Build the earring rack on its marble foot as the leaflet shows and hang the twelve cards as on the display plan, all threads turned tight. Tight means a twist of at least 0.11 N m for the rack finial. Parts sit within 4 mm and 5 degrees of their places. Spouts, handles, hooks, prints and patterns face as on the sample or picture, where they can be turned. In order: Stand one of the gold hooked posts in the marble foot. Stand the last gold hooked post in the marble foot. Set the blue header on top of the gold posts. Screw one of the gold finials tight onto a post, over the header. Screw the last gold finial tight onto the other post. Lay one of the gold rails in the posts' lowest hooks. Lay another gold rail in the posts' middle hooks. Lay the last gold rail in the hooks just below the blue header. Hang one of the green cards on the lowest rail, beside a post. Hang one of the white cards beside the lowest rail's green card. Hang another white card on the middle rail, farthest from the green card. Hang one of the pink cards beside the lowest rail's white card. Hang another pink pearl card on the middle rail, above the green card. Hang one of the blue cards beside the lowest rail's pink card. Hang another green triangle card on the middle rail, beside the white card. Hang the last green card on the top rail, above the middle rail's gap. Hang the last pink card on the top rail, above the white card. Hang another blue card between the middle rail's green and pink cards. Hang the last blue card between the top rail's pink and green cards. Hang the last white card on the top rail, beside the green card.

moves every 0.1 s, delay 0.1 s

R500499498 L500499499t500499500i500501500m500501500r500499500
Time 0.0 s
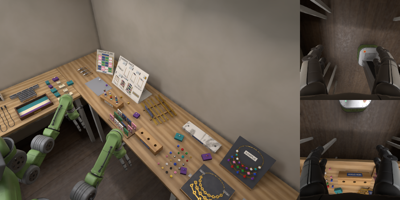C546 R452780389500600500428500570126t518426647i518574647m482574647r482426647e416745326 L359790470500600500572500430126t518574647i518426647m482426647r482574647e337749399

L498497500502500500500t500494500i500506500m500506500r500494500
L494494503504499499500t500488500i500512500m500512500r500488500
L488489507509498497500t500489500i500512500m500512500r500488500
L482484511513497496500t500491500i500511500m500511500r500489500
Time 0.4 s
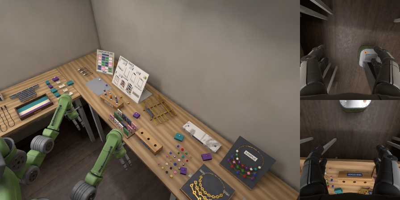C546 R452780389500600500428500570126t518426647i518574647m482574647r482426647e416745326 L357789472501600504572502431114t518565647i518435647m482435647r482565647e337749399

L474479516517496495500t500494500i500511500m500511500r500489500
L469474521522495494500t500495500i500511500m500511500r500489500
L466472524525494493500t500495500i500511500m500511500r500489500
R500500499 L465472524525494493500t500493500i500511500m500511500r500489500
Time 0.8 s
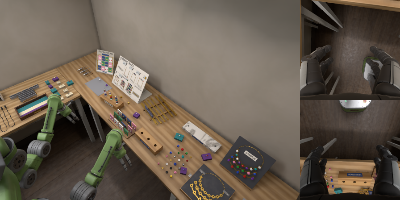C546 R452780389500600500428500570126t518426647i518574647m482574647r482426647e416745326 L346780481508595530577513438093t518557647i518448647m482448647r482552647e331755395

L468473522523495494500t500492500i500511500m500511500r500489500
L473478519520496495500t500491500i500512500m500512500r500488500
L480483514515496496500t500491500i500512500m500512500r500488500
L486488509510497497500t500491500i500512500m500512500r500488500
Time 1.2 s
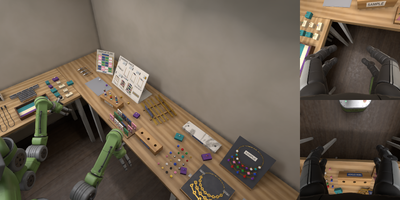C546 R452780389500600500428500570126t518426647i518574647m482574647r482426647e416745326 L334770491514581558583523449070t518547647i518461647m482461647r482539647e325762391

L493493504506499499500t500492500i500505500m500505500r500495500
Lt500490500i500506500m500506500r500494500
L500498498501500500500t500488500
Lt500496499i500508498m500508498r500492498
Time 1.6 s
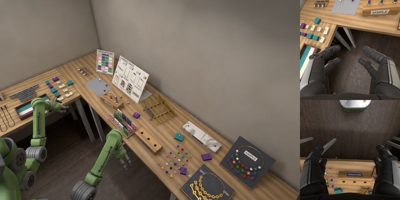C546 R452780389500600500428500570126t518426647i518574647m482574647r482426647e417745326 L331767493514576564584525452050t518536647i518470647m482470647r482530647e324764390

L500499498t500485496i500524492m500524492r500476492
Lt500498500i500501500m500501500r500499500
Lt500489498i500510498m500510498r500490498
L501499498t500504502i500487504m500487504r500513504
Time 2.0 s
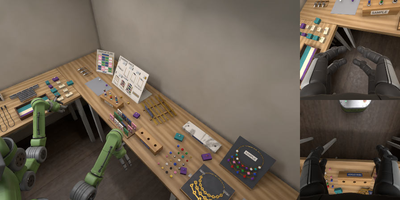C546 R452780389500600500428500570126t518426647i518574647m482574647r482426647e416745326 L332767493514576564584525452027t518525645i518482644m482482644r482518644e324764390

Lt500503501i500491502m500491502r500509502
Le500513508
L500499498
hold
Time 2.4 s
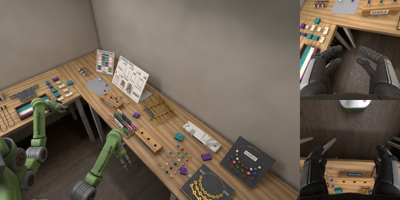C546 R452780389500600500428500570126t518426647i518574647m482574647r482426647e416745326 L332767493514576564584525452038t518528647i518473647m482473647r482527647e324765390

R500499499
R500495498 L500495498
R500489498e500490500 L500488498e501496505
R500484498e500485500 L500483498e501492506
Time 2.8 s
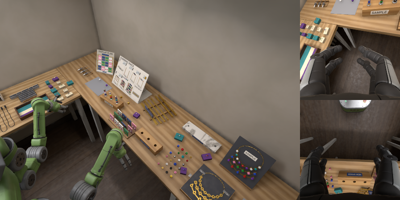C546 R452779389500600500428500570126t518426647i518574647m482574647r482426647e416745326 L332766493514576564584525452039t518528647i518472647m482472647r482528647e324765391

R500484499e500485501 L500483499e501488504
R500485499e500486501 L500485499e501487501
R500487498e500488500 L500487498e501487500
R500487498e500488500 L500487498e501488500
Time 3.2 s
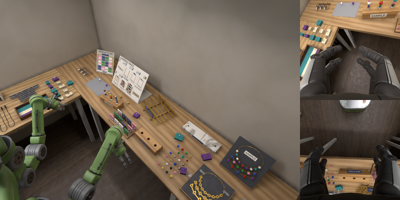C546 R452773389500600500428500570126t518426647i518574647m482574647r482426647e416738326 L332760493514576564584525452039t518528647i518472647m482472647r482528647e324761393

R500487498e500488500 L500486498e501488500
R500486498e501488502 L500485499e501487501
R500488499e500489501 L500487499e501487500
R500488499e500488501 L500487498e501488500
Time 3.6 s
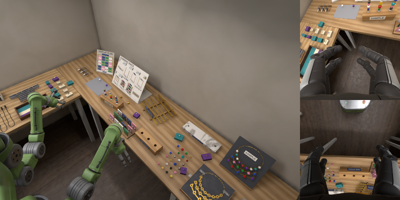C546 R452767389500600500428500570126t518426647i518574647m482574647r482426647e416733326 L332755493514576564584525452039t518528647i518472647m482472647r482528647e324756393

R500486498e500487500 L500486498e501488500
R500486498e500487500 L500486498e501487500
R500486498e500488500 L500486498e501487500
R500488498e500489501 L500487498e501488500
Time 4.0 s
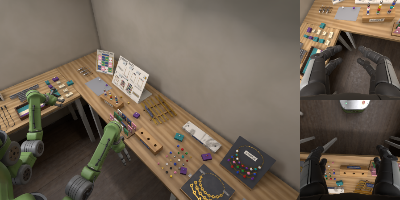C546 R452762389500600500428500570126t518426647i518574647m482574647r482426647e416728326 L332750493514576564584525452039t518528647i518472647m482472647r482528647e324750392

R500487498e500488501 L500486499e501488501
R500488499e500488501 L500487499e501488501
R500487499e500488501 L500486498e501488500
R500488498e500489500 L500488498e501489500
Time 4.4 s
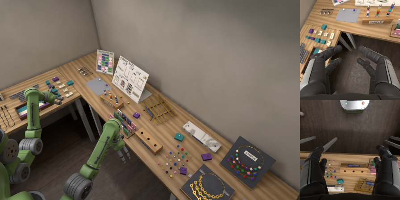C546 R452757389500600500428500570126t518426647i518574647m482574647r482426647e416723326 L332744493514576564584525452039t518528647i518472647m482472647r482528647e324745393

R500487498e500489500 L500487498e501489500
R500488498e500489501 L500487498e501489501
R500489498e500490501 L500488498e501489500
R500490498e500490501 L500489499e501490500
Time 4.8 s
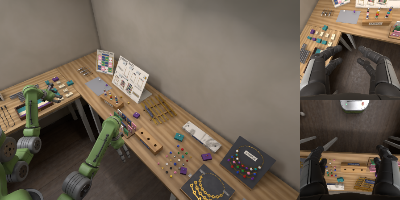C546 R452752389500600500428500570126t518426647i518574647m482574647r482426647e416718326 L332739493514576564584525452039t518528647i518472647m482472647r482528647e324740392

R500489499e500489501 L500489499e501489500
R500487499e500488501 L500487498e501488500
R500487498e500488501 L500487498e501488500
R500488498e500489500 L500487498e501489501
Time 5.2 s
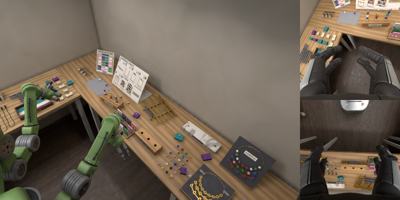C546 R452748389500600500428500570126t518426647i518574647m482574647r482426647e416713326 L332735493514576564584525452039t518528647i518472647m482472647r482528647e324736392

R500492498e500493500 L500491498e501491500
Re500497501 Le501495498
hold
hold
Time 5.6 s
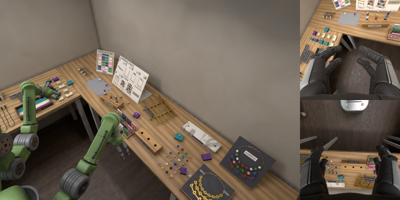C546 R452745389500600500428500570126t518426647i518574647m482574647r482426647e416710326 L332732493514576564584525452039t518528647i518472647m482472647r482528647e324732392

hold
R500497498 L500497499
R500494498e501495501 L500493498e500495501
R500492498e501494501 L500492498e500493500
Re501496501 L500494498
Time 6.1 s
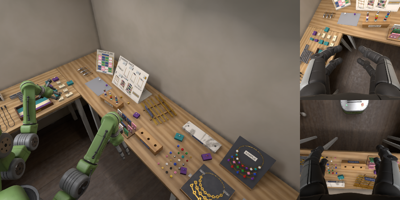C546 R452744389500600500428500570126t518426647i518574647m482574647r482426647e416709326 L332732493514576564584525452039t518528647i518472647m482472647r482528647e324731392

hold
hold
hold
B501500500
B504501499
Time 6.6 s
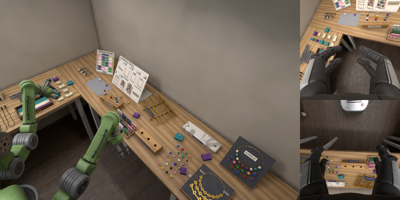C546 R452743389500600500428500570126t518426647i518574647m482574647r482426647e416708326 L332730493514576564584525452039t518528647i518472647m482472647r482528647e324730392

B509503498
B514505497
B519507496
B524508495
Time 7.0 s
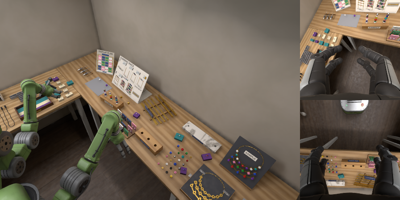C546 R453743391500600500429500570126t518426647i518574647m482574647r482426647e418708329 L334730495514576564584525451039t518528647i518472647m482472647r482528647e326730395

B528510494
B533511493
B537513492
B540513491
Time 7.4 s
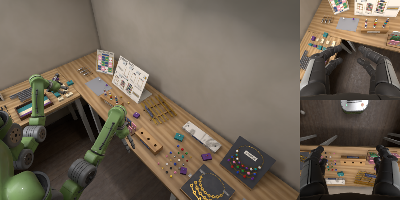C546 R460743401500600500430500571126t518426647i518574647m482574647r482426647e424708339 L342730507516576563583525450039t518528647i518472647m482472647r482528647e332730406

B544515490
B547516490
B551517489
B553517489
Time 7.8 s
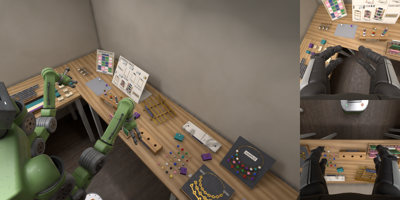C546 R471743414500600500432500573126t518426647i518574647m482574647r482426647e433708354 L356730524517576563582525448039t518528647i518472647m482472647r482528647e343730424

B556519488
B557520488
B559520487
B561520487
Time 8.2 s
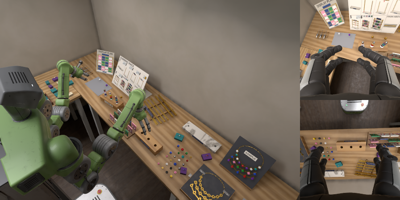C546 R485743432500600500434500575126t518426647i518574647m482574647r482426647e444708372 L374730545519576562580525445039t518528647i518472647m482472647r482528647e358730445

B561520487
B562520487
B561520487
B561521487
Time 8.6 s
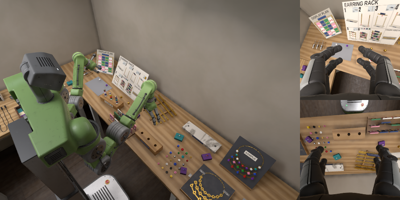C546 R501743451500600500437500578126t518426647i518574647m482574647r482426647e459708392 L395731568522576561578525442039t518528647i518472647m482472647r482528647e375730469

B560521487
B560520487
B558519487
B556518488
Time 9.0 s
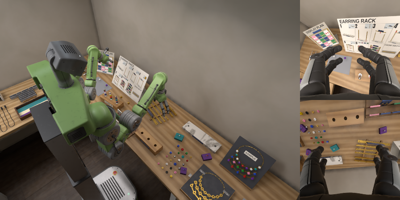C546 R518743469500600500440500580126t518426647i518574647m482574647r482426647e473708412 L416730590524576561575525439039t518528647i518472647m482472647r482528647e392730491

B554518488
B551517489
B548516490
B545515491
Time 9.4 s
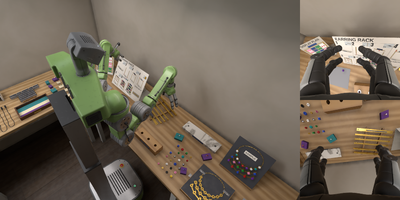C546 R534743484500600500443500582126t518426647i518574647m482574647r482426647e487708429 L436731609526576560573525437039t518528647i518472647m482472647r482528647e409730511

B542514491
B537513492
B533511493
B529510494
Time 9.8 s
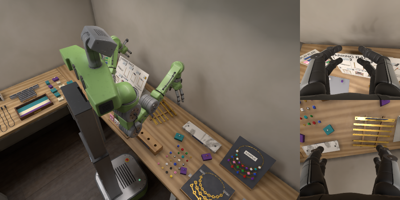C546 R546743496500600500445500584126t518426647i518574647m482574647r482426647e498708442 L452731623528576559572525435039t518528647i518472647m482472647r482528647e422730526

B525508494
B519507495
B515505497
B510504498
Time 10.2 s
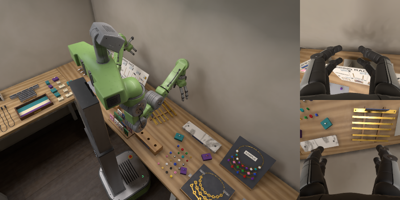C546 R554743503500600500447500584126t518426647i518574647m482574647r482426647e505708449 L462731632528576558570525433039t518528647i518472647m482472647r482528647e431730535

B505502499
hold
hold
hold
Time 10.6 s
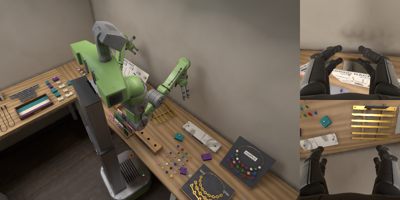C546 R556743505500600500447500585126t518426647i518574647m482574647r482426647e507708451 L464731634529576558570525433039t518528647i518472647m482472647r482528647e433730537

hold
hold
hold
hold
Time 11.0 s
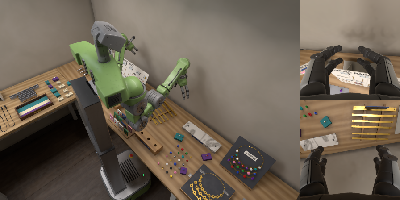C546 R556743504500600500447500585126t518426647i518574647m482574647r482426647e507708451 L464730633529576558570525433039t518528647i518472647m482472647r482528647e433730537

hold
hold
R498502499500497500500t500503500i500497500m500497500r500503500
R497507501501494500500t500509500i500491500m500491500r500509500
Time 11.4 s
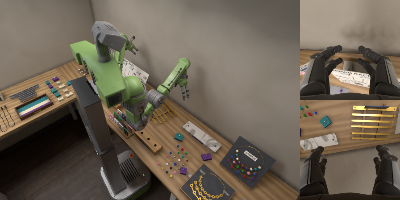C546 R556743504500600500447500585126t518426647i518574647m482574647r482426647e507708451 L464730634529576558570525433039t518528647i518472647m482472647r482528647e433730537

R495513504501489500500t500512500i500488500m500488500r500512500
R492519507501484500500t500510500i500489500m500489500r500511500
R490525510501479500500t500507500i500489500m500489500r500511500
R488530511501474499500t500506500i500489500m500489500r500511500
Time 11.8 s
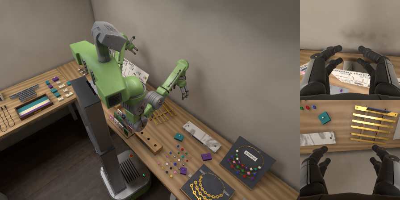C546 R554748506500600501435499576108t518438647i518562647m482562647r482438647e506712452 L464730634529576558570525433039t518528647i518472647m482472647r482528647e433730537

R486535513502470499500t500505500i500489500m500489500r500511500
R483540515502466500500t500506500i500489500m500489500r500511500
R483542516503465500500t500507500i500489500m500489500r500511500
R483542516503464499500t500508500i500489500m500489500r500511500
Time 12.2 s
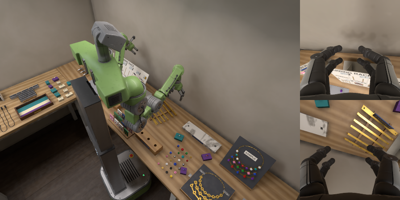C546 R549763513500600502409499542088t518445647i518549647m482549647r482451647e503722453 L464730634529576558570525433039t518528647i518472647m482472647r482528647e433730537

R484542516503464499500t500509500i500489500m500489500r500511500
R484541516502465499500t500509500i500488500m500488500r500512500
R485537515502468500500t500509500i500488500m500488500r500512500
R487533513503472500500t500508500i500487500m500487500r500513500e497509504
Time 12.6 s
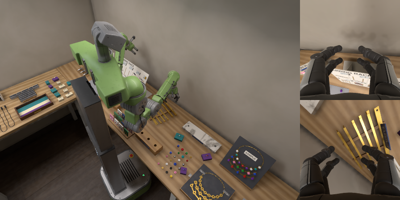C546 R542781520499600504400499492064t518455647i518536647m482536647r482464647e501731454 L464730634529576558570525433039t518528647i518472647m482472647r482528647e433730537

R489527510503477500500t500511500i500487500m500487500r500513500e497506503
R492521508502481499500t500512499i500494499m500494499r500506499 L500499498
R494514505501487499500t500513499i500494499m500494499r500506499
R496510503501491500500t500513500
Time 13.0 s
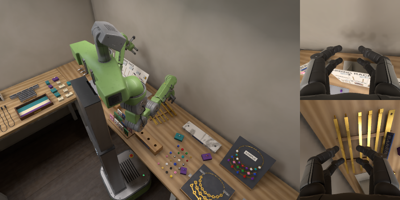C546 R538793525497600506409499458038t518468647i518522647m482522647r482478647e499734456 L464731634529576558570525433039t518528647i518472647m482472647r482528647e433730537

Rt500503499i500492498m500492498r500508498
Rt500512496i500478492m500478492r500522492
Rt500503500i500500501m500500501r500500501
Rt500510498i500491497m500491497r500509497
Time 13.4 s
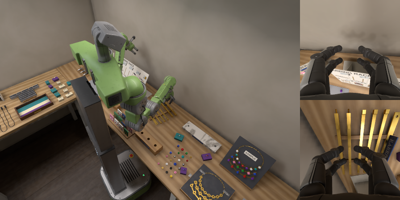C546 R537795527496600506413500451018t518479645i518513644m482513644r482487644e499734456 L464730634529576558570525433039t518528647i518472647m482472647r482528647e433730537

Rt500498502i500511504m500511504r500489504
Ri500508502
R499499498
Rt500498501
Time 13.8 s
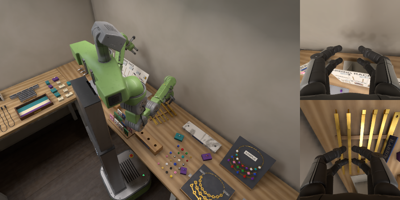C546 R537795527496600506413500451015t518483646i518515645m482515645r482485645e499735456 L464730634529576558570525433039t518528647i518472647m482472647r482528647e433730537

hold
R500499498
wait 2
R497505503
R494512508
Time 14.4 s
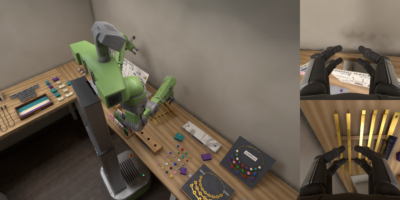C546 R537795526496600506413500451022t518481647i518519646m482518646r482482646e499735456 L464730634529576558570525433039t518528647i518472647m482472647r482528647e433730537

R491520514
R490525519
R491526517
R493524512501500499500
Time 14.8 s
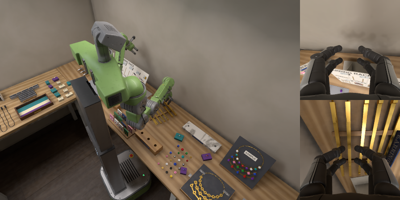C546 R534803532496600506413499451022t518481647i518519646m482518646r482482646e499736460 L464730634529576558570525433039t518528647i518472647m482472647r482528647e433730537

R495520506
R497518502
R499515500
R499514499
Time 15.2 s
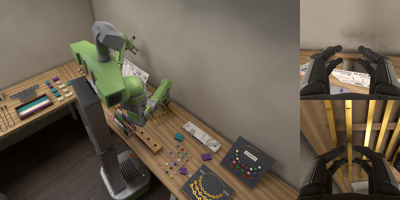C546 R532812536497600506413500451022t518481647i518519646m482518646r482482646e499738464 L464731634529576558570525433039t518528647i518472647m482472647r482528647e433730537

R500508499
hold
R500499499r500499500
hold
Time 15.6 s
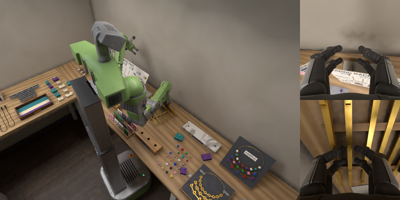C546 R532816536497600506413500451021t518481647i518519646m482518646r482482646e500739464 L464730634529576558570525433039t518528647i518472647m482472647r482528647e433730537

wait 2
Rt500503500i500498500m500497500r500502500
Rt500505500i500496500m500495500r500505500
Rt500505500
Rt500505500i500496500m500495500r500505500
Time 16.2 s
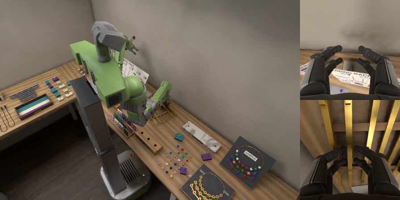C546 R532816536497600506413500451016t518485647i518517646m482515647r482484646e500739464 L464730634529576558570525433039t518528647i518472647m482472647r482528647e433730537

Rt500505500i500496500m500495500r500505500
Rt500505500i500496500m500495500r500505500
Rt500500499i500496500m500500499r500501500
Rt500505497i500493497m500492496r500507497
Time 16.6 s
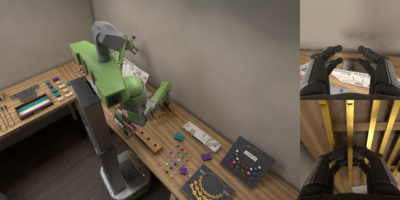C546 R532816536497600506413501451009t518488647i518514647m482513647r482487647e500739464 L464730634529576558570525433039t518528647i518472647m482472647r482528647e433730537

R500500499t500514493i500481491m500480490r500519490
Rt500522489i500472484m500470484r500530483
Rt500522488i500471483m500469482r500531482
hold
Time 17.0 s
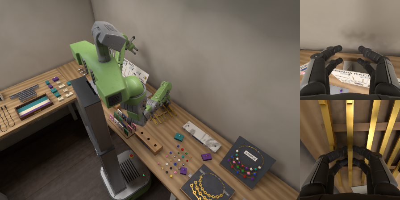C546 R532816537497600506413500451006t518490646i518512646m482511646r482489646e500739464 L464731634529576558570525433039t518528647i518472647m482472647r482528647e433730537

Rt500521489i500471483
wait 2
R499490499 L505499492500502500500t500495500i500505500m500505500r500495500
R500481498 L512499485501505500500
R501471497500501501500 L522499475501509501500t500495500i500505500m500505500r500495500
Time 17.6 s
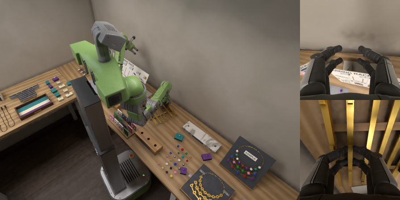C546 R531815537497600506413500451005t518490646i518512646m482511646r482489646e500739464 L465731633529576558570525433038t518527647i518473647m482473647r482527647e433730537

R502467493499503502500 L531500466501513501500t500495500i500505500m500505500r500495500
R506470485499508505500 L538500459502516501500t500496499i500506499m500506499r500494499
R511478475499513508500 L540501456502517501500t500486495i500521492m500521492r500479492
R516484465499519511500 L540502454502519502500t500497499i500505499m500505499r500495499
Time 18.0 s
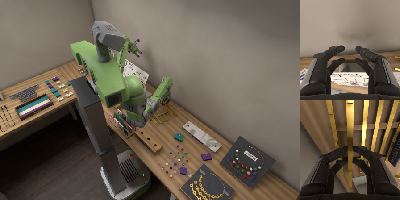C546 R533803534494600506410498456005t518490646i518512646m482511646r482489646e500736462 L477731620538575554557527423025t518520646i518480647m482480647r482520647e434732529

R519486458498524513500 L540504453501521503500t500489497i500514495m500514495r500486495e503507484
R522487451498528516500e513498475 L539507453501522504500t500506503i500490504m500490504r500510504e504508487
R525487446498530517500e514496472 L538509453501523505500e503506494
R526486444498531518500e509498484 L537512453502524506500e503504488
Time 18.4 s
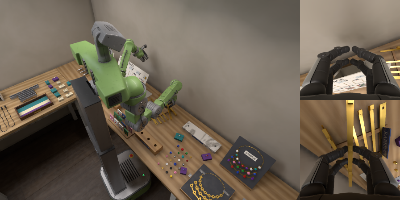C546 R540797518479597509403480487005t518490646i518512646m482511646r482489646e504736452 L493733601548576544532532411004t518511644i518492643m482492643r482508643e435735522

R525486444497531518500 L537515453502525507500
R523487448497529517500 L536519454502525508500
R520489453498526515500 L535522455502526508500
R516491462498521512500 L534526457502527509500
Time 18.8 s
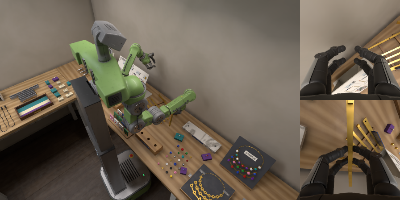C546 R549791496462590520414457528005t518490646i518512646m482511646r482489646e509736440 L509739582553579530497536407021t518519647i518481646m482481646r482519646e436737517

R512493470498517510500 L534529460501527510500
R509494479498512507500 L534531462501526511500
R506496486499508504500e504494494 L533534463502525512500e521506503
R502498493499504502500 L531536464502524512500
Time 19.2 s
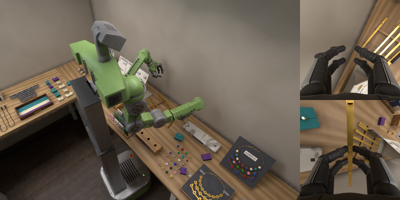C546 R554788483455584530431446549005t518490646i518512646m482511646r482489646e511735434 L523751564549587512458536417022t518519647i518481646m482481646r482519646e441738516

L531538465501524513500
R499499499 L529539466501522513500
L528541466501519514500
L525543466502516516500
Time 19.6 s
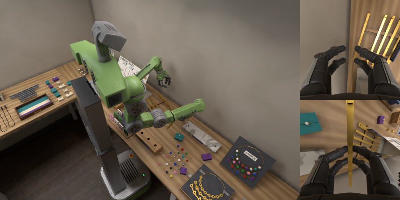C546 R555788481455584531434445552005t518490646i518512646m482511646r482489646e511733433 L536767549533594501427526437022t518519647i518481646m482481646r482519646e451739517

L522544467503513517500
L516542471504507517500
L510539475505502516500
L504530482505499511500
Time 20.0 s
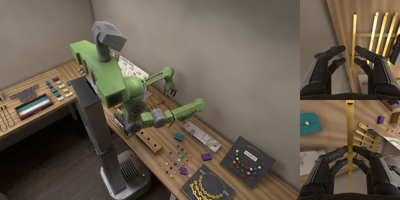C546 R555788481455584531434445552005t518490646i518512646m482511646r482489646e511733433 L545786535509600501412508453022t518519647i518481646m482481646r482519646e465737515

L501519489504498507500
L499508496502498503500
L498502499
hold
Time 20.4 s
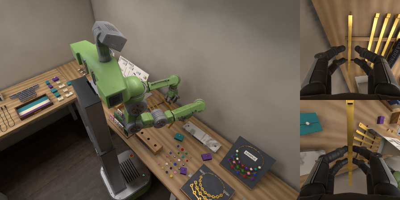C546 R555788481455584531434445552005t518490646i518512646m482511646r482489646e511733433 L546795530496600506412500452022t518519647i518481646m482481646r482519646e472736512

hold
hold
hold
hold
R498499501 L498499501
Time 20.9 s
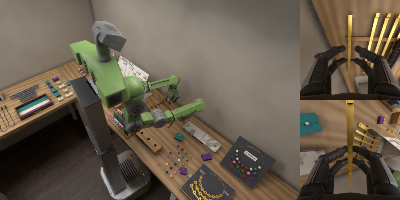C546 R555788481455584531434445552005t518490646i518512646m482511646r482489646e511733433 L546795530497600506413500451022t518519647i518481646m482481646r482519646e472736512

hold
hold
hold
L496504505
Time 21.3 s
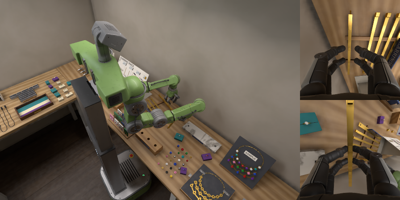C546 R555788482455584531434445552005t518490646i518512646m482511646r482489646e511734434 L545795531497600506413500451022t518519647i518481646m482481646r482519646e471737512

Ri500470483m500470484 L494511510
L489520517
L487526522
L487527521500501500500
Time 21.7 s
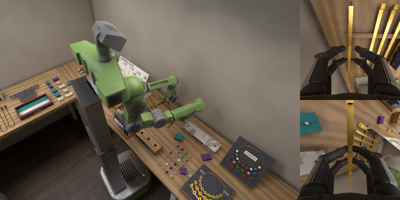C546 R555788481455584531434445552005t518490646i518512646m482511646r482489646e511734434 L543801536496600506413500451022t518519647i518481646m482481646r482519646e470738514

L491523515e497511506
L495519509e499509503
L496518505
L498515502
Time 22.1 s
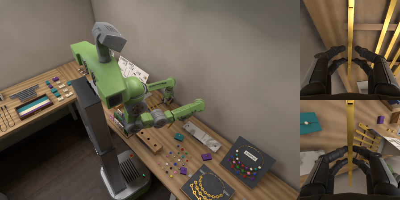C546 R555788482455584531434445552005t518490646i518512646m482511646r482489646e511734434 L540811542496600506412500452022t518519647i518481646m482481646r482519646e468743516

L498514500
L499508500
hold
hold
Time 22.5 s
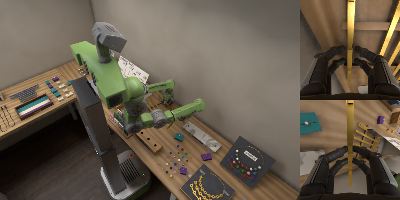C546 R555788482455584531434445552005t518490646i518512646m482511646r482489646e511734434 L540816542496600506412500452022t518519647i518481646m482481646r482519646e468744516

hold
Lt500495500i500505500m500505500r500495500
hold
Lt500495500i500505500m500505500r500495500
Lt500495500i500505500m500505500r500495500
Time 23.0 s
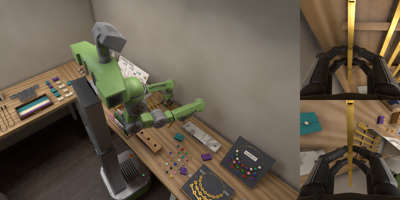C546 R555788482455584531434445552005t518490646i518512646m482511646r482489646e511734434 L540816542497600506412500452014t518515647i518485647m482485647r482515647e468744516

Lt500495500i500505500m500505500r500495500
Lt500497500i500505500m500505500r500495500
Lt500496498i500506498m500506498r500494498
Lt500487493i500518491m500518491r500482491
Lt500479489i500529484m500529484r500472484
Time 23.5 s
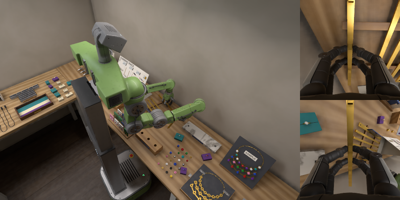C546 R555788482455584531434445552005t518490646i518512646m482511646r482489646e511734434 L540816542497600506412500452009t518512647i518487647m482487647r482512647e468744516

Lt500478488i500531481m500531481r500469481
Lr500470482
Lm500530482
hold
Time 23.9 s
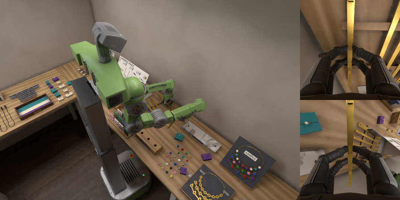C546 R555788482455584531434445552005t518490646i518512646m482511646r482489646e511734434 L540816542496600506412500452006t518510646i518489646m482489646r482511646e468744516

hold
R501499498498500498500 L499492500
R504499496495499495500t500520490i500470482m500470483 L499484500
R507500493491499492500 L499475500
R511501489487499489500 L498471499
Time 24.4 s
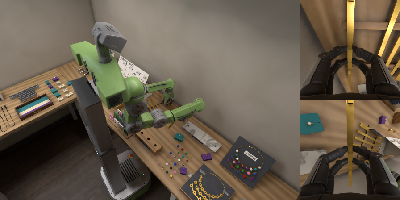C546 R556788481457586528432449553005t518490646i518512646m482511646r482489646e511734434 L540813542497600506412500452006t518510646i518489646m482489646r482511646e468744516

R515502486482498485500 L499472500
R519502483478497482500e497493509 L498480500
R523501479475497478500e495493511 L499489500e502497501
R527498476473498476500 Le502501501
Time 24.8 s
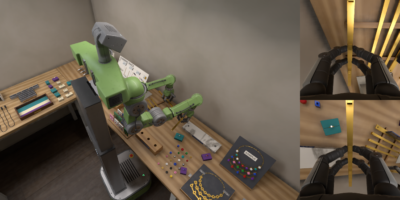C546 R563789474474597505424477560005t518490646i518512646m482511646r482489646e510732436 L540803542497600506412500452006t518510646i518489646m482489646r482511646e467741516

R529494472472499474500
R531487470471499474500
R531481467471499473500
R532476465472499473500
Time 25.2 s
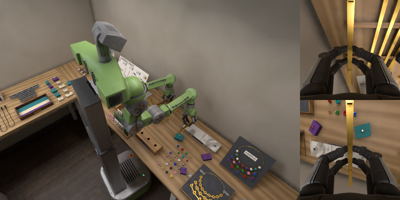C546 R576787462508594466423528558005t518490646i518512646m482511646r482489646e507731440 L540802542496600506412500452006t518510646i518489646m482489646r482511646e468741516

R531472463472499472500
R530468462472499472500
R527464463472499473500
R524462464472499473500
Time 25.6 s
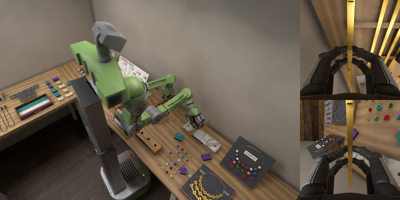C546 R590775446539564434442573536005t518490646i518512646m482511646r482489646e504734440 L540802542496600506412500452006t518510646i518489646m482489646r482511646e468741516

R521460466471498474500
R518460468470497474500e498511493
R515460472469495475500e497511490
R511463476468494477500
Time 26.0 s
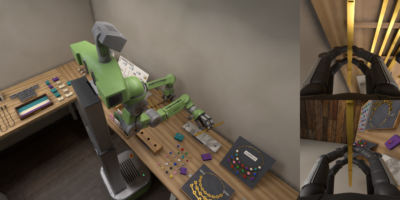C546 R600758432556516418473596500005t518490646i518512646m482511646r482489646e503739438 L540802542496600506412500452006t518510646i518489646m482489646r482511646e468741516

R508466480468492479500
R505471485467490481500
R503479491467487484500
R501486497467485486500
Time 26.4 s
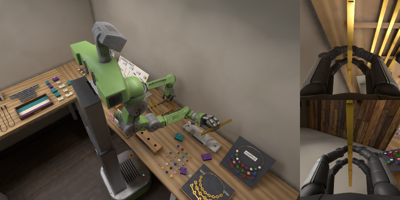C546 R605742424561463430503590456005t518490646i518512646m482511646r482489646e500744432 L540802542497600506412500452006t518510646i518489646m482489646r482511646e468741516

R499495503467483490500
R499504508467481494500
R499514512467479499500
R499522514468478503500e493506486
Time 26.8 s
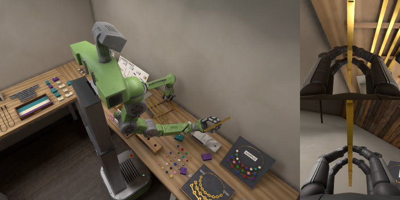C546 R606738426565430471529559425005t518490646i518512646m482511646r482489646e496750425 L540802542497600506412500452006t518510646i518489646m482489646r482511646e468741516

R499528516470477507500e494502487
R500532516471477511500e496500488
R503533514471478514500e499496489 Le501500500
R505532510471480517500
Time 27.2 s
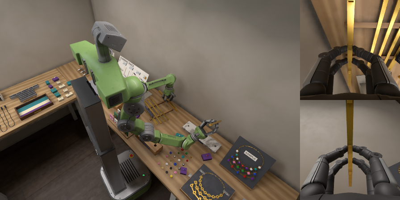C546 R606749434573435523551528419005t518490646i518512645m482511646r482489646e493752420 L540802542496600506412500452006t518510646i518489646m482489646r482511646e468741516

R509527504471484519500
R513520497471488519500
R515511490473493517500
R515506486475496514500
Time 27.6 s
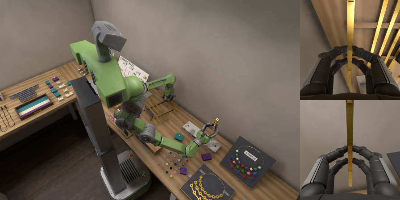C546 R610762438575472560565511425005t518490646i518512645m482511646r482489646e495747416 L540802542497600506412500452006t518510646i518489646m482489646r482511646e468741516

R514509488480498511500
R513515492485499508500
R509520497491499505500
R505518500
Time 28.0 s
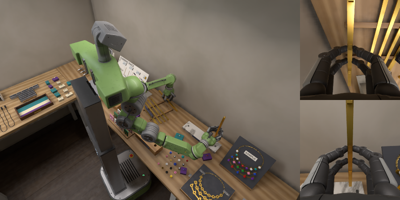C546 R617768433574503567567501426005t518490646i518512645m482511646r482489646e500742413 L540802542497600506412500452006t518510646i518489646m482489646r482511646e468741516

R501512502
R499503501
hold
hold
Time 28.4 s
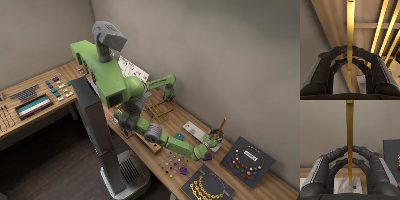C546 R619774433574507567567500426005t518490646i518512645m482511646r482489646e503742412 L540802542496600506412500452006t518510646i518489646m482489646r482511646e468741516

hold
hold
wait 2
R498498501
hold
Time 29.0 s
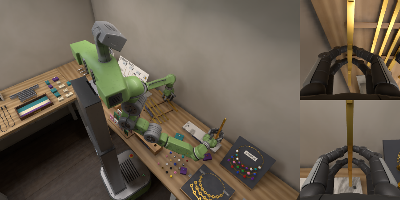C546 R619773433574507567567500426005t518490646i518512645m482511646r482489646e503742412 L540802542496600506412500452006t518510646i518489646m482489646r482511646e468741516

hold
hold
R503503496499501500500
R507507492
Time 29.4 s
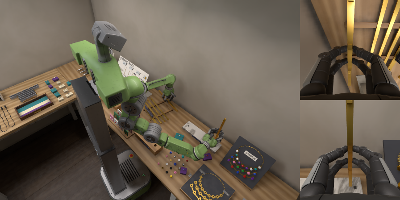C546 R619773433574507567567500426005t518490646i518512645m482511646r482489646e503742412 L540802542496600506412500452006t518510646i518489646m482489646r482511646e468741516

R507509491
R504509494499500500500
R501509498
R498508500
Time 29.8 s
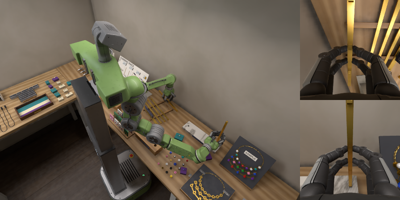C546 R622777430574508567567499426005t518490646i518512645m482511646r482489646e507743411 L540802542496600506412500452006t518510646i518489646m482489646r482511646e468741516

hold
hold
hold
hold
R499503500
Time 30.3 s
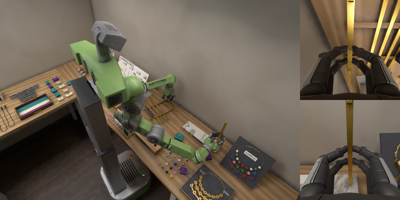C546 R621779430574508566567499426005t518490646i518511645m482511646r482489646e507743410 L540802542497600506412500452006t518510646i518489646m482489646r482511646e468741516

R499507500
R499509500
R499508500500500499500t500515493i500476488m500477489r500523488
R498505500t500505498i500491497m500492497r500508497
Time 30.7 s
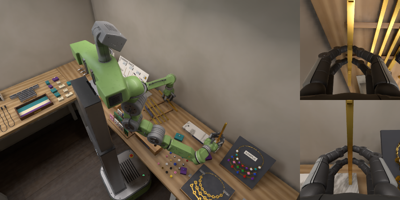C546 R622782430574508567567499426005t518490646i518512645m482511646r482489646e508744410 L540802542496600506412500452006t518510646i518489646m482489646r482511646e468741516

Rt500499500i500501500m500501500r500499500
Rt500499500
Rt500499500i500502500m500502500r500499500
Rt500498500m500502500r500499500
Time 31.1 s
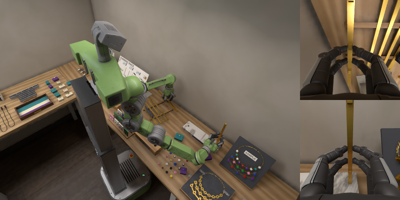C546 R621783430574507567567498426010t519488646i518514646m482513646r482487646e509744410 L540802542497600506412500452006t518510646i518489646m482489646r482511646e468741516

Rt500495500i500505500m500505500r500495500
Rt500494500i500505500m500505500r500495500
hold
Ri500502500
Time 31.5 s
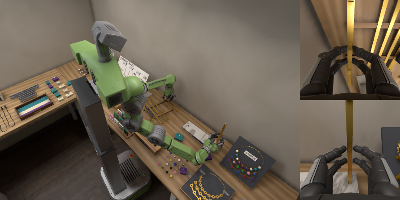C546 R622784430574507566567498426018t519483647i518517646m482517646r482484646e509744410 L540802542496600506412500452006t518510646i518489646m482489646r482511646e468741516

R498498500r500499500 L498498500500500499500
R494498496 L499497498500500497500
R488498491 L499496496501501494500
R481497485 L499493493502502490500
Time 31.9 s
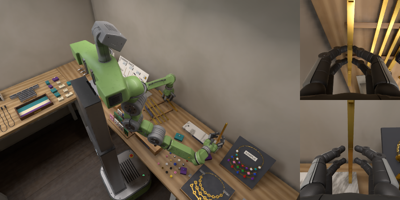C546 R621784429574507566567498426022t519481647i518519646m482519647r482481646e508744410 L540802541498600506412501452006t518510646i518489646m482489646r482511646e467741516

R477497481 L499490489503503485500
R479496483 L500486485504504480500
R484497487 L500485483505505476500
R492498493 L501485482506505474500
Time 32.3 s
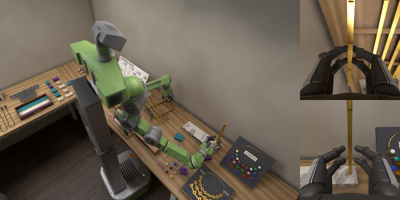C546 R613783423574508566567498425022t519481647i518519646m482519647r482481646e502745409 L541798537519598510413521456006t518510646i518489646m482489646r482511646e455747512

R497499498 L501485482505505474500
L501487484504504478500
L501489487504503482500
L501492491503502487500
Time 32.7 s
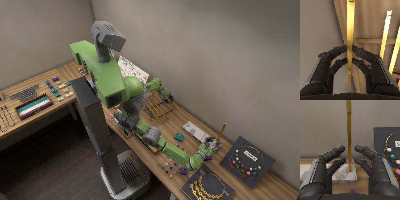C546 R611782421574507567567498426022t519481647i518519646m482519647r482481646e501745409 L543792530552585513423553464006t518510646i518489646m482489646r482511646e436754506

L500495494502502491500
L499497497500501495500
hold
hold
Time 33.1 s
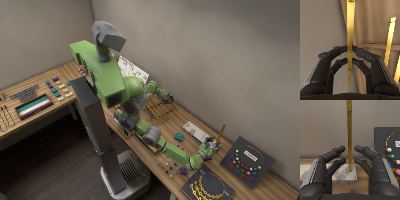C546 R611783421574507567567498426022t519481647i518519646m482519647r482481646e501745409 L544789527563576514430564468006t518510646i518489646m482489646r482511646e429755504

hold
hold
hold
hold
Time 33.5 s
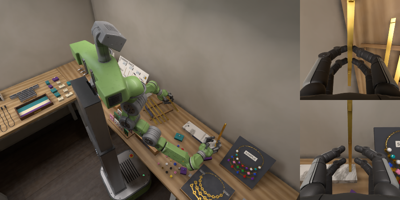C546 R611783421574507567567498426022t519481647i518519646m482519647r482481646e501745409 L544789527563576514430564467006t518510646i518489646m482489646r482511646e429755504

B497494500
B491484500
B485473499
B480463499
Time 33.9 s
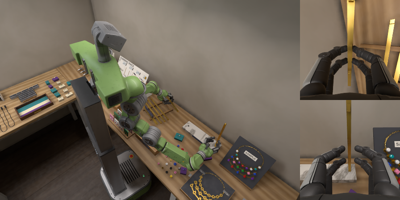C546 R611782419574508566567498426022t519481647i518519646m482519647r482481646e501745406 L544790525563576514430564467006t518510646i518489646m482489646r482511646e429755501

L500497493 B475454499
L500498495501500500500 B471447499
L500499498 B469443499
B468442499
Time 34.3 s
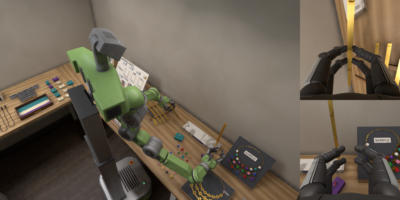C546 R612782397575507566566498425022t519481647i518519646m482519647r482481646e503745385 L545789504563576514430564468006t518510646i518489646m482489646r482511646e430755481

B469443499
B471447499
B475453499
B478461499
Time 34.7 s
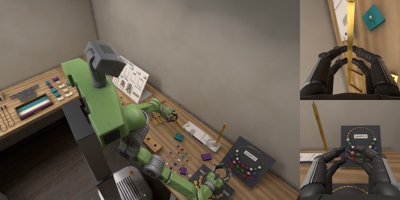C546 R614783369575507566566499425022t519481647i518519646m482519647r482481646e504745359 L547789476563576514430564468006t518510646i518489646m482489646r482511646e432755455

B484471499
B490482499
hold
hold
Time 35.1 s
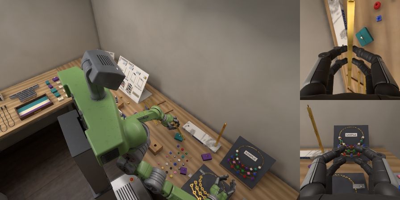C546 R615783353575507566566499425022t519481647i518519646m482519647r482481646e504745344 L548789460564576514430564469006t518510646i518489646m482489646r482511646e433755440

hold
hold
hold
hold
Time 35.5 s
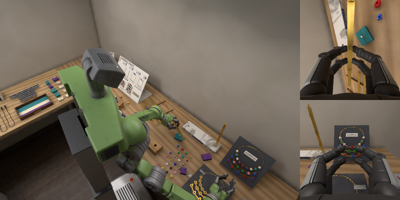C546 R615782356575508566566498425022t519481647i518519646m482519647r482481646e505745344 L548790463564576513430564468006t518510646i518489646m482489646r482511646e433755440

hold
hold
hold
hold
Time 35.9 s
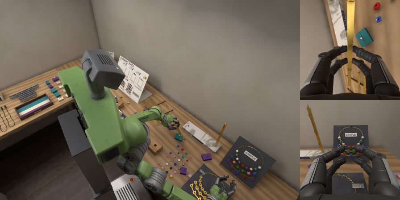C546 R615783354575507566566499425022t519481647i518519646m482519647r482481646e505745343 L548789461564576514430564468006t518510646i518489646m482489646r482511646e433755439

L499499501
L502498500498501497500
L506496500496502494500
L512494502494504490500
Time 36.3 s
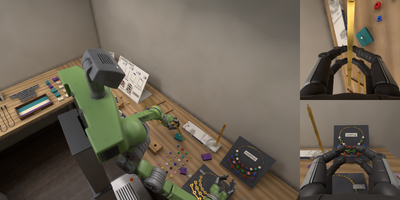C546 R615783355575507566566498425022t519481647i518519646m482519647r482481646e505745343 L549789461564575513431565468006t518510646i518489646m482489646r482511646e433755440

L518491503491505486500
L524487503488505481500
L527481503485504476500
L529476503483500471500
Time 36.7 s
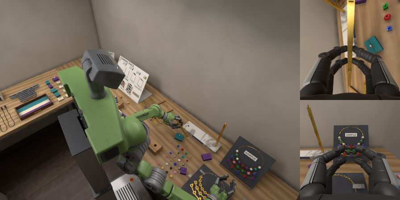C546 R615783354575507566566498425022t519481647i518519646m482519647r482481646e505745343 L557786461578563499441572463006t518510646i518489646m482489646r482511646e434757440

L528472504481496468500
L525474507479490470500
L522479511477485473500
L519486512475480478500
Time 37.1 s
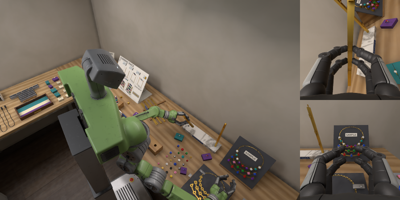C546 R615783354575507566566498425022t519481647i518519646m482519647r482481646e505745343 L569775463596525492475577441005t518510646i518489646m482489646r482511646e436760441

L516492512474478482500
L513492510474477484500
L512492509474476484500
L510489507474475486500
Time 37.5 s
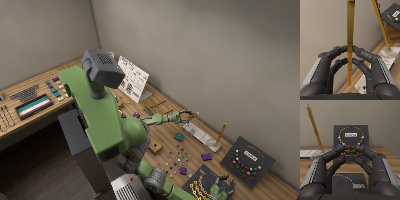C546 R615783354575507566566498425022t519481647i518519646m482519647r482481646e505745343 L577770469598500517515552416006t518510646i518489646m482489646r482511646e440762441

L507489505475474488500
L503491503477475492500
L501495502480478495500
L501503502484483498500
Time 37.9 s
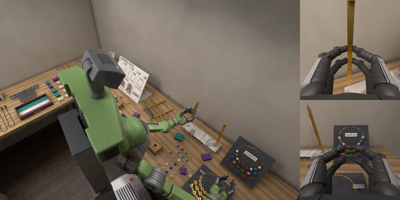C546 R615783354575507566566498425022t519481647i518519646m482519647r482481646e505745343 L580766472586497552551516416006t518510646i518489646m482489646r482511646e450758439

L501512503487488499500
L501518504492493500500
L501518505
L500512503
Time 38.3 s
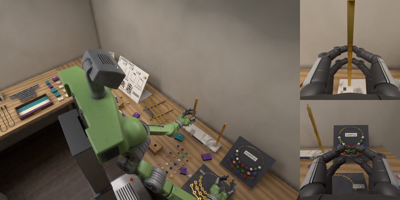C546 R615783354575507566566498425022t519481647i518519646m482519647r482481646e505745343 L581770474575507566567500425006t518510646i518489646m482489646r482511646e458756437

hold
hold
hold
hold
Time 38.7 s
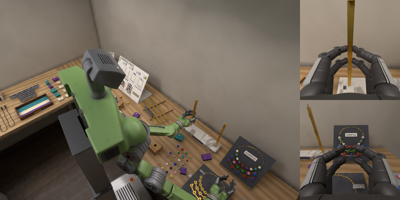C546 R615783354575507566566498425022t519481647i518519646m482519647r482481646e505745343 L581774475574507567567500426006t518510646i518489646m482489646r482511646e459756437

L493503505
L489507508501500501500
L489510508
L493508505
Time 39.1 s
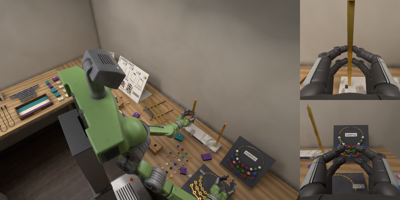C546 R615783354575507566566498425022t519481647i518519646m482519647r482481646e505745343 L579776476574508567567501426006t518510646i518489646m482489646r482511646e457757438

L495509502
L498508501
hold
hold
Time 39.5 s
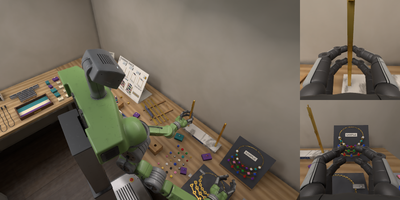C546 R615783354575507566566498425022t519481647i518519646m482519647r482481646e505745343 L578779478574507567567501426005t518510646i518489646m482489646r482511646e456757438

L498499500
hold
hold
hold
L499502500
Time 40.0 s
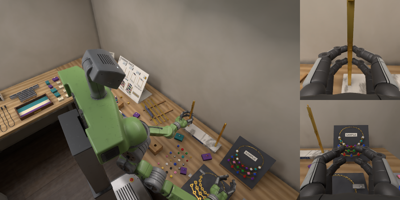C546 R615783354575507566566498425022t519481647i518519646m482519647r482481646e505745343 L578780478574507567567501426005t518510646i518489646m482489646r482511646e456758438

L499506500
L499509500499499500500
L499509500t500484492i500524487m500523488r500477487
Lt500495498i500509497m500508497r500492497
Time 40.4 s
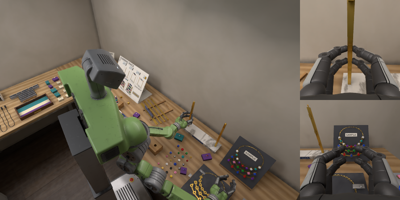C546 R615783354575507566566498425022t519481647i518519646m482519647r482481646e505745343 L578782478574507567567501426005t518510646i518489646m482489646r482511646e457758438

L498501500t500501500i500499500m500499500r500501500
Lt500501500i500499500m500499500r500501500
Lt500501500i500498500m500499500r500501500
Lt500502500i500498500m500499500r500502500
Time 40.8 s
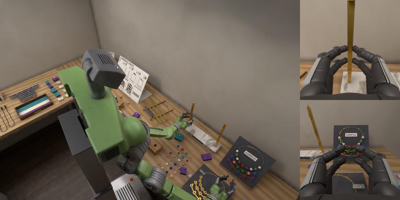C546 R615783354575507566566498425022t519481647i518519646m482519647r482481646e505745343 L578784478574508567567501426010t518512647i518487647m482487647r482513647e457758438

Lt500505500i500495500m500495500r500505500
Lt500506500m500494500r500505500
Lt500504500m500495500
Lm500498500
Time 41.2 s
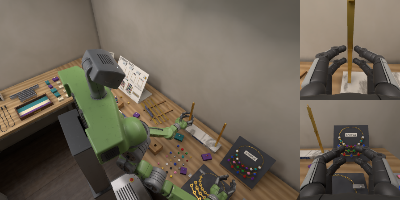C546 R615783354575507566566498425022t519481647i518519646m482519647r482481646e505745343 L578784478574508567567501426019t518518647i518482647m482482647r482517647e457758438

L498499500r500501500
L492499495
L486498488t500497500i500502500m500503500r500498500
L477498482t500495498i500508497m500508497r500492497
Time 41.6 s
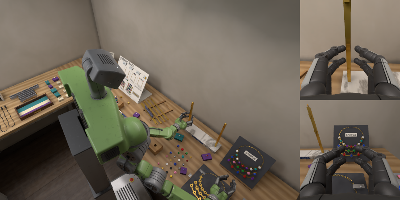C546 R615783354575507566566498425022t519481647i518519646m482519647r482481646e505745343 L576784476574508567567501426021t518519647i518481647m482481647r482519647e456758438

L471497481498498498500t500498500i500502500m500502500r500498500
L469500492494494495500t500494498i500509497m500508497r500492497
L471501505490490491500t500489496i500515494m500515494r500485494
L470504517486486488500t500501501i500498501m500498501r500502501
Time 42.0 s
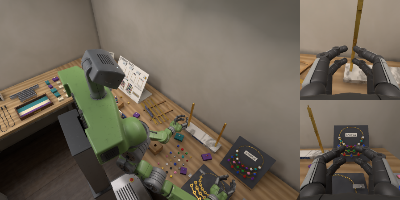C546 R615782354575507566566498425022t519481647i518519646m482519647r482481646e505745343 L565783471570509570571493430009t518513645i518488645m482488645r482512645e447760437

L468505523483483485500
L466504527480480482500
L464503528479478480500t500503501
L464502528480476479500
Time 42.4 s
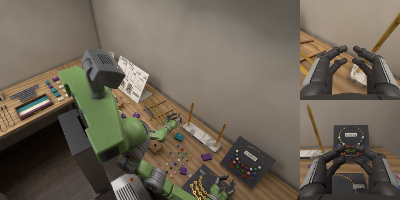C546 R615783354575507566566498425022t519481647i518519646m482519647r482481646e505745343 L552786481554515583580461455014t518515647i518485646m482485646r482515646e443760437

L465501527481475478500
L467501526481475478500
L469501524482475478500
L471501522483474477500
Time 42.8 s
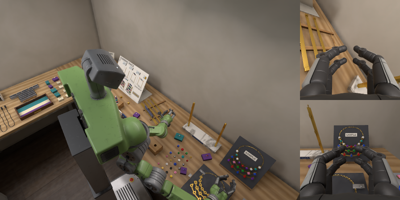C546 R615783354575507566566498425022t519481647i518519646m482519647r482481646e505745343 L538787492531527591572430496015t518516647i518484646m482484646r482516646e442760438

L472501520484474477500
L473502518485474477500
L475501517485474478500
L477502515486473478500
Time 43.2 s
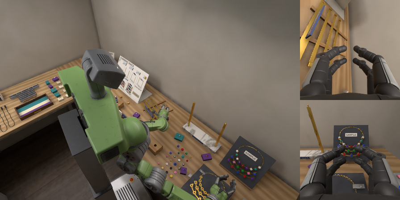C546 R615783354575507566566498425022t519481647i518519646m482519647r482481646e505745343 L526788500509542590540416535015t518516647i518484646m482484646r482516646e443760439

L479502513487473478500
L480503512487472478500
L481502511487472478500
L482501509488472478500
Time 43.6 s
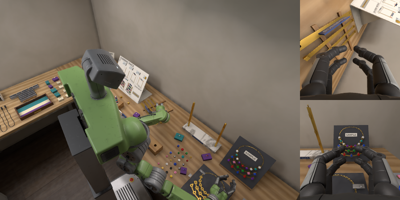C546 R615783354575507566566498425022t519481647i518519646m482519647r482481646e505745343 L517790505491559580494420559015t518516647i518484646m482484646r482516646e447759442

L484501508489472479500
L485502507489471480500
L486502507489470480500
L487501506489470480500
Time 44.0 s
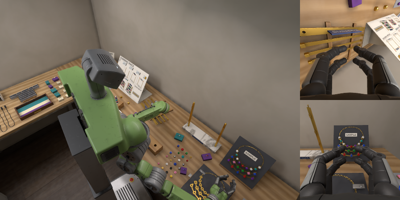C546 R615783354575507566566498425022t519481647i518519646m482519647r482481646e505745343 L511791508482576563447439559015t518516647i518484646m482484646r482516646e449758445

L488500506489470481500
L489500506490470482500
L489499505490469483500
L489499504489468484500
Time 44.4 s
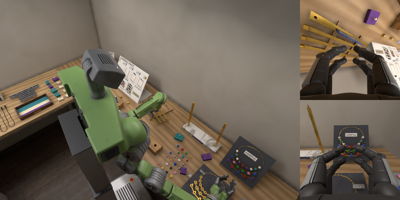C546 R615783354575507566566498425022t519481647i518519646m482519647r482481646e505745343 L507792510482589542413465535015t518516647i518484646m482484646r482516646e451756449

L490498504489468485500
L491498504489468485500
L491497504489468486500
L491497504490470489500
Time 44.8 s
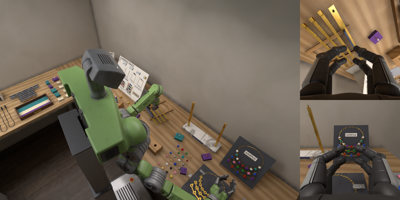C546 R615783354575507566566498425022t519481647i518519646m482519647r482481646e505745343 L503792511488597519401489494015t518516647i518484646m482484646r482516646e452755455

L492497503491474491500
L493498502492478492500e497497507
L494498501494483494500
L495499500495488496500
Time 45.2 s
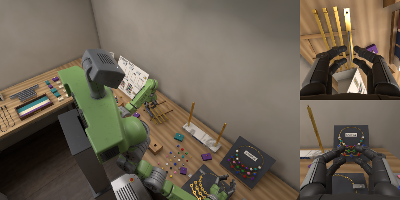C546 R615782354575507566566498425022t519481647i518519646m482519647r482481646e505745343 L501791512497600504408498460015t518516647i518484646m482484646r482516646e451754459

L496499500497492497500
Le499495501
hold
L499500500500500500500
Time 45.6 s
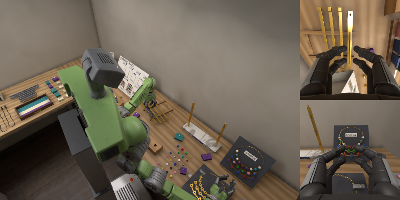C546 R615783354575507566566498425022t519481647i518519646m482519647r482481646e505745343 L500790512500600500413500451015t518516647i518484646m482484646r482516646e450754460

hold
hold
Re500501500 L498506502e499499499
L497514503e497502500
L496523505e497506499
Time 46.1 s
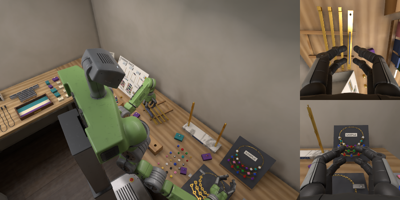C546 R615783354575507566566498425022t519481647i518519646m482519647r482481646e505745343 L500791512500600500413500451015t518516647i518484646m482484646r482516646e449754460

L496529507e497508499
L497528506
L497523504
L498518502
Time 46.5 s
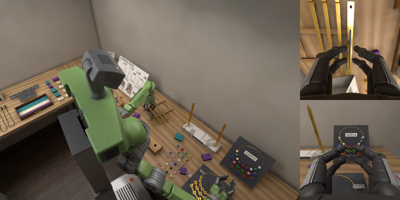C546 R615782354575507566566498425022t519481647i518519646m482519647r482481646e504746344 L499802514499600500413499451015t518516647i518484646m482484646r482516646e448756459

L498517501
L498515500
L499513500
L499507500
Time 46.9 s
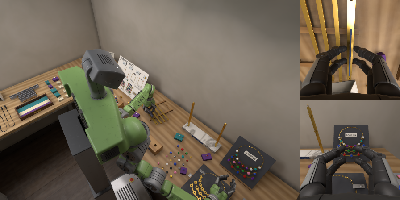C546 R615782354575507566566498425022t519481647i518519646m482519647r482481646e504746344 L499810515499600500413499451015t518516647i518484646m482484646r482516646e448758459

L499502500500500499500
hold
hold
L499500499t500497500i500502500m500502500r500498500
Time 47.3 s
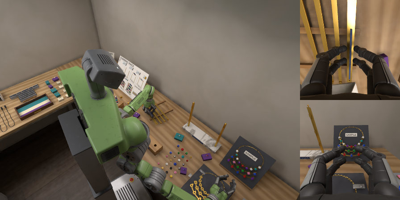C546 R615783354575507566566498425022t519481647i518519646m482519647r482481646e504746344 L499812515500600500413500451015t518516647i518484646m482484646r482516646e447758459

Lt500495500i500505500m500504500r500496500
Lt500495500r500495500
Lt500495500i500505500m500505500r500495500
Lt500495500i500505500m500505500r500495500
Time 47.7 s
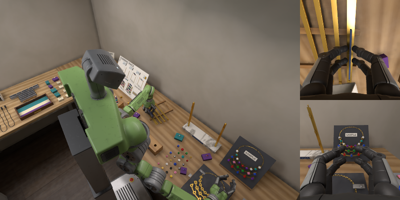C546 R615783354575507566566498425022t519481647i518519646m482519647r482481646e504746344 L499812515500600500413500451006t518511647i518488646m482488646r482512646e447758458

Lt500495500i500505500r500495500
Lt500500499i500505500m500505500r500495500
Lt500498500i500501500m500501500r500499500
Lt500489495i500514493m500513494r500487494
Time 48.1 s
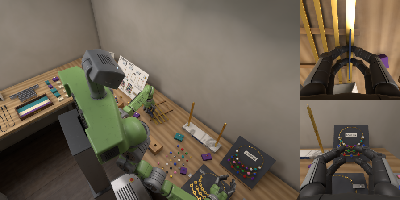C546 R615782354575507566566498425022t519481647i518519646m482519647r482481646e504746344 L499812515500600500413500451002t518509647i518491647m482491647r482508647e447758458

Lt500480490i500526485m500525486r500475485
Lt500474485i500534477m500533478r500467478
Lt500476485
hold
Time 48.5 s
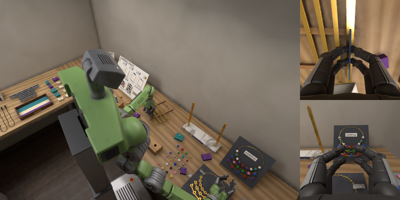C546 R615783355575507566566498425022t519481647i518519646m482519647r482481646e504746344 L499812515500600500413500451000t518506646i518493646m482493646r482507646e447758458

hold
L499490500t500477486
L499480500
L502469499501499500500
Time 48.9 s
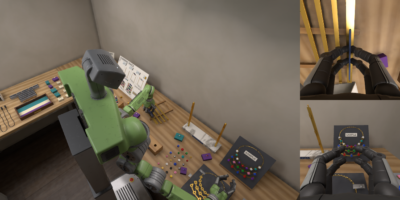C546 R615782355575507566566498425022t519481647i518519646m482519647r482481646e504746344 L499810515500600500413500451000t518506646i518493646m482493646r482506646e447758458

L506463496502499500500
L517461490503498499500
L529462484505497498500
L539465477507497498500
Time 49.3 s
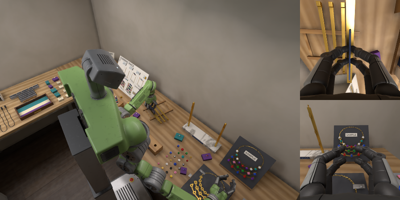C546 R615782355575507566566498425022t519481647i518519646m482519647r482481646e504746344 L503795513501600503414503449000t518506646i518493646m482493646r482506646e449755459

L544468471508498497500
L546472466507499497500
L545475463507499497500
L544478461507501497500
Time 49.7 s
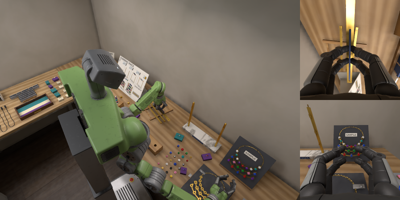C546 R615783354575507566566498425022t519481647i518519646m482519647r482481646e504746344 L522783500505599514415512448000t518506646i518493646m482493646r482506646e457752456

L544481459506502498500
L544484457504502498500
L544485457503502499500
L543484458
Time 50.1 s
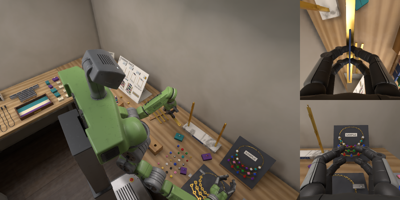C546 R615783354575507566566498425022t519481647i518519646m482519647r482481646e504746344 L541776483508597522415518451000t518506646i518493646m482493646r482506646e467749451

L543482459500499500500
L542477460498497499500
L540471462496495500500
L537464465494492500500
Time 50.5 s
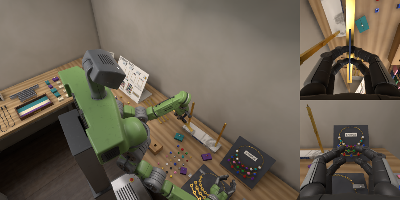C546 R615783354575507566566498425022t519481647i518519646m482519647r482481646e504746344 L559768465506597522416517449000t518506646i518493646m482493646r482506646e483740445

Re501501500 L533458468492489500500e537450493
L528451471491487500500
L522447474490487500500
L516447479490486500500
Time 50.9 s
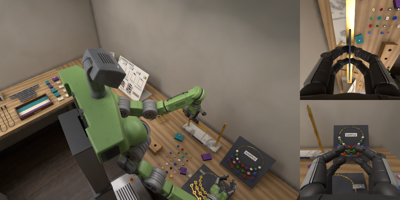C546 R615783354575507566566498425022t519481647i518519646m482519647r482481646e504746344 L573751452502599512425509434000t518506646i518493646m482493646r482506646e498720442

L511449483491487500500
L506460487493490500500
L503473491496493500500
L501486496498496500500
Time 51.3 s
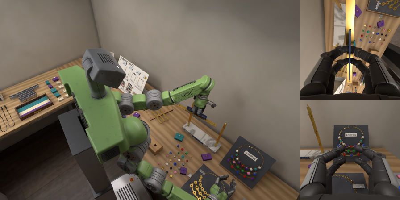C546 R615783354575507566566498425022t519481647i518519646m482519647r482481646e504746344 L578733444500600501437501422000t518506646i518493646m482493646r482506646e505699441

hold
hold
hold
hold
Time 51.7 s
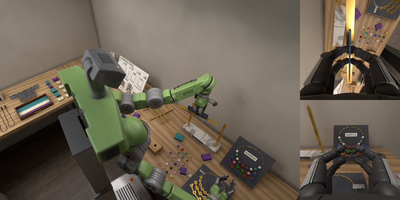C546 R615783354575507566566498425022t519481647i518519646m482519647r482481646e504746344 L578731444500600500439500421000t518506646i518493646m482493646r482506646e506696441

L497498500
B503501495
B513504482
B526507465
B536510452
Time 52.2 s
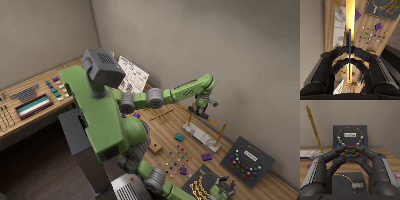C546 R615782352576507564565498424022t519481647i518519646m482519647r482481646e504746344 L580730442500600500437500422000t518506646i518493646m482493646r482506646e508696441

B538510448
B533509455
B522506471
hold
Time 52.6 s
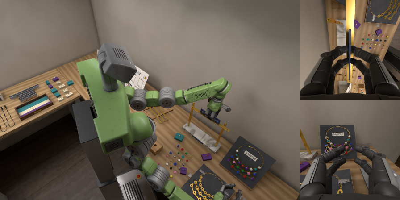C546 R621783340584508553554498416022t519481647i518519646m482519647r482481646e509746346 L599732434499600500427499431000t518506646i518493646m482493646r482506646e526696442

hold
hold
hold
hold
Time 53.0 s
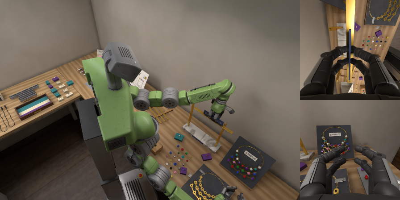C546 R620782337585507552552498415022t519481647i518519646m482519647r482481646e509746346 L599730431500600501426500433000t518506646i518493646m482493646r482506646e528696441

hold
hold
hold
hold
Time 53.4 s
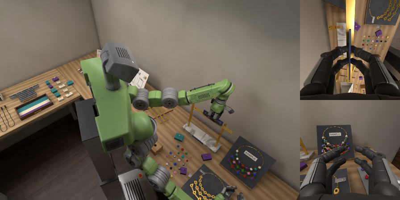C546 R621783338585508552552498415022t519481647i518519646m482519647r482481646e509746346 L600731432499600500426500433000t518506646i518493646m482493646r482506646e528696442

L493496498
hold
L498498504
L502499509
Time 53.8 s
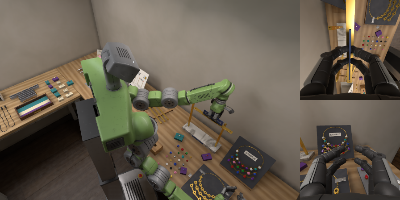C546 R620782337585507552552498415022t519481647i518519646m482519647r482481646e509746346 L599731431500600500426500433000t518506646i518493646m482493646r482506646e528696442

R501500502 L507500513
L509501513500500499500
L506500509
hold
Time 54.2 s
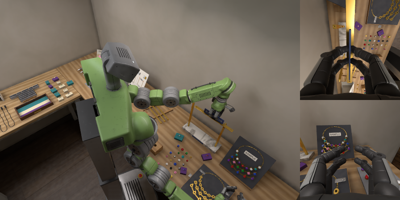C546 R621783337585507552552498415022t519481647i518519646m482519647r482481646e509746346 L603731435500600500426500433000t518506646i518493646m482493646r482506646e530696444

L497498501
hold
hold
hold
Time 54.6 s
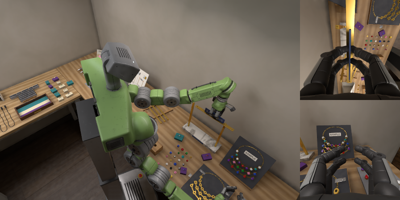C546 R620783337585507552552498415022t519481647i518519646m482519647r482481646e509746346 L603731436500600500426501433000t518506646i518493646m482493646r482506646e531696444

hold
hold
L496498501
L496498501
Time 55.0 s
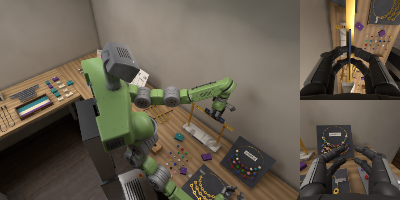C546 R620783337585507552552498415022t519481647i518519646m482519647r482481646e509746346 L604731436500600500426501433000t518506646i518493646m482493646r482506646e531696444

hold
Lt500478487i500534477r500469480
hold
L497499504
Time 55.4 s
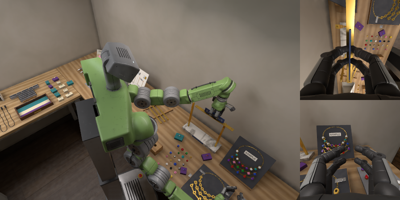C546 R620783337585507552552498415022t519481647i518519646m482519647r482481646e509746346 L603731436501600500426501433000t518506646i518493646m482493646r482506646e531696444

L497500510
L496502518
L495503526499501500500
L494504531
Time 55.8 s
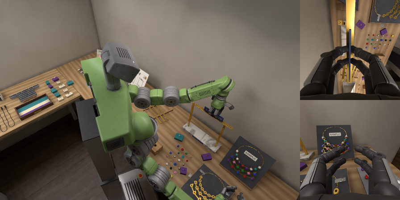C546 R620783337585507552552498415022t519481647i518519646m482519647r482481646e509746346 L603732441501600500426501433000t518506646i518493646m482493646r482506646e530697446

L494504532
L494504526
L495506516
L497507507
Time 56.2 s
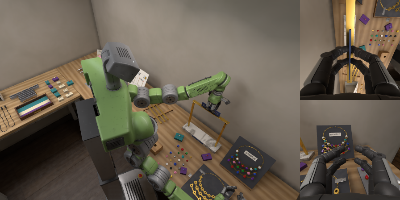C546 R620783337585507552552498415022t519481647i518519646m482519647r482481646e509746346 L602735453500600499425500433000t518506646i518493646m482493646r482506646e529699453

hold
hold
L497498501500501499500
hold
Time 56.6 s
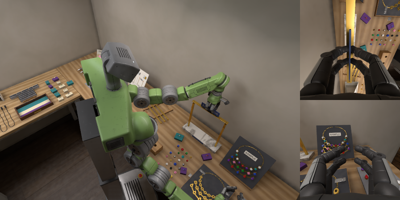C546 R620783337585507552552498415022t519481647i518519646m482519647r482481646e509746346 L602736453500600500425500434000t518506646i518493646m482493646r482506646e529701453

L497498501500500500500
hold
hold
L498499500
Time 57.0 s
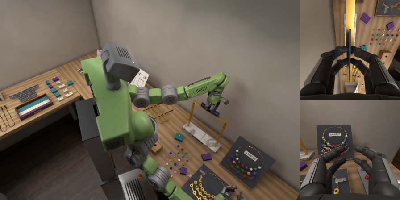C546 R620783337585507552552498415022t519481647i518519646m482519647r482481646e509746346 L602736454501600500425500434000t518506646i518493646m482493646r482506646e529701453

hold
hold
L497500500
L497502500
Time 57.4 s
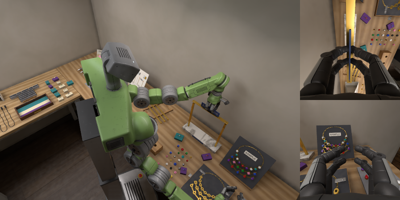C546 R620783337585507552552498415022t519481647i518519646m482519647r482481646e509746346 L602736453501600500425500434000t518506646i518493646m482493646r482506646e529701453

L497503500
L498504501
L498505501
hold
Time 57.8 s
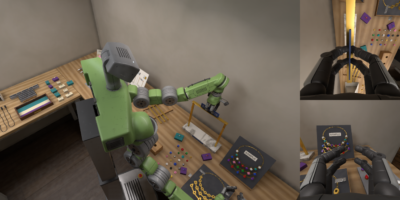C546 R620783337585507552552498415022t519481647i518519646m482519647r482481646e509746346 L602739453501600500425500434000t518506646i518493646m482493646r482506646e529703453

hold
hold
hold
hold
L497498500
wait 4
L498500500500500499500
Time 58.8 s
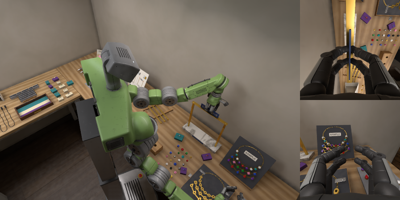C546 R620783337585507552552498415022t519481647i518519646m482519647r482481646e509746346 L602739453501600500425500434000t518506646i518493646m482493646r482506646e529704453

L498503500t500483491i500527484m500525486r500476486
L497503501t500494497i500510495m500509496r500491496
Lt500501500i500499500m500499500r500501500
Lt500501500m500499500r500501500
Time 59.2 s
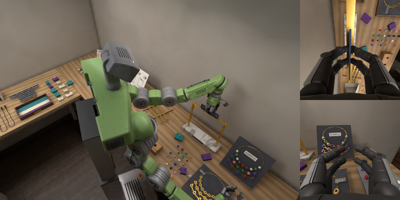C546 R620783337585507552552498415022t519481647i518519646m482519647r482481646e509746346 L602740453501600500425501434000t518507646i518492646m482492646r482507646e528705453

Lt500501500i500499500m500499500r500501500
Lt500502500i500498500m500498500r500502500
Lt500506500i500495500m500495500r500505500
Lt500508500i500493500m500492500r500508500
Lt500506500i500495500m500495500r500506500
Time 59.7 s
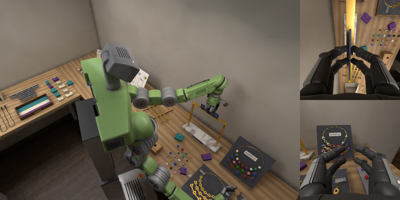C546 R620783337585507552552498415022t519481647i518519646m482519647r482481646e509746346 L602740453501600500425501434006t518510647i518489647m482489646r482510646e528705453

hold
L498497500
L498490500
L498480500t500503500i500497500m500497500r500503500
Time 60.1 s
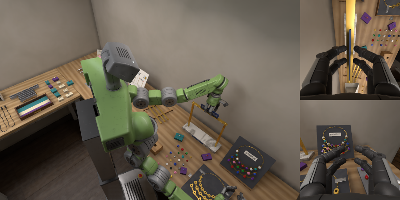C546 R620783337585507552552498415022t519481647i518519646m482519647r482481646e509746346 L602740453501600500425501434016t518516647i518484647m482484646r482516646e528705453

Re501501499 L498470500501502498500t500508500i500492500m500492500r500508500e500475499
L498465499502505496500t500507500
L500469497504511493500
Re501501500 L501477496506517490500e492497493
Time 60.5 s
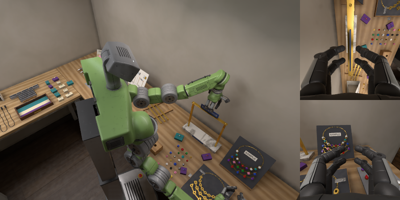C546 R620783337585507552552498415022t519481647i518519646m482519647r482481646e509746346 L602729453504600501423504436028t518523647i518478647m482479646r482522646e528697453

L502478498508521486500
L500475504511523484500
L493473520515520483500
L485474536517514484500
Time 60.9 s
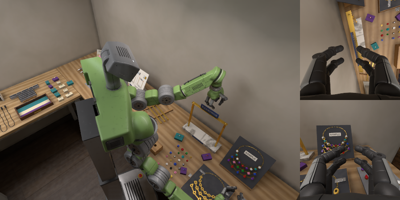C546 R620783337585507552552498415022t519481647i518519646m482519647r482481646e509746346 L604720452524597508411525461032t518524647i518476647m482476646r482524646e523699450

L477478548516506487500
L472482554515499490500
L470486556513494493500
L468489555512492496500
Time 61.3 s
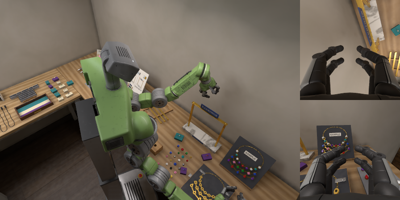C546 R620783337585507552552498415022t519481647i518519646m482519647r482481646e509746346 L597710470544586525415549481032t518524647i518476647m482476646r482524646e512708454

L466493554510491498500
L463496553509489499500
Re501501500 L460497553508488500500e480509513
L459498552508487500500e481509513
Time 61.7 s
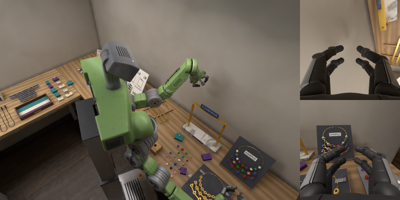C546 R620783337585507552552498415022t519481647i518519646m482519647r482481646e509746346 L584706493545579542420557479032t518524647i518476647m482476646r482524646e504714460

L457500550507487501500e481508512
L456503549506487502500
L455504547504487503500
L454506545504486504500
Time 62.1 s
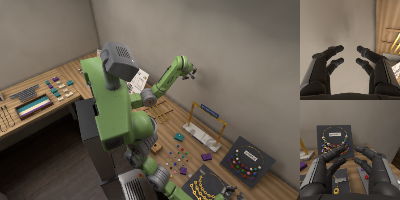C546 R620782337585507552552498415022t519481647i518519646m482519647r482481646e509747346 L567706514536574557424559472032t518524647i518476647m482476646r482524646e496718465

L452508544503486505500
L455509540503488505500
L470506526501492503500
hold
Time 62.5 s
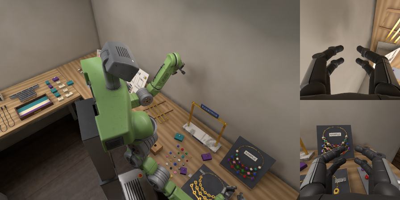C546 R620783337585507552552498415022t519481647i518519646m482519647r482481646e509747346 L549708532521573565427556462032t518524647i518476647m482476646r482524646e489721470

L497500501
hold
L496501502501499501500
L479505515501495503500
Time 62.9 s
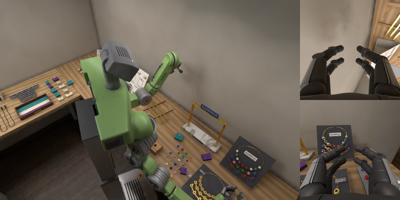C546 R620783337585507552552498415022t519481647i518519646m482519647r482481646e509747346 L546709535519573566427555459032t518524647i518476647m482476646r482524646e488721471

Re500501500 L460510530500491505500e485503507
L450514536500489506500
L447517536499489507500
L448519534498490507500
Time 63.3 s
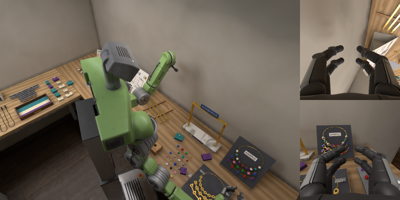C546 R620783337585507552552498415022t519481647i518519646m482519647r482481646e509747346 L533713545507573568429551453032t518524647i518476647m482476646r482524646e484723473

L448521531497491507500
L449523528496491507500
L448525527495492508500
L448528525494493508500
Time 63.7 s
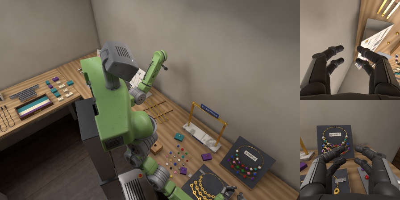C546 R620783337585507552552498415022t519481647i518519646m482519647r482481646e509747346 L511722558491576565431542441032t518524647i518476647m482476646r482524646e477727478

L448531523493494507500
L448533521491495506500
L450534518491496505500
L451537516490497504500
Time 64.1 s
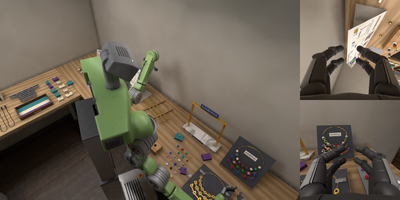C546 R620783337585507552552498415022t519481647i518519646m482519647r482481646e509747346 L490734568478581555433529432032t518524647i518476647m482476646r482524646e470730481

L452540513489498503500
L453542510488498502500
L454543508488499500500
L455544505488500498500
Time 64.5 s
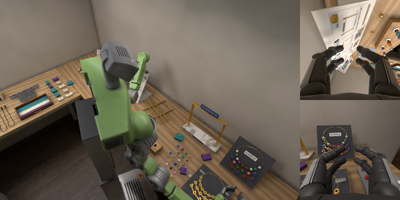C546 R620783337585507552552498415022t519481647i518519646m482519647r482481646e509747346 L470751574473587541434514426032t518524647i518476647m482476646r482524646e464734485

L456546503488501497500
L458548500488501495500
L460550497488502492500
L462551494488503490500
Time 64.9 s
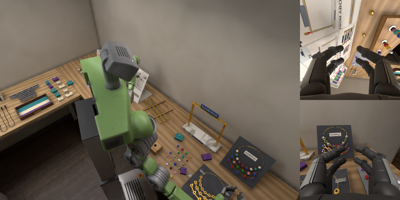C546 R620782338585507552552498415022t519481647i518519646m482519647r482481646e509747346 L452771575477594524434503425032t518524647i518476647m482476646r482524646e457738488

L464551492489503489500
L466549491489502489500
L470545492490502490500
L477534494493502492500
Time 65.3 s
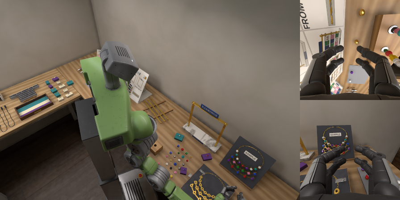C546 R620782338585507552552498415022t519481647i518519646m482519647r482481646e509747346 L438793573492599508432500427032t518524647i518476647m482476646r482524646e449741492

L484522496496501494500
L492510497
hold
hold
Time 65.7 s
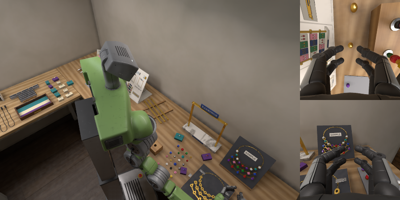C546 R620782338585507552552498415022t519481647i518519646m482519647r482481646e509747346 L431803571501600500430501428032t518524647i518476647m482476646r482524646e445742495

hold
hold
hold
L499500499
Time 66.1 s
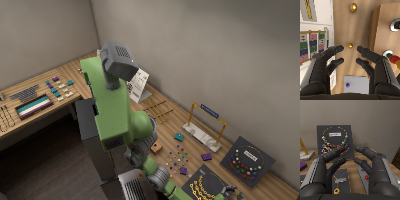C546 R620782338585507552552498415022t519481647i518519646m482519647r482481646e509747346 L431803571501600501430501428032t518524647i518476647m482476646r482524646e445742495

L500500498
hold
hold
hold
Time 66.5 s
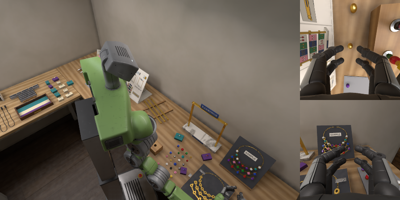C546 R620782338585507552552498415022t519481647i518519646m482519647r482481646e509747346 L431804570501600501430501428032t518524647i518476647m482476646r482524646e445742494

L497506502
L495513505499500500500
L493519505
L494520505
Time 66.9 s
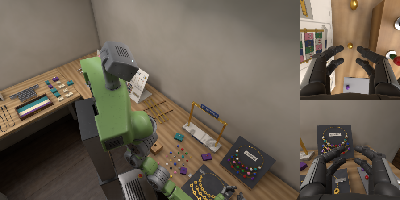C546 R620782337585507552552498415022t519481647i518519646m482519647r482481646e509747346 L430807572501600500430500428032t518524647i518476647m482476646r482524646e444742496

L496520503
L497517501
L498516499
L499513499
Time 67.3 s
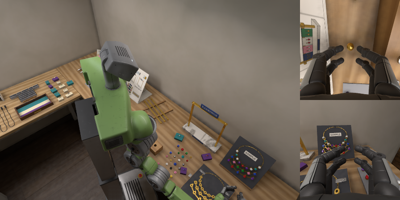C546 R620782338585507552552498415022t519481647i518519646m482519647r482481646e509747346 L428815573501600499430500428032t518524647i518476647m482476646r482524646e443743499

L500508499
hold
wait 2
L499499499
Lt500497500i500503500m500502500r500498500
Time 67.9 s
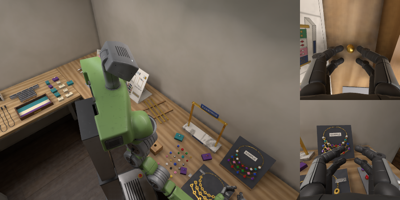C546 R620782338585507552552498415022t519481647i518519646m482519647r482481646e509747346 L429818573500600500430500428032t518524647i518476647m482476646r482524646e443744499

Lt500491500i500509500m500508500r500492500
L499499499500501501500t500488500i500512500m500511500r500489500
Lt500495500i500507500m500511500r500489500
L499499499500500500500i500501500m500505500r500495500
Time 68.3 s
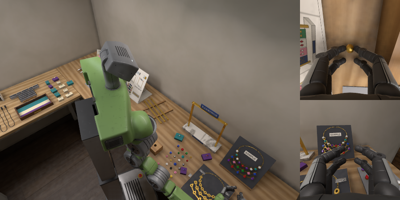C546 R620782338585507552552498415022t519481647i518519646m482519647r482481646e509747346 L428818573500600500430499429016t518516647i518483647m482484647r482516646e443744499

Lt500497499i500503499m500501500r500499500
Lt500491497i500511496m500506497r500494497
Lt500486495i500518493m500513494r500487494
Lt500484494i500523490m500517492r500483492
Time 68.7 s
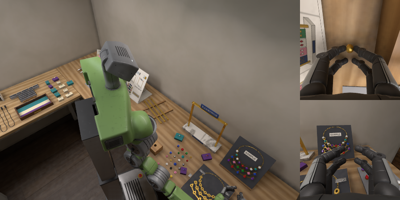C546 R620782338585507552552498415022t519481647i518519646m482519647r482481646e509747346 L428818573500600499430500429015t518515647i518484647m482490645r482511645e443744499

Lt500485493
Li500523490
hold
hold
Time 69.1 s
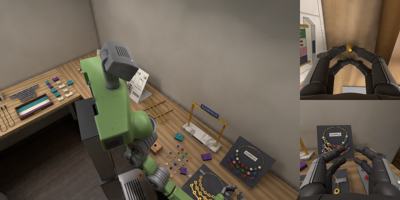C546 R620782338585507552552498415022t519481647i518519646m482519647r482481646e509747346 L428818573500600499430500429013t518513646i518484647m482494643r482506643e443744499

L500491499
L500481499
L502470498501500500500
L507464495501501501500
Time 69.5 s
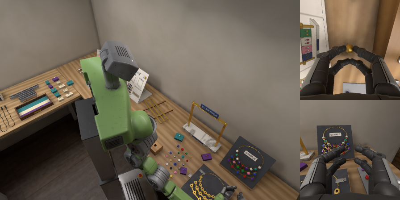C546 R620782338585507552552498415022t519481647i518519646m482519647r482481646e509747346 L428813573500600500430500429013t518513646i518484647m482494643r482506643e443743498

L519464488501503503500
L531466482502504504500
L542469477503505505500
L548470473503506506500
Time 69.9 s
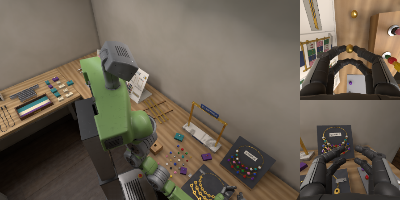C546 R620782338585507552552498415022t519481647i518519646m482519647r482481646e509747346 L437799568496600503427499432013t518513646i518484647m482494643r482506643e448743491

L551471472503506506500
L550470472503506506500
L550471472503506506500
L549472472503506506500
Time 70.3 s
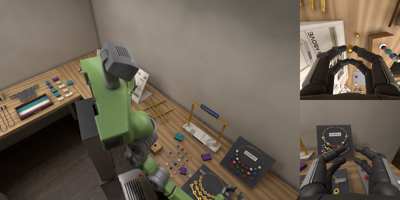C546 R620783337585507552552498414022t519481647i518519646m482519647r482481646e509747346 L458787557487599510422496438013t518513646i518484647m482494643r482506643e455744478

L546473474502506505500
L542475477502505505500
L532481483502504504500
L522488488501503502500
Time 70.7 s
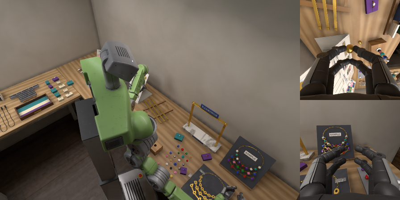C546 R620783337585507552552498415022t519481647i518519646m482519647r482481646e509747346 L476776546480597516418492444013t518513646i518484647m482494643r482506643e459741470

L510494494
L503498498
L499500500500500500500
hold
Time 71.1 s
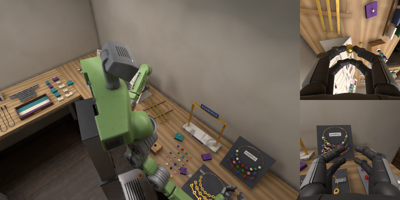C546 R620783337585507552552498415022t519481647i518519646m482519647r482481646e509747346 L480774544479596517417492446013t518513646i518484647m482494643r482506643e461739469

hold
hold
B500499493
B500496479
B499493463
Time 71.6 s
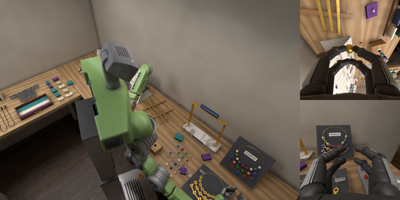C546 R619782335586507551551498414022t519481647i518519646m482519647r482481646e509747346 L482774544479596517416491447013t518513646i518484647m482494643r482506643e461740469

B498491450
B498489439
B498487430
B497486425
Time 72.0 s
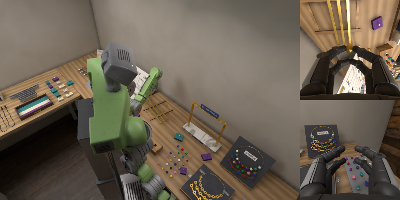C546 R609782307593507537537498407022t519481647i518519646m482519647r482481646e502747335 L504774534482596520409491460013t518513646i518484647m482494643r482506643e471740464

B496486424
B497486426
B498487430
B498489438
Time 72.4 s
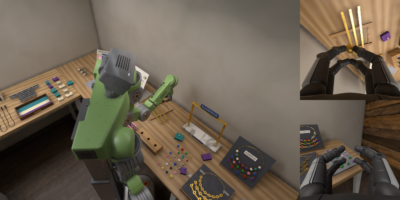C546 R585783269598507516516498401022t519481647i518519646m482519647r482481646e488747320 L533774513487596524402491481013t518513646i518484647m482494643r482506643e485740452

B498491450
B498493463
B499496478
hold
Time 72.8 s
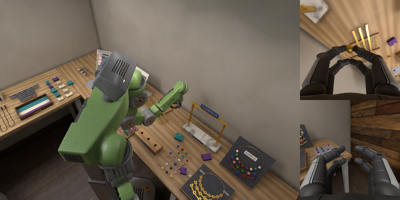C546 R567783248600507503503498400022t519481647i518519646m482519647r482481646e476747312 L548774497490596525401491494013t518513646i518484647m482494643r482506643e493740443

hold
hold
hold
hold
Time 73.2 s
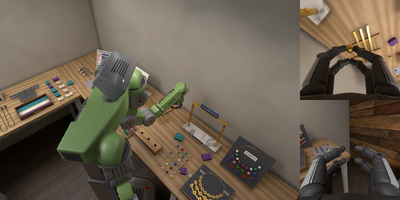C546 R567782248600507502502498400022t519481647i518519646m482519647r482481646e475747311 L548774497490596525401491494013t518513646i518484647m482494643r482506643e494740442

hold
R503499507501499499500t500498500i500502500m500502500r500498500 L503491500501501498500
R509499517502497499500t500493500i500507500m500507500r500493500 L509483503503502496500
R517498531503494499500m500507500r500493500 L518470505505503493500
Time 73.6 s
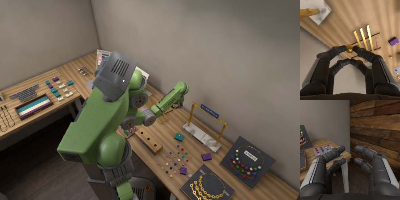C546 R568782250600507503503499400024t519480647i518520646m482520647r482481646e475747312 L549772497492596526400493495013t518513646i518484647m482494643r482506643e494739442

R523498543504492498500 L525460507506504491500
R528497551504491498500 L529452508507505489500
R528497554505491498500 L531449507507506488500
R527495556505490497500 L532447504508507488500
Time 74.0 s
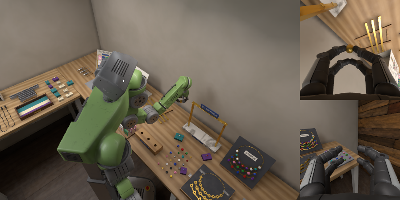C546 R578782268599504515514504401035t519474647i518526646m482526647r482474646e476748316 L561755500507594535400507501013t518513646i518484647m482494643r482506643e499736444

R524496558505490497500 L532445501508507488500
R522495559504490497500 L533446496507508488500
R519495560504489498500 L533447492507509489500
R517493560504489498500 L534449488506509489500e521483502
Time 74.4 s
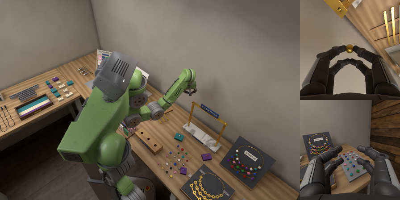C546 R589780292596499528528510405036t519474647i518526646m482526647r482474646e477748322 L576733500526587542403522513013t518513646i518484647m482494643r482506643e507730447

R514493561504489498500 L534450484506510490500e520480500
R512492561504490497500 L535454477505511491500
R510492562503490497500 L536458471504511493500
R508491562502490498500e499504509 L537463466502512495500
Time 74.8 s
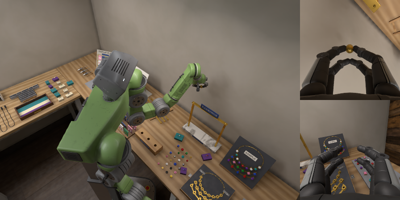C546 R596777318591495541542514410036t519474647i518526646m482526647r482474646e478747326 L591713492543579543410533529013t518513646i518484647m482494643r482506643e516722447

R506490562501489498500 L537468461501513496500
R505489562501490497500 L537476456500513498500
R505489562501490497500 L536482452499513500500
R504489562500491498500 L534491449498513503500
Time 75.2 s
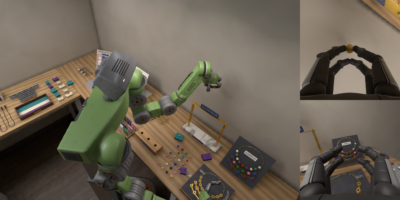C546 R599773345584491554554514417036t519474647i518526646m482526647r482474646e478748330 L607701475552577536418535544013t518513646i518484647m482494643r482506643e526714443

R504488562498491498500 L532498446497513505500
R503487562497492497500 L528506444496512508500
R504487562497493497500 L524513444495510510500
R505487562496494498500 L519522445494508513500
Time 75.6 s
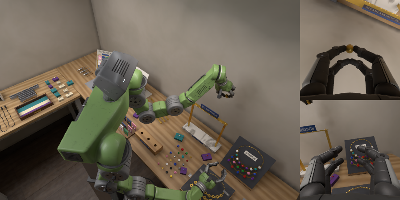C546 R601769371577490563564510424036t519474647i518526646m482526647r482474646e480747333 L620701452550583524423530557013t519513646i518484647m482494643r482506643e535706436

R507487562495495499500 L513529447493507515500
R508487562495497499500 L506538452492504518500e513485485
R508488561494498500500 L500543460491500521500e511482489
R508487559494500500500 L493544475490494521500e510482497
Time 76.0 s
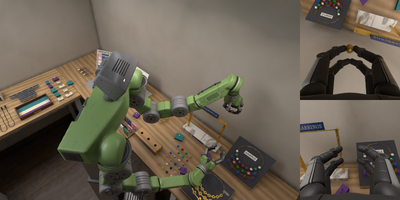C546 R605764397573493568568505427036t519474647i518526646m482526647r482474646e486745338 L625715431530595512422517560013t518513646i518484647m482494643r482506643e541700428

R507487554494501501500 L489541490489490520500e511488504
R505490541495501501500 L493536507491490515500e515497511
R503493527497501501500 L500527519494492510500e516502514
R501496513498501500500 L504519522497495505500e515503514
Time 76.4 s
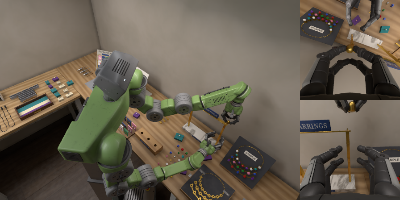C546 R608760416574499567567500426036t519474647i518526646m482526647r482474646e492741345 L622732428503600502413502549013t518513646i518484647m482494643r482506643e546694429

R500498504 L506510519e511501511
L504504510
hold
hold
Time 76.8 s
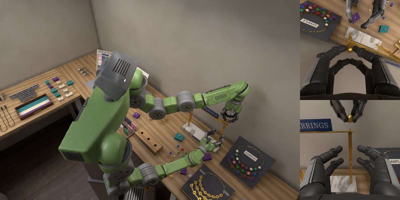C546 R609760419574500567567500426036t519474647i518526646m482526647r482474646e493741347 L624736435500600500411500546013t519513646i518484647m482494643r482506643e550695433

L497498498500500500500
hold
hold
L499499500
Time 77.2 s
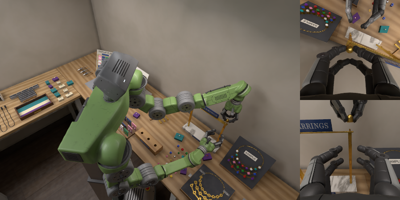C546 R609760419574500567567500426036t519474647i518526646m482526647r482474646e493741347 L624736435500600500411500546013t518513646i518484647m482494643r482506643e550695433

hold
R498499498
R498499497
Lt500486495i500524489
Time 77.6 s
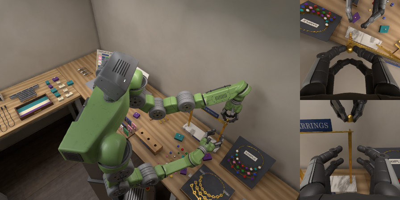C546 R609760419574500567567500426036t519474647i518526646m482526647r482474646e493741347 L624736435500600500411500546013t518513646i518484647m482494643r482506643e550695433

hold
hold
R503499503t500505500i500496500m500495500r500505500 L498502499t500479490i500530484m500518490r500482490
R508499508 L498505499t500479490
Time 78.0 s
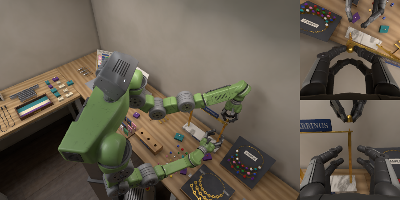C546 R609760418574500567567500426035t519474647i518526646m482526647r482474646e493741346 L624736435500600500411500546013t519514647i518485647m482495643r482506643e550695433

R514498514t500505500i500496500m500495500 L499508499t500480490i500529485m500517491r500483491
R517499518t500503500i500496500m500496500r500504500 L499507500
R517499518t500503499i500496499m500496499r500504499 L499504500
R515499514t500510497i500486496m500486495r500514495
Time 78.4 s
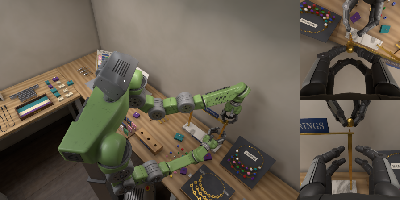C546 R615760425574499567567500426025t519480646i518521646m482520647r482480646e499740350 L625739435500600500411500546012t519514647i518485646m482495643r482505643e550697433

R511498511t500501500i500499500m500498500r500502500
R508498509t500506499i500492498m500491498r500509498
Rt500495502i500505503m500507503r500494503
R500499500i500504502
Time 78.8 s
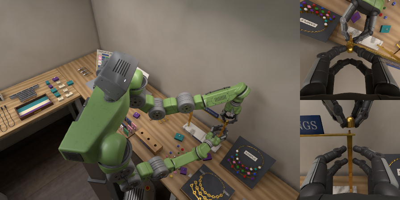C546 R621760430574500567567500426012t519486645i518514645m482513645r482487645e506739354 L625740435500600500411500546012t519514647i518485646m482495643r482505643e550698433

Rm500507502r500493502
R499499499t500499500i500502500m500503500r500497500
Rm500501500r500499500 L498499499
Rm500499500
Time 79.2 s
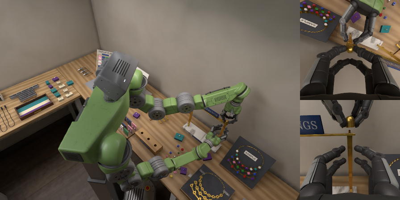C546 R621760430574500567567500426021t519482647i518518647m482519647r482481647e507739355 L625740435500600500411500546012t519514647i518485646m482495643r482505643e550698433

hold
Rt500504500i500496500m500495500r500505500
Rm500495500
Rt500504500i500496500m500494500r500505500
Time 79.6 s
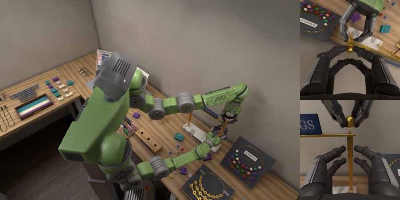C546 R621760430574500567567500426017t519484646i518517646m482517647r482483647e507739355 L625740435500600500411500546012t519514647i518485646m482495643r482505643e550698433

Rt500504500i500496500m500495500r500505500
Rt500504500i500496500m500494500r500505500
Rt500504500i500496500m500499500r500505500
Rt500503499i500495498m500493497r500506498
Rt500511494i500483492m500481490r500518491
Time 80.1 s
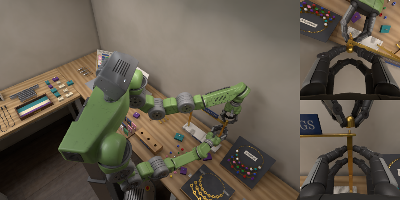C546 R621760430574500567567500426009t519488647i518513647m482513648r482488647e507739355 L625740435500600500411500546012t519514647i518485646m482495643r482505643e550698433

Rt500519490i500472485m500470483r500528484
Rt500521488i500470482m500467481r500531481
Rt500520489i500470483r500530482
Rm500469482
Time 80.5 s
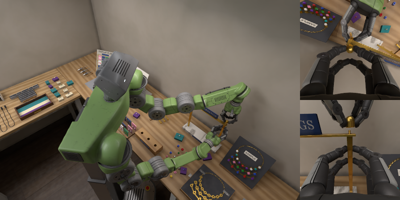C546 R621760430574500567567500426006t519490646i518511646m482511646r482489646e507739355 L625740435500600500411500546012t519514647i518485646m482495643r482505643e550698433

Ri500471484
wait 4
L497498498
L496498498
Lt500479490i501529485m500518490r500482490
hold
hold
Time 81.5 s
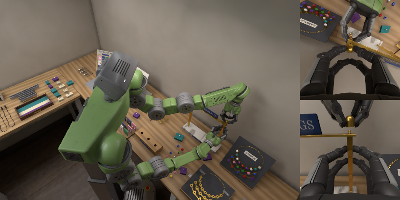C546 R621760430574500567567500426005t519490645i518511646m482511646r482489646e507739355 L624739435500600500411500546012t519514647i518485646m482495643r482505643e549698433

L498502499499500500500
L498504500
L497505500
L498504500
L498503499
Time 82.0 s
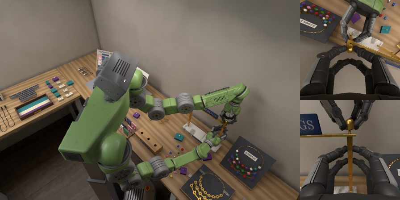C546 R621760430574500567567500426005t519490645i518511646m482511646r482489646e507739355 L624741435500600499411500546012t519514647i518485646m482495643r482505643e549699433

hold
hold
hold
L501504497501524500500
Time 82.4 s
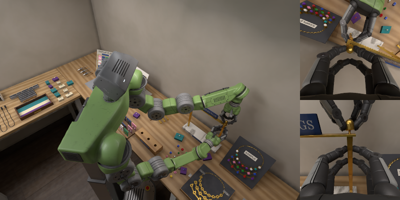C546 R621760430574500567567500426005t519490645i518511646m482511646r482490646e507739355 L624741435500600499411501546012t519514647i518485646m482495643r482505643e549700433

L504506495501547500500
L504506492501559501500
L503505490501560500500
L501503489501561500500i501530485e503498494
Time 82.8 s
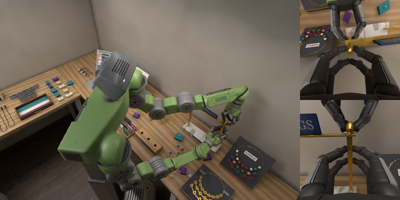C546 R620760430574500567567499426005t519489645i518511645m482511646r482489646e507739355 L626742433499600500455500589012t519513647i518485646m482495643r482505643e550696433

L499503489500561500500e502503495
L497503490500561500500e501503495
L495503491500561500500e498503495
L493503491500561500500e497505495
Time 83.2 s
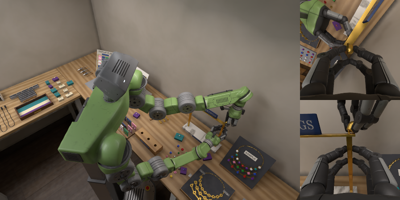C546 R620760430574500567567499426005t519489646i518511645m482511646r482489646e507739355 L627742429500600500538500592012t519513647i518485646m482495643r482505643e551695431

L491503493500561500500e495506496
L490503495501561500500e494506497
L489503497501561500500e493507498
L488504499500561500500e493508499
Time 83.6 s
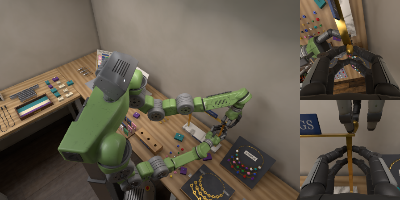C546 R620760430574500567567499426005t518489646i518510645m482511646r482489646e507739355 L624742426500600500595500531012t519513647i518485646m482495643r482505643e549696429

L488504501500561501500e493506501
L488504503500561501500e493505502
L489504505500560501500t500478489i501530484m500519489r500481489e494506502
L490504506500560501500e494506503
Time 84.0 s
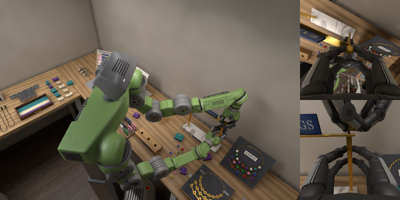C546 R620760430574500567567499426005t519489646i518510645m482511646r482489646e507739355 L620742426500600500585500448012t519514647i518486646m482495643r482505643e545698429

L492504507500557501500e495505503
L494504505500537501500
L497503503500515501500i501531484m500520488r500480488
L498503501t500477488i501531484
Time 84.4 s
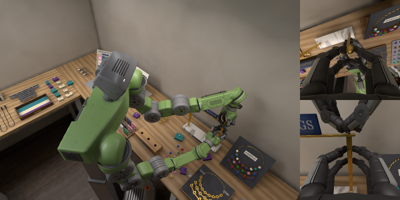C546 R620760430574500567567500426005t519489646i518510645m482511646r482489646e507739355 L618742428500600500538500407012t519514647i518486646m482495643r482505643e543699430

Lt500476488i501531484m500521488r500479488
Li501531484
Li501532484
L497500500i501531484
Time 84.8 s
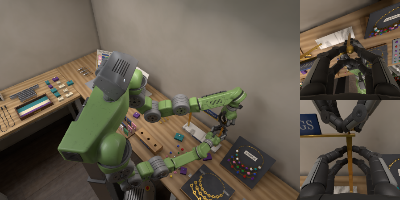C546 R620760430574500567567500426005t519489646i518510645m482511646r482489646e507739355 L618742428500600500537500407012t519514647i518486646m482495643r482505643e543699430

L497498500
L498496500
L499495499500496500500i501531484r500480488
L500495497500476500500t499477488i501531484m500520488
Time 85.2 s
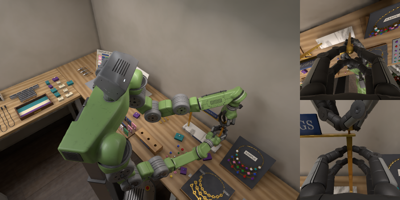C546 R621760430574500567567500426005t519489646i518511645m482511646r482489646e507739355 L618741429500600501537501407012t519513647i518485646m482495643r482505643e543698430

L502497494500455500500i501531484r500480489
L504499493500443500500i501531484m500519489
L506500494500440500500t500478489i501531484e510505498
L507499496500440499500i501531484m500520489e509498499
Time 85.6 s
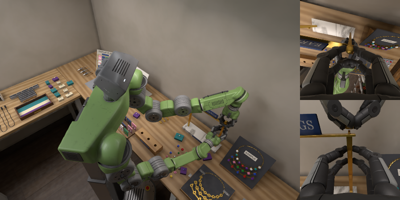C546 R621760430574500567567500426005t519489646i518511645m482511646r482489646e507739355 L620741427499600500585501447012t518513646i518485647m482495643r482505643e545700429

L507499498501440499500i501531484e509496499
Ri500472484m500470483r500531481 L507498500500440500500i501531484e510497500
L507498502500440500500e511499501
L506498504500440499500e510498502
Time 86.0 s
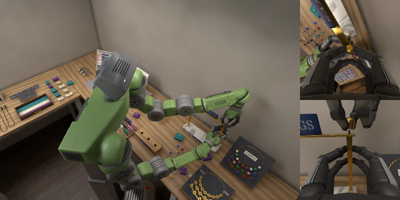C546 R621760430574500567567500426005t519489646i518511645m482511646r482489646e507739355 L623741427499600500595501530012t518513646i518485647m482495643r482505643e549699429

Re502499500 L505499505501440499500e508501503
Re502498500 L503499507500440500500e508501504
L501499508500440500500e506501504
Re502498501 L499498509500440500500e504500505
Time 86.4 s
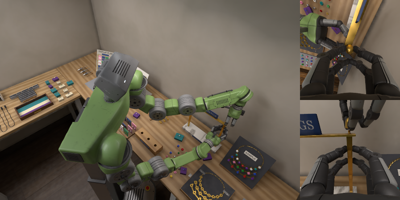C546 R621760430574500567567500426005t519489646i518511645m482511646r482489646e507739355 L626741429499600500540501592012t518513646i518485647m482495643r482505643e551699430

L497499508501440500500e501499504
L496499508501440500500e499499504
L494499507500440500500e497499504
Re501502500 L492499506500440500500e496499504
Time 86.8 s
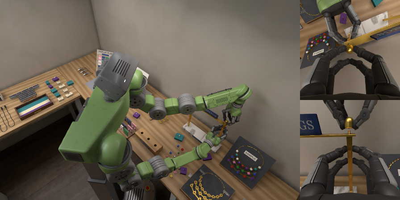C546 R621760430574500567567500426005t519489646i518511645m482511646r482489646e507738355 L626741433500600500457500590012t518513646i518485647m482495643r482505643e552699432

L491499505500444500500e496501503
L493499502500464500500
L496498500500485500500
hold
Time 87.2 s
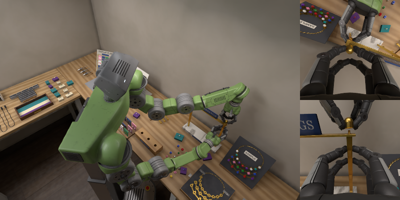C546 R621760430574500567567500426005t519489646i518511645m482511646r482489646e507739355 L624741435500600500411500546012t518513646i518485647m482495643r482505643e549700433

hold
L497500497
L496500496501501500500
L497502497
L497503498
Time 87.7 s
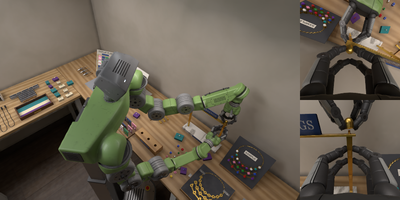C546 R621760430574500567567500426005t519489646i518511645m482511646r482489646e507739355 L623741435500600500411500546012t518513646i518485647m482495643r482505643e549700433

L498502499
L498501499
hold
hold
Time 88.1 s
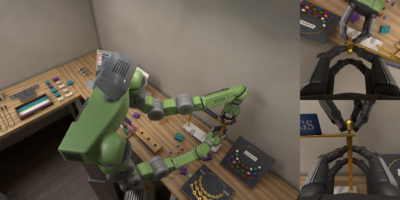C546 R621760430574500567567500426005t519489645i518511645m482511646r482489646e507739355 L623742434500600500411499546012t518513646i518485647m482495643r482505643e549701433

L499501499500504500500
L501501497500523499500
L504502495500545499500
L505502493500557500500
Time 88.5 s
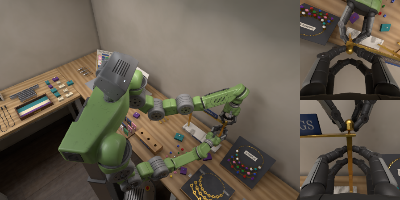C546 R621760430574500567567500426005t519489645i518511645m482511646r482489646e507739355 L624742434500600500418500557012t518513646i518485647m482495643r482505643e549700433

L503502491500560500500
L502501490500561500500
L500501490500561499500e501498495
L498500490501561499500e500502495
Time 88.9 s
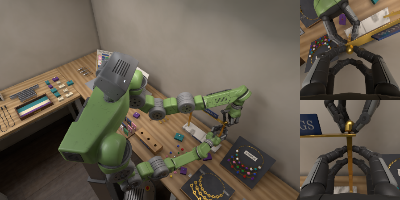C546 R621760430574500567567500426005t519489645i518511646m482511646r482489646e507739355 L626742431500600499486500599012t518513646i518485647m482495643r482505643e550696431

L495500491501560499500e499502495
L494500491500560500500e498502496
L492500492500560500500e497504497
L491500494500560500500e495505497
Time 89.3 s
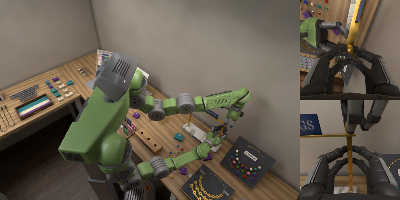C546 R621760430574500567567500426005t519489645i518511646m482511646r482489646e507739355 L625742427500600500566500575012t518513646i518485647m482495643r482505643e549696430

L490500496500560499500e494504498
L489500497500560500500e493504499
L489500499501561500500e494503500
L489500501500561500500e494503501
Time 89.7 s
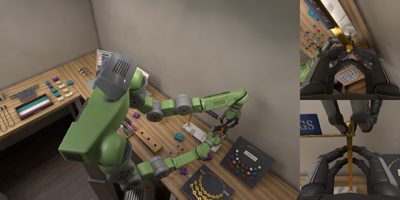C546 R621760430574500567567500426005t519489645i518511646m482511646r482489646e507739355 L621742426500600500600500500012t518512646i518484647m482495643r482505643e546698429

L490500503500560500500t500480490m500519489r500481489e494504502
L491500505500560500500e495503503
L493500507500556500500e497503503
L495500505500536500500e499503503
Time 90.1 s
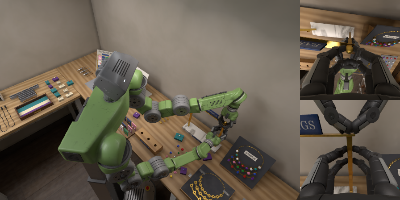C546 R621760430574500567567500426005t519489645i518511646m482511646r482489646e507739355 L618742427500600500565500424012t518513646i518485647m482495643r482505643e543699430

L498500502500515500500
hold
hold
hold
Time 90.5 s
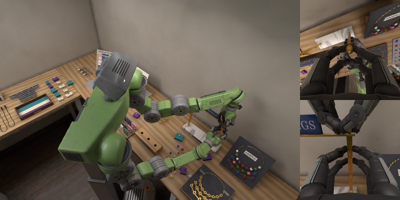C546 R621760430574500567567500426005t519489645i518511646m482511646r482489646e507739355 L617742428500600500536500407012t518513646i518485647m482495643r482505643e542699430

L498500500
L498499499500500500500
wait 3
L498499499500500500500
hold
hold
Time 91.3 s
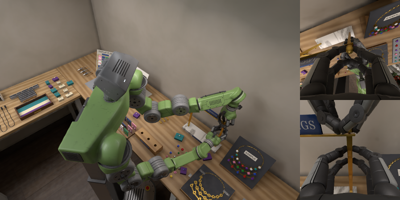C546 R621760430574500567567500426005t519489645i518511645m482511646r482489646e507739355 L617742428500600500536500407012t518513646i518485647m482495643r482505643e542699430

Lm500518489r500482489
Lt500481491i500529485m500516490r500484490
Lt500491496i500514495m500506496r500494496
Lt500501500i500500501m500497500r500503500
Lt500501500i500499500m500496501r500504501
Lt500501500i500498500m500496501r500504501
Lt500501499i500498499m500497500r500503500
Lt500503499i500496499m500496500r500504500
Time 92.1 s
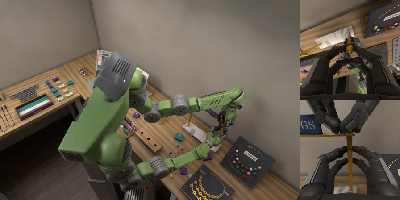C546 R621760430574500567567500426005t519489645i518511645m482511646r482489646e507739355 L617742428500600500536500407017t518515647i518483647m482491643r482509643e542699430

Lt500506500i500494500m500491502r500508502
Lt500504500m500491503r500509503
Li500497501m500492503r500508503
L498499499500499500500i500499500
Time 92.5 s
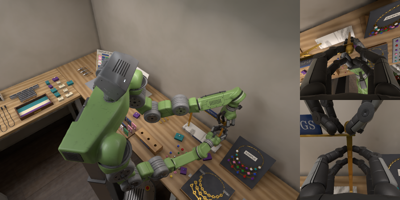C546 R621760430574500567567500426005t519489645i518511645m482511646r482489646e507739355 L617742428500600500536500407026t518520646i518478647m482483645r482517645e542699430

L500498498500482499500m500497501
L502498496500459499500
L504498494500444500500i500501500m500499500
L506498494500440500500e511502497
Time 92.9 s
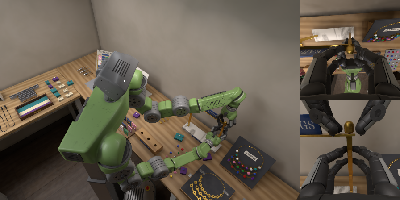C546 R621760430574500567567500426005t519489645i518511645m482511646r482489646e507739355 L618742427500600500568500426026t518520646i518478647m482479647r482520646e543701430

L507499495500440500500e510498498
L507499497500440500500i500501500e510496499
L507498499500440500500e510497500
L507498501500440499500e510500501
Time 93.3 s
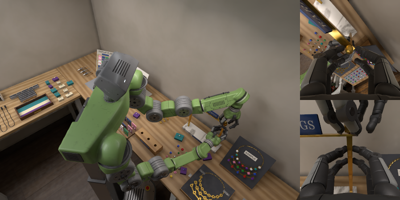C546 R621760430574500567567500426005t519489645i518511645m482511646r482489646e507739355 L622742426500600500600500503025t518520646i518479647m482479646r482520646e547701429

Re502500500 L506499503500440499500e510501502
L505499505500440500500
Rt500520490m500470484r500532480 L504498506500440500500e508499503
Re502498501 L503499507500440500500e506500504
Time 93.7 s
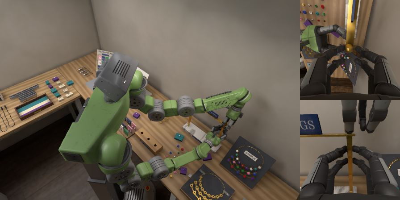C546 R621760430574500567567500426005t519489645i518511645m482511646r482489646e507739355 L625742428500600500563500578025t518520646i518479647m482479646r482520646e550701430

L501499508500440500500e504501504
L499499508500440499500e502500504
L496499508500440499500e499499504
L494499508500440500500i500501500m500501500r500499500e498499504
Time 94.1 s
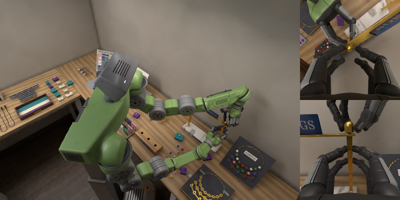C546 R621760430574500567567500426005t519489646i518511646m482511646r482489646e507739355 L626742431501600500482500598025t518520646i518479647m482479646r482520646e551701431

L493499507500440500500t500496500i500505500m500505500r500496500e497500504
L492499505500440500500e497500503
L493499503500457500500i500505500m500505500r500496500e497501502
L495499501500480500500t500501500i500505500m500505500r500496500
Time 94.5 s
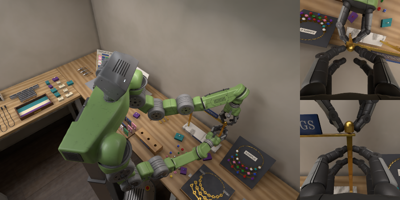C546 R621760430574500567567500426005t519489645i518511646m482511646r482489646e507738355 L624742434500600500415500553018t518517646i518483647m482483646r482517646e549701433

Li500505500m500505500r500496500
Lt500499500i500502499m500501500r500499500
Lt500490497i500514494m500512495r500488495
L498499498500501500500t500481492i500525487m500523488r500477488
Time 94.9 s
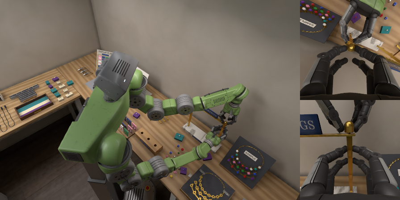C546 R621760430574500567567500426005t519489646i518511646m482511646r482489646e507738355 L623742435500600500411500545016t518518646i518485647m482487646r482514646e549702433

L500499497500517500500t500478489i500531482m500528483r500472484
L503498495500540500500t500479490m500521487r500479488
L504498493500556500500t500479490i500532482m500521487r500479488
L503498491500560500500m500521488
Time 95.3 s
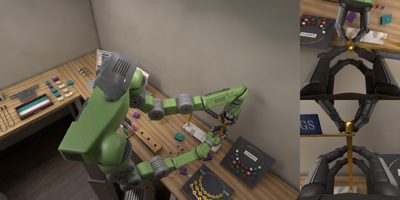C546 R621760430574500567567500426005t519489646i518511645m482511646r482489646e507738355 L625742434500600500432500574012t518515645i518487646m482495642r482506642e549700433

L501498490500560500500
L499498490500560500500e502494496
L497498490500561499500i500531483e501500496
L496498491500560499500e500502496
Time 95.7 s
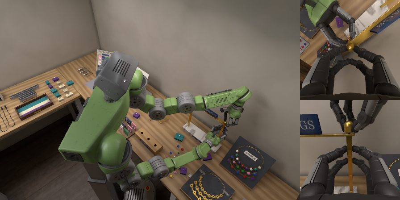C546 R620760430574500567567500426005t519489646i518511645m482511646r482489646e507738355 L626742430500600500512500599012t518514645i518486646m482495643r482506642e550696431

L494498492501560500500e499502496
L492498494501560500500e497502497
L490498495500561500500e496502498
L489498497500560500500e494502499
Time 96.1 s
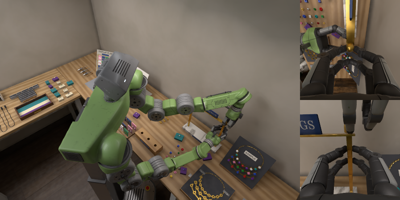C546 R621760430574500567567500426006t519489646i518511646m482511646r482489646e507738355 L624742426500600500583500556012t518514645i518486646m482495643r482506642e548697429

L489498498501560500500e494503499
L489498501501560500500e494504500
L489498503501561500500e494503501
L490498505500561499500t500482492i500529485m500519489r500481490e494501503
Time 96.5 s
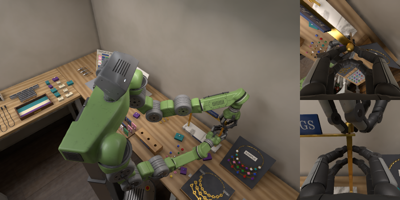C546 R621760430574500567567500426006t519489646i518511646m482511646r482489646e507738355 L620742426500600500597500475012t518514645i518486646m482495643r482506642e545698429

L491498506500560499500t500492497i500514495m500509496r500491496e496501503
L493498508501559500500t501500500i500500501m500500501r500500501e498502504
L495498506501543500500t500501500i500499500m500499500r500501500e501502503
L498498503501520500500t500501499i500498499m500499499r500501499
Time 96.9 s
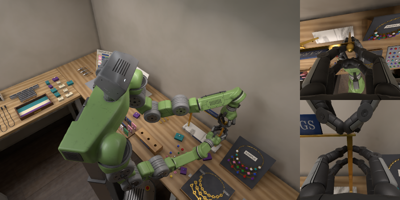C546 R621760430574500567567500426005t519489646i518511646m482511646r482489646e507738355 L617742428500600500546500411015t518516646i518485647m482494644r482507644e542699430

Lt500501499i500499499m500498499r500502499
Lt500502499i500497499m500497499r500503499
L498499500500500500500t500502500m500498500
Lt500502500i500498500r500502500
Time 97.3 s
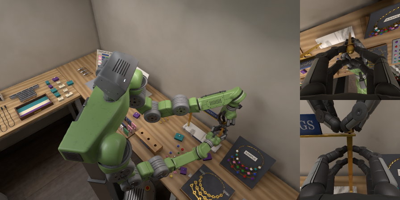C546 R621760430574500567567500426005t519489646i518511646m482511646r482489646e507738355 L617742429500600500538500407020t518518645i518482646m482492643r482509642e542699430

Lt500501500
L498499499500499500500
L499499496500483500500i500499500m500493502r500506502
L501498493500460499500t500500501m500491503r500508503
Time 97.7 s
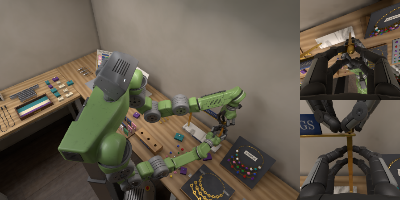C546 R621760430574500567567500426005t519489646i518511646m482511646r482489646e507738355 L617742429500600500540500408023t518520645i518481646m482491643r482510643e542699430

L503498492500445499500m500491503r500508503
L505499493500441500500t500501501m500494502r500505502e509503497
L506499495500440500500r500503501e509497498
L507499497500440500500r500502501e509495499
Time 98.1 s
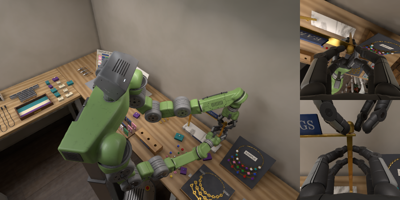C546 R621760430574500567567500426005t519489646i518511646m482511646r482489646e507738355 L620742426500600500592500461024t518520646i518480646m482481646r482519646e545702429

L507499498500440500500m500498500e510496500
L507499501500440500500e510498501
L507498503500440499500e509499502
L506498504500440499500e508500503
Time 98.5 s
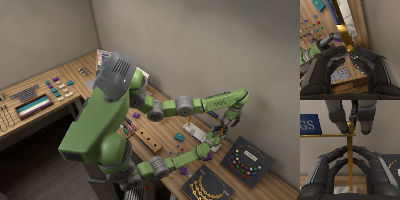C546 R621760430574500567567500426005t519489646i518511646m482511646r482489646e507738355 L623742426500600500590500545024t518520646i518480646m482480646r482520646e548700429

Re502499500 L504498505500440499500e508502503
Re502498501 L502499507500440500500e507502504
L500499508500440500500e505501505
L498499509500440500500e502500505
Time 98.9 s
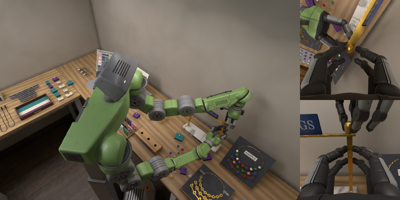C546 R621760430574500567567500426005t519489646i518511646m482511646r482489646e507738355 L626742429500600500525500597024t518520646i518480646m482479646r482520646e551701430

L497498508500440499500e499500505
L495499508500440500500t500499500r500499500e498499504
L493499507500440500500t500495500i500504500m500506500r500495500e497499504
L492499506500441500500m500509500e496500503
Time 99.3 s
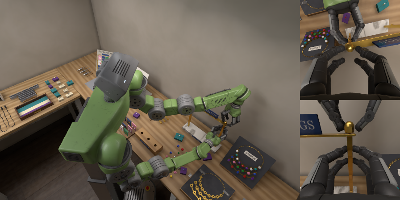C546 R621760430574500567567500426005t519489646i518511646m482511646r482489646e507738355 L625742433500600500443500582024t518520646i518480646m482479646r482520646e550701432

L493499503500457500500t500495500i500504500m500504500r500495500e497500502
Re501502500 L495500500500480500500i500504500m500505500r500495500
Lt500499500i500501500m500501500r500498500
Lt501493497i500510496m500510496r500491496
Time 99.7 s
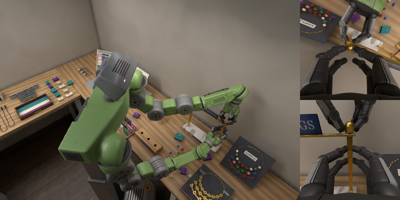C546 R621760430574500567567500426005t519489646i518511646m482511646r482490646e507738355 L623742435500600500411500545016t518516647i518483647m482486646r482514647e549701433

Lt501488495i500516493m500516493r500485493
Lt500486494i500519492m500517492r500484492
L500498497500517500500t500486494i500520492m500513494r500487494
L503498495500540500500t500484493i500523490m500515493r500485493
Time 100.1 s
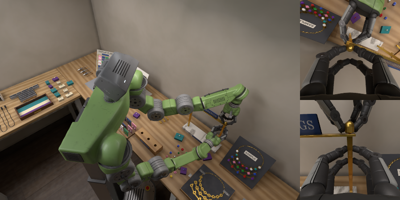C546 R621760430574500567567500426005t519489646i518511646m482511646r482489646e507739355 L623742434500600500412500547013t518514646i518485646m482495643r482506643e549701433

L504498492500555500500t500482492i500526488m500517491r500483491
L503498491500560500500t500480490i500528485m500520488r500480488
L501497490500561500500t500479489i500530484m500522487r500478487e503490496
L499497490500561500500e502494496
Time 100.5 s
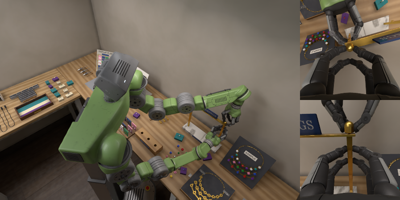C546 R620760430574500567567500426005t519489646i518511646m482511646r482489646e507739355 L626742432500600500469500595012t518513646i518485646m482495643r482506643e550697432

L497498489500561500500e501499496
L495498490500561500500e499500496
L493497491500560500500e498500496
L492497493500560500500e497501497
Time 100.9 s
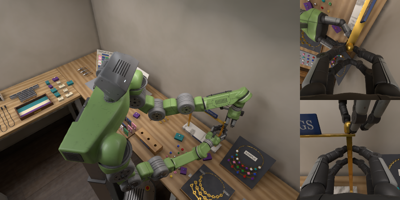C546 R620760430574500567567500426005t519489646i518511646m482511646r482489646e506739355 L625742428500600500552500586012t518513646i518485646m482496643r482506643e549696430

L490498494500561500500e496503498
L489498496500561500500e495502499
L489498498501561500500e494502499
L489498501501561500500e494502500
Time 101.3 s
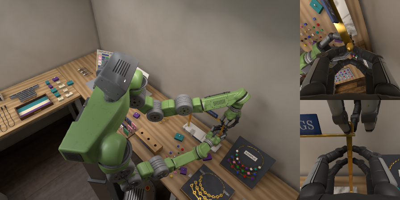C546 R621759430574500567567499426005t519489646i518511646m482511646r482489646e507738355 L622742426500600499599500517011t518513645i518485646m482496643r482506643e547698429

L489498502501560500500e494502501
L490497505500560500500t500482492i500528486m500519489r500480489e495502502
L491497506500561500500t500492497i500513495m500509496r500491496e496502503
L492498508501560500500t500501500i500500501m500500501r500500501e497501504
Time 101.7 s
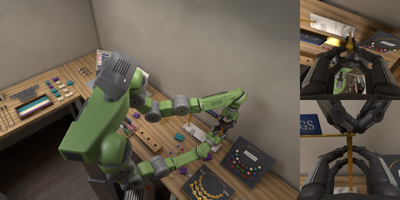C546 R621759430574500567567500426006t519489646i518511646m482511646r482489646e507738355 L618742426500600499577500437012t518513646i518485646m482496643r482506643e543699429

L495498507501544499500i500499500m500499500r500501500e499501503
L497498503500521500500t500501499i500499499m500499499r500501499e501500502
Lt500501499i500499499m500498499r500502499
Lt500502499i500497499m500497499r500503499
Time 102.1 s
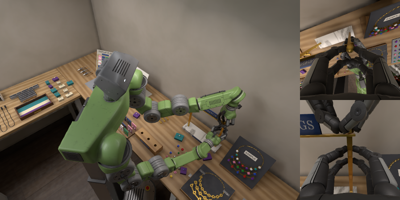C546 R621760430574500567567500426005t519489646i518511646m482511646r482489646e507738355 L617742428500600499537500407018t518516646i518482646m482493643r482508643e542700430

Lt500502500i500497500m500497500r500503500
Lt500502500i500498500
Li500501500
Lt501500500i500501500
Lm500494502r500505502
L499499498501491499500t500500501i500499501m500492503r500507503
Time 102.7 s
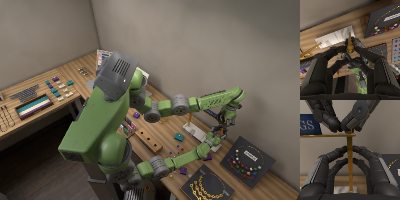C546 R621760430574500567567500426005t519489646i518511646m482511646r482489646e507738355 L617742429500600500537500407022t518519646i518481646m482491643r482511643e542699430

L501499495501469499500t500501501m500491503r500507503
L503499493500450500500r500505502
L505498493500442500500t500501500m500496501r500503501e510503497
L506499494500441500500r500502500e509498498
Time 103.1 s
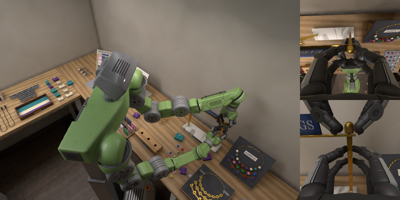C546 R621760430574500567567500426005t519489646i518511646m482511646r482489646e507738355 L618742427500600500570500428024t518519647i518480647m482482646r482518646e543702430

L507499496500440500500r500502500e509497498
L507499498500440500500e509497499
L507498500500440499500e510498500
L506498502500440499500e509499501
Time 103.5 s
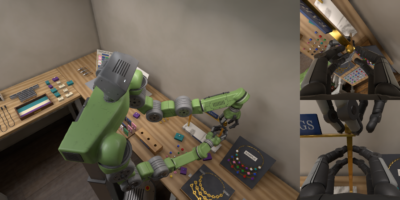C546 R621760430574500567567500426005t519489646i518511646m482511646r482489646e507738355 L621742426500600500600500505024t518520646i518480647m482480646r482520646e547701429

Re502499500 L506499504500440499500e510502502
Re502498501 L505499505500440500500e509501503
Re502497501 L503499507500440500500e508502504
L501498508500440499500e505501504
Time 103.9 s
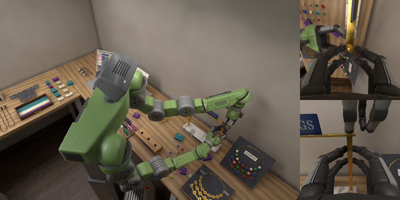C546 R621760430574500567567500426005t519489646i518511646m482511646r482489646e507738355 L625742428500600500561500579024t518520646i518480647m482480646r482520646e550701430

L499499508500440499500e503501505
L497498508500440499500e500498505
L496499508500440500500e500500505
L494499507500440500500t500496500i500505500m500504500r500496500e498499504
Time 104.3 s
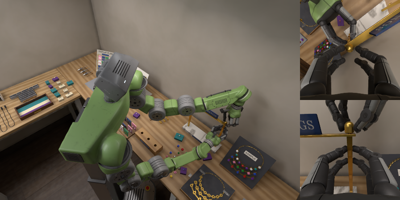C546 R621760430574500567567500426005t519489646i518511646m482511646r482489646e507738355 L625742431500600500480500598024t518520646i518480647m482480646r482520646e551701431

Re501503500 L492500506500440500500t500495500m500505500r500495500e496498504
Re501502500 L492499504500449500500i500505500e496501503
L494499502500471500500t500495500m500505500r500495500e498502502
Lt500501500i500501499m500504500r500495500e500500501
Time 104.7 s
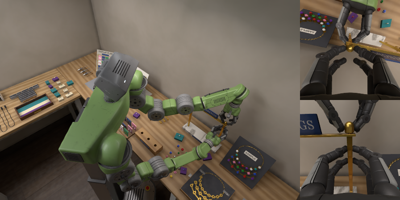C546 R621760430574500567567500426005t519489646i518511646m482511646r482489646e507739355 L623742434500600500415500553017t518516647i518483647m482484646r482517647e549701433

Lt500494498i500511496m500508497r500491497
Lt500485493i500523489m500519491r500481491
Lt500477489i500533483m500527484r500473484
L499498498500509500500t500478489i500532483
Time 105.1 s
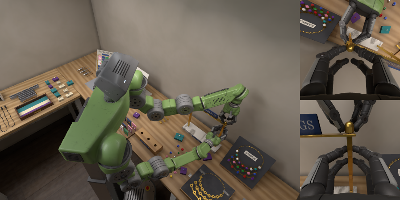C546 R621760430574500567567500426005t519489646i518511646m482511646r482489646e507738355 L623742435500600500411500546015t518515647i518484646m482493644r482507644e549701433

L502498496500531500500t500477489i500533483m500522488r500479488
L504498493500550500500t500482492i500526488m500515493r500485493
L503498491500559500500t500486494i500520492m500510496r500491496
L502497491500560500500t500484493i500523490m500513494r500487494
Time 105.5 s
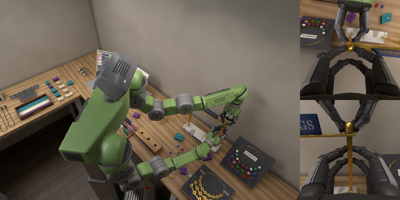C546 R621760430574500567567500426005t519489646i518511646m482511646r482489646e507739355 L625742433500600500435500576013t518514646i518485646m482495643r482505643e549699432

L500497490500560500500t500482491i500527487m500516491r500484491e503492496
L498498490500559500500t500480490i500530484m500519489r500481489e502497496
L496498490500560500500t500478489i500533482m500522487r500478487e501501496
L494498491501560500500m500521487e499501496
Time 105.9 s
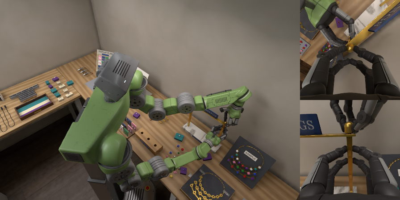C546 R621760430574500567567500426005t519489646i518511646m482511646r482489646e507739355 L626742430500600500514500599013t518514646i518485647m482495643r482506643e549696431

L492498492501560500500e497500496
L491498494500560500500e496501497
L490497495500560500500e496503498
L489498497501560500500e495503499
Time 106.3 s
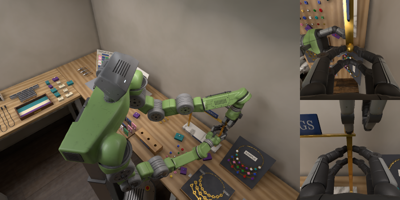C546 R621759430574500567567500426005t519489646i518511646m482511646r482489646e507738355 L624742426500600500584500554012t518514646i518485646m482495643r482505643e548697429

L489498499501561500500e494502499
L489498501501560500500e494502501
L489498503500560500500e495502502
L490498505500560500500t500486494i500521491m500513493r500487493e495501503
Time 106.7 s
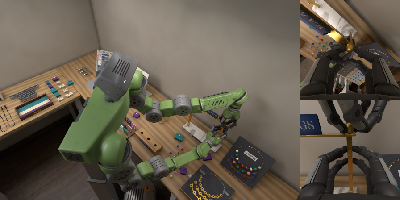C546 R621759430574500567567500426006t519489646i518511646m482511646r482489646e507738355 L620742426500600500596500472012t518514646i518485646m482495643r482505643e544698429

L492498506501560500500t500498499i500504499m500502499r500498499e496501503
L494497506501551500500t500501500i500499500m500499500r500501500e499501503
L496498504500529500500t500501500i500499500m500499500r500501500e501501502
L498498501500510500500t500501500i500498500m500499500r500501500e502500501
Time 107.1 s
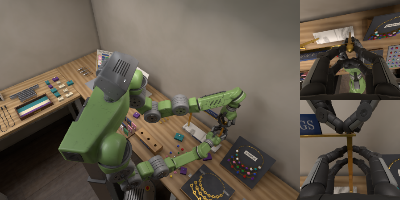C546 R621760430574500567567500426005t519489646i518511646m482511646r482489646e507738355 L617742428500600500545500411016t518516647i518484647m482494643r482507643e542699430

Lt500501500i500498500m500498500r500502500
Lt500504499i500496499m500492501r500508501
Lt500504499i500497500m500490502r500510502
Li500498500m500490503r500509503
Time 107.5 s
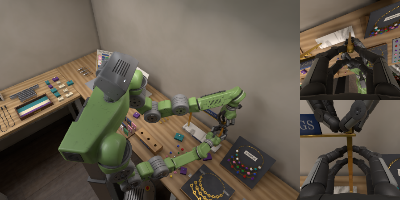C546 R621760430574500567567500426005t519489646i518511646m482511646r482489646e507738355 L617742429500600500537500407021t518518647i518482647m482491644r482510644e542699430

Lt500501500m500493502r500506502
Lt500499500r500504501
L499499498500489500500
L500499495500467500500
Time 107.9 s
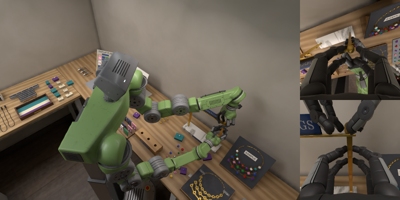C546 R621760430574500567567500426005t519489646i518511646m482511646r482489646e507738355 L617742429500600500537500407025t518521646i518480647m482481646r482519646e542699430

L503498492500449499500m500499500
L505499492500441499500e509505497
L506499494500440500500e510498498
L507499496500440500500e510496499
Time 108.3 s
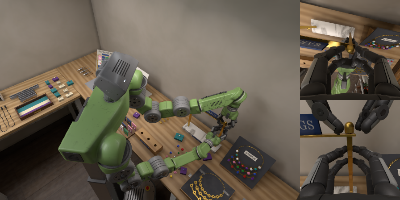C546 R621760430574500567567500426005t519489646i518511646m482511646r482489646e507738355 L619742427501600500584500446024t518520646i518480647m482480646r482520646e544702429

L507499498500440500500e510496499
L507499500500440499500e510499500
Re502499500 L506498502500440499500e510501502
Re502498500 L506499504500440500500e509501503
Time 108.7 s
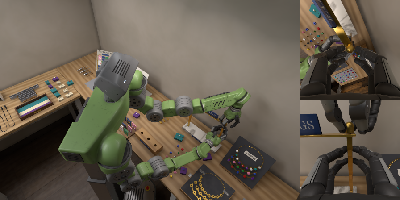C546 R621760430574500567567500426005t519489646i518511646m482511646r482489646e507738355 L622742426500600500596500528024t518520646i518480647m482480646r482520646e548700429

L505498506500440500500
L503499507500440500500e505500504
L501499508500440499500e502499505
L499499508500440499500e502501505
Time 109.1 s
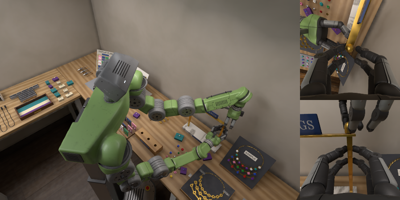C546 R621760430574500567567500426005t519489646i518511646m482511646r482489646e507738355 L625742428500600500541500591024t518520646i518480647m482480646r482520646e551701430

L497499508500440500500e501501505
L495499508500440500500e499499504
L494498507500440500500t500496500i500505499m500504500r500496500e497499504
L492500506500440500500t500491500i500505499e496501504
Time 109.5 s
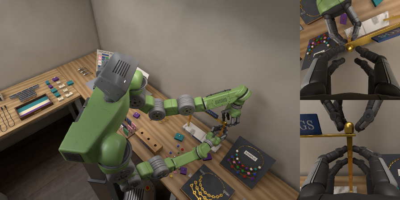C546 R621760430574500567567500426005t519489646i518511646m482511646r482489646e507738355 L625741432500600500458500591024t518520646i518480647m482480646r482520646e550701432

Re501502500 L493499504500451500500t500496500i500505500m500504500r500496500e496500502
L494499502500473500500t500501500i500501500m500504500r500496500
Li500499500m500504500r500496500
Lm500504500r500496500
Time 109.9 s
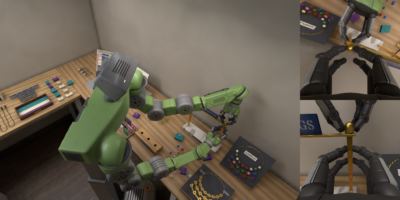C546 R621760430574500567567500426005t519489646i518511646m482511646r482489646e507739355 L623742434500600500411500546018t518516647i518483647m482484646r482516646e549701433

Lt500492498i500512496m500509497r500491497
Lt500483494i500524490m500519490r500481490
L500499498500511500500t500477490i500533483m500527484r500473484
L502499495500533500500m500521487r500479487
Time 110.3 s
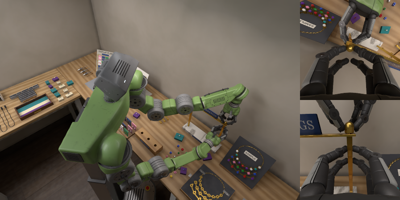C546 R621760430574500567567500426005t519489646i518511646m482511646r482489646e507739355 L623742434500600500411500546015t518515646i518484646m482493644r482507644e548701433

L504498493500551500500t500478489i500532483m500521488r500479488
L504498491500559499500
L502498490500561499500
L500499490500560500500e502494496
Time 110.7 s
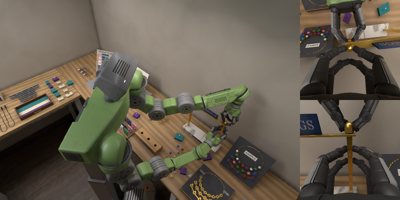C546 R621760430574500567567500426005t519489646i518511646m482511646r482489646e507739355 L625742432500600500454500589013t518514646i518485646m482495642r482505642e549697432

L497498490500560500500e502499496
L496498490500560500500e500501496
L494498491500560500500e499501496
L492499492501560500500e497503496
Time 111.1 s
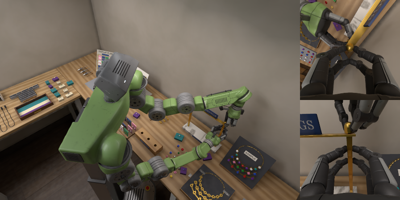C546 R621760430574500567567500426005t519489646i518511646m482511646r482489646e507739355 L625742428500600500537500593013t518514646i518485646m482495642r482505642e549696430

L490499493501560500500e496503497
L489498495500560500500e495501498
L489498497500560500500e494501500
L489498500500560500500e494503500
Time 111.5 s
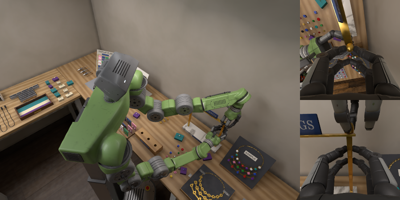C546 R621760430574500567567500426005t519489646i518511646m482511646r482489646e507739355 L622742426500600500595500533013t518514646i518485646m482495642r482505642e547697429

L489499502501560500500e495504501
L489498503501560500500e495502502
L490498505501560500500t500488495i500519492m500512494r500488494e495501502
L492498506500559500500t500499500i500502500m500501500r500499500e497501504
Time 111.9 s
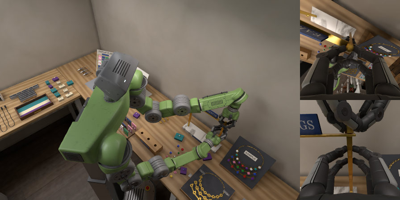C546 R621760430574500567567500426005t519489646i518511646m482511646r482489646e507738355 L619742426500600500586500449013t518514646i518485646m482495642r482505642e543699429

L494498506500549500500t500501500i500499500m500499500r500501500e499501503
L496499504501527500500t500501500i500499500m500499500r500501500
Lt500501499i500499499m500499499r500501499
Lt500502500i500498500m500498500r500502500
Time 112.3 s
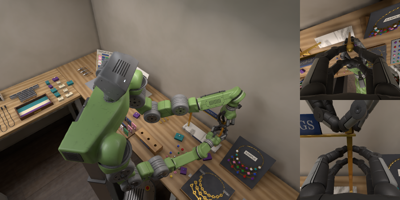C546 R621760430574500567567500426005t519489646i518511646m482511646r482489646e507738355 L617742428501600500538500407018t518517647i518483647m482493643r482507643e541699430

Lt500503500i500497500m500497500r500503500
Lt500502499i500498500
Lt500501499
Lm500495502r500506502
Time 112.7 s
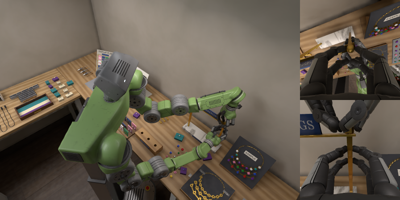C546 R621760430574500567567500426005t519489646i518511646m482511646r482489646e507738355 L617742429500600501537500407023t518519646i518480646m482490643r482510643e541699430

Lt500500501m500493503r500508503
L499498498500496500500t501501501m500492503r500508503
L500498496499477500500i500499500m500494502r500506502
Rt500520489m500470483r500531481 L503498493499455500500m500496501
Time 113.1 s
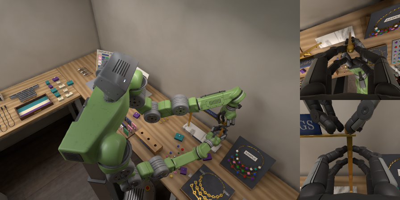C546 R621760430574500567567500426005t519489646i518511646m482511646r482489646e507738355 L617742428500600500542500409024t518520646i518480646m482483646r482517646e542699430

L505499493500443500500
L506499493500440500500m500498500e510502497
L506499495500440500500r500501500e509497498
L507499497500440500500e510496499
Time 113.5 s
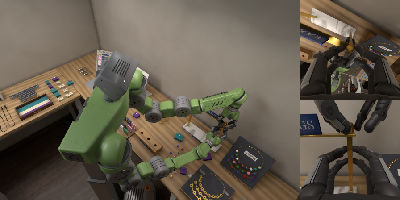C546 R621760430574500567567500426005t519489646i518511646m482511646r482489646e507738355 L620742426500600500594500467025t519520646i518479646m482480646r482519646e545701429

L507499500500440500500e510498500
L507498502500440499500e510500501
Re502499500 L506499503500440499500e509501502
Re502498501 L505499505500439500500e509501502
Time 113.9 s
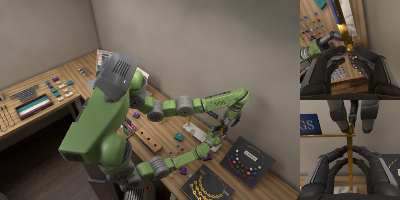C546 R621760430574500567567500426005t519489646i518511646m482511646r482489646e507739355 L623742426500600500587500550025t519520646i518479646m482480646r482520646e548700429

Re502497501 L504498506500440500500e508501503
Re502497501 L502499507500440500500e506501504
L500499508500440500500e503499504
L498499509500440500500e502500505
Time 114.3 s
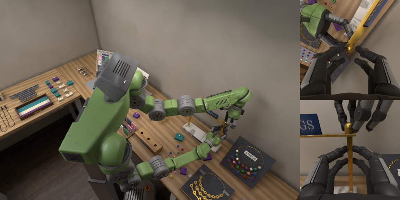C546 R621760430574500567567500426005t519489646i518511646m482511646r482489646e507738355 L626742429500600500519500598025t519520646i518479646m482479646r482520646e551701430

L496499508500440500500e500500504
L494499507500440500500t500498500i500502500m500502500r500498500e498500504
L493498507500440500500t500495500i500504500m500504500r500496500e496499503
L491499505500444500500i500504500m500504500r500496500e496501503
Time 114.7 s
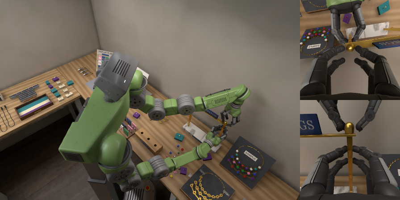C546 R621760430574500567567500426005t519489646i518511646m482511646r482489646e507738355 L625742433500600500438500579023t519519646i518480646m482480646r482519646e550701432

L493499502500464500500t500495500i500504500m500504500r500496500e498502501
L496500500500486500500t499500500i500504500m500504500r500496500e500501500
Re500505500 Lt500501500i500499500m500504500r500496500e502498500
Lt500499500i500501500m500501500r500499500
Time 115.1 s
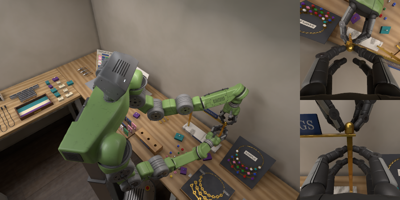C546 R621760430574500567567500426005t519489646i518511646m482511646r482489646e507737355 L623742434500600500411500546017t518517647i518483647m482485646r482515646e549701433

Lt500489496i500513495m500511495r500489495
L499498498501504500500t500481492i500525489m500522489r500478489
L501498497501524500500t500476488i500532483m500528484r500472484
L503498494500545500500t500478489m500521488r500479488
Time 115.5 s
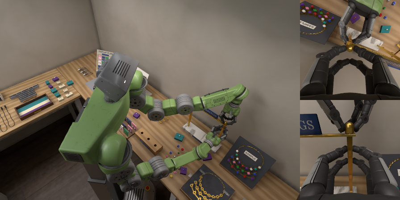C546 R621760430574500567567500426005t519489646i518511646m482511646r482489646e507739355 L623742434500600500414500550014t518514646i518484646m482494643r482505643e549701433

L504498492500557500500t500478489i500532483m500521488r500479488
L503498491500560500500
Re503498501 L501497490500560499500e503494496
L498497490499560499500e502498496
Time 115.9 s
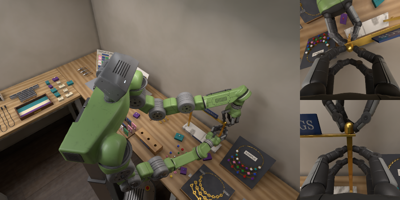C546 R621760430574500567567500426005t519489646i518511646m482511646r482489646e507739355 L626742431500600500476500597013t519514646i518484646m482495642r482505642e550696432

L496498490500560500500e501500496
L495498490500560500500e500499496
L493498491500560500500e499501496
L491498493500560500500e497502497
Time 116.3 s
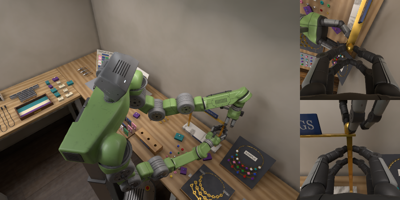C546 R621760430574500567567500426005t519489646i518511646m482511646r482489646e507738355 L625742427500600500558500582013t518514646i518484646m482495642r482505642e549696430

L490498494501560500500e496503497
L489498496501560500500e495503498
L489498498500560500500e494501499
L489498500500560500500e494500501
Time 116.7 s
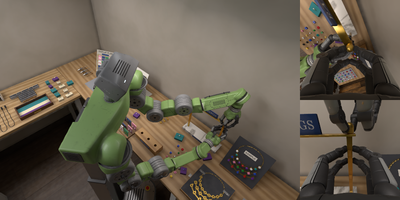C546 R621760430574500567567500426005t519489646i518511646m482511646r482489646e507738355 L622742426500600500600500510013t518514646i518484646m482495642r482505642e546698429

L489498502500560500500e495501501
L489498504501560500500t500483493i500525488m500516492r500484492e496503502
L491498506501560500500t500494498i500509497m500506498r500494498e497502503
L493498507501556500500t500501500i500499500m500499500r500501500e498499503
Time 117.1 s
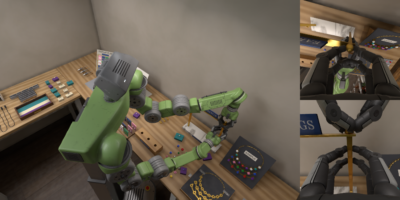C546 R621760430574500567567500426005t519489646i518511646m482511646r482489646e507738355 L618742427500600500572500431014t518514646i518484646m482495643r482505643e543699429

L495498505500536500500
L497498502500515500500t500501499i500498499m500499499r500501499
Lt500501500i500498500m500498500r500502500
Lt500503499i500496500m500497500r500503500
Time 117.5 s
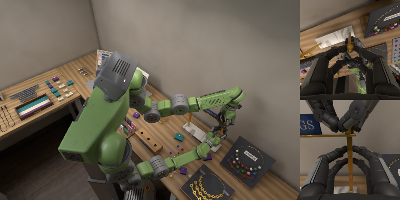C546 R621760430574500567567500426005t519489646i518511646m482511646r482489646e507738355 L617742429500600500537500407019t518517647i518482646m482492643r482507643e541698430

Li500498500
Li500499500
Lm500495501r500506501
Lm500493502r500508502
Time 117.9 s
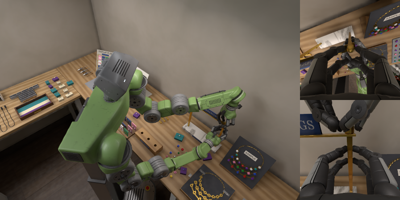C546 R621760430574500567567500426005t519489646i518511646m482511646r482489646e507738355 L617742429500600500537500407024t518520646i518480646m482490643r482510643e541698430

L498499499500499500500t500500501m500492503r500508503
L500499497500483500500m500494503r500506503
L502499494500460500500m500496502r500504502
L504499492500445500500
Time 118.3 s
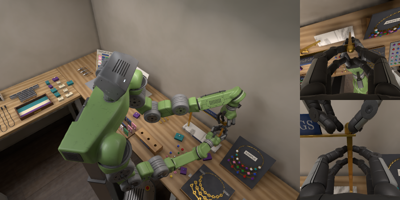C546 R621760430574500567567500426005t519489646i518511646m482511646r482489646e507738355 L617741428500600500552500414024t518520647i518480646m482482646r482518646e542699430

L505500493500441500500i500499500m500498500e511506496
L507499495500440500500e510500497
L507499496500440500500e510497498
L507498499500440500500e510497499
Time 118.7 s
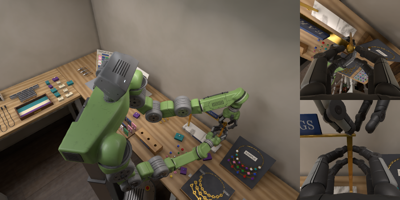C546 R621760430574500567567500426005t519489646i518511646m482511646r482489646e507738355 L620742426500600500598500482024t518520647i518479646m482480646r482520647e545701429

L507499501500440500500e510499500
Re502499500 L506499503500440499500e510501501
L505499504501440500500
L504498506500440500500e507499503
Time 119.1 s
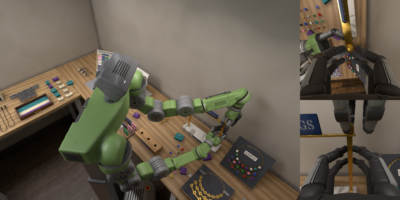C546 R621760430574500567567500426005t519489646i518511646m482511646r482489646e507738355 L624742427500600500578500562025t518520647i518479646m482480646r482520647e549700429

Re502498501 L503499507500440500500e506500504
L501499508500440499500e503500504
Re502498501 L499499509500440500500e503502504
L497498508500440500500e501500504
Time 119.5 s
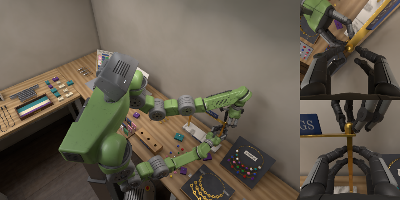C546 R621760430574500567567500426005t519489646i518511646m482511646r482489646e507738355 L626742430500600500504500600025t518520647i518479646m482480646r482520647e551701431

L495499507500440500500t500498500m500501500r500499500e499501504
L493499507500439500500i500501500m500502500r500497500e496500503
Re501504500 L491500506500440500500t500493497i500509497m500510497r500489496e495498503
L493499503500457500500t500497500i500502500m500503500r500497500
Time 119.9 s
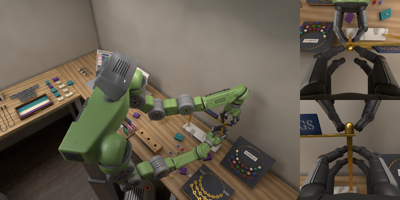C546 R621760430574500567567500426005t519489646i518511646m482511646r482489646e507737355 L624742434500600500427500568023t518518647i518480646m482481646r482518647e550701432

L495500500500480500500i500503501m500504501r500496501
Lt500502501i500497502m500502502r500499502
Li500498501m500504501
Lt500493497i500509496m500508496r500491496
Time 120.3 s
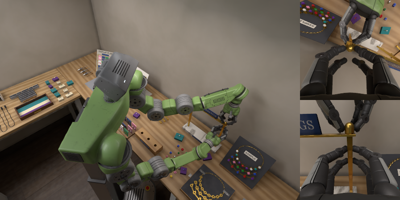C546 R621760430574500567567500426005t519489646i518511646m482511646r482489646e507739355 L623742434500600500411500545020t518517647i518482647m482486647r482513647e549701433

Lt500483494i500523491m500520490r500480490
Lt500476489i500532484m500528483r500471483
L498498499501501500500m500523486r500477486
L500498498501517500500t500477489m500522487
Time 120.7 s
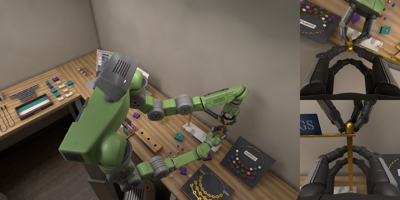C546 R621760430574500567567500426005t519489646i518511646m482511646r482489646e507739355 L623742434500600500411500545014t518514646i518485646m482494643r482505643e549701433

L503498495500540500500
L504498493500555500500
L503498491500560500500
L502498490500560500500
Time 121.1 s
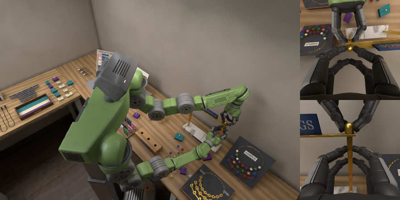C546 R621760430574500567567500426005t519489646i518511646m482511646r482489646e507739355 L625742432500600500450500587013t518514646i518484646m482494643r482505643e549698432

Re502498501 L499498490500560500500e503496496
L497498490500560500500e502501496
L495498490500560500500e500503496
L494498491500560500500e498501496
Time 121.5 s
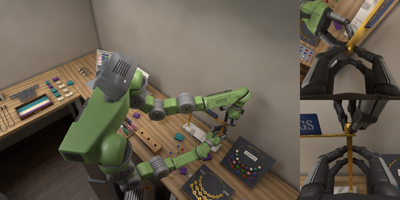C546 R621760430574500567567500426005t519489646i518511646m482511646r482489646e507738355 L625742429500600500533500594013t518514646i518484646m482494643r482505643e549696430

L492498492500560500500e497501497
L491499494500560500500e496502498
L490499495500560500500e495503498
L489498497500560500500e494502499
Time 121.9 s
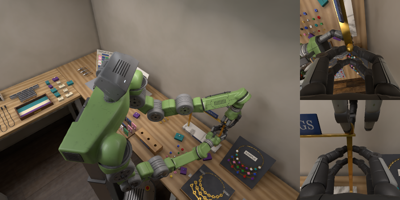C546 R621760430574500567567500426005t519489646i518511646m482511646r482489646e507738355 L623742426500600500593500537013t518514646i518484646m482494643r482505643e547697429

L488499499500560500500e494503500
L489499502501560500500e494504501
L490499503501560500500e495504502
L491498505500560500500e496501503
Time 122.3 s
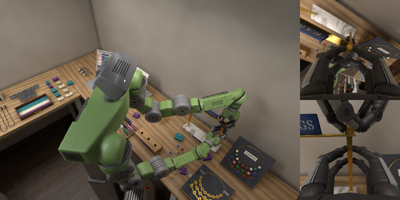C546 R621760430574500567567500426005t519489646i518511646m482511646r482489646e507738355 L619742426500600500589500454013t518514646i518484646m482494643r482505643e544698429

Rm500469482 L492499507500560500500e496500504
L495499505500543500500e499500503
L497499503501520500500
hold
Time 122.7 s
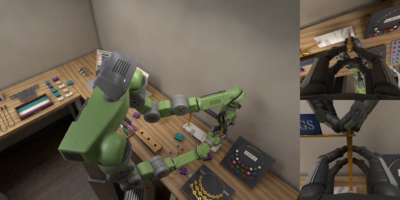C546 R621760430574500567567500426005t519489646i518511646m482511646r482489646e507738355 L617742428500600500538500408013t518514646i518484646m482494643r482505643e542699430

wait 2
Lt500480490i500528486m500520489r500480488
Lt500491496i500513495m500509495r500491495
Lt500501500i500500501m500500501r500500501
Li500499500m500499500r500501500
Lt500501500i500498500m500499500r500501500
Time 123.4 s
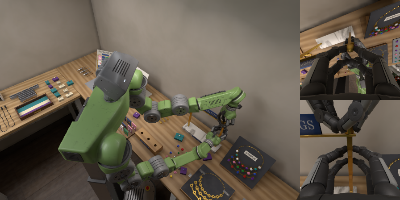C546 R621760430574500567567500426005t519489646i518511646m482511646r482489646e507738355 L617742429500600500537500407016t518516647i518484646m482493644r482506644e542699430

L498499499t500501499i500498499m500498499r500502499
Lt500503500i500496500m500497500r500503500
Lt500503499i500497500m500497500r500503500
Li500499500
Lt501500500m500495501r500506501
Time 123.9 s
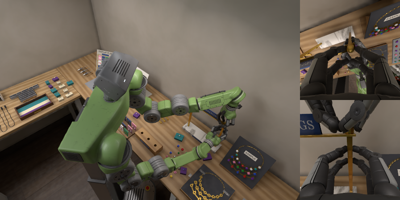C546 R621760430574500567567500426005t519489646i518511646m482511646r482489646e507738355 L617742429500600500537500407024t518520646i518480646m482490643r482509644e542699430

Lt500500501m500493502r500508502
Li500500501m500493502r500508502
Li500499501m500494502r500506502
Lr500504502
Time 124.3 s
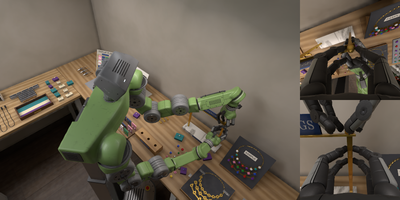C546 R621760430574500567567500426005t519489646i518511646m482511646r482489646e507738355 L617742429500600500537500407024t518520647i518480646m482483645r482517645e542699430

Lm500497501r500503501
hold
L500499496500484500500
L502498494500463500500
L504498493500449500500
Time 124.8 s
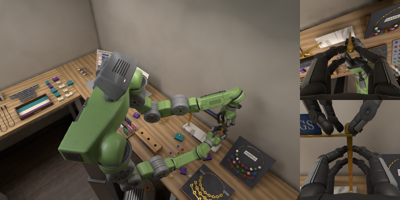C546 R621760430574500567567500426005t519489646i518511646m482511646r482489646e507738355 L617742428500600500544500410025t518520647i518480647m482480646r482520647e542699430

L505499493500445500500e509505498
L505499494500444499500e508500498
L506498496500445499500e508497499
L506498498500445500500e509497500
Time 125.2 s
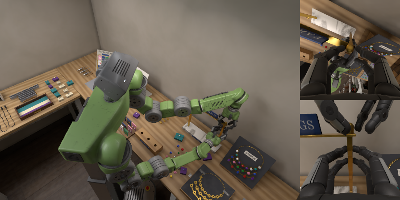C546 R621760430574500567567500426005t519489646i518511646m482511646r482489646e507738355 L620742426500600500594500465025t518520647i518480647m482480646r482520647e545701429

L506499500500445500500e510497500
Re502499500 L506499502500444500500e510501501
L506499503500444499500t500498500i500502500m500501500r500499500e509501502
Re502498500 L505500505500444499500t500497499i500504499m500504499r500496499e508502503
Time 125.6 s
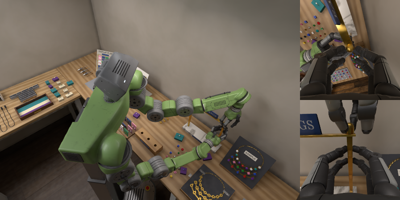C546 R621760430574500567567500426005t519489646i518511646m482511646r482489646e507738355 L623742426500600500591500542025t518520647i518480647m482480646r482520647e549700429

Re502497501 L503500506500445500500t500499500i500501500m500500501r500499500e507502503
Re503497501 L501500504500460500500t500495500i500505500m500504500r500495500e506502502
L499499502500482500500i500500501m500504500
Lt500495500i500499500m500505500r500495500
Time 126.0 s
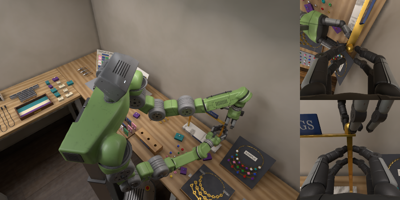C546 R621760430574500567567500426005t519489646i518511646m482511646r482489646e507737355 L625742428500600500541500591020t518518647i518482647m482481647r482518646e551701430

L498499499t500500499i500499500m500505500r500495500
Lt500494498i500511497m500507498r500493498
Lt500486494i500523491m500518492r500482492
Lt500478490i500532484m500526485r500474485
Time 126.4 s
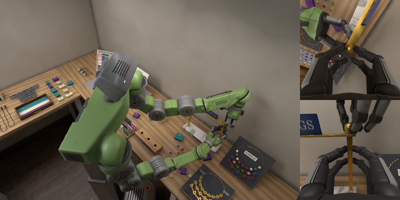C546 R621760430574500567567500426005t519489646i518511646m482511646r482489646e507737355 L625742428500600500537500593017t518515646i518482647m482488646r482512646e551701430

Lt500477488i500532483m500523486r500477486
L496498497500517499500t500476488i500533483m500522487r500478487
L494498494500540499500m500521488
L492498492501554500500
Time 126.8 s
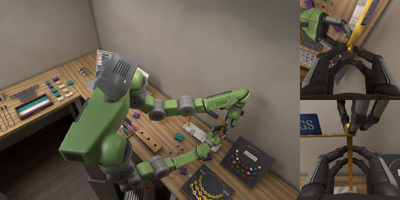C546 R621760430574500567567500426005t519489646i518511646m482511646r482489646e507737355 L625742428500600500545500589013t518513646i518484646m482495643r482505643e550701430

L491498493501558500500
L492498495500543500500
L495498498500520500500
hold
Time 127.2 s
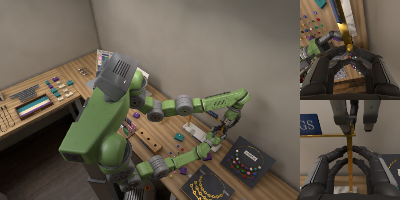C546 R621760430574500567567500426005t519489646i518511646m482511646r482489646e507737355 L623742426500600500593500537013t518513646i518484647m482495643r482505643e547698429

hold
L498498499
Lt500481491i500528486m500518490r500482490
Lt500492497i500512496m500508497r500492497
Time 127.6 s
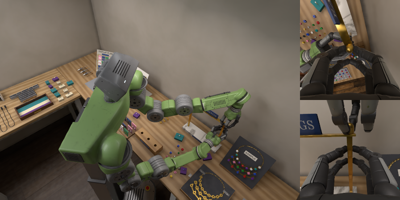C546 R621760430574500567567500426005t519489646i518511646m482511646r482489646e507737355 L623742426500600500594500533013t518513646i518484647m482495643r482505643e547698429

Lt500501500i500500501m500500501r500500501
Li500499500m500499500r500501500
Lt500501499i500499499m500499499r500501499
Lt500501499i500498499m500498499r500502499
Lt500504500i500496500m500495500r500505500
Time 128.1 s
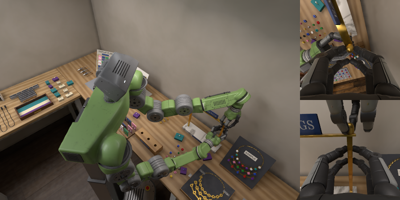C546 R621760430574500567567500426005t519489646i518511646m482511646r482489646e507737355 L623742426500600500594500534018t518516646i518482647m482492643r482507643e547698429

Lt500505500i500496500m500491502r500509502
Li500498500m500491503r500510503
Lt500501500m500492502r500508502
Li500501500m500495502r500505502
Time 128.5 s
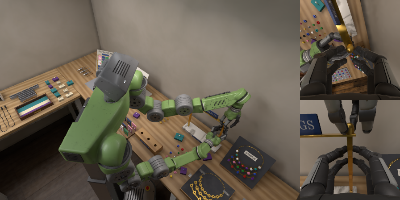C546 R621760430574500567567500426005t519489646i518511646m482511646r482489646e507737355 L623742426500600500594500534026t518521646i518478647m482484645r482516645e547698429

Lr500503501
Lm500498501
hold
Lr500501500
L498499499500499500500
L501499501500481500500
L504498503501458500500t501499500i500502500m500502500r500498500
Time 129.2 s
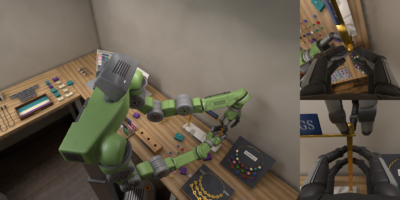C546 R621760430574500567567500426005t519489646i518511646m482511646r482489646e507737355 L623742426500600500594500534025t518520646i518479647m482480647r482520647e547698429

L505498504501445500500t501497499i500506498m500506498r500494498
L504498505500443500500t500499500i500502500m500501500r500499500
L501499504500460500500t500496500i500505500m500505500r500496500
L499499502500482499500i500499501r500497501
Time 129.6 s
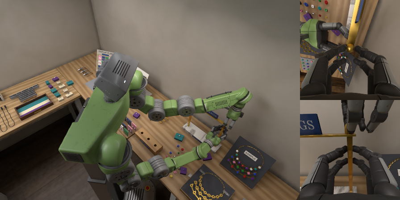C546 R621760430574500567567500426005t519489646i518511646m482511646r482489646e507737355 L625742428499600500551500586020t519518646i518483646m482483646r482517646e551701430

Lt500496500i500499500m500504500
Lt500501500m500504500r500496500
Lt500493497i500513495m500510496r500490496
L498499499t500485494i500525490m500521490r500480490
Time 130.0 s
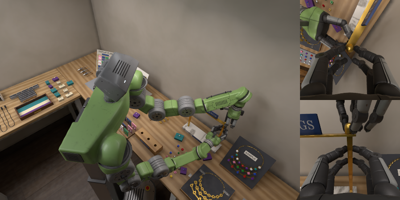C546 R621760430574500567567500426005t519489646i518511646m482511646r482489646e507737355 L625742428500600500537500593019t518516647i518481647m482487646r482514647e551702430

Lt500477489i500534482m500528483r500472483
L498498499500502500500i500532484m500522487r500478487
L496498497500519500500
L494498494500541500500
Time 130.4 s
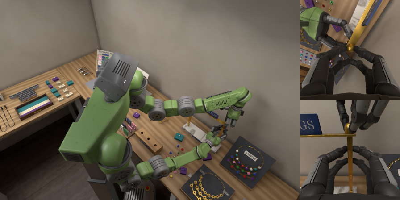C546 R621760430574500567567500426005t519489646i518511646m482511646r482489646e507737355 L625742428500600500538500592013t518515646i518485646m482495643r482506643e551702430

L492499493500555500500
L491499493501558500500
L493499496501541500500
L496499498500518500500
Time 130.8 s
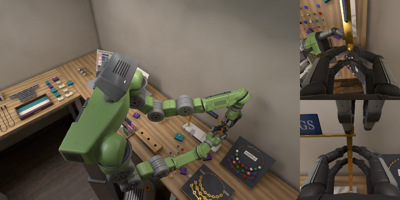C546 R621760430574500567567500426005t519489646i518511646m482511646r482489646e507737355 L623742426500600500588500548013t519514646i518485646m482495643r482506643e548699429

hold
hold
hold
Lt500486494i500522491m500514493r500486493
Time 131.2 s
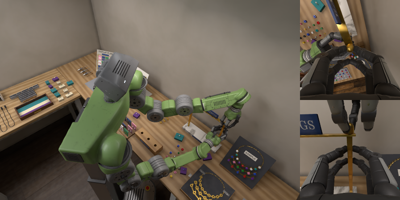C546 R621760430574500567567500426005t519489646i518511646m482511646r482489646e507737355 L623742426500600500594500533013t519514646i518485646m482495643r482506643e547698429

Lt500497499i500505499m500504499r500496499
Lt500501500i500499500m500499500r500501500
Lt500501500i500499500m500499500r500501500
Lt500502499i500499499m500498499r500502499
L498499499t500502500i500498500m500498500
Lt500504500i500497500m500497500r500503500
Lt500502500
Lt500501500m500493502r500507502
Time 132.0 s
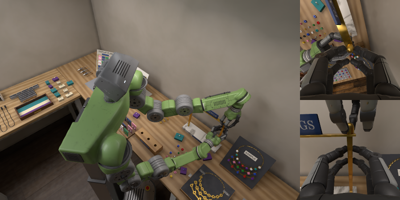C546 R621760430574500567567500426005t519489646i518511646m482511646r482489646e507737355 L623742426500600500594500533021t519518646i518481647m482492643r482509643e547698429

Rt500519490 Lm500491503r500508503
Lt500500501m500491503r500508503
Lt500501501r500506502
Lm500496501
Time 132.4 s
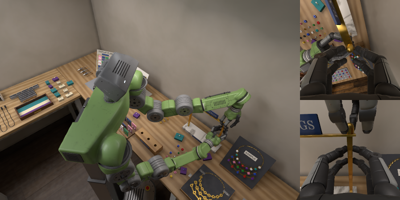C546 R621760430574500567567500426005t519489646i518511646m482511646r482489646e507737355 L623742426500600500594500533024t519520646i518480647m482484646r482517646e547698429

hold
hold
Re502498500 L501499501500477500500e505499500
L504499503500453500500t500498500i500502500m500502500r500498500
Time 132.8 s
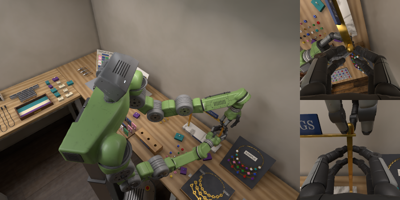C546 R621760430574500567567500426005t519489646i518511646m482511646r482489646e507737355 L623742426500600500593500536025t519520647i518480647m482480647r482520646e547698429

L505499505500441500500t500495498i500507498m500507498r500494498
L504499506500444500500t500497500i500503500m500502500r500498500
L501499504500464500500t500495500i500505500m500505500r500496500
Li500499501
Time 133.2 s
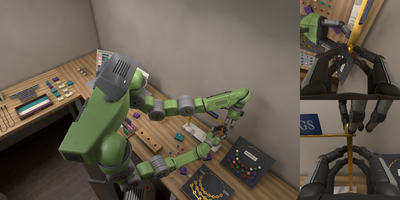C546 R621760430574500567567500426005t519489646i518511646m482511646r482489646e507737355 L625742428500600500542500591018t519517646i518483646m482484646r482516646e550701430

Lt500501500i500499500m500504500r500497501
Lm500503500r500496500
Lt500491497i500515495m500511496r500490496
Lt500481492i500526488m500521489r500479489
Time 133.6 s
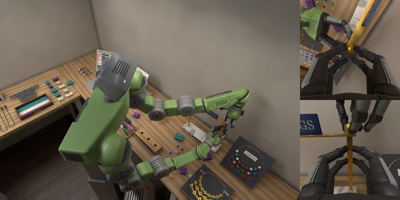C546 R621760430574500567567500426005t519489646i518511646m482511646r482489646e507737355 L625742428500600500538500593019t519517647i518482647m482488646r482513646e551701430

Lt500476489i500533483m500528483r500473484
L498499499500503500500m500522486r500479487
L496498496500523500500t500477489i500532483m500521488r500479488
L494498493500545499500
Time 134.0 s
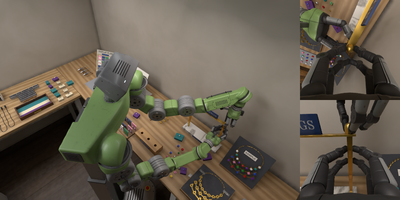C546 R621760430574500567567500426005t519489646i518511646m482511646r482489646e507737355 L625742428499600500542501591013t519514646i518485646m482495642r482506642e551701430

L492499492500557499500
L491499494501555500500
L493499496501536500500
L496498498500515500500
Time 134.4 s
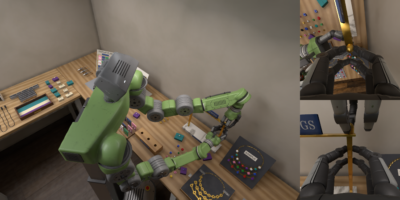C546 R621760430574500567567500426005t519489646i518511646m482511646r482489646e507737355 L623742426500600500592500538013t519514646i518485646m482495643r482506642e548698429

hold
L498499500
hold
hold
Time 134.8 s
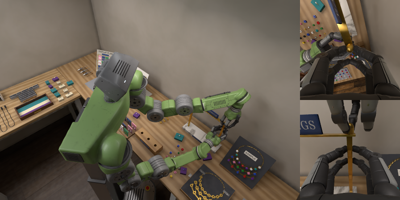C546 R621760430574500567567500426005t519489646i518511646m482511646r482489646e507737355 L623742426500600500594500533013t519514646i518485646m482495643r482506642e547698429

hold
Lt499488495i500517493m500511495r500489495
Lt500501500i500501500m500501500r500499500
Li500499500m500499500r500501500
Lt500501500i500499500m500499500r500501500
Lt500501499i500498499m500498499r500502499
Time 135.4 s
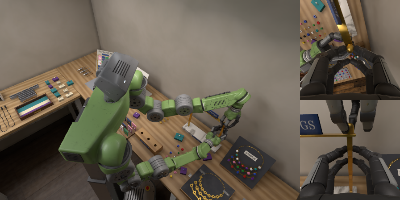C546 R621760430574500567567500426005t519489646i518511646m482511646r482489646e507737355 L622742426500600500594500533017t519516647i518483647m482494644r482507643e547698429

Lt500502500i500498500r500502500
Lt500504500i500496500m500497500r500503500
Lt500503500i500498500m500496500r500504500
Li500499500m500492502r500507502
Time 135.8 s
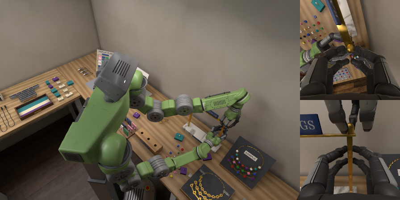C546 R621760430574500567567500426005t519489646i518511646m482511646r482489646e507737355 L622742426500600500594500533023t519519646i518480646m482491643r482510643e547698429

Lm500491503r500508503
Lt499500500m500492503r500507503
Lm500494502r500505502
hold
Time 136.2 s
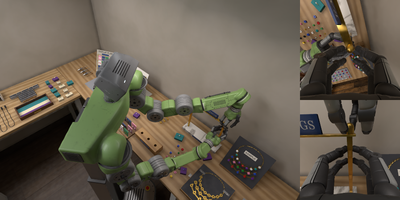C546 R621760430574500567567500426005t519489646i518511646m482511646r482489646e507737355 L622742426500600500594500533024t519520646i518480646m482482646r482518646e547698429

hold
L501499501500476500500r500501500
L504499503500453500500t500498500i500502500m500502500r500499500
L505499505501442500500t500497499i500504499m500505499r500495499
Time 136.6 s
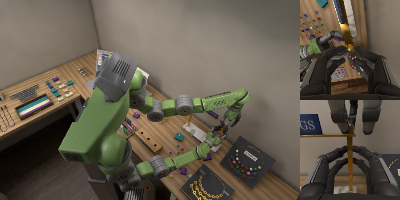C546 R621760430574500567567500426005t519489646i518511646m482511646r482489646e507737355 L623742426500600500585500553024t518520646i518480646m482480646r482520646e548698429

L504498506501445500500t500491497i500513496m500513496r500486496
L501498504500464499500t500497500i500503500m500503500r500497500
L499498501500485499500t500503501i500497501m500502501r500498501
Lm500500502r500500502
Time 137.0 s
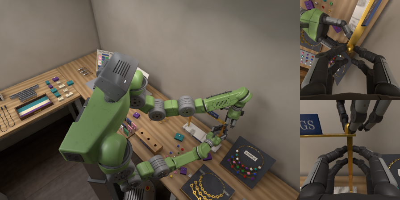C546 R621760430574500567567500426005t519489646i518511646m482511646r482489646e507737355 L625742428500600500538500593017t518517646i518483646m482488645r482512645e551702430

Lt500493498i500511497m500509497r500491497
L498500499500501500500t500483493i500524489m500521489r500479489
Lt500477490i500532484m500527484r500472484
L498499500t500486494i500522490m500514493r500486493
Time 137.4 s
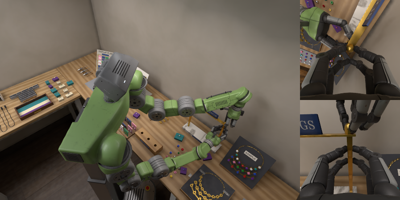C546 R621760430574500567567500426005t519489646i518511646m482511646r482489646e507737355 L625742428500600500537500593014t518515645i518485645m482494643r482505643e551702430

L497499499500504500500t500493497i500512495m500504498r500495498
L496500496500524500500
L494499493500545500500i500512496m500505498
L492499492500557500500t500491497i500514495m500507497r500493497
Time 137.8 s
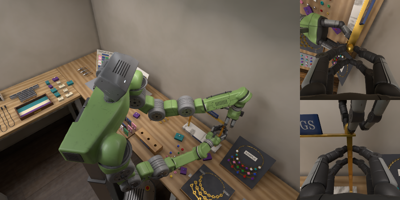C546 R621760430574500567567500426005t519489646i518511646m482511646r482489646e507737355 L625742428500600500556500583014t519515645i518485645m482493643r482505643e550701430

L491499494500556500500t500489496i500517493m500510495r500490495e492488497
L493500496500536500500t500487495i500520492m500513494r500487494
L496500497500515500500t499485494i500522490m500516492r500485492
L498501498t499487495i500521491m500514493r500486493
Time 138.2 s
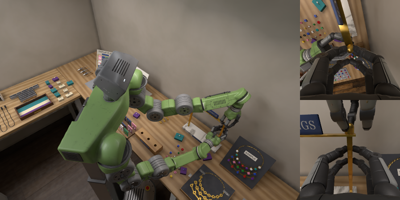C546 R621760430574500567567500426005t519489646i518511646m482511646r482489646e507736355 L622742426500600500594500534011t519514645i518486645m482494643r482505643e547697429

Lt499492496i500514494m500508496r500492496
L499499499500500500500t499497499i500508498m500502500r500499500
R498498500 Lt499499500i501504499m500499501r500502501
Li501504499
R498498499
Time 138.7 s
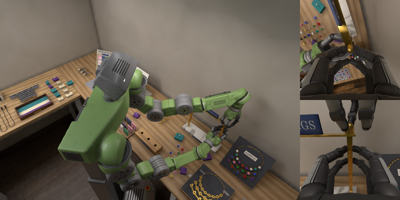C546 R621760430574500567567500426005t519489646i518511646m482511646r482489646e507736355 L622741426500600501595500532013t519514645i518486646m482493644r482506644e547697429

Li501505499
Lt500499500i500502500
Lt500501500i500499500
Lm500499500r500501500
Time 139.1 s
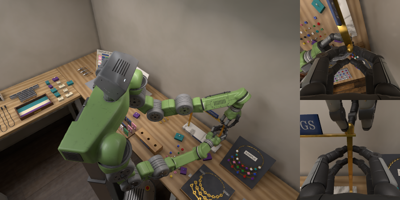C546 R621760430574500567567500426005t519489646i518511646m482511646r482489646e507736355 L622741426500600501595500532014t519515646i518485646m482493644r482507644e547697429

Lt500502500i500498500m500498500r500502500
Lt500503500i500498500m500497500r500503500
Lt500504500i500497500m500496500r500504500
Li500497500
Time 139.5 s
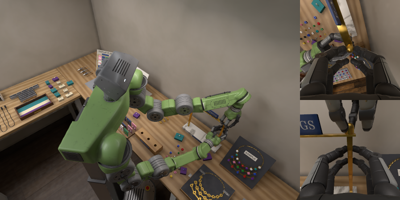C546 R621760430574500567567500426005t519489646i518511646m482511646r482489646e507736355 L622742426500600501595500533019t519517646i518482646m482491644r482509644e547697429

Lt500501500i500498500m500495501r500505501
Lm500493501r500507501
Lt500500501m500493502r500507502
Lt500501501m500494502r500506502
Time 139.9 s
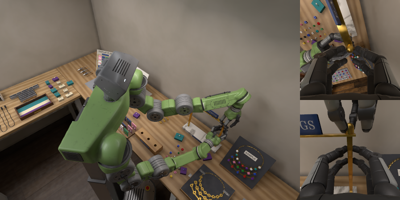C546 R621760430574500567567500426005t519489646i518511646m482511646r482489646e507736355 L622742426500600501595500533023t519519646i518480646m482485645r482515645e547697429

hold
Li500500501
Lr500501500
L498499499500498500500m500499500
L501500500499480500500
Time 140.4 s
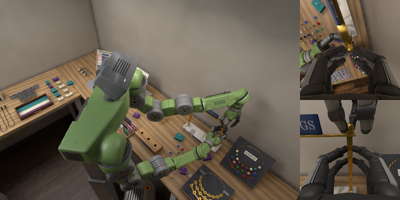C546 R621760430574500567567500426005t519489646i518511646m482511646r482489646e507736355 L622742426500600501594500533024t519520647i518480647m482480646r482520647e547697429

L504502501499458500500t500498500i500502500m500501500r500498500
L506502503500444500500t500496499i500506498m500505499r500495499
L505501505500442500500t500499500i500502500m500501500r500499500
L501499504500459499500t500495500i500505500m500504500r500496500
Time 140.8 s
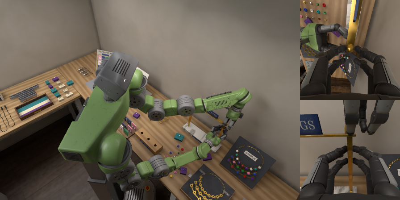C546 R621760430574500567567500426005t519489646i518511646m482511646r482489646e507736355 L625743427499600500559501580019t519518646i518483646m482482646r482518646e550700429

Li500499500m500504500r500496500
Lt500498500i500499500m500504500r500496500
L497499499500500500500t500501499m500504500r500496500
L498499499t500492497i500511497m500508497r500492497
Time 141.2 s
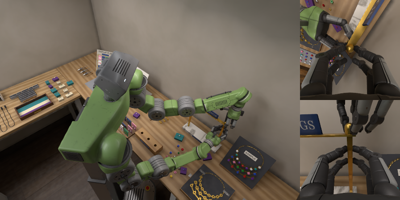C546 R621760430574500567567500426005t519489646i518511646m482511646r482489646e507736355 L625743428500600499537500593018t519516647i518482647m482486646r482514646e551702430

Lt500483493i500523490m500519491r500481491
Lt500476489i500533483m500527484r500473484
L498499499500502500500m500522487r500478487
L496498496500519500500i500533482
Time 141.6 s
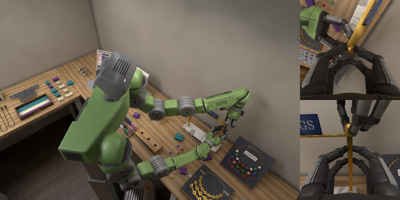C546 R621760430574500567567500426005t519489646i518511646m482511646r482489646e507736355 L626743428500600499537501593014t519514646i518484646m482495642r482505642e551702430

L494498493501541500500
L492498492501555499500
L491498493500558499500
L492498495500541500500
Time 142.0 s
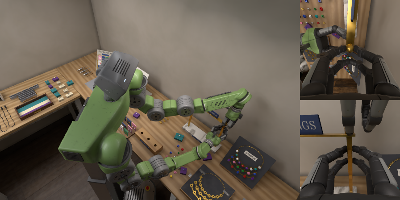C546 R621759430574500567567500426005t519489646i518511646m482511646r482489646e507736355 L624743426500600500582500557012t520513646i518485646m482495642r482505642e549700429

L495498498500518500500
hold
hold
Lt499486494i500520491m500513494r500487494
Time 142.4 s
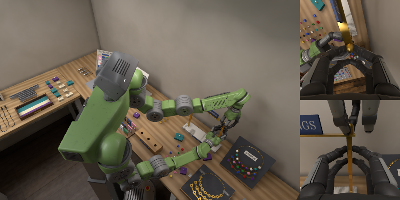C546 R621759430574500567567500426005t519489646i518511646m482511646r482489646e507736355 L623743425500600499594500534012t520513646i518485646m482495642r482505642e547699429

Lt500498499i500504499m500502499r500498499
Lt500501500i500499500m500499500r500501500
L498499499t500501500i500499500m500499500r500501500
Lt500502500i500499500m500499500r500501500
Lt500502500i500498500m500498500r500502500
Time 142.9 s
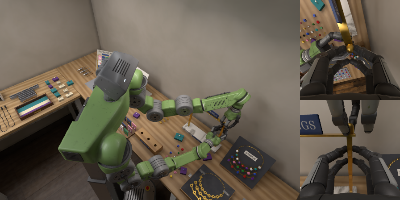C546 R621760430574500567567500426005t519489646i518511646m482511646r482489646e507736355 L623743425500600499594500534017t520515646i518483647m482493643r482507643e547699429

Lt500504500i500497500m500497500r500503500
Lt500502500i500497499
Lt499502500i500499500m500494501r500506501
Lm500493502r500508502
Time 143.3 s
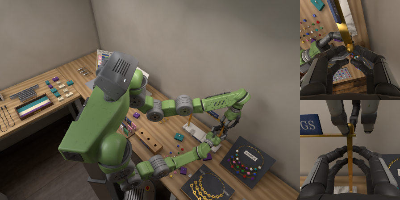C546 R621760430574500567567500426005t519489646i518511646m482511646r482489646e507736355 L623743425500600499594500534022t520519646i518480647m482490643r482509643e547699429

Lt499501500m500492503r500508503
Lt499501500m500494502r500507502
Lm500496502
Li500499500m500497501r500503501
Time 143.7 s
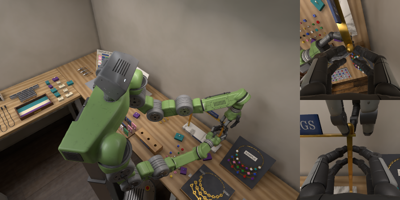C546 R621760430574500567567500426005t519489646i518511646m482511646r482489646e507736355 L623743425500600499594500534024t519520646i518480647m482482646r482518646e547699429

hold
Rt500512495i500482491m500480490r500520490 L498496499
Rt500502499i500497499m500496499r500504499 L497491499
R498499499t500499500i500501500m500501500r500499500 L497485499
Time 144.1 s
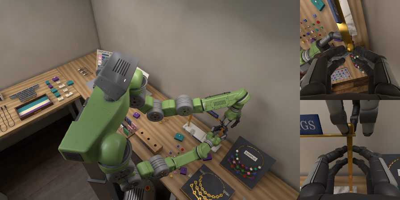C546 R621760430574500567567500426006t519489646i518511646m482511646r482489646e507736355 L623742425500600499594500534025t519520646i518479647m482480647r482520647e547699429

Rt500499500i500501500m500501500r500499500 L497478499
Rt500498500i500501500m500501500r500499500 L497475499
Rt500498500i500502500m500502500r500498500 L498479499
Rt500495500i500505500m500506500r500494500 L498484500500500499500t500504500i500497500m500496500r500503500
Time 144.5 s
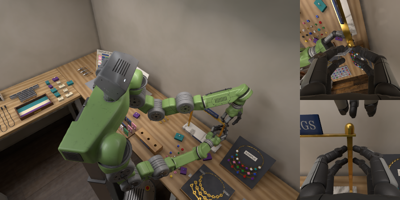C546 R621760430574500567567500426011t519487646i518514646m482514647r482487647e507736355 L622734425500600499594500534025t519520646i518479647m482480647r482521647e547693429

Ri500505500m500506499 L498487503500500497500
R497499497m500504499 L496486506499500494500r500503500
R492499493t500498500 L495481510498500491500
R486499487 L494478512497500489500
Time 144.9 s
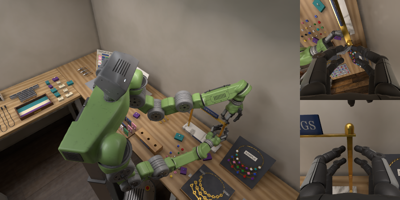C546 R620760429574500567567500426020t519482646i518519646m482519646r482481647e507736355 L622728427506600498594495534031t519524647i518477647m482476647r482523647e546691430

R479499481 L494481510498500490500
R475499476501499499500 L495488506499500494500
R475500471502497498500 L498494502500500497500
R478502465502494497500
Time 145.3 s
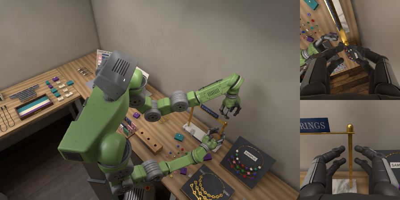C546 R612760422574499568568500426022t519481646i518519646m482519646r482481647e499737350 L621722432518598495593485534032t519524647i518476647m482476647r482524647e541694433

R478505458503491496500 L500500498
R478505455504490494500
R478505457504490494500
R481503464503491495500
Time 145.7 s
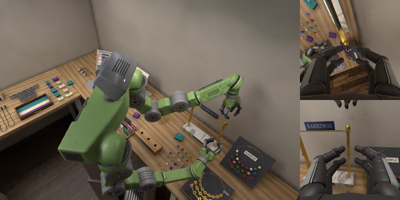C546 R603761405565492576576498435022t519481646i518519646m482519646r482481647e491740341 L622722431518598496593484534032t519524647i518476647m482476647r482524647e541695433

R486502473502493496500
R491502483502496497500
R496500492501498499500
hold
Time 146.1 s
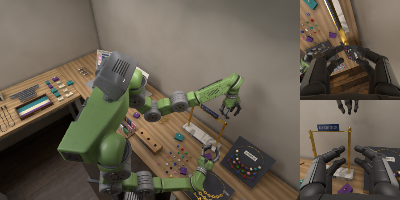C546 R597763396558488580581496441022t519481646i518519646m482519646r482481647e489742337 L621722431518598496593484534032t519524647i518476647m482476647r482524647e541695433

hold
hold
B500500502
B500499509
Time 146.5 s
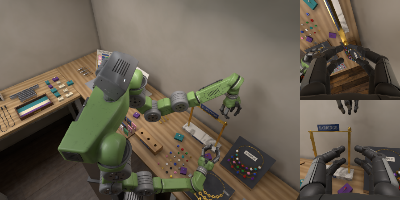C546 R597762395558488581581496441022t519481646i518519646m482519646r482481647e489742337 L622722431518598496593484534032t519524647i518476647m482476647r482524647e541695433

B499497521
B499494535
B499493547
B499491558
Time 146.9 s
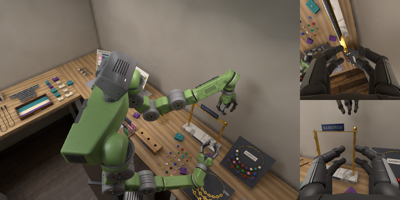C546 R596763404552488584585496447022t519481646i518519646m482519646r482481647e491742338 L617722442519598497590484540032t519524647i518476647m482476647r482524647e538695436

B498490566
B498489573
B498489578
B498488580
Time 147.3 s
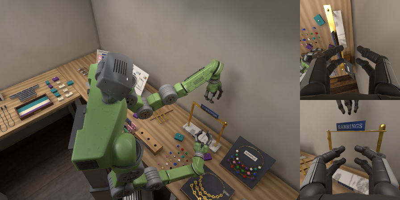C546 R588762428535488593593496465022t519481646i518519646m482519646r482481647e498742342 L602722469519598501581484557032t519524647i518476647m482476647r482524647e526695447

B498488580
B498488578
B498489575
B498490568
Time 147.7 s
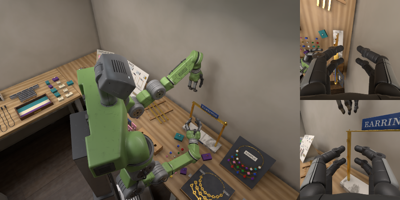C546 R574762453513488598599496487022t519481646i518519646m482519646r482481647e506742349 L578722496518598505565484574032t519524647i518476647m482476647r482524647e508695458

B499491559
B499492549
B499494538
B499497525
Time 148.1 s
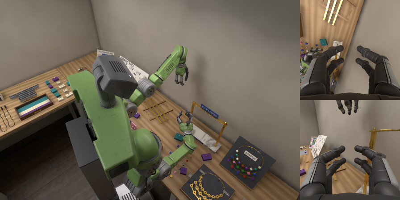C546 R560762469496488599600496503022t519481646i518519646m482519646r482481647e510742355 L557722512517598508552484584032t519524647i518476647m482476647r482524647e494695463

B500499512
hold
hold
hold
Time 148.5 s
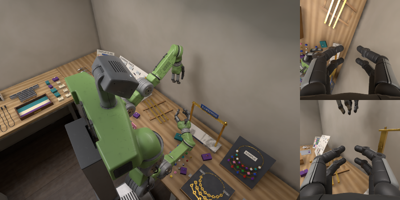C546 R557762472493488599600496506022t519481646i518519646m482519646r482481647e511742357 L553722515517598508550484585032t519524647i518476647m482476647r482524647e490695464

hold
hold
B501502503
B505512515
B510526532
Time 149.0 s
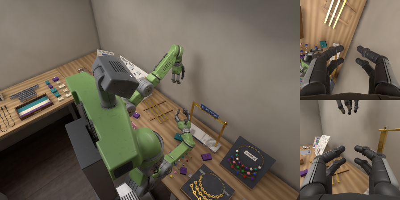C546 R557762472493488599600496507022t519481646i518519646m482519646r482481647e511742358 L553722515517598508550484585032t519524647i518476647m482476647r482524647e490695464

B514539546
B515544552
B514541548
B510529535
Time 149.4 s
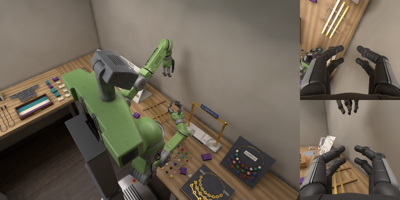C546 R542762497482487598598496518022t519481646i518519646m482519646r482481647e510742379 L533722539515598511539484590032t519524647i518476647m482476647r482524647e476695483

B505513516
hold
hold
hold
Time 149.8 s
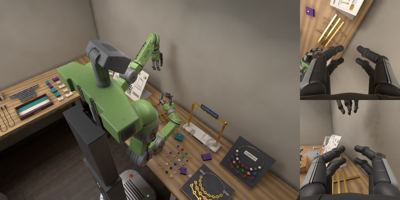C546 R530763513475488596597496524022t519481646i518519646m482519646r482481647e507742390 L518722555516598510533485593032t519524647i518476647m482476647r482524647e467694491

hold
hold
hold
hold
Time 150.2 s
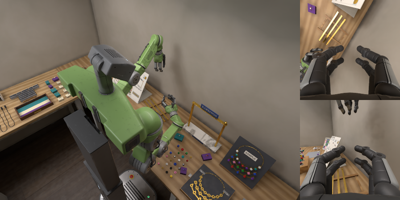C546 R533762509476487596597496524022t519481646i518519646m482519646r482481647e508742390 L522721550515598512534484593032t519524647i518476647m482476647r482524647e467694491

hold
hold
hold
R501499498 L495505497500497501500
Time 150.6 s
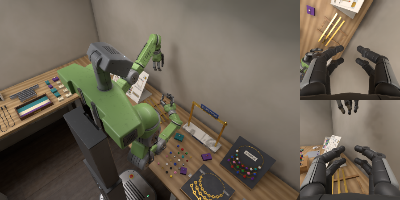C546 R532763511476488596597496524022t519481646i518519646m482519646r482481647e507742390 L520722553515598511534484593032t519524647i518476647m482476647r482524647e467695491

L487515502499494502500
L478526502497490503500
L471534500496486504500
L465540498496483505500
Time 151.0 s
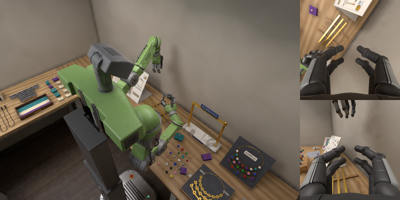C546 R532762511476488596597496524022t519481646i518519646m482519646r482481647e507742390 L516727552512599511527486595032t519524647i518476647m482476647r482524647e465698490

L464543497496482506500
L463545496496481507500
L463546496496481507500
L462547498496480507500
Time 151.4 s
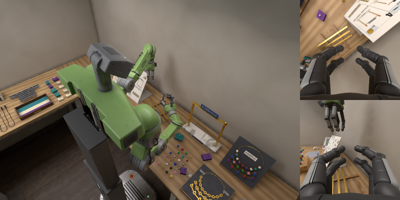C546 R532762511476488596597496524022t519481646i518519646m482519646r482481647e507742390 L501745552502600507502493600032t519524647i518476647m482476647r482524647e459709488

L463547499495480507500
L462546499495481507500
L462546498496481506500
L462546497496481506500
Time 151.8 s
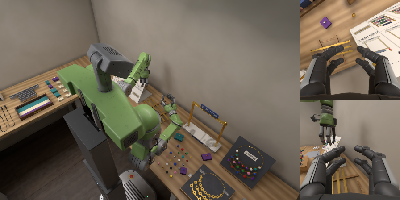C546 R532763511476488596597496524022t519481646i518519646m482519646r482481647e507742390 L485765552491600499475499597032t519524647i518476647m482476647r482524647e453720487

L462546497496481507500
L462546498496481507500
L463545498496481506500
L466542498497482506500
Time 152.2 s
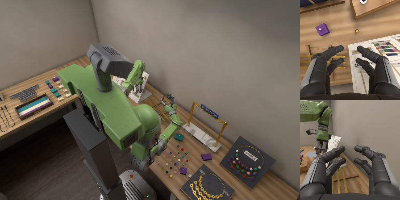C546 R532762511476488596597496524022t519481646i518519646m482519646r482481647e507742390 L469784551483598489449501586032t519524647i518476647m482476647r482524647e448730488

L469537498497484506500
L476528498498488504500
L484518498499492502500
L493509498
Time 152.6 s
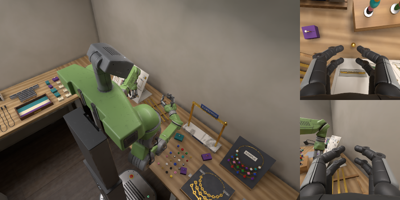C546 R532763511476488596597496524022t519481646i518519646m482519646r482481647e507742390 L456800551480596480431500572032t519524647i518476647m482476647r482524647e444736490

hold
hold
L500498499
L499498499500500501500
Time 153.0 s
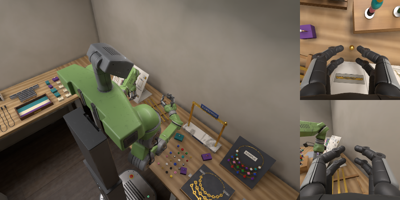C546 R532762511476488596597496524022t519481646i518519646m482519646r482481647e507742390 L454803551480596479428500570032t519524647i518476647m482476647r482524647e443737490

hold
L500503500
L500511502
L500518503
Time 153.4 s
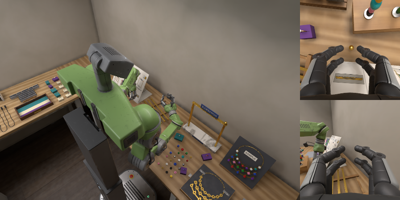C546 R532763511476488596597496524022t519481646i518519646m482519646r482481647e507742390 L454803551479596479428500570032t519524647i518476647m482476647r482524647e443737491

L500523504
L499524503
L498521501
L498517499
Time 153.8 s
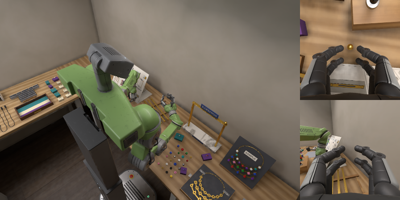C546 R532763511476488596597496524022t519481646i518519646m482519646r482481647e507742390 L454812553479595479428500570032t519524647i518476647m482476647r482524647e444739494

L498515497
L499511497
L499509496
Lr500501501
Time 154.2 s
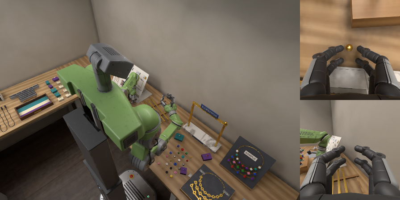C546 R532762510476488596597496524022t519481646i518519646m482519646r482481647e507742390 L454817554479596480428499570032t519524647i518476647m482476646r482523646e444740495

hold
L499508497498500501500m500500502
hold
hold
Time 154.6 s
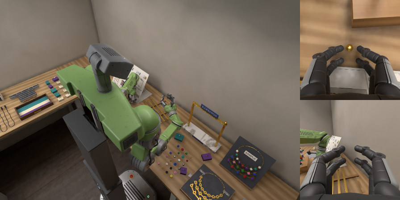C546 R532762510476488596597496524022t519481646i518519646m482519646r482481647e508742391 L454817553480596480428499570032t519524647i518476647m482476645r482524646e444740495

L499513496498500501500
L498517495497500501500t500497500i500503500m500501502r500499501
L498518495t500492500i500509500m500507501r500493501
Lt500488500i500512500m500510501r500490501
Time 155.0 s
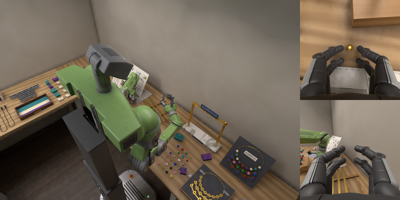C546 R532762510476487596597496524022t519481646i518519646m482519646r482481647e508742391 L454817553480596480428500570031t519524646i518477647m482477645r482524646e444739495

Lt500490500i500506500
Lt500495500i500506500m500511501r500489501
Lt499500500i500502499m500511500r500488500
Lt500497499i500507498m500504499r500495499
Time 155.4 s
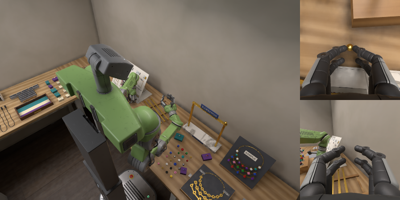C546 R532762509476487596597496524022t519481646i518519646m482519646r482481647e508742391 L454817554480596481428499570012t519513647i518485647m482478646r482522647e444739495

L498519494496500502500t500494497i500510495m500507497r500492497
Li500510496
Lt500493498r500492499
hold
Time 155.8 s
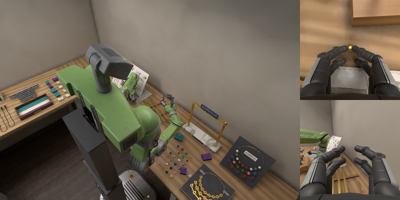C546 R532762510476487596597496524022t519481646i518519646m482519646r482481647e508742391 L454818554480596480428499569010t519512646i518487646m482483644r482519644e444739496

Lm500504501
hold
L498515492
L500512490
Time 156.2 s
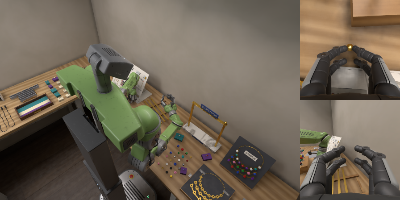C546 R532762510476487596597496524022t519481646i518519646m482519646r482481647e508742391 L454818554479596480428499569010t519512646i518486646m482485643r482517644e445739496

L502509486
L506510478
L510510471497500500500
L512511466
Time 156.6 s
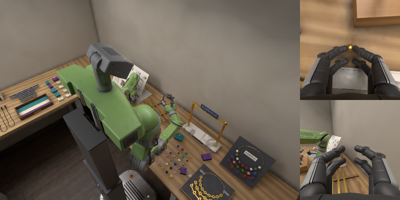C546 R532763511476488596597496524022t519481646i518519646m482519646r482481647e508742391 L455818552479596480428499570010t519513647i518487646m482490643r482514643e445741493

L512512466
L511514469496500500500
L509515474
L505518480496500499500
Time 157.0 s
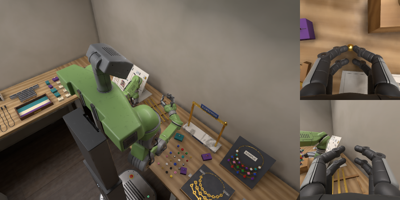C546 R532762510476488596597496524022t519481646i518519646m482519646r482481647e507742390 L460818542478595479428499570010t519514647i518488646m482490643r482514643e445744486

L502521484t500494498i500507498r500500501
Lt500498500i500502500m500498501r500499501
Lt500501500i500499500m500499500
Lt500501500i500498500m500497501r500499501
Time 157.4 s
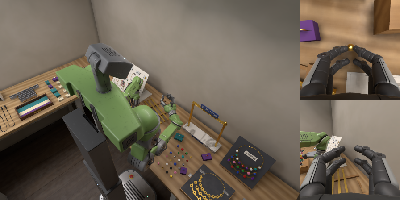C546 R531762510476487596597496524022t519481646i518519646m482519646r482481647e508742391 L462818540479596480428499570010t519514647i518488646m482492642r482516642e445745484

Lt500501499i500498500m500496501r500500501
Lt500501499i500498500m500494502r500500502
Lt499505500i500494500m500489504r500504504
Lt499505500i500492501m500483507r500507507
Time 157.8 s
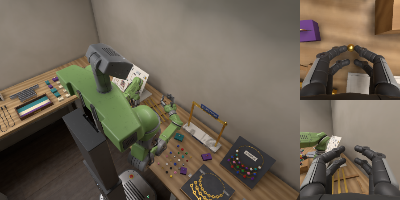C546 R532762510476488596597496524022t519481646i518519646m482519646r482481647e508742391 L462819540479596480428499570016t519518647i518485646m482493639r482518640e445746483

Lt499505500m500478508r500510509
Lt500501500i500497501m500474510r500513510
Lm500471509r500515510
Lm500469509r500517510
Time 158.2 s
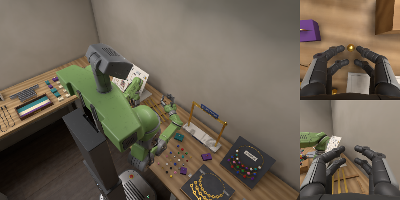C546 R532762510476487596597496524022t519481646i518519646m482519646r482481647e508742391 L462819540480596481428499569028t518523647i518478647m482490641r482519641e445746483

Lt500499500m500468508r500519510
L497520490496501500500m500468508r500521509
L497521489498501498500m500468507
L496521489501501495500m500468506r500523507
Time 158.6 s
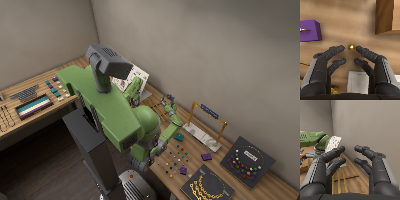C546 R532762510476487596597496524022t519481646i518519646m482519646r482481647e508742391 L462818540481597482428499570027t518522647i518478647m482482644r482519645e444746482

L495520490503500493500m500468505r500524506
L495519490504500492500m500468504r500525505
L495517491505501492500r500526505
L496516492503501494500m500473503r500527504
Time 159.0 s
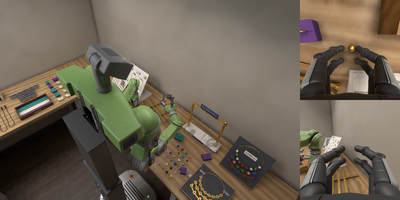C546 R532762510476487596597496524022t519481646i518519646m482519646r482481647e508742391 L462818539493599492428500570027t518521647i518478647m482475647r482521647e439751472

L496516493501500497500m500478503r500527503
L496515495m500485502
L497515495m500489502r500525502
Lm500492501r500522501
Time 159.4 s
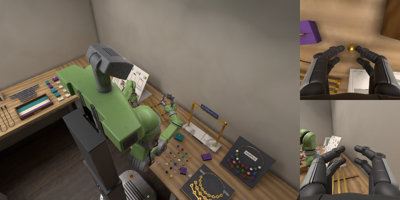C546 R532762510476487596597496524022t519481646i518519646m482519646r482481647e508742391 L462818538502600500429501570027t518521647i518478647m482463649r482528648e436754466

Lm500495501
Lm500497501r500520501
L496516497498500503500m500499501r500518501
L495516498t500497500i500503500m500501500r500505501
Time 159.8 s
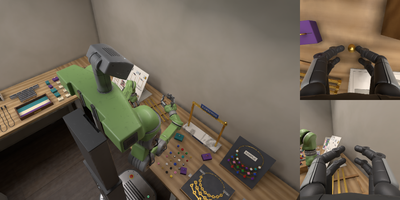C546 R532762510476487596597496524022t519481646i518519646m482519646r482481647e508742391 L462818538501600499429502570027t518521647i518478647m482465649r482532648e436754466

L495516498498499503500t500491500i500509500m500512499r500491500
Lt500495500i500506500m500515499r500487500
Lt500494500i500506500m500514499r500487500
Lt500500499i500501499r500486499
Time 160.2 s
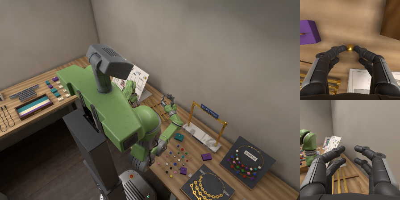C546 R532762510476487596597496524022t519481646i518519646m482519646r482481647e508742391 L462818538501600500428501570017t518516647i518483647m482463648r482532647e436754467

Lm500514499r500486499
Lm500514499r500485499
hold
Lm500513500r500486500
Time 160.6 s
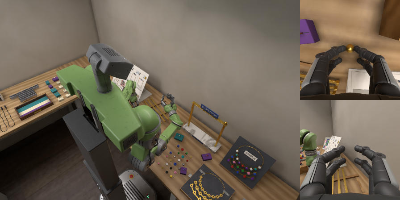C546 R532762510476488596597496524022t519481646i518519646m482519646r482481647e508742391 L462818539500600500428500569018t518517646i518483647m482471647r482526647e436754467

Lt500501500m500513500r500489500
Lm500513500r500495500
Lm500513500r500495500
Lm500514500
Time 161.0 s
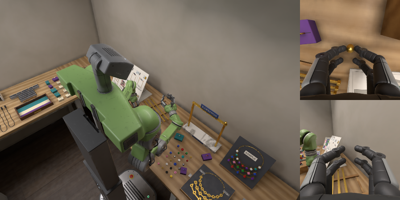C546 R532762510476487596597496524022t519481646i518519646m482519646r482481647e508742391 L462818538501600500428501570019t518518646i518483647m482475647r482515647e436754467

hold
Lt500495499i500507498m500509498r500494498
Lt500489496i500515494m500516494r500487494
Lt500485494i500520491m500523491r500482490
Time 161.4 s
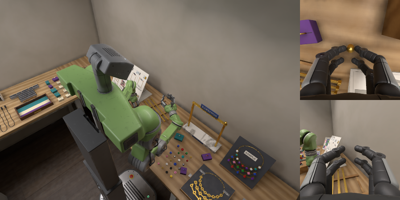C546 R532762510476487596597496524022t519481646i518519646m482519646r482481647e508742391 L463818538502600499428502570018t518518646i518484646m482476647r482511646e436754467

Li500519492m500517494r500486493
Lm500509497r500492496
Lt500489497r500493497
hold
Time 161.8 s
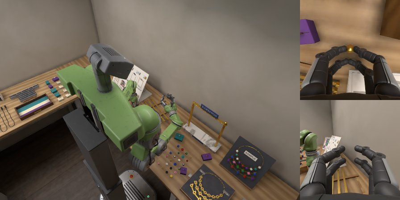C546 R532762510476488596597496524022t519481646i518519646m482519646r482481647e508742391 L462819539499600498428500570013t518514644i518485644m482490643r482502642e437753468

L499500500500500500500
hold
L499501501
hold
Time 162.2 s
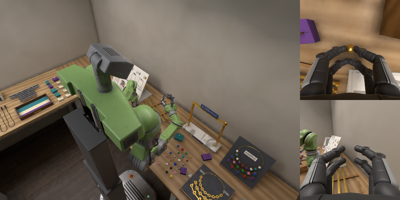C546 R532763511476488596597496524022t519481646i518519646m482519646r482481647e508742391 L462819539498600498428500569013t518514645i518485645m482490643r482502642e437753468

R499499498
L500499499
L500499499
hold
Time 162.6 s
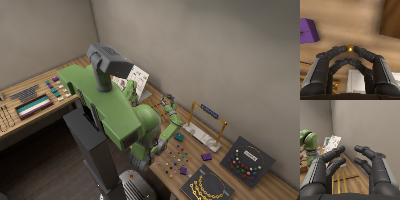C546 R532762511476488596597496524022t519481646i518519646m482519646r482481647e507742390 L462819539498600498428500569013t518515646i518485645m482490643r482502642e437753468

Lm500507497
Lt500491496i500514495m500505498r500495497
Lt500497499i500505499m500501499r500499499
Lt500501500i500499500m500498500r500502500
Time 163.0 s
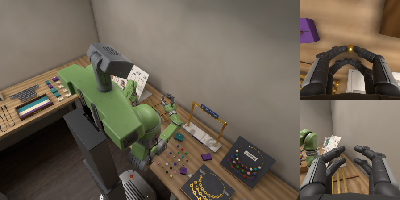C546 R532762511476488596597496524022t519481646i518519646m482519646r482481647e507742390 L462819539498600498428500569013t518515646i518486645m482490643r482502642e437753467

Lt500501500m500497500r500503500
Lt500502500i500498500m500497500r500503500
Lt500502499m500497500r500503500
Lt500506500i500494500m500494501r500508502
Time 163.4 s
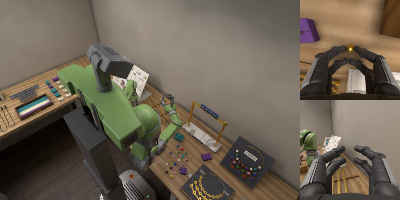C546 R532762511476488596597496524022t519481646i518519646m482519646r482481647e507742390 L462819539498600498428500569018t518517646i518483646m482487643r482505642e437753467

Lt500508500i500491500m500492502r500515503
Lt500505501i500490501m500492503r500515504
Li500491501r500512503
L499499498m500497502
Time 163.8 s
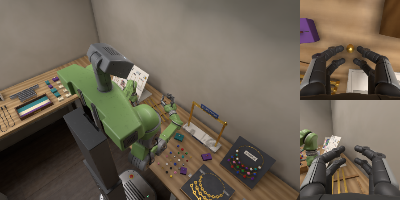C546 R532762511476488596597496524022t519481646i518519646m482519646r482481647e507742390 L462819539498600498428500570032t518524646i518476646m482479645r482519645e437753467

L498499496m500497501r500505501
L496496495499500500500i500501500m500497501r500504501
L495482494500500500500i500504500m500497501r500503501
L495469494m500499500r500501500
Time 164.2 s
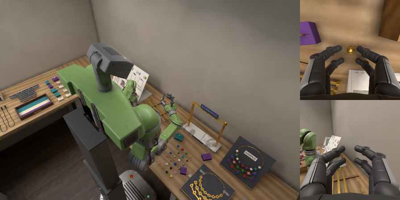C546 R532762511476488596597496524022t519481646i518519646m482519646r482481647e507742390 L461817538498600498428501570036t518524647i518472647m482476647r482524647e436753467

L495469494501501499500i500503500
L495477494r500499500
L497487496i500501500
L499495498500500500500
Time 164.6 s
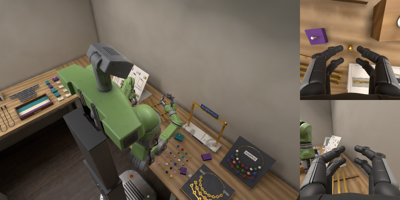C546 R532762511476488596597496524022t519481646i518519646m482519646r482481647e507742390 L459806536500600499429500570033t518524647i518475647m482476646r482524647e435752464

hold
hold
hold
hold
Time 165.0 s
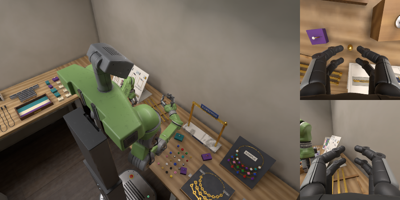C546 R532762511476488596597496524022t519481646i518519646m482519646r482481647e507742390 L459806536500600499429500570032t518524647i518476647m482476646r482524647e435751464

L499499499
L499500500
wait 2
L500499499
hold
L502501500
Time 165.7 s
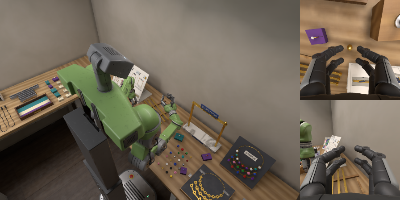C546 R532762511476488596597496524022t519481646i518519646m482519646r482481647e507742390 L459806536500600499429500570032t518524647i518476647m482476646r482524647e435751464

L505506503501500500500
L506511505
L506515505501499499500
L505516503
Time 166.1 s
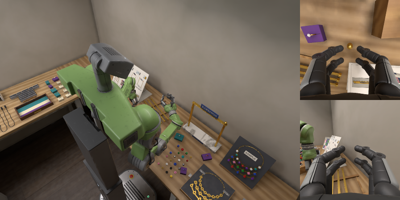C546 R532762511476488596597496524022t519481646i518519646m482519646r482481647e507742390 L461809538500600500429500570032t518524647i518476647m482476646r482524647e436752465

L503516501
L501514500
L500513499501500500500
L500509499
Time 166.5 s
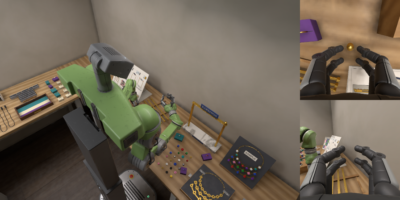C546 R532762511476488596597496524022t519481646i518519646m482519646r482481647e507742390 L462816539500600500428500570032t518524647i518476647m482476646r482524647e436753466

L500504499
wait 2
Lt500497500i500503500m500502500r500497500
Lt500492500i500508500m500508500r500491500
Lt500488500i500512500m500512500r500488500
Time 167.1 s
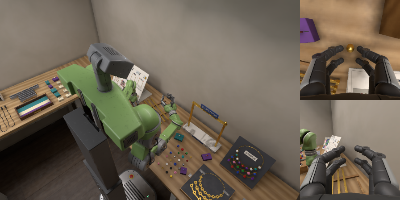C546 R532762511476488596597496524022t519481646i518519646m482519646r482481647e507742390 L462818539500600500428500570031t518524647i518476647m482476646r482523647e436754466

Lt500492500i500508500m500509500r500495500
Lt500496499i500506498m500505498r500494498
Lt500493496i500512494m500509495r500489495
Lt500488493i500519490m500515492r500483491
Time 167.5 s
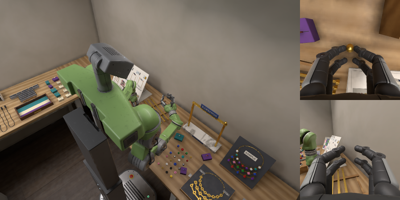C546 R532762511476488596597496524022t519481646i518519646m482519646r482481647e507742390 L462818539500600500428500570016t518516647i518483647m482486646r482514647e436754466

Lt500487494i500518492r500486493
Lt500486494i500518493m500510496r500490495
Lr500491497
hold
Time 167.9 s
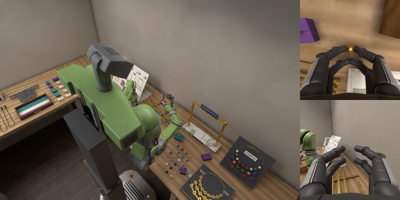C546 R532762511476488596597496524022t519481646i518519646m482519646r482481647e507742390 L462818539500600500428500570013t518515646i518486645m482493642r482505642e436754466

hold
hold
R500499499502502501500t500494501i500506501m500506501r500494500 L500491498
R500499499504505503500t500493501i500507501m500507501r500493500 L500482498
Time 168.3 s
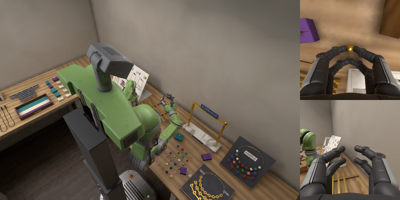C546 R532762511476488596597496524022t519481646i518519646m482519646r482481647e507742390 L462818539500600500428500570013t518514646i518485646m482493643r482505643e436754466

R501499497507509505500t500494500i500506500 L501472499500499500500
R502499496509513506500m500503500 L503466499500497500500
R505498495510520505500 L511467498500492500500
R507498494510526504500 L518473497500486500500
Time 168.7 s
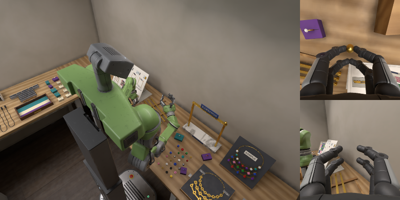C546 R533762511488478597599500512035t519474647i518525647m482525647r482475647e505745388 L463808539500600501427500568013t518514646i518485646m482493643r482505643e436752466

R507499493505528502500 L523478497501482500500
R507499494500527500500 L525482497501481500500
R505498495496525500500e490498494 L526483497501480500500
R505497497492524501500e493488498 L530481496501477500500
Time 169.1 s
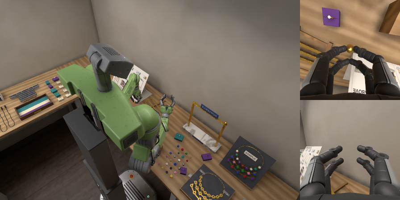C546 R537761509524471593597503476035t519474646i518526647m482526647r482474647e498749383 L471799538500600502413499550013t518514646i518485646m482493643r482505643e439750468

R505496498488522502500e494479503 L535478496501473500500
R506496499486519505500 L537478495501472500500
R507495499486515507500 L536478495501473499500
R507496499489511507500 L532481495501476499500
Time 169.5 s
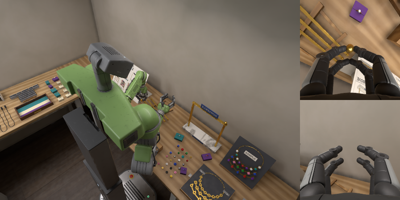C546 R540760508552485584585500448035t519474646i518526647m482526647r482474647e496742383 L485791537499600503401498515013t518514646i518485646m482493643r482505643e446747471

R505498498492507506500 L526483496501480499500
R503499498 L519488497501485500500
R501499498498501501500 L512491498501490500500
L506495498500494500500
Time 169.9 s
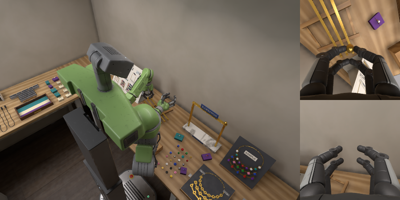C546 R542760508561500579579500439035t519474646i518526647m482526647r482474647e495734385 L496784536498600505401499486013t518514646i518485646m482493643r482505643e452744474

L502496499500498499500
hold
hold
hold
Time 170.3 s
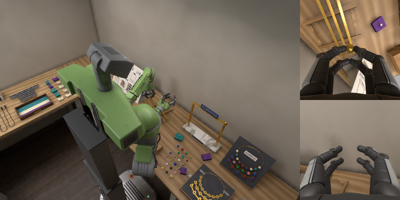C546 R542760508561500579579500439035t519474646i518526647m482526647r482474647e495734385 L498783535498600504402499481013t518514646i518485646m482493643r482505643e453743475

B498494493
B492481478
B486467460
L503496491 B482458448
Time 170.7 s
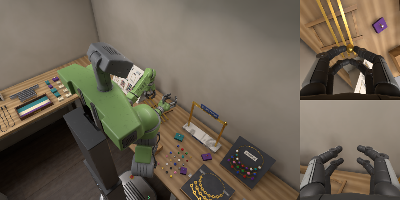C546 R545760504563501578578499437035t519474646i518526647m482526647r482474647e496734381 L502784533499600504401499483013t518514646i518485646m482493643r482505643e456743472

B482458448
B485465458
B492481477
hold
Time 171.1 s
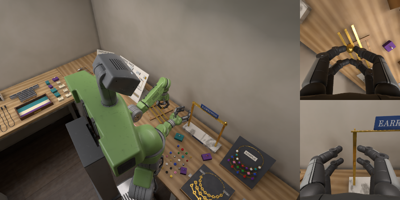C546 R567760467573500568568501427035t519474646i518526647m482526647r482474647e499734357 L528782502499600506400499497013t518514646i518485646m482493643r482505643e472744452

hold
hold
hold
hold
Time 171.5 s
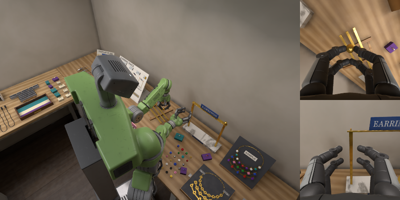C546 R566760470574500567567499426035t519474646i518526647m482526647r482474647e499734356 L527784504499600504400499498013t518514646i518485646m482493643r482505643e473743451

hold
hold
hold
hold
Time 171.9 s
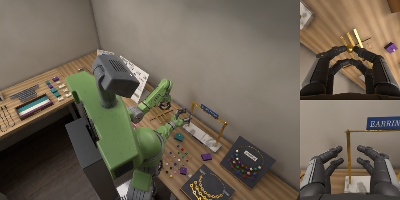C546 R568760466574500567567500426035t519474646i518526647m482526647r482474647e499734355 L529782501499600505400499499013t518514646i518485646m482493643r482505643e473744450

hold
L504497501500497500500
L510491497501493500500
L518486494503488500500
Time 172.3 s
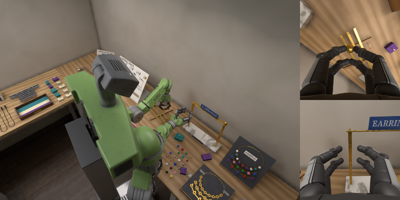C546 R567760468574500567567499426035t519474646i518526647m482526647r482474647e499734356 L529783503499600504400499497013t518514646i518485646m482493643r482505643e474743451

L523484494504483501500
L524482499504478501500
L522479504505473500500
L516475509505468499500
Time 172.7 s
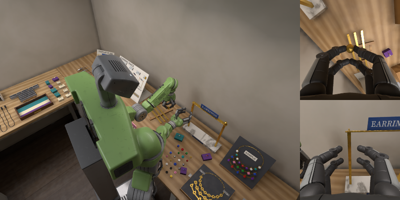C546 R567760467574500567567500426035t519474646i518526647m482526647r482474647e499734355 L537777501496600509403499474013t518514646i518485646m482493643r482505643e481739453

L510471511505464498500e516476509
L509465508504463497500e513468508
L510462500503463496500e513465506
L517458488501466495500e514462502
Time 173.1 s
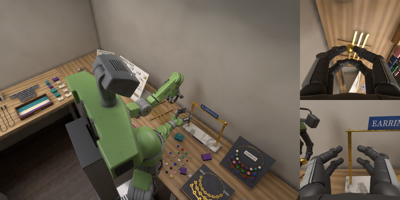C546 R567760468574500567567500426035t519474646i518526647m482526647r482474647e499734355 L543766506493599512427503432013t518514646i518485646m482493643r482505643e488730456

L524458477499470495500e516459498
L529459468497475495500e516458494
L530461462496479495500e515459491
L529462458495482495500e514464489
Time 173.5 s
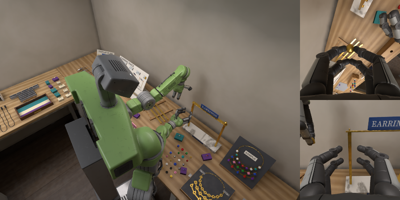C546 R567760467574500567567500426035t519474646i518526647m482526647r482474647e499734355 L552749498495599509464506407013t518514646i518485646m482493643r482505643e494714455

L528466457495485496500e515469489
L530475466495488497500e519477494
L532486478496492498500
L528497493498496498500
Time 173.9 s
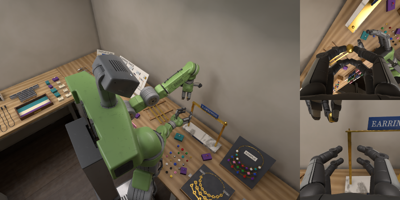C546 R567760467574500567567500426035t519474646i518526647m482526647r482474647e499734355 L565736482499600502486501401013t518514646i518485646m482493643r482505643e500700450

L521504503
L511505505
L502501502500500499500
hold
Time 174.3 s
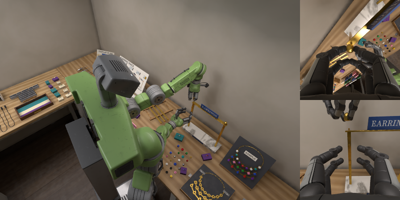C546 R567760467574500567567500426035t519474646i518526647m482526647r482474647e499734355 L575736481499600499489499401013t518514646i518485646m482493643r482505643e508700452

L497499499
hold
hold
hold
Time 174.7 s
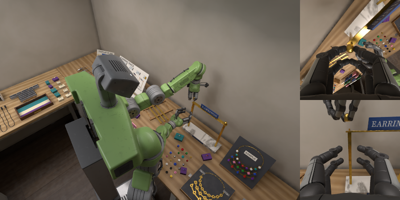C546 R567760467574500567567500426035t519474646i518526647m482526647r482474647e499734355 L574736481500600499490499401013t518514646i518485646m482493643r482505643e508700452

hold
L499500499
L499501499
hold
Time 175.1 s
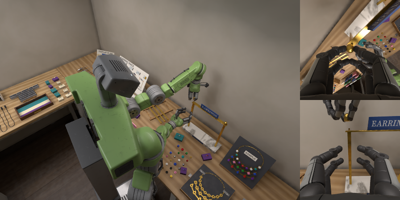C546 R567760467574500567567500426035t519474646i518526647m482526647r482474647e499734355 L575736481500600499490499401013t518514646i518485646m482493643r482505643e508700452

hold
L499499499
hold
R500499500t500502500i500497500m500497500r500503500 L499500499t500485494i500523490m500513494r500487493
R505497505t500505500i500495500m500495500r500505500 L498502497t500480491i500530485m500519490r500481489
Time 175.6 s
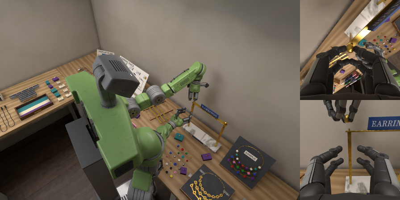C546 R567760467574500567567500426035t519474646i518526647m482526647r482474647e499734355 L575737481500600499490499401013t518514646i518485646m482493643r482505643e508701452

R512496512m500495500r500505500 L498504496t500479490i500530484m500520489r500480488
R517496518t500504500i500495500m500495500r500505500 L499506495501500500500t500478490i500531484m500520489r500479488
R520498520i500495499m500495499r500505499 L499506496
R518499517t500510497i500485495m500485495r500515495 L499504497
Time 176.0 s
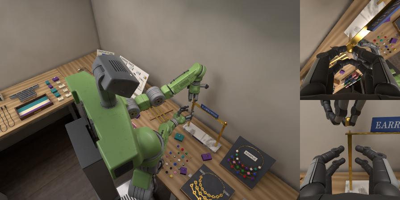C546 R573759473574500567567500426025t519479646i518520647m482520647r482480647e501734360 L575739480500600500490500401012t518514646i518486646m482494642r482504643e508702451

R514499513t500502499i500497499m500497499r500504499
R507499506t500499501i500503501m500503501r500497501
Rt500496502
hold
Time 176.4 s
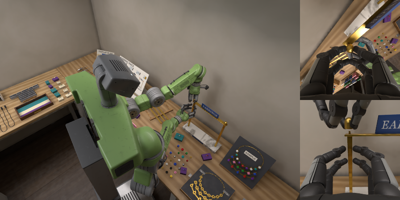C546 R578759478574500567567500426018t519482646i518516645m482516646r482484646e505734367 L575740479500600500490500401012t518514646i518486646m482494642r482504643e507704451

Ri500501501m500501501r500499501
hold
Rt500503500i500498500m500497500r500503500
Rt500505500i500495500m500494500r500506500
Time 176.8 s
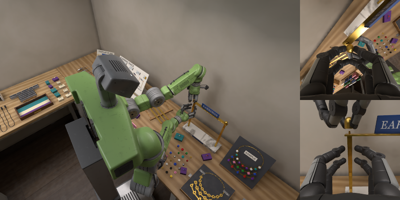C546 R578759478574500567567500426021t519481647i518519647m482519647r482481647e505734367 L575740479500600500490500401012t518514646i518486646m482494642r482504643e507704451

R499499500t500505500i500495500
Rt500505500i500495500m500495500r500506500
R499499499t500505500i500495500m500494500r500506500
Rt500505500i500495500m500494500r500506500
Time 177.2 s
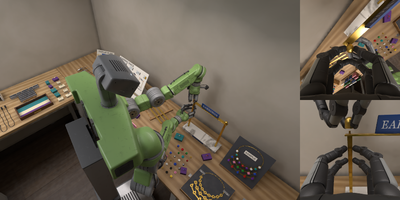C546 R578759478574500567567500426010t519487647i518513647m482513647r482488647e505734367 L575740479500600500490500401012t518514646i518486646m482494642r482504643e507704451

Rt500505500i500495500m500499499r500501499
Rt500501499i500498499m500496498r500504498
Rt500509496i500487494m500484493r500516493
Rt500517491i500475487m500473487r500526487
Rt500522488i500469481m500469482r500531482
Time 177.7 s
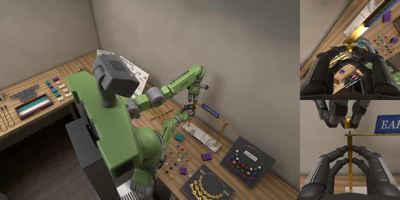C546 R578759478574500567567500426004t519490647i518511647m482510646r482491646e505734367 L575740479500600500490500401012t518514646i518486646m482494642r482504643e507704451

hold
Rt500521488
Rt500517491i500475485m500470481r500530481
Rt500516491
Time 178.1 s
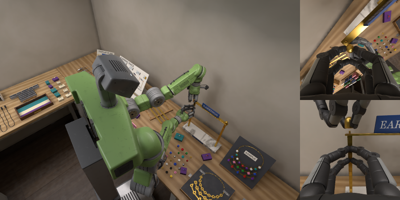C546 R578759478574500567567500426000t519495644i518506644m482508646r482493646e505735367 L575740479500600500490500401012t518514646i518486646m482494642r482504643e507704451

hold
hold
L498499498
hold
hold
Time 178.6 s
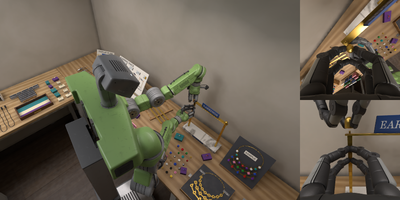C546 R578759478574499567567500426000t519495644i518506644m482508646r482493646e505735367 L575740479500600500490500401012t518514646i518486646m482494642r482504643e507704451

hold
Rt500514493i500478487m500473484r500526484
Rt500503497i500492495m500488492r500512492
Rt500490502i500508501m500505499r500494499
Rt500485502i500514502m500512500r500487500
Rt500487503i500516503m500515502r500485502
Ri500514503m500510502r500490502
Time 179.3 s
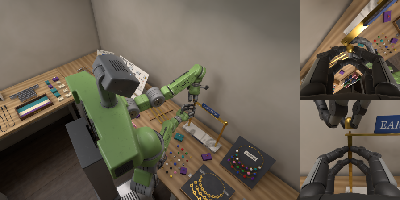C546 R578759478574500567567500426007t519487645i518510644m482510645r482489645e505735367 L575740479500600500490500401012t518514646i518486646m482494642r482504643e507704451

R499500499500500501500i500505501
Ri500500501
Ri500498500
hold
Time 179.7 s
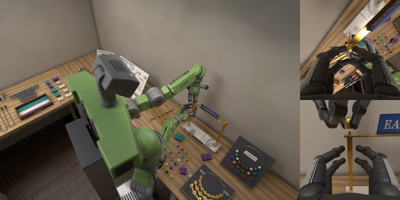C546 R578759478574500567567500426025t519480647i518522647m482520647r482480647e505734367 L575740479500600500490500401012t518514646i518486646m482494642r482504643e507704451

hold
hold
hold
R499501498
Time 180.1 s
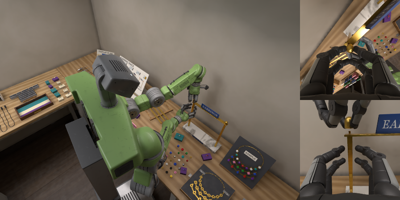C546 R578759478574501567567500426024t519480647i518521647m482520647r482480647e505734367 L575740479500600500490500401012t518514646i518486646m482494642r482504643e507704451

hold
hold
hold
hold
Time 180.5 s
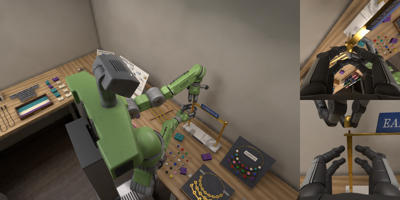C546 R578760478574501567567500426024t519480647i518521647m482520647r482480647e505734367 L575740479500600500490500401012t518514646i518486646m482494642r482504643e507704451

Rt500501500i500498500m500499500r500501500
R500500500 L499498499
R501499501499500500500i500498499r500502499
R501499501m500499500r500501500
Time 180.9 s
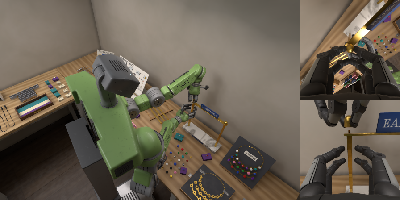C546 R578760478574501567567500426022t519481647i518519647m482519647r482480647e505734367 L575740479500600500490500401012t518514646i518486646m482494642r482504643e507704451

Rr500501500 L499499499
hold
hold
Rt500503500i500498501m500497500r500503500
Rt500506500i500496501m500495500r500505500
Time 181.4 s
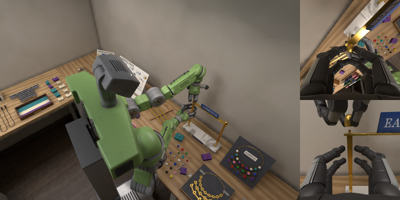C546 R579760478574501567567500426021t519481647i518518646m482519647r482481647e505734368 L575739479500600500490500401012t518514646i518486646m482494642r482504643e507703451

Ri500496500m500495500r500505500
Rt500506500i500494500m500495500r500505500
Rt500506500i500494500m500495500r500505500
Rt500503500m500495500r500505500
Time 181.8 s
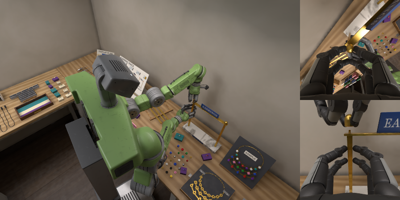C546 R578760478574501567567500426011t519487647i518514647m482514647r482486647e505734368 L575739479500600500490500401012t518514646i518486646m482494642r482504643e507703451

Rt500502499i500497499m500498499r500502499
Rt500510495i500486493m500486494r500513494
Rt500519490i500474486m500475486r500524487
Rt500524487i500468481m500468481r500532481
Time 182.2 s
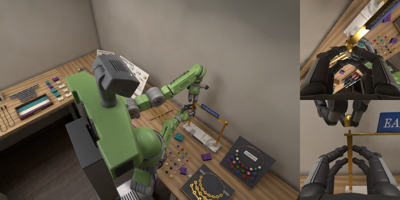C546 R578760478574501567567500426008t519489647i518512647m482512647r482488647e505734368 L575739479500600500490500401012t518514646i518486646m482494642r482504643e507703451

Rr500531482
hold
Rt500522488r500530483
R498499498501500500500
R497499497501500499500
hold
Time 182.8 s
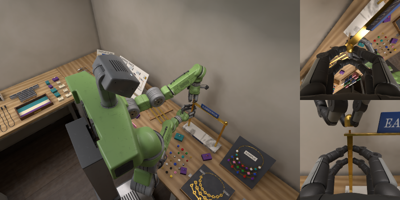C546 R578760478574501567567500426005t519490646i518512646m482511646r482490646e505734367 L575739479500600500490500401012t518514646i518486646m482494642r482504643e507703451

hold
hold
hold
R499499499
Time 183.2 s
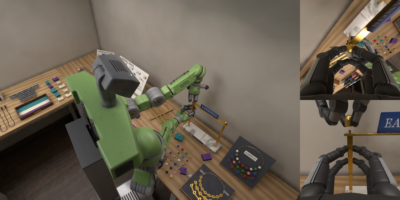C546 R578760478574500567567500426005t519490646i518512646m482511646r482490646e505735367 L575739479500600500490500401012t518514646i518486646m482494642r482504643e507703451

hold
L499501498
L498503496
L498505496
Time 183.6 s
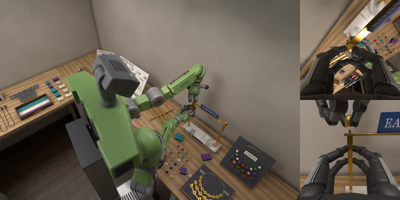C546 R578760478574500567567500426005t519490646i518512646m482511646r482490646e505735367 L575740479500600500490500401012t518514646i518486646m482494642r482504643e507704451

L498505498
hold
L499501499
L499500499
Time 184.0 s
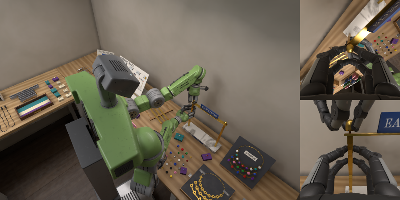C546 R578760478574500567567500426005t519490646i518512646m482511646r482490646e505735367 L575742479500600500490500401012t518514646i518486646m482494642r482504643e507706450

L499499499500501500500
hold
hold
hold
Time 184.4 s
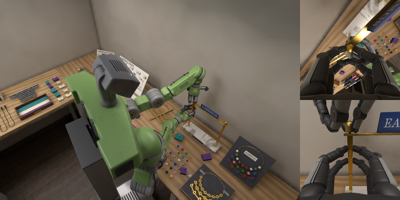C546 R578760478574500567567500426005t519490646i518512646m482511646r482490646e505735367 L575742479500600500489500401012t518514646i518485646m482494642r482504643e507706451

L499499502500523500500
L501499506500547500500t501477488i499532483m500522487r500478486
L503499507500559500500t501476487i499533482m500523486
L504499506500560500500i499533482r500477485e504482504
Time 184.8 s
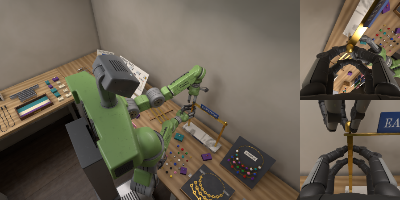C546 R578760478574500567567500426005t519490646i518512646m482511646r482490646e505735367 L575742480500600500459500409012t518514646i518485646m482494642r482504643e507704451

L506499504500560500500i499533482
L507498503500560500500i499533482r500477486
L508499501500560500500
L508499499500559500500e506490502
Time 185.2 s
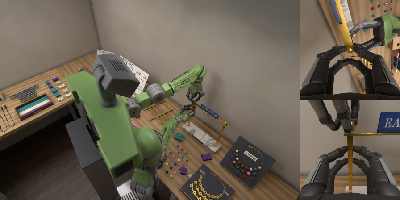C546 R578760478574500567567500426005t519490646i518512646m482511646r482490646e505735367 L578742483499600500404499472012t519513646i518485646m482494642r482504643e509697452

L507499497500559499500e508495501
L507498495500560499500e507497501
L506498494500560500500e507497500
L505499493500560500500e506497499
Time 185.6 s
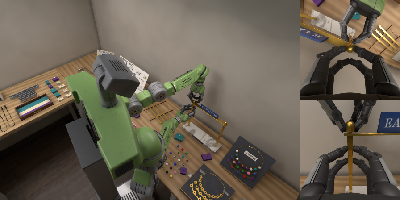C546 R578760478574500567567500426005t519490646i518512646m482511646r482490646e505735367 L581742482500600500416500554012t519513646i518485646m482494642r482504643e511694453

L504498491500560500500e504498498
L502498491500556500500e502499497
L499498493500536500500e501500499
L498498497500514500500e501500500
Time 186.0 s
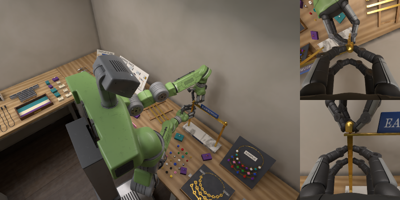C546 R578760478574500567567500426005t519490646i518512646m482511646r482490646e505735367 L584742479500600500484500599012t519513646i518485646m482494642r482504643e513693451

hold
L498498499500500500500
hold
hold
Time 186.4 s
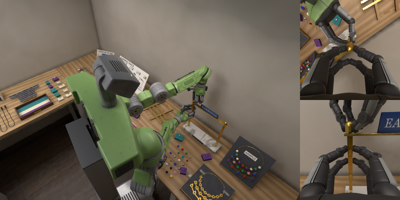C546 R578760478574500567567499426005t519490646i518512646m482511646r482490646e505735367 L584742479500600500497500600012t519513646i518485646m482494642r482504643e512694451

Lt499482492i501526488m500518491r500482490
Lt500494498i500510497m500506497r500494497
L499499499t500501500i500499500m500499500r500501500
Lt500501500m500499500r500501500
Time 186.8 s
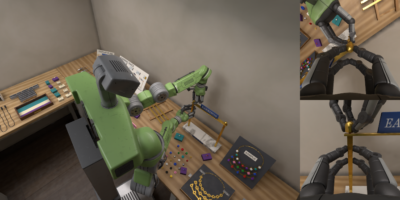C546 R578760478574500567567499426005t519490646i518512646m482511646r482490646e505735367 L583742479500600500497500600013t519514646i518485646m482494643r482505643e512694451

Lt500501500i500499500m500499500r500501500
Lt500502500i500499500m500498500r500502500
Lt500504500i500497500m500497500r500503500
Lt500503499i500497499
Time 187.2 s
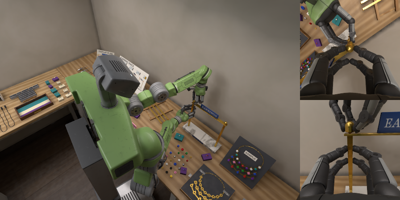C546 R578760478574500567567500426005t519490646i518512646m482511646r482490646e505735367 L584742479500600500497500600018t519516646i518482647m482492643r482507643e513694451

Lm500496500r500504500
Lt500501500i500499500m500494502r500508502
L498499499500496500500m500493503r500509503
L497498502500476500500m500493503r500508503
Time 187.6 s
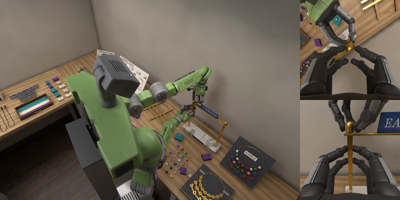C546 R578760478574500567567500426005t519490646i518512646m482511646r482490646e505735367 L584742479500600500497500600023t519519646i518480646m482487643r482511644e513694451

L496497505500455500500t500501501
L495498507500443500500m500497501r500503501
L493499507500440500500r500502500
L492499506500440500500
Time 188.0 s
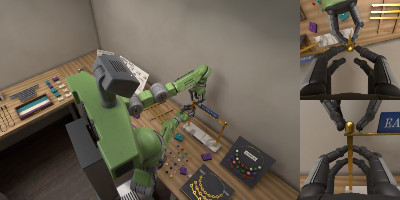C546 R578760478574500567567500426005t519490646i518512646m482511646r482490646e505735367 L583741481500600500446500584025t519520647i518479646m482481646r482519647e513696452

L490499503500440500500m500499500
L490499501500440500500e495505501
L489499499500440500500e493499499
L489499498500441500500e493497498
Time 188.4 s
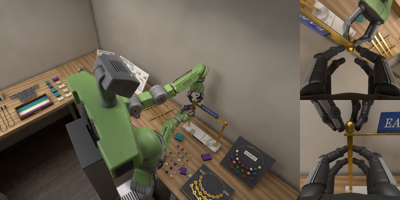C546 R578760478574500567567500426005t519490646i518512646m482511646r482490646e505735367 L580742483500600499401500514025t519521647i518479646m482480647r482520646e511701454

L490500495500440501500e494500497
L491499494500440501500e495503497
L492499492500440500500t499496500i500502500m500503500r500498500
L494499491501440500500t499494500i500505500m500505500r500496500
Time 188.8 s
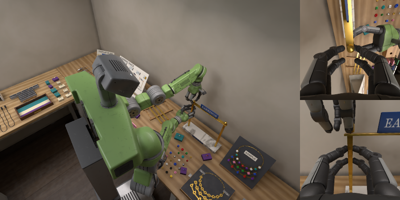C546 R578760478574500567567500426005t519490646i518512646m482511646r482490646e505735367 L576742482500600499425499434025t519521647i518479646m482480647r482520646e508702452

L496499491500444500500r500496500
L498499493500464500500t500499499i500505500m500505500r500496500
L499499497500486500500i500505500m500505500r500495500
Li500499500
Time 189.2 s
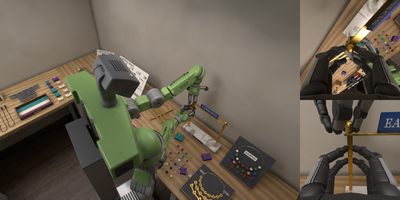C546 R578760478574500567567500426005t519490646i518512646m482511646r482490646e505735367 L575742479500600500488500401018t518517647i518483647m482484647r482516646e508707451

Lt500495498i500506498m500505498r500496498
Lt500486495i500517492m500516492r500485493
L498499500500504500500t500478490i500529485m500525485r500475486
L499498503500524500500t500477489i500531483m500524485r500475486
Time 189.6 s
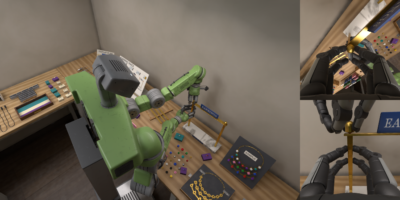C546 R578760478574500567567500426005t519490646i518512646m482511646r482490646e505735367 L575742479500600500490500401015t518516646i518485646m482492644r482510644e508707451

L501498505500546500500m500521488
L503498506500557500500
L504498506500560500500e503483504
L505497505500560499500e503481503
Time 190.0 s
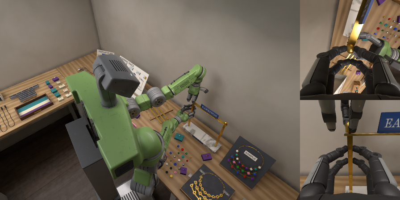C546 R578760478574500567567499426005t519490646i518512646m482511646r482490646e505735367 L576742481499600500440499420013t518515646i518486646m482496642r482506642e508704452

L507497503500560499500
L507497501500560499500
L508498499500560500500
L508498497500560500500
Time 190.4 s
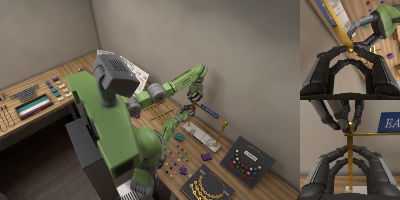C546 R578760478574500567567499426005t519490646i518512646m482511646r482490646e505735367 L579742483500600500400500493013t518515646i518486646m482496642r482506642e509697453

L507497495500560499500e506493500
L506497494500559499500e506498500
L504498492500559500500t500483493i500524489m500516492r500484492e505498499
L503497491500560500500t500494498i500509497m500506498r500494498e504498498
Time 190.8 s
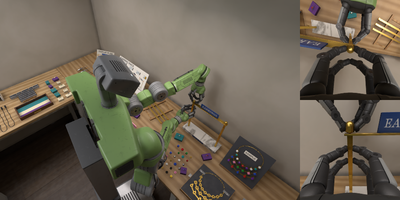C546 R578760478574500567567499426005t519490646i518512646m482511646r482490646e505735367 L582742482500600500429500571013t518515646i518486646m482496642r482506642e512693452

L501498491500557500500t500501500i500499500m500499500r500501500e503499497
L500498493500537500500t500501500e502499499
Lt500502499i500499499m500498499r500501499e501499500
Lt500502499i500499499r500502499
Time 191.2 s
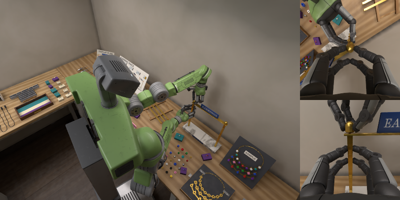C546 R578760478574500567567499426005t519490646i518512646m482511646r482490646e505735367 L584742479500600500495500600018t518516646i518483647m482494643r482508643e512693451

Lt500503500i500498499m500497500r500503500
hold
Lt500500501
Lt500500501m500493502r500506502
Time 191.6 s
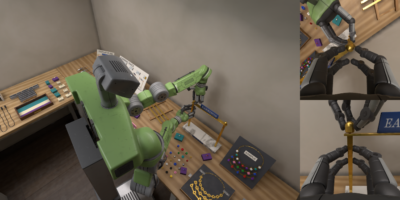C546 R578760478574500567567499426005t519490646i518512646m482511646r482490646e505735367 L584741479500600500497500600022t518519646i518481646m482491643r482510643e513693451

Ri500468481r500529483 Li500499501m500491503r500508503
Lt500501500m500491503r500508503
L498500501500485500500m500494502
L496500505500462500500m500496501r500503501
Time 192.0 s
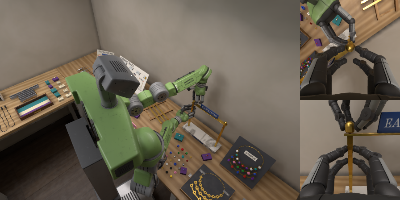C546 R578760478574500567567500426005t519490646i518512646m482511646r482490646e505735367 L584741479500600500496500600023t518519647i518480646m482484645r482517645e513693451

L494500507500446500500
L493499507500441500500
L492499506500441500500
L491499504500440500500r500501500
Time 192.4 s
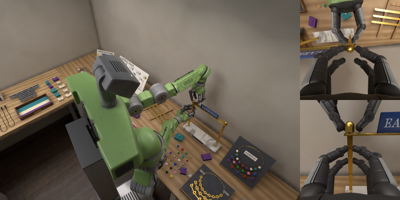C546 R578760478574500567567500426005t519490646i518512646m482511646r482490646e505735367 L582742481500600500436500577024t518520647i518480647m482480646r482520646e513698453

L490499502500440500500e497508502
L490499500500440500500e494501500
L489499498500440500500e493498499
L489500496500440500500e493499498
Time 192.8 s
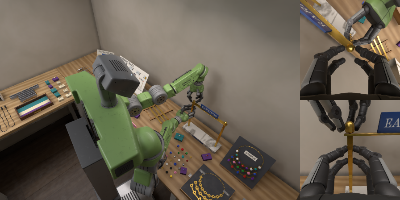C546 R578760478574500567567500426005t519490646i518512646m482511646r482490646e505735367 L579741483500600500400500501024t518520647i518480647m482480646r482520646e511701453

L491499495500441500500e495502497
L492499493500441500500e496506497
Re501499501 L493499491500440501500t500495500i500505500m500504500r500495500e499511497
L495499490500440501500
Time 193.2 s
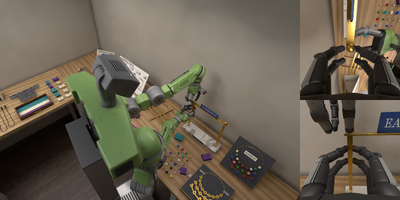C546 R578760478574500567567500426005t519490646i518512646m482511646r482490646e505735367 L575742481500600500433500426024t518520647i518480647m482480646r482520646e507702452

L497499492500455500500t500495500i500505500
L498499495500478500500t500501500i500505500m500504500r500495500
Li500500499m500504500r500495500
L499499499t500500499i500500499m500504500
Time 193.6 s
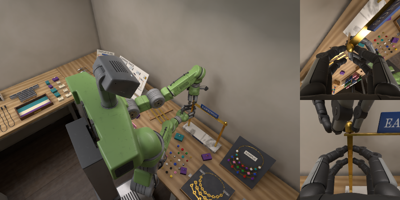C546 R578760478574500567567500426005t519490646i518512646m482511646r482490646e505735367 L574742479500600500489500401017t518517647i518483647m482484646r482515646e507706451

Lt500492498i500509497m500506498r500494498
Lt500484494i500522491m500517492r500483491
L499499501500515500500t500477490i500532484m500526485r500474485
L500499505500538500500t500477489i500533482m500523486r500477486
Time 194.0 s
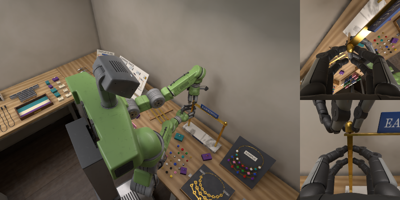C546 R578760478574500567567500426005t519490646i518512646m482511646r482490646e505735367 L574742479500600500489500401015t518516647i518485646m482492644r482507644e508706451

L502498507500554499500t500477489
L503498506500559499500m500521488e502485504
L505498505500560499500e503482503
L506498504500560499500
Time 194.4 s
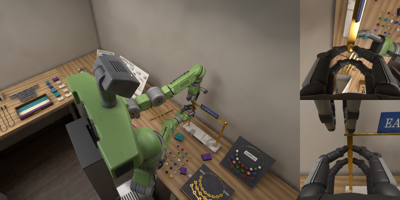C546 R578760478574500567567499426005t519490646i518512646m482511646r482490646e505734367 L576742482500600500431499428013t518515646i518486646m482495643r482505643e508703452

L507498502500560500500
L508497500500560500500
L508498497500560499500
L507498495500560499500e505492500
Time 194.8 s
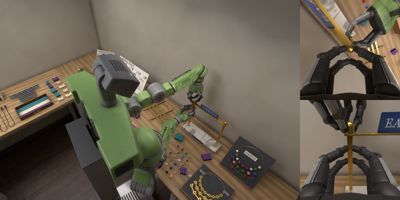C546 R578760478574500567567499426005t519490646i518511646m482511646r482490646e505734367 L579742483499600500400499506013t519515646i518486646m482495643r482505643e510695453

L506498494500560499500e506497499
L505497493500560500500t500478490i500531484m500520489r500480489e506498499
L504498491500560500500t500489496i500516494m500510495r500490495e505499498
L502498490500559500500t500501500i500501500m500501500r500499500e503497497
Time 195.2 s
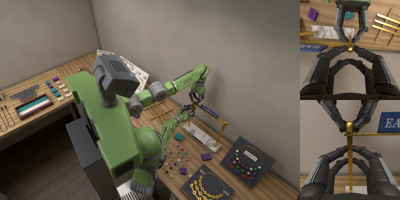C546 R578760478574500567567500426005t519490646i518511646m482511646r482490646e505734367 L582742481500600500439500579013t519514646i518486646m482495643r482505643e512694452

L500498492500545500500i500499500m500499500r500501500e501498498
L499498495500522500500t500502500m500499500r500501500e501499500
Lt500502499i500499499m500498499r500502499e501500501
Lt500503500i500498499m500497500r500503500
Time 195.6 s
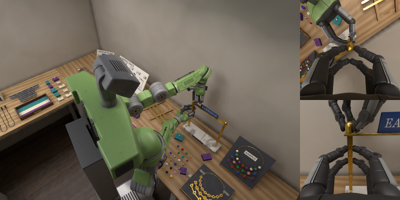C546 R578760478574500567567499426005t519490646i518512646m482511646r482490646e505734367 L583742478500600500496500600018t519517647i518483647m482492643r482507643e512693451

L498499500500500500500t500504500i500496500m500492502r500509502
Lt500502500i500497500m500491503r500510503
Lm500491503r500509503
L499500498r500506502
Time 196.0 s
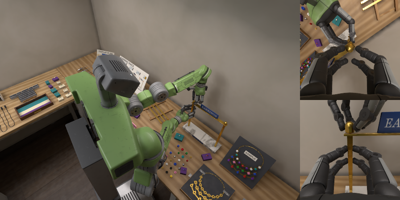C546 R578760478574500567567500426005t519490646i518512646m482511646r482490646e505734367 L583741479500600500497500600024t519521647i518480647m482486645r482514645e512693451

Lm500496501r500504501
L499499499500496500500
L498499502500476500500m500497501
L496499505500454500500m500497501
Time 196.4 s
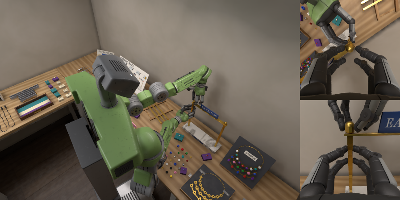C546 R578760478574500567567500426005t519490646i518512646m482511646r482490646e505734367 L583742479500600500495500600025t519520646i518479647m482481646r482520646e512693451

L494500507500443500500m500499500
L492500507500441500500
L491499505500440500500
L490499503500440500500
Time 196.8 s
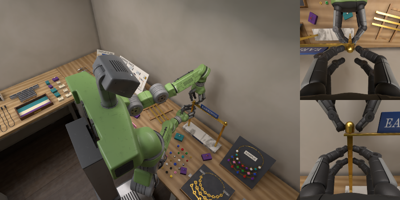C546 R578760478574500567567500426005t519490646i518512646m482511646r482490646e505734367 L582742482500600500429500571025t519520646i518479647m482479647r482520647e512698453

L490499501500440500500e496505501
L490499500500440500500e494498500
L490499497500440501500e493497498
L490500495500440501500e493499497
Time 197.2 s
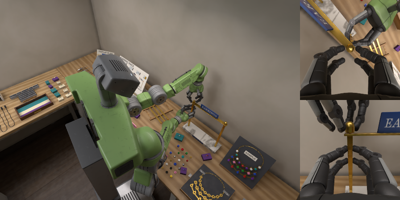C546 R578760478574500567567499426005t519490646i518512646m482511646r482490646e505734367 L578742483500600500400500493025t519520646i518479647m482479647r482520647e510701453

L491499494500440500500e494503497
L492499493500440500500t500498500i500503500m500503500r500497500
L493499491500440500500t500496500i500505500m500505500r500495500
L496499491500445500500t500496500i500505500
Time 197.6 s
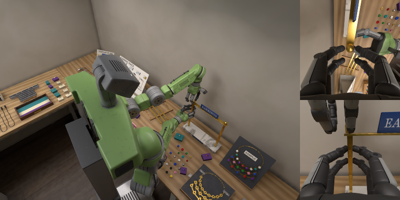C546 R578760478574500567567500426005t519490646i518512646m482511646r482490646e505734367 L575742481500600500440500420024t519520646i518480647m482480647r482520647e507703452

L498499493500464500500t500496500i500505500m500505500r500495500
Lt500501500i500502500m500505500r500495500
Lt500496499i500506498m500505498r500495498
Lt500488495i500518492m500516493r500484493
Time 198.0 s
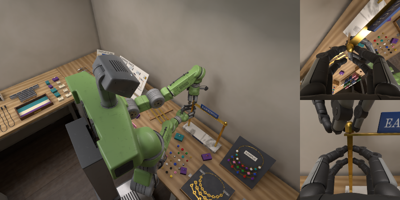C546 R578760478574500567567500426005t519490646i518512646m482511646r482490646e505734367 L574742479500600500490500401018t519517647i518483647m482486647r482514647e507706451

L498500499500500500500t500479491i500529485m500525486r500475486
L498499499500504500500t500478489i500531483m500525486r500475486
L499498502500524500500t500477489i500532483
L501498506500546500500
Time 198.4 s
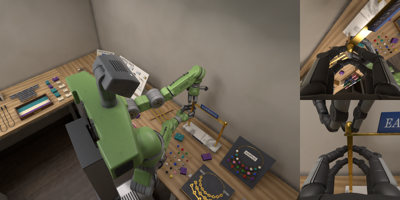C546 R578760478574500567567500426005t519490646i518512646m482511646r482490646e505734367 L574742479500600500488500401013t519515646i518485646m482495643r482505643e507706451

L503498507500557500500
L504498506500559499500t500479490
L506498504500560499500e503482503
L507498503500560499500
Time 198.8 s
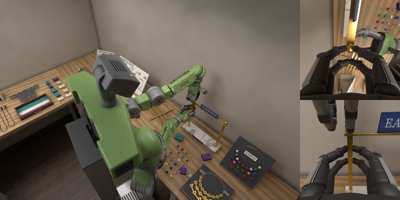C546 R578760478574500567567499426005t519490646i518512646m482511646r482490646e505734367 L576742482500600500425499434013t519514646i518485646m482495642r482505643e508702452

L508498501500560500500
L508498499500560500500
L508497497500560499500e506490500
L507497495500559499500e505496500
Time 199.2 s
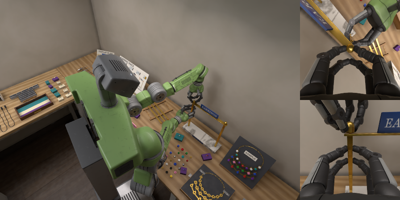C546 R578760478574500567567499426005t519490646i518512646m482511646r482490646e505734367 L579742483499600500401499515013t519514646i518486646m482495642r482505643e510695453

L505498493500559499500e505498499
L504498491500560500500t500484493i500525489m500516492r500484492e504497498
L503498491500560500500t500494498i500509497m500506498r500494498e504498497
L501498491500556500500t500501500i500499500m500499500r500501500e503501497
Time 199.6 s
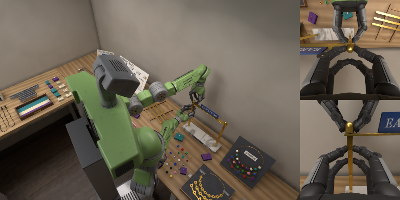C546 R578760478574500567567500426005t519490646i518512646m482511646r482490646e505734367 L582742481500600500446500584013t519514646i518485646m482495643r482505643e512694452

L500498493500536500500t500501500e501502498
L499498496500514500500t500502499i500499499m500499499r500501499e501501500
L498498498500503500500t500502499i500499499m500498499r500502499e501500501
L498499499t500503500i500497500m500497500r500503500
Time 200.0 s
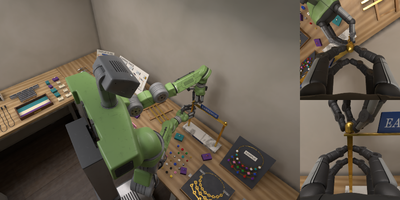C546 R578760478574500567567500426005t519490646i518512646m482511646r482490646e505735367 L583742478500600500496500600018t519517646i518483647m482493643r482507643e512694451

hold
Li500498500m500494502r500507502
Lm500492503r500508503
Lm500492503r500509503
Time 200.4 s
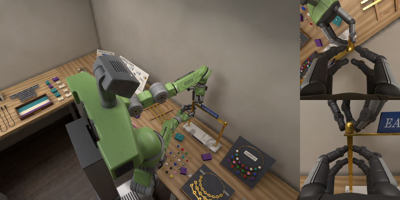C546 R578760478574500567567500426005t519490646i518512646m482511646r482490646e505735367 L583742478500600500497500600023t519520646i518480646m482488644r482512644e512694451

L499499500500496500500m500494502
L498499503500476500500m500495501r500504501
L497499506500454500500m500496501
L495500507500442500500
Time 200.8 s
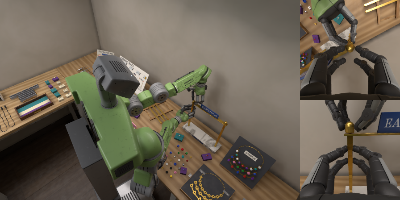C546 R578760478574500567567500426005t519490646i518512646m482511646r482490646e505735367 L583742479500600500475500597024t519520646i518480646m482481646r482519646e513695451

L493500506500441500500
L491500505500440500500
L490499503500440500500e497508503
L490499501500440500500e495503501
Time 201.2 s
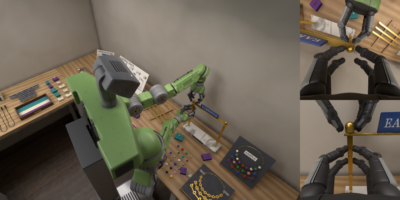C546 R578760478574500567567500426005t519490646i518512646m482511646r482490646e505735367 L581742482500600500411500545024t519520646i518480646m482479647r482520646e512700453

Rt499521489 L489499499500440500500r500501500e494500500
L489500497500440500500e493499498
L490499495500440500500e493498497
L491499494500440500500e495500497
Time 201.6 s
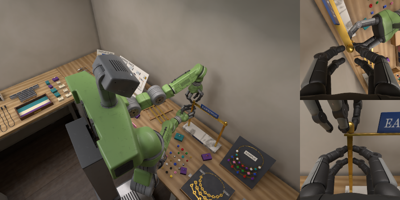C546 R578760478574500567567499426005t518490646i518511646m482511646r482490646e505734367 L577742482500600500408500462024t519520646i518480646m482479647r482520646e509701453

L492499493500440500500t499498500i500502500m500503500r500498500
L494499491500440501500t499496500i500504500m500505500r500496500
L496499491500444501500i500504500
L498499493500464500500t500496500i500504500m500505500r500496500
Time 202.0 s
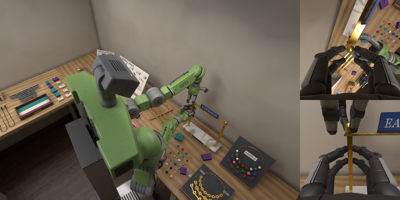C546 R578760478574500567567500426005t518490646i518511646m482511646r482490646e505734367 L574742480500600500468500405019t518517646i518482646m482482647r482518646e507704451

Lt500501500i500501500m500505500r500496500
L498499499500498500500i500499500r500496500
L498499499t501500500i500501500m500501500r500498500
Lt500490497i500513495m500511495r500490496
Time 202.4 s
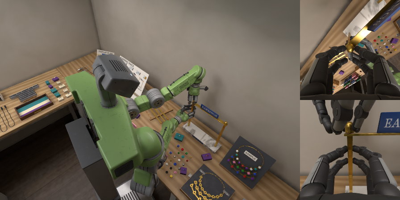C546 R578760478574500567567500426005t518490646i518511646m482511646r482490646e505734367 L574742479500600500490500401019t518518646i518483647m482487647r482514646e507706451

L499499499500504500500t500482493i500525489m500522489r500479490
L500499503500524500500t500477489i500532483m500529483r500472484
L501499506500546500500m500522487r500478487
L503499507500558500500t500478489i500532483m500522487r500478487e502485504
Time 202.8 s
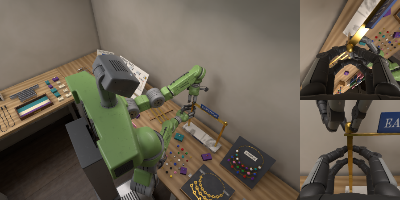C546 R578760478574500567567500426005t518490646i518511646m482511646r482490646e505734367 L574742480500600500468500405013t518515646i518485646m482496643r482506643e507705451

L504498506500560499500e503482504
L506498504500560499500
L507498503500560499500
L508498501500560500500
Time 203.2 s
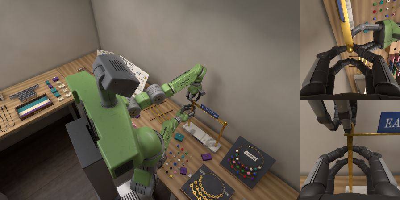C546 R578760478574500567567500426005t518490646i518512646m482511646r482490646e505734367 L577742482500600500408500462013t518514646i518485646m482496643r482506643e508699452

L508498499500560500500
L508498496500560500500e507492501
L507498494500560499500e506496500
L506498493500560499500e506497499
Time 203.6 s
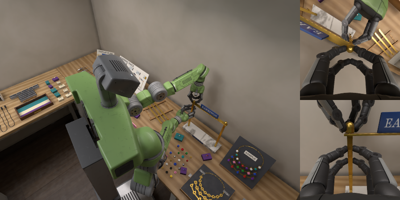C546 R578760478574500567567500426005t518490646i518512646m482511646r482490646e505734367 L581742482500600500411500545013t518514646i518485646m482496643r482506643e510694453

L504498492500560500500t500483493i500524489m500516491r500483491e505498498
L503498491500559500500t500494498i500509497m500506497r500494497e504500498
L501498491500556500500t500501500i500499500m500499500r500501500e502499497
L500498493500537500500t500501500m500499500r500501500e502498498
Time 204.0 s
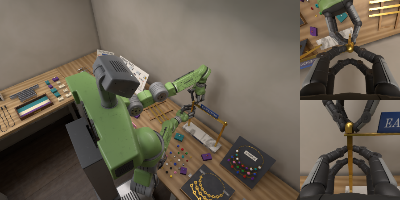C546 R578760478574500567567500426005t518490646i518511646m482511646r482490646e505735367 L583742479500600500474500597015t518515646i518485646m482495643r482507643e512693452

Lt500501500i500499500m500499500r500501500e501499500
Lt500502500i500499500m500498500r500502500
Lt500503499i500497499m500497500r500503500
L498499499500500500500t500503499
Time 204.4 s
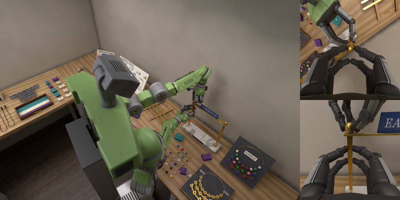C546 R578760478574500567567500426005t518490646i518511646m482511646r482490646e505734367 L583742478500600500497500600019t518518647i518482647m482493643r482509644e512693451

Li500498500m500494501r500505501
Lt500500501m500491502r500507502
Lt500500501m500491503r500507503
L499500500500494500500m500493502r500506502
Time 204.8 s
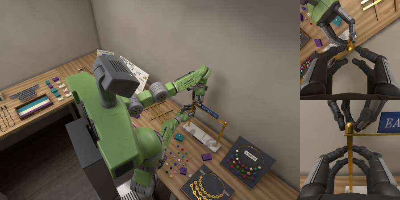C546 R578760478574500567567500426005t518490646i518511646m482511646r482490646e505734367 L583742478500600500497500600024t518520646i518480646m482486644r482515645e512693451

L498500503500474500500m500495501r500504501
L496499506500453500500
L494499507500442500500
L493499507500440500500
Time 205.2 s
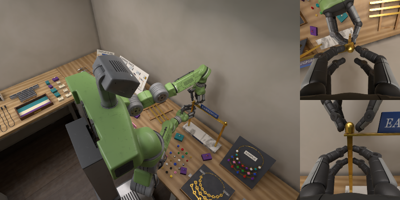C546 R578760478574500567567500426005t518490646i518511646m482511646r482490646e505734367 L583742480500600500453500589024t518520647i518480646m482480646r482520646e512695452

L491499505500440500500
L490499503500440500500
L490500501500440500500e496506501
L490499499500441500500e494498499
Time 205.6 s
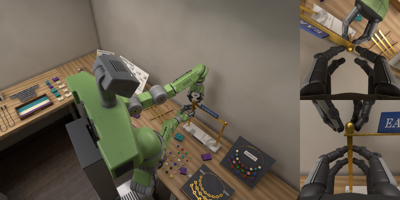C546 R578760478574500567567500426005t518490646i518511646m482511646r482490646e505734367 L580742483500600500402500522024t518520647i518480646m482480646r482520646e512701453

L489499497500441501500e493496498
L490499495500440501500e493499497
L491499494500440500500e495503497
L493499492500440500500t500496500i500503500m500502501r500497500
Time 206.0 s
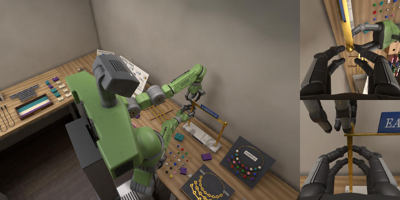C546 R578760478574500567567500426005t518490646i518511646m482511646r482490646e505734367 L576742482500600500419500441024t518520647i518480646m482480646r482520646e508701453

L494500491500440500500t500495500i500504500m500504501r500495500
L496499491500445500500t500495500i500505500
L498499494500466500500t500495500i500505500m500506500r500495500
Lt500500499i500499500m500506500r500495500
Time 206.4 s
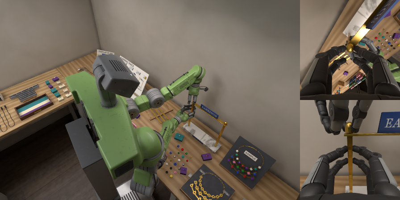C546 R578760478574500567567500426005t518490646i518511646m482511646r482490646e505734367 L574742479500600500486500401017t518516647i518483647m482483647r482516646e507706451

Lt500494498i500508497m500508497r500493498
L498500499500500500500t500485493i500520491m500518491r500483492
Lt500477489i500531484m500527484r500474485
L498499500500506500500t500477488i500531483m500523486r500477486
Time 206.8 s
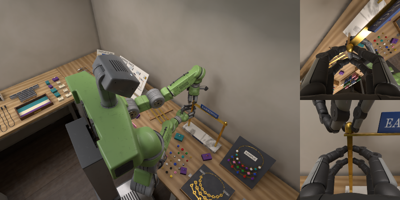C546 R578760478574500567567500426005t518490646i518511646m482511646r482490646e505734367 L574742479500600500490500401014t518515646i518484646m482494643r482506643e507706451

L499498503500526500500t500477489i500531484
L501498506500547500500
L503498507500558500500
L505498506500560500500e503483503
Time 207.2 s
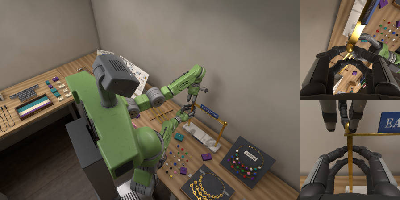C546 R578760478574500567567500426005t518490646i518511646m482511646r482490646e505734367 L575742481500600499447499415013t518514646i518485646m482495642r482505643e507705452

Rt501521489i499468481m499469482r499529484 L506498504500560499500e504482503
L507498503500560499500e504483502
L508498501500560499500e506483502
L508498499500560499500e507487501
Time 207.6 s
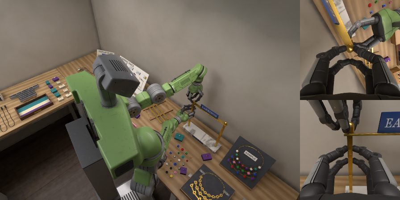C546 R578760478574500567567500426005t519490646i518511646m482511646r482490646e505734367 L578742483500600500401499485013t518514646i518485646m482495642r482505643e509698453

L508498496500559499500e507492500
L507498494500560500500e507495499
L506498493500560500500e506496498
L504498492500560499500t500484493i500524489m500515492r500485492e505498498
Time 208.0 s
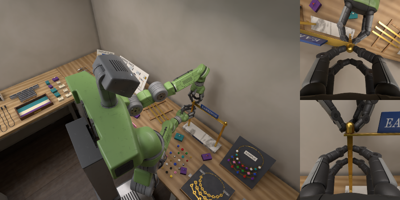C546 R578760478574500567567500426005t519490646i518512646m482511646r482490646e505734367 L582742482499600500424500565013t518514646i518484646m482495642r482505643e511694453

L503498491500559499500t500495498i500507498m500505498r500495498e503499497
L501498491500554500500t500501500i500499500m500499500r500501500e502501497
L499498493500534500500t500501500i500499500m500499500r500501500e502501498
L499499496500513500500t500501500i500499500m500498500r500502500e501501500
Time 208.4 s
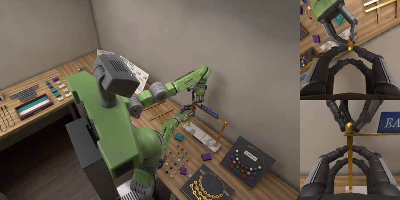C546 R578760478574500567567500426005t519490646i518511646m482511646r482490646e505734367 L583742479500600500492500600017t518516647i518483647m482494643r482507643e512694451

Lt500502500i500498500m500498500r500502500e501500501
L498499499t500503499i500496499m500497500r500503500
Lt500503499i500497499
Li500499499m500497500r500503500
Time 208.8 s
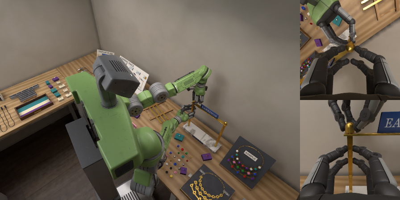C546 R578760478574500567567500426005t519490646i518511646m482511646r482490646e505734367 L583742478500600500497500600022t518518646i518480646m482491643r482510643e512694451

Li500500501m500493502r500506502
Lt500500501i500500501m500492503r500508503
Lt500500501m500492503r500507503
Lr500505502
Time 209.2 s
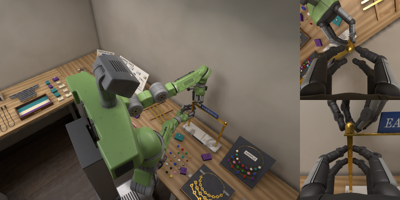C546 R578760478574500567567500426005t519490646i518511646m482511646r482490646e505734367 L583742478500600500496500600025t518520646i518479647m482484645r482516645e512694451

L499499500500495500500m500496501
L498499503500474500500m500496501
L497499506500453500500r500501500
L495500507500442500500m500499500
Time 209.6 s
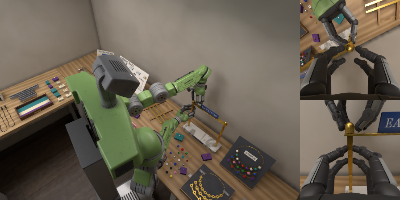C546 R578760478574500567567500426005t519490646i518511646m482511646r482490646e505734367 L583742480500600500473500596025t518520647i518479647m482480647r482519647e512695451

L493499507500440500500r500501500
L491500505500440500500t500501500
L490499503500440500500
L489499501500440500500e495503501
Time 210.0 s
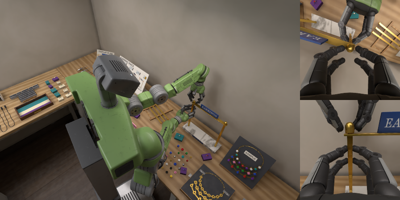C546 R578760478574500567567500426005t519490646i518511646m482511646r482490646e505734367 L581742483500600500409500543025t518520647i518479647m482480646r482520647e512700453

L489499499500441500500e493496499
L490499497500441500500e493496498
L490500495500440501500e494501497
L491499494500440501500e495505498
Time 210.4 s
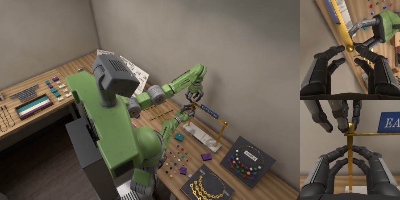C546 R578760478574500567567499426005t519490646i518511646m482511646r482490646e505734367 L577742482500600500408500460025t518521647i518479647m482480646r482520647e509701453

L493499492500440500500t500496500i500504500m500503500r500496500
L494499491500440500500t500495500i500505500m500505500r500495500
L496499490500445500500t500495500i500506500r500495500
L497499493500466500500t500494500i500506500m500505500r500495500
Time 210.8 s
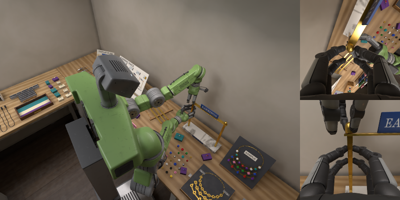C546 R578760478574500567567500426005t519490646i518511646m482511646r482490646e505734367 L574742480500600500470500404019t518517647i518483647m482483646r482517647e507705452

Lt500500499i500501500m500505500r500495500
Lt500498499i500504499m500501500r500498499
Lt500489495i500516493m500512494r500487494
Lt500480491i500527486m500523488r500477487
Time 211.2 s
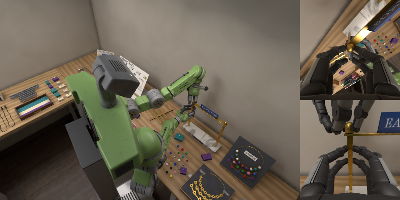C546 R578760478574500567567499426005t519490646i518511646m482511646r482490646e505734367 L574742479500600500490500401017t518517647i518484647m482487646r482512646e507707451

L499499500500505500500t500476488i500533482m500527484r500473484
L500499503500526500500t500477489m500521488r500479488
L501498506500547500500
L503498507500558500500
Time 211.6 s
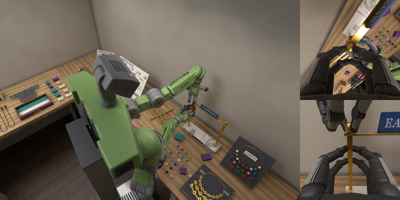C546 R578760478574500567567500426005t519490646i518511646m482511646r482489646e505734367 L575742480500600500466500406013t518514646i518485646m482494642r482505642e508706451

L504498506500560499500e503484503
L506498504500560499500e503482503
L507498503500560499500
L508498501500560499500
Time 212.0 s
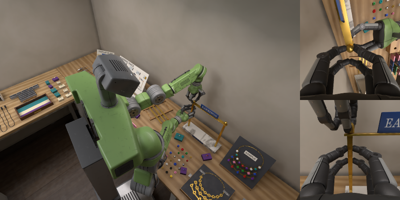C546 R578760478574500567567499426005t519490646i518511646m482511646r482490646e505734367 L577742483500600499407499463013t518514646i518485646m482494642r482505642e508700453

L508498499500560499500
L508498496501560500500
L507498495501559500500e506493499
L506498493500560500500e505497499
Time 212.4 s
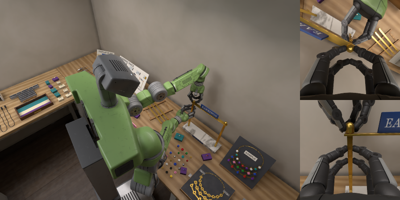C546 R578760478574500567567499426005t519490646i518511646m482511646r482490646e505734367 L581742482499600500412499547013t518514646i518485646m482494642r482505642e511694453

L504498491500560500500t500484493i500524489m500515492r500485492e504499498
L503498490500560500500t500495498i500507497m500505498r500495498e503499497
L501499491499554500500t500501500i500499500m500499500r500501500e501499498
L499498494499534500500t500501500i500499500m500499500r500501500
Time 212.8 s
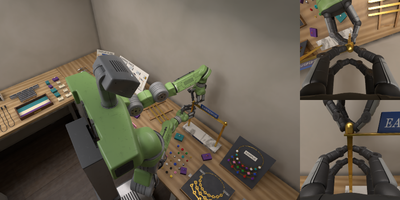C546 R578760478574500567567500426005t519490646i518511646m482511646r482490646e505734367 L583742479500600500477500597015t518515646i518484647m482494643r482505643e512693451

Lt500502500i500499500m500499500r500502500
Lt500502500i500499500m500498500r500502500
Lt500504500i500497500m500497500r500503500
Lt500502500
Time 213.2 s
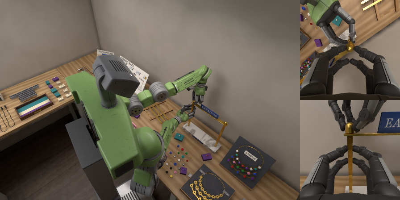C546 R578760478574500567567500426005t519490646i518511646m482511646r482490646e505734367 L583742479500600500497500600020t518518646i518482647m482491643r482508643e512693451

Lm500495501r500506501
Lm500493502r500508502
Lm500493503r500508503
L498500500500493500500t500501500m500494502r500507502
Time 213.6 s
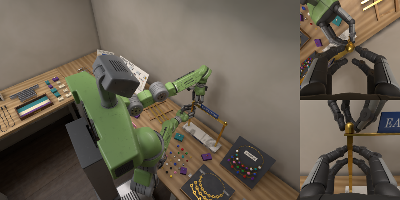C546 R578760478574500567567500426005t519490646i518511646m482511646r482490646e505734367 L583742479500600500496500600024t518520646i518480647m482486644r482514644e512693451

L498500503501472500500m500496501
L496499506501452500500m500497501r500503501
L494499507500442499500
L492499506500440499500
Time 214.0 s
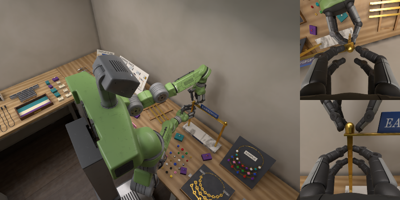C546 R578760478574500567567500426005t519490646i518511646m482511646r482489646e505734367 L583742480500600500452500588025t518521646i518480647m482481646r482520646e513695452

L491499505500440500500
L490499503500440500500
L490499501500440500500e496505501
L490500499500440500500e493499499
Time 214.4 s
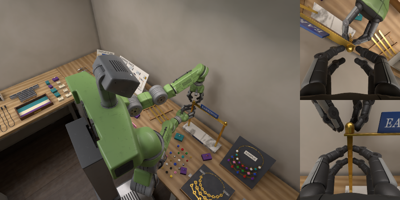C546 R578760478574500567567500426005t519490646i518511646m482511646r482490646e505734367 L580742483500600500402500521025t518521646i518480647m482480647r482520647e512701453

L489499497500440500500e493497498
L490499495500440500500e493499497
L491499493500440500500e495502497
L493499492500440500500t500496500i500505499m500504500r500496500
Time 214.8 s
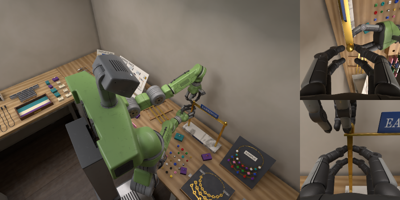C546 R578760478574500567567499426005t519490646i518511646m482511646r482490646e505734367 L576742482500600500420500439025t518521646i518480647m482480647r482520647e508701452

L494499491500440500500t500495500i500506499m500505500r500495500
L496499491500447500500i500506500m500505500r500495500
L498500494500469500500t500495500i500505500m500505500r500495500
L499500497500489500500t500498499i500503499m500503499r500497499
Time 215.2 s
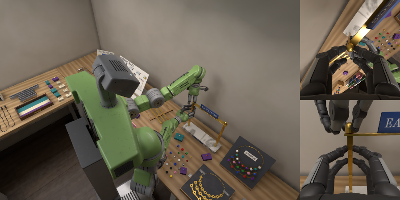C546 R578760478574500567567500426005t519490646i518511646m482511646r482490646e505734367 L574742479500600500486500401017t518517647i518483647m482485647r482516647e507706451

Lt500490496i500515493m500514494r500486494
Lt500482491i500526486m500524487r500476487
L498499499t500478489i500531483m500526485r500474485
L498499500500508500500t500486494i500521491m500511495r500489495
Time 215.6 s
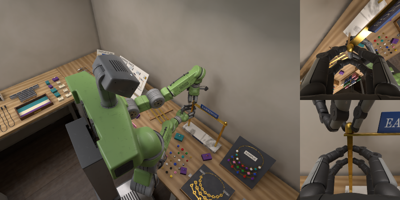C546 R578760478574500567567500426005t519490646i518511646m482511646r482490646e505734367 L574742479500600500490500401014t518515646i518485646m482495642r482506642e507706451

L499499503500529500500t500491497i500513495m500504499r500496499
L501499506500549500500
L503499507500558500500t500489496i500516493m500506497r500493497
L505499506500560500500t500486494i500519492m500510495r500490495e503483504
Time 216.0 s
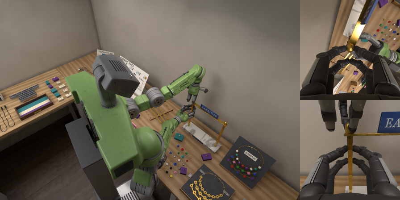C546 R578760478574500567567500426005t519490646i518511646m482511646r482489646e505734367 L575742481500600500445500416014t518516646i518485646m482494643r482506643e507704451

L507499504500560500500t500484493i500522490m500513493r500487493e504481503
L507499502500560500500t500482491i500525487m500516491r500484491e505482502
L507500500500560500500t500480490i500528485m500518489r500481489
L508500498500560500500t500479490i500530484m500520488r500480488
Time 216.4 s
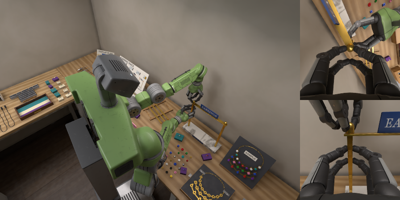C546 R578760478574500567567499426005t519490646i518511646m482511646r482490646e505734367 L578742483500600500401500486013t518514646i518486645m482495642r482505643e509697453

L508500497500560500500t500480490e507494500
L507500495500560500500t500483492i500524489m500516492r500484492e506498500
L506500493500560500500t500487494i500518492m500510495r500490495e505500498
L505500492500560500500t500492497i500511496m500505498r500494498e503498497
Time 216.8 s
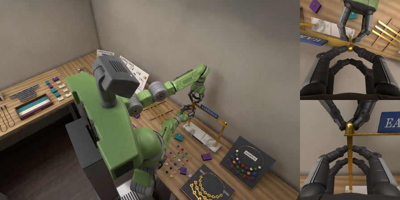C546 R578760478574500567567500426005t519490646i518511646m482511646r482489646e505735367 L582741482500600500425500566012t518514646i518486645m482495642r482505643e511693453

L503500491500560499500t500498499i500503499m500502499r500498499e502501496
L500500491500553499500t500501500i500499500m500500499r500500499e500500496
L499500494501531500500m500499500r500501500e500500498
L499500497501511500500t500501500i500499500m500499500r500501500e501499499
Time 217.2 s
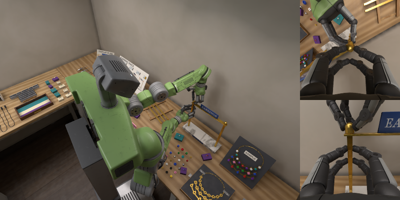C546 R578760478574500567567499426005t519490646i518511646m482511646r482489646e505734367 L583741478500600500493500600016t518516646i518484646m482493643r482507643e512693451

Lt500502500i500499500m500498500r500502500
Lt500503500i500498500m500498500r500503500
Li500498500
Lt500501500
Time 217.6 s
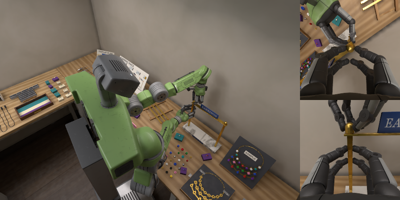C546 R578760478574500567567500426005t519490646i518511646m482511646r482489646e505734367 L583742478500600500497500600020t518519646i518483646m482491643r482509643e512693451

Lm500494501r500505501
Li500499500m500492502r500507502
L498499500500491500500i500499501m500491503r500508503
L497499504500469500500t500501501i500498501r500507503
L496499507500450500500m500496502
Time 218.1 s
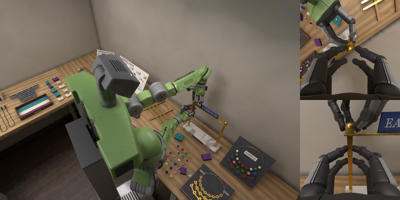C546 R578760478574500567567500426005t519490646i518511646m482511646r482489646e505734367 L583742478500600500493500600022t518520646i518481646m482484645r482516645e512693451

L494499507500441500500t500501500
L492499506500440500500
L491500505500440500500m500499500r500501500
L490500503500440500500
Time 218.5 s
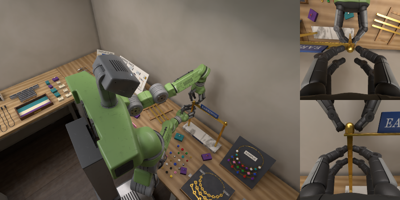C546 R578760478574500567567500426005t519490646i518511646m482511646r482489646e505734367 L582742482500600500425500566025t518521647i518480647m482481647r482520647e512698453

L490499500500440500500e495506501
L489499499500440500500e493499499
L489499497500440500500e492498498
L490499495500441500500e493499497
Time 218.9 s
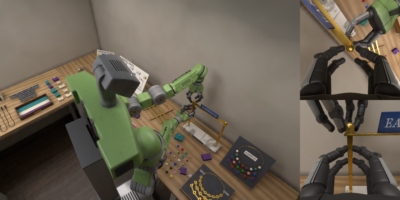C546 R578760478574500567567499426005t519490646i518511646m482511646r482489646e505734367 L578742483500600500401500486025t518521646i518480647m482480646r482520647e510701453

Rt499521489i501468481m501469481r501529483 L491499493500440500500e494503497
L493499492500440500500i500501500r500499500
L495500491500440500500t500495499i500508498m500508498r500492498
L497500491500449500500t500499500i500501500m500501500r500499500
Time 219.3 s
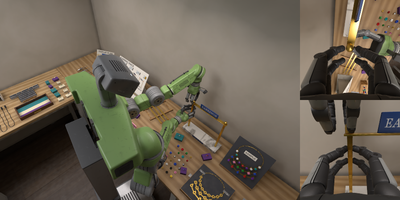C546 R578760478574500567567500426005t518490646i518511646m482511646r482489646e505734367 L575742481500600500446500416025t518521646i518480647m482480646r482520647e507703451

L498500494500471500500t500496500i500504500m500504500r500495500
Lt500497501i500498501m500503501r500497501
Lt500496500r500496500
Lt500501500i500499500m500504500r500496500
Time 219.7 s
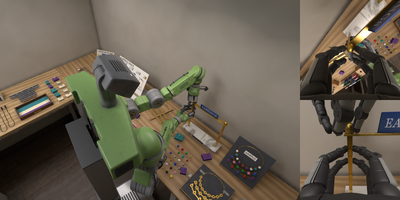C546 R578760478574500567567500426005t518490646i518511646m482511646r482489646e505734367 L574742479500600500490500401018t518517647i518483647m482484646r482516647e507706451

L498499499500500500500t500493497i500512496m500509496r500490496
Lt500485493i500524490m500520490r500479490
Lt500477489i500532483m500528484r500472483
L499498500500509500500m500522488r500478487
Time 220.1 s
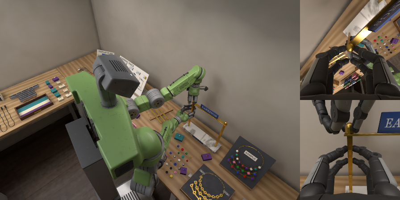C546 R578760478574500567567500426005t518490646i518511646m482511646r482489646e505734367 L574742479500600500490500401015t518515646i518484646m482493643r482506644e507706451

L500498504500531500500i500531484m500521488
L502498506500550500500m500521488
L503499507500559500500
L505499505500560500500
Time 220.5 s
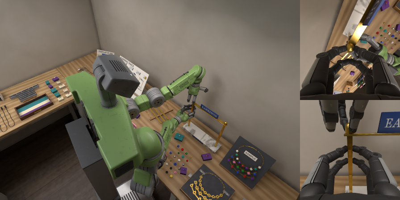C546 R578760478574500567567500426005t518490646i518511646m482511646r482489646e505734367 L575742480500600500453500412013t518514646i518485646m482495643r482505643e507704452

L506499504500560499500e504482503
L507499502500560499500
L508499500500560500500
L508499498500560500500e508489501
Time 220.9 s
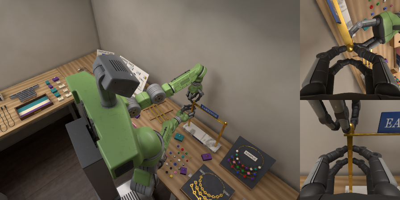C546 R578760478574500567567500426005t518490646i518511646m482511646r482489646e505734367 L578742483500600500402500478013t518514646i518485646m482495643r482505643e508697453

L508499496500560499500e506494500
L507499494500560499500e505497499
L505499493500559500500e505497498
L504499491500560500500e505499497
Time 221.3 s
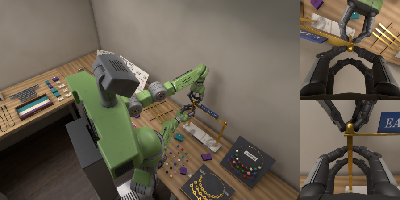C546 R578760478574500567567500426005t518490646i518511646m482511646r482489646e505734367 L581742482500600500419500559013t518515646i518485646m482495643r482505643e511694453

L503499490500560500500e503500497
L501499491500551500500e501501497
L499499495500529500500e500501498
Le500501500
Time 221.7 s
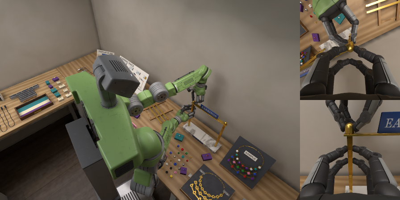C546 R578760478574500567567500426005t518490646i518511646m482511646r482489646e505734367 L583742479500600500488500599013t519515646i518485646m482495643r482505643e512694451

hold
L498499499500500500500
hold
Lt500486494i500519492m500513493r500487493
Lt500498499i500504499m500502499r500497499
Lt500501500i500499500m500499500r500501500
Lt500501500i500499500m500499500r500501500
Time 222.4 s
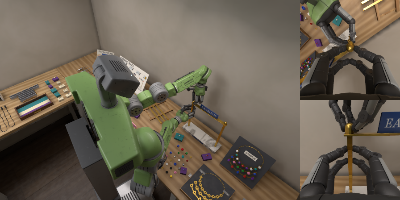C546 R578760478574500567567499426005t518490646i518511646m482511646r482489646e505734367 L583742478500600500496500600016t519516646i518484646m482493643r482506643e512694451

Lt500501500i500499500m500499500r500502500
Lt500502500i500498500m500498500r500502500
Lt500503500i500497500m500497500r500503500
hold
Li500499500m500494501r500507501
Li500499500m500492502r500508502
Lm500492502r500508502
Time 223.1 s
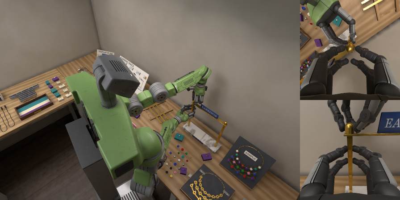C546 R578760478574500567567500426005t518490646i518511646m482511646r482489646e505734367 L583742478500600500496500600023t519520646i518480646m482489643r482511644e512694451

Lm500494502r500506502
Lm500495502
Lm500495502
hold
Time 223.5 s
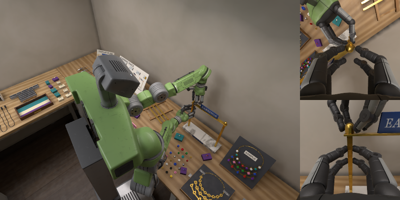C546 R578760478574500567567500426005t518490646i518511646m482511646r482489646e505734367 L583742479500600500496500600024t519520646i518480647m482483646r482519646e512694451

L499499499501492500500m500496501
L498498502501472500500m500496501
L497498505500455500500m500496501
L495499507500447500500m500499500r500501500
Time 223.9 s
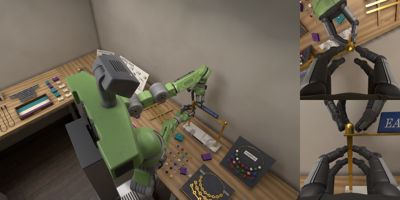C546 R578760478574500567567500426005t518490646i518511646m482511646r482489646e505734367 L583742479500600500471500596024t519520646i518480647m482479647r482519646e512695451

L493499507500446500500m500501499
L492499505500445500500
L491499503500445500500
L490500501500446500500e496506501
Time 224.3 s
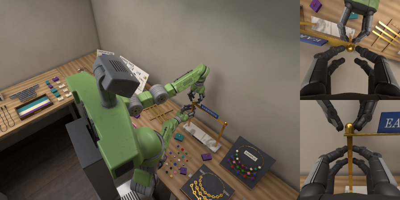C546 R578760478574500567567499426005t518490646i518511646m482511646r482489646e505734367 L581741482500600500412500548024t519520646i518480647m482479646r482520646e512700453

L490500500500446500500e494500500
L490500499500446500500t500495499i500508498m500507498r500493498e493499499
L492501497500454500500t500500501i500501500m500500501r500500501e495500498
L495500498500473500500t500496501i500504501m500503501r500497501e498499499
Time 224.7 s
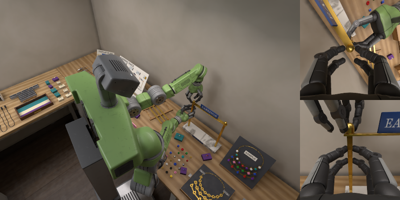C546 R578760478574500567567499426005t518490646i518511646m482511646r482489646e505734367 L577742483500600500403500474020t519518646i518482646m482482645r482517645e509701453

Lt500497501i500498501m500502501r500498501
Lt500494500m500505500r500495500
Lt500499500m500505500r500495500
Lt500495498i500507498m500505498r500495498
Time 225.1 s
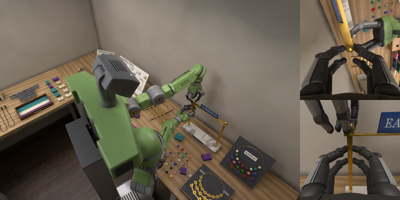C546 R578760478574500567567500426005t518490646i518511646m482511646r482489646e505734367 L577742482500600500409500460018t519515647i518481647m482485647r482515647e509701453

Lt500487494i500520492m500516493r500484493
Lt500479489i500531485m500525486r500475486
L500498499501509500500t500477488i500532483m500525485r500475485
L503498500501530500500t500477488i500532483m500521487r500479487
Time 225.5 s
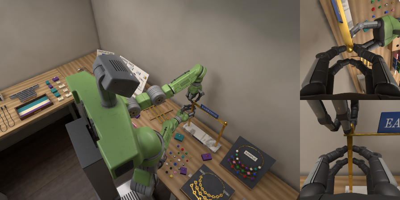C546 R578760478574500567567500426005t518490646i518511646m482511646r482489646e505734367 L577742482500600500408500461014t519514646i518484646m482494643r482505643e508701453

Rt500521489i500469482m500470483r500530483 L506498500500550500500m500521488r500479488
L508498498500558500500
L507498497500550500500t499482492i500526488m500515493r500485493
L503498497500529500500t499489496i500517494m500506498r500494498
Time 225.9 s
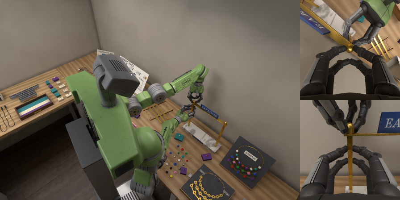C546 R578760478574500567567500426005t518490646i518511646m482511646r482490646e505734367 L580742483500600500404500527013t520513646i518484646m482495642r482505642e510697453

hold
Lt498486494i500520492m500510495r500490495
Lt498483492i501523489m500513493r500487493
Lt499481491i501525488m500516492r500484492
Lt499479490i501528486m500518490r500482490
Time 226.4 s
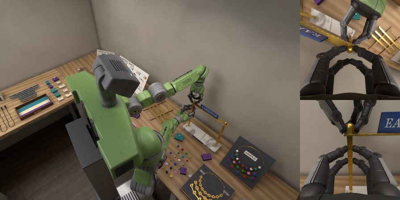C546 R578760478574500567567500426005t518490646i518511646m482511646r482490646e505734367 L580742482500600500409500542013t519514646i518485646m482494643r482505643e511696452

L499497499t499477489i501531484m500521488r500479488
Li501531484m500520488r500480488
Lt499478489i501530484m500520489
Lt499479489i501530484m500519489r500481489
Lt499480490i501529485m500518490r500482490
Lt499482492i501525488m500516492r500485492
Lt500492497i500511496m500507497r500493497
Lt500501500i500499500m500499500r500501500
hold
Lt500501500i500499500m500499500r500501500
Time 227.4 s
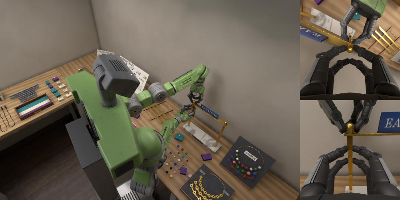C546 R578760478574500567567500426005t518490646i518511646m482511646r482490646e505734367 L581742482500600501409500542016t520516647i518483647m482493644r482506644e511696452

Lt500501500i500498500m500498500r500502500
Lt500503499i500496499m500495500r500505500
Lt499504499i500495500m500491502r500509502
Li500498500m500491502r500510502
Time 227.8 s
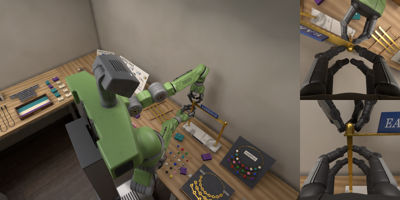C546 R578760478574500567567499426005t518490646i518511646m482511646r482490646e505734367 L581742482500600500409500542022t520518647i518480646m482490643r482510644e511695453

Lm500492502r500508502
Li500501500r500505501
Lm500497501r500503501
Lm500498501r500502501
hold
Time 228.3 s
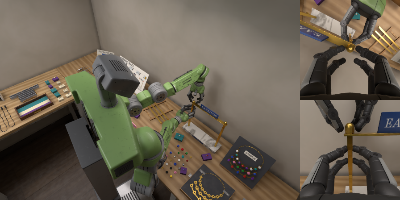C546 R578760478574500567567500426005t518490646i518511646m482511646r482490646e505734367 L581742482500600500409500542025t519521646i518479647m482480646r482520646e511695453

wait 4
L498500499
hold
hold
hold
L495498499500477499500
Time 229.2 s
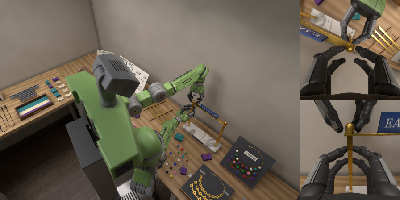C546 R578760478574500567567500426005t518490646i518511646m482511646r482490646e505734367 L580742482500600500409500542025t519521646i518479647m482480646r482520647e511695453

L492498500499454499500t500498500i500503500m500502500r500498500e496509502
L489499499499442500500t500497500i500505499m500505499r500495499
L490499498500445500500t500491497i500514495m500513495r500486495
L493500497500464500500t500497500i500504500m500504500r500496500
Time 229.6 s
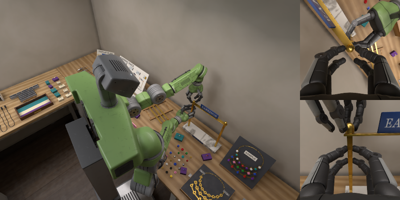C546 R578760478574500567567499426005t518490646i518511646m482511646r482490646e505734367 L578742483500600500402500481020t519518646i518482646m482483646r482517646e509699453

L497500498t500497501i500498501m500502502r500498502
Lt500503501m500499503r500501503
Lt500498499i500506498m500503499r500497499
Ri499469482m499470483r499530482 Lt500489495i500520492m500516492r500484492
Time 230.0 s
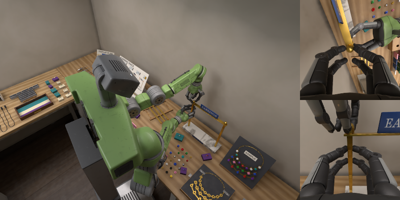C546 R578760478574500567567499426005t518490646i518511646m482511646r482489646e505734367 L577742482501600500408500460019t519517647i518482647m482487647r482513647e508702453

L499499499500500500500t500480491i500530485m500525485r500474485
Lt500480490i500531483m500524485r500476485
L499498499500504500500t500479490i500531484m500522488r500478488
L502499500500524500500r500479488
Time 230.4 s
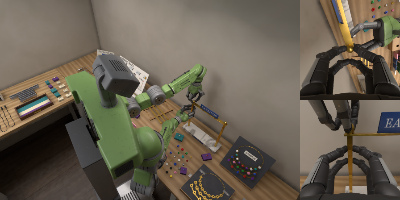C546 R578760478574500567567500426005t518490646i518511646m482511646r482490646e505734367 L577742482500600499408500461013t519514645i518485646m482495642r482505642e509701453

L505499501501545500500
L507499499501557500500m500521488
L507499497500555499500
L504500497500536500500
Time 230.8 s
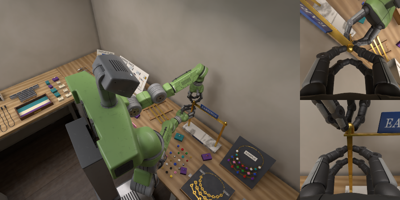C546 R578760478574500567567499426005t518490646i518511646m482511646r482489646e505734367 L580742482500600500402500522011t520513645i518487645m482495643r482505643e510698453

L500500499500515500500t498481491i500527486e501493500
hold
L498500501
hold
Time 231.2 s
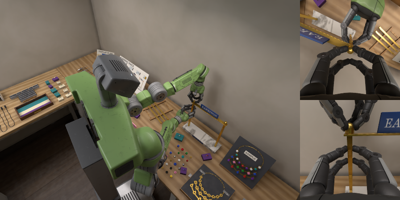C546 R578760478574500567567500426005t518490646i518511646m482511646r482489646e505734368 L581742482500600499410501543008t519513645i518488645m482495643r482505643e510694453

hold
L499499499500500500500
Rt501522488i499469482m499470483r499530482
hold
Lt499481490i501524487
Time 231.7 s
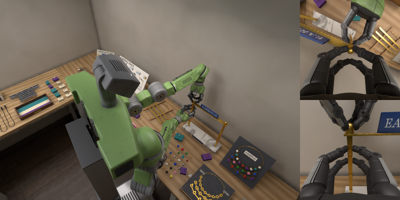C546 R578760478574500567567500426005t519490646i518511646m482511646r482489646e505734368 L581741481500600498410501544008t519513645i518489644m482495643r482505643e510694453

Lt499483492i501521490m500518490r500482490
Lt500493497i500509496m500508496r500492496
Lt500501500i500500501m500499500r500501500
Lt500501500i500499500m500498500r500502500
Lt500501500i500499500m500497500r500503500
L498500500t500501500i500498500
Lt500503500i500497500m500496500r500503500
Lt499503500i500496500m500497500
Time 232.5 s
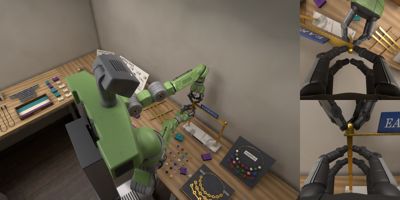C546 R578760478574500567567499426005t519490646i518511646m482511646r482489646e505734367 L581741481500600498410501544013t519516646i518487645m482492643r482508643e510694453

Lt499503499m500498500
Lt500500499
Lt500499500m500496501r500505501
Lt500500501i500498501m500493502r500507502
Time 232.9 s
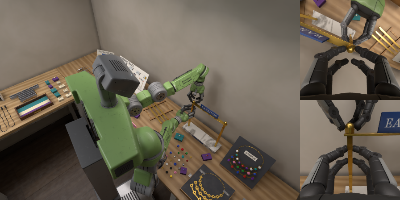C546 R578760478574500567567499426005t519490646i518511646m482511646r482490646e505734367 L581742482500600499410501543020t519519645i518483645m482489643r482510643e510694453

Lt500502502m500493503r500508503
Lt500502501i500497501m500494502r500506502
Li500498501m500496502
Lr500502501
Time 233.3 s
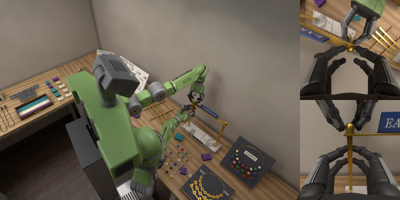C546 R578760478574500567567499426005t519490646i518511646m482511646r482490646e505734367 L581742482500600499410501543023t519520646i518480646m482481646r482519646e510694453

hold
L498498499
L498495499501499500500
L498495499
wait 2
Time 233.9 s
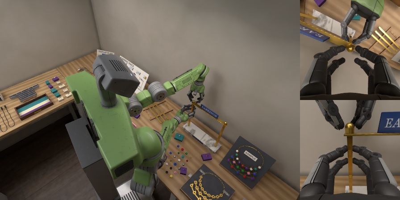C546 R578760478574500567567499426005t519490646i518511646m482511646r482490646e505734367 L580740482500600500410500543024t519520646i518480646m482480647r482520647e510694452

L496504501500477500500
L492508503501453500500t500498500i500502500m500502500r500498500
L490507502501441500500t500496499i500507498m500507498r500492498
L490502499500444500500t500498500i500502500m500503500r500497500
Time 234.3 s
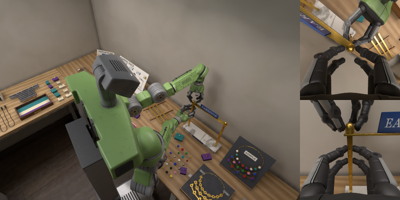C546 R578760478574500567567499426005t519490646i518511646m482511646r482490646e505734367 L579742483500600500401500512024t519520646i518480647m482480647r482520647e510698453

L493500497500464500500t500496500i500504500m500505500r500495500
L496499498500486500500t500501501i500498501m500503501r500497501
Lm500504500r500496500
L499499499t500493497i500511496m500510496r500490496
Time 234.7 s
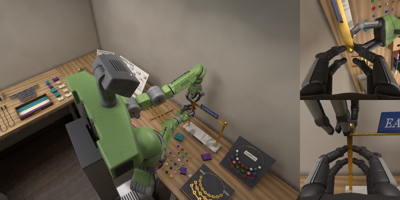C546 R578760478574500567567499426005t519490646i518511646m482511646r482490646e505734367 L577743483500600500408500460018t519517647i518483647m482485647r482514647e509703453

Lt500482493i500524490m500522489r500478489
Lt500476489i500533483m500529483r500471483
Li500531484m500523487r500477487
L499499499500504500500r500478487
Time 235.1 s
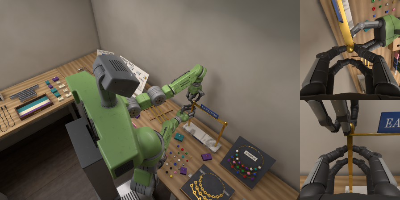C546 R578760478574500567567499426005t519490646i518511646m482511646r482490646e505734367 L577743483500600500408500460013t519515646i518485646m482495643r482505643e509703453

L502499500500523500500i500531484
L506498500500545500500e504484501
L508498499500557500500e505481501
L508499496500556500500e505483500
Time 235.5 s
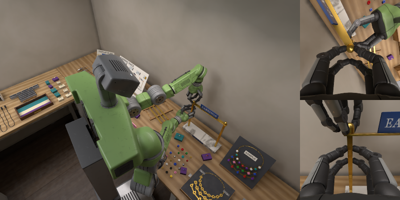C546 R578760478574500567567499426005t519490646i518511646m482511646r482490646e505734367 L578743483500600500400500491013t520514646i518486646m482495643r482505643e509700453

L504500494500537500500
hold
Lt500481491i500530483m500523487r500477487
Lt500483492i500528485m500522488r500478488
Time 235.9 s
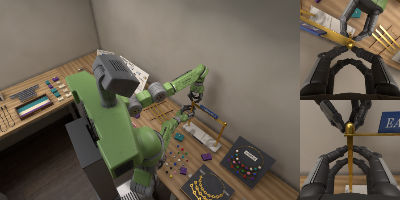C546 R577760477574500567567499426005t519490646i518512646m482511646r482490646e505734366 L581743484501600501409500542005t518510645i518489646m482495643r482505643e510696453

R502497502 L499499499500500500500i500526486m500521489r500479489
hold
Li500526486m500522488r500478488
hold
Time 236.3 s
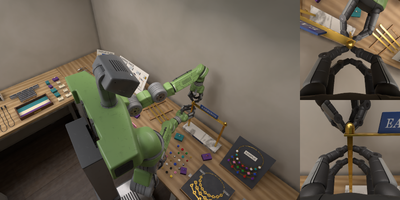C546 R577759477574500567567499426005t519490646i518512646m482511646r482490646e505734367 L581743484501600502409500542002t518508645i518490645m482495644r482505644e510696453

hold
R501495501 L498499499500500500500
hold
Lm500521487r500479487
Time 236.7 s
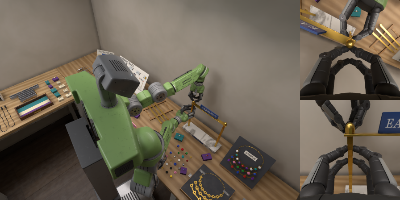C546 R578759477574500567567500426005t519490646i518512646m482511646r482490646e505734366 L581743485501600502410500543000t518505643i518496643m482495644r482505644e511695453

Rt499521489 Li500519489
Lt500489493i500518489m500520487
Lt500491494i500515490m500517489r500483489
Lt500501498i500503497m500505496r500496496
L498499496t500514502i500487503m500488502r500513502
R500497502500500500500 Lt500519503i500480504m500481503r500520503
R500497502 Lt500517504i500478505m500482504
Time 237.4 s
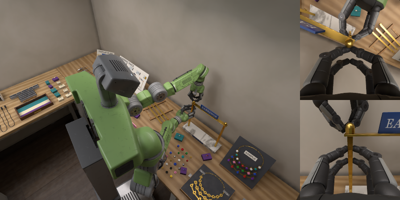C546 R578759477574500567567500426005t518490646i518512646m482511646r482490646e505734366 L581743485501600502410500543003t518512644i518493643m482490644r482510644e511695453

Lt500508502i500482504m500489502r500510502
Lt500501501i500494501m500497501
Li500501499r500499500
Lt500498500i500504499m500501500
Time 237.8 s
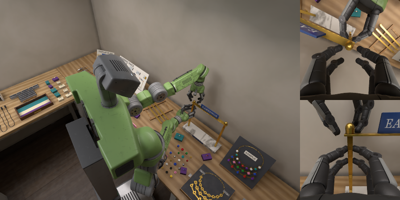C546 R578759478574500567567500426005t518490646i518512646m482511646r482490646e505734367 L581743484501600502410500543033t518523647i518474647m482476647r482524646e511695453

Li500504499m500502500r500498500
Li500503500
hold
L497498499499497500500t500499500m500501500
L493497494498479501500i500501500r500499500
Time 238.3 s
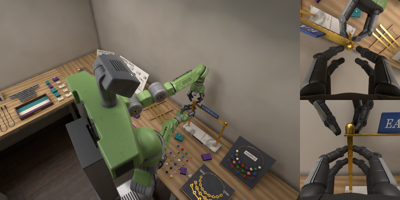C546 R578759477574500567567500426005t518490646i518512646m482511646r482490646e505734367 L581743484501600501409500542028t518522646i518478647m482478647r482522646e511695453

L488498489497457501500t500498500i500503500m500502500r500498500
L487499489498444501500i500504499m500503499r500497499
L488500492499443501500t500493498i500513496m500512497r500489497e496512498
L492500496500462501500t500487495i500522491m500520492r500480492
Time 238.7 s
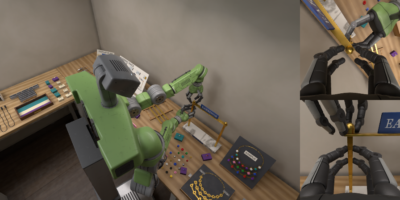C546 R578759477574500567567500426005t518490646i518512646m482511646r482490646e505734367 L578742481500600499402500482024t518520646i518480647m482480646r482520646e509699452

L496499498500484501500t500480491i500530485m500528486r500473487
Li500529485r500478488
L498499500500503500500t500483493i500532484m500518491r500482491
L500499501500523500500
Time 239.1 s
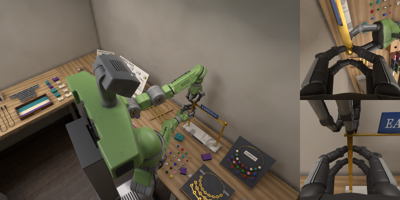C546 R578759477574500567567500426005t518490646i518512646m482511646r482490646e505734367 L577742480499600499409499459013t518512644i518483646m482495641r482506641e508701452

L503499501500545500500
L506499499499558500500
L507500495499560499500t499482491
L505500493499542500500
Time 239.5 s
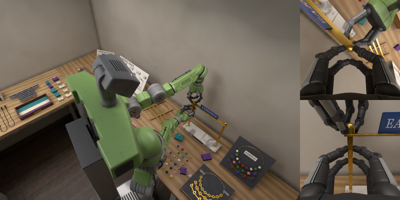C546 R578759477575500567567500425005t518491646i518512646m482511646r482490646e505734367 L579742482500600500401500516016t519514646i518482647m482495642r482505641e509698452

L501501492498519501500
L499500493t500480490i500534482m500520490r500480490
hold
L498501493499503501500
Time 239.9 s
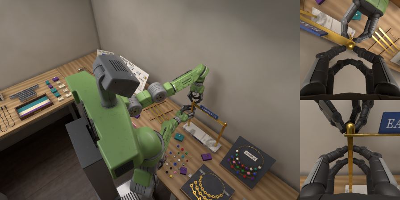C546 R577759476575500567567500425005t518491646i518512646m482512646r482490646e504734366 L580742482500600500408500540014t519513645i518483647m482495642r482505642e510695453

Lm500520489r500480489
Lm500519488
R499499499500500500500 L498499499500500500500i500534482r500481488
L499499499m500518488r500482488
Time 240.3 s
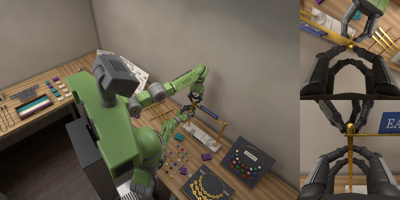C546 R577759476575500567567500425005t518491646i518512646m482512646r482490646e504734366 L580742482500600500408500540013t519513645i518484647m482495642r482505642e510695452

Lt500482491i500529484m500519488r500481488
Lt500486493i500523487
Lm500518489r500482489
Lt500487493i500522487
Lt501494497i500513493m500510495r500490495
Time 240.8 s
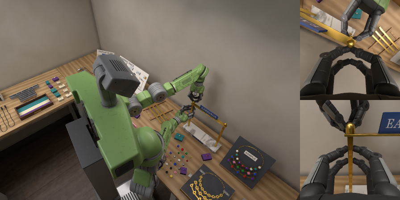C546 R577759476575499567567500425005t518491646i518512646m482512646r482490646e504734365 L580742483500600501408500539000t518506643i518495643m482495642r482505642e510696453

Lt501506502i500496501m500494502r500506502
Lt501514503i500486503m500484504r500515504
Lt500514503i500484503m500484504r500515504
Lt500513502i500485503m500488503
L498499498t500505501
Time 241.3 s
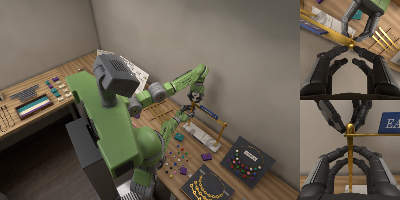C546 R577759476575499567567500425005t518490646i518512646m482511646r482490646e504734366 L580742482500600500408500539017t518518646i518484646m482484645r482516645e510695452

Lt500500501i500497501
Lt500498500i500501500m500500501r500500501
Li500503499m500501500
Lm500501500
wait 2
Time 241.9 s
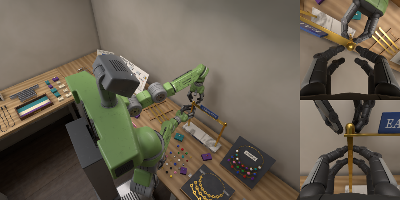C546 R577759477575499567567500425005t518490646i518512646m482511646r482490646e504734366 L580742482500600500408500540026t518521647i518479646m482479647r482521647e510695452

L495497500500477500500
L492497500500454500500t500497500i500502500m500503500r500497500
L490498500500443500500t500496499i500505499m500505498r500494498
L490499498500447500500t500490497i500513496m500514495r500485495
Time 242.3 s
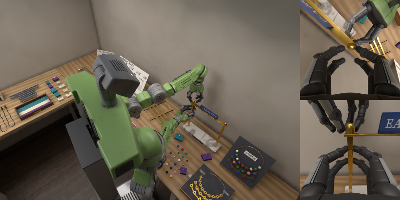C546 R577759477575499567567500425005t518490646i518512646m482511646r482490646e504734366 L579741483500600500400500500024t518520647i518480646m482481647r482519647e510697453

L494499497500466500500t501500500i500503500m500504500r500495500
L497499497500486500500t500501500i500502501r500498501
Li500495502m500499502r500501502
Lt500494498i500504499m500504499r500496498
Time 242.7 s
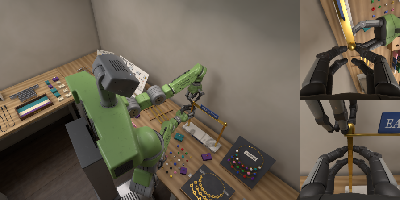C546 R577759477575500567567500425005t518490646i518512646m482511646r482490646e504734366 L577741482500600500409500459018t518520647i518486646m482486646r482512646e509702453

Lt500485495i500517493m500517493r500483492
Lt500477490i500528485m500526485r500474485
Lt500477489i500527485m500524486r500476486
L500498499500504500500t500477489i500527485m500522487r500478487
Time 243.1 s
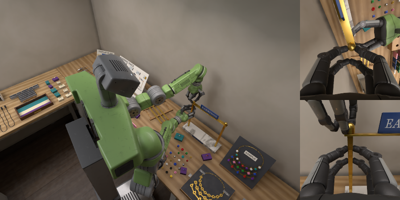C546 R577759477575499567567500425005t518490646i518512646m482511646r482490646e504734366 L577742482500600500408500460012t518517646i518489644m482494643r482505642e509702453

L503498500500524500500
L506498500500545500500e504485501
L508498498500557499500e504482501
L508498495499557499500
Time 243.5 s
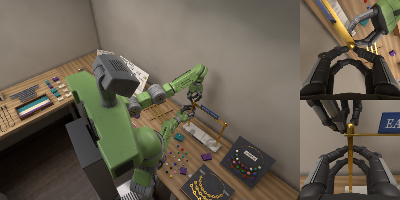C546 R577759476575499567567500425005t518491646i518512646m482512646r482490646e504734366 L579742483499600501400499500005t518513645i518491644m482494643r482504642e510699453

L504498495499537500500t501483492i500526485m500523487r500478487
L501498495500515500500
Li500522487r500477487
Lt501488494m500524487
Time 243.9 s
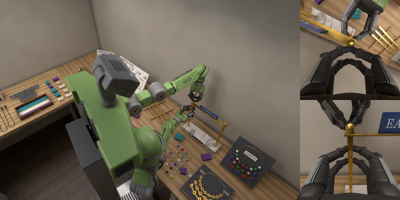C546 R577759476575499567567500425005t518491646i518512646m482512646r482490646e504734365 L581741483500600501409500542000t518506642i518495643m482494643r482504642e511694453

Lt501511504i500488504m500489504r500512504
Lt501514504i500484504m500485503r500516504
Lm500486503
Lt500510502i500488502r500510502
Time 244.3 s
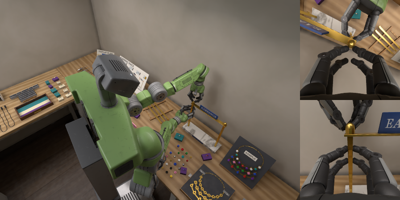C546 R577759476575499567567500425005t518490646i518512646m482511646r482490646e504734366 L581741482500600500409500542014t518516646i518486646m482485646r482514646e511694453

Li500495501
L498499499t500501500i500499500
Lt500499500
hold
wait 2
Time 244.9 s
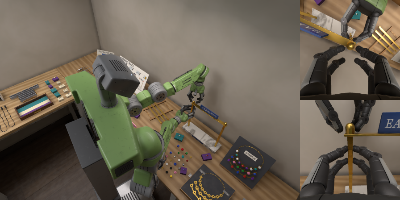C546 R577759477575500567567500425005t518490646i518512646m482511646r482490646e504734366 L581742482500600500409500542025t518521647i518479647m482480647r482520647e510695452

hold
Rt500522488 L498500499
L498501498
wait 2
L499500499
hold
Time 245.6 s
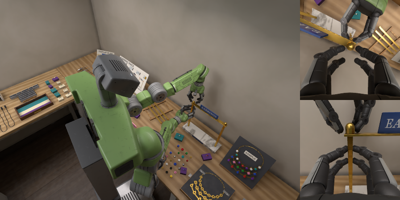C546 R577759477575500567567500425005t518490646i518512646m482511646r482490646e504734366 L580742482500600500409500542025t518521647i518480646m482480647r482520647e510695452

L497500499500492500500
L494500500500470500500i500499501
L491500500500450500500t500499500i500501500m500502499r500498499
L490499499500442500500t500493498i500510497m500511496r500489496
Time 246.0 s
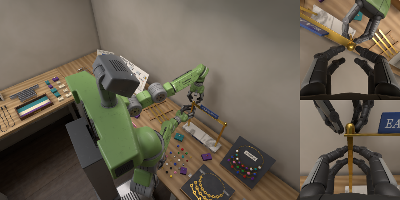C546 R577759477575500567567500425005t518490646i518512646m482511646r482490646e504734366 L580742482500600500403500526025t518521647i518480646m482480647r482520647e510697453

L491499497500450500500t500499500i500501500m500501500r500499500
L494499497500471500500t500501500i500504501m500503501r500497501
Li500502501m500501502r500499502
hold
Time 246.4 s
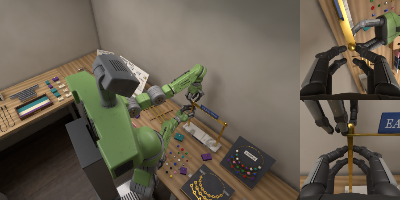C546 R577759477575500567567500425005t519490646i518512646m482511646r482490646e504734366 L577742482500600500408500461020t518520646i518483646m482484646r482516646e509702453

Lt500497499i500504498m500504498r500496498
L499499499t500488496i500514494m500514494r500486494
L499499499500500500500t500480492i500524487m500524487r500476487
Lt500481492i500523488
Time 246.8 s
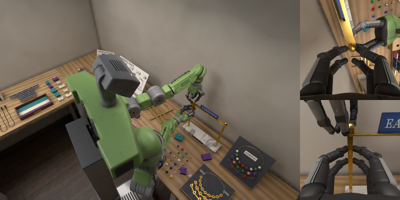C546 R577759477575500567567500425005t519490646i518512646m482511646r482490646e504734366 L577742482500600500408500460015t518519646i518488645m482490645r482510645e509702453

L500498499500509500500t500480491i500524487m500519489r500481489
L504498499500531500500t500479491i500525486m500520489r500480489
L507498499500550500500t500478490i500527485m500521488r500479488e505483501
L508499498500558500500e505480500
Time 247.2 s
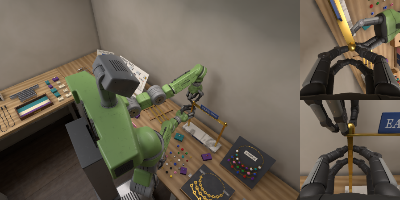C546 R577759477575500567567500425005t519490646i518512646m482511646r482490646e504734366 L578742483500600500403499477011t519517646i518490644m482495642r482505642e509701453

L507499496500550499500
L503498495499529499500t500484493i500526486m500522488r500478488
L500498495499510500500t501490495m500523487r500477487
hold
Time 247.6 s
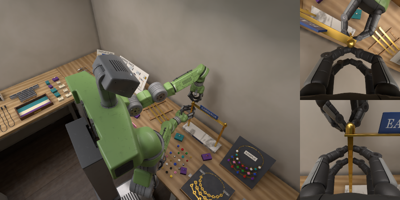C546 R577759476575499567567500425005t519491646i518512646m482512646r482490646e504734365 L581743483500600500409500541000t518505641i518498642m482495642r482505642e511695453

Lt501489495
Lt500490495i500518489m500522488r500478488
Lt500497499i500506496m500510495r500490495
Lt500509503i500490503m500494502r500507502
Lt500514504i500481504m500485503r500515503
Lt500516504i500479504
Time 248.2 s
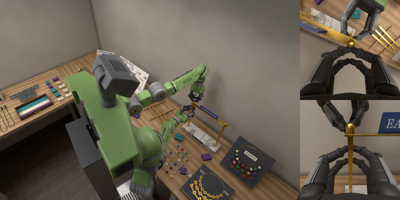C546 R577759476575499567567500425005t519491646i518512646m482512646r482490646e504734365 L581742483500600500410500543000t518507643i518497643m482494644r482506644e511694453

Li500481503
Lt500503501i500491501
Lt500499500i500499500
Li500503500
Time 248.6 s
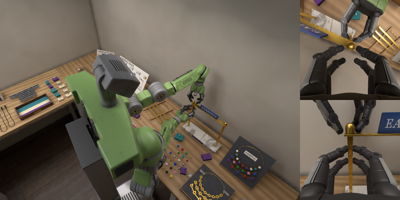C546 R577759477575500567567500425005t519490646i518512646m482511646r482490646e504734366 L581742482499600500409500542030t518522647i518476647m482480646r482519646e511695453

hold
hold
L495498499501477499500
L491498500501453499500t500498500i500503500m500502500r500498500
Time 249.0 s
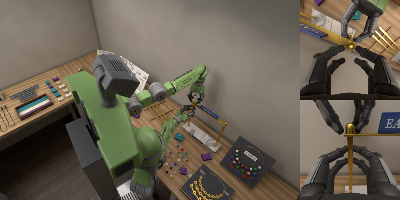C546 R577759477575500567567500425005t519490646i518512646m482511646r482490646e504734366 L581742482499600500409500542026t518520646i518479647m482480646r482520646e511695453

L488499499500441499500t500497499i500505498m500504499r500496499
L489499498500445500500t500491497i500514495m500513496r500487496
L493499497500464500500t500501500i500504500m500503500r500497500
Lt500501501i500501502m500502502r500498502
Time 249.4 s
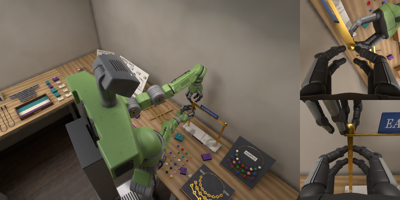C546 R577759477575500567567500425005t519491646i518512646m482512646r482490646e504734366 L577742483501600500404501472018t518518646i518484645m482484645r482515645e509701452

Li500494503m500500503r500500503
Lt500499500i500500501m500499501r500501501
Lt501490496i500513494m500512494r500488494
L499499499500500500500t501481492i500526487m500523487r500477487
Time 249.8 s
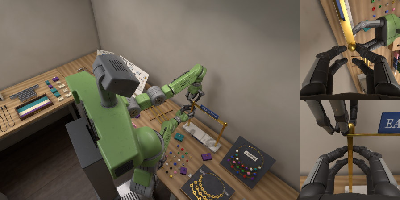C546 R577759477575500567567500425005t519490646i518512646m482511646r482490646e504734366 L577742482500600501408501460020t518520647i518484647m482487647r482513647e508702452

Lt500477490i500529484m500527484r500473484
L499498498500504500500t500479490i500526486m500521488r500479488
L502498499500524500500t500478490i500526486r500479488
L506498499500545500500e504484502
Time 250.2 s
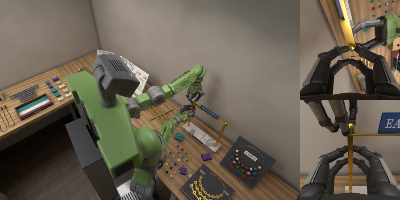C546 R577759477575500567567500425005t519491646i518512646m482512646r482490646e504734366 L577742482500600500408500462011t518517646i518490644m482495642r482505642e509702452

L508498499500557500500
L508499496500556500500
L505499495499537500500t500484492i500526485m500522488r500478488
Lt500489495m500523488r500477488
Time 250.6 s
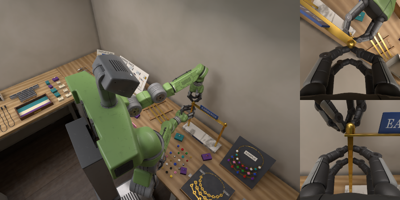C546 R577759476575499567567500425005t519491646i518512646m482512646r482490646e504734365 L580742483500600501405500530000t518506642i518496643m482495642r482505642e510696453

Li500520488
L498498495t500489495m500524487
Lt501490495i500519489m500523487r500478487
Lt501496498i500511494m500515492r500486492
Lt501507502i500495501m500498500r500502500
Lt500514504i500483504m500486503r500514503
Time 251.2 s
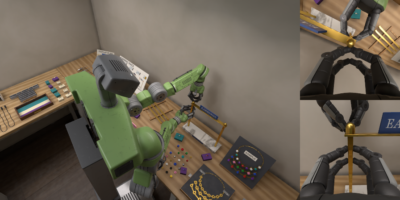C546 R576759476575499567567500425005t519491646i518512646m482512646r482490646e504734365 L581742483500600501409500542000t518505642i518498643m482495644r482505644e511695453

Lt500516504i500480504m500485503r500515503
Lt500512503i500479503
Lt500504501i500486502r500506501
hold
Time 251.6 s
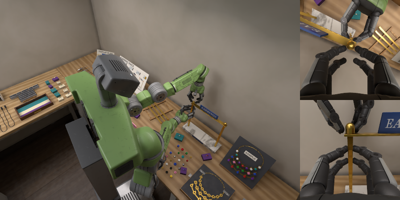C546 R577759477575499567567500425005t519491646i518512646m482512646r482490646e504734366 L581742482500600500409500542023t518520646i518481646m482482646r482518646e510695453

Li500501500
Li500504500
Li500505499
hold
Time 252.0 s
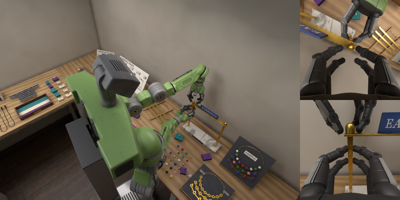C546 R577759477575500567567500425005t519490646i518512646m482511646r482490646e504734366 L580742482500600500409500542029t518521647i518476647m482480647r482520647e510695452

hold
R501498500 L500498500i500502500
R502497502499500501500 Li500502500
R502498503498500502500 L500499501501500499500i500503500
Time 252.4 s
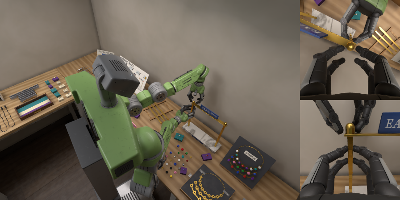C546 R577759477575500567567500425005t519490646i518512646m482511646r482490646e504734366 L581742482500600500409500542027t518521647i518478647m482480647r482520647e511695453

R502499504498500502500 L500499500
hold
Li500504499
hold
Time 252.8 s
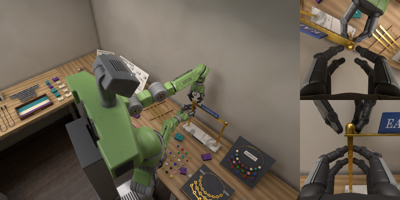C546 R578759478575503566566500425005t519491646i518512646m482512646r482490646e505732367 L581742483501600501409500542027t518521647i518478648m482480647r482520647e511695453

Li500505498
hold
L499498497499501500500i500506498
L498497498499497500500
L495497498499478501500i500506498
L490499498499457501500i500501500
L488500497499445500500i500498501
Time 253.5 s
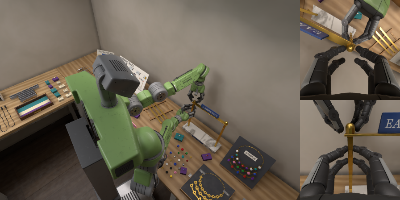C546 R578759478575503566567500425005t519491646i518512646m482511646r482490646e505732368 L581741483500600500405500531022t518521647i518482646m482480647r482520647e511695453

L488499496500443500500i500497501
L490498495500442501500e496506499
L491499494500442501500i500498500e496503498
L492500493500442500500i500499500
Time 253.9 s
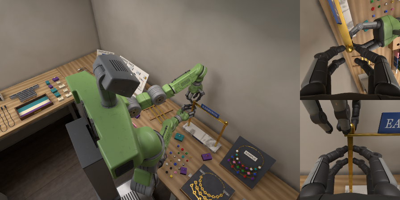C546 R578759478575503567567500425005t519491646i518512646m482512646r482490646e505732368 L577741482500600500412500453025t518521647i518480647m482480647r482520647e509701453

R499498499 L494499492500445500500
L496499494500465500500
L498499497500486500500
hold
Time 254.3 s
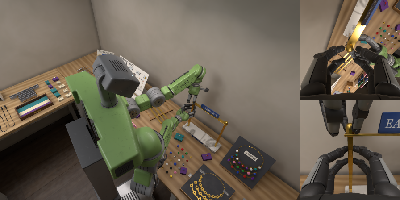C546 R578759478575503567567500425005t519491646i518512646m482512646r482490646e505732368 L575741480500600499464500407026t518521647i518479647m482480647r482520647e508705451

hold
L498500499500502500500t500497500i500503500m500502500r500498500
L499500500500504500500t500495498i500507498m500507498r500493498
Lt500498500i500502500m500502500r500498500
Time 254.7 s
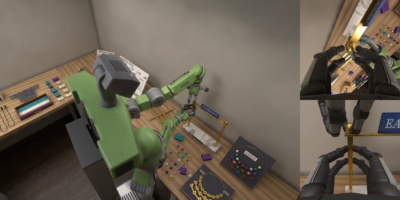C546 R578759478575503567567500425005t519491646i518512646m482512646r482490646e505732368 L575742480500600499466499406025t518520647i518479647m482480647r482520647e508705452

Lt500496500i500505500m500504500r500496500
Li500499501m500503501r500497501
Lt500496500i500499500r500496500
Lt500498500i500503499m500502500r500498500
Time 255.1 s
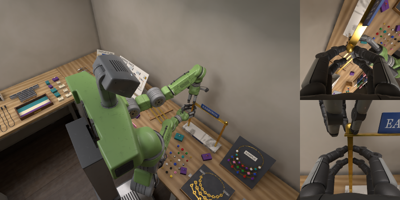C546 R578759478575503567567500425005t519491646i518512646m482512646r482490646e505732368 L575742480500600499463499407018t518516647i518483647m482484646r482515646e508705452

Lt500490496i500517494m500513494r500487494
Lt500483492i500528488m500524488r500477488
L499499499500504500500t500478489i500533483m500528484r500473484
L500498502500523500500m500521488r500479488
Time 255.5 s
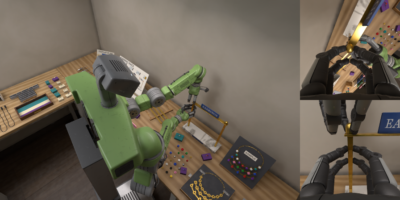C546 R578759478575503567567500425005t519491646i518512646m482512646r482490646e505732368 L575742480500600499463499407014t518514646i518484646m482494643r482506643e508705452

L502498505500543500500t500477489i500532483m500521488r500478488
L504498505500555499500
L505498504500554499500
L502498502500535499500
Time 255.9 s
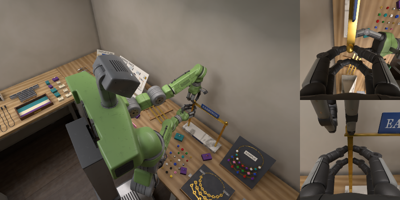C546 R579759478575503567567500425005t519491646i518512646m482511646r482490646e505732368 L577742482499600499423499437012t519513646i518485646m482495643r482505643e509702453

hold
hold
Lt499480490i501530484r500480488
L498497500t499485493i500523489m500516492r500484492
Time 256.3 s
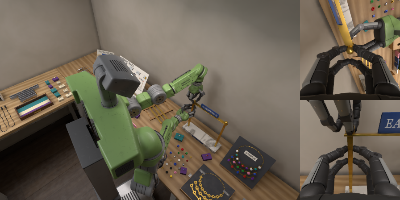C546 R578759478575503567567500425005t519490646i518512646m482511646r482490646e505732368 L578742482500600499407500463011t520513646i518486646m482495643r482505643e509700453

Lt499495498i500508497m500506498r500494498
Lt500501500i500499500m500499500r500501500
Lt500501500i500499500
L497498500500500500500t500502500i500498500m500499500r500501500
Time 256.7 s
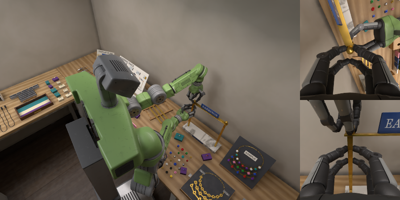C546 R578759478575503567567500425005t519490646i518512646m482511646r482490646e505732368 L578742482500600499407500463014t520514646i518484647m482494644r482506644e509700453

Li500499500m500498500r500502500
Lt499504499i500496499m500493500r500507500
Lt499505500i500495500m500491502r500510502
Li500497500m500491502r500510502
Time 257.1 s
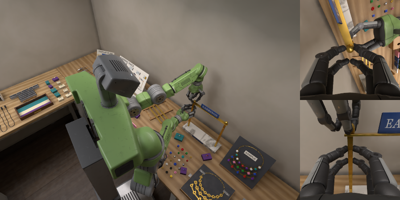C546 R578759478575503567567500425005t519490646i518512646m482511646r482490646e505732368 L578742483500600499407500463019t520517646i518482647m482491644r482509644e509699453

Lt499501500i500499500m500493502r500507502
Li500501500m500495501r500504501
Lm500497501r500503501
hold
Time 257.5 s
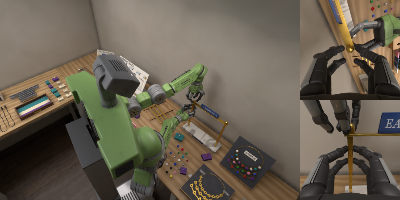C546 R578759478575503567567500425005t519490646i518512646m482511646r482490646e505732368 L578742483500600499407500463026t519520646i518479647m482482646r482518646e509699453

hold
R498499499 L498493499e501491500
R498500500t500517492i500475487m500476488r500523488 L498487499
Rt500506498i500491497m500491497r500508497 L499479499
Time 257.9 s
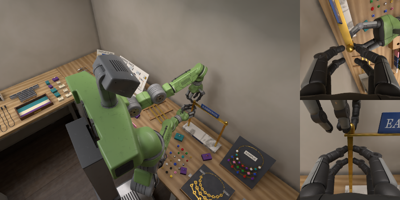C546 R578759478575503567567500425005t519490646i518512646m482512646r482490646e505732368 L578740483500600499407500463025t518520646i518480647m482480646r482520646e509698453

Rt500499500i500501500m500501500r500499500 L498476498
R499499499i500501500r500499500 L498478498
Rt500498499i500501499m500501499r500499499 L497483499t500498500i500503500m500502500r500498500
Rt500498499i500502499m500501499r500498499 L491488504t500499500i500503499m500503499r500497499
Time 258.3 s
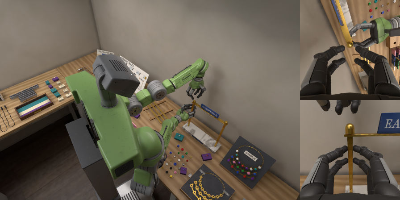C546 R578759478575503567567500425010t518488647i518514647m482514647r482488646e505732368 L578732483500600499407500463025t518520646i518480647m482480646r482520646e509692453

Rt500494500i500505500m500505500r500494500 L483491510501499500500t500492497i500514495m500513495r500487495
Rt500494500i500506500m500506500r500493500 L470495518500497500500t500497500i500502500m500502500r500498500
R498500498i500503501m500504501r500495501 L459498526500497501500t500494498i500509497m500509497r500491497
R494500494t500498500i500501500 L452508531500497501500t500503502i500495503m500496503r500504503
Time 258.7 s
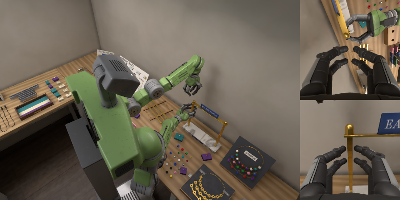C546 R578759478575503567567500425020t518482646i518519646m482518646r482482646e505732368 L570729488500600500408500461012t518515645i518487645m482487644r482513644e505690455

R488499490 L450519532500496501500t500498499i500505499m500504499r500496499
R482498484 L452528531500496501500t500502502i500495503m500495503r500505503
R479498480 L454533529500496500500t500501501i500496501m500496501e472526508
R481499480 L457539527501497500500
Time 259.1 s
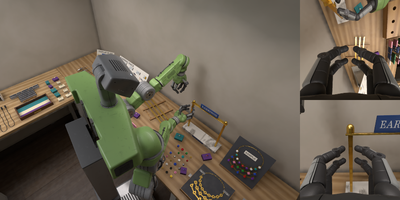C546 R573759474574503567567499426021t518481646i518519646m482519647r482481646e503732364 L550737502500600500410500456012t518515646i518487646m482487646r482513646e492697459

R486499485 L460542525501497501500
R492499492 L466543522500497501500i500499500r500501500
L472542518500497501500
L480533513
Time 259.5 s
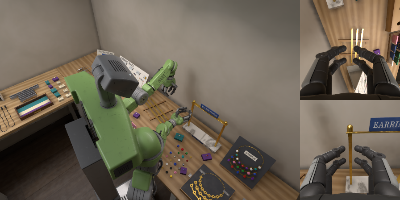C546 R568759469575503567567500425021t518481646i518519646m482519647r482481647e500732358 L535755513500600500412500452017t518516646i518483646m482483646r482516647e482710461

L486522508
R500499498 L493510503
L497503499
hold
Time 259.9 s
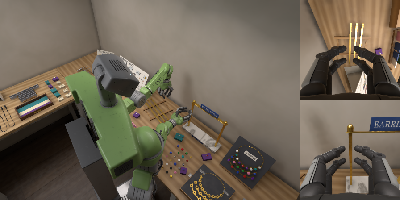C546 R568759470575503567567499425021t518481646i518519646m482519647r482481647e500732358 L530764517499600500413499452017t518516646i518483646m482483646r482516647e478718462

hold
hold
hold
L500499499
L500499499
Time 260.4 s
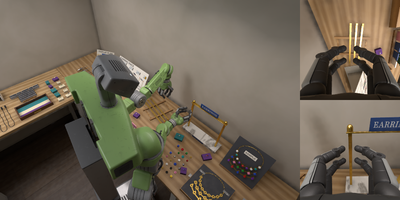C546 R568759469575503567567500425021t518481646i518519646m482519647r482481647e500732358 L530763516499600500413499452017t518516646i518483646m482483646r482516647e478718462

R500499499
hold
hold
R499499499
R499501499 L500501498
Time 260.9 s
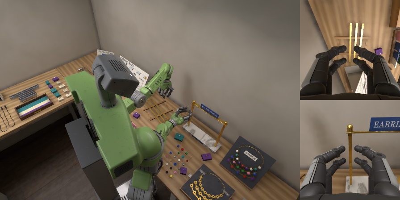C546 R568759470575503567567499425021t518481646i518519646m482519647r482481647e500732358 L530763517499600500412499452017t518516646i518483646m482483646r482516647e479718462

R499506499e500506501 L500506498e501505500
R500514498e501513501 L500513499e500512500
R500521498e501519501 L499521499e500519500
R500523499e501522501 L499522499e500522500
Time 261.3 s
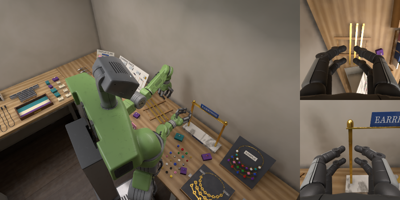C546 R568763469575503567567500425021t518481646i518519646m482519647r482481647e500734358 L530767517499600500412499452017t518516646i518483646m482483646r482516647e479720462

R499522499e500523501 L500522498e500523500
R499521499e500523501 L500521499e501522500
R499520498e500522500 L499521499e501522501
R500521498e501522501 L499521498e500522501
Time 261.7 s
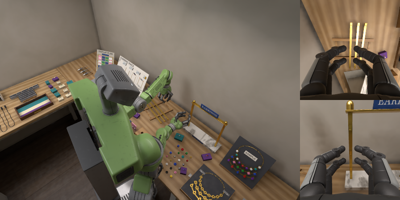C546 R568773470575503567567499425021t518481646i518519646m482519647r482481647e500744358 L530777517499600500412499452017t518516646i518483646m482483646r482516647e479729462

R500521498e501522501 L500521498e501522500
R500521499e501522501 L500520498e501521500
R500520499e500521501 L500520499e501521501
R499519499e500520500 L499518499e500520501
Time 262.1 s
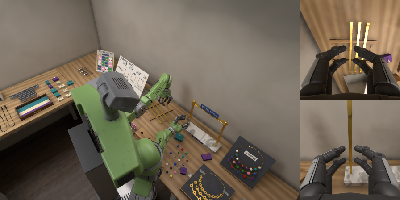C546 R568782470575503567567500425021t518481646i518519646m482519647r482481647e500753358 L530786516499600500413499452017t518516646i518483646m482483646r482516647e479738462

R499514499e500518500 L499514499e501517501
R499507499e500511499 L499507499e501511501
R500501498 Le501505501
hold
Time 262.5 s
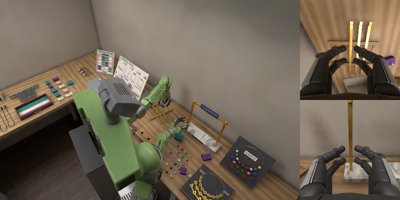C546 R568787470575503567567500425021t518481646i518519646m482519647r482481647e500760358 L530792517499600500413499452017t518516646i518483646m482483646r482516647e479745462

L500499498
hold
hold
L498499497
L497498495500499499500
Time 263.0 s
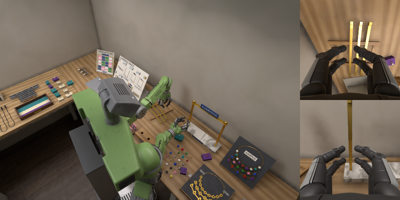C546 R568787470575503567567500425021t518481646i518519646m482519647r482481647e500760358 L530791517499600500412499452017t518516646i518483646m482483646r482516647e479745462

L497498495
hold
hold
hold
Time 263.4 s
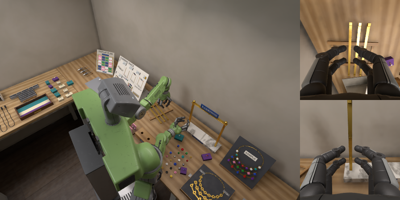C546 R568787469575503567567500425021t518481646i518519646m482519647r482481647e500760358 L529791515500600500413500451017t518516646i518483646m482483646r482516647e478746461

hold
hold
L499498498
L499497498
hold
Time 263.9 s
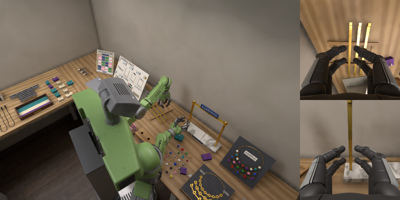C546 R568787470575503567567500425021t518481646i518519646m482519647r482481647e500760358 L530791515500600500413500451017t518516646i518483646m482483646r482516647e478746461

hold
hold
L497504503
L494511508
L491519514
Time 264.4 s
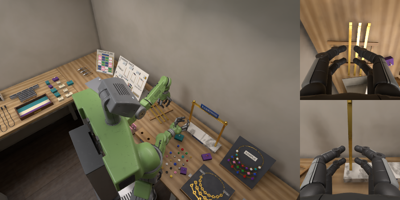C546 R568787469575503567567500425021t518481646i518519646m482519647r482481647e500760358 L529791516500600500413500451017t518516646i518483646m482483646r482516647e478746461

L488526519501501500500
L486530522
L486530522
L490526517
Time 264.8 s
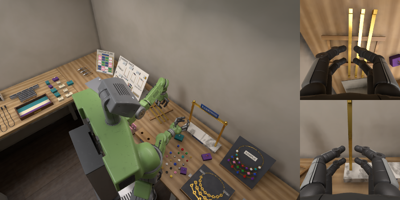C546 R568787470575503567567500425021t518481646i518519646m482519647r482481647e500760358 L525802524500600500412500452017t518516646i518483646m482483646r482516647e476751465

L493522511
L496518505
L497517502
L499515500
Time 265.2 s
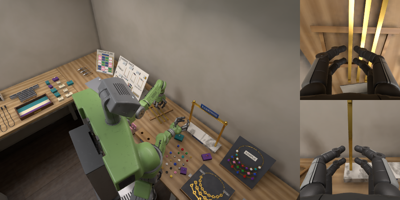C546 R568787470575503567567499425021t518481646i518519646m482519647r482481647e500760358 L522812530500600500412500452017t518516646i518483646m482483646r482516647e476755468

L499513499
L500507498
hold
hold
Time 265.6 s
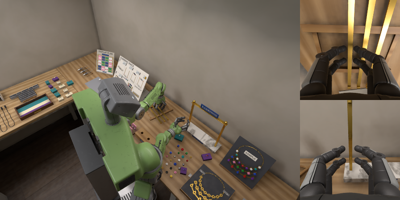C546 R568787470575503567567499425021t518481646i518519646m482519647r482481647e500760358 L522817530500600500412500452017t518516646i518483646m482483646r482516647e475757468

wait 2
L499499499
Lt500498500i500503500m500502500r500497500
Lt500495500i500505500m500504500r500495500
Lr500495500
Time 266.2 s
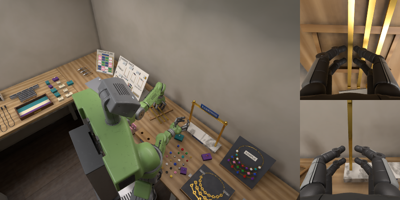C546 R568787470575503567567499425021t518481646i518519646m482519647r482481647e500760358 L521817530500600501412500452015t518515646i518484647m482484646r482515647e475757467

Lt500495500i500505500m500504500r500494500
Lt500501500i500501500m500504500r500494500
Lt500497499i500505498m500504499r500495498
L499499498t500493497i500511495m500510496r500490495
Lt500488495i500517493m500516493r500484492
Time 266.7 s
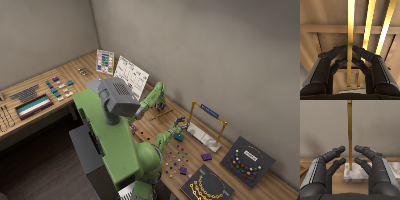C546 R568787470575503567567500425021t518481646i518519646m482519647r482481647e500760358 L521817530500600501412500452010t518513647i518487647m482487647r482512648e475757467

Li500517492m500516492r500484492
Li500516493
hold
hold
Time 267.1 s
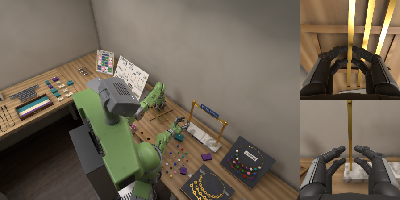C546 R568787470575503567567499425021t518481646i518519646m482519647r482481647e500760358 L521817530500600500412500452007t518511646i518488646m482488646r482511646e475757467

hold
R501495495500501497500 L500490499t500487494i500519492m500518492r500482491
R502490490501502493500 L500479499t500483492i500524488m500523489r500476488
R505482483502503488500 L501468498500501500500t500483491i500524487m500524488r500476487
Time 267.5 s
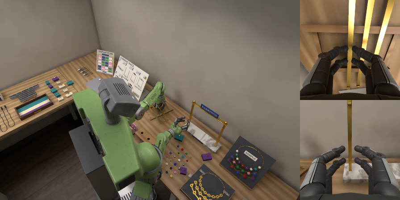C546 R568786469575501566566498425021t518481646i518519646m482519647r482481647e500760358 L521815530500600500412500452007t518511646i518489646m482488646r482510646e475757467

R507476476503505483500 L502463494502502500500
R513467470503507477500 L508464487506506501500i500525487r500476487
R518462466503509472500 L515469479511511502500
R523459463502511468500 L523474470516516503500
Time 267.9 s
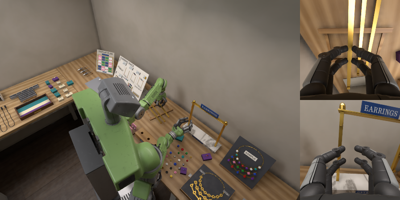C546 R572775459577479560557483420021t518481646i518519646m482519647r482481647e499763352 L524801527500600506410502457006t518511646i518489646m482488646r482510646e475753465

R527460462500512466500 L528476463520519504500
R530462461497513465500 L527474455523521505500
R531464461495514464500 L523471449526523505500
R530469462493515464500 L516470445527524506500
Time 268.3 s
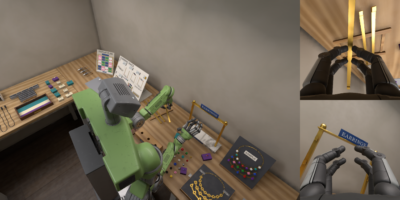C546 R583758443568445549529459414021t518481646i518519646m482519647r482481647e500769350 L534791512501593536401506485006t518511646i518489646m482488646r482510646e475756449

R529473463491515465500 L509471445528524507500
R528479464488514466500 L502474449528523509500
R527484465485513467500e514505502 L497477455529522510500e461505470
R523490467483512471500e523501498 L495482461529522512500e461508478
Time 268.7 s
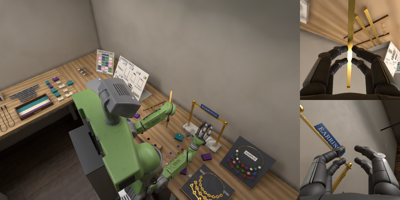C546 R595747428545424548487442420021t518481646i518519646m482519647r482481647e508773351 L537778491510572568402495520006t518511646i518489646m482488646r482510646e464762431

R517493470483509474500 L496487466529521513500e464510486
R511497475485506479500 L499493471529520515500
R506499480487504484500 L504497475528520516500
R502500486490503489500 L511503477527520518500
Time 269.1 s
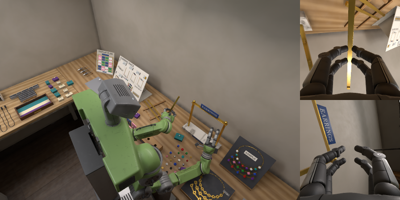C546 R601745416525425561457435438021t518481646i518519646m482519647r482481647e515774349 L537772478524542588416465540006t518511646i518489646m482488646r482510646e449766424

R501500491493502492500 L516508477527520519500
L522513475527520519500
L526516473526520520500
L531520471525519521500
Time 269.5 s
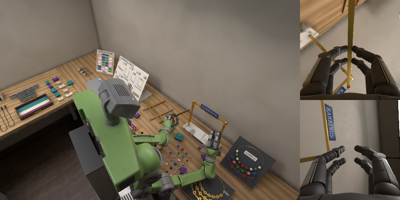C546 R602746413520429567449434445021t518481646i518519646m482519647r482481647e517774347 L545775468542516589442429540006t518511646i518489646m482488646r482510646e443769424

L535523470524519522500
L538524469524519522500
L538524470522518521500e517503496
L535521473519515519500e518501496
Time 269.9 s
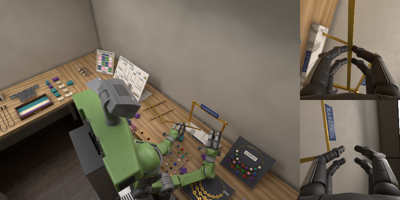C546 R602746413520428567449434445021t518481646i518519646m482519647r482481647e517774347 L561784454562501578476405520006t518510646i518489646m482488646r482510646e447773423

L532518479516512516500e519500496
L534512493512509512500
L535507507507506507500
L530502514502503503500
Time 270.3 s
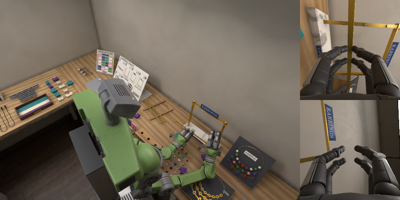C546 R601746413520428567449434444021t518481646i518519646m482519647r482481647e517774347 L576791447573499568498400501006t518510646i518489646m482488646r482510646e455773421

L521501515
L510499510
hold
L498499501
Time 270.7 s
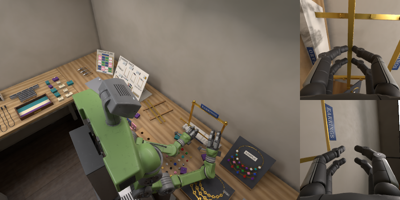C546 R602746413520428567450434444021t518481646i518519646m482519647r482481647e517774347 L584792451575500567500400500006t518510646i518489646m482488646r482510646e463773421

hold
hold
hold
R499499500 L499499501
R498497501 L499499502
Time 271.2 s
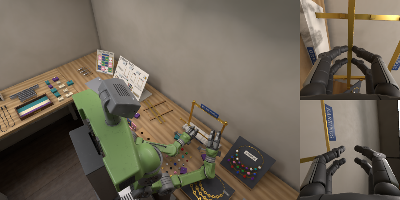C546 R602746413520428567449434444021t518481646i518519646m482519647r482481647e517774347 L584792452575500567500400500006t518510646i518489646m482488646r482510646e463773421

hold
hold
hold
L507499499500501500500
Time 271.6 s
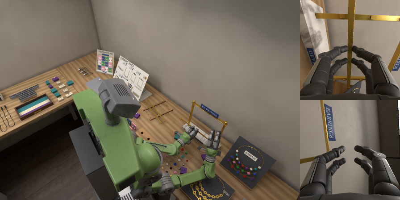C546 R601745413520428567449434444021t518481646i518519646m482519647r482481647e517773347 L584792452575500567500400500006t518510646i518489646m482488646r482510646e463773421

L516499498
L523499498500502500500
L525499499500503500500
L521499501
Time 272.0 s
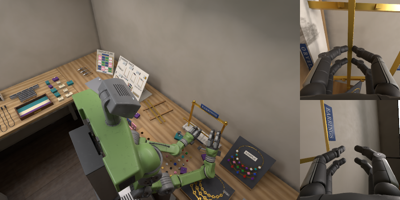C546 R601745413520428567450434444021t518481646i518519646m482519647r482481647e517773347 L591792451576500565500400500006t518510646i518489646m482488646r482510646e468772421

L514499503
L508500501500501500500
L506500499
L505501499500499500500
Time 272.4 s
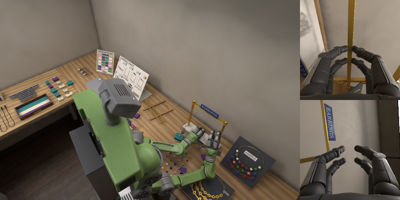C546 R601745413520428567450434444021t518481646i518519646m482519647r482481647e517773347 L597792452577500564500400500006t518510646i518489646m482488646r482510646e475771420

L504499502500497500500m500525487
L503499502
L502500502
L502499503500499500500
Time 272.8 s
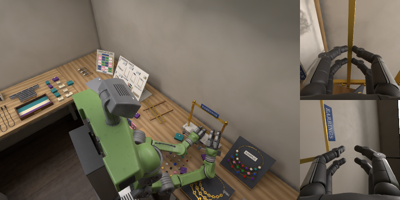C546 R601745413520428567449434444021t518481646i518519646m482519647r482481647e517773347 L599793453575500566500400500006t518511646i518489646m482488646r482510646e478771420

L502499503
L500502502
L499505501
L499506501
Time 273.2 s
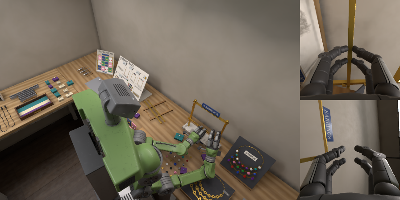C546 R601745413520428567449434444021t518481646i518519646m482519647r482481647e517773347 L600793453575500567500400500006t518511646i518489646m482488646r482510646e479771420

L499505501
L499504501
hold
hold
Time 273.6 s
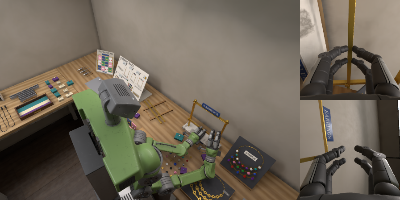C546 R601745413520428567449434444021t518481646i518519646m482519647r482481647e517773347 L600795453575500567500400500006t518511646i518489646m482488646r482510646e480771420

L498502501
L498505501499500500500
L498504501
L498501500
L497500500
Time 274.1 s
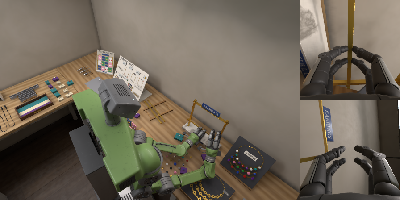C546 R602745413520428567449434444021t518481646i518519646m482519647r482481647e517773347 L599797453575500567500400501006t518511646i518489646m482488646r482510646e480771420

L497500499
L497500499
Lt500487494i500519491m500519491r500482491
L498500500t500496499i500507498m500507498r500493498
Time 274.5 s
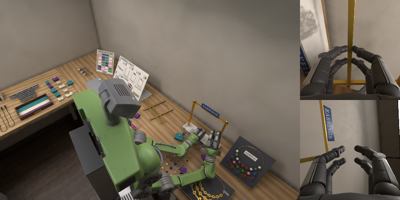C546 R601745413520428567449434444021t518481646i518519646m482519647r482481647e517773347 L599797453575500567500400501006t518511646i518489646m482488646r482510646e479772420

Lt500501500i500499500m500499500r500501500
Lt500501500
Lt500501499i500498499m500498499r500501499
Lt500501499i500498499m500498499r500501499
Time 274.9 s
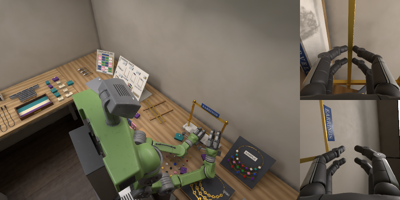C546 R601745413520428567449434444021t518481646i518519646m482519647r482481647e517773347 L599797453575500567500400501010t518513647i518487646m482487646r482513647e479772420

Lt500502499i500497500m500497500r500502499
Lm500498501
L497499499500500499500t500501500m500500501r500501500
L492499494m500500501r500502500
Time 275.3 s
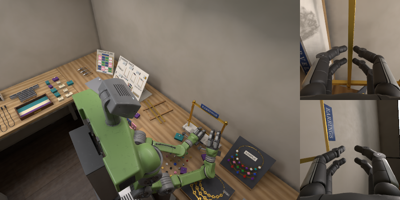C546 R601745413520428567449434444021t518481646i518519646m482519647r482481647e517773347 L599797453575500567500400501014t518515646i518485646m482485646r482515646e479772420

L486499488t500502501r500501500
L477497483499499499500t500501501m500499500r500501501
L471495483496497497500r500501501
L472491494492493494500
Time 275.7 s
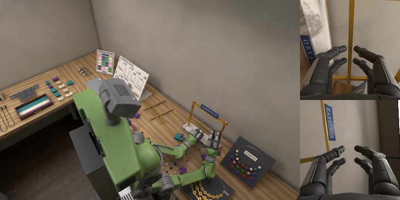C546 R602745413520428567449434444021t518481646i518519646m482519647r482481647e517773347 L593797449574500567499400501016t518516646i518484646m482484647r482516646e474773419

L475487508487489491500
L475484519482485488500
Re501501500 L472482525479482486500e496491502
L469483528476479484500
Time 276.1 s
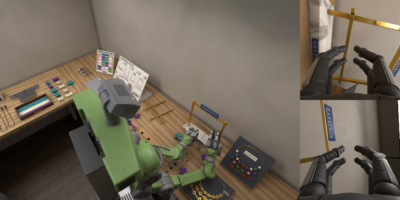C546 R601745413520428567449434444021t518481646i518519646m482519647r482481647e517773347 L582792450565505576487402518016t518516647i518484646m482484646r482517647e468773419

L466486530474477484500
L465491531473477485500
L466494531473476485500
L467498531474475485500
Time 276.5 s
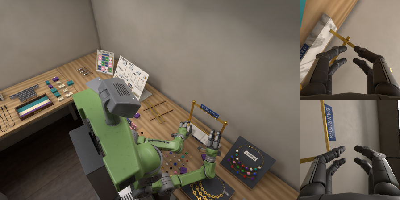C546 R601745413520428567449434444021t518481646i518519646m482519647r482481647e517774347 L569788463543523587459419542016t518516647i518484646m482484646r482517647e465769421

L468501530474475486500
L468503529474475487500
L469503529474474487500
L471504528475473487500
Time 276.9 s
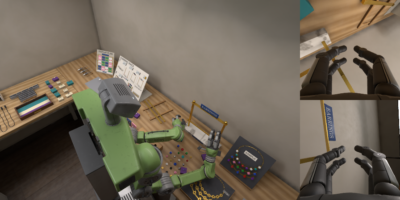C546 R601745413520428567449434444021t518481646i518519646m482519647r482481647e517774347 L555789475521550584430448548016t518516647i518484646m482484646r482517647e466767424

L472504528475473488500
L473505528476473489500
L473504529476473489500
L474504529477472489500
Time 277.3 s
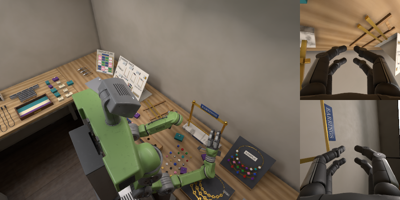C546 R601745413520428567449434444021t518481646i518519646m482519647r482481647e517774347 L544792486503575566408477531016t518516647i518484646m482484646r482517647e469764430

L474502530477472489500
L474500530478471490500
L474498530478472491500
L476497528480474492500
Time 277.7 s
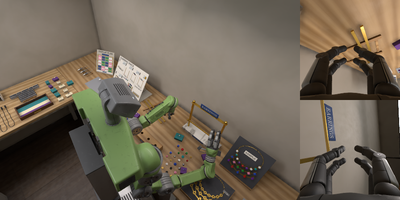C546 R601745413520429567449434445021t518481646i518519646m482519647r482481647e517774347 L533794498495593536400496495016t518516647i518484646m482484646r482517647e472759440

L477495525482476492500
L480495520486480494500
L484495516489485495500
L489497511492489497500
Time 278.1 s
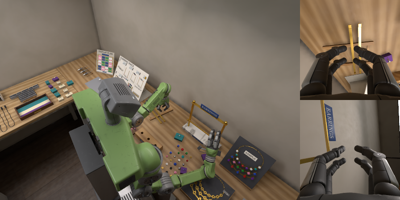C546 R601745414520429567449434445021t518481646i518519646m482519647r482481647e517774347 L524792508497600509408501462016t518516647i518484646m482484646r482517647e473754452

L492498507495493498500
L496498503497497499500
hold
Le499495499
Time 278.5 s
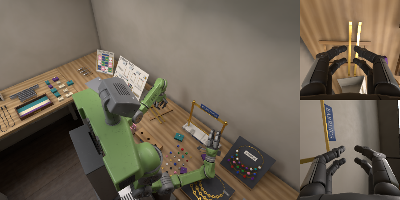C546 R601745414520428567449434445021t518481646i518519646m482519647r482481647e517774347 L521792512500600500413500451016t518516647i518484646m482484646r482517647e472752457

L499500499501500500500
hold
hold
hold
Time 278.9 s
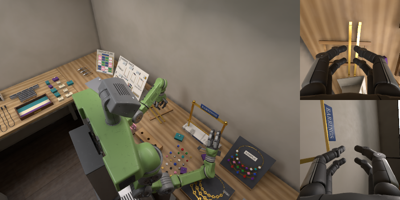C546 R601745413520428567449434444021t518481646i518519646m482519647r482481647e517774347 L521792512500600500413500451016t518516647i518484646m482484646r482517647e472752457

hold
R499499499
L500499498
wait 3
L496504503
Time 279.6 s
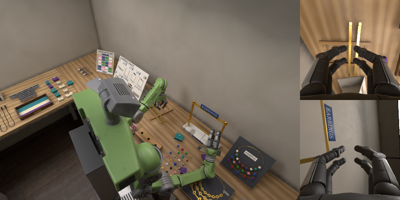C546 R601745413520428567449434444021t518481646i518519646m482519647r482481647e517774347 L522792511500600500413500451016t518516647i518484646m482484646r482517647e472752456

Re501501500 L494511508e498503504
L490519515
L487525520
L486529522
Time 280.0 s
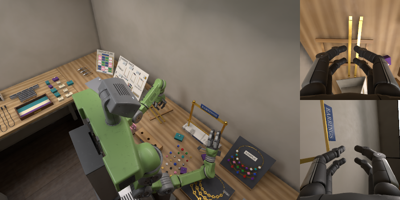C546 R601745413520428567449434444021t518481646i518519646m482519647r482481647e517774347 L519797516500600500413500451016t518516647i518484646m482484646r482517647e471753458

L486529522
L489525517
L492521510
L496518505
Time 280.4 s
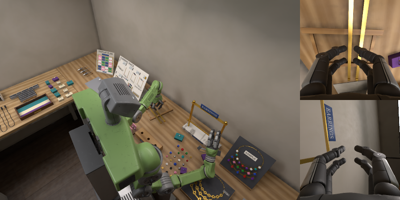C546 R601745414520429567449434445021t518481646i518519646m482519647r482481647e517774347 L514809524500600499413500451016t518516647i518484646m482484646r482517647e470758462

L497517502
L499515500
L499512499
L499507499
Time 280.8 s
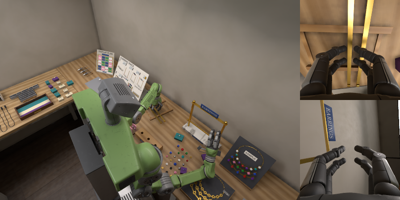C546 R601745413520428567449434445021t518481646i518519646m482519647r482481647e517774347 L514816525500600500413500451016t518516647i518484646m482484646r482517647e470762462

hold
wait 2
Lt500495500i500504500m500505500r500495500
hold
L500499499t500495500r500495500
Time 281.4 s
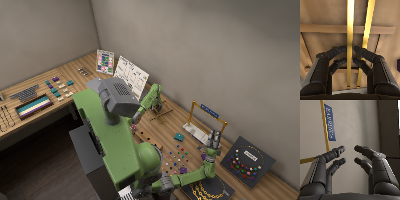C546 R601745413520428567449434444021t518481646i518519646m482519647r482481647e517774347 L513817525500600500413500451015t518515647i518485646m482484646r482515647e469763462

Lt500499500i500504500m500502500r500495500
Lt500497498i500504498m500505498r500495498
Lt500492497i500510496m500511496r500489495
Lt500488495i500516493m500517492r500484492
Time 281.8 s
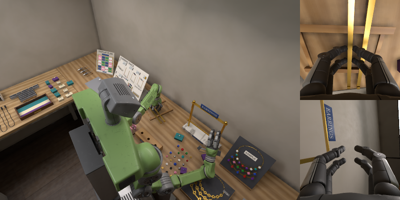C546 R601745413520428567449434444021t518481646i518519646m482519647r482481647e517774347 L513817525500600500413500451009t518512646i518487646m482487647r482512647e469763462

Lm500517492r500484492
Li500516493
Lm500516493
Lr500485493
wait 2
L499490499t500485493i500522489m500523489r500478489
L499480499t500484491i500524487m500525487r500476487
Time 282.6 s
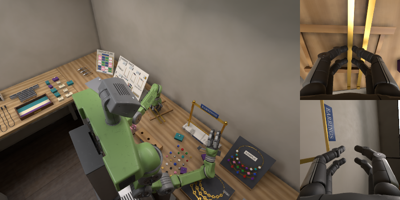C546 R601745413520428567449434445021t518481646i518519646m482519647r482481647e517774347 L513817525500600500413500451007t518511646i518488646m482488646r482511646e469763462

L500469499501501500500
L502464497502502501500t500484492
L507464493505506502500
L513469489509511503500
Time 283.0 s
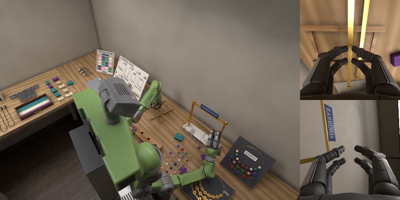C546 R601745414520428567449434444021t518481646i518519646m482519647r482481647e517774347 L514807525500600502412501453006t518510646i518488646m482488646r482510646e470759462

L519472484514516504500
Re501501500 L524473480518520506500e505498473
Re501502500 L526470474522524507500e503500467
Re501502500 L527465470524526507500e499503464
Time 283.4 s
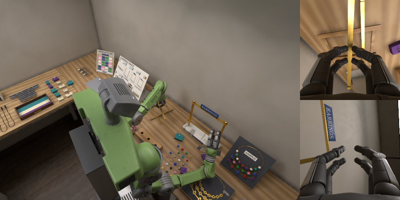C546 R601745414520428567449434445021t518481646i518519646m482519647r482481647e517774347 L521795520497598521404503473006t518511646i518488646m482488646r482510646e472757454

L525462467526526507500e494506464
L522461466527525507500
L519461465527525507500
L517461464527524507500
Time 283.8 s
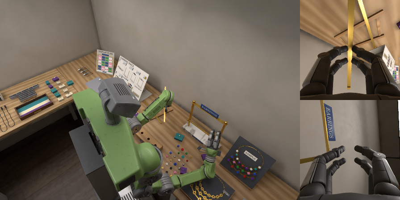C546 R601745413520428567449434444021t518481646i518519646m482519647r482481647e517775347 L532779508502583555401496510006t518511646i518488646m482488646r482510646e469759439

L515462464528524508500
L514464464529523509500
L514469464529523510500
L516475464529522511500
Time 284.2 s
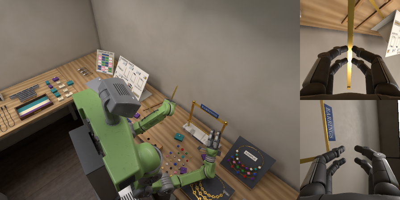C546 R601745413520428567449434444021t518481646i518519646m482519647r482481647e517775347 L539763493519556581411476538006t518511646i518488646m482488646r482510646e460763428

L520482464528522513500
L524488464528521515500
L527497463527520517500
L529504462527520518500
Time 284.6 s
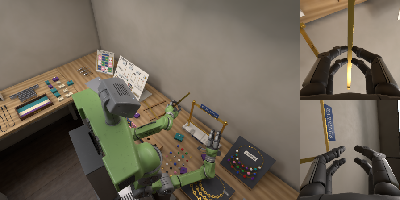C546 R601745413520428567449434444021t518481646i518519646m482519647r482481647e517775347 L548753478539526589432443546006t518511646i518488646m482488646r482510646e453767424

L530513461526519520500
L530520461526518521500
L529526462525517521500
L527529464524516521500
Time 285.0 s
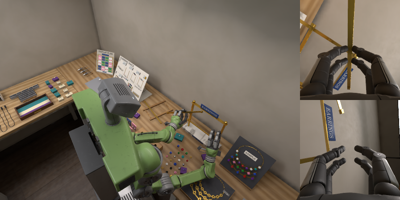C546 R601745413520428567449434444021t518481646i518519646m482519647r482481647e517775347 L561757462557506582463413533006t518510646i518488646m482488646r482510646e451770423

L523529469521513519500
L520525477517510516500
L525519492512507512500
L530511506507505508500
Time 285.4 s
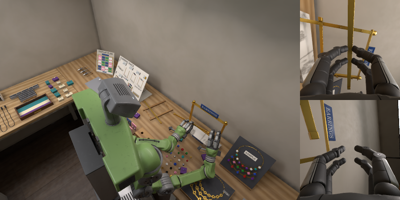C546 R601745413520428567449434444021t518481646i518519646m482519647r482481647e517775347 L571768448571500570493401507006t518510646i518488646m482488646r482510646e452772422

L528505513503503504500
L520502514
L509500510
hold
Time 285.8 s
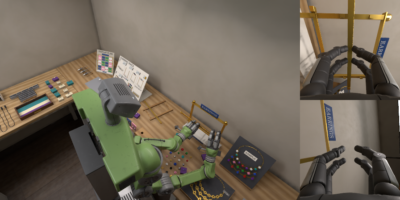C546 R602745413520428567450434445021t518481646i518519646m482519647r482481647e517775347 L583771451574500567500400500006t518510646i518488646m482488646r482510646e460772421

L498498501
hold
hold
hold
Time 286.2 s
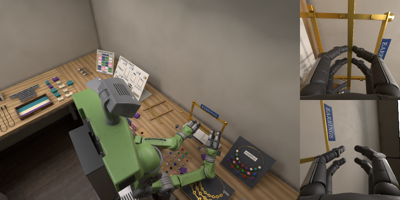C546 R601745413520428567449434444021t518481646i518519646m482519647r482481647e517775347 L584771452574500567500400500006t518510646i518488646m482488646r482510646e461772421

L499499501
L499499502
L498499501
hold
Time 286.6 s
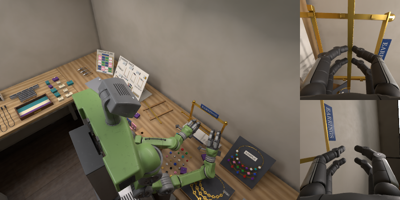C546 R601745413520428567450434444021t518481646i518519646m482519647r482481647e517775347 L584771452574500567500400500006t518510646i518488646m482488646r482510646e461772422

hold
hold
L507499499
L516499499500501500500
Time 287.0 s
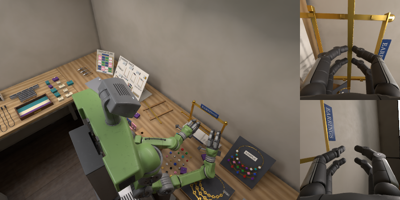C546 R601745413520428567449434444021t518481646i518519646m482519647r482481647e517775347 L584771452574500567500400500006t518510646i518488646m482488646r482510646e461772422

L523498498501502500500
L525499499501503500500
L520499501
L513500503
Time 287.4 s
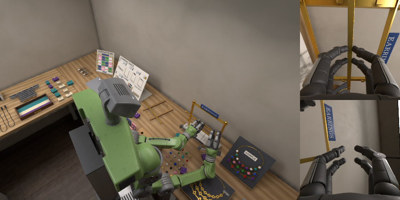C546 R601745413520428567450434444021t518481646i518519646m482519647r482481647e517775347 L593771451576499565500400499006t518510646i518488646m482488646r482510646e468771421

L508500501
L506499499
L505500499499499500500
L504500502499498500500
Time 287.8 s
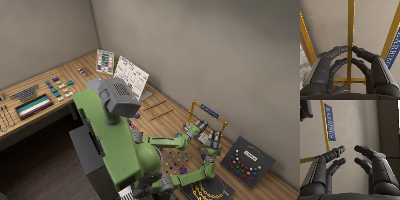C546 R601745413520428567449434444021t518481646i518519646m482519647r482481647e517775347 L598771452576499565500400499006t518510646i518488646m482488646r482510646e473770420

L504500503500498500500
L503500503
L503499504500499500500
L503500504
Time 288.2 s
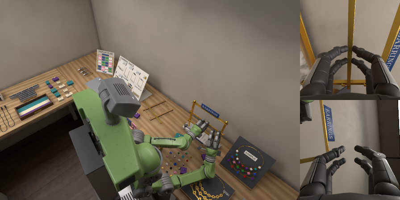C546 R601745413520428567449434444021t518481646i518519646m482519647r482481647e517775347 L599772453574500567500400500006t518511646i518489645m482488646r482510646e476769420

L501502503
L499505501
L498506501
L498505501
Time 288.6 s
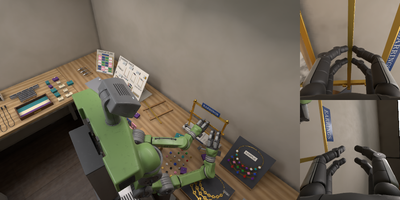C546 R601745413520428567449434444021t518481646i518519646m482519647r482481647e517775347 L600773454574500567500400500006t518511646i518489645m482488646r482510646e477769420

L499503501
hold
hold
hold
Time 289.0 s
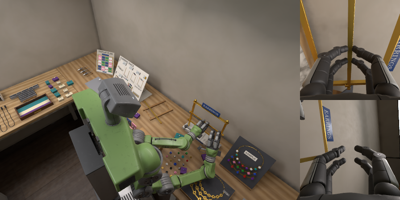C546 R601745413520428567449434444021t518481646i518519646m482519647r482481647e517775347 L600775454574500567500400500006t518511646i518489645m482488646r482510646e477770420

L498502500
L497504499
L497503499
L497500499
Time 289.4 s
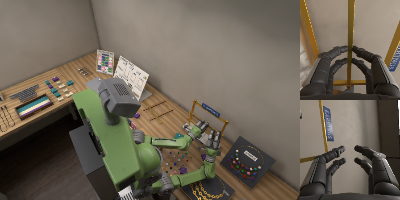C546 R601745413520428567450434444021t518481646i518519646m482519647r482481647e517775347 L600776454574500567500400500006t518511646i518489645m482488646r482510646e477770420

L496499498
L495499497
L496499498
L497500499t500488495i500518492m500520491r500482492
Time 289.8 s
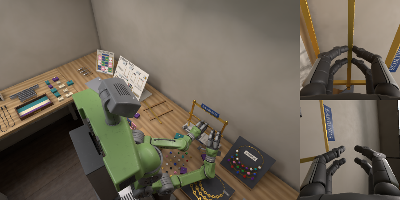C546 R601745413520428567449434444021t518481646i518519646m482519647r482481647e517775347 L599776453574500567500400500006t518511646i518489645m482488646r482510646e476770420

Lt500496499i500506498m500507498r500493498
L498500500t500501500i500499500m500499500r500501500
Lt500501500i500499500m500499500
Lt500502499i500499499m500498499r500501499
Lt500502499i500498499m500498499r500502499
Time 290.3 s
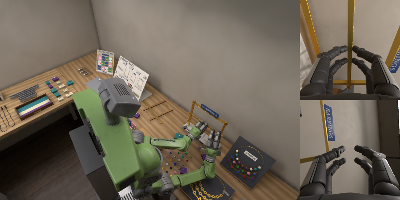C546 R601745413520428567449434444021t518481646i518519646m482519647r482481647e517775347 L599776453574500567500400500010t518512646i518486646m482487646r482512647e475771420

hold
Lr500502500
L498499499t500502501i500499501m500499501r500502501
L492499494m500499501r500502501
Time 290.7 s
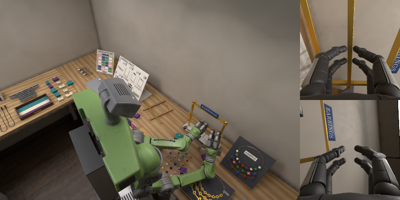C546 R601745413520428567449434444021t518481646i518519646m482519647r482481647e517775347 L598776453574500567500400500014t518514646i518485645m482485646r482514646e475771420

L485499488t500502501m500499501
L477499483498498500500
L471499483496496501500i500499500r500501500
L470498493493492503500
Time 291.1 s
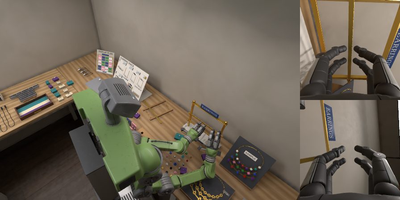C546 R601745413520428567449434444021t518481646i518519646m482519647r482481647e517775347 L592776448573502568500400502016t518516647i518484646m482484647r482516647e471772419

L470498507489487506500
L468500519485483510500
L464504526482481515500
L460510532480481520500
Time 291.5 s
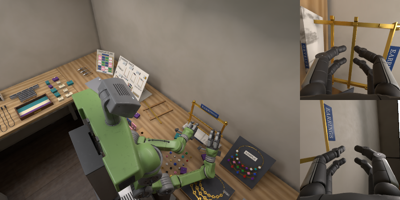C546 R601745413520428567449434444021t518481646i518519646m482519647r482481647e517775347 L579777452558521578510402519017t518516647i518483646m482484647r482516647e467769419

L457513537479483523500
L457515540479486525500
L457515543480489525500
L458515545480492524500
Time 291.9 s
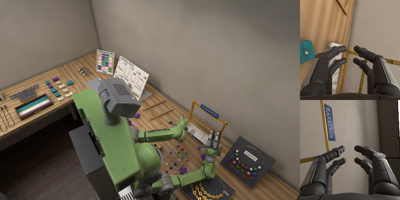C546 R601745413520428567449434444021t518481646i518519646m482519647r482481647e517775347 L561784467528557577532419549017t518516647i518483646m482484647r482517647e468763422

L459513546480495522500
L459511546480498520500
L459509547481500518500e506491523
L459507547481503515500e505493525
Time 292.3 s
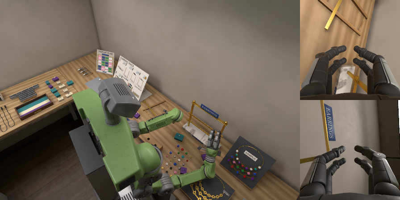C546 R601745413520428567449434444021t518481646i518519646m482519647r482481647e517775347 L544790486503581558550448569017t518516647i518483646m482484647r482517647e469757430

L459506547481505513500e504494527
L458504547482506510500e501492528
L456504546483508508500
L456502546484510506500
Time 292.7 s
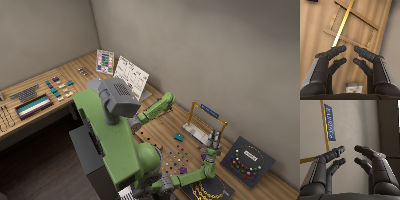C546 R601745413520429567449434445021t518481646i518519646m482519647r482481647e517775347 L527793505491593535562477575017t518516647i518483646m482484647r482517647e470754440

L455501545484512503500
L455498544484514500500
L456496542485515498500
L462494536488516496500
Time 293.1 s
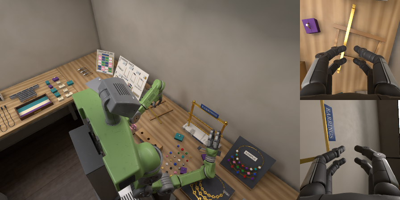C546 R601745413520429567449434445021t518481646i518519646m482519647r482481647e517775347 L509794523492599513575497566017t518516647i518483646m482484647r482517647e468748453

L469494528490515495500
L478495519493511496500
L486495512496507497500
L493497505499504499500
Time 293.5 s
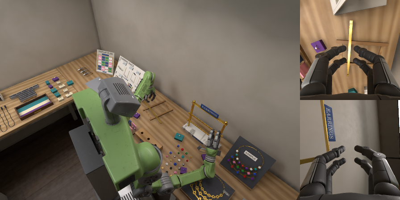C546 R601745414520429567449434445021t518481646i518519646m482519647r482481647e517775347 L498792534500600500586500551017t518516647i518483646m482484647r482517647e464742465

hold
hold
hold
hold
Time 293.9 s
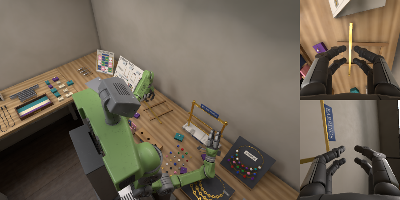C546 R601745413520428567449434445021t518481646i518519646m482519647r482481647e517775347 L497791535500600500587500549017t518516647i518483646m482484647r482517647e464741467

hold
L500499498
L501499497
hold
hold
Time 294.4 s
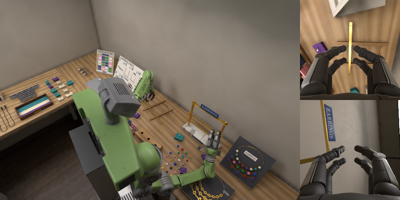C546 R601745414520428567449434445021t518481646i518519646m482519647r482481647e517775347 L498791535500600500587500549017t518516647i518483646m482484647r482517647e464741466

hold
L501505495
L504511491
L509519484
L512524479
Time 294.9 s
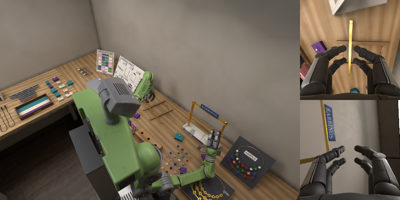C546 R601745414520428567449434445021t518481646i518519646m482519647r482481647e517775347 L499794533500600500587500549017t518516647i518483646m482484647r482517647e464743465

L513529475
L513529477
L510527482
L506522488
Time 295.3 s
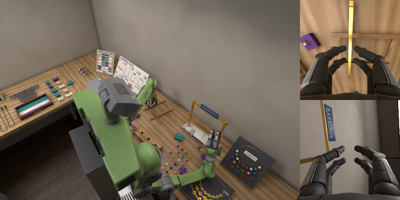C546 R601745413520428567449434444021t518481646i518519646m482519647r482481647e517775347 L504805524500600500587500549017t518516647i518483646m482484647r482517647e464750459

L503518493
L501517496
L500515498
L500513499
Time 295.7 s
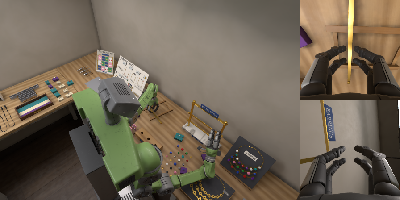C546 R601745413520428567449434445021t518481646i518519646m482519647r482481647e517775347 L506814521500600500587500549017t518516647i518483646m482484647r482517647e464755456

L500507499
hold
L499499499
hold
hold
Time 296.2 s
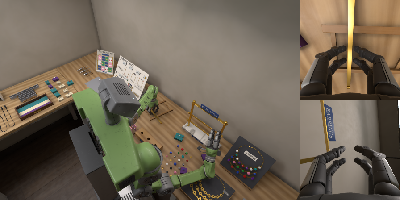C546 R601745413520428567449434445021t518481646i518519646m482519647r482481647e517775347 L506817521500600500587500549017t518516647i518483646m482484647r482517647e464757456

hold
Lt500495500i500504500m500505500r500495500
hold
Lt500495500m500505500r500495500
Li500504501r500495500
Lt500500499i500504501m500500499r500499500
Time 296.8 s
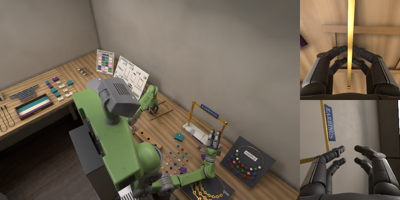C546 R601745413520428567449434445021t518481646i518519646m482519647r482481647e517775347 L506817521500600500587500549010t518512647i518486646m482487647r482513647e464757456

Lt500497499i500504499m500506498r500495498
Lt500492497i500509495m500512495r500489495
Lt500487495i500515492m500518493r500483492
Lm500517492r500483492
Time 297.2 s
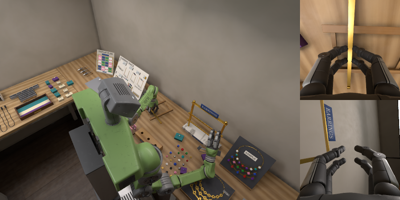C546 R601745413520428567449434445021t518481646i518519646m482519647r482481647e517775347 L506817521500600500587500549008t518511647i518488646m482488647r482511647e464757456

Li500515493
hold
Lm500516493
hold
R500499497499501500500 L499494499t500484492i500522489m500523489r500477488
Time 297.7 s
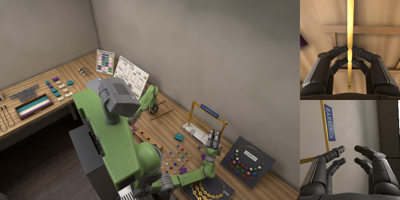C546 R601745413520428567449434445021t518481646i518519646m482519647r482481647e517775347 L506817521500600500587500549007t518511646i518488646m482489646r482511646e464757456

R501497492498504499500 L499486499t500483492i500523488m500525488r500475487
R502495486497507499500 L500476499t500483491i500524487m500525487
R503494480496511499500 L501467499
R504493479496511499500 L505462500502497499500
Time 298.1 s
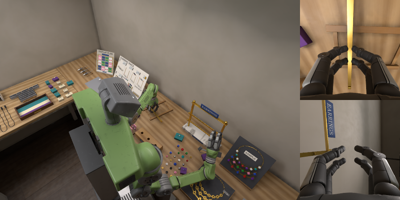C546 R602744410524431568445433450021t518481646i518519646m482519647r482481647e515774346 L506811521500600500587500549006t518510646i518488646m482489646r482511646e464755456

R503494482496509499500 L511461500505492498500
R502496489497506499500 L520461500508487496500
Re498501499 L529460500511483495500e509491494
L535457499515479493500e511493491
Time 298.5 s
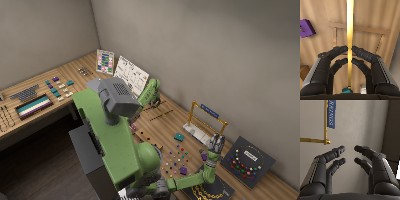C546 R604742404531434568439431461021t518481646i518519646m482519647r482481647e510774344 L512795521504600509580492560006t518510646i518488646m482489646r482511646e465750455

L538455497517477491500
L537454493518476488500
L536452489520477485500
L534452484521478482500
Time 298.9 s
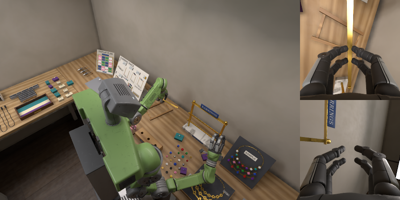C546 R604742404531434568439431461021t518481646i518519646m482519647r482481647e509775344 L528776521510593535554465577006t518510646i518488646m482489646r482511646e470749451

L531453480522479480500
L527456477523481479500
L523457474524483477500
L520459470525487477500
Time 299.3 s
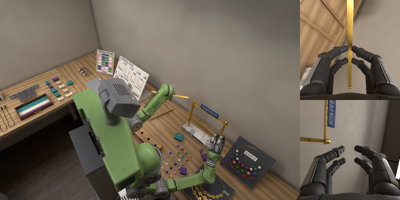C546 R604742404531434568439431461021t518481646i518519646m482519647r482481647e509775343 L541757513520572567516431570006t518510646i518488646m482489646r482511646e472754441

L518460465527491477500
L517464459528496478500
L517470454529501481500
L519478450528505485500
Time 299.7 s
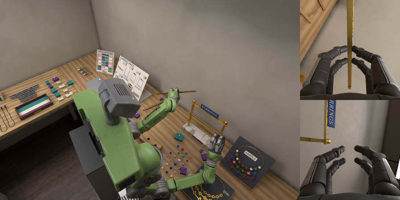C546 R604742404531434568439431461021t518481646i518519646m482519647r482481647e510775344 L549740498530533589483410539006t518510646i518488646m482489646r482511646e469762431

L522487447527509489500
L524498447525512494500
L525507447523514498500
L524516449520515501500
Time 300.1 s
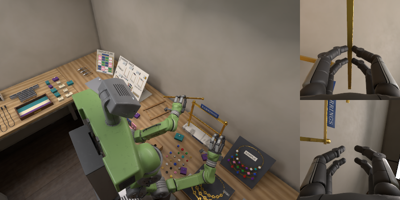C546 R604742404531434568439431461021t518481646i518519646m482519647r482481647e510775344 L558734476544495590473404508006t518510646i518488646m482489646r482511646e463771424

L523524451517516504500
L522529453515515505500
L521533456514515506500
L524531469513512505500
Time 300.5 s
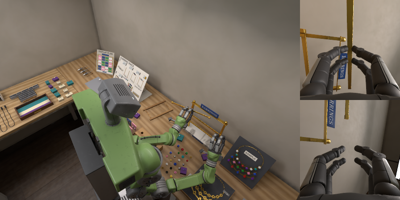C546 R604742404531434568439431461021t518481646i518519646m482519647r482481647e510775344 L568743455562477575476403490006t518510646i518488646m482489646r482511646e456777422

L530524488512508501500
L531514505509505498500
L526507512506502497500
L515503512503500498500
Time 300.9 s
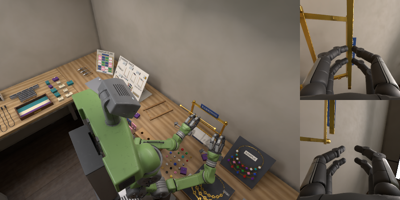C546 R604742404531434568439431461021t518481646i518519646m482519647r482481647e510775344 L580751449570466563474406478006t518510646i518488646m482489646r482511646e459780421

L505501508
hold
L498499501500500500500
hold
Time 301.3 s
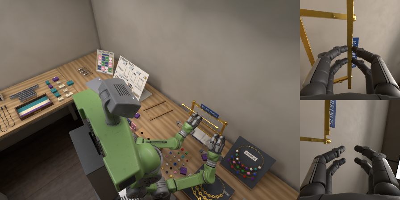C546 R604742404531434568439431461021t518481646i518519646m482519647r482481647e509775344 L583751452569464563473407476006t518510646i518488646m482489646r482511646e463780422

hold
hold
L499500501
L498499502
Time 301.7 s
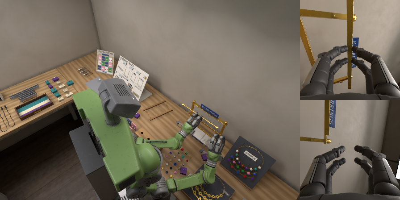C546 R604742404531434568439431461021t518481646i518519646m482519647r482481647e510775344 L583751452569464563473407476006t518510646i518488646m482489646r482511646e463780422

L497499502
hold
hold
L499499500
L500499500
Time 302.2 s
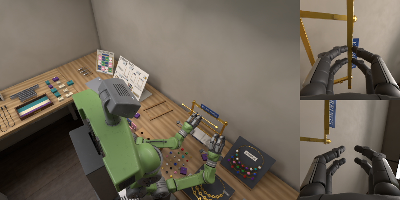C546 R604742404531434568439431461021t518481646i518519646m482519647r482481647e510775344 L583751452569464563473407476006t518510646i518488646m482489646r482511646e463780422

L503500499502500498500
L508500499504501496500t500484492i500525486r500475486
Re502489501 L516501498506501494500e508502500
L521501497508502492500e527498500
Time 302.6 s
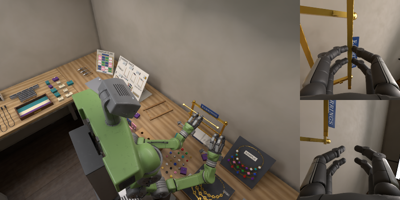C546 R604742404531434568439431461021t518481646i518519646m482519647r482481647e510775344 L586751452568460561470409473006t518510646i518488646m482489646r482511646e465780422

L522501497508502493500
L519501498507502494500
L513499502504501496500
L509500504
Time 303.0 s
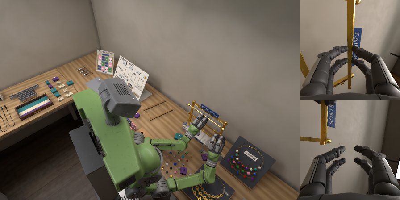C546 R604742404531434568439431461021t518481646i518519646m482519647r482481647e510772344 L594752451565447554460415465006t518510646i518488646m482489646r482511646e476779422

L507500502
L506500499
L505500499500498500500
L505500501500497500500
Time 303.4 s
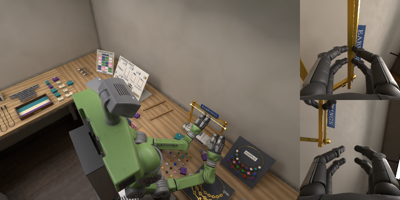C546 R604742404531434568439431461021t518481646i518519646m482519647r482481647e510772344 L598752451564446554460416464006t519510646i518489645m482489646r482511646e480778422

L505500503
L505499504500499500500
L504499504
L504499504
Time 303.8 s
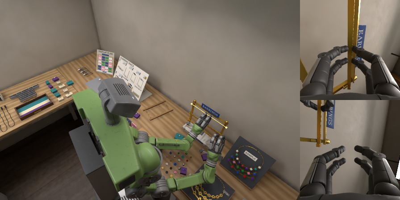C546 R604742404531434568439431461021t518481646i518519646m482519647r482481647e510772344 L600752453563446556461416463006t519510646i518489645m482489646r482511646e484776422

L502500502499500502500
L500500500496500505500
L499501500493500507500
L499501500492500509500
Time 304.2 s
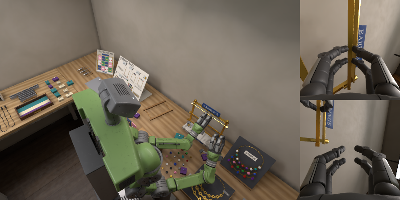C546 R604742404531434568439431461021t518481646i518519646m482519647r482481647e510772344 L601753454565451558464413466006t519511646i518489645m482489646r482511646e484776422

L499501500491500510500
L499501500490500511500
L499500500490500511500
L499500500490500510500
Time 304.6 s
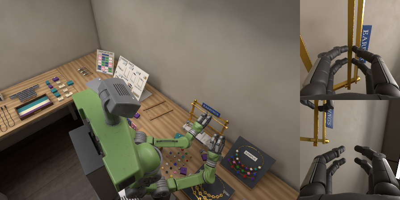C546 R604742404531434568439431461021t518481646i518519646m482519647r482481647e510772344 L601754454571468563478405478006t519511646i518489645m482489646r482511646e480775421

L499499500492500508500
L499499500495500506500
L499499500497500503500
hold
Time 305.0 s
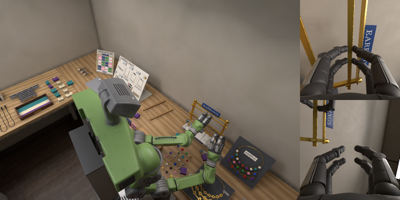C546 R604742404531434568439431461021t518481646i518519646m482519647r482481647e510772344 L601754454573482566488402487006t519510646i518489645m482489646r482511646e478773421

hold
L499500500498499502500
L499501499496499504500
L499501499495500505500
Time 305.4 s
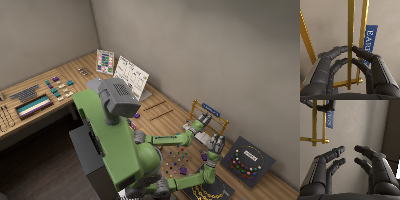C546 R604742404531434568439431461021t518481646i518519646m482519647r482481647e510772344 L601755454573486567491401489006t519510646i518489645m482489646r482511646e478772421

L498501499495500505500
L498500499
L498500498499500501500
L497500498499500501500
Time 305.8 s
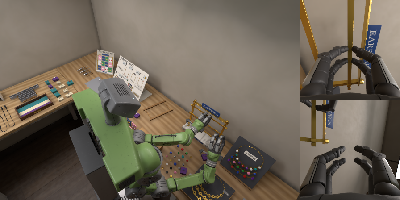C546 R604742404531434568439431461021t518481646i518519646m482519647r482481647e510772344 L601756454574493567496400494006t519510646i518489645m482489646r482511646e478771420

L496500497
L496500497
L496499497
L496499497500500501500
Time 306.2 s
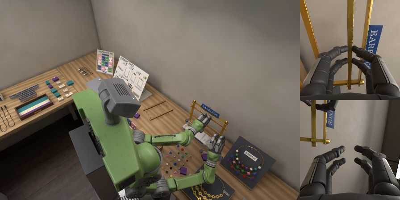C546 R604742404531434568439431461021t518481646i518519646m482519647r482481647e510772344 L599756453574495567497400495006t519510646i518489645m482489646r482511646e477771420

Lt500487494i500519490m500519491r500481491
Lt500496499i500507498m500507498r500493498
Lt500501500i500499500m500499500r500501500
Lt500501500m500499500
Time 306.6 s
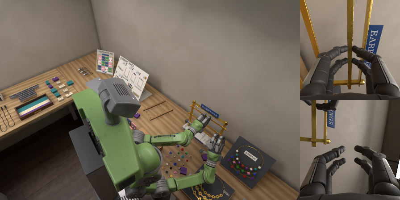C546 R604742404531434568439431461021t518481646i518519646m482519647r482481647e510772344 L599756452574495567498400496007t519511647i518488646m482488647r482512647e477771420

Lt500502499i500499499m500498499r500501499
Lt500502499i500499499m500498499r500502499
Lt500503500i500498500m500497500r500502500
Lt500502500i500498500m500498500r500502500
R499499499 L497500499
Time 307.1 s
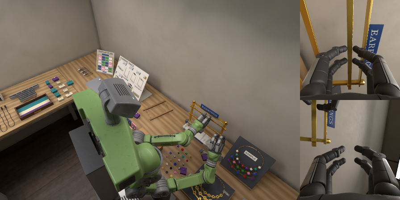C546 R604742404531434568439431461021t518481646i518519646m482519647r482481647e510772344 L599756452574495567498400495013t519514646i518485645m482485646r482514646e477771420

R500497496498501498500 L491500494t500501500m500499500r500502500
R501495492495502497500 L485500487t500501501i500500501r500501501
R503490484492504494500 L479501480502501501500
R505486477488505492500 L478503476504502502500
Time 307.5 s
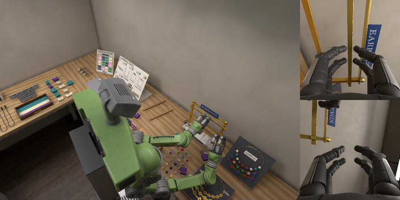C546 R605742402531435570437431464021t518481646i518519646m482519647r482481647e510772343 L596756450574495567498400495016t519516646i518484646m482484646r482516646e474772419

R508482471484506489500 L486506478510505505500
R509481468482507488500 L497508482516508508500
R510483470483507489500 L505511484522510512500
R508485474486507491500 L508512482526512514500
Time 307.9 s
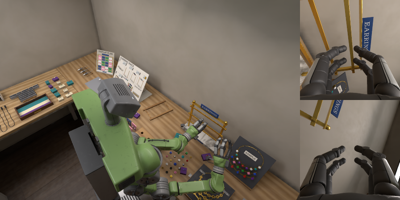C546 R608736391529447580426435484021t518481646i518519646m482519647r482481647e512770340 L591758441579492561504402482016t519516647i518484647m482484646r482516647e467774419

R505488482490505493500 L508511479530514514500
R502492488493503496500 L507510476532516513500
R500495494496501498500 L506507473533517511500
L506505471533517509500
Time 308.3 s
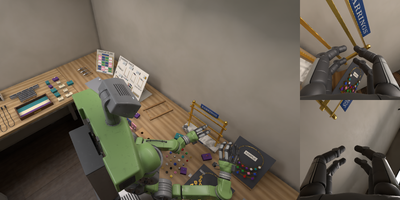C546 R611732383530458585419441500021t518481646i518519646m482519647r482481647e515767338 L595763431591487540515420442016t519516647i518484647m482484646r482516647e462775421

L505504469534517507500
L504502468535517505500
L503501467535517504500
L502501467535517502500
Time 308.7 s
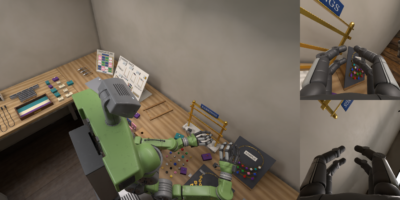C546 R611731382530459586419442500021t518481646i518519646m482519647r482481647e516767337 L598765418598485511504458409016t519516647i518484647m482484646r482516647e460775422

L500501467535517501500
L498502468535517500500
L497503469535517499500
L497503472533516498500
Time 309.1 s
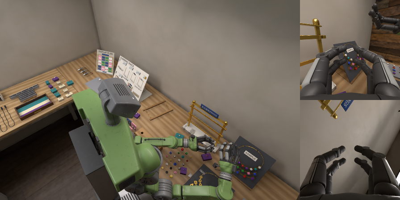C546 R611731382530459586419442500021t518481646i518519646m482519647r482481647e516767337 L598766403597489481481507402016t519516647i518484647m482484646r482516647e460776423

L497502483521510498500
L498499494508505499500
hold
hold
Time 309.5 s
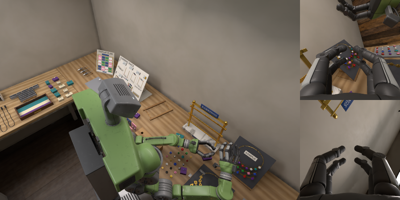C546 R611731382530459586419442500021t518481646i518519646m482519647r482481647e516767337 L597768395593495464468537413016t519516647i518484647m482484646r482516647e462778423

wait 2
R498499501
L498498500
hold
R498498500
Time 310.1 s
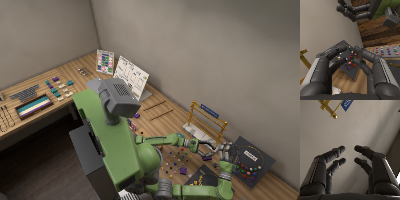C546 R611731382530459586419442500021t518481646i518519646m482519647r482481647e516767338 L597768395593495463467536413016t519516647i518484647m482484646r482516647e462778423

hold
hold
L497503490514506498500
L494506479528513496500
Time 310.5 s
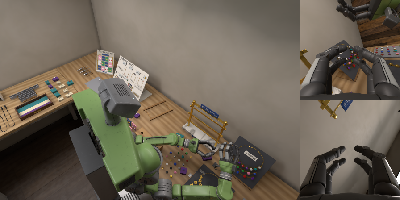C546 R611731382530459586419442500021t518481646i518519646m482519647r482481647e516767338 L597768394593495463467538414016t519516647i518484647m482484646r482516647e462778423

L492507476534516495500
L491508478534517494500
L489509480533518493500
L488509481533519493500
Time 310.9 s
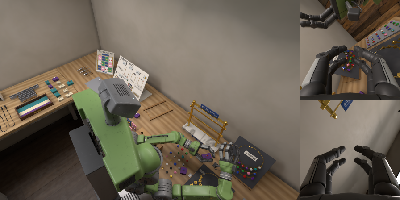C546 R611731382530459586419442500021t518481646i518519646m482519647r482481647e516767338 L594772384582510444456575450016t519516647i518484647m482484646r482516647e466778423

L487509483532520492500
L487508484531521491500
L486509486530522490500
L485509487530522489500
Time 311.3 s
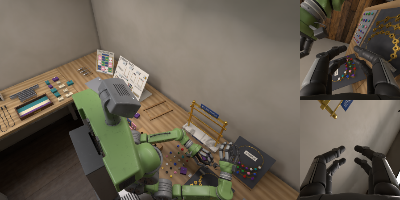C546 R611731382530459586419442500021t518481646i518519646m482519647r482481647e516767338 L588776377567529431461592501016t519516647i518484647m482484646r482516647e471776423

L484508489529523489500
L483508490529524489500
L483508492528524489500
L483508493527525489500
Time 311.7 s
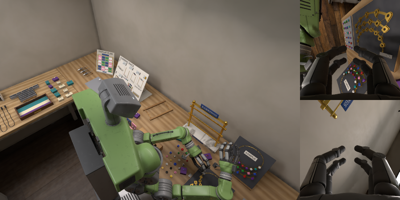C546 R611731382530459586419442500021t518481646i518519646m482519647r482481647e516767338 L582781372550549428485586549016t519516647i518484647m482484646r482516647e476773422

L483508494526526489500
R498499501 L484507496525527489500
L484507497524527489500
L483506497524528490500
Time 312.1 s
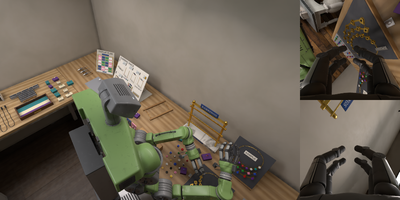C546 R611731382530459586419442500021t518481646i518519646m482519647r482481647e515767338 L575785370534567434522562575016t519516647i518484647m482484646r482516647e481770420

L483506498524529490500
R498499500 L484505498523529490500
L484505499523530491500
L484504499522530492500
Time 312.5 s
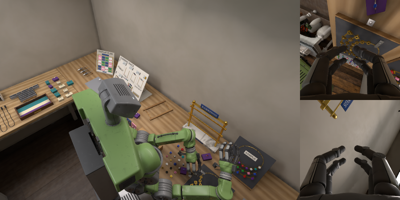C546 R611731382530458586419442500021t518481646i518519646m482519647r482481647e515767338 L568788370521583448561530573016t519516647i518484647m482484646r482516647e485767416

L485502499522531493500
L485501498521531494500
L485501498521531494500
L485500498520531495500
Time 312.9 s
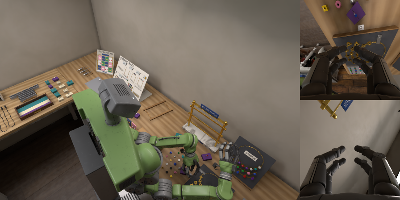C546 R611731382530459586419442500021t518481646i518519646m482519647r482481647e515767338 L562790370512594468590503544016t519516647i518484647m482484646r482516647e487763411

L486499498519530496500
L488499498517527497500
L490499498514522497500
L491499498511517498500
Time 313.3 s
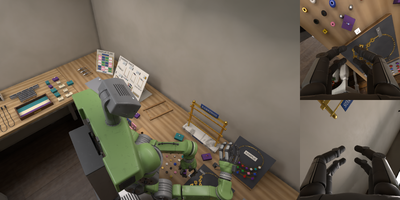C546 R611731382530458586419442500021t518481646i518519646m482519647r482481647e515767338 L557790370509599490600491503016t519516647i518484647m482484646r482516647e487761405

L493499499508512499500
L495500500505508499500
L497500500503504499500
hold
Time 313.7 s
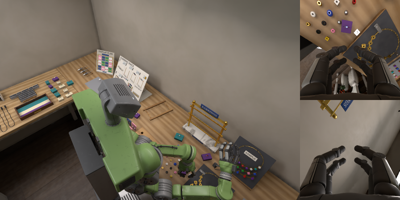C546 R611731382530459586419442500021t518481646i518519646m482519647r482481647e515767338 L555790369510599498598489486016t519516647i518484647m482484646r482516647e486760402

hold
hold
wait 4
B500501502
B498505510
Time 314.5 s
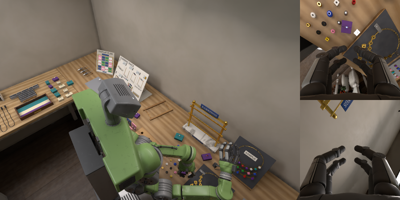C546 R611731382530459586419442500021t518481646i518519646m482519647r482481647e515767338 L555790369510599499598489485016t519516647i518484647m482484646r482516647e486761402

B496511520
L497499502 B493518532
R495497504500500499500 B491524542
B488529552
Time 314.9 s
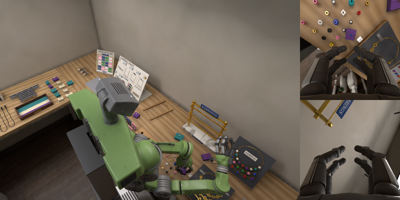C546 R606731396524458588419442495021t518481646i518519646m482519647r482481647e514767344 L551790379510599500599490492016t519516647i518484647m482484646r482516647e481761406

B487533560
R498499499 B485537567
B483540573
B481542579
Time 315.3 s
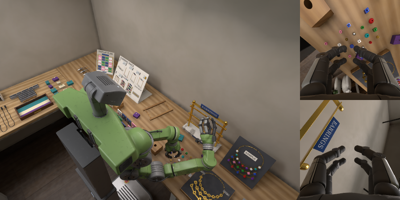C546 R586731432508458590421442480021t518481646i518519646m482519647r482481647e506767362 L535790406510599501599490510016t519516647i518484647m482484646r482516647e463761419

B481544582
B481545584
B481545583
B481544582
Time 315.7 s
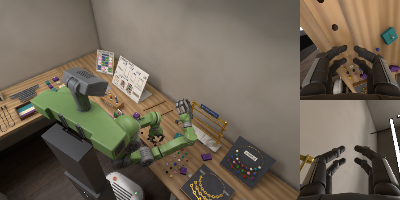C546 R551731473487458590428442462021t518481646i518519646m482519647r482481647e490767386 L508790435510599504594490533016t519516647i518484647m482484646r482516647e435761431

B481543579
B482540574
B484537569
B486534562
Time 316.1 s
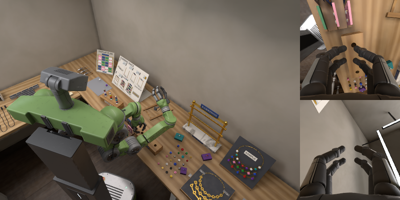C546 R510731502467458585438442447021t518481646i518519646m482519647r482481647e469767405 L476790456509599506584489553016t519516647i518484647m482484646r482516647e406761436

B489529553
B491524544
B493518534
B495513524
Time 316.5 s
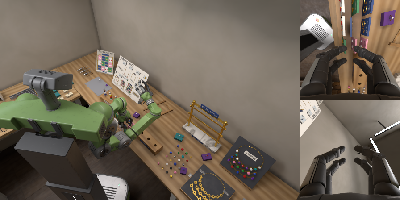C546 R479731517455458579446442439021t518481646i518519646m482519647r482481647e453767415 L453790466508599507575489565016t519516647i518484647m482484646r482516647e386761436

B498507512
hold
hold
hold
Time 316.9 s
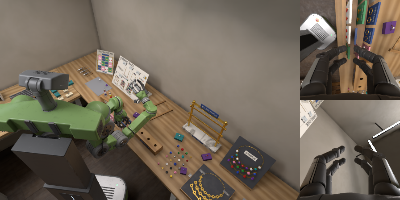C546 R473731519452458577448442437021t518481646i518519646m482519647r482481647e448767417 L448790468508599507573489567016t519516647i518484647m482484646r482516647e380761435

hold
hold
hold
L497498497500501500500
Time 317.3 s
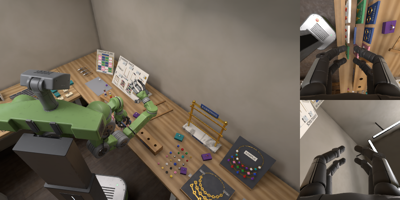C546 R473731519452458577448442437021t518481646i518519646m482519647r482481647e448767417 L448790468507599507573490567016t519516647i518484647m482484646r482516647e380761435

L497497495500502499500
hold
hold
R499499499
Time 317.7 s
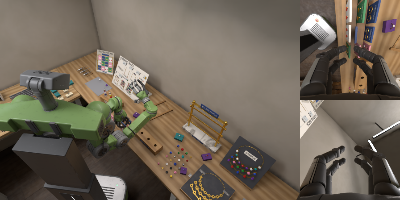C546 R473731519452458577448442437021t518481646i518519646m482519647r482481647e448767417 L448790467508599507574489566016t519516647i518484647m482484646r482516647e379761434

hold
R499500498t500502500i500498500m500496499r500503500 L499501498
R502502491t500501500 L503506496e502500499
R507505482501500499500t500504499i500493498m500491497r500508498 L507512495e503500498
R513509469502499498500t500503500i500497500m500498500r500502500 L510519493500500501500
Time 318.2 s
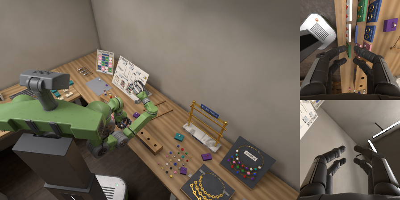C546 R474732517452458577448442437019t518483646i518517646m482516646r482483646e448767417 L449791466508599507574489566016t519516647i518484647m482484646r482516647e379761434

R518514459502498497500i500496499m500496499r500504499 L510524492
R522518451502498496500t500500501i500501501m500502501r500499501 L507523493
R524519447503498496500t500501500i500498500m500498500r500503500 L502521495
R524519445503498496500t500500501i500501501m500502501r500498501 L499517497
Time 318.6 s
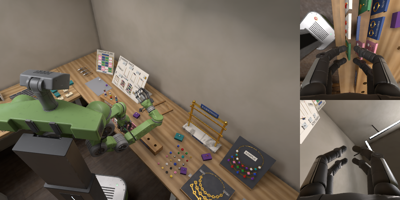C546 R482738500449458576447446435013t518485646i518514646m482513646r482486646e448770413 L453801463507600507575490566016t519516647i518484647m482484646r482516647e380764433

R524519445503498496500 L497514498t500498499i500501500m500502500r500498499
R524519445503497496500 L496508498499500501500t500496499i500504499m500504499r500494498
R524519446503497496500r500499500 L496501497497500502500t500499500i500501500m500501501r500499500
R524518448503498497500 L497497497497500503500t500498499i500504499m500503499r500496499
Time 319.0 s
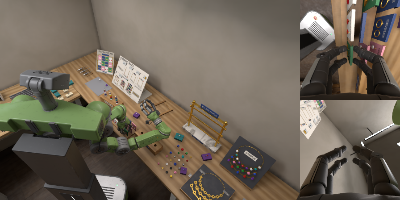C546 R492747477445458573446451431013t518485647i518514646m482514646r482485647e452774409 L452806463506600506575491566012t519514646i518486646m482486646r482513646e379766432

R522516453503498497500 L497497497497500504500t500498501i500502501m500501501r500499501
R516511463502498497500 Lt500496500i500504500m500504500r500496500
R510507476 Li500504501
R504503488 Lt500495500i500505500m500505500r500495500
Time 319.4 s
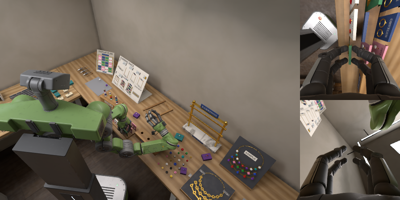C546 R500753460442458570446455429013t518485647i518514647m482514646r482485647e459778406 L451805462502600502575497566006t519511647i518489647m482488646r482511646e380764433

Lt499500500i500501500m500505500
Lt500498499i500504498m500503499r500498499
L498498499t500495497i500510495m500508496r500492496
R499499499 L498491499t500490495i500515493m500513493r500487493
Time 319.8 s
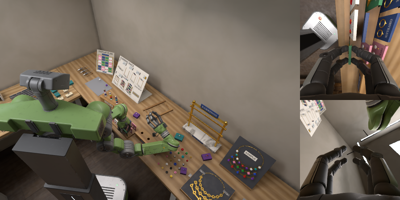C546 R501753458442459570446455429013t518485647i518514647m482514646r482485647e460779405 L451805462502600502575497566004t518510647i518490647m482490647r482510647e380764433

L499482498t500490495i500515493m500514493r500485493
L499471498
L500462499m500513494r500486494
L503452501497499498500t500491496
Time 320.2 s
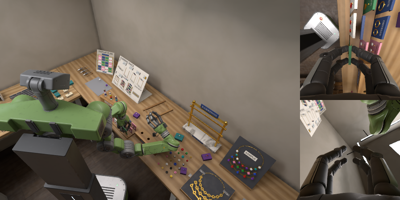C546 R501754458442459570446455429013t518485647i518514647m482514646r482485647e460779405 L451796462502600503575497566002t518509646i518491646m482491646r482509646e381761433

L508446503494497496500
L518451507487493492500
L528461512480490488500
L535464517474488484500
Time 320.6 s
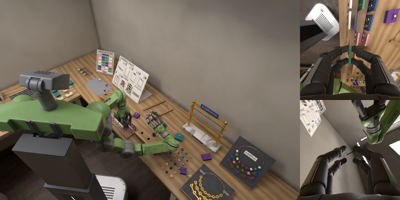C546 R501753458442459570446455429013t518485647i518514647m482514646r482485647e460779405 L457777463510599490570500571002t518509646i518491646m482491646r482509646e385746438

L537461522471487482500
L535461524468488481500
Re501501500 L531463524468489481500e501461538
L527466521469490482500e500469533
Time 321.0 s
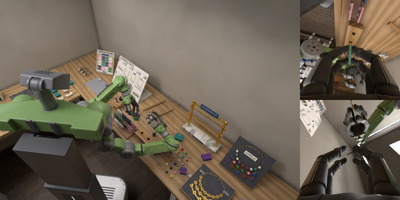C546 R501754458442459570446455429013t518485647i518514647m482514646r482485647e460779405 L473761471536581454559518578002t518509646i518491646m482491646r482509646e390734454

L524468516472491485500e503482529
Re502499500 L519474510476493489500e506494523
L516475506480494492500e506496516
L511481502485495495500e504498510
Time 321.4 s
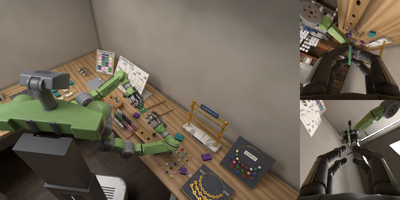C546 R501753458442459570446455429013t518485647i518514647m482514646r482485647e460780405 L483748476554552434556537574002t518509646i518491646m482491646r482509646e391724466

L507488500490496497500
L502493499
L499497499
L498499499
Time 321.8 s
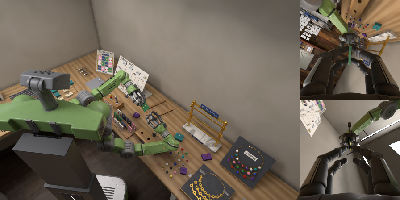C546 R501753458442459570446455429013t518485647i518514647m482514646r482485647e460780405 L486743477558542430554545572002t518509646i518491646m482491646r482509646e392723468

hold
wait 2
R494496504
R489493509t500502499i500498500m500498500r500502500
R486491513500500499500t500504499i500496499m500496499r500504499 L498499498
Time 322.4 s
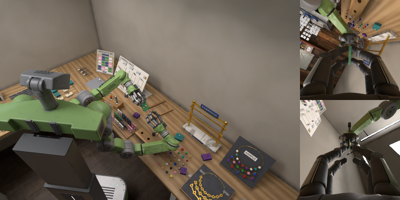C546 R500753459442459570446455429013t518485647i518514647m482514646r482485647e460779406 L486743477558542430554544572002t518509646i518491646m482491646r482509646e392723468

R487491513t500502500i500498500m500498500r500502500
R488491512t500503499i500496499m500496499r500504499
R490493510t500506498i500491497m500492497r500509497
R493496505t500505500i500496500m500496500r500504500
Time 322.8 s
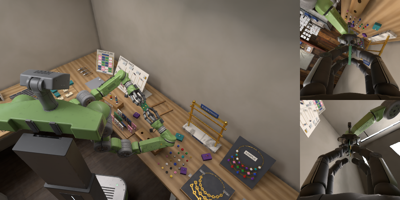C546 R495749465442459570445456429006t518489646i518511646m482511646r482489646e456778407 L486743477558542430554544572002t518509646i518491646m482491646r482509646e392723468

R497498501t500503501i500498501m500498501r500502501
Rt500498501i500502501m500503501r500498501
Rt500501498i500495498m500496498r500504498
Rt500508496i500488495m500488495r500512495 Li499513494r499486493
Rt500511496i500485494m500485494r500515494 Lt500493497i500510496m500510496r500489495
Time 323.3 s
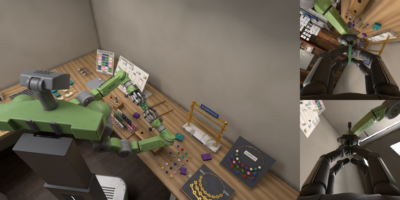C546 R494749466442459570445456429000t518491646i518508646m482508646r482492646e455778407 L486743477558542430554544572002t518509646i518491646m482491646r482509646e393723468

Rm500488495 Lt500498499i500504499m500503499r500496499
Lt500501500i500499500m500499500r500501500
Rm500488494 Lt500501500i500499500m500499500r500501500
Lt500502500i500498500m500498500r500502500
hold
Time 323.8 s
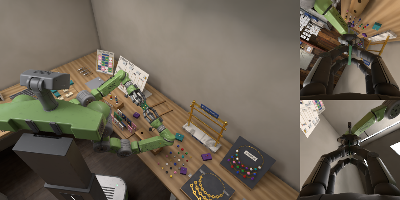C546 R494749466442459570445456429000t518494646i518506646m482506645r482494646e455778407 L486743477558542430554544572007t518512646i518489647m482488646r482511646e392723468

Li500499500
hold
R499499498 L497499500t500502500i500497500m500498500r500503500
R503502495e504496500 L493496505t500503500i500496500m500497500r500504500e500500501
R508505490500501501500 L487495509501501500500m500497500e497495506
R516508488498504504500e505500499 L481502508506503502500e494495503
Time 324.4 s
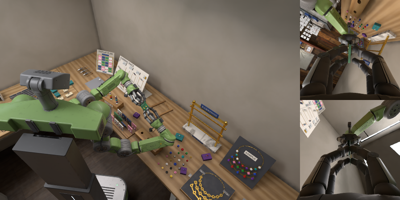C546 R496750465442459570445456429000t518494646i518506646m482506645r482494646e455777407 L485742478558542430554544572012t518514646i518486647m482486646r482514646e392724469

R524511487496507508500 L476513503512504505500t500501500
R534514483494511512500 L471524499519506508500i500499500m500499500r500501500
R541516480493515514500 L466532497523508510500
R545518477493517516500 L460539495527510512500
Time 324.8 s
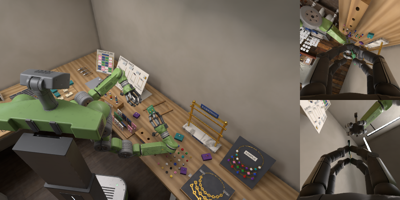C546 R508755459456457579444444439000t518494646i518506646m482506645r482494646e458777405 L475750481550559437556534576015t518516646i518484647m482485646r482516647e389725468

R547520476493518517500 L457543495530511513500
R548521475493519518500 L456545495531511514500
R548521474493519518500 L456545495531511514500
R548521474493519517500e503498494 L458544494530511513500e482530463
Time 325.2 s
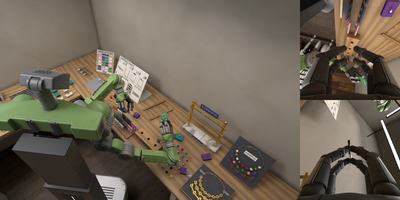C546 R529764449488458590447426459000t518494646i518506646m482506645r482494646e460776400 L457768480530588463563511577016t518516646i518484647m482484646r482516647e383736458

R549521474493519516500 L460542494528510513500e480529463
R549520475493519516500e505499495 L466535495524508511500e482526468
R549520475494519516500 L472529496520507509500e485525474
R550520476494519517500 L480521498514505507500
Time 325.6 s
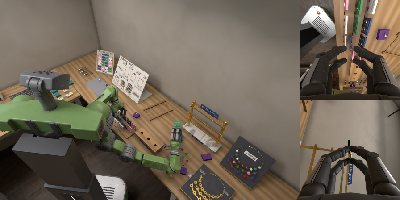C546 R550773439520468592458412479000t518494646i518506646m482506645r482494646e463775396 L442785480514599496571493570016t518516646i518484647m482484646r482516647e374749443

R550520476494520517500 L487513498509503505500
R550519476494520517500 L493506499505502503500
R549519475495520517500
R549518475496520517500
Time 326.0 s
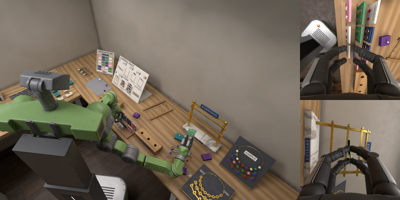C546 R571782428550483585476403494000t518494646i518506646m482506645r482494646e467773394 L437790480508599507575489565016t518516646i518484647m482484646r482516647e371755438

R547518477496520517500 L499500499
R543515485497517515500
R538512494498513512500
R529507504499508507500
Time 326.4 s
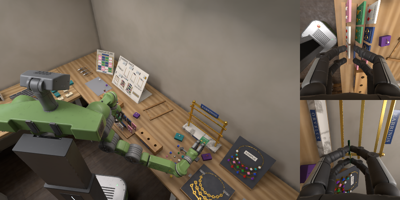C546 R591789420570499571498400501000t518494646i518506646m482506645r482494646e473769393 L437790480508599507575490565016t518516646i518484647m482484646r482516647e371755438

R520503510
R510500508
Re508481500
Re505482500
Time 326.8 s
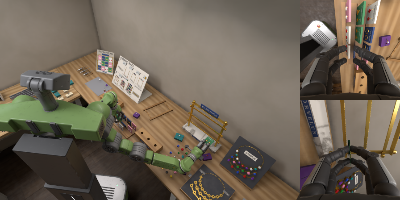C546 R598791422574503567502400502000t518494646i518506646m482506645r482494646e479766394 L437790480508599507575490565016t518516646i518484647m482484646r482516647e371755438

Re504488500
hold
hold
hold
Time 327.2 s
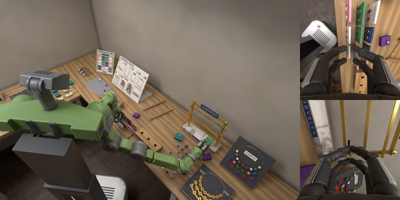C546 R598791422574503567502400502000t518494646i518506646m482506645r482494646e481762393 L437790480508599507575490565016t518516646i518484647m482484646r482516647e370755437

hold
hold
R499498500
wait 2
R499499499
hold
R502499502500501501500 L501503498
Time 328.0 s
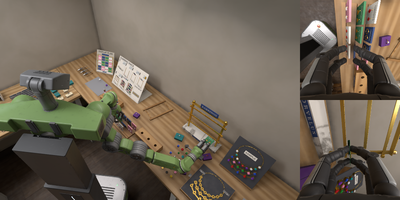C546 R599791423574503567502400502000t518494646i518506646m482506645r482494646e481762394 L437790480508599507575490565016t518516646i518484647m482484646r482516647e370755437

R508499509 L504509496
R514500515 L508515493500500499500
R517502517500500501500e519497506 L510521492e502505498
R514504514 L509524492
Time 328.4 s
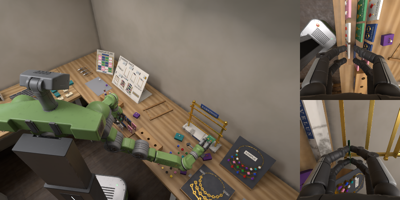C546 R603791427574503567503400502000t518494646i518506646m482506645r482494646e484761395 L440794478508599507575489565016t518516646i518484647m482484646r482516647e371757437

R507507508 L504522494
R500507502t500504498i500493497m500494498r500506497 L500517496
Rt500499500i500499500m500499500r500501500 L498516497
Ri500501500m500501500r500499500 L496512497499500501500t500499500i500503499m500502499r500498499
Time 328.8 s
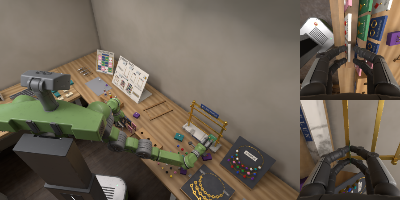C546 R606795430574504567504400502000t518493646i518506646m482506646r482494646e489761396 L442802476509599507575489565015t518515646i518484647m482484646r482515646e371760436

Rt500499500i500502500m500502500r500499500 L495511496497500503500t500496499i500508497m500508497r500493498
R500502500499500502500t500498500i500502500r500498500 L495510496496500504500t500492498i500514495m500513495r500488496
R500505500497500504500t500497500i500503500m500503500r500497500e502497500 L495509496495500505500t500491497i500513495m500513495r500487495e505504504
R499506499495500505500t500493500i500508500m500508500r500492500e498498500 L497498498496500503500t500497499i500506498m500506498r500494498
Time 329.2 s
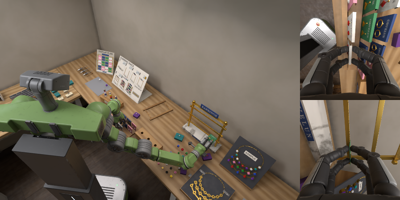C546 R606795430574506567505400503001t518491646i518508646m482509646r482492646e489761396 L441805475505600505575493566003t518511644i518491644m482491644r482510644e371760435

R498508498494500506500t500493500i500508500e497500501 Lt500495498i500507497m500508497r500491496
R497508498493500508500e498498501
R496509497493500508500r500497500
R491506493494500506500t500501500i500499500m500499500r500500501 Li500508497
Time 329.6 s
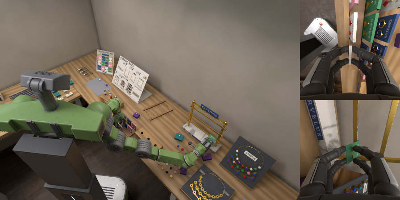C546 R606799429573519566515402512016t518484646i518516646m482516646r482485646e488760396 L440805475503600502575497566003t518510644i518491644m482491644r482510644e372760437

R482503487i500499500m500499500 Lt500496499
R475491487500498497500t500501500m500500501r500501500 L499495499
R469480495503494491500t500505498i500493497m500494498r500507497 L498487499
R465470504505491486500t500500501i500500501m500500501r500501500 L498476498t500496498i500508496
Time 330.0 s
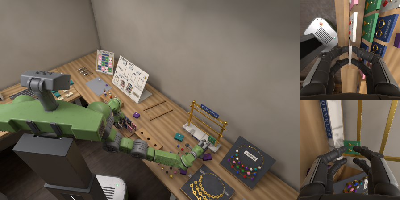C546 R598799426572522566516402515014t518485646i518515646m482516646r482485647e481761395 L440804475503600502575497566003t518510645i518491644m482491644r482509644e372760437

R461462509507489482500t500499501i500501501 L498467499
R458458513508487480500t500498501 L500458500499500499500
R456458514508486478500 L504448500498499498500i500507497
R453460515509485477500r500499500 L512444501493499494500
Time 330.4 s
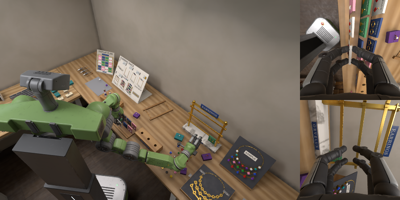C546 R582783430563499578490401508013t518485647i518515647m482515647r482486647e469767396 L440789474504600501575496566003t518511644i518492644m482491644r482509644e373753437

R452462516509485476500 L523449503486499488500
R450465517510484475500e494508502 L531453504480499483500e510459525
R448467518510483474500e494510503 L536454505477498480500
R447469517510483473500e496510504 L539453505476497479500
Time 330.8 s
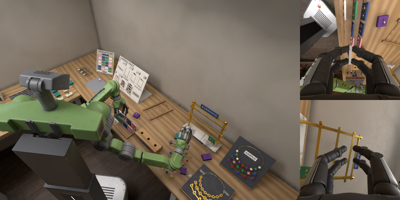C546 R562768438541472587458410491013t518485647i518515647m482515647r482485647e462771397 L451768475521596480573498568003t518511644i518492644m482491644r482509644e378736444

R447471517510483474500 L539454505476497478500
R447470518510483473500 L538452505476498478500r500492497
R446472518510483473500 L537454504477498479500
R445474518510482472500e504503504 L534459503479497481500e512496523
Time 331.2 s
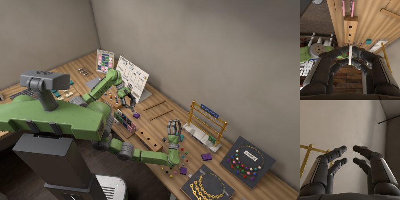C546 R540756446507453588433433469013t518485647i518515647m482515647r482485647e459775399 L468749476547574451571501570003t518511644i518492644m482491644r482510644e382726456

R444477519511481472500e506499505 L529466502482497483500e510502518
R445481519511482472500 L522474502486498487500
R447484518510483473500 L515481501491499490500
R452489516509484476500 L508490500495499494500
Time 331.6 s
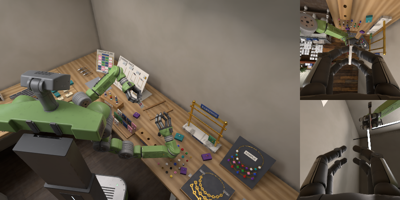C546 R516747454467447578424466445013t518485647i518515647m482515647r482485647e459776403 L480735477560550438570504571003t518511644i518492644m482491644r482510644e387723464

R459492514508486479500
R469495510506490484500 L500499498499499499500
R478496507504493489500 L499500498
R486498504502496493500
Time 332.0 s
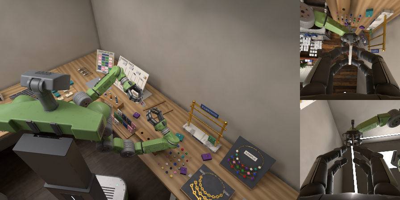C546 R501745459442452566429492431013t518485647i518515647m482515647r482485647e461778406 L482733477563545437569504572003t518511644i518492644m482491644r482510644e387723465

hold
hold
hold
hold
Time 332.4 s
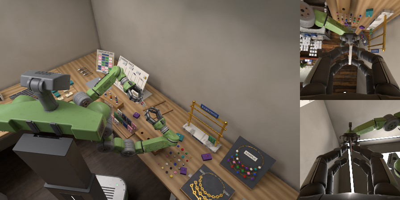C546 R498745460438454564430495429013t518485647i518515647m482515647r482485647e461779407 L482733477563545437569504572003t518511644i518492644m482491644r482510644e387723465

hold
hold
Lt500495498m500509496
R497498500
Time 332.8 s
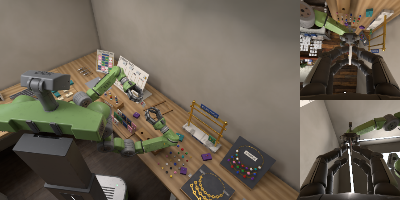C546 R498745460438454564430495429013t518485647i518515647m482515647r482485647e461779407 L482733477563545437569504572003t518511644i518492644m482491644r482510644e387723465

R492495503500501500500
R486492506500502499500i500499500m500499500r500501500
R483489509500502499500t500504499i500494498m500493498r500506498
R484489510t500502500i500498500m500497500r500502500
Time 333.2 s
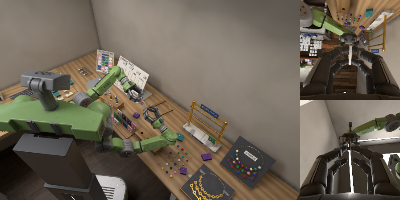C546 R495743462439455565429496430013t518485647i518515647m482515647r482486647e458779407 L482733477563545437569504572003t518511644i518492644m482491644r482510644e387723465

R486491510500501500500t500504499i500495498m500494498r500505498
R490493508t500499501i500501501m500501501r500499501
R494496504t500504501i500496501m500496501r500503501
Rm500497501
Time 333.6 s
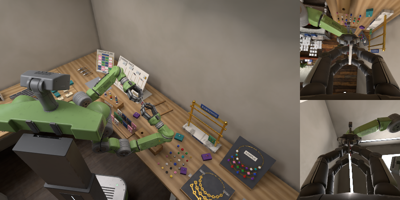C546 R490740467440455566428496431007t518488646i518511646m482510646r482489646e454778407 L482733477563545437569504572003t518511644i518492644m482491644r482510644e387723465

Rt500505500i500495500m500495500r500504500
Rt500506500i500494500m500495500r500506500
Rt500503498i500496498m500496498r500504498
Rt500506497i500491496m500490495r500509496
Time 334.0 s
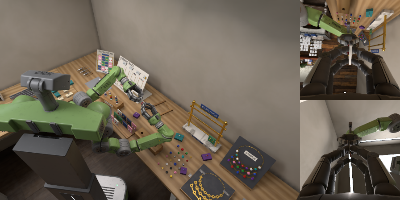C546 R490740467440455566428496431000t518493648i518507647m482507648r482492647e453778407 L482733477563545437569504572003t518510644i518492644m482491644r482510644e388723465

Rt500510494i500486492m500485492r500513493
Ri500486493m500485492r500514493 Lt500497499i500505498m500506497r500494498
Rm500486493 Lt500498499i500503498m500505498r500496498
R500500497 L496498500i500502499m500503499r500497499
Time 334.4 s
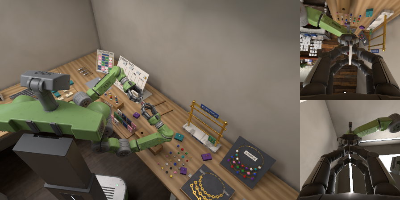C546 R490740467440455566428496431000t518494646i518506646m482506646r482494646e453778407 L482733477563545437569504572003t518511645i518492644m482491644r482510645e388723465

R504503494r500513494 L492495505t500499500i500501500m500501500r500499500
R510506490499501502500 L486495509502500501500t500501500i500500499m500500499r500501500
R517509490497503506500 L479504510505500504500i500497500m500497500r500502500
R523512490494506510500 L474516508509501507500t500504501i500495501m500495501r500504501
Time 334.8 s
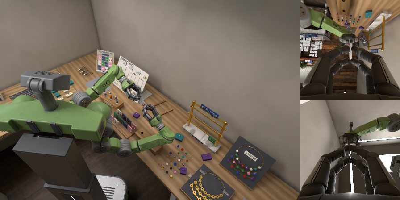C546 R494742464441454567427493432000t518494646i518506646m482506646r482494646e455778407 L479732480562547438569504572003t518511645i518492644m482492644r482510645e386722466

R530514489492508514500 L468528506514501510500i500494502m500494502r500504501
R537518487490510518500 L464536505517501513500t500503501i500495502r500504501
R542521484490512522500 L462540505518501515500t500502501r500503501
R546524481489513524500 L461541505519501515500t500502501i500498501m500498501r500502501
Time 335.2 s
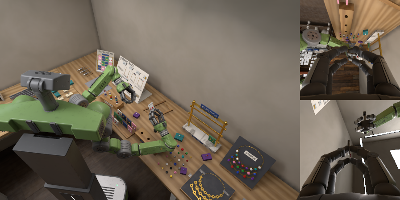C546 R508749460460452578424469443000t518494646i518506646m482506646r482494646e456778405 L465745483554567449569499572013t518514646i518486646m482486646r482514645e381726463

R547526480490513526500 L461542506519501515500
R547527480491514526500 L461543506519502515500
R547527479492514526500 L461543506519502516500
R547527479492514526500 L461544505519501516500
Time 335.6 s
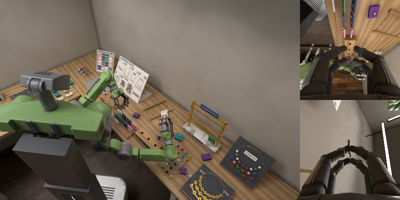C546 R529760452493455589432437462000t518494646i518506646m482506646r482494646e456777401 L449763487537588470571494570015t518516646i518485646m482485646r482515646e375735456

R547527480493515527500 L461543505519501515500
R546528480493516526500 L463542505519501515500e487528477
R546527480494517525500e502496496 L467537504517501513500e493513486
R547526481494518525500 L472531503514501511500
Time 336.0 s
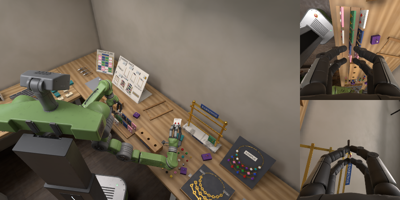C546 R549772444526467591455413481000t518494646i518506646m482506646r482494646e458775399 L434781491518598494573490568015t518516646i518485646m482484646r482515646e369747447

R548527482494519525500 L479523502510501508500
R547525481494520523500 L487515501507500505500
R545524480495521521500 L494507500503500503500
R542522481495520519500
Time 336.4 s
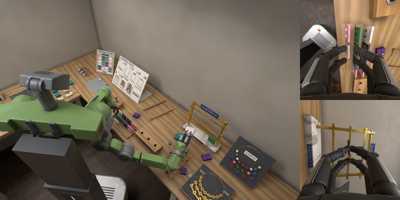C546 R569783435556487582483402496000t518494646i518506646m482506646r482494646e460773398 L426790492509599507575489566015t518516646i518485646m482484646r482515646e365753441

R538517489496517515500 L499499499
R533511498497513510500
R524506506498507505500
R516502509499503502500
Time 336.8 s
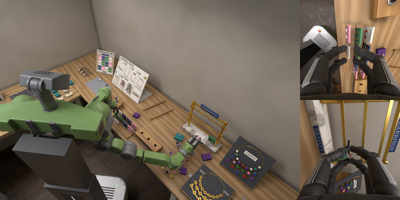C546 R585791431573502568502400501000t518494646i518506646m482506646r482494646e464770398 L426790492508599507575489566015t518516646i518485646m482484646r482515646e365753441

R507500507
hold
hold
hold
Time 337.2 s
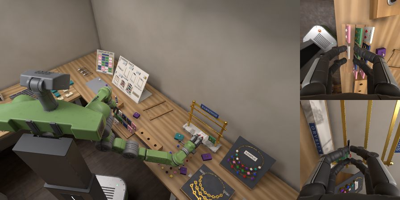C546 R588791434574503567503400502000t518494646i518506646m482506646r482494646e468769399 L426790492508599507575490566015t518516646i518485646m482484646r482515646e365753441

hold
hold
hold
hold
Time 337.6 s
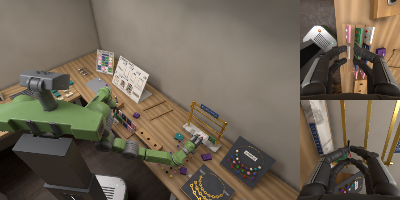C546 R588791434574503567503400502000t518494646i518506646m482506646r482494646e468769399 L426790492508599507575489566015t518516646i518485646m482484646r482515646e365753441

hold
R499498499
R500498501 L499501499
R506499507500500499500 L503506497
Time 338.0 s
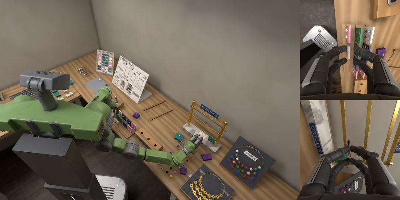C546 R588791434574503567503400502000t518494646i518506646m482506646r482494646e468769399 L426790492508599507575489566015t518516646i518485646m482484646r482515646e365753441

R512500513 L507513494
R516500516500500499500 L510520491
R515501516500500499500 L511523490
R509505510 L507522492
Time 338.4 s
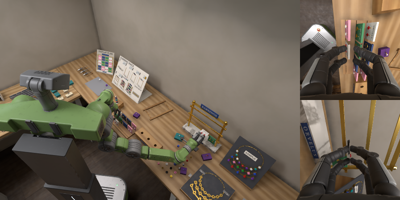C546 R594792439574502567501400502000t518494646i518506646m482506646r482494646e473768400 L429796490508599507575490566015t518516646i518485646m482484646r482515646e366755440

R503507504500501499500t500506498i500490496m500490496r500510496 L502519495
R499505500t500502499i500497499m500497499r500503499 L498517497
Rt500499500i500501500m500501500r500499500 L497514498
Rt500499500i500501500m500501500r500499500 L496507497499500501500t500496499i500506498m500505498r500495498
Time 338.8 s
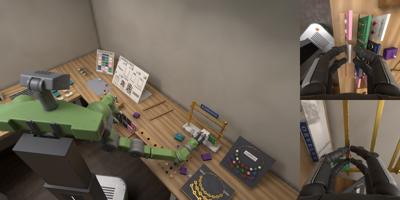C546 R596794441574502567500400502000t518493647i518506646m482506647r482493646e476768401 L431804488508599507575490566015t518516646i518485646m482484646r482515646e366760439

R499500499t500498500i500502500m500502500r500498500 L496501497498500503500t500501500i500500501m500499500r500501500
R499503498499500502500t500498500i500502500m500502500r500498500e502499500 L497497497497500503500t500497499i500505499m500505499r500495499e507503505
R498506498497500504500t500494500i500507500m500507500r500494500 L497498497497500503500t500499501i500500501m500500501r500500501
R498509498495500505500t500493500i500508500m500508500r500493500 L497498498t500497501i500504500m500503501r500497501
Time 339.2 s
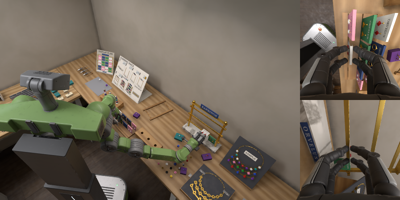C546 R596795441574504567502400503002t518490647i518509647m482509647r482491646e476768401 L430805487504600504575494566011t518514646i518487646m482487646r482513646e367760439

R498510499494500506500t500494500i500507500m500507500 Lt500497501i500504501m500503501r500497501
R498510499494500507500r500496500 Lt500495500m500504500r500496500
R496509497495500506500i500502500m500502500 Lt500494500i500505500m500505500r500495500
R488505490497499503500t500499500 Lt500499500i500501500m500502500r500499500
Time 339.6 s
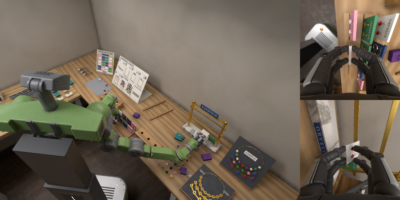C546 R595800441573516566511401511016t518484647i518516646m482516647r482484646e476766401 L429805487503600503575496566004t518510647i518490647m482489647r482511647e367761440

R479499485499499500500t500501500i500499500m500499500r500501500 L499498499t500496498i500508497m500506498r500494498
R472489489501496495500t500504499i500494498m500493498r500506498 L498491499t500492495i500514493m500512494r500489494
R468478497503493490500t500502500i500499500m500499500r500501500 L498482499t500489494i500517491m500515492r500485492
R463469504505489485500t500503499i500495499m500495499r500505499 L498472499i500516492
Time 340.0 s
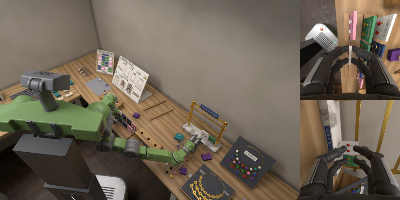C546 R587799437571514568508401513012t518486646i518514646m482513646r482486646e469767400 L429803487503600503575496566002t518510647i518491647m482491646r482509646e367760440

R459463509507487482500t500499501i500502501m500502501r500498501 L499464498499500500500i500515493m500514494r500486494
R456461511508486480500 L502453499498500499500
R454461513509484478500 L506447499495499496500
R451464513509483477500 L516451499489498490500
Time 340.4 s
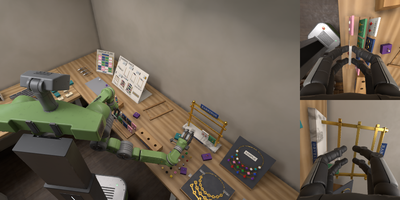C546 R569783442559492580482402503013t518485647i518514646m482514647r482486646e459771400 L430786486504600501575496566002t518509646i518492646m482491646r482509646e369751441

R450466514509483476500 L526460499483497484500
R448471515509482475500 L535462500477496480500
R446473516510481474500 L539460499474495477500
R446474516510481474500 L541458499473495475500
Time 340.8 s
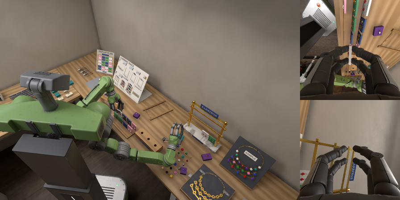C546 R548770448532467589452414485014t518485647i518515646m482515647r482485646e453775400 L442769485527593476571498570002t518510646i518492646m482491646r482509646e372737449

R446474515510481474500 L541459499473495475500
R445475515510481473500 L538462498475495476500
R444477516510481473500 L533467498478495479500
R443480517510480473500 L527474498482496482500
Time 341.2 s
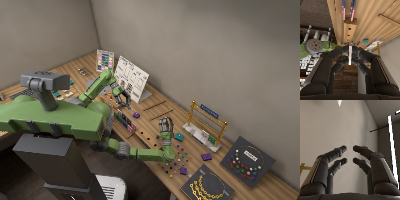C546 R525760456494451587432439461014t518485647i518515646m482515647r482485646e453778402 L460752484555566449566503575002t518510646i518492646m482491646r482509646e375731460

R443484517510480473500 L522479498485497485500
R446489516510481474500 L516485498490497489500
R449492515509482476500 L510490499493498493500
R456495513508485479500 L504495499
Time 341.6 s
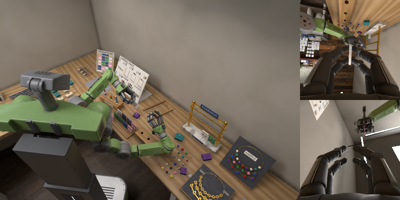C546 R502755463454450574428471436014t518485647i518515646m482515647r482485646e454781405 L469744483567544440564506577002t518510646i518492646m482491646r482509646e377731463

R465497511506488483500
R475498507504491488500
R483498504503494492500
R491499502
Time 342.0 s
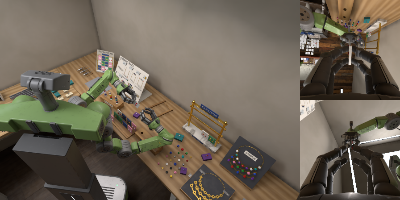C546 R488754467434457562435491424014t518485647i518515646m482515647r482485646e455783408 L470743483568542440564507577002t518510646i518492646m482491646r482509646e377732464

hold
hold
R498498500
R494495503500500499500
R489492507t500502499i500497500m500498500r500502500
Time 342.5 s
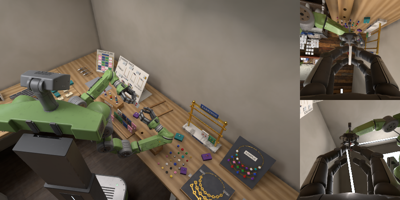C546 R487754467432458561436493423014t518485647i518515646m482515647r482485646e455783409 L470743483568542440564507577002t518510646i518492646m482491646r482509646e377732464

R485490510501500499500t500504499i500496499m500496499r500504499
R484490510t500507497i500491497m500491496r500509497e491495500
R485491510t500501500i500499500m500498500r500501500e491495500
R488493508t500503499i500495499m500495499r500504499e493495500 Le501499500
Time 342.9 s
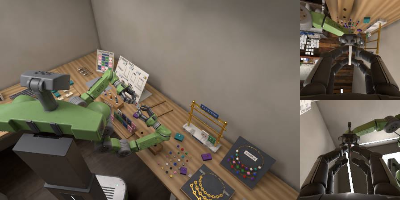C546 R482751471432459560436494423006t518489646i518511646m482511646r482489646e452782409 L470743483568542440564507577002t518510646i518492646m482491646r482509646e377731464

R493496504t500499502i500502502m500502502r500498502 L499500498
Rt500503501i500497501m500498501r500502501
Rt500503501m500498501r500502501
Rt500505500i500496500m500496500r500504500
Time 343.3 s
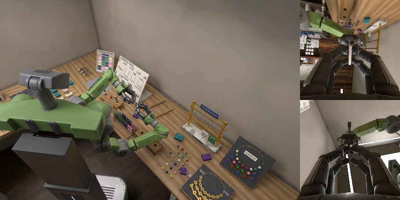C546 R479749474432459560436494423003t518490647i518510646m482509646r482490646e450781409 L470743483568542440564507577002t518509646i518492646m482491646r482509646e377731464

Rt500504500i500496500m500496500r500505500
R498499499t500502499i500497499m500497499r500502499
Rt500505497i500491496m500492496r500507497
Rt500509495i500486493m500486493r500512494
Rt500510494i500485492m500486492r500513493
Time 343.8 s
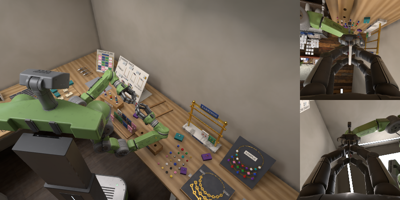C546 R479749474432459560436494423000t518493647i518507647m482507647r482493646e450781409 L470743483568542440564507577002t518509646i518492646m482491646r482509646e377731464

Rt500510495i500486493m500487493 Lt500493497i500511495m500511495r500489495
Lt500497499i500504499m500504499r500496499
Rt500509496m500487494 Lt500501500i500499500m500499500r500501500
Lt500501500i500499500m500499500r500501500
Lt500502500i500498500m500498500r500502500
Lt500502500i500498500m500498500r500502500
hold
Li500497500m500498500
Lr500501500
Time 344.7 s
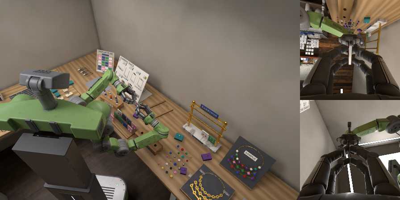C546 R479749474432459560436494423000t518494646i518506646m482506646r482494646e450781409 L470743483568542440564507577010t518513647i518487647m482488647r482513647e377731464

Lt500501500m500498500r500501500
R500499499 L498498500t500502500i500498500m500497500r500502500
R504502495499501500500 L492496504t500503500i500498500r500503500
R509505492499502501500 L485495509501500501500t500502500
R514507491496504504500 L478503511506500504500
R518507492493507507500 L473514510511501508500
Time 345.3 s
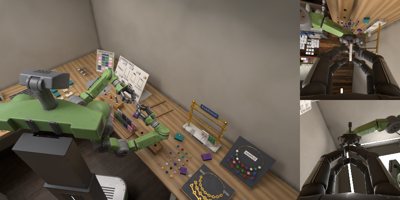C546 R482750472433459562435493424000t518494646i518506646m482506646r482494646e450781408 L467742485568542440564507577015t518516647i518485647m482485647r482515647e376731465

R525508492490511511500 L466526510515502513500
R531509491488515514500 L460533511519503516500
R539511490485518519500 L457539511522503518500
R545512490484520523500 L456541512523503519500
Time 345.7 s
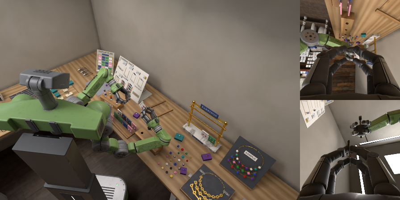C546 R492754470449459576427474437000t518494646i518506646m482506646r482494646e449780406 L454752491559563450565501576015t518516647i518485647m482484647r482516647e371732463

R549511490485521526500 L455542512523503520500
R551511491486522528500 L455543512523504520500
R553510491488523529500 L456543512523504520500
R553509491490523529500 L457541511523503519500
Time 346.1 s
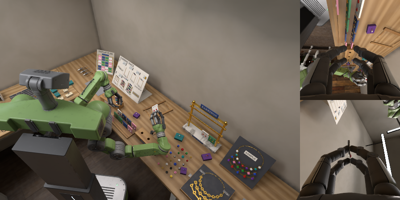C546 R513759466487466593429437467000t518494646i518506646m482506646r482494646e445778403 L435770497537589473568494573015t518516647i518485647m482484647r482516647e367739456

R553508490492524530500 L461536510520503517500
R552508489494524530500 L468531507517502514500
R551508487497525529500 L477523505513502510500
R548509485499526528500 L484516503508501507500
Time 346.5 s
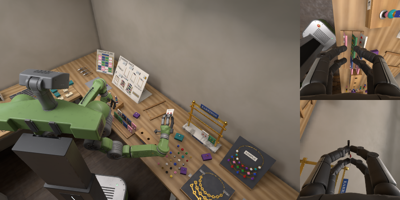C546 R537763462529480594456410495000t518494646i518506646m482506646r482494646e442775403 L419785503515599499573490568015t518516647i518485647m482484647r482516647e363751448

R543509483500526525500 L492507502504501504500
R537508482501524521500 L497502500
R532506488502520516500
R530505495502516512500
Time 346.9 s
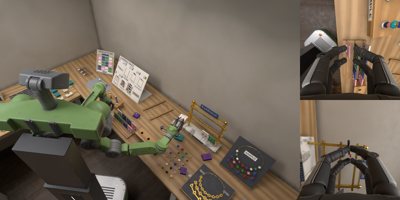C546 R556768455563497578490401504000t518494646i518506646m482506646r482494646e440771403 L415790504508599507574489566015t518516647i518485647m482484647r482516647e362755446

R524503505501510506500
R518501510500505502500
R509500509
hold
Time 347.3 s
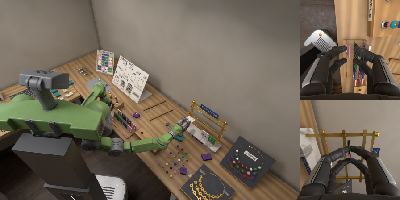C546 R567770455574503567502400502000t518494646i518506646m482506646r482494646e444769404 L415790504508599507575489566015t518516647i518485647m482484647r482516647e362755446

hold
hold
hold
R506499505 L503506497
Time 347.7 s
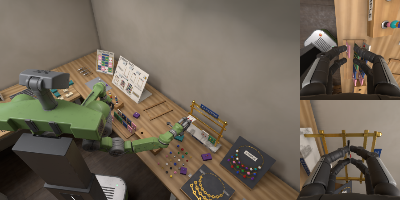C546 R568770456574503567502400502000t518494646i518506646m482506646r482494646e445769404 L415790504508599507575489566015t518516647i518485647m482484647r482516647e362755446

R513500512 L507514495
R517501516 L510520493
R516504516500500499500 L510523492
R510506510 L506523493
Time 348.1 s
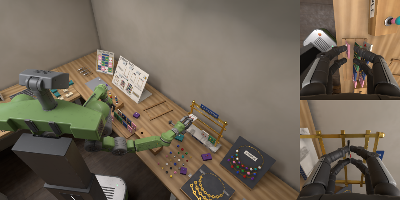C546 R573771460574503567502400502000t518494646i518506646m482506646r482494646e450768405 L418795503508599507574489566015t518516647i518485647m482484647r482516647e363758445

R503508504t500507497i500490495m500491496r500509496 L501520495
R499505500t500502499i500496499m500497499r500503499 L498517497501500500500
Rt500499500i500501500m500501500r500499500 L497515497t500499499i500502499m500501499r500499499
Rt500499500i500501500m500501500r500499500 L497508497499500502500t500499500i500501500m500501500r500499500
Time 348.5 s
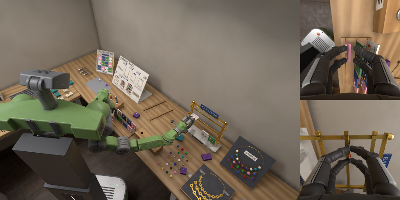C546 R576774463574502567501400502000t518493646i518506646m482506646r482493646e454769406 L420804501508599507575489566015t518516647i518485647m482484647r482516647e362762443

R499500498t500498500i500502500m500502500r500498500 L497501497497500503500t500499500r500499500
R499503498499500502500t500498500i500502500m500502500r500498500 L497497498497500503500
R498506498497500504500t500494500i500506500m500506500r500494500 L496498497497500503500t500498500i500503500m500502500r500498500
R498508498496500505500t500493500i500508500m500508500r500493500 Lt500495500i500506500m500505500r500495500
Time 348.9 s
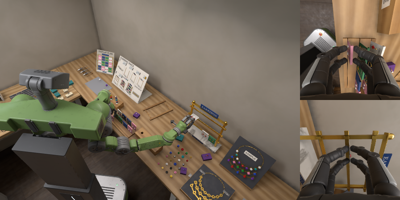C546 R576774463574503567502400503001t518491646i518508647m482508646r482491646e454769406 L419805500504600504575494566013t518515646i518485647m482485647r482515647e363762444

R498509499495500505500t500494500 Lm500505500
R499510500494500506500i500505500r500496500 L499498499500500500500t500495500i500506500m500505500r500495500
R498510499494500506500 Lt500499500i500501500m500505500r500495500
R491506491496500504500t500499500m500501500 L499499499i500503498m500502499r500499499
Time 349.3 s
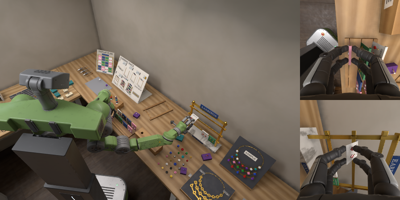C546 R576779463574513566509401510015t518484646i518516646m482516646r482485646e454766407 L418805499503600503575496566005t518511647i518490647m482489647r482511647e363761444

R482502485t500501500i500499500m500499500r500501500 L499498499t500495498i500509496m500507497r500493497
R477498485500498497500t500504499i500494499m500495499r500505499 L498491499t500491496i500514494m500512494r500488494
R475494489501495492500t500502500i500498500m500499500r500501500e481505494 L498483499t500489495i500516493m500515493r500485493e501497501
R474491494503491486500t500503499i500496499m500497499r500503499 L498474499t500489495e503490504
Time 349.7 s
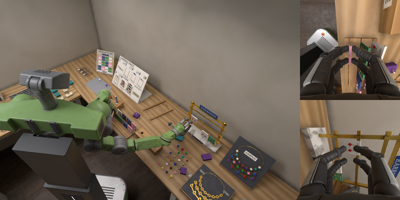C546 R570781459573518567512402513014t518485646i518515646m482515646r482485646e448766405 L418804499503600503575496566003t518510647i518491647m482491647r482510646e364760444

R472489499505489482500t500499501i500502501m500501501r500499501 L500465499e504480505
R468487502506486477500m500501501 L502455498498500499500
R463484502506484473500 L507448497496500497500
R460482502507482470500i500501500 L518452495491500491500
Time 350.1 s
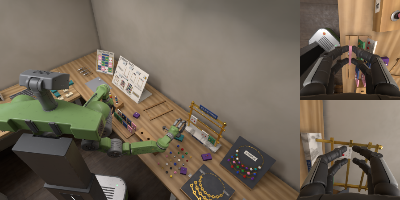C546 R558776459564498577486401508012t518486647i518514647m482514646r482486646e441772403 L418790499503600502575496566002t518510646i518492647m482491646r482510646e365753446

R458480502507481469500 L531460492486501484500
R457480503508480468500 L540465490481501479500
R458480503508480468500 L544465489479501477500e506470520
R458480503508480469500e514505500 L545466489479501477500e507476520
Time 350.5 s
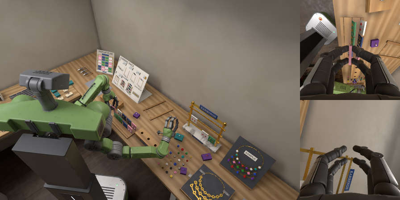C546 R541768460535469588446416492014t518485647i518515647m482515647r482485647e442778403 L431772495522596484575494566002t518510646i518492647m482491646r482510646e368738452

R458479503507480469500e513501501 L546465488479501476500e509486520
R457479503507480468500 L546466488479501476500
R458478503507480468500 L546465488479501476500
R459478504507480468500 L545467488480501476500
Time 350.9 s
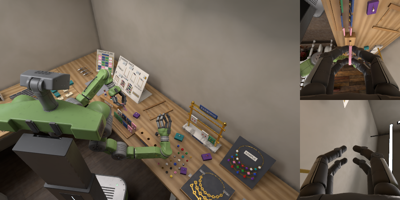C546 R522760462494454589421448468014t518485647i518515647m482515647r482485647e449780403 L451758490549575456573491567002t518510646i518492647m482491646r482510646e372731460

R459479504507480469500 L543470489481501477500
R462480504506482471500 L536475490483500481500
R465482503505484475500e513498505 L529479491486500484500e512510508
R471484503504486479500 L520485493490500488500
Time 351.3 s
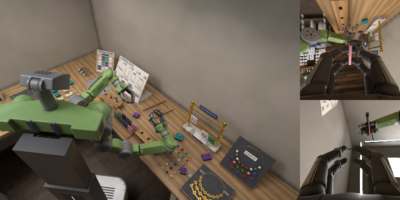C546 R505752464453458578418487444014t518485647i518515647m482515647r482485647e458780405 L469744485566544439572489569002t518510646i518492647m482491646r482510646e378730465

R476487502503489483500 L513490495494500492500
R483490502502492488500 L506494497497499496500
R489494501502495492500
R494496500501497495500
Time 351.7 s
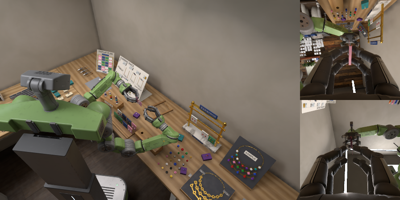C546 R495747465433469567427509432014t518485647i518515647m482515647r482485647e462780408 L476739483570529435571488570002t518510646i518492647m482491646r482510646e381732467

hold
hold
hold
hold
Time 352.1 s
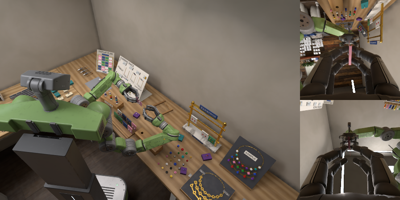C546 R493747465430471565430512430014t518485647i518515647m482515647r482485647e463780409 L476739483570529435570488570002t518510646i518492647m482491646r482510646e380732466

hold
hold
R497499500
R493497504
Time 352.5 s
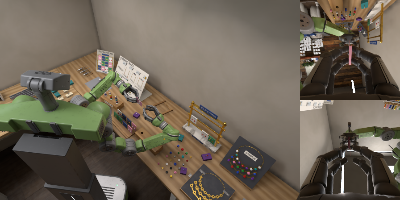C546 R493747465430471565430512430014t518485647i518515647m482515647r482485647e463780409 L476739483570529435570488570002t518510646i518492647m482491646r482510646e380732466

R488496509501501500500t500502500i500497500m500498500r500502500
R484495512t500504498i500495498m500495498r500505498
R483494512500501500500t500502500i500498500m500498500r500502500
R485494511
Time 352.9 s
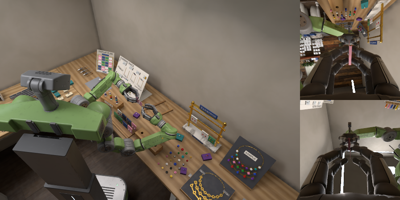C546 R490745468430471566429513431010t518487647i518513646m482513647r482487646e460779409 L476739483570529435570488570002t518510646i518492647m482491646r482510646e380732466

R488495509t500501501i500499501m500499501r500500501
R493496505t500505500i500496500m500495500r500504500
R497498501t500506500i500495500r500505500
Rt500506500i500495500m500495500r500505500
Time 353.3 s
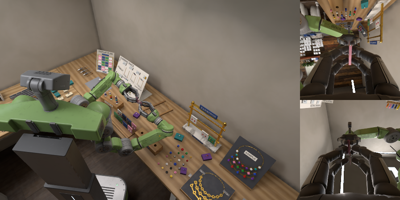C546 R485744473431471566429512431006t518489647i518511647m482511647r482488647e456779410 L475739483570529435570488570002t518510646i518492647m482491646r482510646e380732466

Rt500504500i500495500m500495500r500505500 Lt500492496i500511495m500510495r500489495
Rt500502499i500499499m500498499r500501499 Lt500497499i500504499m500504499r500496499
Rt500505497i500494497m500493496r500506497 Lt500501500i500499500m500499500r500501500
Rt500509495i500488494m500488493r500511494 Lt500502500i500499500m500499500r500501500
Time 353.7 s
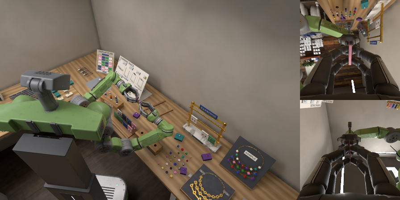C546 R485744473431471566429512431000t518493647i518508647m482507647r482493647e456779410 L476739483570529435570488570003t518510646i518491647m482491646r482510646e380732466

Rt500510495i500486493m500486493r500514493 Lt500502500i500499500m500498500r500502500
Rr500513494 Lt500502500i500498500m500498500r500502500
Lt500502500m500498500
hold
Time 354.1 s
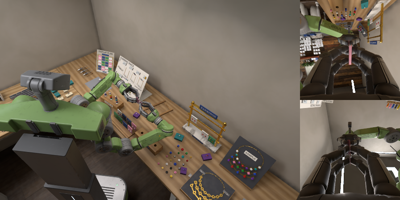C546 R485744473431471566429512431000t518495646i518507646m482506646r482494645e456779410 L476739483570529435570488570007t518512647i518489647m482489647r482512647e380732466

Li500498500m500498500
hold
L498499500t500502500i500497500m500497500r500502500
R503501495 L492497504i500497499m500497500
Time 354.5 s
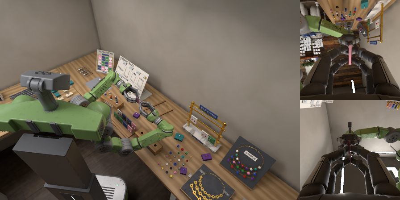C546 R485744473431471566429512431000t518495646i518507646m482506646r482494645e456779410 L476739483570529435570488570011t518514647i518487647m482487647r482513647e380732466

R509503491500501502500 L487497508501500501500t500502500r500502500
R515502489500503506500 L485505505505500505500
R518500490499506510500 L487514499509499509500i500499500r500501500
R523499488498509515500 L488525493514499514500
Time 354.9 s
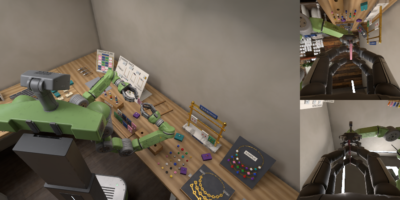C546 R489745470433469567427510432000t518495646i518507646m482506646r482494645e458779409 L472740486569533436570488570015t518516647i518484646m482484647r482515647e379732467

R529499486497511520500 L488532489518499518500
R536502484497513525500 L486540486522498522500
R542505482496515528500 L485546484525498525500
R546512481496517530500 L484550483527498526500
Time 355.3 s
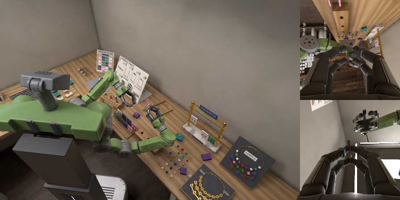C546 R502744465454456577418487444000t518495646i518507646m482506646r482494645e455779406 L467754483559562449572488569016t518516647i518484646m482484647r482516647e378735460

R547518480496518532500 L485549483527498526500
R547524481496518533500 L486547485525497525500
R547526481495518532500 L487542486523498523500
R547526482495518531500 L489536488519498519500
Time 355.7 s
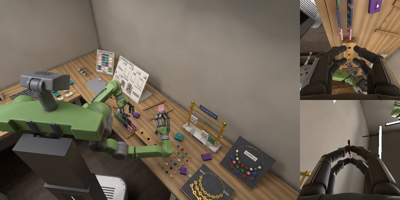C546 R523751457495449586422448465000t518495646i518507646m482506646r482494645e448778403 L460775477532593481574488567016t518516647i518484646m482484647r482516647e380742447

R546527482495518532500 L491529490515499515500
R546529482496518532500 L494520493511499510500
R544531483496518530500 L495512495507500507500
R542534484496516528500 L497505497
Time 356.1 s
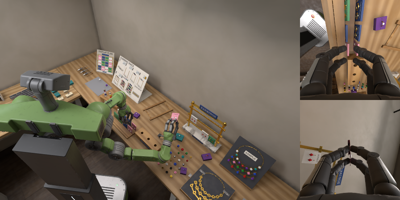C546 R544763450537462585447416486000t518495646i518507646m482506646r482494645e444777402 L456788474511599503575489566016t518516647i518484646m482484647r482516647e382747439

R540537485496515527500 L499502498501500501500
R538539486496515525500 L499500499
R536539488496514523500
R534533495496511520500
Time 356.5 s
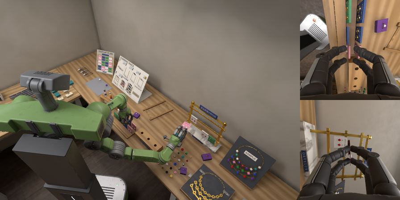C546 R562779443564485575480402497000t518495646i518507646m482506646r482494645e446774402 L455790474508599506575490565016t518516647i518484646m482484647r482516647e383748438

R533524502497508515500
R526514509498505509500
R518506512
R508501508
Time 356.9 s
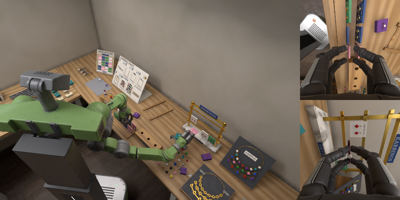C546 R575791443574502567502400501000t518495646i518507646m482506646r482494645e454772402 L455790474508599506575490565016t518516647i518484646m482484647r482516647e383748438

hold
R498498500
hold
hold
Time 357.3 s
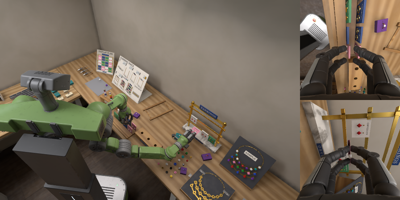C546 R578791445574504567503400502000t518495646i518507646m482506646r482494645e456771403 L455790474508599506575490565016t518516647i518484646m482484647r482516647e383748438

hold
L500500499
R499499499t500510495r500511495
hold
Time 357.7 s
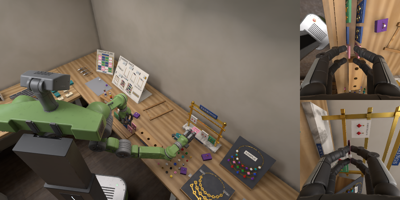C546 R578791445574504567503400502000t518495646i518507646m482506646r482494645e456771403 L455790474508599506575490565016t518516647i518484646m482484647r482516647e383748438

hold
R505499505 L503506497
R512499511500501499500 L507513495501499500500
R517500515 L510520492
R517503515500500499500 L510523492
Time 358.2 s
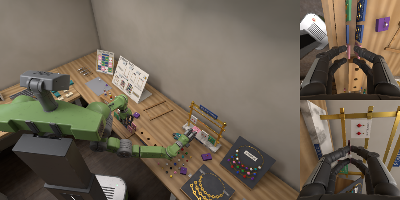C546 R580791447574503567502400502000t518495646i518507646m482506646r482494645e459771403 L457792473508599507575490566016t518516647i518484646m482484647r482516647e384749438

R511506510 L507523493
R503508504t500507497i500490496m500490496r500509497 L502519495
R499505500t500502499i500496499m500497499r500503499 L498516497
Rt500499500i500501500m500501500r500499500 L496514497500500500500t500499500i500501500m500501500r500499500
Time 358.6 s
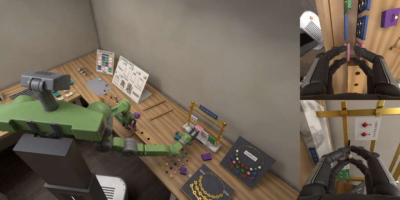C546 R586794452574503567502400502000t518495646i518507646m482506646r482494646e464771405 L461802470508599507575490566016t518516647i518484646m482484647r482516647e385753436

Rt500499500i500501500m500501500 L496507497499500501500t500496499i500504499m500505498r500494498
R499499499t500498500i500502500m500502500r500498500 L497501497498500502500t500499500i500501500m500501500r500499500
R499502498498500501500t500498500i500502500m500502500r500498500 L497498497497500503500
R498506498497500503500t500494500i500506500m500506500r500494500 L496498497497500504500t500498501i500501501m500501501r500499501
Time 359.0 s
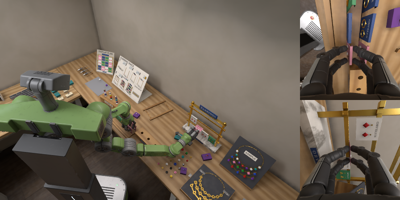C546 R586794452574503567501400502000t518493647i518509646m482508646r482492646e465771405 L459805470506600506575492566011t518514646i518486646m482487646r482513646e385754436

R498508498496500505500t500492500i500507500m500508500r500493500 Lt500496500i500504500m500504500r500496500
R497510499495500506500t500493500i500506500r500493500 L497498498499500501500t500495500m500505500r500495500
R498510499494500507500i500504500 Lt500494500i500505500m500505500r500495500
R497510498494500506500 L499499499t500495500i500504500m500505500r500495500
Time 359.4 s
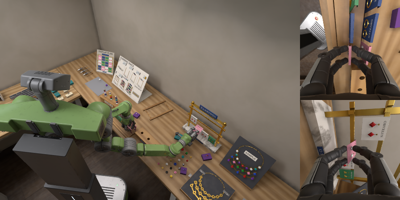C546 R585798451574511566508401508014t518485647i518515646m482515646r482486646e465770405 L458805469502600503575496566006t518511647i518488646m482489647r482511647e386752437

R490505491496500504500 Lt500498499i500503499m500504499r500496499
R482500485498500501500t500501500i500499500m500499500r500501500 L499498499t500495496i500509495m500510495r500491495
R479485486501499496500t500503499i500496499m500496499r500504499 L498491499t500491495i500514493m500515493r500486493
R478471493503497491500t500501500i500499500m500499500r500501500 L498482498t500490495i500514493m500515492r500485492
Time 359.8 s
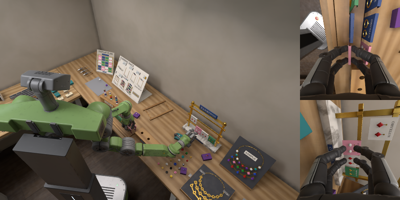C546 R582801448573519565514402514017t518484647i518516646m482516646r482483646e461768404 L458805469502600502575497566004t518509647i518490647m482490647r482509647e386752437

R478457499504496486500t500503499i500497499m500497499r500503499 L498471499i500513494m500514493r500486493
R478449504504495483500t500506498i500492497m500492497r500508497 L499464499
R479443506505494480500t500501500i500499500m500499500r500501500 L502452500499500498500
R478443506506493479500t500498501i500502501m500503501r500498501 L505445502497502495500
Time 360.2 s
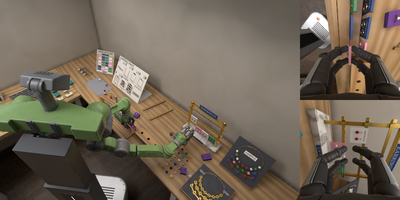C546 R573786448572504569496401510009t518487645i518513645m482512645r482487645e452769403 L458794469503600503575496566002t518509646i518491646m482491646r482509646e387747437

R476444506506493478500i500505502m500505502r500495502 L514445507493505489500
R474445507507492476500 L523449511490507482500
R471448509508491473500 L529451514488509478500
R468452511508491469500 L532450515486509476500
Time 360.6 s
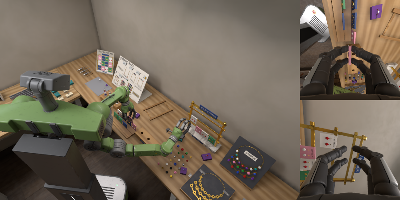C546 R563762451562478575466406501012t518486646i518514646m482514646r482486646e447771403 L465773471517598493578491562002t518509646i518491646m482491646r482509646e388736442

R465459512509490466500 L533450515486510475500
R464464511509489465500 L533450515486510474500
R463467510510489464500 L532451515486509474500
R463469511510489464500 L531453514487509476500
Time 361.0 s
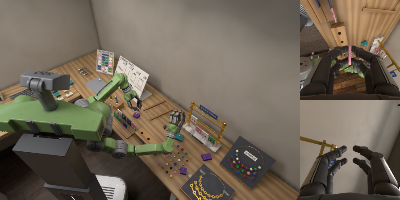C546 R549744456535448578429431485013t518486646i518515646m482515646r482485646e450775403 L479752476546584470580476554002t518509646i518491646m482491646r482509646e391727454

R463475512510488464500 L527459512489508479500
R464482512509488464500 L522466510490506482500
R464493512509489465500 L516476507492504486500
R464502512509489465500 L510484504495502491500
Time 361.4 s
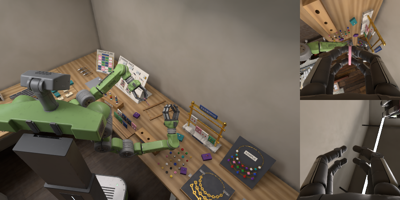C546 R533734461492432573409476467013t518486646i518515646m482515646r482485646e461777406 L492734481562561451577462550002t518509646i518491646m482491646r482509646e395717465

R466511511509489467500 L504492501498501495500
R470516509508490471500
R475518508506492476500
R480516506505494480500
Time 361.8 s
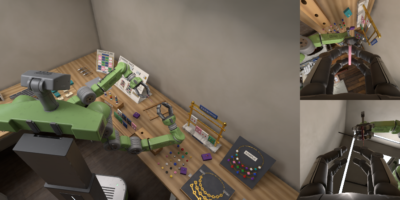C546 R519738466452437561414521454013t518486646i518515646m482515646r482485646e473776411 L495730483566553447575458550002t518509646i518491646m482491646r482509646e396714467

R485512504503496485500
R489508503502497490500
hold
R497500500
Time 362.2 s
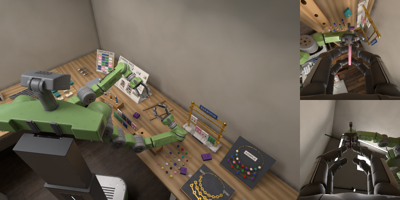C546 R512744468436446554424541450013t518486646i518515646m482515646r482485646e477776414 L495730483566553447575458551002t518509646i518491646m482491646r482509646e396714467

hold
hold
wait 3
L497499498
hold
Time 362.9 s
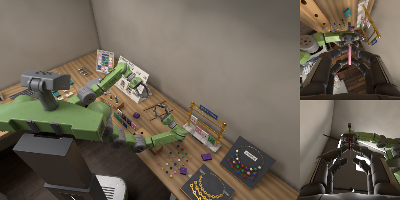C546 R512745468435447554424542450013t518486646i518515646m482515646r482485646e478776414 L495730483566553447575458551002t518509646i518491646m482491646r482509646e396714467

hold
hold
R493494502
R488490506500499500500t500502500i500498500m500498500r500502500
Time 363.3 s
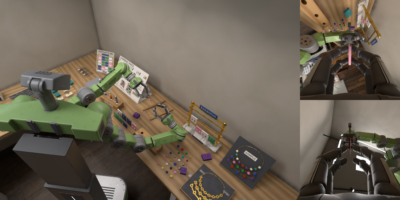C546 R512744468435447554424542450013t518486646i518515646m482515646r482485646e478776414 L495730483566553447575458551002t518509646i518491646m482491646r482509646e396714467

R484488509t500502499i500497499m500497499r500502499
R483487509t500506498i500492497m500492497r500508497
R485488508t500500501i500499500m500500501r500499500
R488490507t500502499i500496499m500496499r500503499
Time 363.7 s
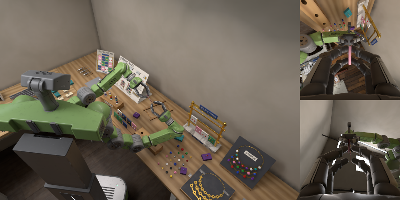C546 R506740472434447553425542449005t518489645i518510645m482510645r482489645e474777415 L495730483566553447575458551002t518509646i518491646m482491646r482509646e396714467

R493494504t500499501i500502502m500502502r500497502
Rt500504501i500498502m500497501r500501502
Rt500502501i500498501r500501501
Rt500504500i500496500m500496500r500504500
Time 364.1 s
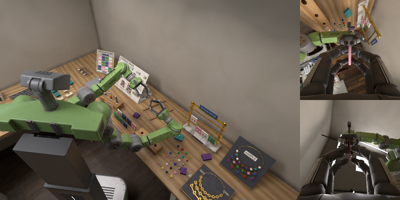C546 R504738474434447553425542449004t518490647i518510647m482510647r482488646e472777416 L495730482566553447575458551002t518509646i518491646m482491646r482509646e396714467

Rt500505500i500494500m500495500r500505500
Lt500493497i500509496m500511495r500489495
Rt500499500i500500499m500499500r500504500 Lt500498499i500503499m500504499r500496499
Rt500503498i500496498m500496498r500502499 Lt500501500i500499500m500499500r500501500
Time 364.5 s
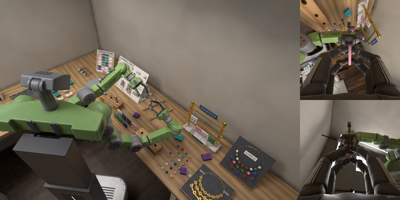C546 R504738474434447553425542449000t518493648i518507648m482507647r482492647e472777416 L495730483566553447575458551002t518509646i518490646m482491646r482509646e396714467

Rt500507496i500490495m500490495r500508496 Lt500502500i500499500m500499500r500501500
Rt500511495i500484493m500485493r500512494 Lt500502500i500498500m500498500r500502500
Rt500512495i500484492m500485492r500514493 Lt500502500i500498500m500498500r500502500
Rt500511495m500486493
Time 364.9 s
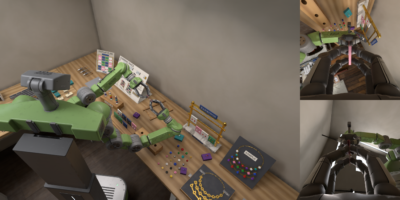C546 R504738474434447553425542449000t518494646i518506646m482505646r482493646e472777416 L495730482566553447575458551007t518511646i518488646m482489647r482511647e396714467

Ri500485493
R499499498 L497498499t500502500i500499500m500497500r500503500
R503502495500500501500 L493495502t500503500i500498500m500497500r500503500
R508506492499501502500 L487494505501500501500t500503500i500497500m500497500r500503500
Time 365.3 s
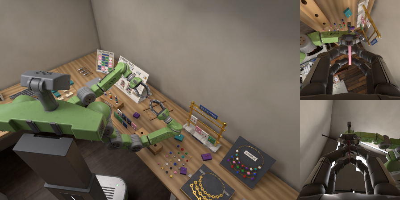C546 R504738474434447553425542449000t518494646i518506646m482505646r482493646e472777416 L494730483566553447575458551010t518513646i518487646m482487647r482514647e396714467

R513508489499502506500 L480502505503498504500
R517508486498503511500 L475514502505496508500t500501500
R523509481496504517500 L469528498508495512500
R529511477495506521500 L465536496510494514500
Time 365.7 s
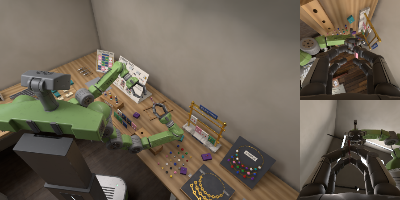C546 R511742469443441557419532451000t518494646i518506646m482505646r482493646e472778414 L486733485564561452576461551015t518516646i518484646m482484647r482516647e392717466

R537514473494507527500 L463542495511493516500
R542515470494508531500e490500485 L464544495511492517500
R545516468493509533500 L464544495511492518500
R545517468493510534500 L463545495511492518500
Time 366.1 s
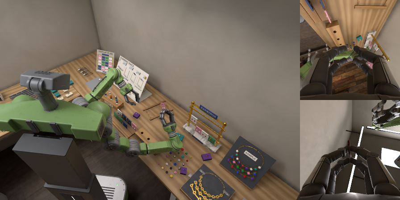C546 R528747458474430566409494458000t518494646i518506646m482505646r482493646e469779408 L472751485552580470578469554016t518516646i518484646m482484647r482516647e385730458

R546517468493510534500 L463546495511492518500
R546516468493509535500 L464545496511492518500
R547515468493509535500 L464544496511493518500
R547515468493510535500 L465544495511493518500
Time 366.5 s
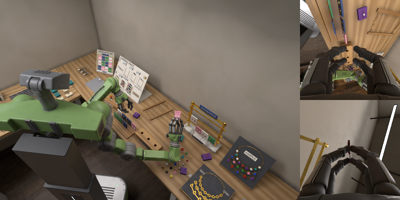C546 R548755445517435574419448472000t518494646i518506646m482505646r482493646e463779402 L456770484534593489577479560016t518516646i518484646m482484647r482516647e379740449

R547514467493510534500 L467540496511493516500
R547514467493510534500 L472534496509494514500
R547514468492510534500 L479526497507496510500
R547514469492510534500 L486518498505497507500
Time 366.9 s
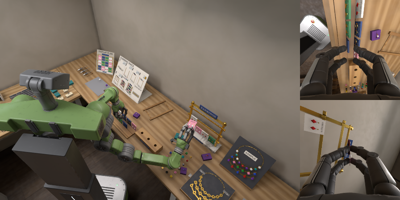C546 R569762432552459575450414488000t518494646i518506646m482505646r482493646e460776398 L443786483514599505575486564016t518516646i518484646m482484647r482516647e374748441

R544512471493509532500 L493509499502498504500
R541510475494509529500 L497502499
R538508484494507523500
R535506494495505517500
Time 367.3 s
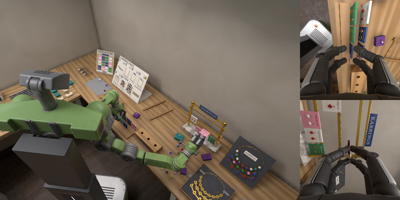C546 R587768420572492569490400499000t518494646i518506646m482505646r482493646e466769395 L441789483509599508574488566016t518516646i518484646m482484647r482516647e373751439

R527503504497503510500
R519501509
R508500508
hold
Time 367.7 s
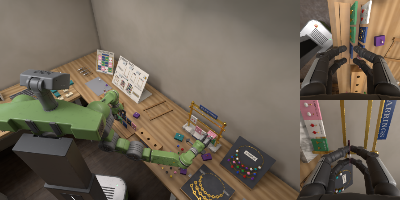C546 R598770422574503567502400502000t518494646i518506646m482505646r482493646e475763394 L441789483509599508575488566016t518516646i518484646m482484647r482516647e373751439

R498498500
hold
R500499500 L500500499
R505500505 L505506498
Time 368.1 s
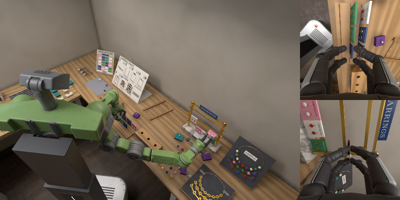C546 R598770422574503567502400502000t518494646i518506646m482505646r482493646e476763395 L441789483509599508575488566016t518516646i518484646m482484647r482516647e373751439

R511500510501501500500 L510512496
R514501513 L515519495500500501500
R513503514e515490504 L517524495
R508506509500500499500 L512524496
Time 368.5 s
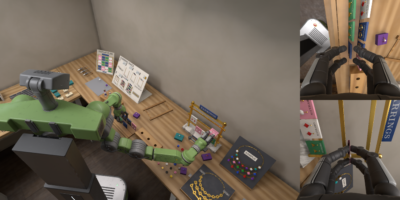C546 R603771427575503567502400502000t518494646i518506646m482505646r482493646e479761396 L446795482508599507575489566016t518516646i518484646m482484647r482516647e375752440

R502507503t500508496i500488494m500490495r500510495 L505521496
R498505499t500503499i500496499m500497499r500504499 L499517497e500511499
Rt500499500i500501500m500501500r500499500 L497514498500500500500t500499500i500501500m500501500r500499500e499509500
R498499499t500499500i500501500m500501500e502498500 L497508498499500501500t500497499i500504499m500505498r500495498e502505501
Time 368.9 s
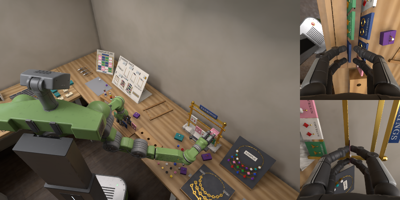C546 R605774429575502567501400502000t518494647i518507647m482506646r482493646e482760396 L448804481508599507575489566016t518516646i518484646m482484647r482516647e377756439

Rt500498500i500502500m500501500r500498500 L497501498497500502500t500499500i500501500m500501500r500499500
R499503499499500502500t500498500i500502500m500502500r500498500 L497499497497500503500t500497499i500504499m500505498r500495498
R498506498497500504500t500494500i500506500m500506500r500494500 L497499497497500504500t500499501i500501501m500501501r500499501
R498508498496500505500t500492500i500508500m500509500r500491500 L498498497t500496501i500503501m500503501r500496501
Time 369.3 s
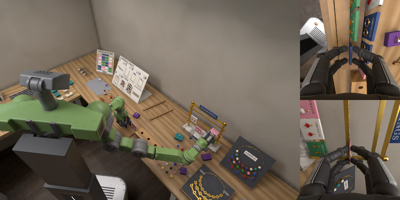C546 R605775429575504566503400503002t518491647i518509647m482508647r482490646e482760396 L447805480504600504575494566010t518513646i518487646m482488646r482512646e378756440

R498510499495500505500r500494500 Li500503501m500502501
R498510499494500506500 Lt500495500i500505500m500504500r500495500
R496510498494500507500r500499500 Lt500494500i500505500m500505500r500494500
R489506491496500505500m500501500 Lt500498499i500503499m500503499r500496499
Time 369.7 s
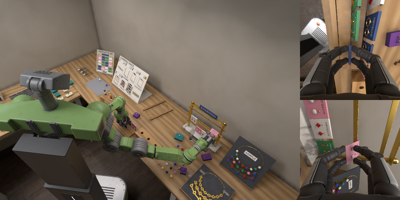C546 R604780428574515566511401510016t518484647i518516647m482516647r482484646e482758396 L447805480503600503575496566005t518510647i518489647m482489647r482510647e379755440

R481502486499499503500t500501500i500499500m500499500r500501501 L498498499t500495497i500509496m500509496r500491496
R475497490503496502500 L498492499t500491495i500515493m500515493r500486493
R472494499507492504500r500502500 L498483499t500489495i500515492m500516492r500485492
R467492510511488507500 L499474499
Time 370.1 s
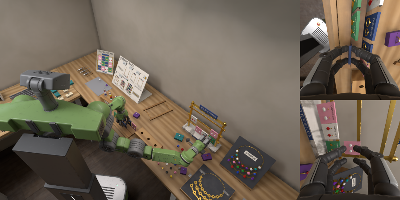C546 R596781425571519568516402510015t518484647i518516647m482516647r482484647e477758395 L447803480503600503575496566002t518509647i518491647m482490647r482508647e379754440

R462490519514484509500 L499467499i500514493
R456489526516481511500 L500455500499501499500
R452488530517479511500 L502447501498502497500
R449487531517477511500 L507448505495505491500
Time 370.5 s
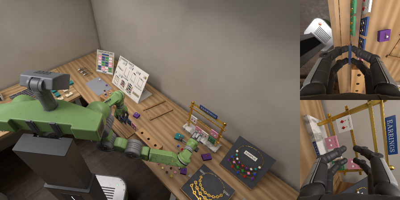C546 R580777434551512585529404496015t518485647i518515647m482515647r482485647e473759395 L447787480504600502576496565002t518508647i518491646m482491646r482508647e380747441

R448487531517476512500 L513452508492509484500
R449485530516476512500 L518453511489513478500
R448485530515476511500 L521451514487515474500
R448484529515476511500 L523449515486516472500
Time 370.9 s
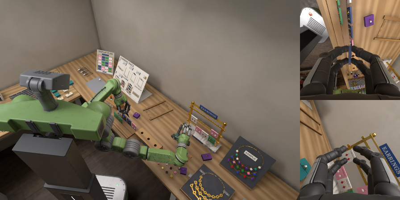C546 R559772447521497598547413487015t518485647i518515647m482515647r482485647e470761397 L454767483527596488582484555002t518508647i518491646m482491646r482508647e380737447

R447483528515475511500 L523450515486516472500
R447482526514474512500 L522452514488514474500
R447482525513474512500 L520457512489513476500
R446482524512473512500 L517464509490511480500
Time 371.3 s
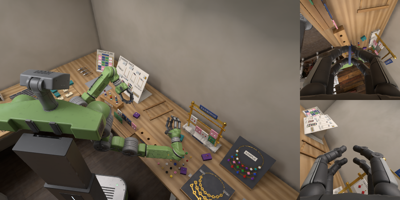C546 R537765459490479597565424490015t518485647i518515647m482515647r482485647e468763401 L465747489553576462583463542002t518508647i518491646m482491646r482508647e380729460

R445481523512472512500 L513472507492508484500
R445482522511472512500 L509480505495505488500
R445482522510471512500 L505487503496503492500
R446482521508472512500 L501493501498502495500
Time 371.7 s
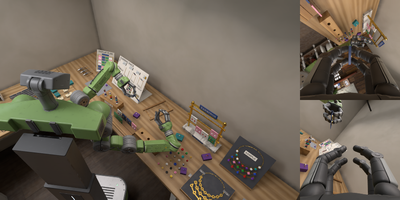C546 R515757469461460583578437506015t518485647i518515647m482515647r482485647e464765406 L471736491562559448578451538002t518508647i518491646m482491646r482508647e382723468

R448484519507473511500 L500497499
R455486515505477509500
R463488512504481507500
R473492508503486505500e497499509
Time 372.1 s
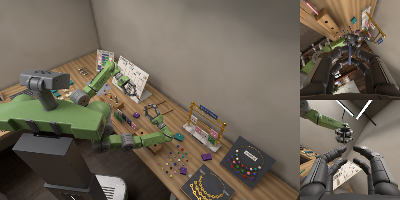C546 R495751476442447562580448529015t518485647i518515647m482515647r482485647e460767411 L471735492563557447578449537002t518508647i518491646m482491646r482508647e383722469

R482495505502490503500
R491497502
hold
hold
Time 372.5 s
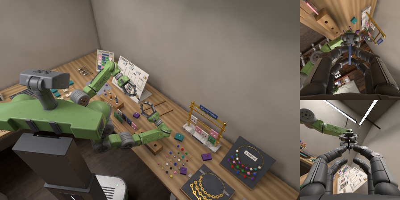C546 R489749478438443554578450537015t518485647i518515647m482515647r482485647e459767414 L471735491563557447578449537002t518508647i518491646m482491646r482508647e383722469

hold
R493495502
R488491505501500500500t500503500i500497500m500497500r500502500
R485488508501500499500t500504498i500494498m500495498r500505498
R485488509t500502500i500497500m500498500r500502500
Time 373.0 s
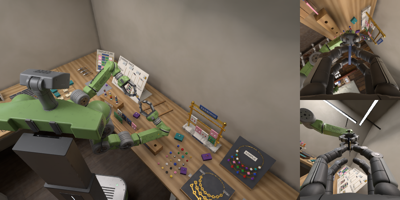C546 R486747480438443553578450537012t518486647i518514647m482514647r482486647e457766414 L471735491563557447578449537002t518508647i518491646m482491646r482508647e383722469

R487489508t500503499i500495498m500496499r500504499
R489491506t500505498i500492497m500492497r500507497
R493494503t500503500i500496500m500497500r500503500
Rt500502501m500498501r500502501
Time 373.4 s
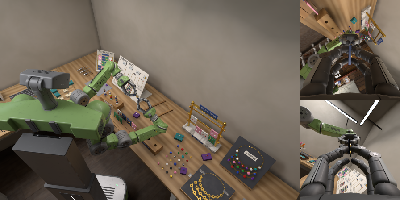C546 R481743484437443553578449537001t518491645i518507645m482508645r482492644e454763414 L471735492563557447578449537002t518508647i518491646m482491646r482508647e383722469

Rt500501502i500504502m500504502r500495502
R499499499t500503501i500504501r500496501
Rt500505500
Rt500503498i500493498m500494498r500507498 Lt500493497i500510496m500511495r500489495
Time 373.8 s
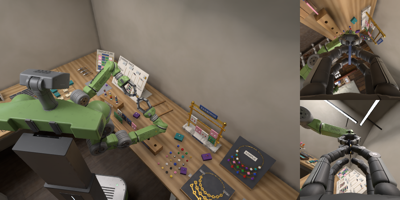C546 R481743484437443553578449537001t518493647i518510647m482511646r482488646e454763414 L471735491563557447578449537002t518508647i518491646m482491646r482508647e383722469

Rt500506496i500486495m500487495r500513495 Lt500497499i500504499m500504499r500496499
Rt500508495i500483493m500484493r500517493 Lt500501500i500499500m500499500r500501500
Ri500487494m500488495r500512495 Lt500501500m500499500r500501500
Lt500502500i500498500m500498500r500502500
Lt500502500m500498500r500502500
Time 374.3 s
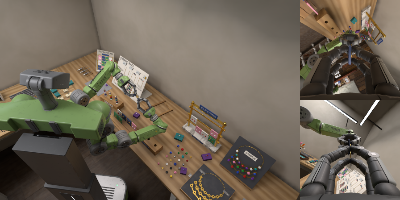C546 R481743484437443553578449537000t518494646i518506646m482506645r482494645e454763414 L471735491563557447578449537006t518510647i518488647m482489647r482511647e383722469

Lt500503500i500497500m500497500r500503500
Li500498500m500498500
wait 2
R499499499 L497499499t500502500i500499500m500498500r500502500
R503503496 L493495503500500501500t500503500i500498500r500503500
R508507492500501499500 L488493506
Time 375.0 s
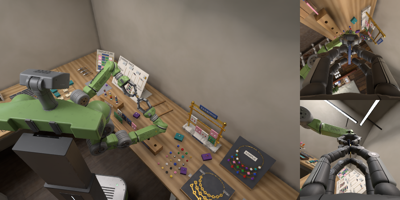C546 R481743484437443553578449537000t518494646i518506646m482506645r482494645e454763414 L471735491563557447578449537012t518514647i518486647m482486647r482514647e383722469

R513509490498505497500 L483502507503497505500
R516510490496510494500 L479517505505494509500
R521511488495515491500 L475530502508491514500
R527514486494519489500 L472540500510489517500
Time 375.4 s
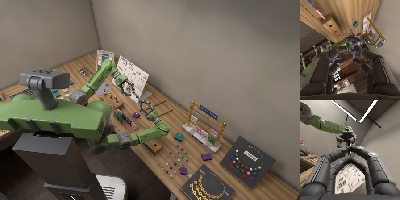C546 R487747481439447559578447533000t518494646i518506646m482506645r482494645e455764412 L465737495561563452579453539016t518516647i518484647m482484647r482516647e380723469

R533518483492523486500 L470546499511488520500
R538521481490526484500 L469549500511487521500
R541522481489529483500 L470550501512487521500
R542524481489530483500 L470552501512487521500
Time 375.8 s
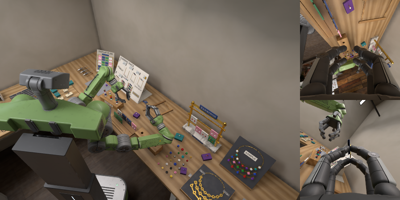C546 R501755475453466581574435515000t518494646i518506646m482506645r482494645e455765407 L453755496548583472582468547016t518516647i518484647m482484647r482516647e375733460

R542525481489530483500 L470551501512487521500
R542524481488531483500 L470549500511487521500
R542524481488531482500 L474542500510489518500
R542524482489531482500 L479535501509491515500
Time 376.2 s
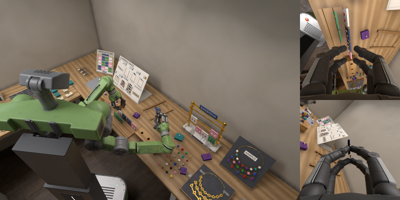C546 R520766467487488598559419498000t518494646i518506646m482506645r482494645e451764403 L441777498525597495579483559016t518516647i518484647m482484647r482516647e372744451

R543525483489531482500 L485526500506493511500
R542525483489531483500 L490518499504495508500
R542525483489531483500 L495507500
R541525484489530483500 L497502499
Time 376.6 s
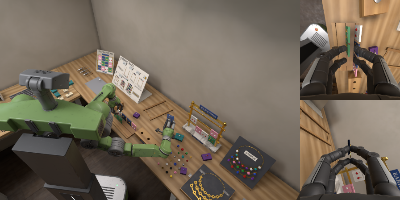C546 R539777460528503596535407492000t518494646i518506646m482506645r482494645e444765402 L434789498509599506575489566016t518516647i518484647m482484647r482516647e372750447

R537523486490528484500
R534521488491525486500 L499500499
R531517495493521489500i500489495
R530513503495515492500e512503504 Le501501501
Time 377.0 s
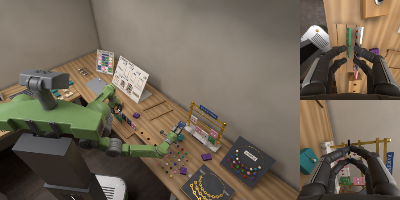C546 R556787453563505577511401498000t518494646i518506646m482506645r482494645e441768403 L433789499508599507575490566016t518516647i518484647m482484647r482516647e372750447

R524508510497509495500
R517504512 L499499499
R507501509
R501499504
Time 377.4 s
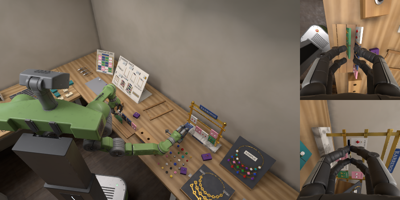C546 R567791455574503567502400502000t518494646i518506646m482506645r482494645e446770404 L433789499508599507575490566016t518516647i518484647m482484647r482516647e372750447

hold
hold
hold
hold
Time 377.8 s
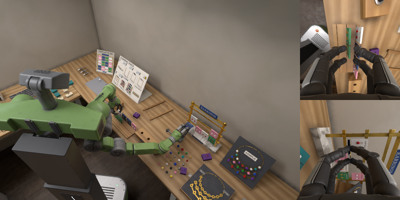C546 R568791456574504567503400502000t518494646i518506646m482506645r482494645e447770404 L433789499508599507575490566016t518516647i518484647m482484647r482516647e372750447

hold
Rt500508496r500512494 L500499500
hold
hold
hold
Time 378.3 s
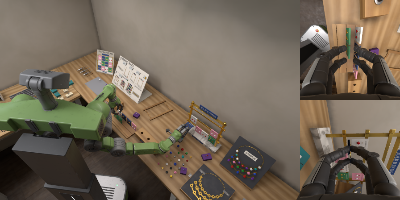C546 R568791456574504567503400502000t518494646i518506646m482506645r482494645e447770404 L434789499508599507575490566016t518516647i518484647m482484647r482516647e372750447

R505499505 L503506496
R512500511501501499500 L507513494
R517501515 L510521491501500500500
R516502515500500499500 L512524491
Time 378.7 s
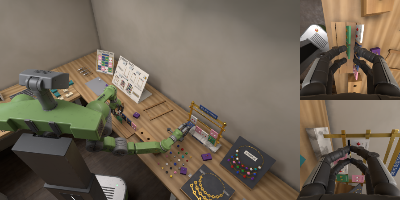C546 R571791459575502566502400502000t518494646i518506646m482506645r482494645e450770405 L435793497508599507575490566016t518516647i518484647m482484647r482516647e373752447

R510505509500500499500 L507524492
R503508503t500506498i500492497m500492497r500509496 L502520494
R499505500t500502499i500497499m500497499r500503499 L498517496
R498500499t500499500i500501500m500501500r500499500 L497514497t500498499i500502499m500502499r500498499
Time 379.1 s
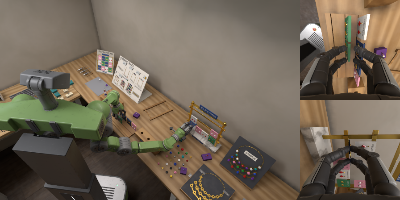C546 R576794463575502566501400501000t518494646i518507646m482507646r482494645e455771407 L439803495507599507575490566016t518516647i518484647m482484647r482516647e373756445

Rt500499500i500501500m500501500r500499500 L497508498499500501500t500498500i500501500m500501500
Rt500498500i500502500m500502500r500498500 L496502497497500503500m500501500
R500502499498500502500t500498500i500502500m500502500r500498500 L496498497497500503500
R499504499496500504500t500494500i500506500m500506500r500494500 L496497497497500503500t500497500i500503500m500503500r500498500
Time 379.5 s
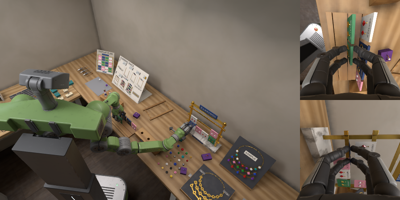C546 R575794463575502566501400502001t518492646i518509646m482509646r482492645e456771407 L437806494505600505575493566013t518515647i518485647m482485647r482515646e373757445

R498505499493500507500t500493500i500507500m500507500r500493500 L497498497t500494500i500505500m500505500r500496501
R498507499491500510500t500493500i500506500r500494501 Li500505500m500505500
R500507500490500511500i500504500m500504500r500496501 Lt500494500i500505500m500505500r500495500
R499507498490500511500m500502501r500497501 Lt500499500i500503500m500506500r500494500
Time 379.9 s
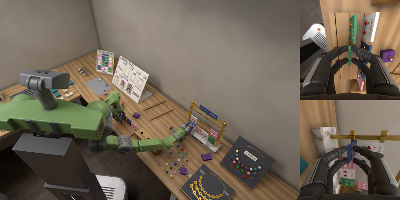C546 R575798463574518565513402512015t518484646i518515646m482515646r482485646e456766407 L437805493503600503575496566005t518510647i518489647m482489647r482512647e374756445

R491504492493500507500 Li500501499m500501499r500494499
R483500485497499503500t500502500i500499500m500499500r500501500 L499498499t500495498i500506498m500505498r500495498
R480493486500495498500i500496499m500496499r500504499 L498492499t500490496i500511495m500510495r500490495
R482484493501491493500t500501500i500499500m500499500r500501500 L498483499500500500500t500487494i500517492m500517492r500486492
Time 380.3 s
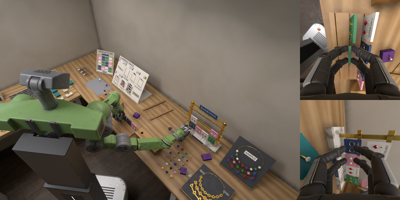C546 R571800459571529564521404520016t518484646i518516646m482516646r482484646e454760406 L437805493503600503575496566004t518509647i518489647m482489647r482509647e374755445

R483477500501486489500t500502500i500497499m500496499r500504499 L499473499i500517492m500517492r500485493
R483473506501482486500t500506498i500492497m500491497r500508497 L500465499r500486493
R477471509502478481500t500500501i500501501m500501501r500499501 L501455498499500499500
R470470511503475477500t500498501m500503501 L505447497497500497500
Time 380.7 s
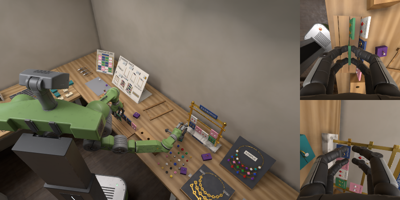C546 R564791461560517578500402522006t518488645i518511644m482510645r482490645e451762404 L437793493503600503575496566002t518508647i518490647m482491647r482509646e375751446

R462471512504474474500r500495502 L514447494491499491500
R457473511506475473500 L524452491485499486500
R453475511508476472500 L531455489481498481500
R451477509510477471500 L534455489479498479500
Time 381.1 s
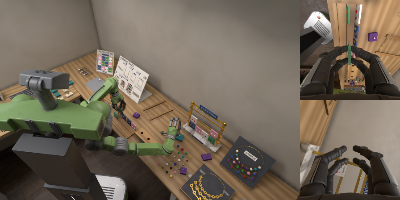C546 R547779466531496595460409510013t518485647i518515647m482514646r482485647e452766403 L445772490517598488574495567002t518508647i518490647m482491647r482509646e377737450

R449479507512478471500 L536455488479498478500
R448479504514479471500 L536455487479498478500
R448478501517479472500 L535456487479498478500
R448478499519480473500 L533459488480498479500
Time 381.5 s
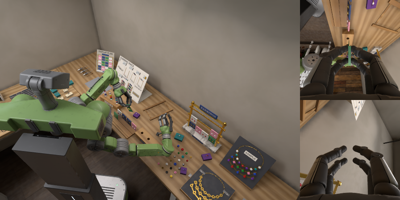C546 R526770469497475597428434480014t518485647i518515647m482515646r482485647e452771404 L460753484544581462570495571002t518508647i518490647m482491647r482509646e379727457

R449477496521481475500 L529464489483498482500
R451476494523481477500 L523471491486498485500
R457476493522482480500 L516479493490499489500
R463476492521484483500 L510487496493499493500
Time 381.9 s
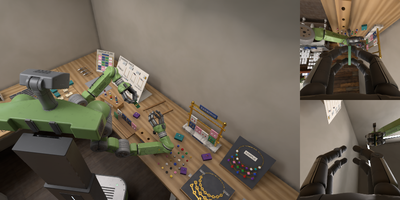C546 R505760467461456581421471446014t518485647i518515647m482515646r482485647e453775405 L472739480561558447568496574002t518508647i518490647m482491647r482509646e381725461

R470478493518486487500 L505493497497499496500
R477481494514487490500
R483485495510490493500 L499499498500500499500
R489490496507494496500
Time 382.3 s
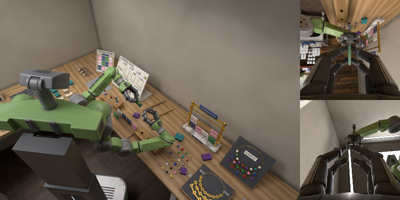C546 R493752465439449560430499429014t518485647i518515647m482515646r482485647e456778408 L475736479564553445567496574002t518508647i518490647m482491647r482509646e381725461

R493495498504497498500
hold
hold
hold
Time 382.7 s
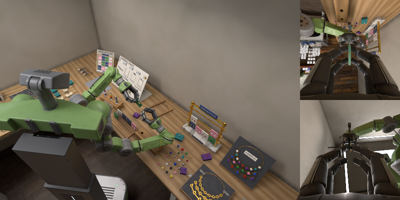C546 R491750464436447555433504426014t518485647i518515647m482515646r482485647e457779409 L475736479564553445567496574002t518508647i518490647m482491647r482509646e381725461

hold
R499499499
L498499498
hold
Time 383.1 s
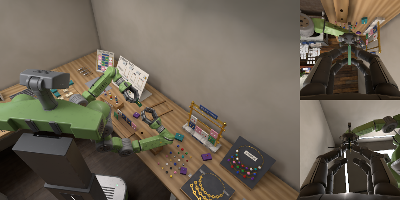C546 R491750464436447555433504426014t518485647i518515647m482515646r482485647e457779409 L475736479564553445567496574002t518508647i518490647m482491647r482509646e381725461

hold
L498499499
hold
hold
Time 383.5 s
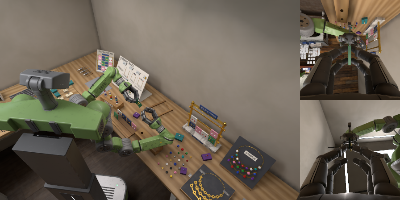C546 R491750464436447555433504426014t518485647i518515647m482515646r482485647e457779409 L475736479564553445567496574002t518508647i518490647m482491647r482509646e381725461

hold
hold
hold
R494495503
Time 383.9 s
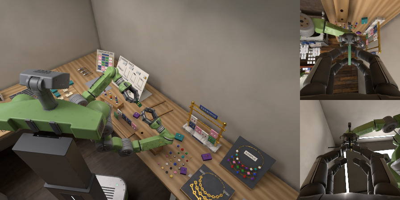C546 R491750464436447555433504426014t518485647i518515647m482515646r482485647e457779409 L475737479564553445567496574002t518508647i518490647m482491647r482509646e381725461

R489491506499499500500t500503500i500497500m500498500r500502500
R485489508t500504499i500495499m500496499r500505499
R484488509t500502500i500498500m500498500r500502500
R486489509500500501500
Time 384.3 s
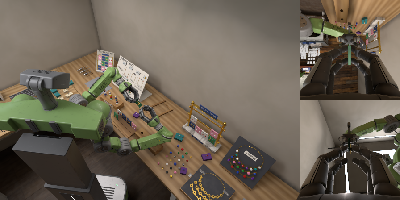C546 R487747467435448555434503425008t518488646i518512646m482513646r482488646e454777409 L475736479564553445567496574002t518508647i518490647m482491647r482509646e381725461

R489491507t500502500i500498500m500499500r500502500
R494495504t500505500i500495500m500496500r500504500
R497498501r500505500
Rt500505500i500495500m500496500r500504500
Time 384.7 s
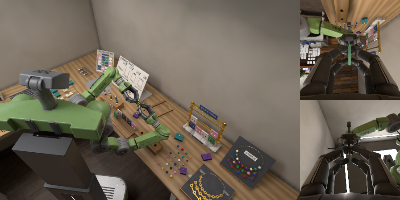C546 R484744470435447555434503425002t518491646i518510647m482511646r482490646e451776409 L475736479564553445567496574002t518508647i518490647m482491647r482509646e381725461

Rt500504500i500495500m500496500r500505500 Lt500492497i500513495m500513495r500490496
Rt500501500i500499500m500496500 Lt500497499i500505499m500504499r500496499
Rt500501500i500497499m500499500r500501500 Lt500501500i500499500m500499500r500501500
Rt500505497i500492496m500494497r500506496 Lt500501500i500499500m500499500r500501500
Rt500509495i500486493m500489494r500512493 Lt500502499i500498499m500498499r500502499
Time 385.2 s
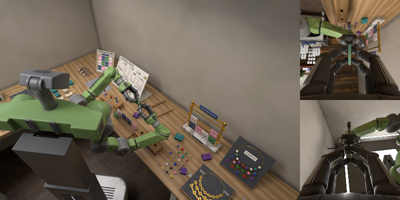C546 R484744470436447555434503425000t518493647i518508647m482508647r482493647e451776409 L474736479564553445567496574005t518509647i518489647m482489647r482510647e381725461

Rt500511494i500484492m500486493r500515492 Lt500502499i500498499m500498499r500502499
Rr500514494 Lt500504500i500496500m500496500r500504500
Rt500510496r500513494 Li500497500m500497500r500503500
R499500498 L497498500t500503500r500503500
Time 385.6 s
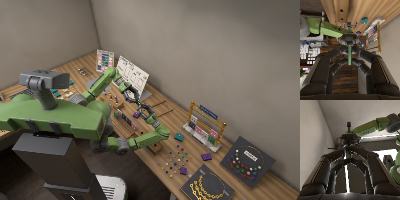C546 R484744470436447555434503425000t518494646i518506646m482506646r482494646e451776409 L475737479564553445567496574011t518512647i518486647m482486646r482513646e381725461

R504503495 L493495503t500503500i500499500m500498500r500503500
R509506492499501501500 L488494507i500499500r500502500
R516507492495503504500 L482501511503500503500
R521506492492506508500 L476513514507500507500
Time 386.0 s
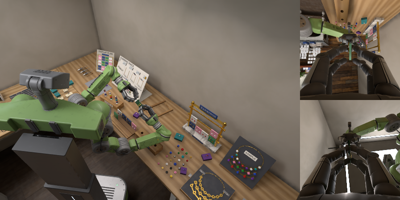C546 R487746468437447557433501426000t518495646i518506646m482506646r482494646e452776409 L472735481564553445567496574015t518516647i518484647m482484647r482516646e380724462

R528507491488509512500 L471524515511501510500
R535509490486511516500 L467533516514501513500
R543512489483514521500 L465537518516501514500
R549514489481516524500 L464539519516501515500
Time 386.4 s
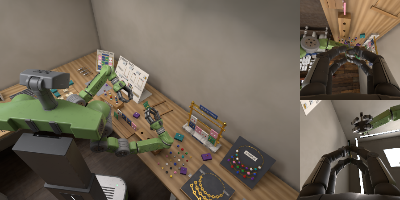C546 R500750465455448573426475437000t518495646i518506646m482506646r482494646e452775406 L460747489555571455568494573016t518516647i518484647m482484647r482516646e377726462

R553516489481518527500 L464539518516501515500
R555517490482519528500 L464539518516501515500
R555518490484520529500 L465539518516501515500
R555518489485521529500 L465539518517501515500
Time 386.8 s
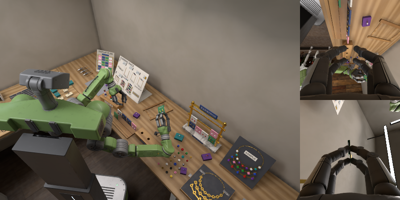C546 R524757461494460592432435467000t518495646i518506646m482506646r482494646e451771403 L445764497538588473571491570016t518516647i518484647m482484647r482516646e373731460

R555518487487522529500 L465540518517501515500
R555516485490523529500 L465539518516501514500
R553514481493525529500 L468536516514500513500
R552512476495527528500 L473532514513500512500
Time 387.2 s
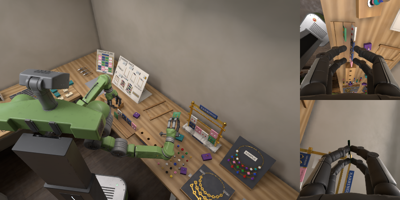C546 R548765455534481592460408496000t518495646i518506646m482506646r482494646e450767402 L430780506519598494573490567016t518516647i518484647m482484647r482516646e370742456

R545509472498526525500 L480524510510501509500
R540505472502524522500 L486515506507501506500
R535503479503520517500e502494501 L493507502504500503500
R532502489503516512500e508498502 L497502500
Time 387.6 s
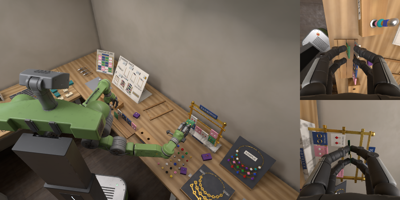C546 R567770444566499575494400505000t518495646i518506646m482506646r482494646e449761402 L423789511508599506575490566016t518516647i518484647m482484647r482516646e368750453

R526500501502510507500
R518500509
R509500508
R502499503
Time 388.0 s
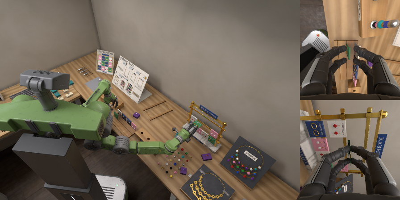C546 R578771444574504567503400502000t518495646i518506646m482506646r482494646e454760402 L423790511508599507575490566016t518516647i518484647m482484647r482516646e368751452

hold
hold
hold
hold
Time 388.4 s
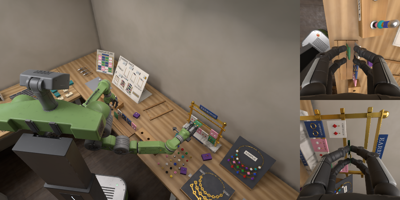C546 R578771445574504567503400503000t518495646i518506646m482506646r482494646e454760403 L422790511508599507575490566016t518516647i518484647m482484647r482516646e368751452

L500500500
hold
hold
L499499499
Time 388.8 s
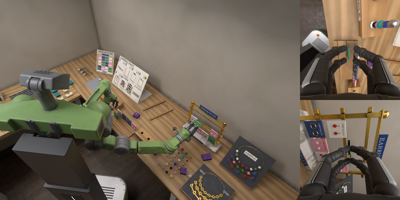C546 R578771445574504567503400503000t518495646i518506646m482506646r482494646e454760403 L423790511508599507575490566016t518516647i518484647m482484647r482516646e368751452

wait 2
R505499505 L503505496
R511500511 L508512492
R515502514501500499500 L512520489
R514503513 L513523488
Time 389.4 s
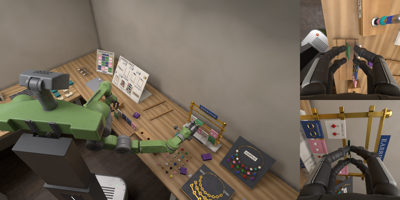C546 R581771448574503567502400503000t518495646i518506646m482506646r482494646e457760403 L425793509508599507575490566016t518516647i518484647m482484647r482516646e369752452

R509506508 L508523490
R503507503t500508496i500489495m500490496r500509496 L503520494
Rt500503499i500496499m500497499r500503499 L498517496
R498501499t500499500i500501500m500501500r500499500 L497514497t500499500i500501500m500501500
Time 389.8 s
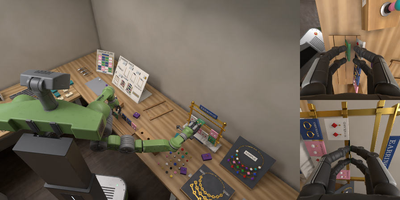C546 R585774451574503567502400502000t518494646i518507646m482507646r482494646e462761404 L428803506507600507575490566016t518516647i518484647m482484647r482516646e370757449

R498499499t500498500i500501500m500501500r500499500 L496508498499500501500t500495498i500506498m500506498r500495498
R499500499t500498500i500502500m500502500r500498500 L497502497498500502500t500499500i500501500m500501500r500499500
R499503499498500501500t500498500m500502500r500498500 L497497497497500503500
R498506498497500503500t500494500i500505500m500506500r500494500 L497497497497500503500t500499501i500501501m500501501r500500501
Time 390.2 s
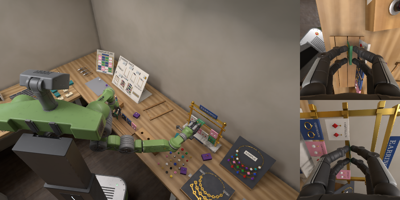C546 R585774451574503567502400502001t518492647i518509647m482509646r482492646e462762404 L427805505506600505575493566011t518513646i518487646m482487646r482514646e369758449

R497508498495500505500t500492500i500508500m500508500r500492500 L497498498498500502500t500495500i500504500m500504500r500497500
R498509499495500506500t500493500 Li500505500m500505500r500496500
R497511499494500507500r500495500 Lt500494500i500505500m500505500r500496500
R496510496494500506500 Lt500499500i500502500m500505500r500496500
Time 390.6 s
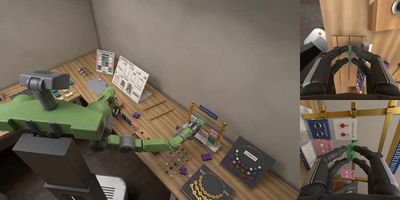C546 R585779451574513566509401509015t518484647i518516647m482516646r482485646e462759404 L427805505503600502575496566005t518510647i518489647m482489647r482512646e370757450

R488505489 L499499499i500500499m500500499r500496501
R480499484499499500500t500501499i500498499m500498500r500501500 L499498499t500496498i500505498m500504498r500497499
R475490488501497494500t500504499i500493498m500495499r500505499 L498491498t500491497i500511496m500509496r500492496
R473481494504494488500t500501500i500498500m500499500r500501500 L498483498t500488495i500516493m500516493r500487493
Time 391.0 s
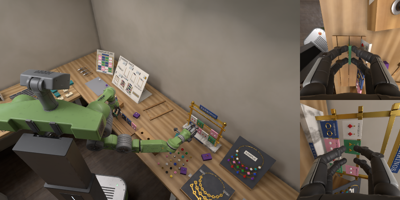C546 R579781446573518566512402513016t518484646i518516647m482516646r482484646e458758403 L427805505503600502575496566004t518509647i518489647m482490647r482510647e370756450

R469473501506491482500t500502500i500496499m500497499r500503499 L498473499i500517493m500516493r500486493
R465467504507489477500t500499501i500502501m500501501r500499501 L499466499t500489495
R459464508509487472500 L502455498499500499500r500487494
R455463509511486469500 L507448496497501497500
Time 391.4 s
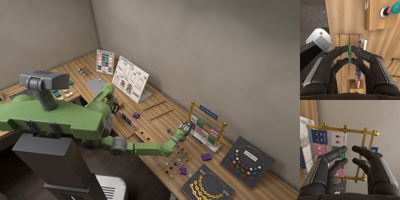C546 R566769448565494576485401506011t518486647i518513646m482514646r482486646e449763402 L426793504503600502575496566002t518508647i518490647m482491646r482509646e371752451

R452467509511485466500 L518449491493501492500
R451472509511484465500i500501500 L530456486488502487500
R451476510512483465500 L539461483486503484500
R452478510512483465500 L542462482485503482500
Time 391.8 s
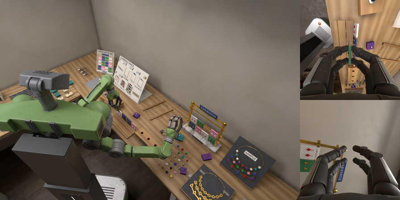C546 R546755453537459583443419486013t518485647i518515647m482515647r482485647e445770402 L436773500516598490576494565002t518508647i518491647m482491646r482509646e373738454

R452481510512484465500 L543463481485502482500
R452482510511484465500 L542463481484502481500
R451486510511483464500 L542463480484502481500
R452490510511483465500 L541463481485503481500
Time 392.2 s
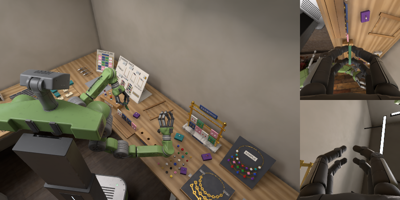C546 R525748458493439579418458461014t518485647i518515647m482515647r482485647e451775403 L455758492538587469576489564002t518508647i518491647m482491646r482509646e378728459

R456495510511484468500 L542464481485503481500
R460498509509486471500 L542465481485502481500
R466501508507489475500 L539468482486502483500
R472502506506491480500 L533471484488501485500
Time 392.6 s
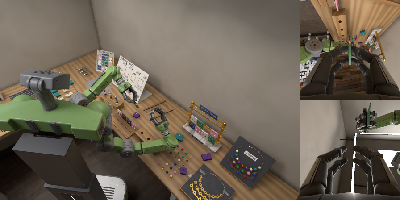C546 R507747462452442566419500441014t518485647i518515647m482515647r482485647e460778407 L473743484556566451575485564002t518508647i518491647m482491646r482509646e383723463

R480501504505493486500 L524478488491501488500
R487500502503495490500 L516486491494500492500
R492499501 L507493495497500495500
hold
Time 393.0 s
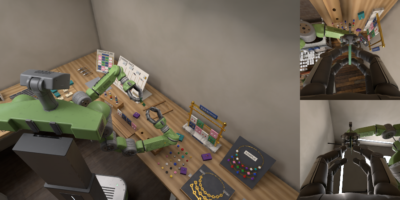C546 R499748463437448558426518435014t518485647i518515647m482515647r482485647e463780409 L482734479563552443574482565002t518508647i518491647m482491646r482509646e387721464

hold
hold
L499499499
hold
R499500499
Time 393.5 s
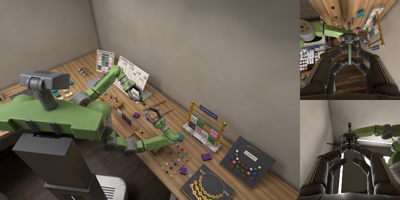C546 R499748463437449558426518435014t518485647i518515647m482515647r482485647e463780409 L482734479564551442574481565002t518508647i518491647m482491646r482509646e387722464

R498500499
hold
hold
hold
R494495503
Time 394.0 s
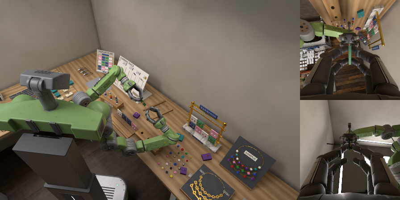C546 R499748463437449558426518435014t518485647i518515647m482515647r482485647e463780409 L483734479564551443574481565002t518508647i518491647m482491646r482509646e387722464

R490490507500499500500t500503500i500497500m500497500r500503500
R486487509t500505498i500494498m500494498r500506498
R485487510t500502500i500498500m500498500r500502500
R486489509
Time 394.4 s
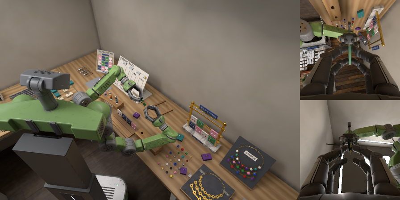C546 R496745466436449557427518434009t518487647i518513647m482513647r482487647e461779410 L483734479564551443574481565002t518508647i518491647m482491646r482509646e387722464

R488491508t500501501i500499501m500499501r500501501
R493495504t500505500i500496500m500495500r500505500
R497498501499500500500t500506500i500495500
Rt500506500i500495500m500494500r500506500
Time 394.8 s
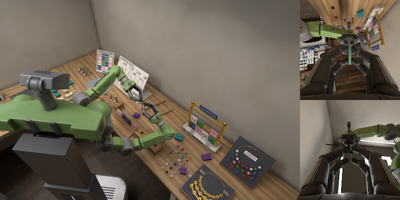C546 R491742470436449557427518434005t518490647i518511647m482511647r482489647e458779410 L483734479564551442574481565002t518508647i518491647m482491646r482509646e387722464

Rt500504500i500495500m500495500r500505500 Lt500492496i500512494m500511495r500490495
Rt500503498i500495498m500495498r500505498 Lt500497499i500504499m500504499r500496499
Rt500507495i500490494m500490494r500510494 Lt500501500i500499500m500499500r500501500
Rt500510494i500486492m500485492r500514492 Lt500501500i500499500r500501500
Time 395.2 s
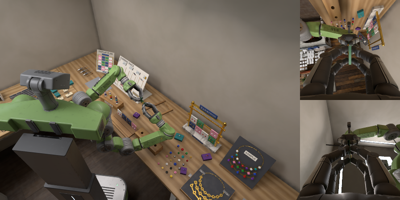C546 R492742470436449558427517434000t518493647i518508647m482507648r482493647e458779410 L483734479564551443574481565002t518509647i518490647m482491646r482510646e387722464

Rm500486493 Lt500502500i500498500m500498500r500502500
Rt500509496 Lt500502500i500498500m500498500r500502500
Lt500503500i500497500m500496500r500503500
Lt500503500m500498500
Lm500498500r500501500
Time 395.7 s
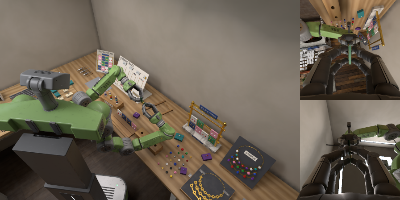C546 R492742470436449558427517434000t518494646i518506646m482506646r482494646e458779410 L483734479564551443574481565009t518512647i518487647m482488647r482513647e387722464

Lt500501499
R499499498 L498499499t500502499i500499499m500498500r500501500
R503502495 L494496503i500498500m500498500r500502500
R508505492499501501500 L489495506500500501500i500498500
R514506490496502504500 L486502506504499504500i500499500
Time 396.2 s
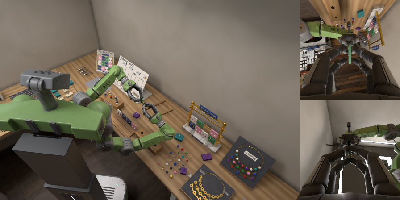C546 R492742469436449558427517434000t518494646i518506646m482506646r482494646e458779410 L482734480564551443574481565014t518515646i518485647m482485647r482515647e387721464

R518506488493504507500 L486515503507498508500
R524506486489507511500 L486529499512498512500
R530506484486509514500 L486539496515497516500
R538506480484510519500 L486546495517497518500
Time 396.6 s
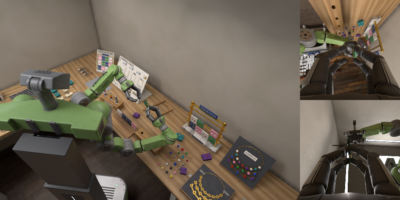C546 R500745465445450566422504438000t518494646i518506646m482506646r482494646e459779408 L477740482559563449574482565015t518516646i518484647m482484647r482516647e385723463

R544506478482512522500 L485551495518497520500
R549506477482513525500 L485554495519496521500
R551504477483514527500 L485554495520496521500
R552502477485515529500 L485552495519496520500
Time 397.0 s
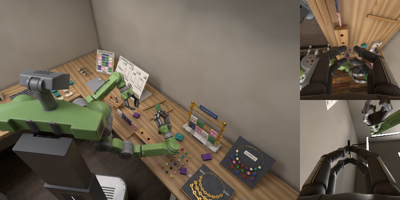C546 R519748457471455585418466454000t518494646i518506646m482506646r482494646e460777403 L471761481541587471575486565015t518516646i518484647m482484647r482516647e386731455

R552500478486516530500 L486548495518497519500
R553497479488517530500 L488542496516497516500
R553496480490518530500 L491534497513498513500
R552496480493520530500 L493524498509498509500
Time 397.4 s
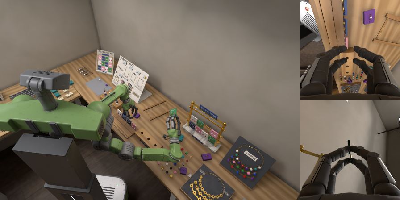C546 R542749448507469595434427481000t518494646i518506646m482506646r482494646e461772399 L465782480517598497575489565015t518516646i518484647m482484647r482516647e388740446

R551496480495522529500 L495515498506499506500
R549496479498523528500 L496507498503499503500
R545496479500524527500
R538498479501523524500
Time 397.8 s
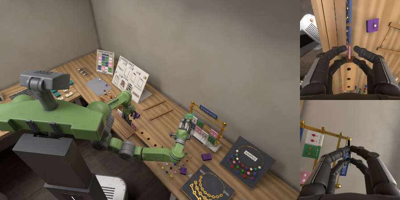C546 R565749439543486589467405501000t518494646i518506646m482506646r482494646e462767397 L463789480508599507575490566015t518516646i518484647m482484647r482516647e390743443

R531499481502521520500 L499499499
R528500488503518515500
R527501497502514510500
R523501506501508505500
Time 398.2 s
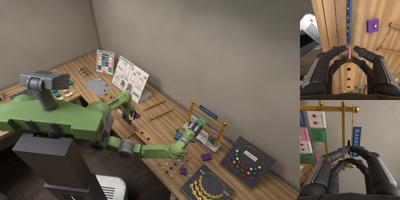C546 R580749431569500572497400503000t518494646i518506646m482506646r482494646e462762398 L462789480508599507575490566015t518516646i518484647m482484647r482516647e390743443

R516500510500504502500
R508500508
hold
hold
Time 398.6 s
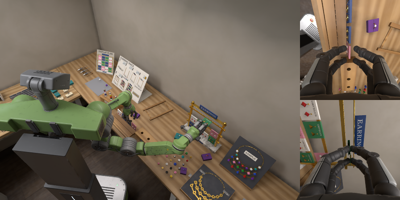C546 R588750434574503567502400502000t518494646i518506646m482506646r482494646e465760399 L463790480508600506575490566015t518516646i518484647m482484647r482516647e390743443

L498499499
hold
hold
R505500505 L503506497
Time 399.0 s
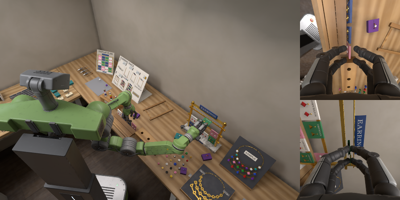C546 R588750434574503567502400502000t518494646i518506646m482506646r482494646e465760399 L462790480508599506575490566015t518516646i518484647m482484647r482516647e390743443

R510500510 L508513494
R513502513501500499500 L511521492
R513503512 L512523491
R508506508 L507524492
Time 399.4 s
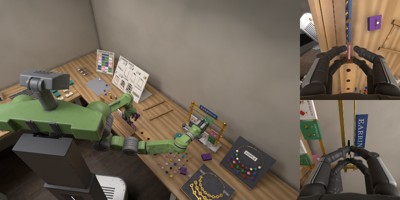C546 R592750437574502567502400502000t518494646i518506646m482506646r482494646e469760400 L466794479507600506575490566015t518516646i518484647m482484647r482516647e392744442

R502507503t500506497i500491496m500489495r500510495 L503520495501500499500
R498505500t500502499i500497498m500496498r500503498 L498517497
Rt500499500i500501500m500501500r500499500 L496514498t500499500i500501500m500501500r500499500
Rt500499500i500501500r500499500 L496507497499500501500t500497499i500505498m500506498r500495498
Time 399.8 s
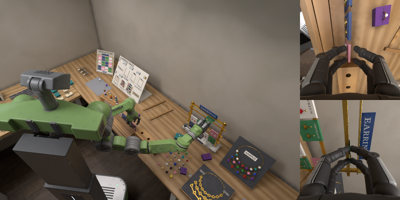C546 R595754440574502567501400501000t518494646i518507646m482506646r482493646e471760401 L468804477508599507575490566015t518516646i518484647m482484647r482516647e392748441

R499500499t500498500i500502500m500502500r500499500 L496501497498500503500t500499500i500501500m500501500r500499500
R499503498498500501500t500498500i500502500m500502500r500498500 L497497496497500503500t500498499i500505498m500505498r500496498
R498506498496500503500t500494500i500506500m500506500r500494500 L497498496497500503500t500499501i500501501m500501501r500499501
R497508498495500505500t500492500i500507500m500508500r500492500 L497498498498500502500t500497501i500503501m500504501r500497501
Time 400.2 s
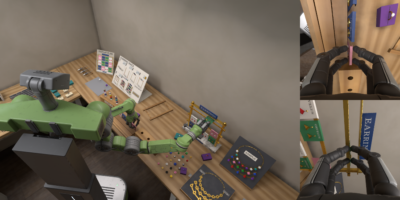C546 R594754440574503567502400502001t518492646i518509646m482508646r482492646e471760401 L467805476505600504575494566011t518514646i518487646m482487646r482513646e393747441

R497510499495500506500 L497498499t500497501i500503501
R497511498494500507500i500504500 Lt500495500i500504500m500505500r500496500
R495510496494500506500t500500501i500500501m500500501r500500501 Lt500495500i500505500m500506500r500495500
R488505490t500501500m500499500 Lt500498499i500503499m500504498r500496499
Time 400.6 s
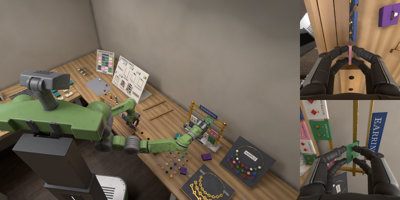C546 R594759439574514566510401510015t518484646i518516646m482516646r482484646e470758401 L466805475503600503575496566005t518511647i518490647m482490647r482511647e393746442

R480500485499499500500t500503499i500496499m500496499r500504499 L499498499t500495497i500509496m500510495r500491496
R472492488502496495500t500501500i500499500m500499500r500501500 L498492499t500491495i500515493m500515492r500486493
R467485496505493489500 L498484499t500489495i500515492m500516492r500485492
R460480503507489484500t500499501e476505498 L498475499i500514493e502495500
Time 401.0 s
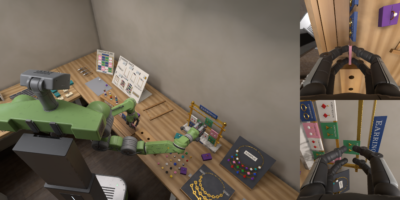C546 R587760435572516567510401512011t518486646i518514646m482514646r482486646e465760400 L466804475503600503575496566003t518510646i518491647m482492647r482510647e394745442

R454476508508487479500i500501500m500501500r500499500 L499467498
R449474511510484475500 L499456499499500499500m500515493
R445478513512483473500 L499449499497500498500
R441482513512481472500 L500448500492498493500
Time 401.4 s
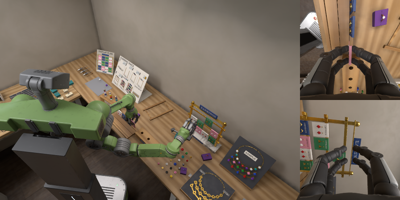C546 R568750439560490579482402502013t518485647i518515646m482515647r482485647e454764400 L466791475504600502575496566002t518509646i518492646m482492646r482510646e394741442

R439488514512481471500 L501452501486497487500
R439491514513481470500 L500455502480496481500
R438493515513480470500 L500453502476496478500
R439494515513480470500 L501452502475496477500
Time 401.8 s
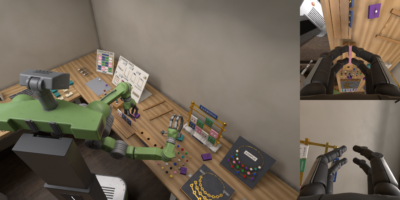C546 R544744445529459587448417478014t518485647i518515646m482515647r482485647e449771401 L467771475520597485572496569002t518509646i518492646m482492646r482510646e390732447

R439497515513480470500 L502451501475495476500
R440501514513480470500 L502456500476495477500
R440505514512480470500 L501461500479496480500
R443509514512481471500 L501467500483497483500
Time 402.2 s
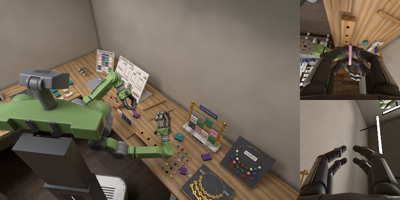C546 R518743452485442580430449450014t518485647i518515646m482515647r482485647e450777402 L469751475550575457566499575002t518509646i518492646m482492646r482510646e381729455

R447511514511483473500e509508506 L501474500486498487500e491499506
R455511512509485478500e508510509 L500482500490499491500e496497503
R463511509507488482500e506506506 L499487500493499493500e496500503
R473509506505491486500 L499494499
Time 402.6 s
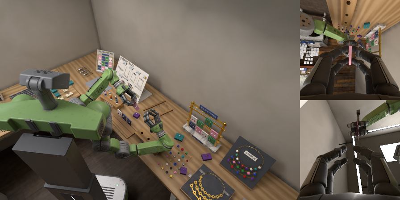C546 R495748458447444564432484429014t518485647i518515646m482515647r482485647e452781406 L470739475564554446564502577002t518509646i518492646m482492646r482510646e377729457

R482504504504494491500
R490502502502497495500
R496500500
hold
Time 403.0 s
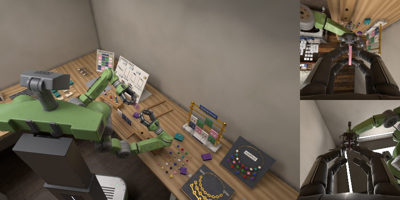C546 R487751460434449555437497422014t518485647i518515646m482515647r482485647e453783407 L470738475566551445563502578002t518509646i518492646m482492646r482510646e377730458

L498499499
hold
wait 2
L498499498
hold
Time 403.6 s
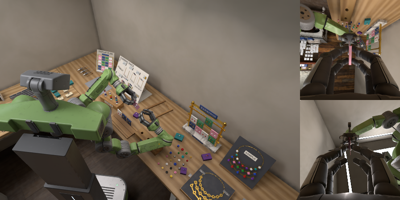C546 R487751460434449555437497422014t518485647i518515646m482515647r482485647e453783407 L470738475566551445563502577002t518509646i518492646m482492646r482510646e377730458

hold
hold
R493495502e496501500
R487492506500501500500t500502500i500498500m500497500r500503500e490500499
R484490509t500504499i500496499m500495499r500505499e487499499
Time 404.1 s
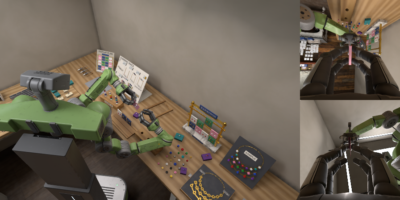C546 R487750460434449556437497422014t518485647i518515646m482515647r482485647e453783407 L470738475566551445563502577002t518509646i518492646m482492646r482510646e377730457

R484489509499501500500t500502500i500498500m500498500r500502500
R486490508t500503499i500496499m500496499r500504499
R488492507t500502500i500499500m500498500r500502500
R493495504t500505500i500496500m500496500r500504500
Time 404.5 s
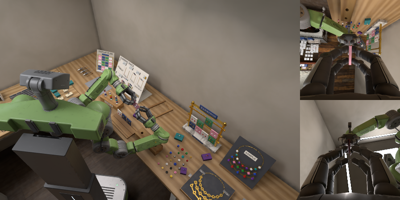C546 R481746465435450557436497423008t518488646i518512646m482512646r482488646e448782407 L470738475566551445563502577002t518509646i518492646m482492646r482510646e377729457

Ri500497501m500496501r500504501
Rt500504500i500496500r500504500
Rt500504500i500496500m500495500r500505500 Lt500493496i500511495m500511495r500489495
Rt500501500i500499500m500498500r500502500 Lt500497499i500504499m500504499r500496499
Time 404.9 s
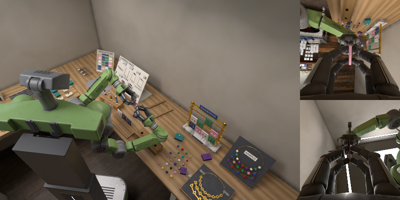C546 R479745466435450557436496423000t518493647i518509647m482508647r482492647e447782407 L470738475566551445563503577002t518509646i518492646m482492646r482510646e377729457

R498499499t500504498i500494498m500493497r500507497 Lt500501500i500499500m500499500r500501500
Rt500507496i500488495m500487494r500512494 Lt500501500r500501500
Rt500510495i500485493m500484492r500515492 Lt500502500i500498500m500498500r500501500
Rm500485492 Lt500502500i500498500m500498500r500502500
Lt500502500i500498500m500497500
Ri500487493 Li500498500
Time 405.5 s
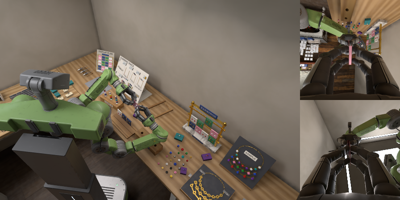C546 R479745466435450557436496423000t518494646i518506646m482506646r482494646e446782407 L470738475566551445563502577008t518513647i518489647m482489647r482513647e377729457

Rm500486493 Li500498500m500497500
hold
R499500499 L498499500t500502500i500497500m500497500r500502500
R504502496500500501500 L493496503i500497500
R509503492500501502500 L489494507501500500500t500502500r500502500
R514498491499503505500 L487501509504500503500
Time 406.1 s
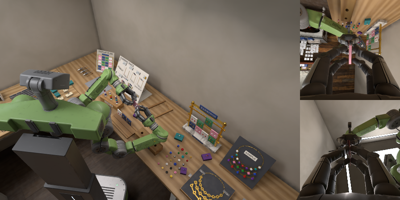C546 R480746466435450557436496423000t518494646i518506646m482506646r482494646e447782407 L469737476566551445563502577014t518515647i518485647m482485647r482515647e376729458

R518492493497506509500 L487513509508501507500
R524485494495509515500 L488526509513502511500
R530481493494512519500 L488535509517502514500
R538480491493515523500 L487543510520503517500
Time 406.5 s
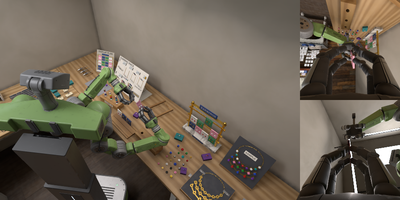C546 R488743463446445564431485429000t518494646i518506646m482506646r482494646e446780406 L464743480561562450564500577016t518516647i518484647m482484647r482516647e376728458

R544482490492517527500 L486549511522503519500
R547487490491518530500 L487551511523503520500
R549493490491519531500 L487552511523503520500
R550497490491519531500 L487550511522503518500
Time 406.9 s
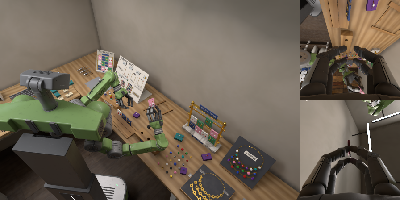C546 R507736460483440578429452448000t518494646i518506646m482506646r482494646e440776403 L459763486540587470568494573016t518516647i518484647m482484647r482516647e379732455

R550499490491519531500 L488546510521502517500
R550501491490519531500 L489539508518502514500
R550503491490519531500 L491531506514502512500
R550508491490520531500 L494522504510501508500
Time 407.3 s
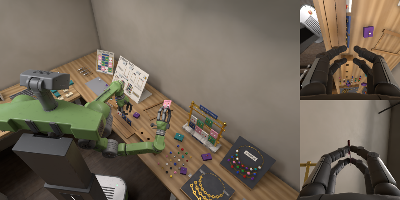C546 R529736456528454584447419473000t518494646i518506646m482506646r482494646e434771403 L454783491517598496573490568016t518516647i518484647m482484647r482516647e383741450

R549514491491520530500 L496514502507500505500
R546519492491518527500e506486500 L497507500504500503500
R541521494492516524500e513493501
R537519499494513519500e519496502
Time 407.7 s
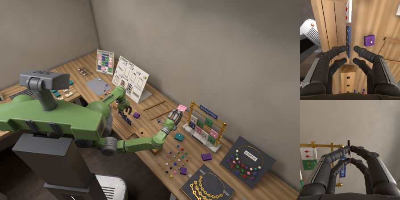C546 R551743453563483576481402494000t518494646i518506646m482506646r482494646e435764403 L452790493508599506574490566016t518516647i518484647m482484647r482516647e384745448

R534515505495510514500e523496503
R526508511497506508500e523497504
R518503512e519498504
R508500508499501501500e511499503
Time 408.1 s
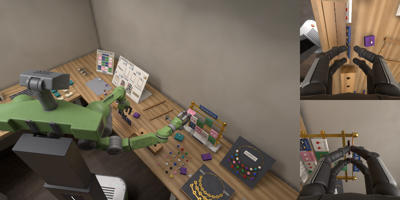C546 R566750454574502567501400501000t518494646i518506646m482506646r482494646e443763404 L452790493508599507575490566016t518516647i518484647m482484647r482516647e384745448

Re505499501
hold
hold
hold
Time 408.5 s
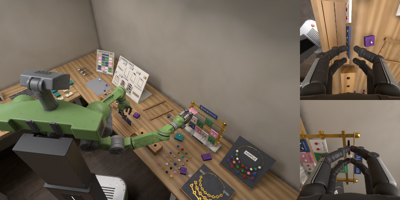C546 R568750456574503567502400502000t518494646i518506646m482506646r482494646e446762404 L452790493508599507574490566016t518516647i518484647m482484647r482516647e384745447

hold
L500500500
R499499499 L500500500
hold
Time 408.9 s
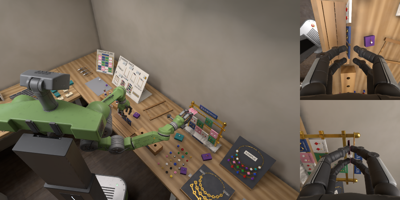C546 R568750456574503567502400502000t518494646i518506646m482506646r482494646e446762404 L452790493508599507575490566016t518516647i518484647m482484647r482516647e384745448

hold
R504499504 L503505496
R510500510 L507512493
R514502513501499499500 L510520491
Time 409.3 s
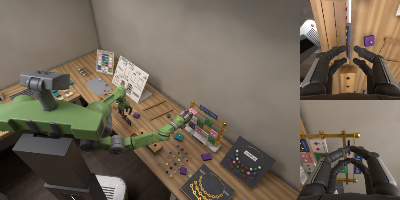C546 R569750457575503567502400502000t518494646i518506646m482506646r482494646e447762404 L453790493508599507574490566016t518516647i518484647m482484647r482516647e384745448

R514504513 L511523491
R508506508501500499500 L507523492501500499500
R502508502t500507497i500491496m500489495r500510495 L501519494
R498505499t500502499i500497499m500496499r500504499 L497517496
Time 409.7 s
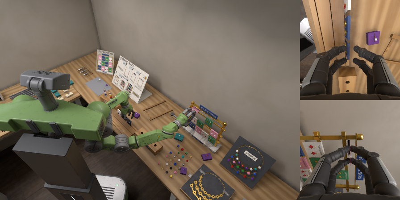C546 R575752462574502567501400501000t518494646i518506646m482506646r482494646e453763406 L457800490508599507575490566016t518516647i518484647m482484647r482516647e386749446

Rt500499500i500501500m500501500r500499500 L497513497500500500500t500499500i500501500m500502500r500498500
Ri500501500m500501500r500499500 L497508497499500501500t500496499i500506498m500507498r500493498
R499500499t500498500i500502500m500502500r500498500 L497501497497500502500t500499500i500501500m500501500r500499500
R499503499498500502500t500498500i500502500m500502500r500498500 L497498497497500503500
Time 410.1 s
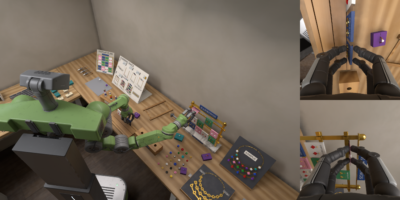C546 R574753462574501567501400501000t518493646i518508646m482508647r482492647e452763406 L456806488507599507575490566013t518515646i518485646m482486647r482514647e385752445

R498507498496500504500t500494500i500505500m500506500r500494500 L496497497497500504500t500498501i500501501m500501501r500499501
R497509498495500505500t500492500i500507500m500508500r500492500 Lt500496500i500504500m500505500r500496500
R497510498495500505500t500493500 Lt500495500i500505500r500495500
R498510499494500506500i500504500 Lt500494500i500505500m500506500r500494500
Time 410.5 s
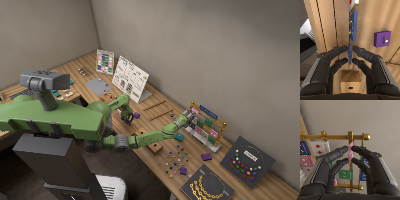C546 R574756462574508567506400505009t518487646i518512646m482512647r482488647e452762406 L455805487503600503575496566009t518512647i518487647m482488647r482512647e387749446

R496510497494500506500r500498500 Lt500497500i500505500m500501500r500499500
R489506490496500504500 Lt500497498i500505497m500506497r500494497
R481500484499499501500m500498499r500501499 L499498499t500493496i500511494m500512494r500489494
R476492485502497495500t500504499i500495499m500493498r500506498 L498492499t500490494i500515492m500517492r500484492
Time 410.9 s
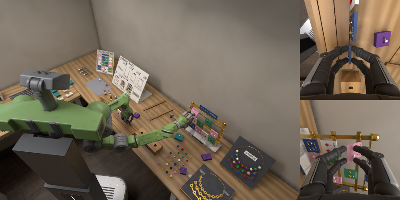C546 R572761460573518566513402512016t518483646i518516646m482516647r482484647e451759406 L455805487503600503575496566004t518510647i518490647m482490647r482510647e387749446

R475486490504494489500t500502500i500499500m500499500r500501500 L498483498t500490495i500514494m500515493
R473480496506491483500t500503499i500496499m500496499r500504499 L498473498m500515493
R471475499508489478500t500499501i500501501m500502501r500498501 L499466498
R466474500509487473500 L501455499499501499500t500491496
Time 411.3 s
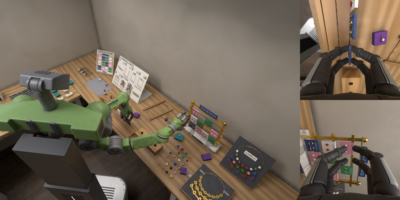C546 R562756456569506572499400509012t518486646i518514646m482513646r482486646e443764404 L455799487503600503575496566002t518509646i518491646m482491646r482509646e387747446

R462474500510484470500 L503448498497501497500
R459479500511483468500i500501500 L509446496492500491500
R459484500512483466500m500501500 L516451493486500485500
R459489500513483466500 L522452491482501480500
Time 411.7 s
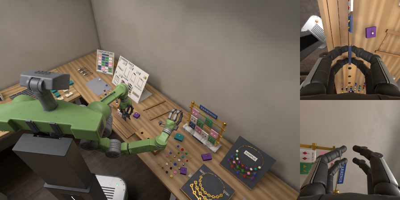C546 R547745457549472583460409493014t518485647i518515647m482514647r482485646e440772403 L457779486509600498575495566002t518509646i518491646m482491646r482509646e388736448

R459491501512482466500 L526451490479501478500
R459493501512482466500 L527449489478501476500
R460495501512482466500 L527450489478501476500
R460499501512482467500 L526453489479501476500
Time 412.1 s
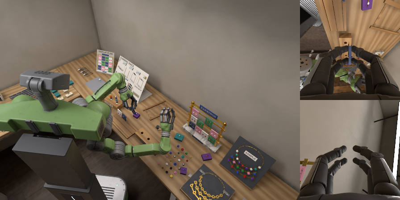C546 R529741458508445583428439467014t518485647i518515647m482515647r482485646e447778403 L468759481537588471574491567002t518509646i518491646m482491646r482509646e386726455

R460503502511482467500 L524456490481501478500
R462506502510484469500 L520463491484500481500
R466508502509485472500 L516470493487500485500
R472510501507487477500 L511479495490500489500
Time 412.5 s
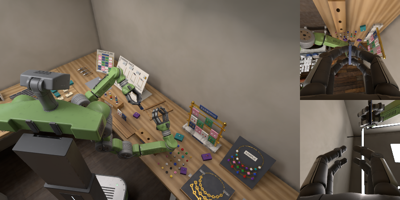C546 R512742459463440570420482443014t518485647i518515647m482515647r482485646e458781405 L479740477559563450572488569002t518509646i518491646m482491646r482509646e386723460

R477509501506490481500 L507486496493500492500
R483507501504493486500 L503493497
R488503501503495491500
R494501500501497495500
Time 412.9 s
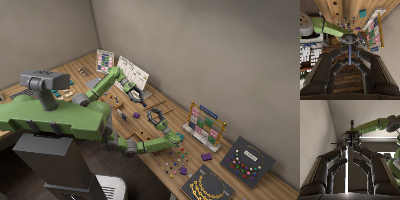C546 R502746459438447559428509432014t518485647i518515647m482515647r482485646e464782408 L484734475565550444570488570002t518509646i518491646m482491646r482509646e387723461

hold
hold
hold
hold
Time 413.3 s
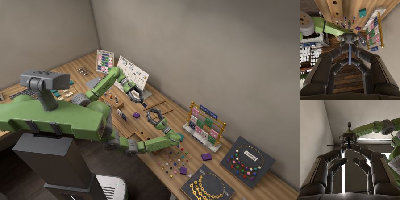C546 R500747460435450556430512430014t518485647i518515647m482515647r482485646e465782409 L484734475565550444570487570002t518509646i518491646m482491646r482509646e387723461

hold
L498499498
hold
L498499498
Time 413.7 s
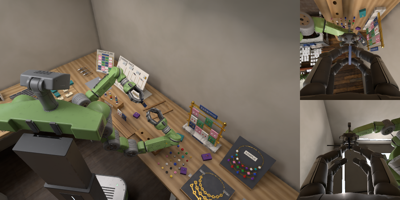C546 R500747460435450557430512430014t518485647i518515647m482515647r482485646e465782409 L484734475565550444570487570002t518509646i518491646m482491646r482509646e387724461

hold
R498499499
hold
hold
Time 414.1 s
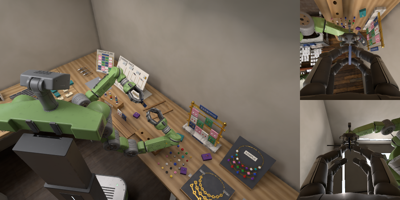C546 R500747460435450557430512430014t518485647i518515647m482515647r482485646e465782409 L483733475565550444570487570002t518509646i518491646m482491646r482509646e386724461

hold
hold
R494495503
R489491507500499500500t500503500i500497500m500498500r500502500
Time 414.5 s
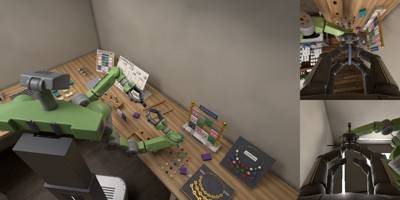C546 R500747460435450557430512430014t518485647i518515647m482515647r482485646e465782409 L483734475565550444570487570002t518509646i518491646m482491646r482509646e386724461

R485488510t500504499i500495499m500495499r500504499
R484488510t500502500i500498500m500498500r500502500
R485489509
R488491507t500502500i500498500m500498500r500501500
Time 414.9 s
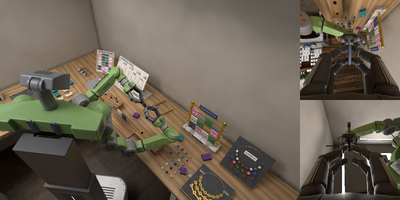C546 R496743464434450556431512429008t518488646i518512646m482512646r482487646e462782410 L483734475565550444570487570002t518509646i518491646m482491646r482509646e386724461

R493494504t500505500i500496500m500495500r500504500
Rt500505500i500495500
Rt500505500i500495500m500495500r500504500
Rt500504500i500495500m500495500r500504500 Lt500493497i500510495m500512494r500489495
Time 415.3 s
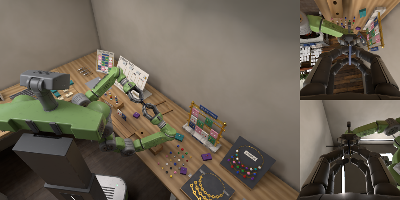C546 R493741466434450556431512429001t518492647i518509646m482509647r482490646e460781410 L483734475565550444570487570002t518509646i518491646m482491646r482509646e387724461

Rt500501500r500504500 Lt500498499i500504498m500504498r500496498
Rt500502499i500498499m500498499r500501500 Lt500501500i500499500m500499500r500501500
Rt500506497i500493496m500493496r500506497 Lt500501500i500499500m500499500r500501500
Rt500510495i500488494m500488494r500511494 Lt500502500i500498500m500498500r500502500
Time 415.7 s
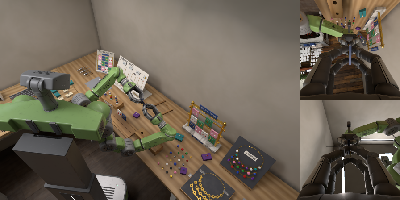C546 R493741466434450556430512429000t518492647i518507647m482507647r482492647e460781410 L483733475565550444570487570004t518510646i518490646m482490647r482510646e386724461

Rt500512495i500485493m500485493r500514493 Lt500502500i500498500m500498500r500502500
Rt500511495 Lt500502500m500498500
Ri500485493m500486493 Lm500498500
R499500499 L497499499t500502500i500498500m500496500r500502500
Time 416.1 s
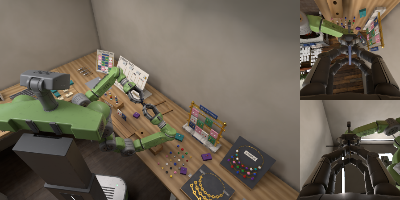C546 R493741466434450556430512429000t518495647i518506646m482505646r482493646e460781410 L483734475565550444570487570009t518512646i518488646m482488647r482513647e386724461

R503503495 L492496503t500503500i500497500r500503500
R509506491499501501500 L486495509501500501500
R516507489498503506500 L480505513505500505500
R521508488497505511500 L477518515509499509500
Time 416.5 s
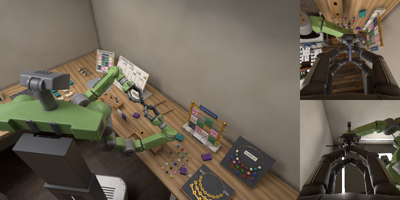C546 R495742464435450557430511429000t518494646i518506646m482505646r482493646e461782410 L481733477565551444570487570014t518515646i518485646m482485647r482515647e385723462

R527510486496508517500 L473533516513499513500
R534512483494511522500 L469542518516499516500
R542514480493513526500 L467547519518499518500
R548516478492515529500 L467546520518499518500
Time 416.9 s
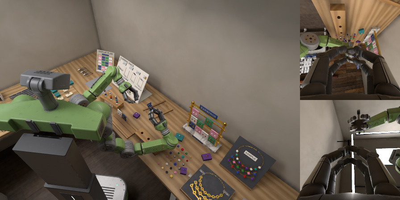C546 R507747459454441566423491437000t518494646i518506646m482505646r482493646e459782406 L470745485556570455571487569015t518516646i518484646m482484647r482516647e382725461

R551516476491516532500 L467547520518499518500
R552516476491516533500 L467548520518498518500
R552516476491516533500 L467549519518498519500
R553516476492516533500 L468548519518499518500
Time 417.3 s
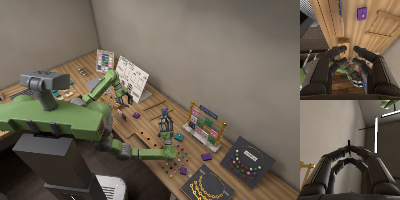C546 R529753450496438579424450457000t518494646i518506646m482505646r482493646e455782402 L457766494537590477573488567015t518516646i518484646m482484647r482516647e380733458

R553515476492517533500 L471544517517499517500
R553515477491517533500 L475539515515499515500
R553515477491517533500 L481529511512499511500
R553514477491517533500 L487519507508500507500
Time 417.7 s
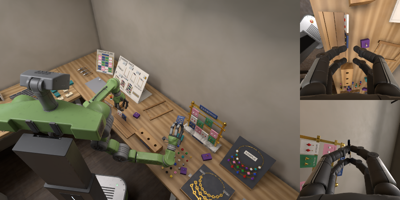C546 R552761441539456581449417480000t518494647i518506646m482505646r482493646e451779400 L444784503515599499574490566015t518516646i518484646m482484647r482516647e379743454

R550512479491516531500 L493509503504500504500
R547510482492514528500
R542509489493512522500
R538506497495510516500
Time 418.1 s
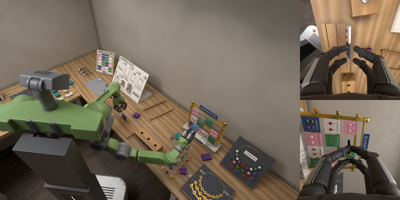C546 R574768432567489573487401497000t518494646i518506646m482505646r482493646e455773399 L441790505508599506575490565015t518516646i518484646m482484647r482516647e379746453

R529503506497506510500e521483502 Le501501500
R520500511
R509499509
R502499503
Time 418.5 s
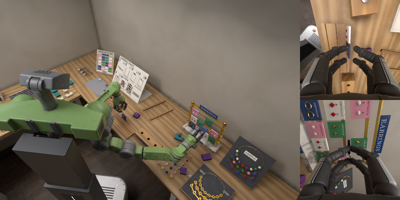C546 R587770433574503567502400502000t518494646i518506646m482505646r482493646e463767399 L441790505508599507575490565015t518516646i518484646m482484647r482516647e379747453

hold
hold
hold
hold
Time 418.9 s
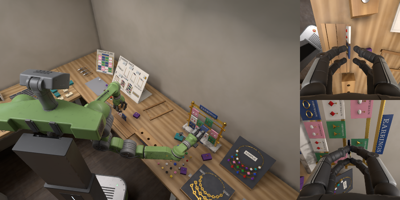C546 R588770434574503567502400502000t518494646i518506646m482505646r482493646e464767399 L441790505508599506575490565015t518516646i518484646m482484647r482516647e379747453

hold
L499499500
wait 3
R505500505 L503506496
R511500510499500499500 L507513493501499499500
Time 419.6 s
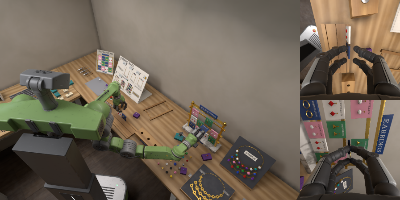C546 R588770434574503567502400502000t518494646i518506646m482505646r482493646e464767399 L441790505508599506575490565015t518516646i518484646m482484647r482516647e379747453

R514501514499500498500 L510520491
R513503513 L511523491
R508506509500500499500 L507522492
R503508503t500508496i500488494m500490495r500510495 L502519495
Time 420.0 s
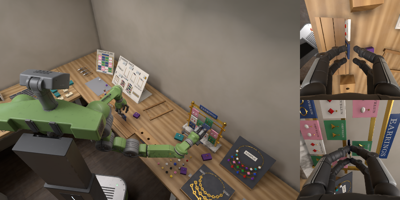C546 R593772439574502567501400503000t518494646i518506646m482505646r482493646e470766401 L445797503508599507574489566015t518516646i518484646m482484647r482516647e380750451

R499505500t500503499i500496499m500497499r500503499 L499517497
Rt500499500i500501500m500501500r500499500 L497515497500500500500m500501500r500499500
Rt500499500i500501500m500501500r500499500 L496507497499500501500t500497499i500505498m500506498r500494498
Rt500498500i500502500m500502500r500498500 L496501497498500503500t500499500i500501500m500501500r500499500
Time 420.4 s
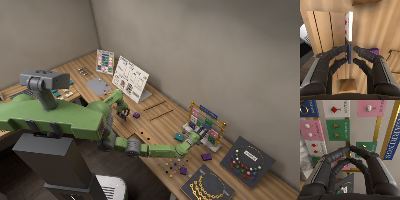C546 R595774440574502567500400503000t518494647i518507647m482506647r482492646e471767401 L446805501508599507574489566015t518516646i518484646m482484647r482516647e380754450

R499502498499500501500t500498500i500502500m500502500r500498500 L497497497497500503500t500497499i500504499m500505498r500495498
R498506498497500503500t500494500i500506500m500506500r500494500 L497498496497500503500t500500501i500499501m500500501r500500501
R498508498495500505500t500491500i500508500m500509500r500492500 L497498497498500502500t500497501i500503501m500503501r500497501
R498509499495500506500r500494500 Lt500497501m500503501r500498501
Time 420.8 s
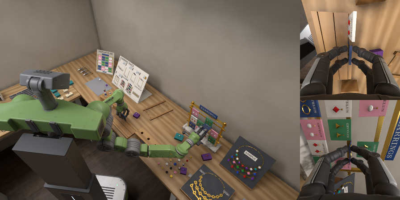C546 R594776440574505567502400505004t518490647i518510647m482509647r482490646e471766401 L445805500504600504575495566010t518513646i518487646m482488645r482512645e381752451

R498510499494500506500 Lt500495500i500504500m500504500r500496500
R497511498494500506500 Lt500495500i500505500m500506500r500495500
R490506491496500504500 Lt500499500i500502500m500501500r500499500
R481501485t500502500i500498500m500498500r500501501 L499498499t500496498i500506497m500507497r500494497
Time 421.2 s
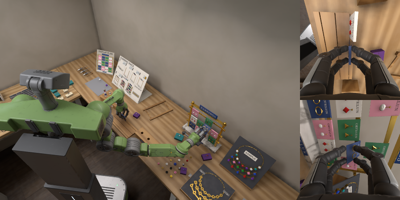C546 R594780440573517566511401513017t518483647i518517647m482517647r482484646e471764401 L444805500503600503575496566005t518510647i518489647m482490647r482510647e381751451

R474492487501497497500t500505498i500494498m500495498r500504499 L498491499t500492496i500511494m500512494r500488494
R470485494503494492500t500502500i500498500m500498500r500501500 L498483499t500489495i500515493m500516492r500484492
R466477503506491486500 L498473499t500490495
R461471509508488482500i500502501 L499466498
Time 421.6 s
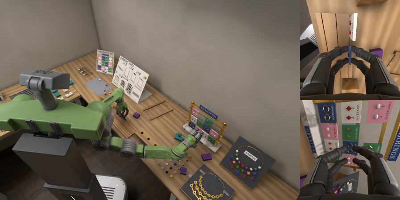C546 R585778436571514569507401513011t518486646i518513646m482514646r482486646e463766400 L444802500503600503575496566002t518509647i518491646m482491647r482509646e381750451

R456468512509485479500 L501454498499500499500
R453468513509484477500i500501500 L502447497497499497500
R450470514510483476500 L508449493491498491500
R448473515511482475500 L514456489484497485500
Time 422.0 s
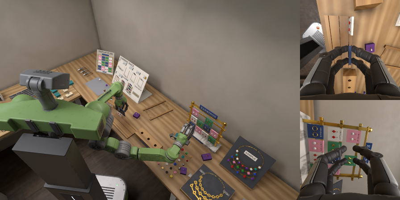C546 R567766441558488581478402502013t518485647i518515647m482515647r482485646e454772400 L445784499505600501574495567002t518509646i518491646m482491646r482509646e382741452

R446478516511481474500 L519457486479496479500
R445481517511481473500 L522455484477495476500
R445482517512481473500 L524453482475494474500
R445483517512480473500 L525453481474494474500
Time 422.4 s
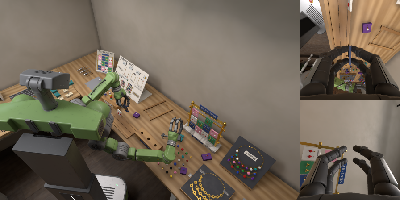C546 R545756448527462588448417480014t518485647i518515647m482515647r482485646e451776401 L453766493531592477569495572002t518509646i518491646m482491646r482509646e379730457

R445484517511480473500 L523457483476495476500
R444487518511480472500 L521461484479496478500
R444491519512480472500 L517468487483496481500
R444494519512480472500 L513475489486497485500
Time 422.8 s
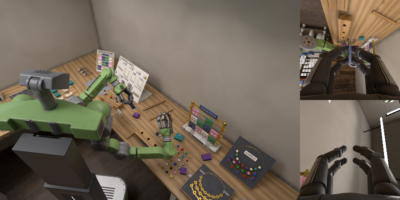C546 R521750456486446583431446453014t518485647i518515647m482515647r482485646e453779403 L464747485560565453563498578002t518509646i518491646m482491646r482509646e376729460

R446497517511481474500 L508483492489498489500
R451500516509483476500 L505488495493498493500
R459503513508486480500 L502494497496499496500
R467503511507488483500 L500497498
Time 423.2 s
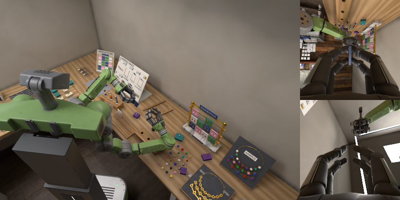C546 R499749463447447566432480429014t518485647i518515647m482515647r482485646e456781407 L469739482570547447560501580002t518509646i518491646m482491646r482509646e375731460

R476503508505492488500
R484501505503495492500
R491500502501497496500
R496499500
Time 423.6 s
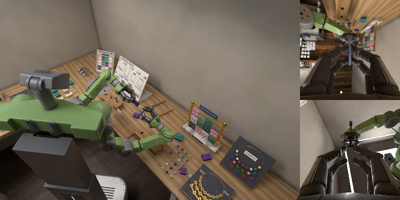C546 R488750467431453555439497421014t518485647i518515647m482515647r482485646e457783410 L469739482571545446560502580002t518509646i518491646m482491646r482509646e375731460

hold
hold
R493496503500500499500
R487492507t500502500i500497500m500498500r500502500
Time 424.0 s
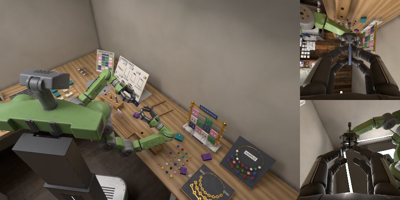C546 R487750467429454554440498420014t518485647i518515647m482515647r482485646e458783410 L469739482571545446560502580002t518509646i518491646m482491646r482509646e375731460

R483490509t500504499i500496499m500496499r500503499
R483489509t500507497i500490496m500491496r500509497
R485490508499500500500t500502500i500498500m500499500r500501500
R488492506t500501501i500499501m500500501r500500501
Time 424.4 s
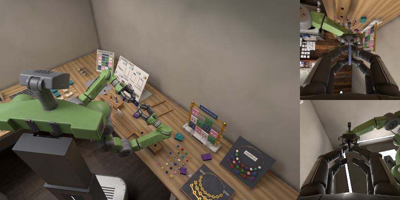C546 R482747471429455554440498420006t518489646i518511646m482511645r482488645e454782410 L469739482571545446560502580002t518509646i518491646m482491646r482509646e375731460

R493496504t500502501i500499502m500500502r500501502
R497498501t500504500i500497501m500497501
Rt500505500i500495500m500496500r500504500
Rt500504500i500495500m500495500r500505500 Lt500493497i500510496m500511495r500489495
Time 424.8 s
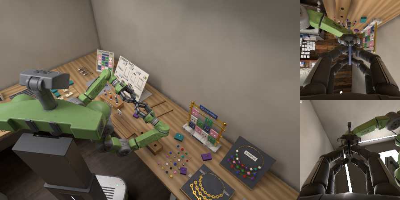C546 R479745473429456555440497420001t518492646i518509647m482510647r482490647e452782410 L469739482571545446560502580002t518509646i518491646m482491646r482509646e375731460

Rt500501500i500498499m500499500r500502500 Lt500498499i500504499m500504499r500496499
R498499499t500504497i500492496m500494497r500506497 Lt500501500i500499500m500499500r500501500
Rt500508495i500487493m500488494r500511494 Lt500501500i500499500m500499500r500501500
Rt500510495i500485492m500486493r500513493 Lt500501500i500498500m500498500r500502500
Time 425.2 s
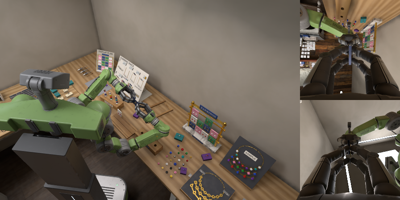C546 R479745473429456555440497420000t518493647i518507647m482507647r482493647e452782410 L469739482571545446560502580004t518510647i518490646m482490647r482510647e375731460

Ri500486493 Lt500502500i500498500m500498500r500502500
Lt500502500i500498500m500498500r500502500
Rm500488494 Lm500497500
Lt500501500
Lt500501500i500499500r500501500
R499500498 L498499499t500502500i500498500m500498500r500502500
R504502495500501500500 L493496503501500500500t500503500i500497500m500498500r500503500
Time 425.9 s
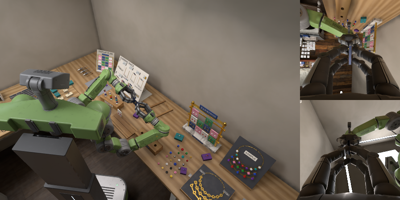C546 R479745473429456555440497420000t518494646i518506646m482506646r482494646e452782410 L469739482571545446560502580010t518513647i518487647m482486647r482513647e375731460

R510504492500501501500 L486495508502500501500
R516504490499504505500 L481503513505501504500
R521502489497507510500 L478515516509502508500
R528501487495510515500 L475528520514502513500
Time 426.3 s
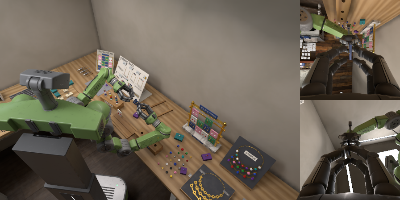C546 R483747471432454557438495422000t518494646i518506646m482506646r482494646e453782410 L465738485570549447560500580016t518516647i518484647m482484647r482516647e373730461

R536501485494512519500 L472536523518503517500
R544501482493516524500 L470542525520503519500
R550501480492518528500 L470544526521503519500
R553501478491519530500 L469546526522503520500
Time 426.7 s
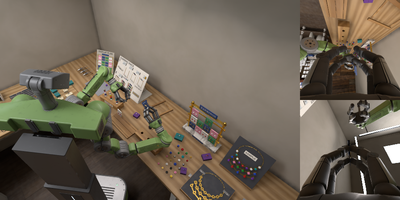C546 R499747465456445571430472435000t518494646i518506646m482506646r482494646e450782406 L454753496555573459564495577016t518516647i518484647m482484647r482516647e373730463

R554501478491520530500 L469545526522504520500
R555500478491521531500 L469546525521504520500
R556499479491521531500 L471544525521503519500
R556499479491521531500 L474540522519503517500
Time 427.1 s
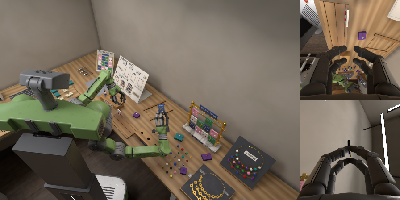C546 R523748457502446584435436459000t518494646i518506646m482506646r482494646e444780403 L441773508531593482570491571016t518516647i518484647m482484647r482516647e374736462

R556499480491521531500 L478533518516502514500
R556499480491521531500 L484525512512502511500
R555498480491521530500 L490516508509501507500
R552498481491519528500 L494508503
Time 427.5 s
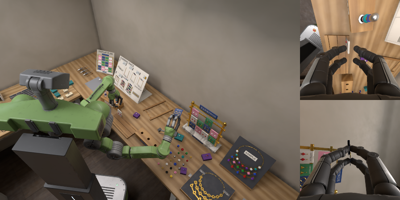C546 R547749448545467583462409484000t518494646i518506646m482506646r482494646e442775402 L431787516511599503574490567016t518516647i518484647m482484647r482516647e374745459

R547497484492518525500 L497503500502500501500
R543497491493515520500
R538498499495511515500
R529499507497506509500
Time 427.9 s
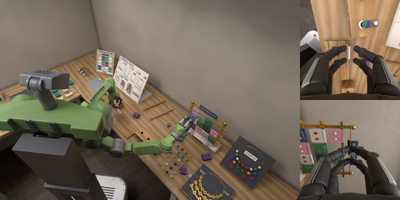C546 R568749442570496571494400500000t518494646i518506646m482506646r482494646e448767402 L430790518508599507575489566016t518516647i518484647m482484647r482516647e374747458

R519500511
R509500508
R502499503
hold
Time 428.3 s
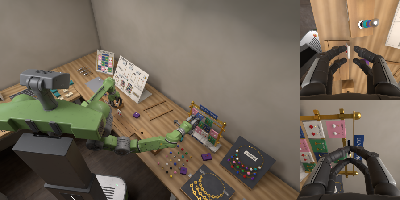C546 R578750445574503567502400502000t518494646i518506646m482506646r482494646e456763402 L430790518508599508575489566016t518516647i518484647m482484647r482516647e374748458

R497498499500501500500
L499499499
R499499500
R501499500 L500500499
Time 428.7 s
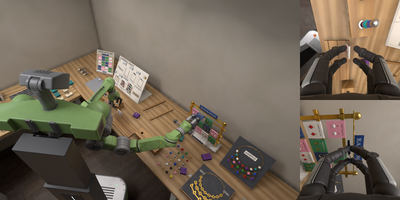C546 R578750445575503567502400502000t518494646i518506646m482506646r482494646e455763403 L430790518508599508575489566016t518516647i518484647m482484647r482516647e374747458

R505500504500500499500 L503505496
R510500509 L507512494
R513502513501500499500 L510520491499500500500
R513504513501500499500 L511523490
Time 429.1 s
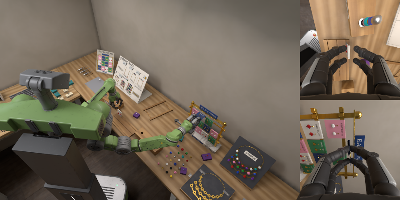C546 R580750447575503567501400502000t518494646i518506646m482506646r482494646e458763403 L432792517508599507574489566016t518516647i518484647m482484647r482516647e375749458

R508507508501500499500 L507523492
R503508503t500507496i500490495m500491496r500508496 L503520495
Rt500503499i500496499m500497499r500503499 L499518497
Rt500499500i500501500m500501500r500499500 L497515497t500499500m500501500r500499500
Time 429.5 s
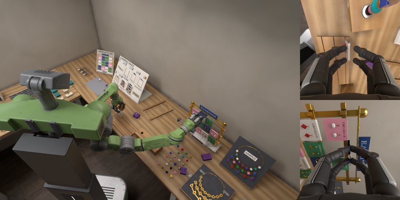C546 R585753451574501567500400501000t518494646i518506646m482506646r482494646e461763404 L435801514507600506575490566016t518516647i518484647m482484647r482516647e376752456

Rt500499500i500501500r500499500 L496508497499500501500t500496499i500506498m500507498r500494498
R498500499t500498500i500502500m500502500r500498500 L496501497498500502500t500499500i500501500m500501500r500498500
R498503498498500502500t500498500i500502500m500502500r500498500 L497497497497500503500
R498506498497500504500t500494500i500506500m500506500r500494500 L496497497497500504500t500498501i500500501m500501501r500499501
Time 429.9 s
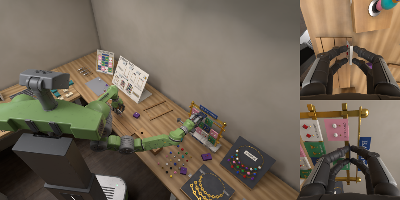C546 R584753451574501567500400501000t518492646i518508647m482508646r482492646e461763404 L434805513506600505575492566011t518514646i518487646m482488646r482513646e376753456

R498508498495500505500t500492500i500508500m500508500r500493500 Lt500495500i500504500m500505500r500495500
R498510499495500505500 L498498498
R498511499494500506500r500496500 Lt500494500i500505500m500506500r500494500
R496510497494500506500 Lt500497500i500504500m500501500r500499500
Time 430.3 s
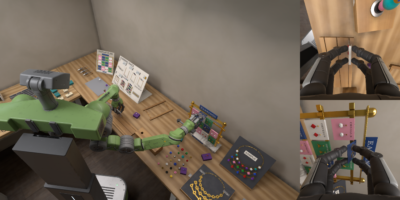C546 R584757451574510566507400507014t518485646i518515647m482515646r482486646e461762404 L434805512503600502575497566006t518510647i518488646m482489647r482511647e377752457

R489505490496500504500i500501500 Lt500497499i500504499m500506498r500495498
R482498485499500501500t500501501i500499500m500499501r500501501 L499498499t500494496i500510495m500512494r500490495
R477486487501498495500t500503499i500495498m500496499r500504499 L499491499t500490494i500515492m500517491r500484492
R477473494503497489500t500501500i500499500m500499500r500501500 L498481499i500514493m500516492
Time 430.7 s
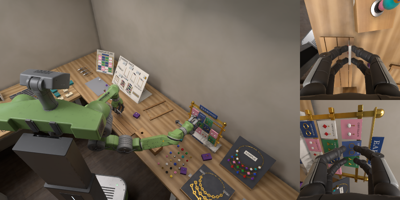C546 R580760448573518566512402513017t518484646i518516647m482516646r482484646e458761403 L434805512502600502575497566003t518509647i518490647m482491647r482510647e377752457

R476460502505496483500e483499499 L498470499m500515493e501494501
R475451507507495479500i500501501r500499501 L499462498i500512494
R473447509508494476500 L504451497499501498500
R471449510508493474500 L510445495497502496500
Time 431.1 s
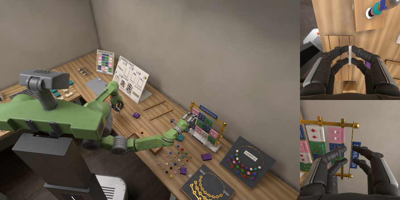C546 R571745448572498570491401507014t518485646i518515646m482515646r482485646e450761403 L433794512503600503575496566002t518509646i518491646m482491646r482509646e378748458

R468454512509492470500 L524447489495504491500e508460506
R464461514510491467500 L536454484492506486500
R463473515511490465500 L542458481491507484500
R462483515512490464500 L544458481491508483500
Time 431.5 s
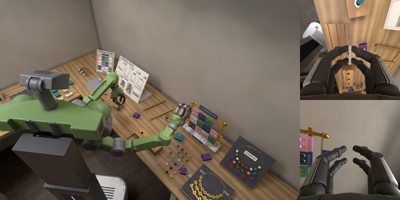C546 R558726453556464575452412494014t518485646i518515647m482515646r482485647e448769403 L443773508515599495578491563002t518509646i518491646m482491646r482509646e381734459

R462490515512490463500 L545459480491508482500
R463492514511491464500 L544459480491507482500
R463497514511491464500 L544460480491507482500
R463504515511490464500 L544460480491508482500
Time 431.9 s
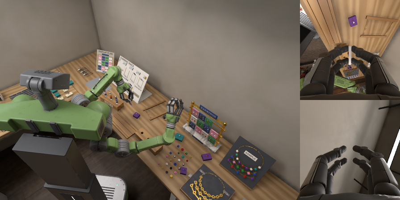C546 R542719460520434572418448475014t518485646i518515647m482515646r482485647e454776405 L462756499536591480581480556002t518509646i518491646m482491646r482509646e386724462

R463515515511490463500 L544460481491508482500
R463525515511490464500 L544460481491507482500
R466532514510491467500 L542462482492506482500
R469535513509492470500 L538466483493506484500
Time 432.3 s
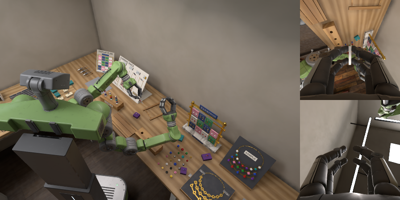C546 R525725466474425561409498460014t518485646i518515647m482515646r482485647e466777410 L481739491553577464580468550002t518509646i518491646m482491646r482509646e392715465

R474534510507493475500 L528474487494504488500
R479530508506494480500 L518482491496503491500
R485522505504495485500 L508491495
R489514504502497490500 L501496497
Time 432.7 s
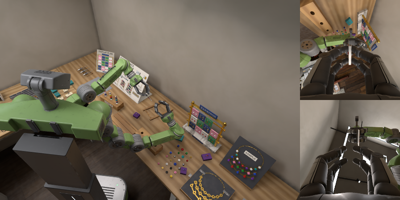C546 R514740471444434550418534454014t518485646i518515647m482515646r482485647e475776416 L495728485562563454578459548002t518509646i518491646m482491646r482509646e397708467

R493506502
R496501500500499498500
hold
R499498499500500499500
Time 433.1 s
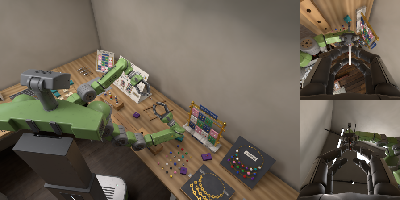C546 R512744472437438547423542452014t518485646i518515647m482515646r482485647e478776418 L496727485563562453577458548002t518509646i518491646m482491646r482509646e398708467

hold
R498499499
hold
L497499498
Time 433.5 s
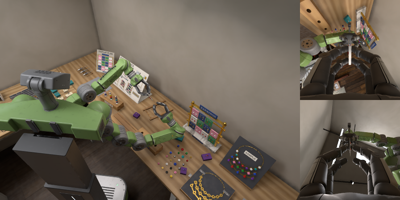C546 R512744472437438547423542452014t518485646i518515647m482515646r482485647e478775418 L496727485563562453577458548002t518509646i518491646m482491646r482509646e398708467

hold
L497499498
hold
hold
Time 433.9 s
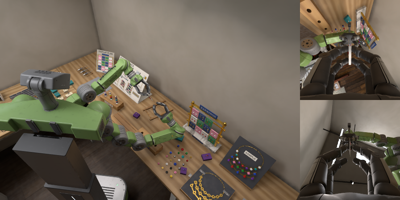C546 R512744472437438547423542452014t518485646i518515647m482515646r482485647e478775418 L495727485563562453577458548002t518509646i518491646m482491646r482509646e397708467

R493493502
R488488505500500501500t500502500i500498500m500498500r500503500
R485485507t500502499i500496498m500497499r500505498
R485485508500500501500t500506498i500491496m500491497r500510496
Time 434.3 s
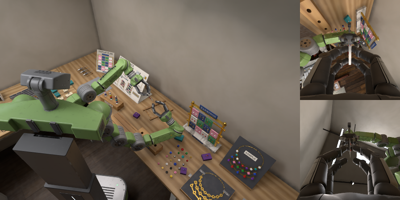C546 R509741474437438547423542452012t518486646i518514647m482514646r482486647e476776418 L495727485563562453577458548002t518509646i518491646m482491646r482509646e397708467

R486486507t500501500i500499500m500499500r500501500
R488489506t500503499i500496499m500496499r500504499
R493493503t500499501i500503502m500502502r500497502
Rt500503501i500498501m500498501r500502501
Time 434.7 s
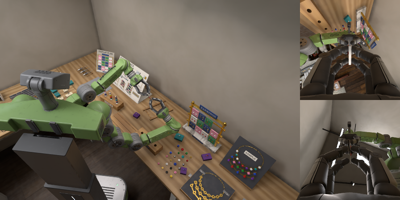C546 R504736477437438547423541452004t518489645i518509645m482510645r482491645e472777418 L495727485563562453577458548002t518509646i518491646m482491646r482509646e397708467

hold
Rt500504501i500497501m500496501r500503501
R498499499t500505500i500496500m500496500r500504500
Rt500505500i500496500m500495500r500504500 Lt500494497i500509496m500511495r500488495
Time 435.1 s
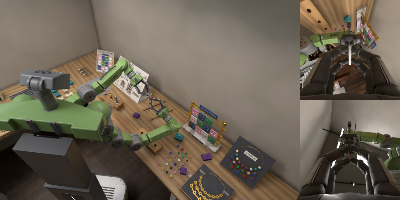C546 R504736477437438547423541452001t518492647i518508647m482508647r482492647e472777418 L495727485563562453577458548002t518509646i518491646m482491646r482509646e397708467

Rt500502499i500496498m500496498r500504498 Lt500498499i500503499m500504498r500496498
Rt500505496i500491495m500491495r500509495 Lt500501500i500499500m500499500r500501500
Rt500509494i500485492m500485492r500514492 Lt500501500i500499500m500499500r500501500
Rt500509495i500487493m500486493 Lt500502500i500498500m500499500r500502500
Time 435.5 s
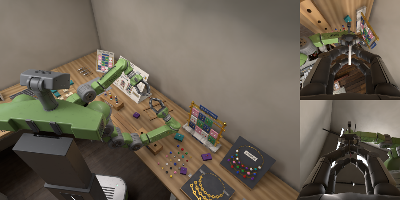C546 R504736477437438547423541452000t518494646i518507646m482507646r482494646e471777418 L495727485563562453577458548005t518510646i518489646m482490647r482510647e397708467

Ri500488494 L498499498t500502500i500498500m500498500r500502500
Rm500487494r500513494
Li500499500r500502500
R499499498 L497499499t500502500i500498500m500497500r500503500
R503503496500500501500 L494496501t500503500i500497500m500496500r500503500
R508506492499501502500 L491493503r500503500
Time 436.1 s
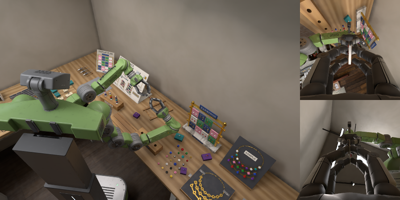C546 R504736477437438547423541452000t518494646i518506645m482506646r482494646e471777418 L495727485563562453577458548010t518513646i518487646m482487647r482514647e397708467

R513506488498502506500 L490491504i500498501
R517505485497502510500 L490491504e498499505
R523504481496503516500 Lt500501501
R529504477495505521500 L496498500t500501500
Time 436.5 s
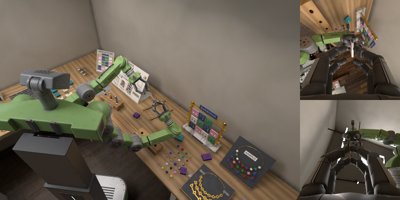C546 R511739472446433550418531453000t518494646i518506645m482506646r482494646e472778416 L492724487563562453577458548015t518515646i518484647m482484647r482516647e396708468

R536505472493506527500
R541505468492507530500
R544505466492507532500
R545505466492507533500
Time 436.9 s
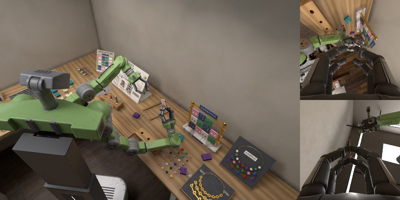C546 R528741461479424561409493459000t518494646i518506645m482506646r482494646e466780409 L492724487563562453577458548016t518516646i518484647m482484647r482516647e396708468

R545504465492508534500
R546504465492508535500
R546504465492508534500
R547504465492508534500
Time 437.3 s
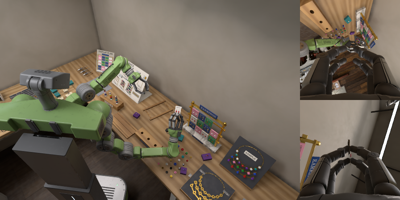C546 R548744447521431570420447471000t518494646i518506645m482506646r482494646e459780403 L492724487563562453577458548016t518516646i518484647m482484647r482516647e396708468

R547503465491508534500
R548502465491508534500
R548502466491508534500
R547502466491509533500
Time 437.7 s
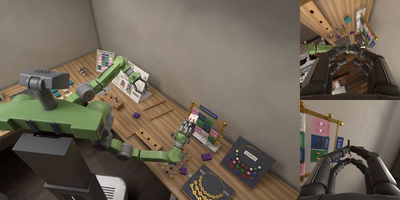C546 R569747433555458572452413486000t518494646i518506645m482506646r482494646e457776399 L492724487563562453577458548016t518516646i518484647m482484647r482516647e396708468

R543501468492508531500
R540501472493507528500
R538501483493506522500
R534501494494504517500
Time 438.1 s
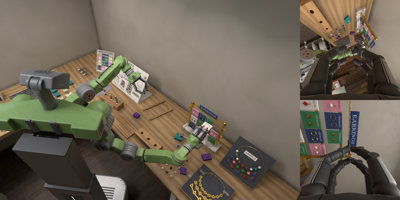C546 R587749420572492569491400498000t518494646i518506645m482506646r482494646e466767395 L492724487563562453577458548016t518516646i518484647m482484647r482516647e396708468

R527500504497503510500
R518499510
R508499508499501501500
hold
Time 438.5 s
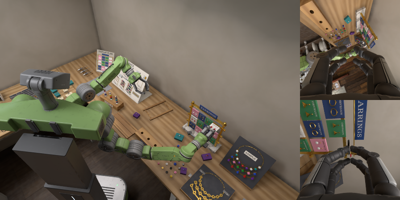C546 R598750422574503567503400502000t518494646i518506645m482506646r482494646e475760394 L492724487563562453577458548016t518516646i518484647m482484647r482516647e396708468

hold
hold
R499499499
hold
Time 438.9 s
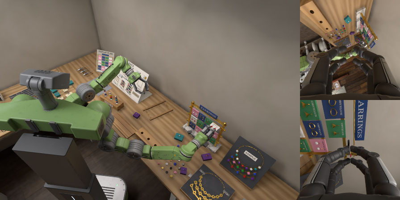C546 R598750422575504566503400502000t518494646i518506645m482506646r482494646e476760394 L492724487563562453577458548016t518516646i518484647m482484647r482516647e396708468

R502499503
R507500507500500499500
R512501511
R514502513501500499500
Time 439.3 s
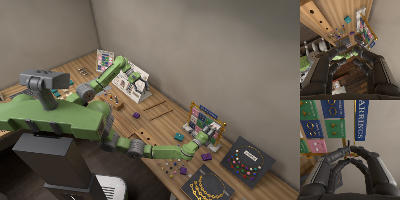C546 R600750424575503566502400502000t518494646i518506645m482506646r482494646e477759395 L492724487563562453577458548016t518516646i518484647m482484647r482516647e396708468

R511504511501500499500
R505508506
R501507501t500504498i500494498m500493497r500507497
Rt500501500i500499500m500499500r500501500
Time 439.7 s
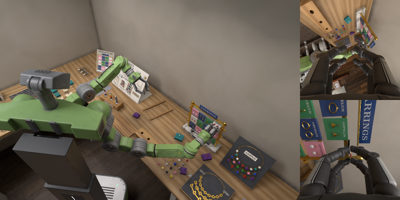C546 R605753429575502567501400502000t518494646i518506645m482506646r482494646e481759396 L492724487563562453577458548016t518516646i518484647m482484647r482516647e396708468

Rt500499500i500501500m500501500r500499500
Rt500498500i500502500m500502500r500498500
Rt500498499i500502499m500502499r500498499
Rt500497500i500503500m500503500r500497500
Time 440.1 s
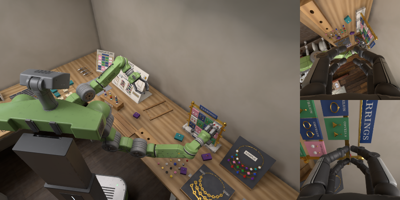C546 R605753428575502566501400502000t518492646i518508646m482508646r482492646e481759396 L492724487563562453577458548016t518516646i518484647m482484647r482516647e396708468

Rt500493500i500507500m500508500r500492500
Rt500493501i500507501
Ri500506501
hold
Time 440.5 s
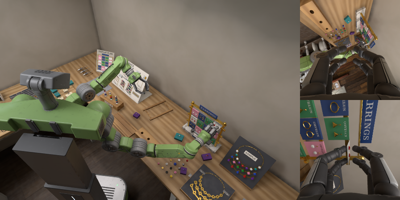C546 R605754428575502566501400502013t518485646i518514646m482515646r482485646e481759396 L492724487563562453577458548016t518516646i518484647m482484647r482516647e396708468

Rt500499500r500498500
Rt500499500
hold
hold
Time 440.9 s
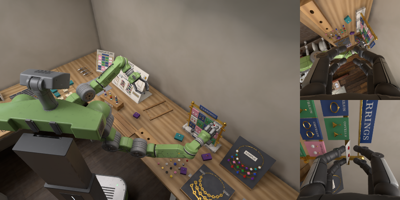C546 R605753428575502566501400502017t518484646i518516647m482516646r482483646e481759396 L492724487563562453577458548016t518516646i518484647m482484647r482516647e396708468

R498499499
R497502499498500501500
R497505498497500503500
R497508498496500505500
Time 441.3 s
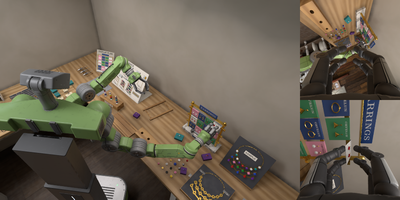C546 R604754428575504566502400504017t518483646i518516647m482516646r482483646e481759396 L492724487563562453577458548016t518516646i518484647m482484647r482516647e396708468

R498509499495500506500
R499510500494500506500
R498510499494500506500
R491507492496500504500
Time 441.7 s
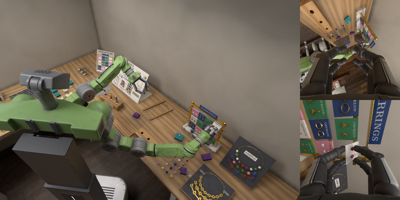C546 R604759428574515566511401510017t518483646i518516647m482516646r482483646e481757396 L492724487563562453577458548016t518516646i518484647m482484647r482516647e396708468

R482504486t500497500i500504500m500504500r500497500
R473505489501500499500t500491500i500509500m500509500r500491500
R467508498503500498500t500487500i500514500m500514500r500487500
R460514511505499495500i500511500
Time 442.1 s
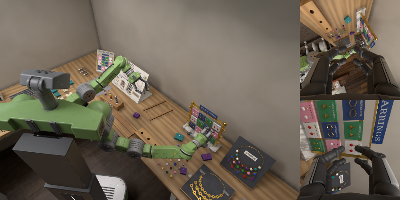C546 R596762425574517565512401512027t518478646i518521647m482521646r482478646e476759396 L492724487563562453577458548016t518516646i518484647m482484647r482516647e396708468

R455518521506499493500
R455521524507500493500 L498499499
R459518522506500494500
R468514516505499495500
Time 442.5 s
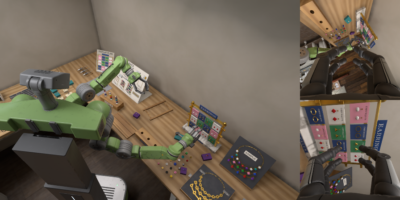C546 R579769433575506566504400504044t518470646i518530647m482531646r482470646e458769400 L492724487563562453577458548016t518516646i518484647m482484647r482516647e396708468

R478509510504499496500
R489504504
R496501501
hold
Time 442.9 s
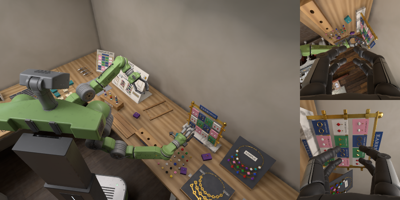C546 R572773437575500567500400500044t518470646i518530647m482531646r482470646e448773401 L492724487563562453577458548016t518516646i518484647m482484647r482516647e396708468

hold
hold
hold
hold
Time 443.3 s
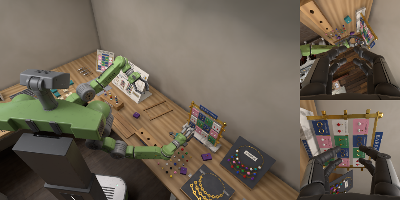C546 R572773437574500567500400500044t518470646i518530647m482531646r482470646e448773401 L492724487563562453577458548016t518516646i518484647m482484647r482516647e396708468

hold
hold
hold
hold
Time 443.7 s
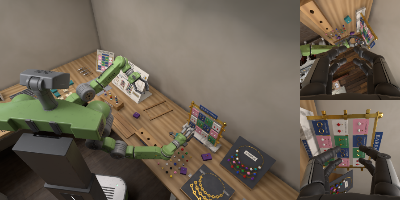C546 R572773437574500567500400500044t518470646i518530647m482531646r482470646e448773401 L492724487563562453577458548016t518516646i518484647m482484647r482516647e396708468

hold
hold
hold
hold
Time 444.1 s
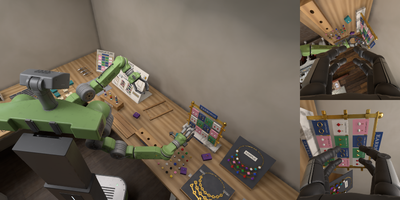C546 R572773437574500567500400500044t518470646i518530647m482531646r482470646e448773401 L492724487563562453577458548016t518516646i518484647m482484647r482516647e396708468

hold
hold
R498498501503499500500t500502500i500497500m500498500r500501500
R497496503506497501500t500507500i500492500m500493500r500507500
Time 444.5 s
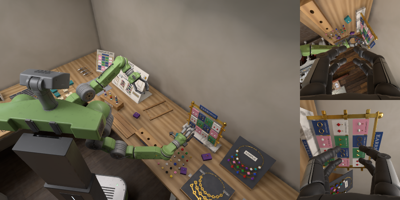C546 R572773437574500567500400500044t518470646i518530647m482531646r482470646e448773401 L492724487563562453577458548016t518516646i518484647m482484647r482516647e396708468

R496494505511495503500t500511500i500489500m500489500r500511500
R495492507516493504500t500503500i500496499m500496500r500504500
R494491510522491505500t500506498i500490497m500491498r500509498
R492490513526489506500t500503500i500497500m500497500r500502500
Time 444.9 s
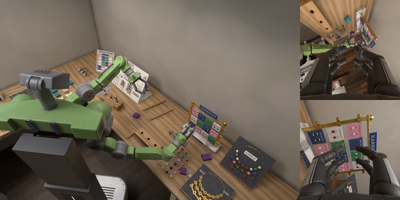C546 R570770440569490572505402482028t518478646i518522646m482523646r482477646e449774401 L492724487563562453577458548016t518516646i518484647m482484647r482516647e396708468

R492484513531487506500t500502500i500497500m500497500r500503500
R493479511534486506500t500505499i500494498m500494498r500506498
R495473505535486505500t500499500i500500501m500501500r500499500
R497468500536487503500t500503499i500495499m500495499r500504499
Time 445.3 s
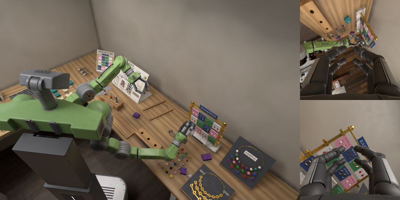C546 R568763446557463573520420443017t518482645i518516645m482517645r482483645e454775402 L492724487563562453577458548016t518516646i518484647m482484647r482516647e396708468

R500461494537489501500t500498501i500504502m500502502r500498502
R502457489537490500500t500501500i500498499m500498500r500502500
R504454484537490499500t500499501i500504501m500502501r500498501
R505454481538490498500t500499501r500499501
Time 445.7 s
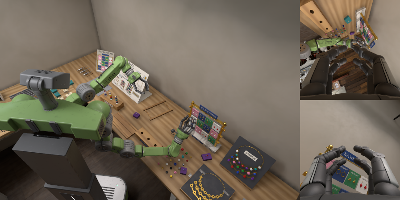C546 R568746442547430553532458415018t518482646i518516646m482517646r482482646e461775404 L492724487563562453577458548016t518516646i518484647m482484647r482516647e396708468

R506455477538490497500i500503501m500502501
R506456474538491496500
R507458473538492496500
R508462474538492496500
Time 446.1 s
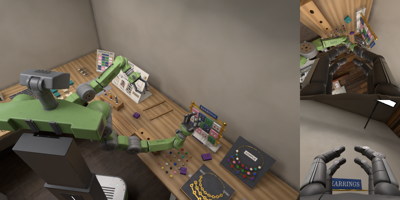C546 R571727432538409515544504410022t518481647i518519646m482519647r482481647e470772409 L492724487563562453577458548016t518516646i518484647m482484647r482516647e396708468

R508466474538491495500
R508469474538491494500
R509474475538492495500
R510478478538492495500
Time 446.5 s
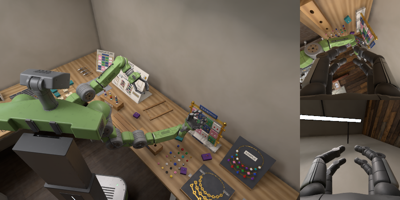C546 R575715420531410470557543430022t518481647i518519646m482519647r482481647e480765416 L492724487563562453577458548016t518516646i518484647m482484647r482516647e396708468

R510483482538491495500
R511487485538491495500
R512492489538491496500
R512495493538491496500
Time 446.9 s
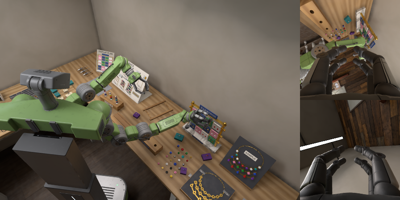C546 R580710412532435431568566468022t518481647i518519646m482519647r482481647e487756424 L492724487563562453577458548016t518516646i518484647m482484647r482516647e396708468

R512498498538490497500
R513501502538490497500
R514504508538491498500
R514506513538491499500
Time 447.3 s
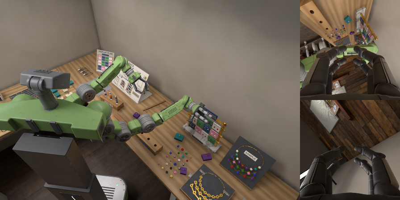C546 R586712412540476411573566514022t518481647i518519646m482519647r482481647e492744432 L492724487563562453577458548016t518516646i518484647m482484647r482516647e396708468

R513507518538491499500
R512508522539491500500
R511508527539492501500
R509508529538493503500
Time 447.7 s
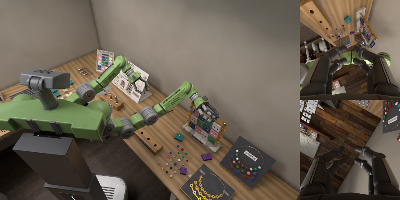C546 R593717420550523417570546555022t518481647i518519646m482519647r482481647e497731437 L492724487563562453577458548016t518516646i518484647m482484647r482516647e396708468

R507507531538493504500
R506506531539494505500
R503505530539495507500
R501505527538497510500
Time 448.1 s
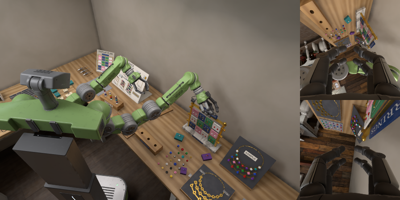C546 R597721435554564445563512576022t518481647i518519646m482519647r482481647e501719438 L492724487563562453577458548016t518516646i518484647m482484647r482516647e396708468

R498504523537498512500
R496503517536500513500
R494502510533501514500
R493502504530502514500
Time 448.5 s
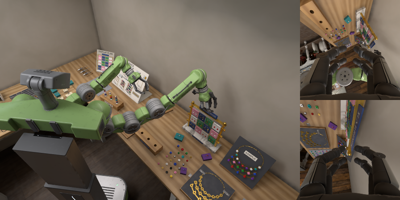C546 R596724446542590486563482576022t518481647i518519646m482519647r482481647e507708432 L492724487563562453577458548016t518516646i518484647m482484647r482516647e396708468

R493502500525502513500
R493502498519502511500
R494502498513502508500
R495501499509501505500
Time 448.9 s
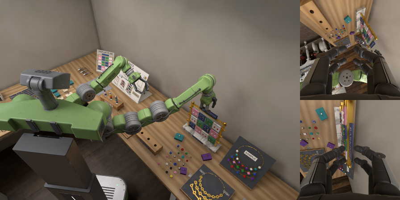C546 R594725448526595515569470566022t518481647i518519646m482519647r482481647e511704423 L492724487563562453577458548016t518516646i518484647m482484647r482516647e396708468

R497500499505500502500
hold
hold
hold
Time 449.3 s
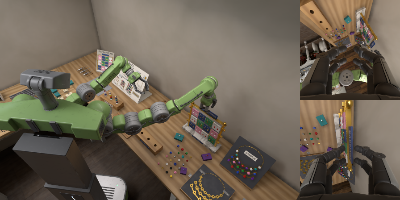C546 R593725449524595521570468564022t518481647i518519646m482519647r482481647e512704420 L492724487563562453577458548016t518516646i518484647m482484647r482516647e396708468

hold
hold
R497499497
hold
R497499498
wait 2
R497502504501500499500t500502500i500498500m500498500r500502500e497502502
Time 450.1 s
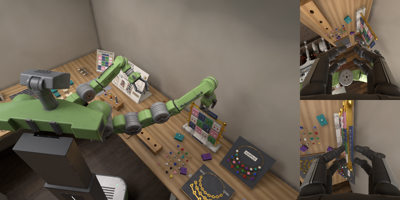C546 R593725448524595521570468564022t518481647i518519646m482519647r482481647e512704420 L492724487563562453577458548016t518516646i518484647m482484647r482516647e396708468

R496506510503500497500t500504498i500495498m500494498r500506498e496510503 Le502497501
R496510516504500496500t500502500i500498500m500498500r500503500
R497511518505500495500t500501500i500498500m500498500r500502500
R497511516505500496500t500504499i500495498m500495498r500505498
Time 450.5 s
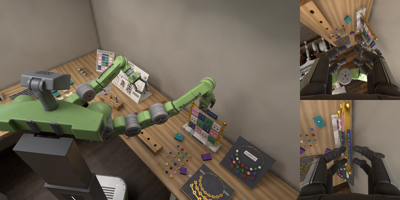C546 R593728452527593524569464563016t518484646i518516646m482515646r482485646e511708421 L492724487563562453577458548016t518516646i518484647m482484647r482516647e396708468

R497513511503501497500t500500501i500501500m500499500r500501500
R497513505502501498500t500503499i500496499m500495499r500505499
R498514501501500499500t500500501i500502502m500502502r500498502
R498513499t500502499i500498500m500498500r500502500
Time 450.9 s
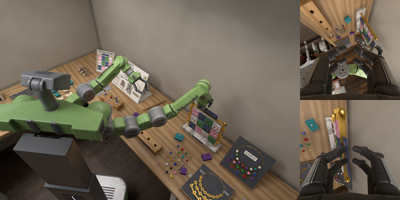C546 R593733458531591528568458560013t518485646i518515645m482513646r482487646e509717423 L492724487563562453577458548016t518516646i518484647m482484647r482516647e396708468

R498512499t500499501i500501501m500502501r500497501
R498507499r500498500
hold
hold
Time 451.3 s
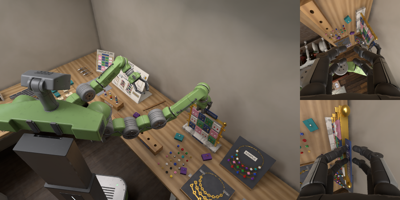C546 R593738458531591528568458560013t518485647i518514646m482513646r482486646e509722423 L492724487563562453577458548016t518516646i518484647m482484647r482516647e396708468

Rt500503500i500498500m500497500r500503500
Rt500503499i500497499m500496499r500503499
Rt500506498i500492497m500491497r500508497
Rt500501500i500499500m500499500r500501500
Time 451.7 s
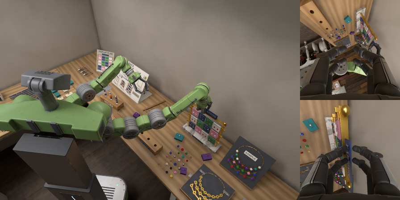C546 R593738458531591528568458560010t518487647i518513646m482512646r482487646e509722423 L492724487563562453577458548016t518516646i518484647m482484647r482516647e396708468

Rt500503499i500497499m500496499r500504499
Rt500504498i500496498m500495498r500506498
Ri500495498
R499499499t500504499m500494498
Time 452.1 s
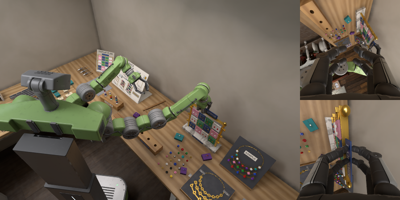C546 R593738458531591528568458560004t518490646i518510645m482509646r482490645e509722423 L492724487563562453577458548016t518516646i518484647m482484647r482516647e396708468

R499499500
R500499501i500496499
R500499501
R501499501
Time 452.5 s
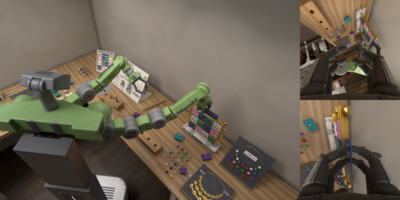C546 R593738459531591528568458560002t518491646i518509645m482509646r482491645e509721423 L492724487563562453577458548016t518516646i518484647m482484647r482516647e396708468

R501499501
R501499502t500502499m500495498r500504499
R501499502i500497499r500503499
R502499502m500496498
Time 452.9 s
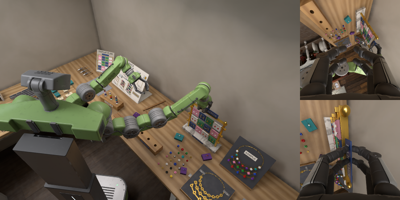C546 R594738460531591528568458560002t518491646i518509645m482509646r482491645e510720424 L492724487563562453577458548016t518516646i518484647m482484647r482516647e396708468

R502499502
R502499502
R502499502t500503499i500496499m500494498r500504499
R501499502i500495498r500505498
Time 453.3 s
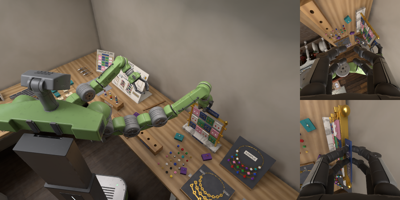C546 R596738461531591528568458560003t518490646i518509645m482509646r482491645e510718424 L492724487563562453577458548016t518516646i518484647m482484647r482516647e396708468

R501499502m500494497
R501499502
R501499502t500502499i500496499m500495498r500504499
R501499501r500503499
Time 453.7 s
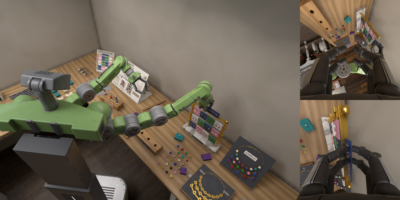C546 R597738462531591528568458560002t518491646i518509645m482509646r482491645e511717425 L492724487563562453577458548016t518516646i518484647m482484647r482516647e396708468

R501499501i500496498r500504499
hold
R499499500
hold
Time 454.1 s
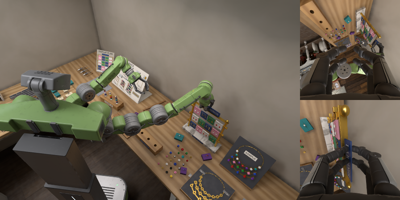C546 R598738463531591528568458560003t518490646i518509645m482509646r482490645e511715425 L492724487563562453577458548016t518516646i518484647m482484647r482516647e396708468

R500499500t500503499i500495498m500494497r500505498
hold
hold
hold
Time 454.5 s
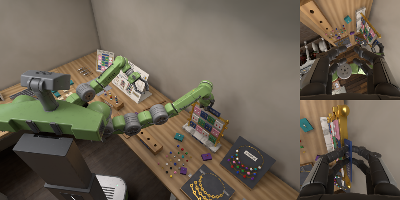C546 R598738463531591528568458560003t518490646i518509645m482508645r482490645e512715426 L492724487563562453577458548016t518516646i518484647m482484647r482516647e396708468

hold
R498499499t500504498m500494497r500507497
Rt500505498i500494498m500493497
R498499498r500508497
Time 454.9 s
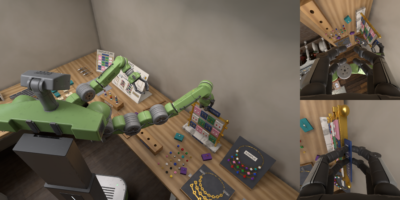C546 R598738463531591528568458560003t518490646i518509645m482508645r482490645e512715426 L492724487563562453577458548016t518516646i518484647m482484647r482516647e396708468

R497499498t500506498i500492497m500491496r500509497
R497499497i500492496r500509496
R496499497
R496499496t500504498m500492496r500508497
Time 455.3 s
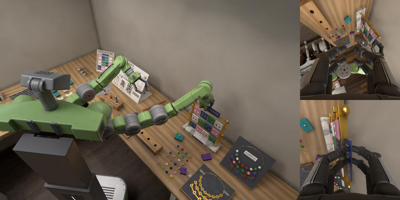C546 R598738463531591528568458560002t518491645i518509645m482508645r482491645e511716425 L492724487563562453577458548016t518516646i518484647m482484647r482516647e396708468

R496499496t500504499i500494497m500493497r500506498
R496499496t500503499
R495499496
R495499496i500494498
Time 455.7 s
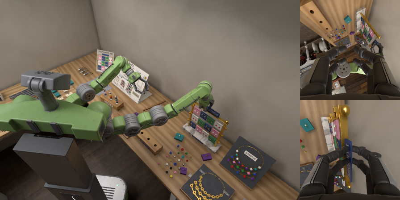C546 R597738462531591528568458560002t518491646i518509645m482509645r482491645e511717425 L492724487563562453577458548016t518516646i518484647m482484647r482516647e396708468

R496499497t500503499i500495498m500494497r500505498
R497499497t500502499m500495498r500504499
R497499497i500496498
Rr500503499
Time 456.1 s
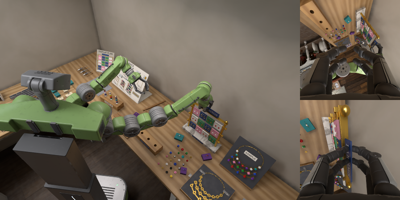C546 R596738461531591528568458560002t518491646i518509645m482509645r482491645e511718424 L492724487563562453577458548016t518516646i518484647m482484647r482516647e396708468

Rr500504499
R498499498i500495498m500494497r500505498
Ri500496498m500495498r500504498
Rt500501500i500499500m500498500r500501500
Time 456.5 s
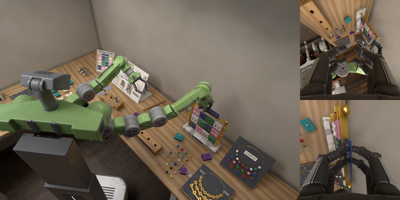C546 R596738461531591528568458560002t518491646i518509645m482509645r482491645e510718424 L492724487563562453577458548016t518516646i518484647m482484647r482516647e396708468

Rt500499500i500501500m500501500r500499500
Rt500498500i500501500m500501500r500498500
Rt500498500i500502500m500502500r500498500
Rt500497500i500503500m500503500r500497500
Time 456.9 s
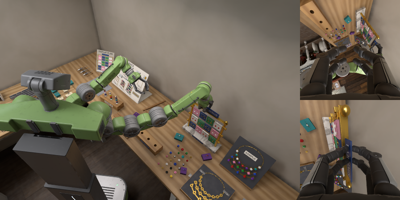C546 R596738461531591528568458560005t518490646i518511645m482510646r482490645e510718424 L492724487563562453577458548016t518516646i518484647m482484647r482516647e396708468

Rr500497500
Rt500498500i500501500
R497497499t500498500i500501500m500502500r500498500
R497492499t500496500i500504500m500505500r500496500
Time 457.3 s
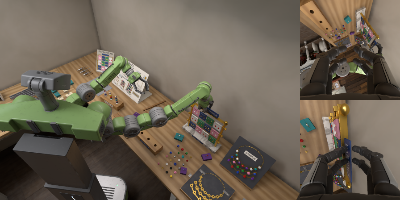C546 R596738460531591528568458560010t518487646i518513645m482513646r482487645e510719424 L492724487563562453577458548016t518516646i518484647m482484647r482516647e396708468

R498486499t500496501i500505501r500496501
R498482498t500496501m500504501r500496501
R495480496i500503501m500503501
R488481490
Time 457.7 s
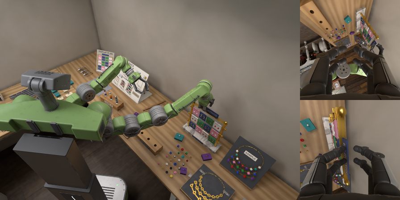C546 R596734461531591528568458560018t518482646i518517646m482517646r482483646e511715424 L492724487563562453577458548016t518516646i518484647m482484647r482516647e396708468

R482482484m500501500
R481486482
R484489484
R489493490500500500500
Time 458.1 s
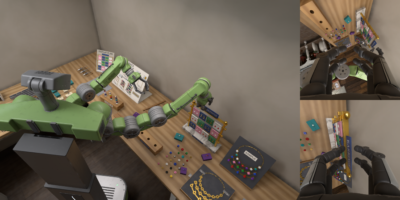C546 R590727456532590529567457560021t518481647i518518646m482519647r482482646e509715422 L492724487563562453577458548016t518516646i518484647m482484647r482516647e396708468

hold
hold
hold
hold
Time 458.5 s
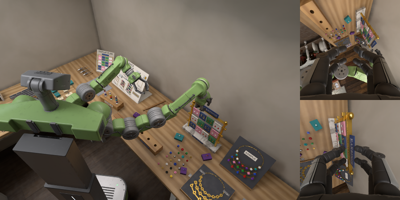C546 R588725454532590529567457560021t518481647i518518646m482519647r482482646e508716421 L492724487563562453577458548016t518516646i518484647m482484647r482516647e396708468

hold
hold
hold
hold
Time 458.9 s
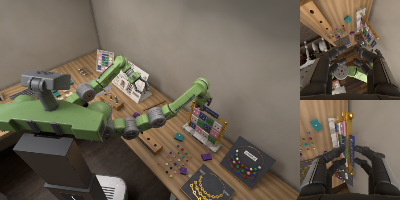C546 R588726454532590529567457560021t518481647i518518646m482519647r482482646e508716421 L492724487563562453577458548016t518516646i518484647m482484647r482516647e396708468

hold
R494497495t500495500i500505500m500505500r500495500 Lt500505500i500495500m500495500r500505500
R489494490t500489500i500511500m500511500r500489500 Lt500511500i500489500m500489500r500511500
R484490485t500487500i500514500m500514500r500486500 Lt500514500i500486500m500486500r500514500
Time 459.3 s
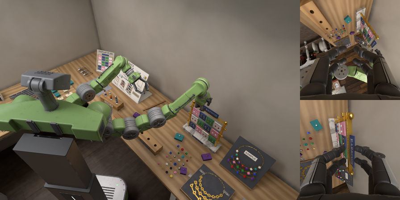C546 R587725453532590529567457560023t518480647i518519647m482520647r482481646e508716421 L492724487563562453577458548018t518517646i518483647m482483647r482517647e396708468

R481487482m500510500 Lt500510500
R479486480
R478487480
R479488481
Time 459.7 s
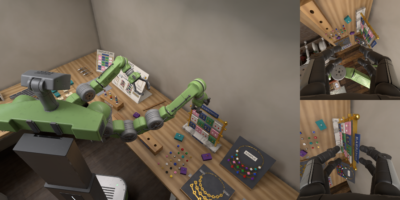C546 R581721447532590529567457560048t518468647i518532647m482532647r482468646e504716417 L492724487563562453577458548044t518530646i518470647m482470647r482530647e396708468

R480488482
R483489484
R486492487
R492496492
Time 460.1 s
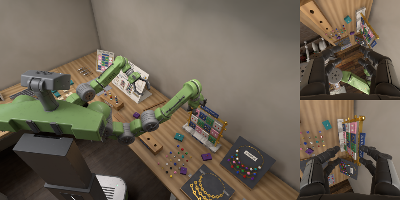C546 R573716440532590529567457560049t518467647i518533647m482533647r482467646e497713413 L492724487563562453577458548045t518531646i518469647m482469647r482531647e396708468

R496498497
hold
hold
Re493488500
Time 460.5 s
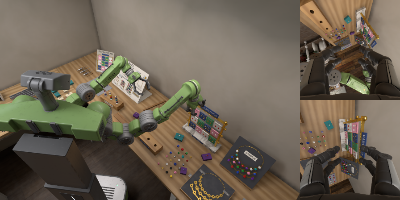C546 R571716439532590529567457560049t518467647i518533647m482533647r482467646e496712412 L492724487563562453577458548045t518531646i518469647m482469647r482531647e396708468

Re493488499
R498497499
hold
hold
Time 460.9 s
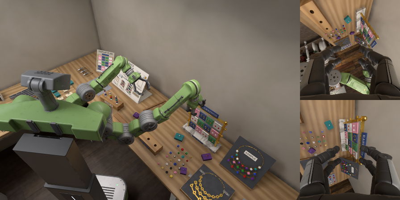C546 R571716439532590529567457560049t518467647i518533647m482533647r482467646e496712412 L492724487563562453577458548045t518531646i518469647m482469647r482531647e396708468

hold
hold
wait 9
R499502499497499499500t500494500i500505500m500506500r500495500
R500506499493498499500t500492500i500508500m500508500r500492500
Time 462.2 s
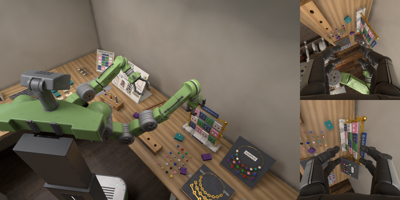C546 R571715439532590529567457560049t518467647i518533647m482533647r482467646e496712412 L492724487563562453577458548045t518531646i518469647m482469647r482531647e396708468

R502512499488497498500e498499511
R505517499483495497500t500496500
R507525500477494496500m500502500
R508530499472493495500
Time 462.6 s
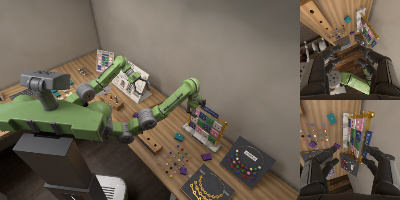C546 R573720438533593516563466569064t518460647i518540647m482540647r482460646e495712416 L492723487563562453577458548045t518531646i518469647m482469647r482531647e396708468

R509532499467492495500
R509531497464491494500
R509527495463490494500
R509521493462489494500
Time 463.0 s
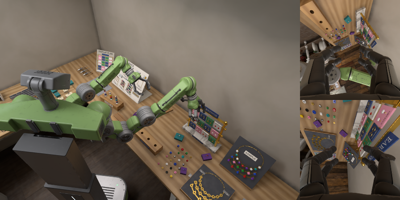C546 R578733437539589478553497585065t518459647i518541647m482540647r482459646e492718426 L492724487563562453577458548045t518531646i518469647m482469647r482531647e396708468

R508515491462490494500
R507510490462490494500
R507506489462490495500
R507504489462490496500
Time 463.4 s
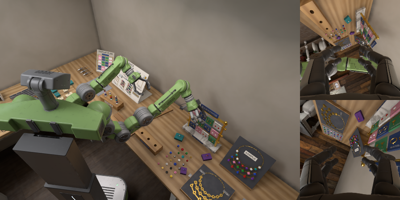C546 R582740433550565443542540582065t518459647i518541647m482541647r482459646e488729434 L492724487563562453577458548045t518531646i518469647m482469647r482531647e396708468

R506501491462491496500
R505498492462491496500
R503497492462491497500
R502497492461492498500
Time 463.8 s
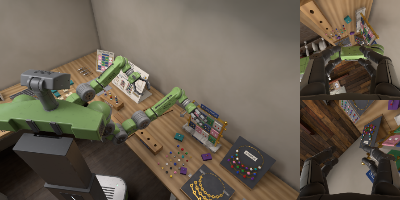C546 R585739429561526426534576555065t518459647i518541647m482541647r482459646e483740435 L492724487563562453577458548045t518531646i518469647m482469647r482531647e396708468

R501497493461493498500
R501498495461494499500
R500500496461495500500
R498501496461496500500
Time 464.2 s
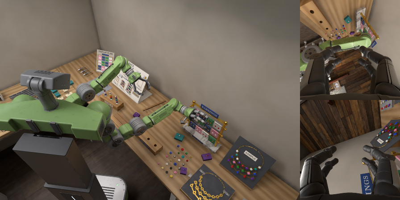C546 R587737427570485430531595510066t518459647i518541647m482541647r482459646e477752430 L492724487563562453577458548045t518531646i518469647m482469647r482531647e396708468

R497504497461497501500
R496507497461498502500
R494509498461499502500
R493512498461499502500
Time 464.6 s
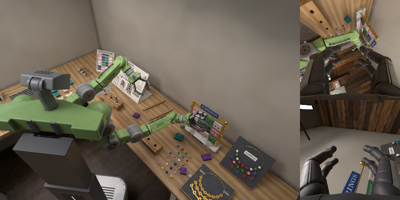C546 R587738428574453451528587460066t518459647i518541647m482541647r482459646e472761423 L492724487563562453577458548045t518531646i518469647m482469647r482531647e396708468

R493514499461500502500
R492515500461501502500
R491516502461501502500
R491518503461502502500
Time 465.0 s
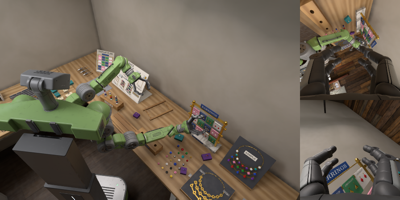C546 R584744429577438482525554419066t518459647i518541647m482541647r482459646e465768414 L492724487563562453577458548045t518531646i518469647m482469647r482531647e396708468

R492519504461502501500
R492518505461502500500
R492518507461502500500
R493517509461501499500
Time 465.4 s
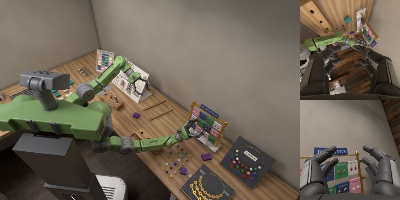C546 R582752433579440515521503402066t518459647i518541647m482541647r482459646e458772408 L492724487563562453577458548045t518531646i518469647m482469647r482531647e396708468

R495515511461501497500
R496514512461501496500
R498513513462500496500
R499511513462500495500
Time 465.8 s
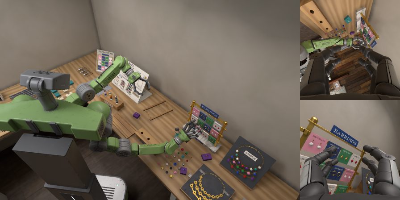C546 R580760438578455543517450415066t518459647i518541647m482541647r482459646e455772404 L492724487563562453577458548045t518531646i518469647m482469647r482531647e396708468

R501508513462500493500
R502505513462500492500
R503502511464500492500
R504502510468500493500
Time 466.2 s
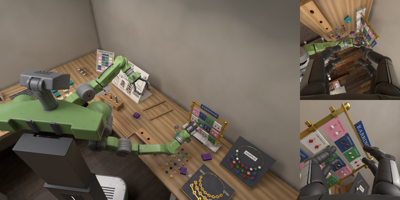C546 R581764444576477561511412453066t518459647i518541647m482541647r482459646e456768403 L492724487563562453577458548045t518531646i518469647m482469647r482531647e396708468

R503500508473499494500
R502499507479499495500
R501499504485499496500
R501499503490500497500
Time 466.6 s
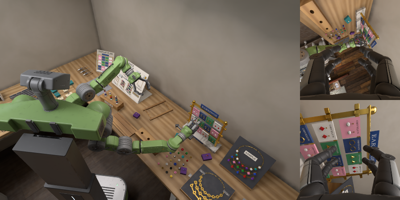C546 R582765448575496566502400491066t518459647i518541647m482541647r482459646e458763403 L492724487563562453577458548045t518531646i518469647m482469647r482531647e396708468

R500499501495500499500
hold
hold
R503499504
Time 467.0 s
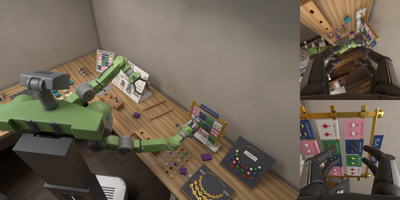C546 R583766449574501567500400500066t518459647i518541647m482541647r482459646e459762404 L492724487563562453577458548045t518531646i518469647m482469647r482531647e396708468

R508499509
R511499511
R511499511
R509499509
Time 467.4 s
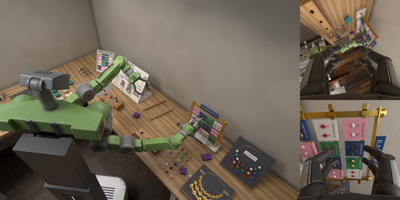C546 R586766452574500567500400500066t518459647i518541647m482541647r482459646e462762405 L492724487563562453577458548045t518531646i518469647m482469647r482531647e396708468

R507498507
R504499504
R503497503
R502499502
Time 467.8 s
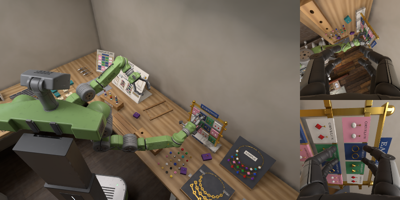C546 R590766456574500567500400500066t518459647i518541647m482541647r482459646e466761406 L492724487563562453577458548045t518531646i518469647m482469647r482531647e396708468

R501499501
R501499501
hold
R500499501
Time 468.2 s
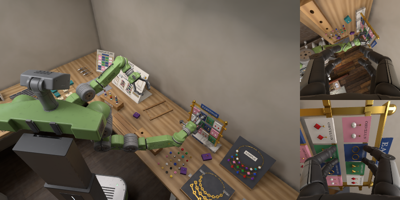C546 R591766457574500567500400500066t518459647i518541647m482541647r482459646e467761406 L492724487563562453577458548045t518531646i518469647m482469647r482531647e396708468

R500499500
hold
hold
hold
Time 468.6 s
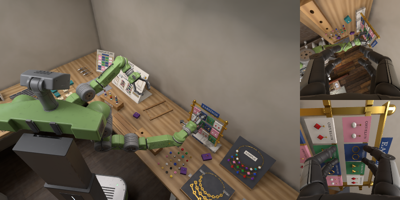C546 R592766457574500567500400500066t518459647i518541647m482541647r482459646e468761406 L492724487563562453577458548045t518531646i518469647m482469647r482531647e396708468

R498498499
R497498498
hold
R497499497
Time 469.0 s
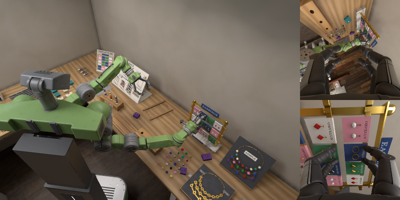C546 R591766457574501567500400500066t518459647i518541647m482541647r482459646e468760406 L492724487563562453577458548045t518531646i518469647m482469647r482531647e396708468

R496499497
R495499496
R495499495
R495499492
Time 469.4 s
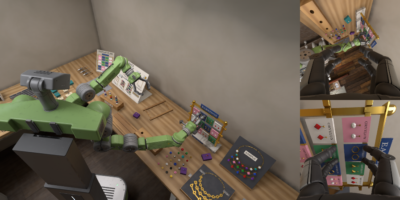C546 R590766456574501567500400500066t518459647i518541647m482541647r482459646e467761406 L492724487563562453577458548045t518531646i518469647m482469647r482531647e396708468

R497498487
R503499481
R510498477
R516499478
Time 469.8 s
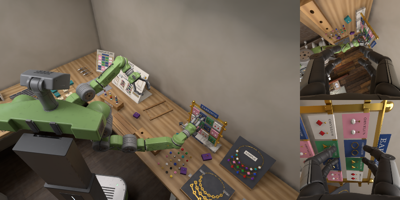C546 R590766452574500567500400500066t518459647i518541647m482541647r482459646e466761405 L492724487563562453577458548045t518531646i518469647m482469647r482531647e396708468

R518499481
R515499488
R510498493
R504498497
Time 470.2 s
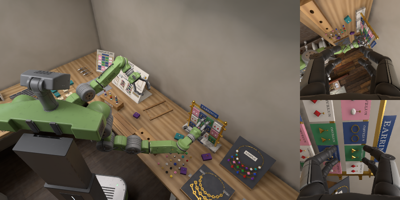C546 R597766444574500567500400500066t518459647i518541647m482541647r482459646e473760402 L492724487563562453577458548045t518531646i518469647m482469647r482531647e396708468

hold
hold
hold
hold
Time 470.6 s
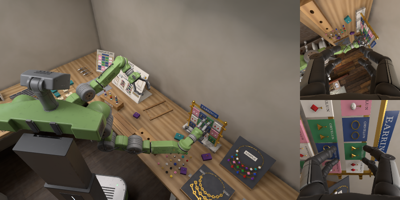C546 R598766443574500567500400500066t518459647i518541647m482541647r482459646e474759402 L492724487563562453577458548045t518531646i518469647m482469647r482531647e396708468

hold
hold
hold
hold
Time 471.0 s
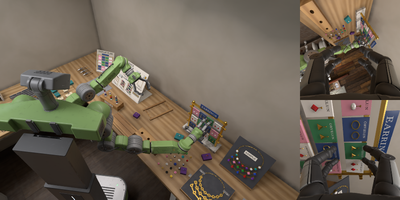C546 R598766443574501567500400500066t518459647i518541647m482541647r482459646e474759402 L492724487563562453577458548045t518531646i518469647m482469647r482531647e396708468

hold
hold
R492497493
R485495487t500503500i500497500m500497500r500503500
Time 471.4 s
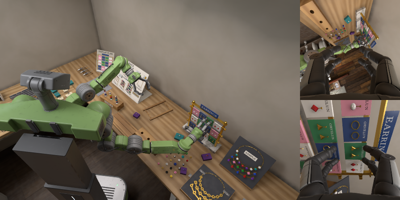C546 R598766443574500567500400500066t518459647i518541647m482541647r482459646e474759402 L492724487563562453577458548045t518531646i518469647m482469647r482531647e396708468

R478493482501500500500t500508500i500492500m500492500r500508500
R476492480504499501500t500512500i500488500m500488500r500512500
R480493487510498502500t500512500i500488500m500488500r500512500
R487495497516496504500t500512500i500488500m500488500r500512500
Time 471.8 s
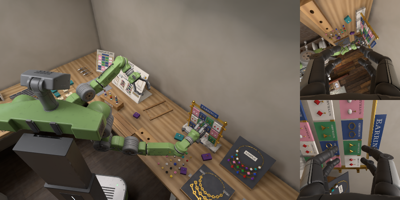C546 R591764437574500567501400498052t518466647i518535647m482534647r482466646e467760400 L492724487563562453577458548045t518531646i518469647m482469647r482531647e396708468

R491497505522495505500t500511500i500488500m500488500r500512500
R492496508527494506500t500504499i500495499m500494499r500505499
R491495509532493507500t500502500i500499500m500498500r500501500
R490490508535493507500t500501500i500499500m500499500r500500501
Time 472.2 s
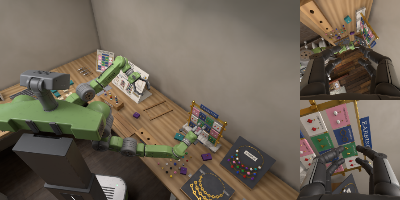C546 R587762438570485569509405470026t518479647i518522647m482521647r482478646e465763400 L492724487563562453577458548045t518531646i518469647m482469647r482531647e396707468

R492484504537493506500t500505499i500494499m500493499r500506499
R494480500538493505500t500502500i500498500m500498500r500501500
R497475495538494503500t500502499i500498499m500497499r500503499
R499471492538494502500t500499501i500500501m500501501r500500501
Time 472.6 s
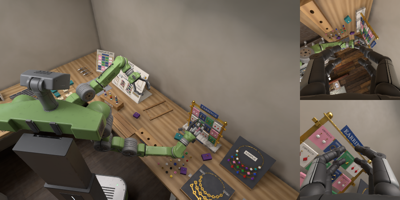C546 R584755440566456561522433429021t518482646i518519646m482518646r482481646e466767402 L492724487563562453577458548045t518531646i518469647m482469647r482531647e396708468

R501468489537494501500
R502466487538494501500
R502465485538494500500
R503464483538494498500
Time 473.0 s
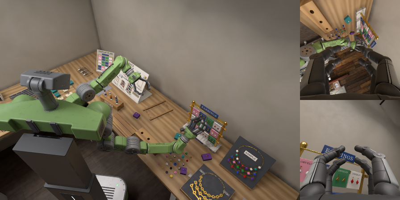C546 R584742436563431536530479407022t518481647i518519647m482519647r482481647e470767406 L492724487563562453577458548045t518531646i518469647m482469647r482531647e396708468

R503466482538494497500
R504467483538494497500
R504470484537493497500
R503471485537493496500
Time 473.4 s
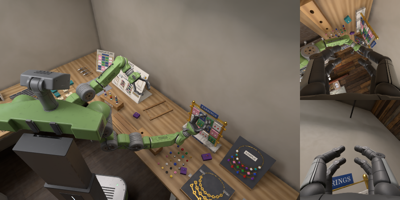C546 R586729428558419500539528412022t518481647i518519647m482519647r482481647e475764412 L492724487563562453577458548045t518531646i518469647m482469647r482531647e396708468

R503473486538493496500
R503476487538493496500
R504479489537492495500
R504483492535493495500
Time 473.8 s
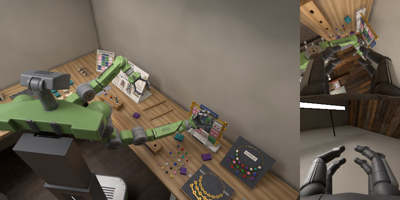C546 R588718422555425464550564442022t518481647i518519647m482519647r482481647e480758419 L492724487563562453577458548045t518531646i518469647m482469647r482531647e396708468

R502490495523495497500
hold
R498498498
hold
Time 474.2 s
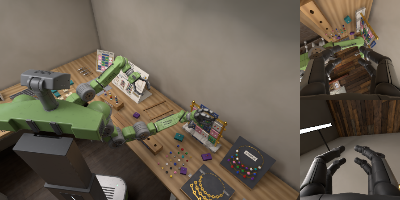C546 R590715419555437445557576470022t518481647i518519647m482519647r482481647e484753424 L492724487563562453577458548045t518531646i518469647m482469647r482531647e396708468

hold
hold
R501496499515497498500
R504493499530494496500
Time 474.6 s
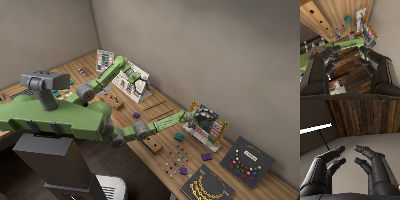C546 R590715419555437445557576470022t518481647i518519647m482519647r482481647e483753424 L492724487563562453577458548045t518531646i518469647m482469647r482531647e396708468

R505491502537492496500
R505495504537492497500
R505497507537492497500
R505499511538493497500
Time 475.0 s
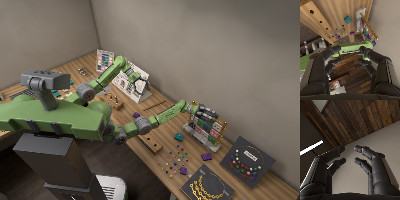C546 R592713420558464427563577512022t518481647i518519647m482519647r482481647e487745430 L492724487563562453577458548045t518531646i518469647m482469647r482531647e396708468

R505500514538493498500
R505502517538493499500
R504503520538493501500
R503504524538494502500
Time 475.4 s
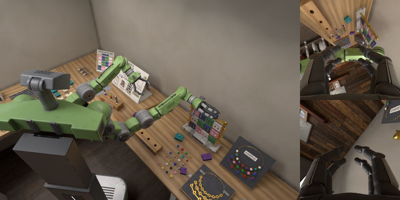C546 R595715425565502424563555555022t518481647i518519647m482519647r482481647e490736436 L492724487563562453577458548045t518531646i518469647m482469647r482531647e396708468

R502504526538495503500
R501505527537495505500
R499505526537495507500
R497504525537496508500
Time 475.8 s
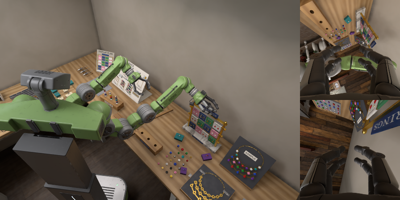C546 R597719437569541441557520580022t518481647i518519647m482519647r482481647e493725438 L492724487563562453577458548045t518531646i518469647m482469647r482531647e396708468

R495504524537497510500
R493504522537498513500
R491504517535499515500
R490504512534500517500
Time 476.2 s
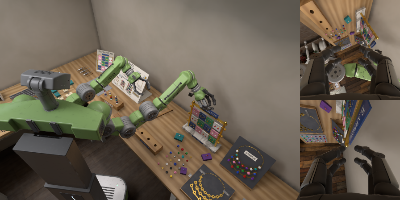C546 R596722449563573474553483583022t518481647i518519647m482519647r482481647e497717435 L492724487563562453577458548045t518531646i518469647m482469647r482531647e396708468

R489504506531501518500
R489503500527501517500
R490503497522501515500
R491503497518501512500
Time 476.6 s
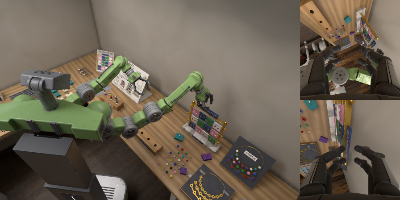C546 R592724455544589510561462570022t518481647i518519647m482519647r482481647e503711427 L492724487563562453577458548045t518531646i518469647m482469647r482531647e396708468

R493502497513501509500
R495501498508500506500
R496499498504500503500
hold
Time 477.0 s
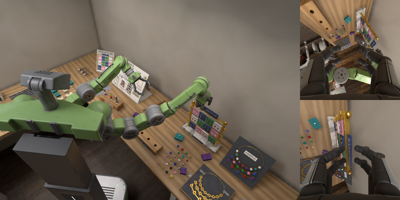C546 R589725455532591527567458561022t518481647i518519647m482519647r482481647e506711421 L492724487563562453577458548045t518531646i518469647m482469647r482531647e396708468

hold
hold
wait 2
R503504503t500502499i500498499m500497499r500502499
R508509508t500506498i500493497m500492497r500508497
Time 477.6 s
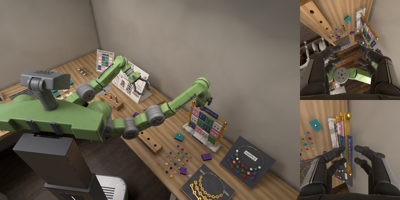C546 R589725455532591528567457560022t518481647i518519647m482519647r482481647e506711421 L492724487563562453577458548045t518531646i518469647m482469647r482531647e396708468

R510513510t500503500i500497500m500497500r500503500
R510514509t500501500i500498500m500497500r500502500
R506516506t500504499i500494499m500494498r500506499
R502515502t500501500i500499500m500499500r500501500
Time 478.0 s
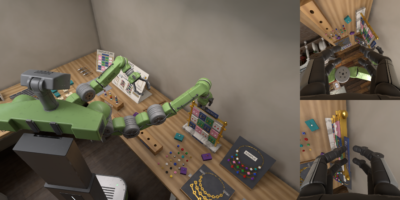C546 R593731459531591528568458561014t518484646i518515646m482514646r482485646e508711423 L492724487563562453577458548045t518531646i518469647m482469647r482531647e396708468

R499515499t500504499i500496498m500495498r500505498
R498513498t500499501i500503501m500504501r500497501
R498508499
Rt500498501m500504502
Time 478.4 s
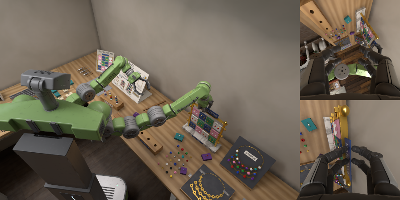C546 R594737459532591528567458561008t518487646i518512645m482511645r482489645e508716423 L492724487563562453577458548045t518531646i518469647m482469647r482531647e396708468

R498499499m500502501
Rt500502500i500499500m500499500r500502500
Ri500498499m500497499
Rt500505498i500493498m500492497r500507498
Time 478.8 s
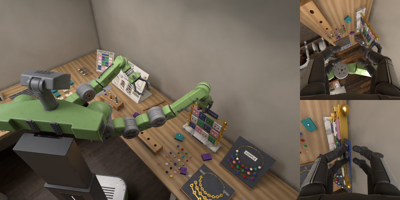C546 R594738459532591528567458560012t518486647i518514646m482515647r482486646e508717423 L492724487563562453577458548045t518531646i518469647m482469647r482531647e396708468

R498499499t500505498i500492497m500492497r500508497
Rt500505498i500493498m500493498
Rt500498501i500503501m500503501r500498501
Rt500501500i500499500m500498500r500503500
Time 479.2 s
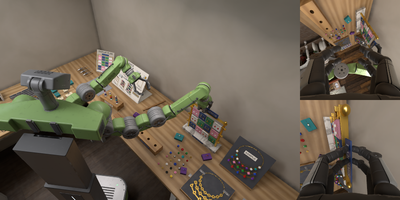C546 R594738459532591528567458560003t518490645i518509645m482509645r482490645e508717423 L492724487563562453577458548045t518531646i518469647m482469647r482531647e396708468

Rt500503499i500496499m500495498r500505498
Ri500494498r500506498
R499499499r500506498
R499499500t500503499
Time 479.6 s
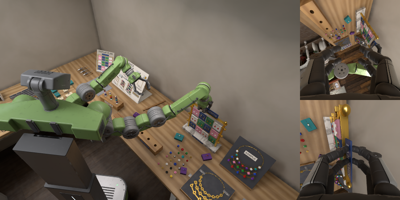C546 R594738459532591528567458560003t518491645i518510645m482509645r482491645e508717423 L492724487563562453577458548045t518531646i518469647m482469647r482531647e396708468

R500498500
R500498501
R500499501
R500499501
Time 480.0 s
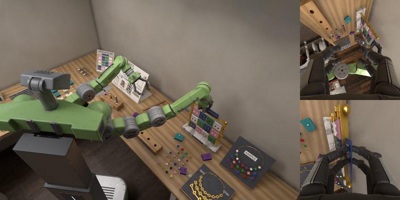C546 R595738460531591528568458560002t518491645i518509645m482509645r482491645e508716423 L492724487563562453577458548045t518531646i518469647m482469647r482531647e396708468

R500498501
R501499501
R501499502
R501499502
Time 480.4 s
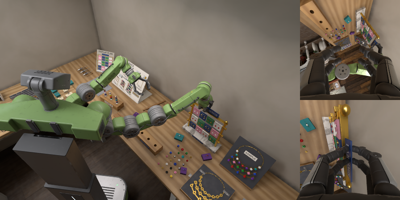C546 R596738461531591528567458560002t518491645i518510645m482509645r482491645e509715424 L492724487563562453577458548045t518531646i518469647m482469647r482531647e396708468

R501499502
R501498501
R501498501
R500499501
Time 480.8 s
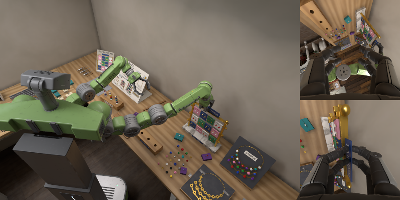C546 R597738462531591528568458560003t518491645i518510645m482509645r482491645e510713425 L492724487563562453577458548045t518531646i518469647m482469647r482531647e396708468

R500499501
R500498500
R500498500
R500499501
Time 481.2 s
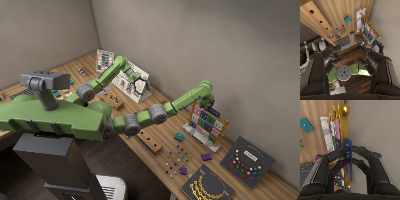C546 R598738463531591528568458561003t518491645i518510645m482509645r482491645e510712425 L492723487563562453577458548045t518531646i518469647m482469647r482531647e396708468

hold
hold
hold
hold
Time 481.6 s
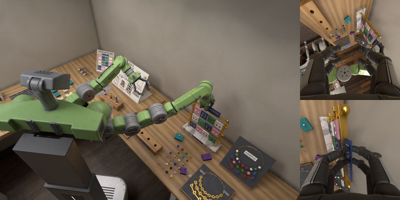C546 R599738463531591528568458560003t518491645i518510645m482509645r482491645e510712425 L492724487563562453577458548045t518531646i518469647m482469647r482531647e396708468

hold
hold
hold
hold
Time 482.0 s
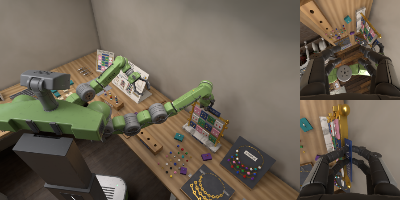C546 R599738463531591528568458560003t518491645i518510645m482509645r482491645e510712425 L492724487563562453577458548045t518531646i518469647m482469647r482531647e396708468

hold
hold
hold
hold
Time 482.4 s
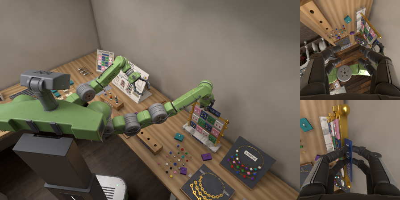C546 R599738463531591528568458560003t518491645i518510645m482509645r482491645e510712425 L492724487563562453577458548045t518531646i518469647m482469647r482531647e396708468

hold
hold
Rt500505498i500492497m500492497r500509496
R498499499i500491497m500491497r500510496
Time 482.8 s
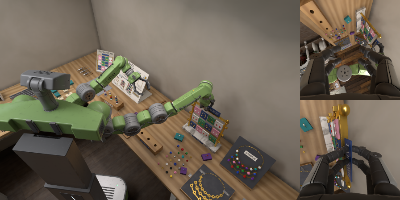C546 R599738463531591528568458560003t518491645i518510645m482509645r482491645e510712425 L492724487563562453577458548045t518531646i518469647m482469647r482531647e396708468

Rt500506498
R497499498t500505498
R497499498i500493497m500493497r500508496
R497499498t500503499i500495498m500495498r500507498
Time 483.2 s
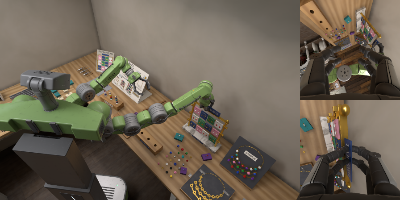C546 R598738463531591528568458560002t518491646i518509645m482509645r482491645e510712425 L492724487563562453577458548045t518531646i518469647m482469647r482531647e396708468

R497499498t500502499i500496498m500497498r500505498
R496499497i500497498r500504498
R496499496t500501500i500497499m500498499r500503499
R495498496t500502499i500496498m500496498r500504498
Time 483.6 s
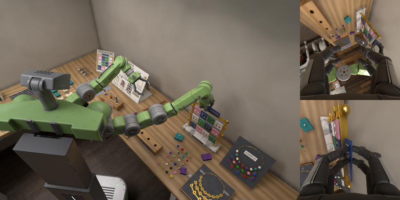C546 R598738463532591528567458560003t518491645i518510645m482510645r482491645e510713425 L492724487563562453577458548045t518531646i518469647m482469647r482531647e396708468

Rt500504498i500492497m500493497r500507497e495493498
R496499497e496493499 Le501499501
R496498497
R496498497t500504498i500491496m500492497r500509497
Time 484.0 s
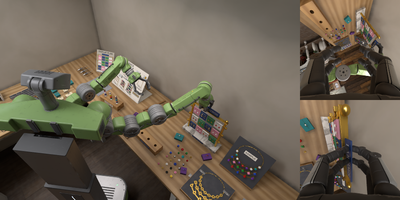C546 R597738462531591528567458560002t518491645i518509645m482509645r482491645e509713424 L492724487563562453577458548045t518531646i518469647m482469647r482531647e396708468

R496498497t500505498m500491496r500509496
Ri500491496
R497498498
hold
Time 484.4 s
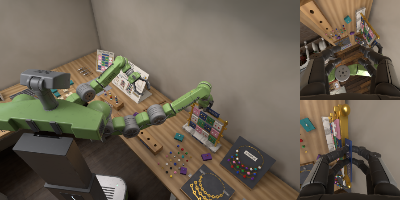C546 R596738461532591528567458560002t518491645i518509645m482509645r482491645e508713424 L492724487563562453577458548045t518531646i518469647m482469647r482531647e396708468

R497498498
Rm500492497
hold
hold
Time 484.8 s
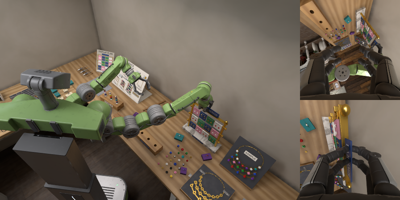C546 R596738461531591528568458560001t518491645i518509645m482509645r482491645e508713424 L492724487563562453577458548045t518531646i518469647m482469647r482531647e396708468

hold
Rt500504498i500492496r500508497
Rm500493497
Rr500507497
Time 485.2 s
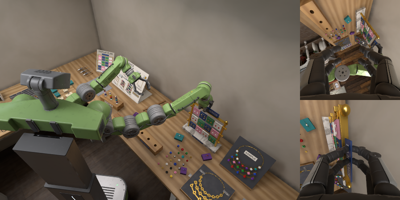C546 R596738461531591528567458560002t518491645i518509645m482509645r482491645e508713424 L492724487563562453577458548045t518531646i518469647m482469647r482531647e396708468

Rr500508497
Ri500491496m500492496r500509496
Rt500505498m500491496
hold
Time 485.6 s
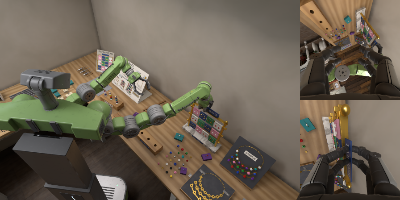C546 R596738461532591528568458560002t518491645i518509645m482509645r482491645e508713424 L492724487563562453577458548045t518531646i518469647m482469647r482531647e396708468

Rr500510496
R497498498500500499500t500503499i500495498m500495498r500505498
R496498498t500501500i500499500m500499500r500501500
Rt500499500i500501500m500501500r500499500
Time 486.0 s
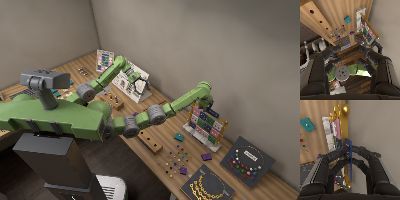C546 R596738461532591528567458560002t518491645i518509645m482509645r482491645e508713424 L492724487563562453577458548045t518531646i518469647m482469647r482531647e396708468

hold
R498498499
Rt500499500i500500499m500500499r500499500
Rt500497500i500503500m500503500r500497500
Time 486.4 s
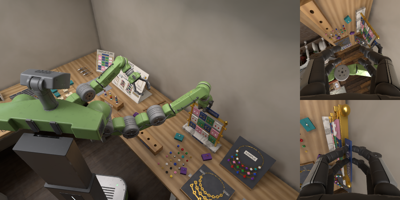C546 R596738461532590528567457560005t518489645i518510645m482510646r482490646e507714424 L492724487563562453577458548045t518531646i518469647m482469647r482531647e396708468

Ri500503500m500503500
Ri500502500m500502500
Ri500501500m500501500
R498496498t500497500i500504500m500504500r500496500
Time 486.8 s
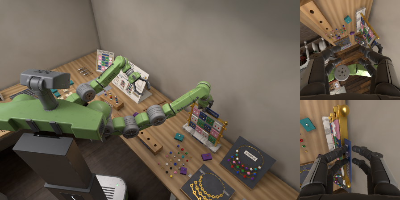C546 R595738461532590528567457560010t518487645i518513645m482513645r482487646e507714424 L492724487563562453577458548045t518531646i518469647m482469647r482531647e396708468

R498490499t500496501i500505501m500505501r500496501
R498484498t500496501i500505501m500505501r500496501
R496481498t500497501r500497501
R492481494i500502501m500502501
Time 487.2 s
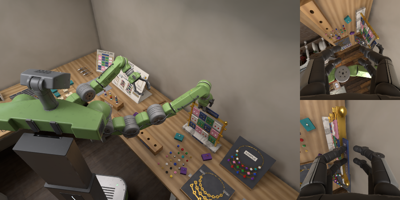C546 R596735461532590528567457561017t518483646i518517646m482517646r482483646e508711424 L492724487563562453577458548045t518531646i518469647m482469647r482531647e396708468

R486481488
R481485483t500499500
R481487483
R485491486
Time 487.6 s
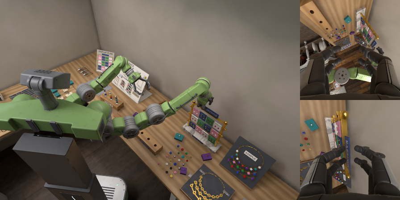C546 R591728457533590528567457560021t518481647i518519647m482519647r482482647e506710422 L492724487563562453577458548045t518531646i518469647m482469647r482531647e396708468

R492495493
hold
R499499500500500500500
R498499499
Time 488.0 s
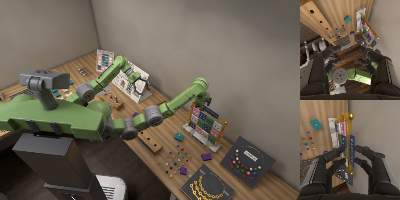C546 R588725454532590528567457560022t518481646i518519647m482519647r482482647e504711420 L492724487563562453577458548045t518531646i518469647m482469647r482531647e396708468

hold
hold
hold
hold
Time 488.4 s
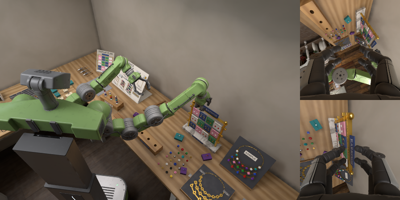C546 R588725454533590528567457560022t518481646i518519647m482519647r482482647e504711420 L492724487563562453577458548045t518531646i518469647m482469647r482531647e396708468

hold
R494497495t500497500i500503500m500503500r500497500
R489494490t500492500i500508500m500508500r500491500
R484490485t500487500i500514500m500514500r500486500
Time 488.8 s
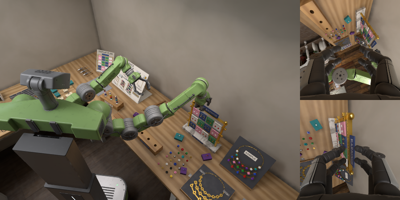C546 R587725453533590528567457560022t518480646i518519647m482519647r482481647e503711420 L492724487563562453577458548045t518531646i518469647m482469647r482531647e396708468

R481488482t500489500
R479487481
R478487481
R479488481
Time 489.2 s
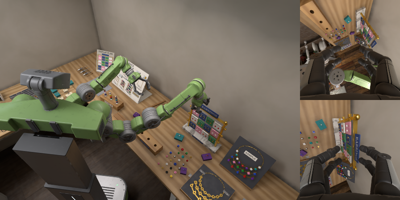C546 R580721447533590529567456560048t518468647i518532647m482532647r482468647e499712416 L492724487563562453577458548045t518531646i518469647m482469647r482531647e396708468

R480488481
R483490484
R486492488
R492495493
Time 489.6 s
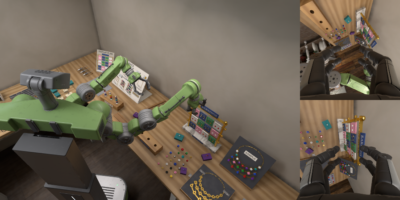C546 R572716440533590529567456560050t518467647i518533647m482533647r482467647e494710413 L492724487563562453577458548045t518531646i518469647m482469647r482531647e396708468

R496498497
hold
hold
hold
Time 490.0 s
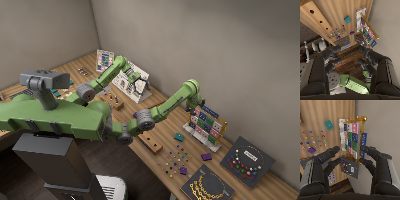C546 R571716439533590528567457560050t518467647i518533647m482533647r482467647e492710412 L492724487563562453577458548045t518531646i518469647m482469647r482531647e396708468

hold
R498498498
hold
hold
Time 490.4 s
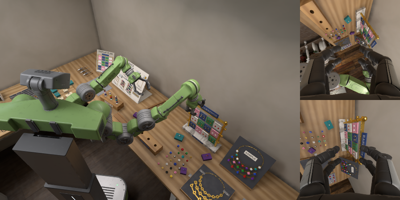C546 R571715439533590528567457560050t518467647i518533647m482533647r482467647e492710412 L492724487563562453577458548045t518531646i518469647m482469647r482531647e396708468

hold
hold
hold
hold
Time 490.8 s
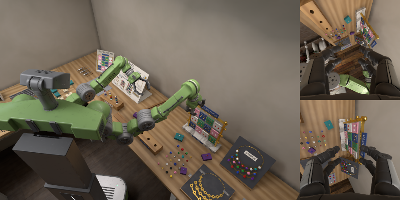C546 R571716439533590528567457560050t518467647i518533647m482533647r482467647e492709412 L492724487563562453577458548045t518531646i518469647m482469647r482531647e396708468

hold
hold
hold
hold
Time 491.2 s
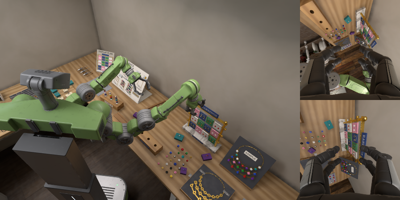C546 R571715439533590528567457560050t518467647i518533647m482533647r482467647e492709412 L492724487563562453577458548045t518531646i518469647m482469647r482531647e396708468

done
